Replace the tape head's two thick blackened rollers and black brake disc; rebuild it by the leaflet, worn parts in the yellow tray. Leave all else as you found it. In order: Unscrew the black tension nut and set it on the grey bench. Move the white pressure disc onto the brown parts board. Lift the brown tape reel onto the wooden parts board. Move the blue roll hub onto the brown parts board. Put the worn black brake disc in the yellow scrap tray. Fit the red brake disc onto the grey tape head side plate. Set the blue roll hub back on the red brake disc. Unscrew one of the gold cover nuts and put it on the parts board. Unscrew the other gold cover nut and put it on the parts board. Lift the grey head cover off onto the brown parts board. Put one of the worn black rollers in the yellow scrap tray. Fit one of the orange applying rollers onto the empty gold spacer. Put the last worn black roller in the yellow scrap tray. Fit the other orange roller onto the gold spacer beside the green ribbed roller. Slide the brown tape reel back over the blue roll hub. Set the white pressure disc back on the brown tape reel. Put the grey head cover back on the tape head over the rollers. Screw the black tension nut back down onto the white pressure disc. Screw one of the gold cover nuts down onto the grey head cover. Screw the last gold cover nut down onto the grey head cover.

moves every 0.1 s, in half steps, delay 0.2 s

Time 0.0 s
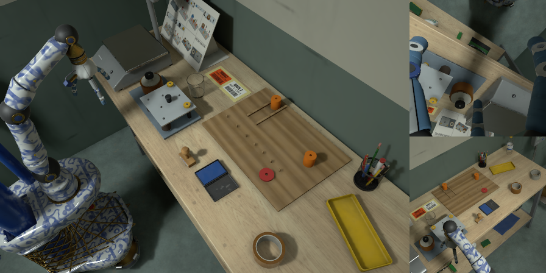C552 R371709476501600500442501581142t500418647i571541647m429541647e316690435

hold
R500498500
R500490500e500492500
R500482500e500482500
R500474500e498472498
R500466500e498464498
R500458500e500458500
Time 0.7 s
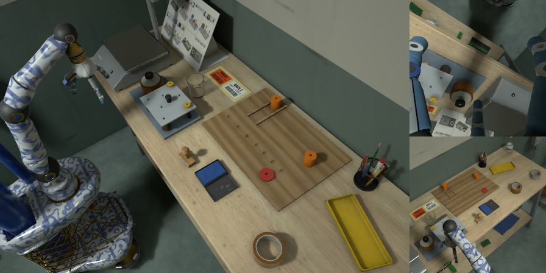C552 R371707476501600500442501581142t500418647i571541647m429541647e316688435

R500452500e502458502
R500446500e505458503
R500448500e502456502
R500452500e500454500
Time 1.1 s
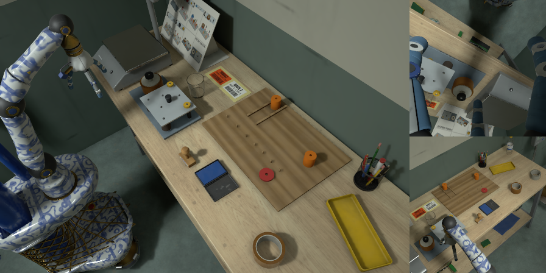C552 R371698476501600500442501581142t500418647i571541647m429541647e316680435

R500454500e500456500
R500452500e500454500
R500452500e500456500
R500454500e500456500
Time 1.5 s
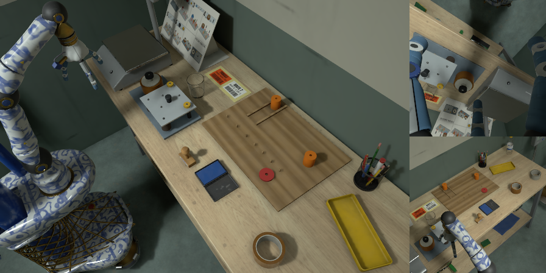C552 R371687476501600500442501581142t500418647i571541647m429541647e317670436

R500454500e500456500
R500454500e500456500
R500452500e500456500
R500452500e500456500
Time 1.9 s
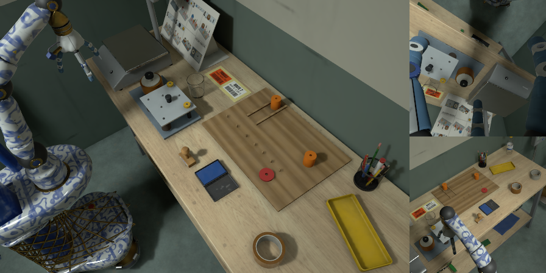C552 R371677476501600500442501581142t500418647i571541647m429541647e317660435

R502454500e500456500
R502454500e500456500
R500454500e500456500
R498452500e498454498
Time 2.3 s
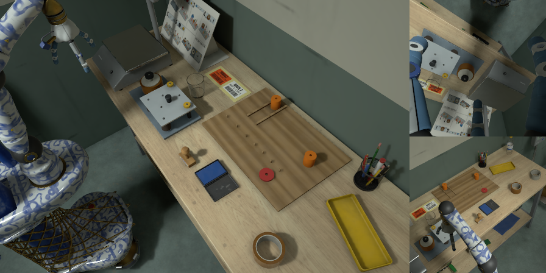C552 R371666476501600500442501581142t500418647i571541647m429541647e317647436

R500452500e498454498
R500452500e500456500
R500454500e500456500
R500452500e500456500
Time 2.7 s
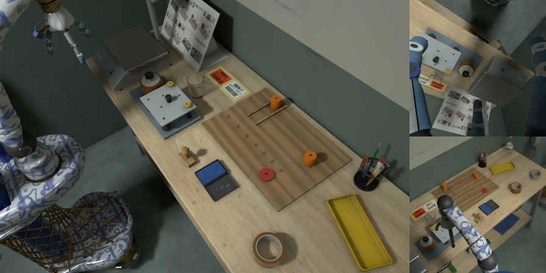C552 R371657476501600500442501581142t500418647i571541647m429541647e317640436

R500454500e500456500
R500454500e500456500
R500454500e500456500
R500458498e498456498
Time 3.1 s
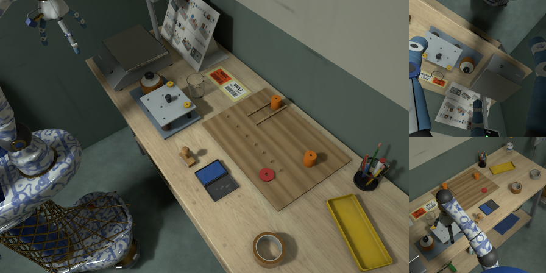C552 R371647476501600500442501581142t500418647i571541647m429541647e317630436

R500466498e495456497
R500476500e495466497
R500484500e498480498
R500492500e500492500
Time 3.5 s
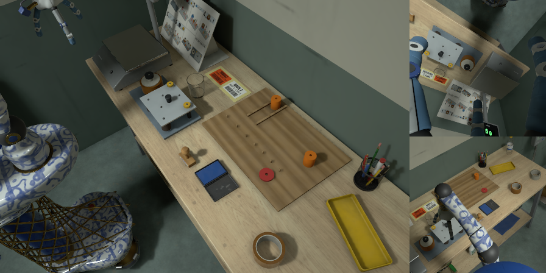C552 R371639476501600500442501581142t500418647i571541647m429541647e316620435

hold
hold
hold
B501499500
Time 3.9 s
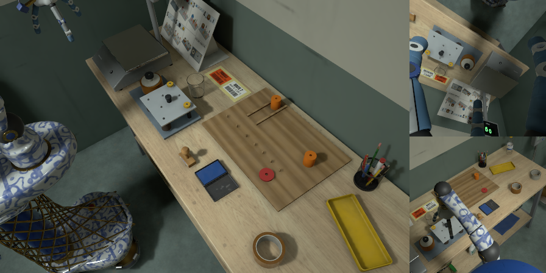C552 R371637476501600500442501581142t500418647i571541647m429541647e316617435

B504494500
B508486500
B512477499
B516469499
B521462499
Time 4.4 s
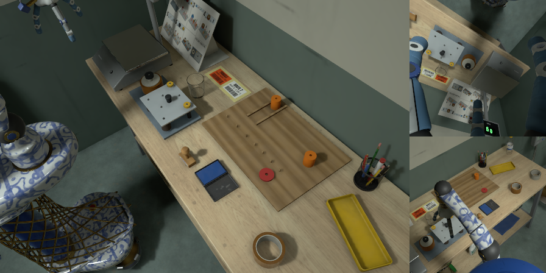C552 R373637475501600500442501581142t500418647i571541647m429541647e319617434

B525456499
B527451498
B529446498
B531442498
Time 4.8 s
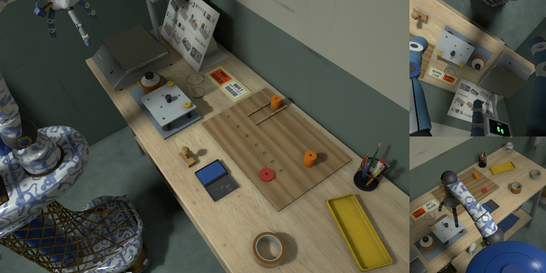C552 R389637467501600500442501581142t500418647i571541647m429541647e335617426

B533440498
B534439498
B535438498
B534438498
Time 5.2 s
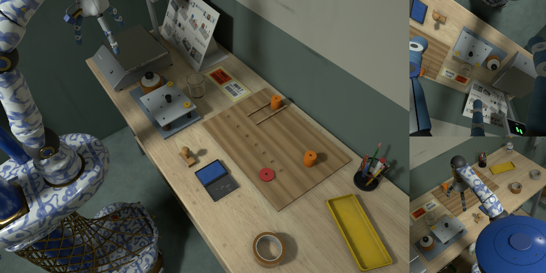C552 R415637455501600500442501582142t500418647i571541647m429541647e359617414

B533440498
B531444499
B529448499
B526452499
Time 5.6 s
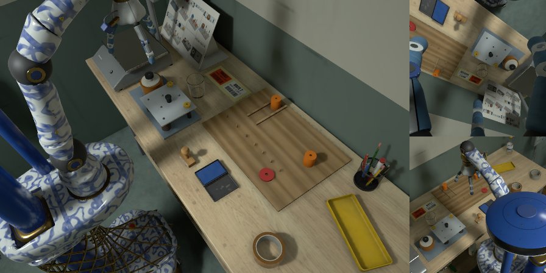C552 R445637439501600500443501582142t500418647i571541647m429541647e393618398

B523457498
B520464499
B516472499
B512480499
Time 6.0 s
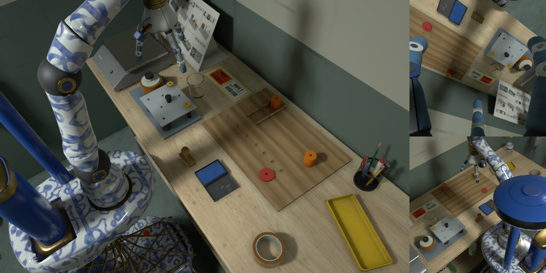C552 R464637430501600500443501582142t500418647i571541647m429541647e408618390

B507487499
hold
hold
hold
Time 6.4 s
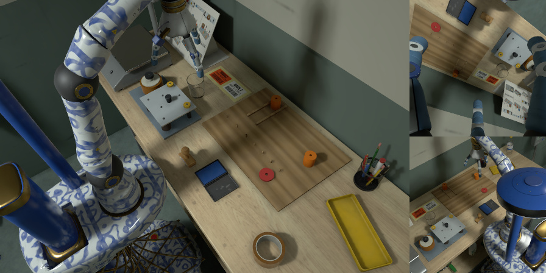C552 R474637425501600500443501582142t500418647i571541647m429541647e418618385

hold
hold
hold
R499500504500502500500
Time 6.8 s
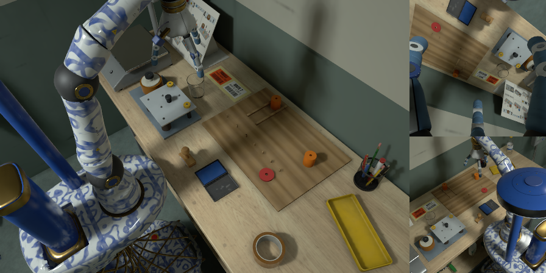C552 R474637425501600500443501582142t500418647i571541647m429541647e418618385

R492506526500514500500t500506500i495497500m505497500
R483516549500530500500t500512500i490494500m510494500
R477534570500548500500t500511500i490494500m510494500
R470550582500562500500t500509499i491495499m509495499
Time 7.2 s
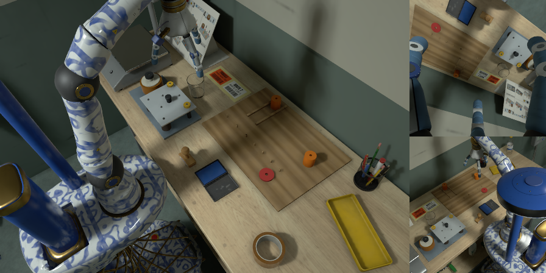C552 R473637427501600500447501585142t500419647i570540647m430540647e418618386

R467560586500568502500t500506500i491495500m509495500
R465564586502570502500t500505500i490495500m510495500
R462564583502570500500t500506500i490494500m510494500
R460566581502570500500t500507500i490494500m510494500
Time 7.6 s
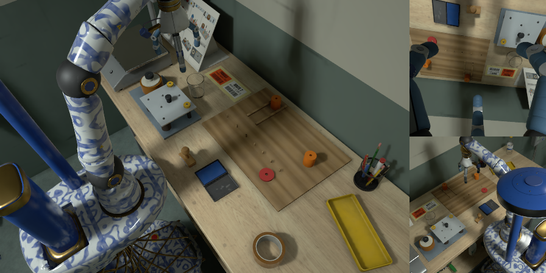C552 R467647444501600499486501599116t500433647i557533647m443533647e418618389

R460568581502570500500t500508500i490494500m510494500
R460568581500570500500t500508500i490494500m510494500
R460568579500570500500t500508500i490494500m510494500
R457568577502570500500t500508500i490494500m510494500
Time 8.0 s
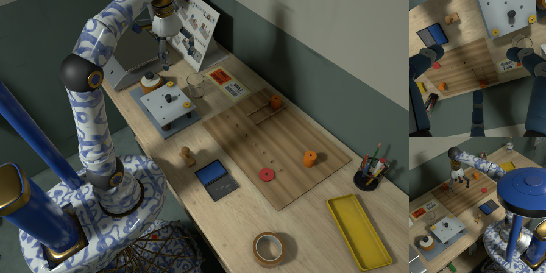C552 R459661461501600499536500593093t500441647i545526647m455526647e418619395

R455568576502570500500t500509500i496497500m504497500
R455570576502570500500t500510500i495497500m505497500
R455570576502568500500t500512500
R455570574502570500500t500504499i493496498m507496498
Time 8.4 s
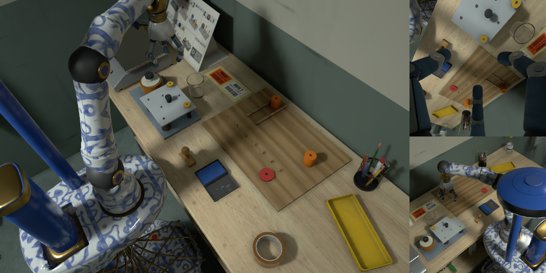C552 R449676478501600499578500563070t500451647i534520647m466520647e419622404

R452570572502570500500t500519495i475486490m525486490
R451572572502570500500t500504500i499500500m500501500
R450572570502570500500t500512498i489494497m511494497
R450572568502570500500t500494502i513507504m488507504
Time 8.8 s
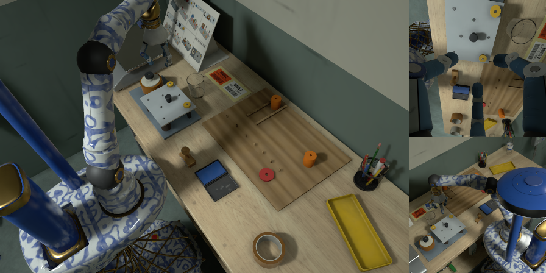C552 R439691494501600499599500517048t500463646i526514645m474514645e419627416

R450572568502570500500
R450574567502570500500t500494502
R447574565502570500500m495503501
R449574563502568500500
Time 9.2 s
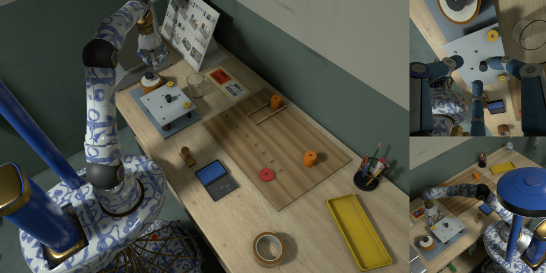C552 R428706508500600499594499467047t500466646i527515645m474515645e415635430

R454568554502568500500
R462560544502568498500
R476546528502556498500
R486532516502540500500
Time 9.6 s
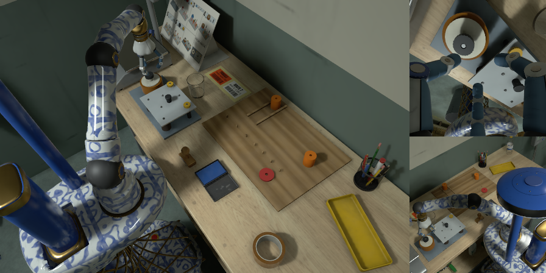C552 R417722521500600499566499425055t500464647i531518646m469518646e409647442

R495516507502522500500
hold
hold
hold
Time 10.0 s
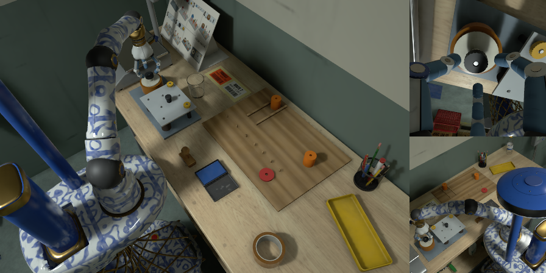C552 R413729525500600500540500408055t500464647i531518646m469518646e406653446

hold
R498522500t500503500i498499500m502499500
R496540501t500509500i493497500m507496500
R498530500t500513500i490495500m510494500
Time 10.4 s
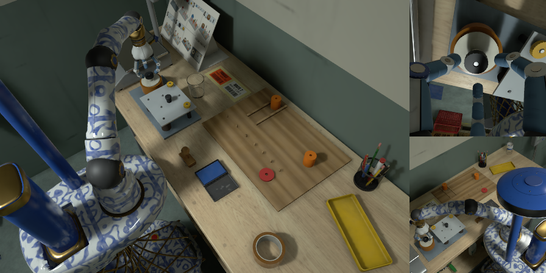C552 R413729525500600500539500408055t500464647i531518646m469518646e406652446

R500510500t500513500i490495500m510494500
Rt500506500i490494500m509495500
R500500498t500505497i496497498m504498498
Rt500512494i487492493m512493493
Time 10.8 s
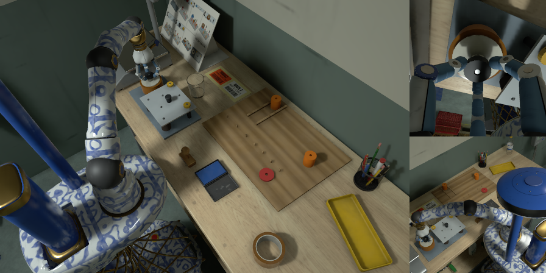C552 R413735526500600500540500408035t500475648i523514647m478513647e406654447

Rt500520490i479488487m520488487
hold
hold
hold
Ri480488489
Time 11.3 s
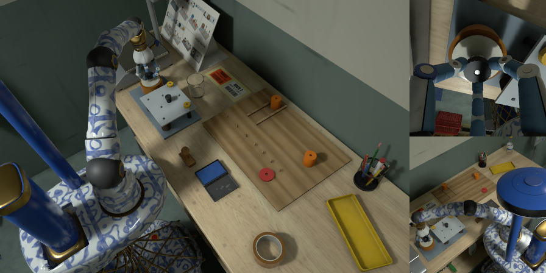C552 R413735526500600500540500408032t500476646i521512646m480512645e406654447

hold
R500498498500496502500
R500498498500478502500
R500498498500452500500
R500498498500420500500
R500498498500396500500
R500498498500384500500
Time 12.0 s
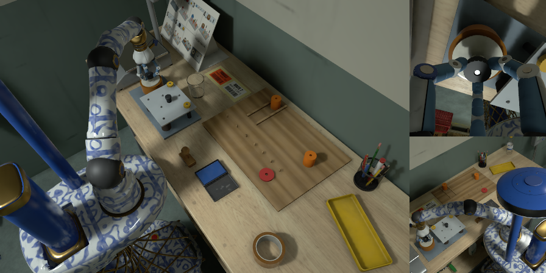C552 R413735526500600500554500416032t500475646i521512646m480511645e407654447

R498498498500382500500
R500498498500380502500
R499498496500380502500
R499498496500382500500
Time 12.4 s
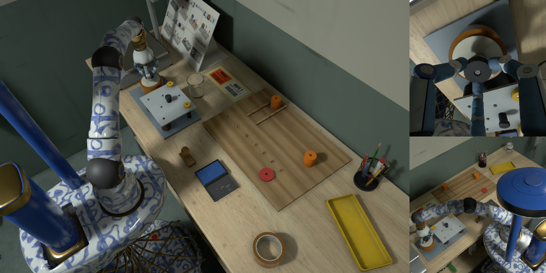C552 R413735526500600500598500480032t500476646i522512646m480512645e411654447

R499498496500382500500
R499498496500380500500
R500498498500380502500
R500498498500382502500t500517492i479487488m519486489
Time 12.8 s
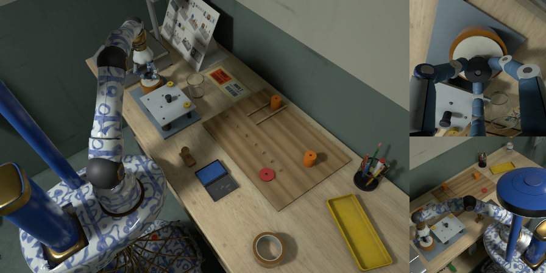C552 R413735526500600500579500561032t500477646i522513646m480513645e415654447

R500498498500382500500
R498500498500380500500
R500500498500380502500
R500498498500382502500i482486489
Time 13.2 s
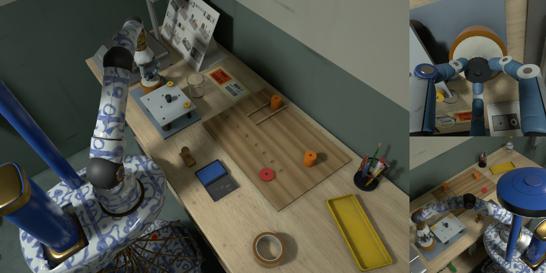C552 R413735526500600500504500600032t500477646i521514645m479512645e419655446

R500498498500382500500
R498500498500382500500
R498500498500382502500i482486489m521488489
R498500498500382502500
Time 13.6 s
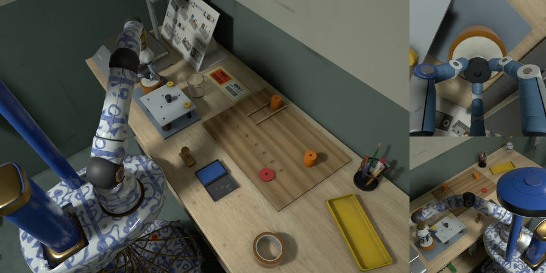C552 R413735526500600500426500568032t500477646i520513645m478511645e423656447

R498500498500382502500
R497500496500382502500
R497500496500382502500e524514500
R498500498500382502500i483487490m522490489
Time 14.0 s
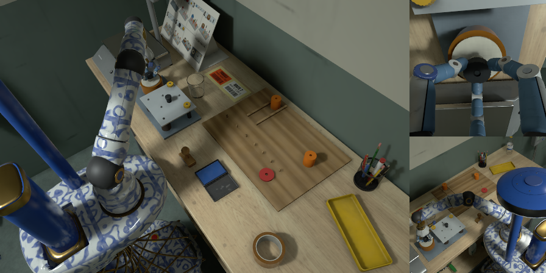C552 R413735526500600500403500478032t500476646i520512645m478511645e428659447

R496500499500390502500
R495500497500430500500
R497500496500474500500
Ri481489490m519490490
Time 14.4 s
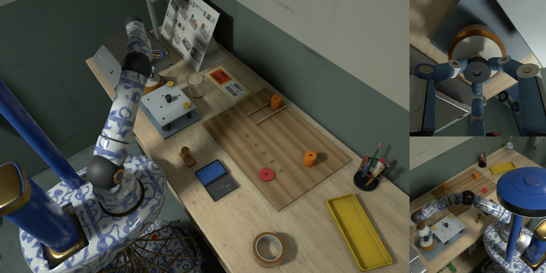C552 R413735526500600500443500418032t500475646i521511645m479511645e432661447

hold
R500498498500500500500
hold
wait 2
R500498498500500500500
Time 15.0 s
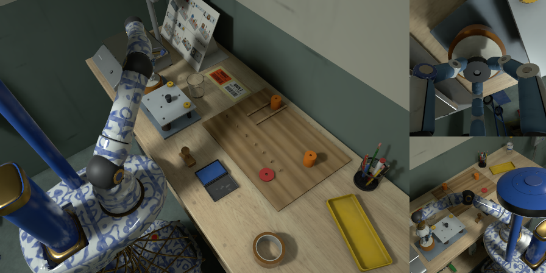C552 R413735526500600501453501412032t500475646i521511645m479511645e432661447

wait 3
Rt500518492i482489490m518489490
R498500498500502500500t500509497i491495496m509495496
R497500496498504500500t500499500i500500501m501500500
R497500496498506502500i501500500m499501500
R498500498498516502500t500499500i501501500m499501500
R498500498500556500500t500499500i501502500m498501500
R498498500500596498500t500498500i502502500m497502500
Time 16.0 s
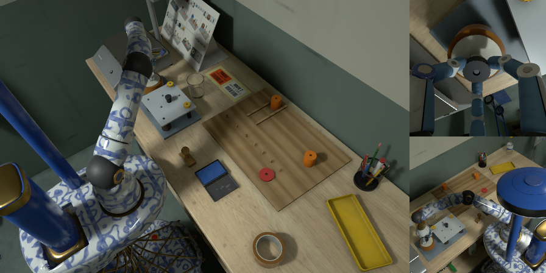C552 R413734526500600500451500413036t500473647i523511646m478511646e432661447

R500496500498616498500t500497499m497502500
R502498500498622500500
R502500500500622500500
R502500500500620498500i501501500m498501500
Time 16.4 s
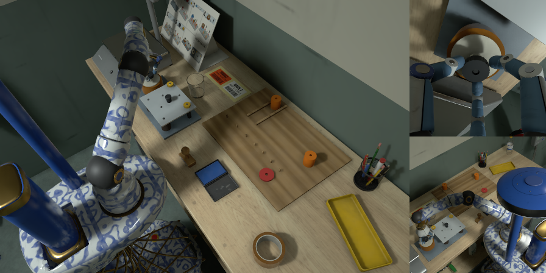C552 R413734526500600500411500455041t500470647i525513646m476513646e429659447

R500500500498620498500i502502501m498501501
R500498500498622500500t500500501
R500498500500622500500t500499501m499501501
R500498500500620500500i501501500
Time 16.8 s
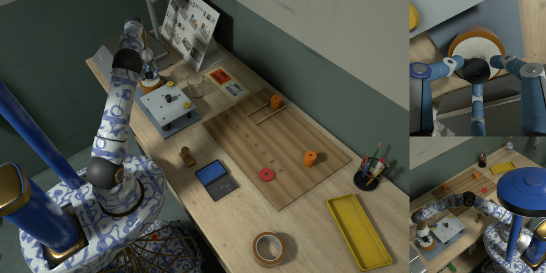C552 R413735526500600500409500541044t500469646i526514646m474515646e425657447

R502500500498620498500
R502500500498620498500e486498500
R500500500500620500500
R502498500500622500500
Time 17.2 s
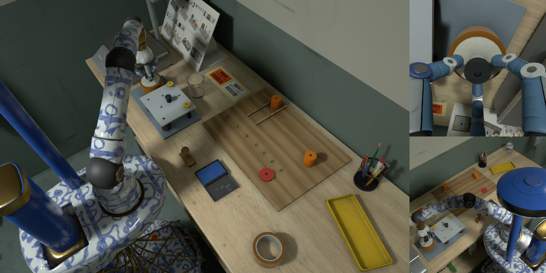C552 R413734526500600500486500599047t500468647i527515646m473515647e419655447

R500498498500622500500
R500500500500620498500
R500500500500620498500
R500498500500620500500
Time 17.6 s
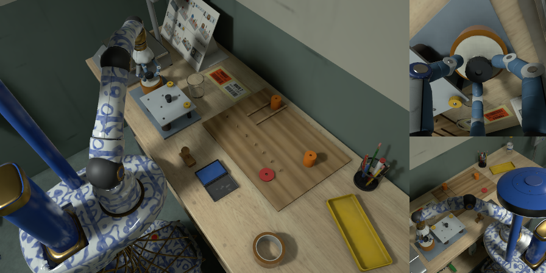C552 R413734526500600500560500580047t500468647i527516646m473515647e417654446

R500498500500622500500
R500498500500622500500
R500500500498620500500
R502500500498620500500
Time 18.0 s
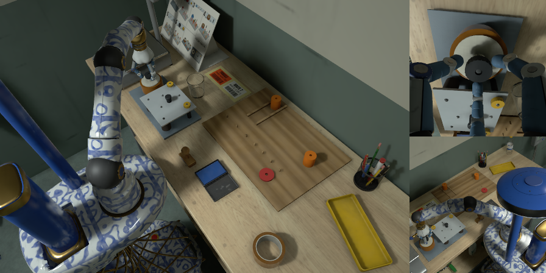C552 R413734526500600500600500504047t500468647i527516646m473515647e412653447

R502500500500620498500
R500500500500612498500
R498498498500572500500
hold
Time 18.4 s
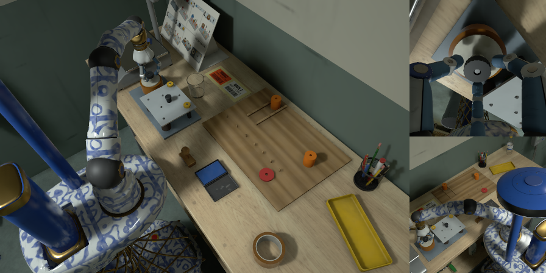C552 R413734526500600500558500419047t500468647i527516646m473515647e406654447

R500498500500504500500
R500500500
hold
Rt500503500i498499500m503499500
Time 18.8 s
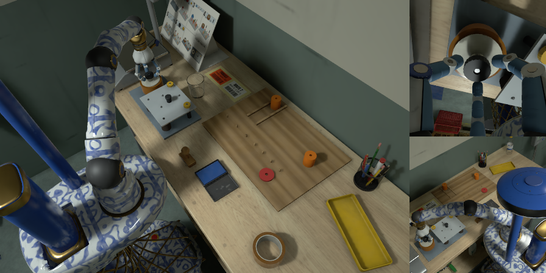C552 R413734525500600500539500408047t500468647i527516646m473515647e405654447

Rt500509500i493496500m507496500
Rt500512500i490494500m510494500
Rt500502499i498499499m502499499
Rt500504498i496498498m504498498
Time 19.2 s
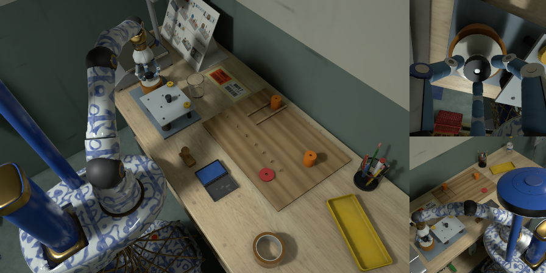C552 R413734525500600500539500408042t500471647i526515646m475514647e405654447

Rt500508496i491495495m508495495
R500500500500492500500t500511495i488493494m511494494
R500498498500450500500m510494495
R500498498500404500500t500508497i492495497m507496497
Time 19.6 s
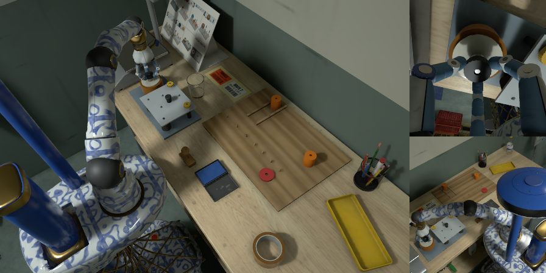C552 R413735526500600500540500408034t500474647i522513646m479512646e405654447

R500498498500382500500t500509497i492494497m508496497
R500498498502378500500t500510497i490493496m509495497
R500498498500378502500t500511496i489492495m511494496
R500498498500378502500t500511496i488492495m511493495
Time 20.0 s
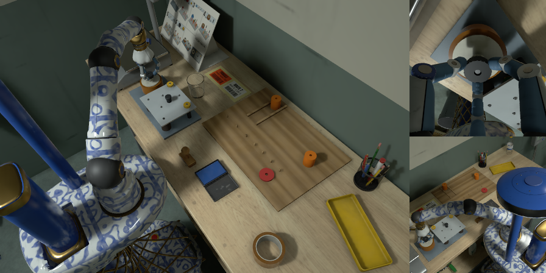C552 R413735526500600500589500454034t500474646i522513646m480512645e409653447

R500498498500378502500
R500498498500378500500
R500500498500378500500i487491494
R500500498500378502500
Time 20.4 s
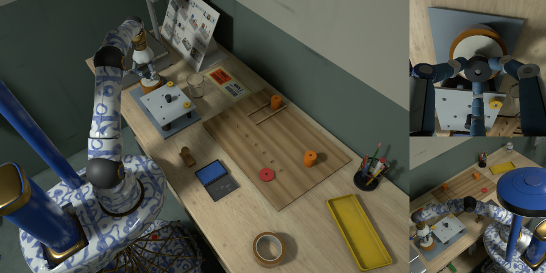C552 R413734526500600500591500541033t500475646i522513646m480512646e414654447

R500500498500378502500
R498500498500378502500
R498500498500378502500
R498500498500378502500
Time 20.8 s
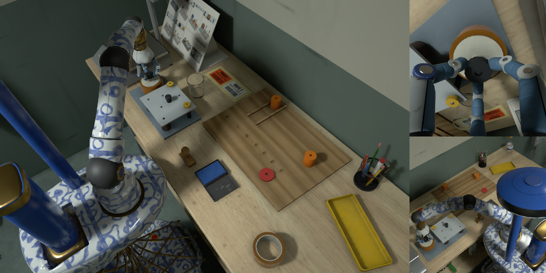C552 R413734526500600500536500593033t500475646i522513646m480512646e417654447

R497500496500378500500i489490495m513492495e528510500
R497500496500378500500
R498500498500378502500
R498500498500378502500
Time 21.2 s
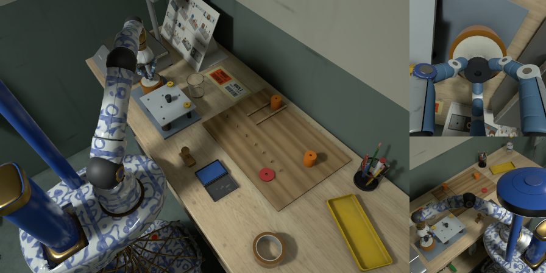C552 R413734526501600500449500586033t500475646i520513646m478512646e422656446

R497500496500378502500
R497500496500378500500i491491495m514494494
R497502496500378500500
R497502496500378500500
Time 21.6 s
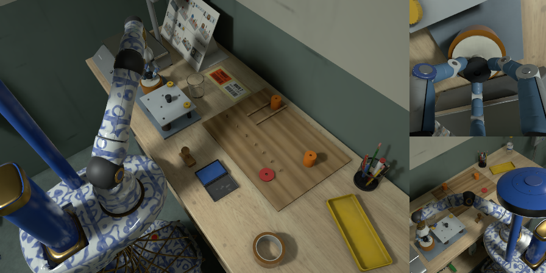C552 R413734526500600501401500514033t500474646i520512646m478511646e427658447

R497500496500378502500
R497500496500386502500
R498502498500428502500i490493495m513496495
R498502498500472500500
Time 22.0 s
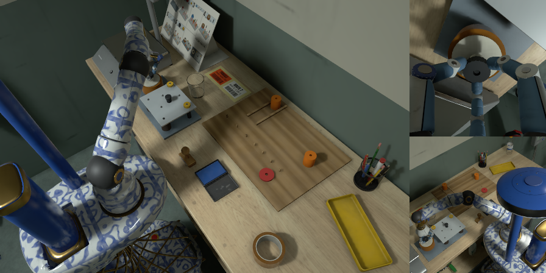C552 R413734526500600500435500424033t500473646i521510646m479511646e431661447

hold
Rm511494496
Rt500509497i491496496m508496497
R497502496498502500500t500503499i497498499m503499499
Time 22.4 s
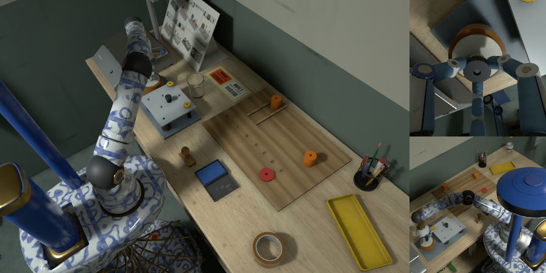C552 R413734526500600501453501412033t500474646i522510646m480511646e432661447

R497502496498504500500t500499500i501500500m500501500
R500502498500508500500t500499500i501501500m499501500
R500502498500516500500t500499500i501501500m498501500
R500500498498556500500t500498500i502502500m498501500
R500498500498596500500t500496500i503502500m497502500
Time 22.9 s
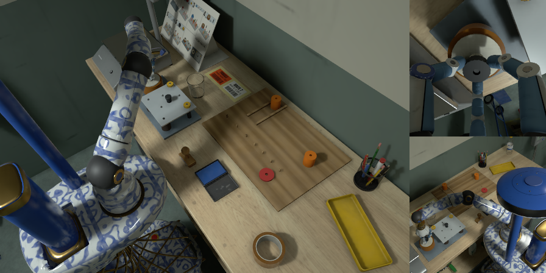C552 R413734526500600501451500413036t500471647i524510646m479512646e432661447

R500496500500616500500
R500498500500620498500t500499500i502502500m496502500
R500498500498622498500i501502500
R500500500498622500500i501502501e486494500
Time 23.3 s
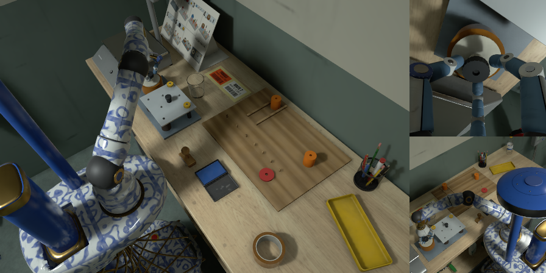C552 R413734526500600501406500465044t500468647i526512646m476514646e428658446

R502500500500622500500i501502501m498501501
R502500500500620498500
R500498500498620498500i500501500
R500500500498622500500
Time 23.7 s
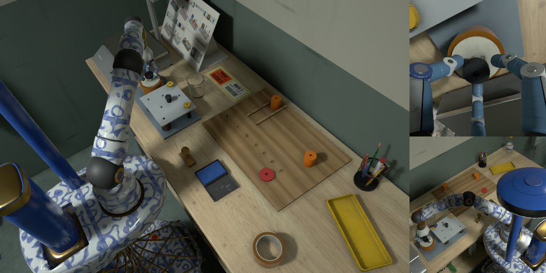C552 R413734526500600500409500542046t500468647i528515647m473515646e425657446

R502500500500622500500i500501500
R500498500500620500500
R500498500500620500500
R500500500498620498500
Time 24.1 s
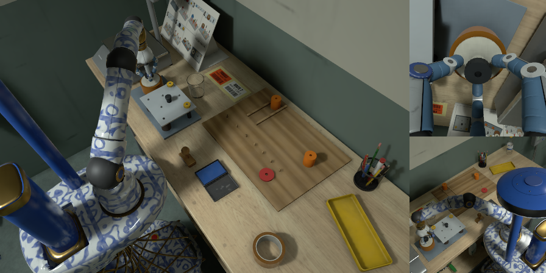C552 R413734526500600500475500597047t500468647i527515647m472516647e421655446

R500500498498620498500
R500500500500620500500
R502498500500622500500
R502498500500622500500
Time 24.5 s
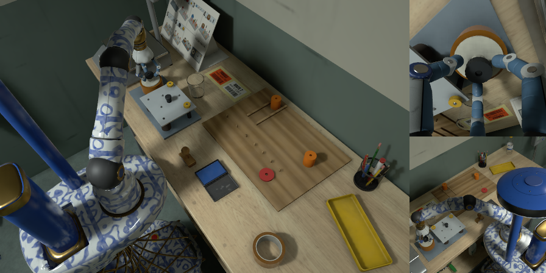C552 R413734526500600499559500581047t500468647i527516647m472516647e416654447

R500500500500620498500
R500500500500620498500
R500500500500620500500e486498500
R500498500500620500500
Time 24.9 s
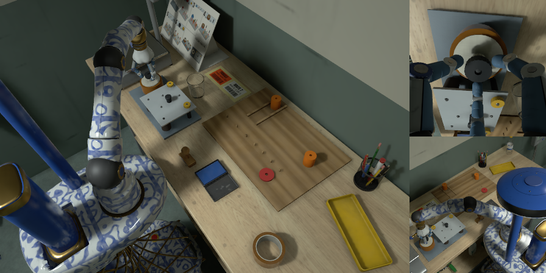C552 R413734526500600500600500504047t500468647i527516647m472516647e411654447

R502498498500620500500
R500500500498612498500
R500500500498572500500
R500500500500528500500
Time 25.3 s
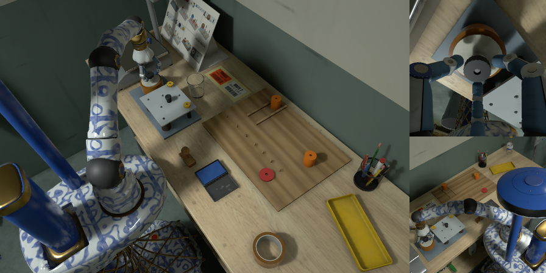C552 R413734526500600500567500425047t500468647i527516647m472516647e407653447

hold
hold
Rt500503500i497498500m503499500
Rt500509500i492496500m508496500
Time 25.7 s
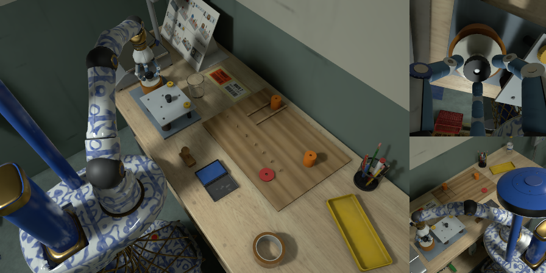C552 R413734525500600500539500408047t500468647i527516647m472516647e406654447

Rt500508500i494497500m506497500
Rt500504499i495497498m506497498
Rt500506497i492495496m508495496
Rt500510495i488492494m511493494
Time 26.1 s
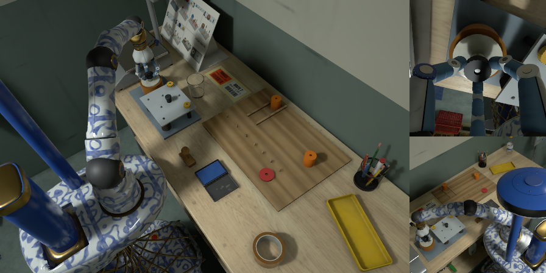C552 R413734526500600500539500408036t500473647i522513647m478513647e406654447

R500498500500492500500i489493495m510494495
R500498500500450500500t500512496i487492495m512494495
R500498498500406500500
R500498498500382500500
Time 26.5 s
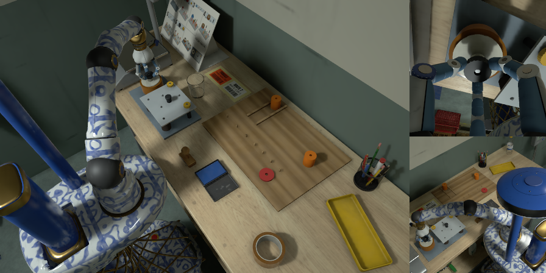C552 R413734526500600500553500415033t500474646i521513646m479511645e406654447

R500498498500378502500
R500498498500378502500
R500500498500378502500
R500500498502378502500i488490494
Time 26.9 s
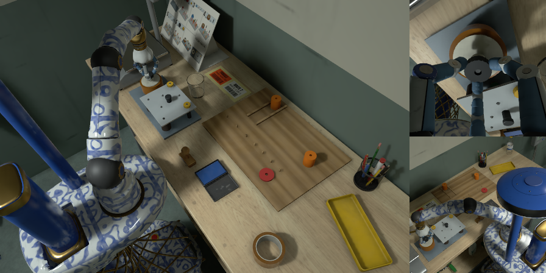C552 R413734526500600500597500475033t500475646i521513646m480511646e410654447

R500500498500378502500
R500500498500378500500
R498500498500378500500
R498500498500378502500
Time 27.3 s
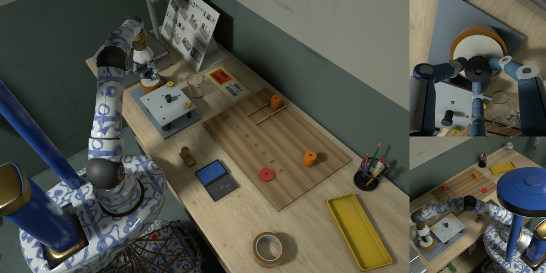C552 R413734526500600500580500560033t500475646i521514646m480512646e414654446

R498500498500378502500
R498500498500378500500t500509496i488488493m513494495
R498500498500378500500
R497500496500378502500
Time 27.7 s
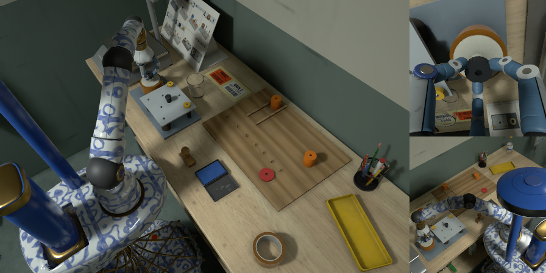C552 R413734526500600500503500600033t500476646i521514646m479512646e419655446

R497500496500378502500
R497500496500378500500
R497500496500378500500i490488494m514495494
R497500496500378502500
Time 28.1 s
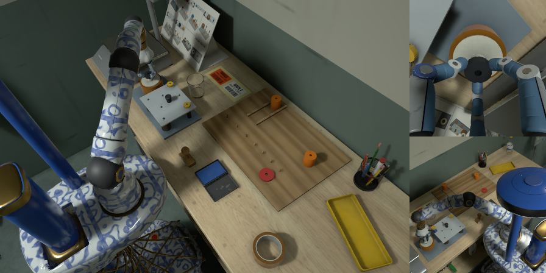C552 R413734526500600501424500565033t500475646i520514646m479511646e423656446

R497500494500378502500
R497500494500378500500e525514502
R497502494500378500500t500511496m514497495
R499502496500378500500
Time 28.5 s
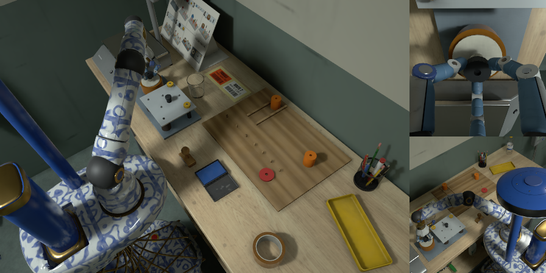C552 R413734526500600501402500481033t500474646i520512646m479511646e427658446

R499500496500386500500
R499500496500428502500
R499502496498472502500
hold
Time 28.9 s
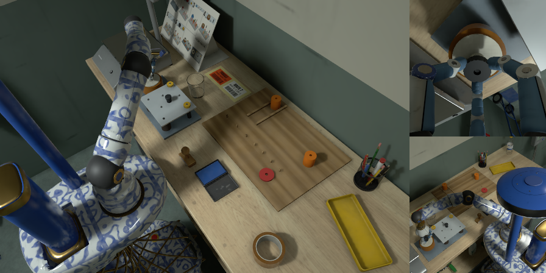C552 R413734526500600501448501415033t500474646i521511646m480511645e431661447

hold
R500498498500500500500
hold
R500500498
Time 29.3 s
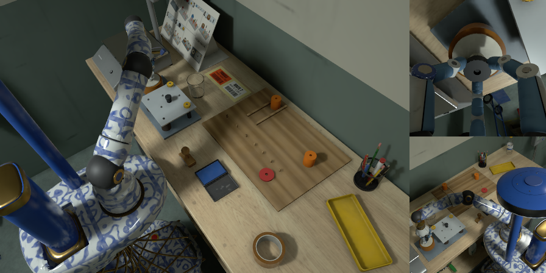C552 R413734526500600500453500412033t500474646i522511646m480511646e432661447

hold
R500498498500500500500t500512496i488491494m511497496
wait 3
R500500498t500511496
R500500498500502500500t500505498i494496498m505498498
R499502496498506500500t500499500i500500501m499500500
R499502496498508500500i501500500m499501500
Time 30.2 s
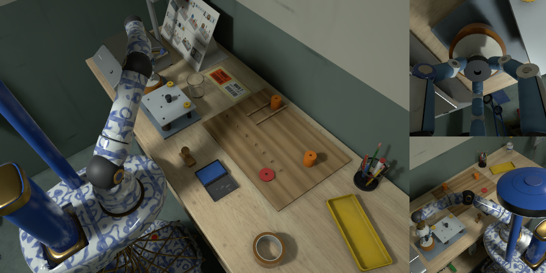C552 R413734526500600501454501411033t500474646i522511646m480511646e432661447

R499502496498516500500t500499500i501501500m499501500
R500500498500554500500t500499500i502502500m498502500
R500498498500596498500t500498500i503502500m497502500
R500496500498616498500t500497499i504503500m495503500
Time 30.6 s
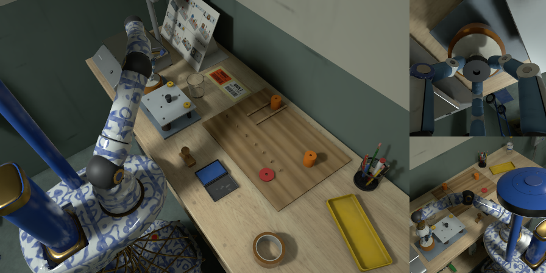C552 R413734526500600500444500417038t500471647i523512646m479512646e431661447

R500498500498620500500
R502498502500622500500t500499500i502502500m496502501
R502498500500622498500
R500500500498620498500
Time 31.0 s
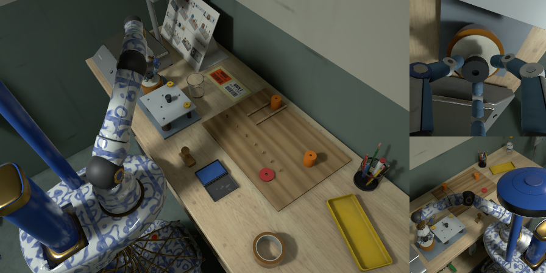C552 R413734526500600500403500476045t500468646i527514646m475514646e428658447

R500500500498620500500
R500500500500622500500m500501500
R500498500500622498500
R500498500498620498500e486498500
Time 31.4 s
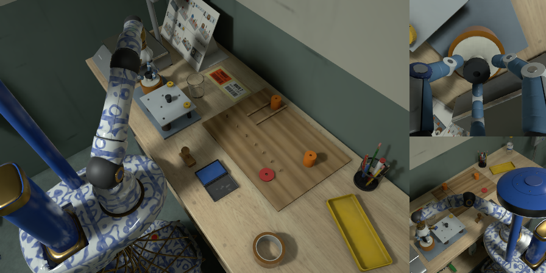C552 R413734526500600500428500569047t500468647i528515646m472515647e422656446

R500500500498620500500
R502500500500620500500
R500498500500620498500
R500500498500620500500
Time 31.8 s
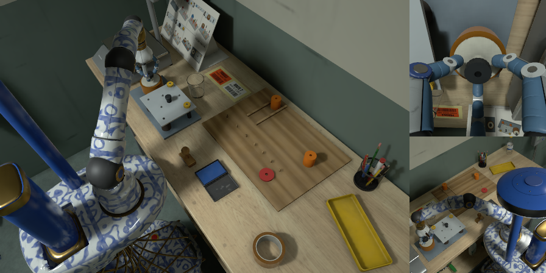C552 R413734526500600500497500600048t500468647i528515646m473516647e420655447

R502500500500622500500
R502498500500622500500
R500498500500620498500
R500500500498620498500
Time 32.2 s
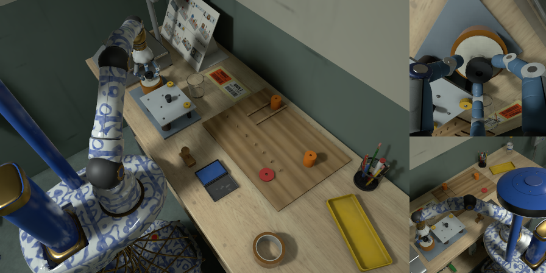C552 R413734526500600500583500556048t500468647i528515646m473516647e414654446

R500500500500620500500
R500500500500620500500
R500498498500620500500
R500500500500622498500
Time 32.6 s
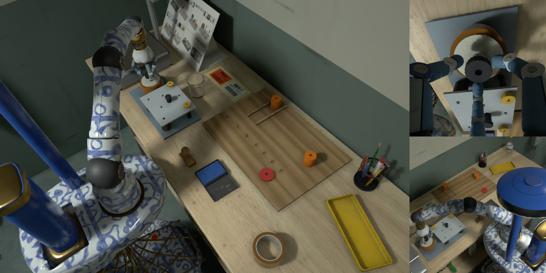C552 R413734526500600500598500482048t500468647i528515646m473516647e410654447

R500500500500614498500
R500498500500570500500
R500498500500526500500
hold
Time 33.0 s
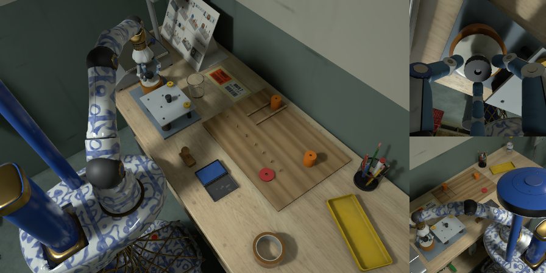C552 R413734526500600500550500413048t500468647i528515646m473516647e406653447

R500500500
Rt500503500i498499500m503498500
Rt500509500i493496500m508495500
Rt500512500i490495500m511494500
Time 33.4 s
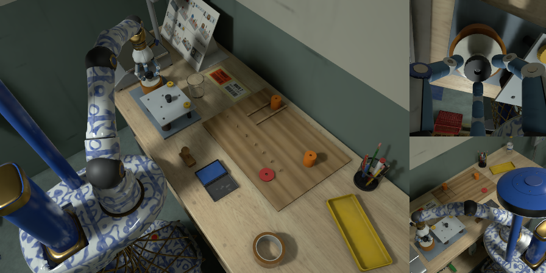C552 R413734526500600500539500408048t500468647i528515646m473516647e405654447

Rt500502499i498499499m502498499
Rt500504498i496498498m505497497
Rt500507496i492495496m508495495
R500500498500492500500t500507497
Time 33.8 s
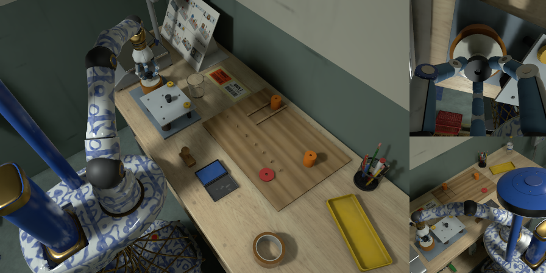C552 R413734526500600500540500408035t500474648i522513647m478513648e405654447

R500498498500450500500t500508497i492495497m509495496
R500498500500406500500
R500498500500382502500i492495497
R500498498500378502500t500509497i490494496m511494496
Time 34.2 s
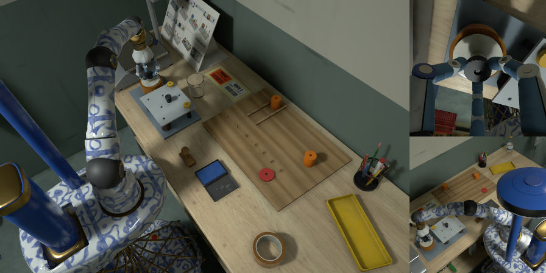C552 R413734526500600500553500415034t500475646i522512646m479512646e406653447

R500500498500378502500t500510496i489492495m512494495
R500500498500378500500i488492495m513493495
R500500498500378500500
R500500498500378502500
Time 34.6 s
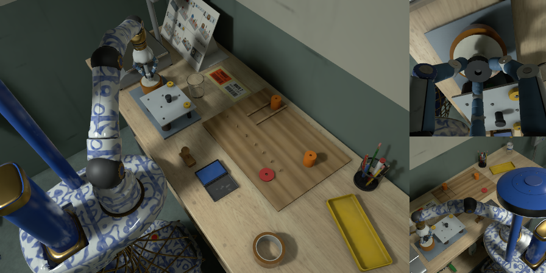C552 R413734526500600500599500486033t500476646i521513646m479512646e410653447

R498500498500378502500
R498500498500378502500
R498500498500378502500
R498500498500378502500t500509497i488490494
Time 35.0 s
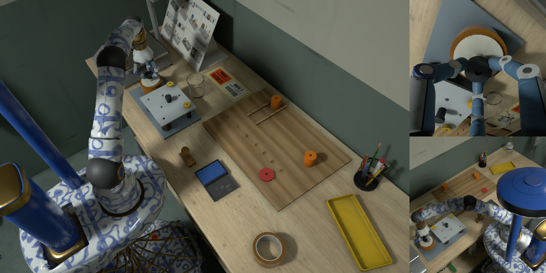C552 R413734526500600500573500569033t500476646i521513646m479512646e415654446

R498500498500378500500
R497500496500378500500
R495500497500378502500
R495500497500378502500
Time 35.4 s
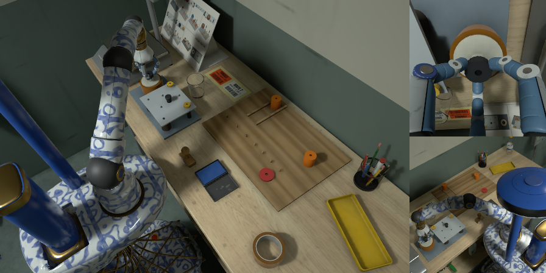C552 R413734526501600500480500598033t500476646i521513646m479512646e420655446

R497500496500378500500i490490495m515494494e527512502
R497502496500378500500
R497502496500378502500
R497502494498378502500
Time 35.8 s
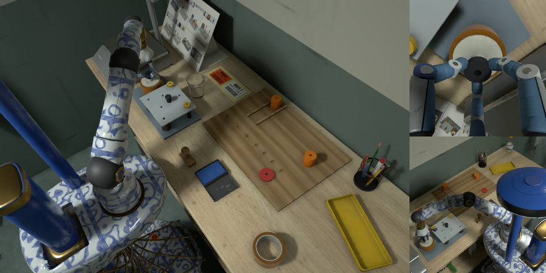C552 R413733526501600501417500556033t500476646i520513646m478511646e424656446

R497502494500378500500
R497502496500378500500
R497502496500378500500
R497502496500386502500i490491495m514496494
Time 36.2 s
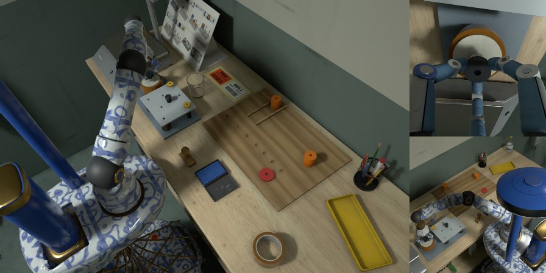C552 R413733526500600501405500470033t500475646i521512646m479511646e428659447

R499502496500428502500
R499502496498472500500
hold
hold
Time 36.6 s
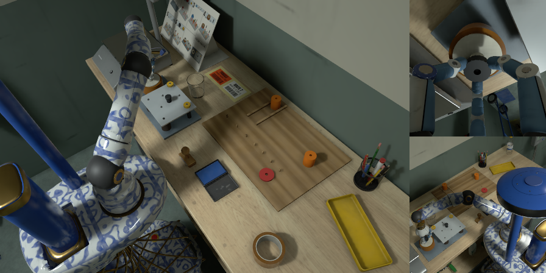C552 R413733526500600501451501413033t500474646i522511646m480511646e432661447

R500498498500500500500
hold
hold
hold
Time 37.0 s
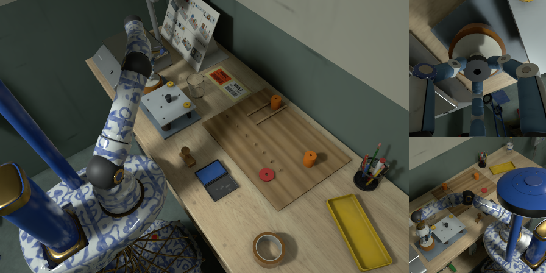C552 R413733526500600500454500411033t500474646i522511646m480511646e431661447

R500498500500500500500
hold
Ri488493494m511495495
hold
hold
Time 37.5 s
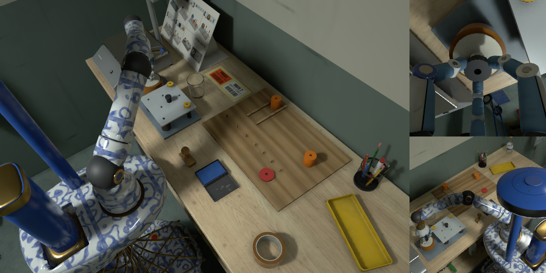C552 R413733526500600500454501411033t500475646i522511646m480512646e431661447

R500500498500502500500t500505498i494496498m505497498
R499502496500504500500t500499500i500499500m500500501
R499502496498506500500t500499500i501500500m499501500
R501502496498508502500t500499500i501501500m499501500
R502502498500538500500t500499500i502502500m498502500
R502498498500582500500t500498500i503502500m497502500
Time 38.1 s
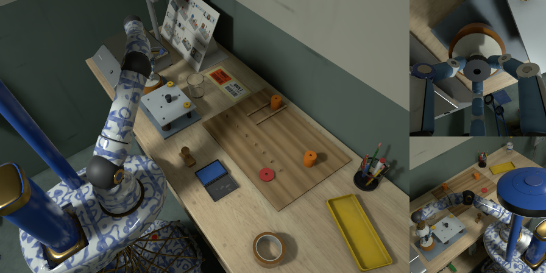C552 R413733526500600500451500413036t500472647i524510646m479512647e431661447

R500496498498610500500t500496499i504503500m494503499
R500498500498620500500i503503500m495503500
R500498502498622498500t500498500i501503500m496502500
R500498500500622498500
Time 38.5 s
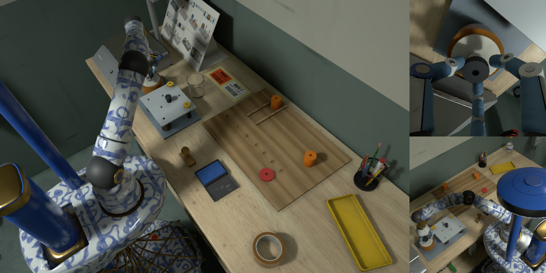C552 R413733525500600500415500447042t500470647i526513646m476514646e429659447

R500500500500620498500
R500500500500620500500
R500500500498620500500
R500498500498622500500
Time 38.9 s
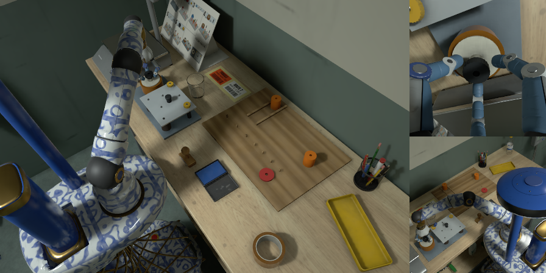C552 R413733526500600500406500533048t500468647i527516646m473516646e425656446

R502498500500622498500
R500500500500620498500
R500500500500620500500e486496500
R500500500500620500500
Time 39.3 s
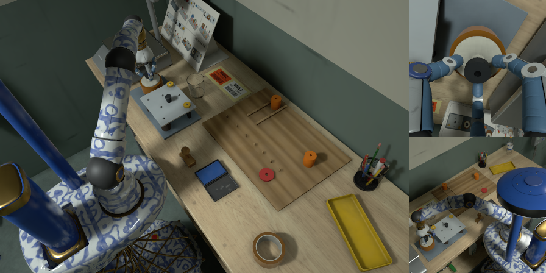C552 R413733526500600500467500594048t500468647i527516646m472516646e420655446

R502500498498620500500
R500498500498622500500
R500498500500622500500
R500498500500620498500
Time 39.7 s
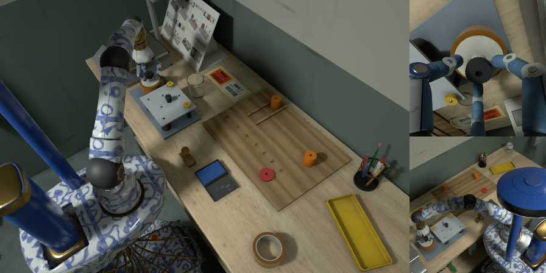C552 R413734525500600500552500586048t500468647i527516646m472516646e416654446

R502498500500620498500
R500500500500620500500
R500500500500620500500
R500500500500622498500
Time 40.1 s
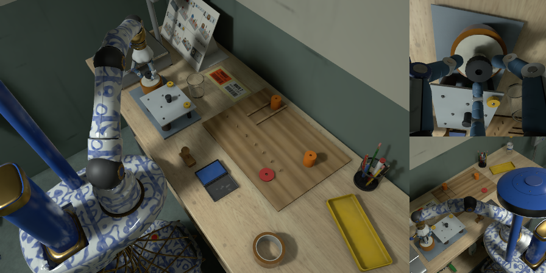C552 R413733526500600500599500513048t500468647i527516646m472516646e411654447

R500500500500620498500
R500500500500620500500
R502498500500590500500
R500500500500542500500
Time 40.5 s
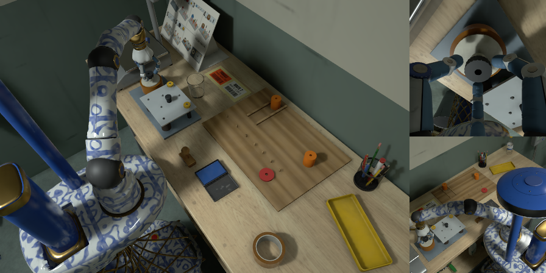C552 R413733526500600500573500431048t500468647i527516646m472516646e407653447

R500500500500510500500
hold
hold
hold
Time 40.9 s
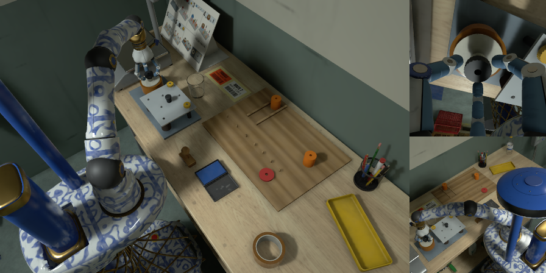C552 R413733526500600500539500408048t500468647i527516646m472516646e405654447

Rt500503500i498499500m502499500
Rt500509500i493496500m507496500
Rt500512500i490495500m510494500
Rt500508500i491495500m509494500
Rt500502499i498499499m502499499
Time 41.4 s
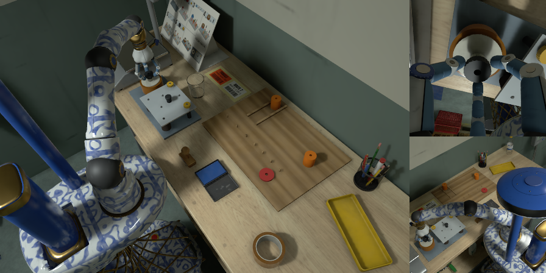C552 R413733526500600500540500408039t500473647i524514646m476514646e405654447

Rt500506496i493496496m507496496
Rt500510494i488493493m512493493
Rt500510495i489493494
R500498498500488500500
R500498498500446500500m511494495
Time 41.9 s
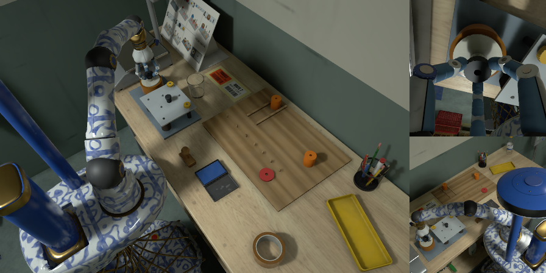C552 R413734526500600500540500408034t500475646i521512646m478513646e405654447

R500498498500402500500
R500498498500382502500
R500498498500378502500
R500498498500378500500
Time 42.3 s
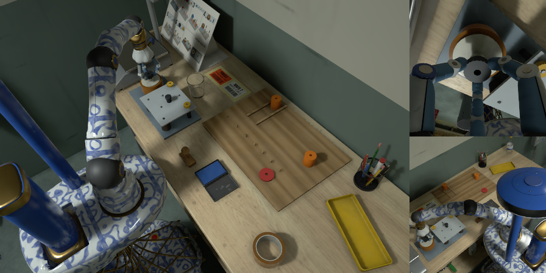C552 R413734526500600500578500437033t500475646i521512646m479512646e408654447

R498498498502378500500
R498498498500378502500
R498498498500378502500
R498498498500378502500
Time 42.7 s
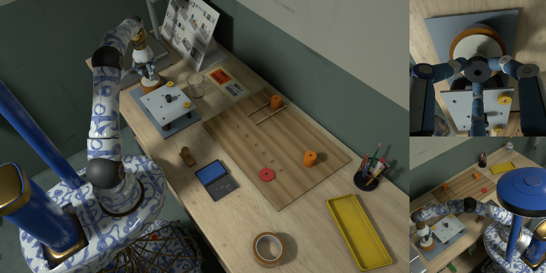C552 R413733526500600500598500522033t500476645i521513646m479513646e412653446

R498498498500378502500
R498500498500378500500
R498500498500378500500
R498498498500378502500t500507498i490491495
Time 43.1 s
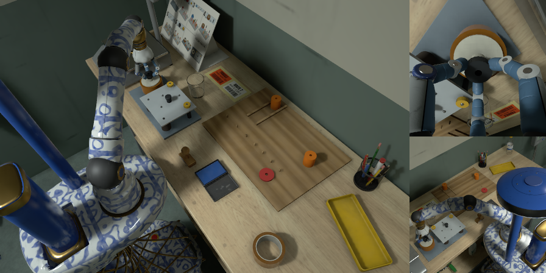C552 R413733526500600500554500584033t500476645i521513646m478513646e416654446

R497500496500378502500
R497500496500378502500e528508500
R497500496500378500500
R497500496500378500500
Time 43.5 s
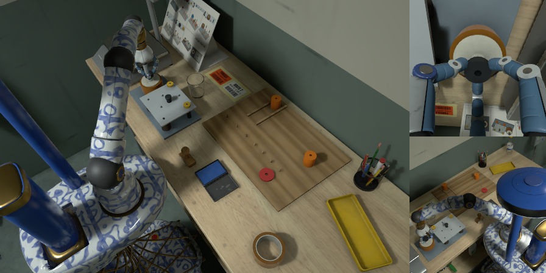C552 R413733526500600501468500595033t500476646i520513645m478513646e420655446

R497500496500378502500
R497500496500378502500t500508497i492491496m513494495
R497500496500378500500
R497500496500378500500
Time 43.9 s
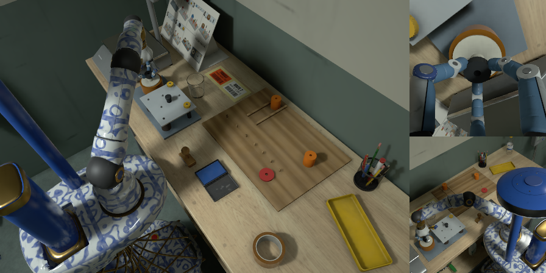C552 R413733526500600501406500534033t500475646i520512645m477512646e425657446

R499500496500378502500
R499502496500378502500t500510496m511496495
R499500496500390500500
R500494498500434500500
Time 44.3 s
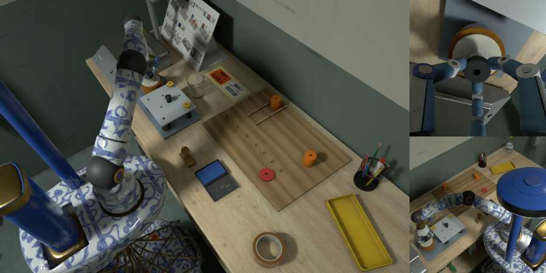C552 R413733526500600501415500447033t500474646i521511646m479511645e429659447

R500490498498476500500
Ri489494495m509495496
R500496498t500507498i493497497m504497498
R500498498t500508497i491496496m506496498
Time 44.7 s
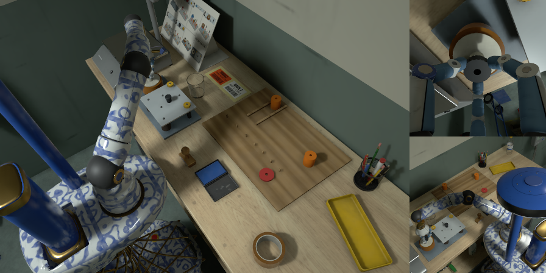C552 R413732526500600500453500412033t500474646i522510646m480512645e431660447

Rt500509497i490495496m508495497
R500496498t500510496i489494495m510495496
R500486498
R500474498
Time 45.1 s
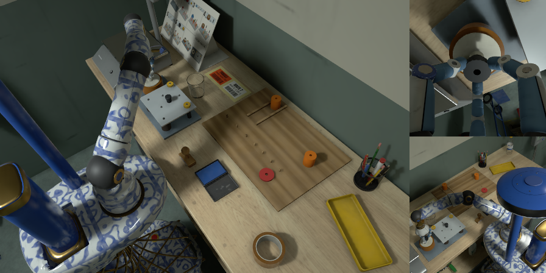C552 R413732526500600500453500412034t500474646i522511646m479512645e431660447

R500462498
R503454495500504500500t500506498i494495497m505496498
R515448479500512500500
R532448457500524500500
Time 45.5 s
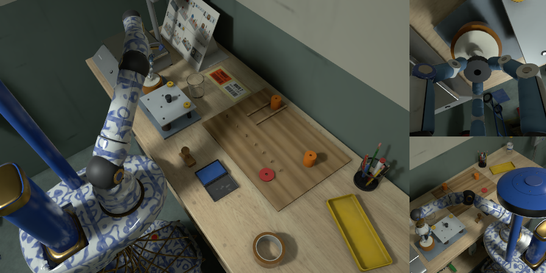C552 R413727526500600500453500412033t500475646i522511646m479512645e430659446

R554462429500538500500e546436430
R567478411500548500500
R573490400498552500500t500508497i491494496m508495497
R575500397498552500500t500509497i489494495m509494496
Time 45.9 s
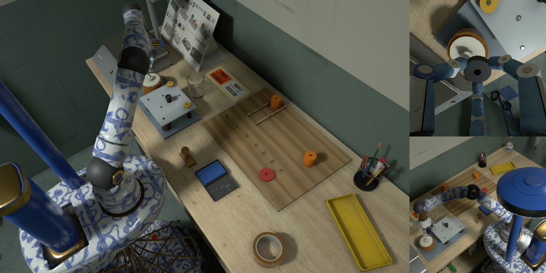C552 R419717517500600501439501421034t500475646i522511646m479512645e435649437

R575508397498552500500t500510497i489493495m510494496
R575514397498554502500
R575520399498554502500
R574528402498552500500
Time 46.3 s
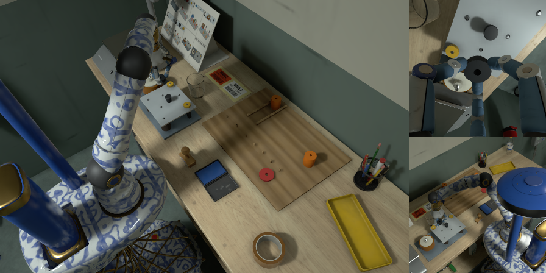C552 R435717496500600501414501449033t500475646i522512645m479512645e441635417

R570538404498552500500
R568546406498552500500
R565558411498552500500
R558572420498552498500
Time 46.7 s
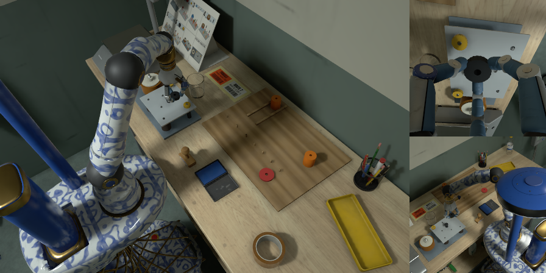C552 R453725473500600501400500491033t500475646i522511645m479512645e439626399

R547588436498552498500
R535596450498550498500
R520590471498540500500
R508574487498528500500
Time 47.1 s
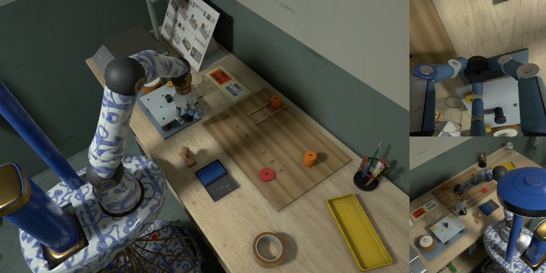C552 R463739458500600501403500525033t500475646i522511645m479512645e442627397

R501548496500514498500
R500526498
R500512498
R500508500t500506497i493496497m505496498
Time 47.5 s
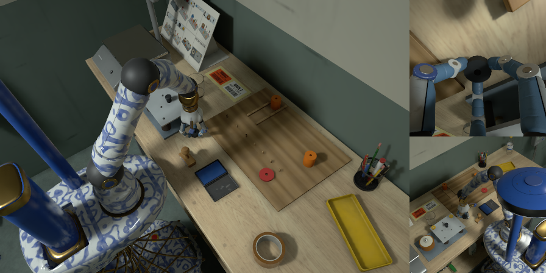C552 R466755454499600500411500545033t500475646i522511645m479512645e449632403

hold
hold
R500500500
hold
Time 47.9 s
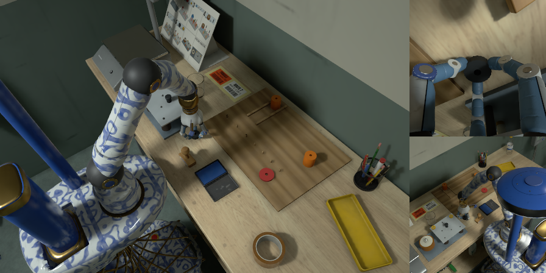C552 R466757454500600500411500545034t500475646i522512645m478512646e449633404

hold
R500502500
R500506500
R500508500
R500508498
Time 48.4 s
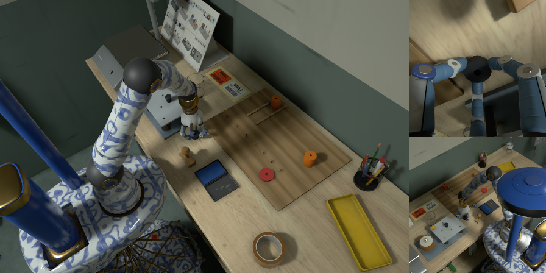C552 R466757454500600500411500545034t500475646i522512645m478512646e449633404

R500508498
R502506500
R502506500
R500500500t500507498i492493496m508495497
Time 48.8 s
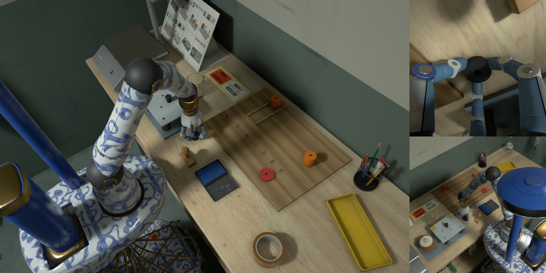C552 R466759454500600500411500545034t500475646i522512645m478512646e450634405

hold
hold
hold
hold
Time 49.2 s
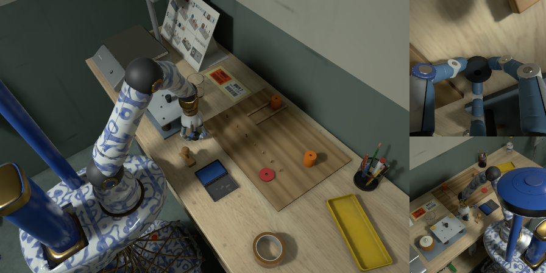C552 R466759454500600500411500545034t500475646i522511645m479512646e450634405

hold
Rt500504499i495497499m504498499
R500500500500498500500t500501500i499500500m501500500
Rt500499500i501500500m499500500
R500498500500502500500t500498500i501500500m499501500
R500484500t500497500i502501500m498501500
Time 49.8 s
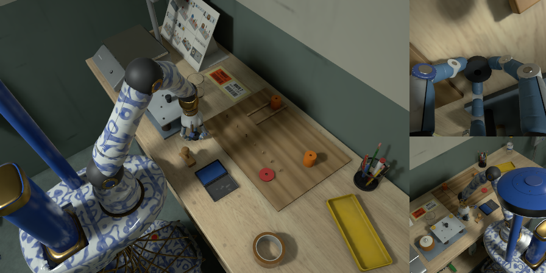C552 R466759454500600500410500544036t500474646i523512646m478512646e450634405

R500464500t500497500i502501500m498501500
R502444500t500497500i503502500m497502500
R500432502t500497500i503502500m496502500
R498424510500510502500t500497500i503502500m496503500
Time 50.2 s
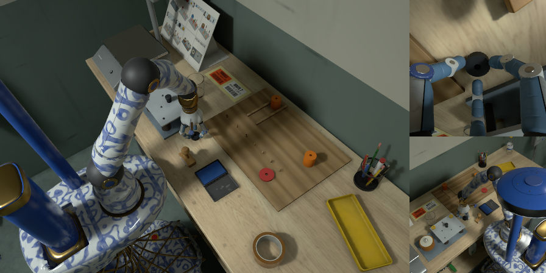C552 R466754454500600500411500546040t500471646i525513646m476513646e448632403

R493422523500522502500i502502500
R481422549498536500500
R469426576498546500500
R458440596500552502500
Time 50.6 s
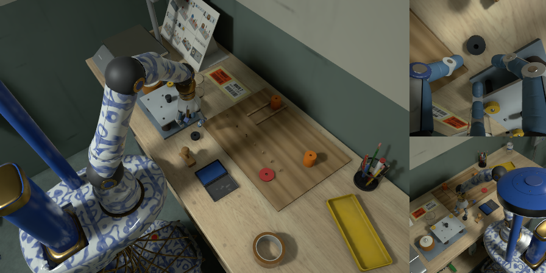C552 R465738457500600500417500555048t500468646i528515646m472516646e441627398

R449458605500552502500
R440472608498552500500
R436480607498552500500
R431488604500552500500i501501501
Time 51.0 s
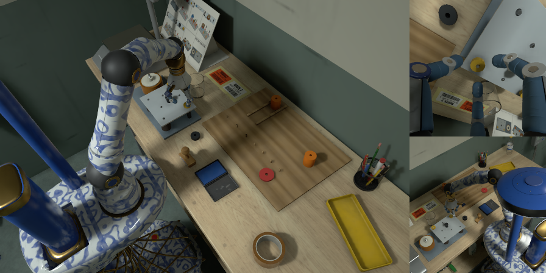C552 R454725481500600499447501585049t500467646i528516646m472516646e436629409

R427496600502552500500
R422502599502552500500
R418506596502552500500
R415512592500552500500
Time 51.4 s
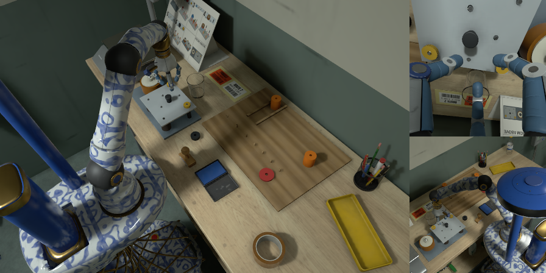C552 R440724500500600499478501598050t500467646i529517647m472516646e433634421

R414520586500552500500
R418530573502552500500
R428536558502550500500
R453536536502542500500
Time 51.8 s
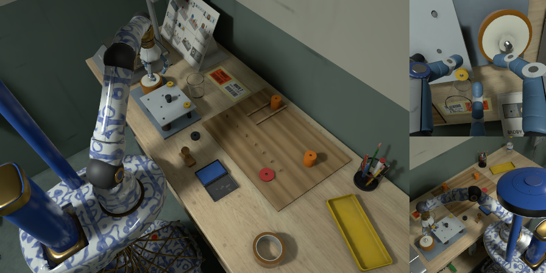C552 R422727519500600499516501599050t500467646i529517647m472516646e425646438

R477534520502530500500
R493520507502516500500
hold
hold
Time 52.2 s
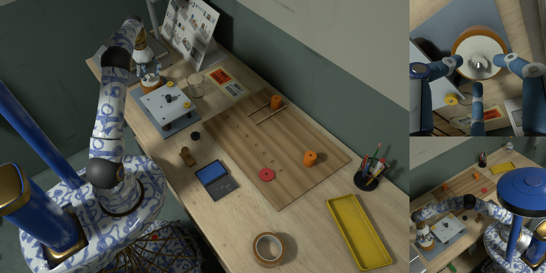C552 R413734526500600499542500591050t500467646i529517647m472516646e417654446

hold
R504516501t500502501i497498500m501499501
R504530501t500508501i492495500m506496501
R504524501t500512500i489494499m510494500
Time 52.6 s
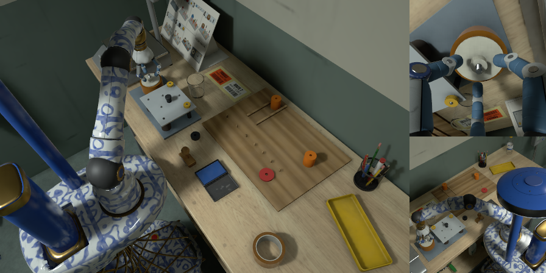C552 R413735526500600500543500590049t500468646i529517647m472516646e417655447

Rt500513500i489494500m511494500
Rt500513500i489494500m511494500
Rt500503499i497498499m503498499
R500500500t500508495i489493493m510494494
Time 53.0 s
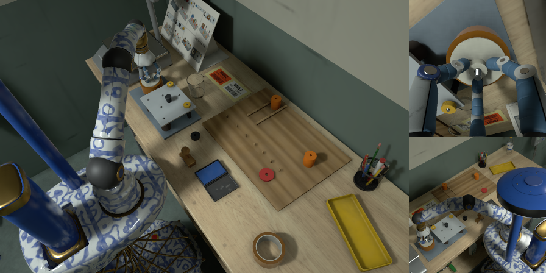C552 R413739526500600500543500590027t500480647i519511647m481511647e418656447

Rt500515490i480488486m518489487
Rm518490489
Rt500515492i482489489
Rm516491491
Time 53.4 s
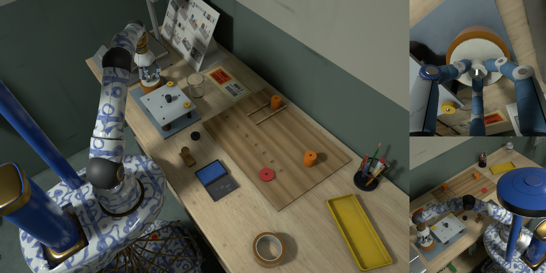C552 R413739526500600500543500590021t500482646i516510646m484509645e418656447

hold
Ri482488490
hold
hold
hold
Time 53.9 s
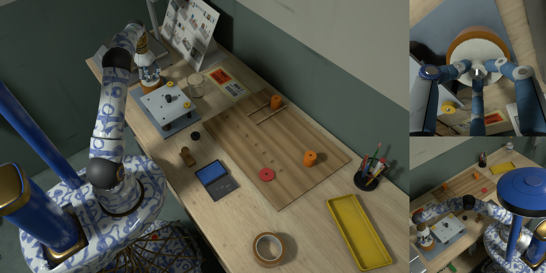C552 R413739526500600500543500590021t500482646i516510646m485509645e418656447

hold
R500498500
R500486500
R500470500
R500454500i482487489m515490491
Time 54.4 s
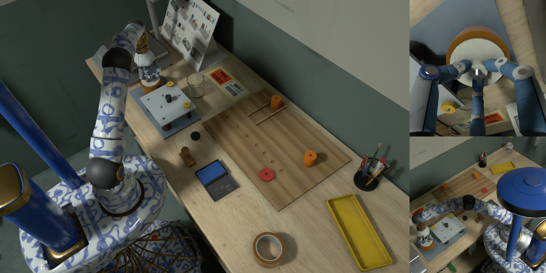C552 R413738526500600500543500590021t500482646i517510646m485509645e418656447

R500446500
R500444500
R503444495
R523458476
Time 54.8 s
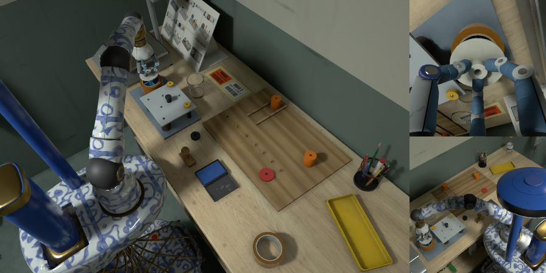C552 R413728526500600500543500590021t500482646i517510646m485509645e417654446

R546474454
R567488433
R581500419t500516492i481486487m516489490
R586506414t500518490i478485485m518488488
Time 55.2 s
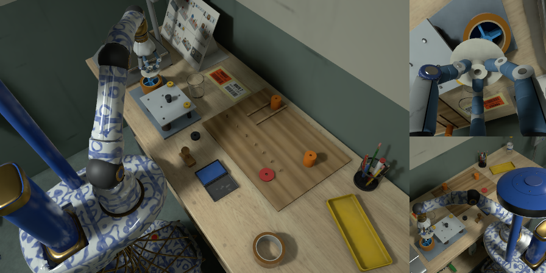C552 R420721520500600500543500590021t500482646i517510646m485509645e419647441

R587510412t500521489i476484483m521486486
R587514412t500522488i475483482m522486485
R587514412
R586516414500500500500
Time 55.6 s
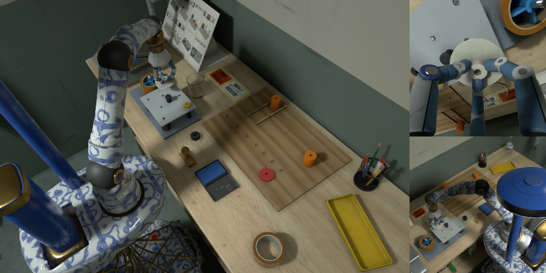C552 R438723501500600500543500590020t500482646i516509645m485509645e427636427

R586518414
R586518412
R586518412
R586520414
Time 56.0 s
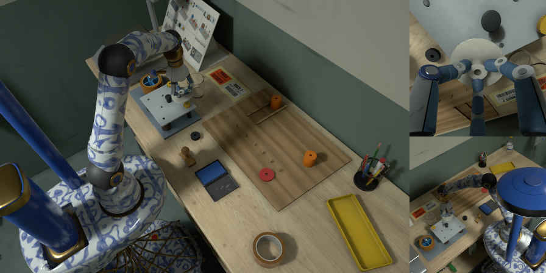C552 R459727481500600501543499591020t500482646i516509645m485509645e433629413

R586522414t500519490i478484485m518487488
R586524414t500517491i481485487m516488490
R584524414t500515492i483487489m513490492
R584526414
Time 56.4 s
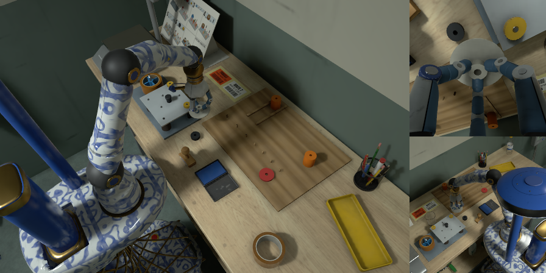C552 R475732465500600500542500591021t500482646i516509645m485509645e437628407

R584528414500502498500t500518491i480486487m516488490
R584530416t500516492i483487489m513490492
R582534416t500518491i480485487m516489491e550520470
R581540419t500516492i483487489m513490492e554524471
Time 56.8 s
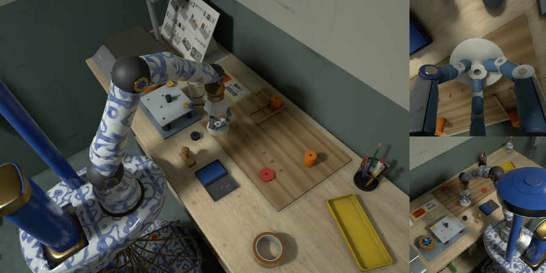C552 R494737446500600500543500590021t500481646i517509645m485508645e444629401

R575544422t500518491i480485487m516489491e551528478
R560546440t500517491i482486488m515489491
R538548460t500519490i479485486m518488489
R519538479t500522488i477483483m520486487
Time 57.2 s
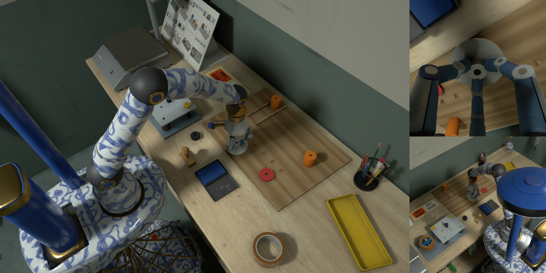C552 R510746430500600500543500590021t500481646i517509645m484508645e455634395

R505524493i476483482m521486486
R500514500t500520490i478484485m518487489
R500510502t501516492i484487490m513490493
hold
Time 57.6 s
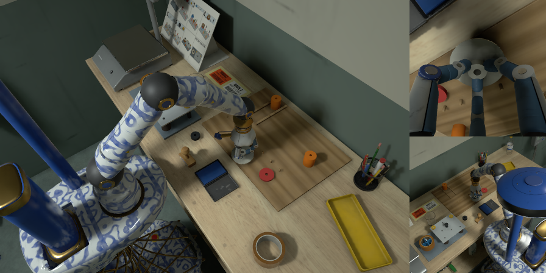C552 R514753426500600500543500590020t500481646i516509645m485508645e461638395

hold
hold
R498500498
R500504500
R500506500
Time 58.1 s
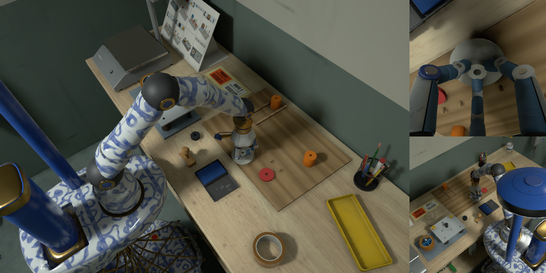C552 R514754426500600500543500590021t500481646i516509645m484508645e461639395

R500508500
R500508500
R500508500
R500508500
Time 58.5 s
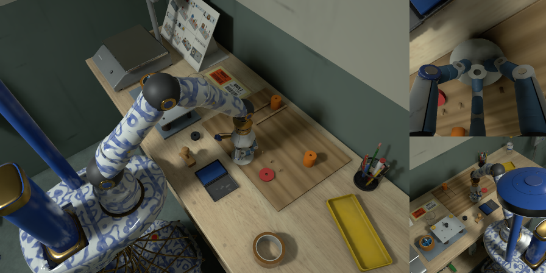C552 R514756426500600500543500590021t500481646i516509645m484508645e462640395

R500500500t501518491i482485488m515489491
R500498500t501519490i481485487m516488490
hold
hold
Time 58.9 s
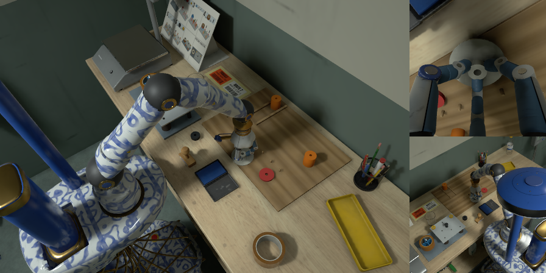C552 R514756426500600500543500590021t500481646i517509645m484508645e462640396

hold
hold
R500500500500498500500t500514493i485488491m512491493
Rt500505498i495496497m504497498
Rt500499500i501500500m499500500
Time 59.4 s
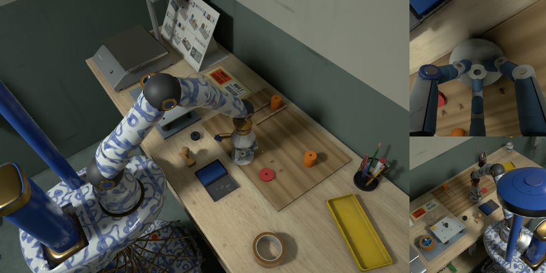C552 R514756426500600500543500590021t500481646i517509645m484508645e462640395

R500498498500502500500t500499500i501501500m499501500
R500492498t500498500i501501500m498501500
R500482500t500498500i501501500m498501500
R500470500t500494500i505502500m494503500
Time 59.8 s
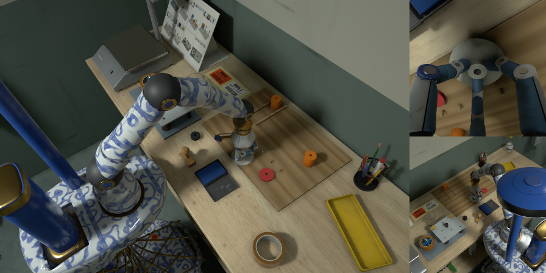C552 R514756426500600500543500590026t500479646i519510646m483510646e462640395

R499460504t500489500i510506500m490506500
R487458520t500484501i514508501m485509501
R472460543t500482501i517510501m483510501
R456462566t500481500i517510500m483511500
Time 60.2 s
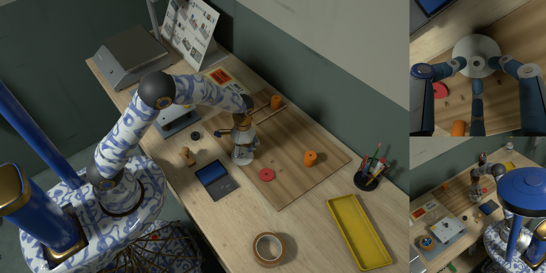C552 R514749427501600500543500590041t500471646i524514646m476513646e459637394

R442466580500500502500t500482500i517510500m483510500
R437468587t500482500i517510500m483510500
R433470587t500482500i517510500m483510500
R431472588t500486500i513508500m487508500
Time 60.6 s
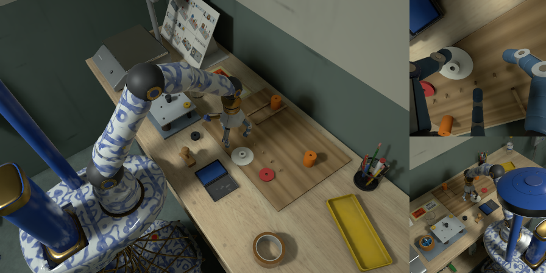C552 R503742441500600500543500590087t500448647i544525647m456525647e452633398

R428476586
R428476584
R426476584
R424478583
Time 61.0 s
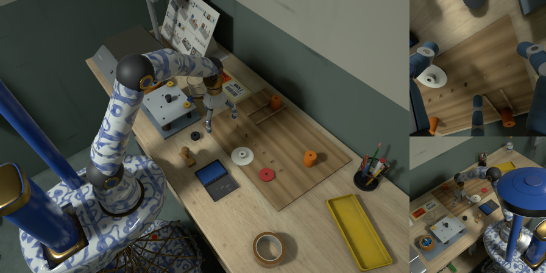C552 R486735462500600500543500590121t500431647i559534647m441534647e444631407

R424480583
R423480581
R421480579
R419482579
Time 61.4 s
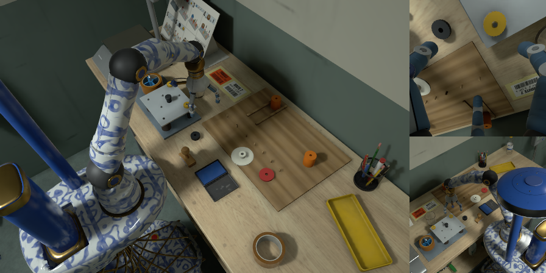C552 R470731479500600500543500590122t500431647i560534647m441535647e438632414

R419484577
R419484577
R417486576500498500500
R414486574
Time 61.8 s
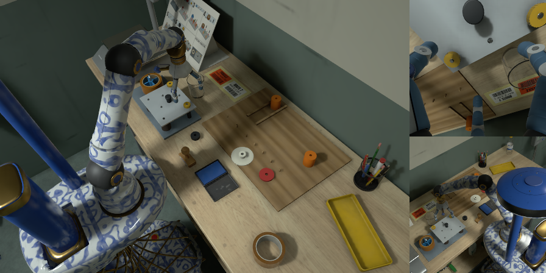C552 R452727496500600500543500590122t500431647i560534647m441535647e432635423

R412488574
R412492572
R412496570
R413500566
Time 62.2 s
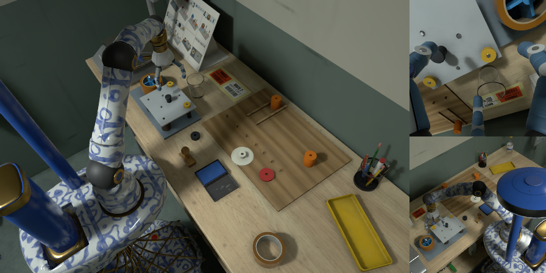C552 R434724511500600500543500590122t500431647i560534647m441535647e426641433

R416506562
R432520547
R452532532
R476540516
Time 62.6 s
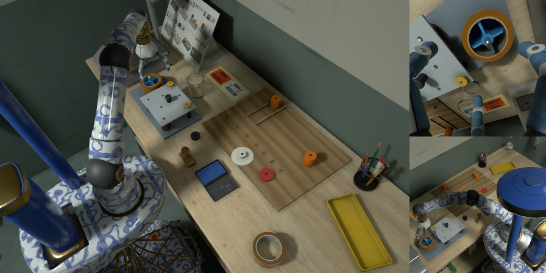C552 R416726524500600500543500590122t500431647i560534647m441535647e418651444

R493542505
R500542498
R502534500
R500526500
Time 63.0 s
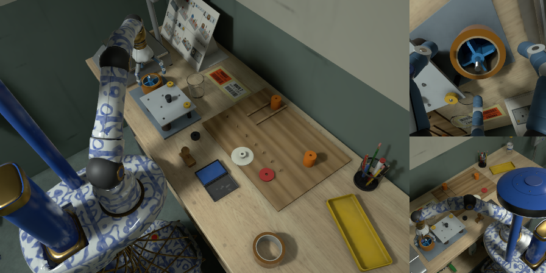C552 R413734526500600500543500590122t500431647i560534647m441535647e417654446

R500518500
hold
hold
hold
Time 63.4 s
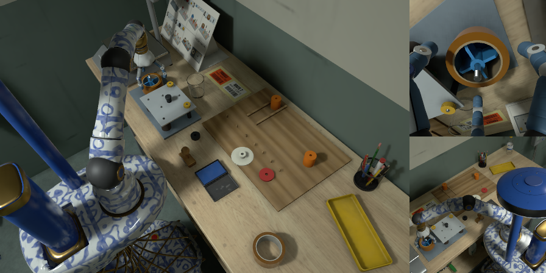C552 R413739526500600500543500590122t500431647i560534647m441535647e417656447

hold
R500516498t500503500i498499500m502499500
R502534498t500509500i494496500m506496500
R502538500t500512500i490494500m510494500
R502532500i490494500m510494500
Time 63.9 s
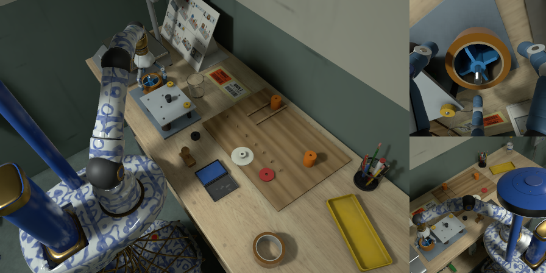C552 R413741526500600500543500590119t500433647i559534647m441534647e417656448

R500518500t500506500i490495500m510494500
R500506500t500497500i499500500m500500499
R500502498498500500500t500499500i493496500m507496500
Rt500506500i485491499m515492499
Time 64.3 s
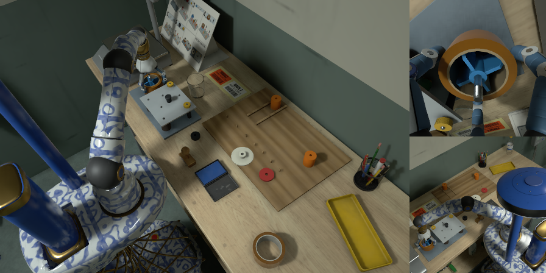C552 R413747526500600500543500590100t500442647i551529647m450528647e417658449

R500500500t500512500i478488498m521488498
hold
hold
Rm519491499
hold
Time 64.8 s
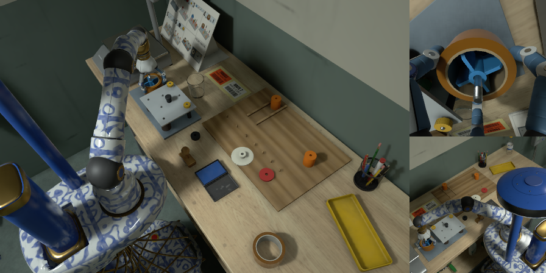C552 R413747526500600500543500590097t500441647i549528646m452526647e417659449

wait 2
R500496498
R500484498
R500470500
R500454500
R500446500
R500440500
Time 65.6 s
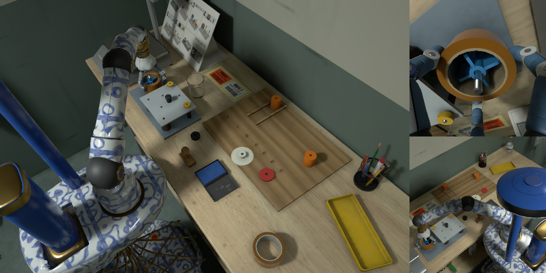C552 R413743526500600500543500590097t500441647i549528646m452527647e417658449

R500438500
R500442500
R500442500
R500442500
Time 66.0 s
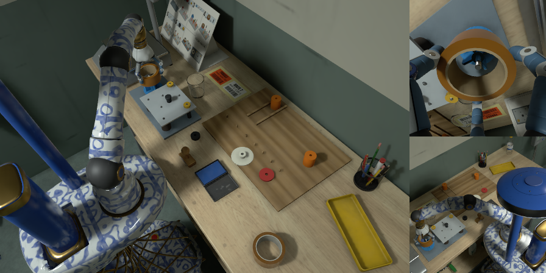C552 R413731526500600500543500590097t500441647i549528646m452527647e417654446

R504444497
R526458484
R553474465
R581490447
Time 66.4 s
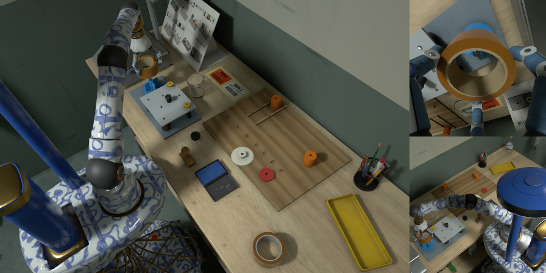C552 R415718525500600500543500590097t500441647i549528646m452527647e417650444

R597502436
R603510431
R603512431500500500500
R603514431
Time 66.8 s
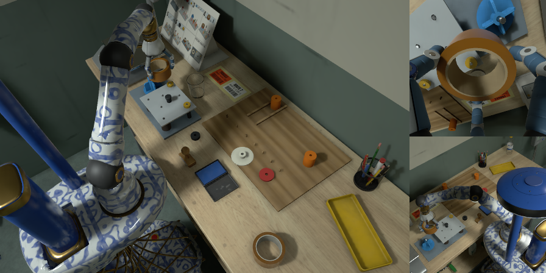C552 R435718512500600500543500590097t500441647i549528646m452527647e425641433

R603516431
R603518433
R603518433
R603518433500502500500e545496465
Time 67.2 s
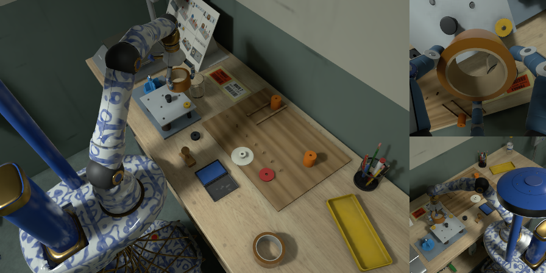C552 R454722500500600500543500590097t500441647i549527646m452527647e432637426

R603518431
R603520431
R601522434
R601522434
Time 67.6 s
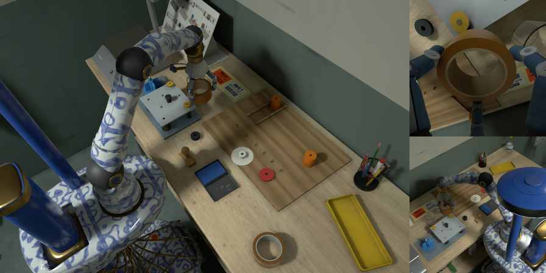C552 R476726486499600500543500590097t500441647i549527646m452527647e441636419

R603522433
R601524434
R601524434
R601524434
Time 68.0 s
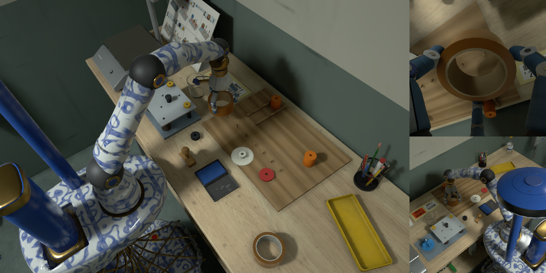C552 R498731472499600500543500590097t500441647i549527646m452527647e450638414

R601526434
R601528434
R599530434
R597532434
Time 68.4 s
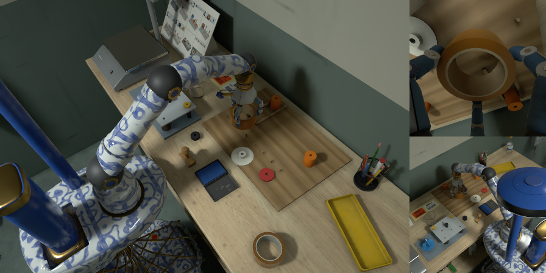C552 R520737458499600500543501590097t500441647i549527646m452527647e461645409

R592534439
R575536450
R555538463
R529534481
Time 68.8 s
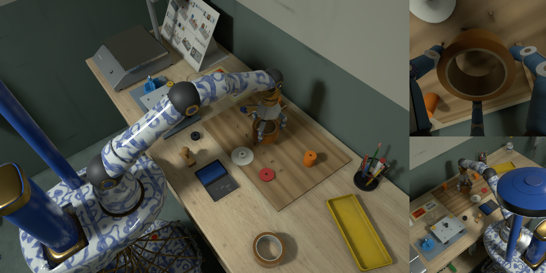C552 R540744445499600500543501590097t500441647i549527646m452527647e473657405

R509528495
R500520502
R498514502
hold
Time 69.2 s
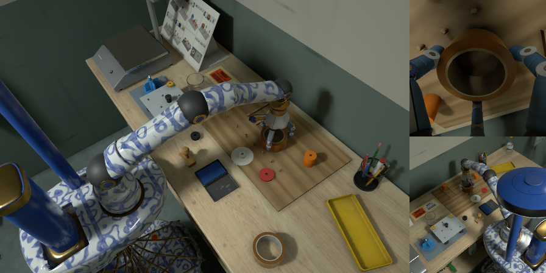C552 R546751441499600500544501590097t500441647i549527646m452527647e478665404

hold
R500500500500500500500
hold
R500500500
hold
R500498500500500500500i480489499m520492498
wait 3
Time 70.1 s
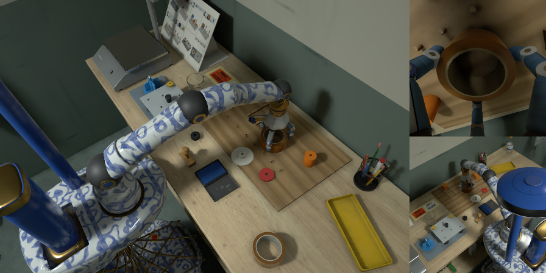C552 R546752441500600499544501590097t500441647i549527647m452527647e478665405

R500500500i481490498m518492498
R498504500500498500500t500505500i491495500m509496500
R498506500502496500500t500499500i500500501m500500501
R498506500502498502500i501501500m499501500
R500502500500502502500t500498500i501501500m499501500
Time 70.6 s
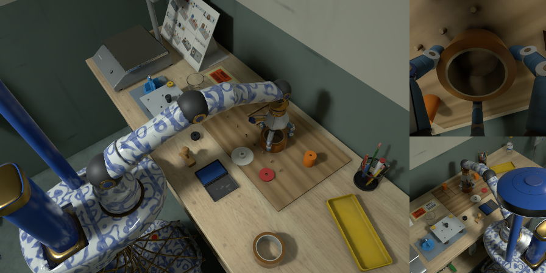C552 R546752441500600500542500591099t500440647i550527647m452527647e478665404

R500488500t500498500i501501500m498501500
R500470500t500497500i502501500m497501500
R500450500t500496500i504503500m494503500
R500442500t500498500m495503500
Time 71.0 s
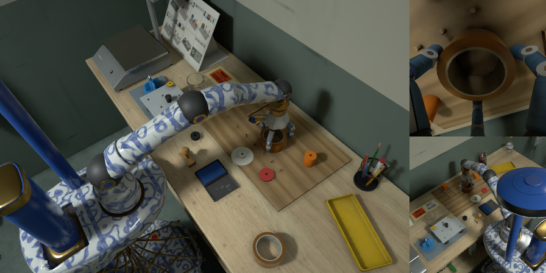C552 R546750442499600500543500590103t500438647i552529647m450528647e478665404

R500458500
hold
hold
Rm500501499
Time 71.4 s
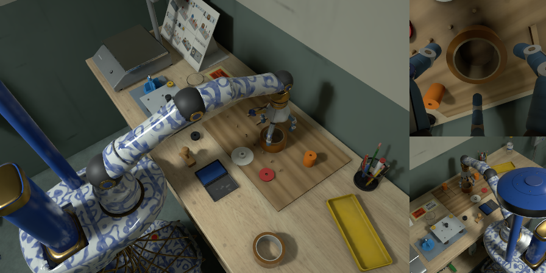C552 R545741441500600500543500590111t500436647i555531647m445531647e476661404

R496498503t500504499i498500499m501500499
R477484522500502500500t500510500i494497500m506497500
R452470544500506500500t500512500i490495500m511494500
R427466564500508500500t500509500i489494500m511494500
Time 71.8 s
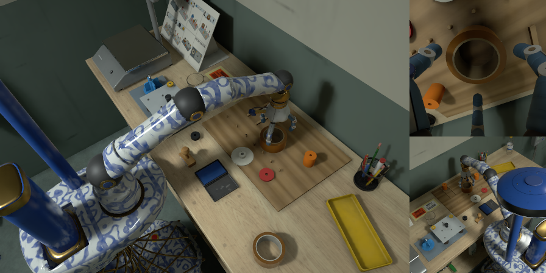C552 R545741442499600500543501590109t500438647i554531647m446531646e476661404

R410470575500510500500t500505500i490494500m510494500
R403476580500512500500t500503500i496498500m504498500
R399480580500512500500t500504500i496498500m504498500
R397482579500512502500t500495500i498499500m502499500
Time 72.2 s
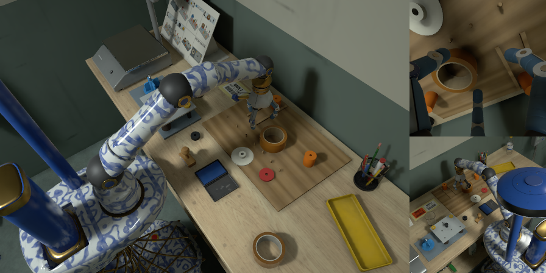C552 R526734458500600500550500587083t500449647i542524647m458524647e464649410

R397484577500512502500t500501500i491495499m509495499
R395484577500512502500t500503500i499499500m501499500
R394486575500512502500i496497499m504498499
R394488573500512502500i503502500m497502500
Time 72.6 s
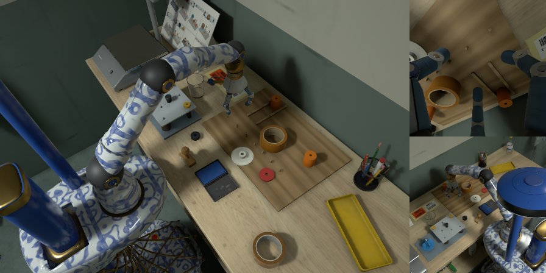C552 R507731473500600500557500582076t500449647i538522646m462522646e456644415

R394490571498510500500
R391490569498510500500t500501500
R389492570500512502500
R389492568500512502500
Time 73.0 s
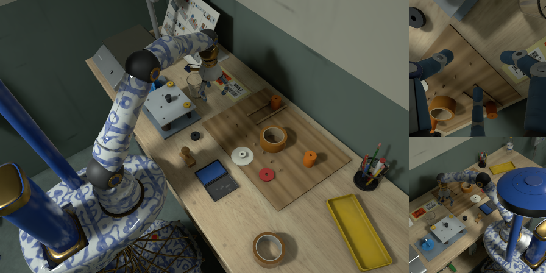C552 R483729488500600499563500577075t500453647i539523646m461523646e445640421

R389494566500512500500
R387498566500512500500
R386500564500512500500
R386502560500510502500
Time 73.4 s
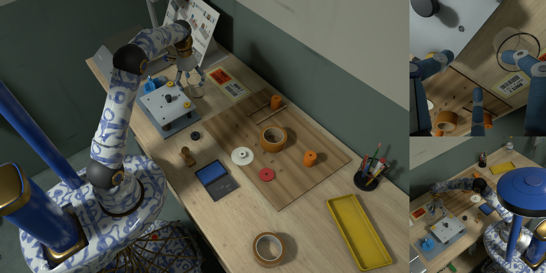C552 R456727504500600499571500570076t500454647i540523646m460523646e433641431

R386504558502510502500
R385510556502512500500
R385518554500512500500
R396530548500512500500
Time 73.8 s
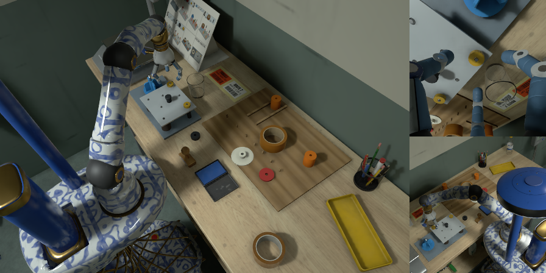C552 R435728515500600500576500565076t500454647i540523646m460523646e425644437

R413538538502510500500
R443540523502508502500
R471536511500506502500
R490522504
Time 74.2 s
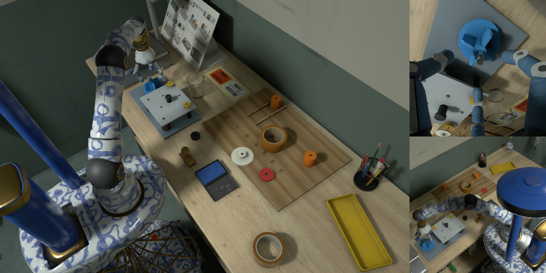C552 R413736524500600500582500558076t500454647i540523646m460523646e414653446

R498506500
R500498498502500500500
R502498500
hold
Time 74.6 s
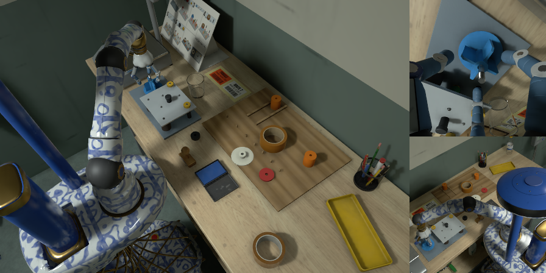C552 R412739525500600500582500557076t500454647i540523646m460523646e413655447

hold
hold
R500518500t500506499i495497500m505497500
R500536500t500511499i490494500m509494500
R502542500t500512500i490494500m510494500
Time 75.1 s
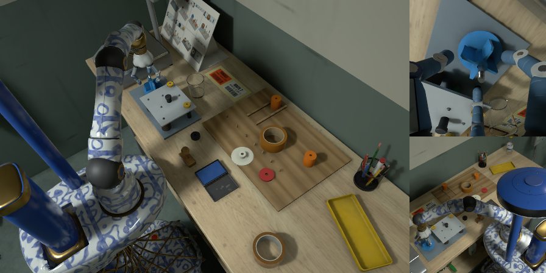C552 R412740525500600500582500557074t500455647i539523646m461523646e413655447

R502536498t500511500i490494500m510494500
R502522498t500498500i490494500m510494500
Rt500501499i493496500m507496500
Rt500507498i497497498m503497498
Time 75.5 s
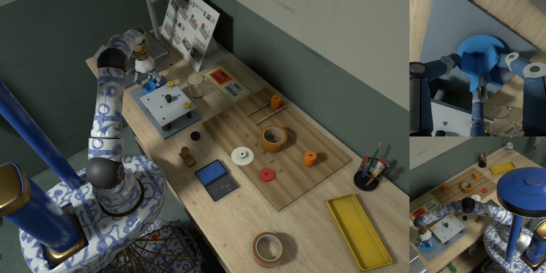C552 R412747525500600500582500557052t500464647i529517646m471517646e413657449

Rt500515496i494495496m506495496
Rt500518495i490492494m510492494
Rm509491496
Rt500517495i491490496m509490496
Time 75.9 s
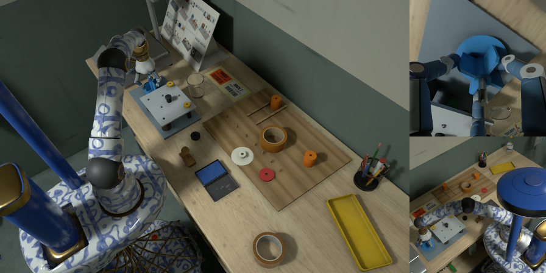C552 R412748525500600500582500557045t500465646i523515645m476516645e413657449

Rt500515496i494490497m507490497
Rm506490497
hold
Rt500516496i495489497m505489497
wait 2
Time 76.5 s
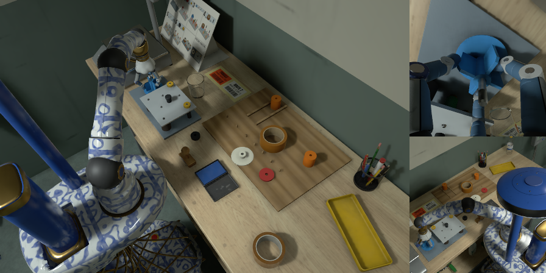C552 R412747525500600500582500557043t500464646i521514645m478515645e413657449

Rt500517495i496489497m504489497
hold
hold
Ri497489497m503489497
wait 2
R500498500i498489497m502489497
R500484500
R500468500
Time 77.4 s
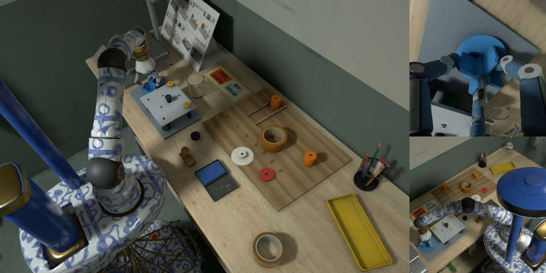C552 R412747525500600500582500557043t500464647i522513645m478514645e413657449

R500454500
R500444500
R500440500
R500438500
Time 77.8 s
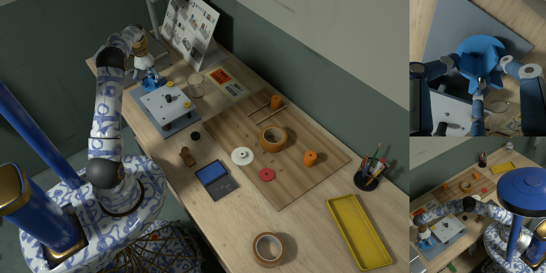C552 R412739525500600500582500557043t500464647i522513645m478514645e413654447

R500440500
R500440502
R500440502
R504442497
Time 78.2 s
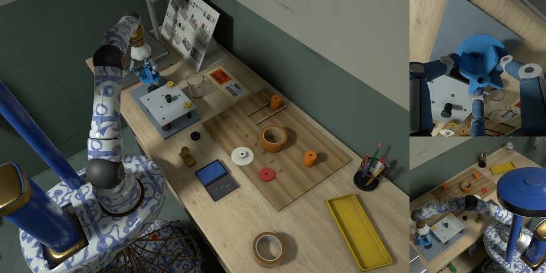C552 R412727525500600500582500557043t500464647i522513645m478514645e413651445

R523452478498498500500
R546466456
R571480436500496500500
R587490422500492500500
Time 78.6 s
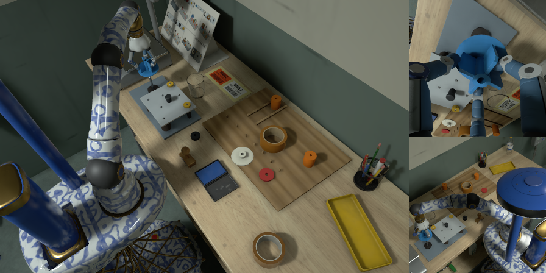C552 R415716522500600500582500557043t500464647i522513645m478514645e413648442

R594498415498492500500
R594504415498492500500
R594508415498492500500
R594510415498492500500
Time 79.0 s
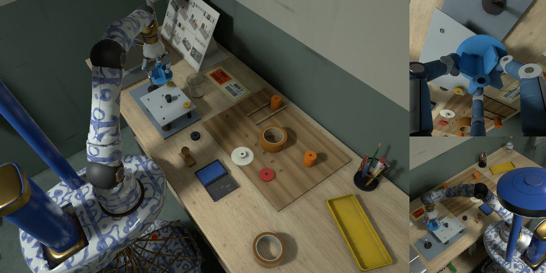C552 R436715504500600500578500562043t500464647i522513645m478514645e422634426

R594512415498494500500
R592516417498494500500
R592520417498492500500
R592524415498492500500
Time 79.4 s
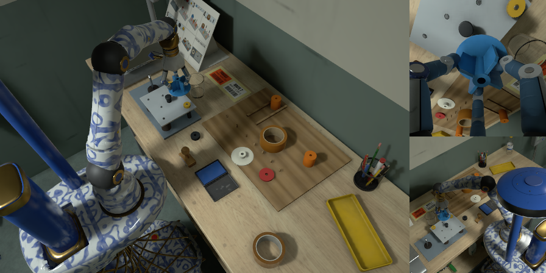C552 R454718488499600499575501566043t500464647i522513645m478514645e426630418

R592526417500492500500
R590532417500492500500
R589540419498494500500
R585550422498494498500
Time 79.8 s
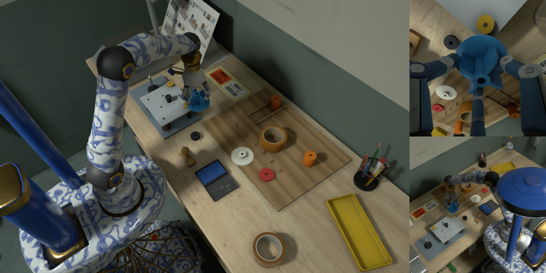C552 R473723470498600499571502570043t500464647i522513645m478514645e432628410

R578562429498492498500
R565574439498492500500i499489498
R544576459500494500500
R523570478500496498500
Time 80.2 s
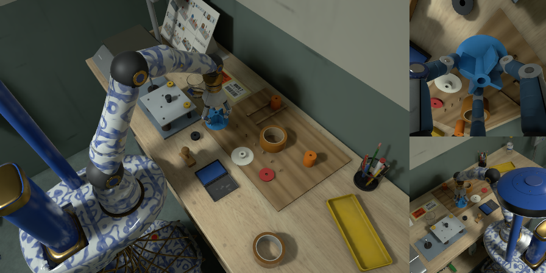C552 R491735455498600498567503574043t500464647i522513645m478514645e441630408

R509552491
R502536498
R500522500
R498512500
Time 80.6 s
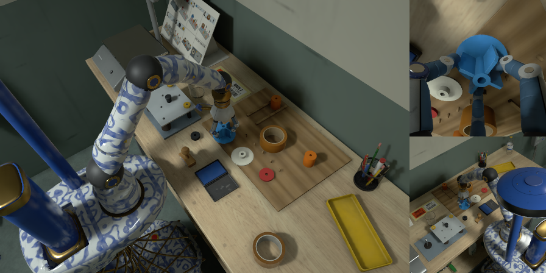C552 R496750450498600497565503576043t500464647i522513645m478514645e450636410

R500506500
hold
R500500500
hold
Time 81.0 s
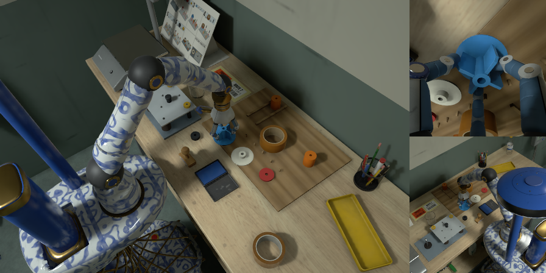C552 R496751450499600497565503576043t500464647i522513645m478514645e450637411

Rt500514496i499492498m501492498
R500500500500498500500t500505499i500497500m500497500
Rt500499500i501500500m499500500
Rt500499500i501501500m499501500
Rt500499500i502501500m498501500
Rt500498500i503501500m497501500
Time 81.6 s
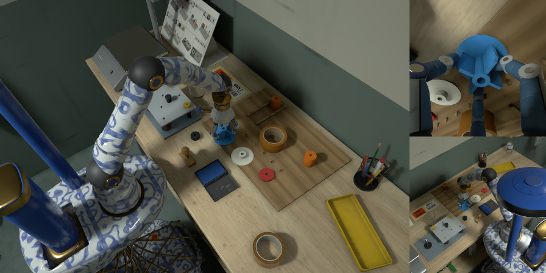C552 R496751451498600497565503576045t500461647i522514645m477514645e450637411

R500498500t500495500i508504501m492504501
R500486500t500491499i514507501m487506501
R500468500500498500500t500494499
R500450500t500499500m492504501
R499440504t500503500
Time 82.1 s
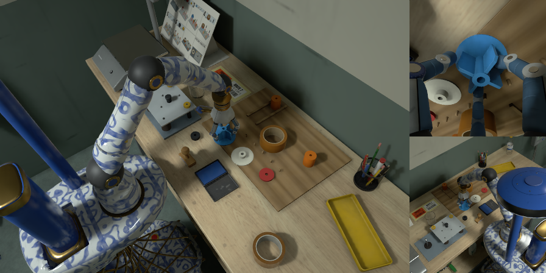C552 R496750451498600497564503576064t500454647i532519646m468519646e449636410

R497444531
R492454564500498500500
R482464596500494500500
R473470613500494500500
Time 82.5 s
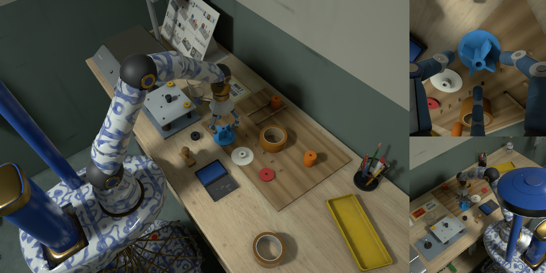C552 R496739453499600498564503577071t500456646i537522646m463522647e446633408

R460474620502494500500
R450478619502492500500m499500500
R441480614502492500500
R432484610502494500500
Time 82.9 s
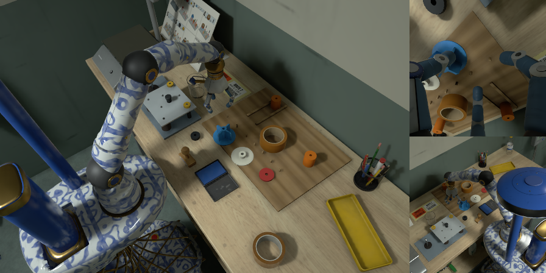C552 R490732475499600497561503579071t500456646i537522646m463522647e445638418

R421486603502494500500
R414488596502492500500
R404492588502492500500
R399498580502492500500
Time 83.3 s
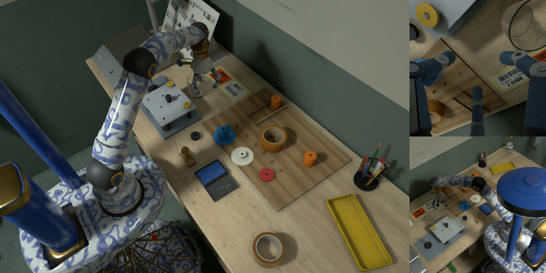C552 R475728499499600498557502582071t500456646i537522646m462522647e440645430

R391504569502494500500
R384508560502494502500
R380516549502492502500
R381526541502492500500
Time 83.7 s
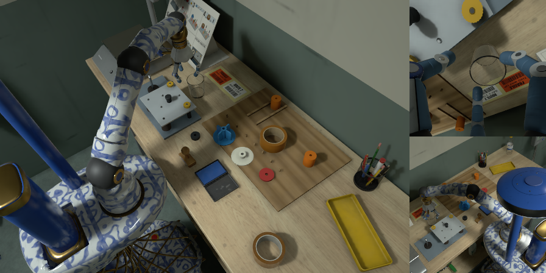C552 R450728517500600499552501585071t500456646i537522646m462522647e429652442

R383542528500494500500
R390556519500494500500
R412572510502494500500
R438580502502494500500
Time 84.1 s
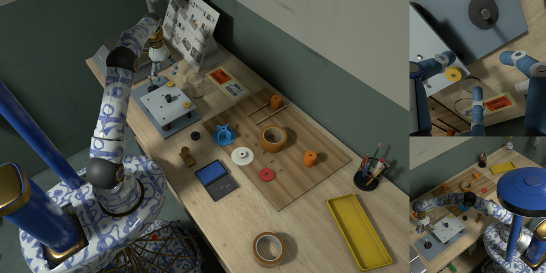C552 R425735525500600499548501588071t500456646i537522646m462522647e418656447

R465568499502494502500
R486548498
R498522498
R500508498
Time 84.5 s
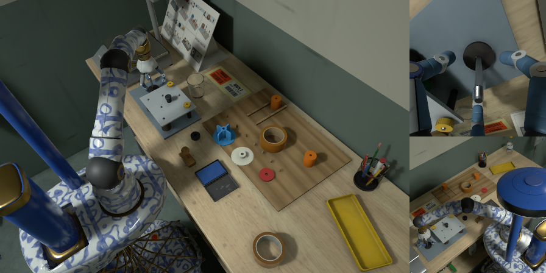C552 R413750526500600500544500590071t500456646i537522646m462522647e415660450

R500500500
hold
hold
hold
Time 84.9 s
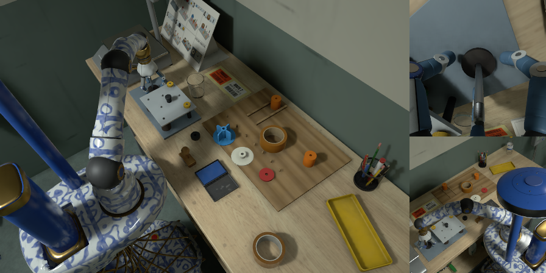C552 R413752526499600500543500590071t500456646i537522646m462522647e415660450

R500508500t500505500i496497500m505497500
R500516502t500511500i491494500m510495500
Rt500512500i490494500m511494500
Rt500512500i490494500m511494500
Rt500512500i490495500m511494500
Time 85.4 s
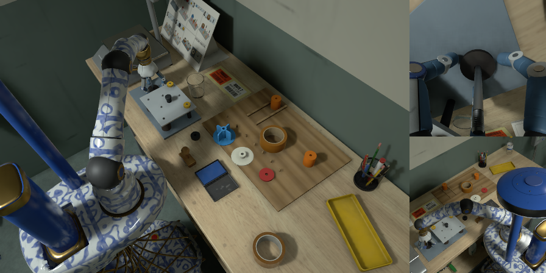C552 R413754526499600500543500590058t500463647i532518646m468519647e415661451

Rt500505500i496498500m504498500
Rt500506498i492496498m509495497
Rt500506498i491495497m509494496
Rt500507497i490494496m510494496
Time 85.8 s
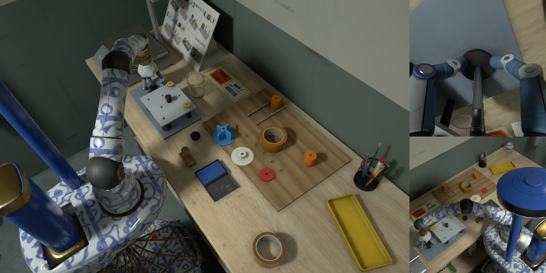C552 R413754526500600500543500590038t500474646i525514646m477514647e415661451

Ri489494495m511493495
Rt500508497i488493495m512493495
R500502498t500509496i487493494m513492494
Rt500510496i486492494m515492494
Rt500511496i484491494m516491493
Rt500512496i483491493
Rt500513495i482490492m518490492
Rt500514494i481489491m519489491
Ri480489491m520488490
Rt500515494i479488490m521488490
Rt500516493i478488489m522487489
R500500500
R500498500
R500496500
R500492498500498500500
R500488498
R500484500
R500476500
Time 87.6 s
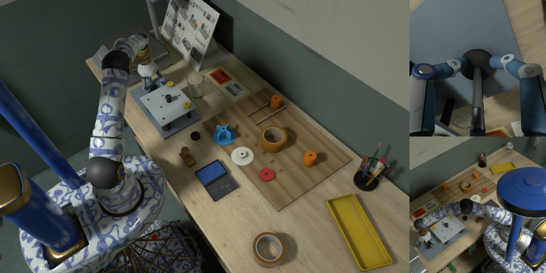C552 R413753526500600500543500590038t500475646i525514647m477514647e415660450

R500470500
R500462500
R500456500
R500452500
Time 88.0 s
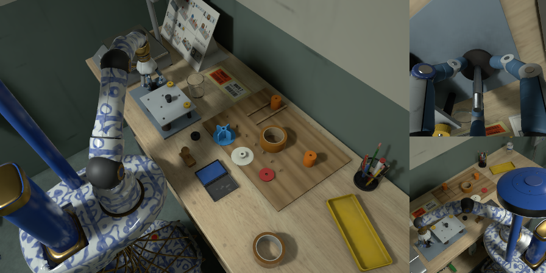C552 R413749526500600500543500590038t500474646i525514647m477514647e415659450

R500454500
R500454500
R500454500
R500454500
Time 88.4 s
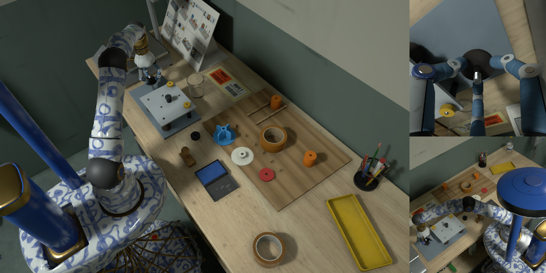C552 R413738526500600500543500590038t500474646i525514647m477514647e414655447

R500454500
R500454500
R503456495
R523460480
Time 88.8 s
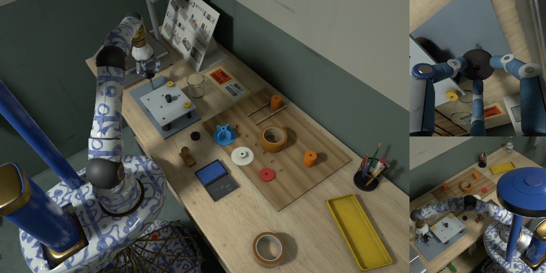C552 R413728526500600500543500590038t500474646i525514647m477514647e414653446

R550468460
R578478441
R592488427
R599494422
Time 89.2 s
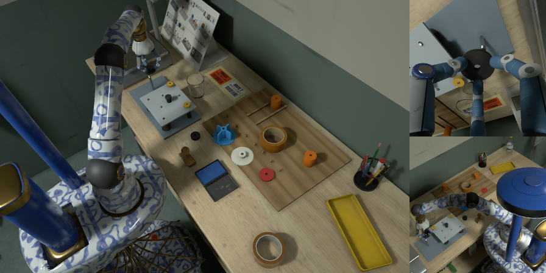C552 R418721522500600500543500590038t500474646i525514647m477514647e416647441

R599498420
R599500420
R599502420
R599504422
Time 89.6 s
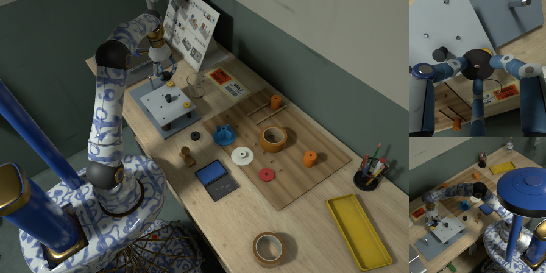C552 R441720504500600501543500590038t500474646i525514647m477514647e426635426

R599504422
R599504422
R599506420
R599508422
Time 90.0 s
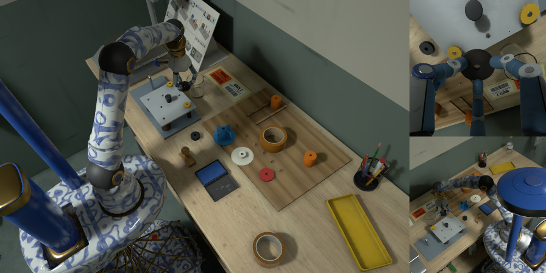C552 R463721488500600500543500591038t500474646i525514647m477514647e432631417

R599508422
R599510420
R599510420
R597512422
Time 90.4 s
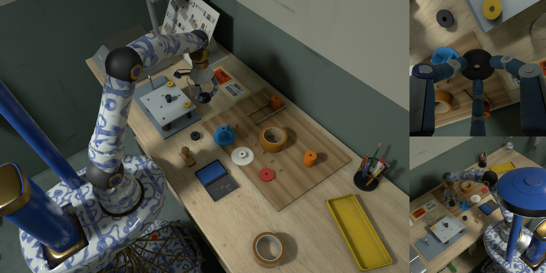C552 R484722471499600500543500591038t500474646i525514647m477514647e440631410

R597512422500502498500
R599514422
R597516422
R592520427
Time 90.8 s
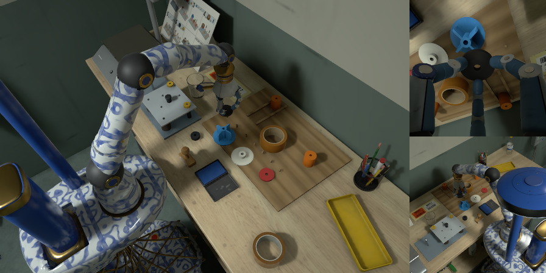C552 R502725456499600500543500590038t500474646i525514647m477514647e446632407

R579520437
R549514462
hold
hold
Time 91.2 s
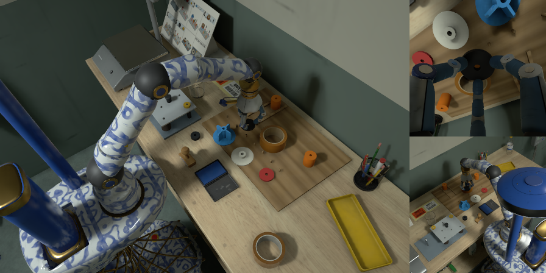C552 R522729441499600500543501590038t500474646i525514647m477514647e457638403

R498498500
R502500498
R513510490
R522520482
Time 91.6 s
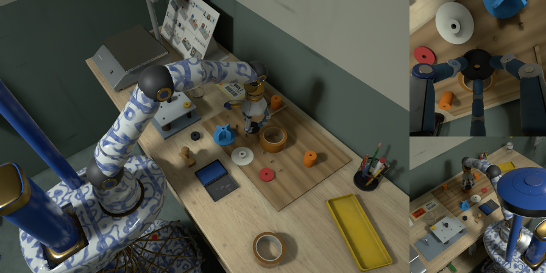C552 R524729440500600500543500590038t500474646i525514647m477514647e458639403

R516516485
R505504495
hold
hold
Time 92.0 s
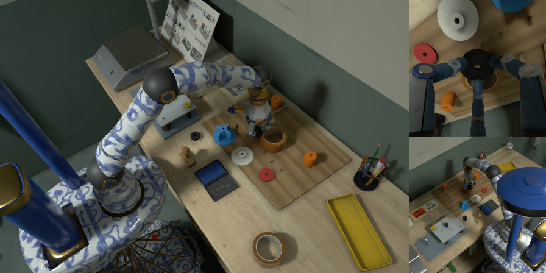C552 R527732437500600500543501590038t500474646i525514647m477514647e460641402

hold
B500495500
B500487500
B499477500
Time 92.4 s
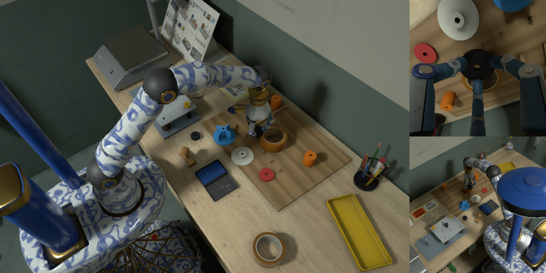C552 R527732437500600499543501590038t500474646i525514647m477514647e461641402

B499468499
B499459499
B498453499
B498448499
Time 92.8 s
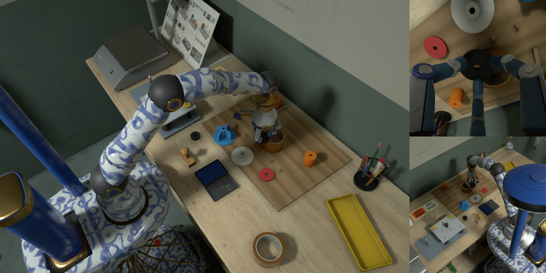C552 R533732428500600499543501590038t500474646i525514647m477514647e465641395

B498446499
R500500500 B498444499
B498444499
B499446499
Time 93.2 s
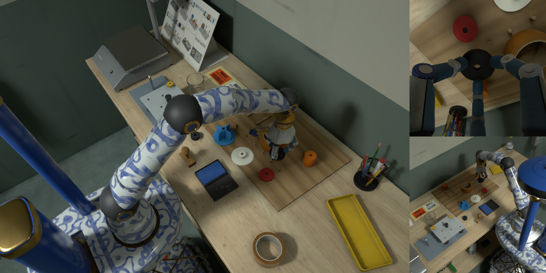C552 R545732409500600499544500590038t500474646i525514647m477514647e477641376

B499450499
B499455500
B499462500
B499470499
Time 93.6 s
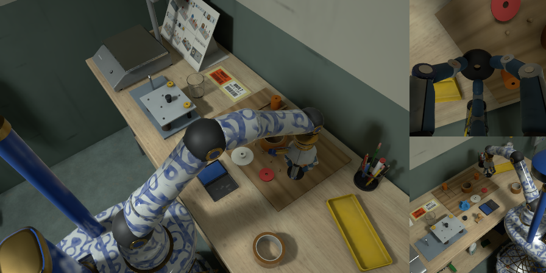C552 R558732389500600500544500590038t500474646i525514647m477514647e489641357

B499479499
B499488500
hold
hold
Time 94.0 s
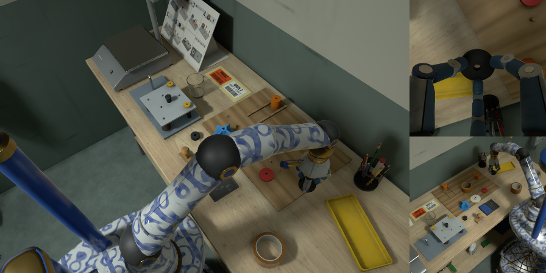C552 R564732379500600500544500590038t500474646i525514647m477514647e497641345

hold
hold
hold
R523490480
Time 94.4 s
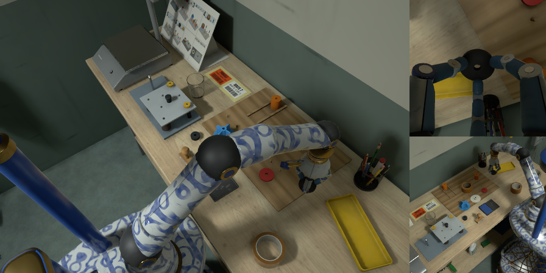C552 R564732379500600500544500590038t500474646i525514647m477514647e497641344

R550484458
R577498435500498500500
R591520423
R597538418502498500500
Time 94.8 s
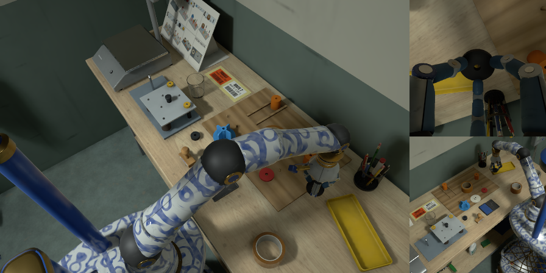C552 R571730373500600500544501590038t500474646i525514647m477514647e500643343

R595546419502498498500
R584552428500496498500
R572554440
R548550460500498498500
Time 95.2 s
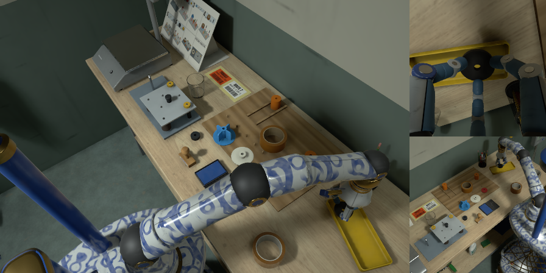C552 R593740355499600500542500591038t500474646i525514647m477514647e516662335

R527540478
R509520493
hold
hold
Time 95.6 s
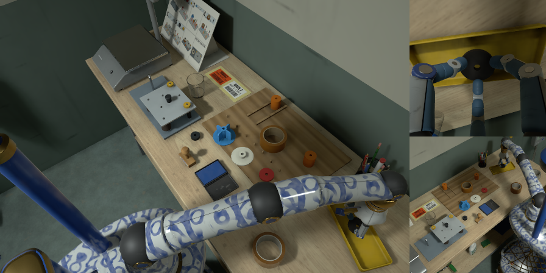C552 R600748349499600500541500591038t500474646i525514647m477514647e522674333

hold
hold
hold
R500514500500498500500
R500528500500494500500
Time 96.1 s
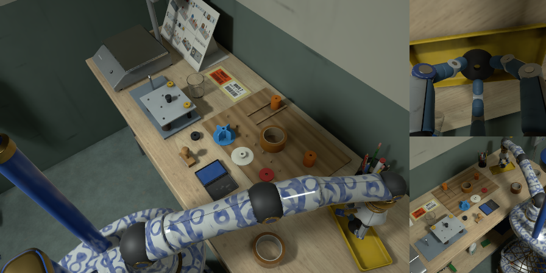C552 R600748349500600500541500591038t500474646i525514647m477514647e522673333

R500534498500490500500
R498534498500490500500
R498528500502492500500
R498518500502492500500
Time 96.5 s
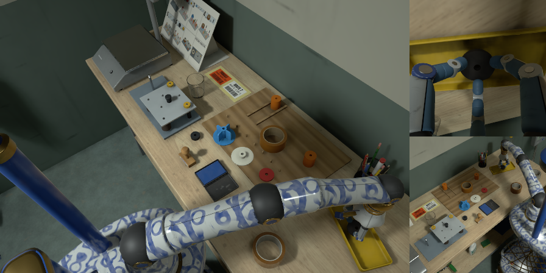C552 R600753349500600500537500593038t500474646i525514647m477514647e522675333

R500508500500496498500
hold
R500502500500500500500
hold
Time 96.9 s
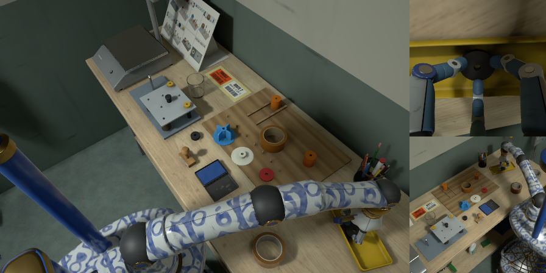C552 R600757349500600500533500595038t500474646i525514647m477514647e523676333

Rt500516493m522487488
R500502500500498500500t500508496i486492493m514491493
Rt500493499i501501498m498501498
Rt500483501i512507500m487507500
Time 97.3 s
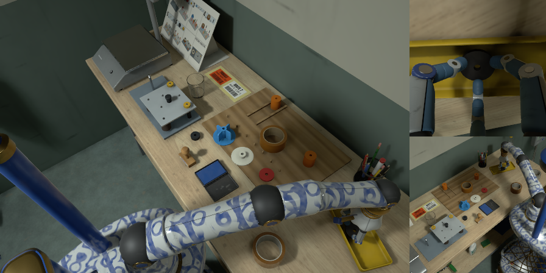C552 R600757349500600500533500595038t500474646i525514647m477514647e523676333

R500498500500502500500t500481501i514509501m484509500
R500490500t500482501m486508501
R500482500t500488500m493504500
R500468500t500498500i502501500
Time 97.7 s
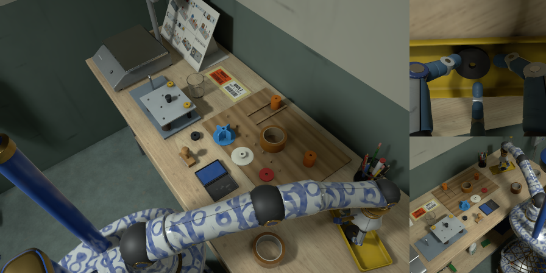C552 R600757349500600500532500595059t500462646i532518646m468518646e523676333

R496458503t500503500
R478458518500502500500
R457464537500504500500t500503500m501500500
R434474557500508500500
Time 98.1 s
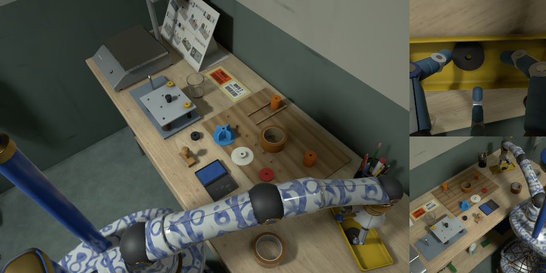C552 R600751349500600500533499595074t500453646i538522647m461522646e522673333

R416484570500510502500
R408492575500510502500
R407496577498510502500
R407500577498510502500
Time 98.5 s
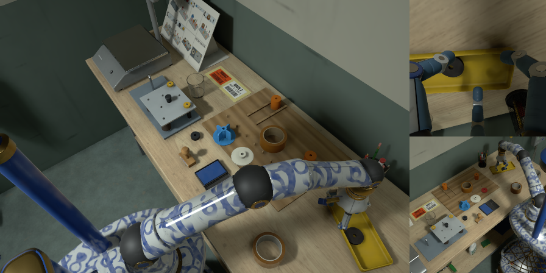C552 R584745362501600501538499592072t500456646i538522647m462522646e510653339

R407502577500510502500
R407506577500510500500
R409508577500510500500
R409512577500510502500
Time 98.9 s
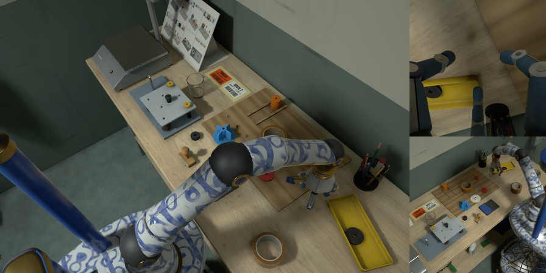C552 R567745376501600500544500590072t500456646i538522647m462522646e502646345

R410516575500510502500
R417518567500510502500
R430522557500508502500
R454524540500506500500
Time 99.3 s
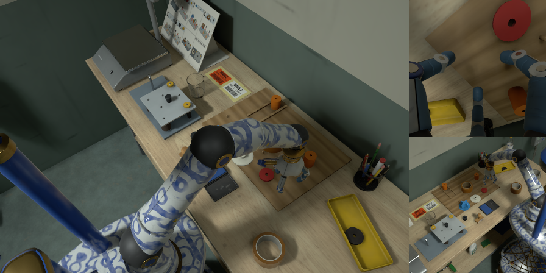C552 R547748393501600500551500586072t500456646i538522647m462522646e492641353

R475524522500506500500
R489516510
R496506503
hold
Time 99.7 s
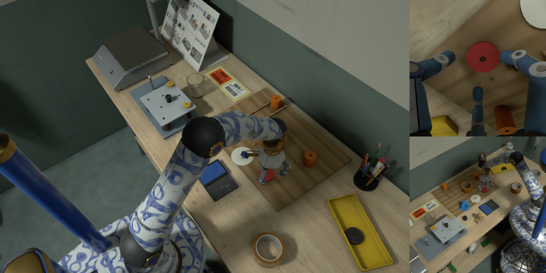C552 R536753402501600500555500583072t500456646i538522647m462522646e488641358

hold
R499500506
R496502511
R495508509
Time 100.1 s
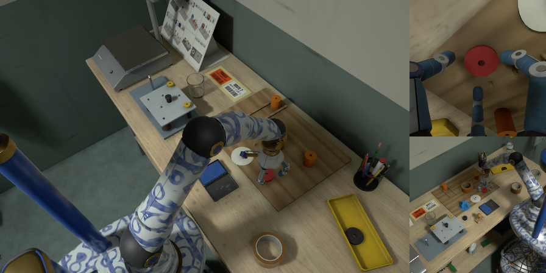C552 R536754402500600500556500583072t500456646i538522647m462522646e488641359

R498514502
R500512500
hold
hold
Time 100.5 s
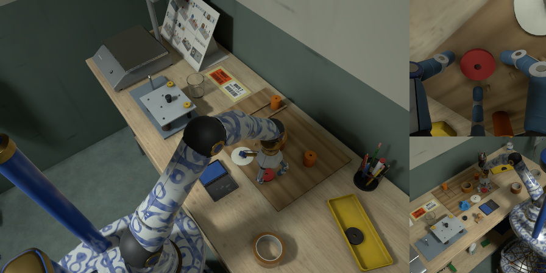C552 R535756403500600500556500583072t500456646i538522647m462522646e489642360

hold
Rt500503500i497499500m502498500
Rt500508500i492496500m507496500
Rt500512500i489494500m510494500
Rt500512500i489494500m510494500
Rt500512500i489493500m510494500
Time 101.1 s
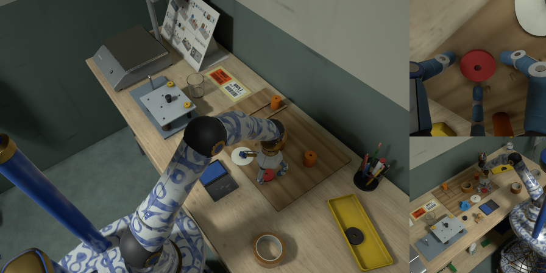C552 R535756404500600500556500583067t500459647i536521647m464521646e489643360

Rt500511500i490494500m510494500
Rt500502499i495497498m503498499
Rt500507498i489494496m509495497
Rt500507497i488494495m510495496
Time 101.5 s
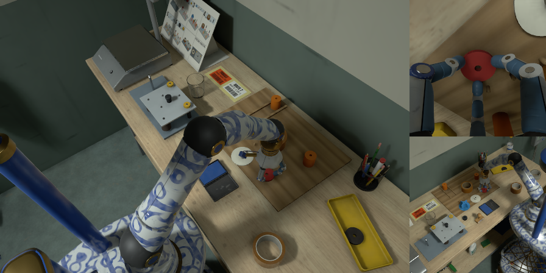C552 R535756404500600500556500583041t500472647i525515648m475514647e489643360

Rt500509497i487493495m511495496
Rt500509497i486493495m512494496
R500500500t500510497i485492494m513493495
R500498500t500511496i484491493m515492494
R500496500t500512496i483491493m516492494
R500492500t500513495i482490492m517491493
R500488498
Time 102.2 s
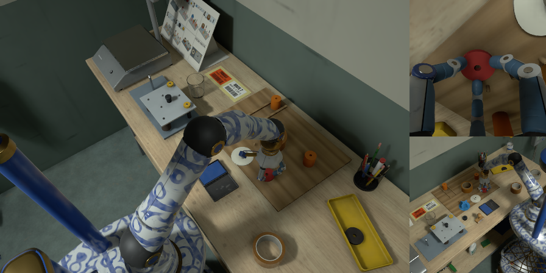C552 R535756404500600500556500583038t500474646i524514647m476513647e489643360

R498482500
R484466515
R464450532
R443440547
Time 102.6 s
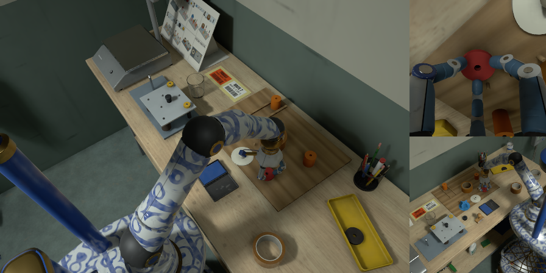C552 R535753403500600500556500583038t500474646i524514647m476513647e488641359

R426438560
R419442567
R416446570500500502500
R414448570
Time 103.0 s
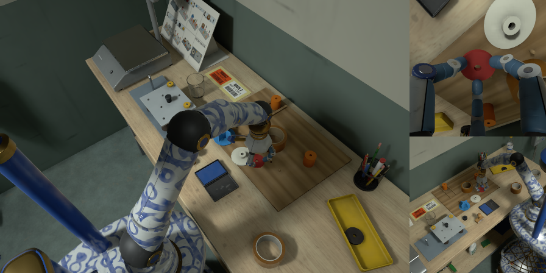C552 R524742413501600500556500583038t500474646i524514647m476513647e479636360

R412450570
R412452572
R412454572
R412456572t500514495i480489491m518490492
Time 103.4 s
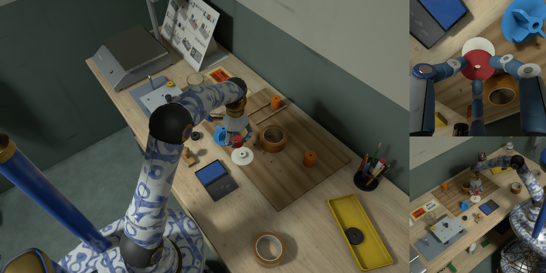C552 R505730427500600500556500583038t500474646i524514647m476513647e470633363

R412460572t500513495i481490492m517491492
R416468570
R423476563t500514495i480489491m518490492
R442494545t500513495i481490491m517491492
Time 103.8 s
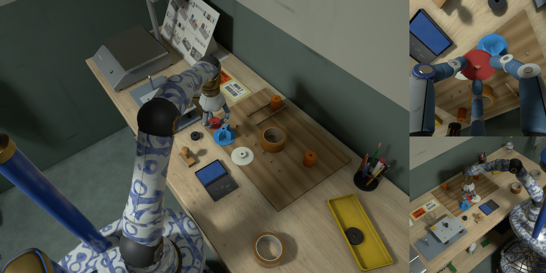C552 R486721443500600500556500583038t500474647i524514647m476513647e463635369

R464506530
R484508515
hold
hold
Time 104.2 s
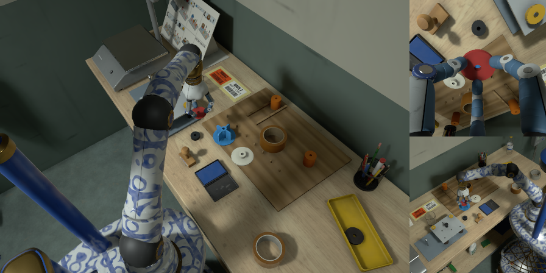C552 R473719453500600500556500583038t500474647i524514647m476513647e458639375

hold
R500500500
B500504500
B500510500
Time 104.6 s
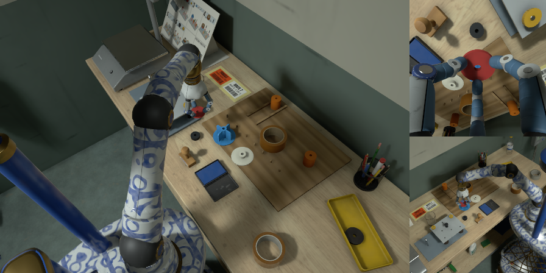C552 R473719453500600500556500583038t500474647i524514647m476513647e458639375

B500517500
B500524500
B500530499
B500535499
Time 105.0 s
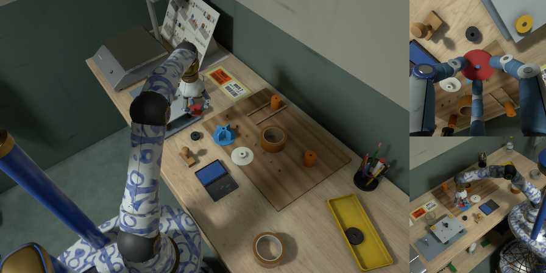C552 R470719458500600501556500583038t500474647i524514647m476513647e456639379

B500540499
B500544500
B500546499
B500547499
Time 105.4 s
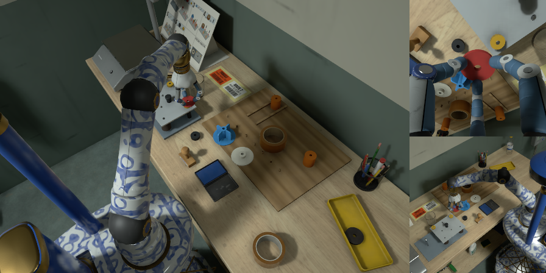C552 R461719470500600501556500583038t500474647i524514647m476513647e448639390

B500548499
B499548500
B499546500
B500543499
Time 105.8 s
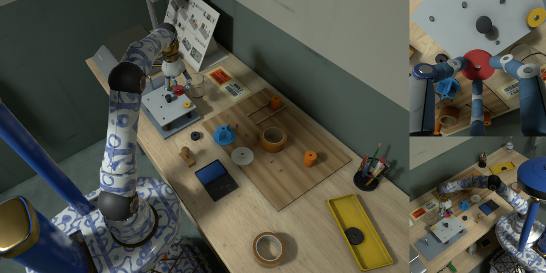C552 R450719487500600501556500583038t500474647i524514647m476513647e437639407

B500539499
B500534499
B500528500
B500522500
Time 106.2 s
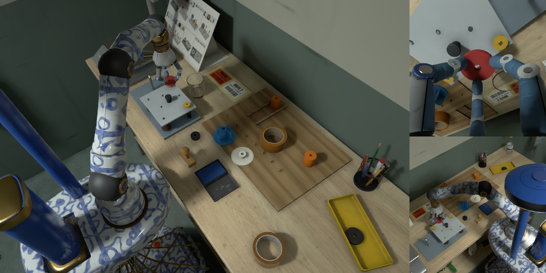C552 R439719503500600500557500582038t500474647i524514647m476513647e425639425

B500515500
B500508500
hold
hold
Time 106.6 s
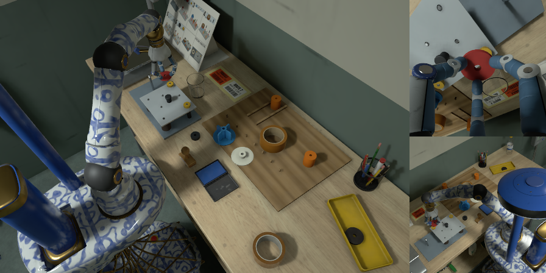C552 R436719509500600500557500582038t500474647i524514647m476513647e421639430

hold
hold
R475488520500496500500
R448478541500490500500
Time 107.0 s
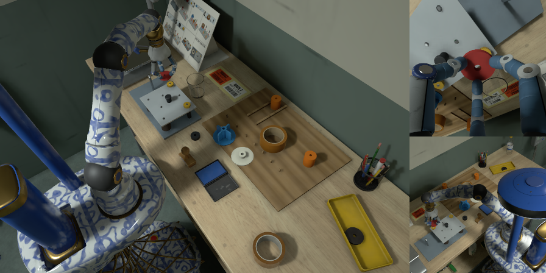C552 R436719509500600501557500582038t500474647i524514647m476513647e421639431

R421494563500486500500
R410516571498482500500
R422536561500484500500t500514495i480489491m518490492
R444544543500488500500t500516493i478488489m520489490
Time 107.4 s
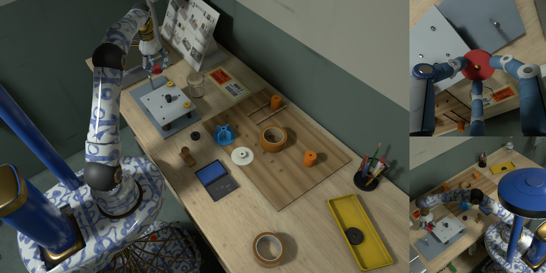C552 R423718518500600500550500587038t500474647i524514647m476513647e417644437

R473536520t500517493i476486488m522488489
R491526507t500516493i478488489m520489490
R500514500t500513495i482490492m517491493
R500508498
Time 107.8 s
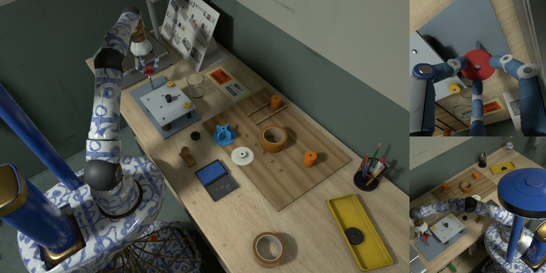C552 R413726526500600499544501590038t500474647i524514647m476513647e412655446

R500504498m517491492
R502502500
hold
hold
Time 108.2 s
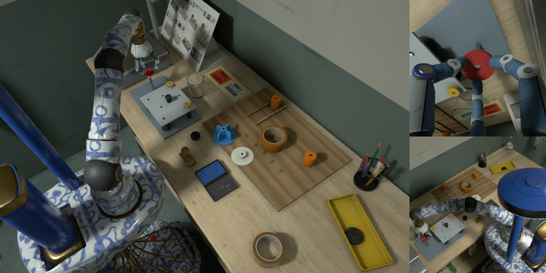C552 R413727526500600499544501590038t500474647i524514647m476513647e412655446

hold
R500502498
R498508498
R498510498
R500510498
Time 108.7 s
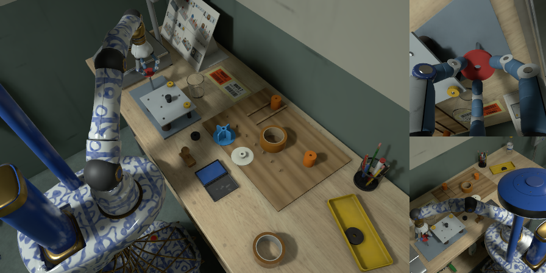C552 R413728526500600500544500590038t500474647i524514647m476513647e412655446

R500508498
R500508500
R500508500
R502510500
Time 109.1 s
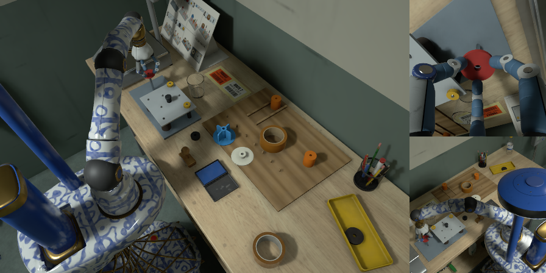C552 R413730526500600500544500590038t500474647i524514647m476513647e412655446

R502508500
R500508500
R500508500
R500508498
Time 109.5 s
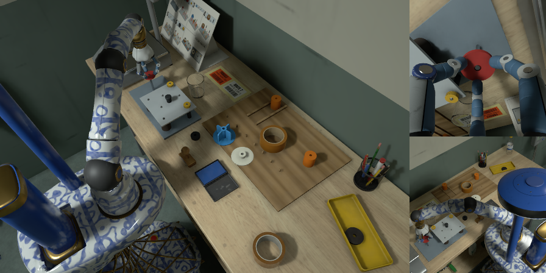C552 R413732526500600500544500590038t500474647i524514647m476513647e412656446

R500508498
R500508500
R500506500
hold
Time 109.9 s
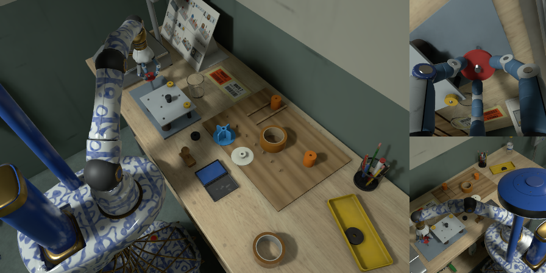C552 R413734526500600500544500590038t500474647i524514647m476513647e412656447

hold
R500502500
R500512500
R500524500
R500534498
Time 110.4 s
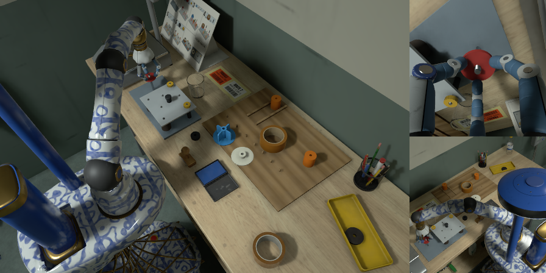C552 R413735526500600500544500590038t500474647i524514647m476513647e412657447

R502544500
R502550498
R500550500
R500544500
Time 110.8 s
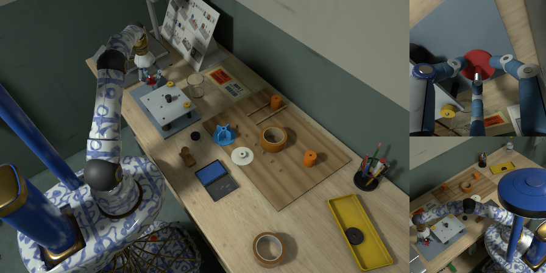C552 R413742526500600499544501590038t500474647i524514647m476513647e413658448

R500536498
R500526498
R500516500
R502508500
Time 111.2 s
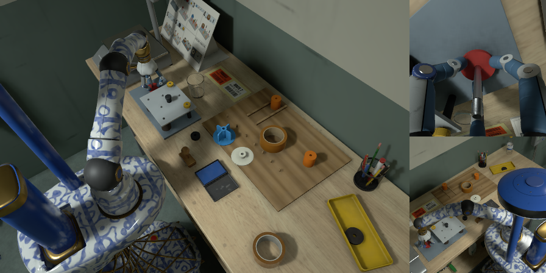C552 R413752526500600499544501590038t500474647i524514647m476513647e413662450

hold
Rt500515494i479489490m519490491
Rt500517493i477487489m521488490
Ri476487488m522488489
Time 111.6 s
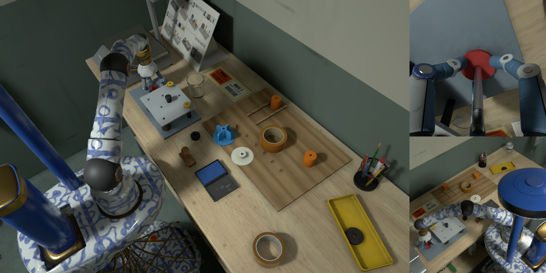C552 R413754526500600500544500590038t500474647i524513647m476513647e413663450

R500502500500498500500t500509496i485492493m513493494
Rt500493499i502502498m497502499
Rt500481500i514509499m485509500
R500498500500502500500t500479500i517511499m483511500
R500482498t500486501i514509501m484510501
R504464499t500495500m493504500
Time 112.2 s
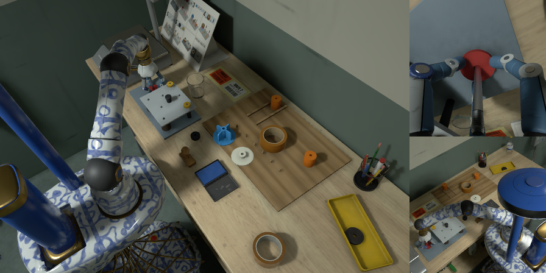C552 R413754526500600500543500590055t500463646i530517646m470517646e413663450

R518446499i502501500m498501500
R538432500500502500500m501500500
R570426495498506500500
R595428489498506500500
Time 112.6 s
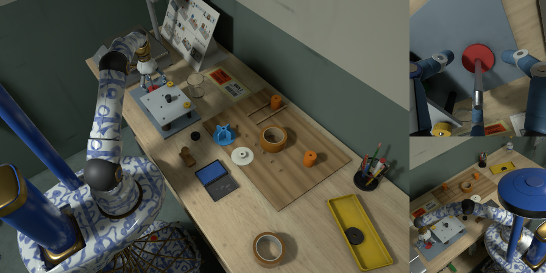C552 R415747526500600500544500590077t500454647i540523647m459523647e414660449

R610436481500506500500
R613442470500506500500
R611446461500506500500
R610452455500506500500
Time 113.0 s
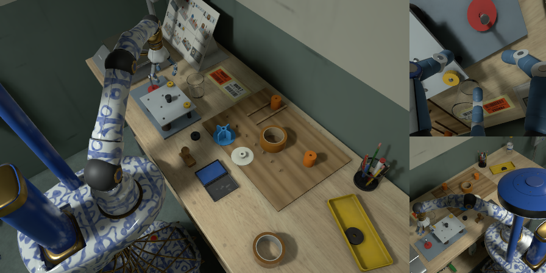C552 R433732524500600500547500588077t500454647i540523646m460523647e421656445

R609456445500508498500
R605460435500508498500
R600464424500506500500
R594468417498506500500
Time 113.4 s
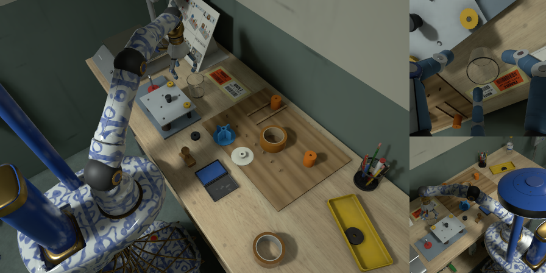C552 R457722514500600500552500586077t500454647i540523646m460523647e431650438

R589476407498506500500
R582482400500508498500
R572490392500508498500
R561502387498506500500
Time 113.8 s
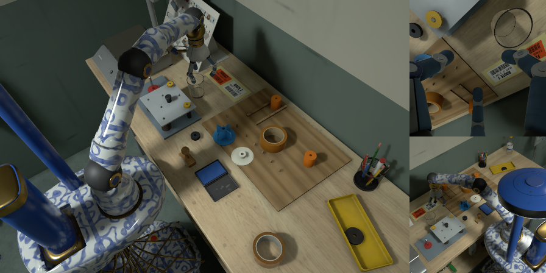C552 R477715497500600500555500583077t500454647i540523646m460523647e439643427

R551518385498506500500
R543532384500508500500
R532554390500508500500
R521574404498506500500
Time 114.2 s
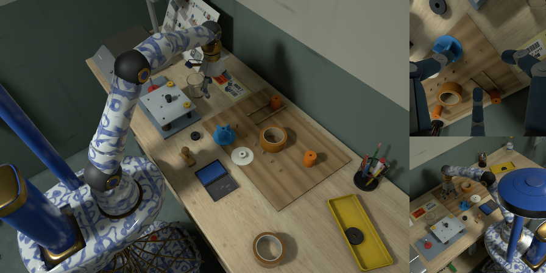C552 R491716474500600500560500580077t500454647i540523646m460523647e441634413

R511588429498506500500
R505590455498506498500
R502574475500506498500
R500550490500504500500
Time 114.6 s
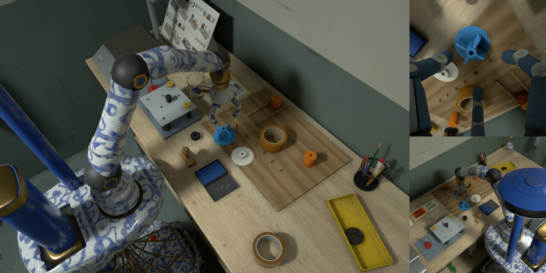C552 R496733452500600500564500577077t500454647i540523646m460523647e444632406

R500524498
hold
hold
hold
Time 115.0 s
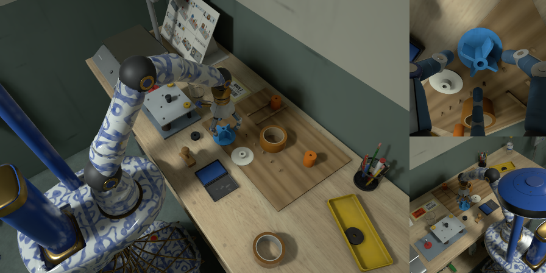C552 R497743450500600500566500576077t500454647i540523646m460523647e446634407

hold
R498518500t500503500i498499500m502498500
R496536499t500508500i493496500m507496500
R496542499500498500500t500512500i490494500m510494500
R496534499t500512500i490494500m511494500
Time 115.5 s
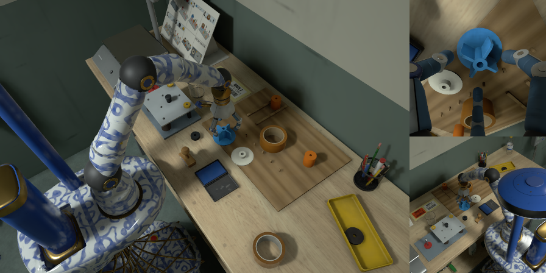C552 R496745450500600500566500576074t500455647i539523646m461523647e447635408

R498520500500498500500t500505500i490494500m511494500
Rt500497500i490494500m511494500
Rt500504499i498498499m503497499
Rt500512497i495496497m505495497
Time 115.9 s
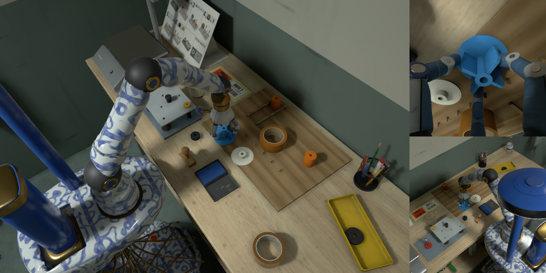C552 R496751450500600500565500576053t500465647i530518647m471518647e449637410

Rt500519494i491493495m508493494
Rt500517495i490491496m509491495
Rt500517495i490489496m510488495
Rt500516496i491488496
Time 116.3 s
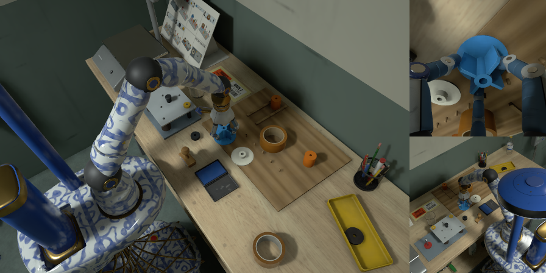C552 R496751450500600500564500576046t500466646i525517645m476516646e449637410

Ri492488496m508487496
Ri493488496
hold
Rt500517495i495488496m506488496
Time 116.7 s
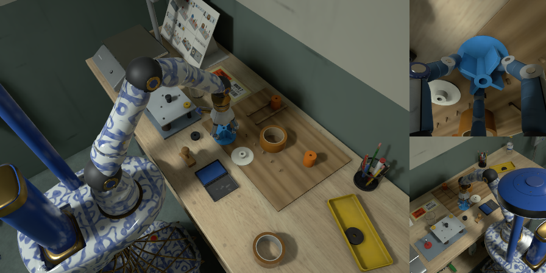C552 R496751450500600500564500576044t500466647i523516645m478515645e449637410

hold
Rm505488496
Rt500517495i489492495m511491495
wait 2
Ri493491496m509489495
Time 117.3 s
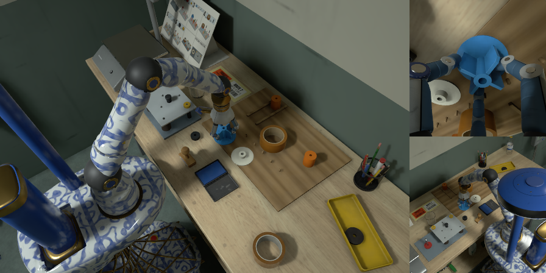C552 R496751451500600500564500576043t500465647i523515645m478515645e449637410

hold
R500498500
R500490500i495490497m507489496
R500478500
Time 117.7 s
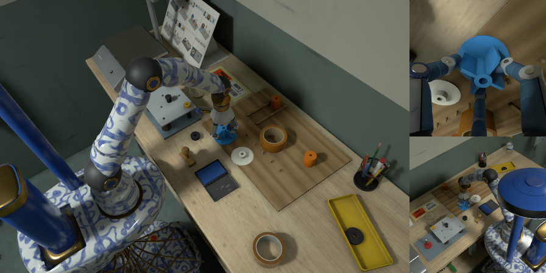C552 R496751450500600500564500576040t500466647i520516644m481516645e449637410

R500462500
R498450502i495489497m506488496
R489442510500502500500
R475434524500504500500
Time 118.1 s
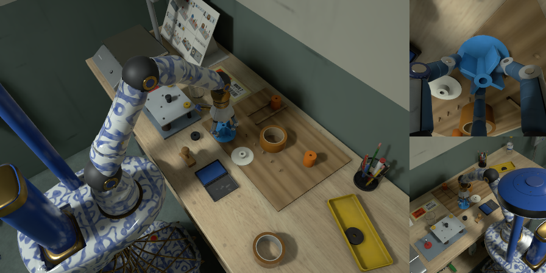C552 R496744451500600500564500576040t500466647i520515644m481516645e446634408

R452434544500506500500
R431440563498506500500
R419450575498508502500i496489497m505487496
R415460578500508502500
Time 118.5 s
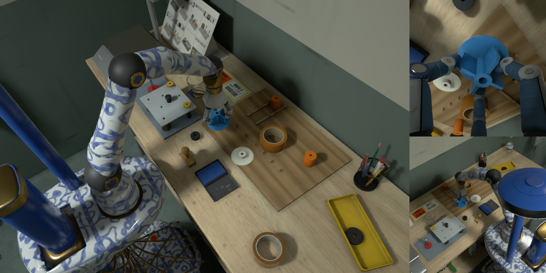C552 R486731459500600500567500574040t500465647i520515644m481516645e438630407

R413468578500508502500
R411472581500508500500
R410476583500508500500
R412478583500508502500
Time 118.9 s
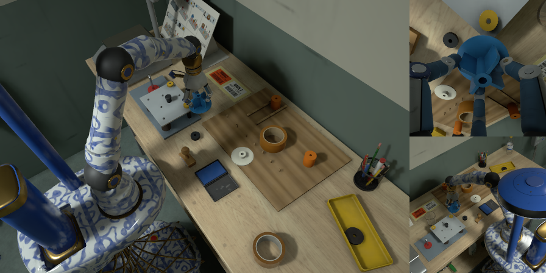C552 R467723476500600499572501569040t500465647i520515644m481515645e430629412

R409482581498508502500
R409484581500508502500
R410488583500508502500i497489497m504487496
R410488583500508502500
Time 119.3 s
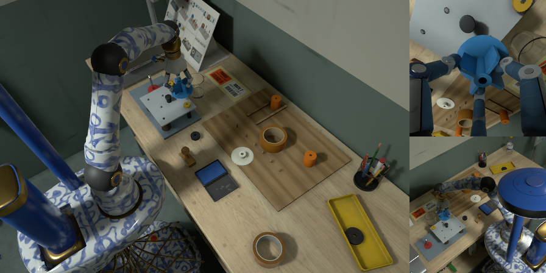C552 R450720491499600498576502565040t500465647i520515644m481515645e426631418

R410490583500508500500
R409494581500508500500
R411498579500508502500
R415504578500506502500
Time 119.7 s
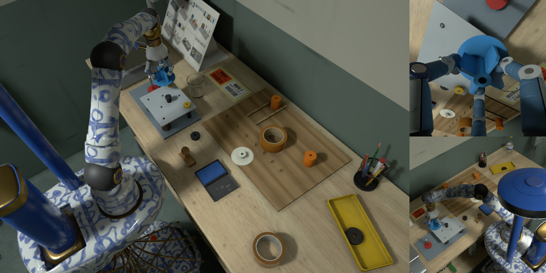C552 R431717508499600498580502561040t500465647i520515644m480515645e420638429

R429512564502506500500i498489497m503487496
R447522547502504500500
R473522524
R493520509
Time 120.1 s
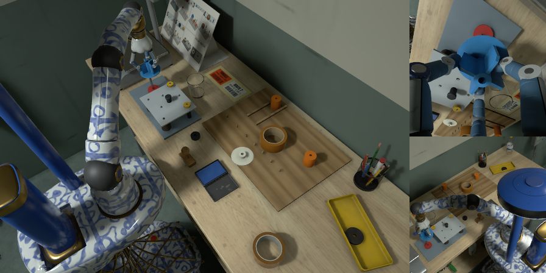C552 R414719523498600498583502556040t500465647i520515644m480515645e413650442

R500514500
R500508498t500518494i499489498m502487497
hold
R502500500
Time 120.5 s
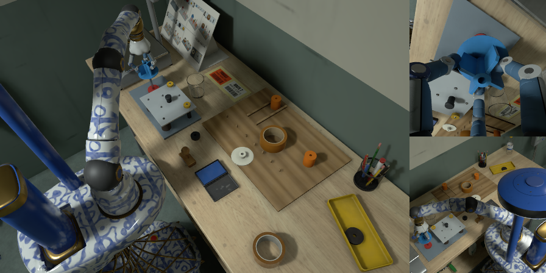C552 R412723525498600498583503556040t500465647i520514644m480514644e411654445

hold
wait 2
R500502498500500502500
R501508496501502506500
R501510496
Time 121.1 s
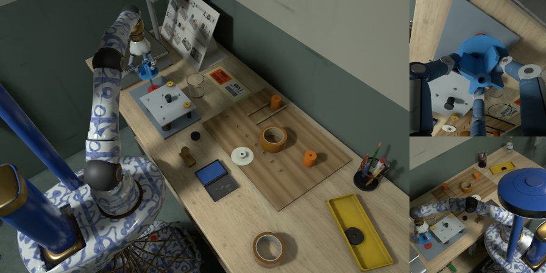C552 R412723525498600499583503556041t500464647i520514645m480514645e411654445

R502508498502500502500
R500508500
R500508500
R500508500
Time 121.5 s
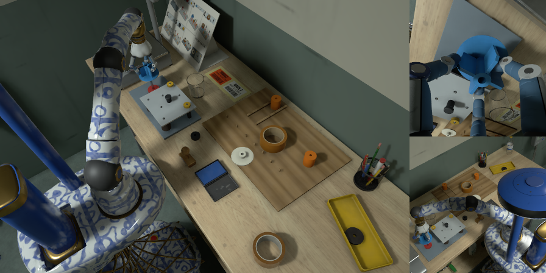C552 R412725525496600499583504556041t500464647i520514645m480514645e412653444

R500508498
R500508498
R500510500
R500510500
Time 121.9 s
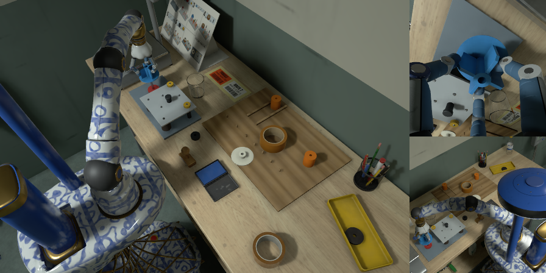C552 R412727525496600500583504556041t500464647i520514645m480514645e412653445

R500508500
R500506500
R500508500
R500506498
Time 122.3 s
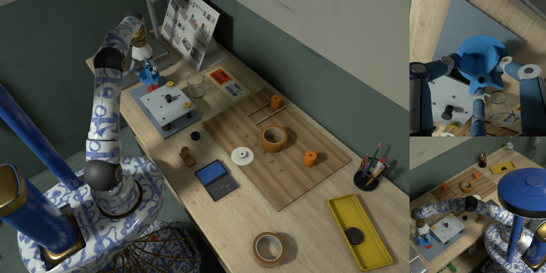C552 R412729525496600500583504556041t500464647i520514645m480514645e413654445

R502502498
hold
hold
hold
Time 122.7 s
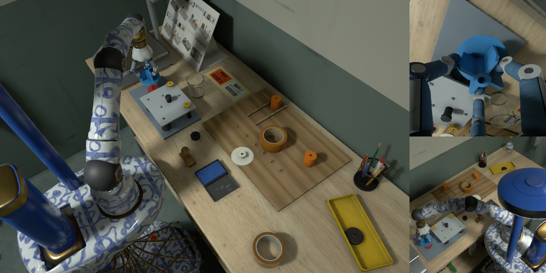C552 R412731524496600500583504556041t500464647i520514645m480514645e413654445

R500510500
R500522500
R500532500
R500538498
R500544498
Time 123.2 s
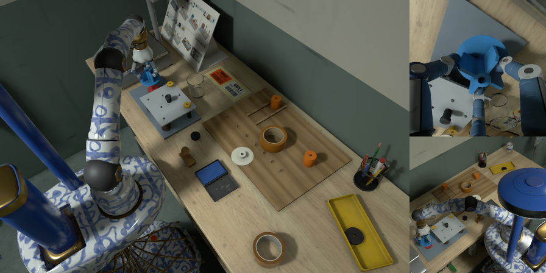C552 R412733525495600500583504556041t500464647i520514645m480514645e413654445

R500546498
R500540500
R500532500
R500522498
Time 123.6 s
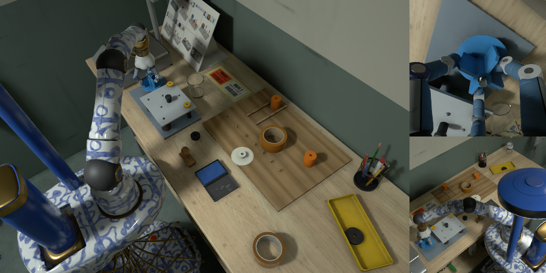C552 R412742525495600499583504556041t500464647i520514645m480514645e413657447

R500514500
hold
hold
R500502500t500514496i498495499m501491498
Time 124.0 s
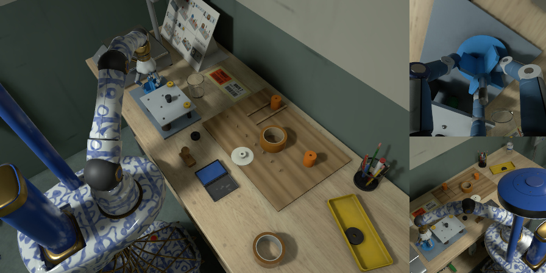C552 R412748525495600500583504556041t500464647i520514645m480514645e413659448

R500502498500498500500t500505499i500497500m500497500
Rt500499500i501500500m499500500
R500502500500500500500i502500500m499500500
Rt500498500i502500500m498500500
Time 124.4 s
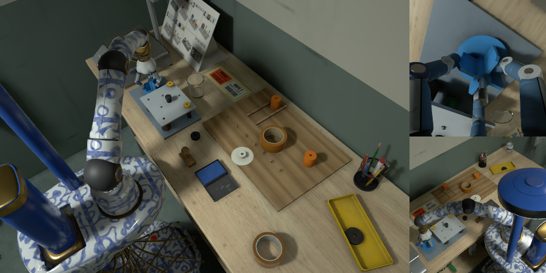C552 R412748525495600500582504557041t500464647i520515645m480515645e413659448

R500498500t500498500i503501500m497501500
R500484500500498500500t500495500i508503501m492503501
R500466500t500492499i516507501m483507501
R500448500t500495499i513505501m486505501
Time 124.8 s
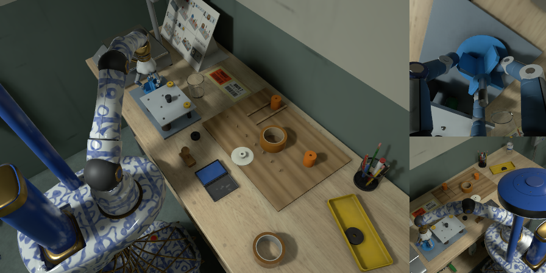C552 R412748525495600500582504557047t500461647i523516645m478516645e413659448

R500440500t500499499
R500458500t500502500i503501501m496501501
hold
hold
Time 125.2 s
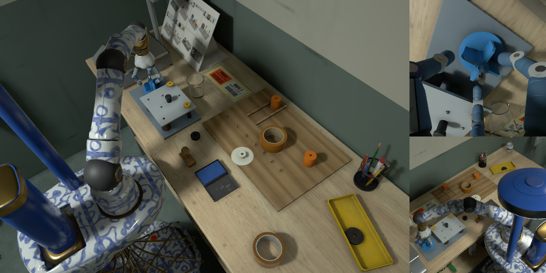C552 R412738525495600500582504557069t500455646i536521646m464521646e413656446

Ri501500500
R504496497498504500500t500503500i498498500m502499500
R519476491498520500500t500508500i493496500m507496500
R538456484498542498500t500506500i496498500m505497500
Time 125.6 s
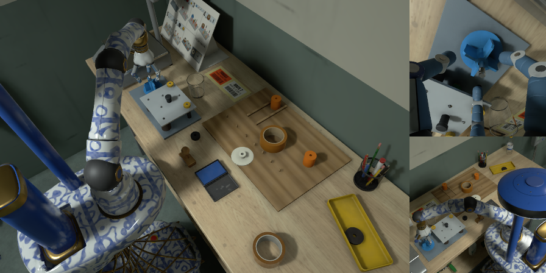C552 R412736525495600499582504557070t500457647i537521647m463522647e413655446

R566452468498568498500t500505499i494497499m506496499
R587464450495588497500t500502500i498499500m502499500
R599478436495598497500t500505500i496497500m504498500
R596488428495600497500i496498500m504498500
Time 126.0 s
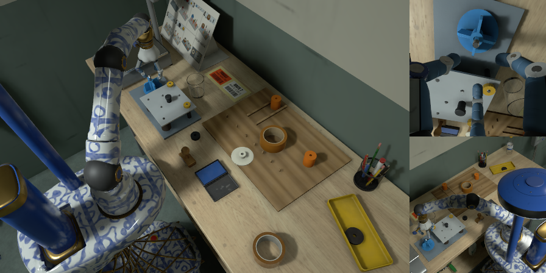C552 R425728518496600500599504514056t500464646i531518646m469518646e416648440

R589496421497600496500t500502500i498499500m503499500
R584500414497598496500t500507498i491495497m509495497
R577506407498598498500t500501500i498499500m502499500
R570510406498600498500t500506499i493496498m507496498
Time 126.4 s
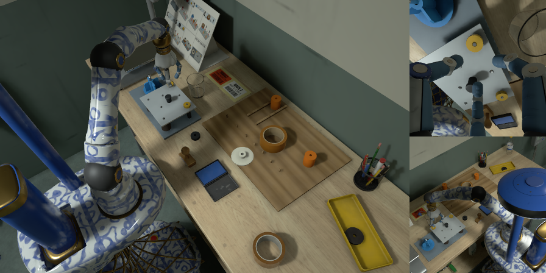C552 R442727504498600500587502451049t500468646i528516646m472516646e418640433

R557516412497600496500t500498501i503502501m497501501
R543522423495596497500
R526524445498578498500
R514524470498556498500i502501501m498501501
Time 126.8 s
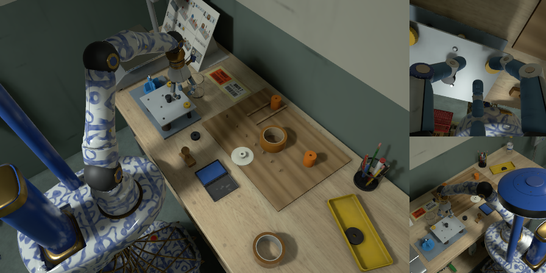C552 R456730485499600501532501405040t500471646i524514645m476514645e418633424

R506514487498530498500
hold
hold
R496518499t500502500i498499500m502499500
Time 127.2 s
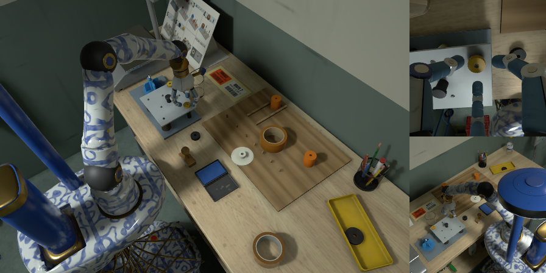C552 R459733479500600500497500400046t500469646i527516647m473515647e417632422

R492534499t500508500i493496500m507496500
R494526501t500512500i490494500m511494500
Rt500512500i490494500m511494500
R500500500i492495500
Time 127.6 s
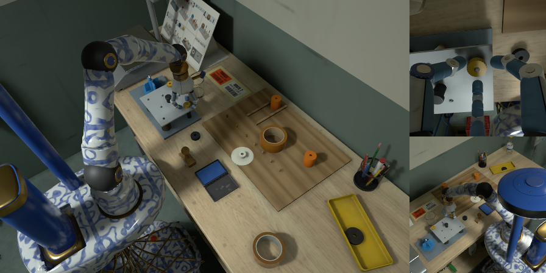C552 R458738479500600500498500400038t500474647i524514647m476513647e417633424

Rt500503498i495497497m504498497
Rt500510494i487492492m512493492
Rt500517490i479487486m520488486
Rt500518490i479488486m520489487
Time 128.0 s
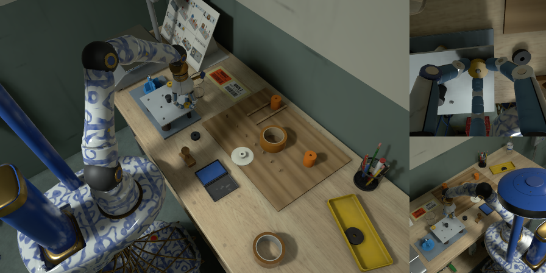C552 R458738479500600500498500400025t500479647i518511647m483510647e417633424

Rt500517491
hold
Ri480487487
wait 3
R500498498500496500500
R500498498500478500500
R500498498500454500500
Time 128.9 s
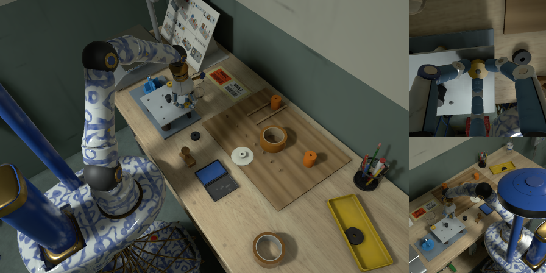C552 R458739479500600500498500400022t500481646i517510646m484509645e417633424

R500498498500422500500
R500498498500396500500
R500498498500384500500m520491489
R500498500500382502500
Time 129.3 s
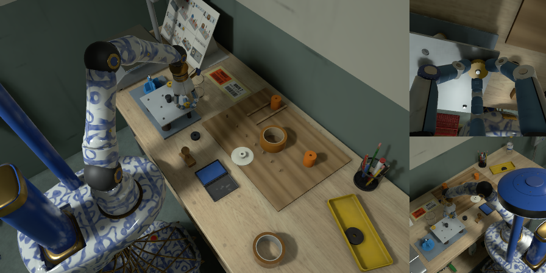C552 R458739479500600500540500408022t500481645i517510645m484508645e419633423

R498498500500384502500
R498498500500384502500
R498498500502382500500
R498498500502382500500t500515492i480485486
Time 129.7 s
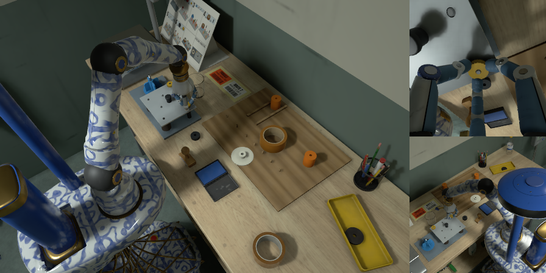C552 R458738479500600500596500470022t500481645i517511645m484509645e424632421

R498498500500384502500
R498500500500384502500
R496498499500382502500
R496498499500382500500i481485487m521491488
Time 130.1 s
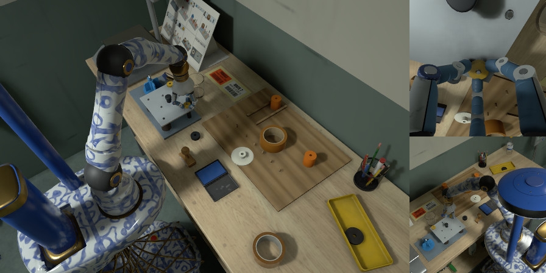C552 R459738479500600500585500553022t500481645i517511645m484509645e429632418

R494500499500382500500
R494500499500382502500
R494500499500382502500
R494500499500384502500
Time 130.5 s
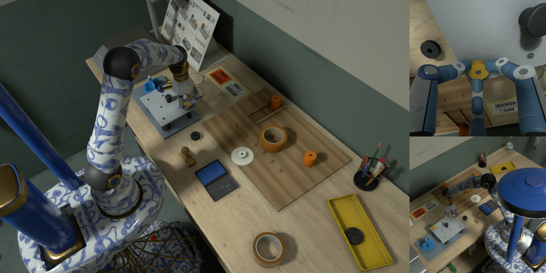C552 R459738479501600500514500599022t500482645i516511645m483509645e434632415

R494500499500384502500
R493500497500382502500i482484488
R493500497500382502500
R493500497500382500500
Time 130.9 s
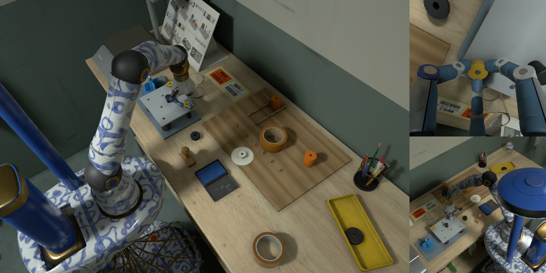C552 R459738480500600500434500575022t500481645i516510645m483508645e440633413

R493500497500382500500
R493500495500382502500t500517492i482486488m521493489
R495500495500382502500
R495500495500392502500
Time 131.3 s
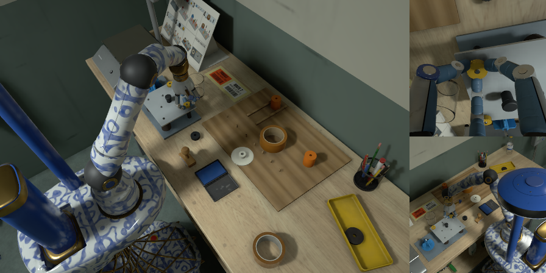C552 R459738480501600500400501498022t500480645i517509645m484508645e445635410

R495500497500432502500
R497500496500474500500
hold
hold
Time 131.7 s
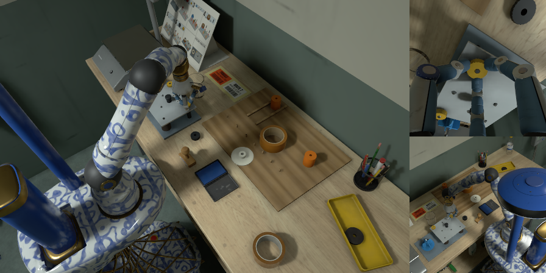C552 R458738480500600500420500440022t500479646i518508645m485508645e451638408

R500498498500500500500
hold
hold
hold
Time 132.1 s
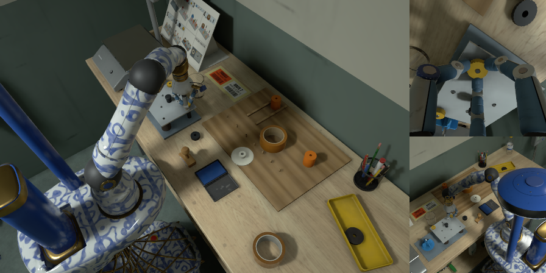C552 R459738480501600501421501439022t500480646i518508645m485508645e451638408

R500500500500500500500m518492489
hold
R500498498
hold
Ri481488488m517492491
R500500498500502500500t500508497i490494495m508496496
R497500496498504502500t500499500i500500501m501500500
R497500494498506502500i501500500m499500500
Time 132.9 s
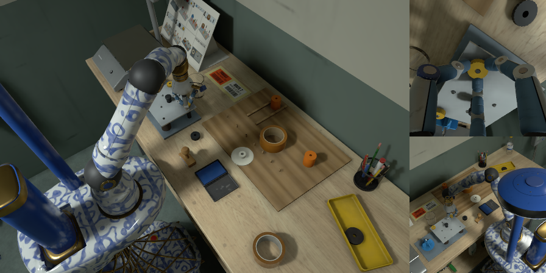C552 R459738480501600501421501439022t500480645i518509645m485509645e451638408

R497500496498508502500t500499500i501501500m499501500
R498500498498538500500t500499499i502502499m499502499
R500500498498582500500t500499499i503502500m498502500
R500498498500610500500i502501500
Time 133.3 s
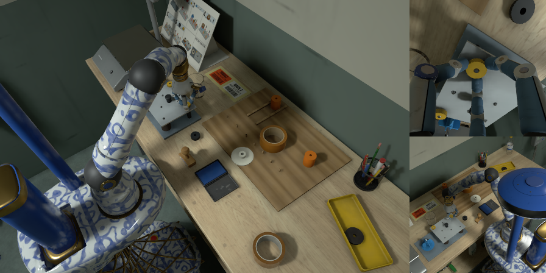C552 R458738479500600500417500444027t500476646i520509646m483509645e451638408

R500498500500620500500
R500498500498622500500
R500498500498622500500
R500500500498620498500
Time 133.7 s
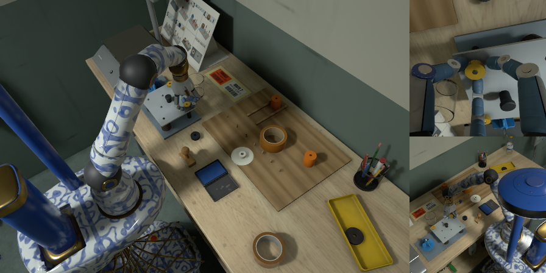C552 R458738479500600500402500521032t500475646i522510645m481511645e445635410

R502500500498620498500m500500499
R502500500498620500500
R502498498498622500500m501498499
R500498500500622500500m501498499
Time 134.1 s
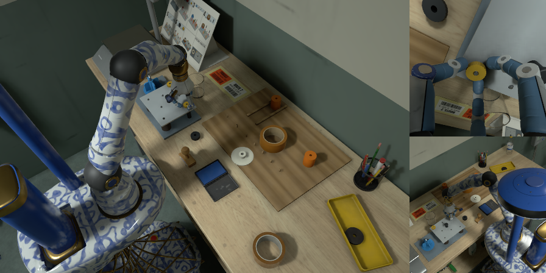C552 R458738479500600500455500589032t500475645i522510645m480512645e439633413

R500500500500620498500
R500500498498620500500m502497499
R500500500498620500500
R500500500500620500500
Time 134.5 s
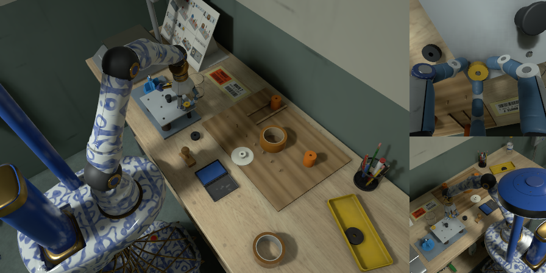C552 R458738479500600500541500591032t500475645i522510645m480511645e433632416

R500498500500620498500m502498499
R500498500498622498500
R500500500500622500500m502499500
R500500500500620500500
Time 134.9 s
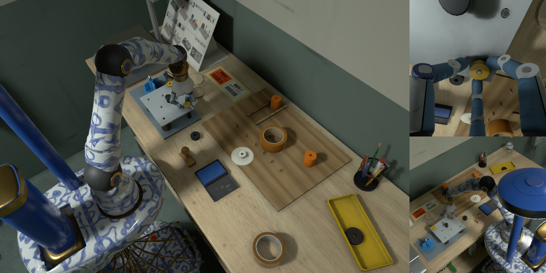C552 R458738479500600500597500526031t500475645i522510645m481510645e428632418

R502498500500620500500
R500498500500620500500m500501500
R500500500500620498500m499501500
R500500500498620498500
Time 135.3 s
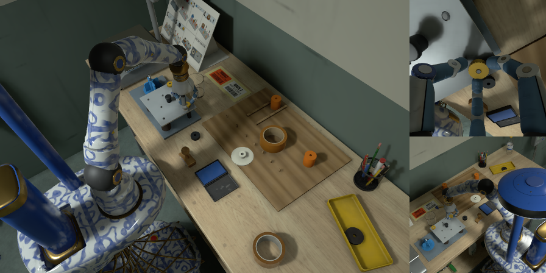C552 R458738479500600500581501441031t500475645i522510646m482510645e423632421

R500500500498620500500i500501500m497502500
R500500500500590500500t500499501i501502501m497502502
R500498500500542500500t500498501m497502502
Ri501502501m497502501
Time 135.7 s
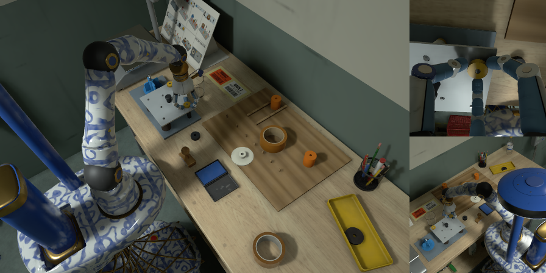C552 R458738479500600500508500400032t500475645i522511646m480511645e418633424

hold
Ri500501500m501500500
Rt500506500i495497500m506497500
Rt500511500i490494500m510494500
Rt500512500m509494500
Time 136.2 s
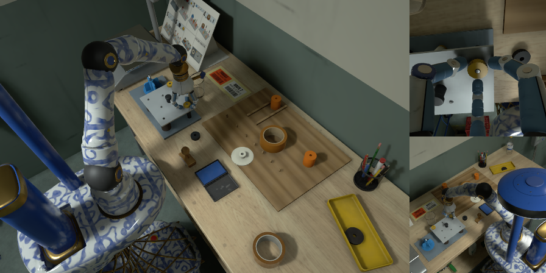C552 R458738479500600500498500400037t500474646i522513647m477513646e417633424

Rt500502499i496498498m503498498
Rt500505496i492495494m508495495
R500502498t500509494i487492491m513493492
R500500498500470500500i487493493
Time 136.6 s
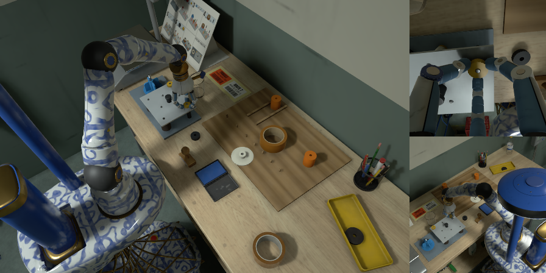C552 R458738479500600500498500400025t500480648i518510648m483510648e417633424

R500498500500422500500m512494494
R500498500500388500500i488493494
R500498500502378500500
R498500498502378500500
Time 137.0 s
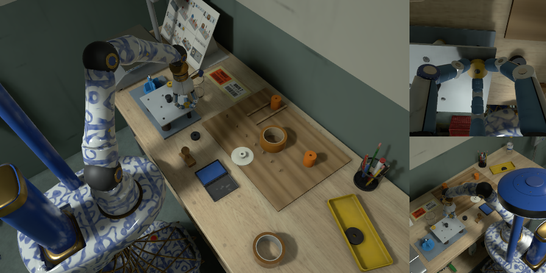C552 R458738479500600500524500403024t500480646i517510646m483509646e418633424

R498500500500378500500
R498500500500378502500
R498500498500378502500
R498500498500378502500i489491494
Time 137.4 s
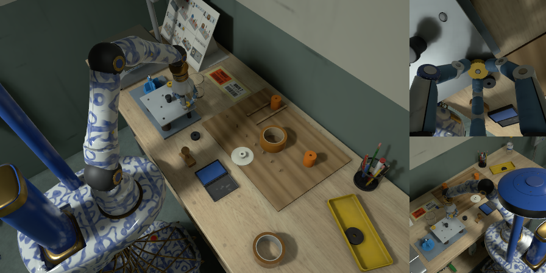C552 R458738479501600500591499458024t500480646i517510646m483510646e423632421

R496500499500378500500
R496500499500378500500
R496500499500378502500
R496500499500378502500
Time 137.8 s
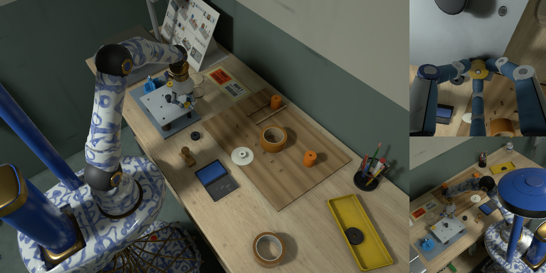C552 R459738479500600500589500545024t500481645i517511646m483510646e429632418

R496500499500378502500
R496500499500378502500
R496500499500378502500
R495500497500378500500
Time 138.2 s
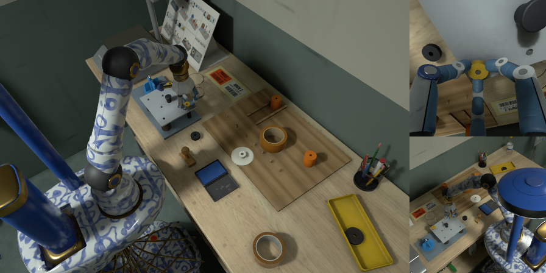C552 R459738479500600500521500598024t500481645i516511646m482510646e434632415

R495500497500378500500i491490494m514494493
R495500497500378502500
R495500497500378502500
R495500497500378502500
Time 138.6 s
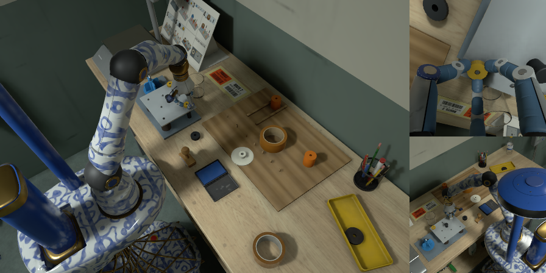C552 R459738480501600500437500577024t500480646i516510646m482509646e439633413

R495500497500378500500
R497502496502378500500i492492495m512494494
R498500498502380502500
R498500498500410502500
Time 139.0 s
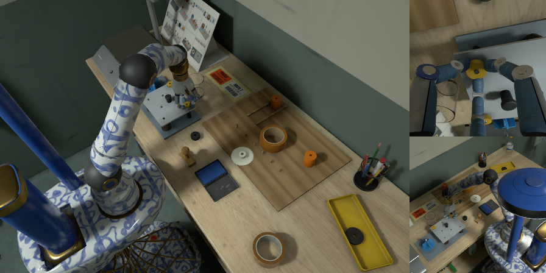C552 R458738479500600500400500499023t500479646i516509645m484510645e446635410

R498502498500456500500m510494495
hold
Rm509493495
Ri492493496m508493496
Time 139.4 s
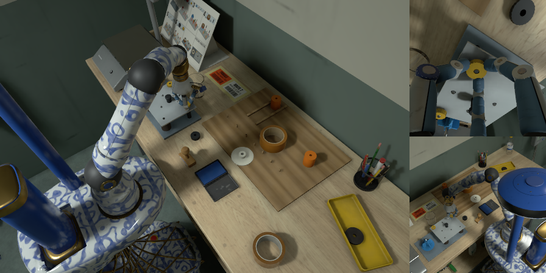C552 R458738479501600501421501439023t500478646i517509645m485510645e450637408

R498500498498502502500t500505498i496496498m504497498
R498500498498504502500t500499500i500501500m500501500
R498502500500506500500i501501500m499501500
R498502500500508500500t500499500i501501500m499501500
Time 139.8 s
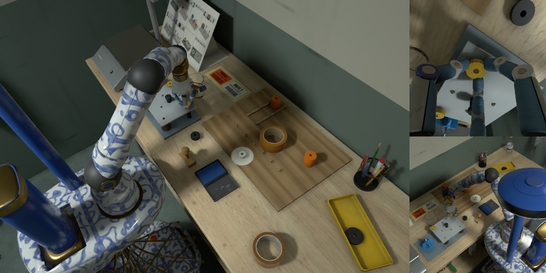C552 R458738479500600500420500440024t500478646i517508646m485510645e450637408

R498500500500536500500t500499500i502501500m498501500
R500498498498582500500t500498500i502501500m497501500
R500498498498612500500t500498500
R500498500498620500500t500499499
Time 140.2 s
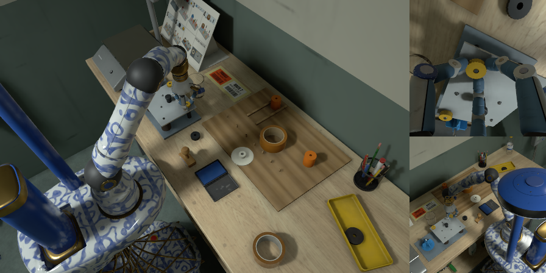C552 R458738479500600500410500457028t500475647i519510646m483511645e450637408

R502498500498620500500i501501500m499501500
R502498500498620498500i502502500m497501501
R500500500498622498500t500500501i503502501m497501501
R500500500500622500500
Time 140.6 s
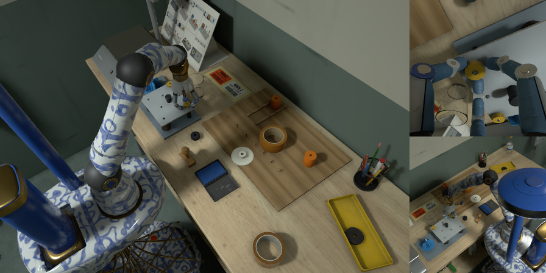C552 R458738479500600500414500552033t500473646i521511646m480513645e441634412

R502500500500620500500m498501501
R502498500498620500500i501501500
R500498500498620500500
R500500500498620498500m499500500
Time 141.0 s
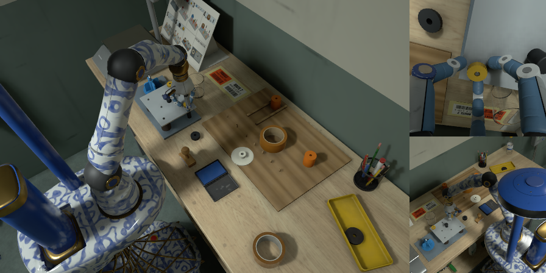C552 R458738479500600500476500597036t500473647i523512647m478513646e437633413

R500500500498620498500
R500500500500622500500
R500500500500622500500
R502498500500620500500
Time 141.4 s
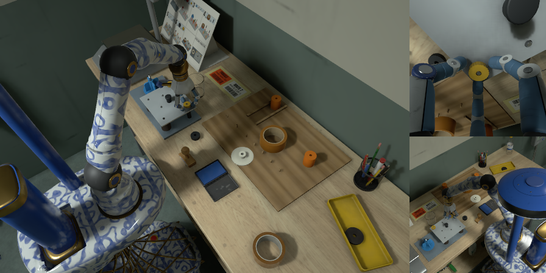C552 R458738479500600500560500580037t500473647i523513647m477513647e432632416

R500498500500620498500
R500500500500620498500
R500500500500620500500
R500500500500620500500
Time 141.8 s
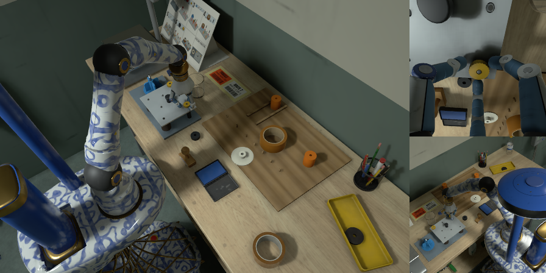C552 R458738479500600500600500504037t500473647i523513647m477513647e427632419

R500498500498620500500
R500498500498622500500
R502500500500622500500
R500500500500620498500
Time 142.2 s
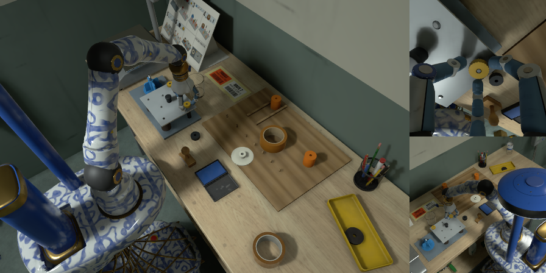C552 R458738479500600500566500425037t500473647i523513647m477513647e422632422

R500500500500588498500
R500500500500542500500
hold
hold
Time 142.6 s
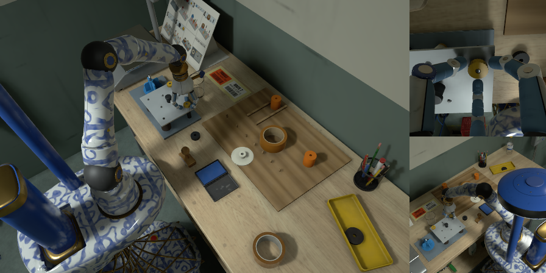C552 R458738479500600500498500400037t500473647i523513647m477513647e416633424

Rt500501500
Rt500507500i495497500m505497500
Rt500512500i490494500m510494500
Rt500511500i490494500m510494500
Rt500503498i497499498m503498498
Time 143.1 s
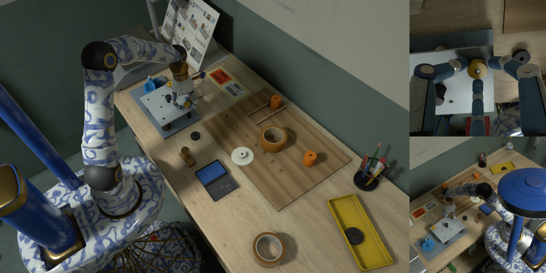C552 R458738479500600500498500400032t500477647i521512647m479512647e417633424

Rt500506495i493496495m506496495
Rt500510493i488493492m511493492
R500498498500470500500
R500498498500420500500t500508496i491494495m508495496
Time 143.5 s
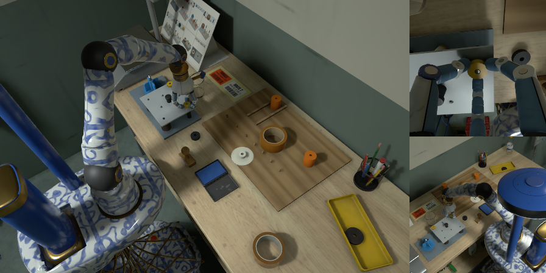C552 R458738479500600500498500400024t500480646i518510646m483510646e417633424

R498498498500388500500t500506498i494495497m505497498
R498496500500380500500t500508497i493494496m507496497
R498498500500378500500t500509496i491493495m508495496
R498498498500378502500t500510496i489492494m509494495
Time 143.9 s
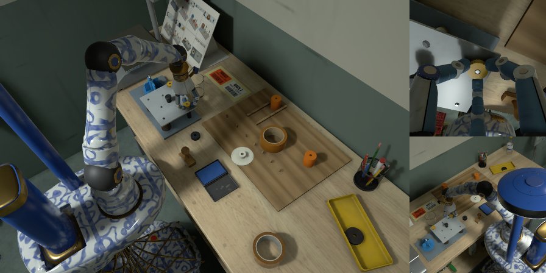C552 R458738479500600500563500422024t500480646i518510646m483510646e421632422

R498498498502378502500
R498498498502378502500
R498498498500378500500i489491494m509493495
R498498498500378500500
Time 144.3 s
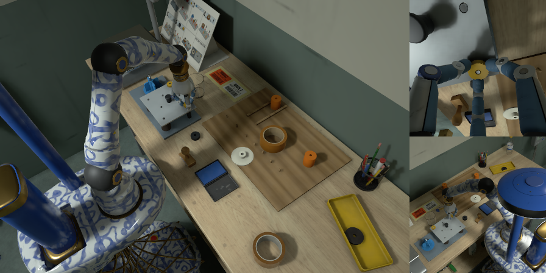C552 R458738479500600500599500490024t500481646i518511646m484510645e425632420

R498498498500378502500
R498498498500378502500
R496498499500378500500
R496498499502378500500t500508497i490489494
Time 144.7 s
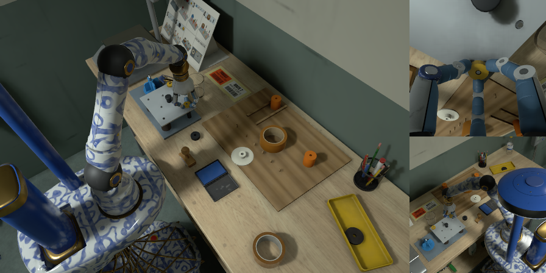C552 R459738479500600500562500579024t500481646i517511646m483511646e431632417

R496500499500378502500
R496500499500378502500
R496500499500378502500i493489494m512494494
R495498497500376500500
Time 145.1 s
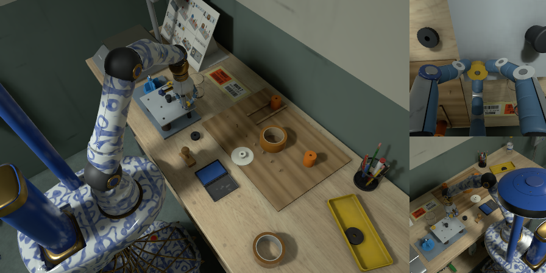C552 R459738480500600500488500599024t500481646i516511645m482510646e435632415

R497500496500378500500
R495500497502378502500
R495500497502378502500
R496500499500378502500t500510495i493491495m511496495
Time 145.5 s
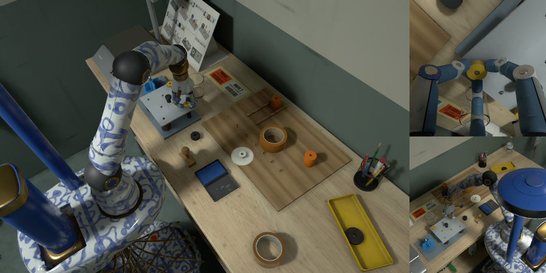C552 R459738479501600500415501552024t500480646i516510645m482509645e440633412

R496500499500378500500
R498500498500378502500
R498500498500408502500i492493496m508495497
R498500498500456502500
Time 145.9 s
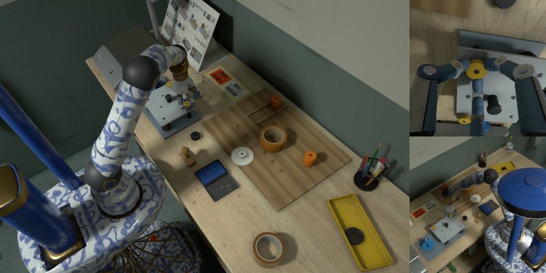C552 R458738479501600500406501466024t500479646i518508645m484509645e447636409

hold
hold
R498500498500502500500m506494496
R498500498500504500500t500505498i496497498m503497498
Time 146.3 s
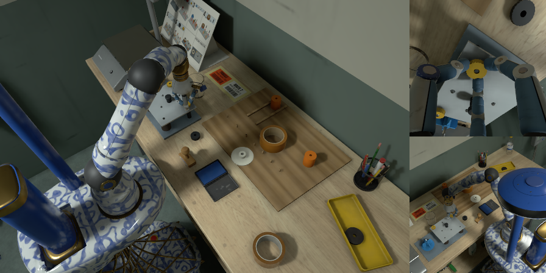C552 R459738479500600500421500439024t500479646i518508645m485509645e450637408

Rt500499500i501500500m500501500
R498500498500506500500i501501500m499501500
R498500498500516500500t500499500i501501500m499501500
R498500500498556500500t500499500i502501500m498501500
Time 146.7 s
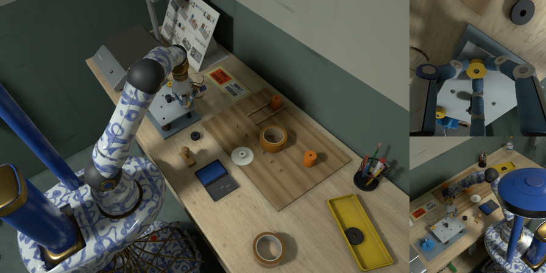C552 R458738479500600500420500440026t500477647i519508646m484510645e450637408

R500498500498596500500t500497500i503502500m497502500
R500498500498616500500
R500498498498620500500t500498499m498501500
R502498500498622498500t500500499i501501500m497501500
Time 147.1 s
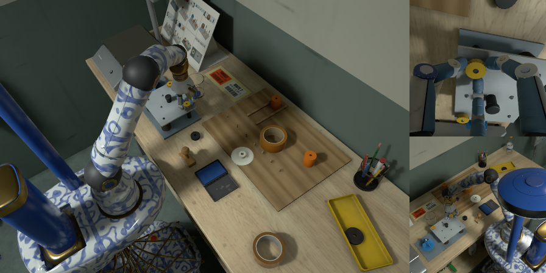C552 R458738479500600500401500485031t500474647i521510646m482511645e447636409

R500500500498622498500i501502501m497501501
R500500500500620500500m497501501
R500500500500620500500t500500501i501502501
R502500500498620500500
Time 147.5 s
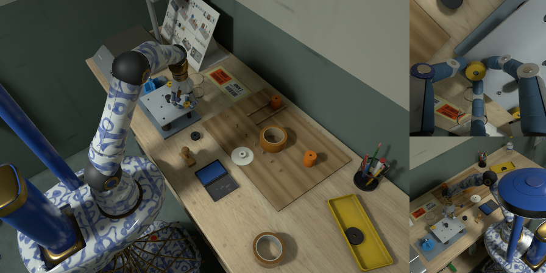C552 R458738479500600500427500568035t500473646i523511646m479513646e441633412

R500498500498620500500
R500498500498622498500
R502500500498622498500
R502500500500620500500
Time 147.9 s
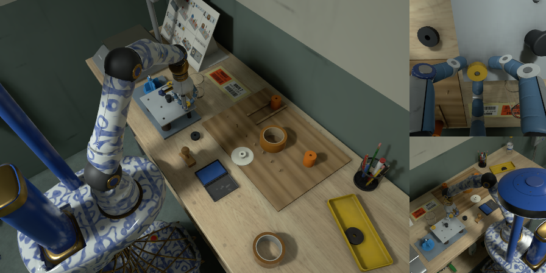C552 R458737479500600500506500600037t500473647i523513647m477513646e435632414

R500500500500620500500i500501500
R500498500500620500500
R500498500500620498500
R502500500498620498500
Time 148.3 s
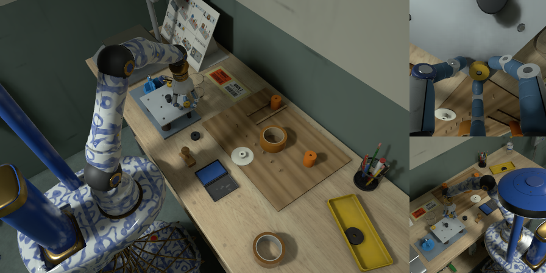C552 R458738479500600500587500548037t500473647i523513647m477513646e429632418

R500500500498620500500
R500500500500620500500
R500498498500622498500
R500498500500622498500e483502509
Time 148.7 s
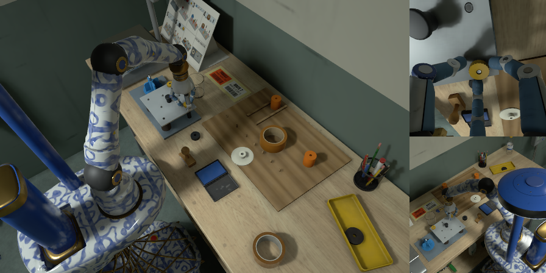C552 R458738479500600500593500463037t500473647i523514647m477513646e423632420

R500500500500620500500
R502500500500620500500
R500500500500612500500
R500500500500572500500
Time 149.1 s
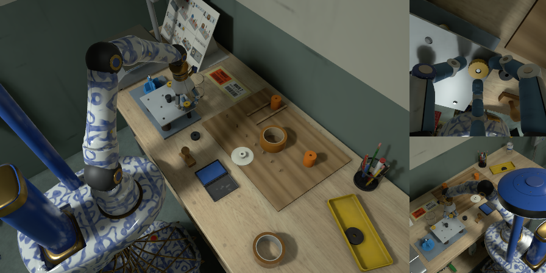C552 R458737479500600500540500408037t500473647i523514647m477513646e421632422

hold
hold
hold
Rt500504500i498498500m502499500
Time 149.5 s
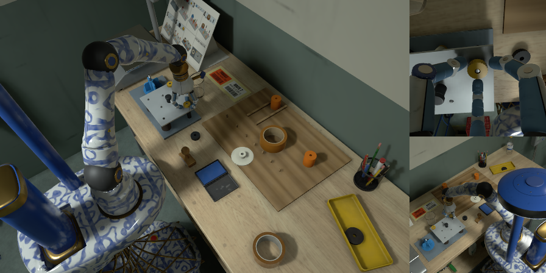C552 R458738479500600500498500400037t500473647i523514647m477513646e418633423

Rt500509500i493496500m507496500
Rt500512500i490494500m510494500
Rt500502499i497498499m502499499
Rt500504497i495497497m504498498
Rt500508494i490493493m508495494
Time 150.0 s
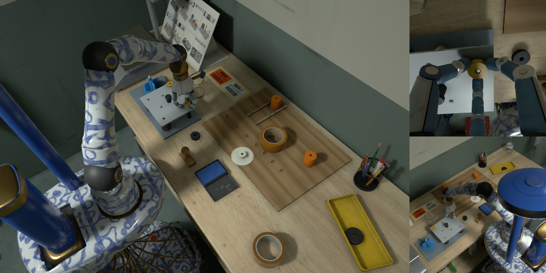C552 R458737479500600500498500400026t500479648i518511648m483510647e418633423

R500500500500492500500t500510495
R498498500500452500500t500507497i493495496m506497497
R498498498500406500500m505497498
R498498498500382500500i493494496
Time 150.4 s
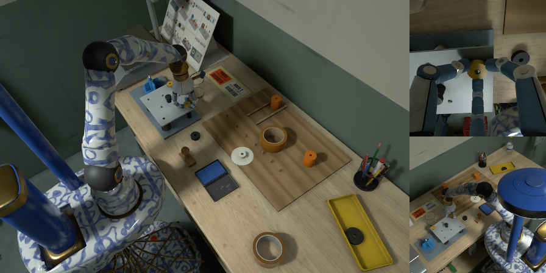C552 R458738479500600500512500401024t500480646i518511646m484510645e418633423

R498498498500378500500t500508497i491493496m507495497
R498498500500378500500t500509496i489492494m508494496
R498498500500378500500t500510496i488492494
R498498498500378502500t500509496
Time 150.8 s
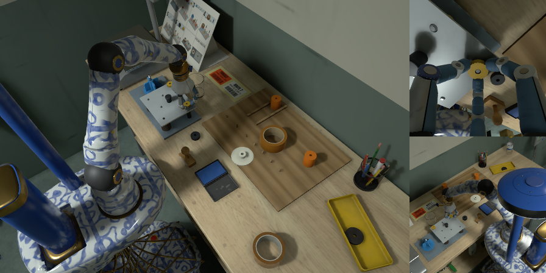C552 R458738479500600500578500437024t500480646i518511646m484510645e422632421

R498498498500378502500m509493495
R498498498502378502500i489490494
R498498498502378502500
R496498499500378500500
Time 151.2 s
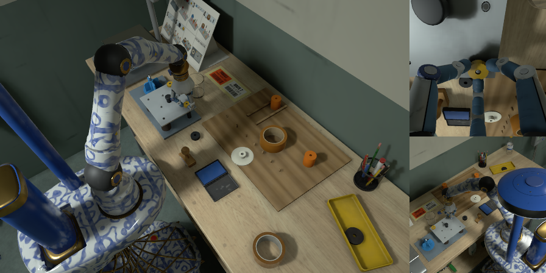C552 R459738479500600500598500521024t500481646i518512646m484510645e427632419

R496500499500376500500
R496500499500376502500
R496500499500378502500
R496500499500378500500
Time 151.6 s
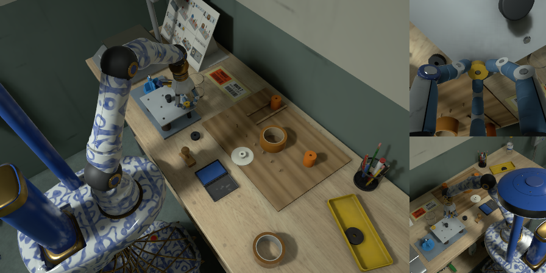C552 R459738479500600500544500590024t500481646i517511646m483510645e432632416

R498500498500378500500i491492495m512495495
R498500498500378502500i492495496m514495494
R498500498500378502500
R498500498502378502500
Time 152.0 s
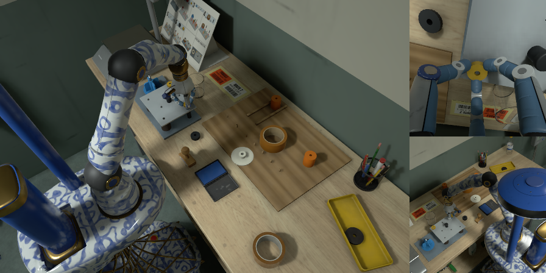C552 R458737479500600500448500585023t500481646i516508645m481509646e439633413

R496500499502378502500
R496500501500378500500
R496500501500378500500
R494500499502378502500i491497496m513496494
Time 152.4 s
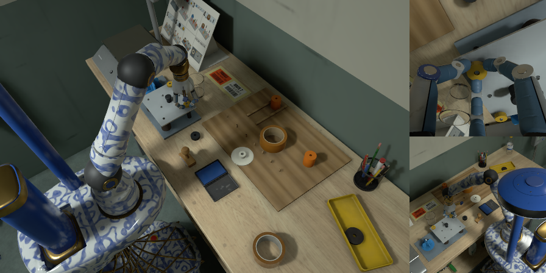C552 R459737479500600500403500523023t500480646i517508645m481508645e444634410

R496500499502386502500
R494500499500428500500
R494500499500472500500i490499496m512497495
hold
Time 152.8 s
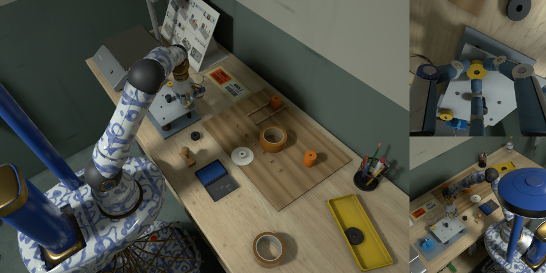C552 R459737479500600500417500444023t500479646i517507645m482508645e450637408

hold
R498498500500500500500
hold
R498500498
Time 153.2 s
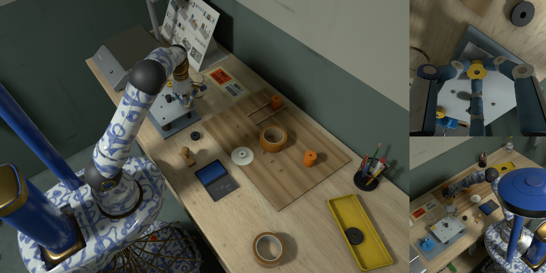C552 R459737479500600500421500439023t500479646i518507645m482508645e451638407

Ri489499495m512495494
R500498500500500500500
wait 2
R498500498
R500500500
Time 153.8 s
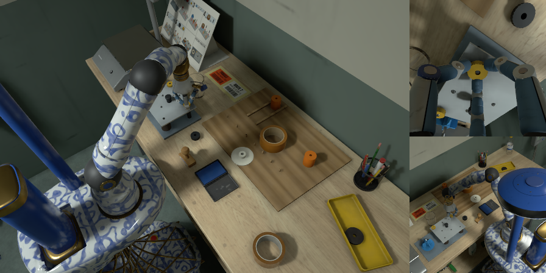C552 R459737479501600500421501438023t500481646i517509645m482509645e451638407

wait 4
R496500499500502500500t500504498i494499498m507496497
R491500497500506500500t500501500i499500500m501500500
R491500497500508502500t500499500i501501500m499501500
R494500499498516502500t500499500i501502500m498502500
R496500501498554500500t500500499i501502500
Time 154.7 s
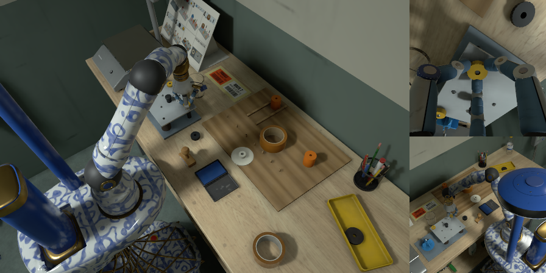C552 R459737479501600500420501440025t500479646i518508645m482509645e451638407

R498500500498596500500t500500499i502502500m497502500
R500498498498618500500t500500499m498501500
R500498498498622500500
R500498500498620498500
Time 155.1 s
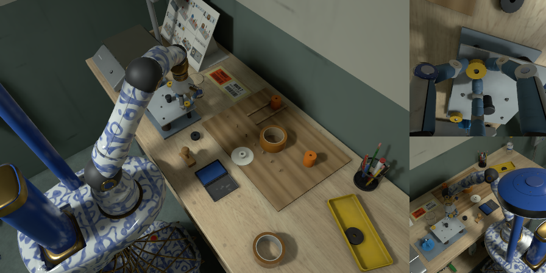C552 R458738479500600500403500474030t500476646i519510645m480511645e448636409

R500498500498620498500t500501499
R500500500500620500500
R500500500500620500500
R502500500498622500500t500498501
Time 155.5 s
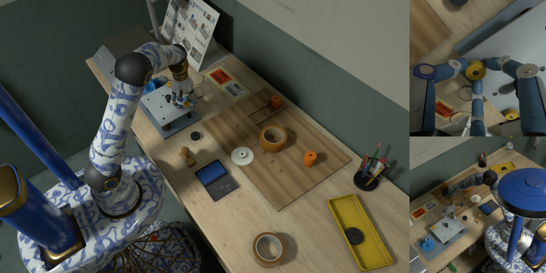C552 R458737479500600500419500559032t500476646i521511645m479512645e441634411

R502498500498622500500i501501501m499501501
R500498500498620498500
R500500500498620498500t500498501i502501501
R500500500500620500500m499501500
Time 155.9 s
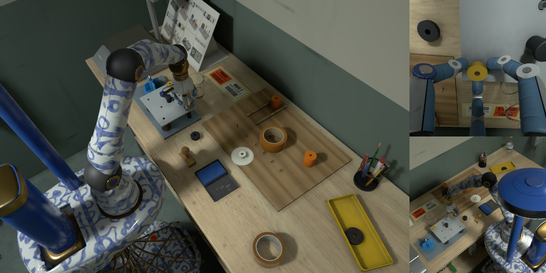C552 R458737479500600500496500600033t500476646i521511645m478512646e436632414

R502500500500620500500i501501500
R500498498500622500500t500499500i501501500
R500498500500622500500
R500500500498620500500
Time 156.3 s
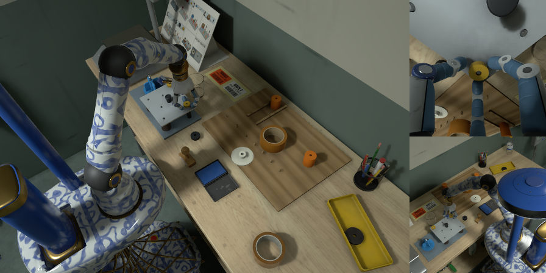C552 R458737479500600500574500567036t500474647i522512646m477513646e430632417

R500500500498620500500
R500500500500620498500
R500498500500620498500
R500498500500620500500
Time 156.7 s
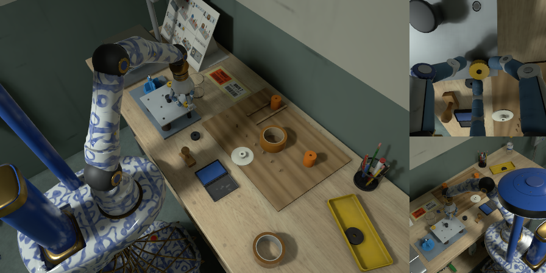C552 R458737479499600500599501484038t500473646i523513646m477513646e425632419

R502500500500622500500
R502500500498622500500
R500500500498612500500
R500500500500570498500
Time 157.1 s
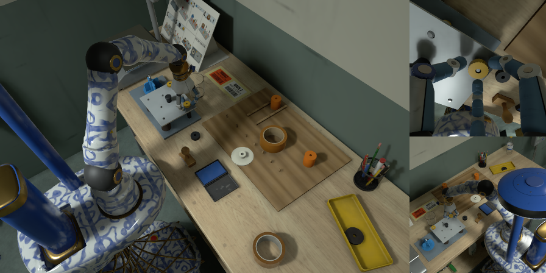C552 R458737479500600500550501413038t500473646i523513646m477513646e420632422

R500500500500526498500
R500498498500504500500
hold
Rt500502500i498499500m502499500
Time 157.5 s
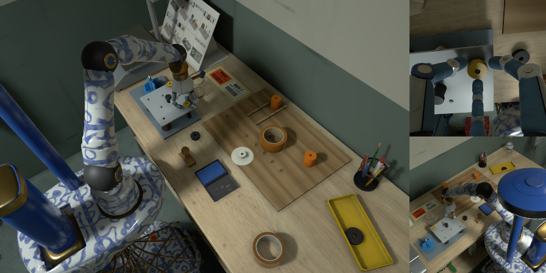C552 R458737479500600500498500400038t500473646i523513646m477513646e417633424

R500500500t500508500i493496500m506496500
Rt500512500i490495500m509495500
Rt500510500i491495500m510495500
Rt500501498i498499498m502499498
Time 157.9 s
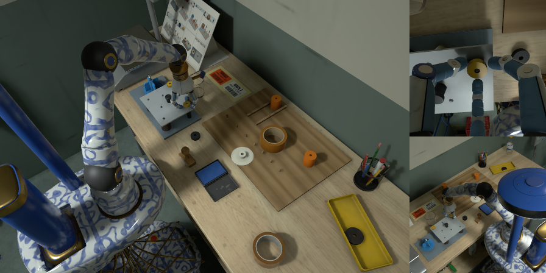C552 R458737479500600500498500400033t500476647i521512646m478512646e417633424

Rt500505496i493495495m505497496
Rt500509494i489493492m509494493
Rm509495495
R498498498500492500500
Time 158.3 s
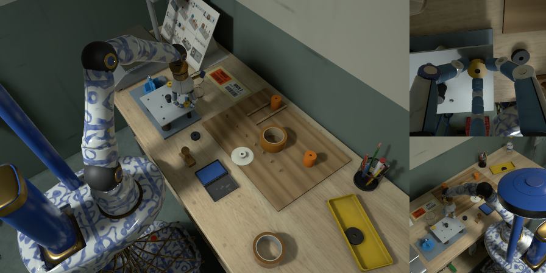C552 R458737479500600500498500400026t500478647i518510646m483510646e417633424

R498498498500450500500i490494495m508496496
R498498498500406500500
R500498498500382500500
R498498498500376500500
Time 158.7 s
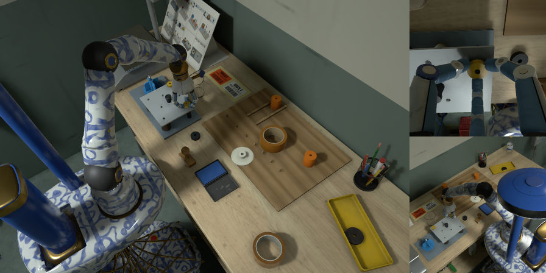C552 R458737479500600500512500401024t500479646i517510645m483509645e418632423

R498498498500376502500
R498498498500378502500
R498498498500378500500
R498498498502376500500i490491494
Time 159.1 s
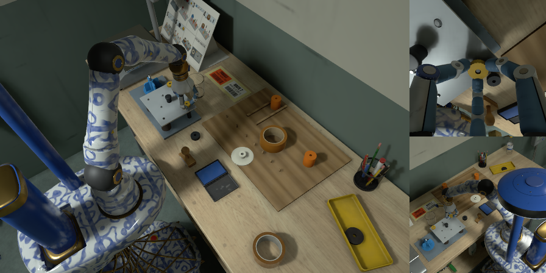C552 R458737479500600500584500446024t500479646i518511646m484509645e423632421

R498498500500376502500
R498498500500376502500t500506497i491488494
R498500500500376502500
R498500498502378502500m510498496
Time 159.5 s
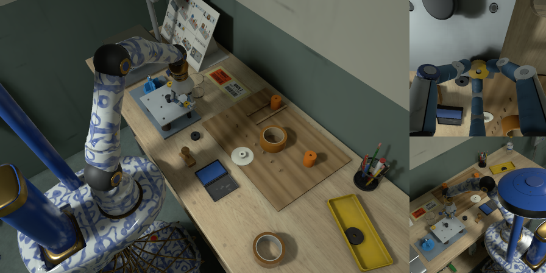C552 R458737479500600500595500532024t500481645i517512646m483509645e428631418

R496500499502378500500
R496498501500378500500
R496500501500376500500
R496500499500376502500
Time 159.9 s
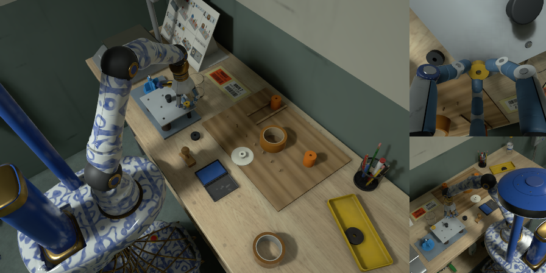C552 R459737479500600500535500594024t500481645i518510645m483509645e433632415

R496500499500376502500
R494500499500378502500t500506498i491492495m512498496
R494500499500378502500
R494500499502376500500
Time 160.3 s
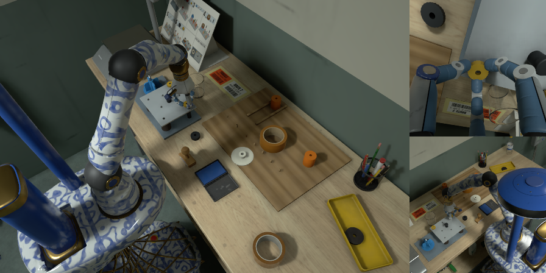C552 R459737479500600500448500585024t500480645i517509645m482509645e439633413

R495500497502376500500t500507497i491494495m512500495
R495500497500378502500
R495500497500378502500
R495498497500386502500m510501496
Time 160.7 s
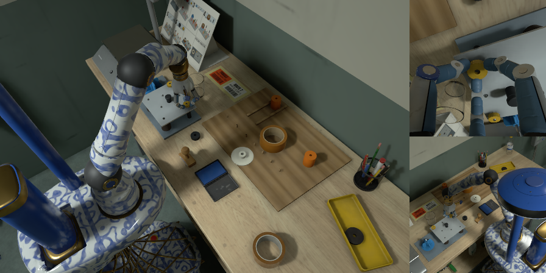C552 R459737480501600501401501512024t500479646i518508645m482508645e444634410

R495494497500426500500
R496490499
R497490496t500509497i489496495m508499497
R498494498500500502500
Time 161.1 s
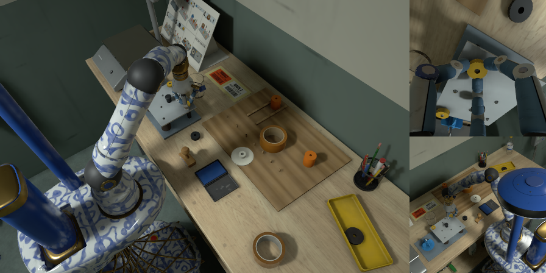C552 R459737480500600500419500441024t500479646i519507645m484509644e450637408

hold
Ri488497495m507497497
R497496496
R497486496
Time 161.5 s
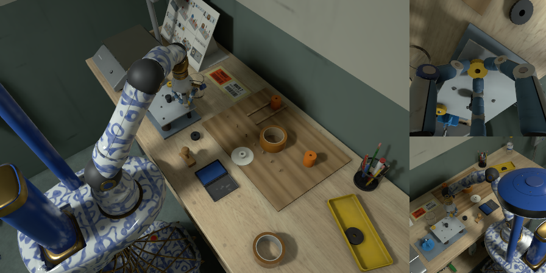C552 R459736480500600500420500439024t500479646i519508645m484510645e450637407

R498474498
R498462498
R501456496500504500500t500505497i491496496m507497497
R522462474500520500500t500503498i493497497m505498498
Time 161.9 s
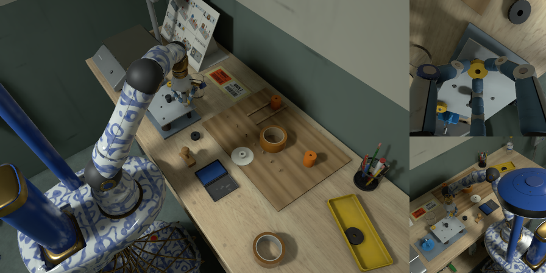C552 R458733479500600500420500439024t500480646i518509645m483510645e449636406

R546476446500542500500t500504498i492496496m507497497
R568496419498570500500t500506498i491495496m508497497
R580512405498590500500t500507497i489494495m510496496
R586522400498598500500
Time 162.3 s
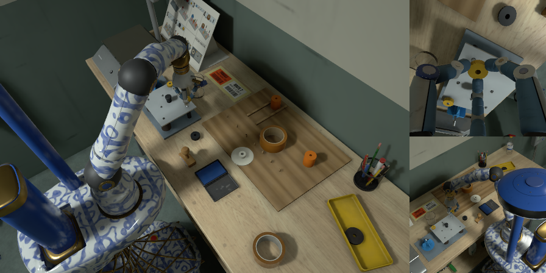C552 R463726474500600500412500452024t500480645i517510645m482510645e446632400

R586526400498598500500
R584528400498598500500
R584530400498598500500
R583532398498598498500
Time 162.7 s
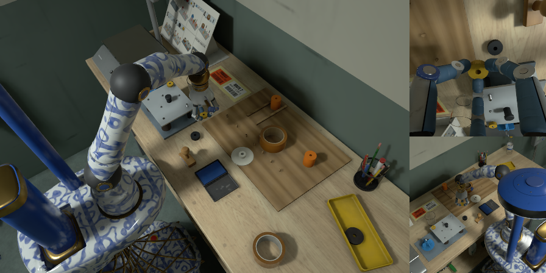C552 R481730453500600500402500519024t500480645i518510645m483510645e445628392

R584534400498598498500
R584538402498600498500
R584540402498600500500
R580544403498598500500
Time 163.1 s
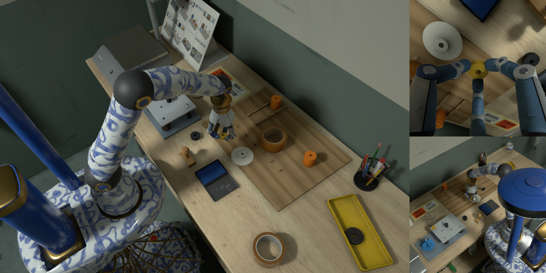C552 R499737432500600500440499580024t500480645i518510645m483510645e448629387

R577546407498594498500
R563548425498578498500
R544548447500556498500
R524540470500530498500
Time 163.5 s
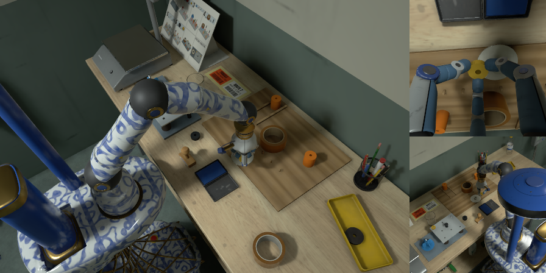C552 R516746411499600500508500600024t500480645i518510645m483510645e458635384

R507530491i488495495m509495496
R500522500
R498514502t500503499i492497497m505497498
R500506500m505498498
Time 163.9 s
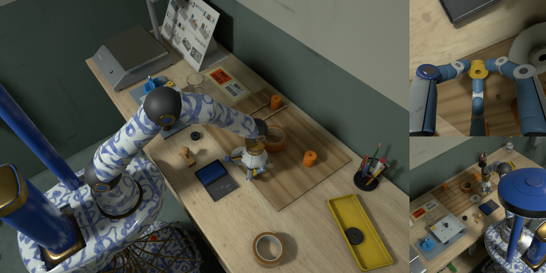C552 R522756404500600500535500594024t500480645i517510645m483510645e464641384

hold
hold
R500502500t500503499i495498497m505499498
R500502500500498500500t500501499i498499499m502499499
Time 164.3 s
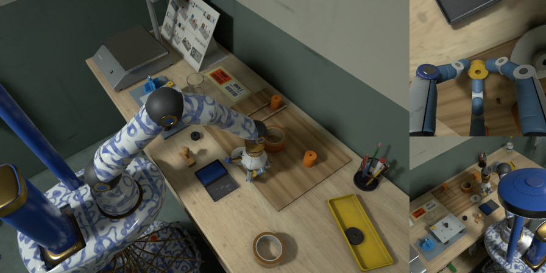C552 R523757404500600500534500594024t500480645i517510645m482510645e465641384

R500500500500500500500t500499500i501500500m499500500
Rt500498500i501501500m499501500
R500492500t500498500i501501500m498501500
R500482500t500498500i502501500m498502500
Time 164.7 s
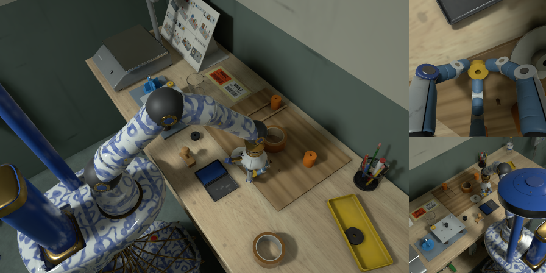C552 R523757404500600500534500594027t500479645i519511646m481510645e465641384

R500468500t500494500i505503500m495503500
R497460505500502500500t500493501i506504501m494504501
R483456523500514500500t500494501i506503501
R465458546498528500500i504502501m496502501
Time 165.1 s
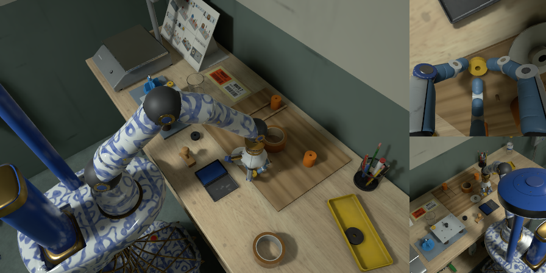C552 R522752404500600500534500594035t500474646i522513646m478512645e462639384

R446460571498544500500
R435464587500556502500t500499500
R428470594500562502500
R426472596500564502500
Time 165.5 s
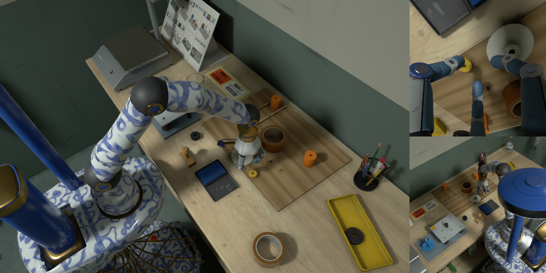C552 R516745413501600500552500586044t500470646i526515647m474515646e455634389

R426474596500562500500m500501500
R426476596500562500500
R426480596500564502500
R426480596500564502500e466496532
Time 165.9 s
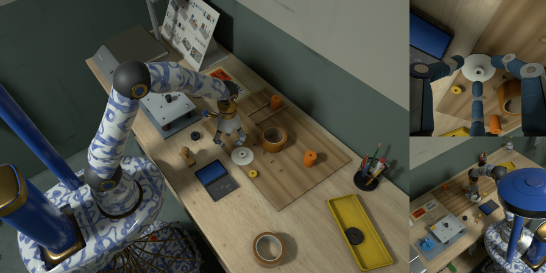C552 R500738433501600500584500554045t500469646i526515647m473515646e444629398

R426480596500564502500
R426482596500564500500
R426484598500564500500
R426484598500564500500
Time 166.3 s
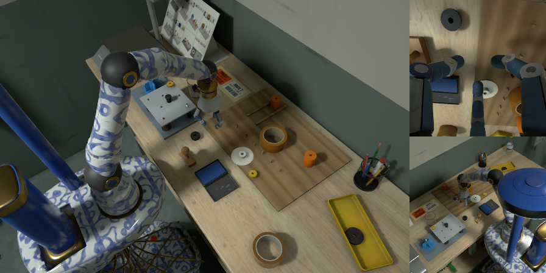C552 R484734454500600500599500510045t500469646i526515647m474516646e436628405

R426484598502562500500
R424488597502562502500
R424490597500564502500
R426492598500564500500
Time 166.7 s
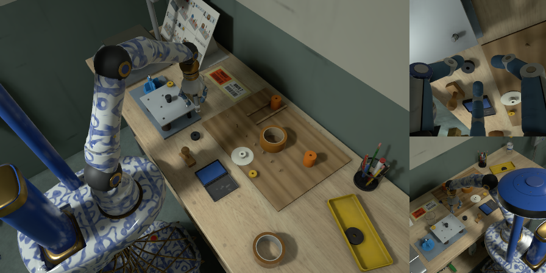C552 R465730477500600500591500459045t500469646i526515647m474516646e427631418

R424496599500564500500
R426500596502564500500
R433508589502564500500
R441516576500560500500
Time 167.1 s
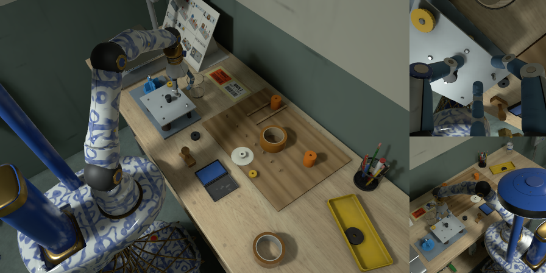C552 R451729495500600499567500426045t500469646i526515647m474516646e421636427

R459522551500550500500
R480524527502536500500
R493516509502520500500
hold
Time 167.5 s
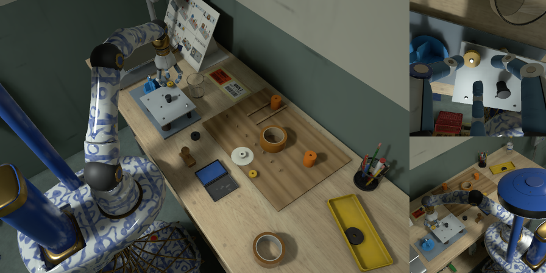C552 R438732511500600499530499405045t500469646i526515647m474516646e415645438

R500500500
hold
R500502500t500502500i498499500m502499500
R500514500t500508500i493496500m506496500
R502526500t500511500i490494500m509494500
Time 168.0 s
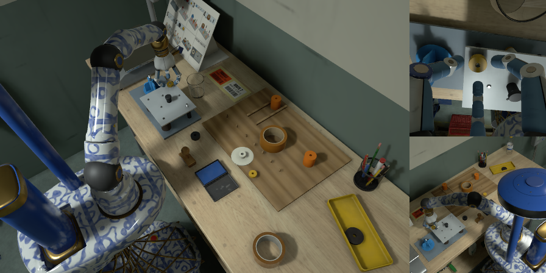C552 R437734512500600500522500402045t500469646i526515647m474516646e414646439

R502520498t500511500i489494500m510494500
R500508498t500510500i491495500m510494500
Rt500504498i495497497m504497498
Rt500510494i487492491m511494493
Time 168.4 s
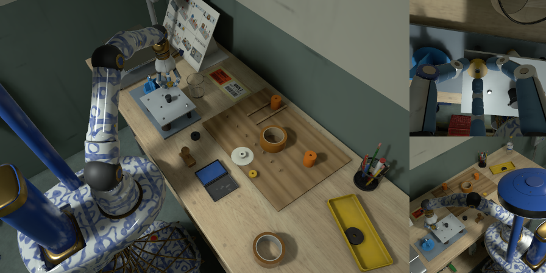C552 R438738513500600500522500402027t500479647i518511647m481511646e414648440

Rt500517490i479487485m518489487
Rt500516492i481488488m517490489
Rt500512495i486491492m512492493
hold
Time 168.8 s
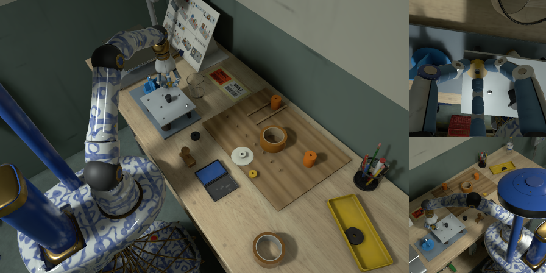C552 R438738512500600500522500402023t500480646i516510646m484510645e414648440

hold
Rt500512494i486490492
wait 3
R500496500500496500500
R500498500500478500500
R500498500500454500500
R498498500500422500500
R498498498500396502500i487488492
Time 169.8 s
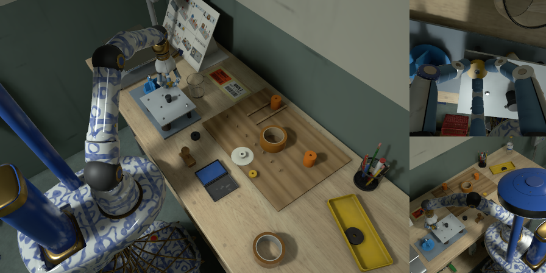C552 R438738512500600500532500405023t500480646i516510646m483509645e414648440

R498498498502384502500
R498498498502382502500t500514494i485487490m514491492
R498498498500382500500t500515492i482486488m516489490
R498498498500384500500t500517491i480485486m518488488
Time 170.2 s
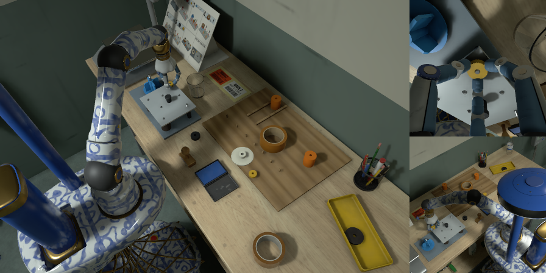C552 R438738513500600500588500453023t500480646i517510646m484510645e419647439

R496498499500384502500
R496498499500382502500i481484487
R496498499500382500500t500516492
R495498497500382500500
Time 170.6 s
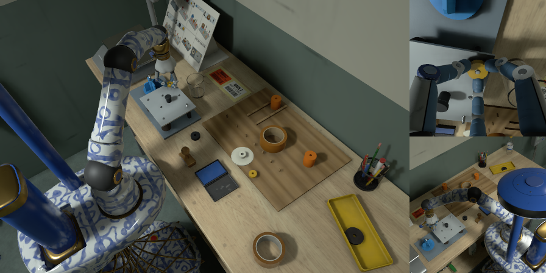C552 R438738513500600500593500536022t500481645i516511646m484510645e424647438

R495498497500382502500
R495498497500382502500
R495498497500382502500
R495498497500382500500
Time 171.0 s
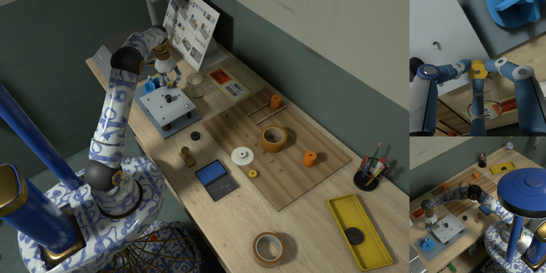C552 R438738513500600500533500594022t500481645i516510646m484510645e429648437

R497498496500384500500e531510493
R497500496500384502500
R497500496500382502500i483483487
R495498497500382500500
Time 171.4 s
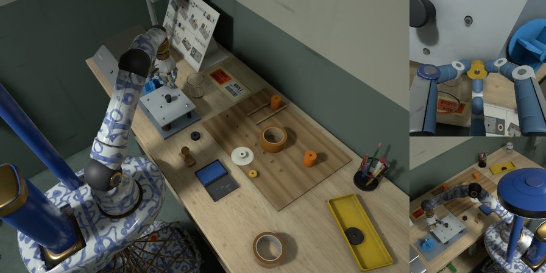C552 R438738513501600500450500587022t500481645i515510645m483509645e435650436

R497500496500382500500
R497500496500382502500
R497498496500382502500
R497500496500382502500
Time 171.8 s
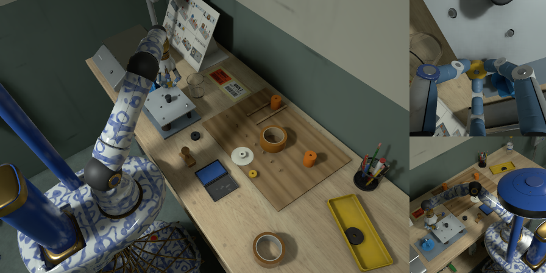C552 R438738513501600500402501518022t500480646i516509645m483509645e440652435

R497500496500382502500
R498500498502390502500
R498500498502432500500i483485488m517490490
R498500498500474500500
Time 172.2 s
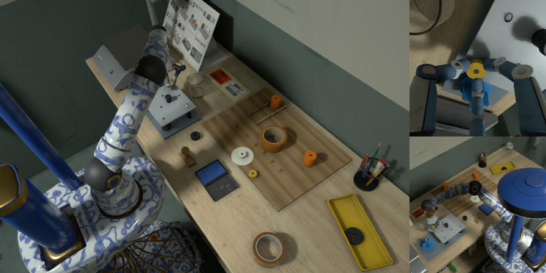C552 R438738513500600500422500437022t500479646i516508645m484508645e445656434

Rt500516493i485486490m514491492
Rt500518492i483486489m515490491
Rt500514494i486489491m512492493
Rt500505498i495496497m504497498
R498500498500504500500t500499500i500501500m499500500
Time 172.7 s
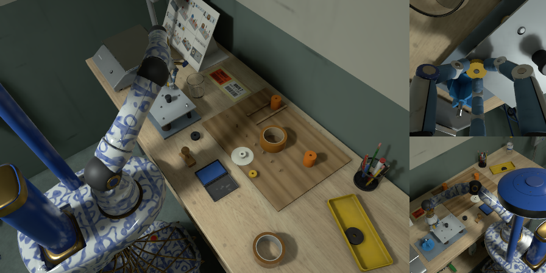C552 R438738513500600500437500422023t500479646i517508646m484509645e447657434

R498500498500508500500t500499500i501501500m499501500
R498500500500516500500t500499500i501501500m498501500
R500500500498554500500t500499500i502501500m498501500
R500498500498596500500t500498500m498501500
R500498500500616500500t500498499e482486501
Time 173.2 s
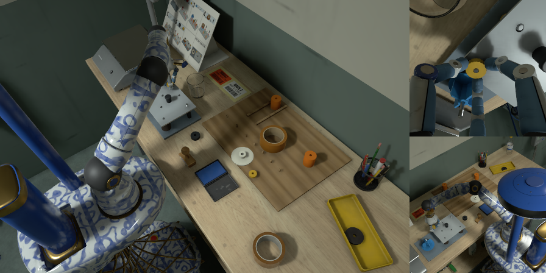C552 R437738513500600500429501429027t500476646i519509646m483510645e446656434

R500498498500620500500
R502498498498622500500i502502500m498501500
R500498500498622500500t500500501i503502500m497502501
R500498500498620498500
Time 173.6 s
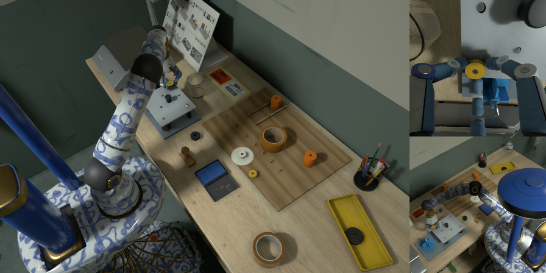C552 R437738513500600501400500494031t500474646i520510646m481510645e443653434

R502500500498620498500m498501501
R502500500500622500500i501501501
R502500500500622500500
R500498500498620500500i500501500m499501500
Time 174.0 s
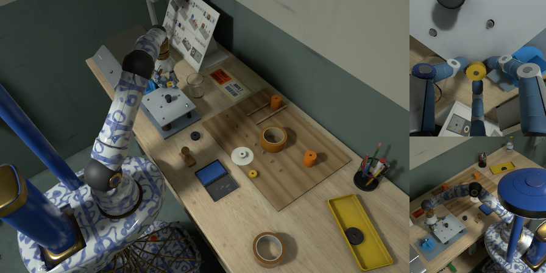C552 R437738512500600500433500574035t500474647i523512646m478512646e437651435

R500498500498620498500t500499500i500501500
R500500500498620498500e481494505
R500500500500620500500
R502500500500622500500
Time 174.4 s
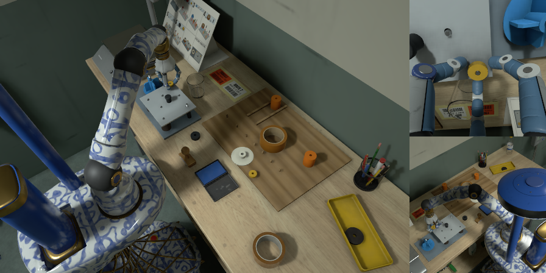C552 R437738513500600500516500599037t500474647i523513646m477513646e431649436

R500500500500622498500
R500498500500620498500
R500498500500620500500m500500501
R502498500500620500500
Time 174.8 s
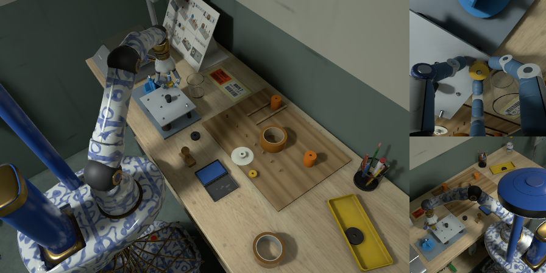C552 R437738513500600500592500540038t500473647i523513647m477513646e425647438

R502500500500620500500
R500500500500620500500
R500500498498622500500
R500498498498622498500
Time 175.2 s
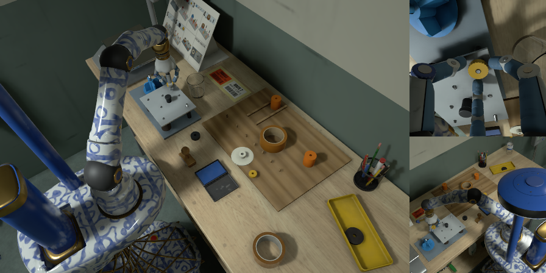C552 R438738513500600500593500464038t500473647i523513647m477513647e420647438

R500498500500612498500
R500500500500570500500
R502500500500526500500
R500500500500504500500
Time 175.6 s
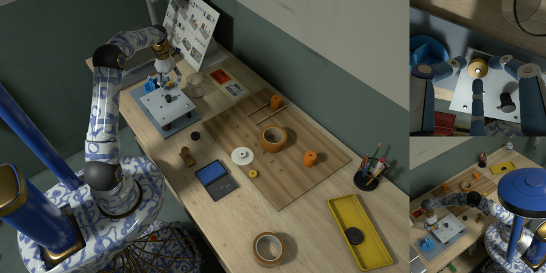C552 R437738512500600500533500406038t500473647i523513647m477513647e415647440

hold
Rt500503500i498499500m503498500
Rt500508500i493496500m508495500
Rt500512500i490494500m511494500
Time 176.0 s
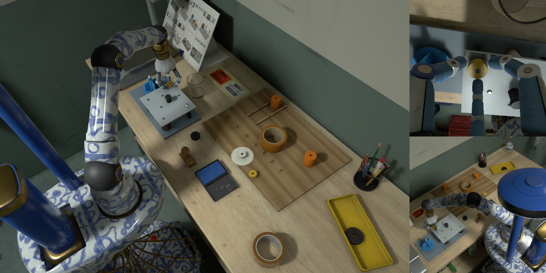C552 R437738512500600500521500402038t500473647i523513647m477513647e414647440

Rt500502499i497498499m504498498
Rt500504497i493496496m506497496
Rt500506496i490494494m508495494
R500498500500492500500t500507497i491495495m508495496
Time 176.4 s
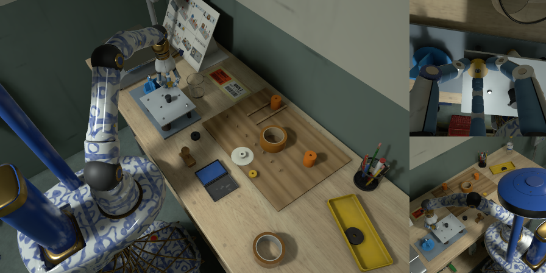C552 R437738513500600500522500402025t500479648i519511648m483510648e414647440

R500498500500450500500t500507498i491494496
R500498500500406500500
R500498500500384500500t500508497m509495496
R500498500500378500500t500509497i490492495m510494496
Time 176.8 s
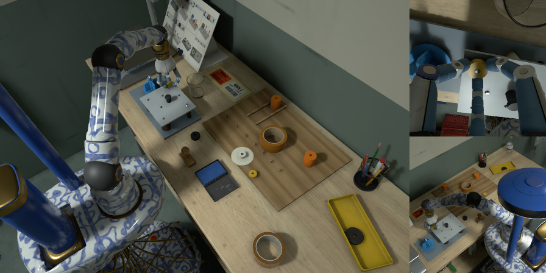C552 R438738512500600500545500411024t500479646i518511646m484509646e416647440

R498498500500378502500t500510496i488491494m511493495
R498498498500378502500i487490493m512493494
R498500498502378502500
R498500498502378502500
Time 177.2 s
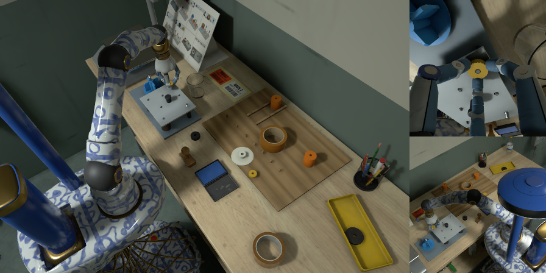C552 R438738513500600500595500467024t500480646i518511646m484510646e420647439

R498500498500378502500m512492494
R496500499500378500500
R496500499500378500500e533508493
R496500499500378502500
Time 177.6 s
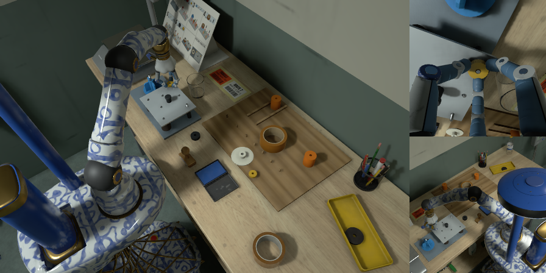C552 R438738513500600500584500554024t500481646i518511646m484510646e426647437

R496500499500378502500
R495500497500378502500i489489493
R495500497500378502500
R495500497500376502500
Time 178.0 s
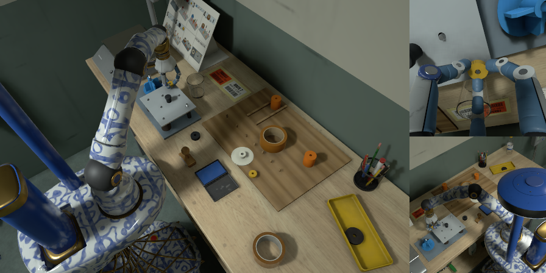C552 R438738513500600500500500600024t500481646i517511646m483510646e434649436

R495500497500378500500
R495500497500378500500
R497500496500378502500i491489494m514494493
R497502496500378502500
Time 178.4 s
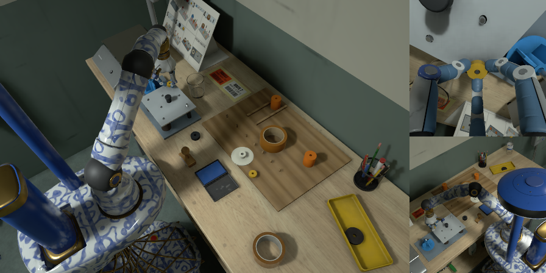C552 R438737513501600500429500570024t500480646i516511646m483509646e438651435

R497502496500378502500
R497500496500378500500
R497500496500378500500
R497500496500386502500t500511495i490492494m512495494
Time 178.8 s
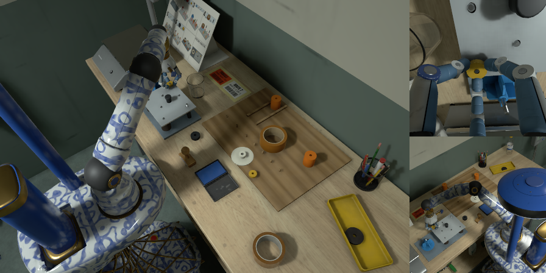C552 R438737513500600500401500489024t500479646i517509646m483508646e443654434

R498502498500428502500
R498502498500472500500
Rt500509496i490493495m508495496
Rt500511496i489492495m509494496
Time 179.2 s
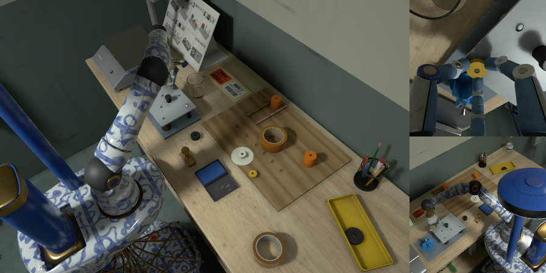C552 R438737513500600500435500424023t500479646i518509646m485509646e447657434

Rt500509497i491494496m507495497
Rt500503499i497498499m503499499
R500500498500504500500t500499500i500501500m500501500
R500502498500506500500i501501500m499501500
R500502498498516500500t500498500i502501500m498501500
R500500498498554500500i502501500
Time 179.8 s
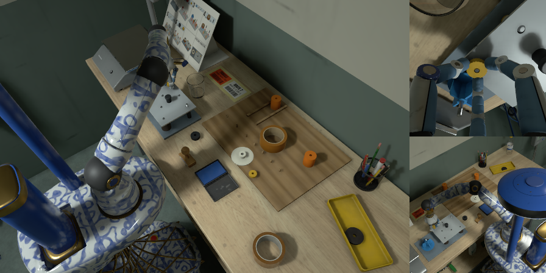C552 R438737513501600501436501423025t500478647i519509646m484509646e447656434

R500498500500596500500t500497500i503502500m497502500
R500496500500618500500t500497499e482486501
R500498500498622500500
R500498500498620500500t500500499m497501500
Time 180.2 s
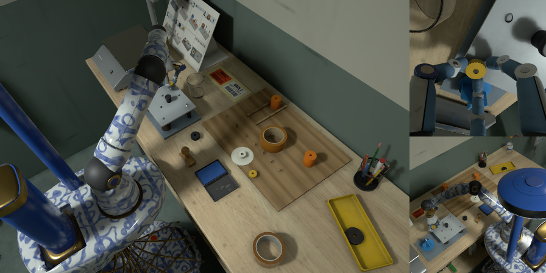C552 R437738513500600500412500452031t500475647i521510646m482511646e445655434

R500500500498620498500i501501500m497501500
R500500500498622498500t500500501i501502500m497501500
R500500500500622500500
R502498500500620500500m498501500
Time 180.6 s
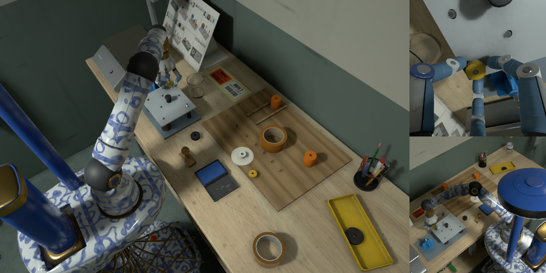C552 R437737512500600500407500538035t500473646i523512646m479512646e440652435

R502498498498620498500
R500500500498620498500
R500500500500620500500
R500498500500622500500
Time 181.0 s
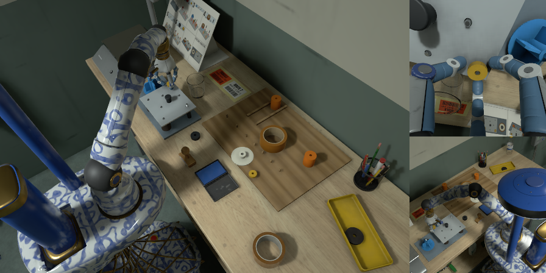C552 R438737512500600500472500596038t500473647i523513646m477513646e434649436

R500498500498622500500e481496505
R500500500498620498500
R502500500500620498500
R500498500500622498500
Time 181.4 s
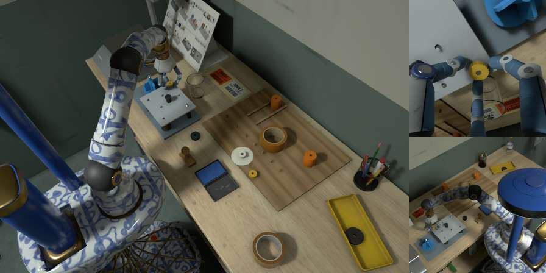C552 R437737513499600500565501576038t500473647i524513646m477514646e428648437

R500498500500622500500
R500500500500620500500
R502500500500620500500
R500500500500620498500
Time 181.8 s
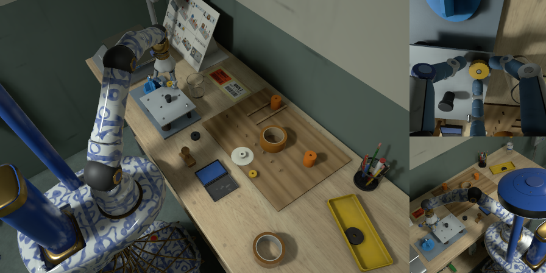C552 R437737513500600500600500508038t500473647i523513646m477514646e423647438

R500500500500620498500
R500498498500620500500
R502498498500614500500
R502500500498572500500
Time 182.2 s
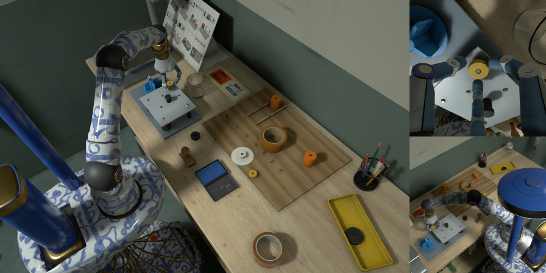C552 R437737513500600500569500428038t500473647i524513646m477514646e417647439

R500500500498526500500
hold
hold
Rt500504499i498499500m502499500
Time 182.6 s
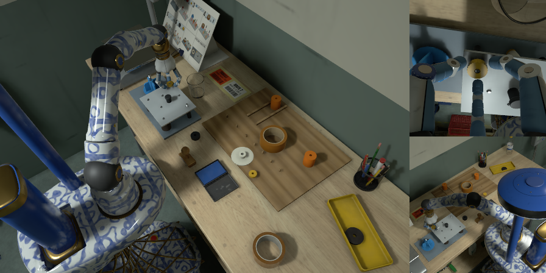C552 R438737512500600500522500402038t500473647i524513646m477514646e414648440

Rt500509499i493496500m506496500
R500500500t500513500i490495501m509494501
Ri490495500m510494500
Rt500501498i498499498m502499498
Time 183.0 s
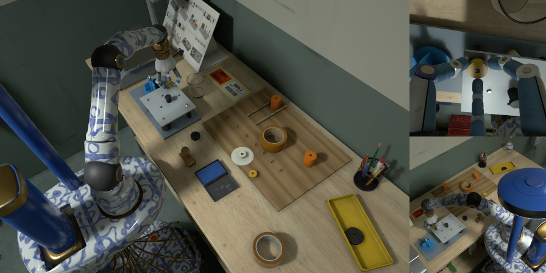C552 R437737512500600500522500402030t500478646i520511646m480512646e414647440

Rt500504495i493495494m505497495
Rt500509493i488492491m510495492
Rt500506497i493496496m505498497
R500498500500492500500t500505498i494496497m504498498
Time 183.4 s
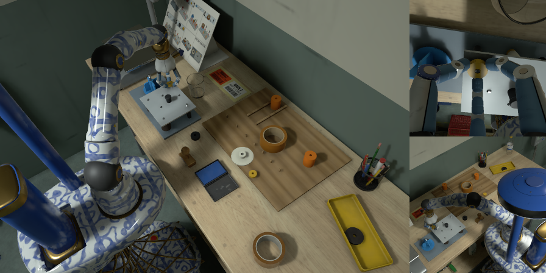C552 R438738513500600500522500402024t500479646i518510646m483509645e414648440

R500498498502450500500
R500498498502406500500
R498498498500384500500
R498498498500378500500t500507497i492494496m506497497
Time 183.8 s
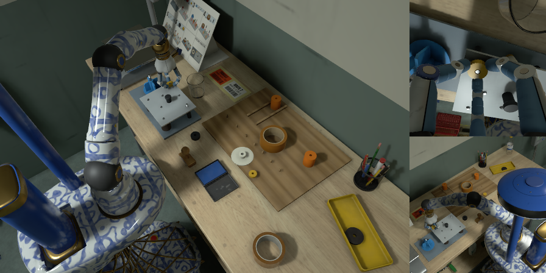C552 R438738513500600500545500411025t500479646i518511646m483509645e415647440

R498498498500378502500t500508497i491493495m507496497
R498498498500378502500i490492494m508495496
R498498498500378500500
R498498498500378500500e533502493
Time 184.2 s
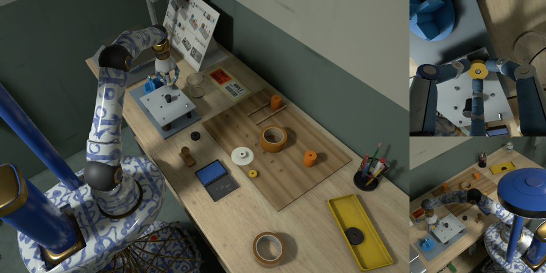C552 R438738513500600500598500478024t500480645i518511646m483510645e420647438

R498498498500378502500t500507497
R500498498500378502500
R500498498502378502500
R498500498502378502500
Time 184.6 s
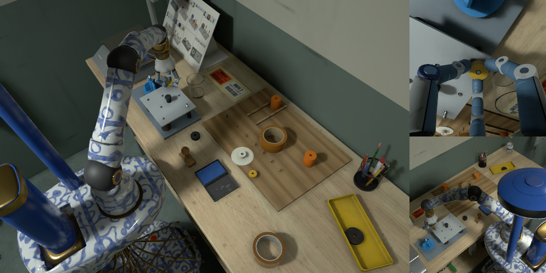C552 R438737513500600500578500563024t500481645i518509645m482510645e427647437

R498500498500378500500i491495496m510495496
R498500498500378500500
R498500498500378502500
R498500498500378502500
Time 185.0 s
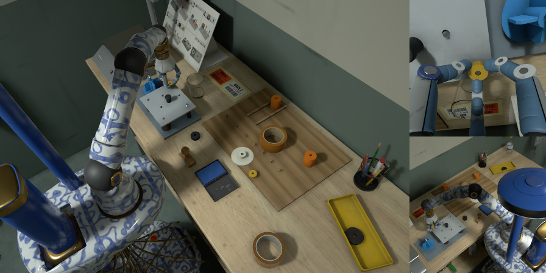C552 R438737513500600500500500600023t500481645i517509644m481509645e432648436

R498500500500378500500m512496495
R498500500500378500500
R498500498500378502500i493497497
R496500499500378502500
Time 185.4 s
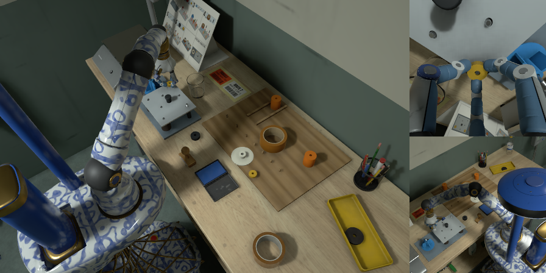C552 R438737513501600500415501553023t500480645i516508644m481509645e439651435

R496500499502378502500
R496500499502378502500
R494500499500378502500
R494500499500386500500
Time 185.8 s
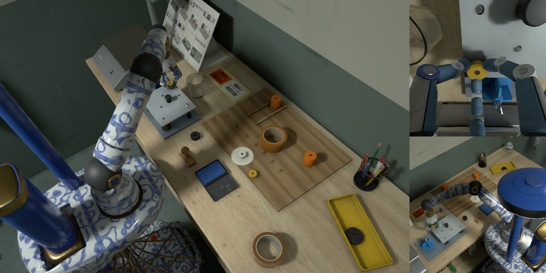C552 R438737513500600500403500478024t500480645i517508644m481508645e443653434

R494500499500426500500t500509496m511498496e518516499
hold
Ri491499497m509498496
R493500497500500502500
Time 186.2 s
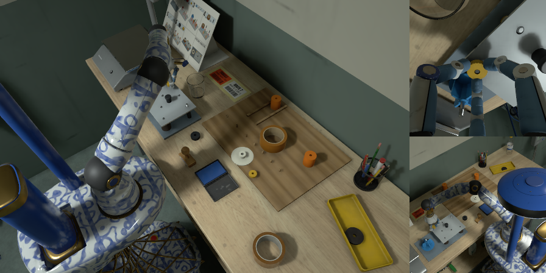C552 R438737513501600500437501423024t500480645i518507645m482509645e448657434

hold
hold
R498498498500500500500i490500496m509497496
hold
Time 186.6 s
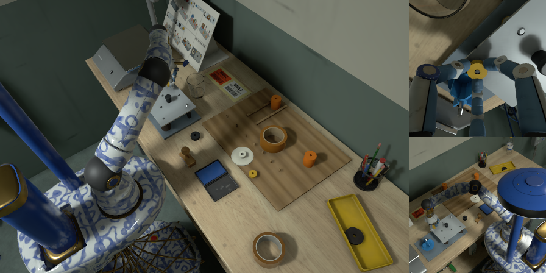C552 R438737513500600501437501422024t500480645i518507645m483509645e448657433

R498500498
hold
R500498498500500500500
hold
hold
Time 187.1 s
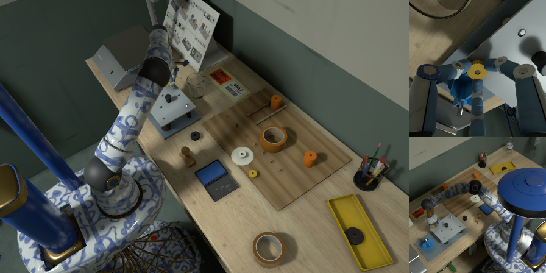C552 R438737513500600501438501422024t500480645i517509645m482509645e448657433

hold
R500498498500500500500
Ri491499497m510495496
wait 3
R496500499498504500500t500504498i495499498m506497497
R491500497498508500500t500501500i499500500m501500500
R491500497498508500500t500499500i501501500m499501500
R493500497500516500500t500499500i501502500m498501500
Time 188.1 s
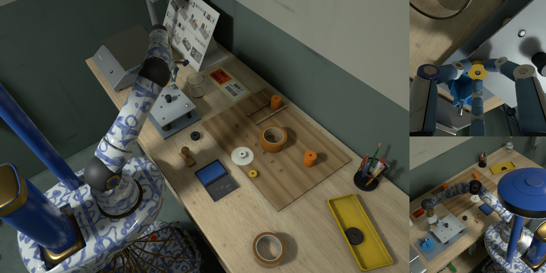C552 R439737513500600500437500422024t500480645i517509645m481510645e448657434

R496500499500554500500t500499499i501502500m497502500
R498500498498596500500i501501500m498501500
R500498500498618500500i501501500
R500498500500620500500
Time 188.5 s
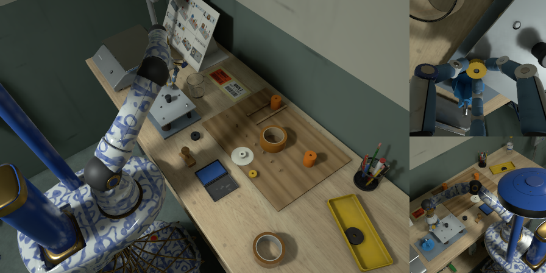C552 R438737513500600500424500435029t500477646i519510645m480511645e447656434

R500498498500620498500
R500500500498622498500
R500500500498622500500
R500500500500620500500t500502499e480490503
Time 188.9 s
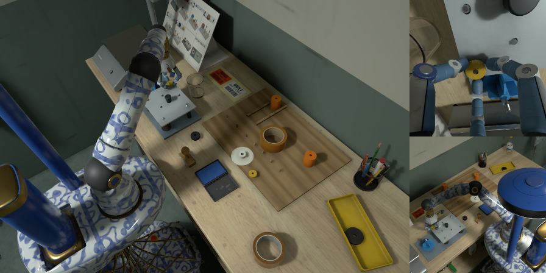C552 R437737512500600500404500528031t500476645i520511645m479511645e440652435

R502498500500620498500t500501500
R502498500498622500500t500498501i501501501m499501501
R500500500498622500500
R500500500500620500500
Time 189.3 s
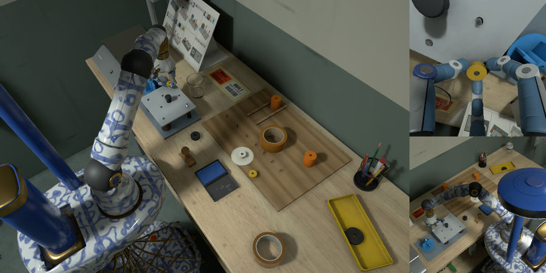C552 R438737512500600500451500587030t500478645i520511645m478512646e436650435

R500498500500620498500t500498500i502501500m499501500
R502498498498620500500t500498500i502501500
R500500500498622500500m499501500
R500500500500622498500t500499501
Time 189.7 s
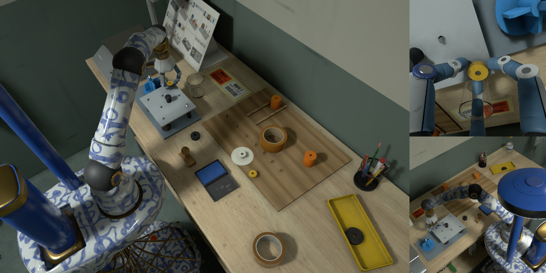C552 R437737512500600500547500588034t500475646i521512646m477512646e429648437

R500498500500620498500t500499501i501501501
R500498500500620500500
R502500500500620500500
R500500500500620500500
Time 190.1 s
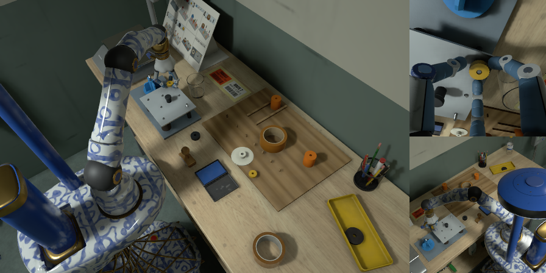C552 R437737512500600500596500529037t500473647i523513646m477513646e424647437

R500498500498620498500e481500505
R502498500498620498500
R502500500500622500500
R500500500500614500500
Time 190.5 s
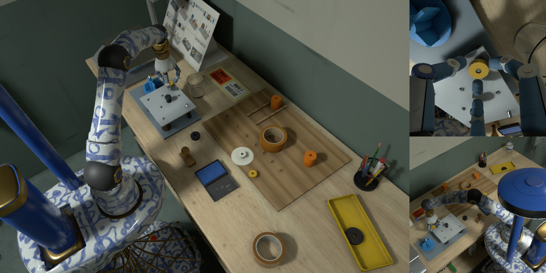C552 R437737513500600500583500445038t500473647i523514647m477513646e419647439

R500500500500572500500
R500500500
hold
hold
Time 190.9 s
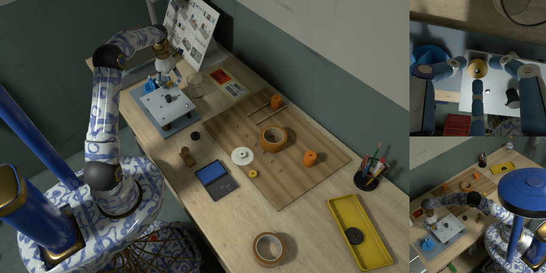C552 R438737513500600500523500403038t500473647i523514647m477513646e415647440

Rt500503500i497498500m502499501
Rt500509500i492495500m507496501
Rt500512500i489494500m510494500
Rt500503499i496498498m504498498
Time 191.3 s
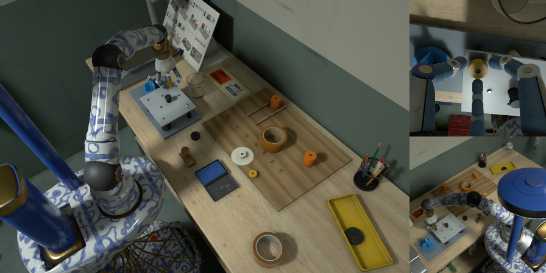C552 R437737513500600500522500402036t500475647i522513647m477513647e415647440

Rt500504497i494496496m505497496
Rt500508495i489493493m509495494
R500500498500492500500t500511495i487492493m511494494
R500498498500452500500t500507497i492495496m506497498
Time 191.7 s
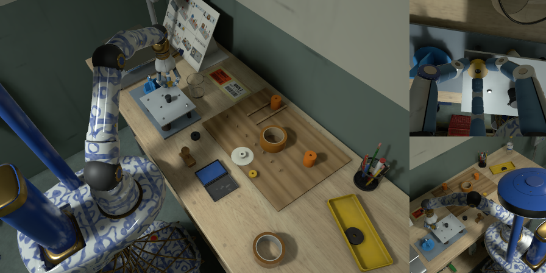C552 R438737513500600500522500402025t500479646i518510646m483509646e415647440

R500498498500406500500
R500498498500382500500i491494495m507498497
R500498498500378500500t500509496i490493495m509497496
R500498500502378500500t500510496i489491494m510496496
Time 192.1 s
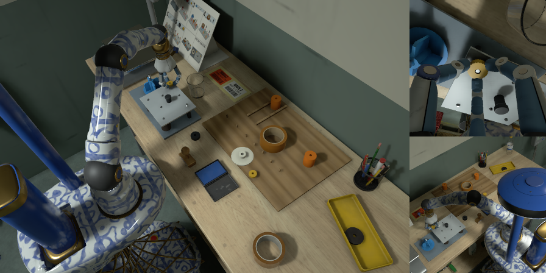C552 R438737513500600500563500422024t500479646i517511646m483509646e417647439

R500498500502378502500m510497496
R498498498500378502500t500509496i489490493
R498500500500378500500i489489493
R498498500500378500500
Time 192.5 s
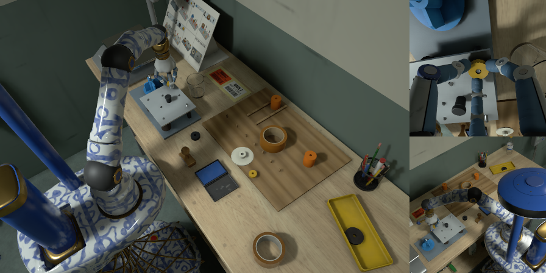C552 R438737512500600500600500501023t500480646i517511646m483508645e423647438

R498498498500378502500
R498500498500378502500
R498500498500378502500
R496500499500378502500
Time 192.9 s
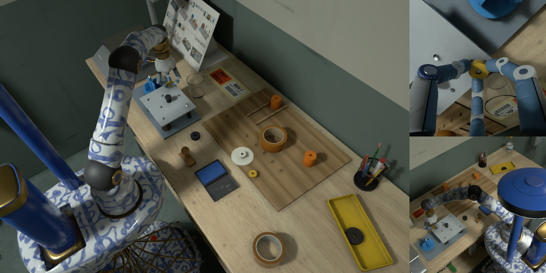C552 R438737513500600500562500579023t500481645i517511646m483509645e428647437

R496500499500378502500m512497495
R496500499500378502500
R496500499500378502500
R494500499502378502500
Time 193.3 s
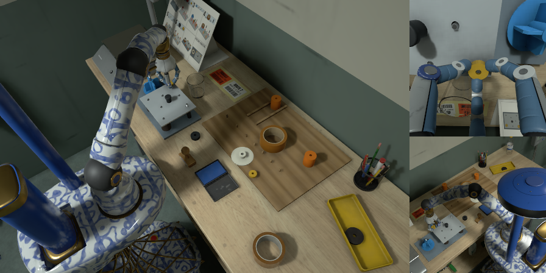C552 R438737513500600500477500597023t500481645i517511646m482509646e433649436

R493500497502378502500e531514493
R495500497500378500500i490490494m512499495
R495500497500378500500
R495500497500378502500
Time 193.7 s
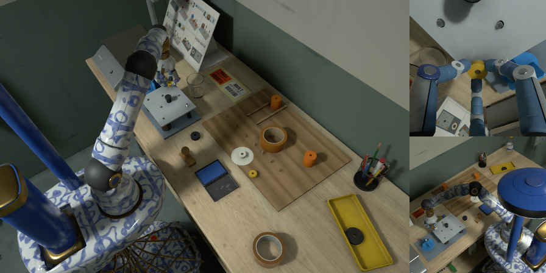C552 R438737513500600501410500543023t500480646i516510645m482508645e439651435

R495500497500378502500
R495500497500378500500
R495500495500386500500
R495500497500426502500
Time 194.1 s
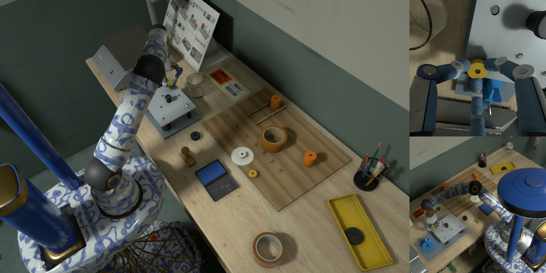C552 R438737513500600500410500457023t500479646i517509645m483508645e445655434

Rm510500497
R497500496500496500500
hold
hold
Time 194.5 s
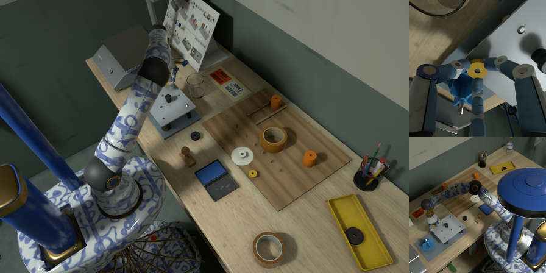C552 R438737513500600500437500422024t500479646i518508646m484509645e447657434

R500498498500500500500
hold
hold
Ri488493494m509498496
R500498498500500500500
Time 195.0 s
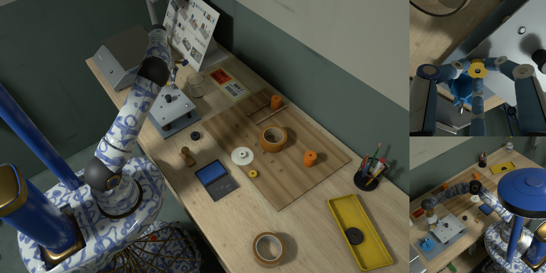C552 R438737513500600501438501422024t500479646i518509646m484509645e447657433

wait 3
Ri489493494m508497497
R498500498500502500500t500505498i494497497m504499498
R497502496498506500500t500499500i500500501m500501500
R497500496498508500500i501500500m499501500
R497500496498516500500t500499500i501501500m498501500
R500500498498554500500t500499499i501502499m498501500
R500500498500596500500t500498499i502502499m497502500
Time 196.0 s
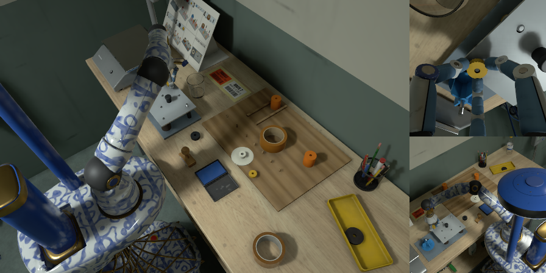C552 R438737513500600500435500424027t500477646i519509646m483510645e447657434

R500498498500616498500i502502500
R500498500498620498500t500499500
R500498502498620500500
R500498500500622500500i501501500m499501500
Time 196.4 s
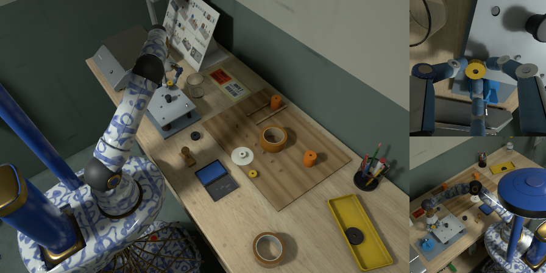C552 R437737512500600500404500473032t500474646i521511645m480511645e444654434

R500498498500622498500i502501501m498501501
R500500500498620500500t500499501i502502501m498501501
R502500502498620500500m498501501e481494505
R502500500498622500500
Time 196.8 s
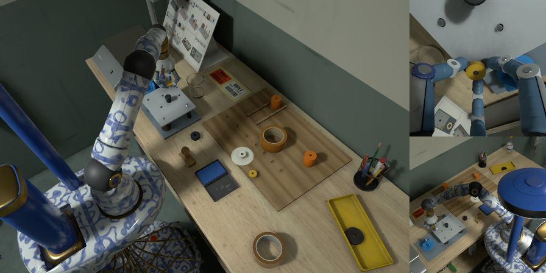C552 R437737512500600500418500558034t500474646i522512646m479513646e438650435

R500498498500622498500
R500498500500620498500
R502498500500620500500
R502500500498620500500
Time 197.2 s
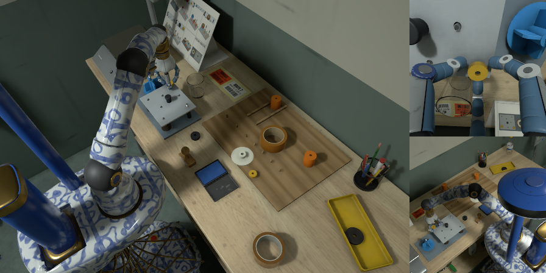C552 R437737512500600500505500600037t500473647i523513647m477513647e431648436

R500500500498620500500
R498500500500622498500
R500498500500622498500
R502498500500620500500
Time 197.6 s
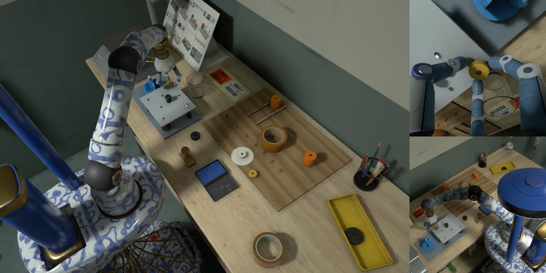C552 R437737513500600500573501568037t500473647i523513647m477513647e427647437

R502500500500620500500
R500500500500620500500
R498500500500620498500
R500500500498620498500e481502505
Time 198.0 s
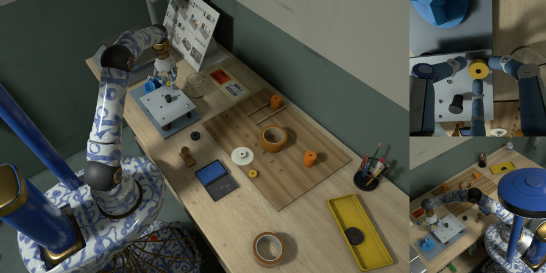C552 R438737512500600500597500475037t500473647i523513647m477513647e420647438

R500500500498620500500
R502498500500614500500
R500498500500572500500
R500498500500526500500
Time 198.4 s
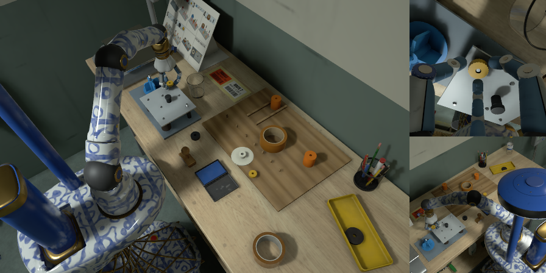C552 R438737513500600500551500414037t500473647i523513647m477513647e417647439

R502500500
hold
Rt500503500i497499500m502498500
Rt500508500i492496500m507496500
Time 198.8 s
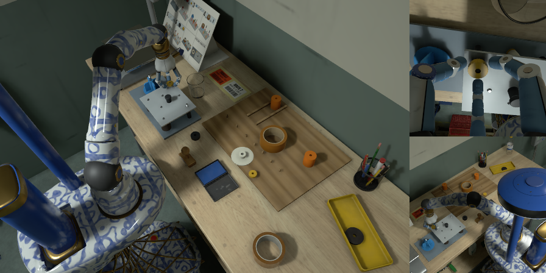C552 R437737513500600500522500402037t500473647i523513647m477513647e415647440

Rt500512500i489494500m510494500
Rt500503499i496497498m504498498
Rt500505497i493495496m508496496
Rt500509494i488492492m512493492
R500500498500492500500t500510495i487493493m512493494
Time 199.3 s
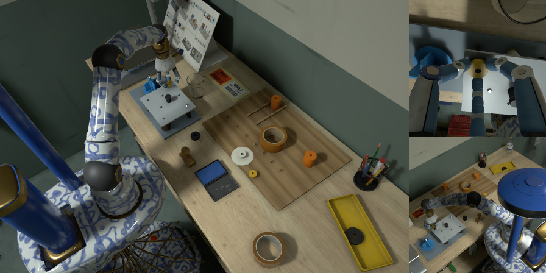C552 R437737513500600500522500402026t500479647i518511647m482510647e415647440

R500498498500450500500
R500498498500406500500i488493494m511495495
R500498500502384500500
R500498500502378500500
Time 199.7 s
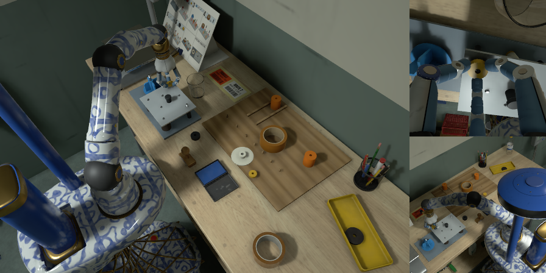C552 R437737513500600500536500407023t500480646i517510646m483509645e416647440

R500498498500378500500
R498498498500378502500
R498498498500378502500
R498498498500378502500i489491494m512495495
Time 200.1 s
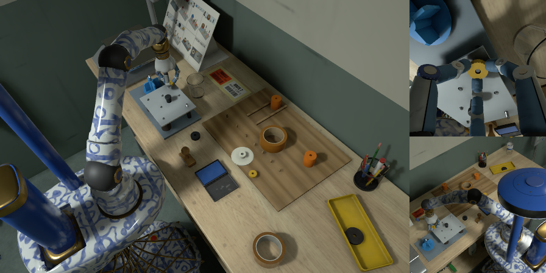C552 R438737513500600500598500478023t500480646i517511646m483509646e422647438

R498500500500378500500
R498500498500378500500
R496498499500378502500
R496500499500378502500
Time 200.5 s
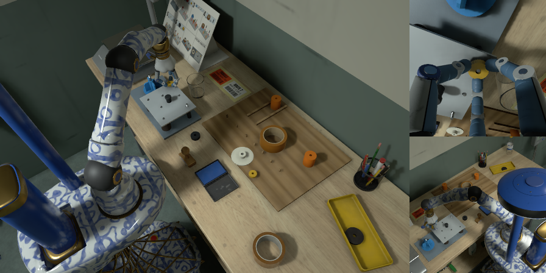C552 R438737513501600500578500563023t500481645i517511646m483509646e427647437

R496500499500378502500
R496500499500378502500
R496500499500378502500
R495500497500378502500t500508497i489490494m513495494
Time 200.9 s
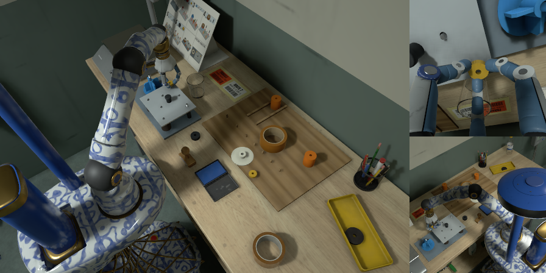C552 R438737513501600500500500600023t500481645i517511646m482509646e433649436

R495500497500378502500
R495500497500378502500
R495500497500378500500i491491494m514497494
R495500497500376500500
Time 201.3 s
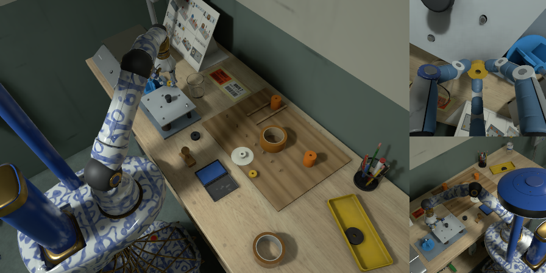C552 R438737513500600500429500571023t500480646i516510646m482509646e437650435

R495500497500378502500e532518495
R495500497500378502500
R495502495500378502500
R495500495500386500500i488493494m511496495
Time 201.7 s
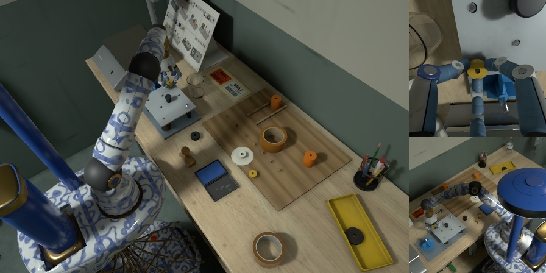C552 R438737513500600500401500488024t500480646i518509646m483509646e443653434

R497494496500428500500
R497490496500472500500
R497492496
Ri487494494m509496496
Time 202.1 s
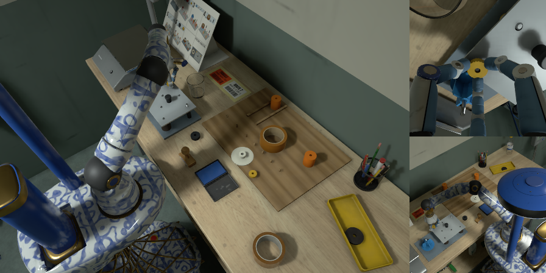C552 R438736513501600500435501424023t500479646i519508646m485509645e447656434

hold
hold
R500486498
R500474498
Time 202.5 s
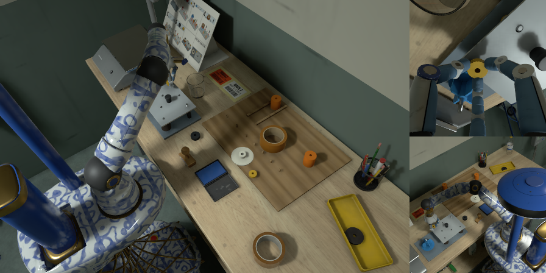C552 R438735513501600500437501422024t500479646i518509646m484509645e447656433

R497462496
R503456493
R522462472500508502500
R544474445500518502500
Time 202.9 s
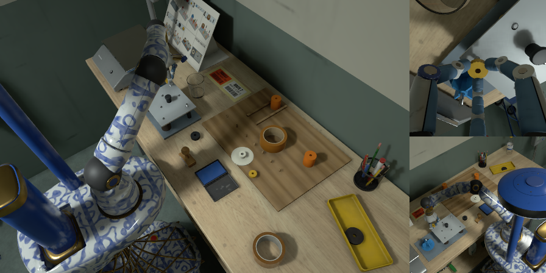C552 R437731512501600500437501422023t500480646i518509646m484509646e446654433

R566490419498528500500
R578500405498534500500
R583508398498538500500e529460411
R585512394500540500500
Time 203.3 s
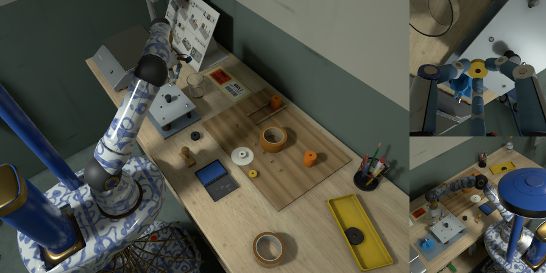C552 R448725500500600500426500432023t500480646i518509646m484509646e451644418

R583514396498538500500
R581514396498538500500
R583516396498538500500
R583518396498538500500
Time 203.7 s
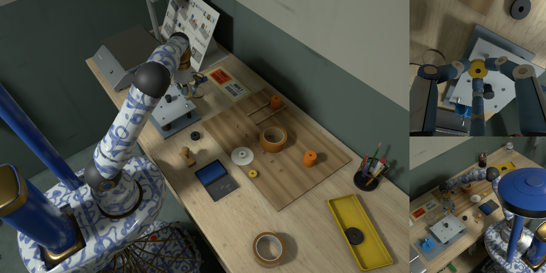C552 R464728480500600501412500453023t500480646i518509646m484509646e454638404

R583520398498538500500i487493493m509495495
R583520398500538500500
R583520398500538498500
R581520396498538498500
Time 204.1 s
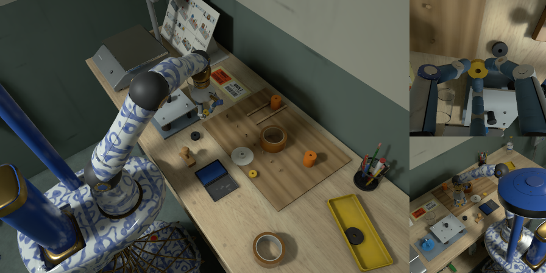C552 R482732458500600500402500479023t500480646i518509646m484509646e455634390

R581522398498538500500
R583524398498538500500
R583524398500538500500
R581524398500538498500t501510496i488493494m510495496
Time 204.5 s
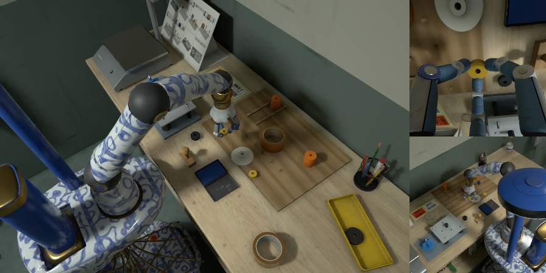C552 R500736437500600500400500508023t500480646i517510646m483509645e457634380

R581528398498536498500
R582530400498538498500
R580532401500538500500
R576534405500536498500
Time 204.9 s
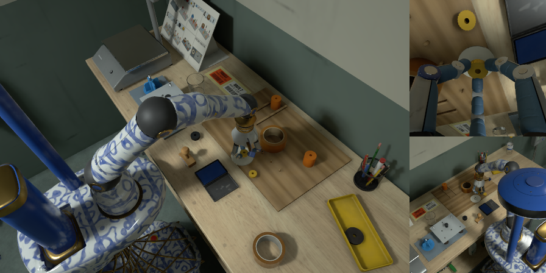C552 R518742415500600500406500535023t500480646i517510646m483509646e462639372

R563538421498530498500
R548538442498522498500
R526534470
R509530491500504498500
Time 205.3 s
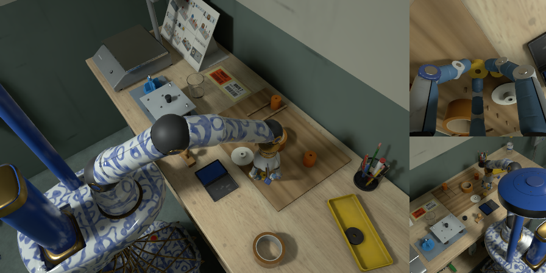C552 R533749395499600500418499558023t500480646i517510646m483509646e470647365

R500522500
R498514502
hold
hold
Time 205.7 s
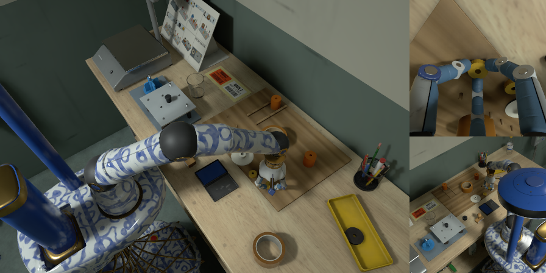C552 R537756391500600500422500562023t500480646i517510646m483509646e473652364

hold
R500500500500498500500t501507497i491494496m508497497
Rt500502499i497498499m503499499
Rt500499500i501500500m499500500
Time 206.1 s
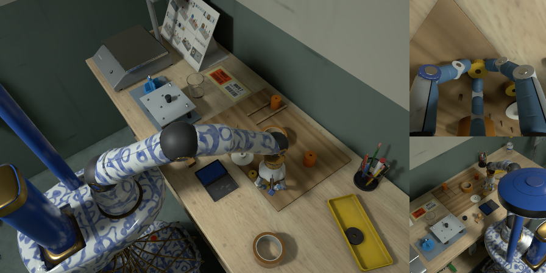C552 R537757391500600500422500562023t500480646i517510646m483509646e473652364

Ri501500500m499500500
R500494500t500498500i501501500m498501500
R500482500t500497500i502501500m498501500
R500468500t500494500i505503500m495503500e491490493
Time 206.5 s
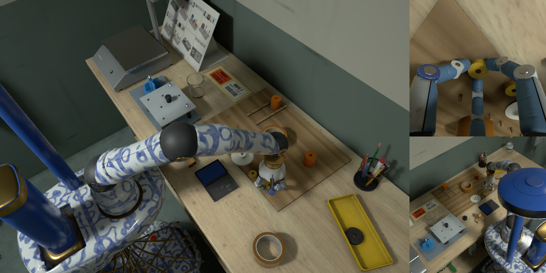C552 R537757391500600500421500561027t500479646i519511646m482510646e473652364

R499458504500502500500t500492500i507504500m493505500
R490458526500508500500
R478458554500514500500t500496500m496503500
R460462583500522502500
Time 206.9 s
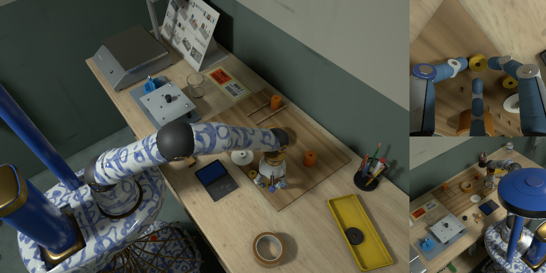C552 R537751392500600500421500562037t500473646i523513646m478512646e471649364

R449466599500530502500
R440470607498534500500
R435472605498534500500m499500500
R431474604500532502500
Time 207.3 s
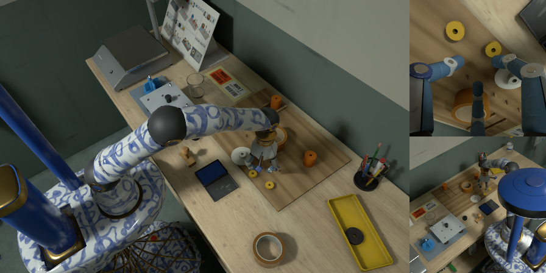C552 R529743407500600500432500573045t500469646i526515647m474515646e466643372

R428476600500532502500
R424478599500534502500
R420478597500534502500
R417480594500532502500
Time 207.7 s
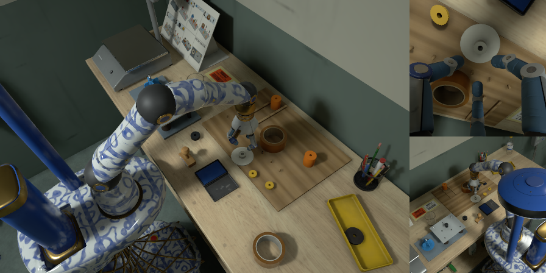C552 R514737429501600499452501588046t500469646i527515647m473515646e459636384

R415482590500532500500
R412482586500534500500
R410482585500534502500
R405482581500532502500
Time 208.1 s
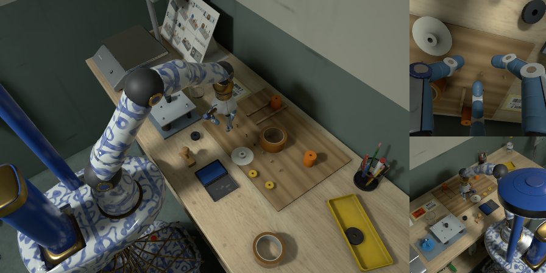C552 R494733452501600499478501597046t500469646i527515647m473515646e449632397

R403484580500532500500
R398486574500534500500
R398488572500534502500e471498533
R395490567500532502500
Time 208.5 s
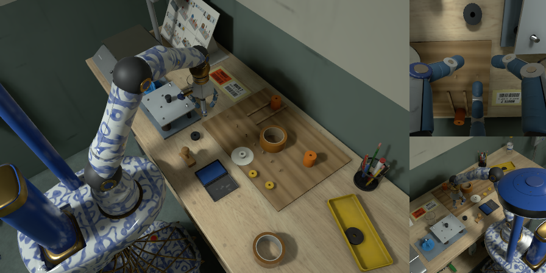C552 R476730467501600499499501600046t500469646i527515647m473515646e443630403

R394492563500532502500
R397496556500534500500
R410502544500532500500
R436510528500526500500
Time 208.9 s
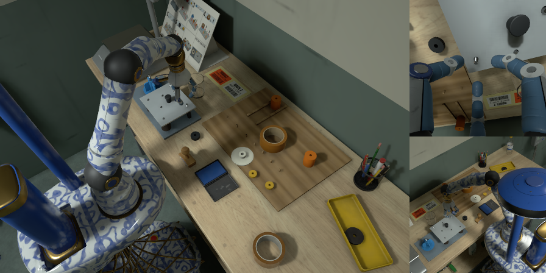C552 R454727481500600499523501597046t500469646i527515647m473515646e435630411

R460514516502520502500
R483510507
hold
R502500500500500500500
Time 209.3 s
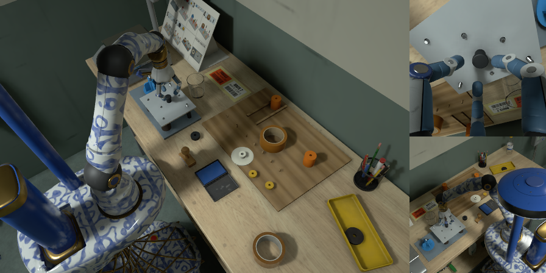C552 R438730489500600500543500590046t500469646i527515647m473515646e430631416

hold
hold
R502514500t500502500i498499500m502499500
R502530500t500504500i496497500m504498500
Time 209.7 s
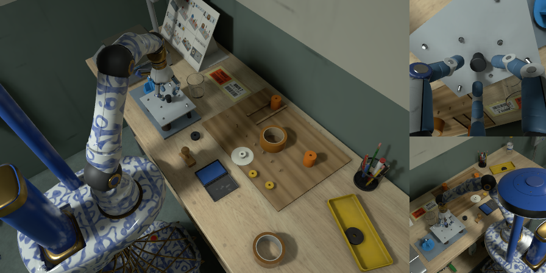C552 R438730489500600500543500590046t500469646i527515647m473515646e430631416

R502536502
R502530502t500504500i496497500m504498500
R502516502t500504500i496498500m504498500
Rt500504500i496498500m504498500
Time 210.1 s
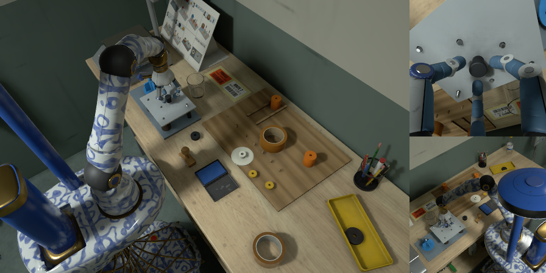C552 R439736489500600500543500590038t500473646i523513647m476513646e431633419

Rt500504500i496498500m504498500
Rt500504500i496498500m504498500
Rt500504500i496498500m504498500
Rt500504500i496498500m504498500
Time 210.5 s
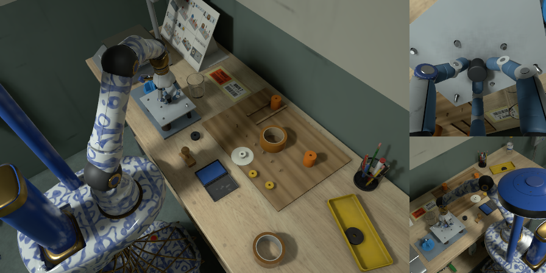C552 R439737489500600500543500590030t500477646i519511647m480511646e432634419

Rt500504500i496497500m504498500
Rt500499500i499500500m504498500
Rm504498500
Rm504497500
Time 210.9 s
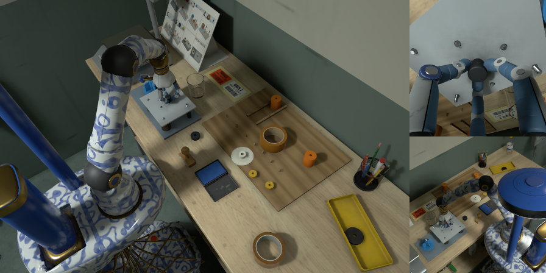C552 R439737489500600500543500590021t500481647i516509647m484509646e431634419

Rt500509497i489493495m509495495
Rt500525487i470483479m527484479
Rt500532480i462478467m535480467
R500496498
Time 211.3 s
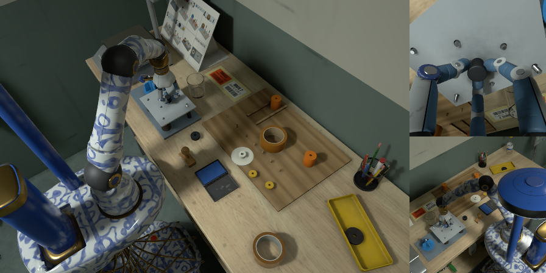C552 R439737489500600500543500590019t500480646i515509647m487507647e432634419

R500486500t500529481m533481469
R500474500t500530480i463478465m535480467
R500466500t500533477i460476459m538478461
R500458498t500536473i457474452m540476455
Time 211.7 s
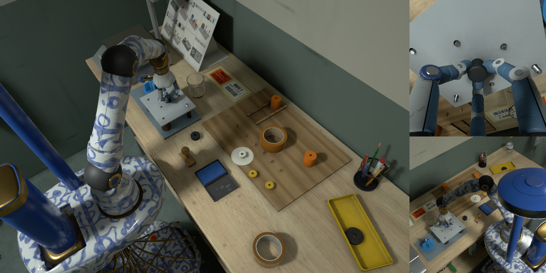C552 R439736489500600500543500590015t500483645i513509646m489507645e431633419

R500458500t500538471i456473449m541476452
R506460499
R531462493t500537471
R561464489
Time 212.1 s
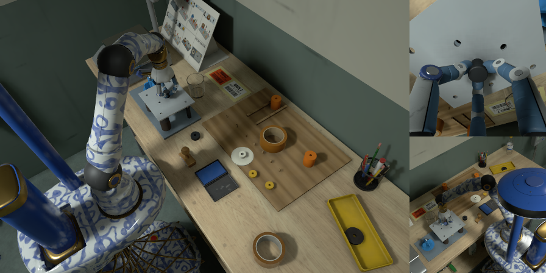C552 R439729489500600500543500590014t500484645i513509646m489507645e430631416

R592476482
R614490478
R626500476
R626504474500502500500
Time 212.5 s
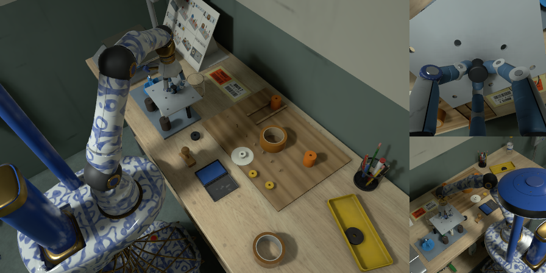C552 R451723487500600500543500590014t500484645i513509646m489507645e433631414

R626512474
R624518475
R624524475
R620532475
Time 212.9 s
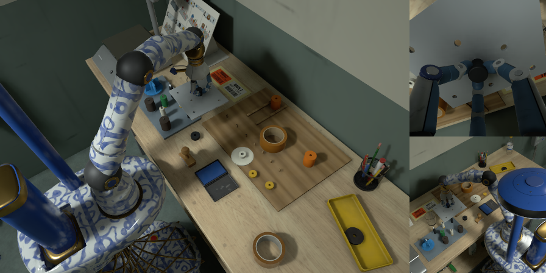C552 R477724482499600500544500590014t500484645i513509646m489507645e444636413

R612546479
R600558480502502498500
R571566485
R539564492
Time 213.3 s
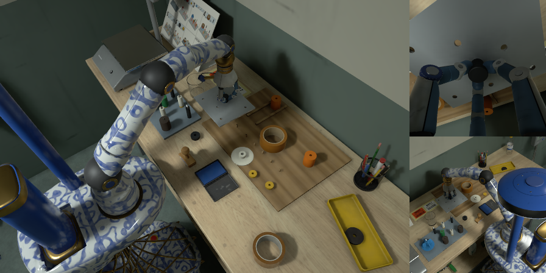C552 R506734477499600500544501590014t500484645i513509646m489507645e460651416

R514554498500500498500i457472448m542477453
R502542500
R496528501
R496516501
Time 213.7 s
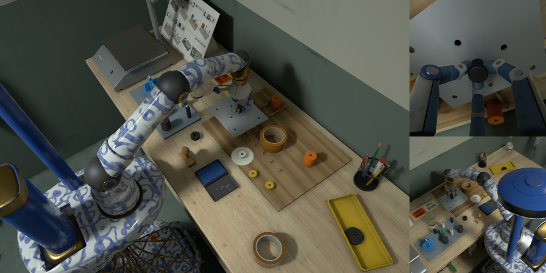C552 R514747475500600500545500589014t500484645i513509646m489507645e464658417

R498504500
hold
hold
R500500500t500521489i472482479m526486481
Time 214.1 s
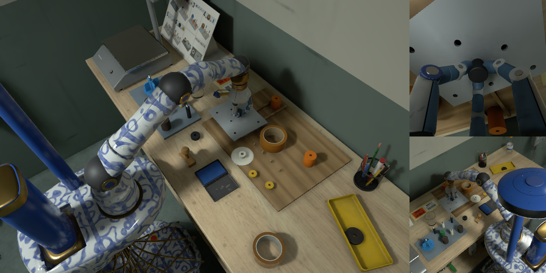C552 R514751475500600500545500589014t500484644i513509646m489507645e465659418

R500500500500498500500t500499500i499500500m501500500
Ri501500500m499500500
R498498498500502500500t500499500i501500500m500501500
R498500498500500500500t500499499i501500499m500501499
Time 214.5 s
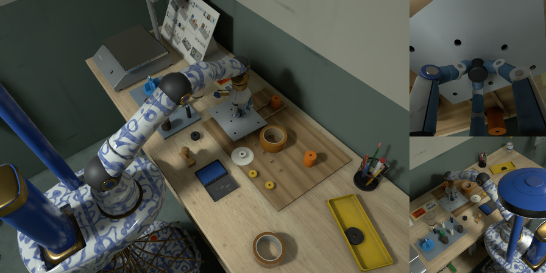C552 R514751476500600500544500590018t500482645i514511647m487508646e465659418

R500498500t500498499i501500499m499501499
R500486500t500490500i509504499m490505499
R500472500t500481501i517508500m482510500e499492492
R500454500t500478501i521510499m477512499e496486490
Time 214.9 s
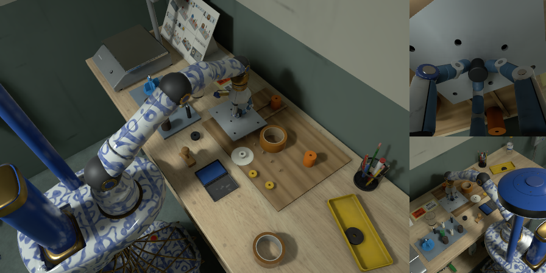C552 R514751476500600500544500590022t500480645i516511646m486509646e465659418

R496444499t500488501i513506500m487507500
R473446496500494500500t500498501i504502501m495502501
R444452492500488500500i499499501
R413462487498484500500m502499501
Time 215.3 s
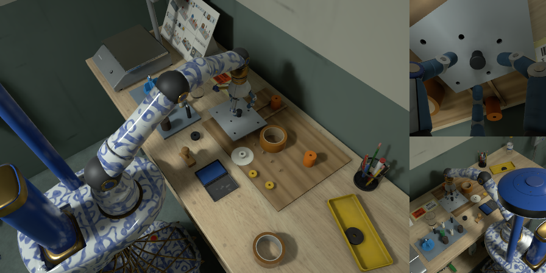C552 R513741475500600500544500590065t500459646i535520646m466520645e464655416

R391470487498480500500t500501500
R380476484500476502500m501500500
R378482482500476502500
R376486483498476502500
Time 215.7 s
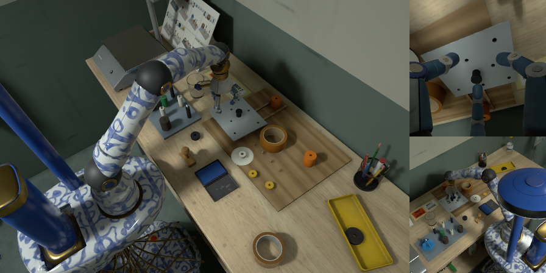C552 R493733473501600500531500595060t500462647i533519647m467519647e454642411

R374490485498476502500
R374492485500476502500
R376496485500476502500
R376500485498476502500
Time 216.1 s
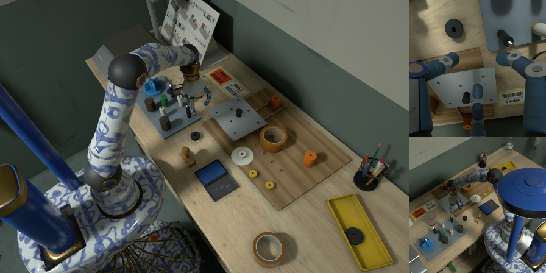C552 R467731469501600500514500599060t500462647i533519647m467519647e441630404

R382506484498476502500
R403518487498480502500
R430528491498486502500
R463530496
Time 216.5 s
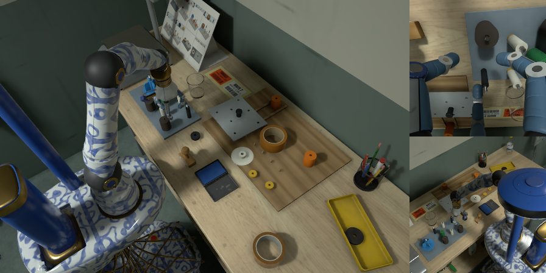C552 R442732465501600500496500600060t500462647i533519647m467519647e428623400

R488526500500498502500
R500520500
R500514500
R500506500
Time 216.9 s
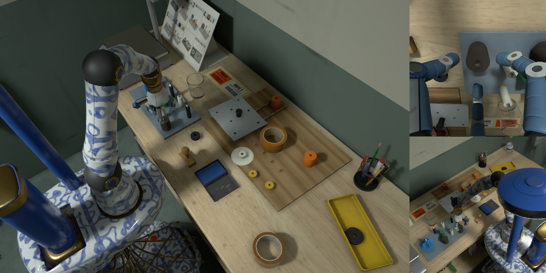C552 R435738465500600500492500600060t500462647i533519647m467519647e427624402

hold
hold
R500518500t500506500i495497500m505497500
R500534500t500511500i490494500m510494500
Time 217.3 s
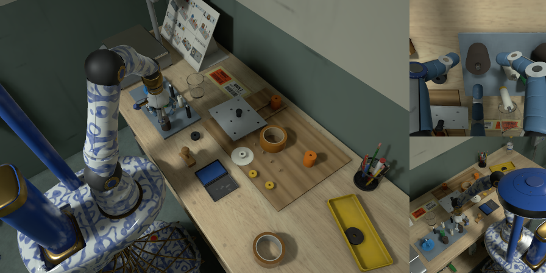C552 R435739465500600500492500600060t500462647i533519647m467519647e428624403

R500538500t500512500i489494500m510494500
R500532500t500512500i489494500m511494500
R500518500t500502499i497499499m503499499
R500506500t500504498i494496497m506496497
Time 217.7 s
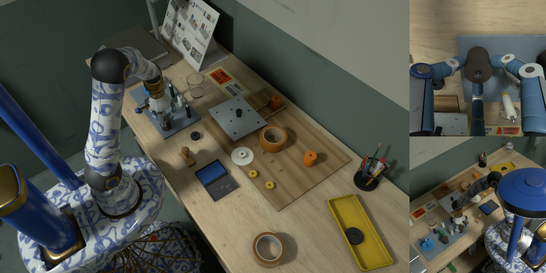C552 R435746465500600500492500600039t500473647i524514647m476514647e430626406

Rt500508496i489493494m511493494
Rt500511496i486492494m513492494
Rm513493495
hold
Ri488493495
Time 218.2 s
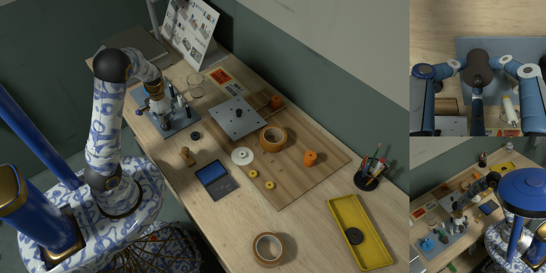C552 R435747465500600500492500600035t500475646i522513646m478512646e431627408

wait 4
R500498500
R500484500
R500468500
R500454500
R500444500
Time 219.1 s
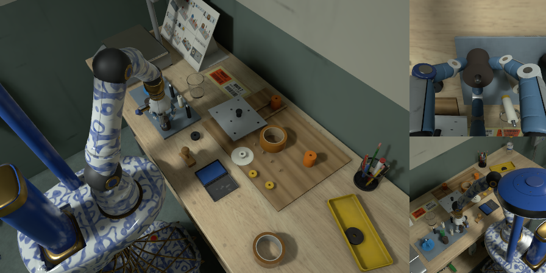C552 R435745465500600500492500600035t500475646i522513646m478512646e430626406

R502440500
R500438500
R500440502
R506442499
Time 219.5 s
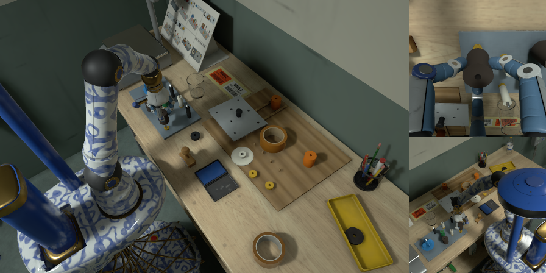C552 R435735465500600500492500600035t500475646i522513646m478512646e426623401

R527450490
R554462480500500500500
R584476469
R605486461
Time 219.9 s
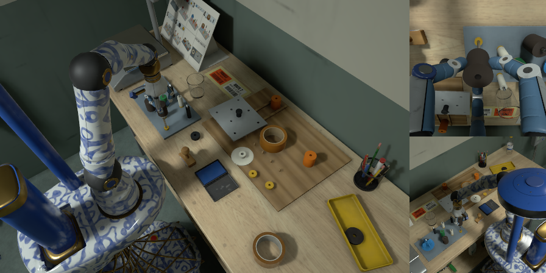C552 R437723464500600500492500600035t500475646i522513646m478512646e422620395

R613494458i488492495m513494495
R615498456
R615500456
R615502456e551514490
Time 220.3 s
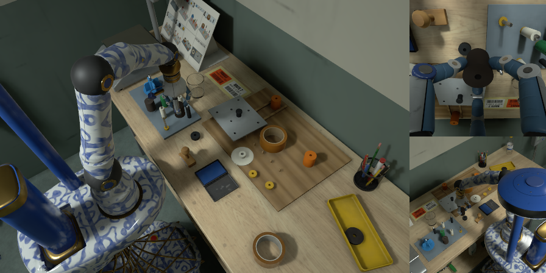C552 R458719456499600500492500600035t500475646i522513646m478513646e425620392

R615504456
R615506456
R615508456
R615510456502500498500
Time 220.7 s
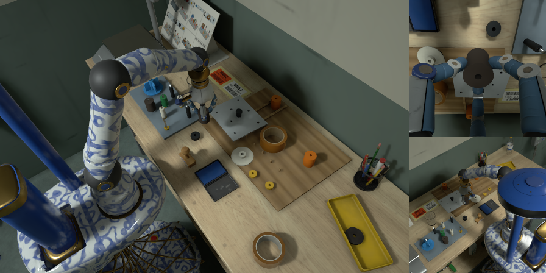C552 R482720447499600500492500600035t500475646i523512646m479513646e436624390

R615512456
R613514458
R605520461
R594524465m511493495
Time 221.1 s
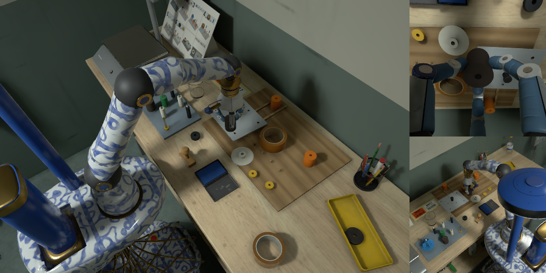C552 R510722437499600500492500600035t500475646i523512646m479513646e453633389

R567526475
R540524486
R517516495
hold
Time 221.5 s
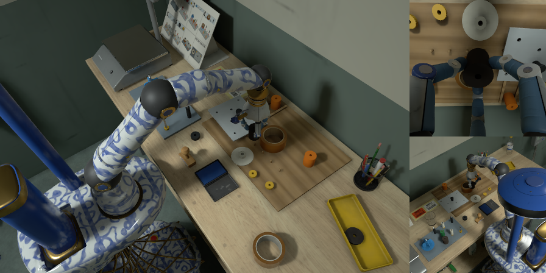C552 R528727430499600500492500600035t500475646i523512646m478513646e463641389

R498498500500500498500
R498498500
hold
B500495500
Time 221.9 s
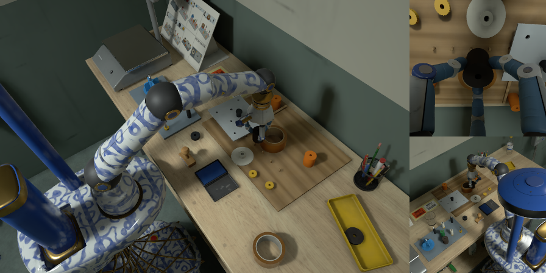C552 R529728430500600500492500600035t500475646i523512646m478513646e463641389

B500486500
B500475501
B501466501
B501458501
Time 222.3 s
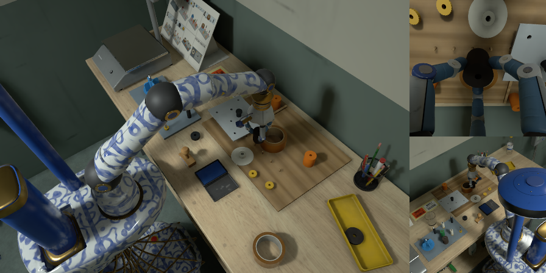C552 R530728428500600500492500600035t500475646i523512646m478513646e465641387

B501451500
B501446501
B501444501
B501444501
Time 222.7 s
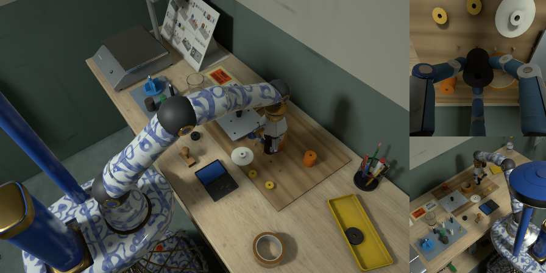C552 R541728412500600500492500600035t500475646i523512646m478513646e478641368

B501445500
B501448501
B501453501
Ri487493494m511493495 B500460501
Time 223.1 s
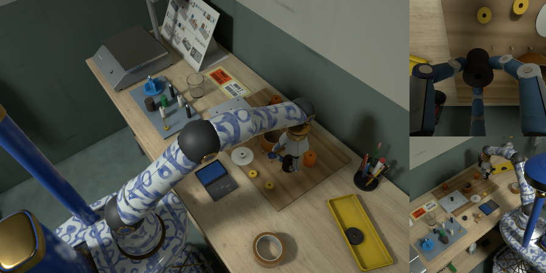C552 R553728395500600500492500600035t500475646i523512646m478513646e488641354

B500468500
B500478500
B501488500
hold
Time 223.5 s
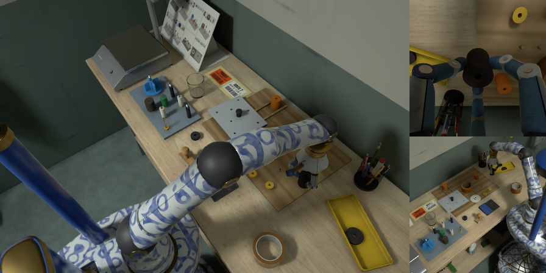C552 R563728381500600500491500600035t500475646i523513646m478512646e498641339

hold
hold
hold
hold
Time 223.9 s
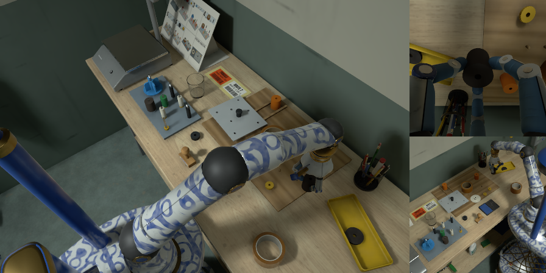C552 R565728379500600500491500600035t500475646i522513646m478512646e500641337

hold
R528494488
R560492472500498500500
R589512460500496500500
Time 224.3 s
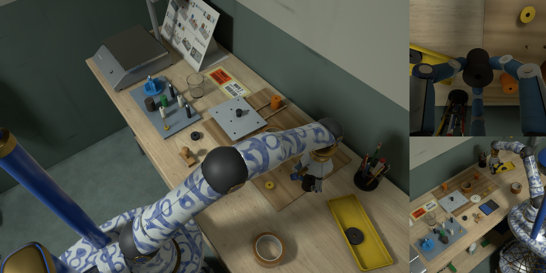C552 R566728378500600500491500600035t500475646i523513646m478512646e500641337

R602538454500496500500
R598556456500496498500
R585560463500496498500
R557552475500496498500
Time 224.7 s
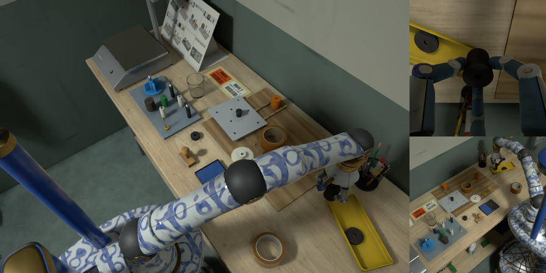C552 R585732370499600500489500599035t500475646i522513646m478512646e510653337

R530542487500496498500
R512522496
hold
R500500500
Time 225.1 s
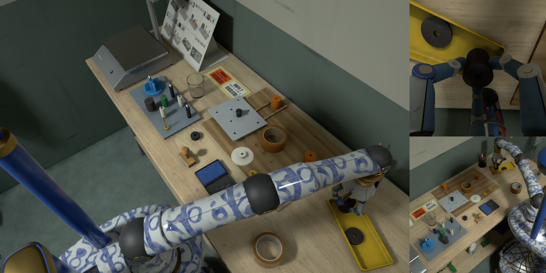C552 R595743365499600500487500599035t500475646i522513646m478512646e519671338

hold
R500500500
R504506501500504500500
R508514501500508500500
R508522501
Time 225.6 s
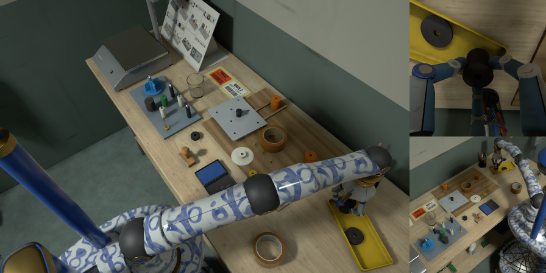C552 R596743365500600500488500599035t500475646i522513646m478512646e520672338

R504524501
R500524500
R500524500
R500520498
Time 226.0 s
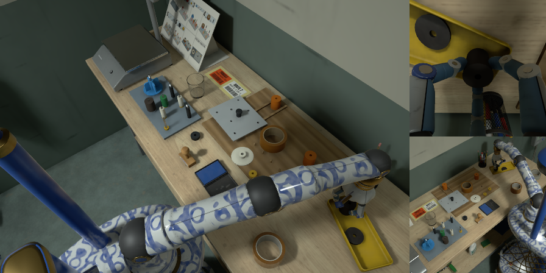C552 R597748366500600500490500599035t500475646i522513646m478512646e521675339

R500514500
hold
hold
hold
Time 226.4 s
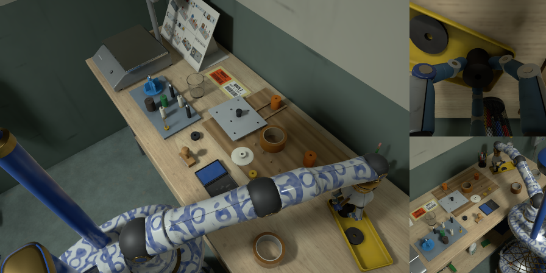C552 R597752366500600500490500599035t500475646i522513646m478512646e521677339

Rt500505498i494496498m506497498
Rt500499500i499500500m501500500
Ri501500500m499500500
Rt500498500i501501500m499501500
R500488498t500498500i502501500m498501500
R500472500t500497500i502501500m498501500
R500454500t500492500i507504500m492504500
R497444505t500491500i507505500m492505500
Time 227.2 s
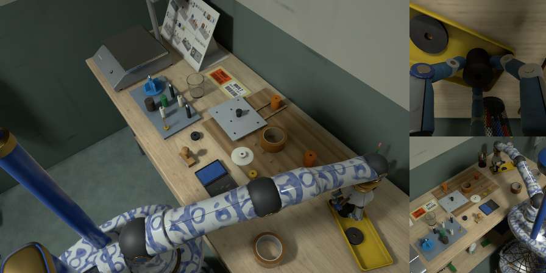C552 R597751366500600500490500599040t500472646i525514646m476514646e521676339

R487444520i506504500
R476450542
R467458572500502500500i502501500
R464468597
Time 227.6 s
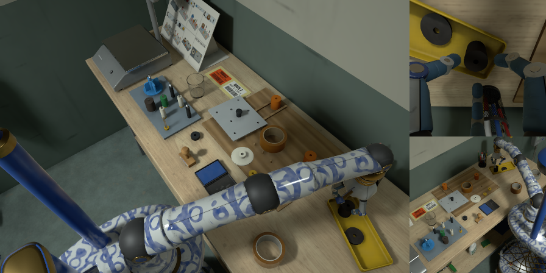C552 R596740367500600500490500599056t500463646i531518646m469518646e519672339

R468476610503500495500
R477482615506500489500
R487488615509500482500
R500494615513500480500
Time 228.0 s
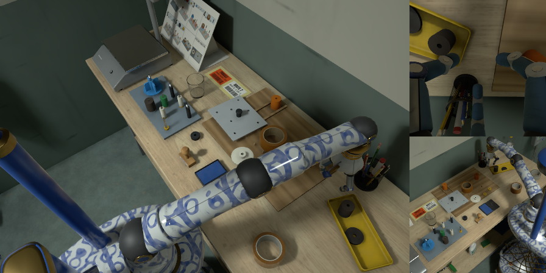C552 R588733389503600501491499600059t500462646i533519647m468519646e514668351

R510502606517500477500
R516510593517500477500
R516518564513500482500
R514524538508500489500
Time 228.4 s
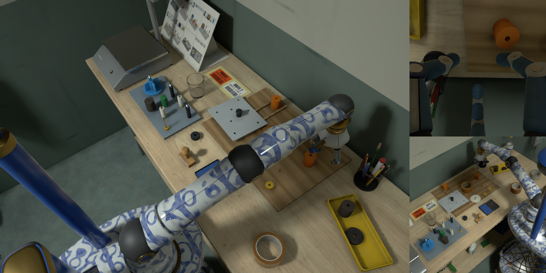C552 R589732413518598511490491599059t500462646i533519647m468519646e511669360

R508516515505498493500
R505506503
hold
hold
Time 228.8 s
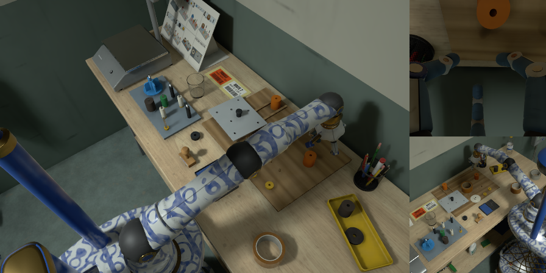C552 R591736420525596516488487598059t500462646i533519647m468519646e511671361

hold
B500505500
B500513500
B499522499
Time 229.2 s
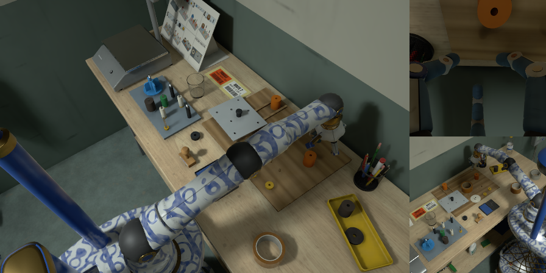C552 R591736420525596516488486598059t500462646i533519647m468519646e511671361

B499531499
B499538499
B499544499
B499549498
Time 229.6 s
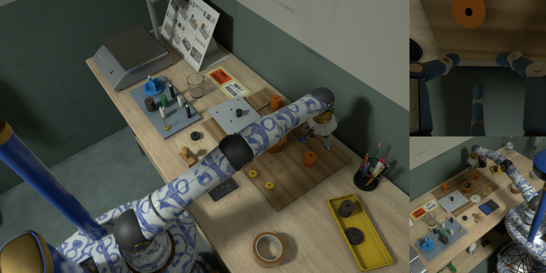C552 R585735428525596516489486598059t500462646i533519647m468519646e506671368

B498552498
B498554498
B498553498
B499551498
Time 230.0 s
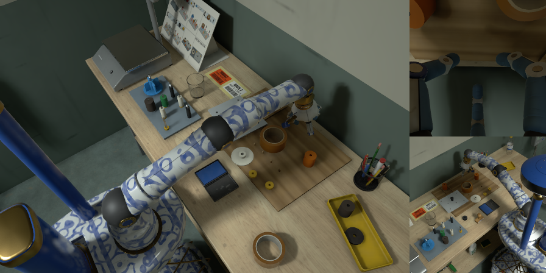C552 R573736445525596516489486598059t500462646i533519647m468519646e494671384

B499547499
B499541499
B499535499
B499527499
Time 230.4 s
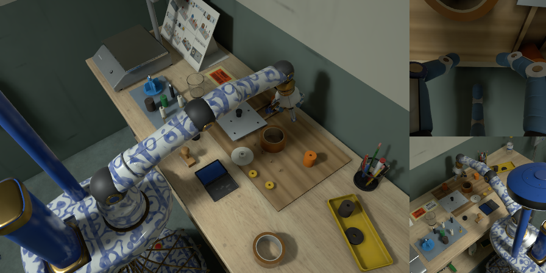C552 R562736461525596516489487599059t500462646i533519647m468519646e482671402

B500518499
B500509500
hold
hold
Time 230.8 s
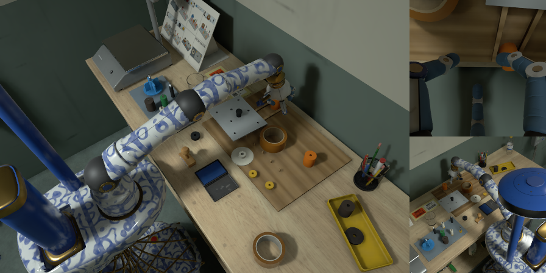C552 R556736470525596516490487599059t500462646i533519647m468519646e475671412

R498490512506514501500t500498500i501501500m498501500
R494484527512528500500t500497500i503501500m497502500
R491486544518544501500
R488494554525558504500i502501500
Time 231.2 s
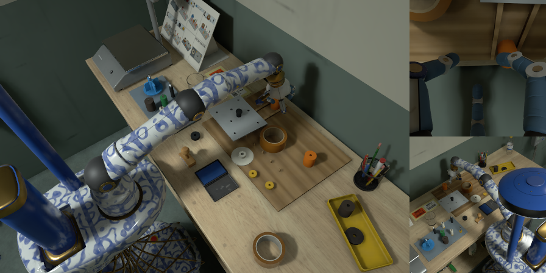C552 R556734471526595517496483599061t500461646i533519647m467519646e475671412

R489506556527562506500
R490510554528562508500
R493514544528562510500
R495516533526560512500
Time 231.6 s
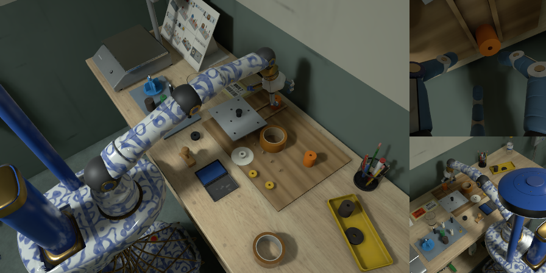C552 R553734482531593522536468587065t500460646i535520646m465520646e472670417

R495516521522550511500
R498514510515536508500
R499506504509520505500
R500502500
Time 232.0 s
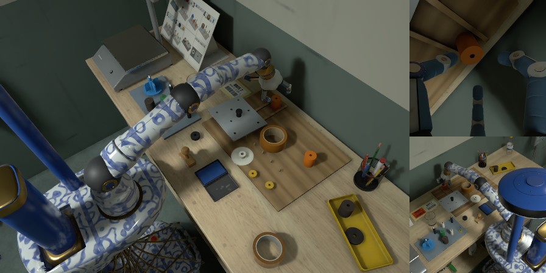C552 R552737489533591525569459560065t500460646i535520646m465520646e470673421

hold
hold
R504502499
R508510501502498498500
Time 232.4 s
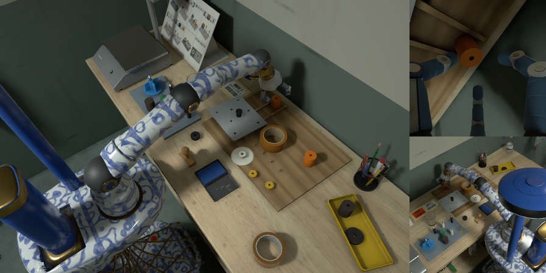C552 R552738489533591525573459554065t500460646i535520646m465520646e470673421

R506528499
R502546500500500500500
R500552500
R500546500498500500500
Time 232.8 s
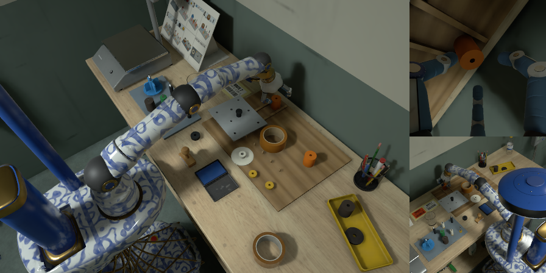C552 R553742489533591526572458555065t500460646i535520646m465520646e470674421

R500528498
hold
hold
hold
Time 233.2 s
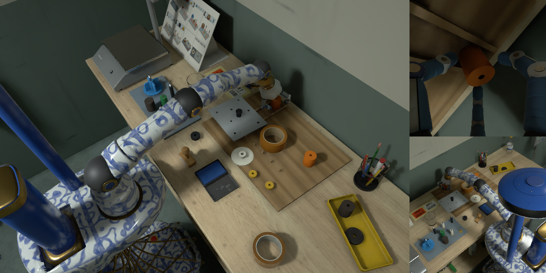C552 R553750489533591525572458555065t500460646i535520646m465520646e471679422

hold
Rt500502500i498499500m502499500
Rt500508500i493496500m507496500
Rt500511500i490494500m510494500
Rt500511500i490494500m510494500
Rt500511500i490494500m510494500
Rt500498500i490494500m510494500
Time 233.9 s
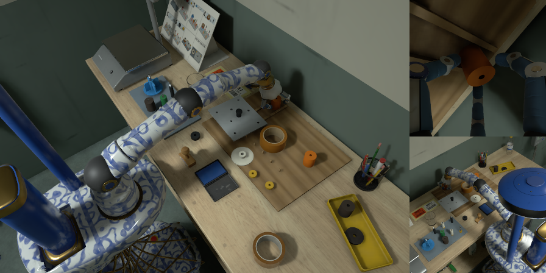C552 R553750489533591525572458555053t500466646i530517647m470517646e471679422

Rt500501499i497498498m502499498
Rt500505497i492496495m506496496
Rt500511496i488494493m511494493
Rt500509497i488495495m512495495
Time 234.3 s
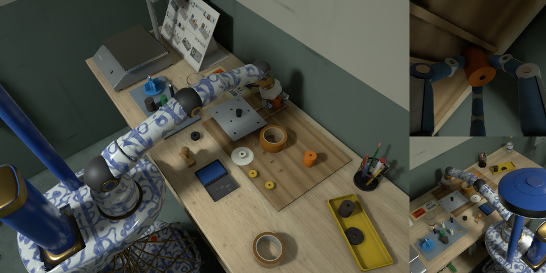C552 R553750489533591525572458555039t500470646i524512648m477512647e471679422

Ri489495496
hold
R500496500
R500484500m511495496
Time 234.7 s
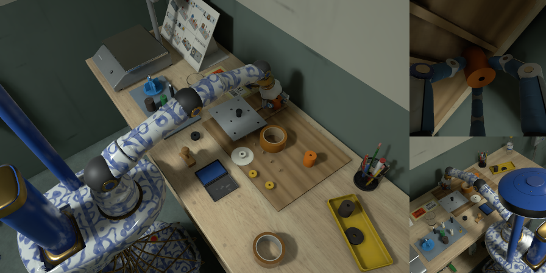C552 R553750489533591525572458555037t500473645i523512645m477512645e471679422

R500470500
R500454500502500500500
R494446501
R474444500500496500500
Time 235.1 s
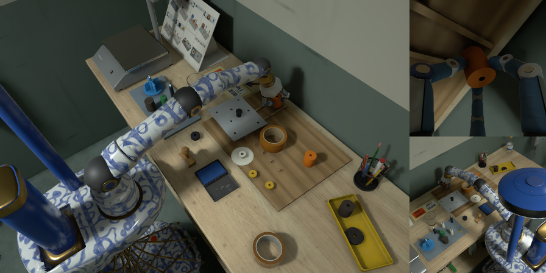C552 R553746489533591526572458555037t500473645i523512645m477512645e471677422

R447444500498490500500
R417442499498482500500
R396444496496476503500
R386446493496474503500
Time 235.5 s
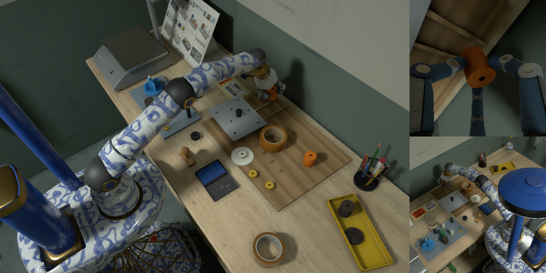C552 R546734489532591527569458559037t500473645i523512645m477512645e467666420

R383450492496474503500
R383452488497472505500
R382454484497472505500
R382458482498472502500
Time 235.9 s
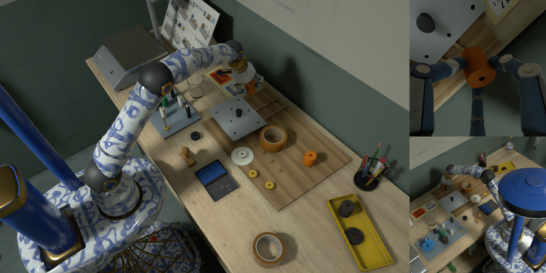C552 R521723488526591531557460572037t500473645i523512645m477512645e455644412

R380460480498474502500t500508497i489496496m511496496
R381462478499474504500
R381464476499472504500
R382468472498472502500
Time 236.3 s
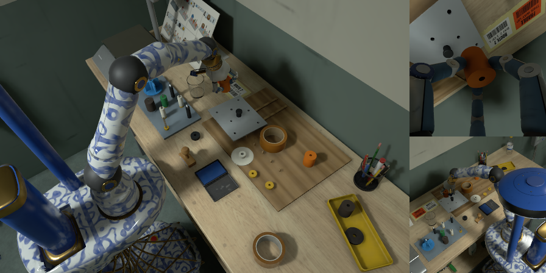C552 R496715484519592534542461582037t500473645i523512645m477512645e442630402

R380472470500472502500
R379478466500472502500
R381484464500474502500
R381496462502474502500
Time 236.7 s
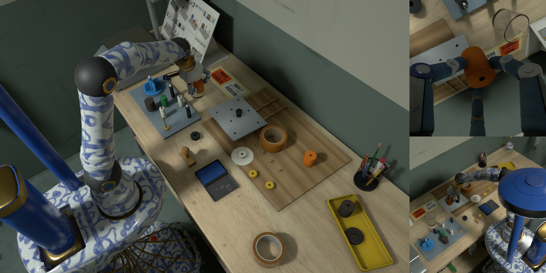C552 R470709477512592538525461589037t500473645i523512645m477513645e427621391

R382510460502472502500
R395536460502472500500
R414560465504474499500
R446572476502480502500
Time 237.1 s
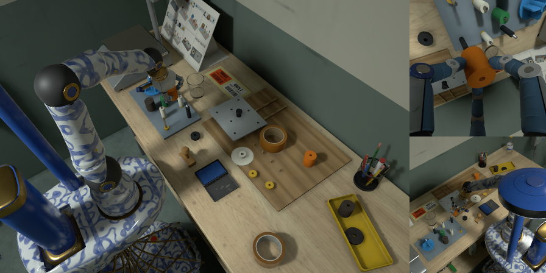C552 R445710469505591540507459591037t500473645i523513645m477513645e408617381

R474570486502484502500
R493552495i489496496m512497496
R498528498
R498514498
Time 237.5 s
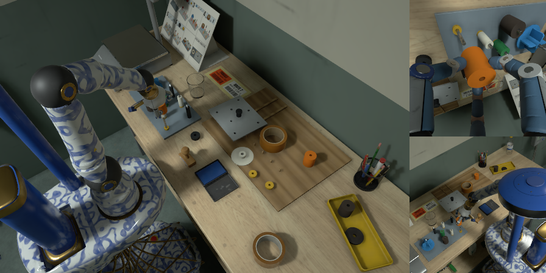C552 R435724464499590543494457590037t500473645i523512645m477513645e406616381

R500508500
R502504502
hold
hold
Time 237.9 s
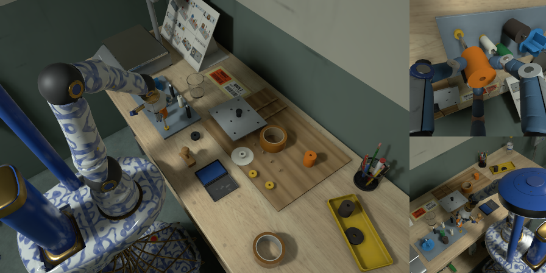C552 R435728464499590543494457590037t500474645i523513646m478514645e410617383

R500500498498500500500
R500504498496500501500
R500508498494500499500
R498510498492498499500i488497496m511495496
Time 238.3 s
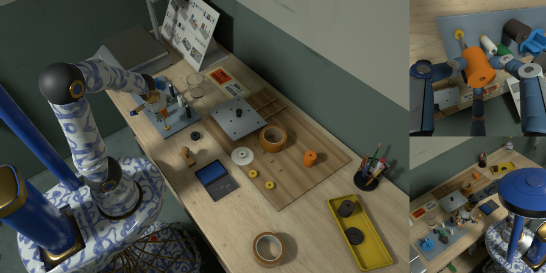C552 R435728464498591542494458591037t500474645i523513646m478514645e410617383

R498510498492498499500
R500510498492500499500
R500506498
R500502500498500500500
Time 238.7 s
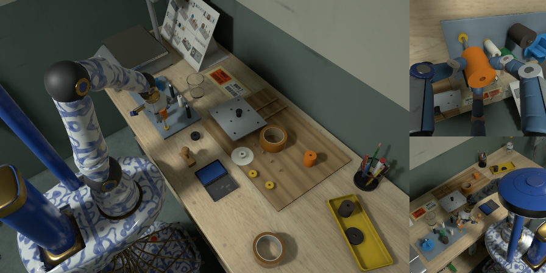C552 R434730464499593537493463593037t500474645i523513646m477513646e412617385

R500502500
R500506500
R500508500
R500508500m512496495
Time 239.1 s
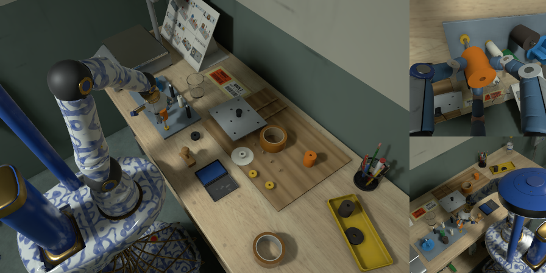C552 R435731464499594535493465593037t500474645i523513646m477513646e414617386

R500508500
R500508498
R500506498
Rm512496496
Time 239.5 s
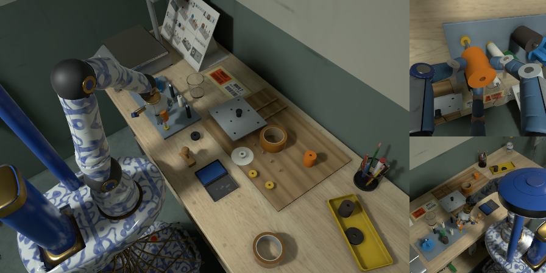C552 R434734463499594535493465593037t500474645i523513646m478514645e415618387

hold
hold
R500512500
R500524500
R500536500
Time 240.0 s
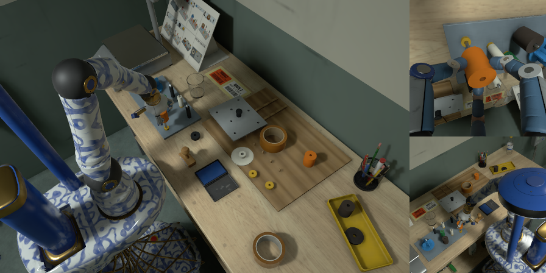C552 R434734463499594535493465593037t500474645i523514646m477514646e416618388

R500542498
R500542498i488497496
R500538500m513496495
R500528498
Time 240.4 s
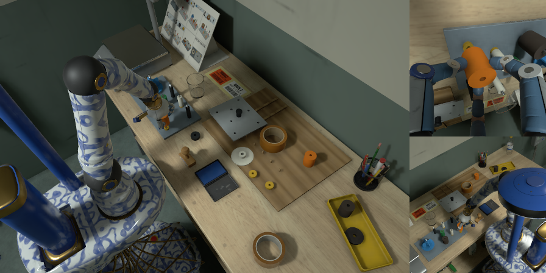C552 R434741463499594535493465593037t500474645i523514646m477514646e421620392

R500516498
R500506500
R500502500
hold
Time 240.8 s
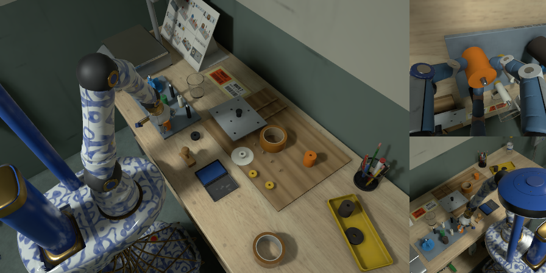C552 R434748463499593536493464593036t500475645i523514646m478514646e426622397

hold
Rt500503499i494498498m507497498
R500500500498498500500t500499500i499500500m500499500
Ri501500500m499500500
R500500500500502500500t500498500i501501500m499501500
R500492500t500498500i502501500m499501500
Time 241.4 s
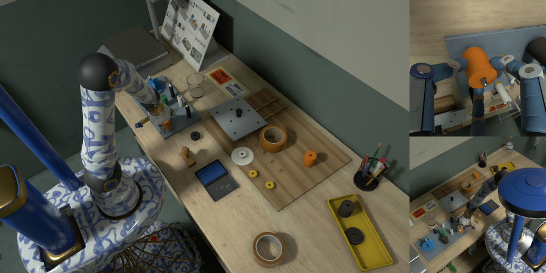C552 R434747463498594535493465593038t500475645i524514646m477515646e426622397

R500480500t500497500i502501500m498502500
R500464500t500492501i507504500m493504500
R500452500t500492501m493503500
R500446500t500493501
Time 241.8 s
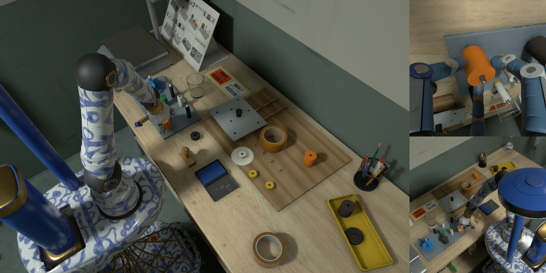C552 R434746463499594535494465593042t500472645i526515646m475516646e424621395

R499448506500498500500t500496501i503501500m497501500
R500454526496494499500
R497462549490492498500
R488480577483486497500
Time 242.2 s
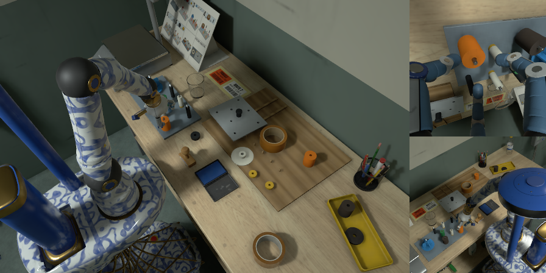C552 R434735464499594535493465593057t500464646i532519646m469519646e417618388

R472498595477480495500e550532585
R451512599475478494500e542542601
R435522587477478495500
R429528564477478495500
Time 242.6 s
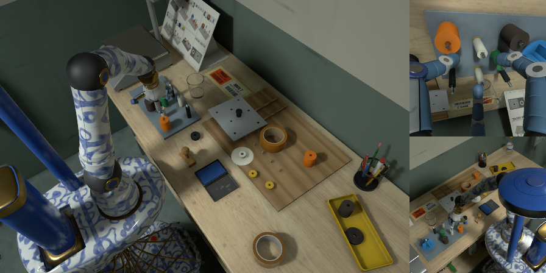C552 R430730481499598521481479596059t500463646i533519646m468519646e424624404

R436534542479480497500
R455532525484484498500
R475526510488488500500
R490516502
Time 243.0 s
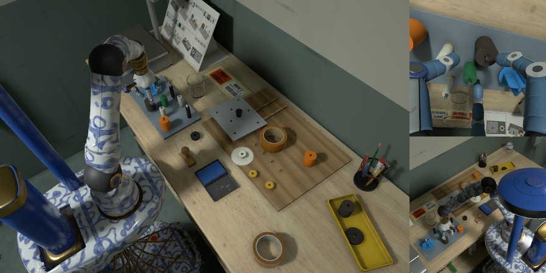C552 R418736492500600506468495594059t500463646i533519646m468519646e424632419

R498506500498498500500
hold
hold
R502514500t500502500i498499500m501499500
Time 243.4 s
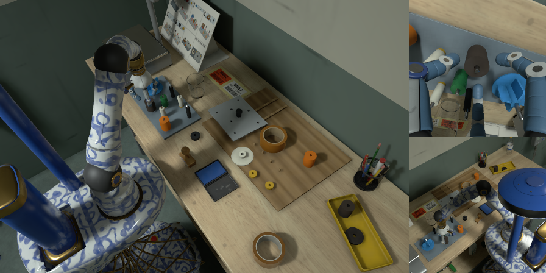C552 R414740493500600499463501593059t500463646i533519646m468519646e424636425

R502530502t500508500i493496500m506496500
R502534502t500512500i490494500m509494500
R502528500t500512500i490494500m509494500
R502516500t500511500i490494500m509494500
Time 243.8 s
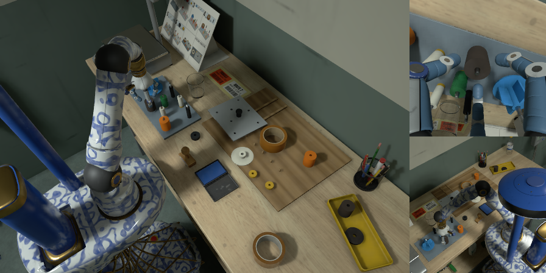C552 R415744494500600499463501593051t500467647i529517646m471517646e425638427

Rt500499500i499500500m508496500
Rt500503498i496498498m503498498
Rt500508496i490495495m508496496
Rt500512495i485493493m511494494
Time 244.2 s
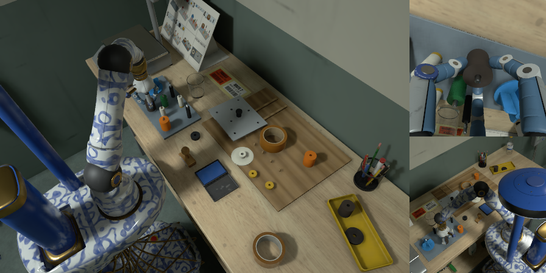C552 R415746494500600500463500593037t500475647i523513647m477513647e425638428

Rt500508497i491496496m507496497
Rt500507498
hold
hold
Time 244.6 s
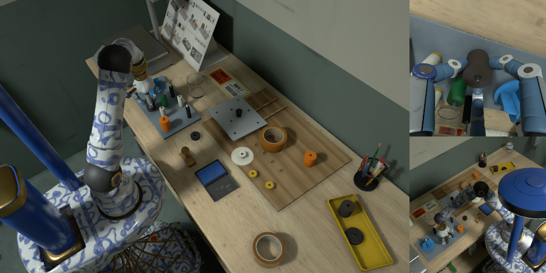C552 R415747494500600500463500593036t500475646i523513646m478513646e425638428

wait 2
R500498500
R500486502
R500470502
R500452502
R500442502t500509496i489495496m509495496
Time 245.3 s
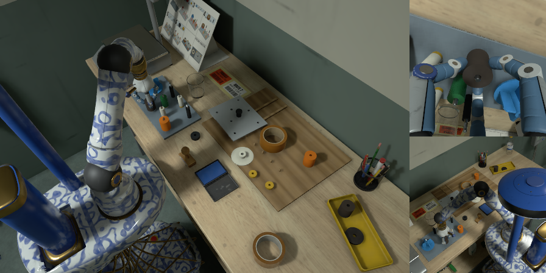C552 R415745494500600499463501593036t500475646i523513646m477513646e425638427

R502438502t500510496i488494495m511494495
R500438502i487493495
R500438502m511493495
R506440497500498500500
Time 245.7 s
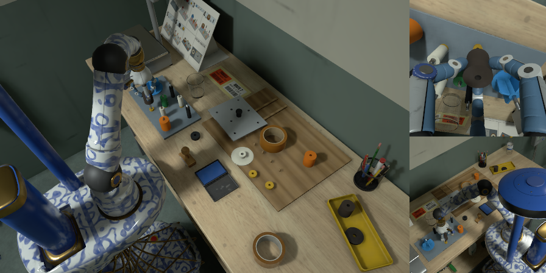C552 R415732494500600500463500593035t500475646i523513646m478513646e424633422

R528450482t500508497i490495496m510495496
R555466461500500500500t500509496i489494495m511494495
R582482443t500510496i488493495m512494495
R598494430500502500500m512493495
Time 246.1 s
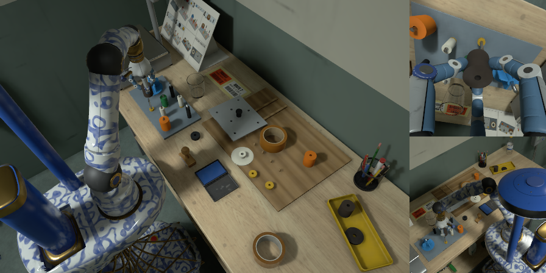C552 R419722491500600500462500592035t500475646i522513646m477513646e423630417

R606500425
R608504425
R608506425500502500500
R608508425
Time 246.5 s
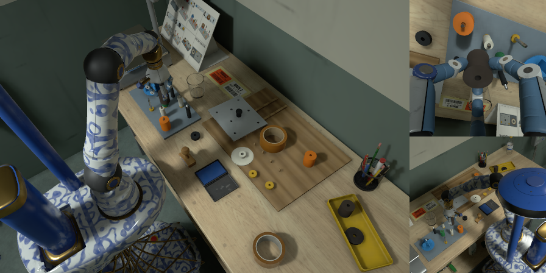C552 R440721477500600500463500593035t500476646i522513646m477513646e426625405

R608510425
R606510427
R606512427
R606514425500502498500
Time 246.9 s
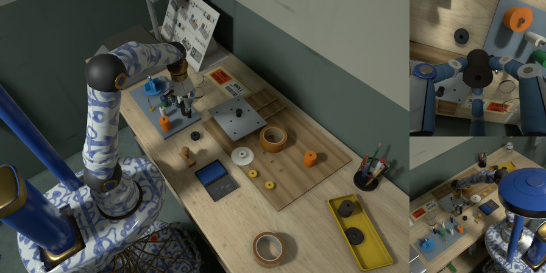C552 R466724459499600500463499593035t500476646i522513646m477513646e432624396

R608514425
R608514425
R606516427
R606518427
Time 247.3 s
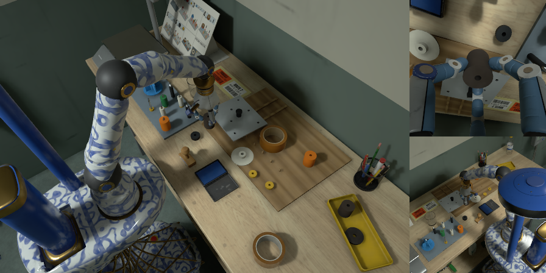C552 R486726445500600500464499593035t500476646i522513646m477513646e437625393

R606520425500502498500
R604522425
R598526430
R590528440
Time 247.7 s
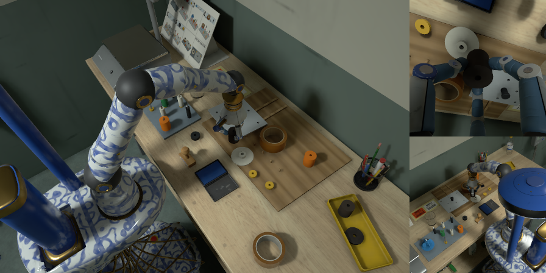C552 R512731427499600500465500594035t500476646i522513646m477513646e452632388

R566530455
R540528472
R518516487
R506504497
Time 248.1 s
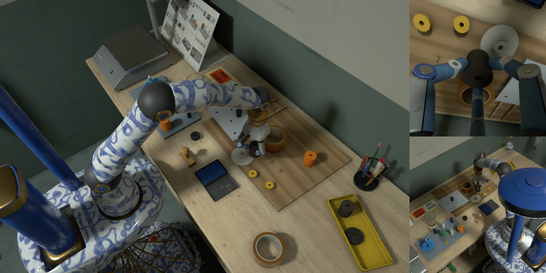C552 R526737418499600500465500594035t500476646i522513646m477513646e460638385

hold
hold
hold
hold
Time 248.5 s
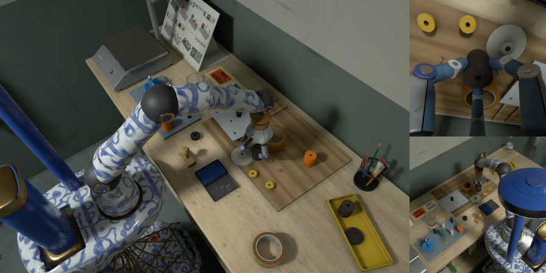C552 R527738417500600500465500594035t500476646i522513646m477513646e462639385

R498498502
hold
hold
Rt500509497m513494495
hold
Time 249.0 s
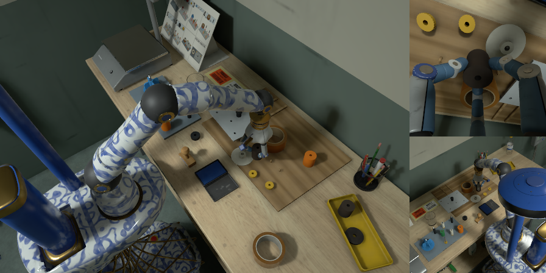C552 R527738417500600500465500594035t500476646i522513646m477513646e462639385

hold
B500496500
B500488500
B500478500
B500469500
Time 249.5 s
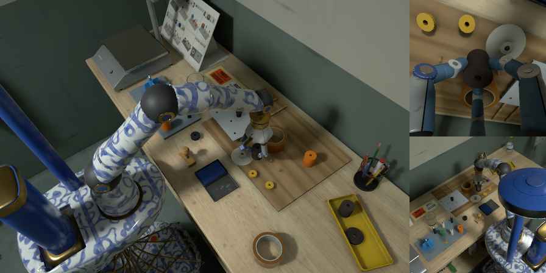C552 R527738417500600500465500594035t500476646i522513646m477513646e462639385

B500462500
B500456501
B500450501
B500446500
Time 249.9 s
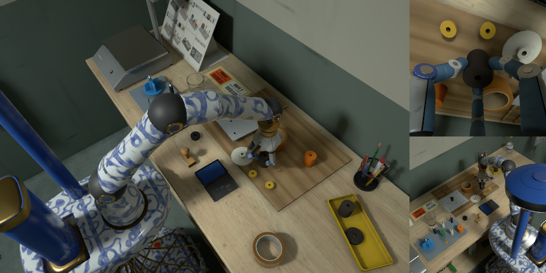C552 R534738407500600500465500594035t500476646i522513646m477513646e469639375

B499444500
B499443500
B500444501
B500446501
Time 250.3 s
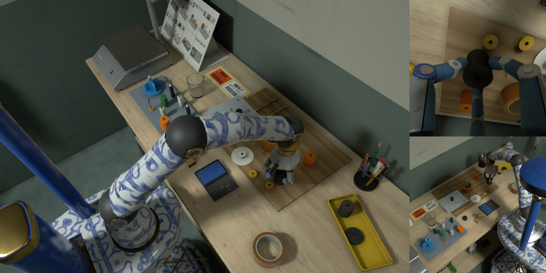C552 R546738388500600500465500594035t500476646i522513646m477513646e481639356

B500450500
B500455500
B500461500
B500469500
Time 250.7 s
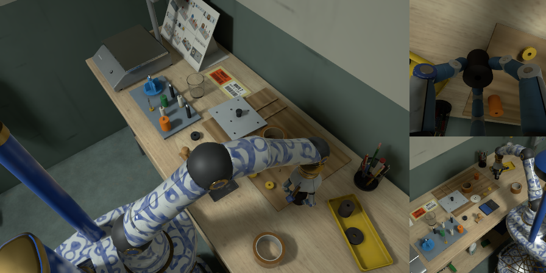C552 R559738369500600500465500594035t500476646i522513646m477513646e494639337

B500478500
B500487500
hold
hold
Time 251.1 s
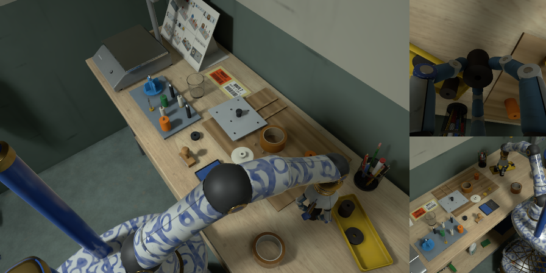C552 R567738357500600500465500594035t500476646i522513646m477513646e501639325

hold
hold
hold
hold
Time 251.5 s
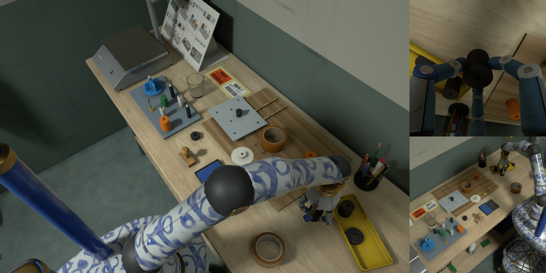C552 R567738357500600500465500594035t500476646i522513646m477513646e502639324

R522482484
R549468464
R576476444
R593494433
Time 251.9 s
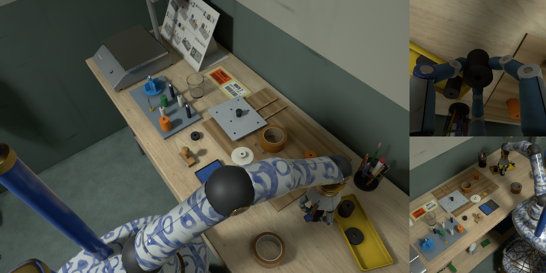C552 R570735354500600500465500594035t500476646i522513646m477513646e504640323

R602510428
R600518426
R591526431
R578532443
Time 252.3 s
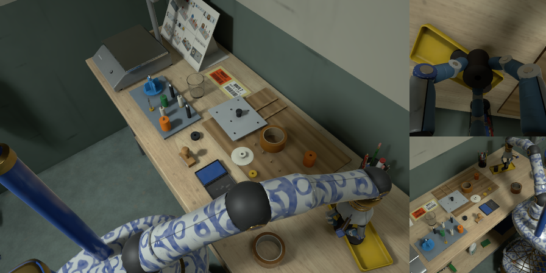C552 R587734342499600500465500594035t500476646i522513646m477513646e513650319

R555536463i489493495m512493494
R529532479
R511518492
hold
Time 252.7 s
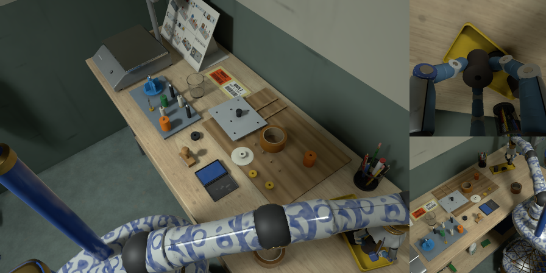C552 R603740330499600500465499594035t500476646i522513646m477513646e524670317

R500500502
hold
R500500502
R501506504500504498500
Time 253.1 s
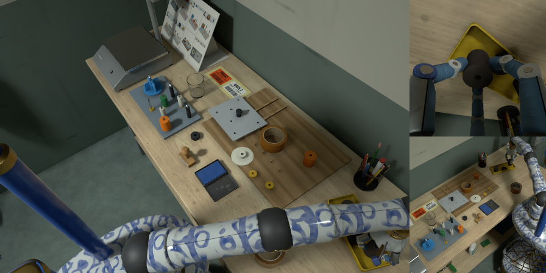C552 R605743329500600500465500594035t500475646i522512646m478513645e525673317

R501514508500508500500
R501520506500506500500
R500524502
R500526498
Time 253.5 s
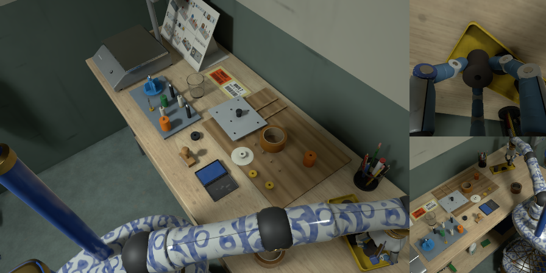C552 R605744330500600500468500595035t500475646i522512646m478513645e525674318

R500524500
R500520500
R500512500
R500506498
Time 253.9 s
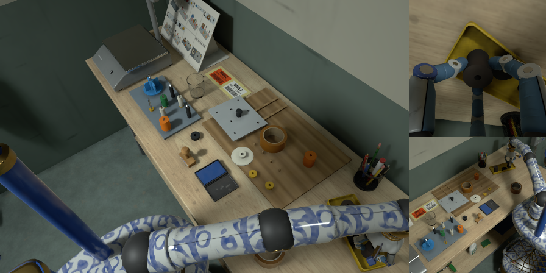C552 R605751331500600500469500595035t500475646i522512646m478513645e526676318

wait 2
R500500500
hold
R500500500
hold
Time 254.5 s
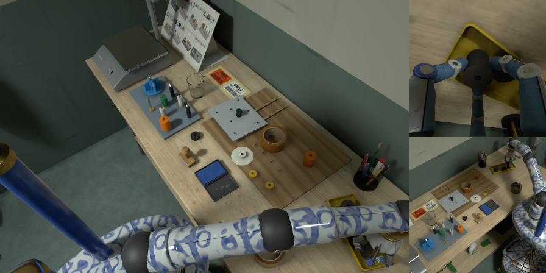C552 R605751331500600500469500595035t500476646i522513646m477513645e526676318

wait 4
R500502500500498500500t500507497i492496497m508495497
Rt500502499i498499499m502498499
Rt500499500i501500500m499500500
R500500500500502500500t500498500i501500500m499501500
R500490500t500498500i502500500m499501500
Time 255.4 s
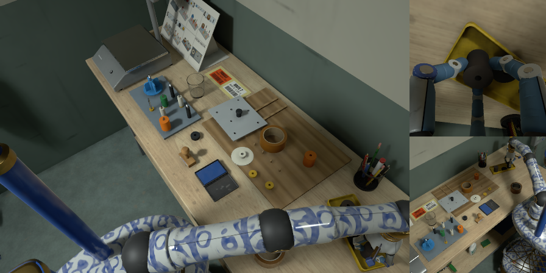C552 R605751331500600500468500595036t500475646i523513646m477513646e526676318

R500474500t500497500i502501500m498501500
R500456500t500493500i505503500m495503500
R499444504500500498500t500490500i507505500m492505500
R490448528i507504501m494504501
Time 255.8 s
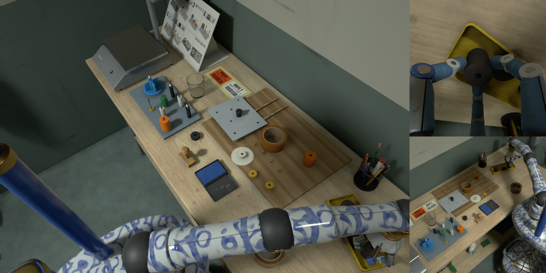C552 R605749331500600500469500595040t500473646i525514646m475514646e526675318

R480456556i505503501
R469470586502498500500m498501501
R462480607t500499500i501501500
R460486618
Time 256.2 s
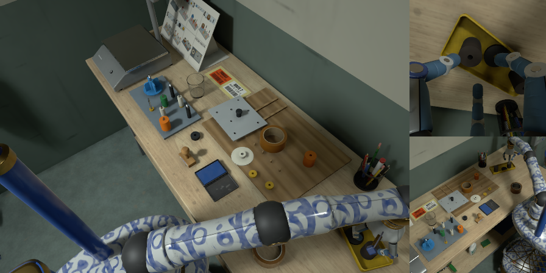C552 R603739336502600500469501595058t500463646i532518647m468519646e523669320

R460492620502500500500
R458496618502498498500
R458498618502498498500
R458500620
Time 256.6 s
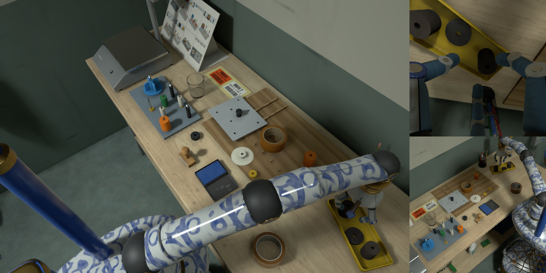C552 R594735363502600501468500595059t500462646i533519647m467519647e517661333

R460502620502498500500
R460506618
R459510616502498498500
R462514607504498497500
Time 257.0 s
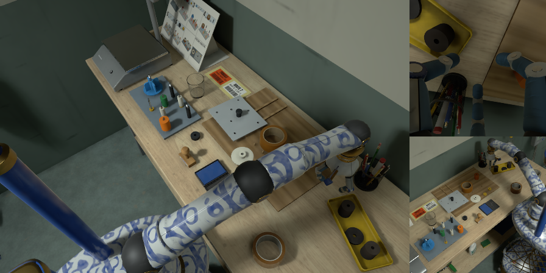C552 R586736386503600501467500594059t500462646i533519647m467519647e515663343

R468518594
R478522564
R487524536502500498500
R496514515
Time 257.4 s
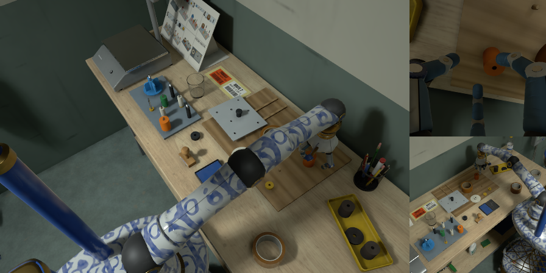C552 R578738408504600503466499594059t500462646i533519647m467519647e512670356

R499504504
hold
hold
hold
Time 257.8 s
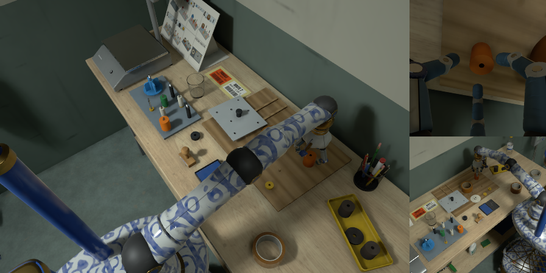C552 R576742413505600503466499594060t500462646i533519647m467519647e511673359

hold
R502500498
hold
hold
hold
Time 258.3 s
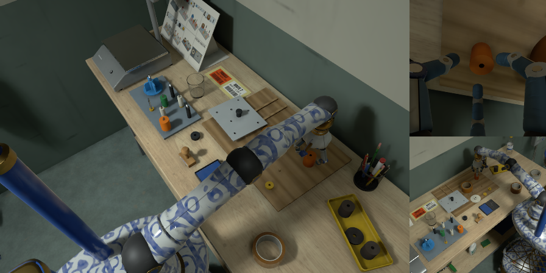C552 R576742413505600504466498594060t500462646i533519647m467519647e511673358

R497500509502500500500
R496504515502500498500
R498520512
R499534504500500500500
R500538500500500502500
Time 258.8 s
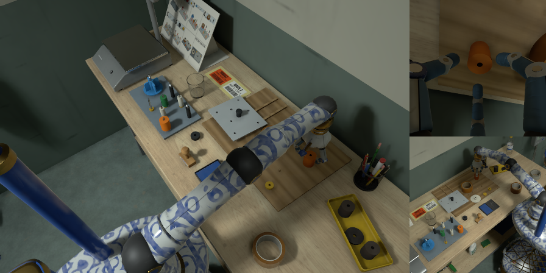C552 R576743415506600504466498594060t500462646i533519647m467519647e511674359

R500534498
R500520500
hold
hold
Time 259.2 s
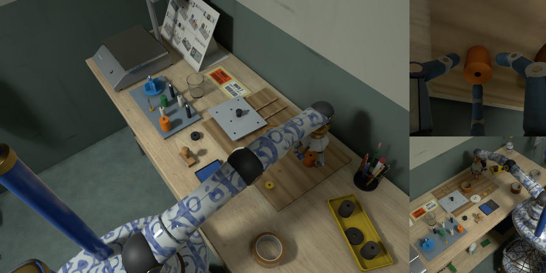C552 R576750415505600504466498594060t500462646i533519647m467519647e511676360

hold
Rt500505501i495497500m505497500
Rt500510501i490494500m510494500
Rt500511500i490494500m511494500
Rt500513500i489494500m511494500
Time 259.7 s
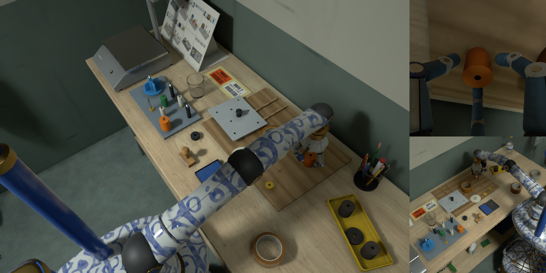C552 R576750415506600504466498594055t500465647i531518647m469518647e512676360

Rt500503499i498499499m503498499
Rt500504498i494497497m505497497
Rt500506496i491494495m509495495
Rm508495496
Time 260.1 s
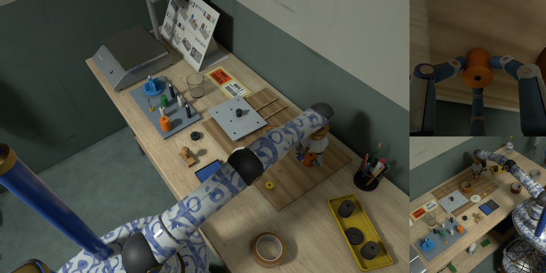C552 R576750415506600504466498594038t500473647i524514647m477513647e512676360

hold
Rt500506498i492495497
R487486496498500500500m507496497
R464464489498500502500
R431448484
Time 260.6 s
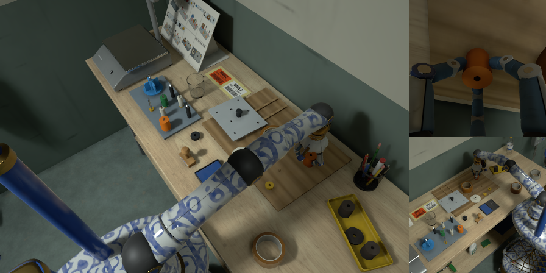C552 R575750415505600504466498594036t500474646i523513646m478512646e511675359

R402446483498500502500
R385450489497500505500t500508497i490494496m509495496
R379456501t500509497i489493495m511494495
R378462511497500505500t500510497i488492495
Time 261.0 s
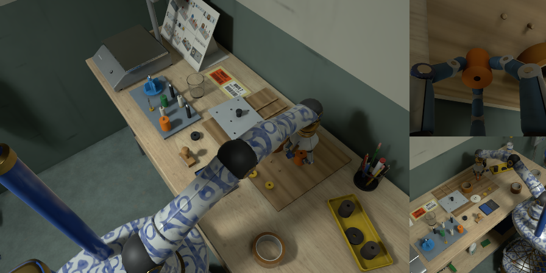C552 R562742413505600504466498594036t500474646i523513646m478512646e505657355

R376468521497500505500
R382476533497500505500i488493495
R391484541497500505500
R413498540497500505500
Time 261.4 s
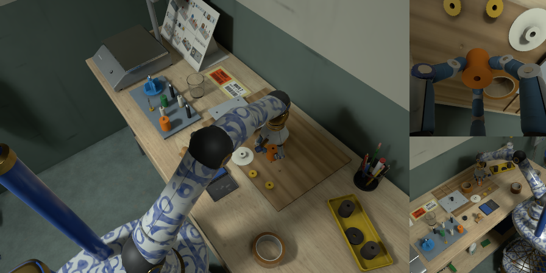C552 R536734414503600502465499594035t500474646i523513646m479512646e491641352

R440512532497500505500
R469516519
R489508508
hold
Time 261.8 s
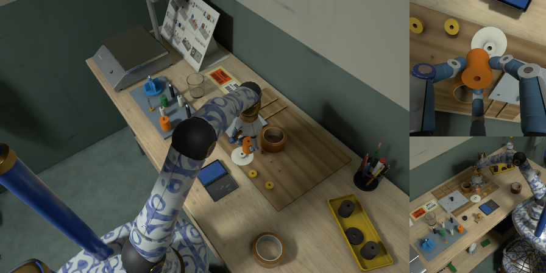C552 R518733422501600500466500594035t500474646i523513646m479513646e483638356

hold
hold
B500502500
B500507500
B500514500
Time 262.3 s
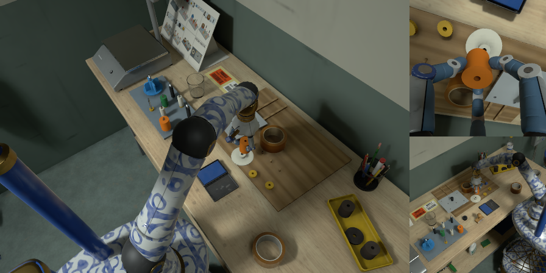C552 R516734423500600500466500594035t500474646i523513646m479513646e483639357

B500522500
B500529500
B501535500
B501540500
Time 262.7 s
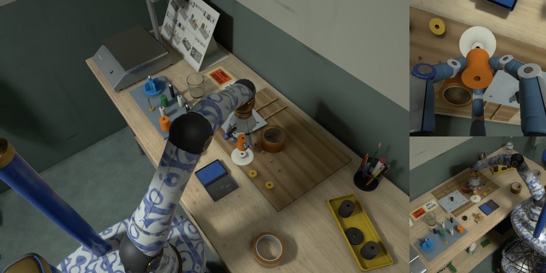C552 R513734427500600500466500594035t500474646i523513646m479513646e480639361

B500545500
B500549500
B500551500
B501552500
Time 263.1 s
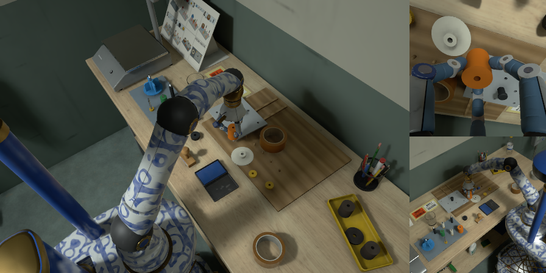C552 R504734441500600500466500594035t500474646i523513646m479513646e471639375

B501551500
B500550500
B500548499
B500544499
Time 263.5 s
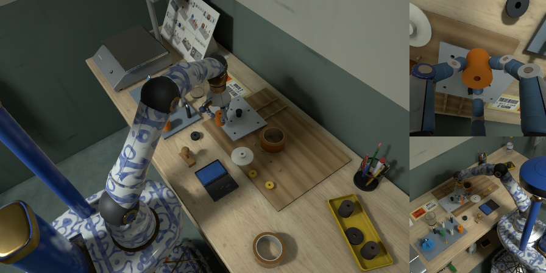C552 R492734460500600500466500594035t500474646i523513646m479513646e459639393

B501539500
B500534500
B500528500
B500521500
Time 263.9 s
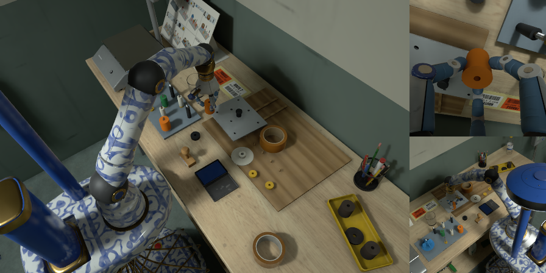C552 R481734477500600500466500594035t500474646i523513646m479513646e447639412

B501514500
Rt500510496m510493496
hold
hold
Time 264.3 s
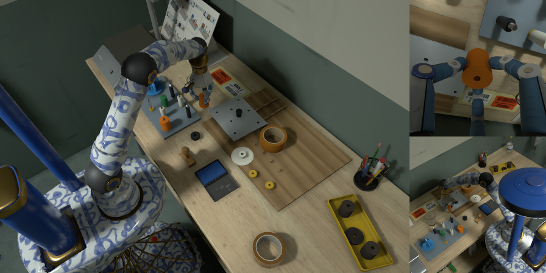C552 R477734484500600500466500594035t500474646i523513646m479513646e444639417

hold
hold
hold
hold
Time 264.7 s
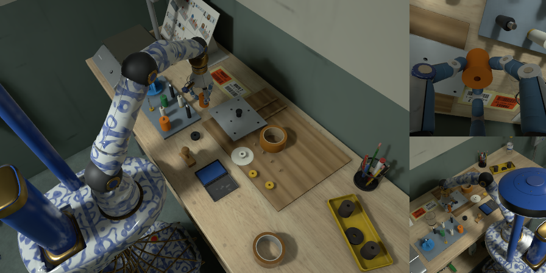C552 R477734484500600500466500594035t500474646i523513646m478512646e444639417

R480480513
R454460527
R425456538500498500500
R403464543
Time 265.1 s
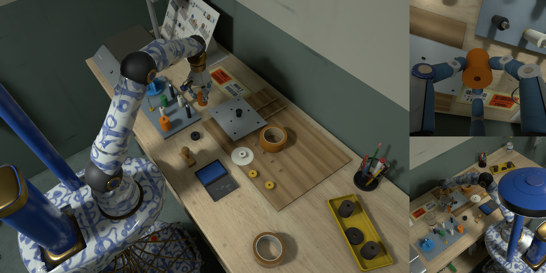C552 R474732486500600500466500594035t500474646i523513646m478512646e443639418

R391470539500498500500
R386474532
R382480520500498502500
R380486512
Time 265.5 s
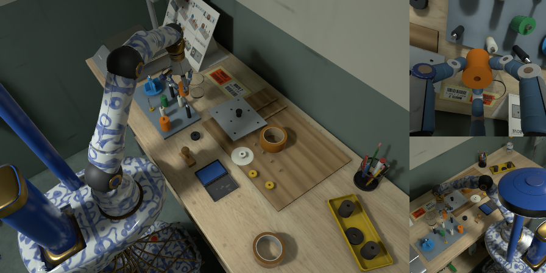C552 R453724494501600500465500594035t500474646i522513646m478512646e434635420

R381492502500498500500
R388500493500498500500
R409514486
R435524486498498502500
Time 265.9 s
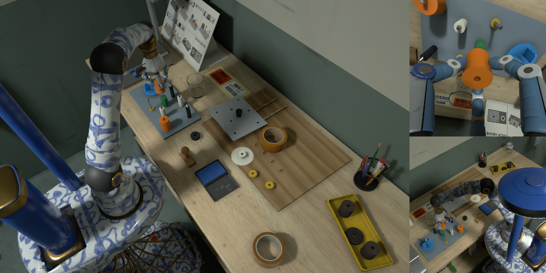C552 R428722495501600500463500593035t500474646i522513646m478512646e424632419

R466524491
R490520498
R500514500
R502510500
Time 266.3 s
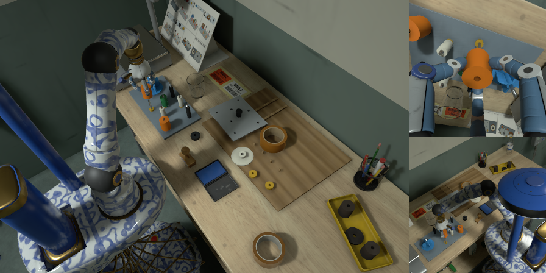C552 R416727493500600500462500593035t500474646i522513646m478512646e419631419

hold
hold
hold
R498502498502500498500
R494506499503500495500i489491495m511494496
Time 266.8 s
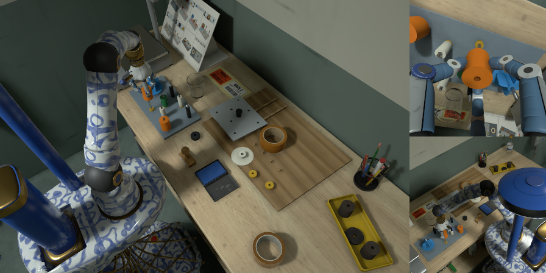C552 R416729493500600500462500593035t500474646i522513646m478512646e420631420

R492508499505500493500
R492506499507500491500
R496504499
R498502500
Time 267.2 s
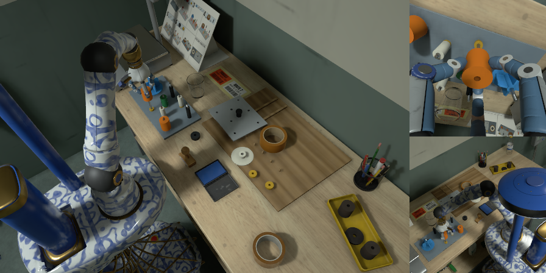C552 R415730493504600503462499593035t500474646i523513646m479513646e418631420

R502504500
R502506500
R500508498
R500510500i488493495m510494496
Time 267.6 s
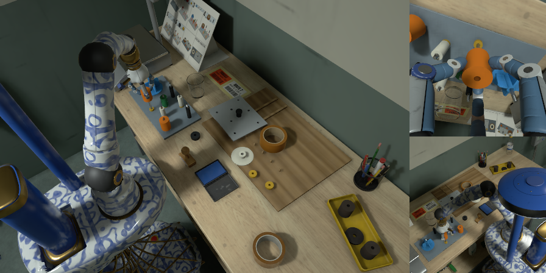C552 R415731493505600504462498593035t500474646i523513646m479513646e417630420

R500510500
R500508500
R500504498
hold
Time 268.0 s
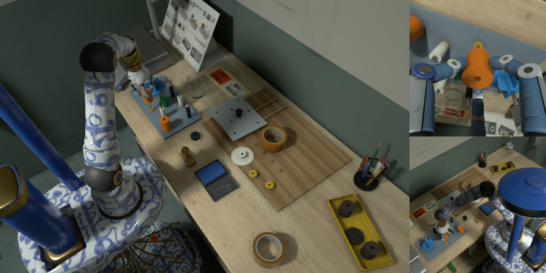C552 R415734493505600504462498593035t500474646i523513646m479513646e418631421

hold
R500510500
R500524500
R500536500
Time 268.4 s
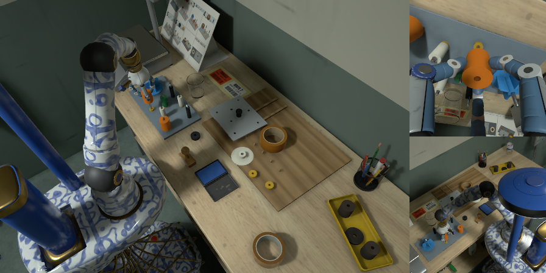C552 R415734493505600504462498593035t500474646i523513646m479513646e418631421

R500542498
R500542498
R500536498
R500526498
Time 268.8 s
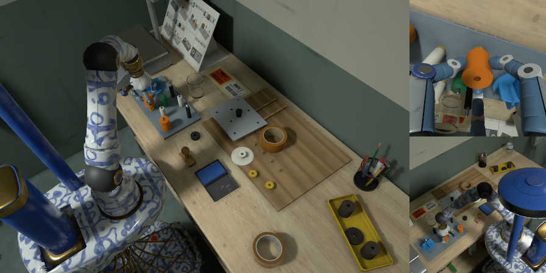C552 R415742493505600504462498593035t500475646i523513646m479513646e418633424

R500516498
R500508498
hold
hold
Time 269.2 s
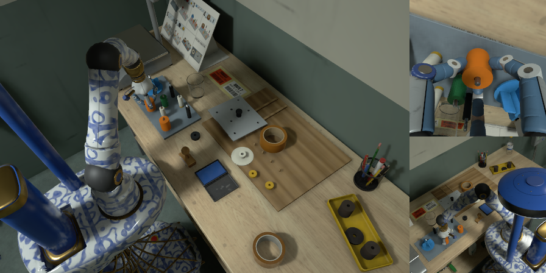C552 R415747493505600504462498593035t500475646i523513646m478513646e418636427

Rt500507497i491494496m508495496
R500500500500498500500t500502499i497498499m503498499
Rt500499500i501500500m499500500
R500498500500502500500t500499500i501500500m499501500
R500486498t500498500i502501500m499501500
R500470500t500498500i502501500m498501500
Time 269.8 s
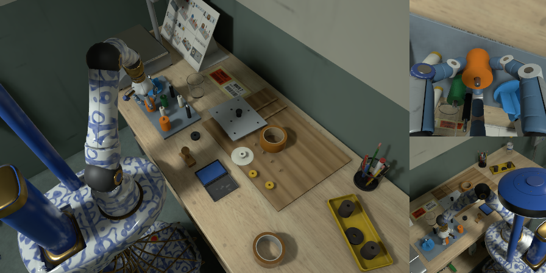C552 R415747493505600504462498592038t500473646i523514646m477513646e418636427

R500450500t500494500i505503500m494503500
R504440499t500489500i510506500m489506500
R528448488500502500500t500484500i514508500m486508500
R557462477500504500500t500482500i516509500m484509500
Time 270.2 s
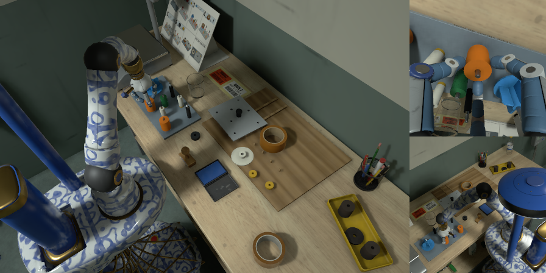C552 R415740493505600504463498593046t500469646i527516646m473516646e418632422

R588476464498506502500t500481500i517509500m484509500
R606484455498510502500t500481500i517510500m483509500
R616490452500510502500t500482500i517510500m483509500
R616492452500510500500t500487500m487507500
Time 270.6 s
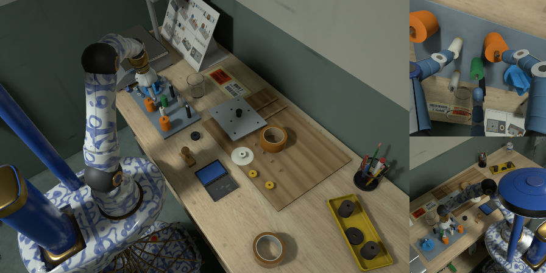C552 R429732487505600503466498594089t500447646i545526646m455526647e423628414

R616496452498510500500
R616498450498512500500
R616500450498510500500
R616500452500510500500
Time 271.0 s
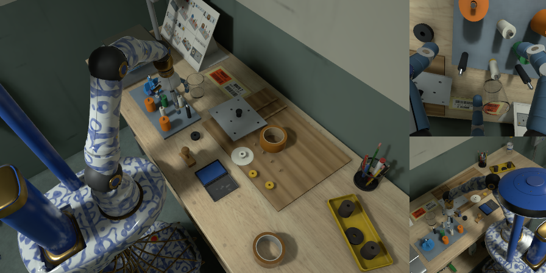C552 R450731479504600503472498596120t500432646i559534647m441534647e428627410

R616502452500510500500
R616504452498512500500
R616504452498512500500
R618504451500510500500
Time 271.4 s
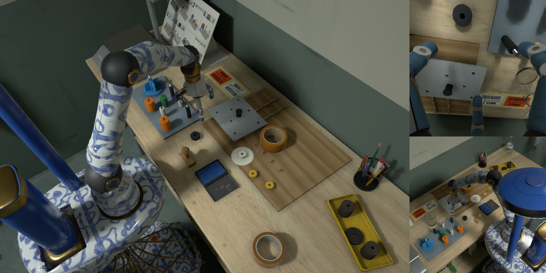C552 R475731468503600502480498598122t500431646i559534646m440534647e437629406

R616506450500510500500
R616510450500510500500
R616512452500510500500
R616514452500510500500
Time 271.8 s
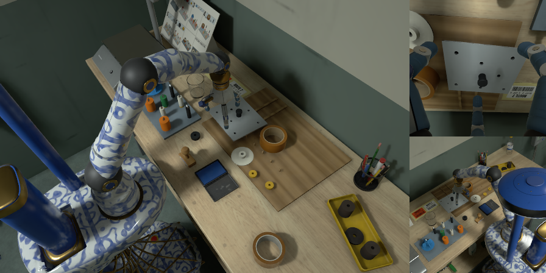C552 R503732457501600501489499599122t500431646i559534646m440534647e452637404

R614516452498510500500
R612520454498510500500
R603528458500510498500
R587534462500510498500
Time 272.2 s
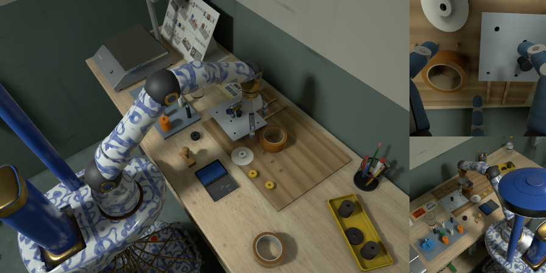C552 R525735448500600501495499600122t500431646i559534646m440534647e463645403

R557534475500508498500
R531530489500506500500
R512516496
R504506499
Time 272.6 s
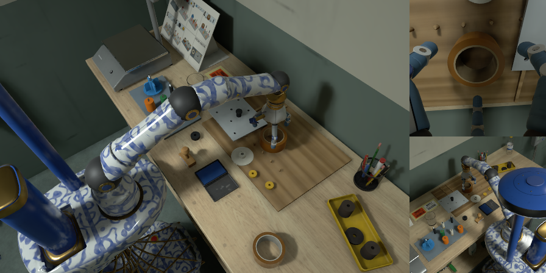C552 R543742440500600500502500600122t500431646i559534646m440534647e474660403

R500500500500500498500
hold
R498498502
R501500508
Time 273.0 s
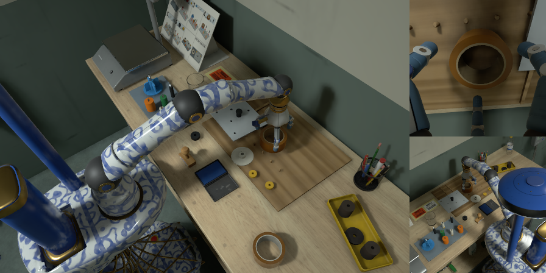C552 R545744439500600500504500600122t500431646i559534646m440534647e475662403

R502504512
R502518510
R501530504
R500536500
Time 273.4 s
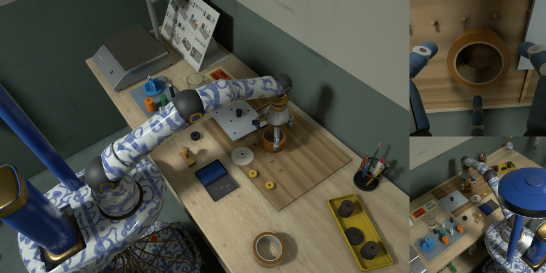C552 R545745441500600500504500600122t500431646i559534646m440534647e476664404

R500532500
R500518500
hold
hold
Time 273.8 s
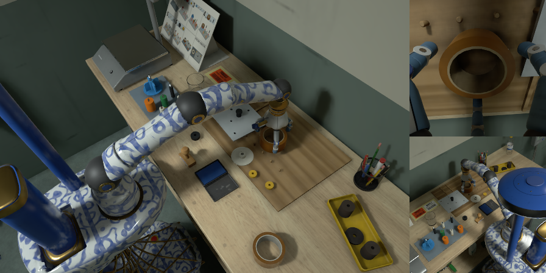C552 R545751441500600500504500600122t500431646i559534646m440534647e477666405

hold
Rt500508500i495497500m504498500
Rt500514500i490494500m509495500
Ri489494500m510495500
Ri489494500m510495500
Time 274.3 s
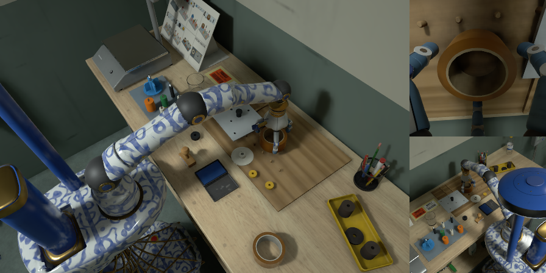C552 R545752441500600500504500600111t500438646i555532646m444532647e477666405

Rt500492500i500499500m510495500
Rt500498501i493495500m505497500
Rt500506501i485491500m511493500
Rt500515500i477487498m519490498
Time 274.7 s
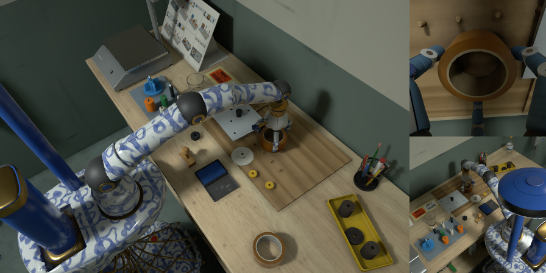C552 R545752442500600500504500600101t500439647i551529646m451528647e477666405

hold
hold
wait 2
R491484505500502500500
R476456516500504500500
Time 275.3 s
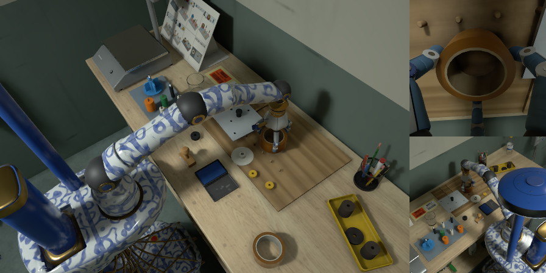C552 R545752441500600500504500600097t500440647i548527647m452526647e477666405

R452438532500506500500
R426436548500508500500
R410444558500508500500
R401452564500508500500
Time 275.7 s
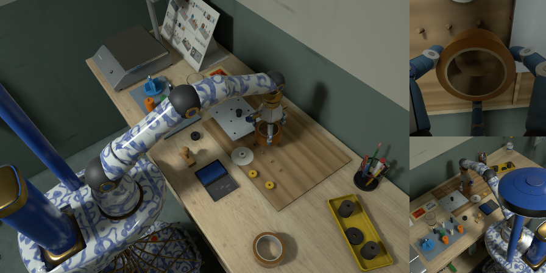C552 R538743446500600500507500600097t500440647i548527647m452526647e473660405

R399460566500510502500
R397464567498510502500
R397468567498510502500
R395472567500510502500
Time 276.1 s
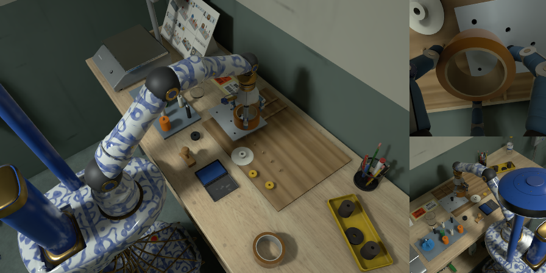C552 R517733460501600500514500599097t500440647i548527647m452526647e460646409

R395474569500510502500
R395476569500508500500
R395478569500508500500
R397478569500510502500
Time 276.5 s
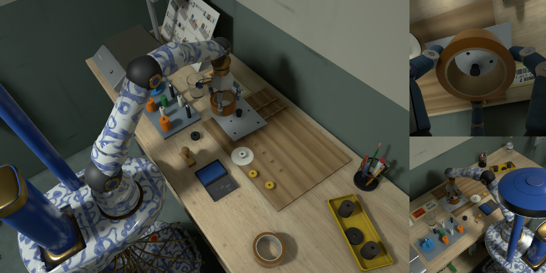C552 R495728474501600500521500598097t500440647i548527647m452526647e448639414

R397480567500510502500
R395482569500508502500
R393482569500508500500
R395484569500508500500m519492498
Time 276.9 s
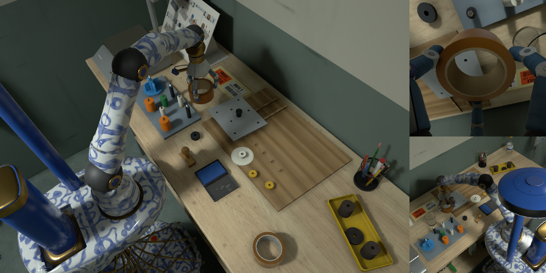C552 R472724488501600500528500596097t500440647i548527647m452526647e438637419

R395486567500510502500
R395486569500510502500
R395488569500508500500
R393490569500508500500
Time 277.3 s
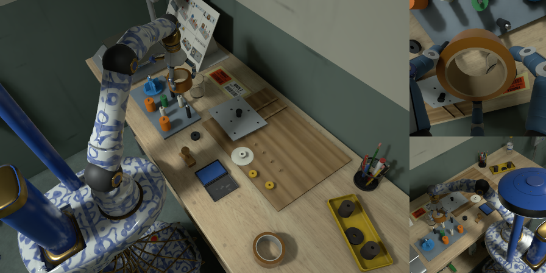C552 R447720505500600500535500594097t500441647i548527647m452527647e427639428

R395492569500508502500
R397496569500510502500
R406504561500508500500
R424514548502506500500
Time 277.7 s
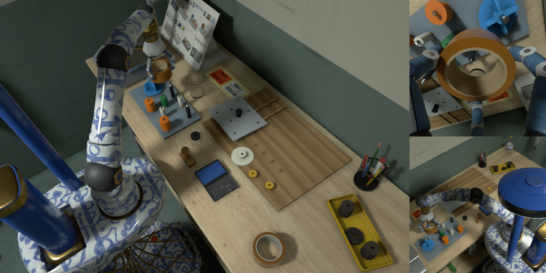C552 R427718517500600499540501591097t500441647i548527647m452527647e420645436

R452518530
R479518511
R496514503
R502512500500500500500
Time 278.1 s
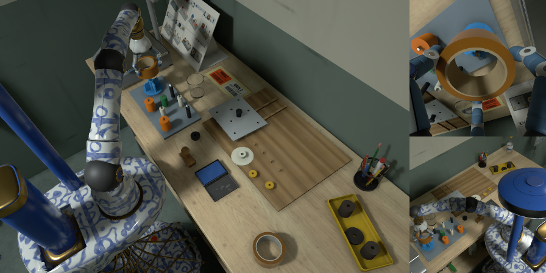C552 R413721526500600500544500590097t500441647i548527647m453527647e412655445

R502506500
hold
R500498498
hold
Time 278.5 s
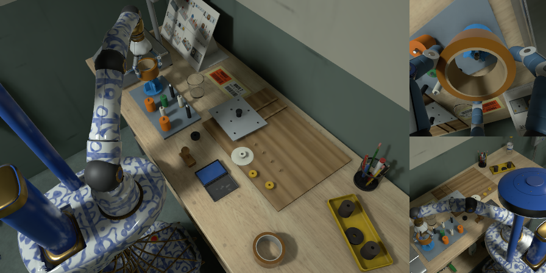C552 R413724526500600500544500590097t500441647i548527647m452527647e412656446

hold
R502502500502500500500
R502506500504500499500
R502516500
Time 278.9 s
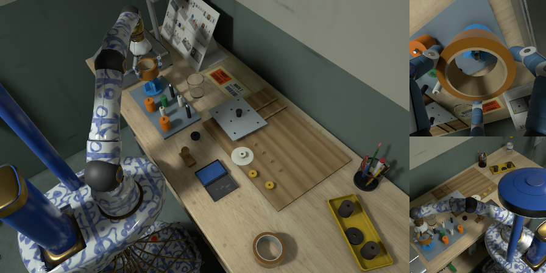C552 R413724526500600500544499590097t500441647i548527647m452527647e412655445

R500526500
R500540500
R500550498
R502556498
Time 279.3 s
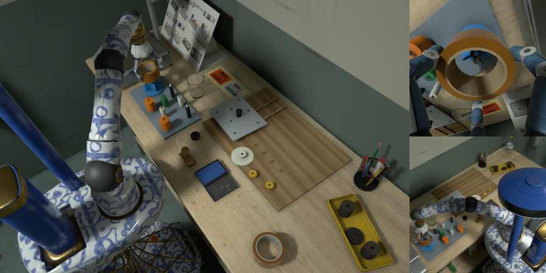C552 R413730527501600501544498590097t500441647i548527647m452527647e413656445

R502554500i479489498m520493498
R500550500
R500542498
R500530498
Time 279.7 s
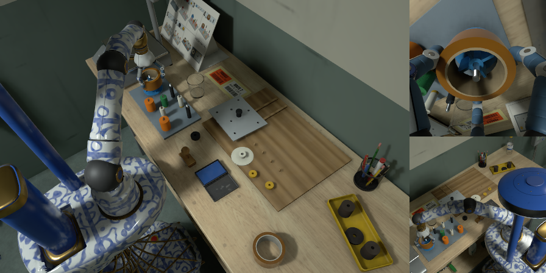C552 R413742527501600501544499590097t500441647i549528647m453527647e413659447

R500518500
R500508500
hold
hold
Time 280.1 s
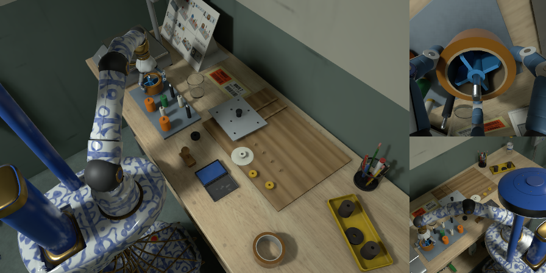C552 R413747527501600501544498590097t500441647i549528647m453527647e413660448

Rt500509500i484492499m515494499
R500500500500498500500t500503500i494497500m505498500
R500500498500500500500t500499500i501500500m499500500
R500496498t500499500i501501500m499501500
R500484500t500498500i501501500m499501500
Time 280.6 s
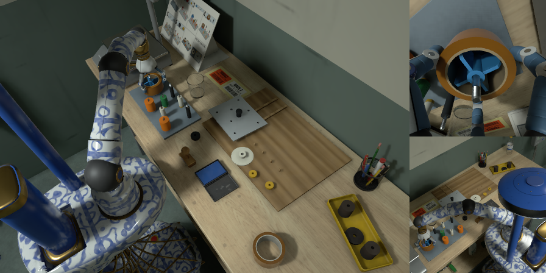C552 R413747527501600502543498590098t500440647i549528647m452527647e413660448

R500470500t500498500i501501500m498501500
R500452500t500495500i505503500m494504500
R500442500
R500460500t500498500
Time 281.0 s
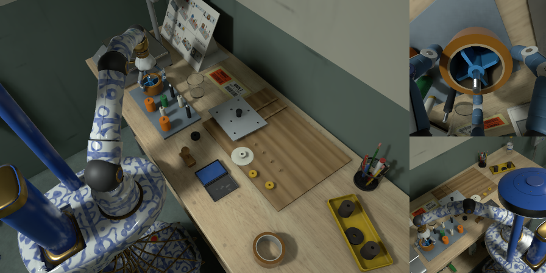C552 R413741526501600502544498590105t500437647i552530647m449529647e413658447

Rt500501500
R500498500
hold
R502494498t500505500i498499500m501499500
R512468488t500510500i493496500m506496500
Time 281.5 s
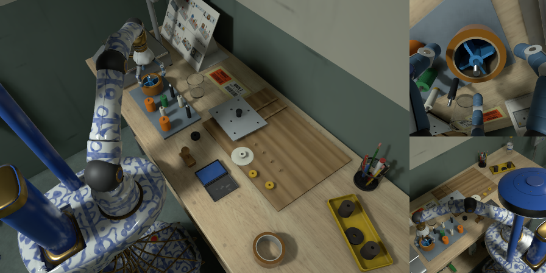C552 R413736526501600502544498590112t500436647i555532647m445532647e413657446

R526440474t500512500i490494500m509494500
R552440445t500509500i490494500m510494500
R577456421t500505500i490494500m510495500
R591476409t500503500i490494500m510494500
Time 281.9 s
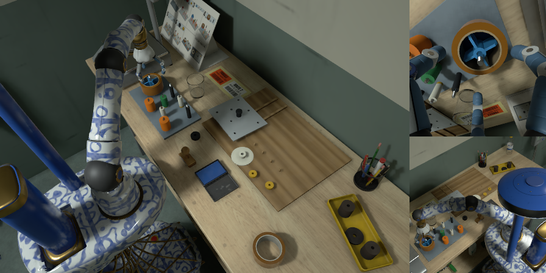C552 R416730524501600502544498590098t500444647i550529647m450529647e414652443

R593490405t500504500i490494500m510494500
R593502405t500506500i489494500m510494500
R593508405498502500500t500510500i489494500m511494500
R593514405t500512500i495498500m505497500
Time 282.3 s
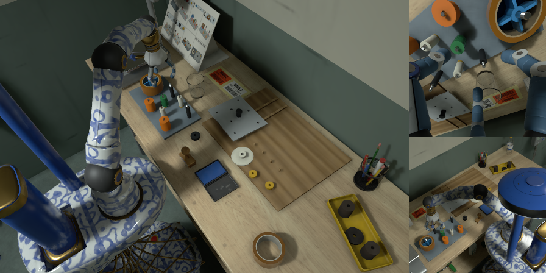C552 R434724506501600502544498590076t500450647i538522647m462522647e421638428

R593518405t500512500i495497500m505497500
R593522405498500500500t500502499i497498499m504498499
R591524405t500505498i489494497m512493497
R591524405t500504500i499499500m502499500
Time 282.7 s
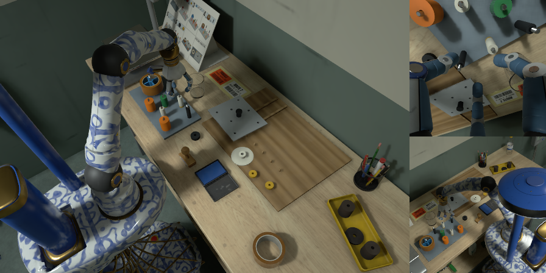C552 R456727483500600502544498590052t500464647i529517647m471517647e429630413

R591526407t500507499i495497498m505497498
R589528407t500500501i504502501m496503501
R589530407t500501500i501501500m499501500
R589532407t500500501i504502502m496502502
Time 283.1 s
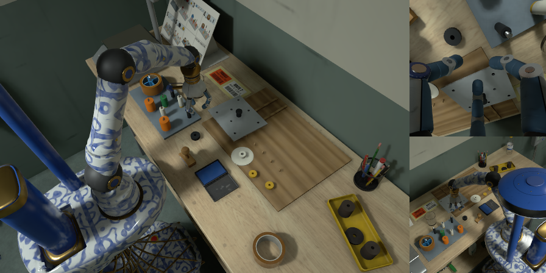C552 R473732466500600501544499590042t500468646i524514646m477513646e434628408

R589534407m498501501
R589538409498500498500
R587538410
R580540417
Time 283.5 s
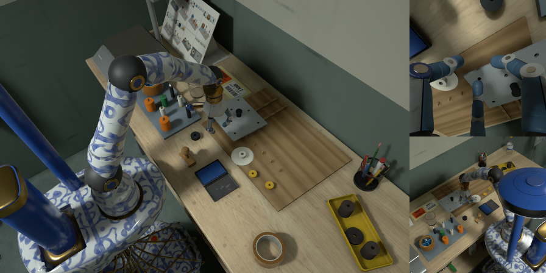C552 R495740444500600501544499590045t500469647i527515647m474515647e445631401

R570540426
R549538448
R530530469e523518503
R512516486
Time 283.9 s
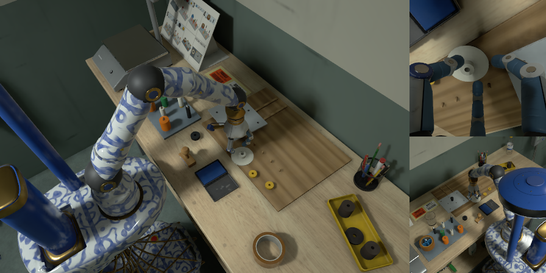C552 R511749427500600500544500590045t500469647i527515647m474515647e456637397

hold
hold
hold
R501500506
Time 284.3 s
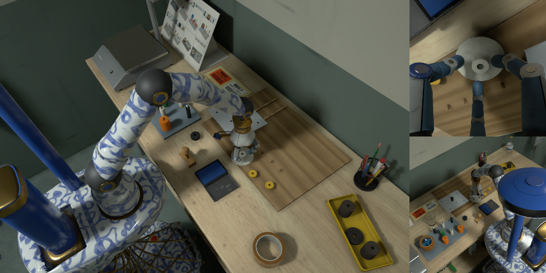C552 R513752425500600500544500590045t500469647i527515647m474515647e457638398

R504502510
R503514508
R500526502
R500522500
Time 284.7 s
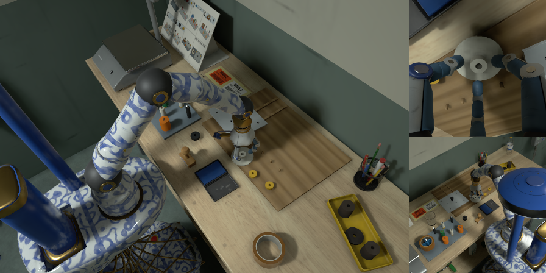C552 R514752426500600500544500590045t500469647i527515647m474515647e457638399

hold
hold
hold
Rt500506500i494497500m505497500
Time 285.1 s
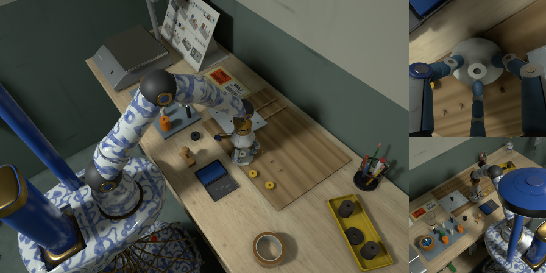C552 R514756426500600500544500590045t500469647i527515647m474515647e459640400

Rt500512500i490494500m510494500
Rt500512500i489494500m511494500
Rt500513500i488494500m511494500
Rt500504499i495497498m505497498
Rt500509495i487492492m512493493
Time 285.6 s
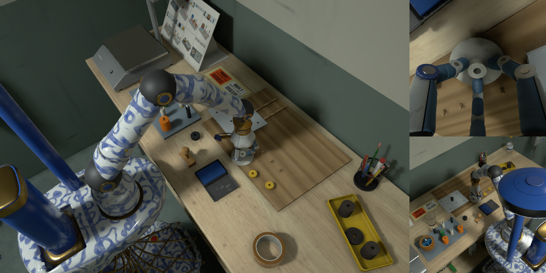C552 R514756426500600500544500590027t500479647i519511647m481511647e459640400

Rt500515491i480487486m520488487
Rt500519489i477486484m523487484
Rm522487486
Ri478487486m521487486
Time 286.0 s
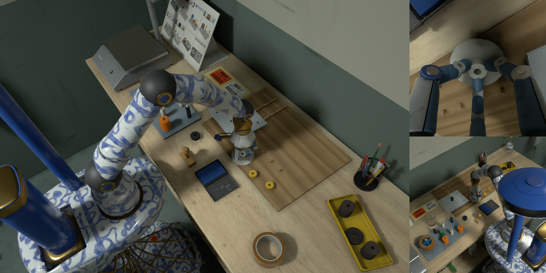C552 R514756426500600500544500590021t500481646i516509646m485509646e459640400

R500494500
R500484500
R500470500t500516492i482488488m518488489
R500460500t500515492m517488489
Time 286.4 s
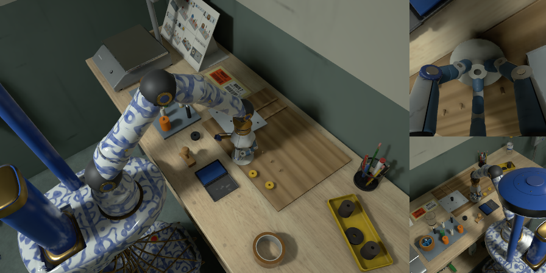C552 R514755426500600500544500590020t500482646i516510646m485509646e458639399

R489452510i482488489
R470444529
R447444553
R428450574
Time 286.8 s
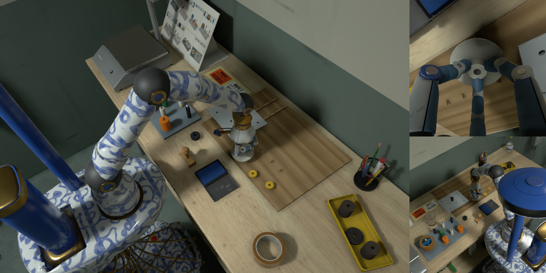C552 R513748427500600500544500590021t500481646i516509646m485509646e455636398

R414458586t500516492i482488489
R409464593
R407470593
R407472593t500519490i480486487m520487487
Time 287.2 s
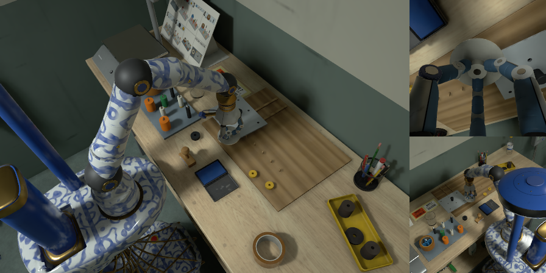C552 R497736443501600500544500590021t500481646i516509646m485509646e441629402

R407474593500500502500t500521489i477485485m522486485
R407476595t500516492i482488489m517489489
R407480595
R407480595500500502500t500517491i481487488m518488488
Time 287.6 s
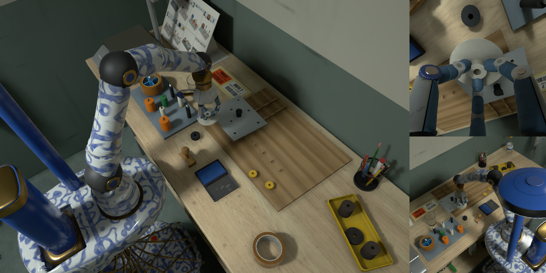C552 R479731461501600500544500590020t500481646i516509646m485509646e434628406

R405480594t500516492i482488489m516489490
R407482593
R407486595t500518491i481487488m518488489
R406486596
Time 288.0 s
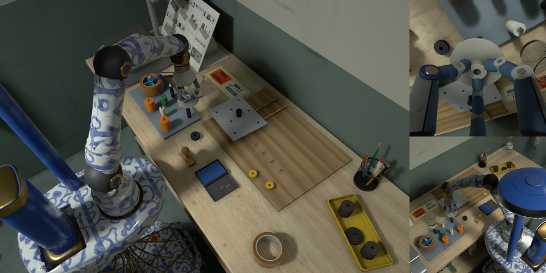C552 R459726481500600500545500590021t500481646i516509646m485509646e428630414

R406486596t500519490i480486487m519487487
R407488595t500520490i479485486m520486487
R407492595t500521489i477485485m521485486
R407496593t500523487i475483482m524484483
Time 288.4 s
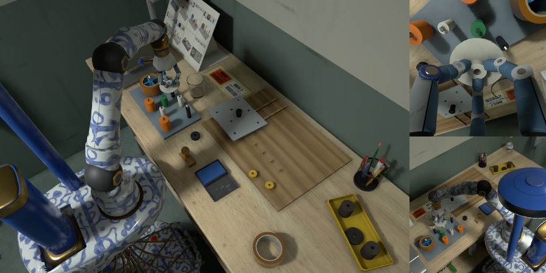C552 R438723501500600500545500589020t500481646i516509646m485509646e423636426

R416504584
R432514569
R454520546
R481520519500498500500
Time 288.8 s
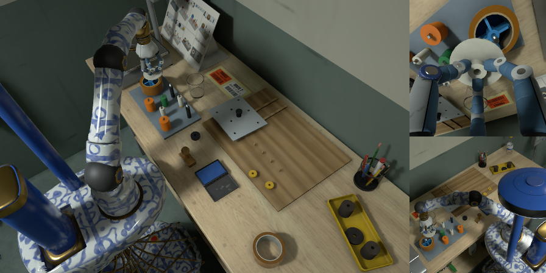C552 R419722520500600499545500589020t500481646i516509646m485509645e415649440

R498516502
R502512500
R500506500
Rm523483483
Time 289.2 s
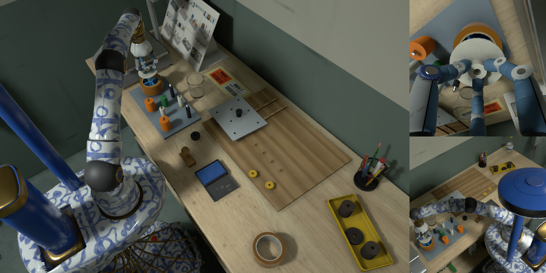C552 R413727526500600499544501590020t500481646i516509646m485509645e412656446

hold
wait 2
R502502500
R502506500
R502510498
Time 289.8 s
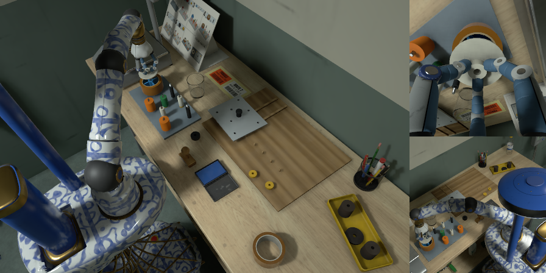C552 R413727526500600500544500590020t500481646i516509646m485509645e413656446

R500510498t500518491i482486488m516486489
R500510500t500516492i483487490m515487491
R500510500m515487490
R500508500t500517491
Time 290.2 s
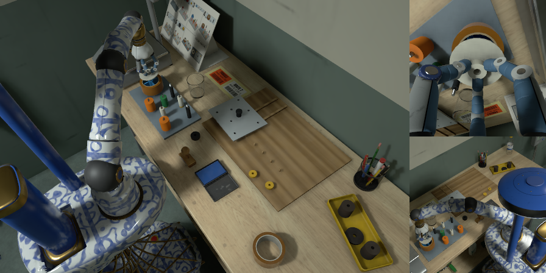C552 R413729526500600499544500590020t500481646i516509646m485509645e413656446

R500508498
R500508500
R500508500
R500508500
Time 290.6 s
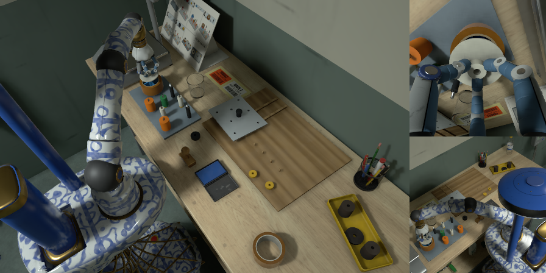C552 R413731526500600499544500590021t500481646i516508646m484508646e413657446

R500508500
R502510500
R502510498
R500508498
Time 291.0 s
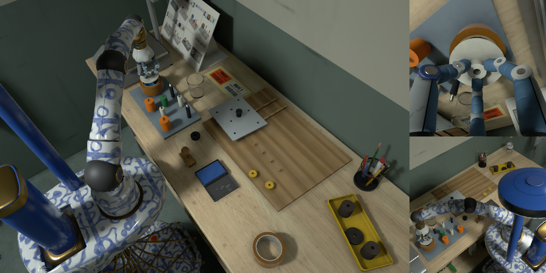C552 R413733526500600500544500590021t500481646i516508646m484508646e413657446

R500498500t500518491i482486489m516487489
R500498500t500520490i481485487m518486488
hold
hold
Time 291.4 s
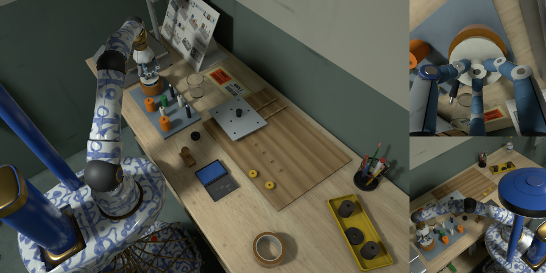C552 R413735526500600499544500590021t500481646i516508646m484508646e413657447

hold
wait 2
R500498500
R498496500
R498496500
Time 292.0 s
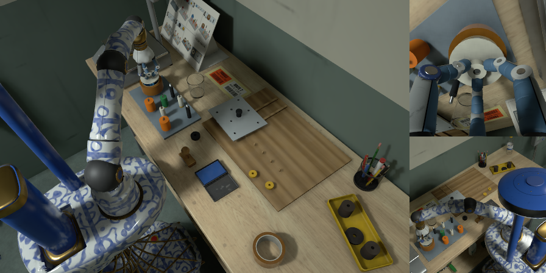C552 R413734526500600500544500590021t500481646i516508646m485508646e413657446

hold
R500500498
R500504498
R500508500
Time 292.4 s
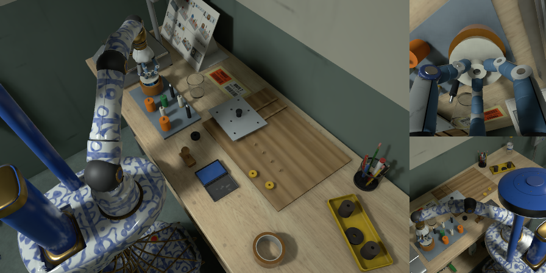C552 R413734526500600500544500590021t500481646i516508646m485508646e413657447

R500510500t500519490i483486488m516486489
Rt500518491i484487490m514487491
hold
hold
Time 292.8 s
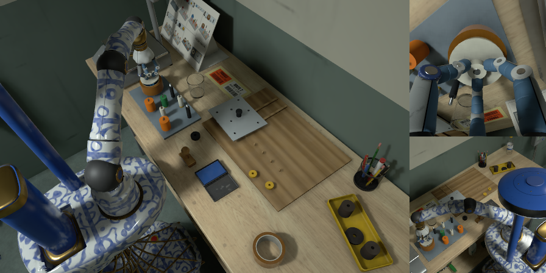C552 R413735526500600499544501590021t500481646i516508646m485508646e413658447

R500508500
R500516500
R500518500
R500512498
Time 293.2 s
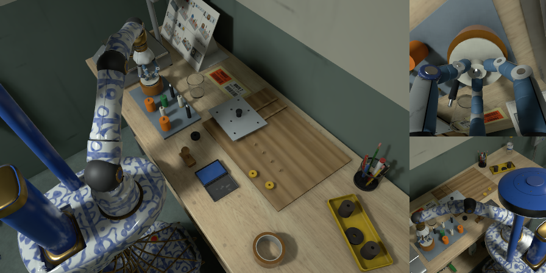C552 R413737526500600500544500590021t500481646i516508646m484508646e413658447

R500506498
hold
Rt500520489i482485488m518486488
Rt500522488i479483486m520485486
Rt500518491i483487489m517487489
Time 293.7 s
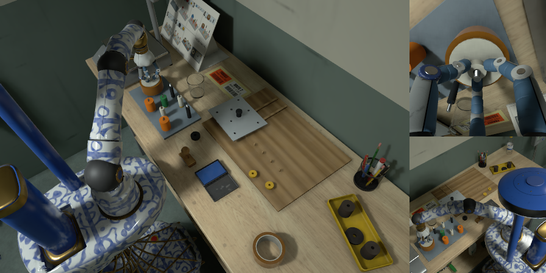C552 R413739526500600500544500590021t500481646i516508646m484508646e413659447

Rt500506497i494495497m506495497
Rt500499500i501500500m499500500
Rt500499500i501501500m499500500
R500498500t500498500i501501500m498501500
R500486500t500498500i502501500m498501500
R500470500t500494500i505503500m494503500
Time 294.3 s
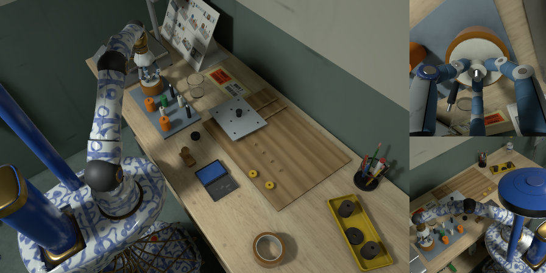C552 R413739526500600500544500590025t500479646i518510646m483509646e413659447

R500450500t500491500i509505500m491505500
R506440497
R528450486
R554466471500502500500
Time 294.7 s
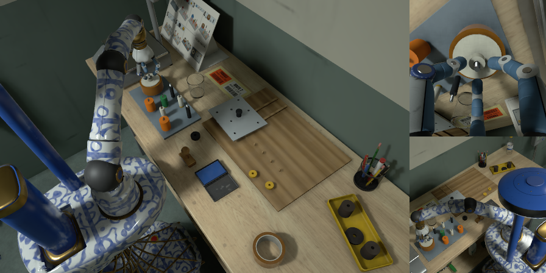C552 R413731526500600500544500590039t500472646i523513646m476513646e413657446

R584484457m499501500
R601496446
R609504443
R610508440500500500500
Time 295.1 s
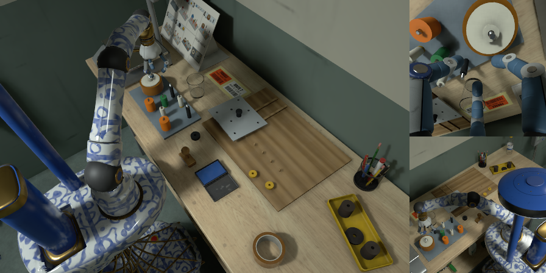C552 R427725519500600500545500589046t500469646i527515646m473515646e418650441

R610510440
R610512440
R610514442
R610514442500502500500
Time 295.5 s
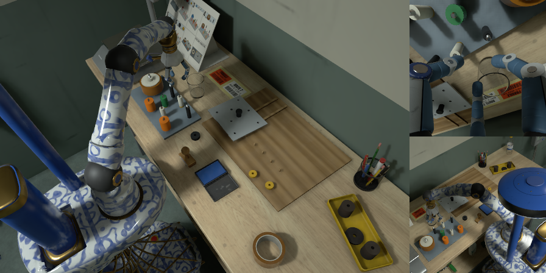C552 R450727507500600500545500589046t500469646i527515646m473515646e428644433

R610516442
R608518441
R609520443
R609522443
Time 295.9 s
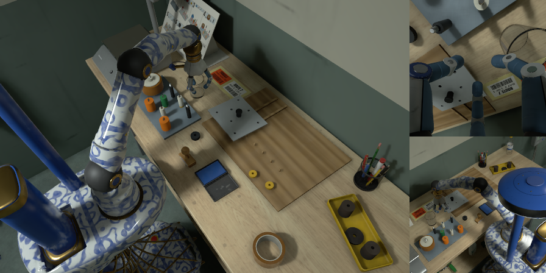C552 R474731495499600500545500589046t500469646i527515646m473515646e438643427

R609524443
R605526445
R595528449
R582530457
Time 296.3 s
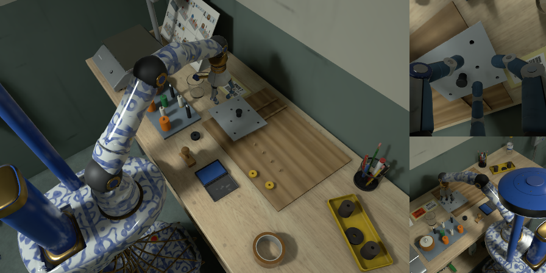C552 R497736483499600500545500589046t500469646i527515646m473515646e449647423

R558530469
R534526483502502498500
R513514494
R504504497
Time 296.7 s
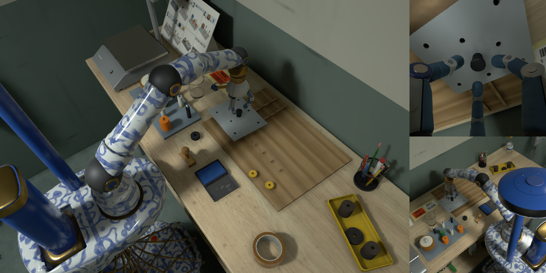C552 R512742475499600500546501589046t500469646i527515646m473515646e458653420

hold
hold
R499500504
R497504509
R499516506
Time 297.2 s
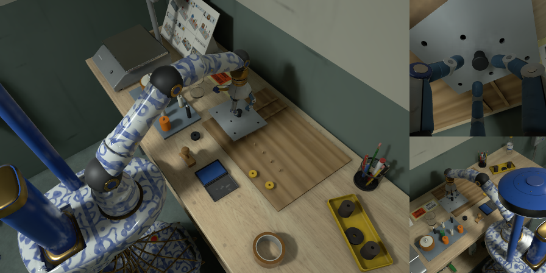C552 R513743475500600501546500589046t500469646i527515646m473515646e459654420

R498530502
R500534500
R500530500
R500516500
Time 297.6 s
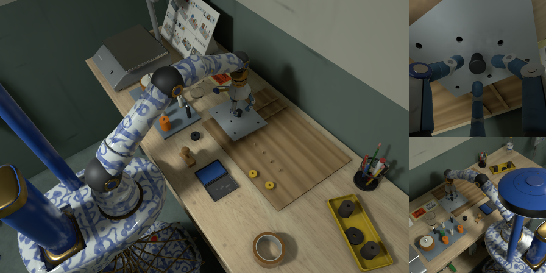C552 R513747476500600501546500589046t500469646i527515646m473515646e460656421

hold
hold
Rt500502500i498499500m502499500
Rt500504500i496498500m504498500
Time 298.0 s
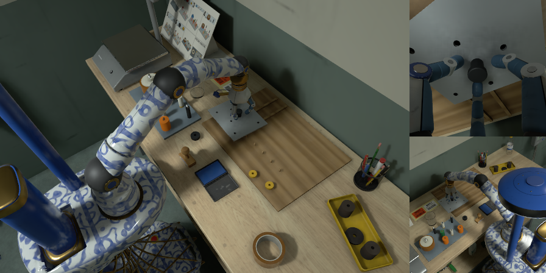C552 R513751476500600501546500589046t500469646i527515646m473515646e461658422

hold
Rt500504500i496498500m504498500
Rt500504500i496498500m504498500
Rt500504500i496498500
Rt500504500i496498500m504498500
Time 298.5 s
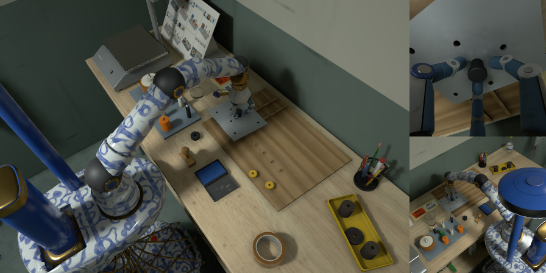C552 R513751476500600501546500589037t500474646i523513646m477513646e461658422

Rt500504500i496498500m504498500
Rt500504500i496498500
Rt500504500i496498500m504498500
Rt500504500i496498500m504498500
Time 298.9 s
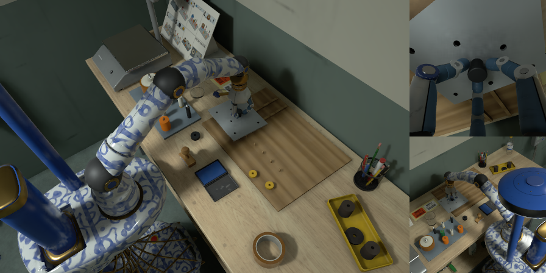C552 R513751476500600501546500589027t500479646i518511646m481511646e461658422

Rt500499500i496498500m504498500
Ri500499500m504498500
Rt500501500i499499500m501500500
R500500498498498500500t500518492i479488487m520488487
Rt500530482i465480471m533481471
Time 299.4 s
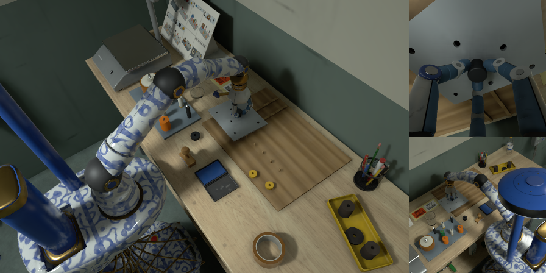C552 R513751476500600501546499589021t500480646i516509647m485509647e461658422

R500500500500500500500t500526484i468481473m531482474
R500498500t500528482i465479469m534480470
Ri466479469
hold
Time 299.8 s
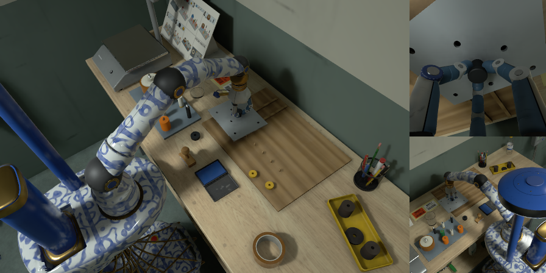C552 R513751476500600500546500589015t500484645i513508646m487508645e461658422

R500496500
R500488500
R500478500
R500470500t500530480i464478466m535479468
R498464500t500533476i461476460m538477461
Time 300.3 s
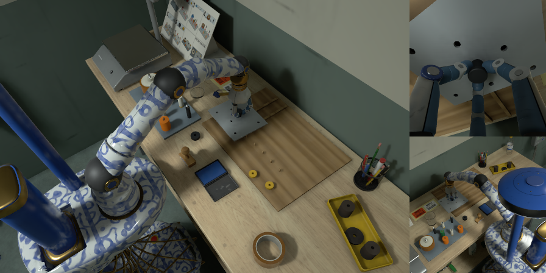C552 R513751476500600500546500589015t500484645i513508646m487508645e461658422

R486442502t500536472i458475453m541476455
R468424505t500537470i457474450m542475452
R437420512500498500500
R407428516t500537471
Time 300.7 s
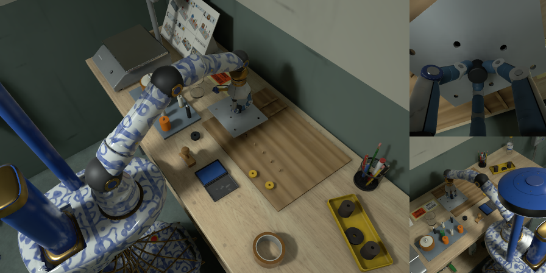C552 R512743476500600500546500589015t500484645i513508645m488508645e459654421

R388440521
R380450523498498502500
R378462523498496502500
R376470521
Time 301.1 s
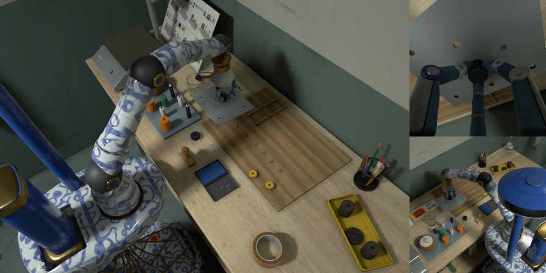C552 R495729479501600501545499589014t500485645i513508645m488508645e447641418

R374476522
R372480524500498502500
R374488524
R380496521498498500500
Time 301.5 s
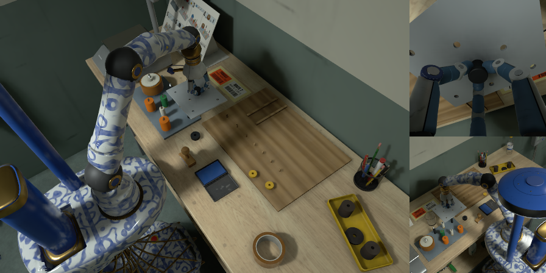C552 R468722484501600500543500590014t500485645i513508645m488508645e434632415

R401510517498498500500
R427520513
R462522506
R488518502
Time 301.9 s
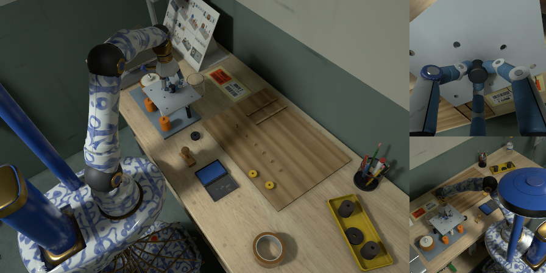C552 R442723488501600500542500591014t500485645i513508645m488508645e423629416

R500512500
R502506500
hold
hold
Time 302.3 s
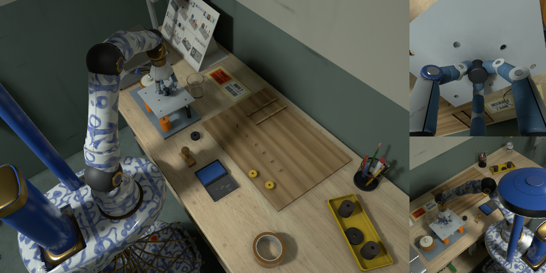C552 R439727489500600500542500591014t500485645i513508645m488508645e423630417

R500496498
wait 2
R500500498502500502500
R500506498504500499500
R500508498504502499500
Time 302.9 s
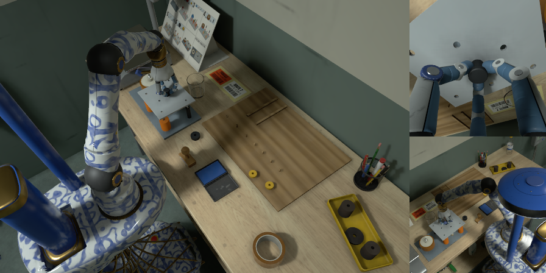C552 R439728489500600500542500591014t500485645i513508645m488508645e423630417

R500506498504502499500
R500506498m542475453
R500506498502500500500
R500506500
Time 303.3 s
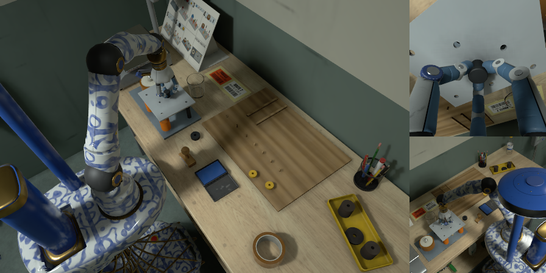C552 R439730489500600503542497591014t500485645i513508645m488508645e423630417

R500506500
R500506498
R500506498
R500504498
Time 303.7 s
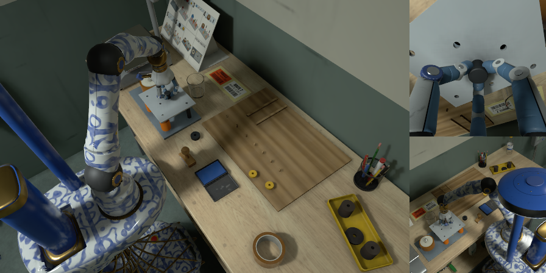C552 R439732489501600504542496590014t500485645i513508645m488508645e423630417

R500504500
R500506500
R500506500
R500504498
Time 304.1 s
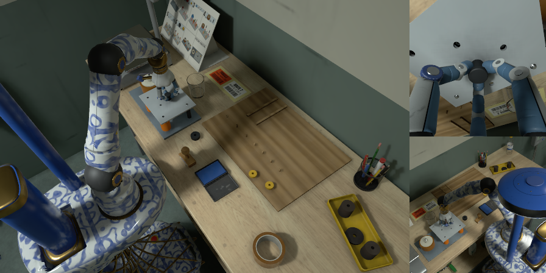C552 R439734489501600504542496591014t500485645i513508645m488508645e424631418

hold
hold
hold
R500500500
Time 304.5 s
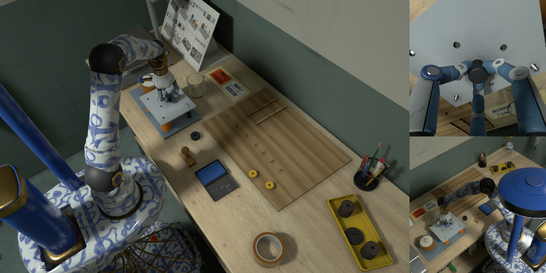C552 R439736489501600504542496591014t500485645i513508645m488508645e424631419

R500504500
hold
R500498498
hold
hold
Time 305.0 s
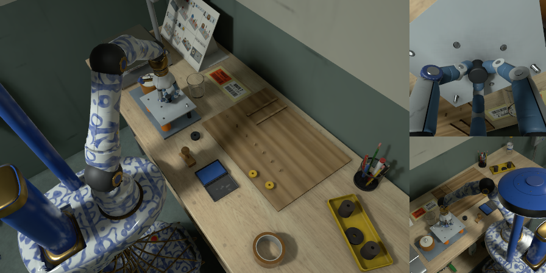C552 R439737489501600504542496591014t500485645i513508645m488508645e424632419

R500500500500498500500t500529480i463477465m535479468
Rt500511495i485491491m514492492
Rt500499500i500500501m500500501
R500498500500502500500t500499500i501501500m499501500
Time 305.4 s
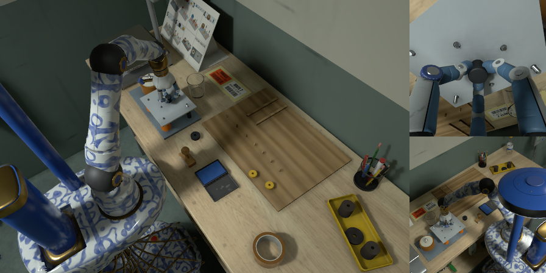C552 R439737489501600504542496591015t500484645i513508646m488508645e424632419

R500498500500500500500t500499500i501501500m499501500
R500498498t500499499i501501499m499501499
R500486498t500495499i506503499m495503499
R500472500t500486500i513507499m487507500
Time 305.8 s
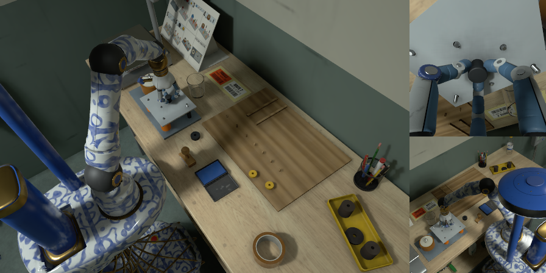C552 R439737489501600504542496591021t500481646i516510646m485510646e424631419

R500454500t500479500i518509499m481510500
R503444495500496500500t500485501i513506500m486507501
R517448479498482500500t500495501i506503501m493503501
R534462456498466500500t500502501i500500501m499500501
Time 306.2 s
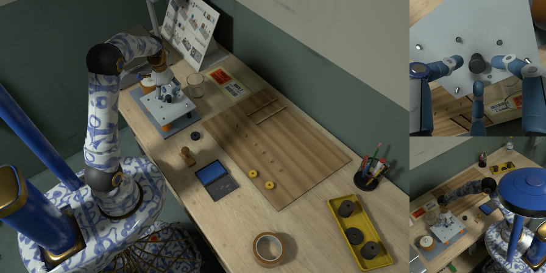C552 R439730489501600504541496591052t500464646i529517646m472517646e423630417

R554486431498444500500
R567506411498426498500m501499500
R572528406498418498500
R569544408498418498500
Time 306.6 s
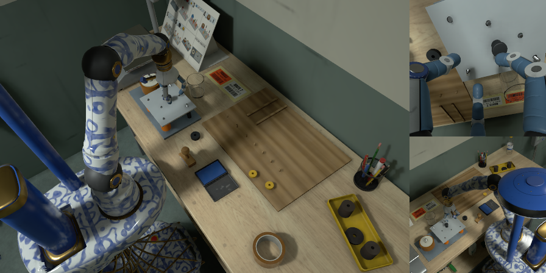C552 R447724478500600503511497599057t500464647i532518647m468519647e424626408

R560564420498418498500
R552580429498416498500
R537590450498416498500
R523588468498420498500
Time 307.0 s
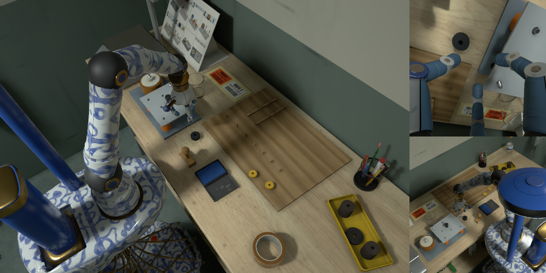C552 R461735459499600502452498588056t500464647i531518647m469518647e430624401

R510568486500434498500
R503546493500452498500
R500522498500474498500
hold
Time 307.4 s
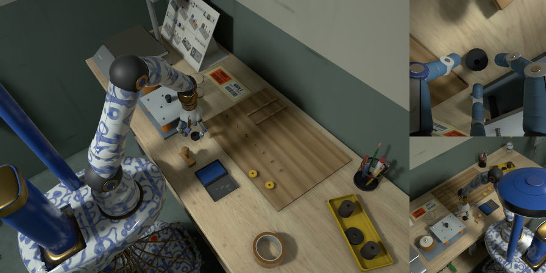C552 R466752454499600500414499551056t500464647i531518647m469518647e441630403

hold
hold
R500518502t500505500i495497500m505497500
R503536504t500511500i490494500m510494500
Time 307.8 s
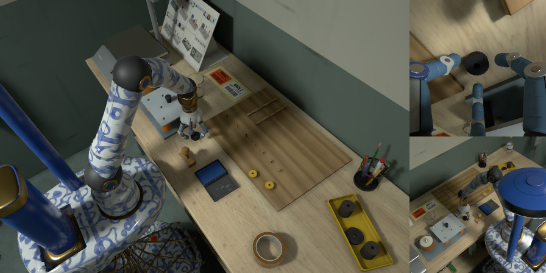C552 R466754454500600500411500545056t500464647i531518647m469518647e443631404

R503528504t500512500i490494500m510494500
R500510502t500512500i489494500m510494500
Rt500503499i496498499m504498499
Rt500505497i492496496m507496496
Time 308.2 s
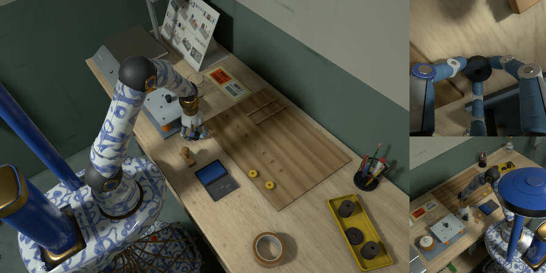C552 R466759454500600500411500545036t500474647i523513647m477513647e445634407

Rt500508496i488492494m512493494
Rt500510496i487492494m513493494
Ri487492494
hold
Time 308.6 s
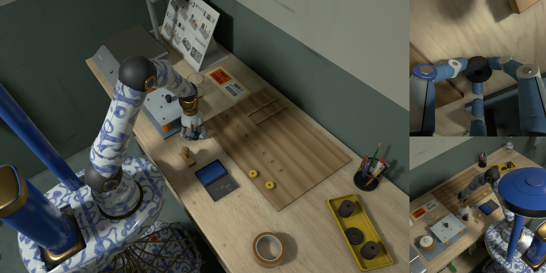C552 R466759454500600500411500545033t500476646i522512646m479512646e446634407

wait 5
R500492500
R498462502500490500500
R495426507500478500500
R487396518500464500500
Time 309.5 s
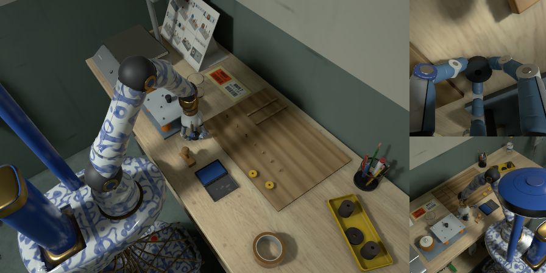C552 R466758454500600500411500545033t500476646i522512646m479512646e445633407

R477384534500454502500
R464388552500448502500
R450400568500446500500
R440418584500446500500
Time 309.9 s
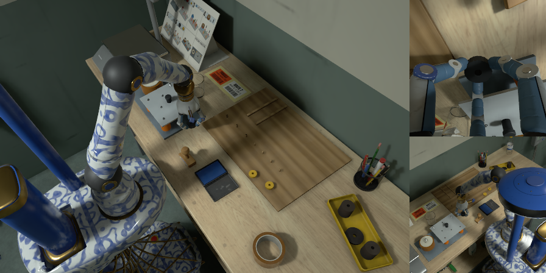C552 R464739458500600500403500523033t500476646i522512646m479512646e438627399

R432436596500446502500
R427454602500448502500
R423468605500448502500
R420480608500448500500
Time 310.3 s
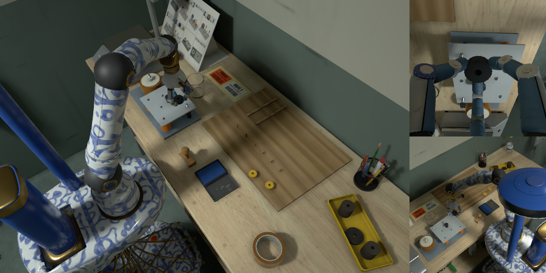C552 R449719477500600500402500479033t500476646i522512646m479512646e435628405

R421488607500448500500
R421498607502448500500
R421508607502448502500
R421518605502448502500
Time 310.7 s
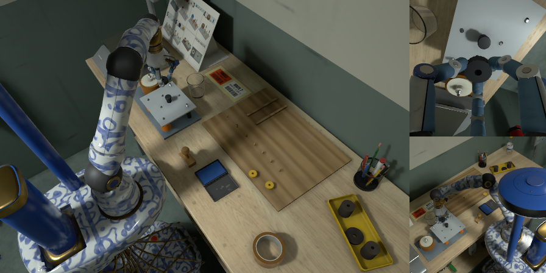C552 R433715500500600499417500444033t500476646i522512646m479512646e435638423

R427530600502450500500
R443544578502458500500
R462552552504470499500
R482542525504484499500
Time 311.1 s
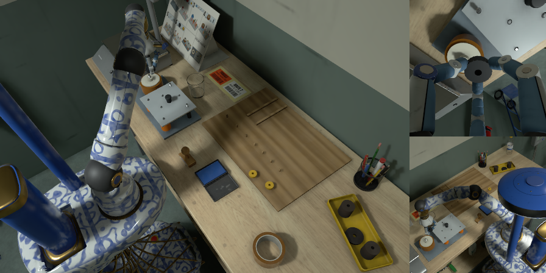C552 R418718519500600499440499420033t500476646i522512646m479512646e429652439

R495526509
R502514500
R502510500
hold
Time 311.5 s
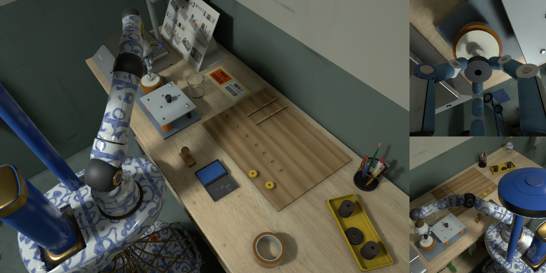C552 R413727526500600499452500412033t500476646i522512646m479512646e425661446

hold
hold
hold
R500504500500498498500
R500508500499496494500
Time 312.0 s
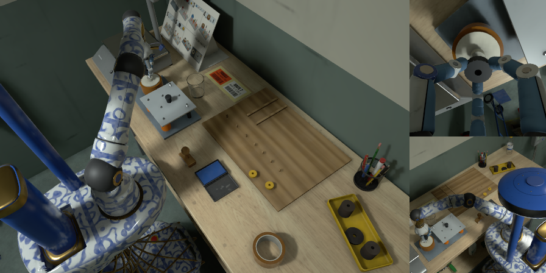C552 R413728526500600500452500412033t500476646i522512646m479512646e426661446

R500510500
R500510498
R502508498i487491493m512495495
R502508500
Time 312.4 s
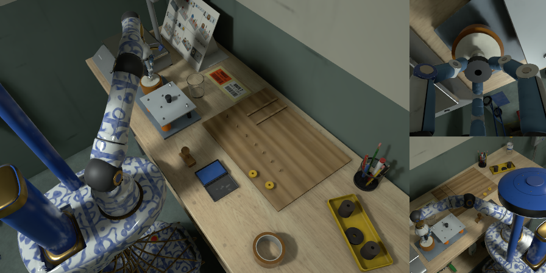C552 R413730526503600500454501411033t500476646i522512646m479512646e425661446

R500508500
R500510500
R500508500
R500508498
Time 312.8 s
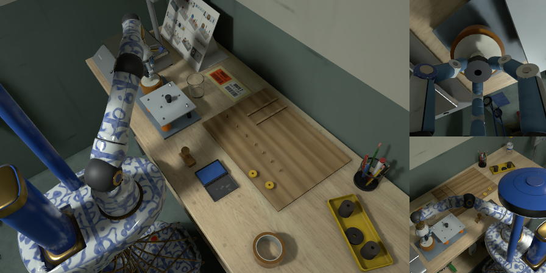C552 R413732526503600500453501411033t500476646i522512646m479512646e425662447

hold
hold
hold
hold
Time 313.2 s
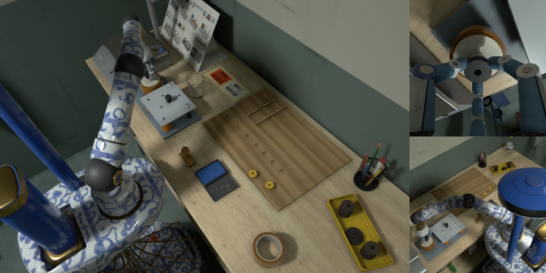C552 R413733526503600500453501411033t500475646i522511646m479512646e425662447

hold
Ri487493494m511494496
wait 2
R502500500498550500500
R502500500498598500500
R500500498498620498500
R500498498500622498500
R500498498498622498500
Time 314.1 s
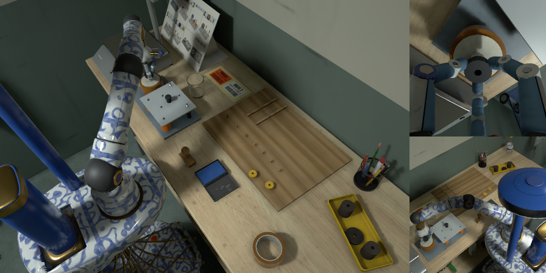C552 R413733526502600498419501441033t500476646i522512646m479512646e423662447

R502500498498622500500
R500500498498622500500
R500498498498620500500
R500498498498620500500
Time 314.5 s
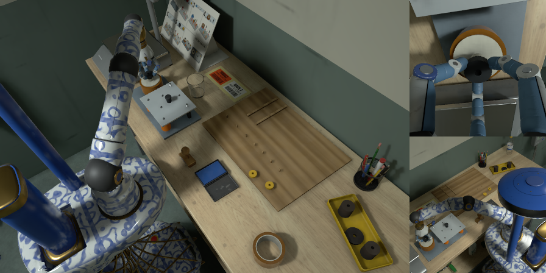C552 R413733526500600497404501526033t500476646i522512646m479512646e420661448

R500498498500622498500
R500498498500622498500
R498498498498622500500
R498498498498622502500
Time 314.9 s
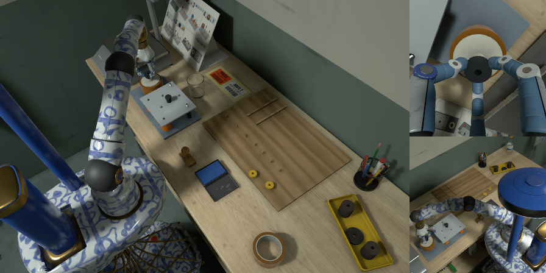C552 R413733526499600498460501592033t500476646i522512646m479512646e417659447

R498498498500622500500
R498498500500620500500
R498498500500620500500
R498498500500622500500
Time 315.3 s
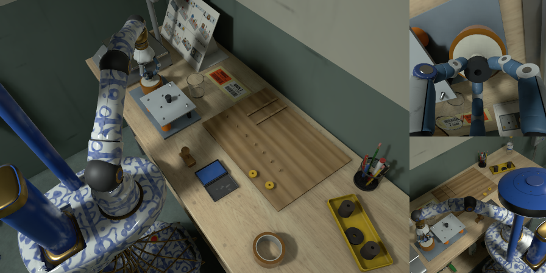C552 R413734526497600500536501593033t500476646i522512646m479512646e415657446

R498498500500622500500
R500498502500622500500
R500496502500620500500
R500496502500620500500
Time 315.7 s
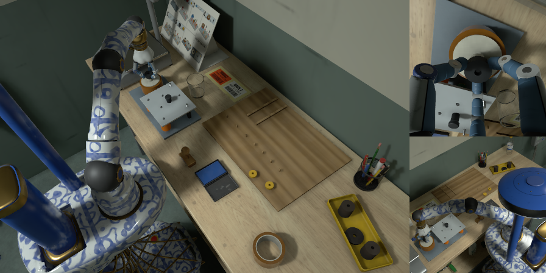C552 R413734526498600502595501531033t500476646i522512646m479512646e410655445

R500496502500622498500
R500496502500622498500
R503496504502614498500
R502496502502572500500
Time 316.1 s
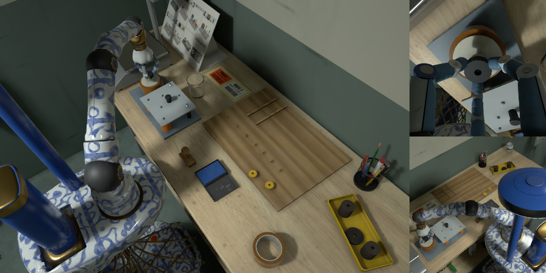C552 R413734526500600502584501445033t500476646i522512646m479512646e405655445

hold
R504496501500504500500
R504496501500500498500
hold
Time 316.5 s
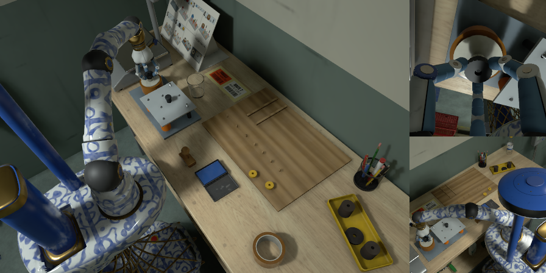C552 R413734526501600502543501410033t500476646i522512646m479512646e402656446

R500500500500500500500
hold
hold
R502498500
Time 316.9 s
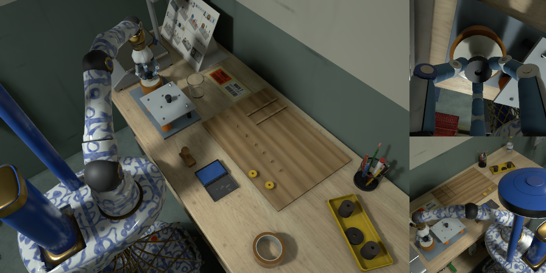C552 R412734526501600501542501409033t500476646i522512646m479512646e402656446

Rt500508497i489493496m510494496
R502498502500498500500t500504498i495497498m504498498
R504496501502496498500t500499500i501500500m500501500
R504496501502494498500i501500500m499501500
R502498500502490500500t500498500i502500500m499501500
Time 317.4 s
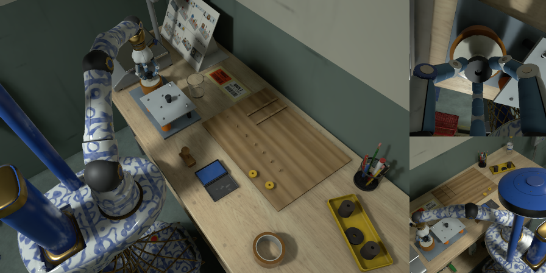C552 R413734526501600501543501410034t500476646i522513646m478512646e402656446

R502500500500454500500t500498500i502501500
R502502498500412500500t500495500i504502500m497502500
R502502498500386500500t500495500i504502500m496503499
R500500498500380500500i503502500m497502500
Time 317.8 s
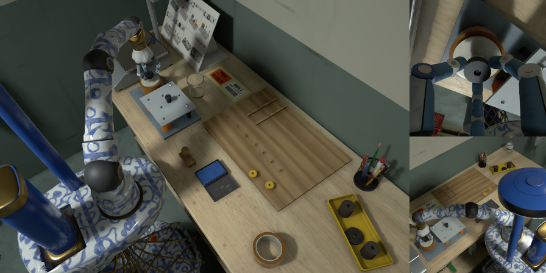C552 R413733526502600502564501423039t500473646i524513646m476514647e402655445

R500500498500378502500
R500500500500378502500
R500498500500380500500
R500498500500380500500
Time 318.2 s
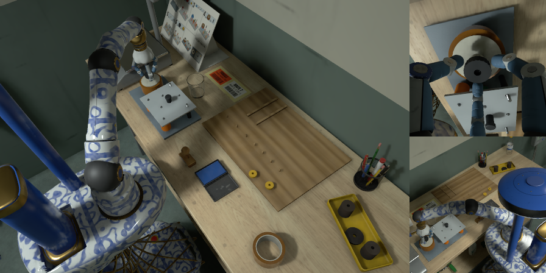C552 R413734526499600503600501500047t500469646i527515646m472516647e408654445

R500500500500380502500
R500502500500378502500
R500500500500378500500
R500500498500380500500
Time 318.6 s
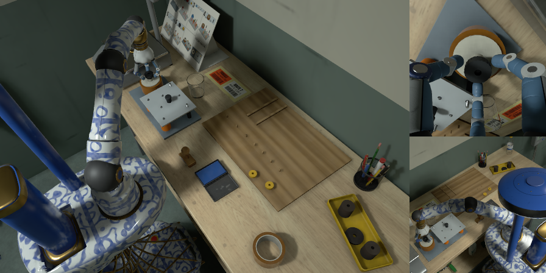C552 R413734526497600501563501578047t500469646i528515646m472516647e413656445

R500500500500380502500
R500500500500378502500
R500500500502378502500
R498500498502380500500
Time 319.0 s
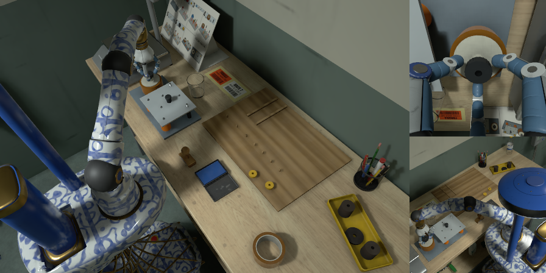C552 R413734526497600498479501598047t500469646i528515646m472516647e417658447

R500500498500380500500
R500500500500380500500
R500500500500378500500
R498498500500378502500
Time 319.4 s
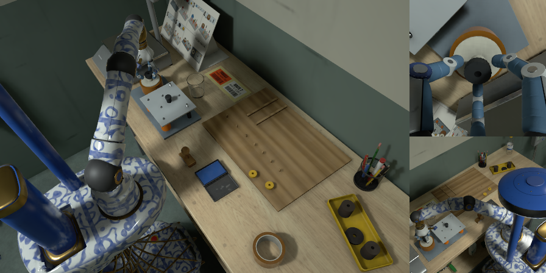C552 R413734526500600497406501535047t500469646i528515646m472516647e420661447

R498500500500380502500
R500500498502380500500
R500498498502380500500
R500498498502382502500
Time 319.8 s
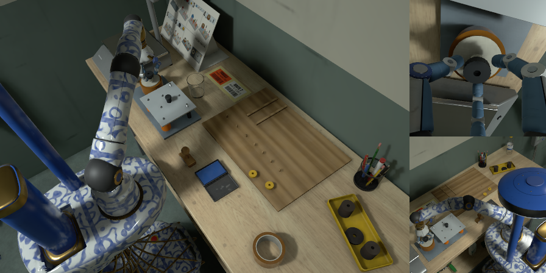C552 R413734526502600497409501459047t500469646i528515646m472516647e422662448

R500502500500418502500
R500500500500466500500
hold
hold
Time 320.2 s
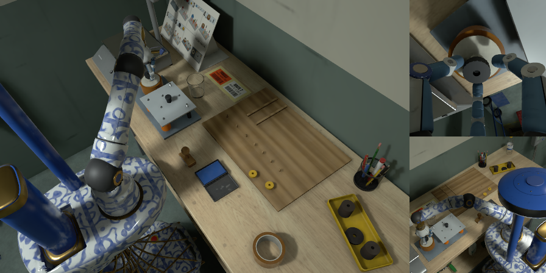C552 R413734526503600499456501410047t500469646i528515646m473516647e425662447

Rt500501500i499500500m502499500
Rt500506500i494497500m506496500
Rt500511500i490494500m510494500
Rt500509500i492496500m507496500
Rt500501499i498499499m503499499
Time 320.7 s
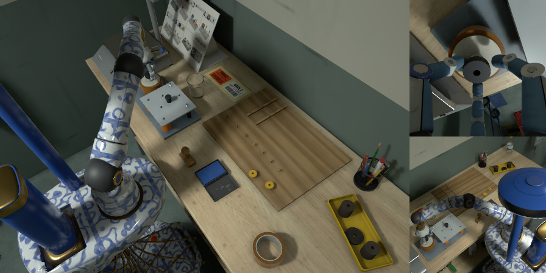C552 R413734526503600499456501410044t500470646i526515646m474515647e425662447

Rt500504496i495497496m507496495
R500500498500504500500t500509495i490494494m512493493
R502498500500540500500m511494494
R502498500500588500500t500511497i489494496m511493495
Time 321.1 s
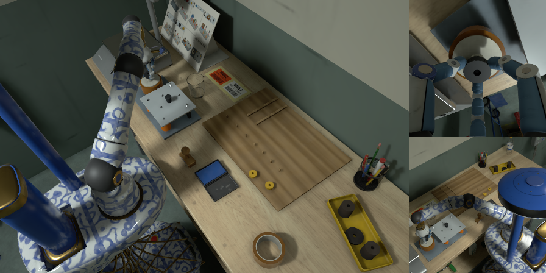C552 R413734526503600499456501410035t500473646i521512646m479512646e425662447

R502498498500614498500
R502496498498620498500
R502498498498622500500
R502498498500622500500
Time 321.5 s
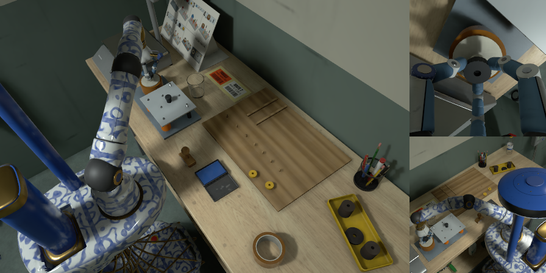C552 R413734526502600499417501445033t500474646i521512646m479512646e423661447

R502498498500622500500
R500498498498622500500
R502498498498624500500
R502496498498622498500
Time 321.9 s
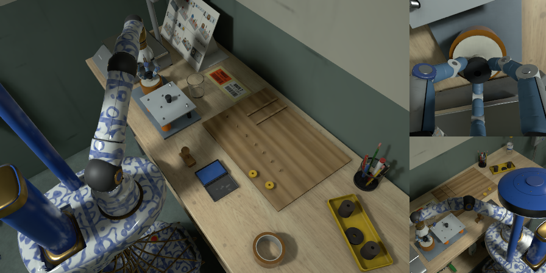C552 R413734526500600498405501530033t500475646i520512646m479512646e420660447

R502496498498622498500
R500498498500622500500i489492494m512491494
R500496498500622500500
R500496498500622500500
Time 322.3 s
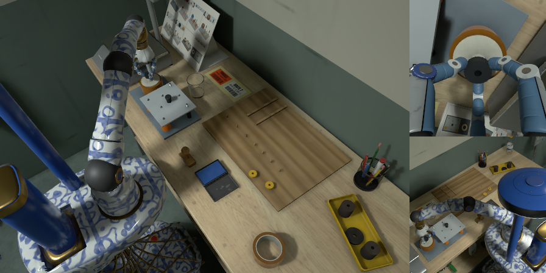C552 R413734526498600498464501593033t500475646i521513646m479513646e417659447

R500496498498622500500
R500496498500622500500
R500496498500622498500
R500496498500622498500
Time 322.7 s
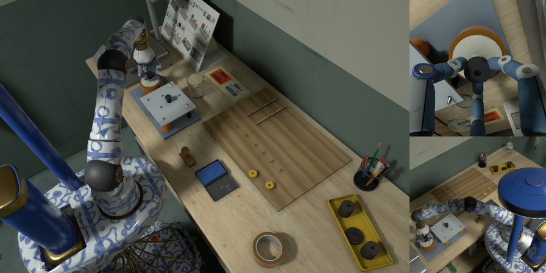C552 R413734526497600500551501586033t500475646i521512646m479512646e414656446

R500496498500622500500
R500496498500622500500
R500496500500622500500
R500496500500622500500m511492495
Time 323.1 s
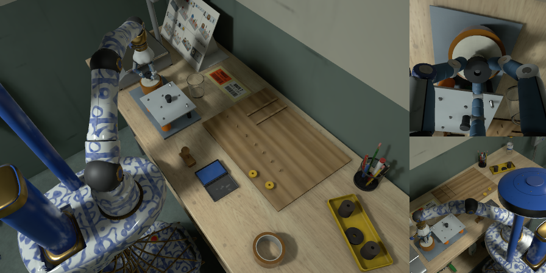C552 R413734526499600503600501503033t500474646i521512646m479512646e407654445

R500496500500622500500
R502494500500620498500
R502494500500582498500
R502496500500534500500
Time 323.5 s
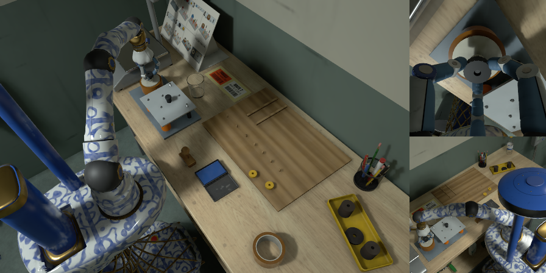C552 R413734526501600503565501424033t500474646i521512646m479512646e402655445

hold
hold
Rt500506498i494496497m507495497
R502494500500496500500t500501500i499499500m501499500
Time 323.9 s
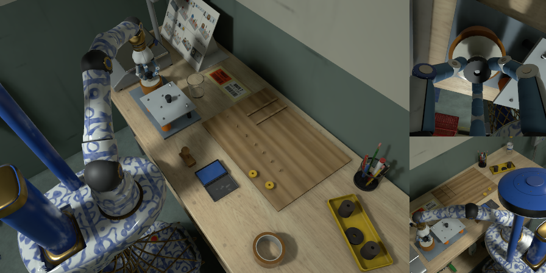C552 R413734526502600502543501410033t500474646i521512646m479512646e401656446

R502494500500492500500t500499500i501500500m499500500
R502496500500484500500t500499500i501501500m499501500
R502500500500446500500t500498499i502501499m499501499
R500502500500404500500t500498500i503501500m499502500
R502502498500382500500t500496500i504502500m498502499
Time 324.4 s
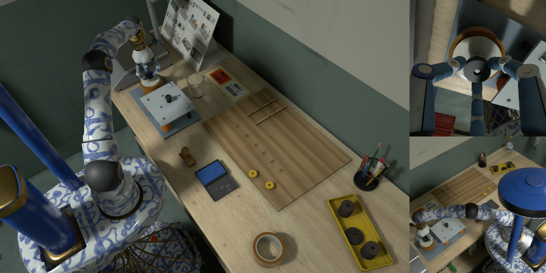C552 R413734526502600502548501412037t500473647i522513646m476512647e401655446

R500502498500378500500m497502500
R500500498500380500500i503502501m497502500
R500500500500380502500
R500500500500378502500
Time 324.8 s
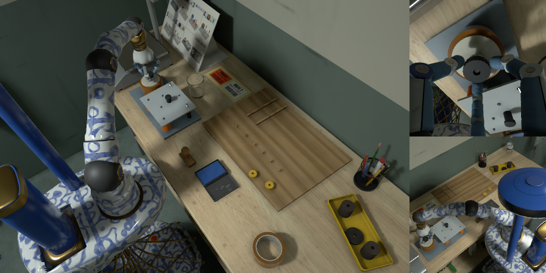C552 R413734526500600503596501472044t500469647i525514646m474514646e406655445

R500500500502378502500i501501500
R500500500502380502500
R500500500500380500500
R500500500500380500500
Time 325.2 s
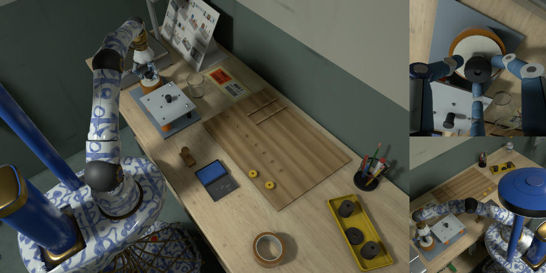C552 R413734526498600502582501557047t500468647i527515647m473515646e411655445

R500500500500380500500
R500498500500378502500
R500500500500378500500
R498500500500380500500
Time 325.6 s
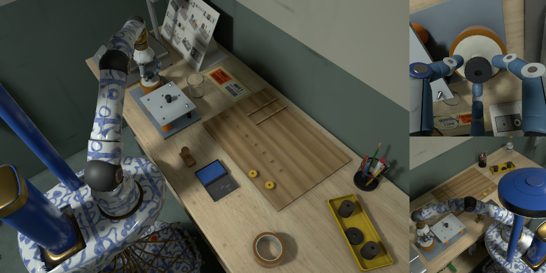C552 R413734526497600499508501600047t500468647i527516646m473515646e416657446

R498500498500380500500
R500500498500378502500
R500500498500380502500
R500498500502380502500
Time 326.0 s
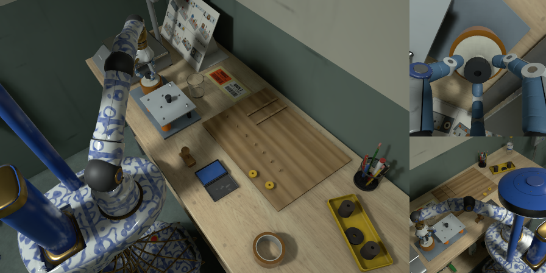C552 R413734526499600497428501569047t500468647i527516646m473515646e418660447

R500500500502380500500
R500500500502380500500
R498500498500378500500
R500500498500378502500
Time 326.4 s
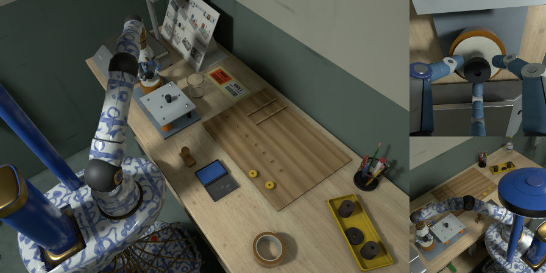C552 R413734526501600497401501487047t500468647i527516646m473515646e421661447

R500500500500388502500
R500498500502430500500
R498498500502474500500
hold
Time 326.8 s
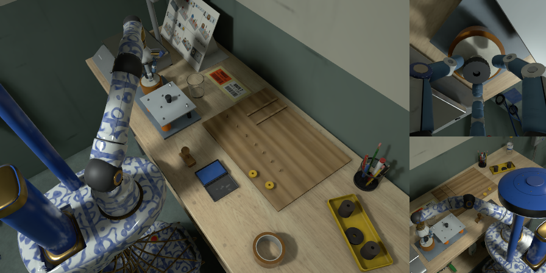C552 R413734526503600499451500413047t500468647i527516646m473515646e425661447

R502500500500500500500
hold
R500500498t500503500i498499500m502499500
Rt500509500i493496500m507496500
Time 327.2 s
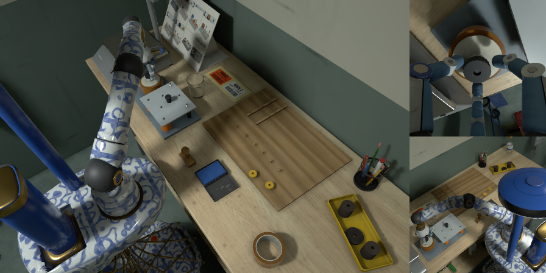C552 R413734526503600500456501410047t500468647i527516646m473515646e425661446

Rt500512500i490494500m510495500
Rt500503500i498499500m502499500
Rt500502498i499499498m502499498
Rt500506496i494496496m507496496
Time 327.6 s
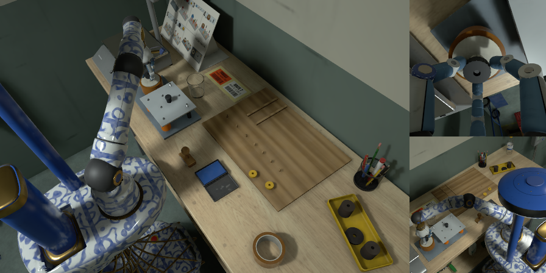C552 R413734526503600500456501410036t500473647i522513647m477513647e425661446

R500500498498508500500t500510495i490494494m511494494
R500498498498550500500i491495496m509495496
R500498500500594500500t500512496i489494496m511494496
R500496500500618498500i489495496m510493496
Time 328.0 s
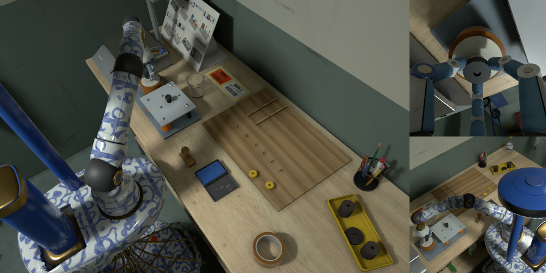C552 R413734526503600499454501411034t500474646i521512645m479512645e425661447

R500496498500622498500
R500498500500622500500m510491495
R500498500500622500500
R500498500498622500500
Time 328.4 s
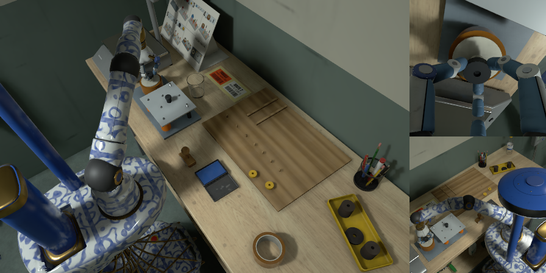C552 R413734526502600498405501469033t500475646i521511645m479513645e421661447

R502498500498622500500
R502496498498622500500e496494499
R502496498498622498500
R502498498500622498500
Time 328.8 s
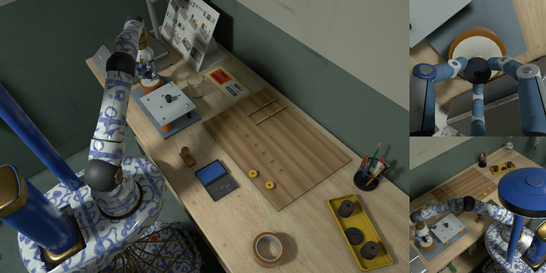C552 R413734526499600497416501555033t500475646i521512645m479513645e419660447

R502496498500622498500
R502496498500622500500
R502496498500622500500
R502496498500622500500
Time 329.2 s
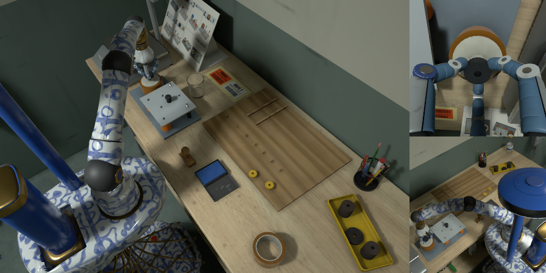C552 R413734526498600499490501600033t500476646i521512645m479513646e416658447

R502496498498622500500t500509496i488495495m510489495
R502496498498622500500
R502496498500622498500
R502496498500622498500
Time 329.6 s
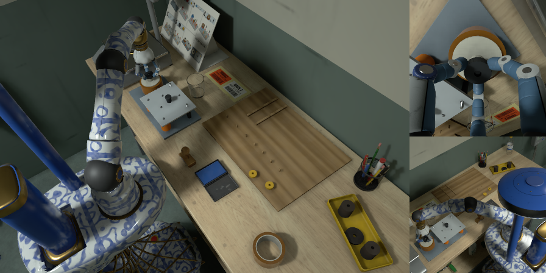C552 R413734526497600501579501561033t500475646i521512645m479513646e411655445

R502496498500622500500
R502496498500622500500
R500496498500622500500t500511496i489497496m510491495
R500496498500622498500
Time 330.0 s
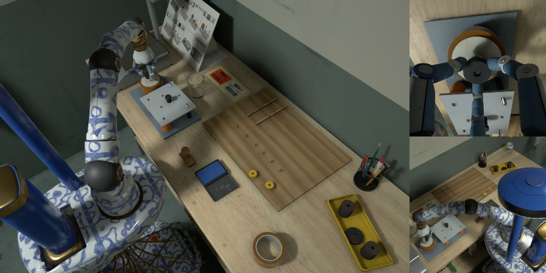C552 R413734526499600503599501487033t500474646i521511645m479512646e407655445

R500494498500614498500
R500494498500572500500
R500496498500528500500
hold
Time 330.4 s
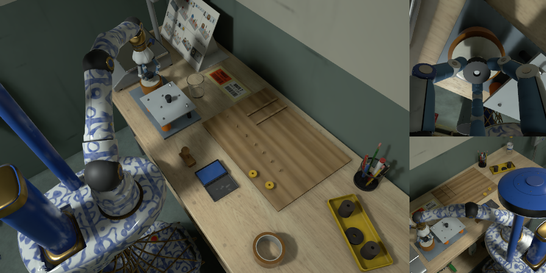C552 R413734526502600502554501416033t500474646i520512645m478512646e402655446

hold
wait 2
R500494498
R500492498
hold
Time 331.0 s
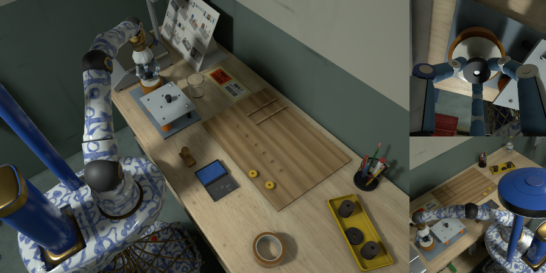C552 R413734526502600502543501410033t500474646i520512646m478512646e401656446

R500492498
hold
hold
R500498498m511490494
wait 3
R500494498500498500500t500506498i494497498m507494497
R500492498t500501500i499500500m501499500
R500492498500496500500t500499500i501500500m499500500
R500494498500486500500t500499500i501501500m499501500
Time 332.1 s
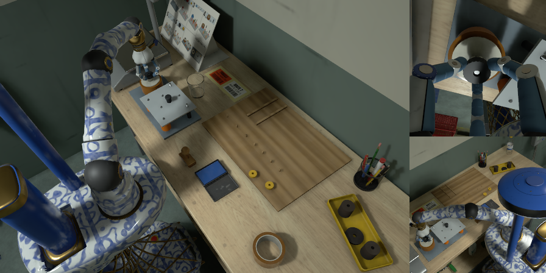C552 R413734526502600502544501410033t500474646i520512646m478512646e401656446

R500498498500446502500t500498499i502501499m499501499
R500502498500404502500t500498499m498502499
R502502498500384500500t500496500i503502500m497502500
R500500500500380500500t500497500
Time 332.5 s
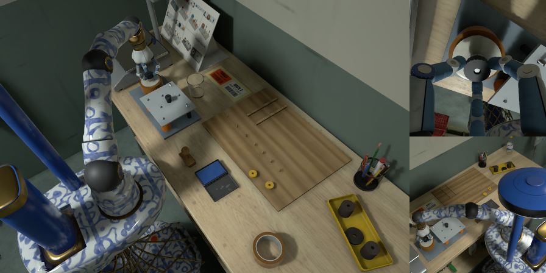C552 R413734526502600502559501419038t500472647i522513646m476513646e402655445

R500500500500378502500
R500500500500378502500i502501500m499501500
R500500500502380500500i502501500m499501500
R500500500502380500500
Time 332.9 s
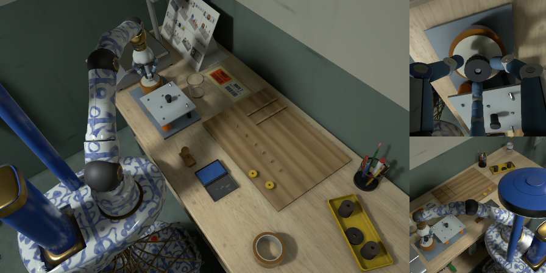C552 R413734526499600502600501493044t500469646i525515646m474514646e408654445

R500500500500380502500i502501500
R500500500500378502500m499501500
R500500500500378500500
R500498498500380500500i501500500
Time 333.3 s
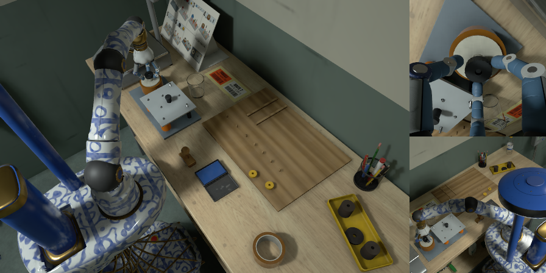C552 R413734526497600501568501573046t500468646i526516646m473515646e413655445

R500500500500380500500
R500500500500380500500
R500500500500380502500
R500500498500378502500
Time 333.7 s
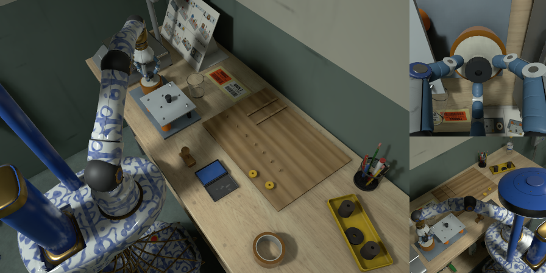C552 R413734526498600499486501599048t500468646i528516646m472516646e417658446

R500500500502378500500
R498500500502380500500
R498500498500380500500
R500500498500380500500
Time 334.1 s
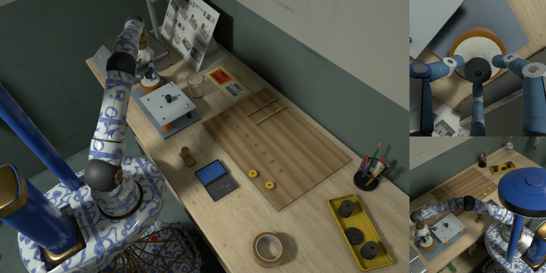C552 R413734526499600497414501551048t500468646i528516646m472516646e420660447

R500500500500378502500
R500498500500378502500
R500498500502380500500
R500500498502388500500
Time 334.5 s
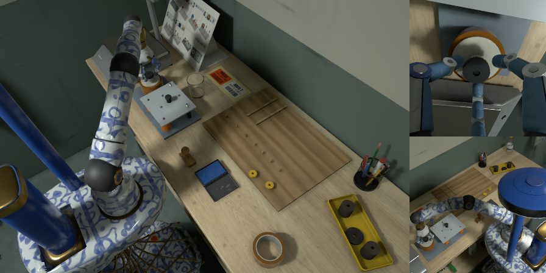C552 R413734526502600497406501465048t500468646i528516646m472516646e422661447

R500500498502428500500
hold
R500498500500496500500
hold
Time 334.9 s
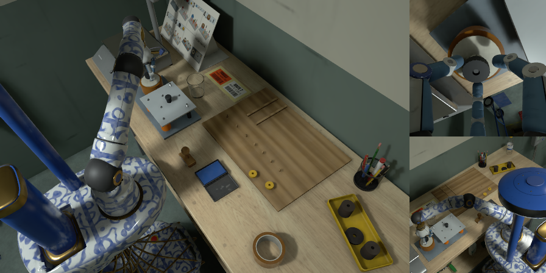C552 R413734526503600500455501411048t500468646i528516646m472516646e425661446

hold
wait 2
R500502500
hold
R500502500
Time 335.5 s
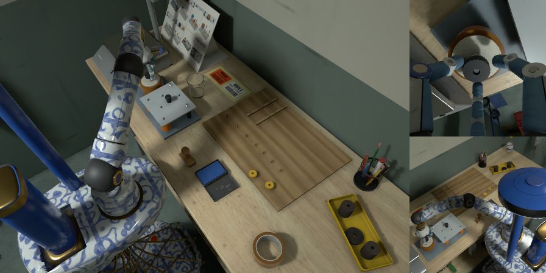C552 R413734526503600500456501410048t500468646i528516646m472516646e425661446

hold
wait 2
Rt500505500i497498500m504498500
Rt500510500i492495500m509495500
Rt500511500i491495500m510494500
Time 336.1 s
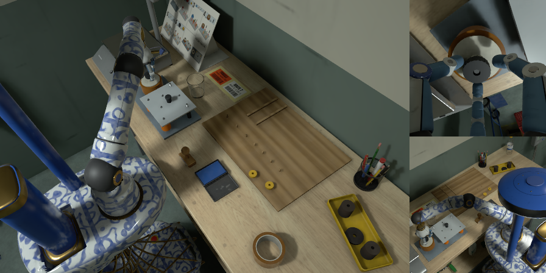C552 R413734526503600500456501410048t500468646i528516646m472516646e425661447

Rt500501500i491495500m508495500
Rt500502498i499499499m501499498
Rt500507496i494496496m506496496
Rt500511496i492496495m508496495
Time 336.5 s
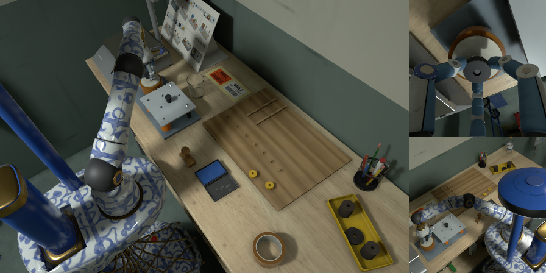C552 R413734526503600500456501410035t500473647i522512647m479512647e425661447

Rt500509497
R500498498500528500500t500507498i494497498m506497498
R500498498500574500500t500508497i493496497m507496497
R500498500498608500500i491496496m508495496
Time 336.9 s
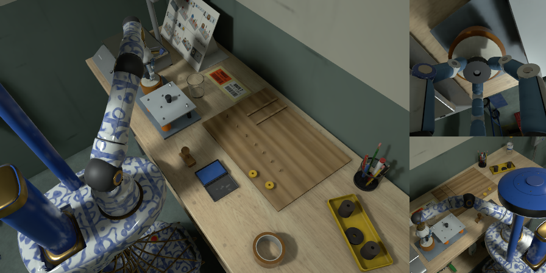C552 R413734526503600500450501414034t500474646i522512645m479512646e425661447

R500498500498620500500t500510496i490495495m510494495
R500498498500622500500
R502498498500622498500i490495496
R502498498498622500500
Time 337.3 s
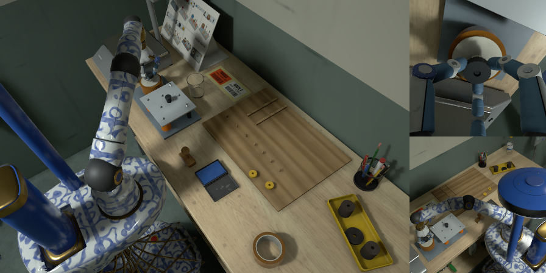C552 R413735526501600498402501479033t500475646i522512645m479512645e422661447

R502496500498622500500
R502496498498624500500
R500496498498622498500
R500496498500622498500t500508497m510492495
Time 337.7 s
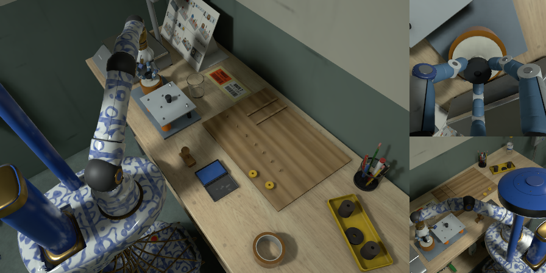C552 R413735526499600497423501564033t500476646i522513645m479513645e419660447

R502496498500622498500
R502496498500622500500
R502496498500622500500
R502496498500622500500
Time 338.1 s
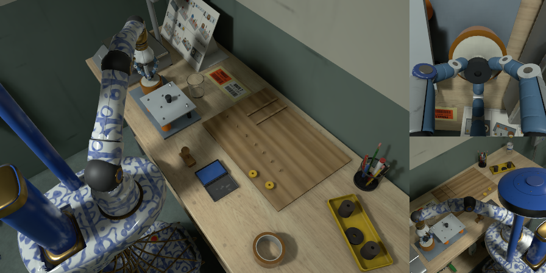C552 R413735526498600499490501600033t500476646i522513645m479513645e416658447

R502496498500622500500
R502496498498622500500
R502496498498622500500m509491495
R502496498500622498500
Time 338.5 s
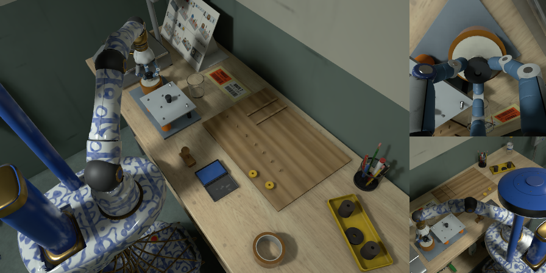C552 R413735526497600502572501570033t500476646i522512646m480513645e413656446

R500496498500622498500
R500496498500622500500
R500496498500622500500
R500496498500622498500
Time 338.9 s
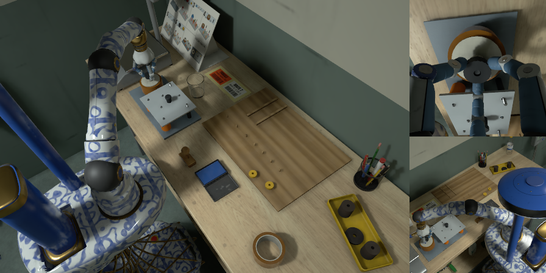C552 R413735526499600503599501487033t500475646i522512645m480513645e407655445

R500496500500622498500
R500494500500596500500
R500494500500548500500
Rt500507497i492497496m507493496
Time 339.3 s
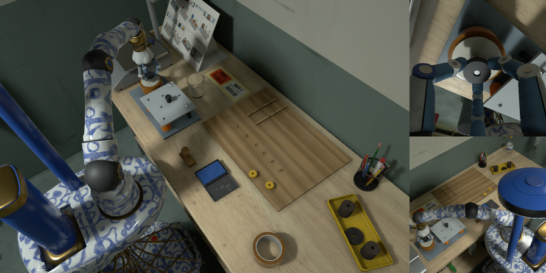C552 R413735526502600502548501412033t500475646i521512645m479512645e401656446

Rt500505498i494498497m505494497
Rt500506498i493498497m506493497
Rt500503499i497498499m504497499
R500496498500498500500t500501500i500499500m501500500
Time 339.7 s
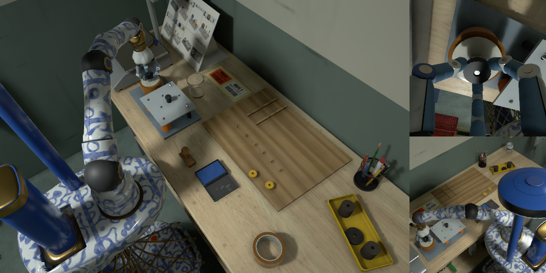C552 R413735526502600502543501410034t500475646i521513645m478512646e400656446

R500496498500496500500t500499500i501500500m500501500
R500498498500494500500t500498500i502501500m499501499
R500500498500468500500t500498499i502501500m499501499
R500502498500422500500t500497500i502502500m498501500
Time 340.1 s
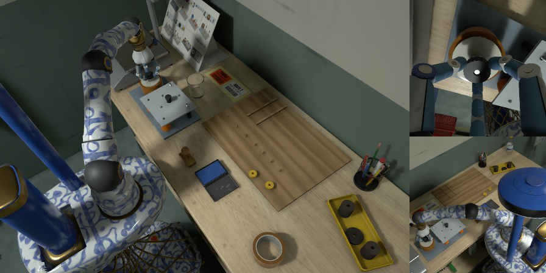C552 R413734526502600502545501411037t500473646i522513646m477513646e401656446

R502502500500392500500t500497500i502501500
R502502500500382502500i502501500m498501500
R500500500500378502500t500498500i502501500m498502500
R500500498500378500500i502501501m498502501
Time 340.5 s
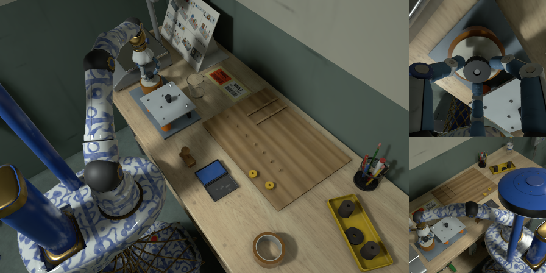C552 R413735526500600503592501461042t500470646i525514646m475514646e405655445

R500500500500380500500i502501501m498501501
R500500500500380500500
R502500500500380502500m499500500
R500500498500378502500i501501500
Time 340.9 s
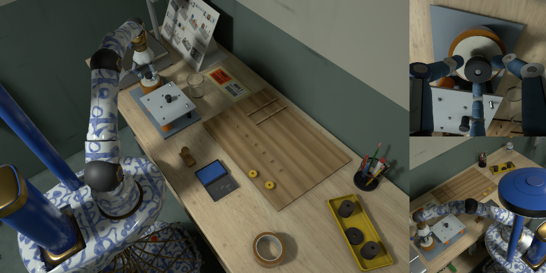C552 R413735526499600502593501537046t500469646i527515646m473516647e409655445

R500500500500378500500
R500498500500380500500
R500498500500380502500t500499500
R500500500500380502500
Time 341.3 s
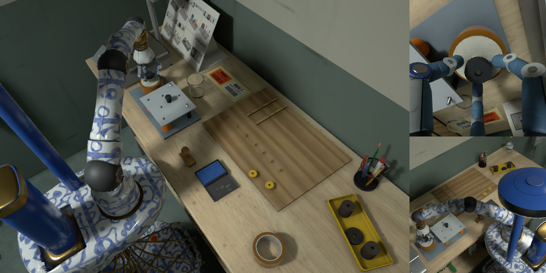C552 R413735526498600500529501596047t500469646i528516646m472516646e414657446

R500500500500380500500
R498500500502378500500
R498500498500378502500
R500500498500380502500
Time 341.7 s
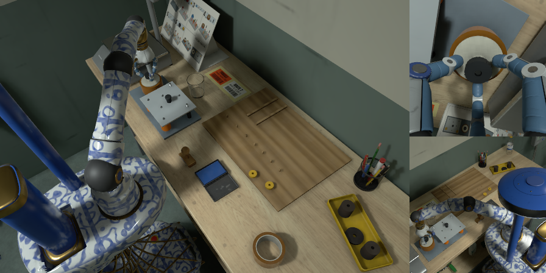C552 R413734526499600498445501583048t500468646i528516646m472516646e418659447

R500500500502380500500
R498500498502378500500
R500500498500378500500
R500500500500380500500
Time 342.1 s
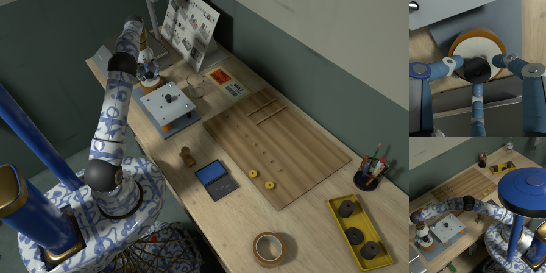C552 R413735526501600497400501509048t500468646i528516646m472516646e420661447

R500500500500380502500
R500498500502380502500
R500498500502406500500
R500498498500452500500
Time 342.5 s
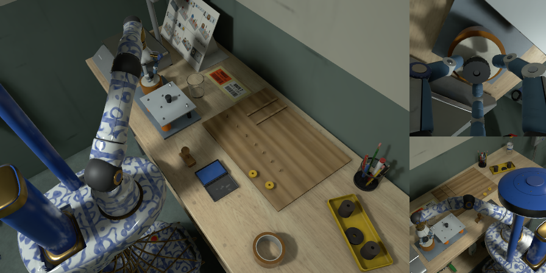C552 R413735526502600498430500428048t500468646i528516646m472516646e423662447

hold
R500500500
hold
Rt500504500i495497500m505498500
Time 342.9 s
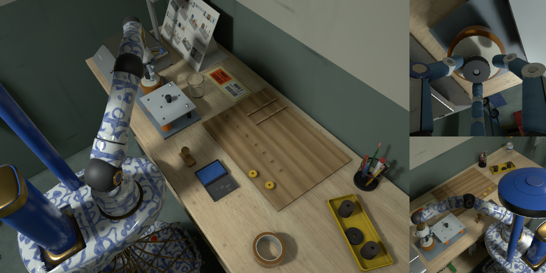C552 R413735526503600499456501410048t500468646i528516646m472516646e425662447

Rt500510500i491494500m510495500
Rt500511500i490494500m510494500
Rt500503500i499499499m501499499
Rt500503498i494497497m505497497
Rt500510494i486492492m513492492
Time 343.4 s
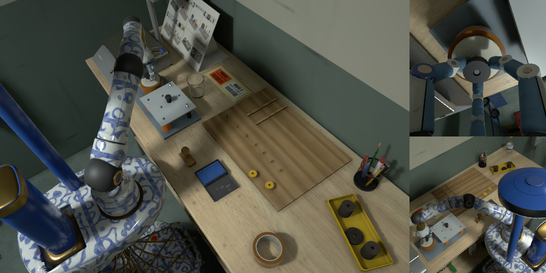C552 R413735526503600499456501410035t500474647i522513647m479512647e425662447

Rt500516492i480488489m520488489
Rt500515493m518489490
R500498500500526500500t500512495i485490492m515491493
R500496500500570500500t500509497i489492495m511493495
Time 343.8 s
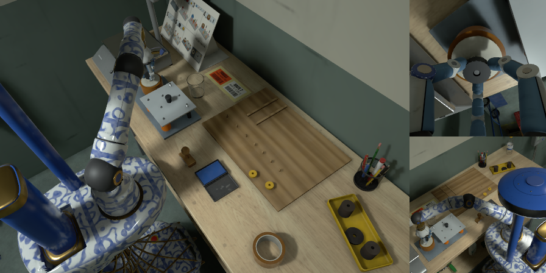C552 R413735526503600499456501410033t500475645i520512645m480512645e425662447

R500496500500602498500
R502498500500614498500t500510496i487492494m512492494
R502498500500614498500t500513495i485491492m514490493
R502498500498614500500t500514494i483490491m516489492
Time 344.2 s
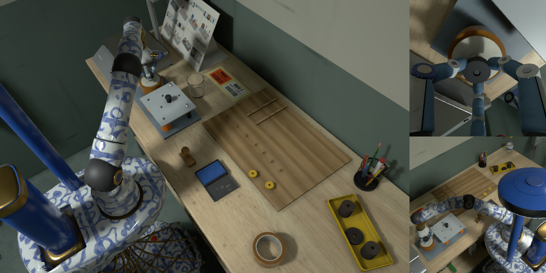C552 R413735526502600498422501437033t500474646i521512646m480512645e423661447

R502496498498616500500t500515494i482489490m517488491
R502496498500616498500
R502496498500616498500
R501496496498616500500
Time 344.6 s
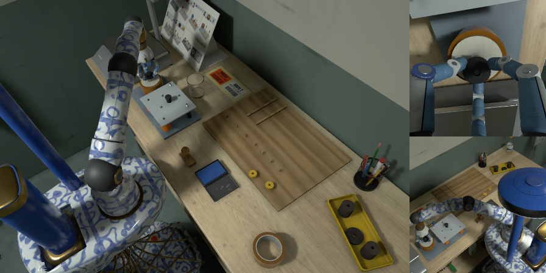C552 R413735526500600497401501516032t500475645i521512645m480512645e420661448

R503496495498614500500
R501496496500614500500
R501496496500616500500
R501496496498616500500
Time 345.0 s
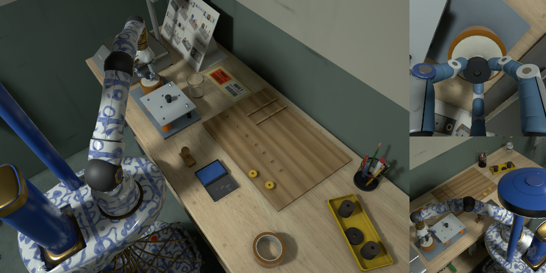C552 R413735526498600498447501585032t500475645i521512645m481513645e417660447

R501496496498614500500i482487490m516486491e491490495
R499496496498614500500
R499496496500614500500
R499496496500616498500
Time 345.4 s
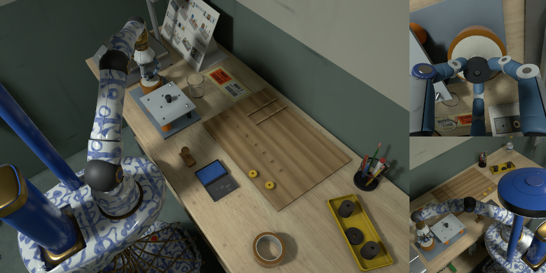C552 R413735526497600500528501596032t500475646i521512645m481513645e415657446

R499494496500602500500
R499496496498578500500
R498496498500560500500
R498494498500552500500t500515493i481489490m514486491
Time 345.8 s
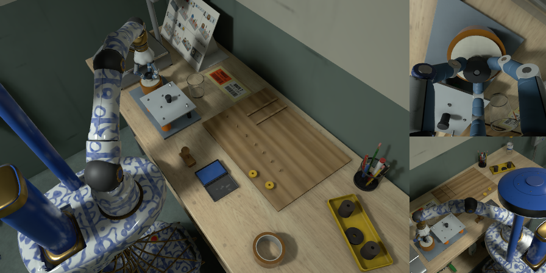C552 R413735526498600502589501546032t500475646i521511646m481512645e411655445

R498494498500552500500t500513494i484491492m511488493
R498496498500552500500t500514494i482490491m513487492
R498494498500552500500t500513494i484491492m511488493
R498494498500552500500t500514494i482490491m513487492
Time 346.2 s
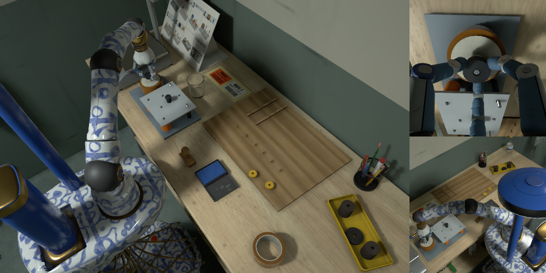C552 R413735526499600502600501500032t500475646i521511646m481512645e408655445

R498494500500552500500t500515493i481489490m514486491
R498494500500552500500
R498494500500546500500
R500498500500486500500
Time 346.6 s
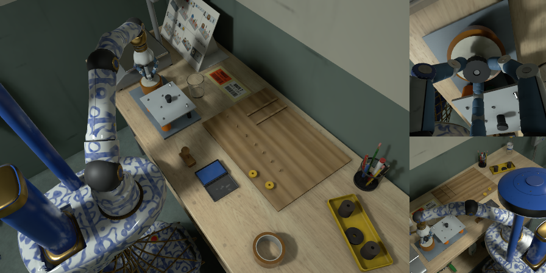C552 R413735526500600502593501463032t500475646i521511645m481512645e405655445

Ri481491490m513485491
hold
R498498498t500516493i484489491
hold
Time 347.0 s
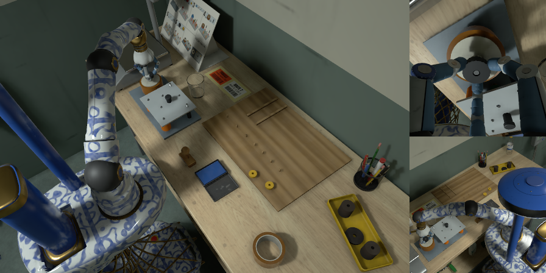C552 R413735526500600502593501464032t500474646i520512645m479511645e406655445

Rt500510496i490492495m511492495
Rt500502499i497498499m503498499
R498498498500498500500t500499500i500501500m499500500
Rt500499500i501501500m499500500
R500496498500500500500t500498500i501501500m498501500
R500488498t500498500i502500500m498501500
R500476500t500496500i503501500m496502500
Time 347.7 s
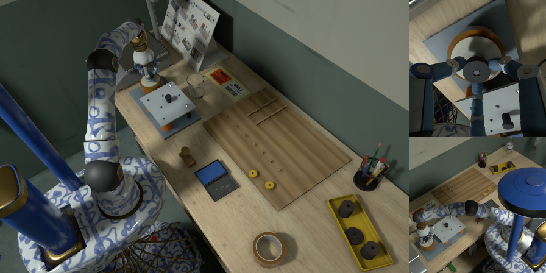C552 R413735526500600502593501464036t500473646i521514646m478512646e406655445

R500460500t500498500i503501499m497501500
R507454493500498500500i503502500m497502500
R528462469500490500500t500499500i503501500m497502500
R550476444500480500500i503501501
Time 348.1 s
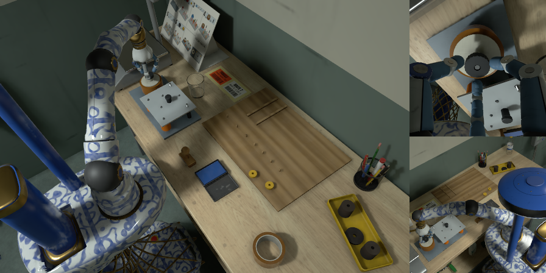C552 R413730526500600502593501464042t500469646i524515646m475513646e406654445

R569488423500470500500t500498501i503501501m498502501
R579496411500462500500
R584502404498458498500
R584504404498458498500
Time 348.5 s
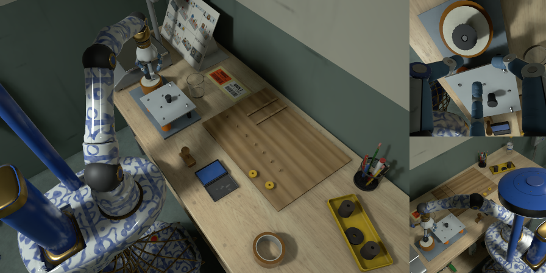C552 R422725515500600503597501477048t500468646i527516646m472515646e410643436

R584506404498458498500
R586508404498458498500
R584510404498458500500
R584510404498458500500
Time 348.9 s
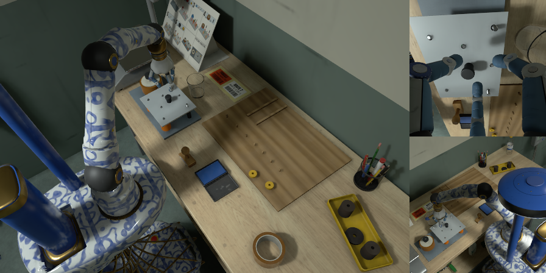C552 R441726495500600503600500508050t500467647i528517647m471516647e418632422

R585510406500456498500
R585512406500456498500
R584514404498458498500
R585514406498458498500
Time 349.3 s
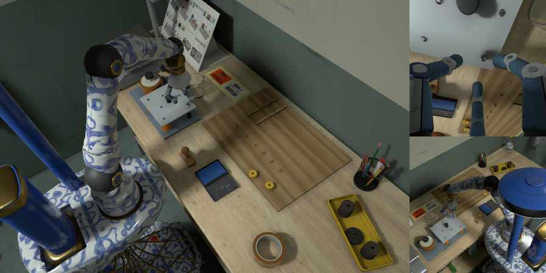C552 R459728475500600502592499539050t500467647i528517647m471516647e424627411

R583514406498458498500
R583514406498458500500
R584516404500458500500
R584518404500456498500
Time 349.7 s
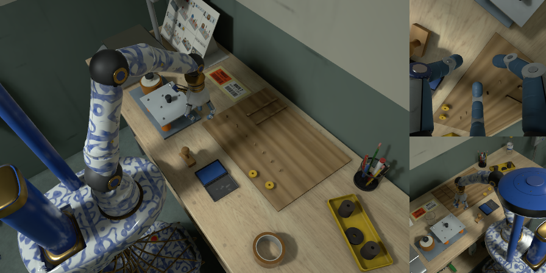C552 R477731455500600502576499565050t500467647i528517647m471516647e431626403

R583518406500456498500
R583518408498458498500
R583520406498458498500
R585520406500458498500
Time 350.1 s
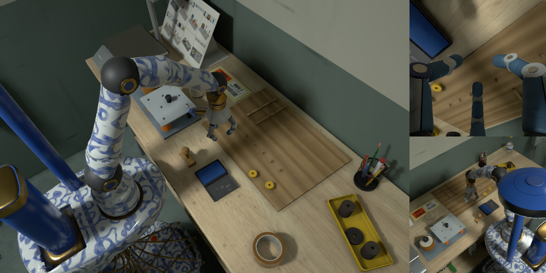C552 R495735435499600502551499586050t500467647i528517647m471516647e440627397

R582522404500458498500
R583526406500456498500
R581530409500456498500
R579532411500458498500
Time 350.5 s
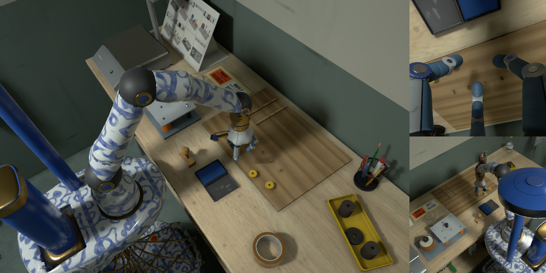C552 R513740415499600501523499597050t500467647i528517647m471516647e451631390

R570536418500458498500
R557538435498460498500
R538536458498468498500
R521528479500478498500e519520495
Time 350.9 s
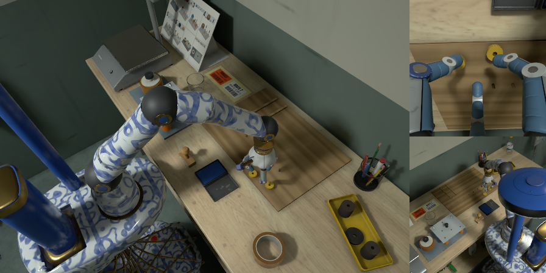C552 R530746396499600501492499600050t500467647i528517647m471516647e464640381

R507514491500488498500e506508501
hold
hold
hold
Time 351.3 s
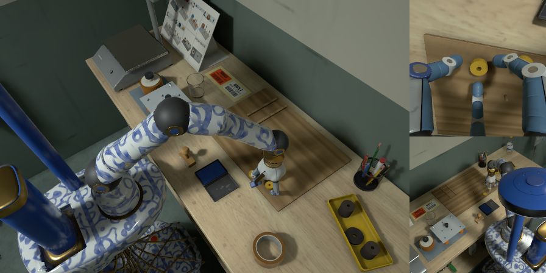C552 R536752390499600500474500596050t500467647i528517647m471516647e469645379

R500500502
hold
R503500506
R506500511
R506512511
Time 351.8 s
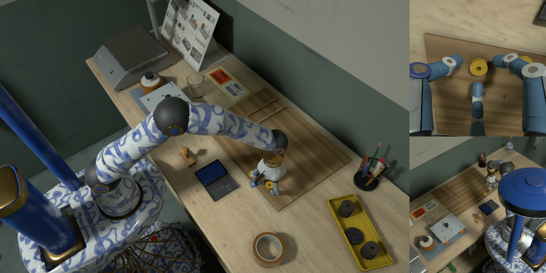C552 R536752390500600500474500597050t500467647i528517647m471516647e469645379

R503526506
R500526502
R500512500
hold
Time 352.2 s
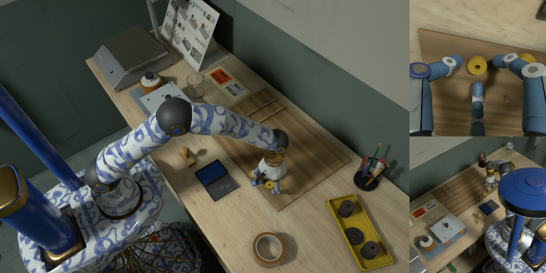C552 R537755392500600500474500597050t500467647i528517647m471516647e471647380

hold
Rt500502500i499499500m502499500
Rt500507500i494496500m507497500
Rt500512500i490494500m511494500
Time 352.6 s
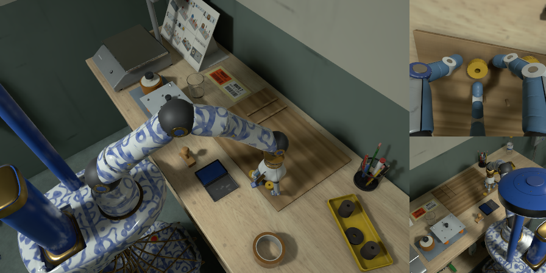C552 R537757392500600500474500597050t500467647i528517647m471516647e471648380

Rt500513500i490494500m511494500
Rt500513500i489494500m511493500
Rt500503499i497498499m504498498
Rt500505497i493496496m507496496
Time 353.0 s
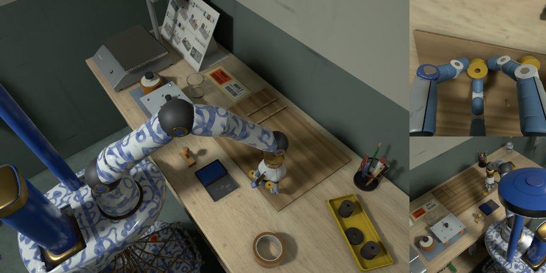C552 R537757392500600500474500597027t500479647i519511647m481511647e471648380

Rt500509494i488493492m512493492
Rt500510495i487492493m513492493
Ri488493494
Rm512493494
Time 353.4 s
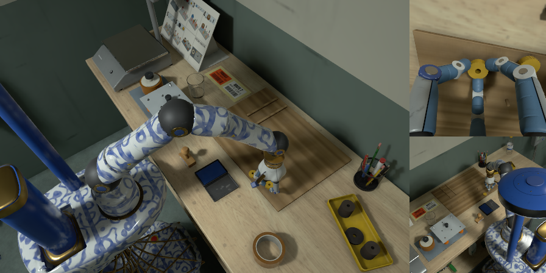C552 R537757392500600500474500597024t500480646i518510646m483510646e471648380

R500492500
R500482500
R500468500
R500458500
R485454519500492500500
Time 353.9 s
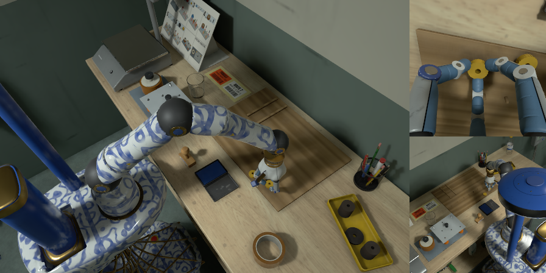C552 R537754392500600500474500597024t500480646i517510646m483510646e471647380

R466456544500482500500
R444460569500468500500
R429464588500454500500
R420468597500448502500
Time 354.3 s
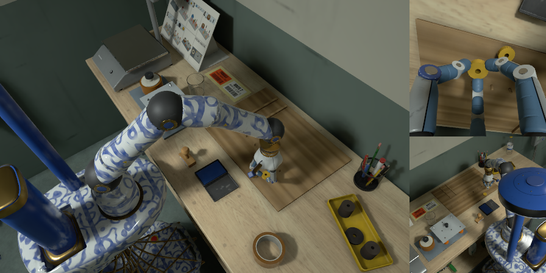C552 R532745398500600500465500594024t500480646i517510646m483510646e465642381

R419472602500446502500
R419476602502446502500
R419478602502446502500
R419478602500446502500
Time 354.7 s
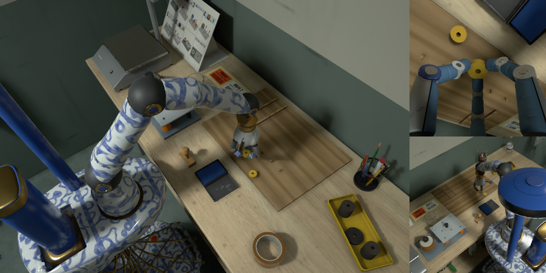C552 R515739418500600500433501574024t500480646i517510646m483510646e455633386

R419478604500446500500i489492494m511493494
R419480602500446500500
R417480602502446502500
R419482602502446502500
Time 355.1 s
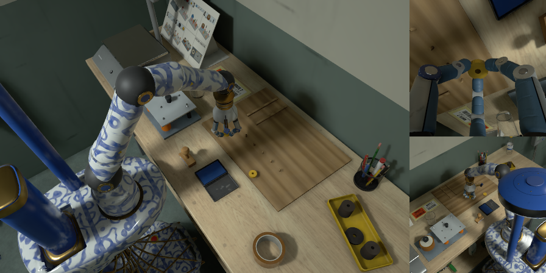C552 R497734440501600499409501542024t500480646i518510646m483510646e448630391

R419484602500446502500
R417484602500446502500
R417484604502446502500
R419486602502448500500
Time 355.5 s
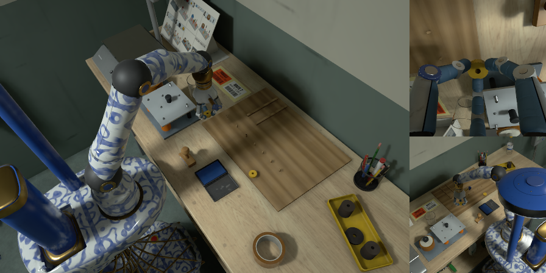C552 R479730462500600499400500503023t500480646i518510646m483509646e444630398

R419488602500448500500
R419488602500446502500
R417490604502446502500
R419492602502446500500
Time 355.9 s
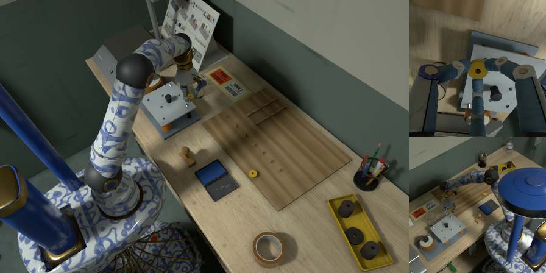C552 R459727486500600499409500459023t500480646i518510646m483509646e444636413

R418496600502446500500
R429506588502454502500
R444516569502466502500
R466520542502480500500
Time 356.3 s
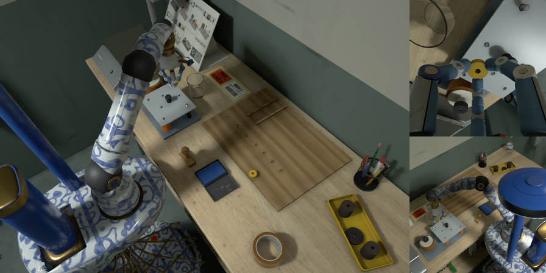C552 R444726505500600499428499431023t500480646i518510646m483509646e442643424

R486518516
R498514502
R502510498
R502506500
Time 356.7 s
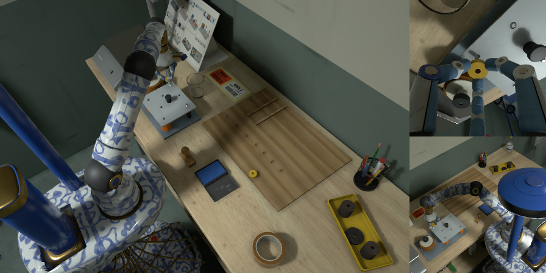C552 R438730513500600500437500422023t500480646i518510646m483509646e439651433

hold
hold
hold
R500502498500496498500
R500508500501492496500
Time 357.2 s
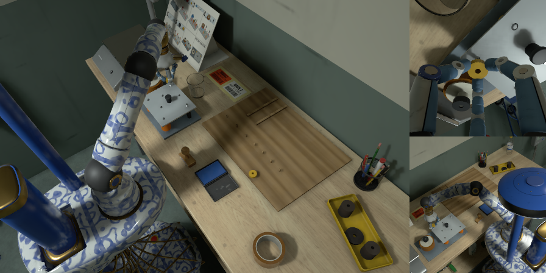C552 R438731513500600500437500422023t500480646i518510646m483509646e439651433

R498510500501490494500
R498510500
R500508500
R502508500t500510495m510493495
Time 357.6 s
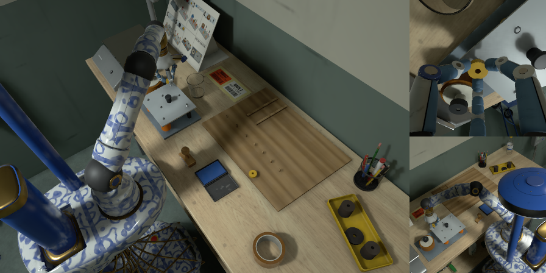C552 R438733513503600500441502419023t500480646i518510646m483509646e439651434

R500510500
R500510500
R500510500
R500508498
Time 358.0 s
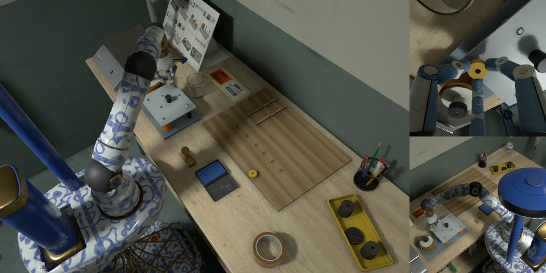C552 R438735513503600500441502419024t500480646i518510646m483509646e439652434

R500508498
hold
R500498500
hold
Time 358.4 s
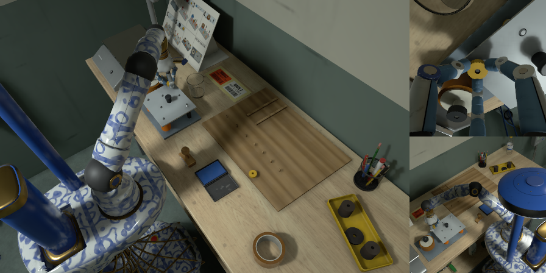C552 R438737513503600500441502419024t500480646i518510646m483509646e439652435

R500500498
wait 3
R500500500500508500500
R500500500500550500500
R502500498500594498500
R502500498498616498500
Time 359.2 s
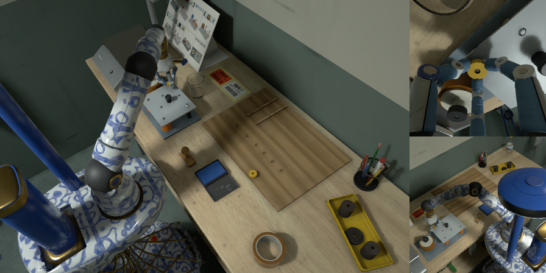C552 R438737513503600500436502423024t500480646i518509646m483509646e438652435

R502498500498620500500
R502498500500622500500
R502498498500622498500
R500498498498622498500
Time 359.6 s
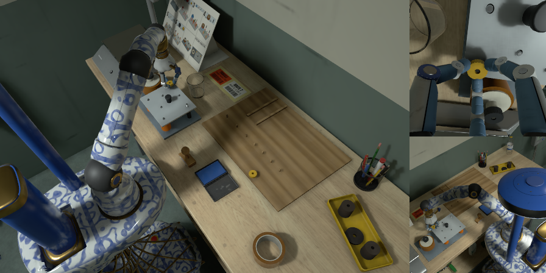C552 R438737513502600498401502484024t500480646i517509645m483509646e435651436

R500498498498622500500
R500498498498620500500
R500498498498620500500
R500498498500622500500
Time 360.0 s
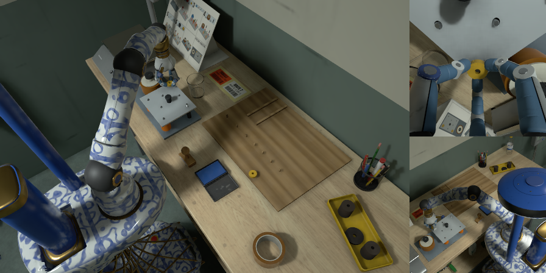C552 R438737513500600497426502568024t500480646i517510645m483509646e430651438

R500498498500622500500
R500498498498620500500
R500498498498622500500
R498498498500622500500
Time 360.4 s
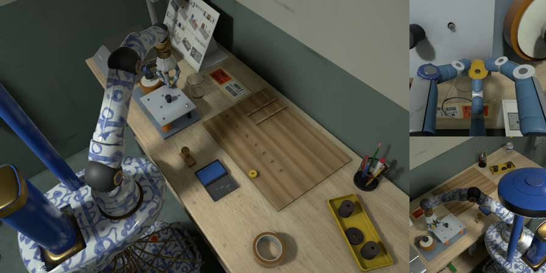C552 R438737513498600498506502600024t500480646i517510646m483509646e426649438

R498498498500620500500
R498498500500620500500
R498496500500620500500
R500496500500622500500
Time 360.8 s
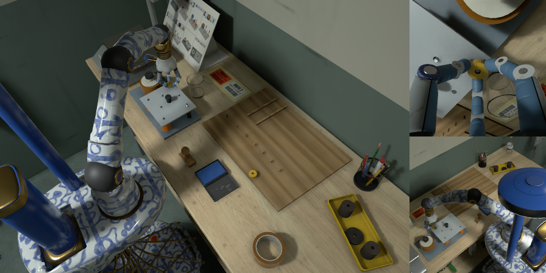C552 R438737513496600500581503558024t500480646i518510646m483509646e421648438

R500498502500622500500
R500496502500622498500
R500496502500620498500
R500496502500620500500
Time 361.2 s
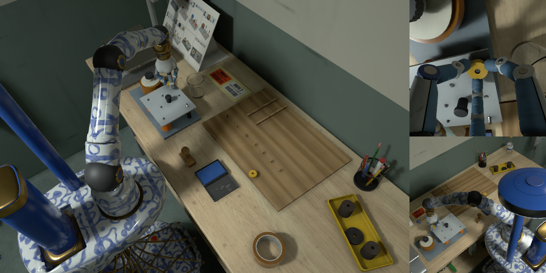C552 R438737512498600503596503473024t500480646i517510646m483509646e415647439

R502496502500614500500i490492495m511492494
R502496502500572498500
R502496502502526498500
R502496502502504500500
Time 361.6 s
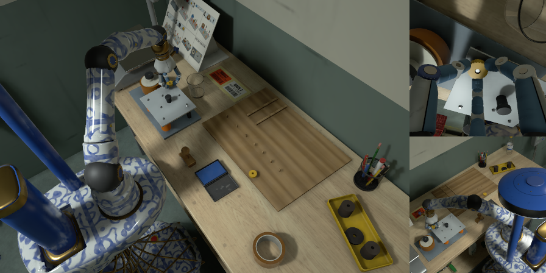C552 R437737512500600503542502409024t500480646i517510646m483509646e408648440

hold
R500500500500500500500
hold
hold
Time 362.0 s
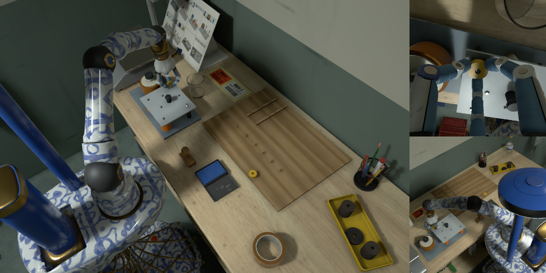C552 R437737513501600503530503405024t500480646i518510646m483509646e407648440

hold
R500500500500500500500
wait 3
R500498500t500509496m510493495
R502498502500498500500t500504498i495496498m505496498
R504496501500496500500t500499500i500500501m500500501
R504496501500494500500i501500500m499500500
R502498502500484500500t500499500i502500500m499500499
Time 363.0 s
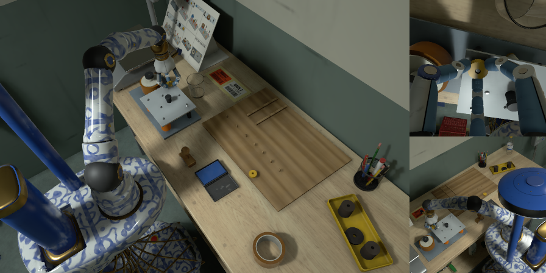C552 R437737513501600503531502405025t500480646i518510646m482510646e407648440

R502500500500446500500t500498500i502501499m499500499
R502502498500404500500t500497500i503502500m499501499
R502502498500384500500t500497500i503502500m498502499
R500500500502380500500t500498500
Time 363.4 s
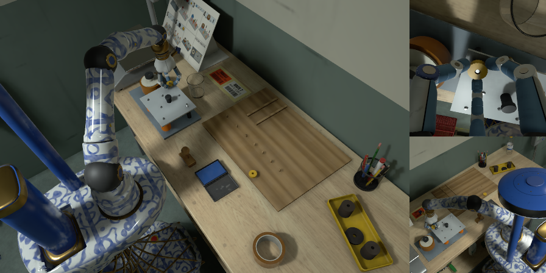C552 R438737513501600503548502412029t500478646i520510646m480510647e409648440

R500500500502378502500
R500500500500378502500t500499500m499501501
R500500500500380500500t500498500i501501500m499501501
R498500500500380500500
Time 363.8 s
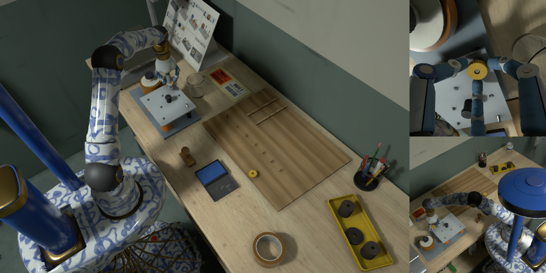C552 R438737513498600503600503492034t500475646i522512646m478512646e418647438

R498500498500380500500
R500500500500380502500
R500498500500380502500
R500500500500378502500
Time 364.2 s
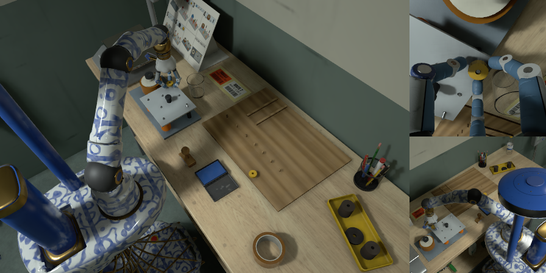C552 R438737513497600500570502572037t500473646i523513646m477513647e423648438

R500500500500378500500
R500500500502380500500
R498500500502380500500
R498500500500380500500
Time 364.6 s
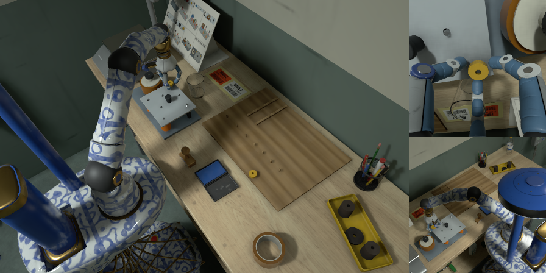C552 R438737513498600497499503600037t500473646i523513646m477513647e427650438

R500500500500380500500
R500500498500378502500
R498500498500378502500
R500500498500380500500
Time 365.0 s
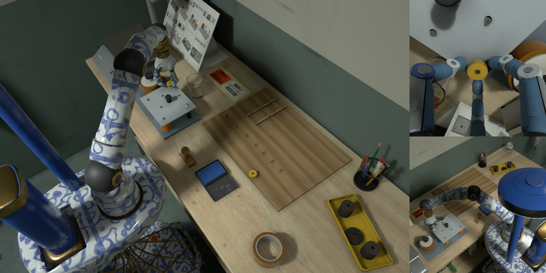C552 R438737513501600497422503563037t500473646i523513646m477513647e431651437

R500498500502380500500
R500498500502380502500
R500500498500378502500
R500500498500388500500
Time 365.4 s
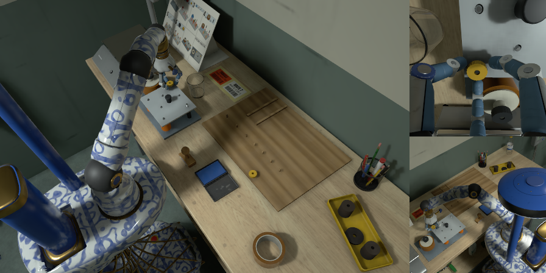C552 R438737513503600498402503478037t500473646i523513646m477513647e436652436

R500500498502428500500
hold
hold
hold
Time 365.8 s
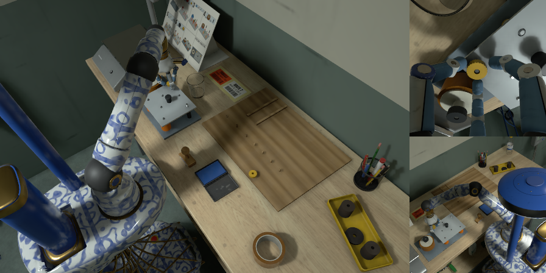C552 R438737513504600501443502418037t500473646i523513646m477513647e440652434

Rt500504500i495498500m505497500
R500498500500500500500t500510500i491495500m510495500
Rt500511500i490494500m510494500
Rt500504501i496498500m505497500
Rt500502499i498499499m504498498
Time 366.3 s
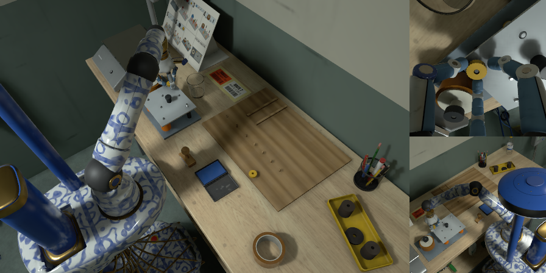C552 R438737513503600501445503417030t500477646i520512647m481511647e441652434

Rt500506497i493496496m509494495
R500502500t500511494i487493493m514492492
Rt500513494i486492492m515491491
R500500500500526500500t500510495i489493494m513492493
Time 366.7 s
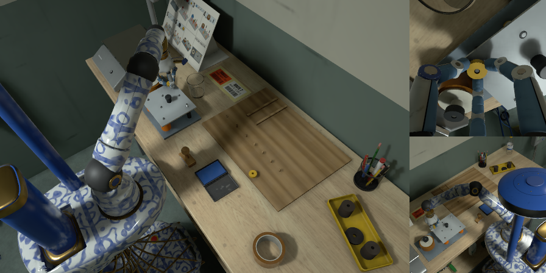C552 R438737513503600501445503417024t500479647i517510647m483510647e441652434

R500500500500574500500t500508497i491495496m510494495
R502500500498610500500
R502500500498622500500i489495495m510493495
R502500498498622498500t500510496i488494494m512492494
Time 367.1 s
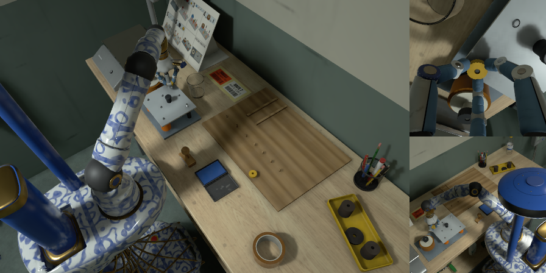C552 R438737513503600500419503441024t500479647i517509646m483510647e439652435

R502498498498622498500t500511495i487493493m514491493
R502498498498622498500i487492493
R502498498500622500500t500511495m515491492
R502498498500622500500
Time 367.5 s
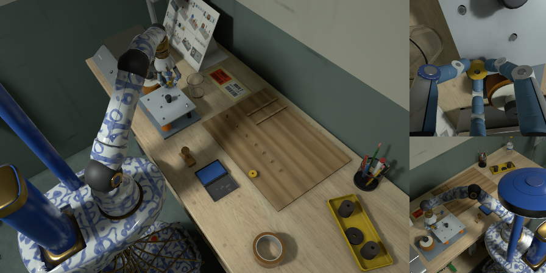C552 R438737513502600497404503526024t500479646i516510646m483510647e434651437

R502498498498622500500
R500498498498622500500
R500498498498622500500
R500498498498622500500
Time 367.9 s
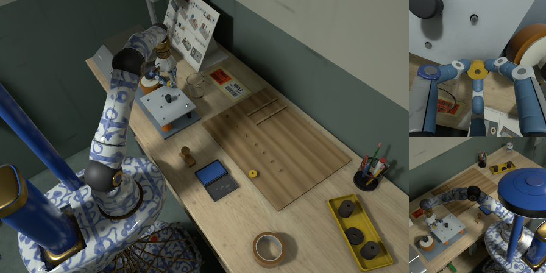C552 R438737513499600497460502592023t500480646i517510646m483510647e430651438

R500498498498622498500
R500498498500622498500
R500498498500622500500
R500496498500622500500
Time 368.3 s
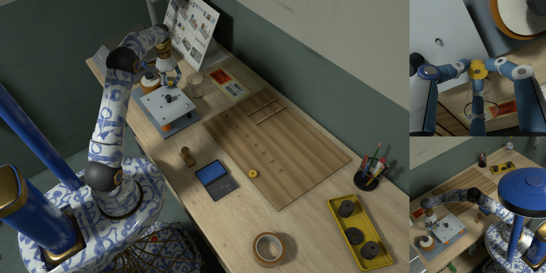C552 R438737513497600499557503582023t500480646i517509646m483510647e424649438

R500496498500622500500
R500496500500622500500
R500496500500622500500
R500496500500622498500
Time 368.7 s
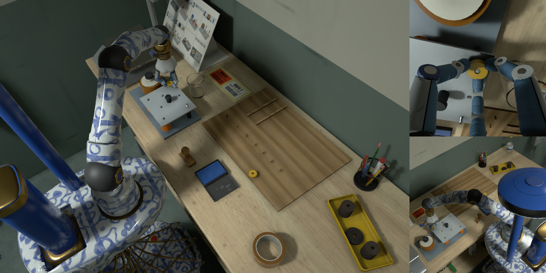C552 R438737513497600502600503507023t500479646i517509646m484510647e418647438

R500496500500622498500
R500496502500622500500
R500496502500620500500
R502496502500594500500
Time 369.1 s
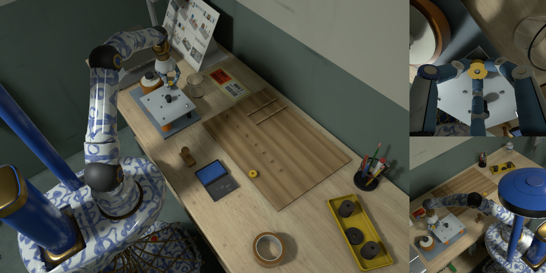C552 R438738512500600503576502435023t500479646i517509646m483510647e413647439

R502496502500548498500
hold
hold
hold
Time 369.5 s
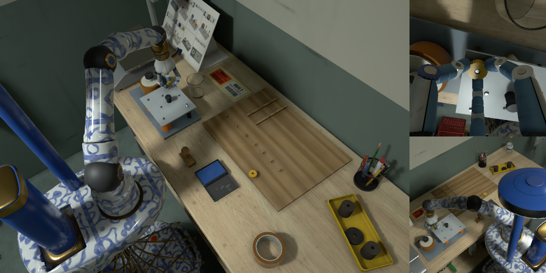C552 R437738512501600503530502405023t500480646i517510646m483510647e408648440

R500500500500500500500
hold
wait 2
R500500500500500500500
hold
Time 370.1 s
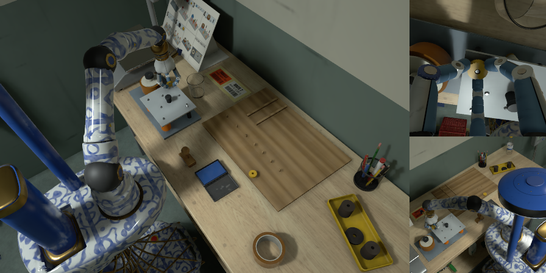C552 R437738512502600503530502405023t500480646i517509646m483510647e408648440

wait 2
R502496500500498500500t500508497i490495495m510494495
R504496501502496500500t500502499i497498499m503498499
R504496501502494500500t500499500i501500500m499500500
R502496502500484500500t500499500i502500500m499500500
R502498502500446500500t500498500i502501500m499501500
R502500500500404500500t500498500i502501500m500501499
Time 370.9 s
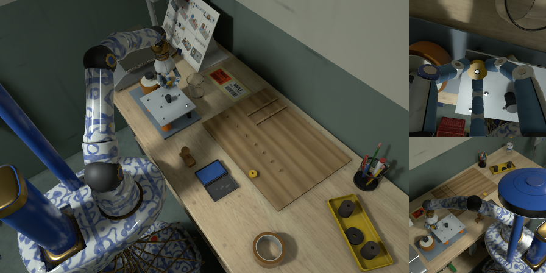C552 R438737513501600503533503405026t500478646i517510647m482510647e408648440

R502500498500384500500t500495500i505503500m497503499
R500500498500380502500
R498502500500378502500
R500500500500378502500
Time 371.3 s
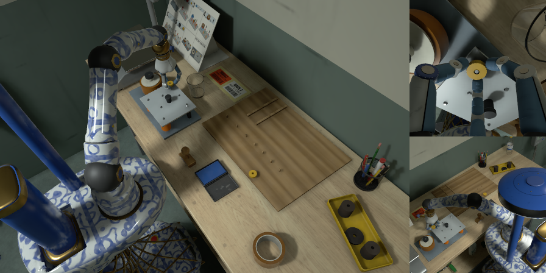C552 R438737513500600503580502440031t500476647i520511647m480512647e413647439

R500500500500380500500
R500500500500380500500
R500500500500380502500
R500500500500378502500
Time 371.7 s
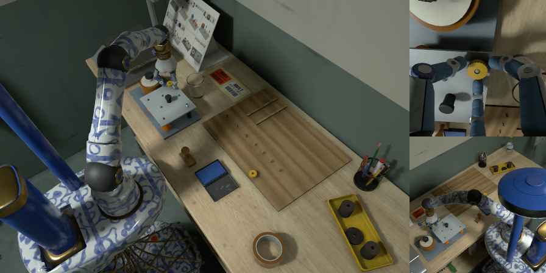C552 R438737513497600501597502524038t500473646i523513647m477514647e420647438

R500500498502378502500
R500500498502380500500
R500500500500380500500
R498500500500380500500
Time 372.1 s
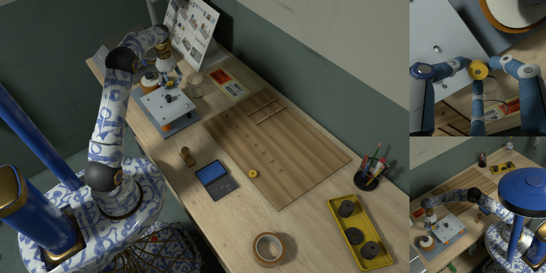C552 R438737513497600499542502591038t500473646i523513647m477514647e425649438

R500500500500380502500
R500500498500378502500
R498500500500378500500
R498500500502380500500
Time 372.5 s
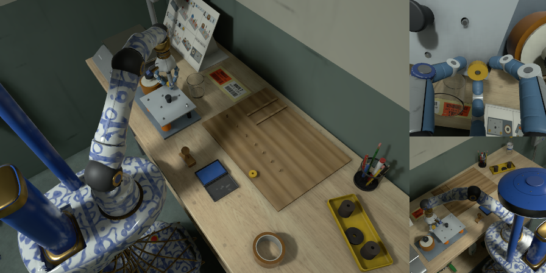C552 R438737513499600497456502590038t500473646i523513647m477514647e430651438

R500498498502380500500
R500498498500380500500
R500500500500380500500
R500500500500380502500
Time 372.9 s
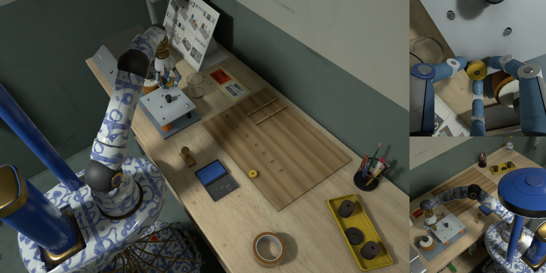C552 R438737513502600497403503522038t500473646i523513647m477514647e434651437

R500500498502378502500
R500500498502386502500
R498500500500428500500
R500500500500474500500
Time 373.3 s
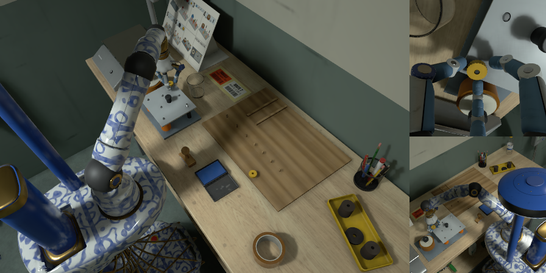C552 R438737513503600500421502438038t500473646i523513647m477514647e439652435

hold
hold
Rt500502500i498499500m502498500
Rt500508500i493496500m507496500
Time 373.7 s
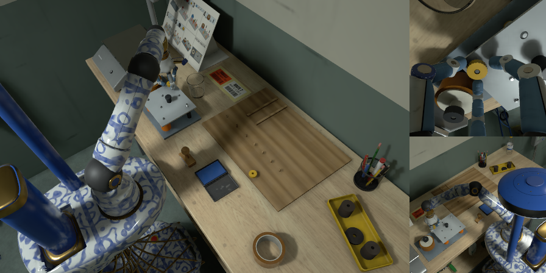C552 R438738513503600501445502416038t500473646i523513647m477514647e441653434

Rt500512500i490494500m510494500
Rt500504500i497498500m503498500
Rt500502498i497498498m503498498
Rt500506496i492496495m508495495
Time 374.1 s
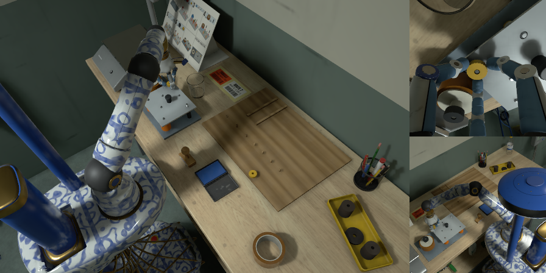C552 R438737513503600501445503417026t500479648i518510647m482510647e441653434

R500500498500508500500t500510495i489494493m512493493
R500498500500550500500m510494494
R500498500500594500500t500511495i488494494m512493494
R500496500498618498500i489494495
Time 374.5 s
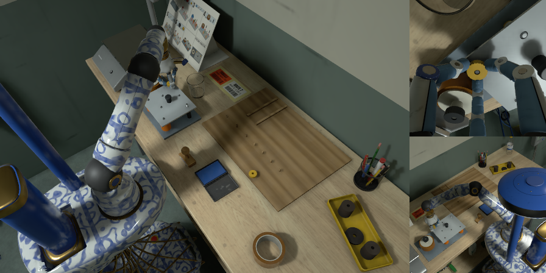C552 R438738513503600501443502418024t500478646i517509646m483509646e441653434

R500496500498622498500t500511496i488494495
R500496498498622500500
R500496498500622500500
R500498498498622498500
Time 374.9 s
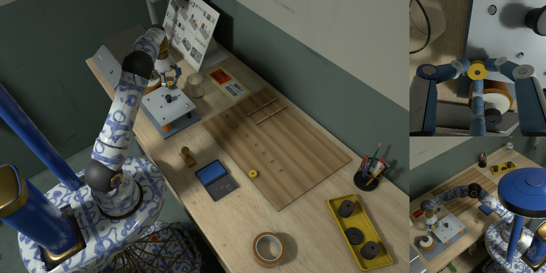C552 R438738513503600498402503482024t500479646i517509646m484510646e436652436

R500496498498622498500
R500496498500622500500
R502498498500622500500
R500498498498622500500
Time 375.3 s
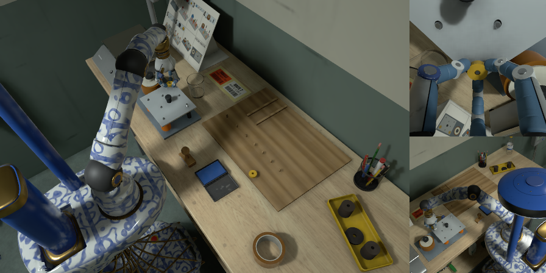C552 R438738513501600496424503565024t500479646i517510646m483510646e431651438

R500496500498622500500
R502496498500622498500i488493494m512490494
R500496498500622498500
R500496498500622500500
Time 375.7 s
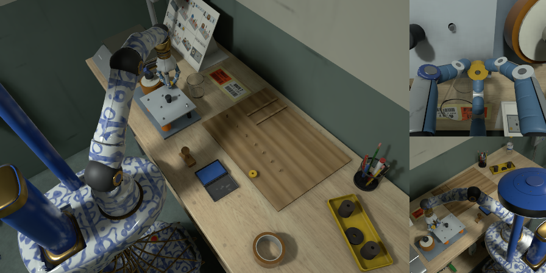C552 R438738513497600497504503600024t500480646i517510646m483511646e427650438

R502496498500622500500
R502496498500622500500
R500496500500622500500
R500496500500622500500
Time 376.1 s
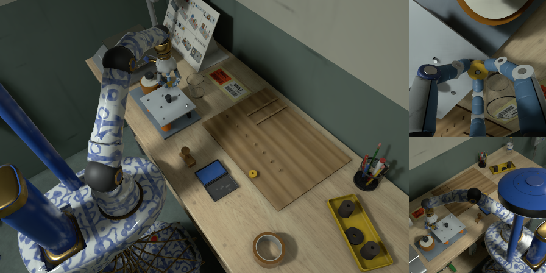C552 R438738513497600500580502559024t500480646i517509646m484510646e422648438

R500496500498622500500
R500496500500620500500
R500496500500620498500
R500496500500622498500
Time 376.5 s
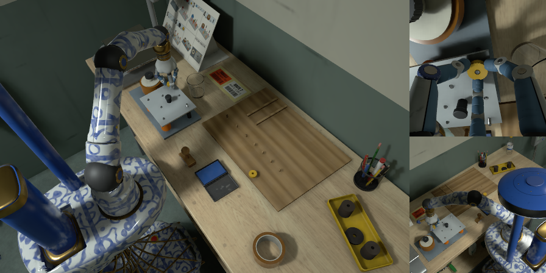C552 R438738513498600503596503474024t500479646i517509646m483510646e416647439

R500496500500614500500
R502496500500572500500
R502496500500528500500
hold
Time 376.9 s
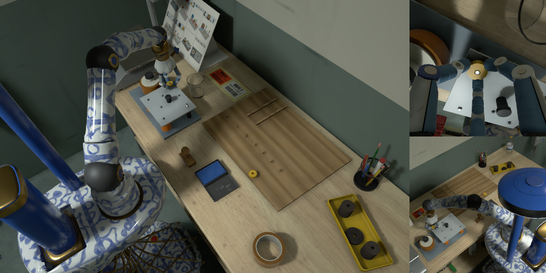C552 R438738513501600503542503409024t500479646i517509646m483510647e409648440

Ri488495494m512489492
R500496500t500508497i491497496m509492495
R500496500500498500500t500503499i497499499m503497499
R500496500500496500500t500499500i501500500m500501500
R500496500500494500500t500499500m499501500
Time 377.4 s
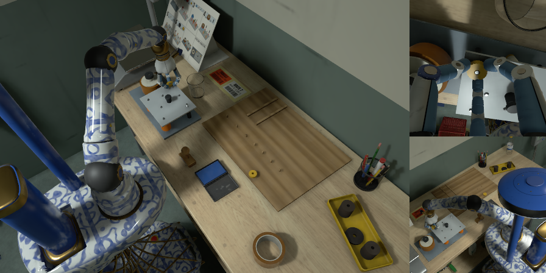C552 R438738513501600503531503405024t500480646i516509646m482510647e408648440

R500498498500486500500t500498500i502501500
R500500498500446500500t500497500i502501500m499501500
R500502498500404500500t500495500i505503500m496502500
R502502500500384500500m496502499
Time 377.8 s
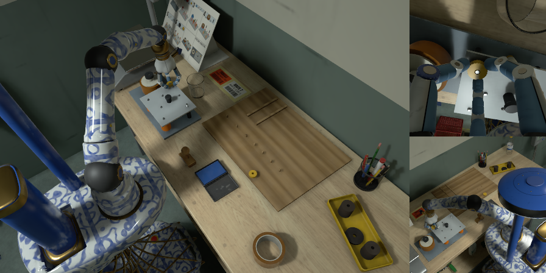C552 R438737513501600503540503409028t500477647i518510646m481512647e410647440

R500502500500380500500i504503500
R500500500500378500500
R500500500500378502500
R500500500500380502500
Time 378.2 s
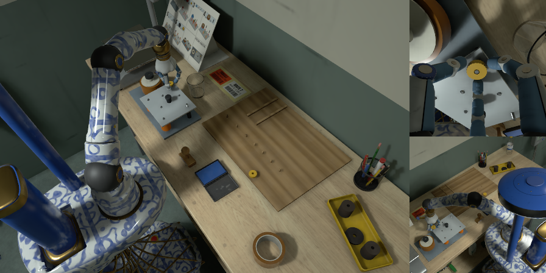C552 R438738513499600503591502459037t500473647i522512646m477513647e415647439

R500500500500380502500
R500500498500380502500
R500500500502380502500
R500500500502378500500
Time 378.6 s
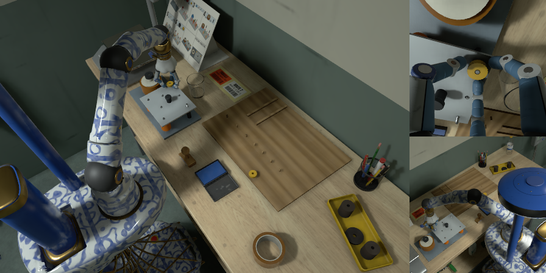C552 R438738513497600500584503555038t500473647i523513646m477514646e423648438

R498500500500378500500
R498500500500380500500
R500500500500380502500
R500498498500380502500
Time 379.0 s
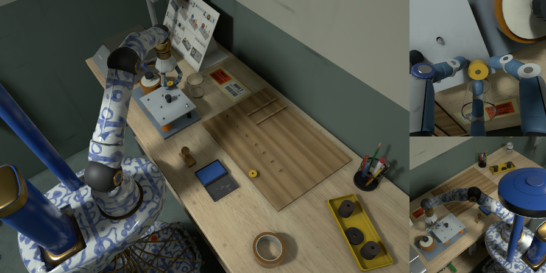C552 R438738513497600498521502598038t500473647i523513646m477514646e427650438

R500500498502380500500
R500500500502380500500
R498500500500378500500
R500500500500378500500
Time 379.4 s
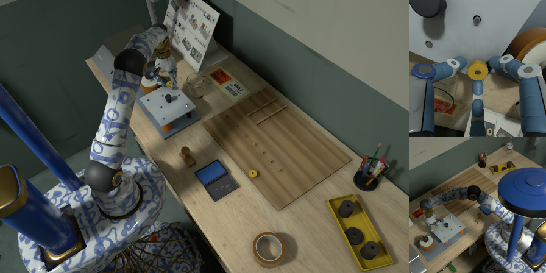C552 R438738513500600497437502578038t500473647i524513646m477514646e431651437

R500500498500380500500
R498498498502380502500
R498500498502380502500
R500500498500380500500
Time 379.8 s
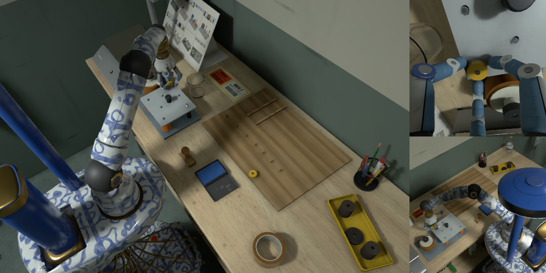C552 R438738513503600497400503500038t500473647i524513646m477514646e435652436

R500500500500388500500
R500500500500428502500
hold
R500498500500496500500
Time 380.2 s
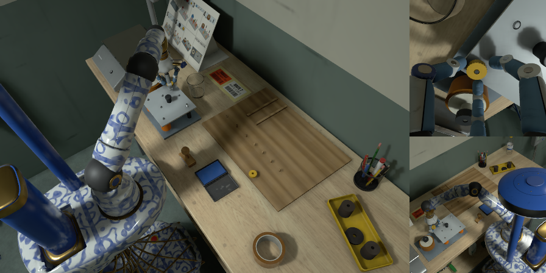C552 R438738513504600500435502424038t500473647i524513646m477514646e441653435

R500498500
Rt500503500i498499500m502499500
Rt500509500i493496500m507496500
Rt500512500i490494500m510494500
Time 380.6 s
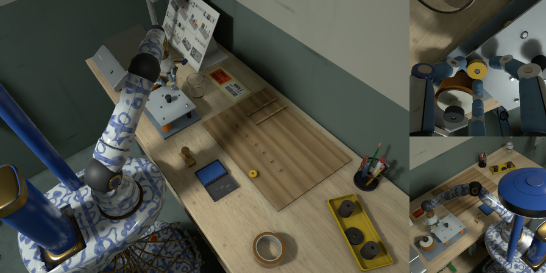C552 R438738513503600500445502417038t500473647i524513646m477514646e441653434

Rt500506500i490495500m510494500
Rt500502498i498499499m501499499
Rt500506496i494496495m505497496
Rt500511494i489493492m510494493
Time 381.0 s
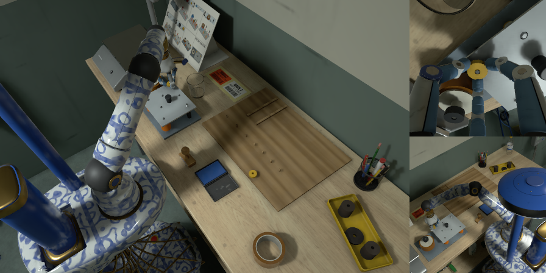C552 R438737513503600500445502417025t500479648i518510648m483510647e441653434

Rt500512495i488493493
R498498498502508500500t500511495
R498498498500550500500t500507497i493496497m505497497
R500498500498594500500t500508496i492496496m506496496
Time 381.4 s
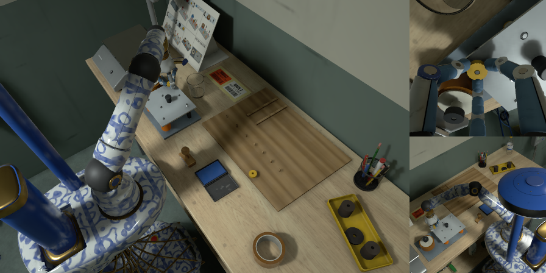C552 R438738513503600500445502417024t500480646i517509646m483510646e441653434

R500498500498618498500t500509496i490495495m508495496
R500498500500622498500t500510495i489495494m509493495
R500498500500622498500t500510496
R500498500498622500500
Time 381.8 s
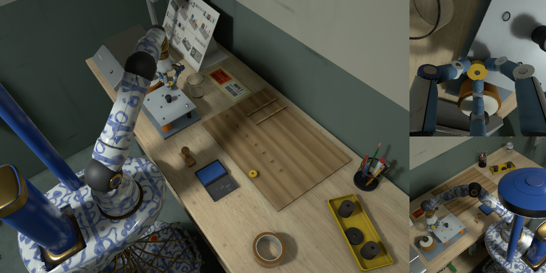C552 R438738513503600499408502460024t500480646i518509646m483510645e438652436

R500498500498622500500m510493495
R500496500500622500500
R502496500500622498500
R502496498498622500500
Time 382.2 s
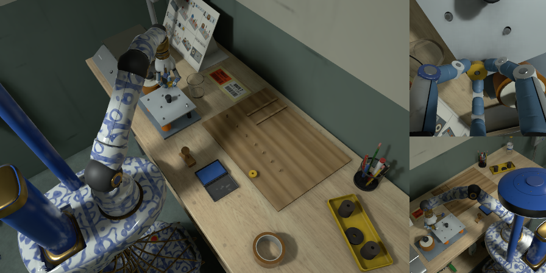C552 R438738513501600497412502547024t500480646i517509645m483510645e433652437

R502496498498622500500
R502498498500622500500
R500496500500622498500
R502496498498622498500
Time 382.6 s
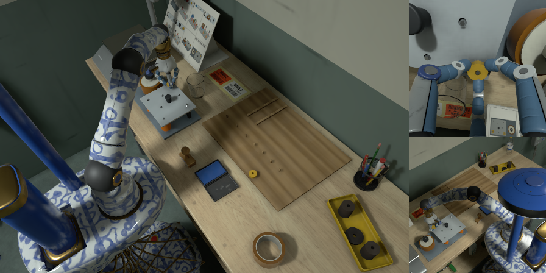C552 R438738513498600497492503600024t500481646i518510645m483511645e428650438

R502496498500622500500
R502496498500624500500
R502496498500622500500i488494495m509491495
R500496500500622500500
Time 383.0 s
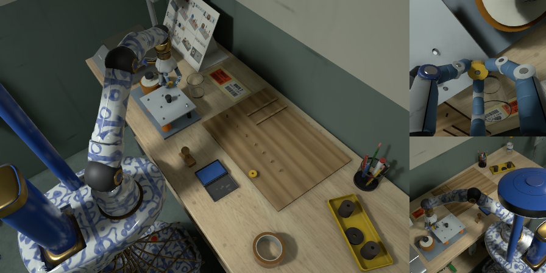C552 R438738513497600500565502576024t500480646i518510645m484511645e424648438

R500496498500622500500
R502496498500622500500
R500496498498622498500
R500496498498622498500
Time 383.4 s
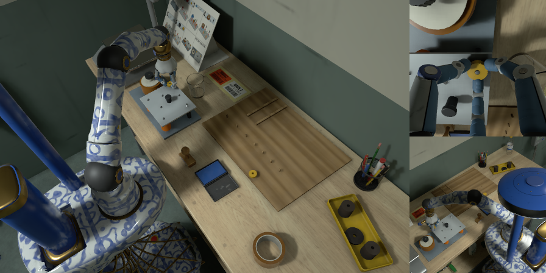C552 R438738513497600503600503496024t500480646i518509646m483510645e418647438

R500496500500622500500
R500496500500614500500
R500494500500572498500
R500496500500526498500
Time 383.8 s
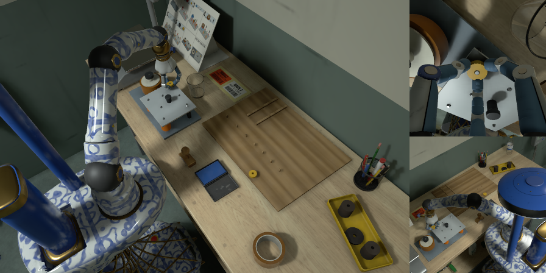C552 R438738513500600503559503419024t500480646i517509646m483510646e411647440

hold
Rt500508497i492496496m508493495
Rt500506497i494498497m506494496
hold
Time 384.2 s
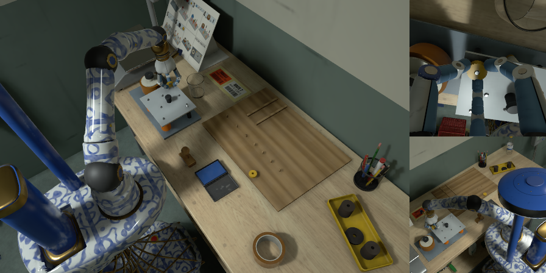C552 R438738513501600503531502405024t500480646i517509646m482510646e408648440

R500494500i494497497m507494496
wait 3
Rt500503499i497499499m504497498
R500496498500498500500t500499500i500501500m501500500
R500496498500494500500i501501500m499500500
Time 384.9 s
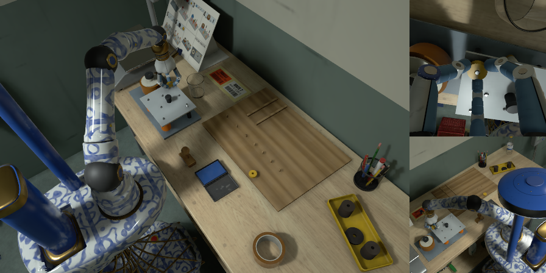C552 R438738513502600503531502405024t500480646i517510646m481510646e408648440

R500496498500484500500t500498500i501501500m499501500
R500500500500446500500t500498500i502501500m498501500
R500502500500406502500t500498500i503501500m497502500
R502502500500384502500t500497500i503501500m498501500
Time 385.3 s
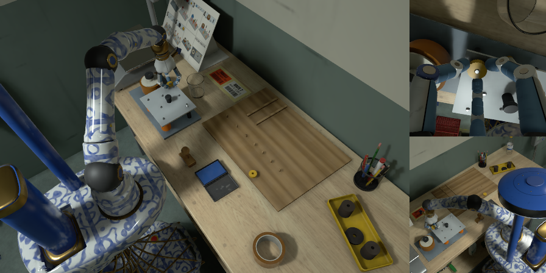C552 R438737513502600503541502409028t500478646i518511646m480511646e409648440

R502500498500380500500i503502500m498501500
R500500498500378500500t500498500m499501500
R500500500500378502500t500498500
R500500500500380502500i501501500m499501500
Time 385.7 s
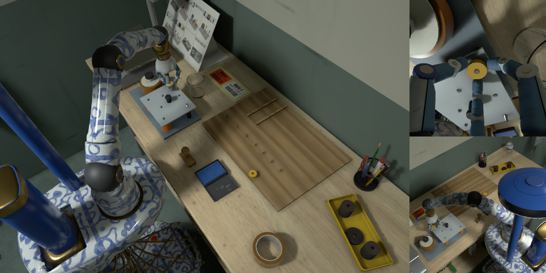C552 R438738513499600502598502480035t500475646i522513646m478512646e417647438

R500500500500380502500
R498500500500380500500
R500500500502378500500
R500500500502378502500
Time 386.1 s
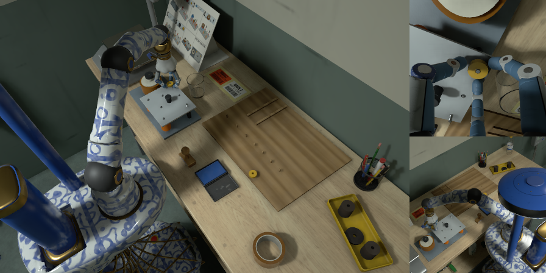C552 R438738513497600500584503555037t500473646i523513646m477513646e422648438

R500500498500380502500
R500500500500380500500
R498498500500380500500
R498498500500380500500
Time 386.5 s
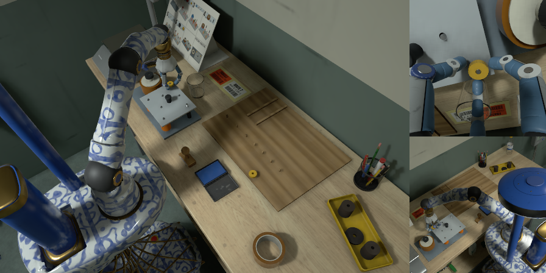C552 R438738513498600498510502599038t500473646i523513646m477513646e427649438

R500500500500380500500
R500502498500380500500
R498500498500378502500
R500498498500378502500
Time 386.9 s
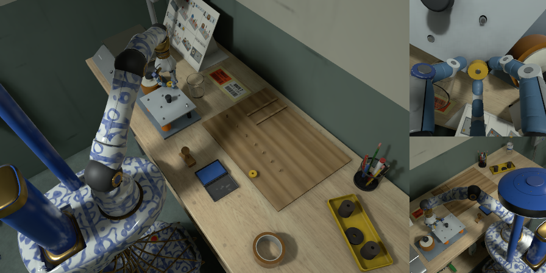C552 R438738513501600497422503562038t500473646i523513646m477513646e432651437

R500500500502380502500
R498500500502380502500
R500500498502380500500
R500500498502380500500
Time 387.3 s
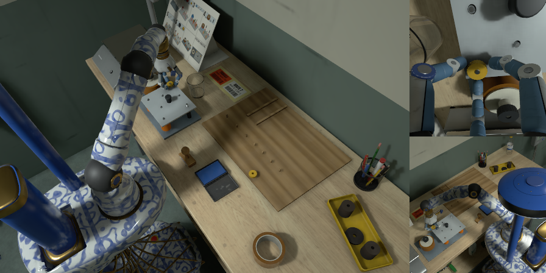C552 R438738513502600498401502489038t500473646i523513646m477513646e436652436

R500498500502386500500
R500500500500428500500
R500500500500474500500
R500500500500496500500
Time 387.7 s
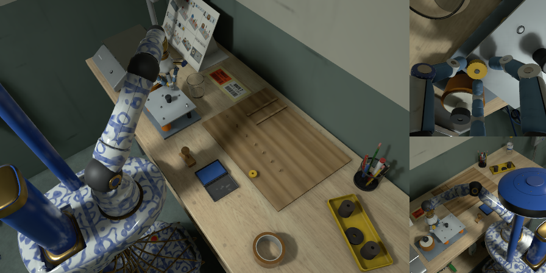C552 R438738513504600501441503419038t500473646i523513646m477513646e441653434

hold
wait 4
R500502500
hold
hold
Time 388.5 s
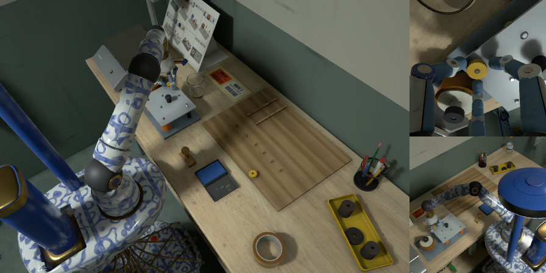C552 R438738513503600501445503417038t500473646i523513646m477513646e442653434

hold
Rt500505500i497498500m504498500
Rt500511500i492495500m509495500
Rt500511500i491495500m510494500
Rt500502500i498499500m502499500
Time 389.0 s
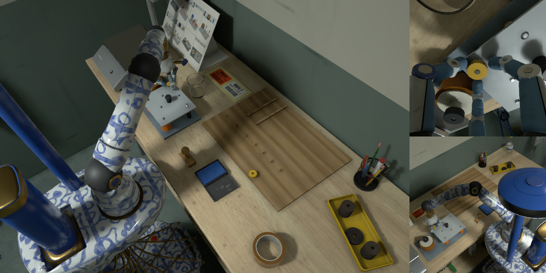C552 R438738513503600501445503417034t500476646i522513646m478513646e442653434

Rt500503497i496497497m504498497
Rt500510494i488492492m512493492
Rt500516491i481488488m519489488
Ri482489489m517490489
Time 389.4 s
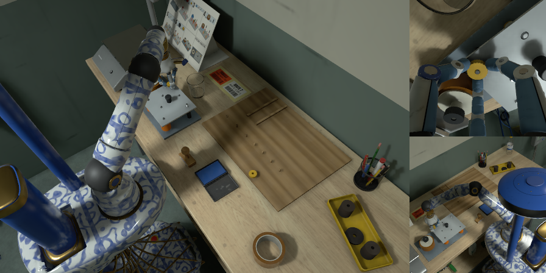C552 R438738513504600501445503417025t500479646i518511646m483510646e442653434

R500498498500526500500t500510496i490493495m510494495
R500496498500570500500
R500496500498602500500m509493495
R500498500498614500500t500512494i487492493m511492493
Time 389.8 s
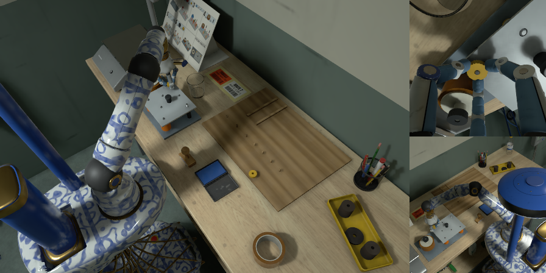C552 R438738513503600500434503425023t500480646i517510645m484510645e441653434

R500498498498616498500t500514494i485491492m514490492
R500496498500616498500t500515492i483490490m516489490
R502496498500616498500
R502496498498616500500i484489490
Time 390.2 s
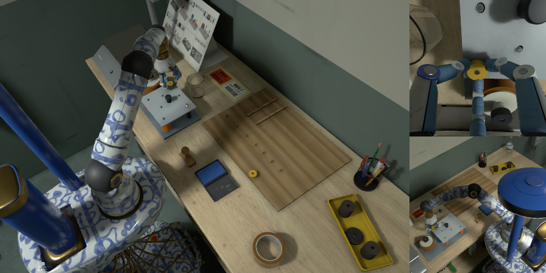C552 R438738513502600498400503509023t500480646i517510645m484510645e435652437

R502496498498616500500t500514493
R502496498500616500500
R500496498500614498500
R500496498498614500500m515488490
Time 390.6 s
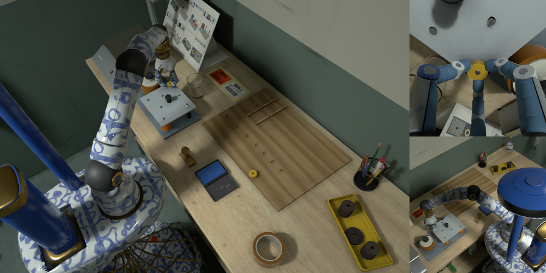C552 R438738513500600497433502574023t500481645i517510645m484510645e432652438

R500496498498616500500
R500496498500616500500
R499496496500614498500
R500494498500616500500
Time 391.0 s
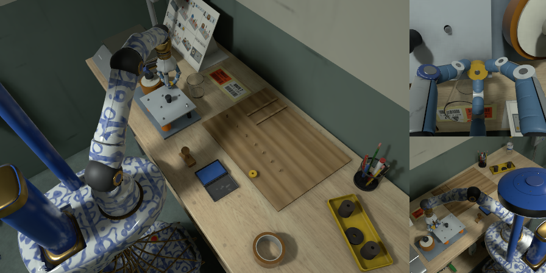C552 R438739513497600498511503599023t500480645i517510645m484510645e428650438

R500494498500616500500i484488490m514487491
R500494498500616500500
R500494498500602500500
R500494498500578500500
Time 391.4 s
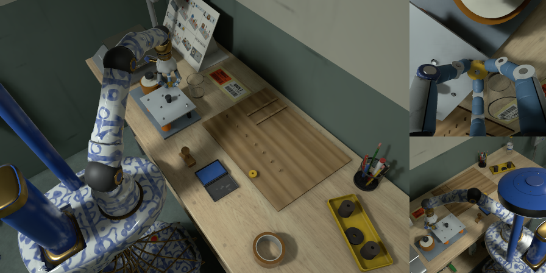C552 R438739513497600501582502557023t500480645i517510645m484510645e423648438

R500494500500562500500
R500494500500556500500
R498494500500556500500t500514494i485491492m511488493
R498494500500556500500t500515493i483490490m513487491
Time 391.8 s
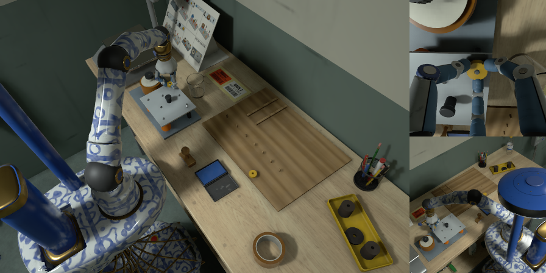C552 R438739513497600502600503504023t500480646i517509645m484510645e419647438

R500494500500556500500
R500494500500556500500i484490490
R500494500500556500500
R500494500500554498500
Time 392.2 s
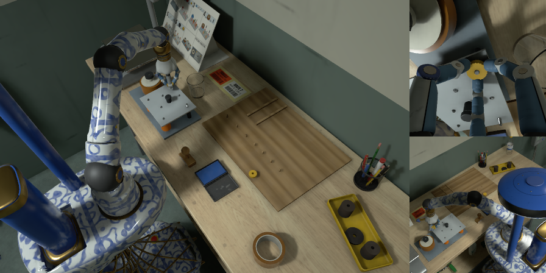C552 R438739513498600503593503464023t500480646i517509645m484510645e416647439

R500494500500554498500
R500494500500556500500
R500494502500548500500
R500494502500534500500m513485490
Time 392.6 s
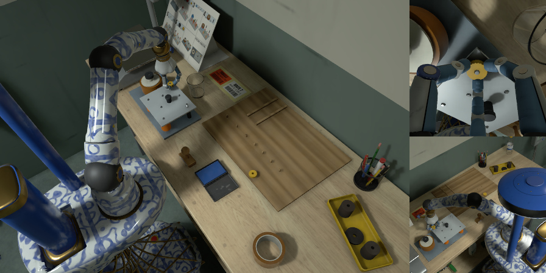C552 R438739512500600503571502430023t500480646i517509645m484510645e413647439

R500494502500522500500
R500500500500494500500
hold
hold
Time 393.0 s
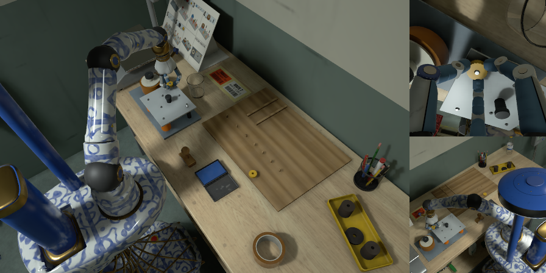C552 R438739512500600503554502416023t500480646i517508645m484510645e411648440

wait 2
Rt500511495i489493494m510491494
R500498500500498500500t500503499i497498499m503497499
R500498500500500500500t500499500i501500500m499500500
R500498500t500499500i501500500m499500500
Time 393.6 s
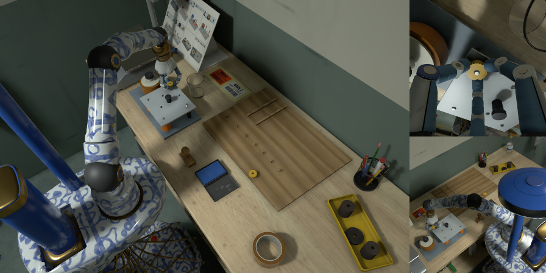C552 R438739512500600503559502420023t500480646i517509645m483510645e411647440

R500490500t500498500i501501500m498500500
R500480500t500498500i502501500m498500500
R500466500t500494500i506503500m494503500
R503458495t500493500i507504500m493504500
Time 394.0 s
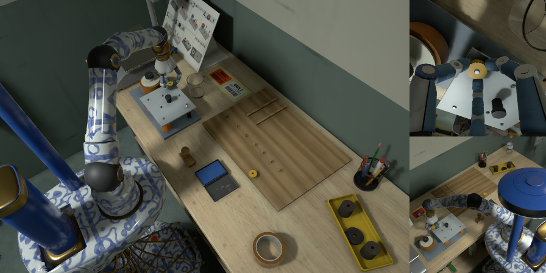C552 R438737513500600503559502419028t500477646i518510645m481511646e411647439

R523462478500488500500i506504501
R548472458500474500500t500497500i504503501
R569488435498460498500m498501501
R583500420498450498500t500499501
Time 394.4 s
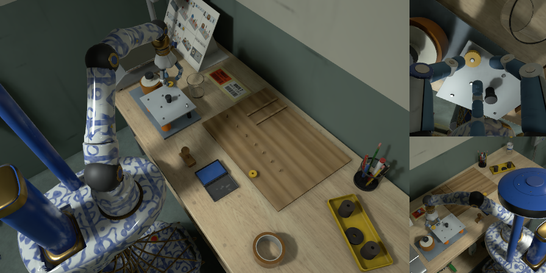C552 R443729508500600504566503425043t500470646i525514646m474514646e413642435

R586506412500444498500
R585510408500442498500t500499500
R583512406498442498500
R581514407498442498500
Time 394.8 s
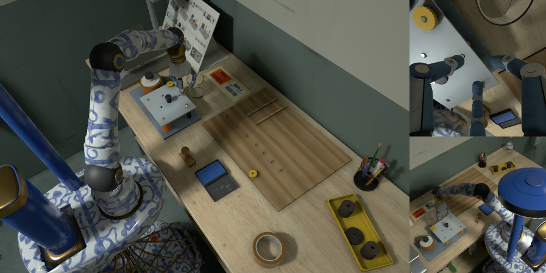C552 R458730493500600503588501452045t500469647i526515646m473515647e420637427

R581514407498442498500
R578516405498442498500
R576518403500440498500
R574518402500442498500
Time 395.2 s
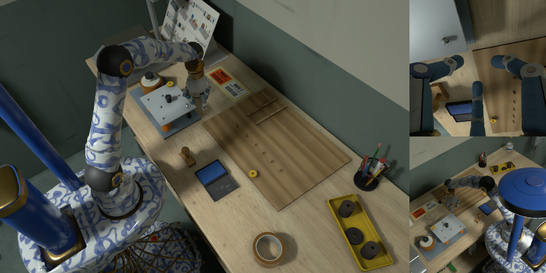C552 R476733473500600502600500492046t500469646i526515646m473515647e429632418

R572518402498442498500
R572520402498442498500
R569520398498442500500
R567520397500442500500
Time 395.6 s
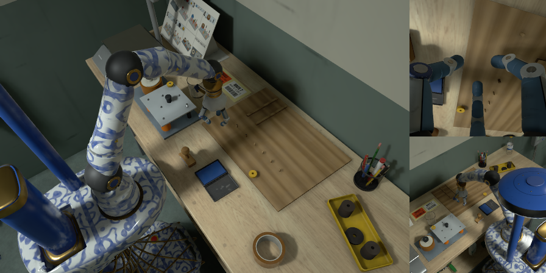C552 R494738450500600502592499540046t500469646i526515646m473515647e440631407

R565524397500440498500
R563526397498440498500
R561526395498442498500
R557528396500442498500
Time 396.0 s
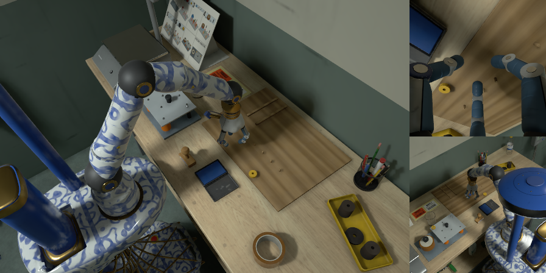C552 R506742431500600501570499571046t500469646i526515646m473515647e447632400

R550530405500442498500
R542530419498444498500
R530528443498454498500
R515524465500466500500
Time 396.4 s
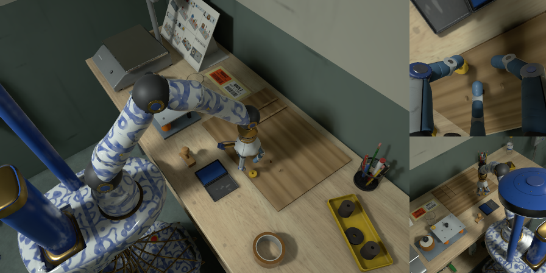C552 R518748410500600501535499594046t500469646i526515646m473515647e457635390

R506514485500482500500
hold
hold
hold
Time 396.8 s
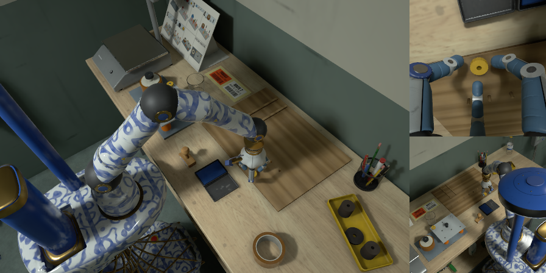C552 R521752403500600500514500599046t500469646i526515646m473515647e462638385

R505500503
R507502507
R505516507
R502528502
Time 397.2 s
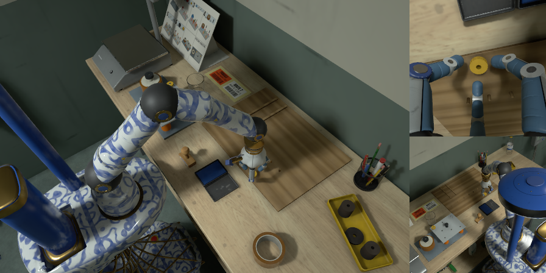C552 R522752404500600500514500599046t500469646i526515646m473515647e462639385

R500522500
hold
hold
hold
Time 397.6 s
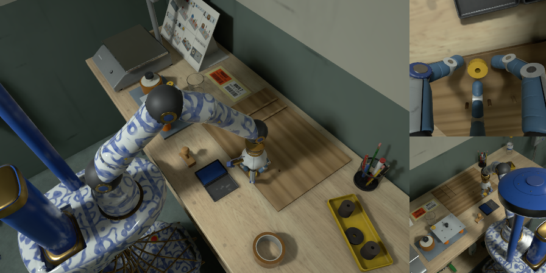C552 R523757404500600500515500599046t500469646i526515646m473515647e464641386

Rt500502500i498499500m503499500
Rt500508500i493496500m508496499
Rt500511500i490494500m511494499
Rt500511500i490494500m511494500
Rt500509500m507496500
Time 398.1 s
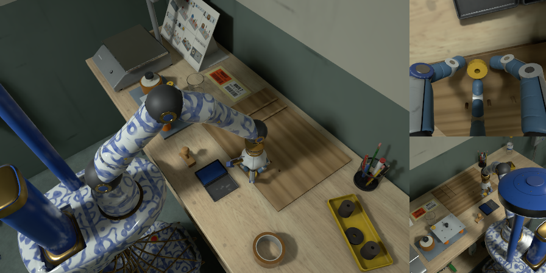C552 R522757404500600500515500599033t500475646i521512647m479512646e464641386

Rt500502499i497498498m503498498
Rt500505497i492496495m507495495
Rt500508495i489493493m511493493
Ri490494495
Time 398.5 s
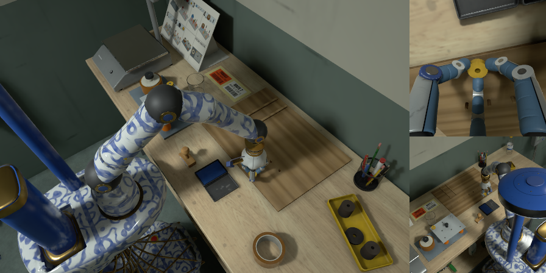C552 R522756404500600500515500599025t500479647i518510647m483511647e464641386

Rm510494495
R500498500
R500490500i490494495
R500478500t500509496m510493495
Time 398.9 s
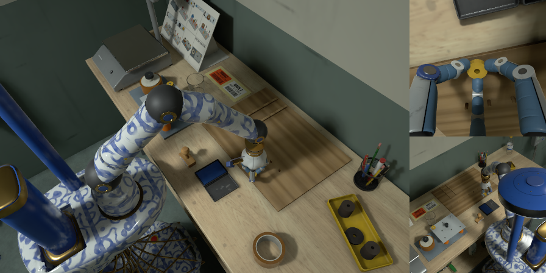C552 R522757404500600500515500599024t500479646i517510646m483510646e464641386

R500464500m511493494
R498454502500496500500
R481450523500480500500i490493495
R463448546500462500500
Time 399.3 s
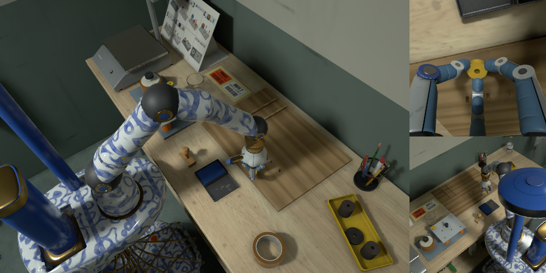C552 R522750404500600500513500599023t500479646i517510646m483510646e461638385

R440452572500438500500
R427456588500418500500
R418460598500410500500
R416464600500408500500
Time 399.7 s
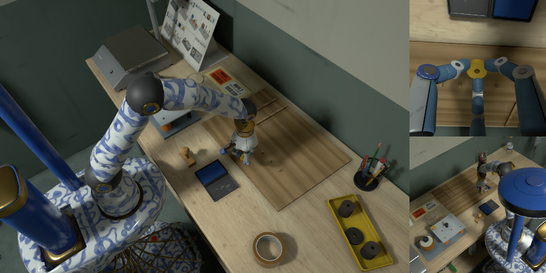C552 R513741416500600500480500598023t500479646i517510646m484510645e454633386

R418468600500408502500
R416470600500410502500
R416472600502410502500
R416474600502410502500e482498527
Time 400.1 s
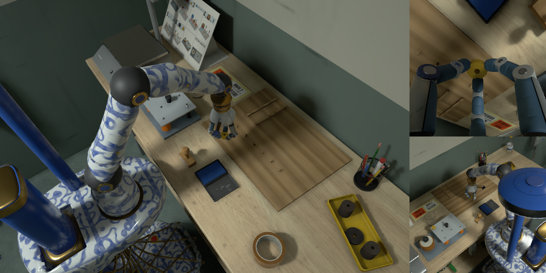C552 R495733437501600499422501563023t500479646i517509646m484510645e446628389

R417476602502410502500
R415480602500408502500
R416484600502408502500
R420490595502412502500
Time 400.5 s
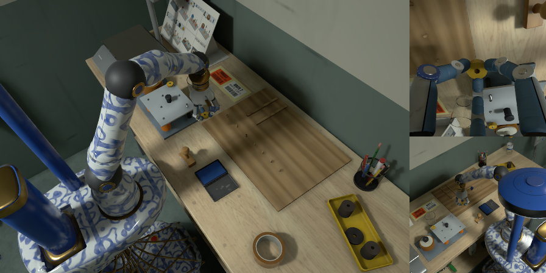C552 R477728458500600500400500501023t500479646i517509646m484510645e442627395

R432502581502428500500
R449514563502450500500
R473520533502474502500i490493495m510492495
R491520509
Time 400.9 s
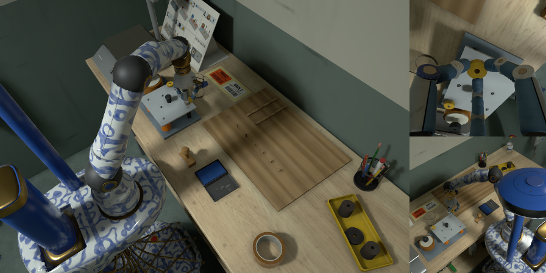C552 R460728478500600500418500443023t500479646i517509646m484510645e444632406

R500514500500498500500
R500508498500500500500
R500504500
hold
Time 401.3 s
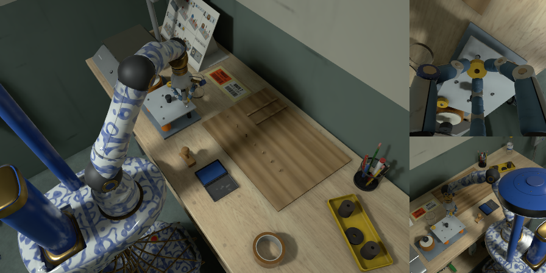C552 R458731480500600500421500439023t500479646i517509646m483509646e445634407

R502500500
hold
R500500498
R500504498502494498500
R500508498504490497500
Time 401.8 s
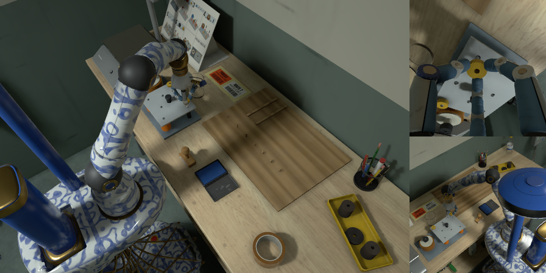C552 R459732479500600500420500439023t500479646i517509646m483509646e445634407

R500510498504488497500
R498510498
R498510500
R500508500
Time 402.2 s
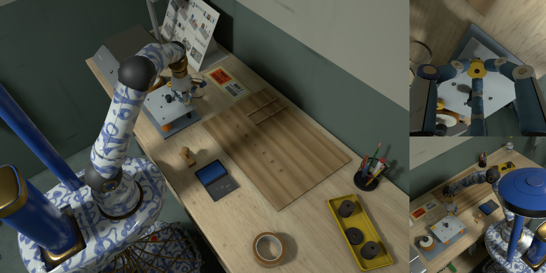C552 R459733479501600502425502434023t500479646i517509646m483509646e445634407

R500508500t500510495i491493495
R500510500
R500510500
R500508498
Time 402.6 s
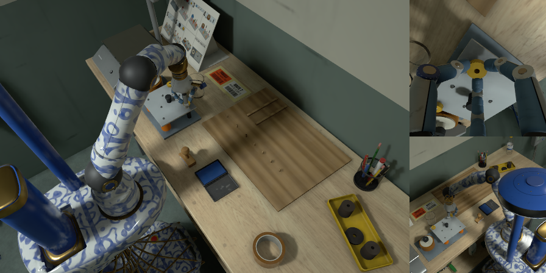C552 R458735479501600502425502434023t500479646i517509646m483509646e446634407

R500508498
hold
R500498500
hold
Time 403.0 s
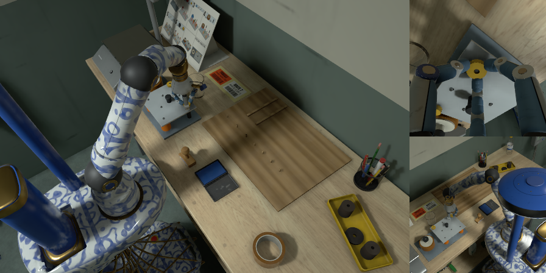C552 R459737479501600502425502434023t500479645i517509645m483509646e446635408

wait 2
Ri492493496
hold
R500500500500504500500
R500500500500544500500
R500500500500590500500
R500500500498614500500
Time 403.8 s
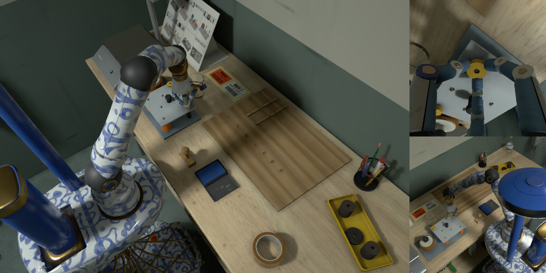C552 R459737479501600502422502438023t500479645i517509645m484509646e446635408

R502500498498620500500
R502500498498622498500
R502500498498622498500
R502500498498622500500
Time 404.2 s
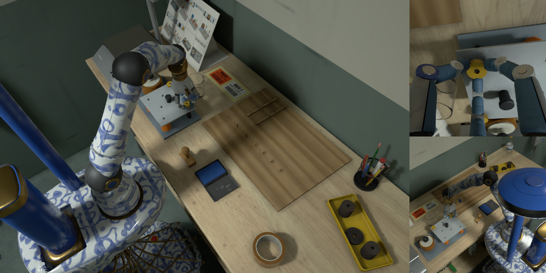C552 R458737480502600501401502515023t500479645i517509645m483509646e441633411

R502500498498622500500
R501500496498620500500
R499500496498620500500t500510496m510491494
R499500496498622500500
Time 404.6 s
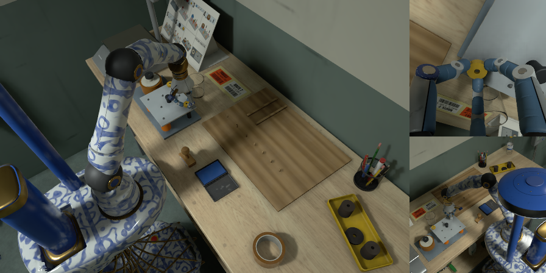C552 R459737480502600498450502587023t500479645i517509646m483510646e435633415

R499498496498622498500
R499498496498620498500
R499500496498620500500
R499500496500622500500
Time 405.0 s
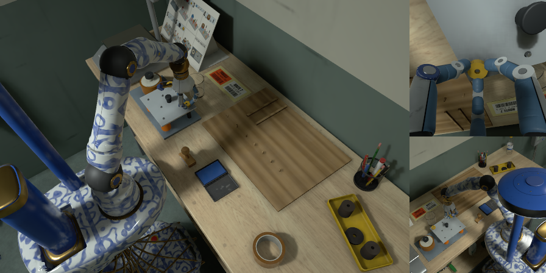C552 R459737480500600498536502593024t500480645i517509646m483510646e431633417

R499498496500622500500
R498498498498620500500
R498498498498620500500
R498498498500620500500
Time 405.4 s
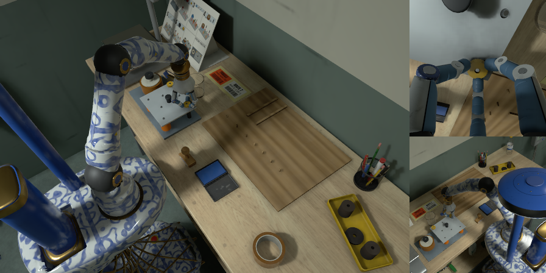C552 R459737479498600499595502531024t500480645i518509646m484510646e427633419

R498498498500622500500i490494495m509490494
R498498500500622500500
R500498500500620500500
R500498500500620500500
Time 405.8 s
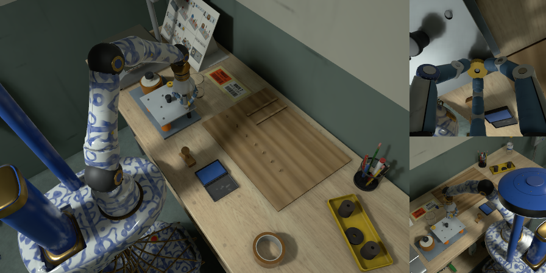C552 R459737479497600501584503445024t500479646i517509646m484510646e422633421

R500498500500616500500
R500496500500576500500
R500496502500530500500
hold
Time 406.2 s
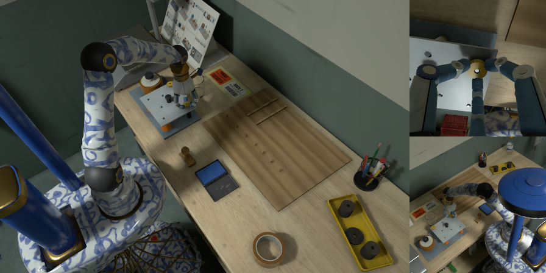C552 R458737479499600503516503401024t500479646i517509646m483509646e416633423

hold
R500500500500500500500
hold
hold
hold
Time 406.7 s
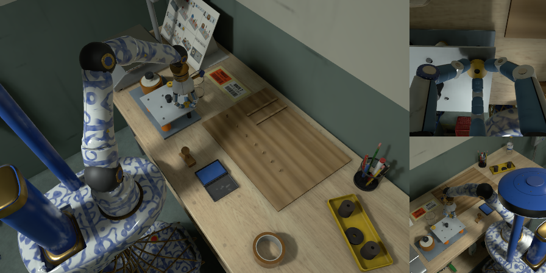C552 R458737479499600503509503400024t500479646i517510645m483509646e415633424

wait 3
Ri492493496
hold
Rt500505498i496496498m505495497
R502498500500498500500t500501500i499500500m501500500
R502496502500494500500t500499500i501501500m499500500
R500498502500492500500t500498500i502501500m499501500
R500500500500468500500t500498500m499501500
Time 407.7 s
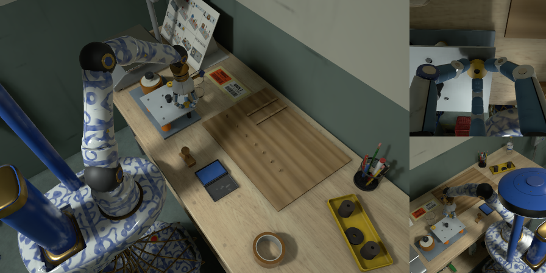C552 R458737479499600502510503401025t500479646i517510646m482510646e416633424

R502502500500424500500t500497500i503501500m498501500
R502502502500392500500m498501500
R500500502500380500500i502501500m498501500
R498498500500378500500t500499500i502501500m498501500
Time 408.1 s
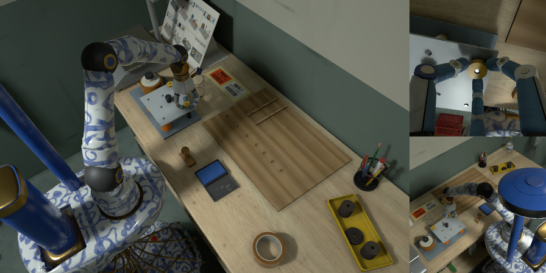C552 R459737479498600502537502407029t500476646i519511646m481511646e418633423

R500500498500380500500t500499500i502501500m498501500
R500500500500380502500t500499500m498501500
R500500500500380502500t500499500
R500500500502378502500m499501500
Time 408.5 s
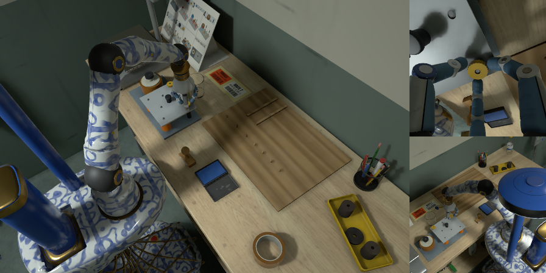C552 R459737479498600500595502470034t500475646i522513646m478512646e423633421

R500500500502380502500i501500500
R500500500500380500500
R498500500500380500500
R498500500500380500500
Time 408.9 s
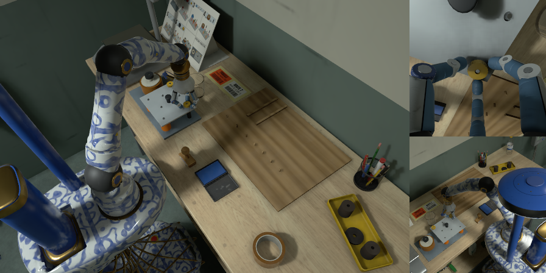C552 R459737479498600498583502555037t500474646i522513646m477513646e428633419

R500500498500380500500
R500500498500378502500
R498498500500378502500
R500498500502380500500
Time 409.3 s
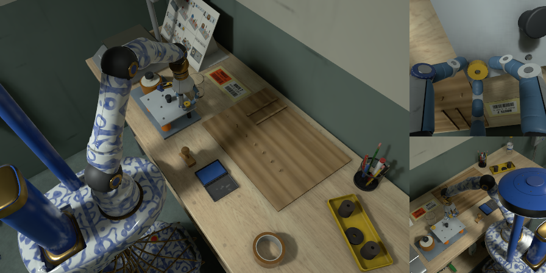C552 R459737479501600497510503599037t500474646i523513646m477513646e433633417

R500500500502380500500
R500500498500380502500
R498500498500380502500
R498500500502380500500
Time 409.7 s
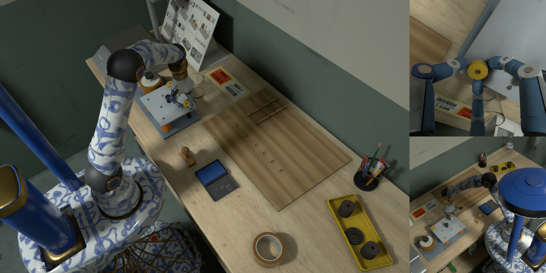C552 R459737479503600499429503570037t500474646i523513646m477513646e437633414

R500500500502380500500e520504487
R500500500502378500500
R500500500502380502500
R500498498500406502500
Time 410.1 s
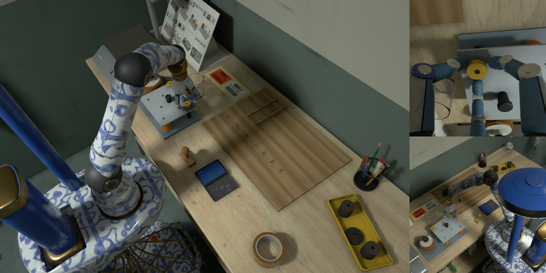C552 R459737479503600501401503489037t500474646i523513646m477513646e442634410

R500500498500452500500
R500500500
hold
hold
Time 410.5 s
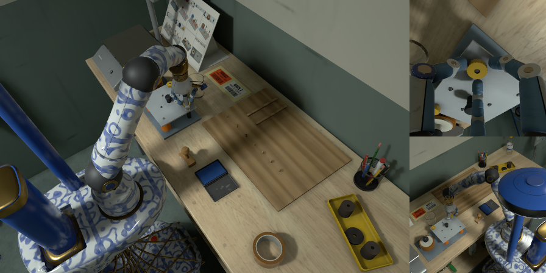C552 R459737479501600502428502430037t500474646i523513646m477513646e447636408

Rt500504500i496498500m504498500
Rt500510500i491495500m509495500
Rt500511500i491495500m510494500
Rt500501500i499500500m501499500
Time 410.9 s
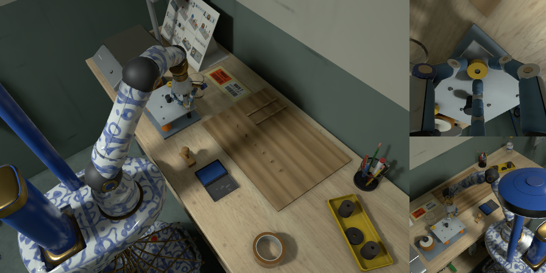C552 R459737479501600502428502430034t500476646i522512646m478513646e447636408

Rt500502498i497498497m503498497
Rt500506495i491495494m509495494
Rt500509495i489493493m511493493
Ri490494495m510494495
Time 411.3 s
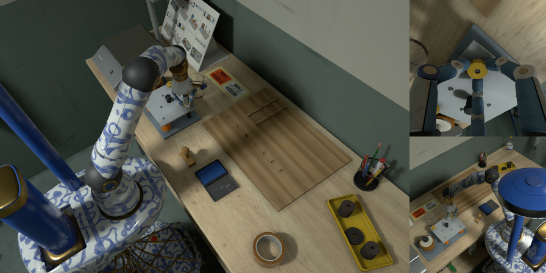C552 R459737480501600502428502431026t500479646i518510646m482510646e447636408

R500498500500528500500
R500498500500574500500
R500498500498608500500
R500498500498620500500
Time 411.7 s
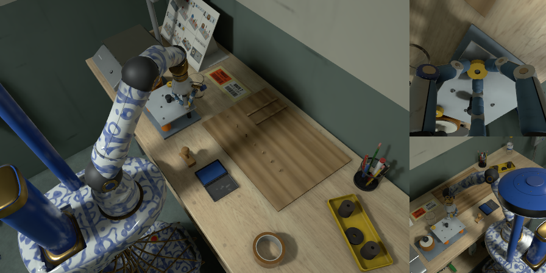C552 R459738480502600502413502450024t500479645i517510645m483510645e445635409

R500498498498622498500
R500498498498622498500
R500498498498622500500
R500498498500622500500
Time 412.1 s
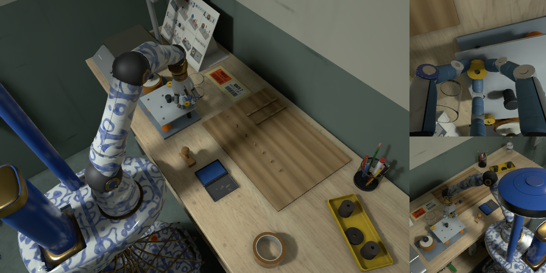C552 R459738480502600500407502536024t500479645i517510645m483510645e439633413

R500498498498622498500
R500498498498622500500i492493496
R500498498498622500500
R500496498498622500500
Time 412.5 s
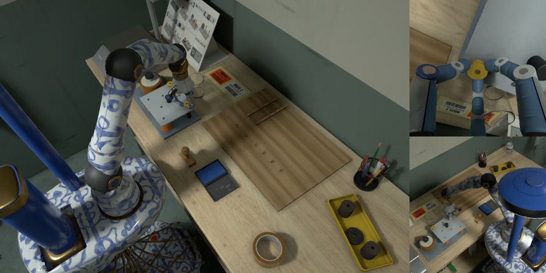C552 R459738480501600498470502595024t500480645i517510645m483510645e434633416

R500498498498622500500
R500498498500622498500
R498496498500622498500
R498496498500622500500i490494495m508492495
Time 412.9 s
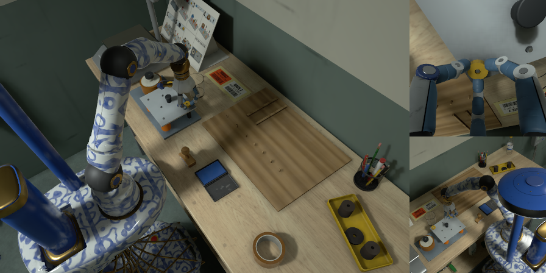C552 R459738480499600498546503589024t500480645i518509645m484510645e431633418

R498498500500622500500
R500498500500622500500
R500496500500622500500
R500496500500622500500
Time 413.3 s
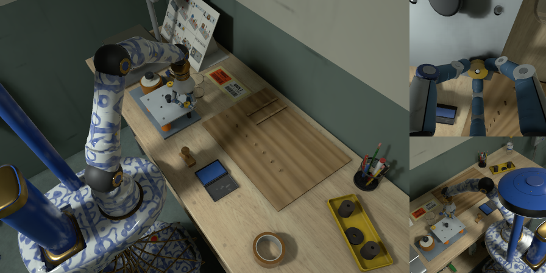C552 R459738479498600499598502519024t500480645i518509645m483510645e426633420

R500496500500622500500
R500496500500622500500
R500496502500622500500
R502496502500622500500
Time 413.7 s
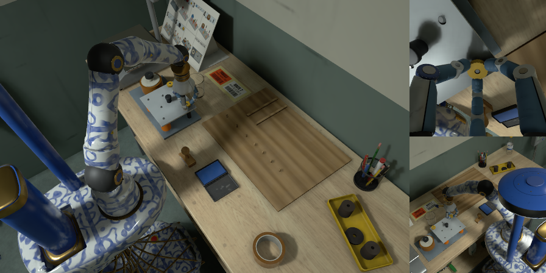C552 R459738479498600501576503435024t500479645i517509645m483509645e422633421

R502496502500594500500
R502496502500546498500m510495495
R502496500500512498500
hold
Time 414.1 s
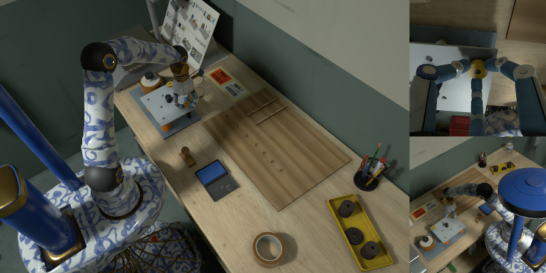C552 R458738479499600503512503401024t500480645i517510645m482508645e416633424

hold
R504496499500498500500t500504499i495496498m505498498
R504496499500496500500t500501500i499500500m501500500
R502498500500494500500t500499500i501500500m499500500
R502498500500484500500t500498500i502501500m499500500
R502500500500444500500t500498499m499501499
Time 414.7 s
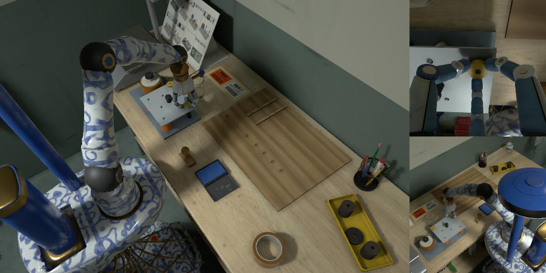C552 R458737480499600503510503401025t500480646i518510646m481509646e416633424

R502502500500402500500t500498500i502501500m499501500
R500502500500384500500m500501499
R500500500500380500500i502501500m499501500
R500500498500378500500t500498500i502501500m498502500
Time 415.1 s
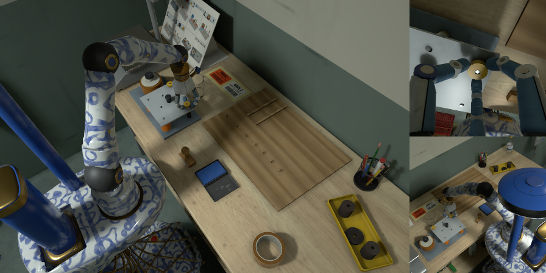C552 R459738480498600502547503412030t500477645i520511646m479510646e419633423

R500500498500378500500i502501500
R498500500500380500500t500498501m499502501
R498500500500380502500t500498501i501501501m499501501
R500500500500380502500m499501501
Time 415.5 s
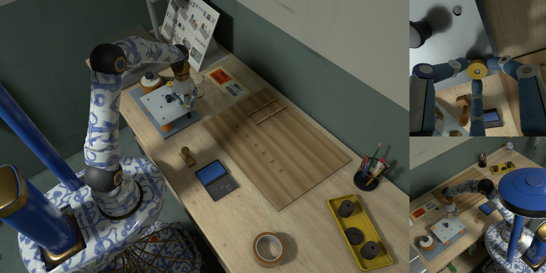C552 R459738479498600500598502481034t500476645i522512646m478512646e424633421

R502500500500380500500
R500500500500380500500t500499500i501501500
R498500500500378502500
R500500500500378502500
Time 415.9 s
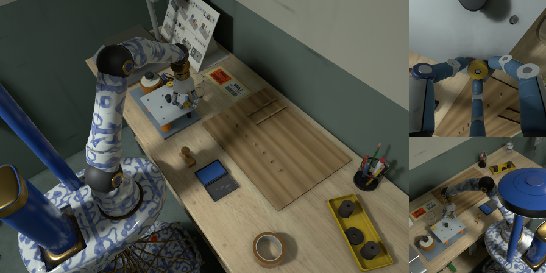C552 R459738479499600498569502572037t500474646i523513647m477513647e430633418

R500498498502380500500
R498498498502380500500
R498498500500380500500
R500500500500380500500
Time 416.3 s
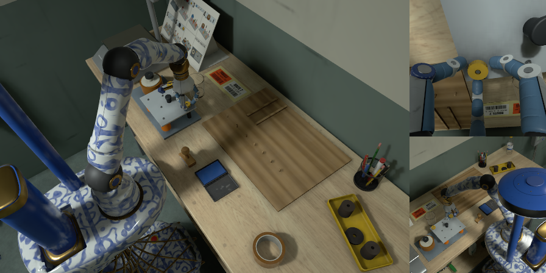C552 R459738479501600498498502600038t500473646i524514647m477513647e433633416

R500500500500380502500e518500487
R500500498502378502500
R500500500502378500500
R500500500502380500500
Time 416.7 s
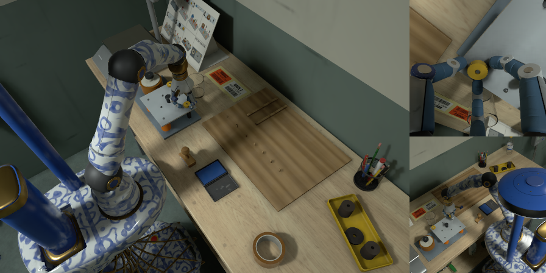C552 R459737479502600499422503562038t500473646i524514647m477513647e438633413

R500500500500380500500
R500500498500380500500
R500500500502388502500
R500500500502428502500
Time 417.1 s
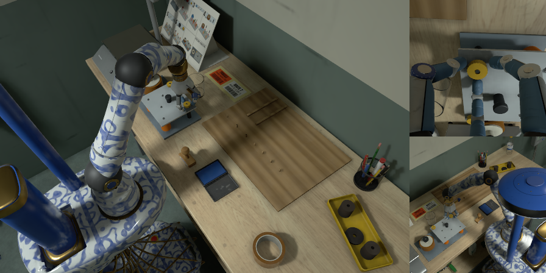C552 R459738480502600501406503467038t500473646i524514647m477513647e445635409

R500500500500472500500
R498500498
hold
Rt500502500i497498500m503499500
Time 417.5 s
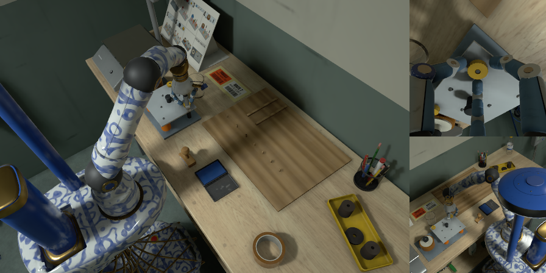C552 R459738480501600502429502430038t500473646i524514647m477513647e448636408

Rt500508500i493496500m508496500
Rt500511500i489494500m511494500
Rt500506500i495497499m505497499
Rt500501498i497498497m503498497
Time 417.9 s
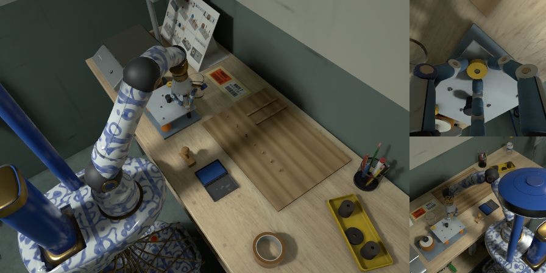C552 R459738479501600502428502430030t500477647i520512647m481511647e448636408

Rt500505496i492495494m507496494
R500500500500508500500t500509495i488493493m511494493
R500498500500550500500i489494495
R500498500500596500500m510495495
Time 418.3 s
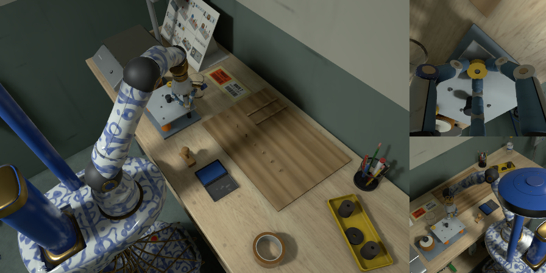C552 R459738480501600502428502431025t500478646i518510646m483509645e448636408

R500498500498618500500
R500498498498622500500
R500498498498622498500
R500496498498622498500
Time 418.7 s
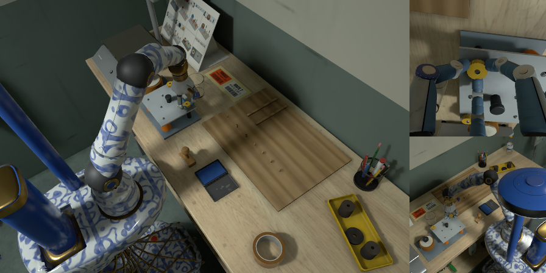C552 R459738480502600501400502492024t500479646i517510645m484509645e443634410

R500496498498622500500
R500498498498622500500
R500498498498620498500
R500496498500622498500
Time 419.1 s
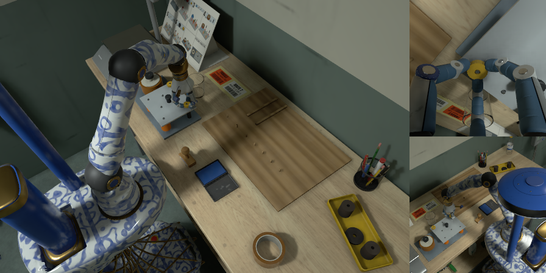C552 R459738480502600499432502573024t500479646i517510646m483509645e438633414

R500496498500622500500i490493494m510494495
R500496498500622500500
R500496500498622500500
R500496500498622500500
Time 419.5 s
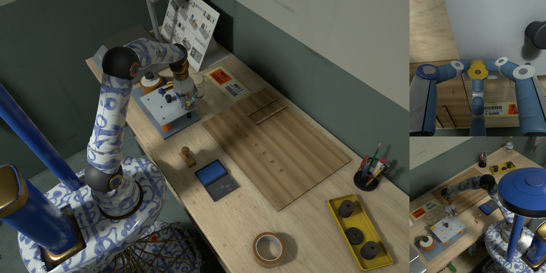C552 R459738480500600498514502599024t500479646i517510646m484510645e433633417

R500496498500622500500
R500496498500622498500
R500496500500622498500
R500496500500620500500
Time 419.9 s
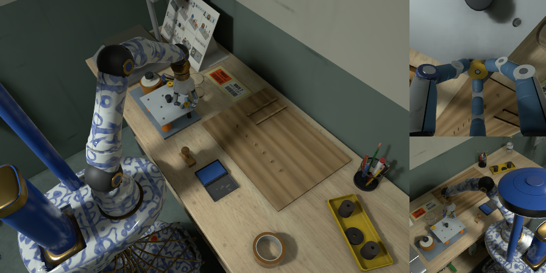C552 R459738479498600498586503550024t500479646i518510645m484510645e429633419

R500496500500622500500
R500496500500622500500
R500496500500622500500
R500496500500622500500
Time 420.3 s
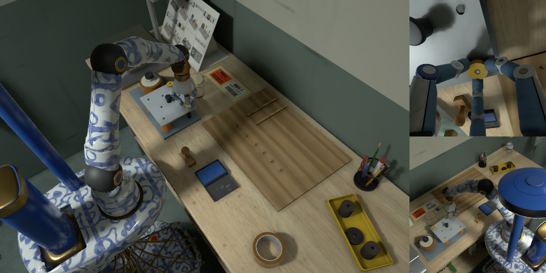C552 R459738479497600500593503464024t500479646i517510645m484509645e424633421

R502496502500622498500
R502494502500614498500
R502494502500572500500
R502496500500526500500
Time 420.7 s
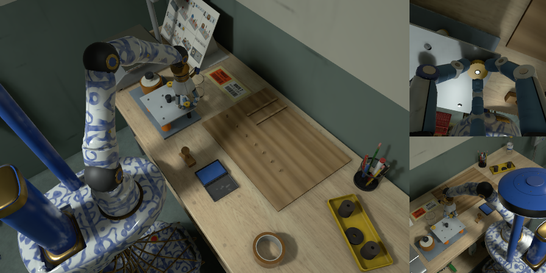C552 R458738479499600502531502405024t500479646i517510645m483510646e418633423

Ri490495495m510491494
hold
Rt500504498i494498498m506493497
Rt500501499i498499499m502498499
R500498500500498500500t500499500i501500500m500501500
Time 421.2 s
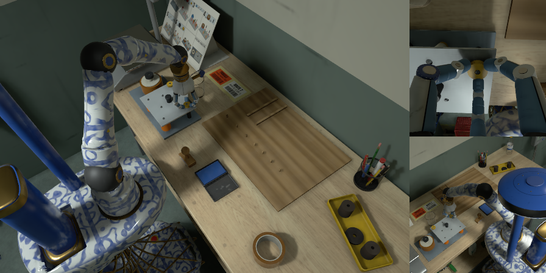C552 R459738479499600503510503401024t500480645i517509645m483511646e416633424

R500498500500494500500t500499500i501501500m499501500
R500498500500484500500t500498500i502501500
R500500500500446500500t500498500i502501500m498501500
R500502498500404500500t500498500i502501500m498501499
R500502500500384500500
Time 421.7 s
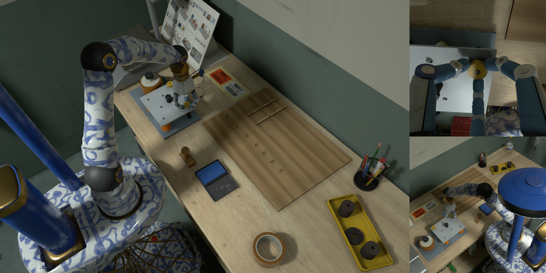C552 R459737480499600503515503401028t500478645i518510645m481512647e416633424

R500500500500380500500t500499500i502501500m498501500
R500500500500380500500t500498501i502502501
R500500500500380502500t500498501i502502501m498500501
R498500500500380502500t500498501i502502501
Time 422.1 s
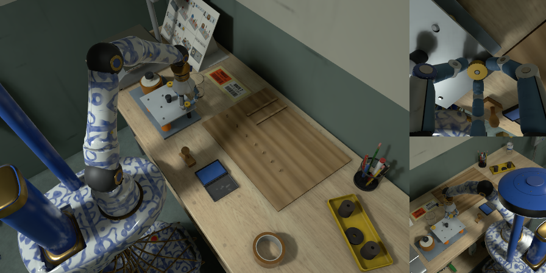C552 R459738480498600501580502440032t500476645i520511645m479513646e422633422

R500500500500378500500
R500500500500378500500t500499500
R500500500500380500500
R500500500500380502500
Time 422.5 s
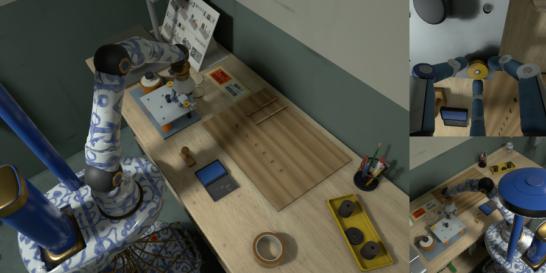C552 R459738480498600499597502525036t500474646i523513646m477513647e427633420

R498498498500380502500
R500500498502380502500
R498500500502380500500
R500500500500380500500e513500490
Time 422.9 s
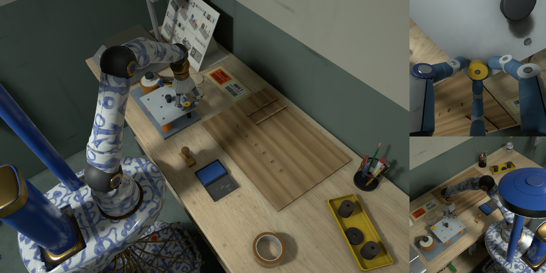C552 R459738479500600497542503591037t500473646i523513646m477513647e432633418

R500500500500378500500
R498500500500378500500
R500498498502380502500
R500500498502380502500
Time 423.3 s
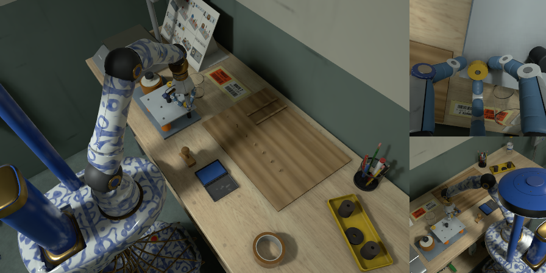C552 R459738480502600498455503589037t500473646i523513646m477513647e435633415

R500500498502380500500
R500500500500380500500
R500500500500380500500
R500500500502378500500
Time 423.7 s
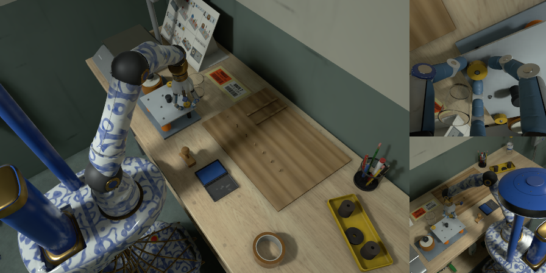C552 R459738479502600500402502522037t500473646i523513646m477513647e440634412

R500498500502386502500
R500498498500428502500
R500500500500474500500
hold
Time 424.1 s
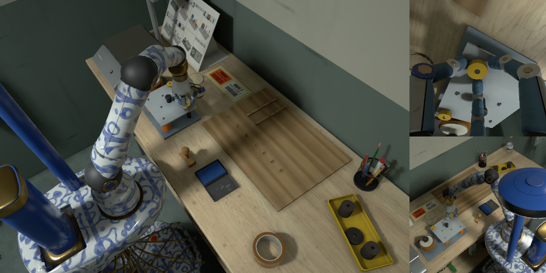C552 R459738480501600502421502439037t500473646i523513646m477513647e447636408

hold
Rt500502500i498499500m503499500
Rt500508500i493496500m507496500
Rt500511500i490495500m510494500
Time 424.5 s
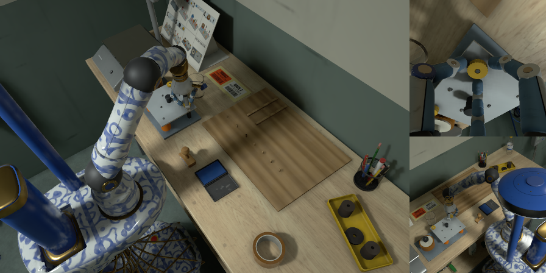C552 R459738480501600502428502430037t500473646i523513646m477513647e448636408

Rt500502500i498499500m502499499
Rt500503498i495497497m504497497
Rt500507496i490494494m509495494
R500500500500508500500t500507496i491495495m507496496
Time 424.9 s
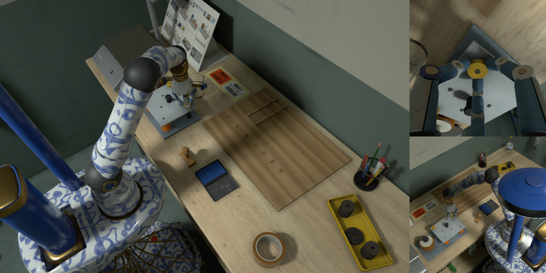C552 R459738480501600502428502431027t500478647i519511647m483510647e448636408

R500498500500550500500t500506497i492495496
R500498500500594500500
R500498500500616500500m507495497
R500498500498622498500t500507497i490495495m507494496
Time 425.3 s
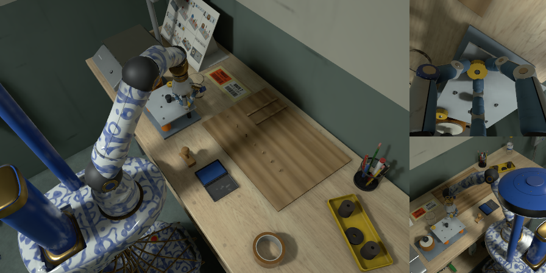C552 R459738479502600502413502450024t500479646i518510646m484510645e447636408

R500498500498622498500t500508497i489495495m509493496
R500498500498622500500t500509496i488494494m509492495
R500498500498622500500
R502498500498622500500
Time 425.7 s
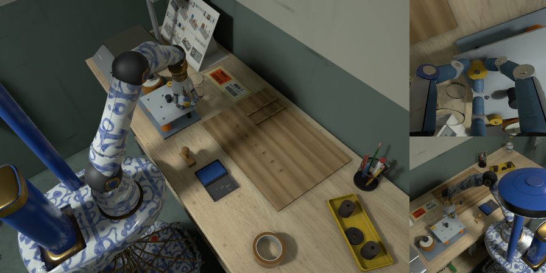C552 R459738480502600500411502546024t500479646i518509646m484510645e439633413

R502498498500622498500
R502498498500622498500
R500498498498622500500
R502498498498622500500
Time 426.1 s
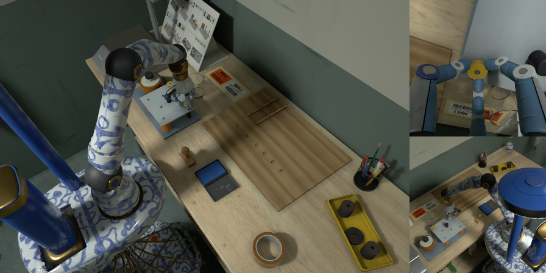C552 R459738480502600498470502595024t500480645i517510646m484510645e435633415

R502498498500622500500
R500496498500622500500
R500496498500622500500
R500498498498622500500
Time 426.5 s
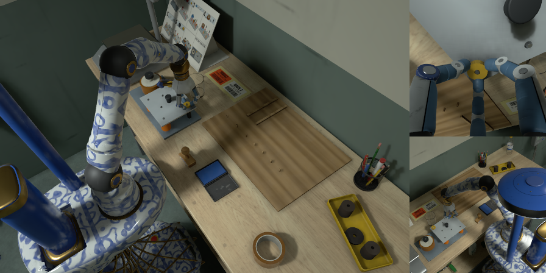C552 R459738480499600498556502583024t500480645i518510646m484510645e431633418

R500496498498622500500
R500496498500622500500t500508497m508491495
R500496498500622498500
R500496498500622500500
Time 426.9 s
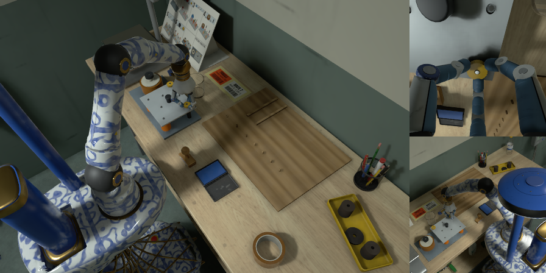C552 R459738480497600499600503508024t500480645i518509646m484510645e426633420

R500496500500622500500
R500496500500620500500
R500496500500622500500
R500496500500614498500
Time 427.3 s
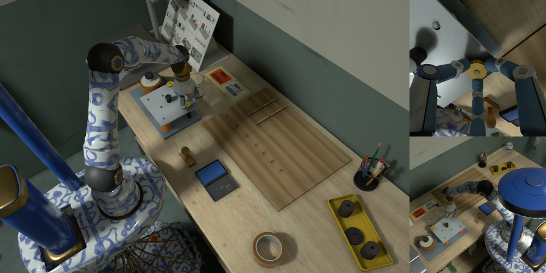C552 R459738479498600501568503427024t500479646i517510645m483510646e421633422

R500496502500572498500
R500496502500526500500
R500496502500504500500
hold
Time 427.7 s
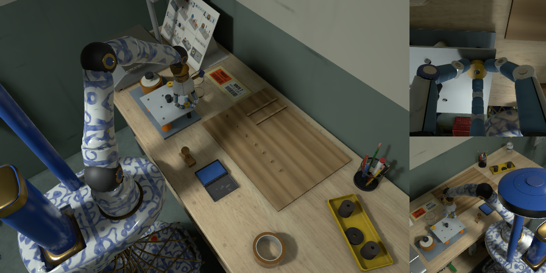C552 R459738479499600502509503400024t500480646i516510645m483510646e416633424

hold
R500500500500500500500
hold
hold
Rt500508496i491493495m510491495
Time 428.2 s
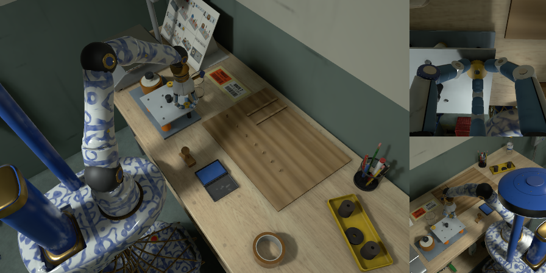C552 R459738479499600502508502400024t500480646i516510645m483510646e416633424

R500500500500500500500
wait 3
Rm509491495
R500498502500496500500t500504499i496497498m504496498
R500496502500494500500t500499500i500500501m500500501
R500496502500492500500i501500500m499500500
R500498500500482500500t500498500i501500500m499500500
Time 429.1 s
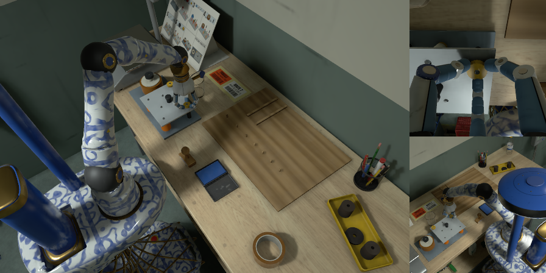C552 R459738479499600502509502400025t500479646i517510646m483510646e416633424

R500500500500444500500t500498500i502500499m498500499
R500502500500404500500t500497500i502501499m498501499
R500502500500384500500
R500500500500380500500t500499500
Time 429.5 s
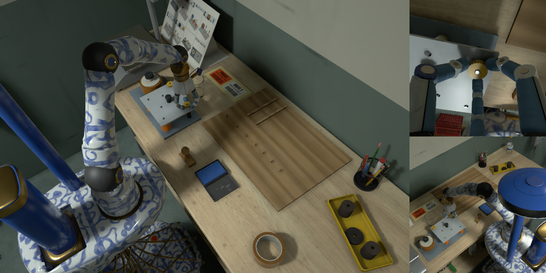C552 R458738480499600502537502407029t500477646i519511646m481511646e417633423

R500500500500378500500i502501500m498501500
R500500500500378502500t500499501i502501501
R500500500500380502500t500498501i502501501m498501501
R500500500500380502500i502501501
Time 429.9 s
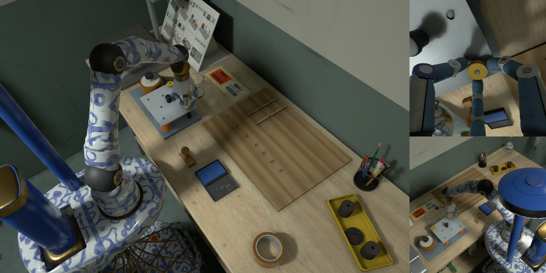C552 R459738480498600500596502470033t500475646i521512645m479512646e423633421

R500498500502380500500
R500500500502380500500t500499500
R500500498500380500500
R498500500500378502500
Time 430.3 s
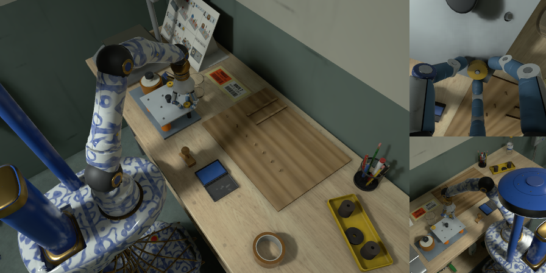C552 R459738480499600498583502555037t500474647i523513646m477513647e428633419

R498500500500380502500
R500500500500380500500
R500500500502380500500
R500498500502378500500
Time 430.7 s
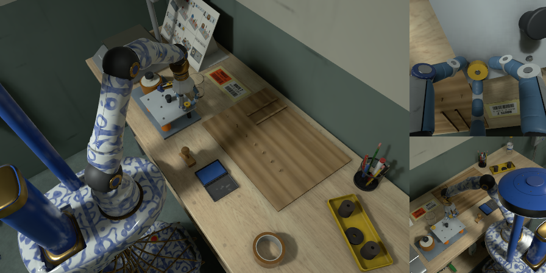C552 R459738479500600497510503599037t500473647i523513646m477513647e433633417

R500498498500380500500
R498500498500380500500
R498502498500380502500
R500500498500380502500
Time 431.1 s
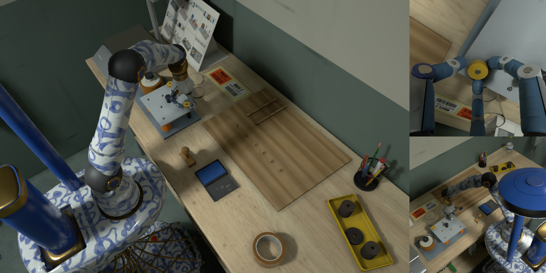C552 R459738479503600499429503570037t500473647i523513646m477513647e437633414

R500500500502378500500
R500500500502378500500
R500500500502380500500e526508486
R500500500502388502500
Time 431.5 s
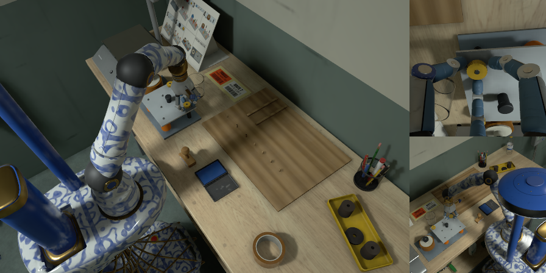C552 R459738480503600501401503488037t500473647i523513646m477513647e443634411

R500498500500428502500
R500498498500474500500
hold
hold
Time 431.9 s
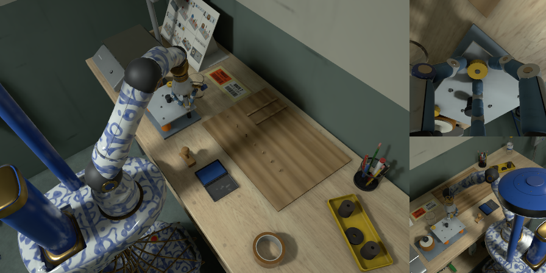C552 R459738480501600502428502431037t500473647i523513646m477513647e449636408

R500500500500500500500t500503500i498499500m503499500
Rt500509500i493496500m508496500
Rt500512500i490494500m511494500
Rt500502499i498499499m503498499
Rt500506497i493496496m507495496
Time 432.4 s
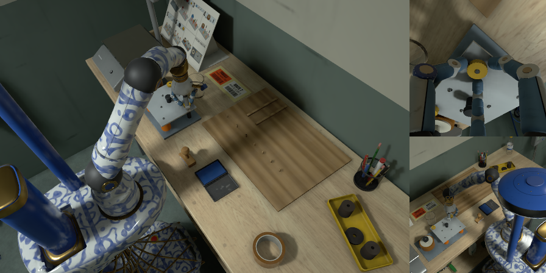C552 R459738479502600502428503431032t500476647i521512646m479512647e448636408

Rt500512493i485491491m515491490
R500500500500508500500t500512494i487492493m513492492
R500498500500548500500t500511495
R500498500498590500500
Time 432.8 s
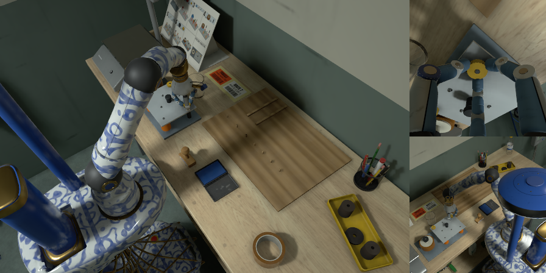C552 R459738479501600502428503431023t500480646i517510646m484510646e448636408

R500498500498610500500t500511495i487492493m512491493
R500498500500614500500t500513494i485491492m514490492
R500498498500616498500t500515493i483490490m516489490
R500498498498616500500t500516492i482489489m517488489
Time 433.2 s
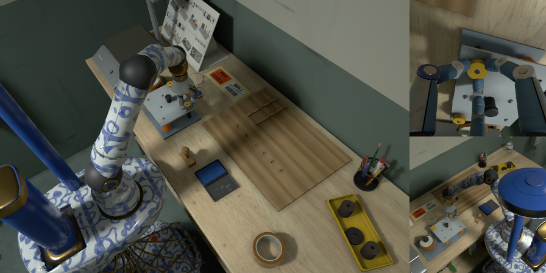C552 R459738480502600501403502478023t500480646i517510645m484510646e444635410

R502498498498616500500i483489490
R502498498498616500500
R500498498498616500500
R500498498498616500500
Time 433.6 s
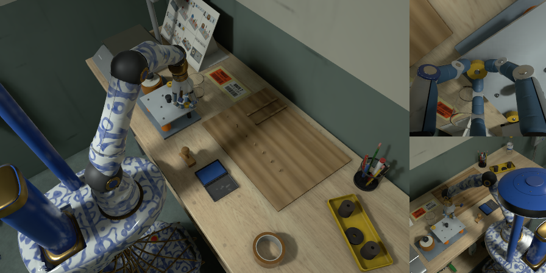C552 R459738480502600499419502559022t500480646i516510645m484510646e439634413

R500496498498614500500
R500496498498614498500
R500496498500616498500
R500496498500616500500
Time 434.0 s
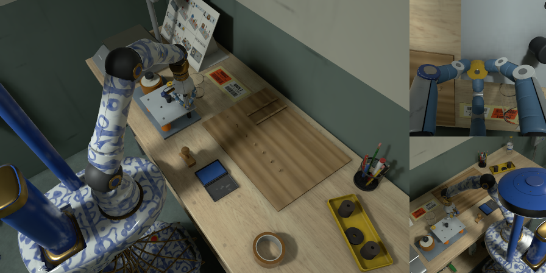C552 R459738480501600498491502600022t500480646i516510645m484510646e434633416

R500496498500616500500t500515493i484487490m517487489
R500496498498616500500
R498496498500614500500
R498496498500610500500
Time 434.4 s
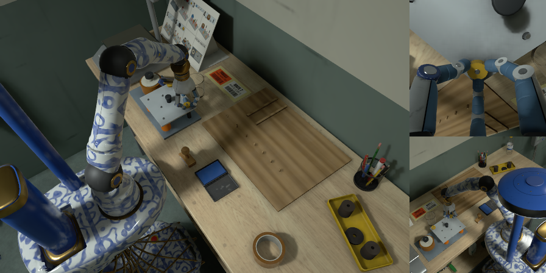C552 R459738480499600498569502573022t500480646i517510645m484510645e430633419

R498496500500592500500
R498496500500570500500
R498496500500558500500
R498496500500554500500
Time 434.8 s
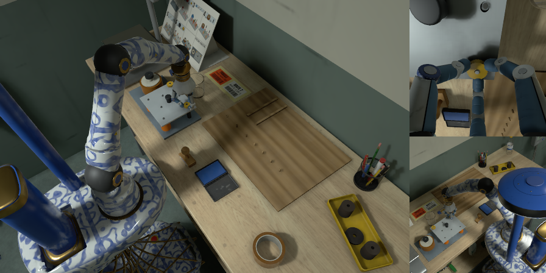C552 R459739479497600499600503504023t500480646i517509645m484510645e426633420

R498496500500554500500
R500496500500556500500
R500496502500556500500m516487489
R500496502500554500500
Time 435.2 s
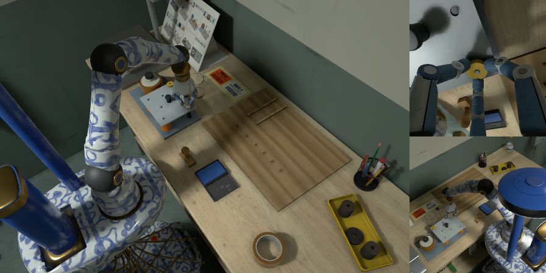C552 R459739479497600501593503462023t500480646i517509645m484510645e423633421

R500496502500554500500
R500496502500556500500
R500496502500556500500
R500496502500556498500t500516492m515486490
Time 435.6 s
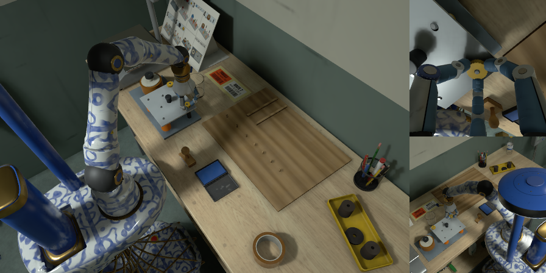C552 R459739479497600501570503429023t500480646i517509645m484510646e421633422

R500494502500556498500
R502494502500556500500
R503496504500556500500
R503496504500552500500
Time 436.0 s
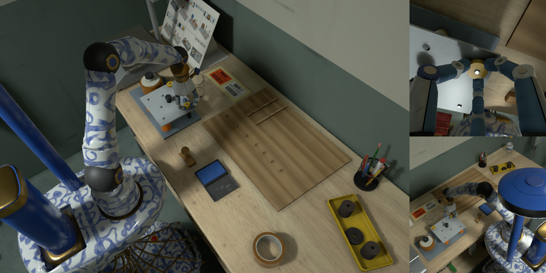C552 R458739479499600502535502406023t500480646i517509645m485510646e418633423

R502494502500540500500i482490489m514483489
R500500500500488500500
hold
hold
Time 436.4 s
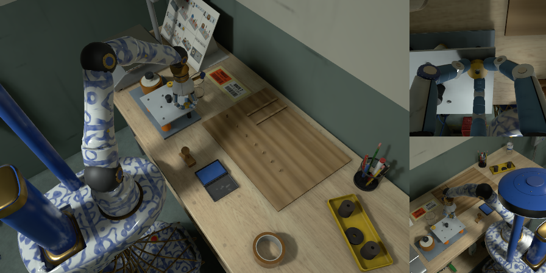C552 R458739479499600502500502400023t500480646i518507645m485512646e416634424

hold
hold
R500498500500498500500t500510495i489493494m511490493
Rt500503499i497498499m502497499
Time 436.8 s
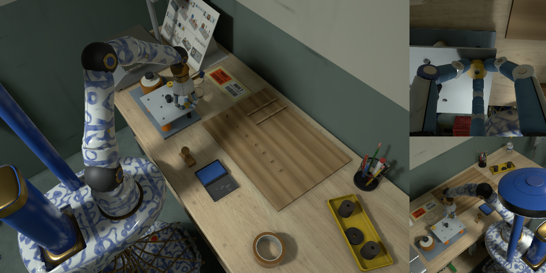C552 R458739479499600502511502401023t500480646i517509645m484510646e417633424

Rt500499500i501500500m499500500
Rt500499500i501501500m499501500
R500492500t500498500i501501500m499500500
R500480500t500498500i502501500m498500500
R500466500t500493500i506504500m492503500
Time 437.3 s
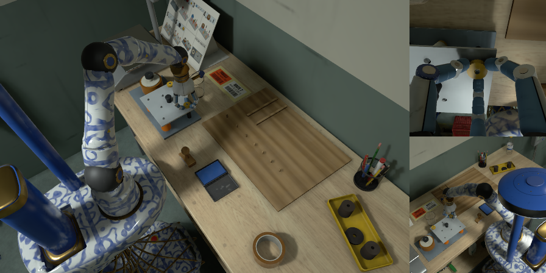C552 R458738479499600502512502401027t500478646i519510646m483512646e416633424

R498454498t500488500i511507500m487507500
R492442485500488500500t500483500i515509500m484509500
R483430466500474500500t500482500i517510500m483509500
R468420440500458498500t500486500i513508501m487507500
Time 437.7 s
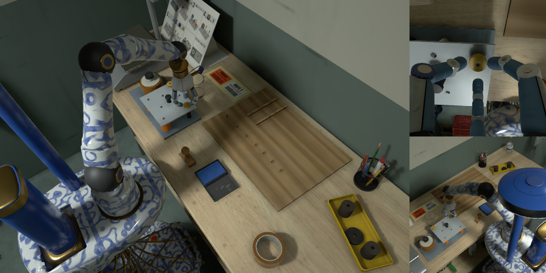C552 R458731479499600502513502401045t500469646i526514646m474515646e415630419

R459418421498446498500
R454420410498440498500
R451424406498438500500i502501500
R451436408496436501500
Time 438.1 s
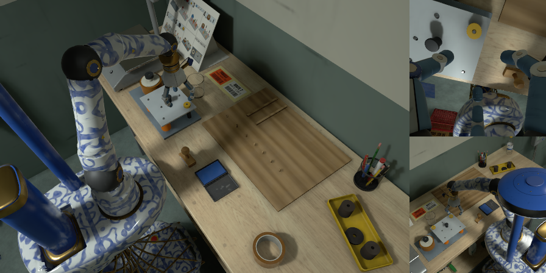C552 R453716468500600502539502408077t500453646i540523647m460523646e412622404

R455452416496438501500
R466480438496450501500
R480502461496464501500
R491508483498480500500
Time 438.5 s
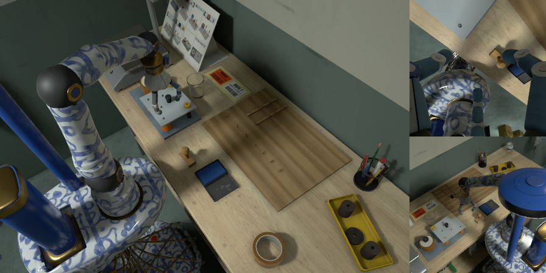C552 R443703449500600502575501434080t500452646i542524647m459524646e409617378

hold
hold
R500500500
hold
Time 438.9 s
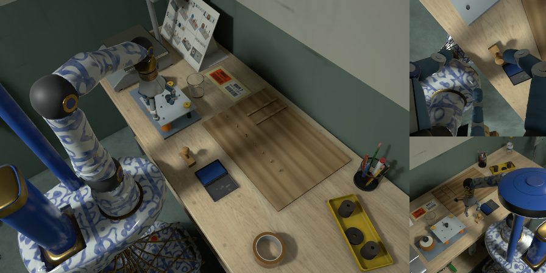C552 R440703443500600501586500448080t500452646i542524647m459524646e409617372

hold
hold
hold
hold
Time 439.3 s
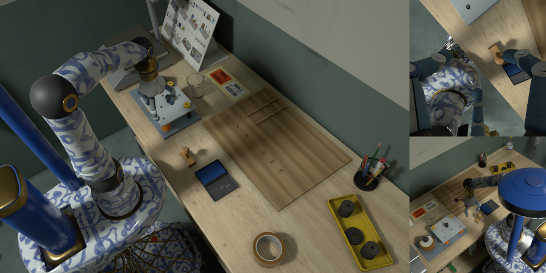C552 R440703443500600500585500448080t500452646i542524647m459524646e409616372

hold
hold
hold
hold
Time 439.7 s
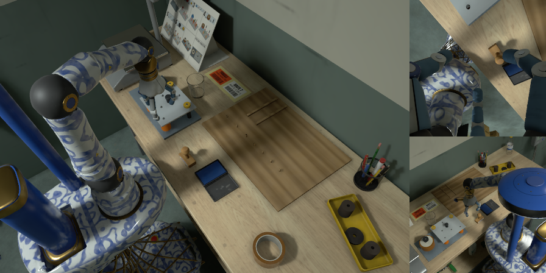C552 R440703443500600500585500448080t500452646i542524647m459524646e409616372

done
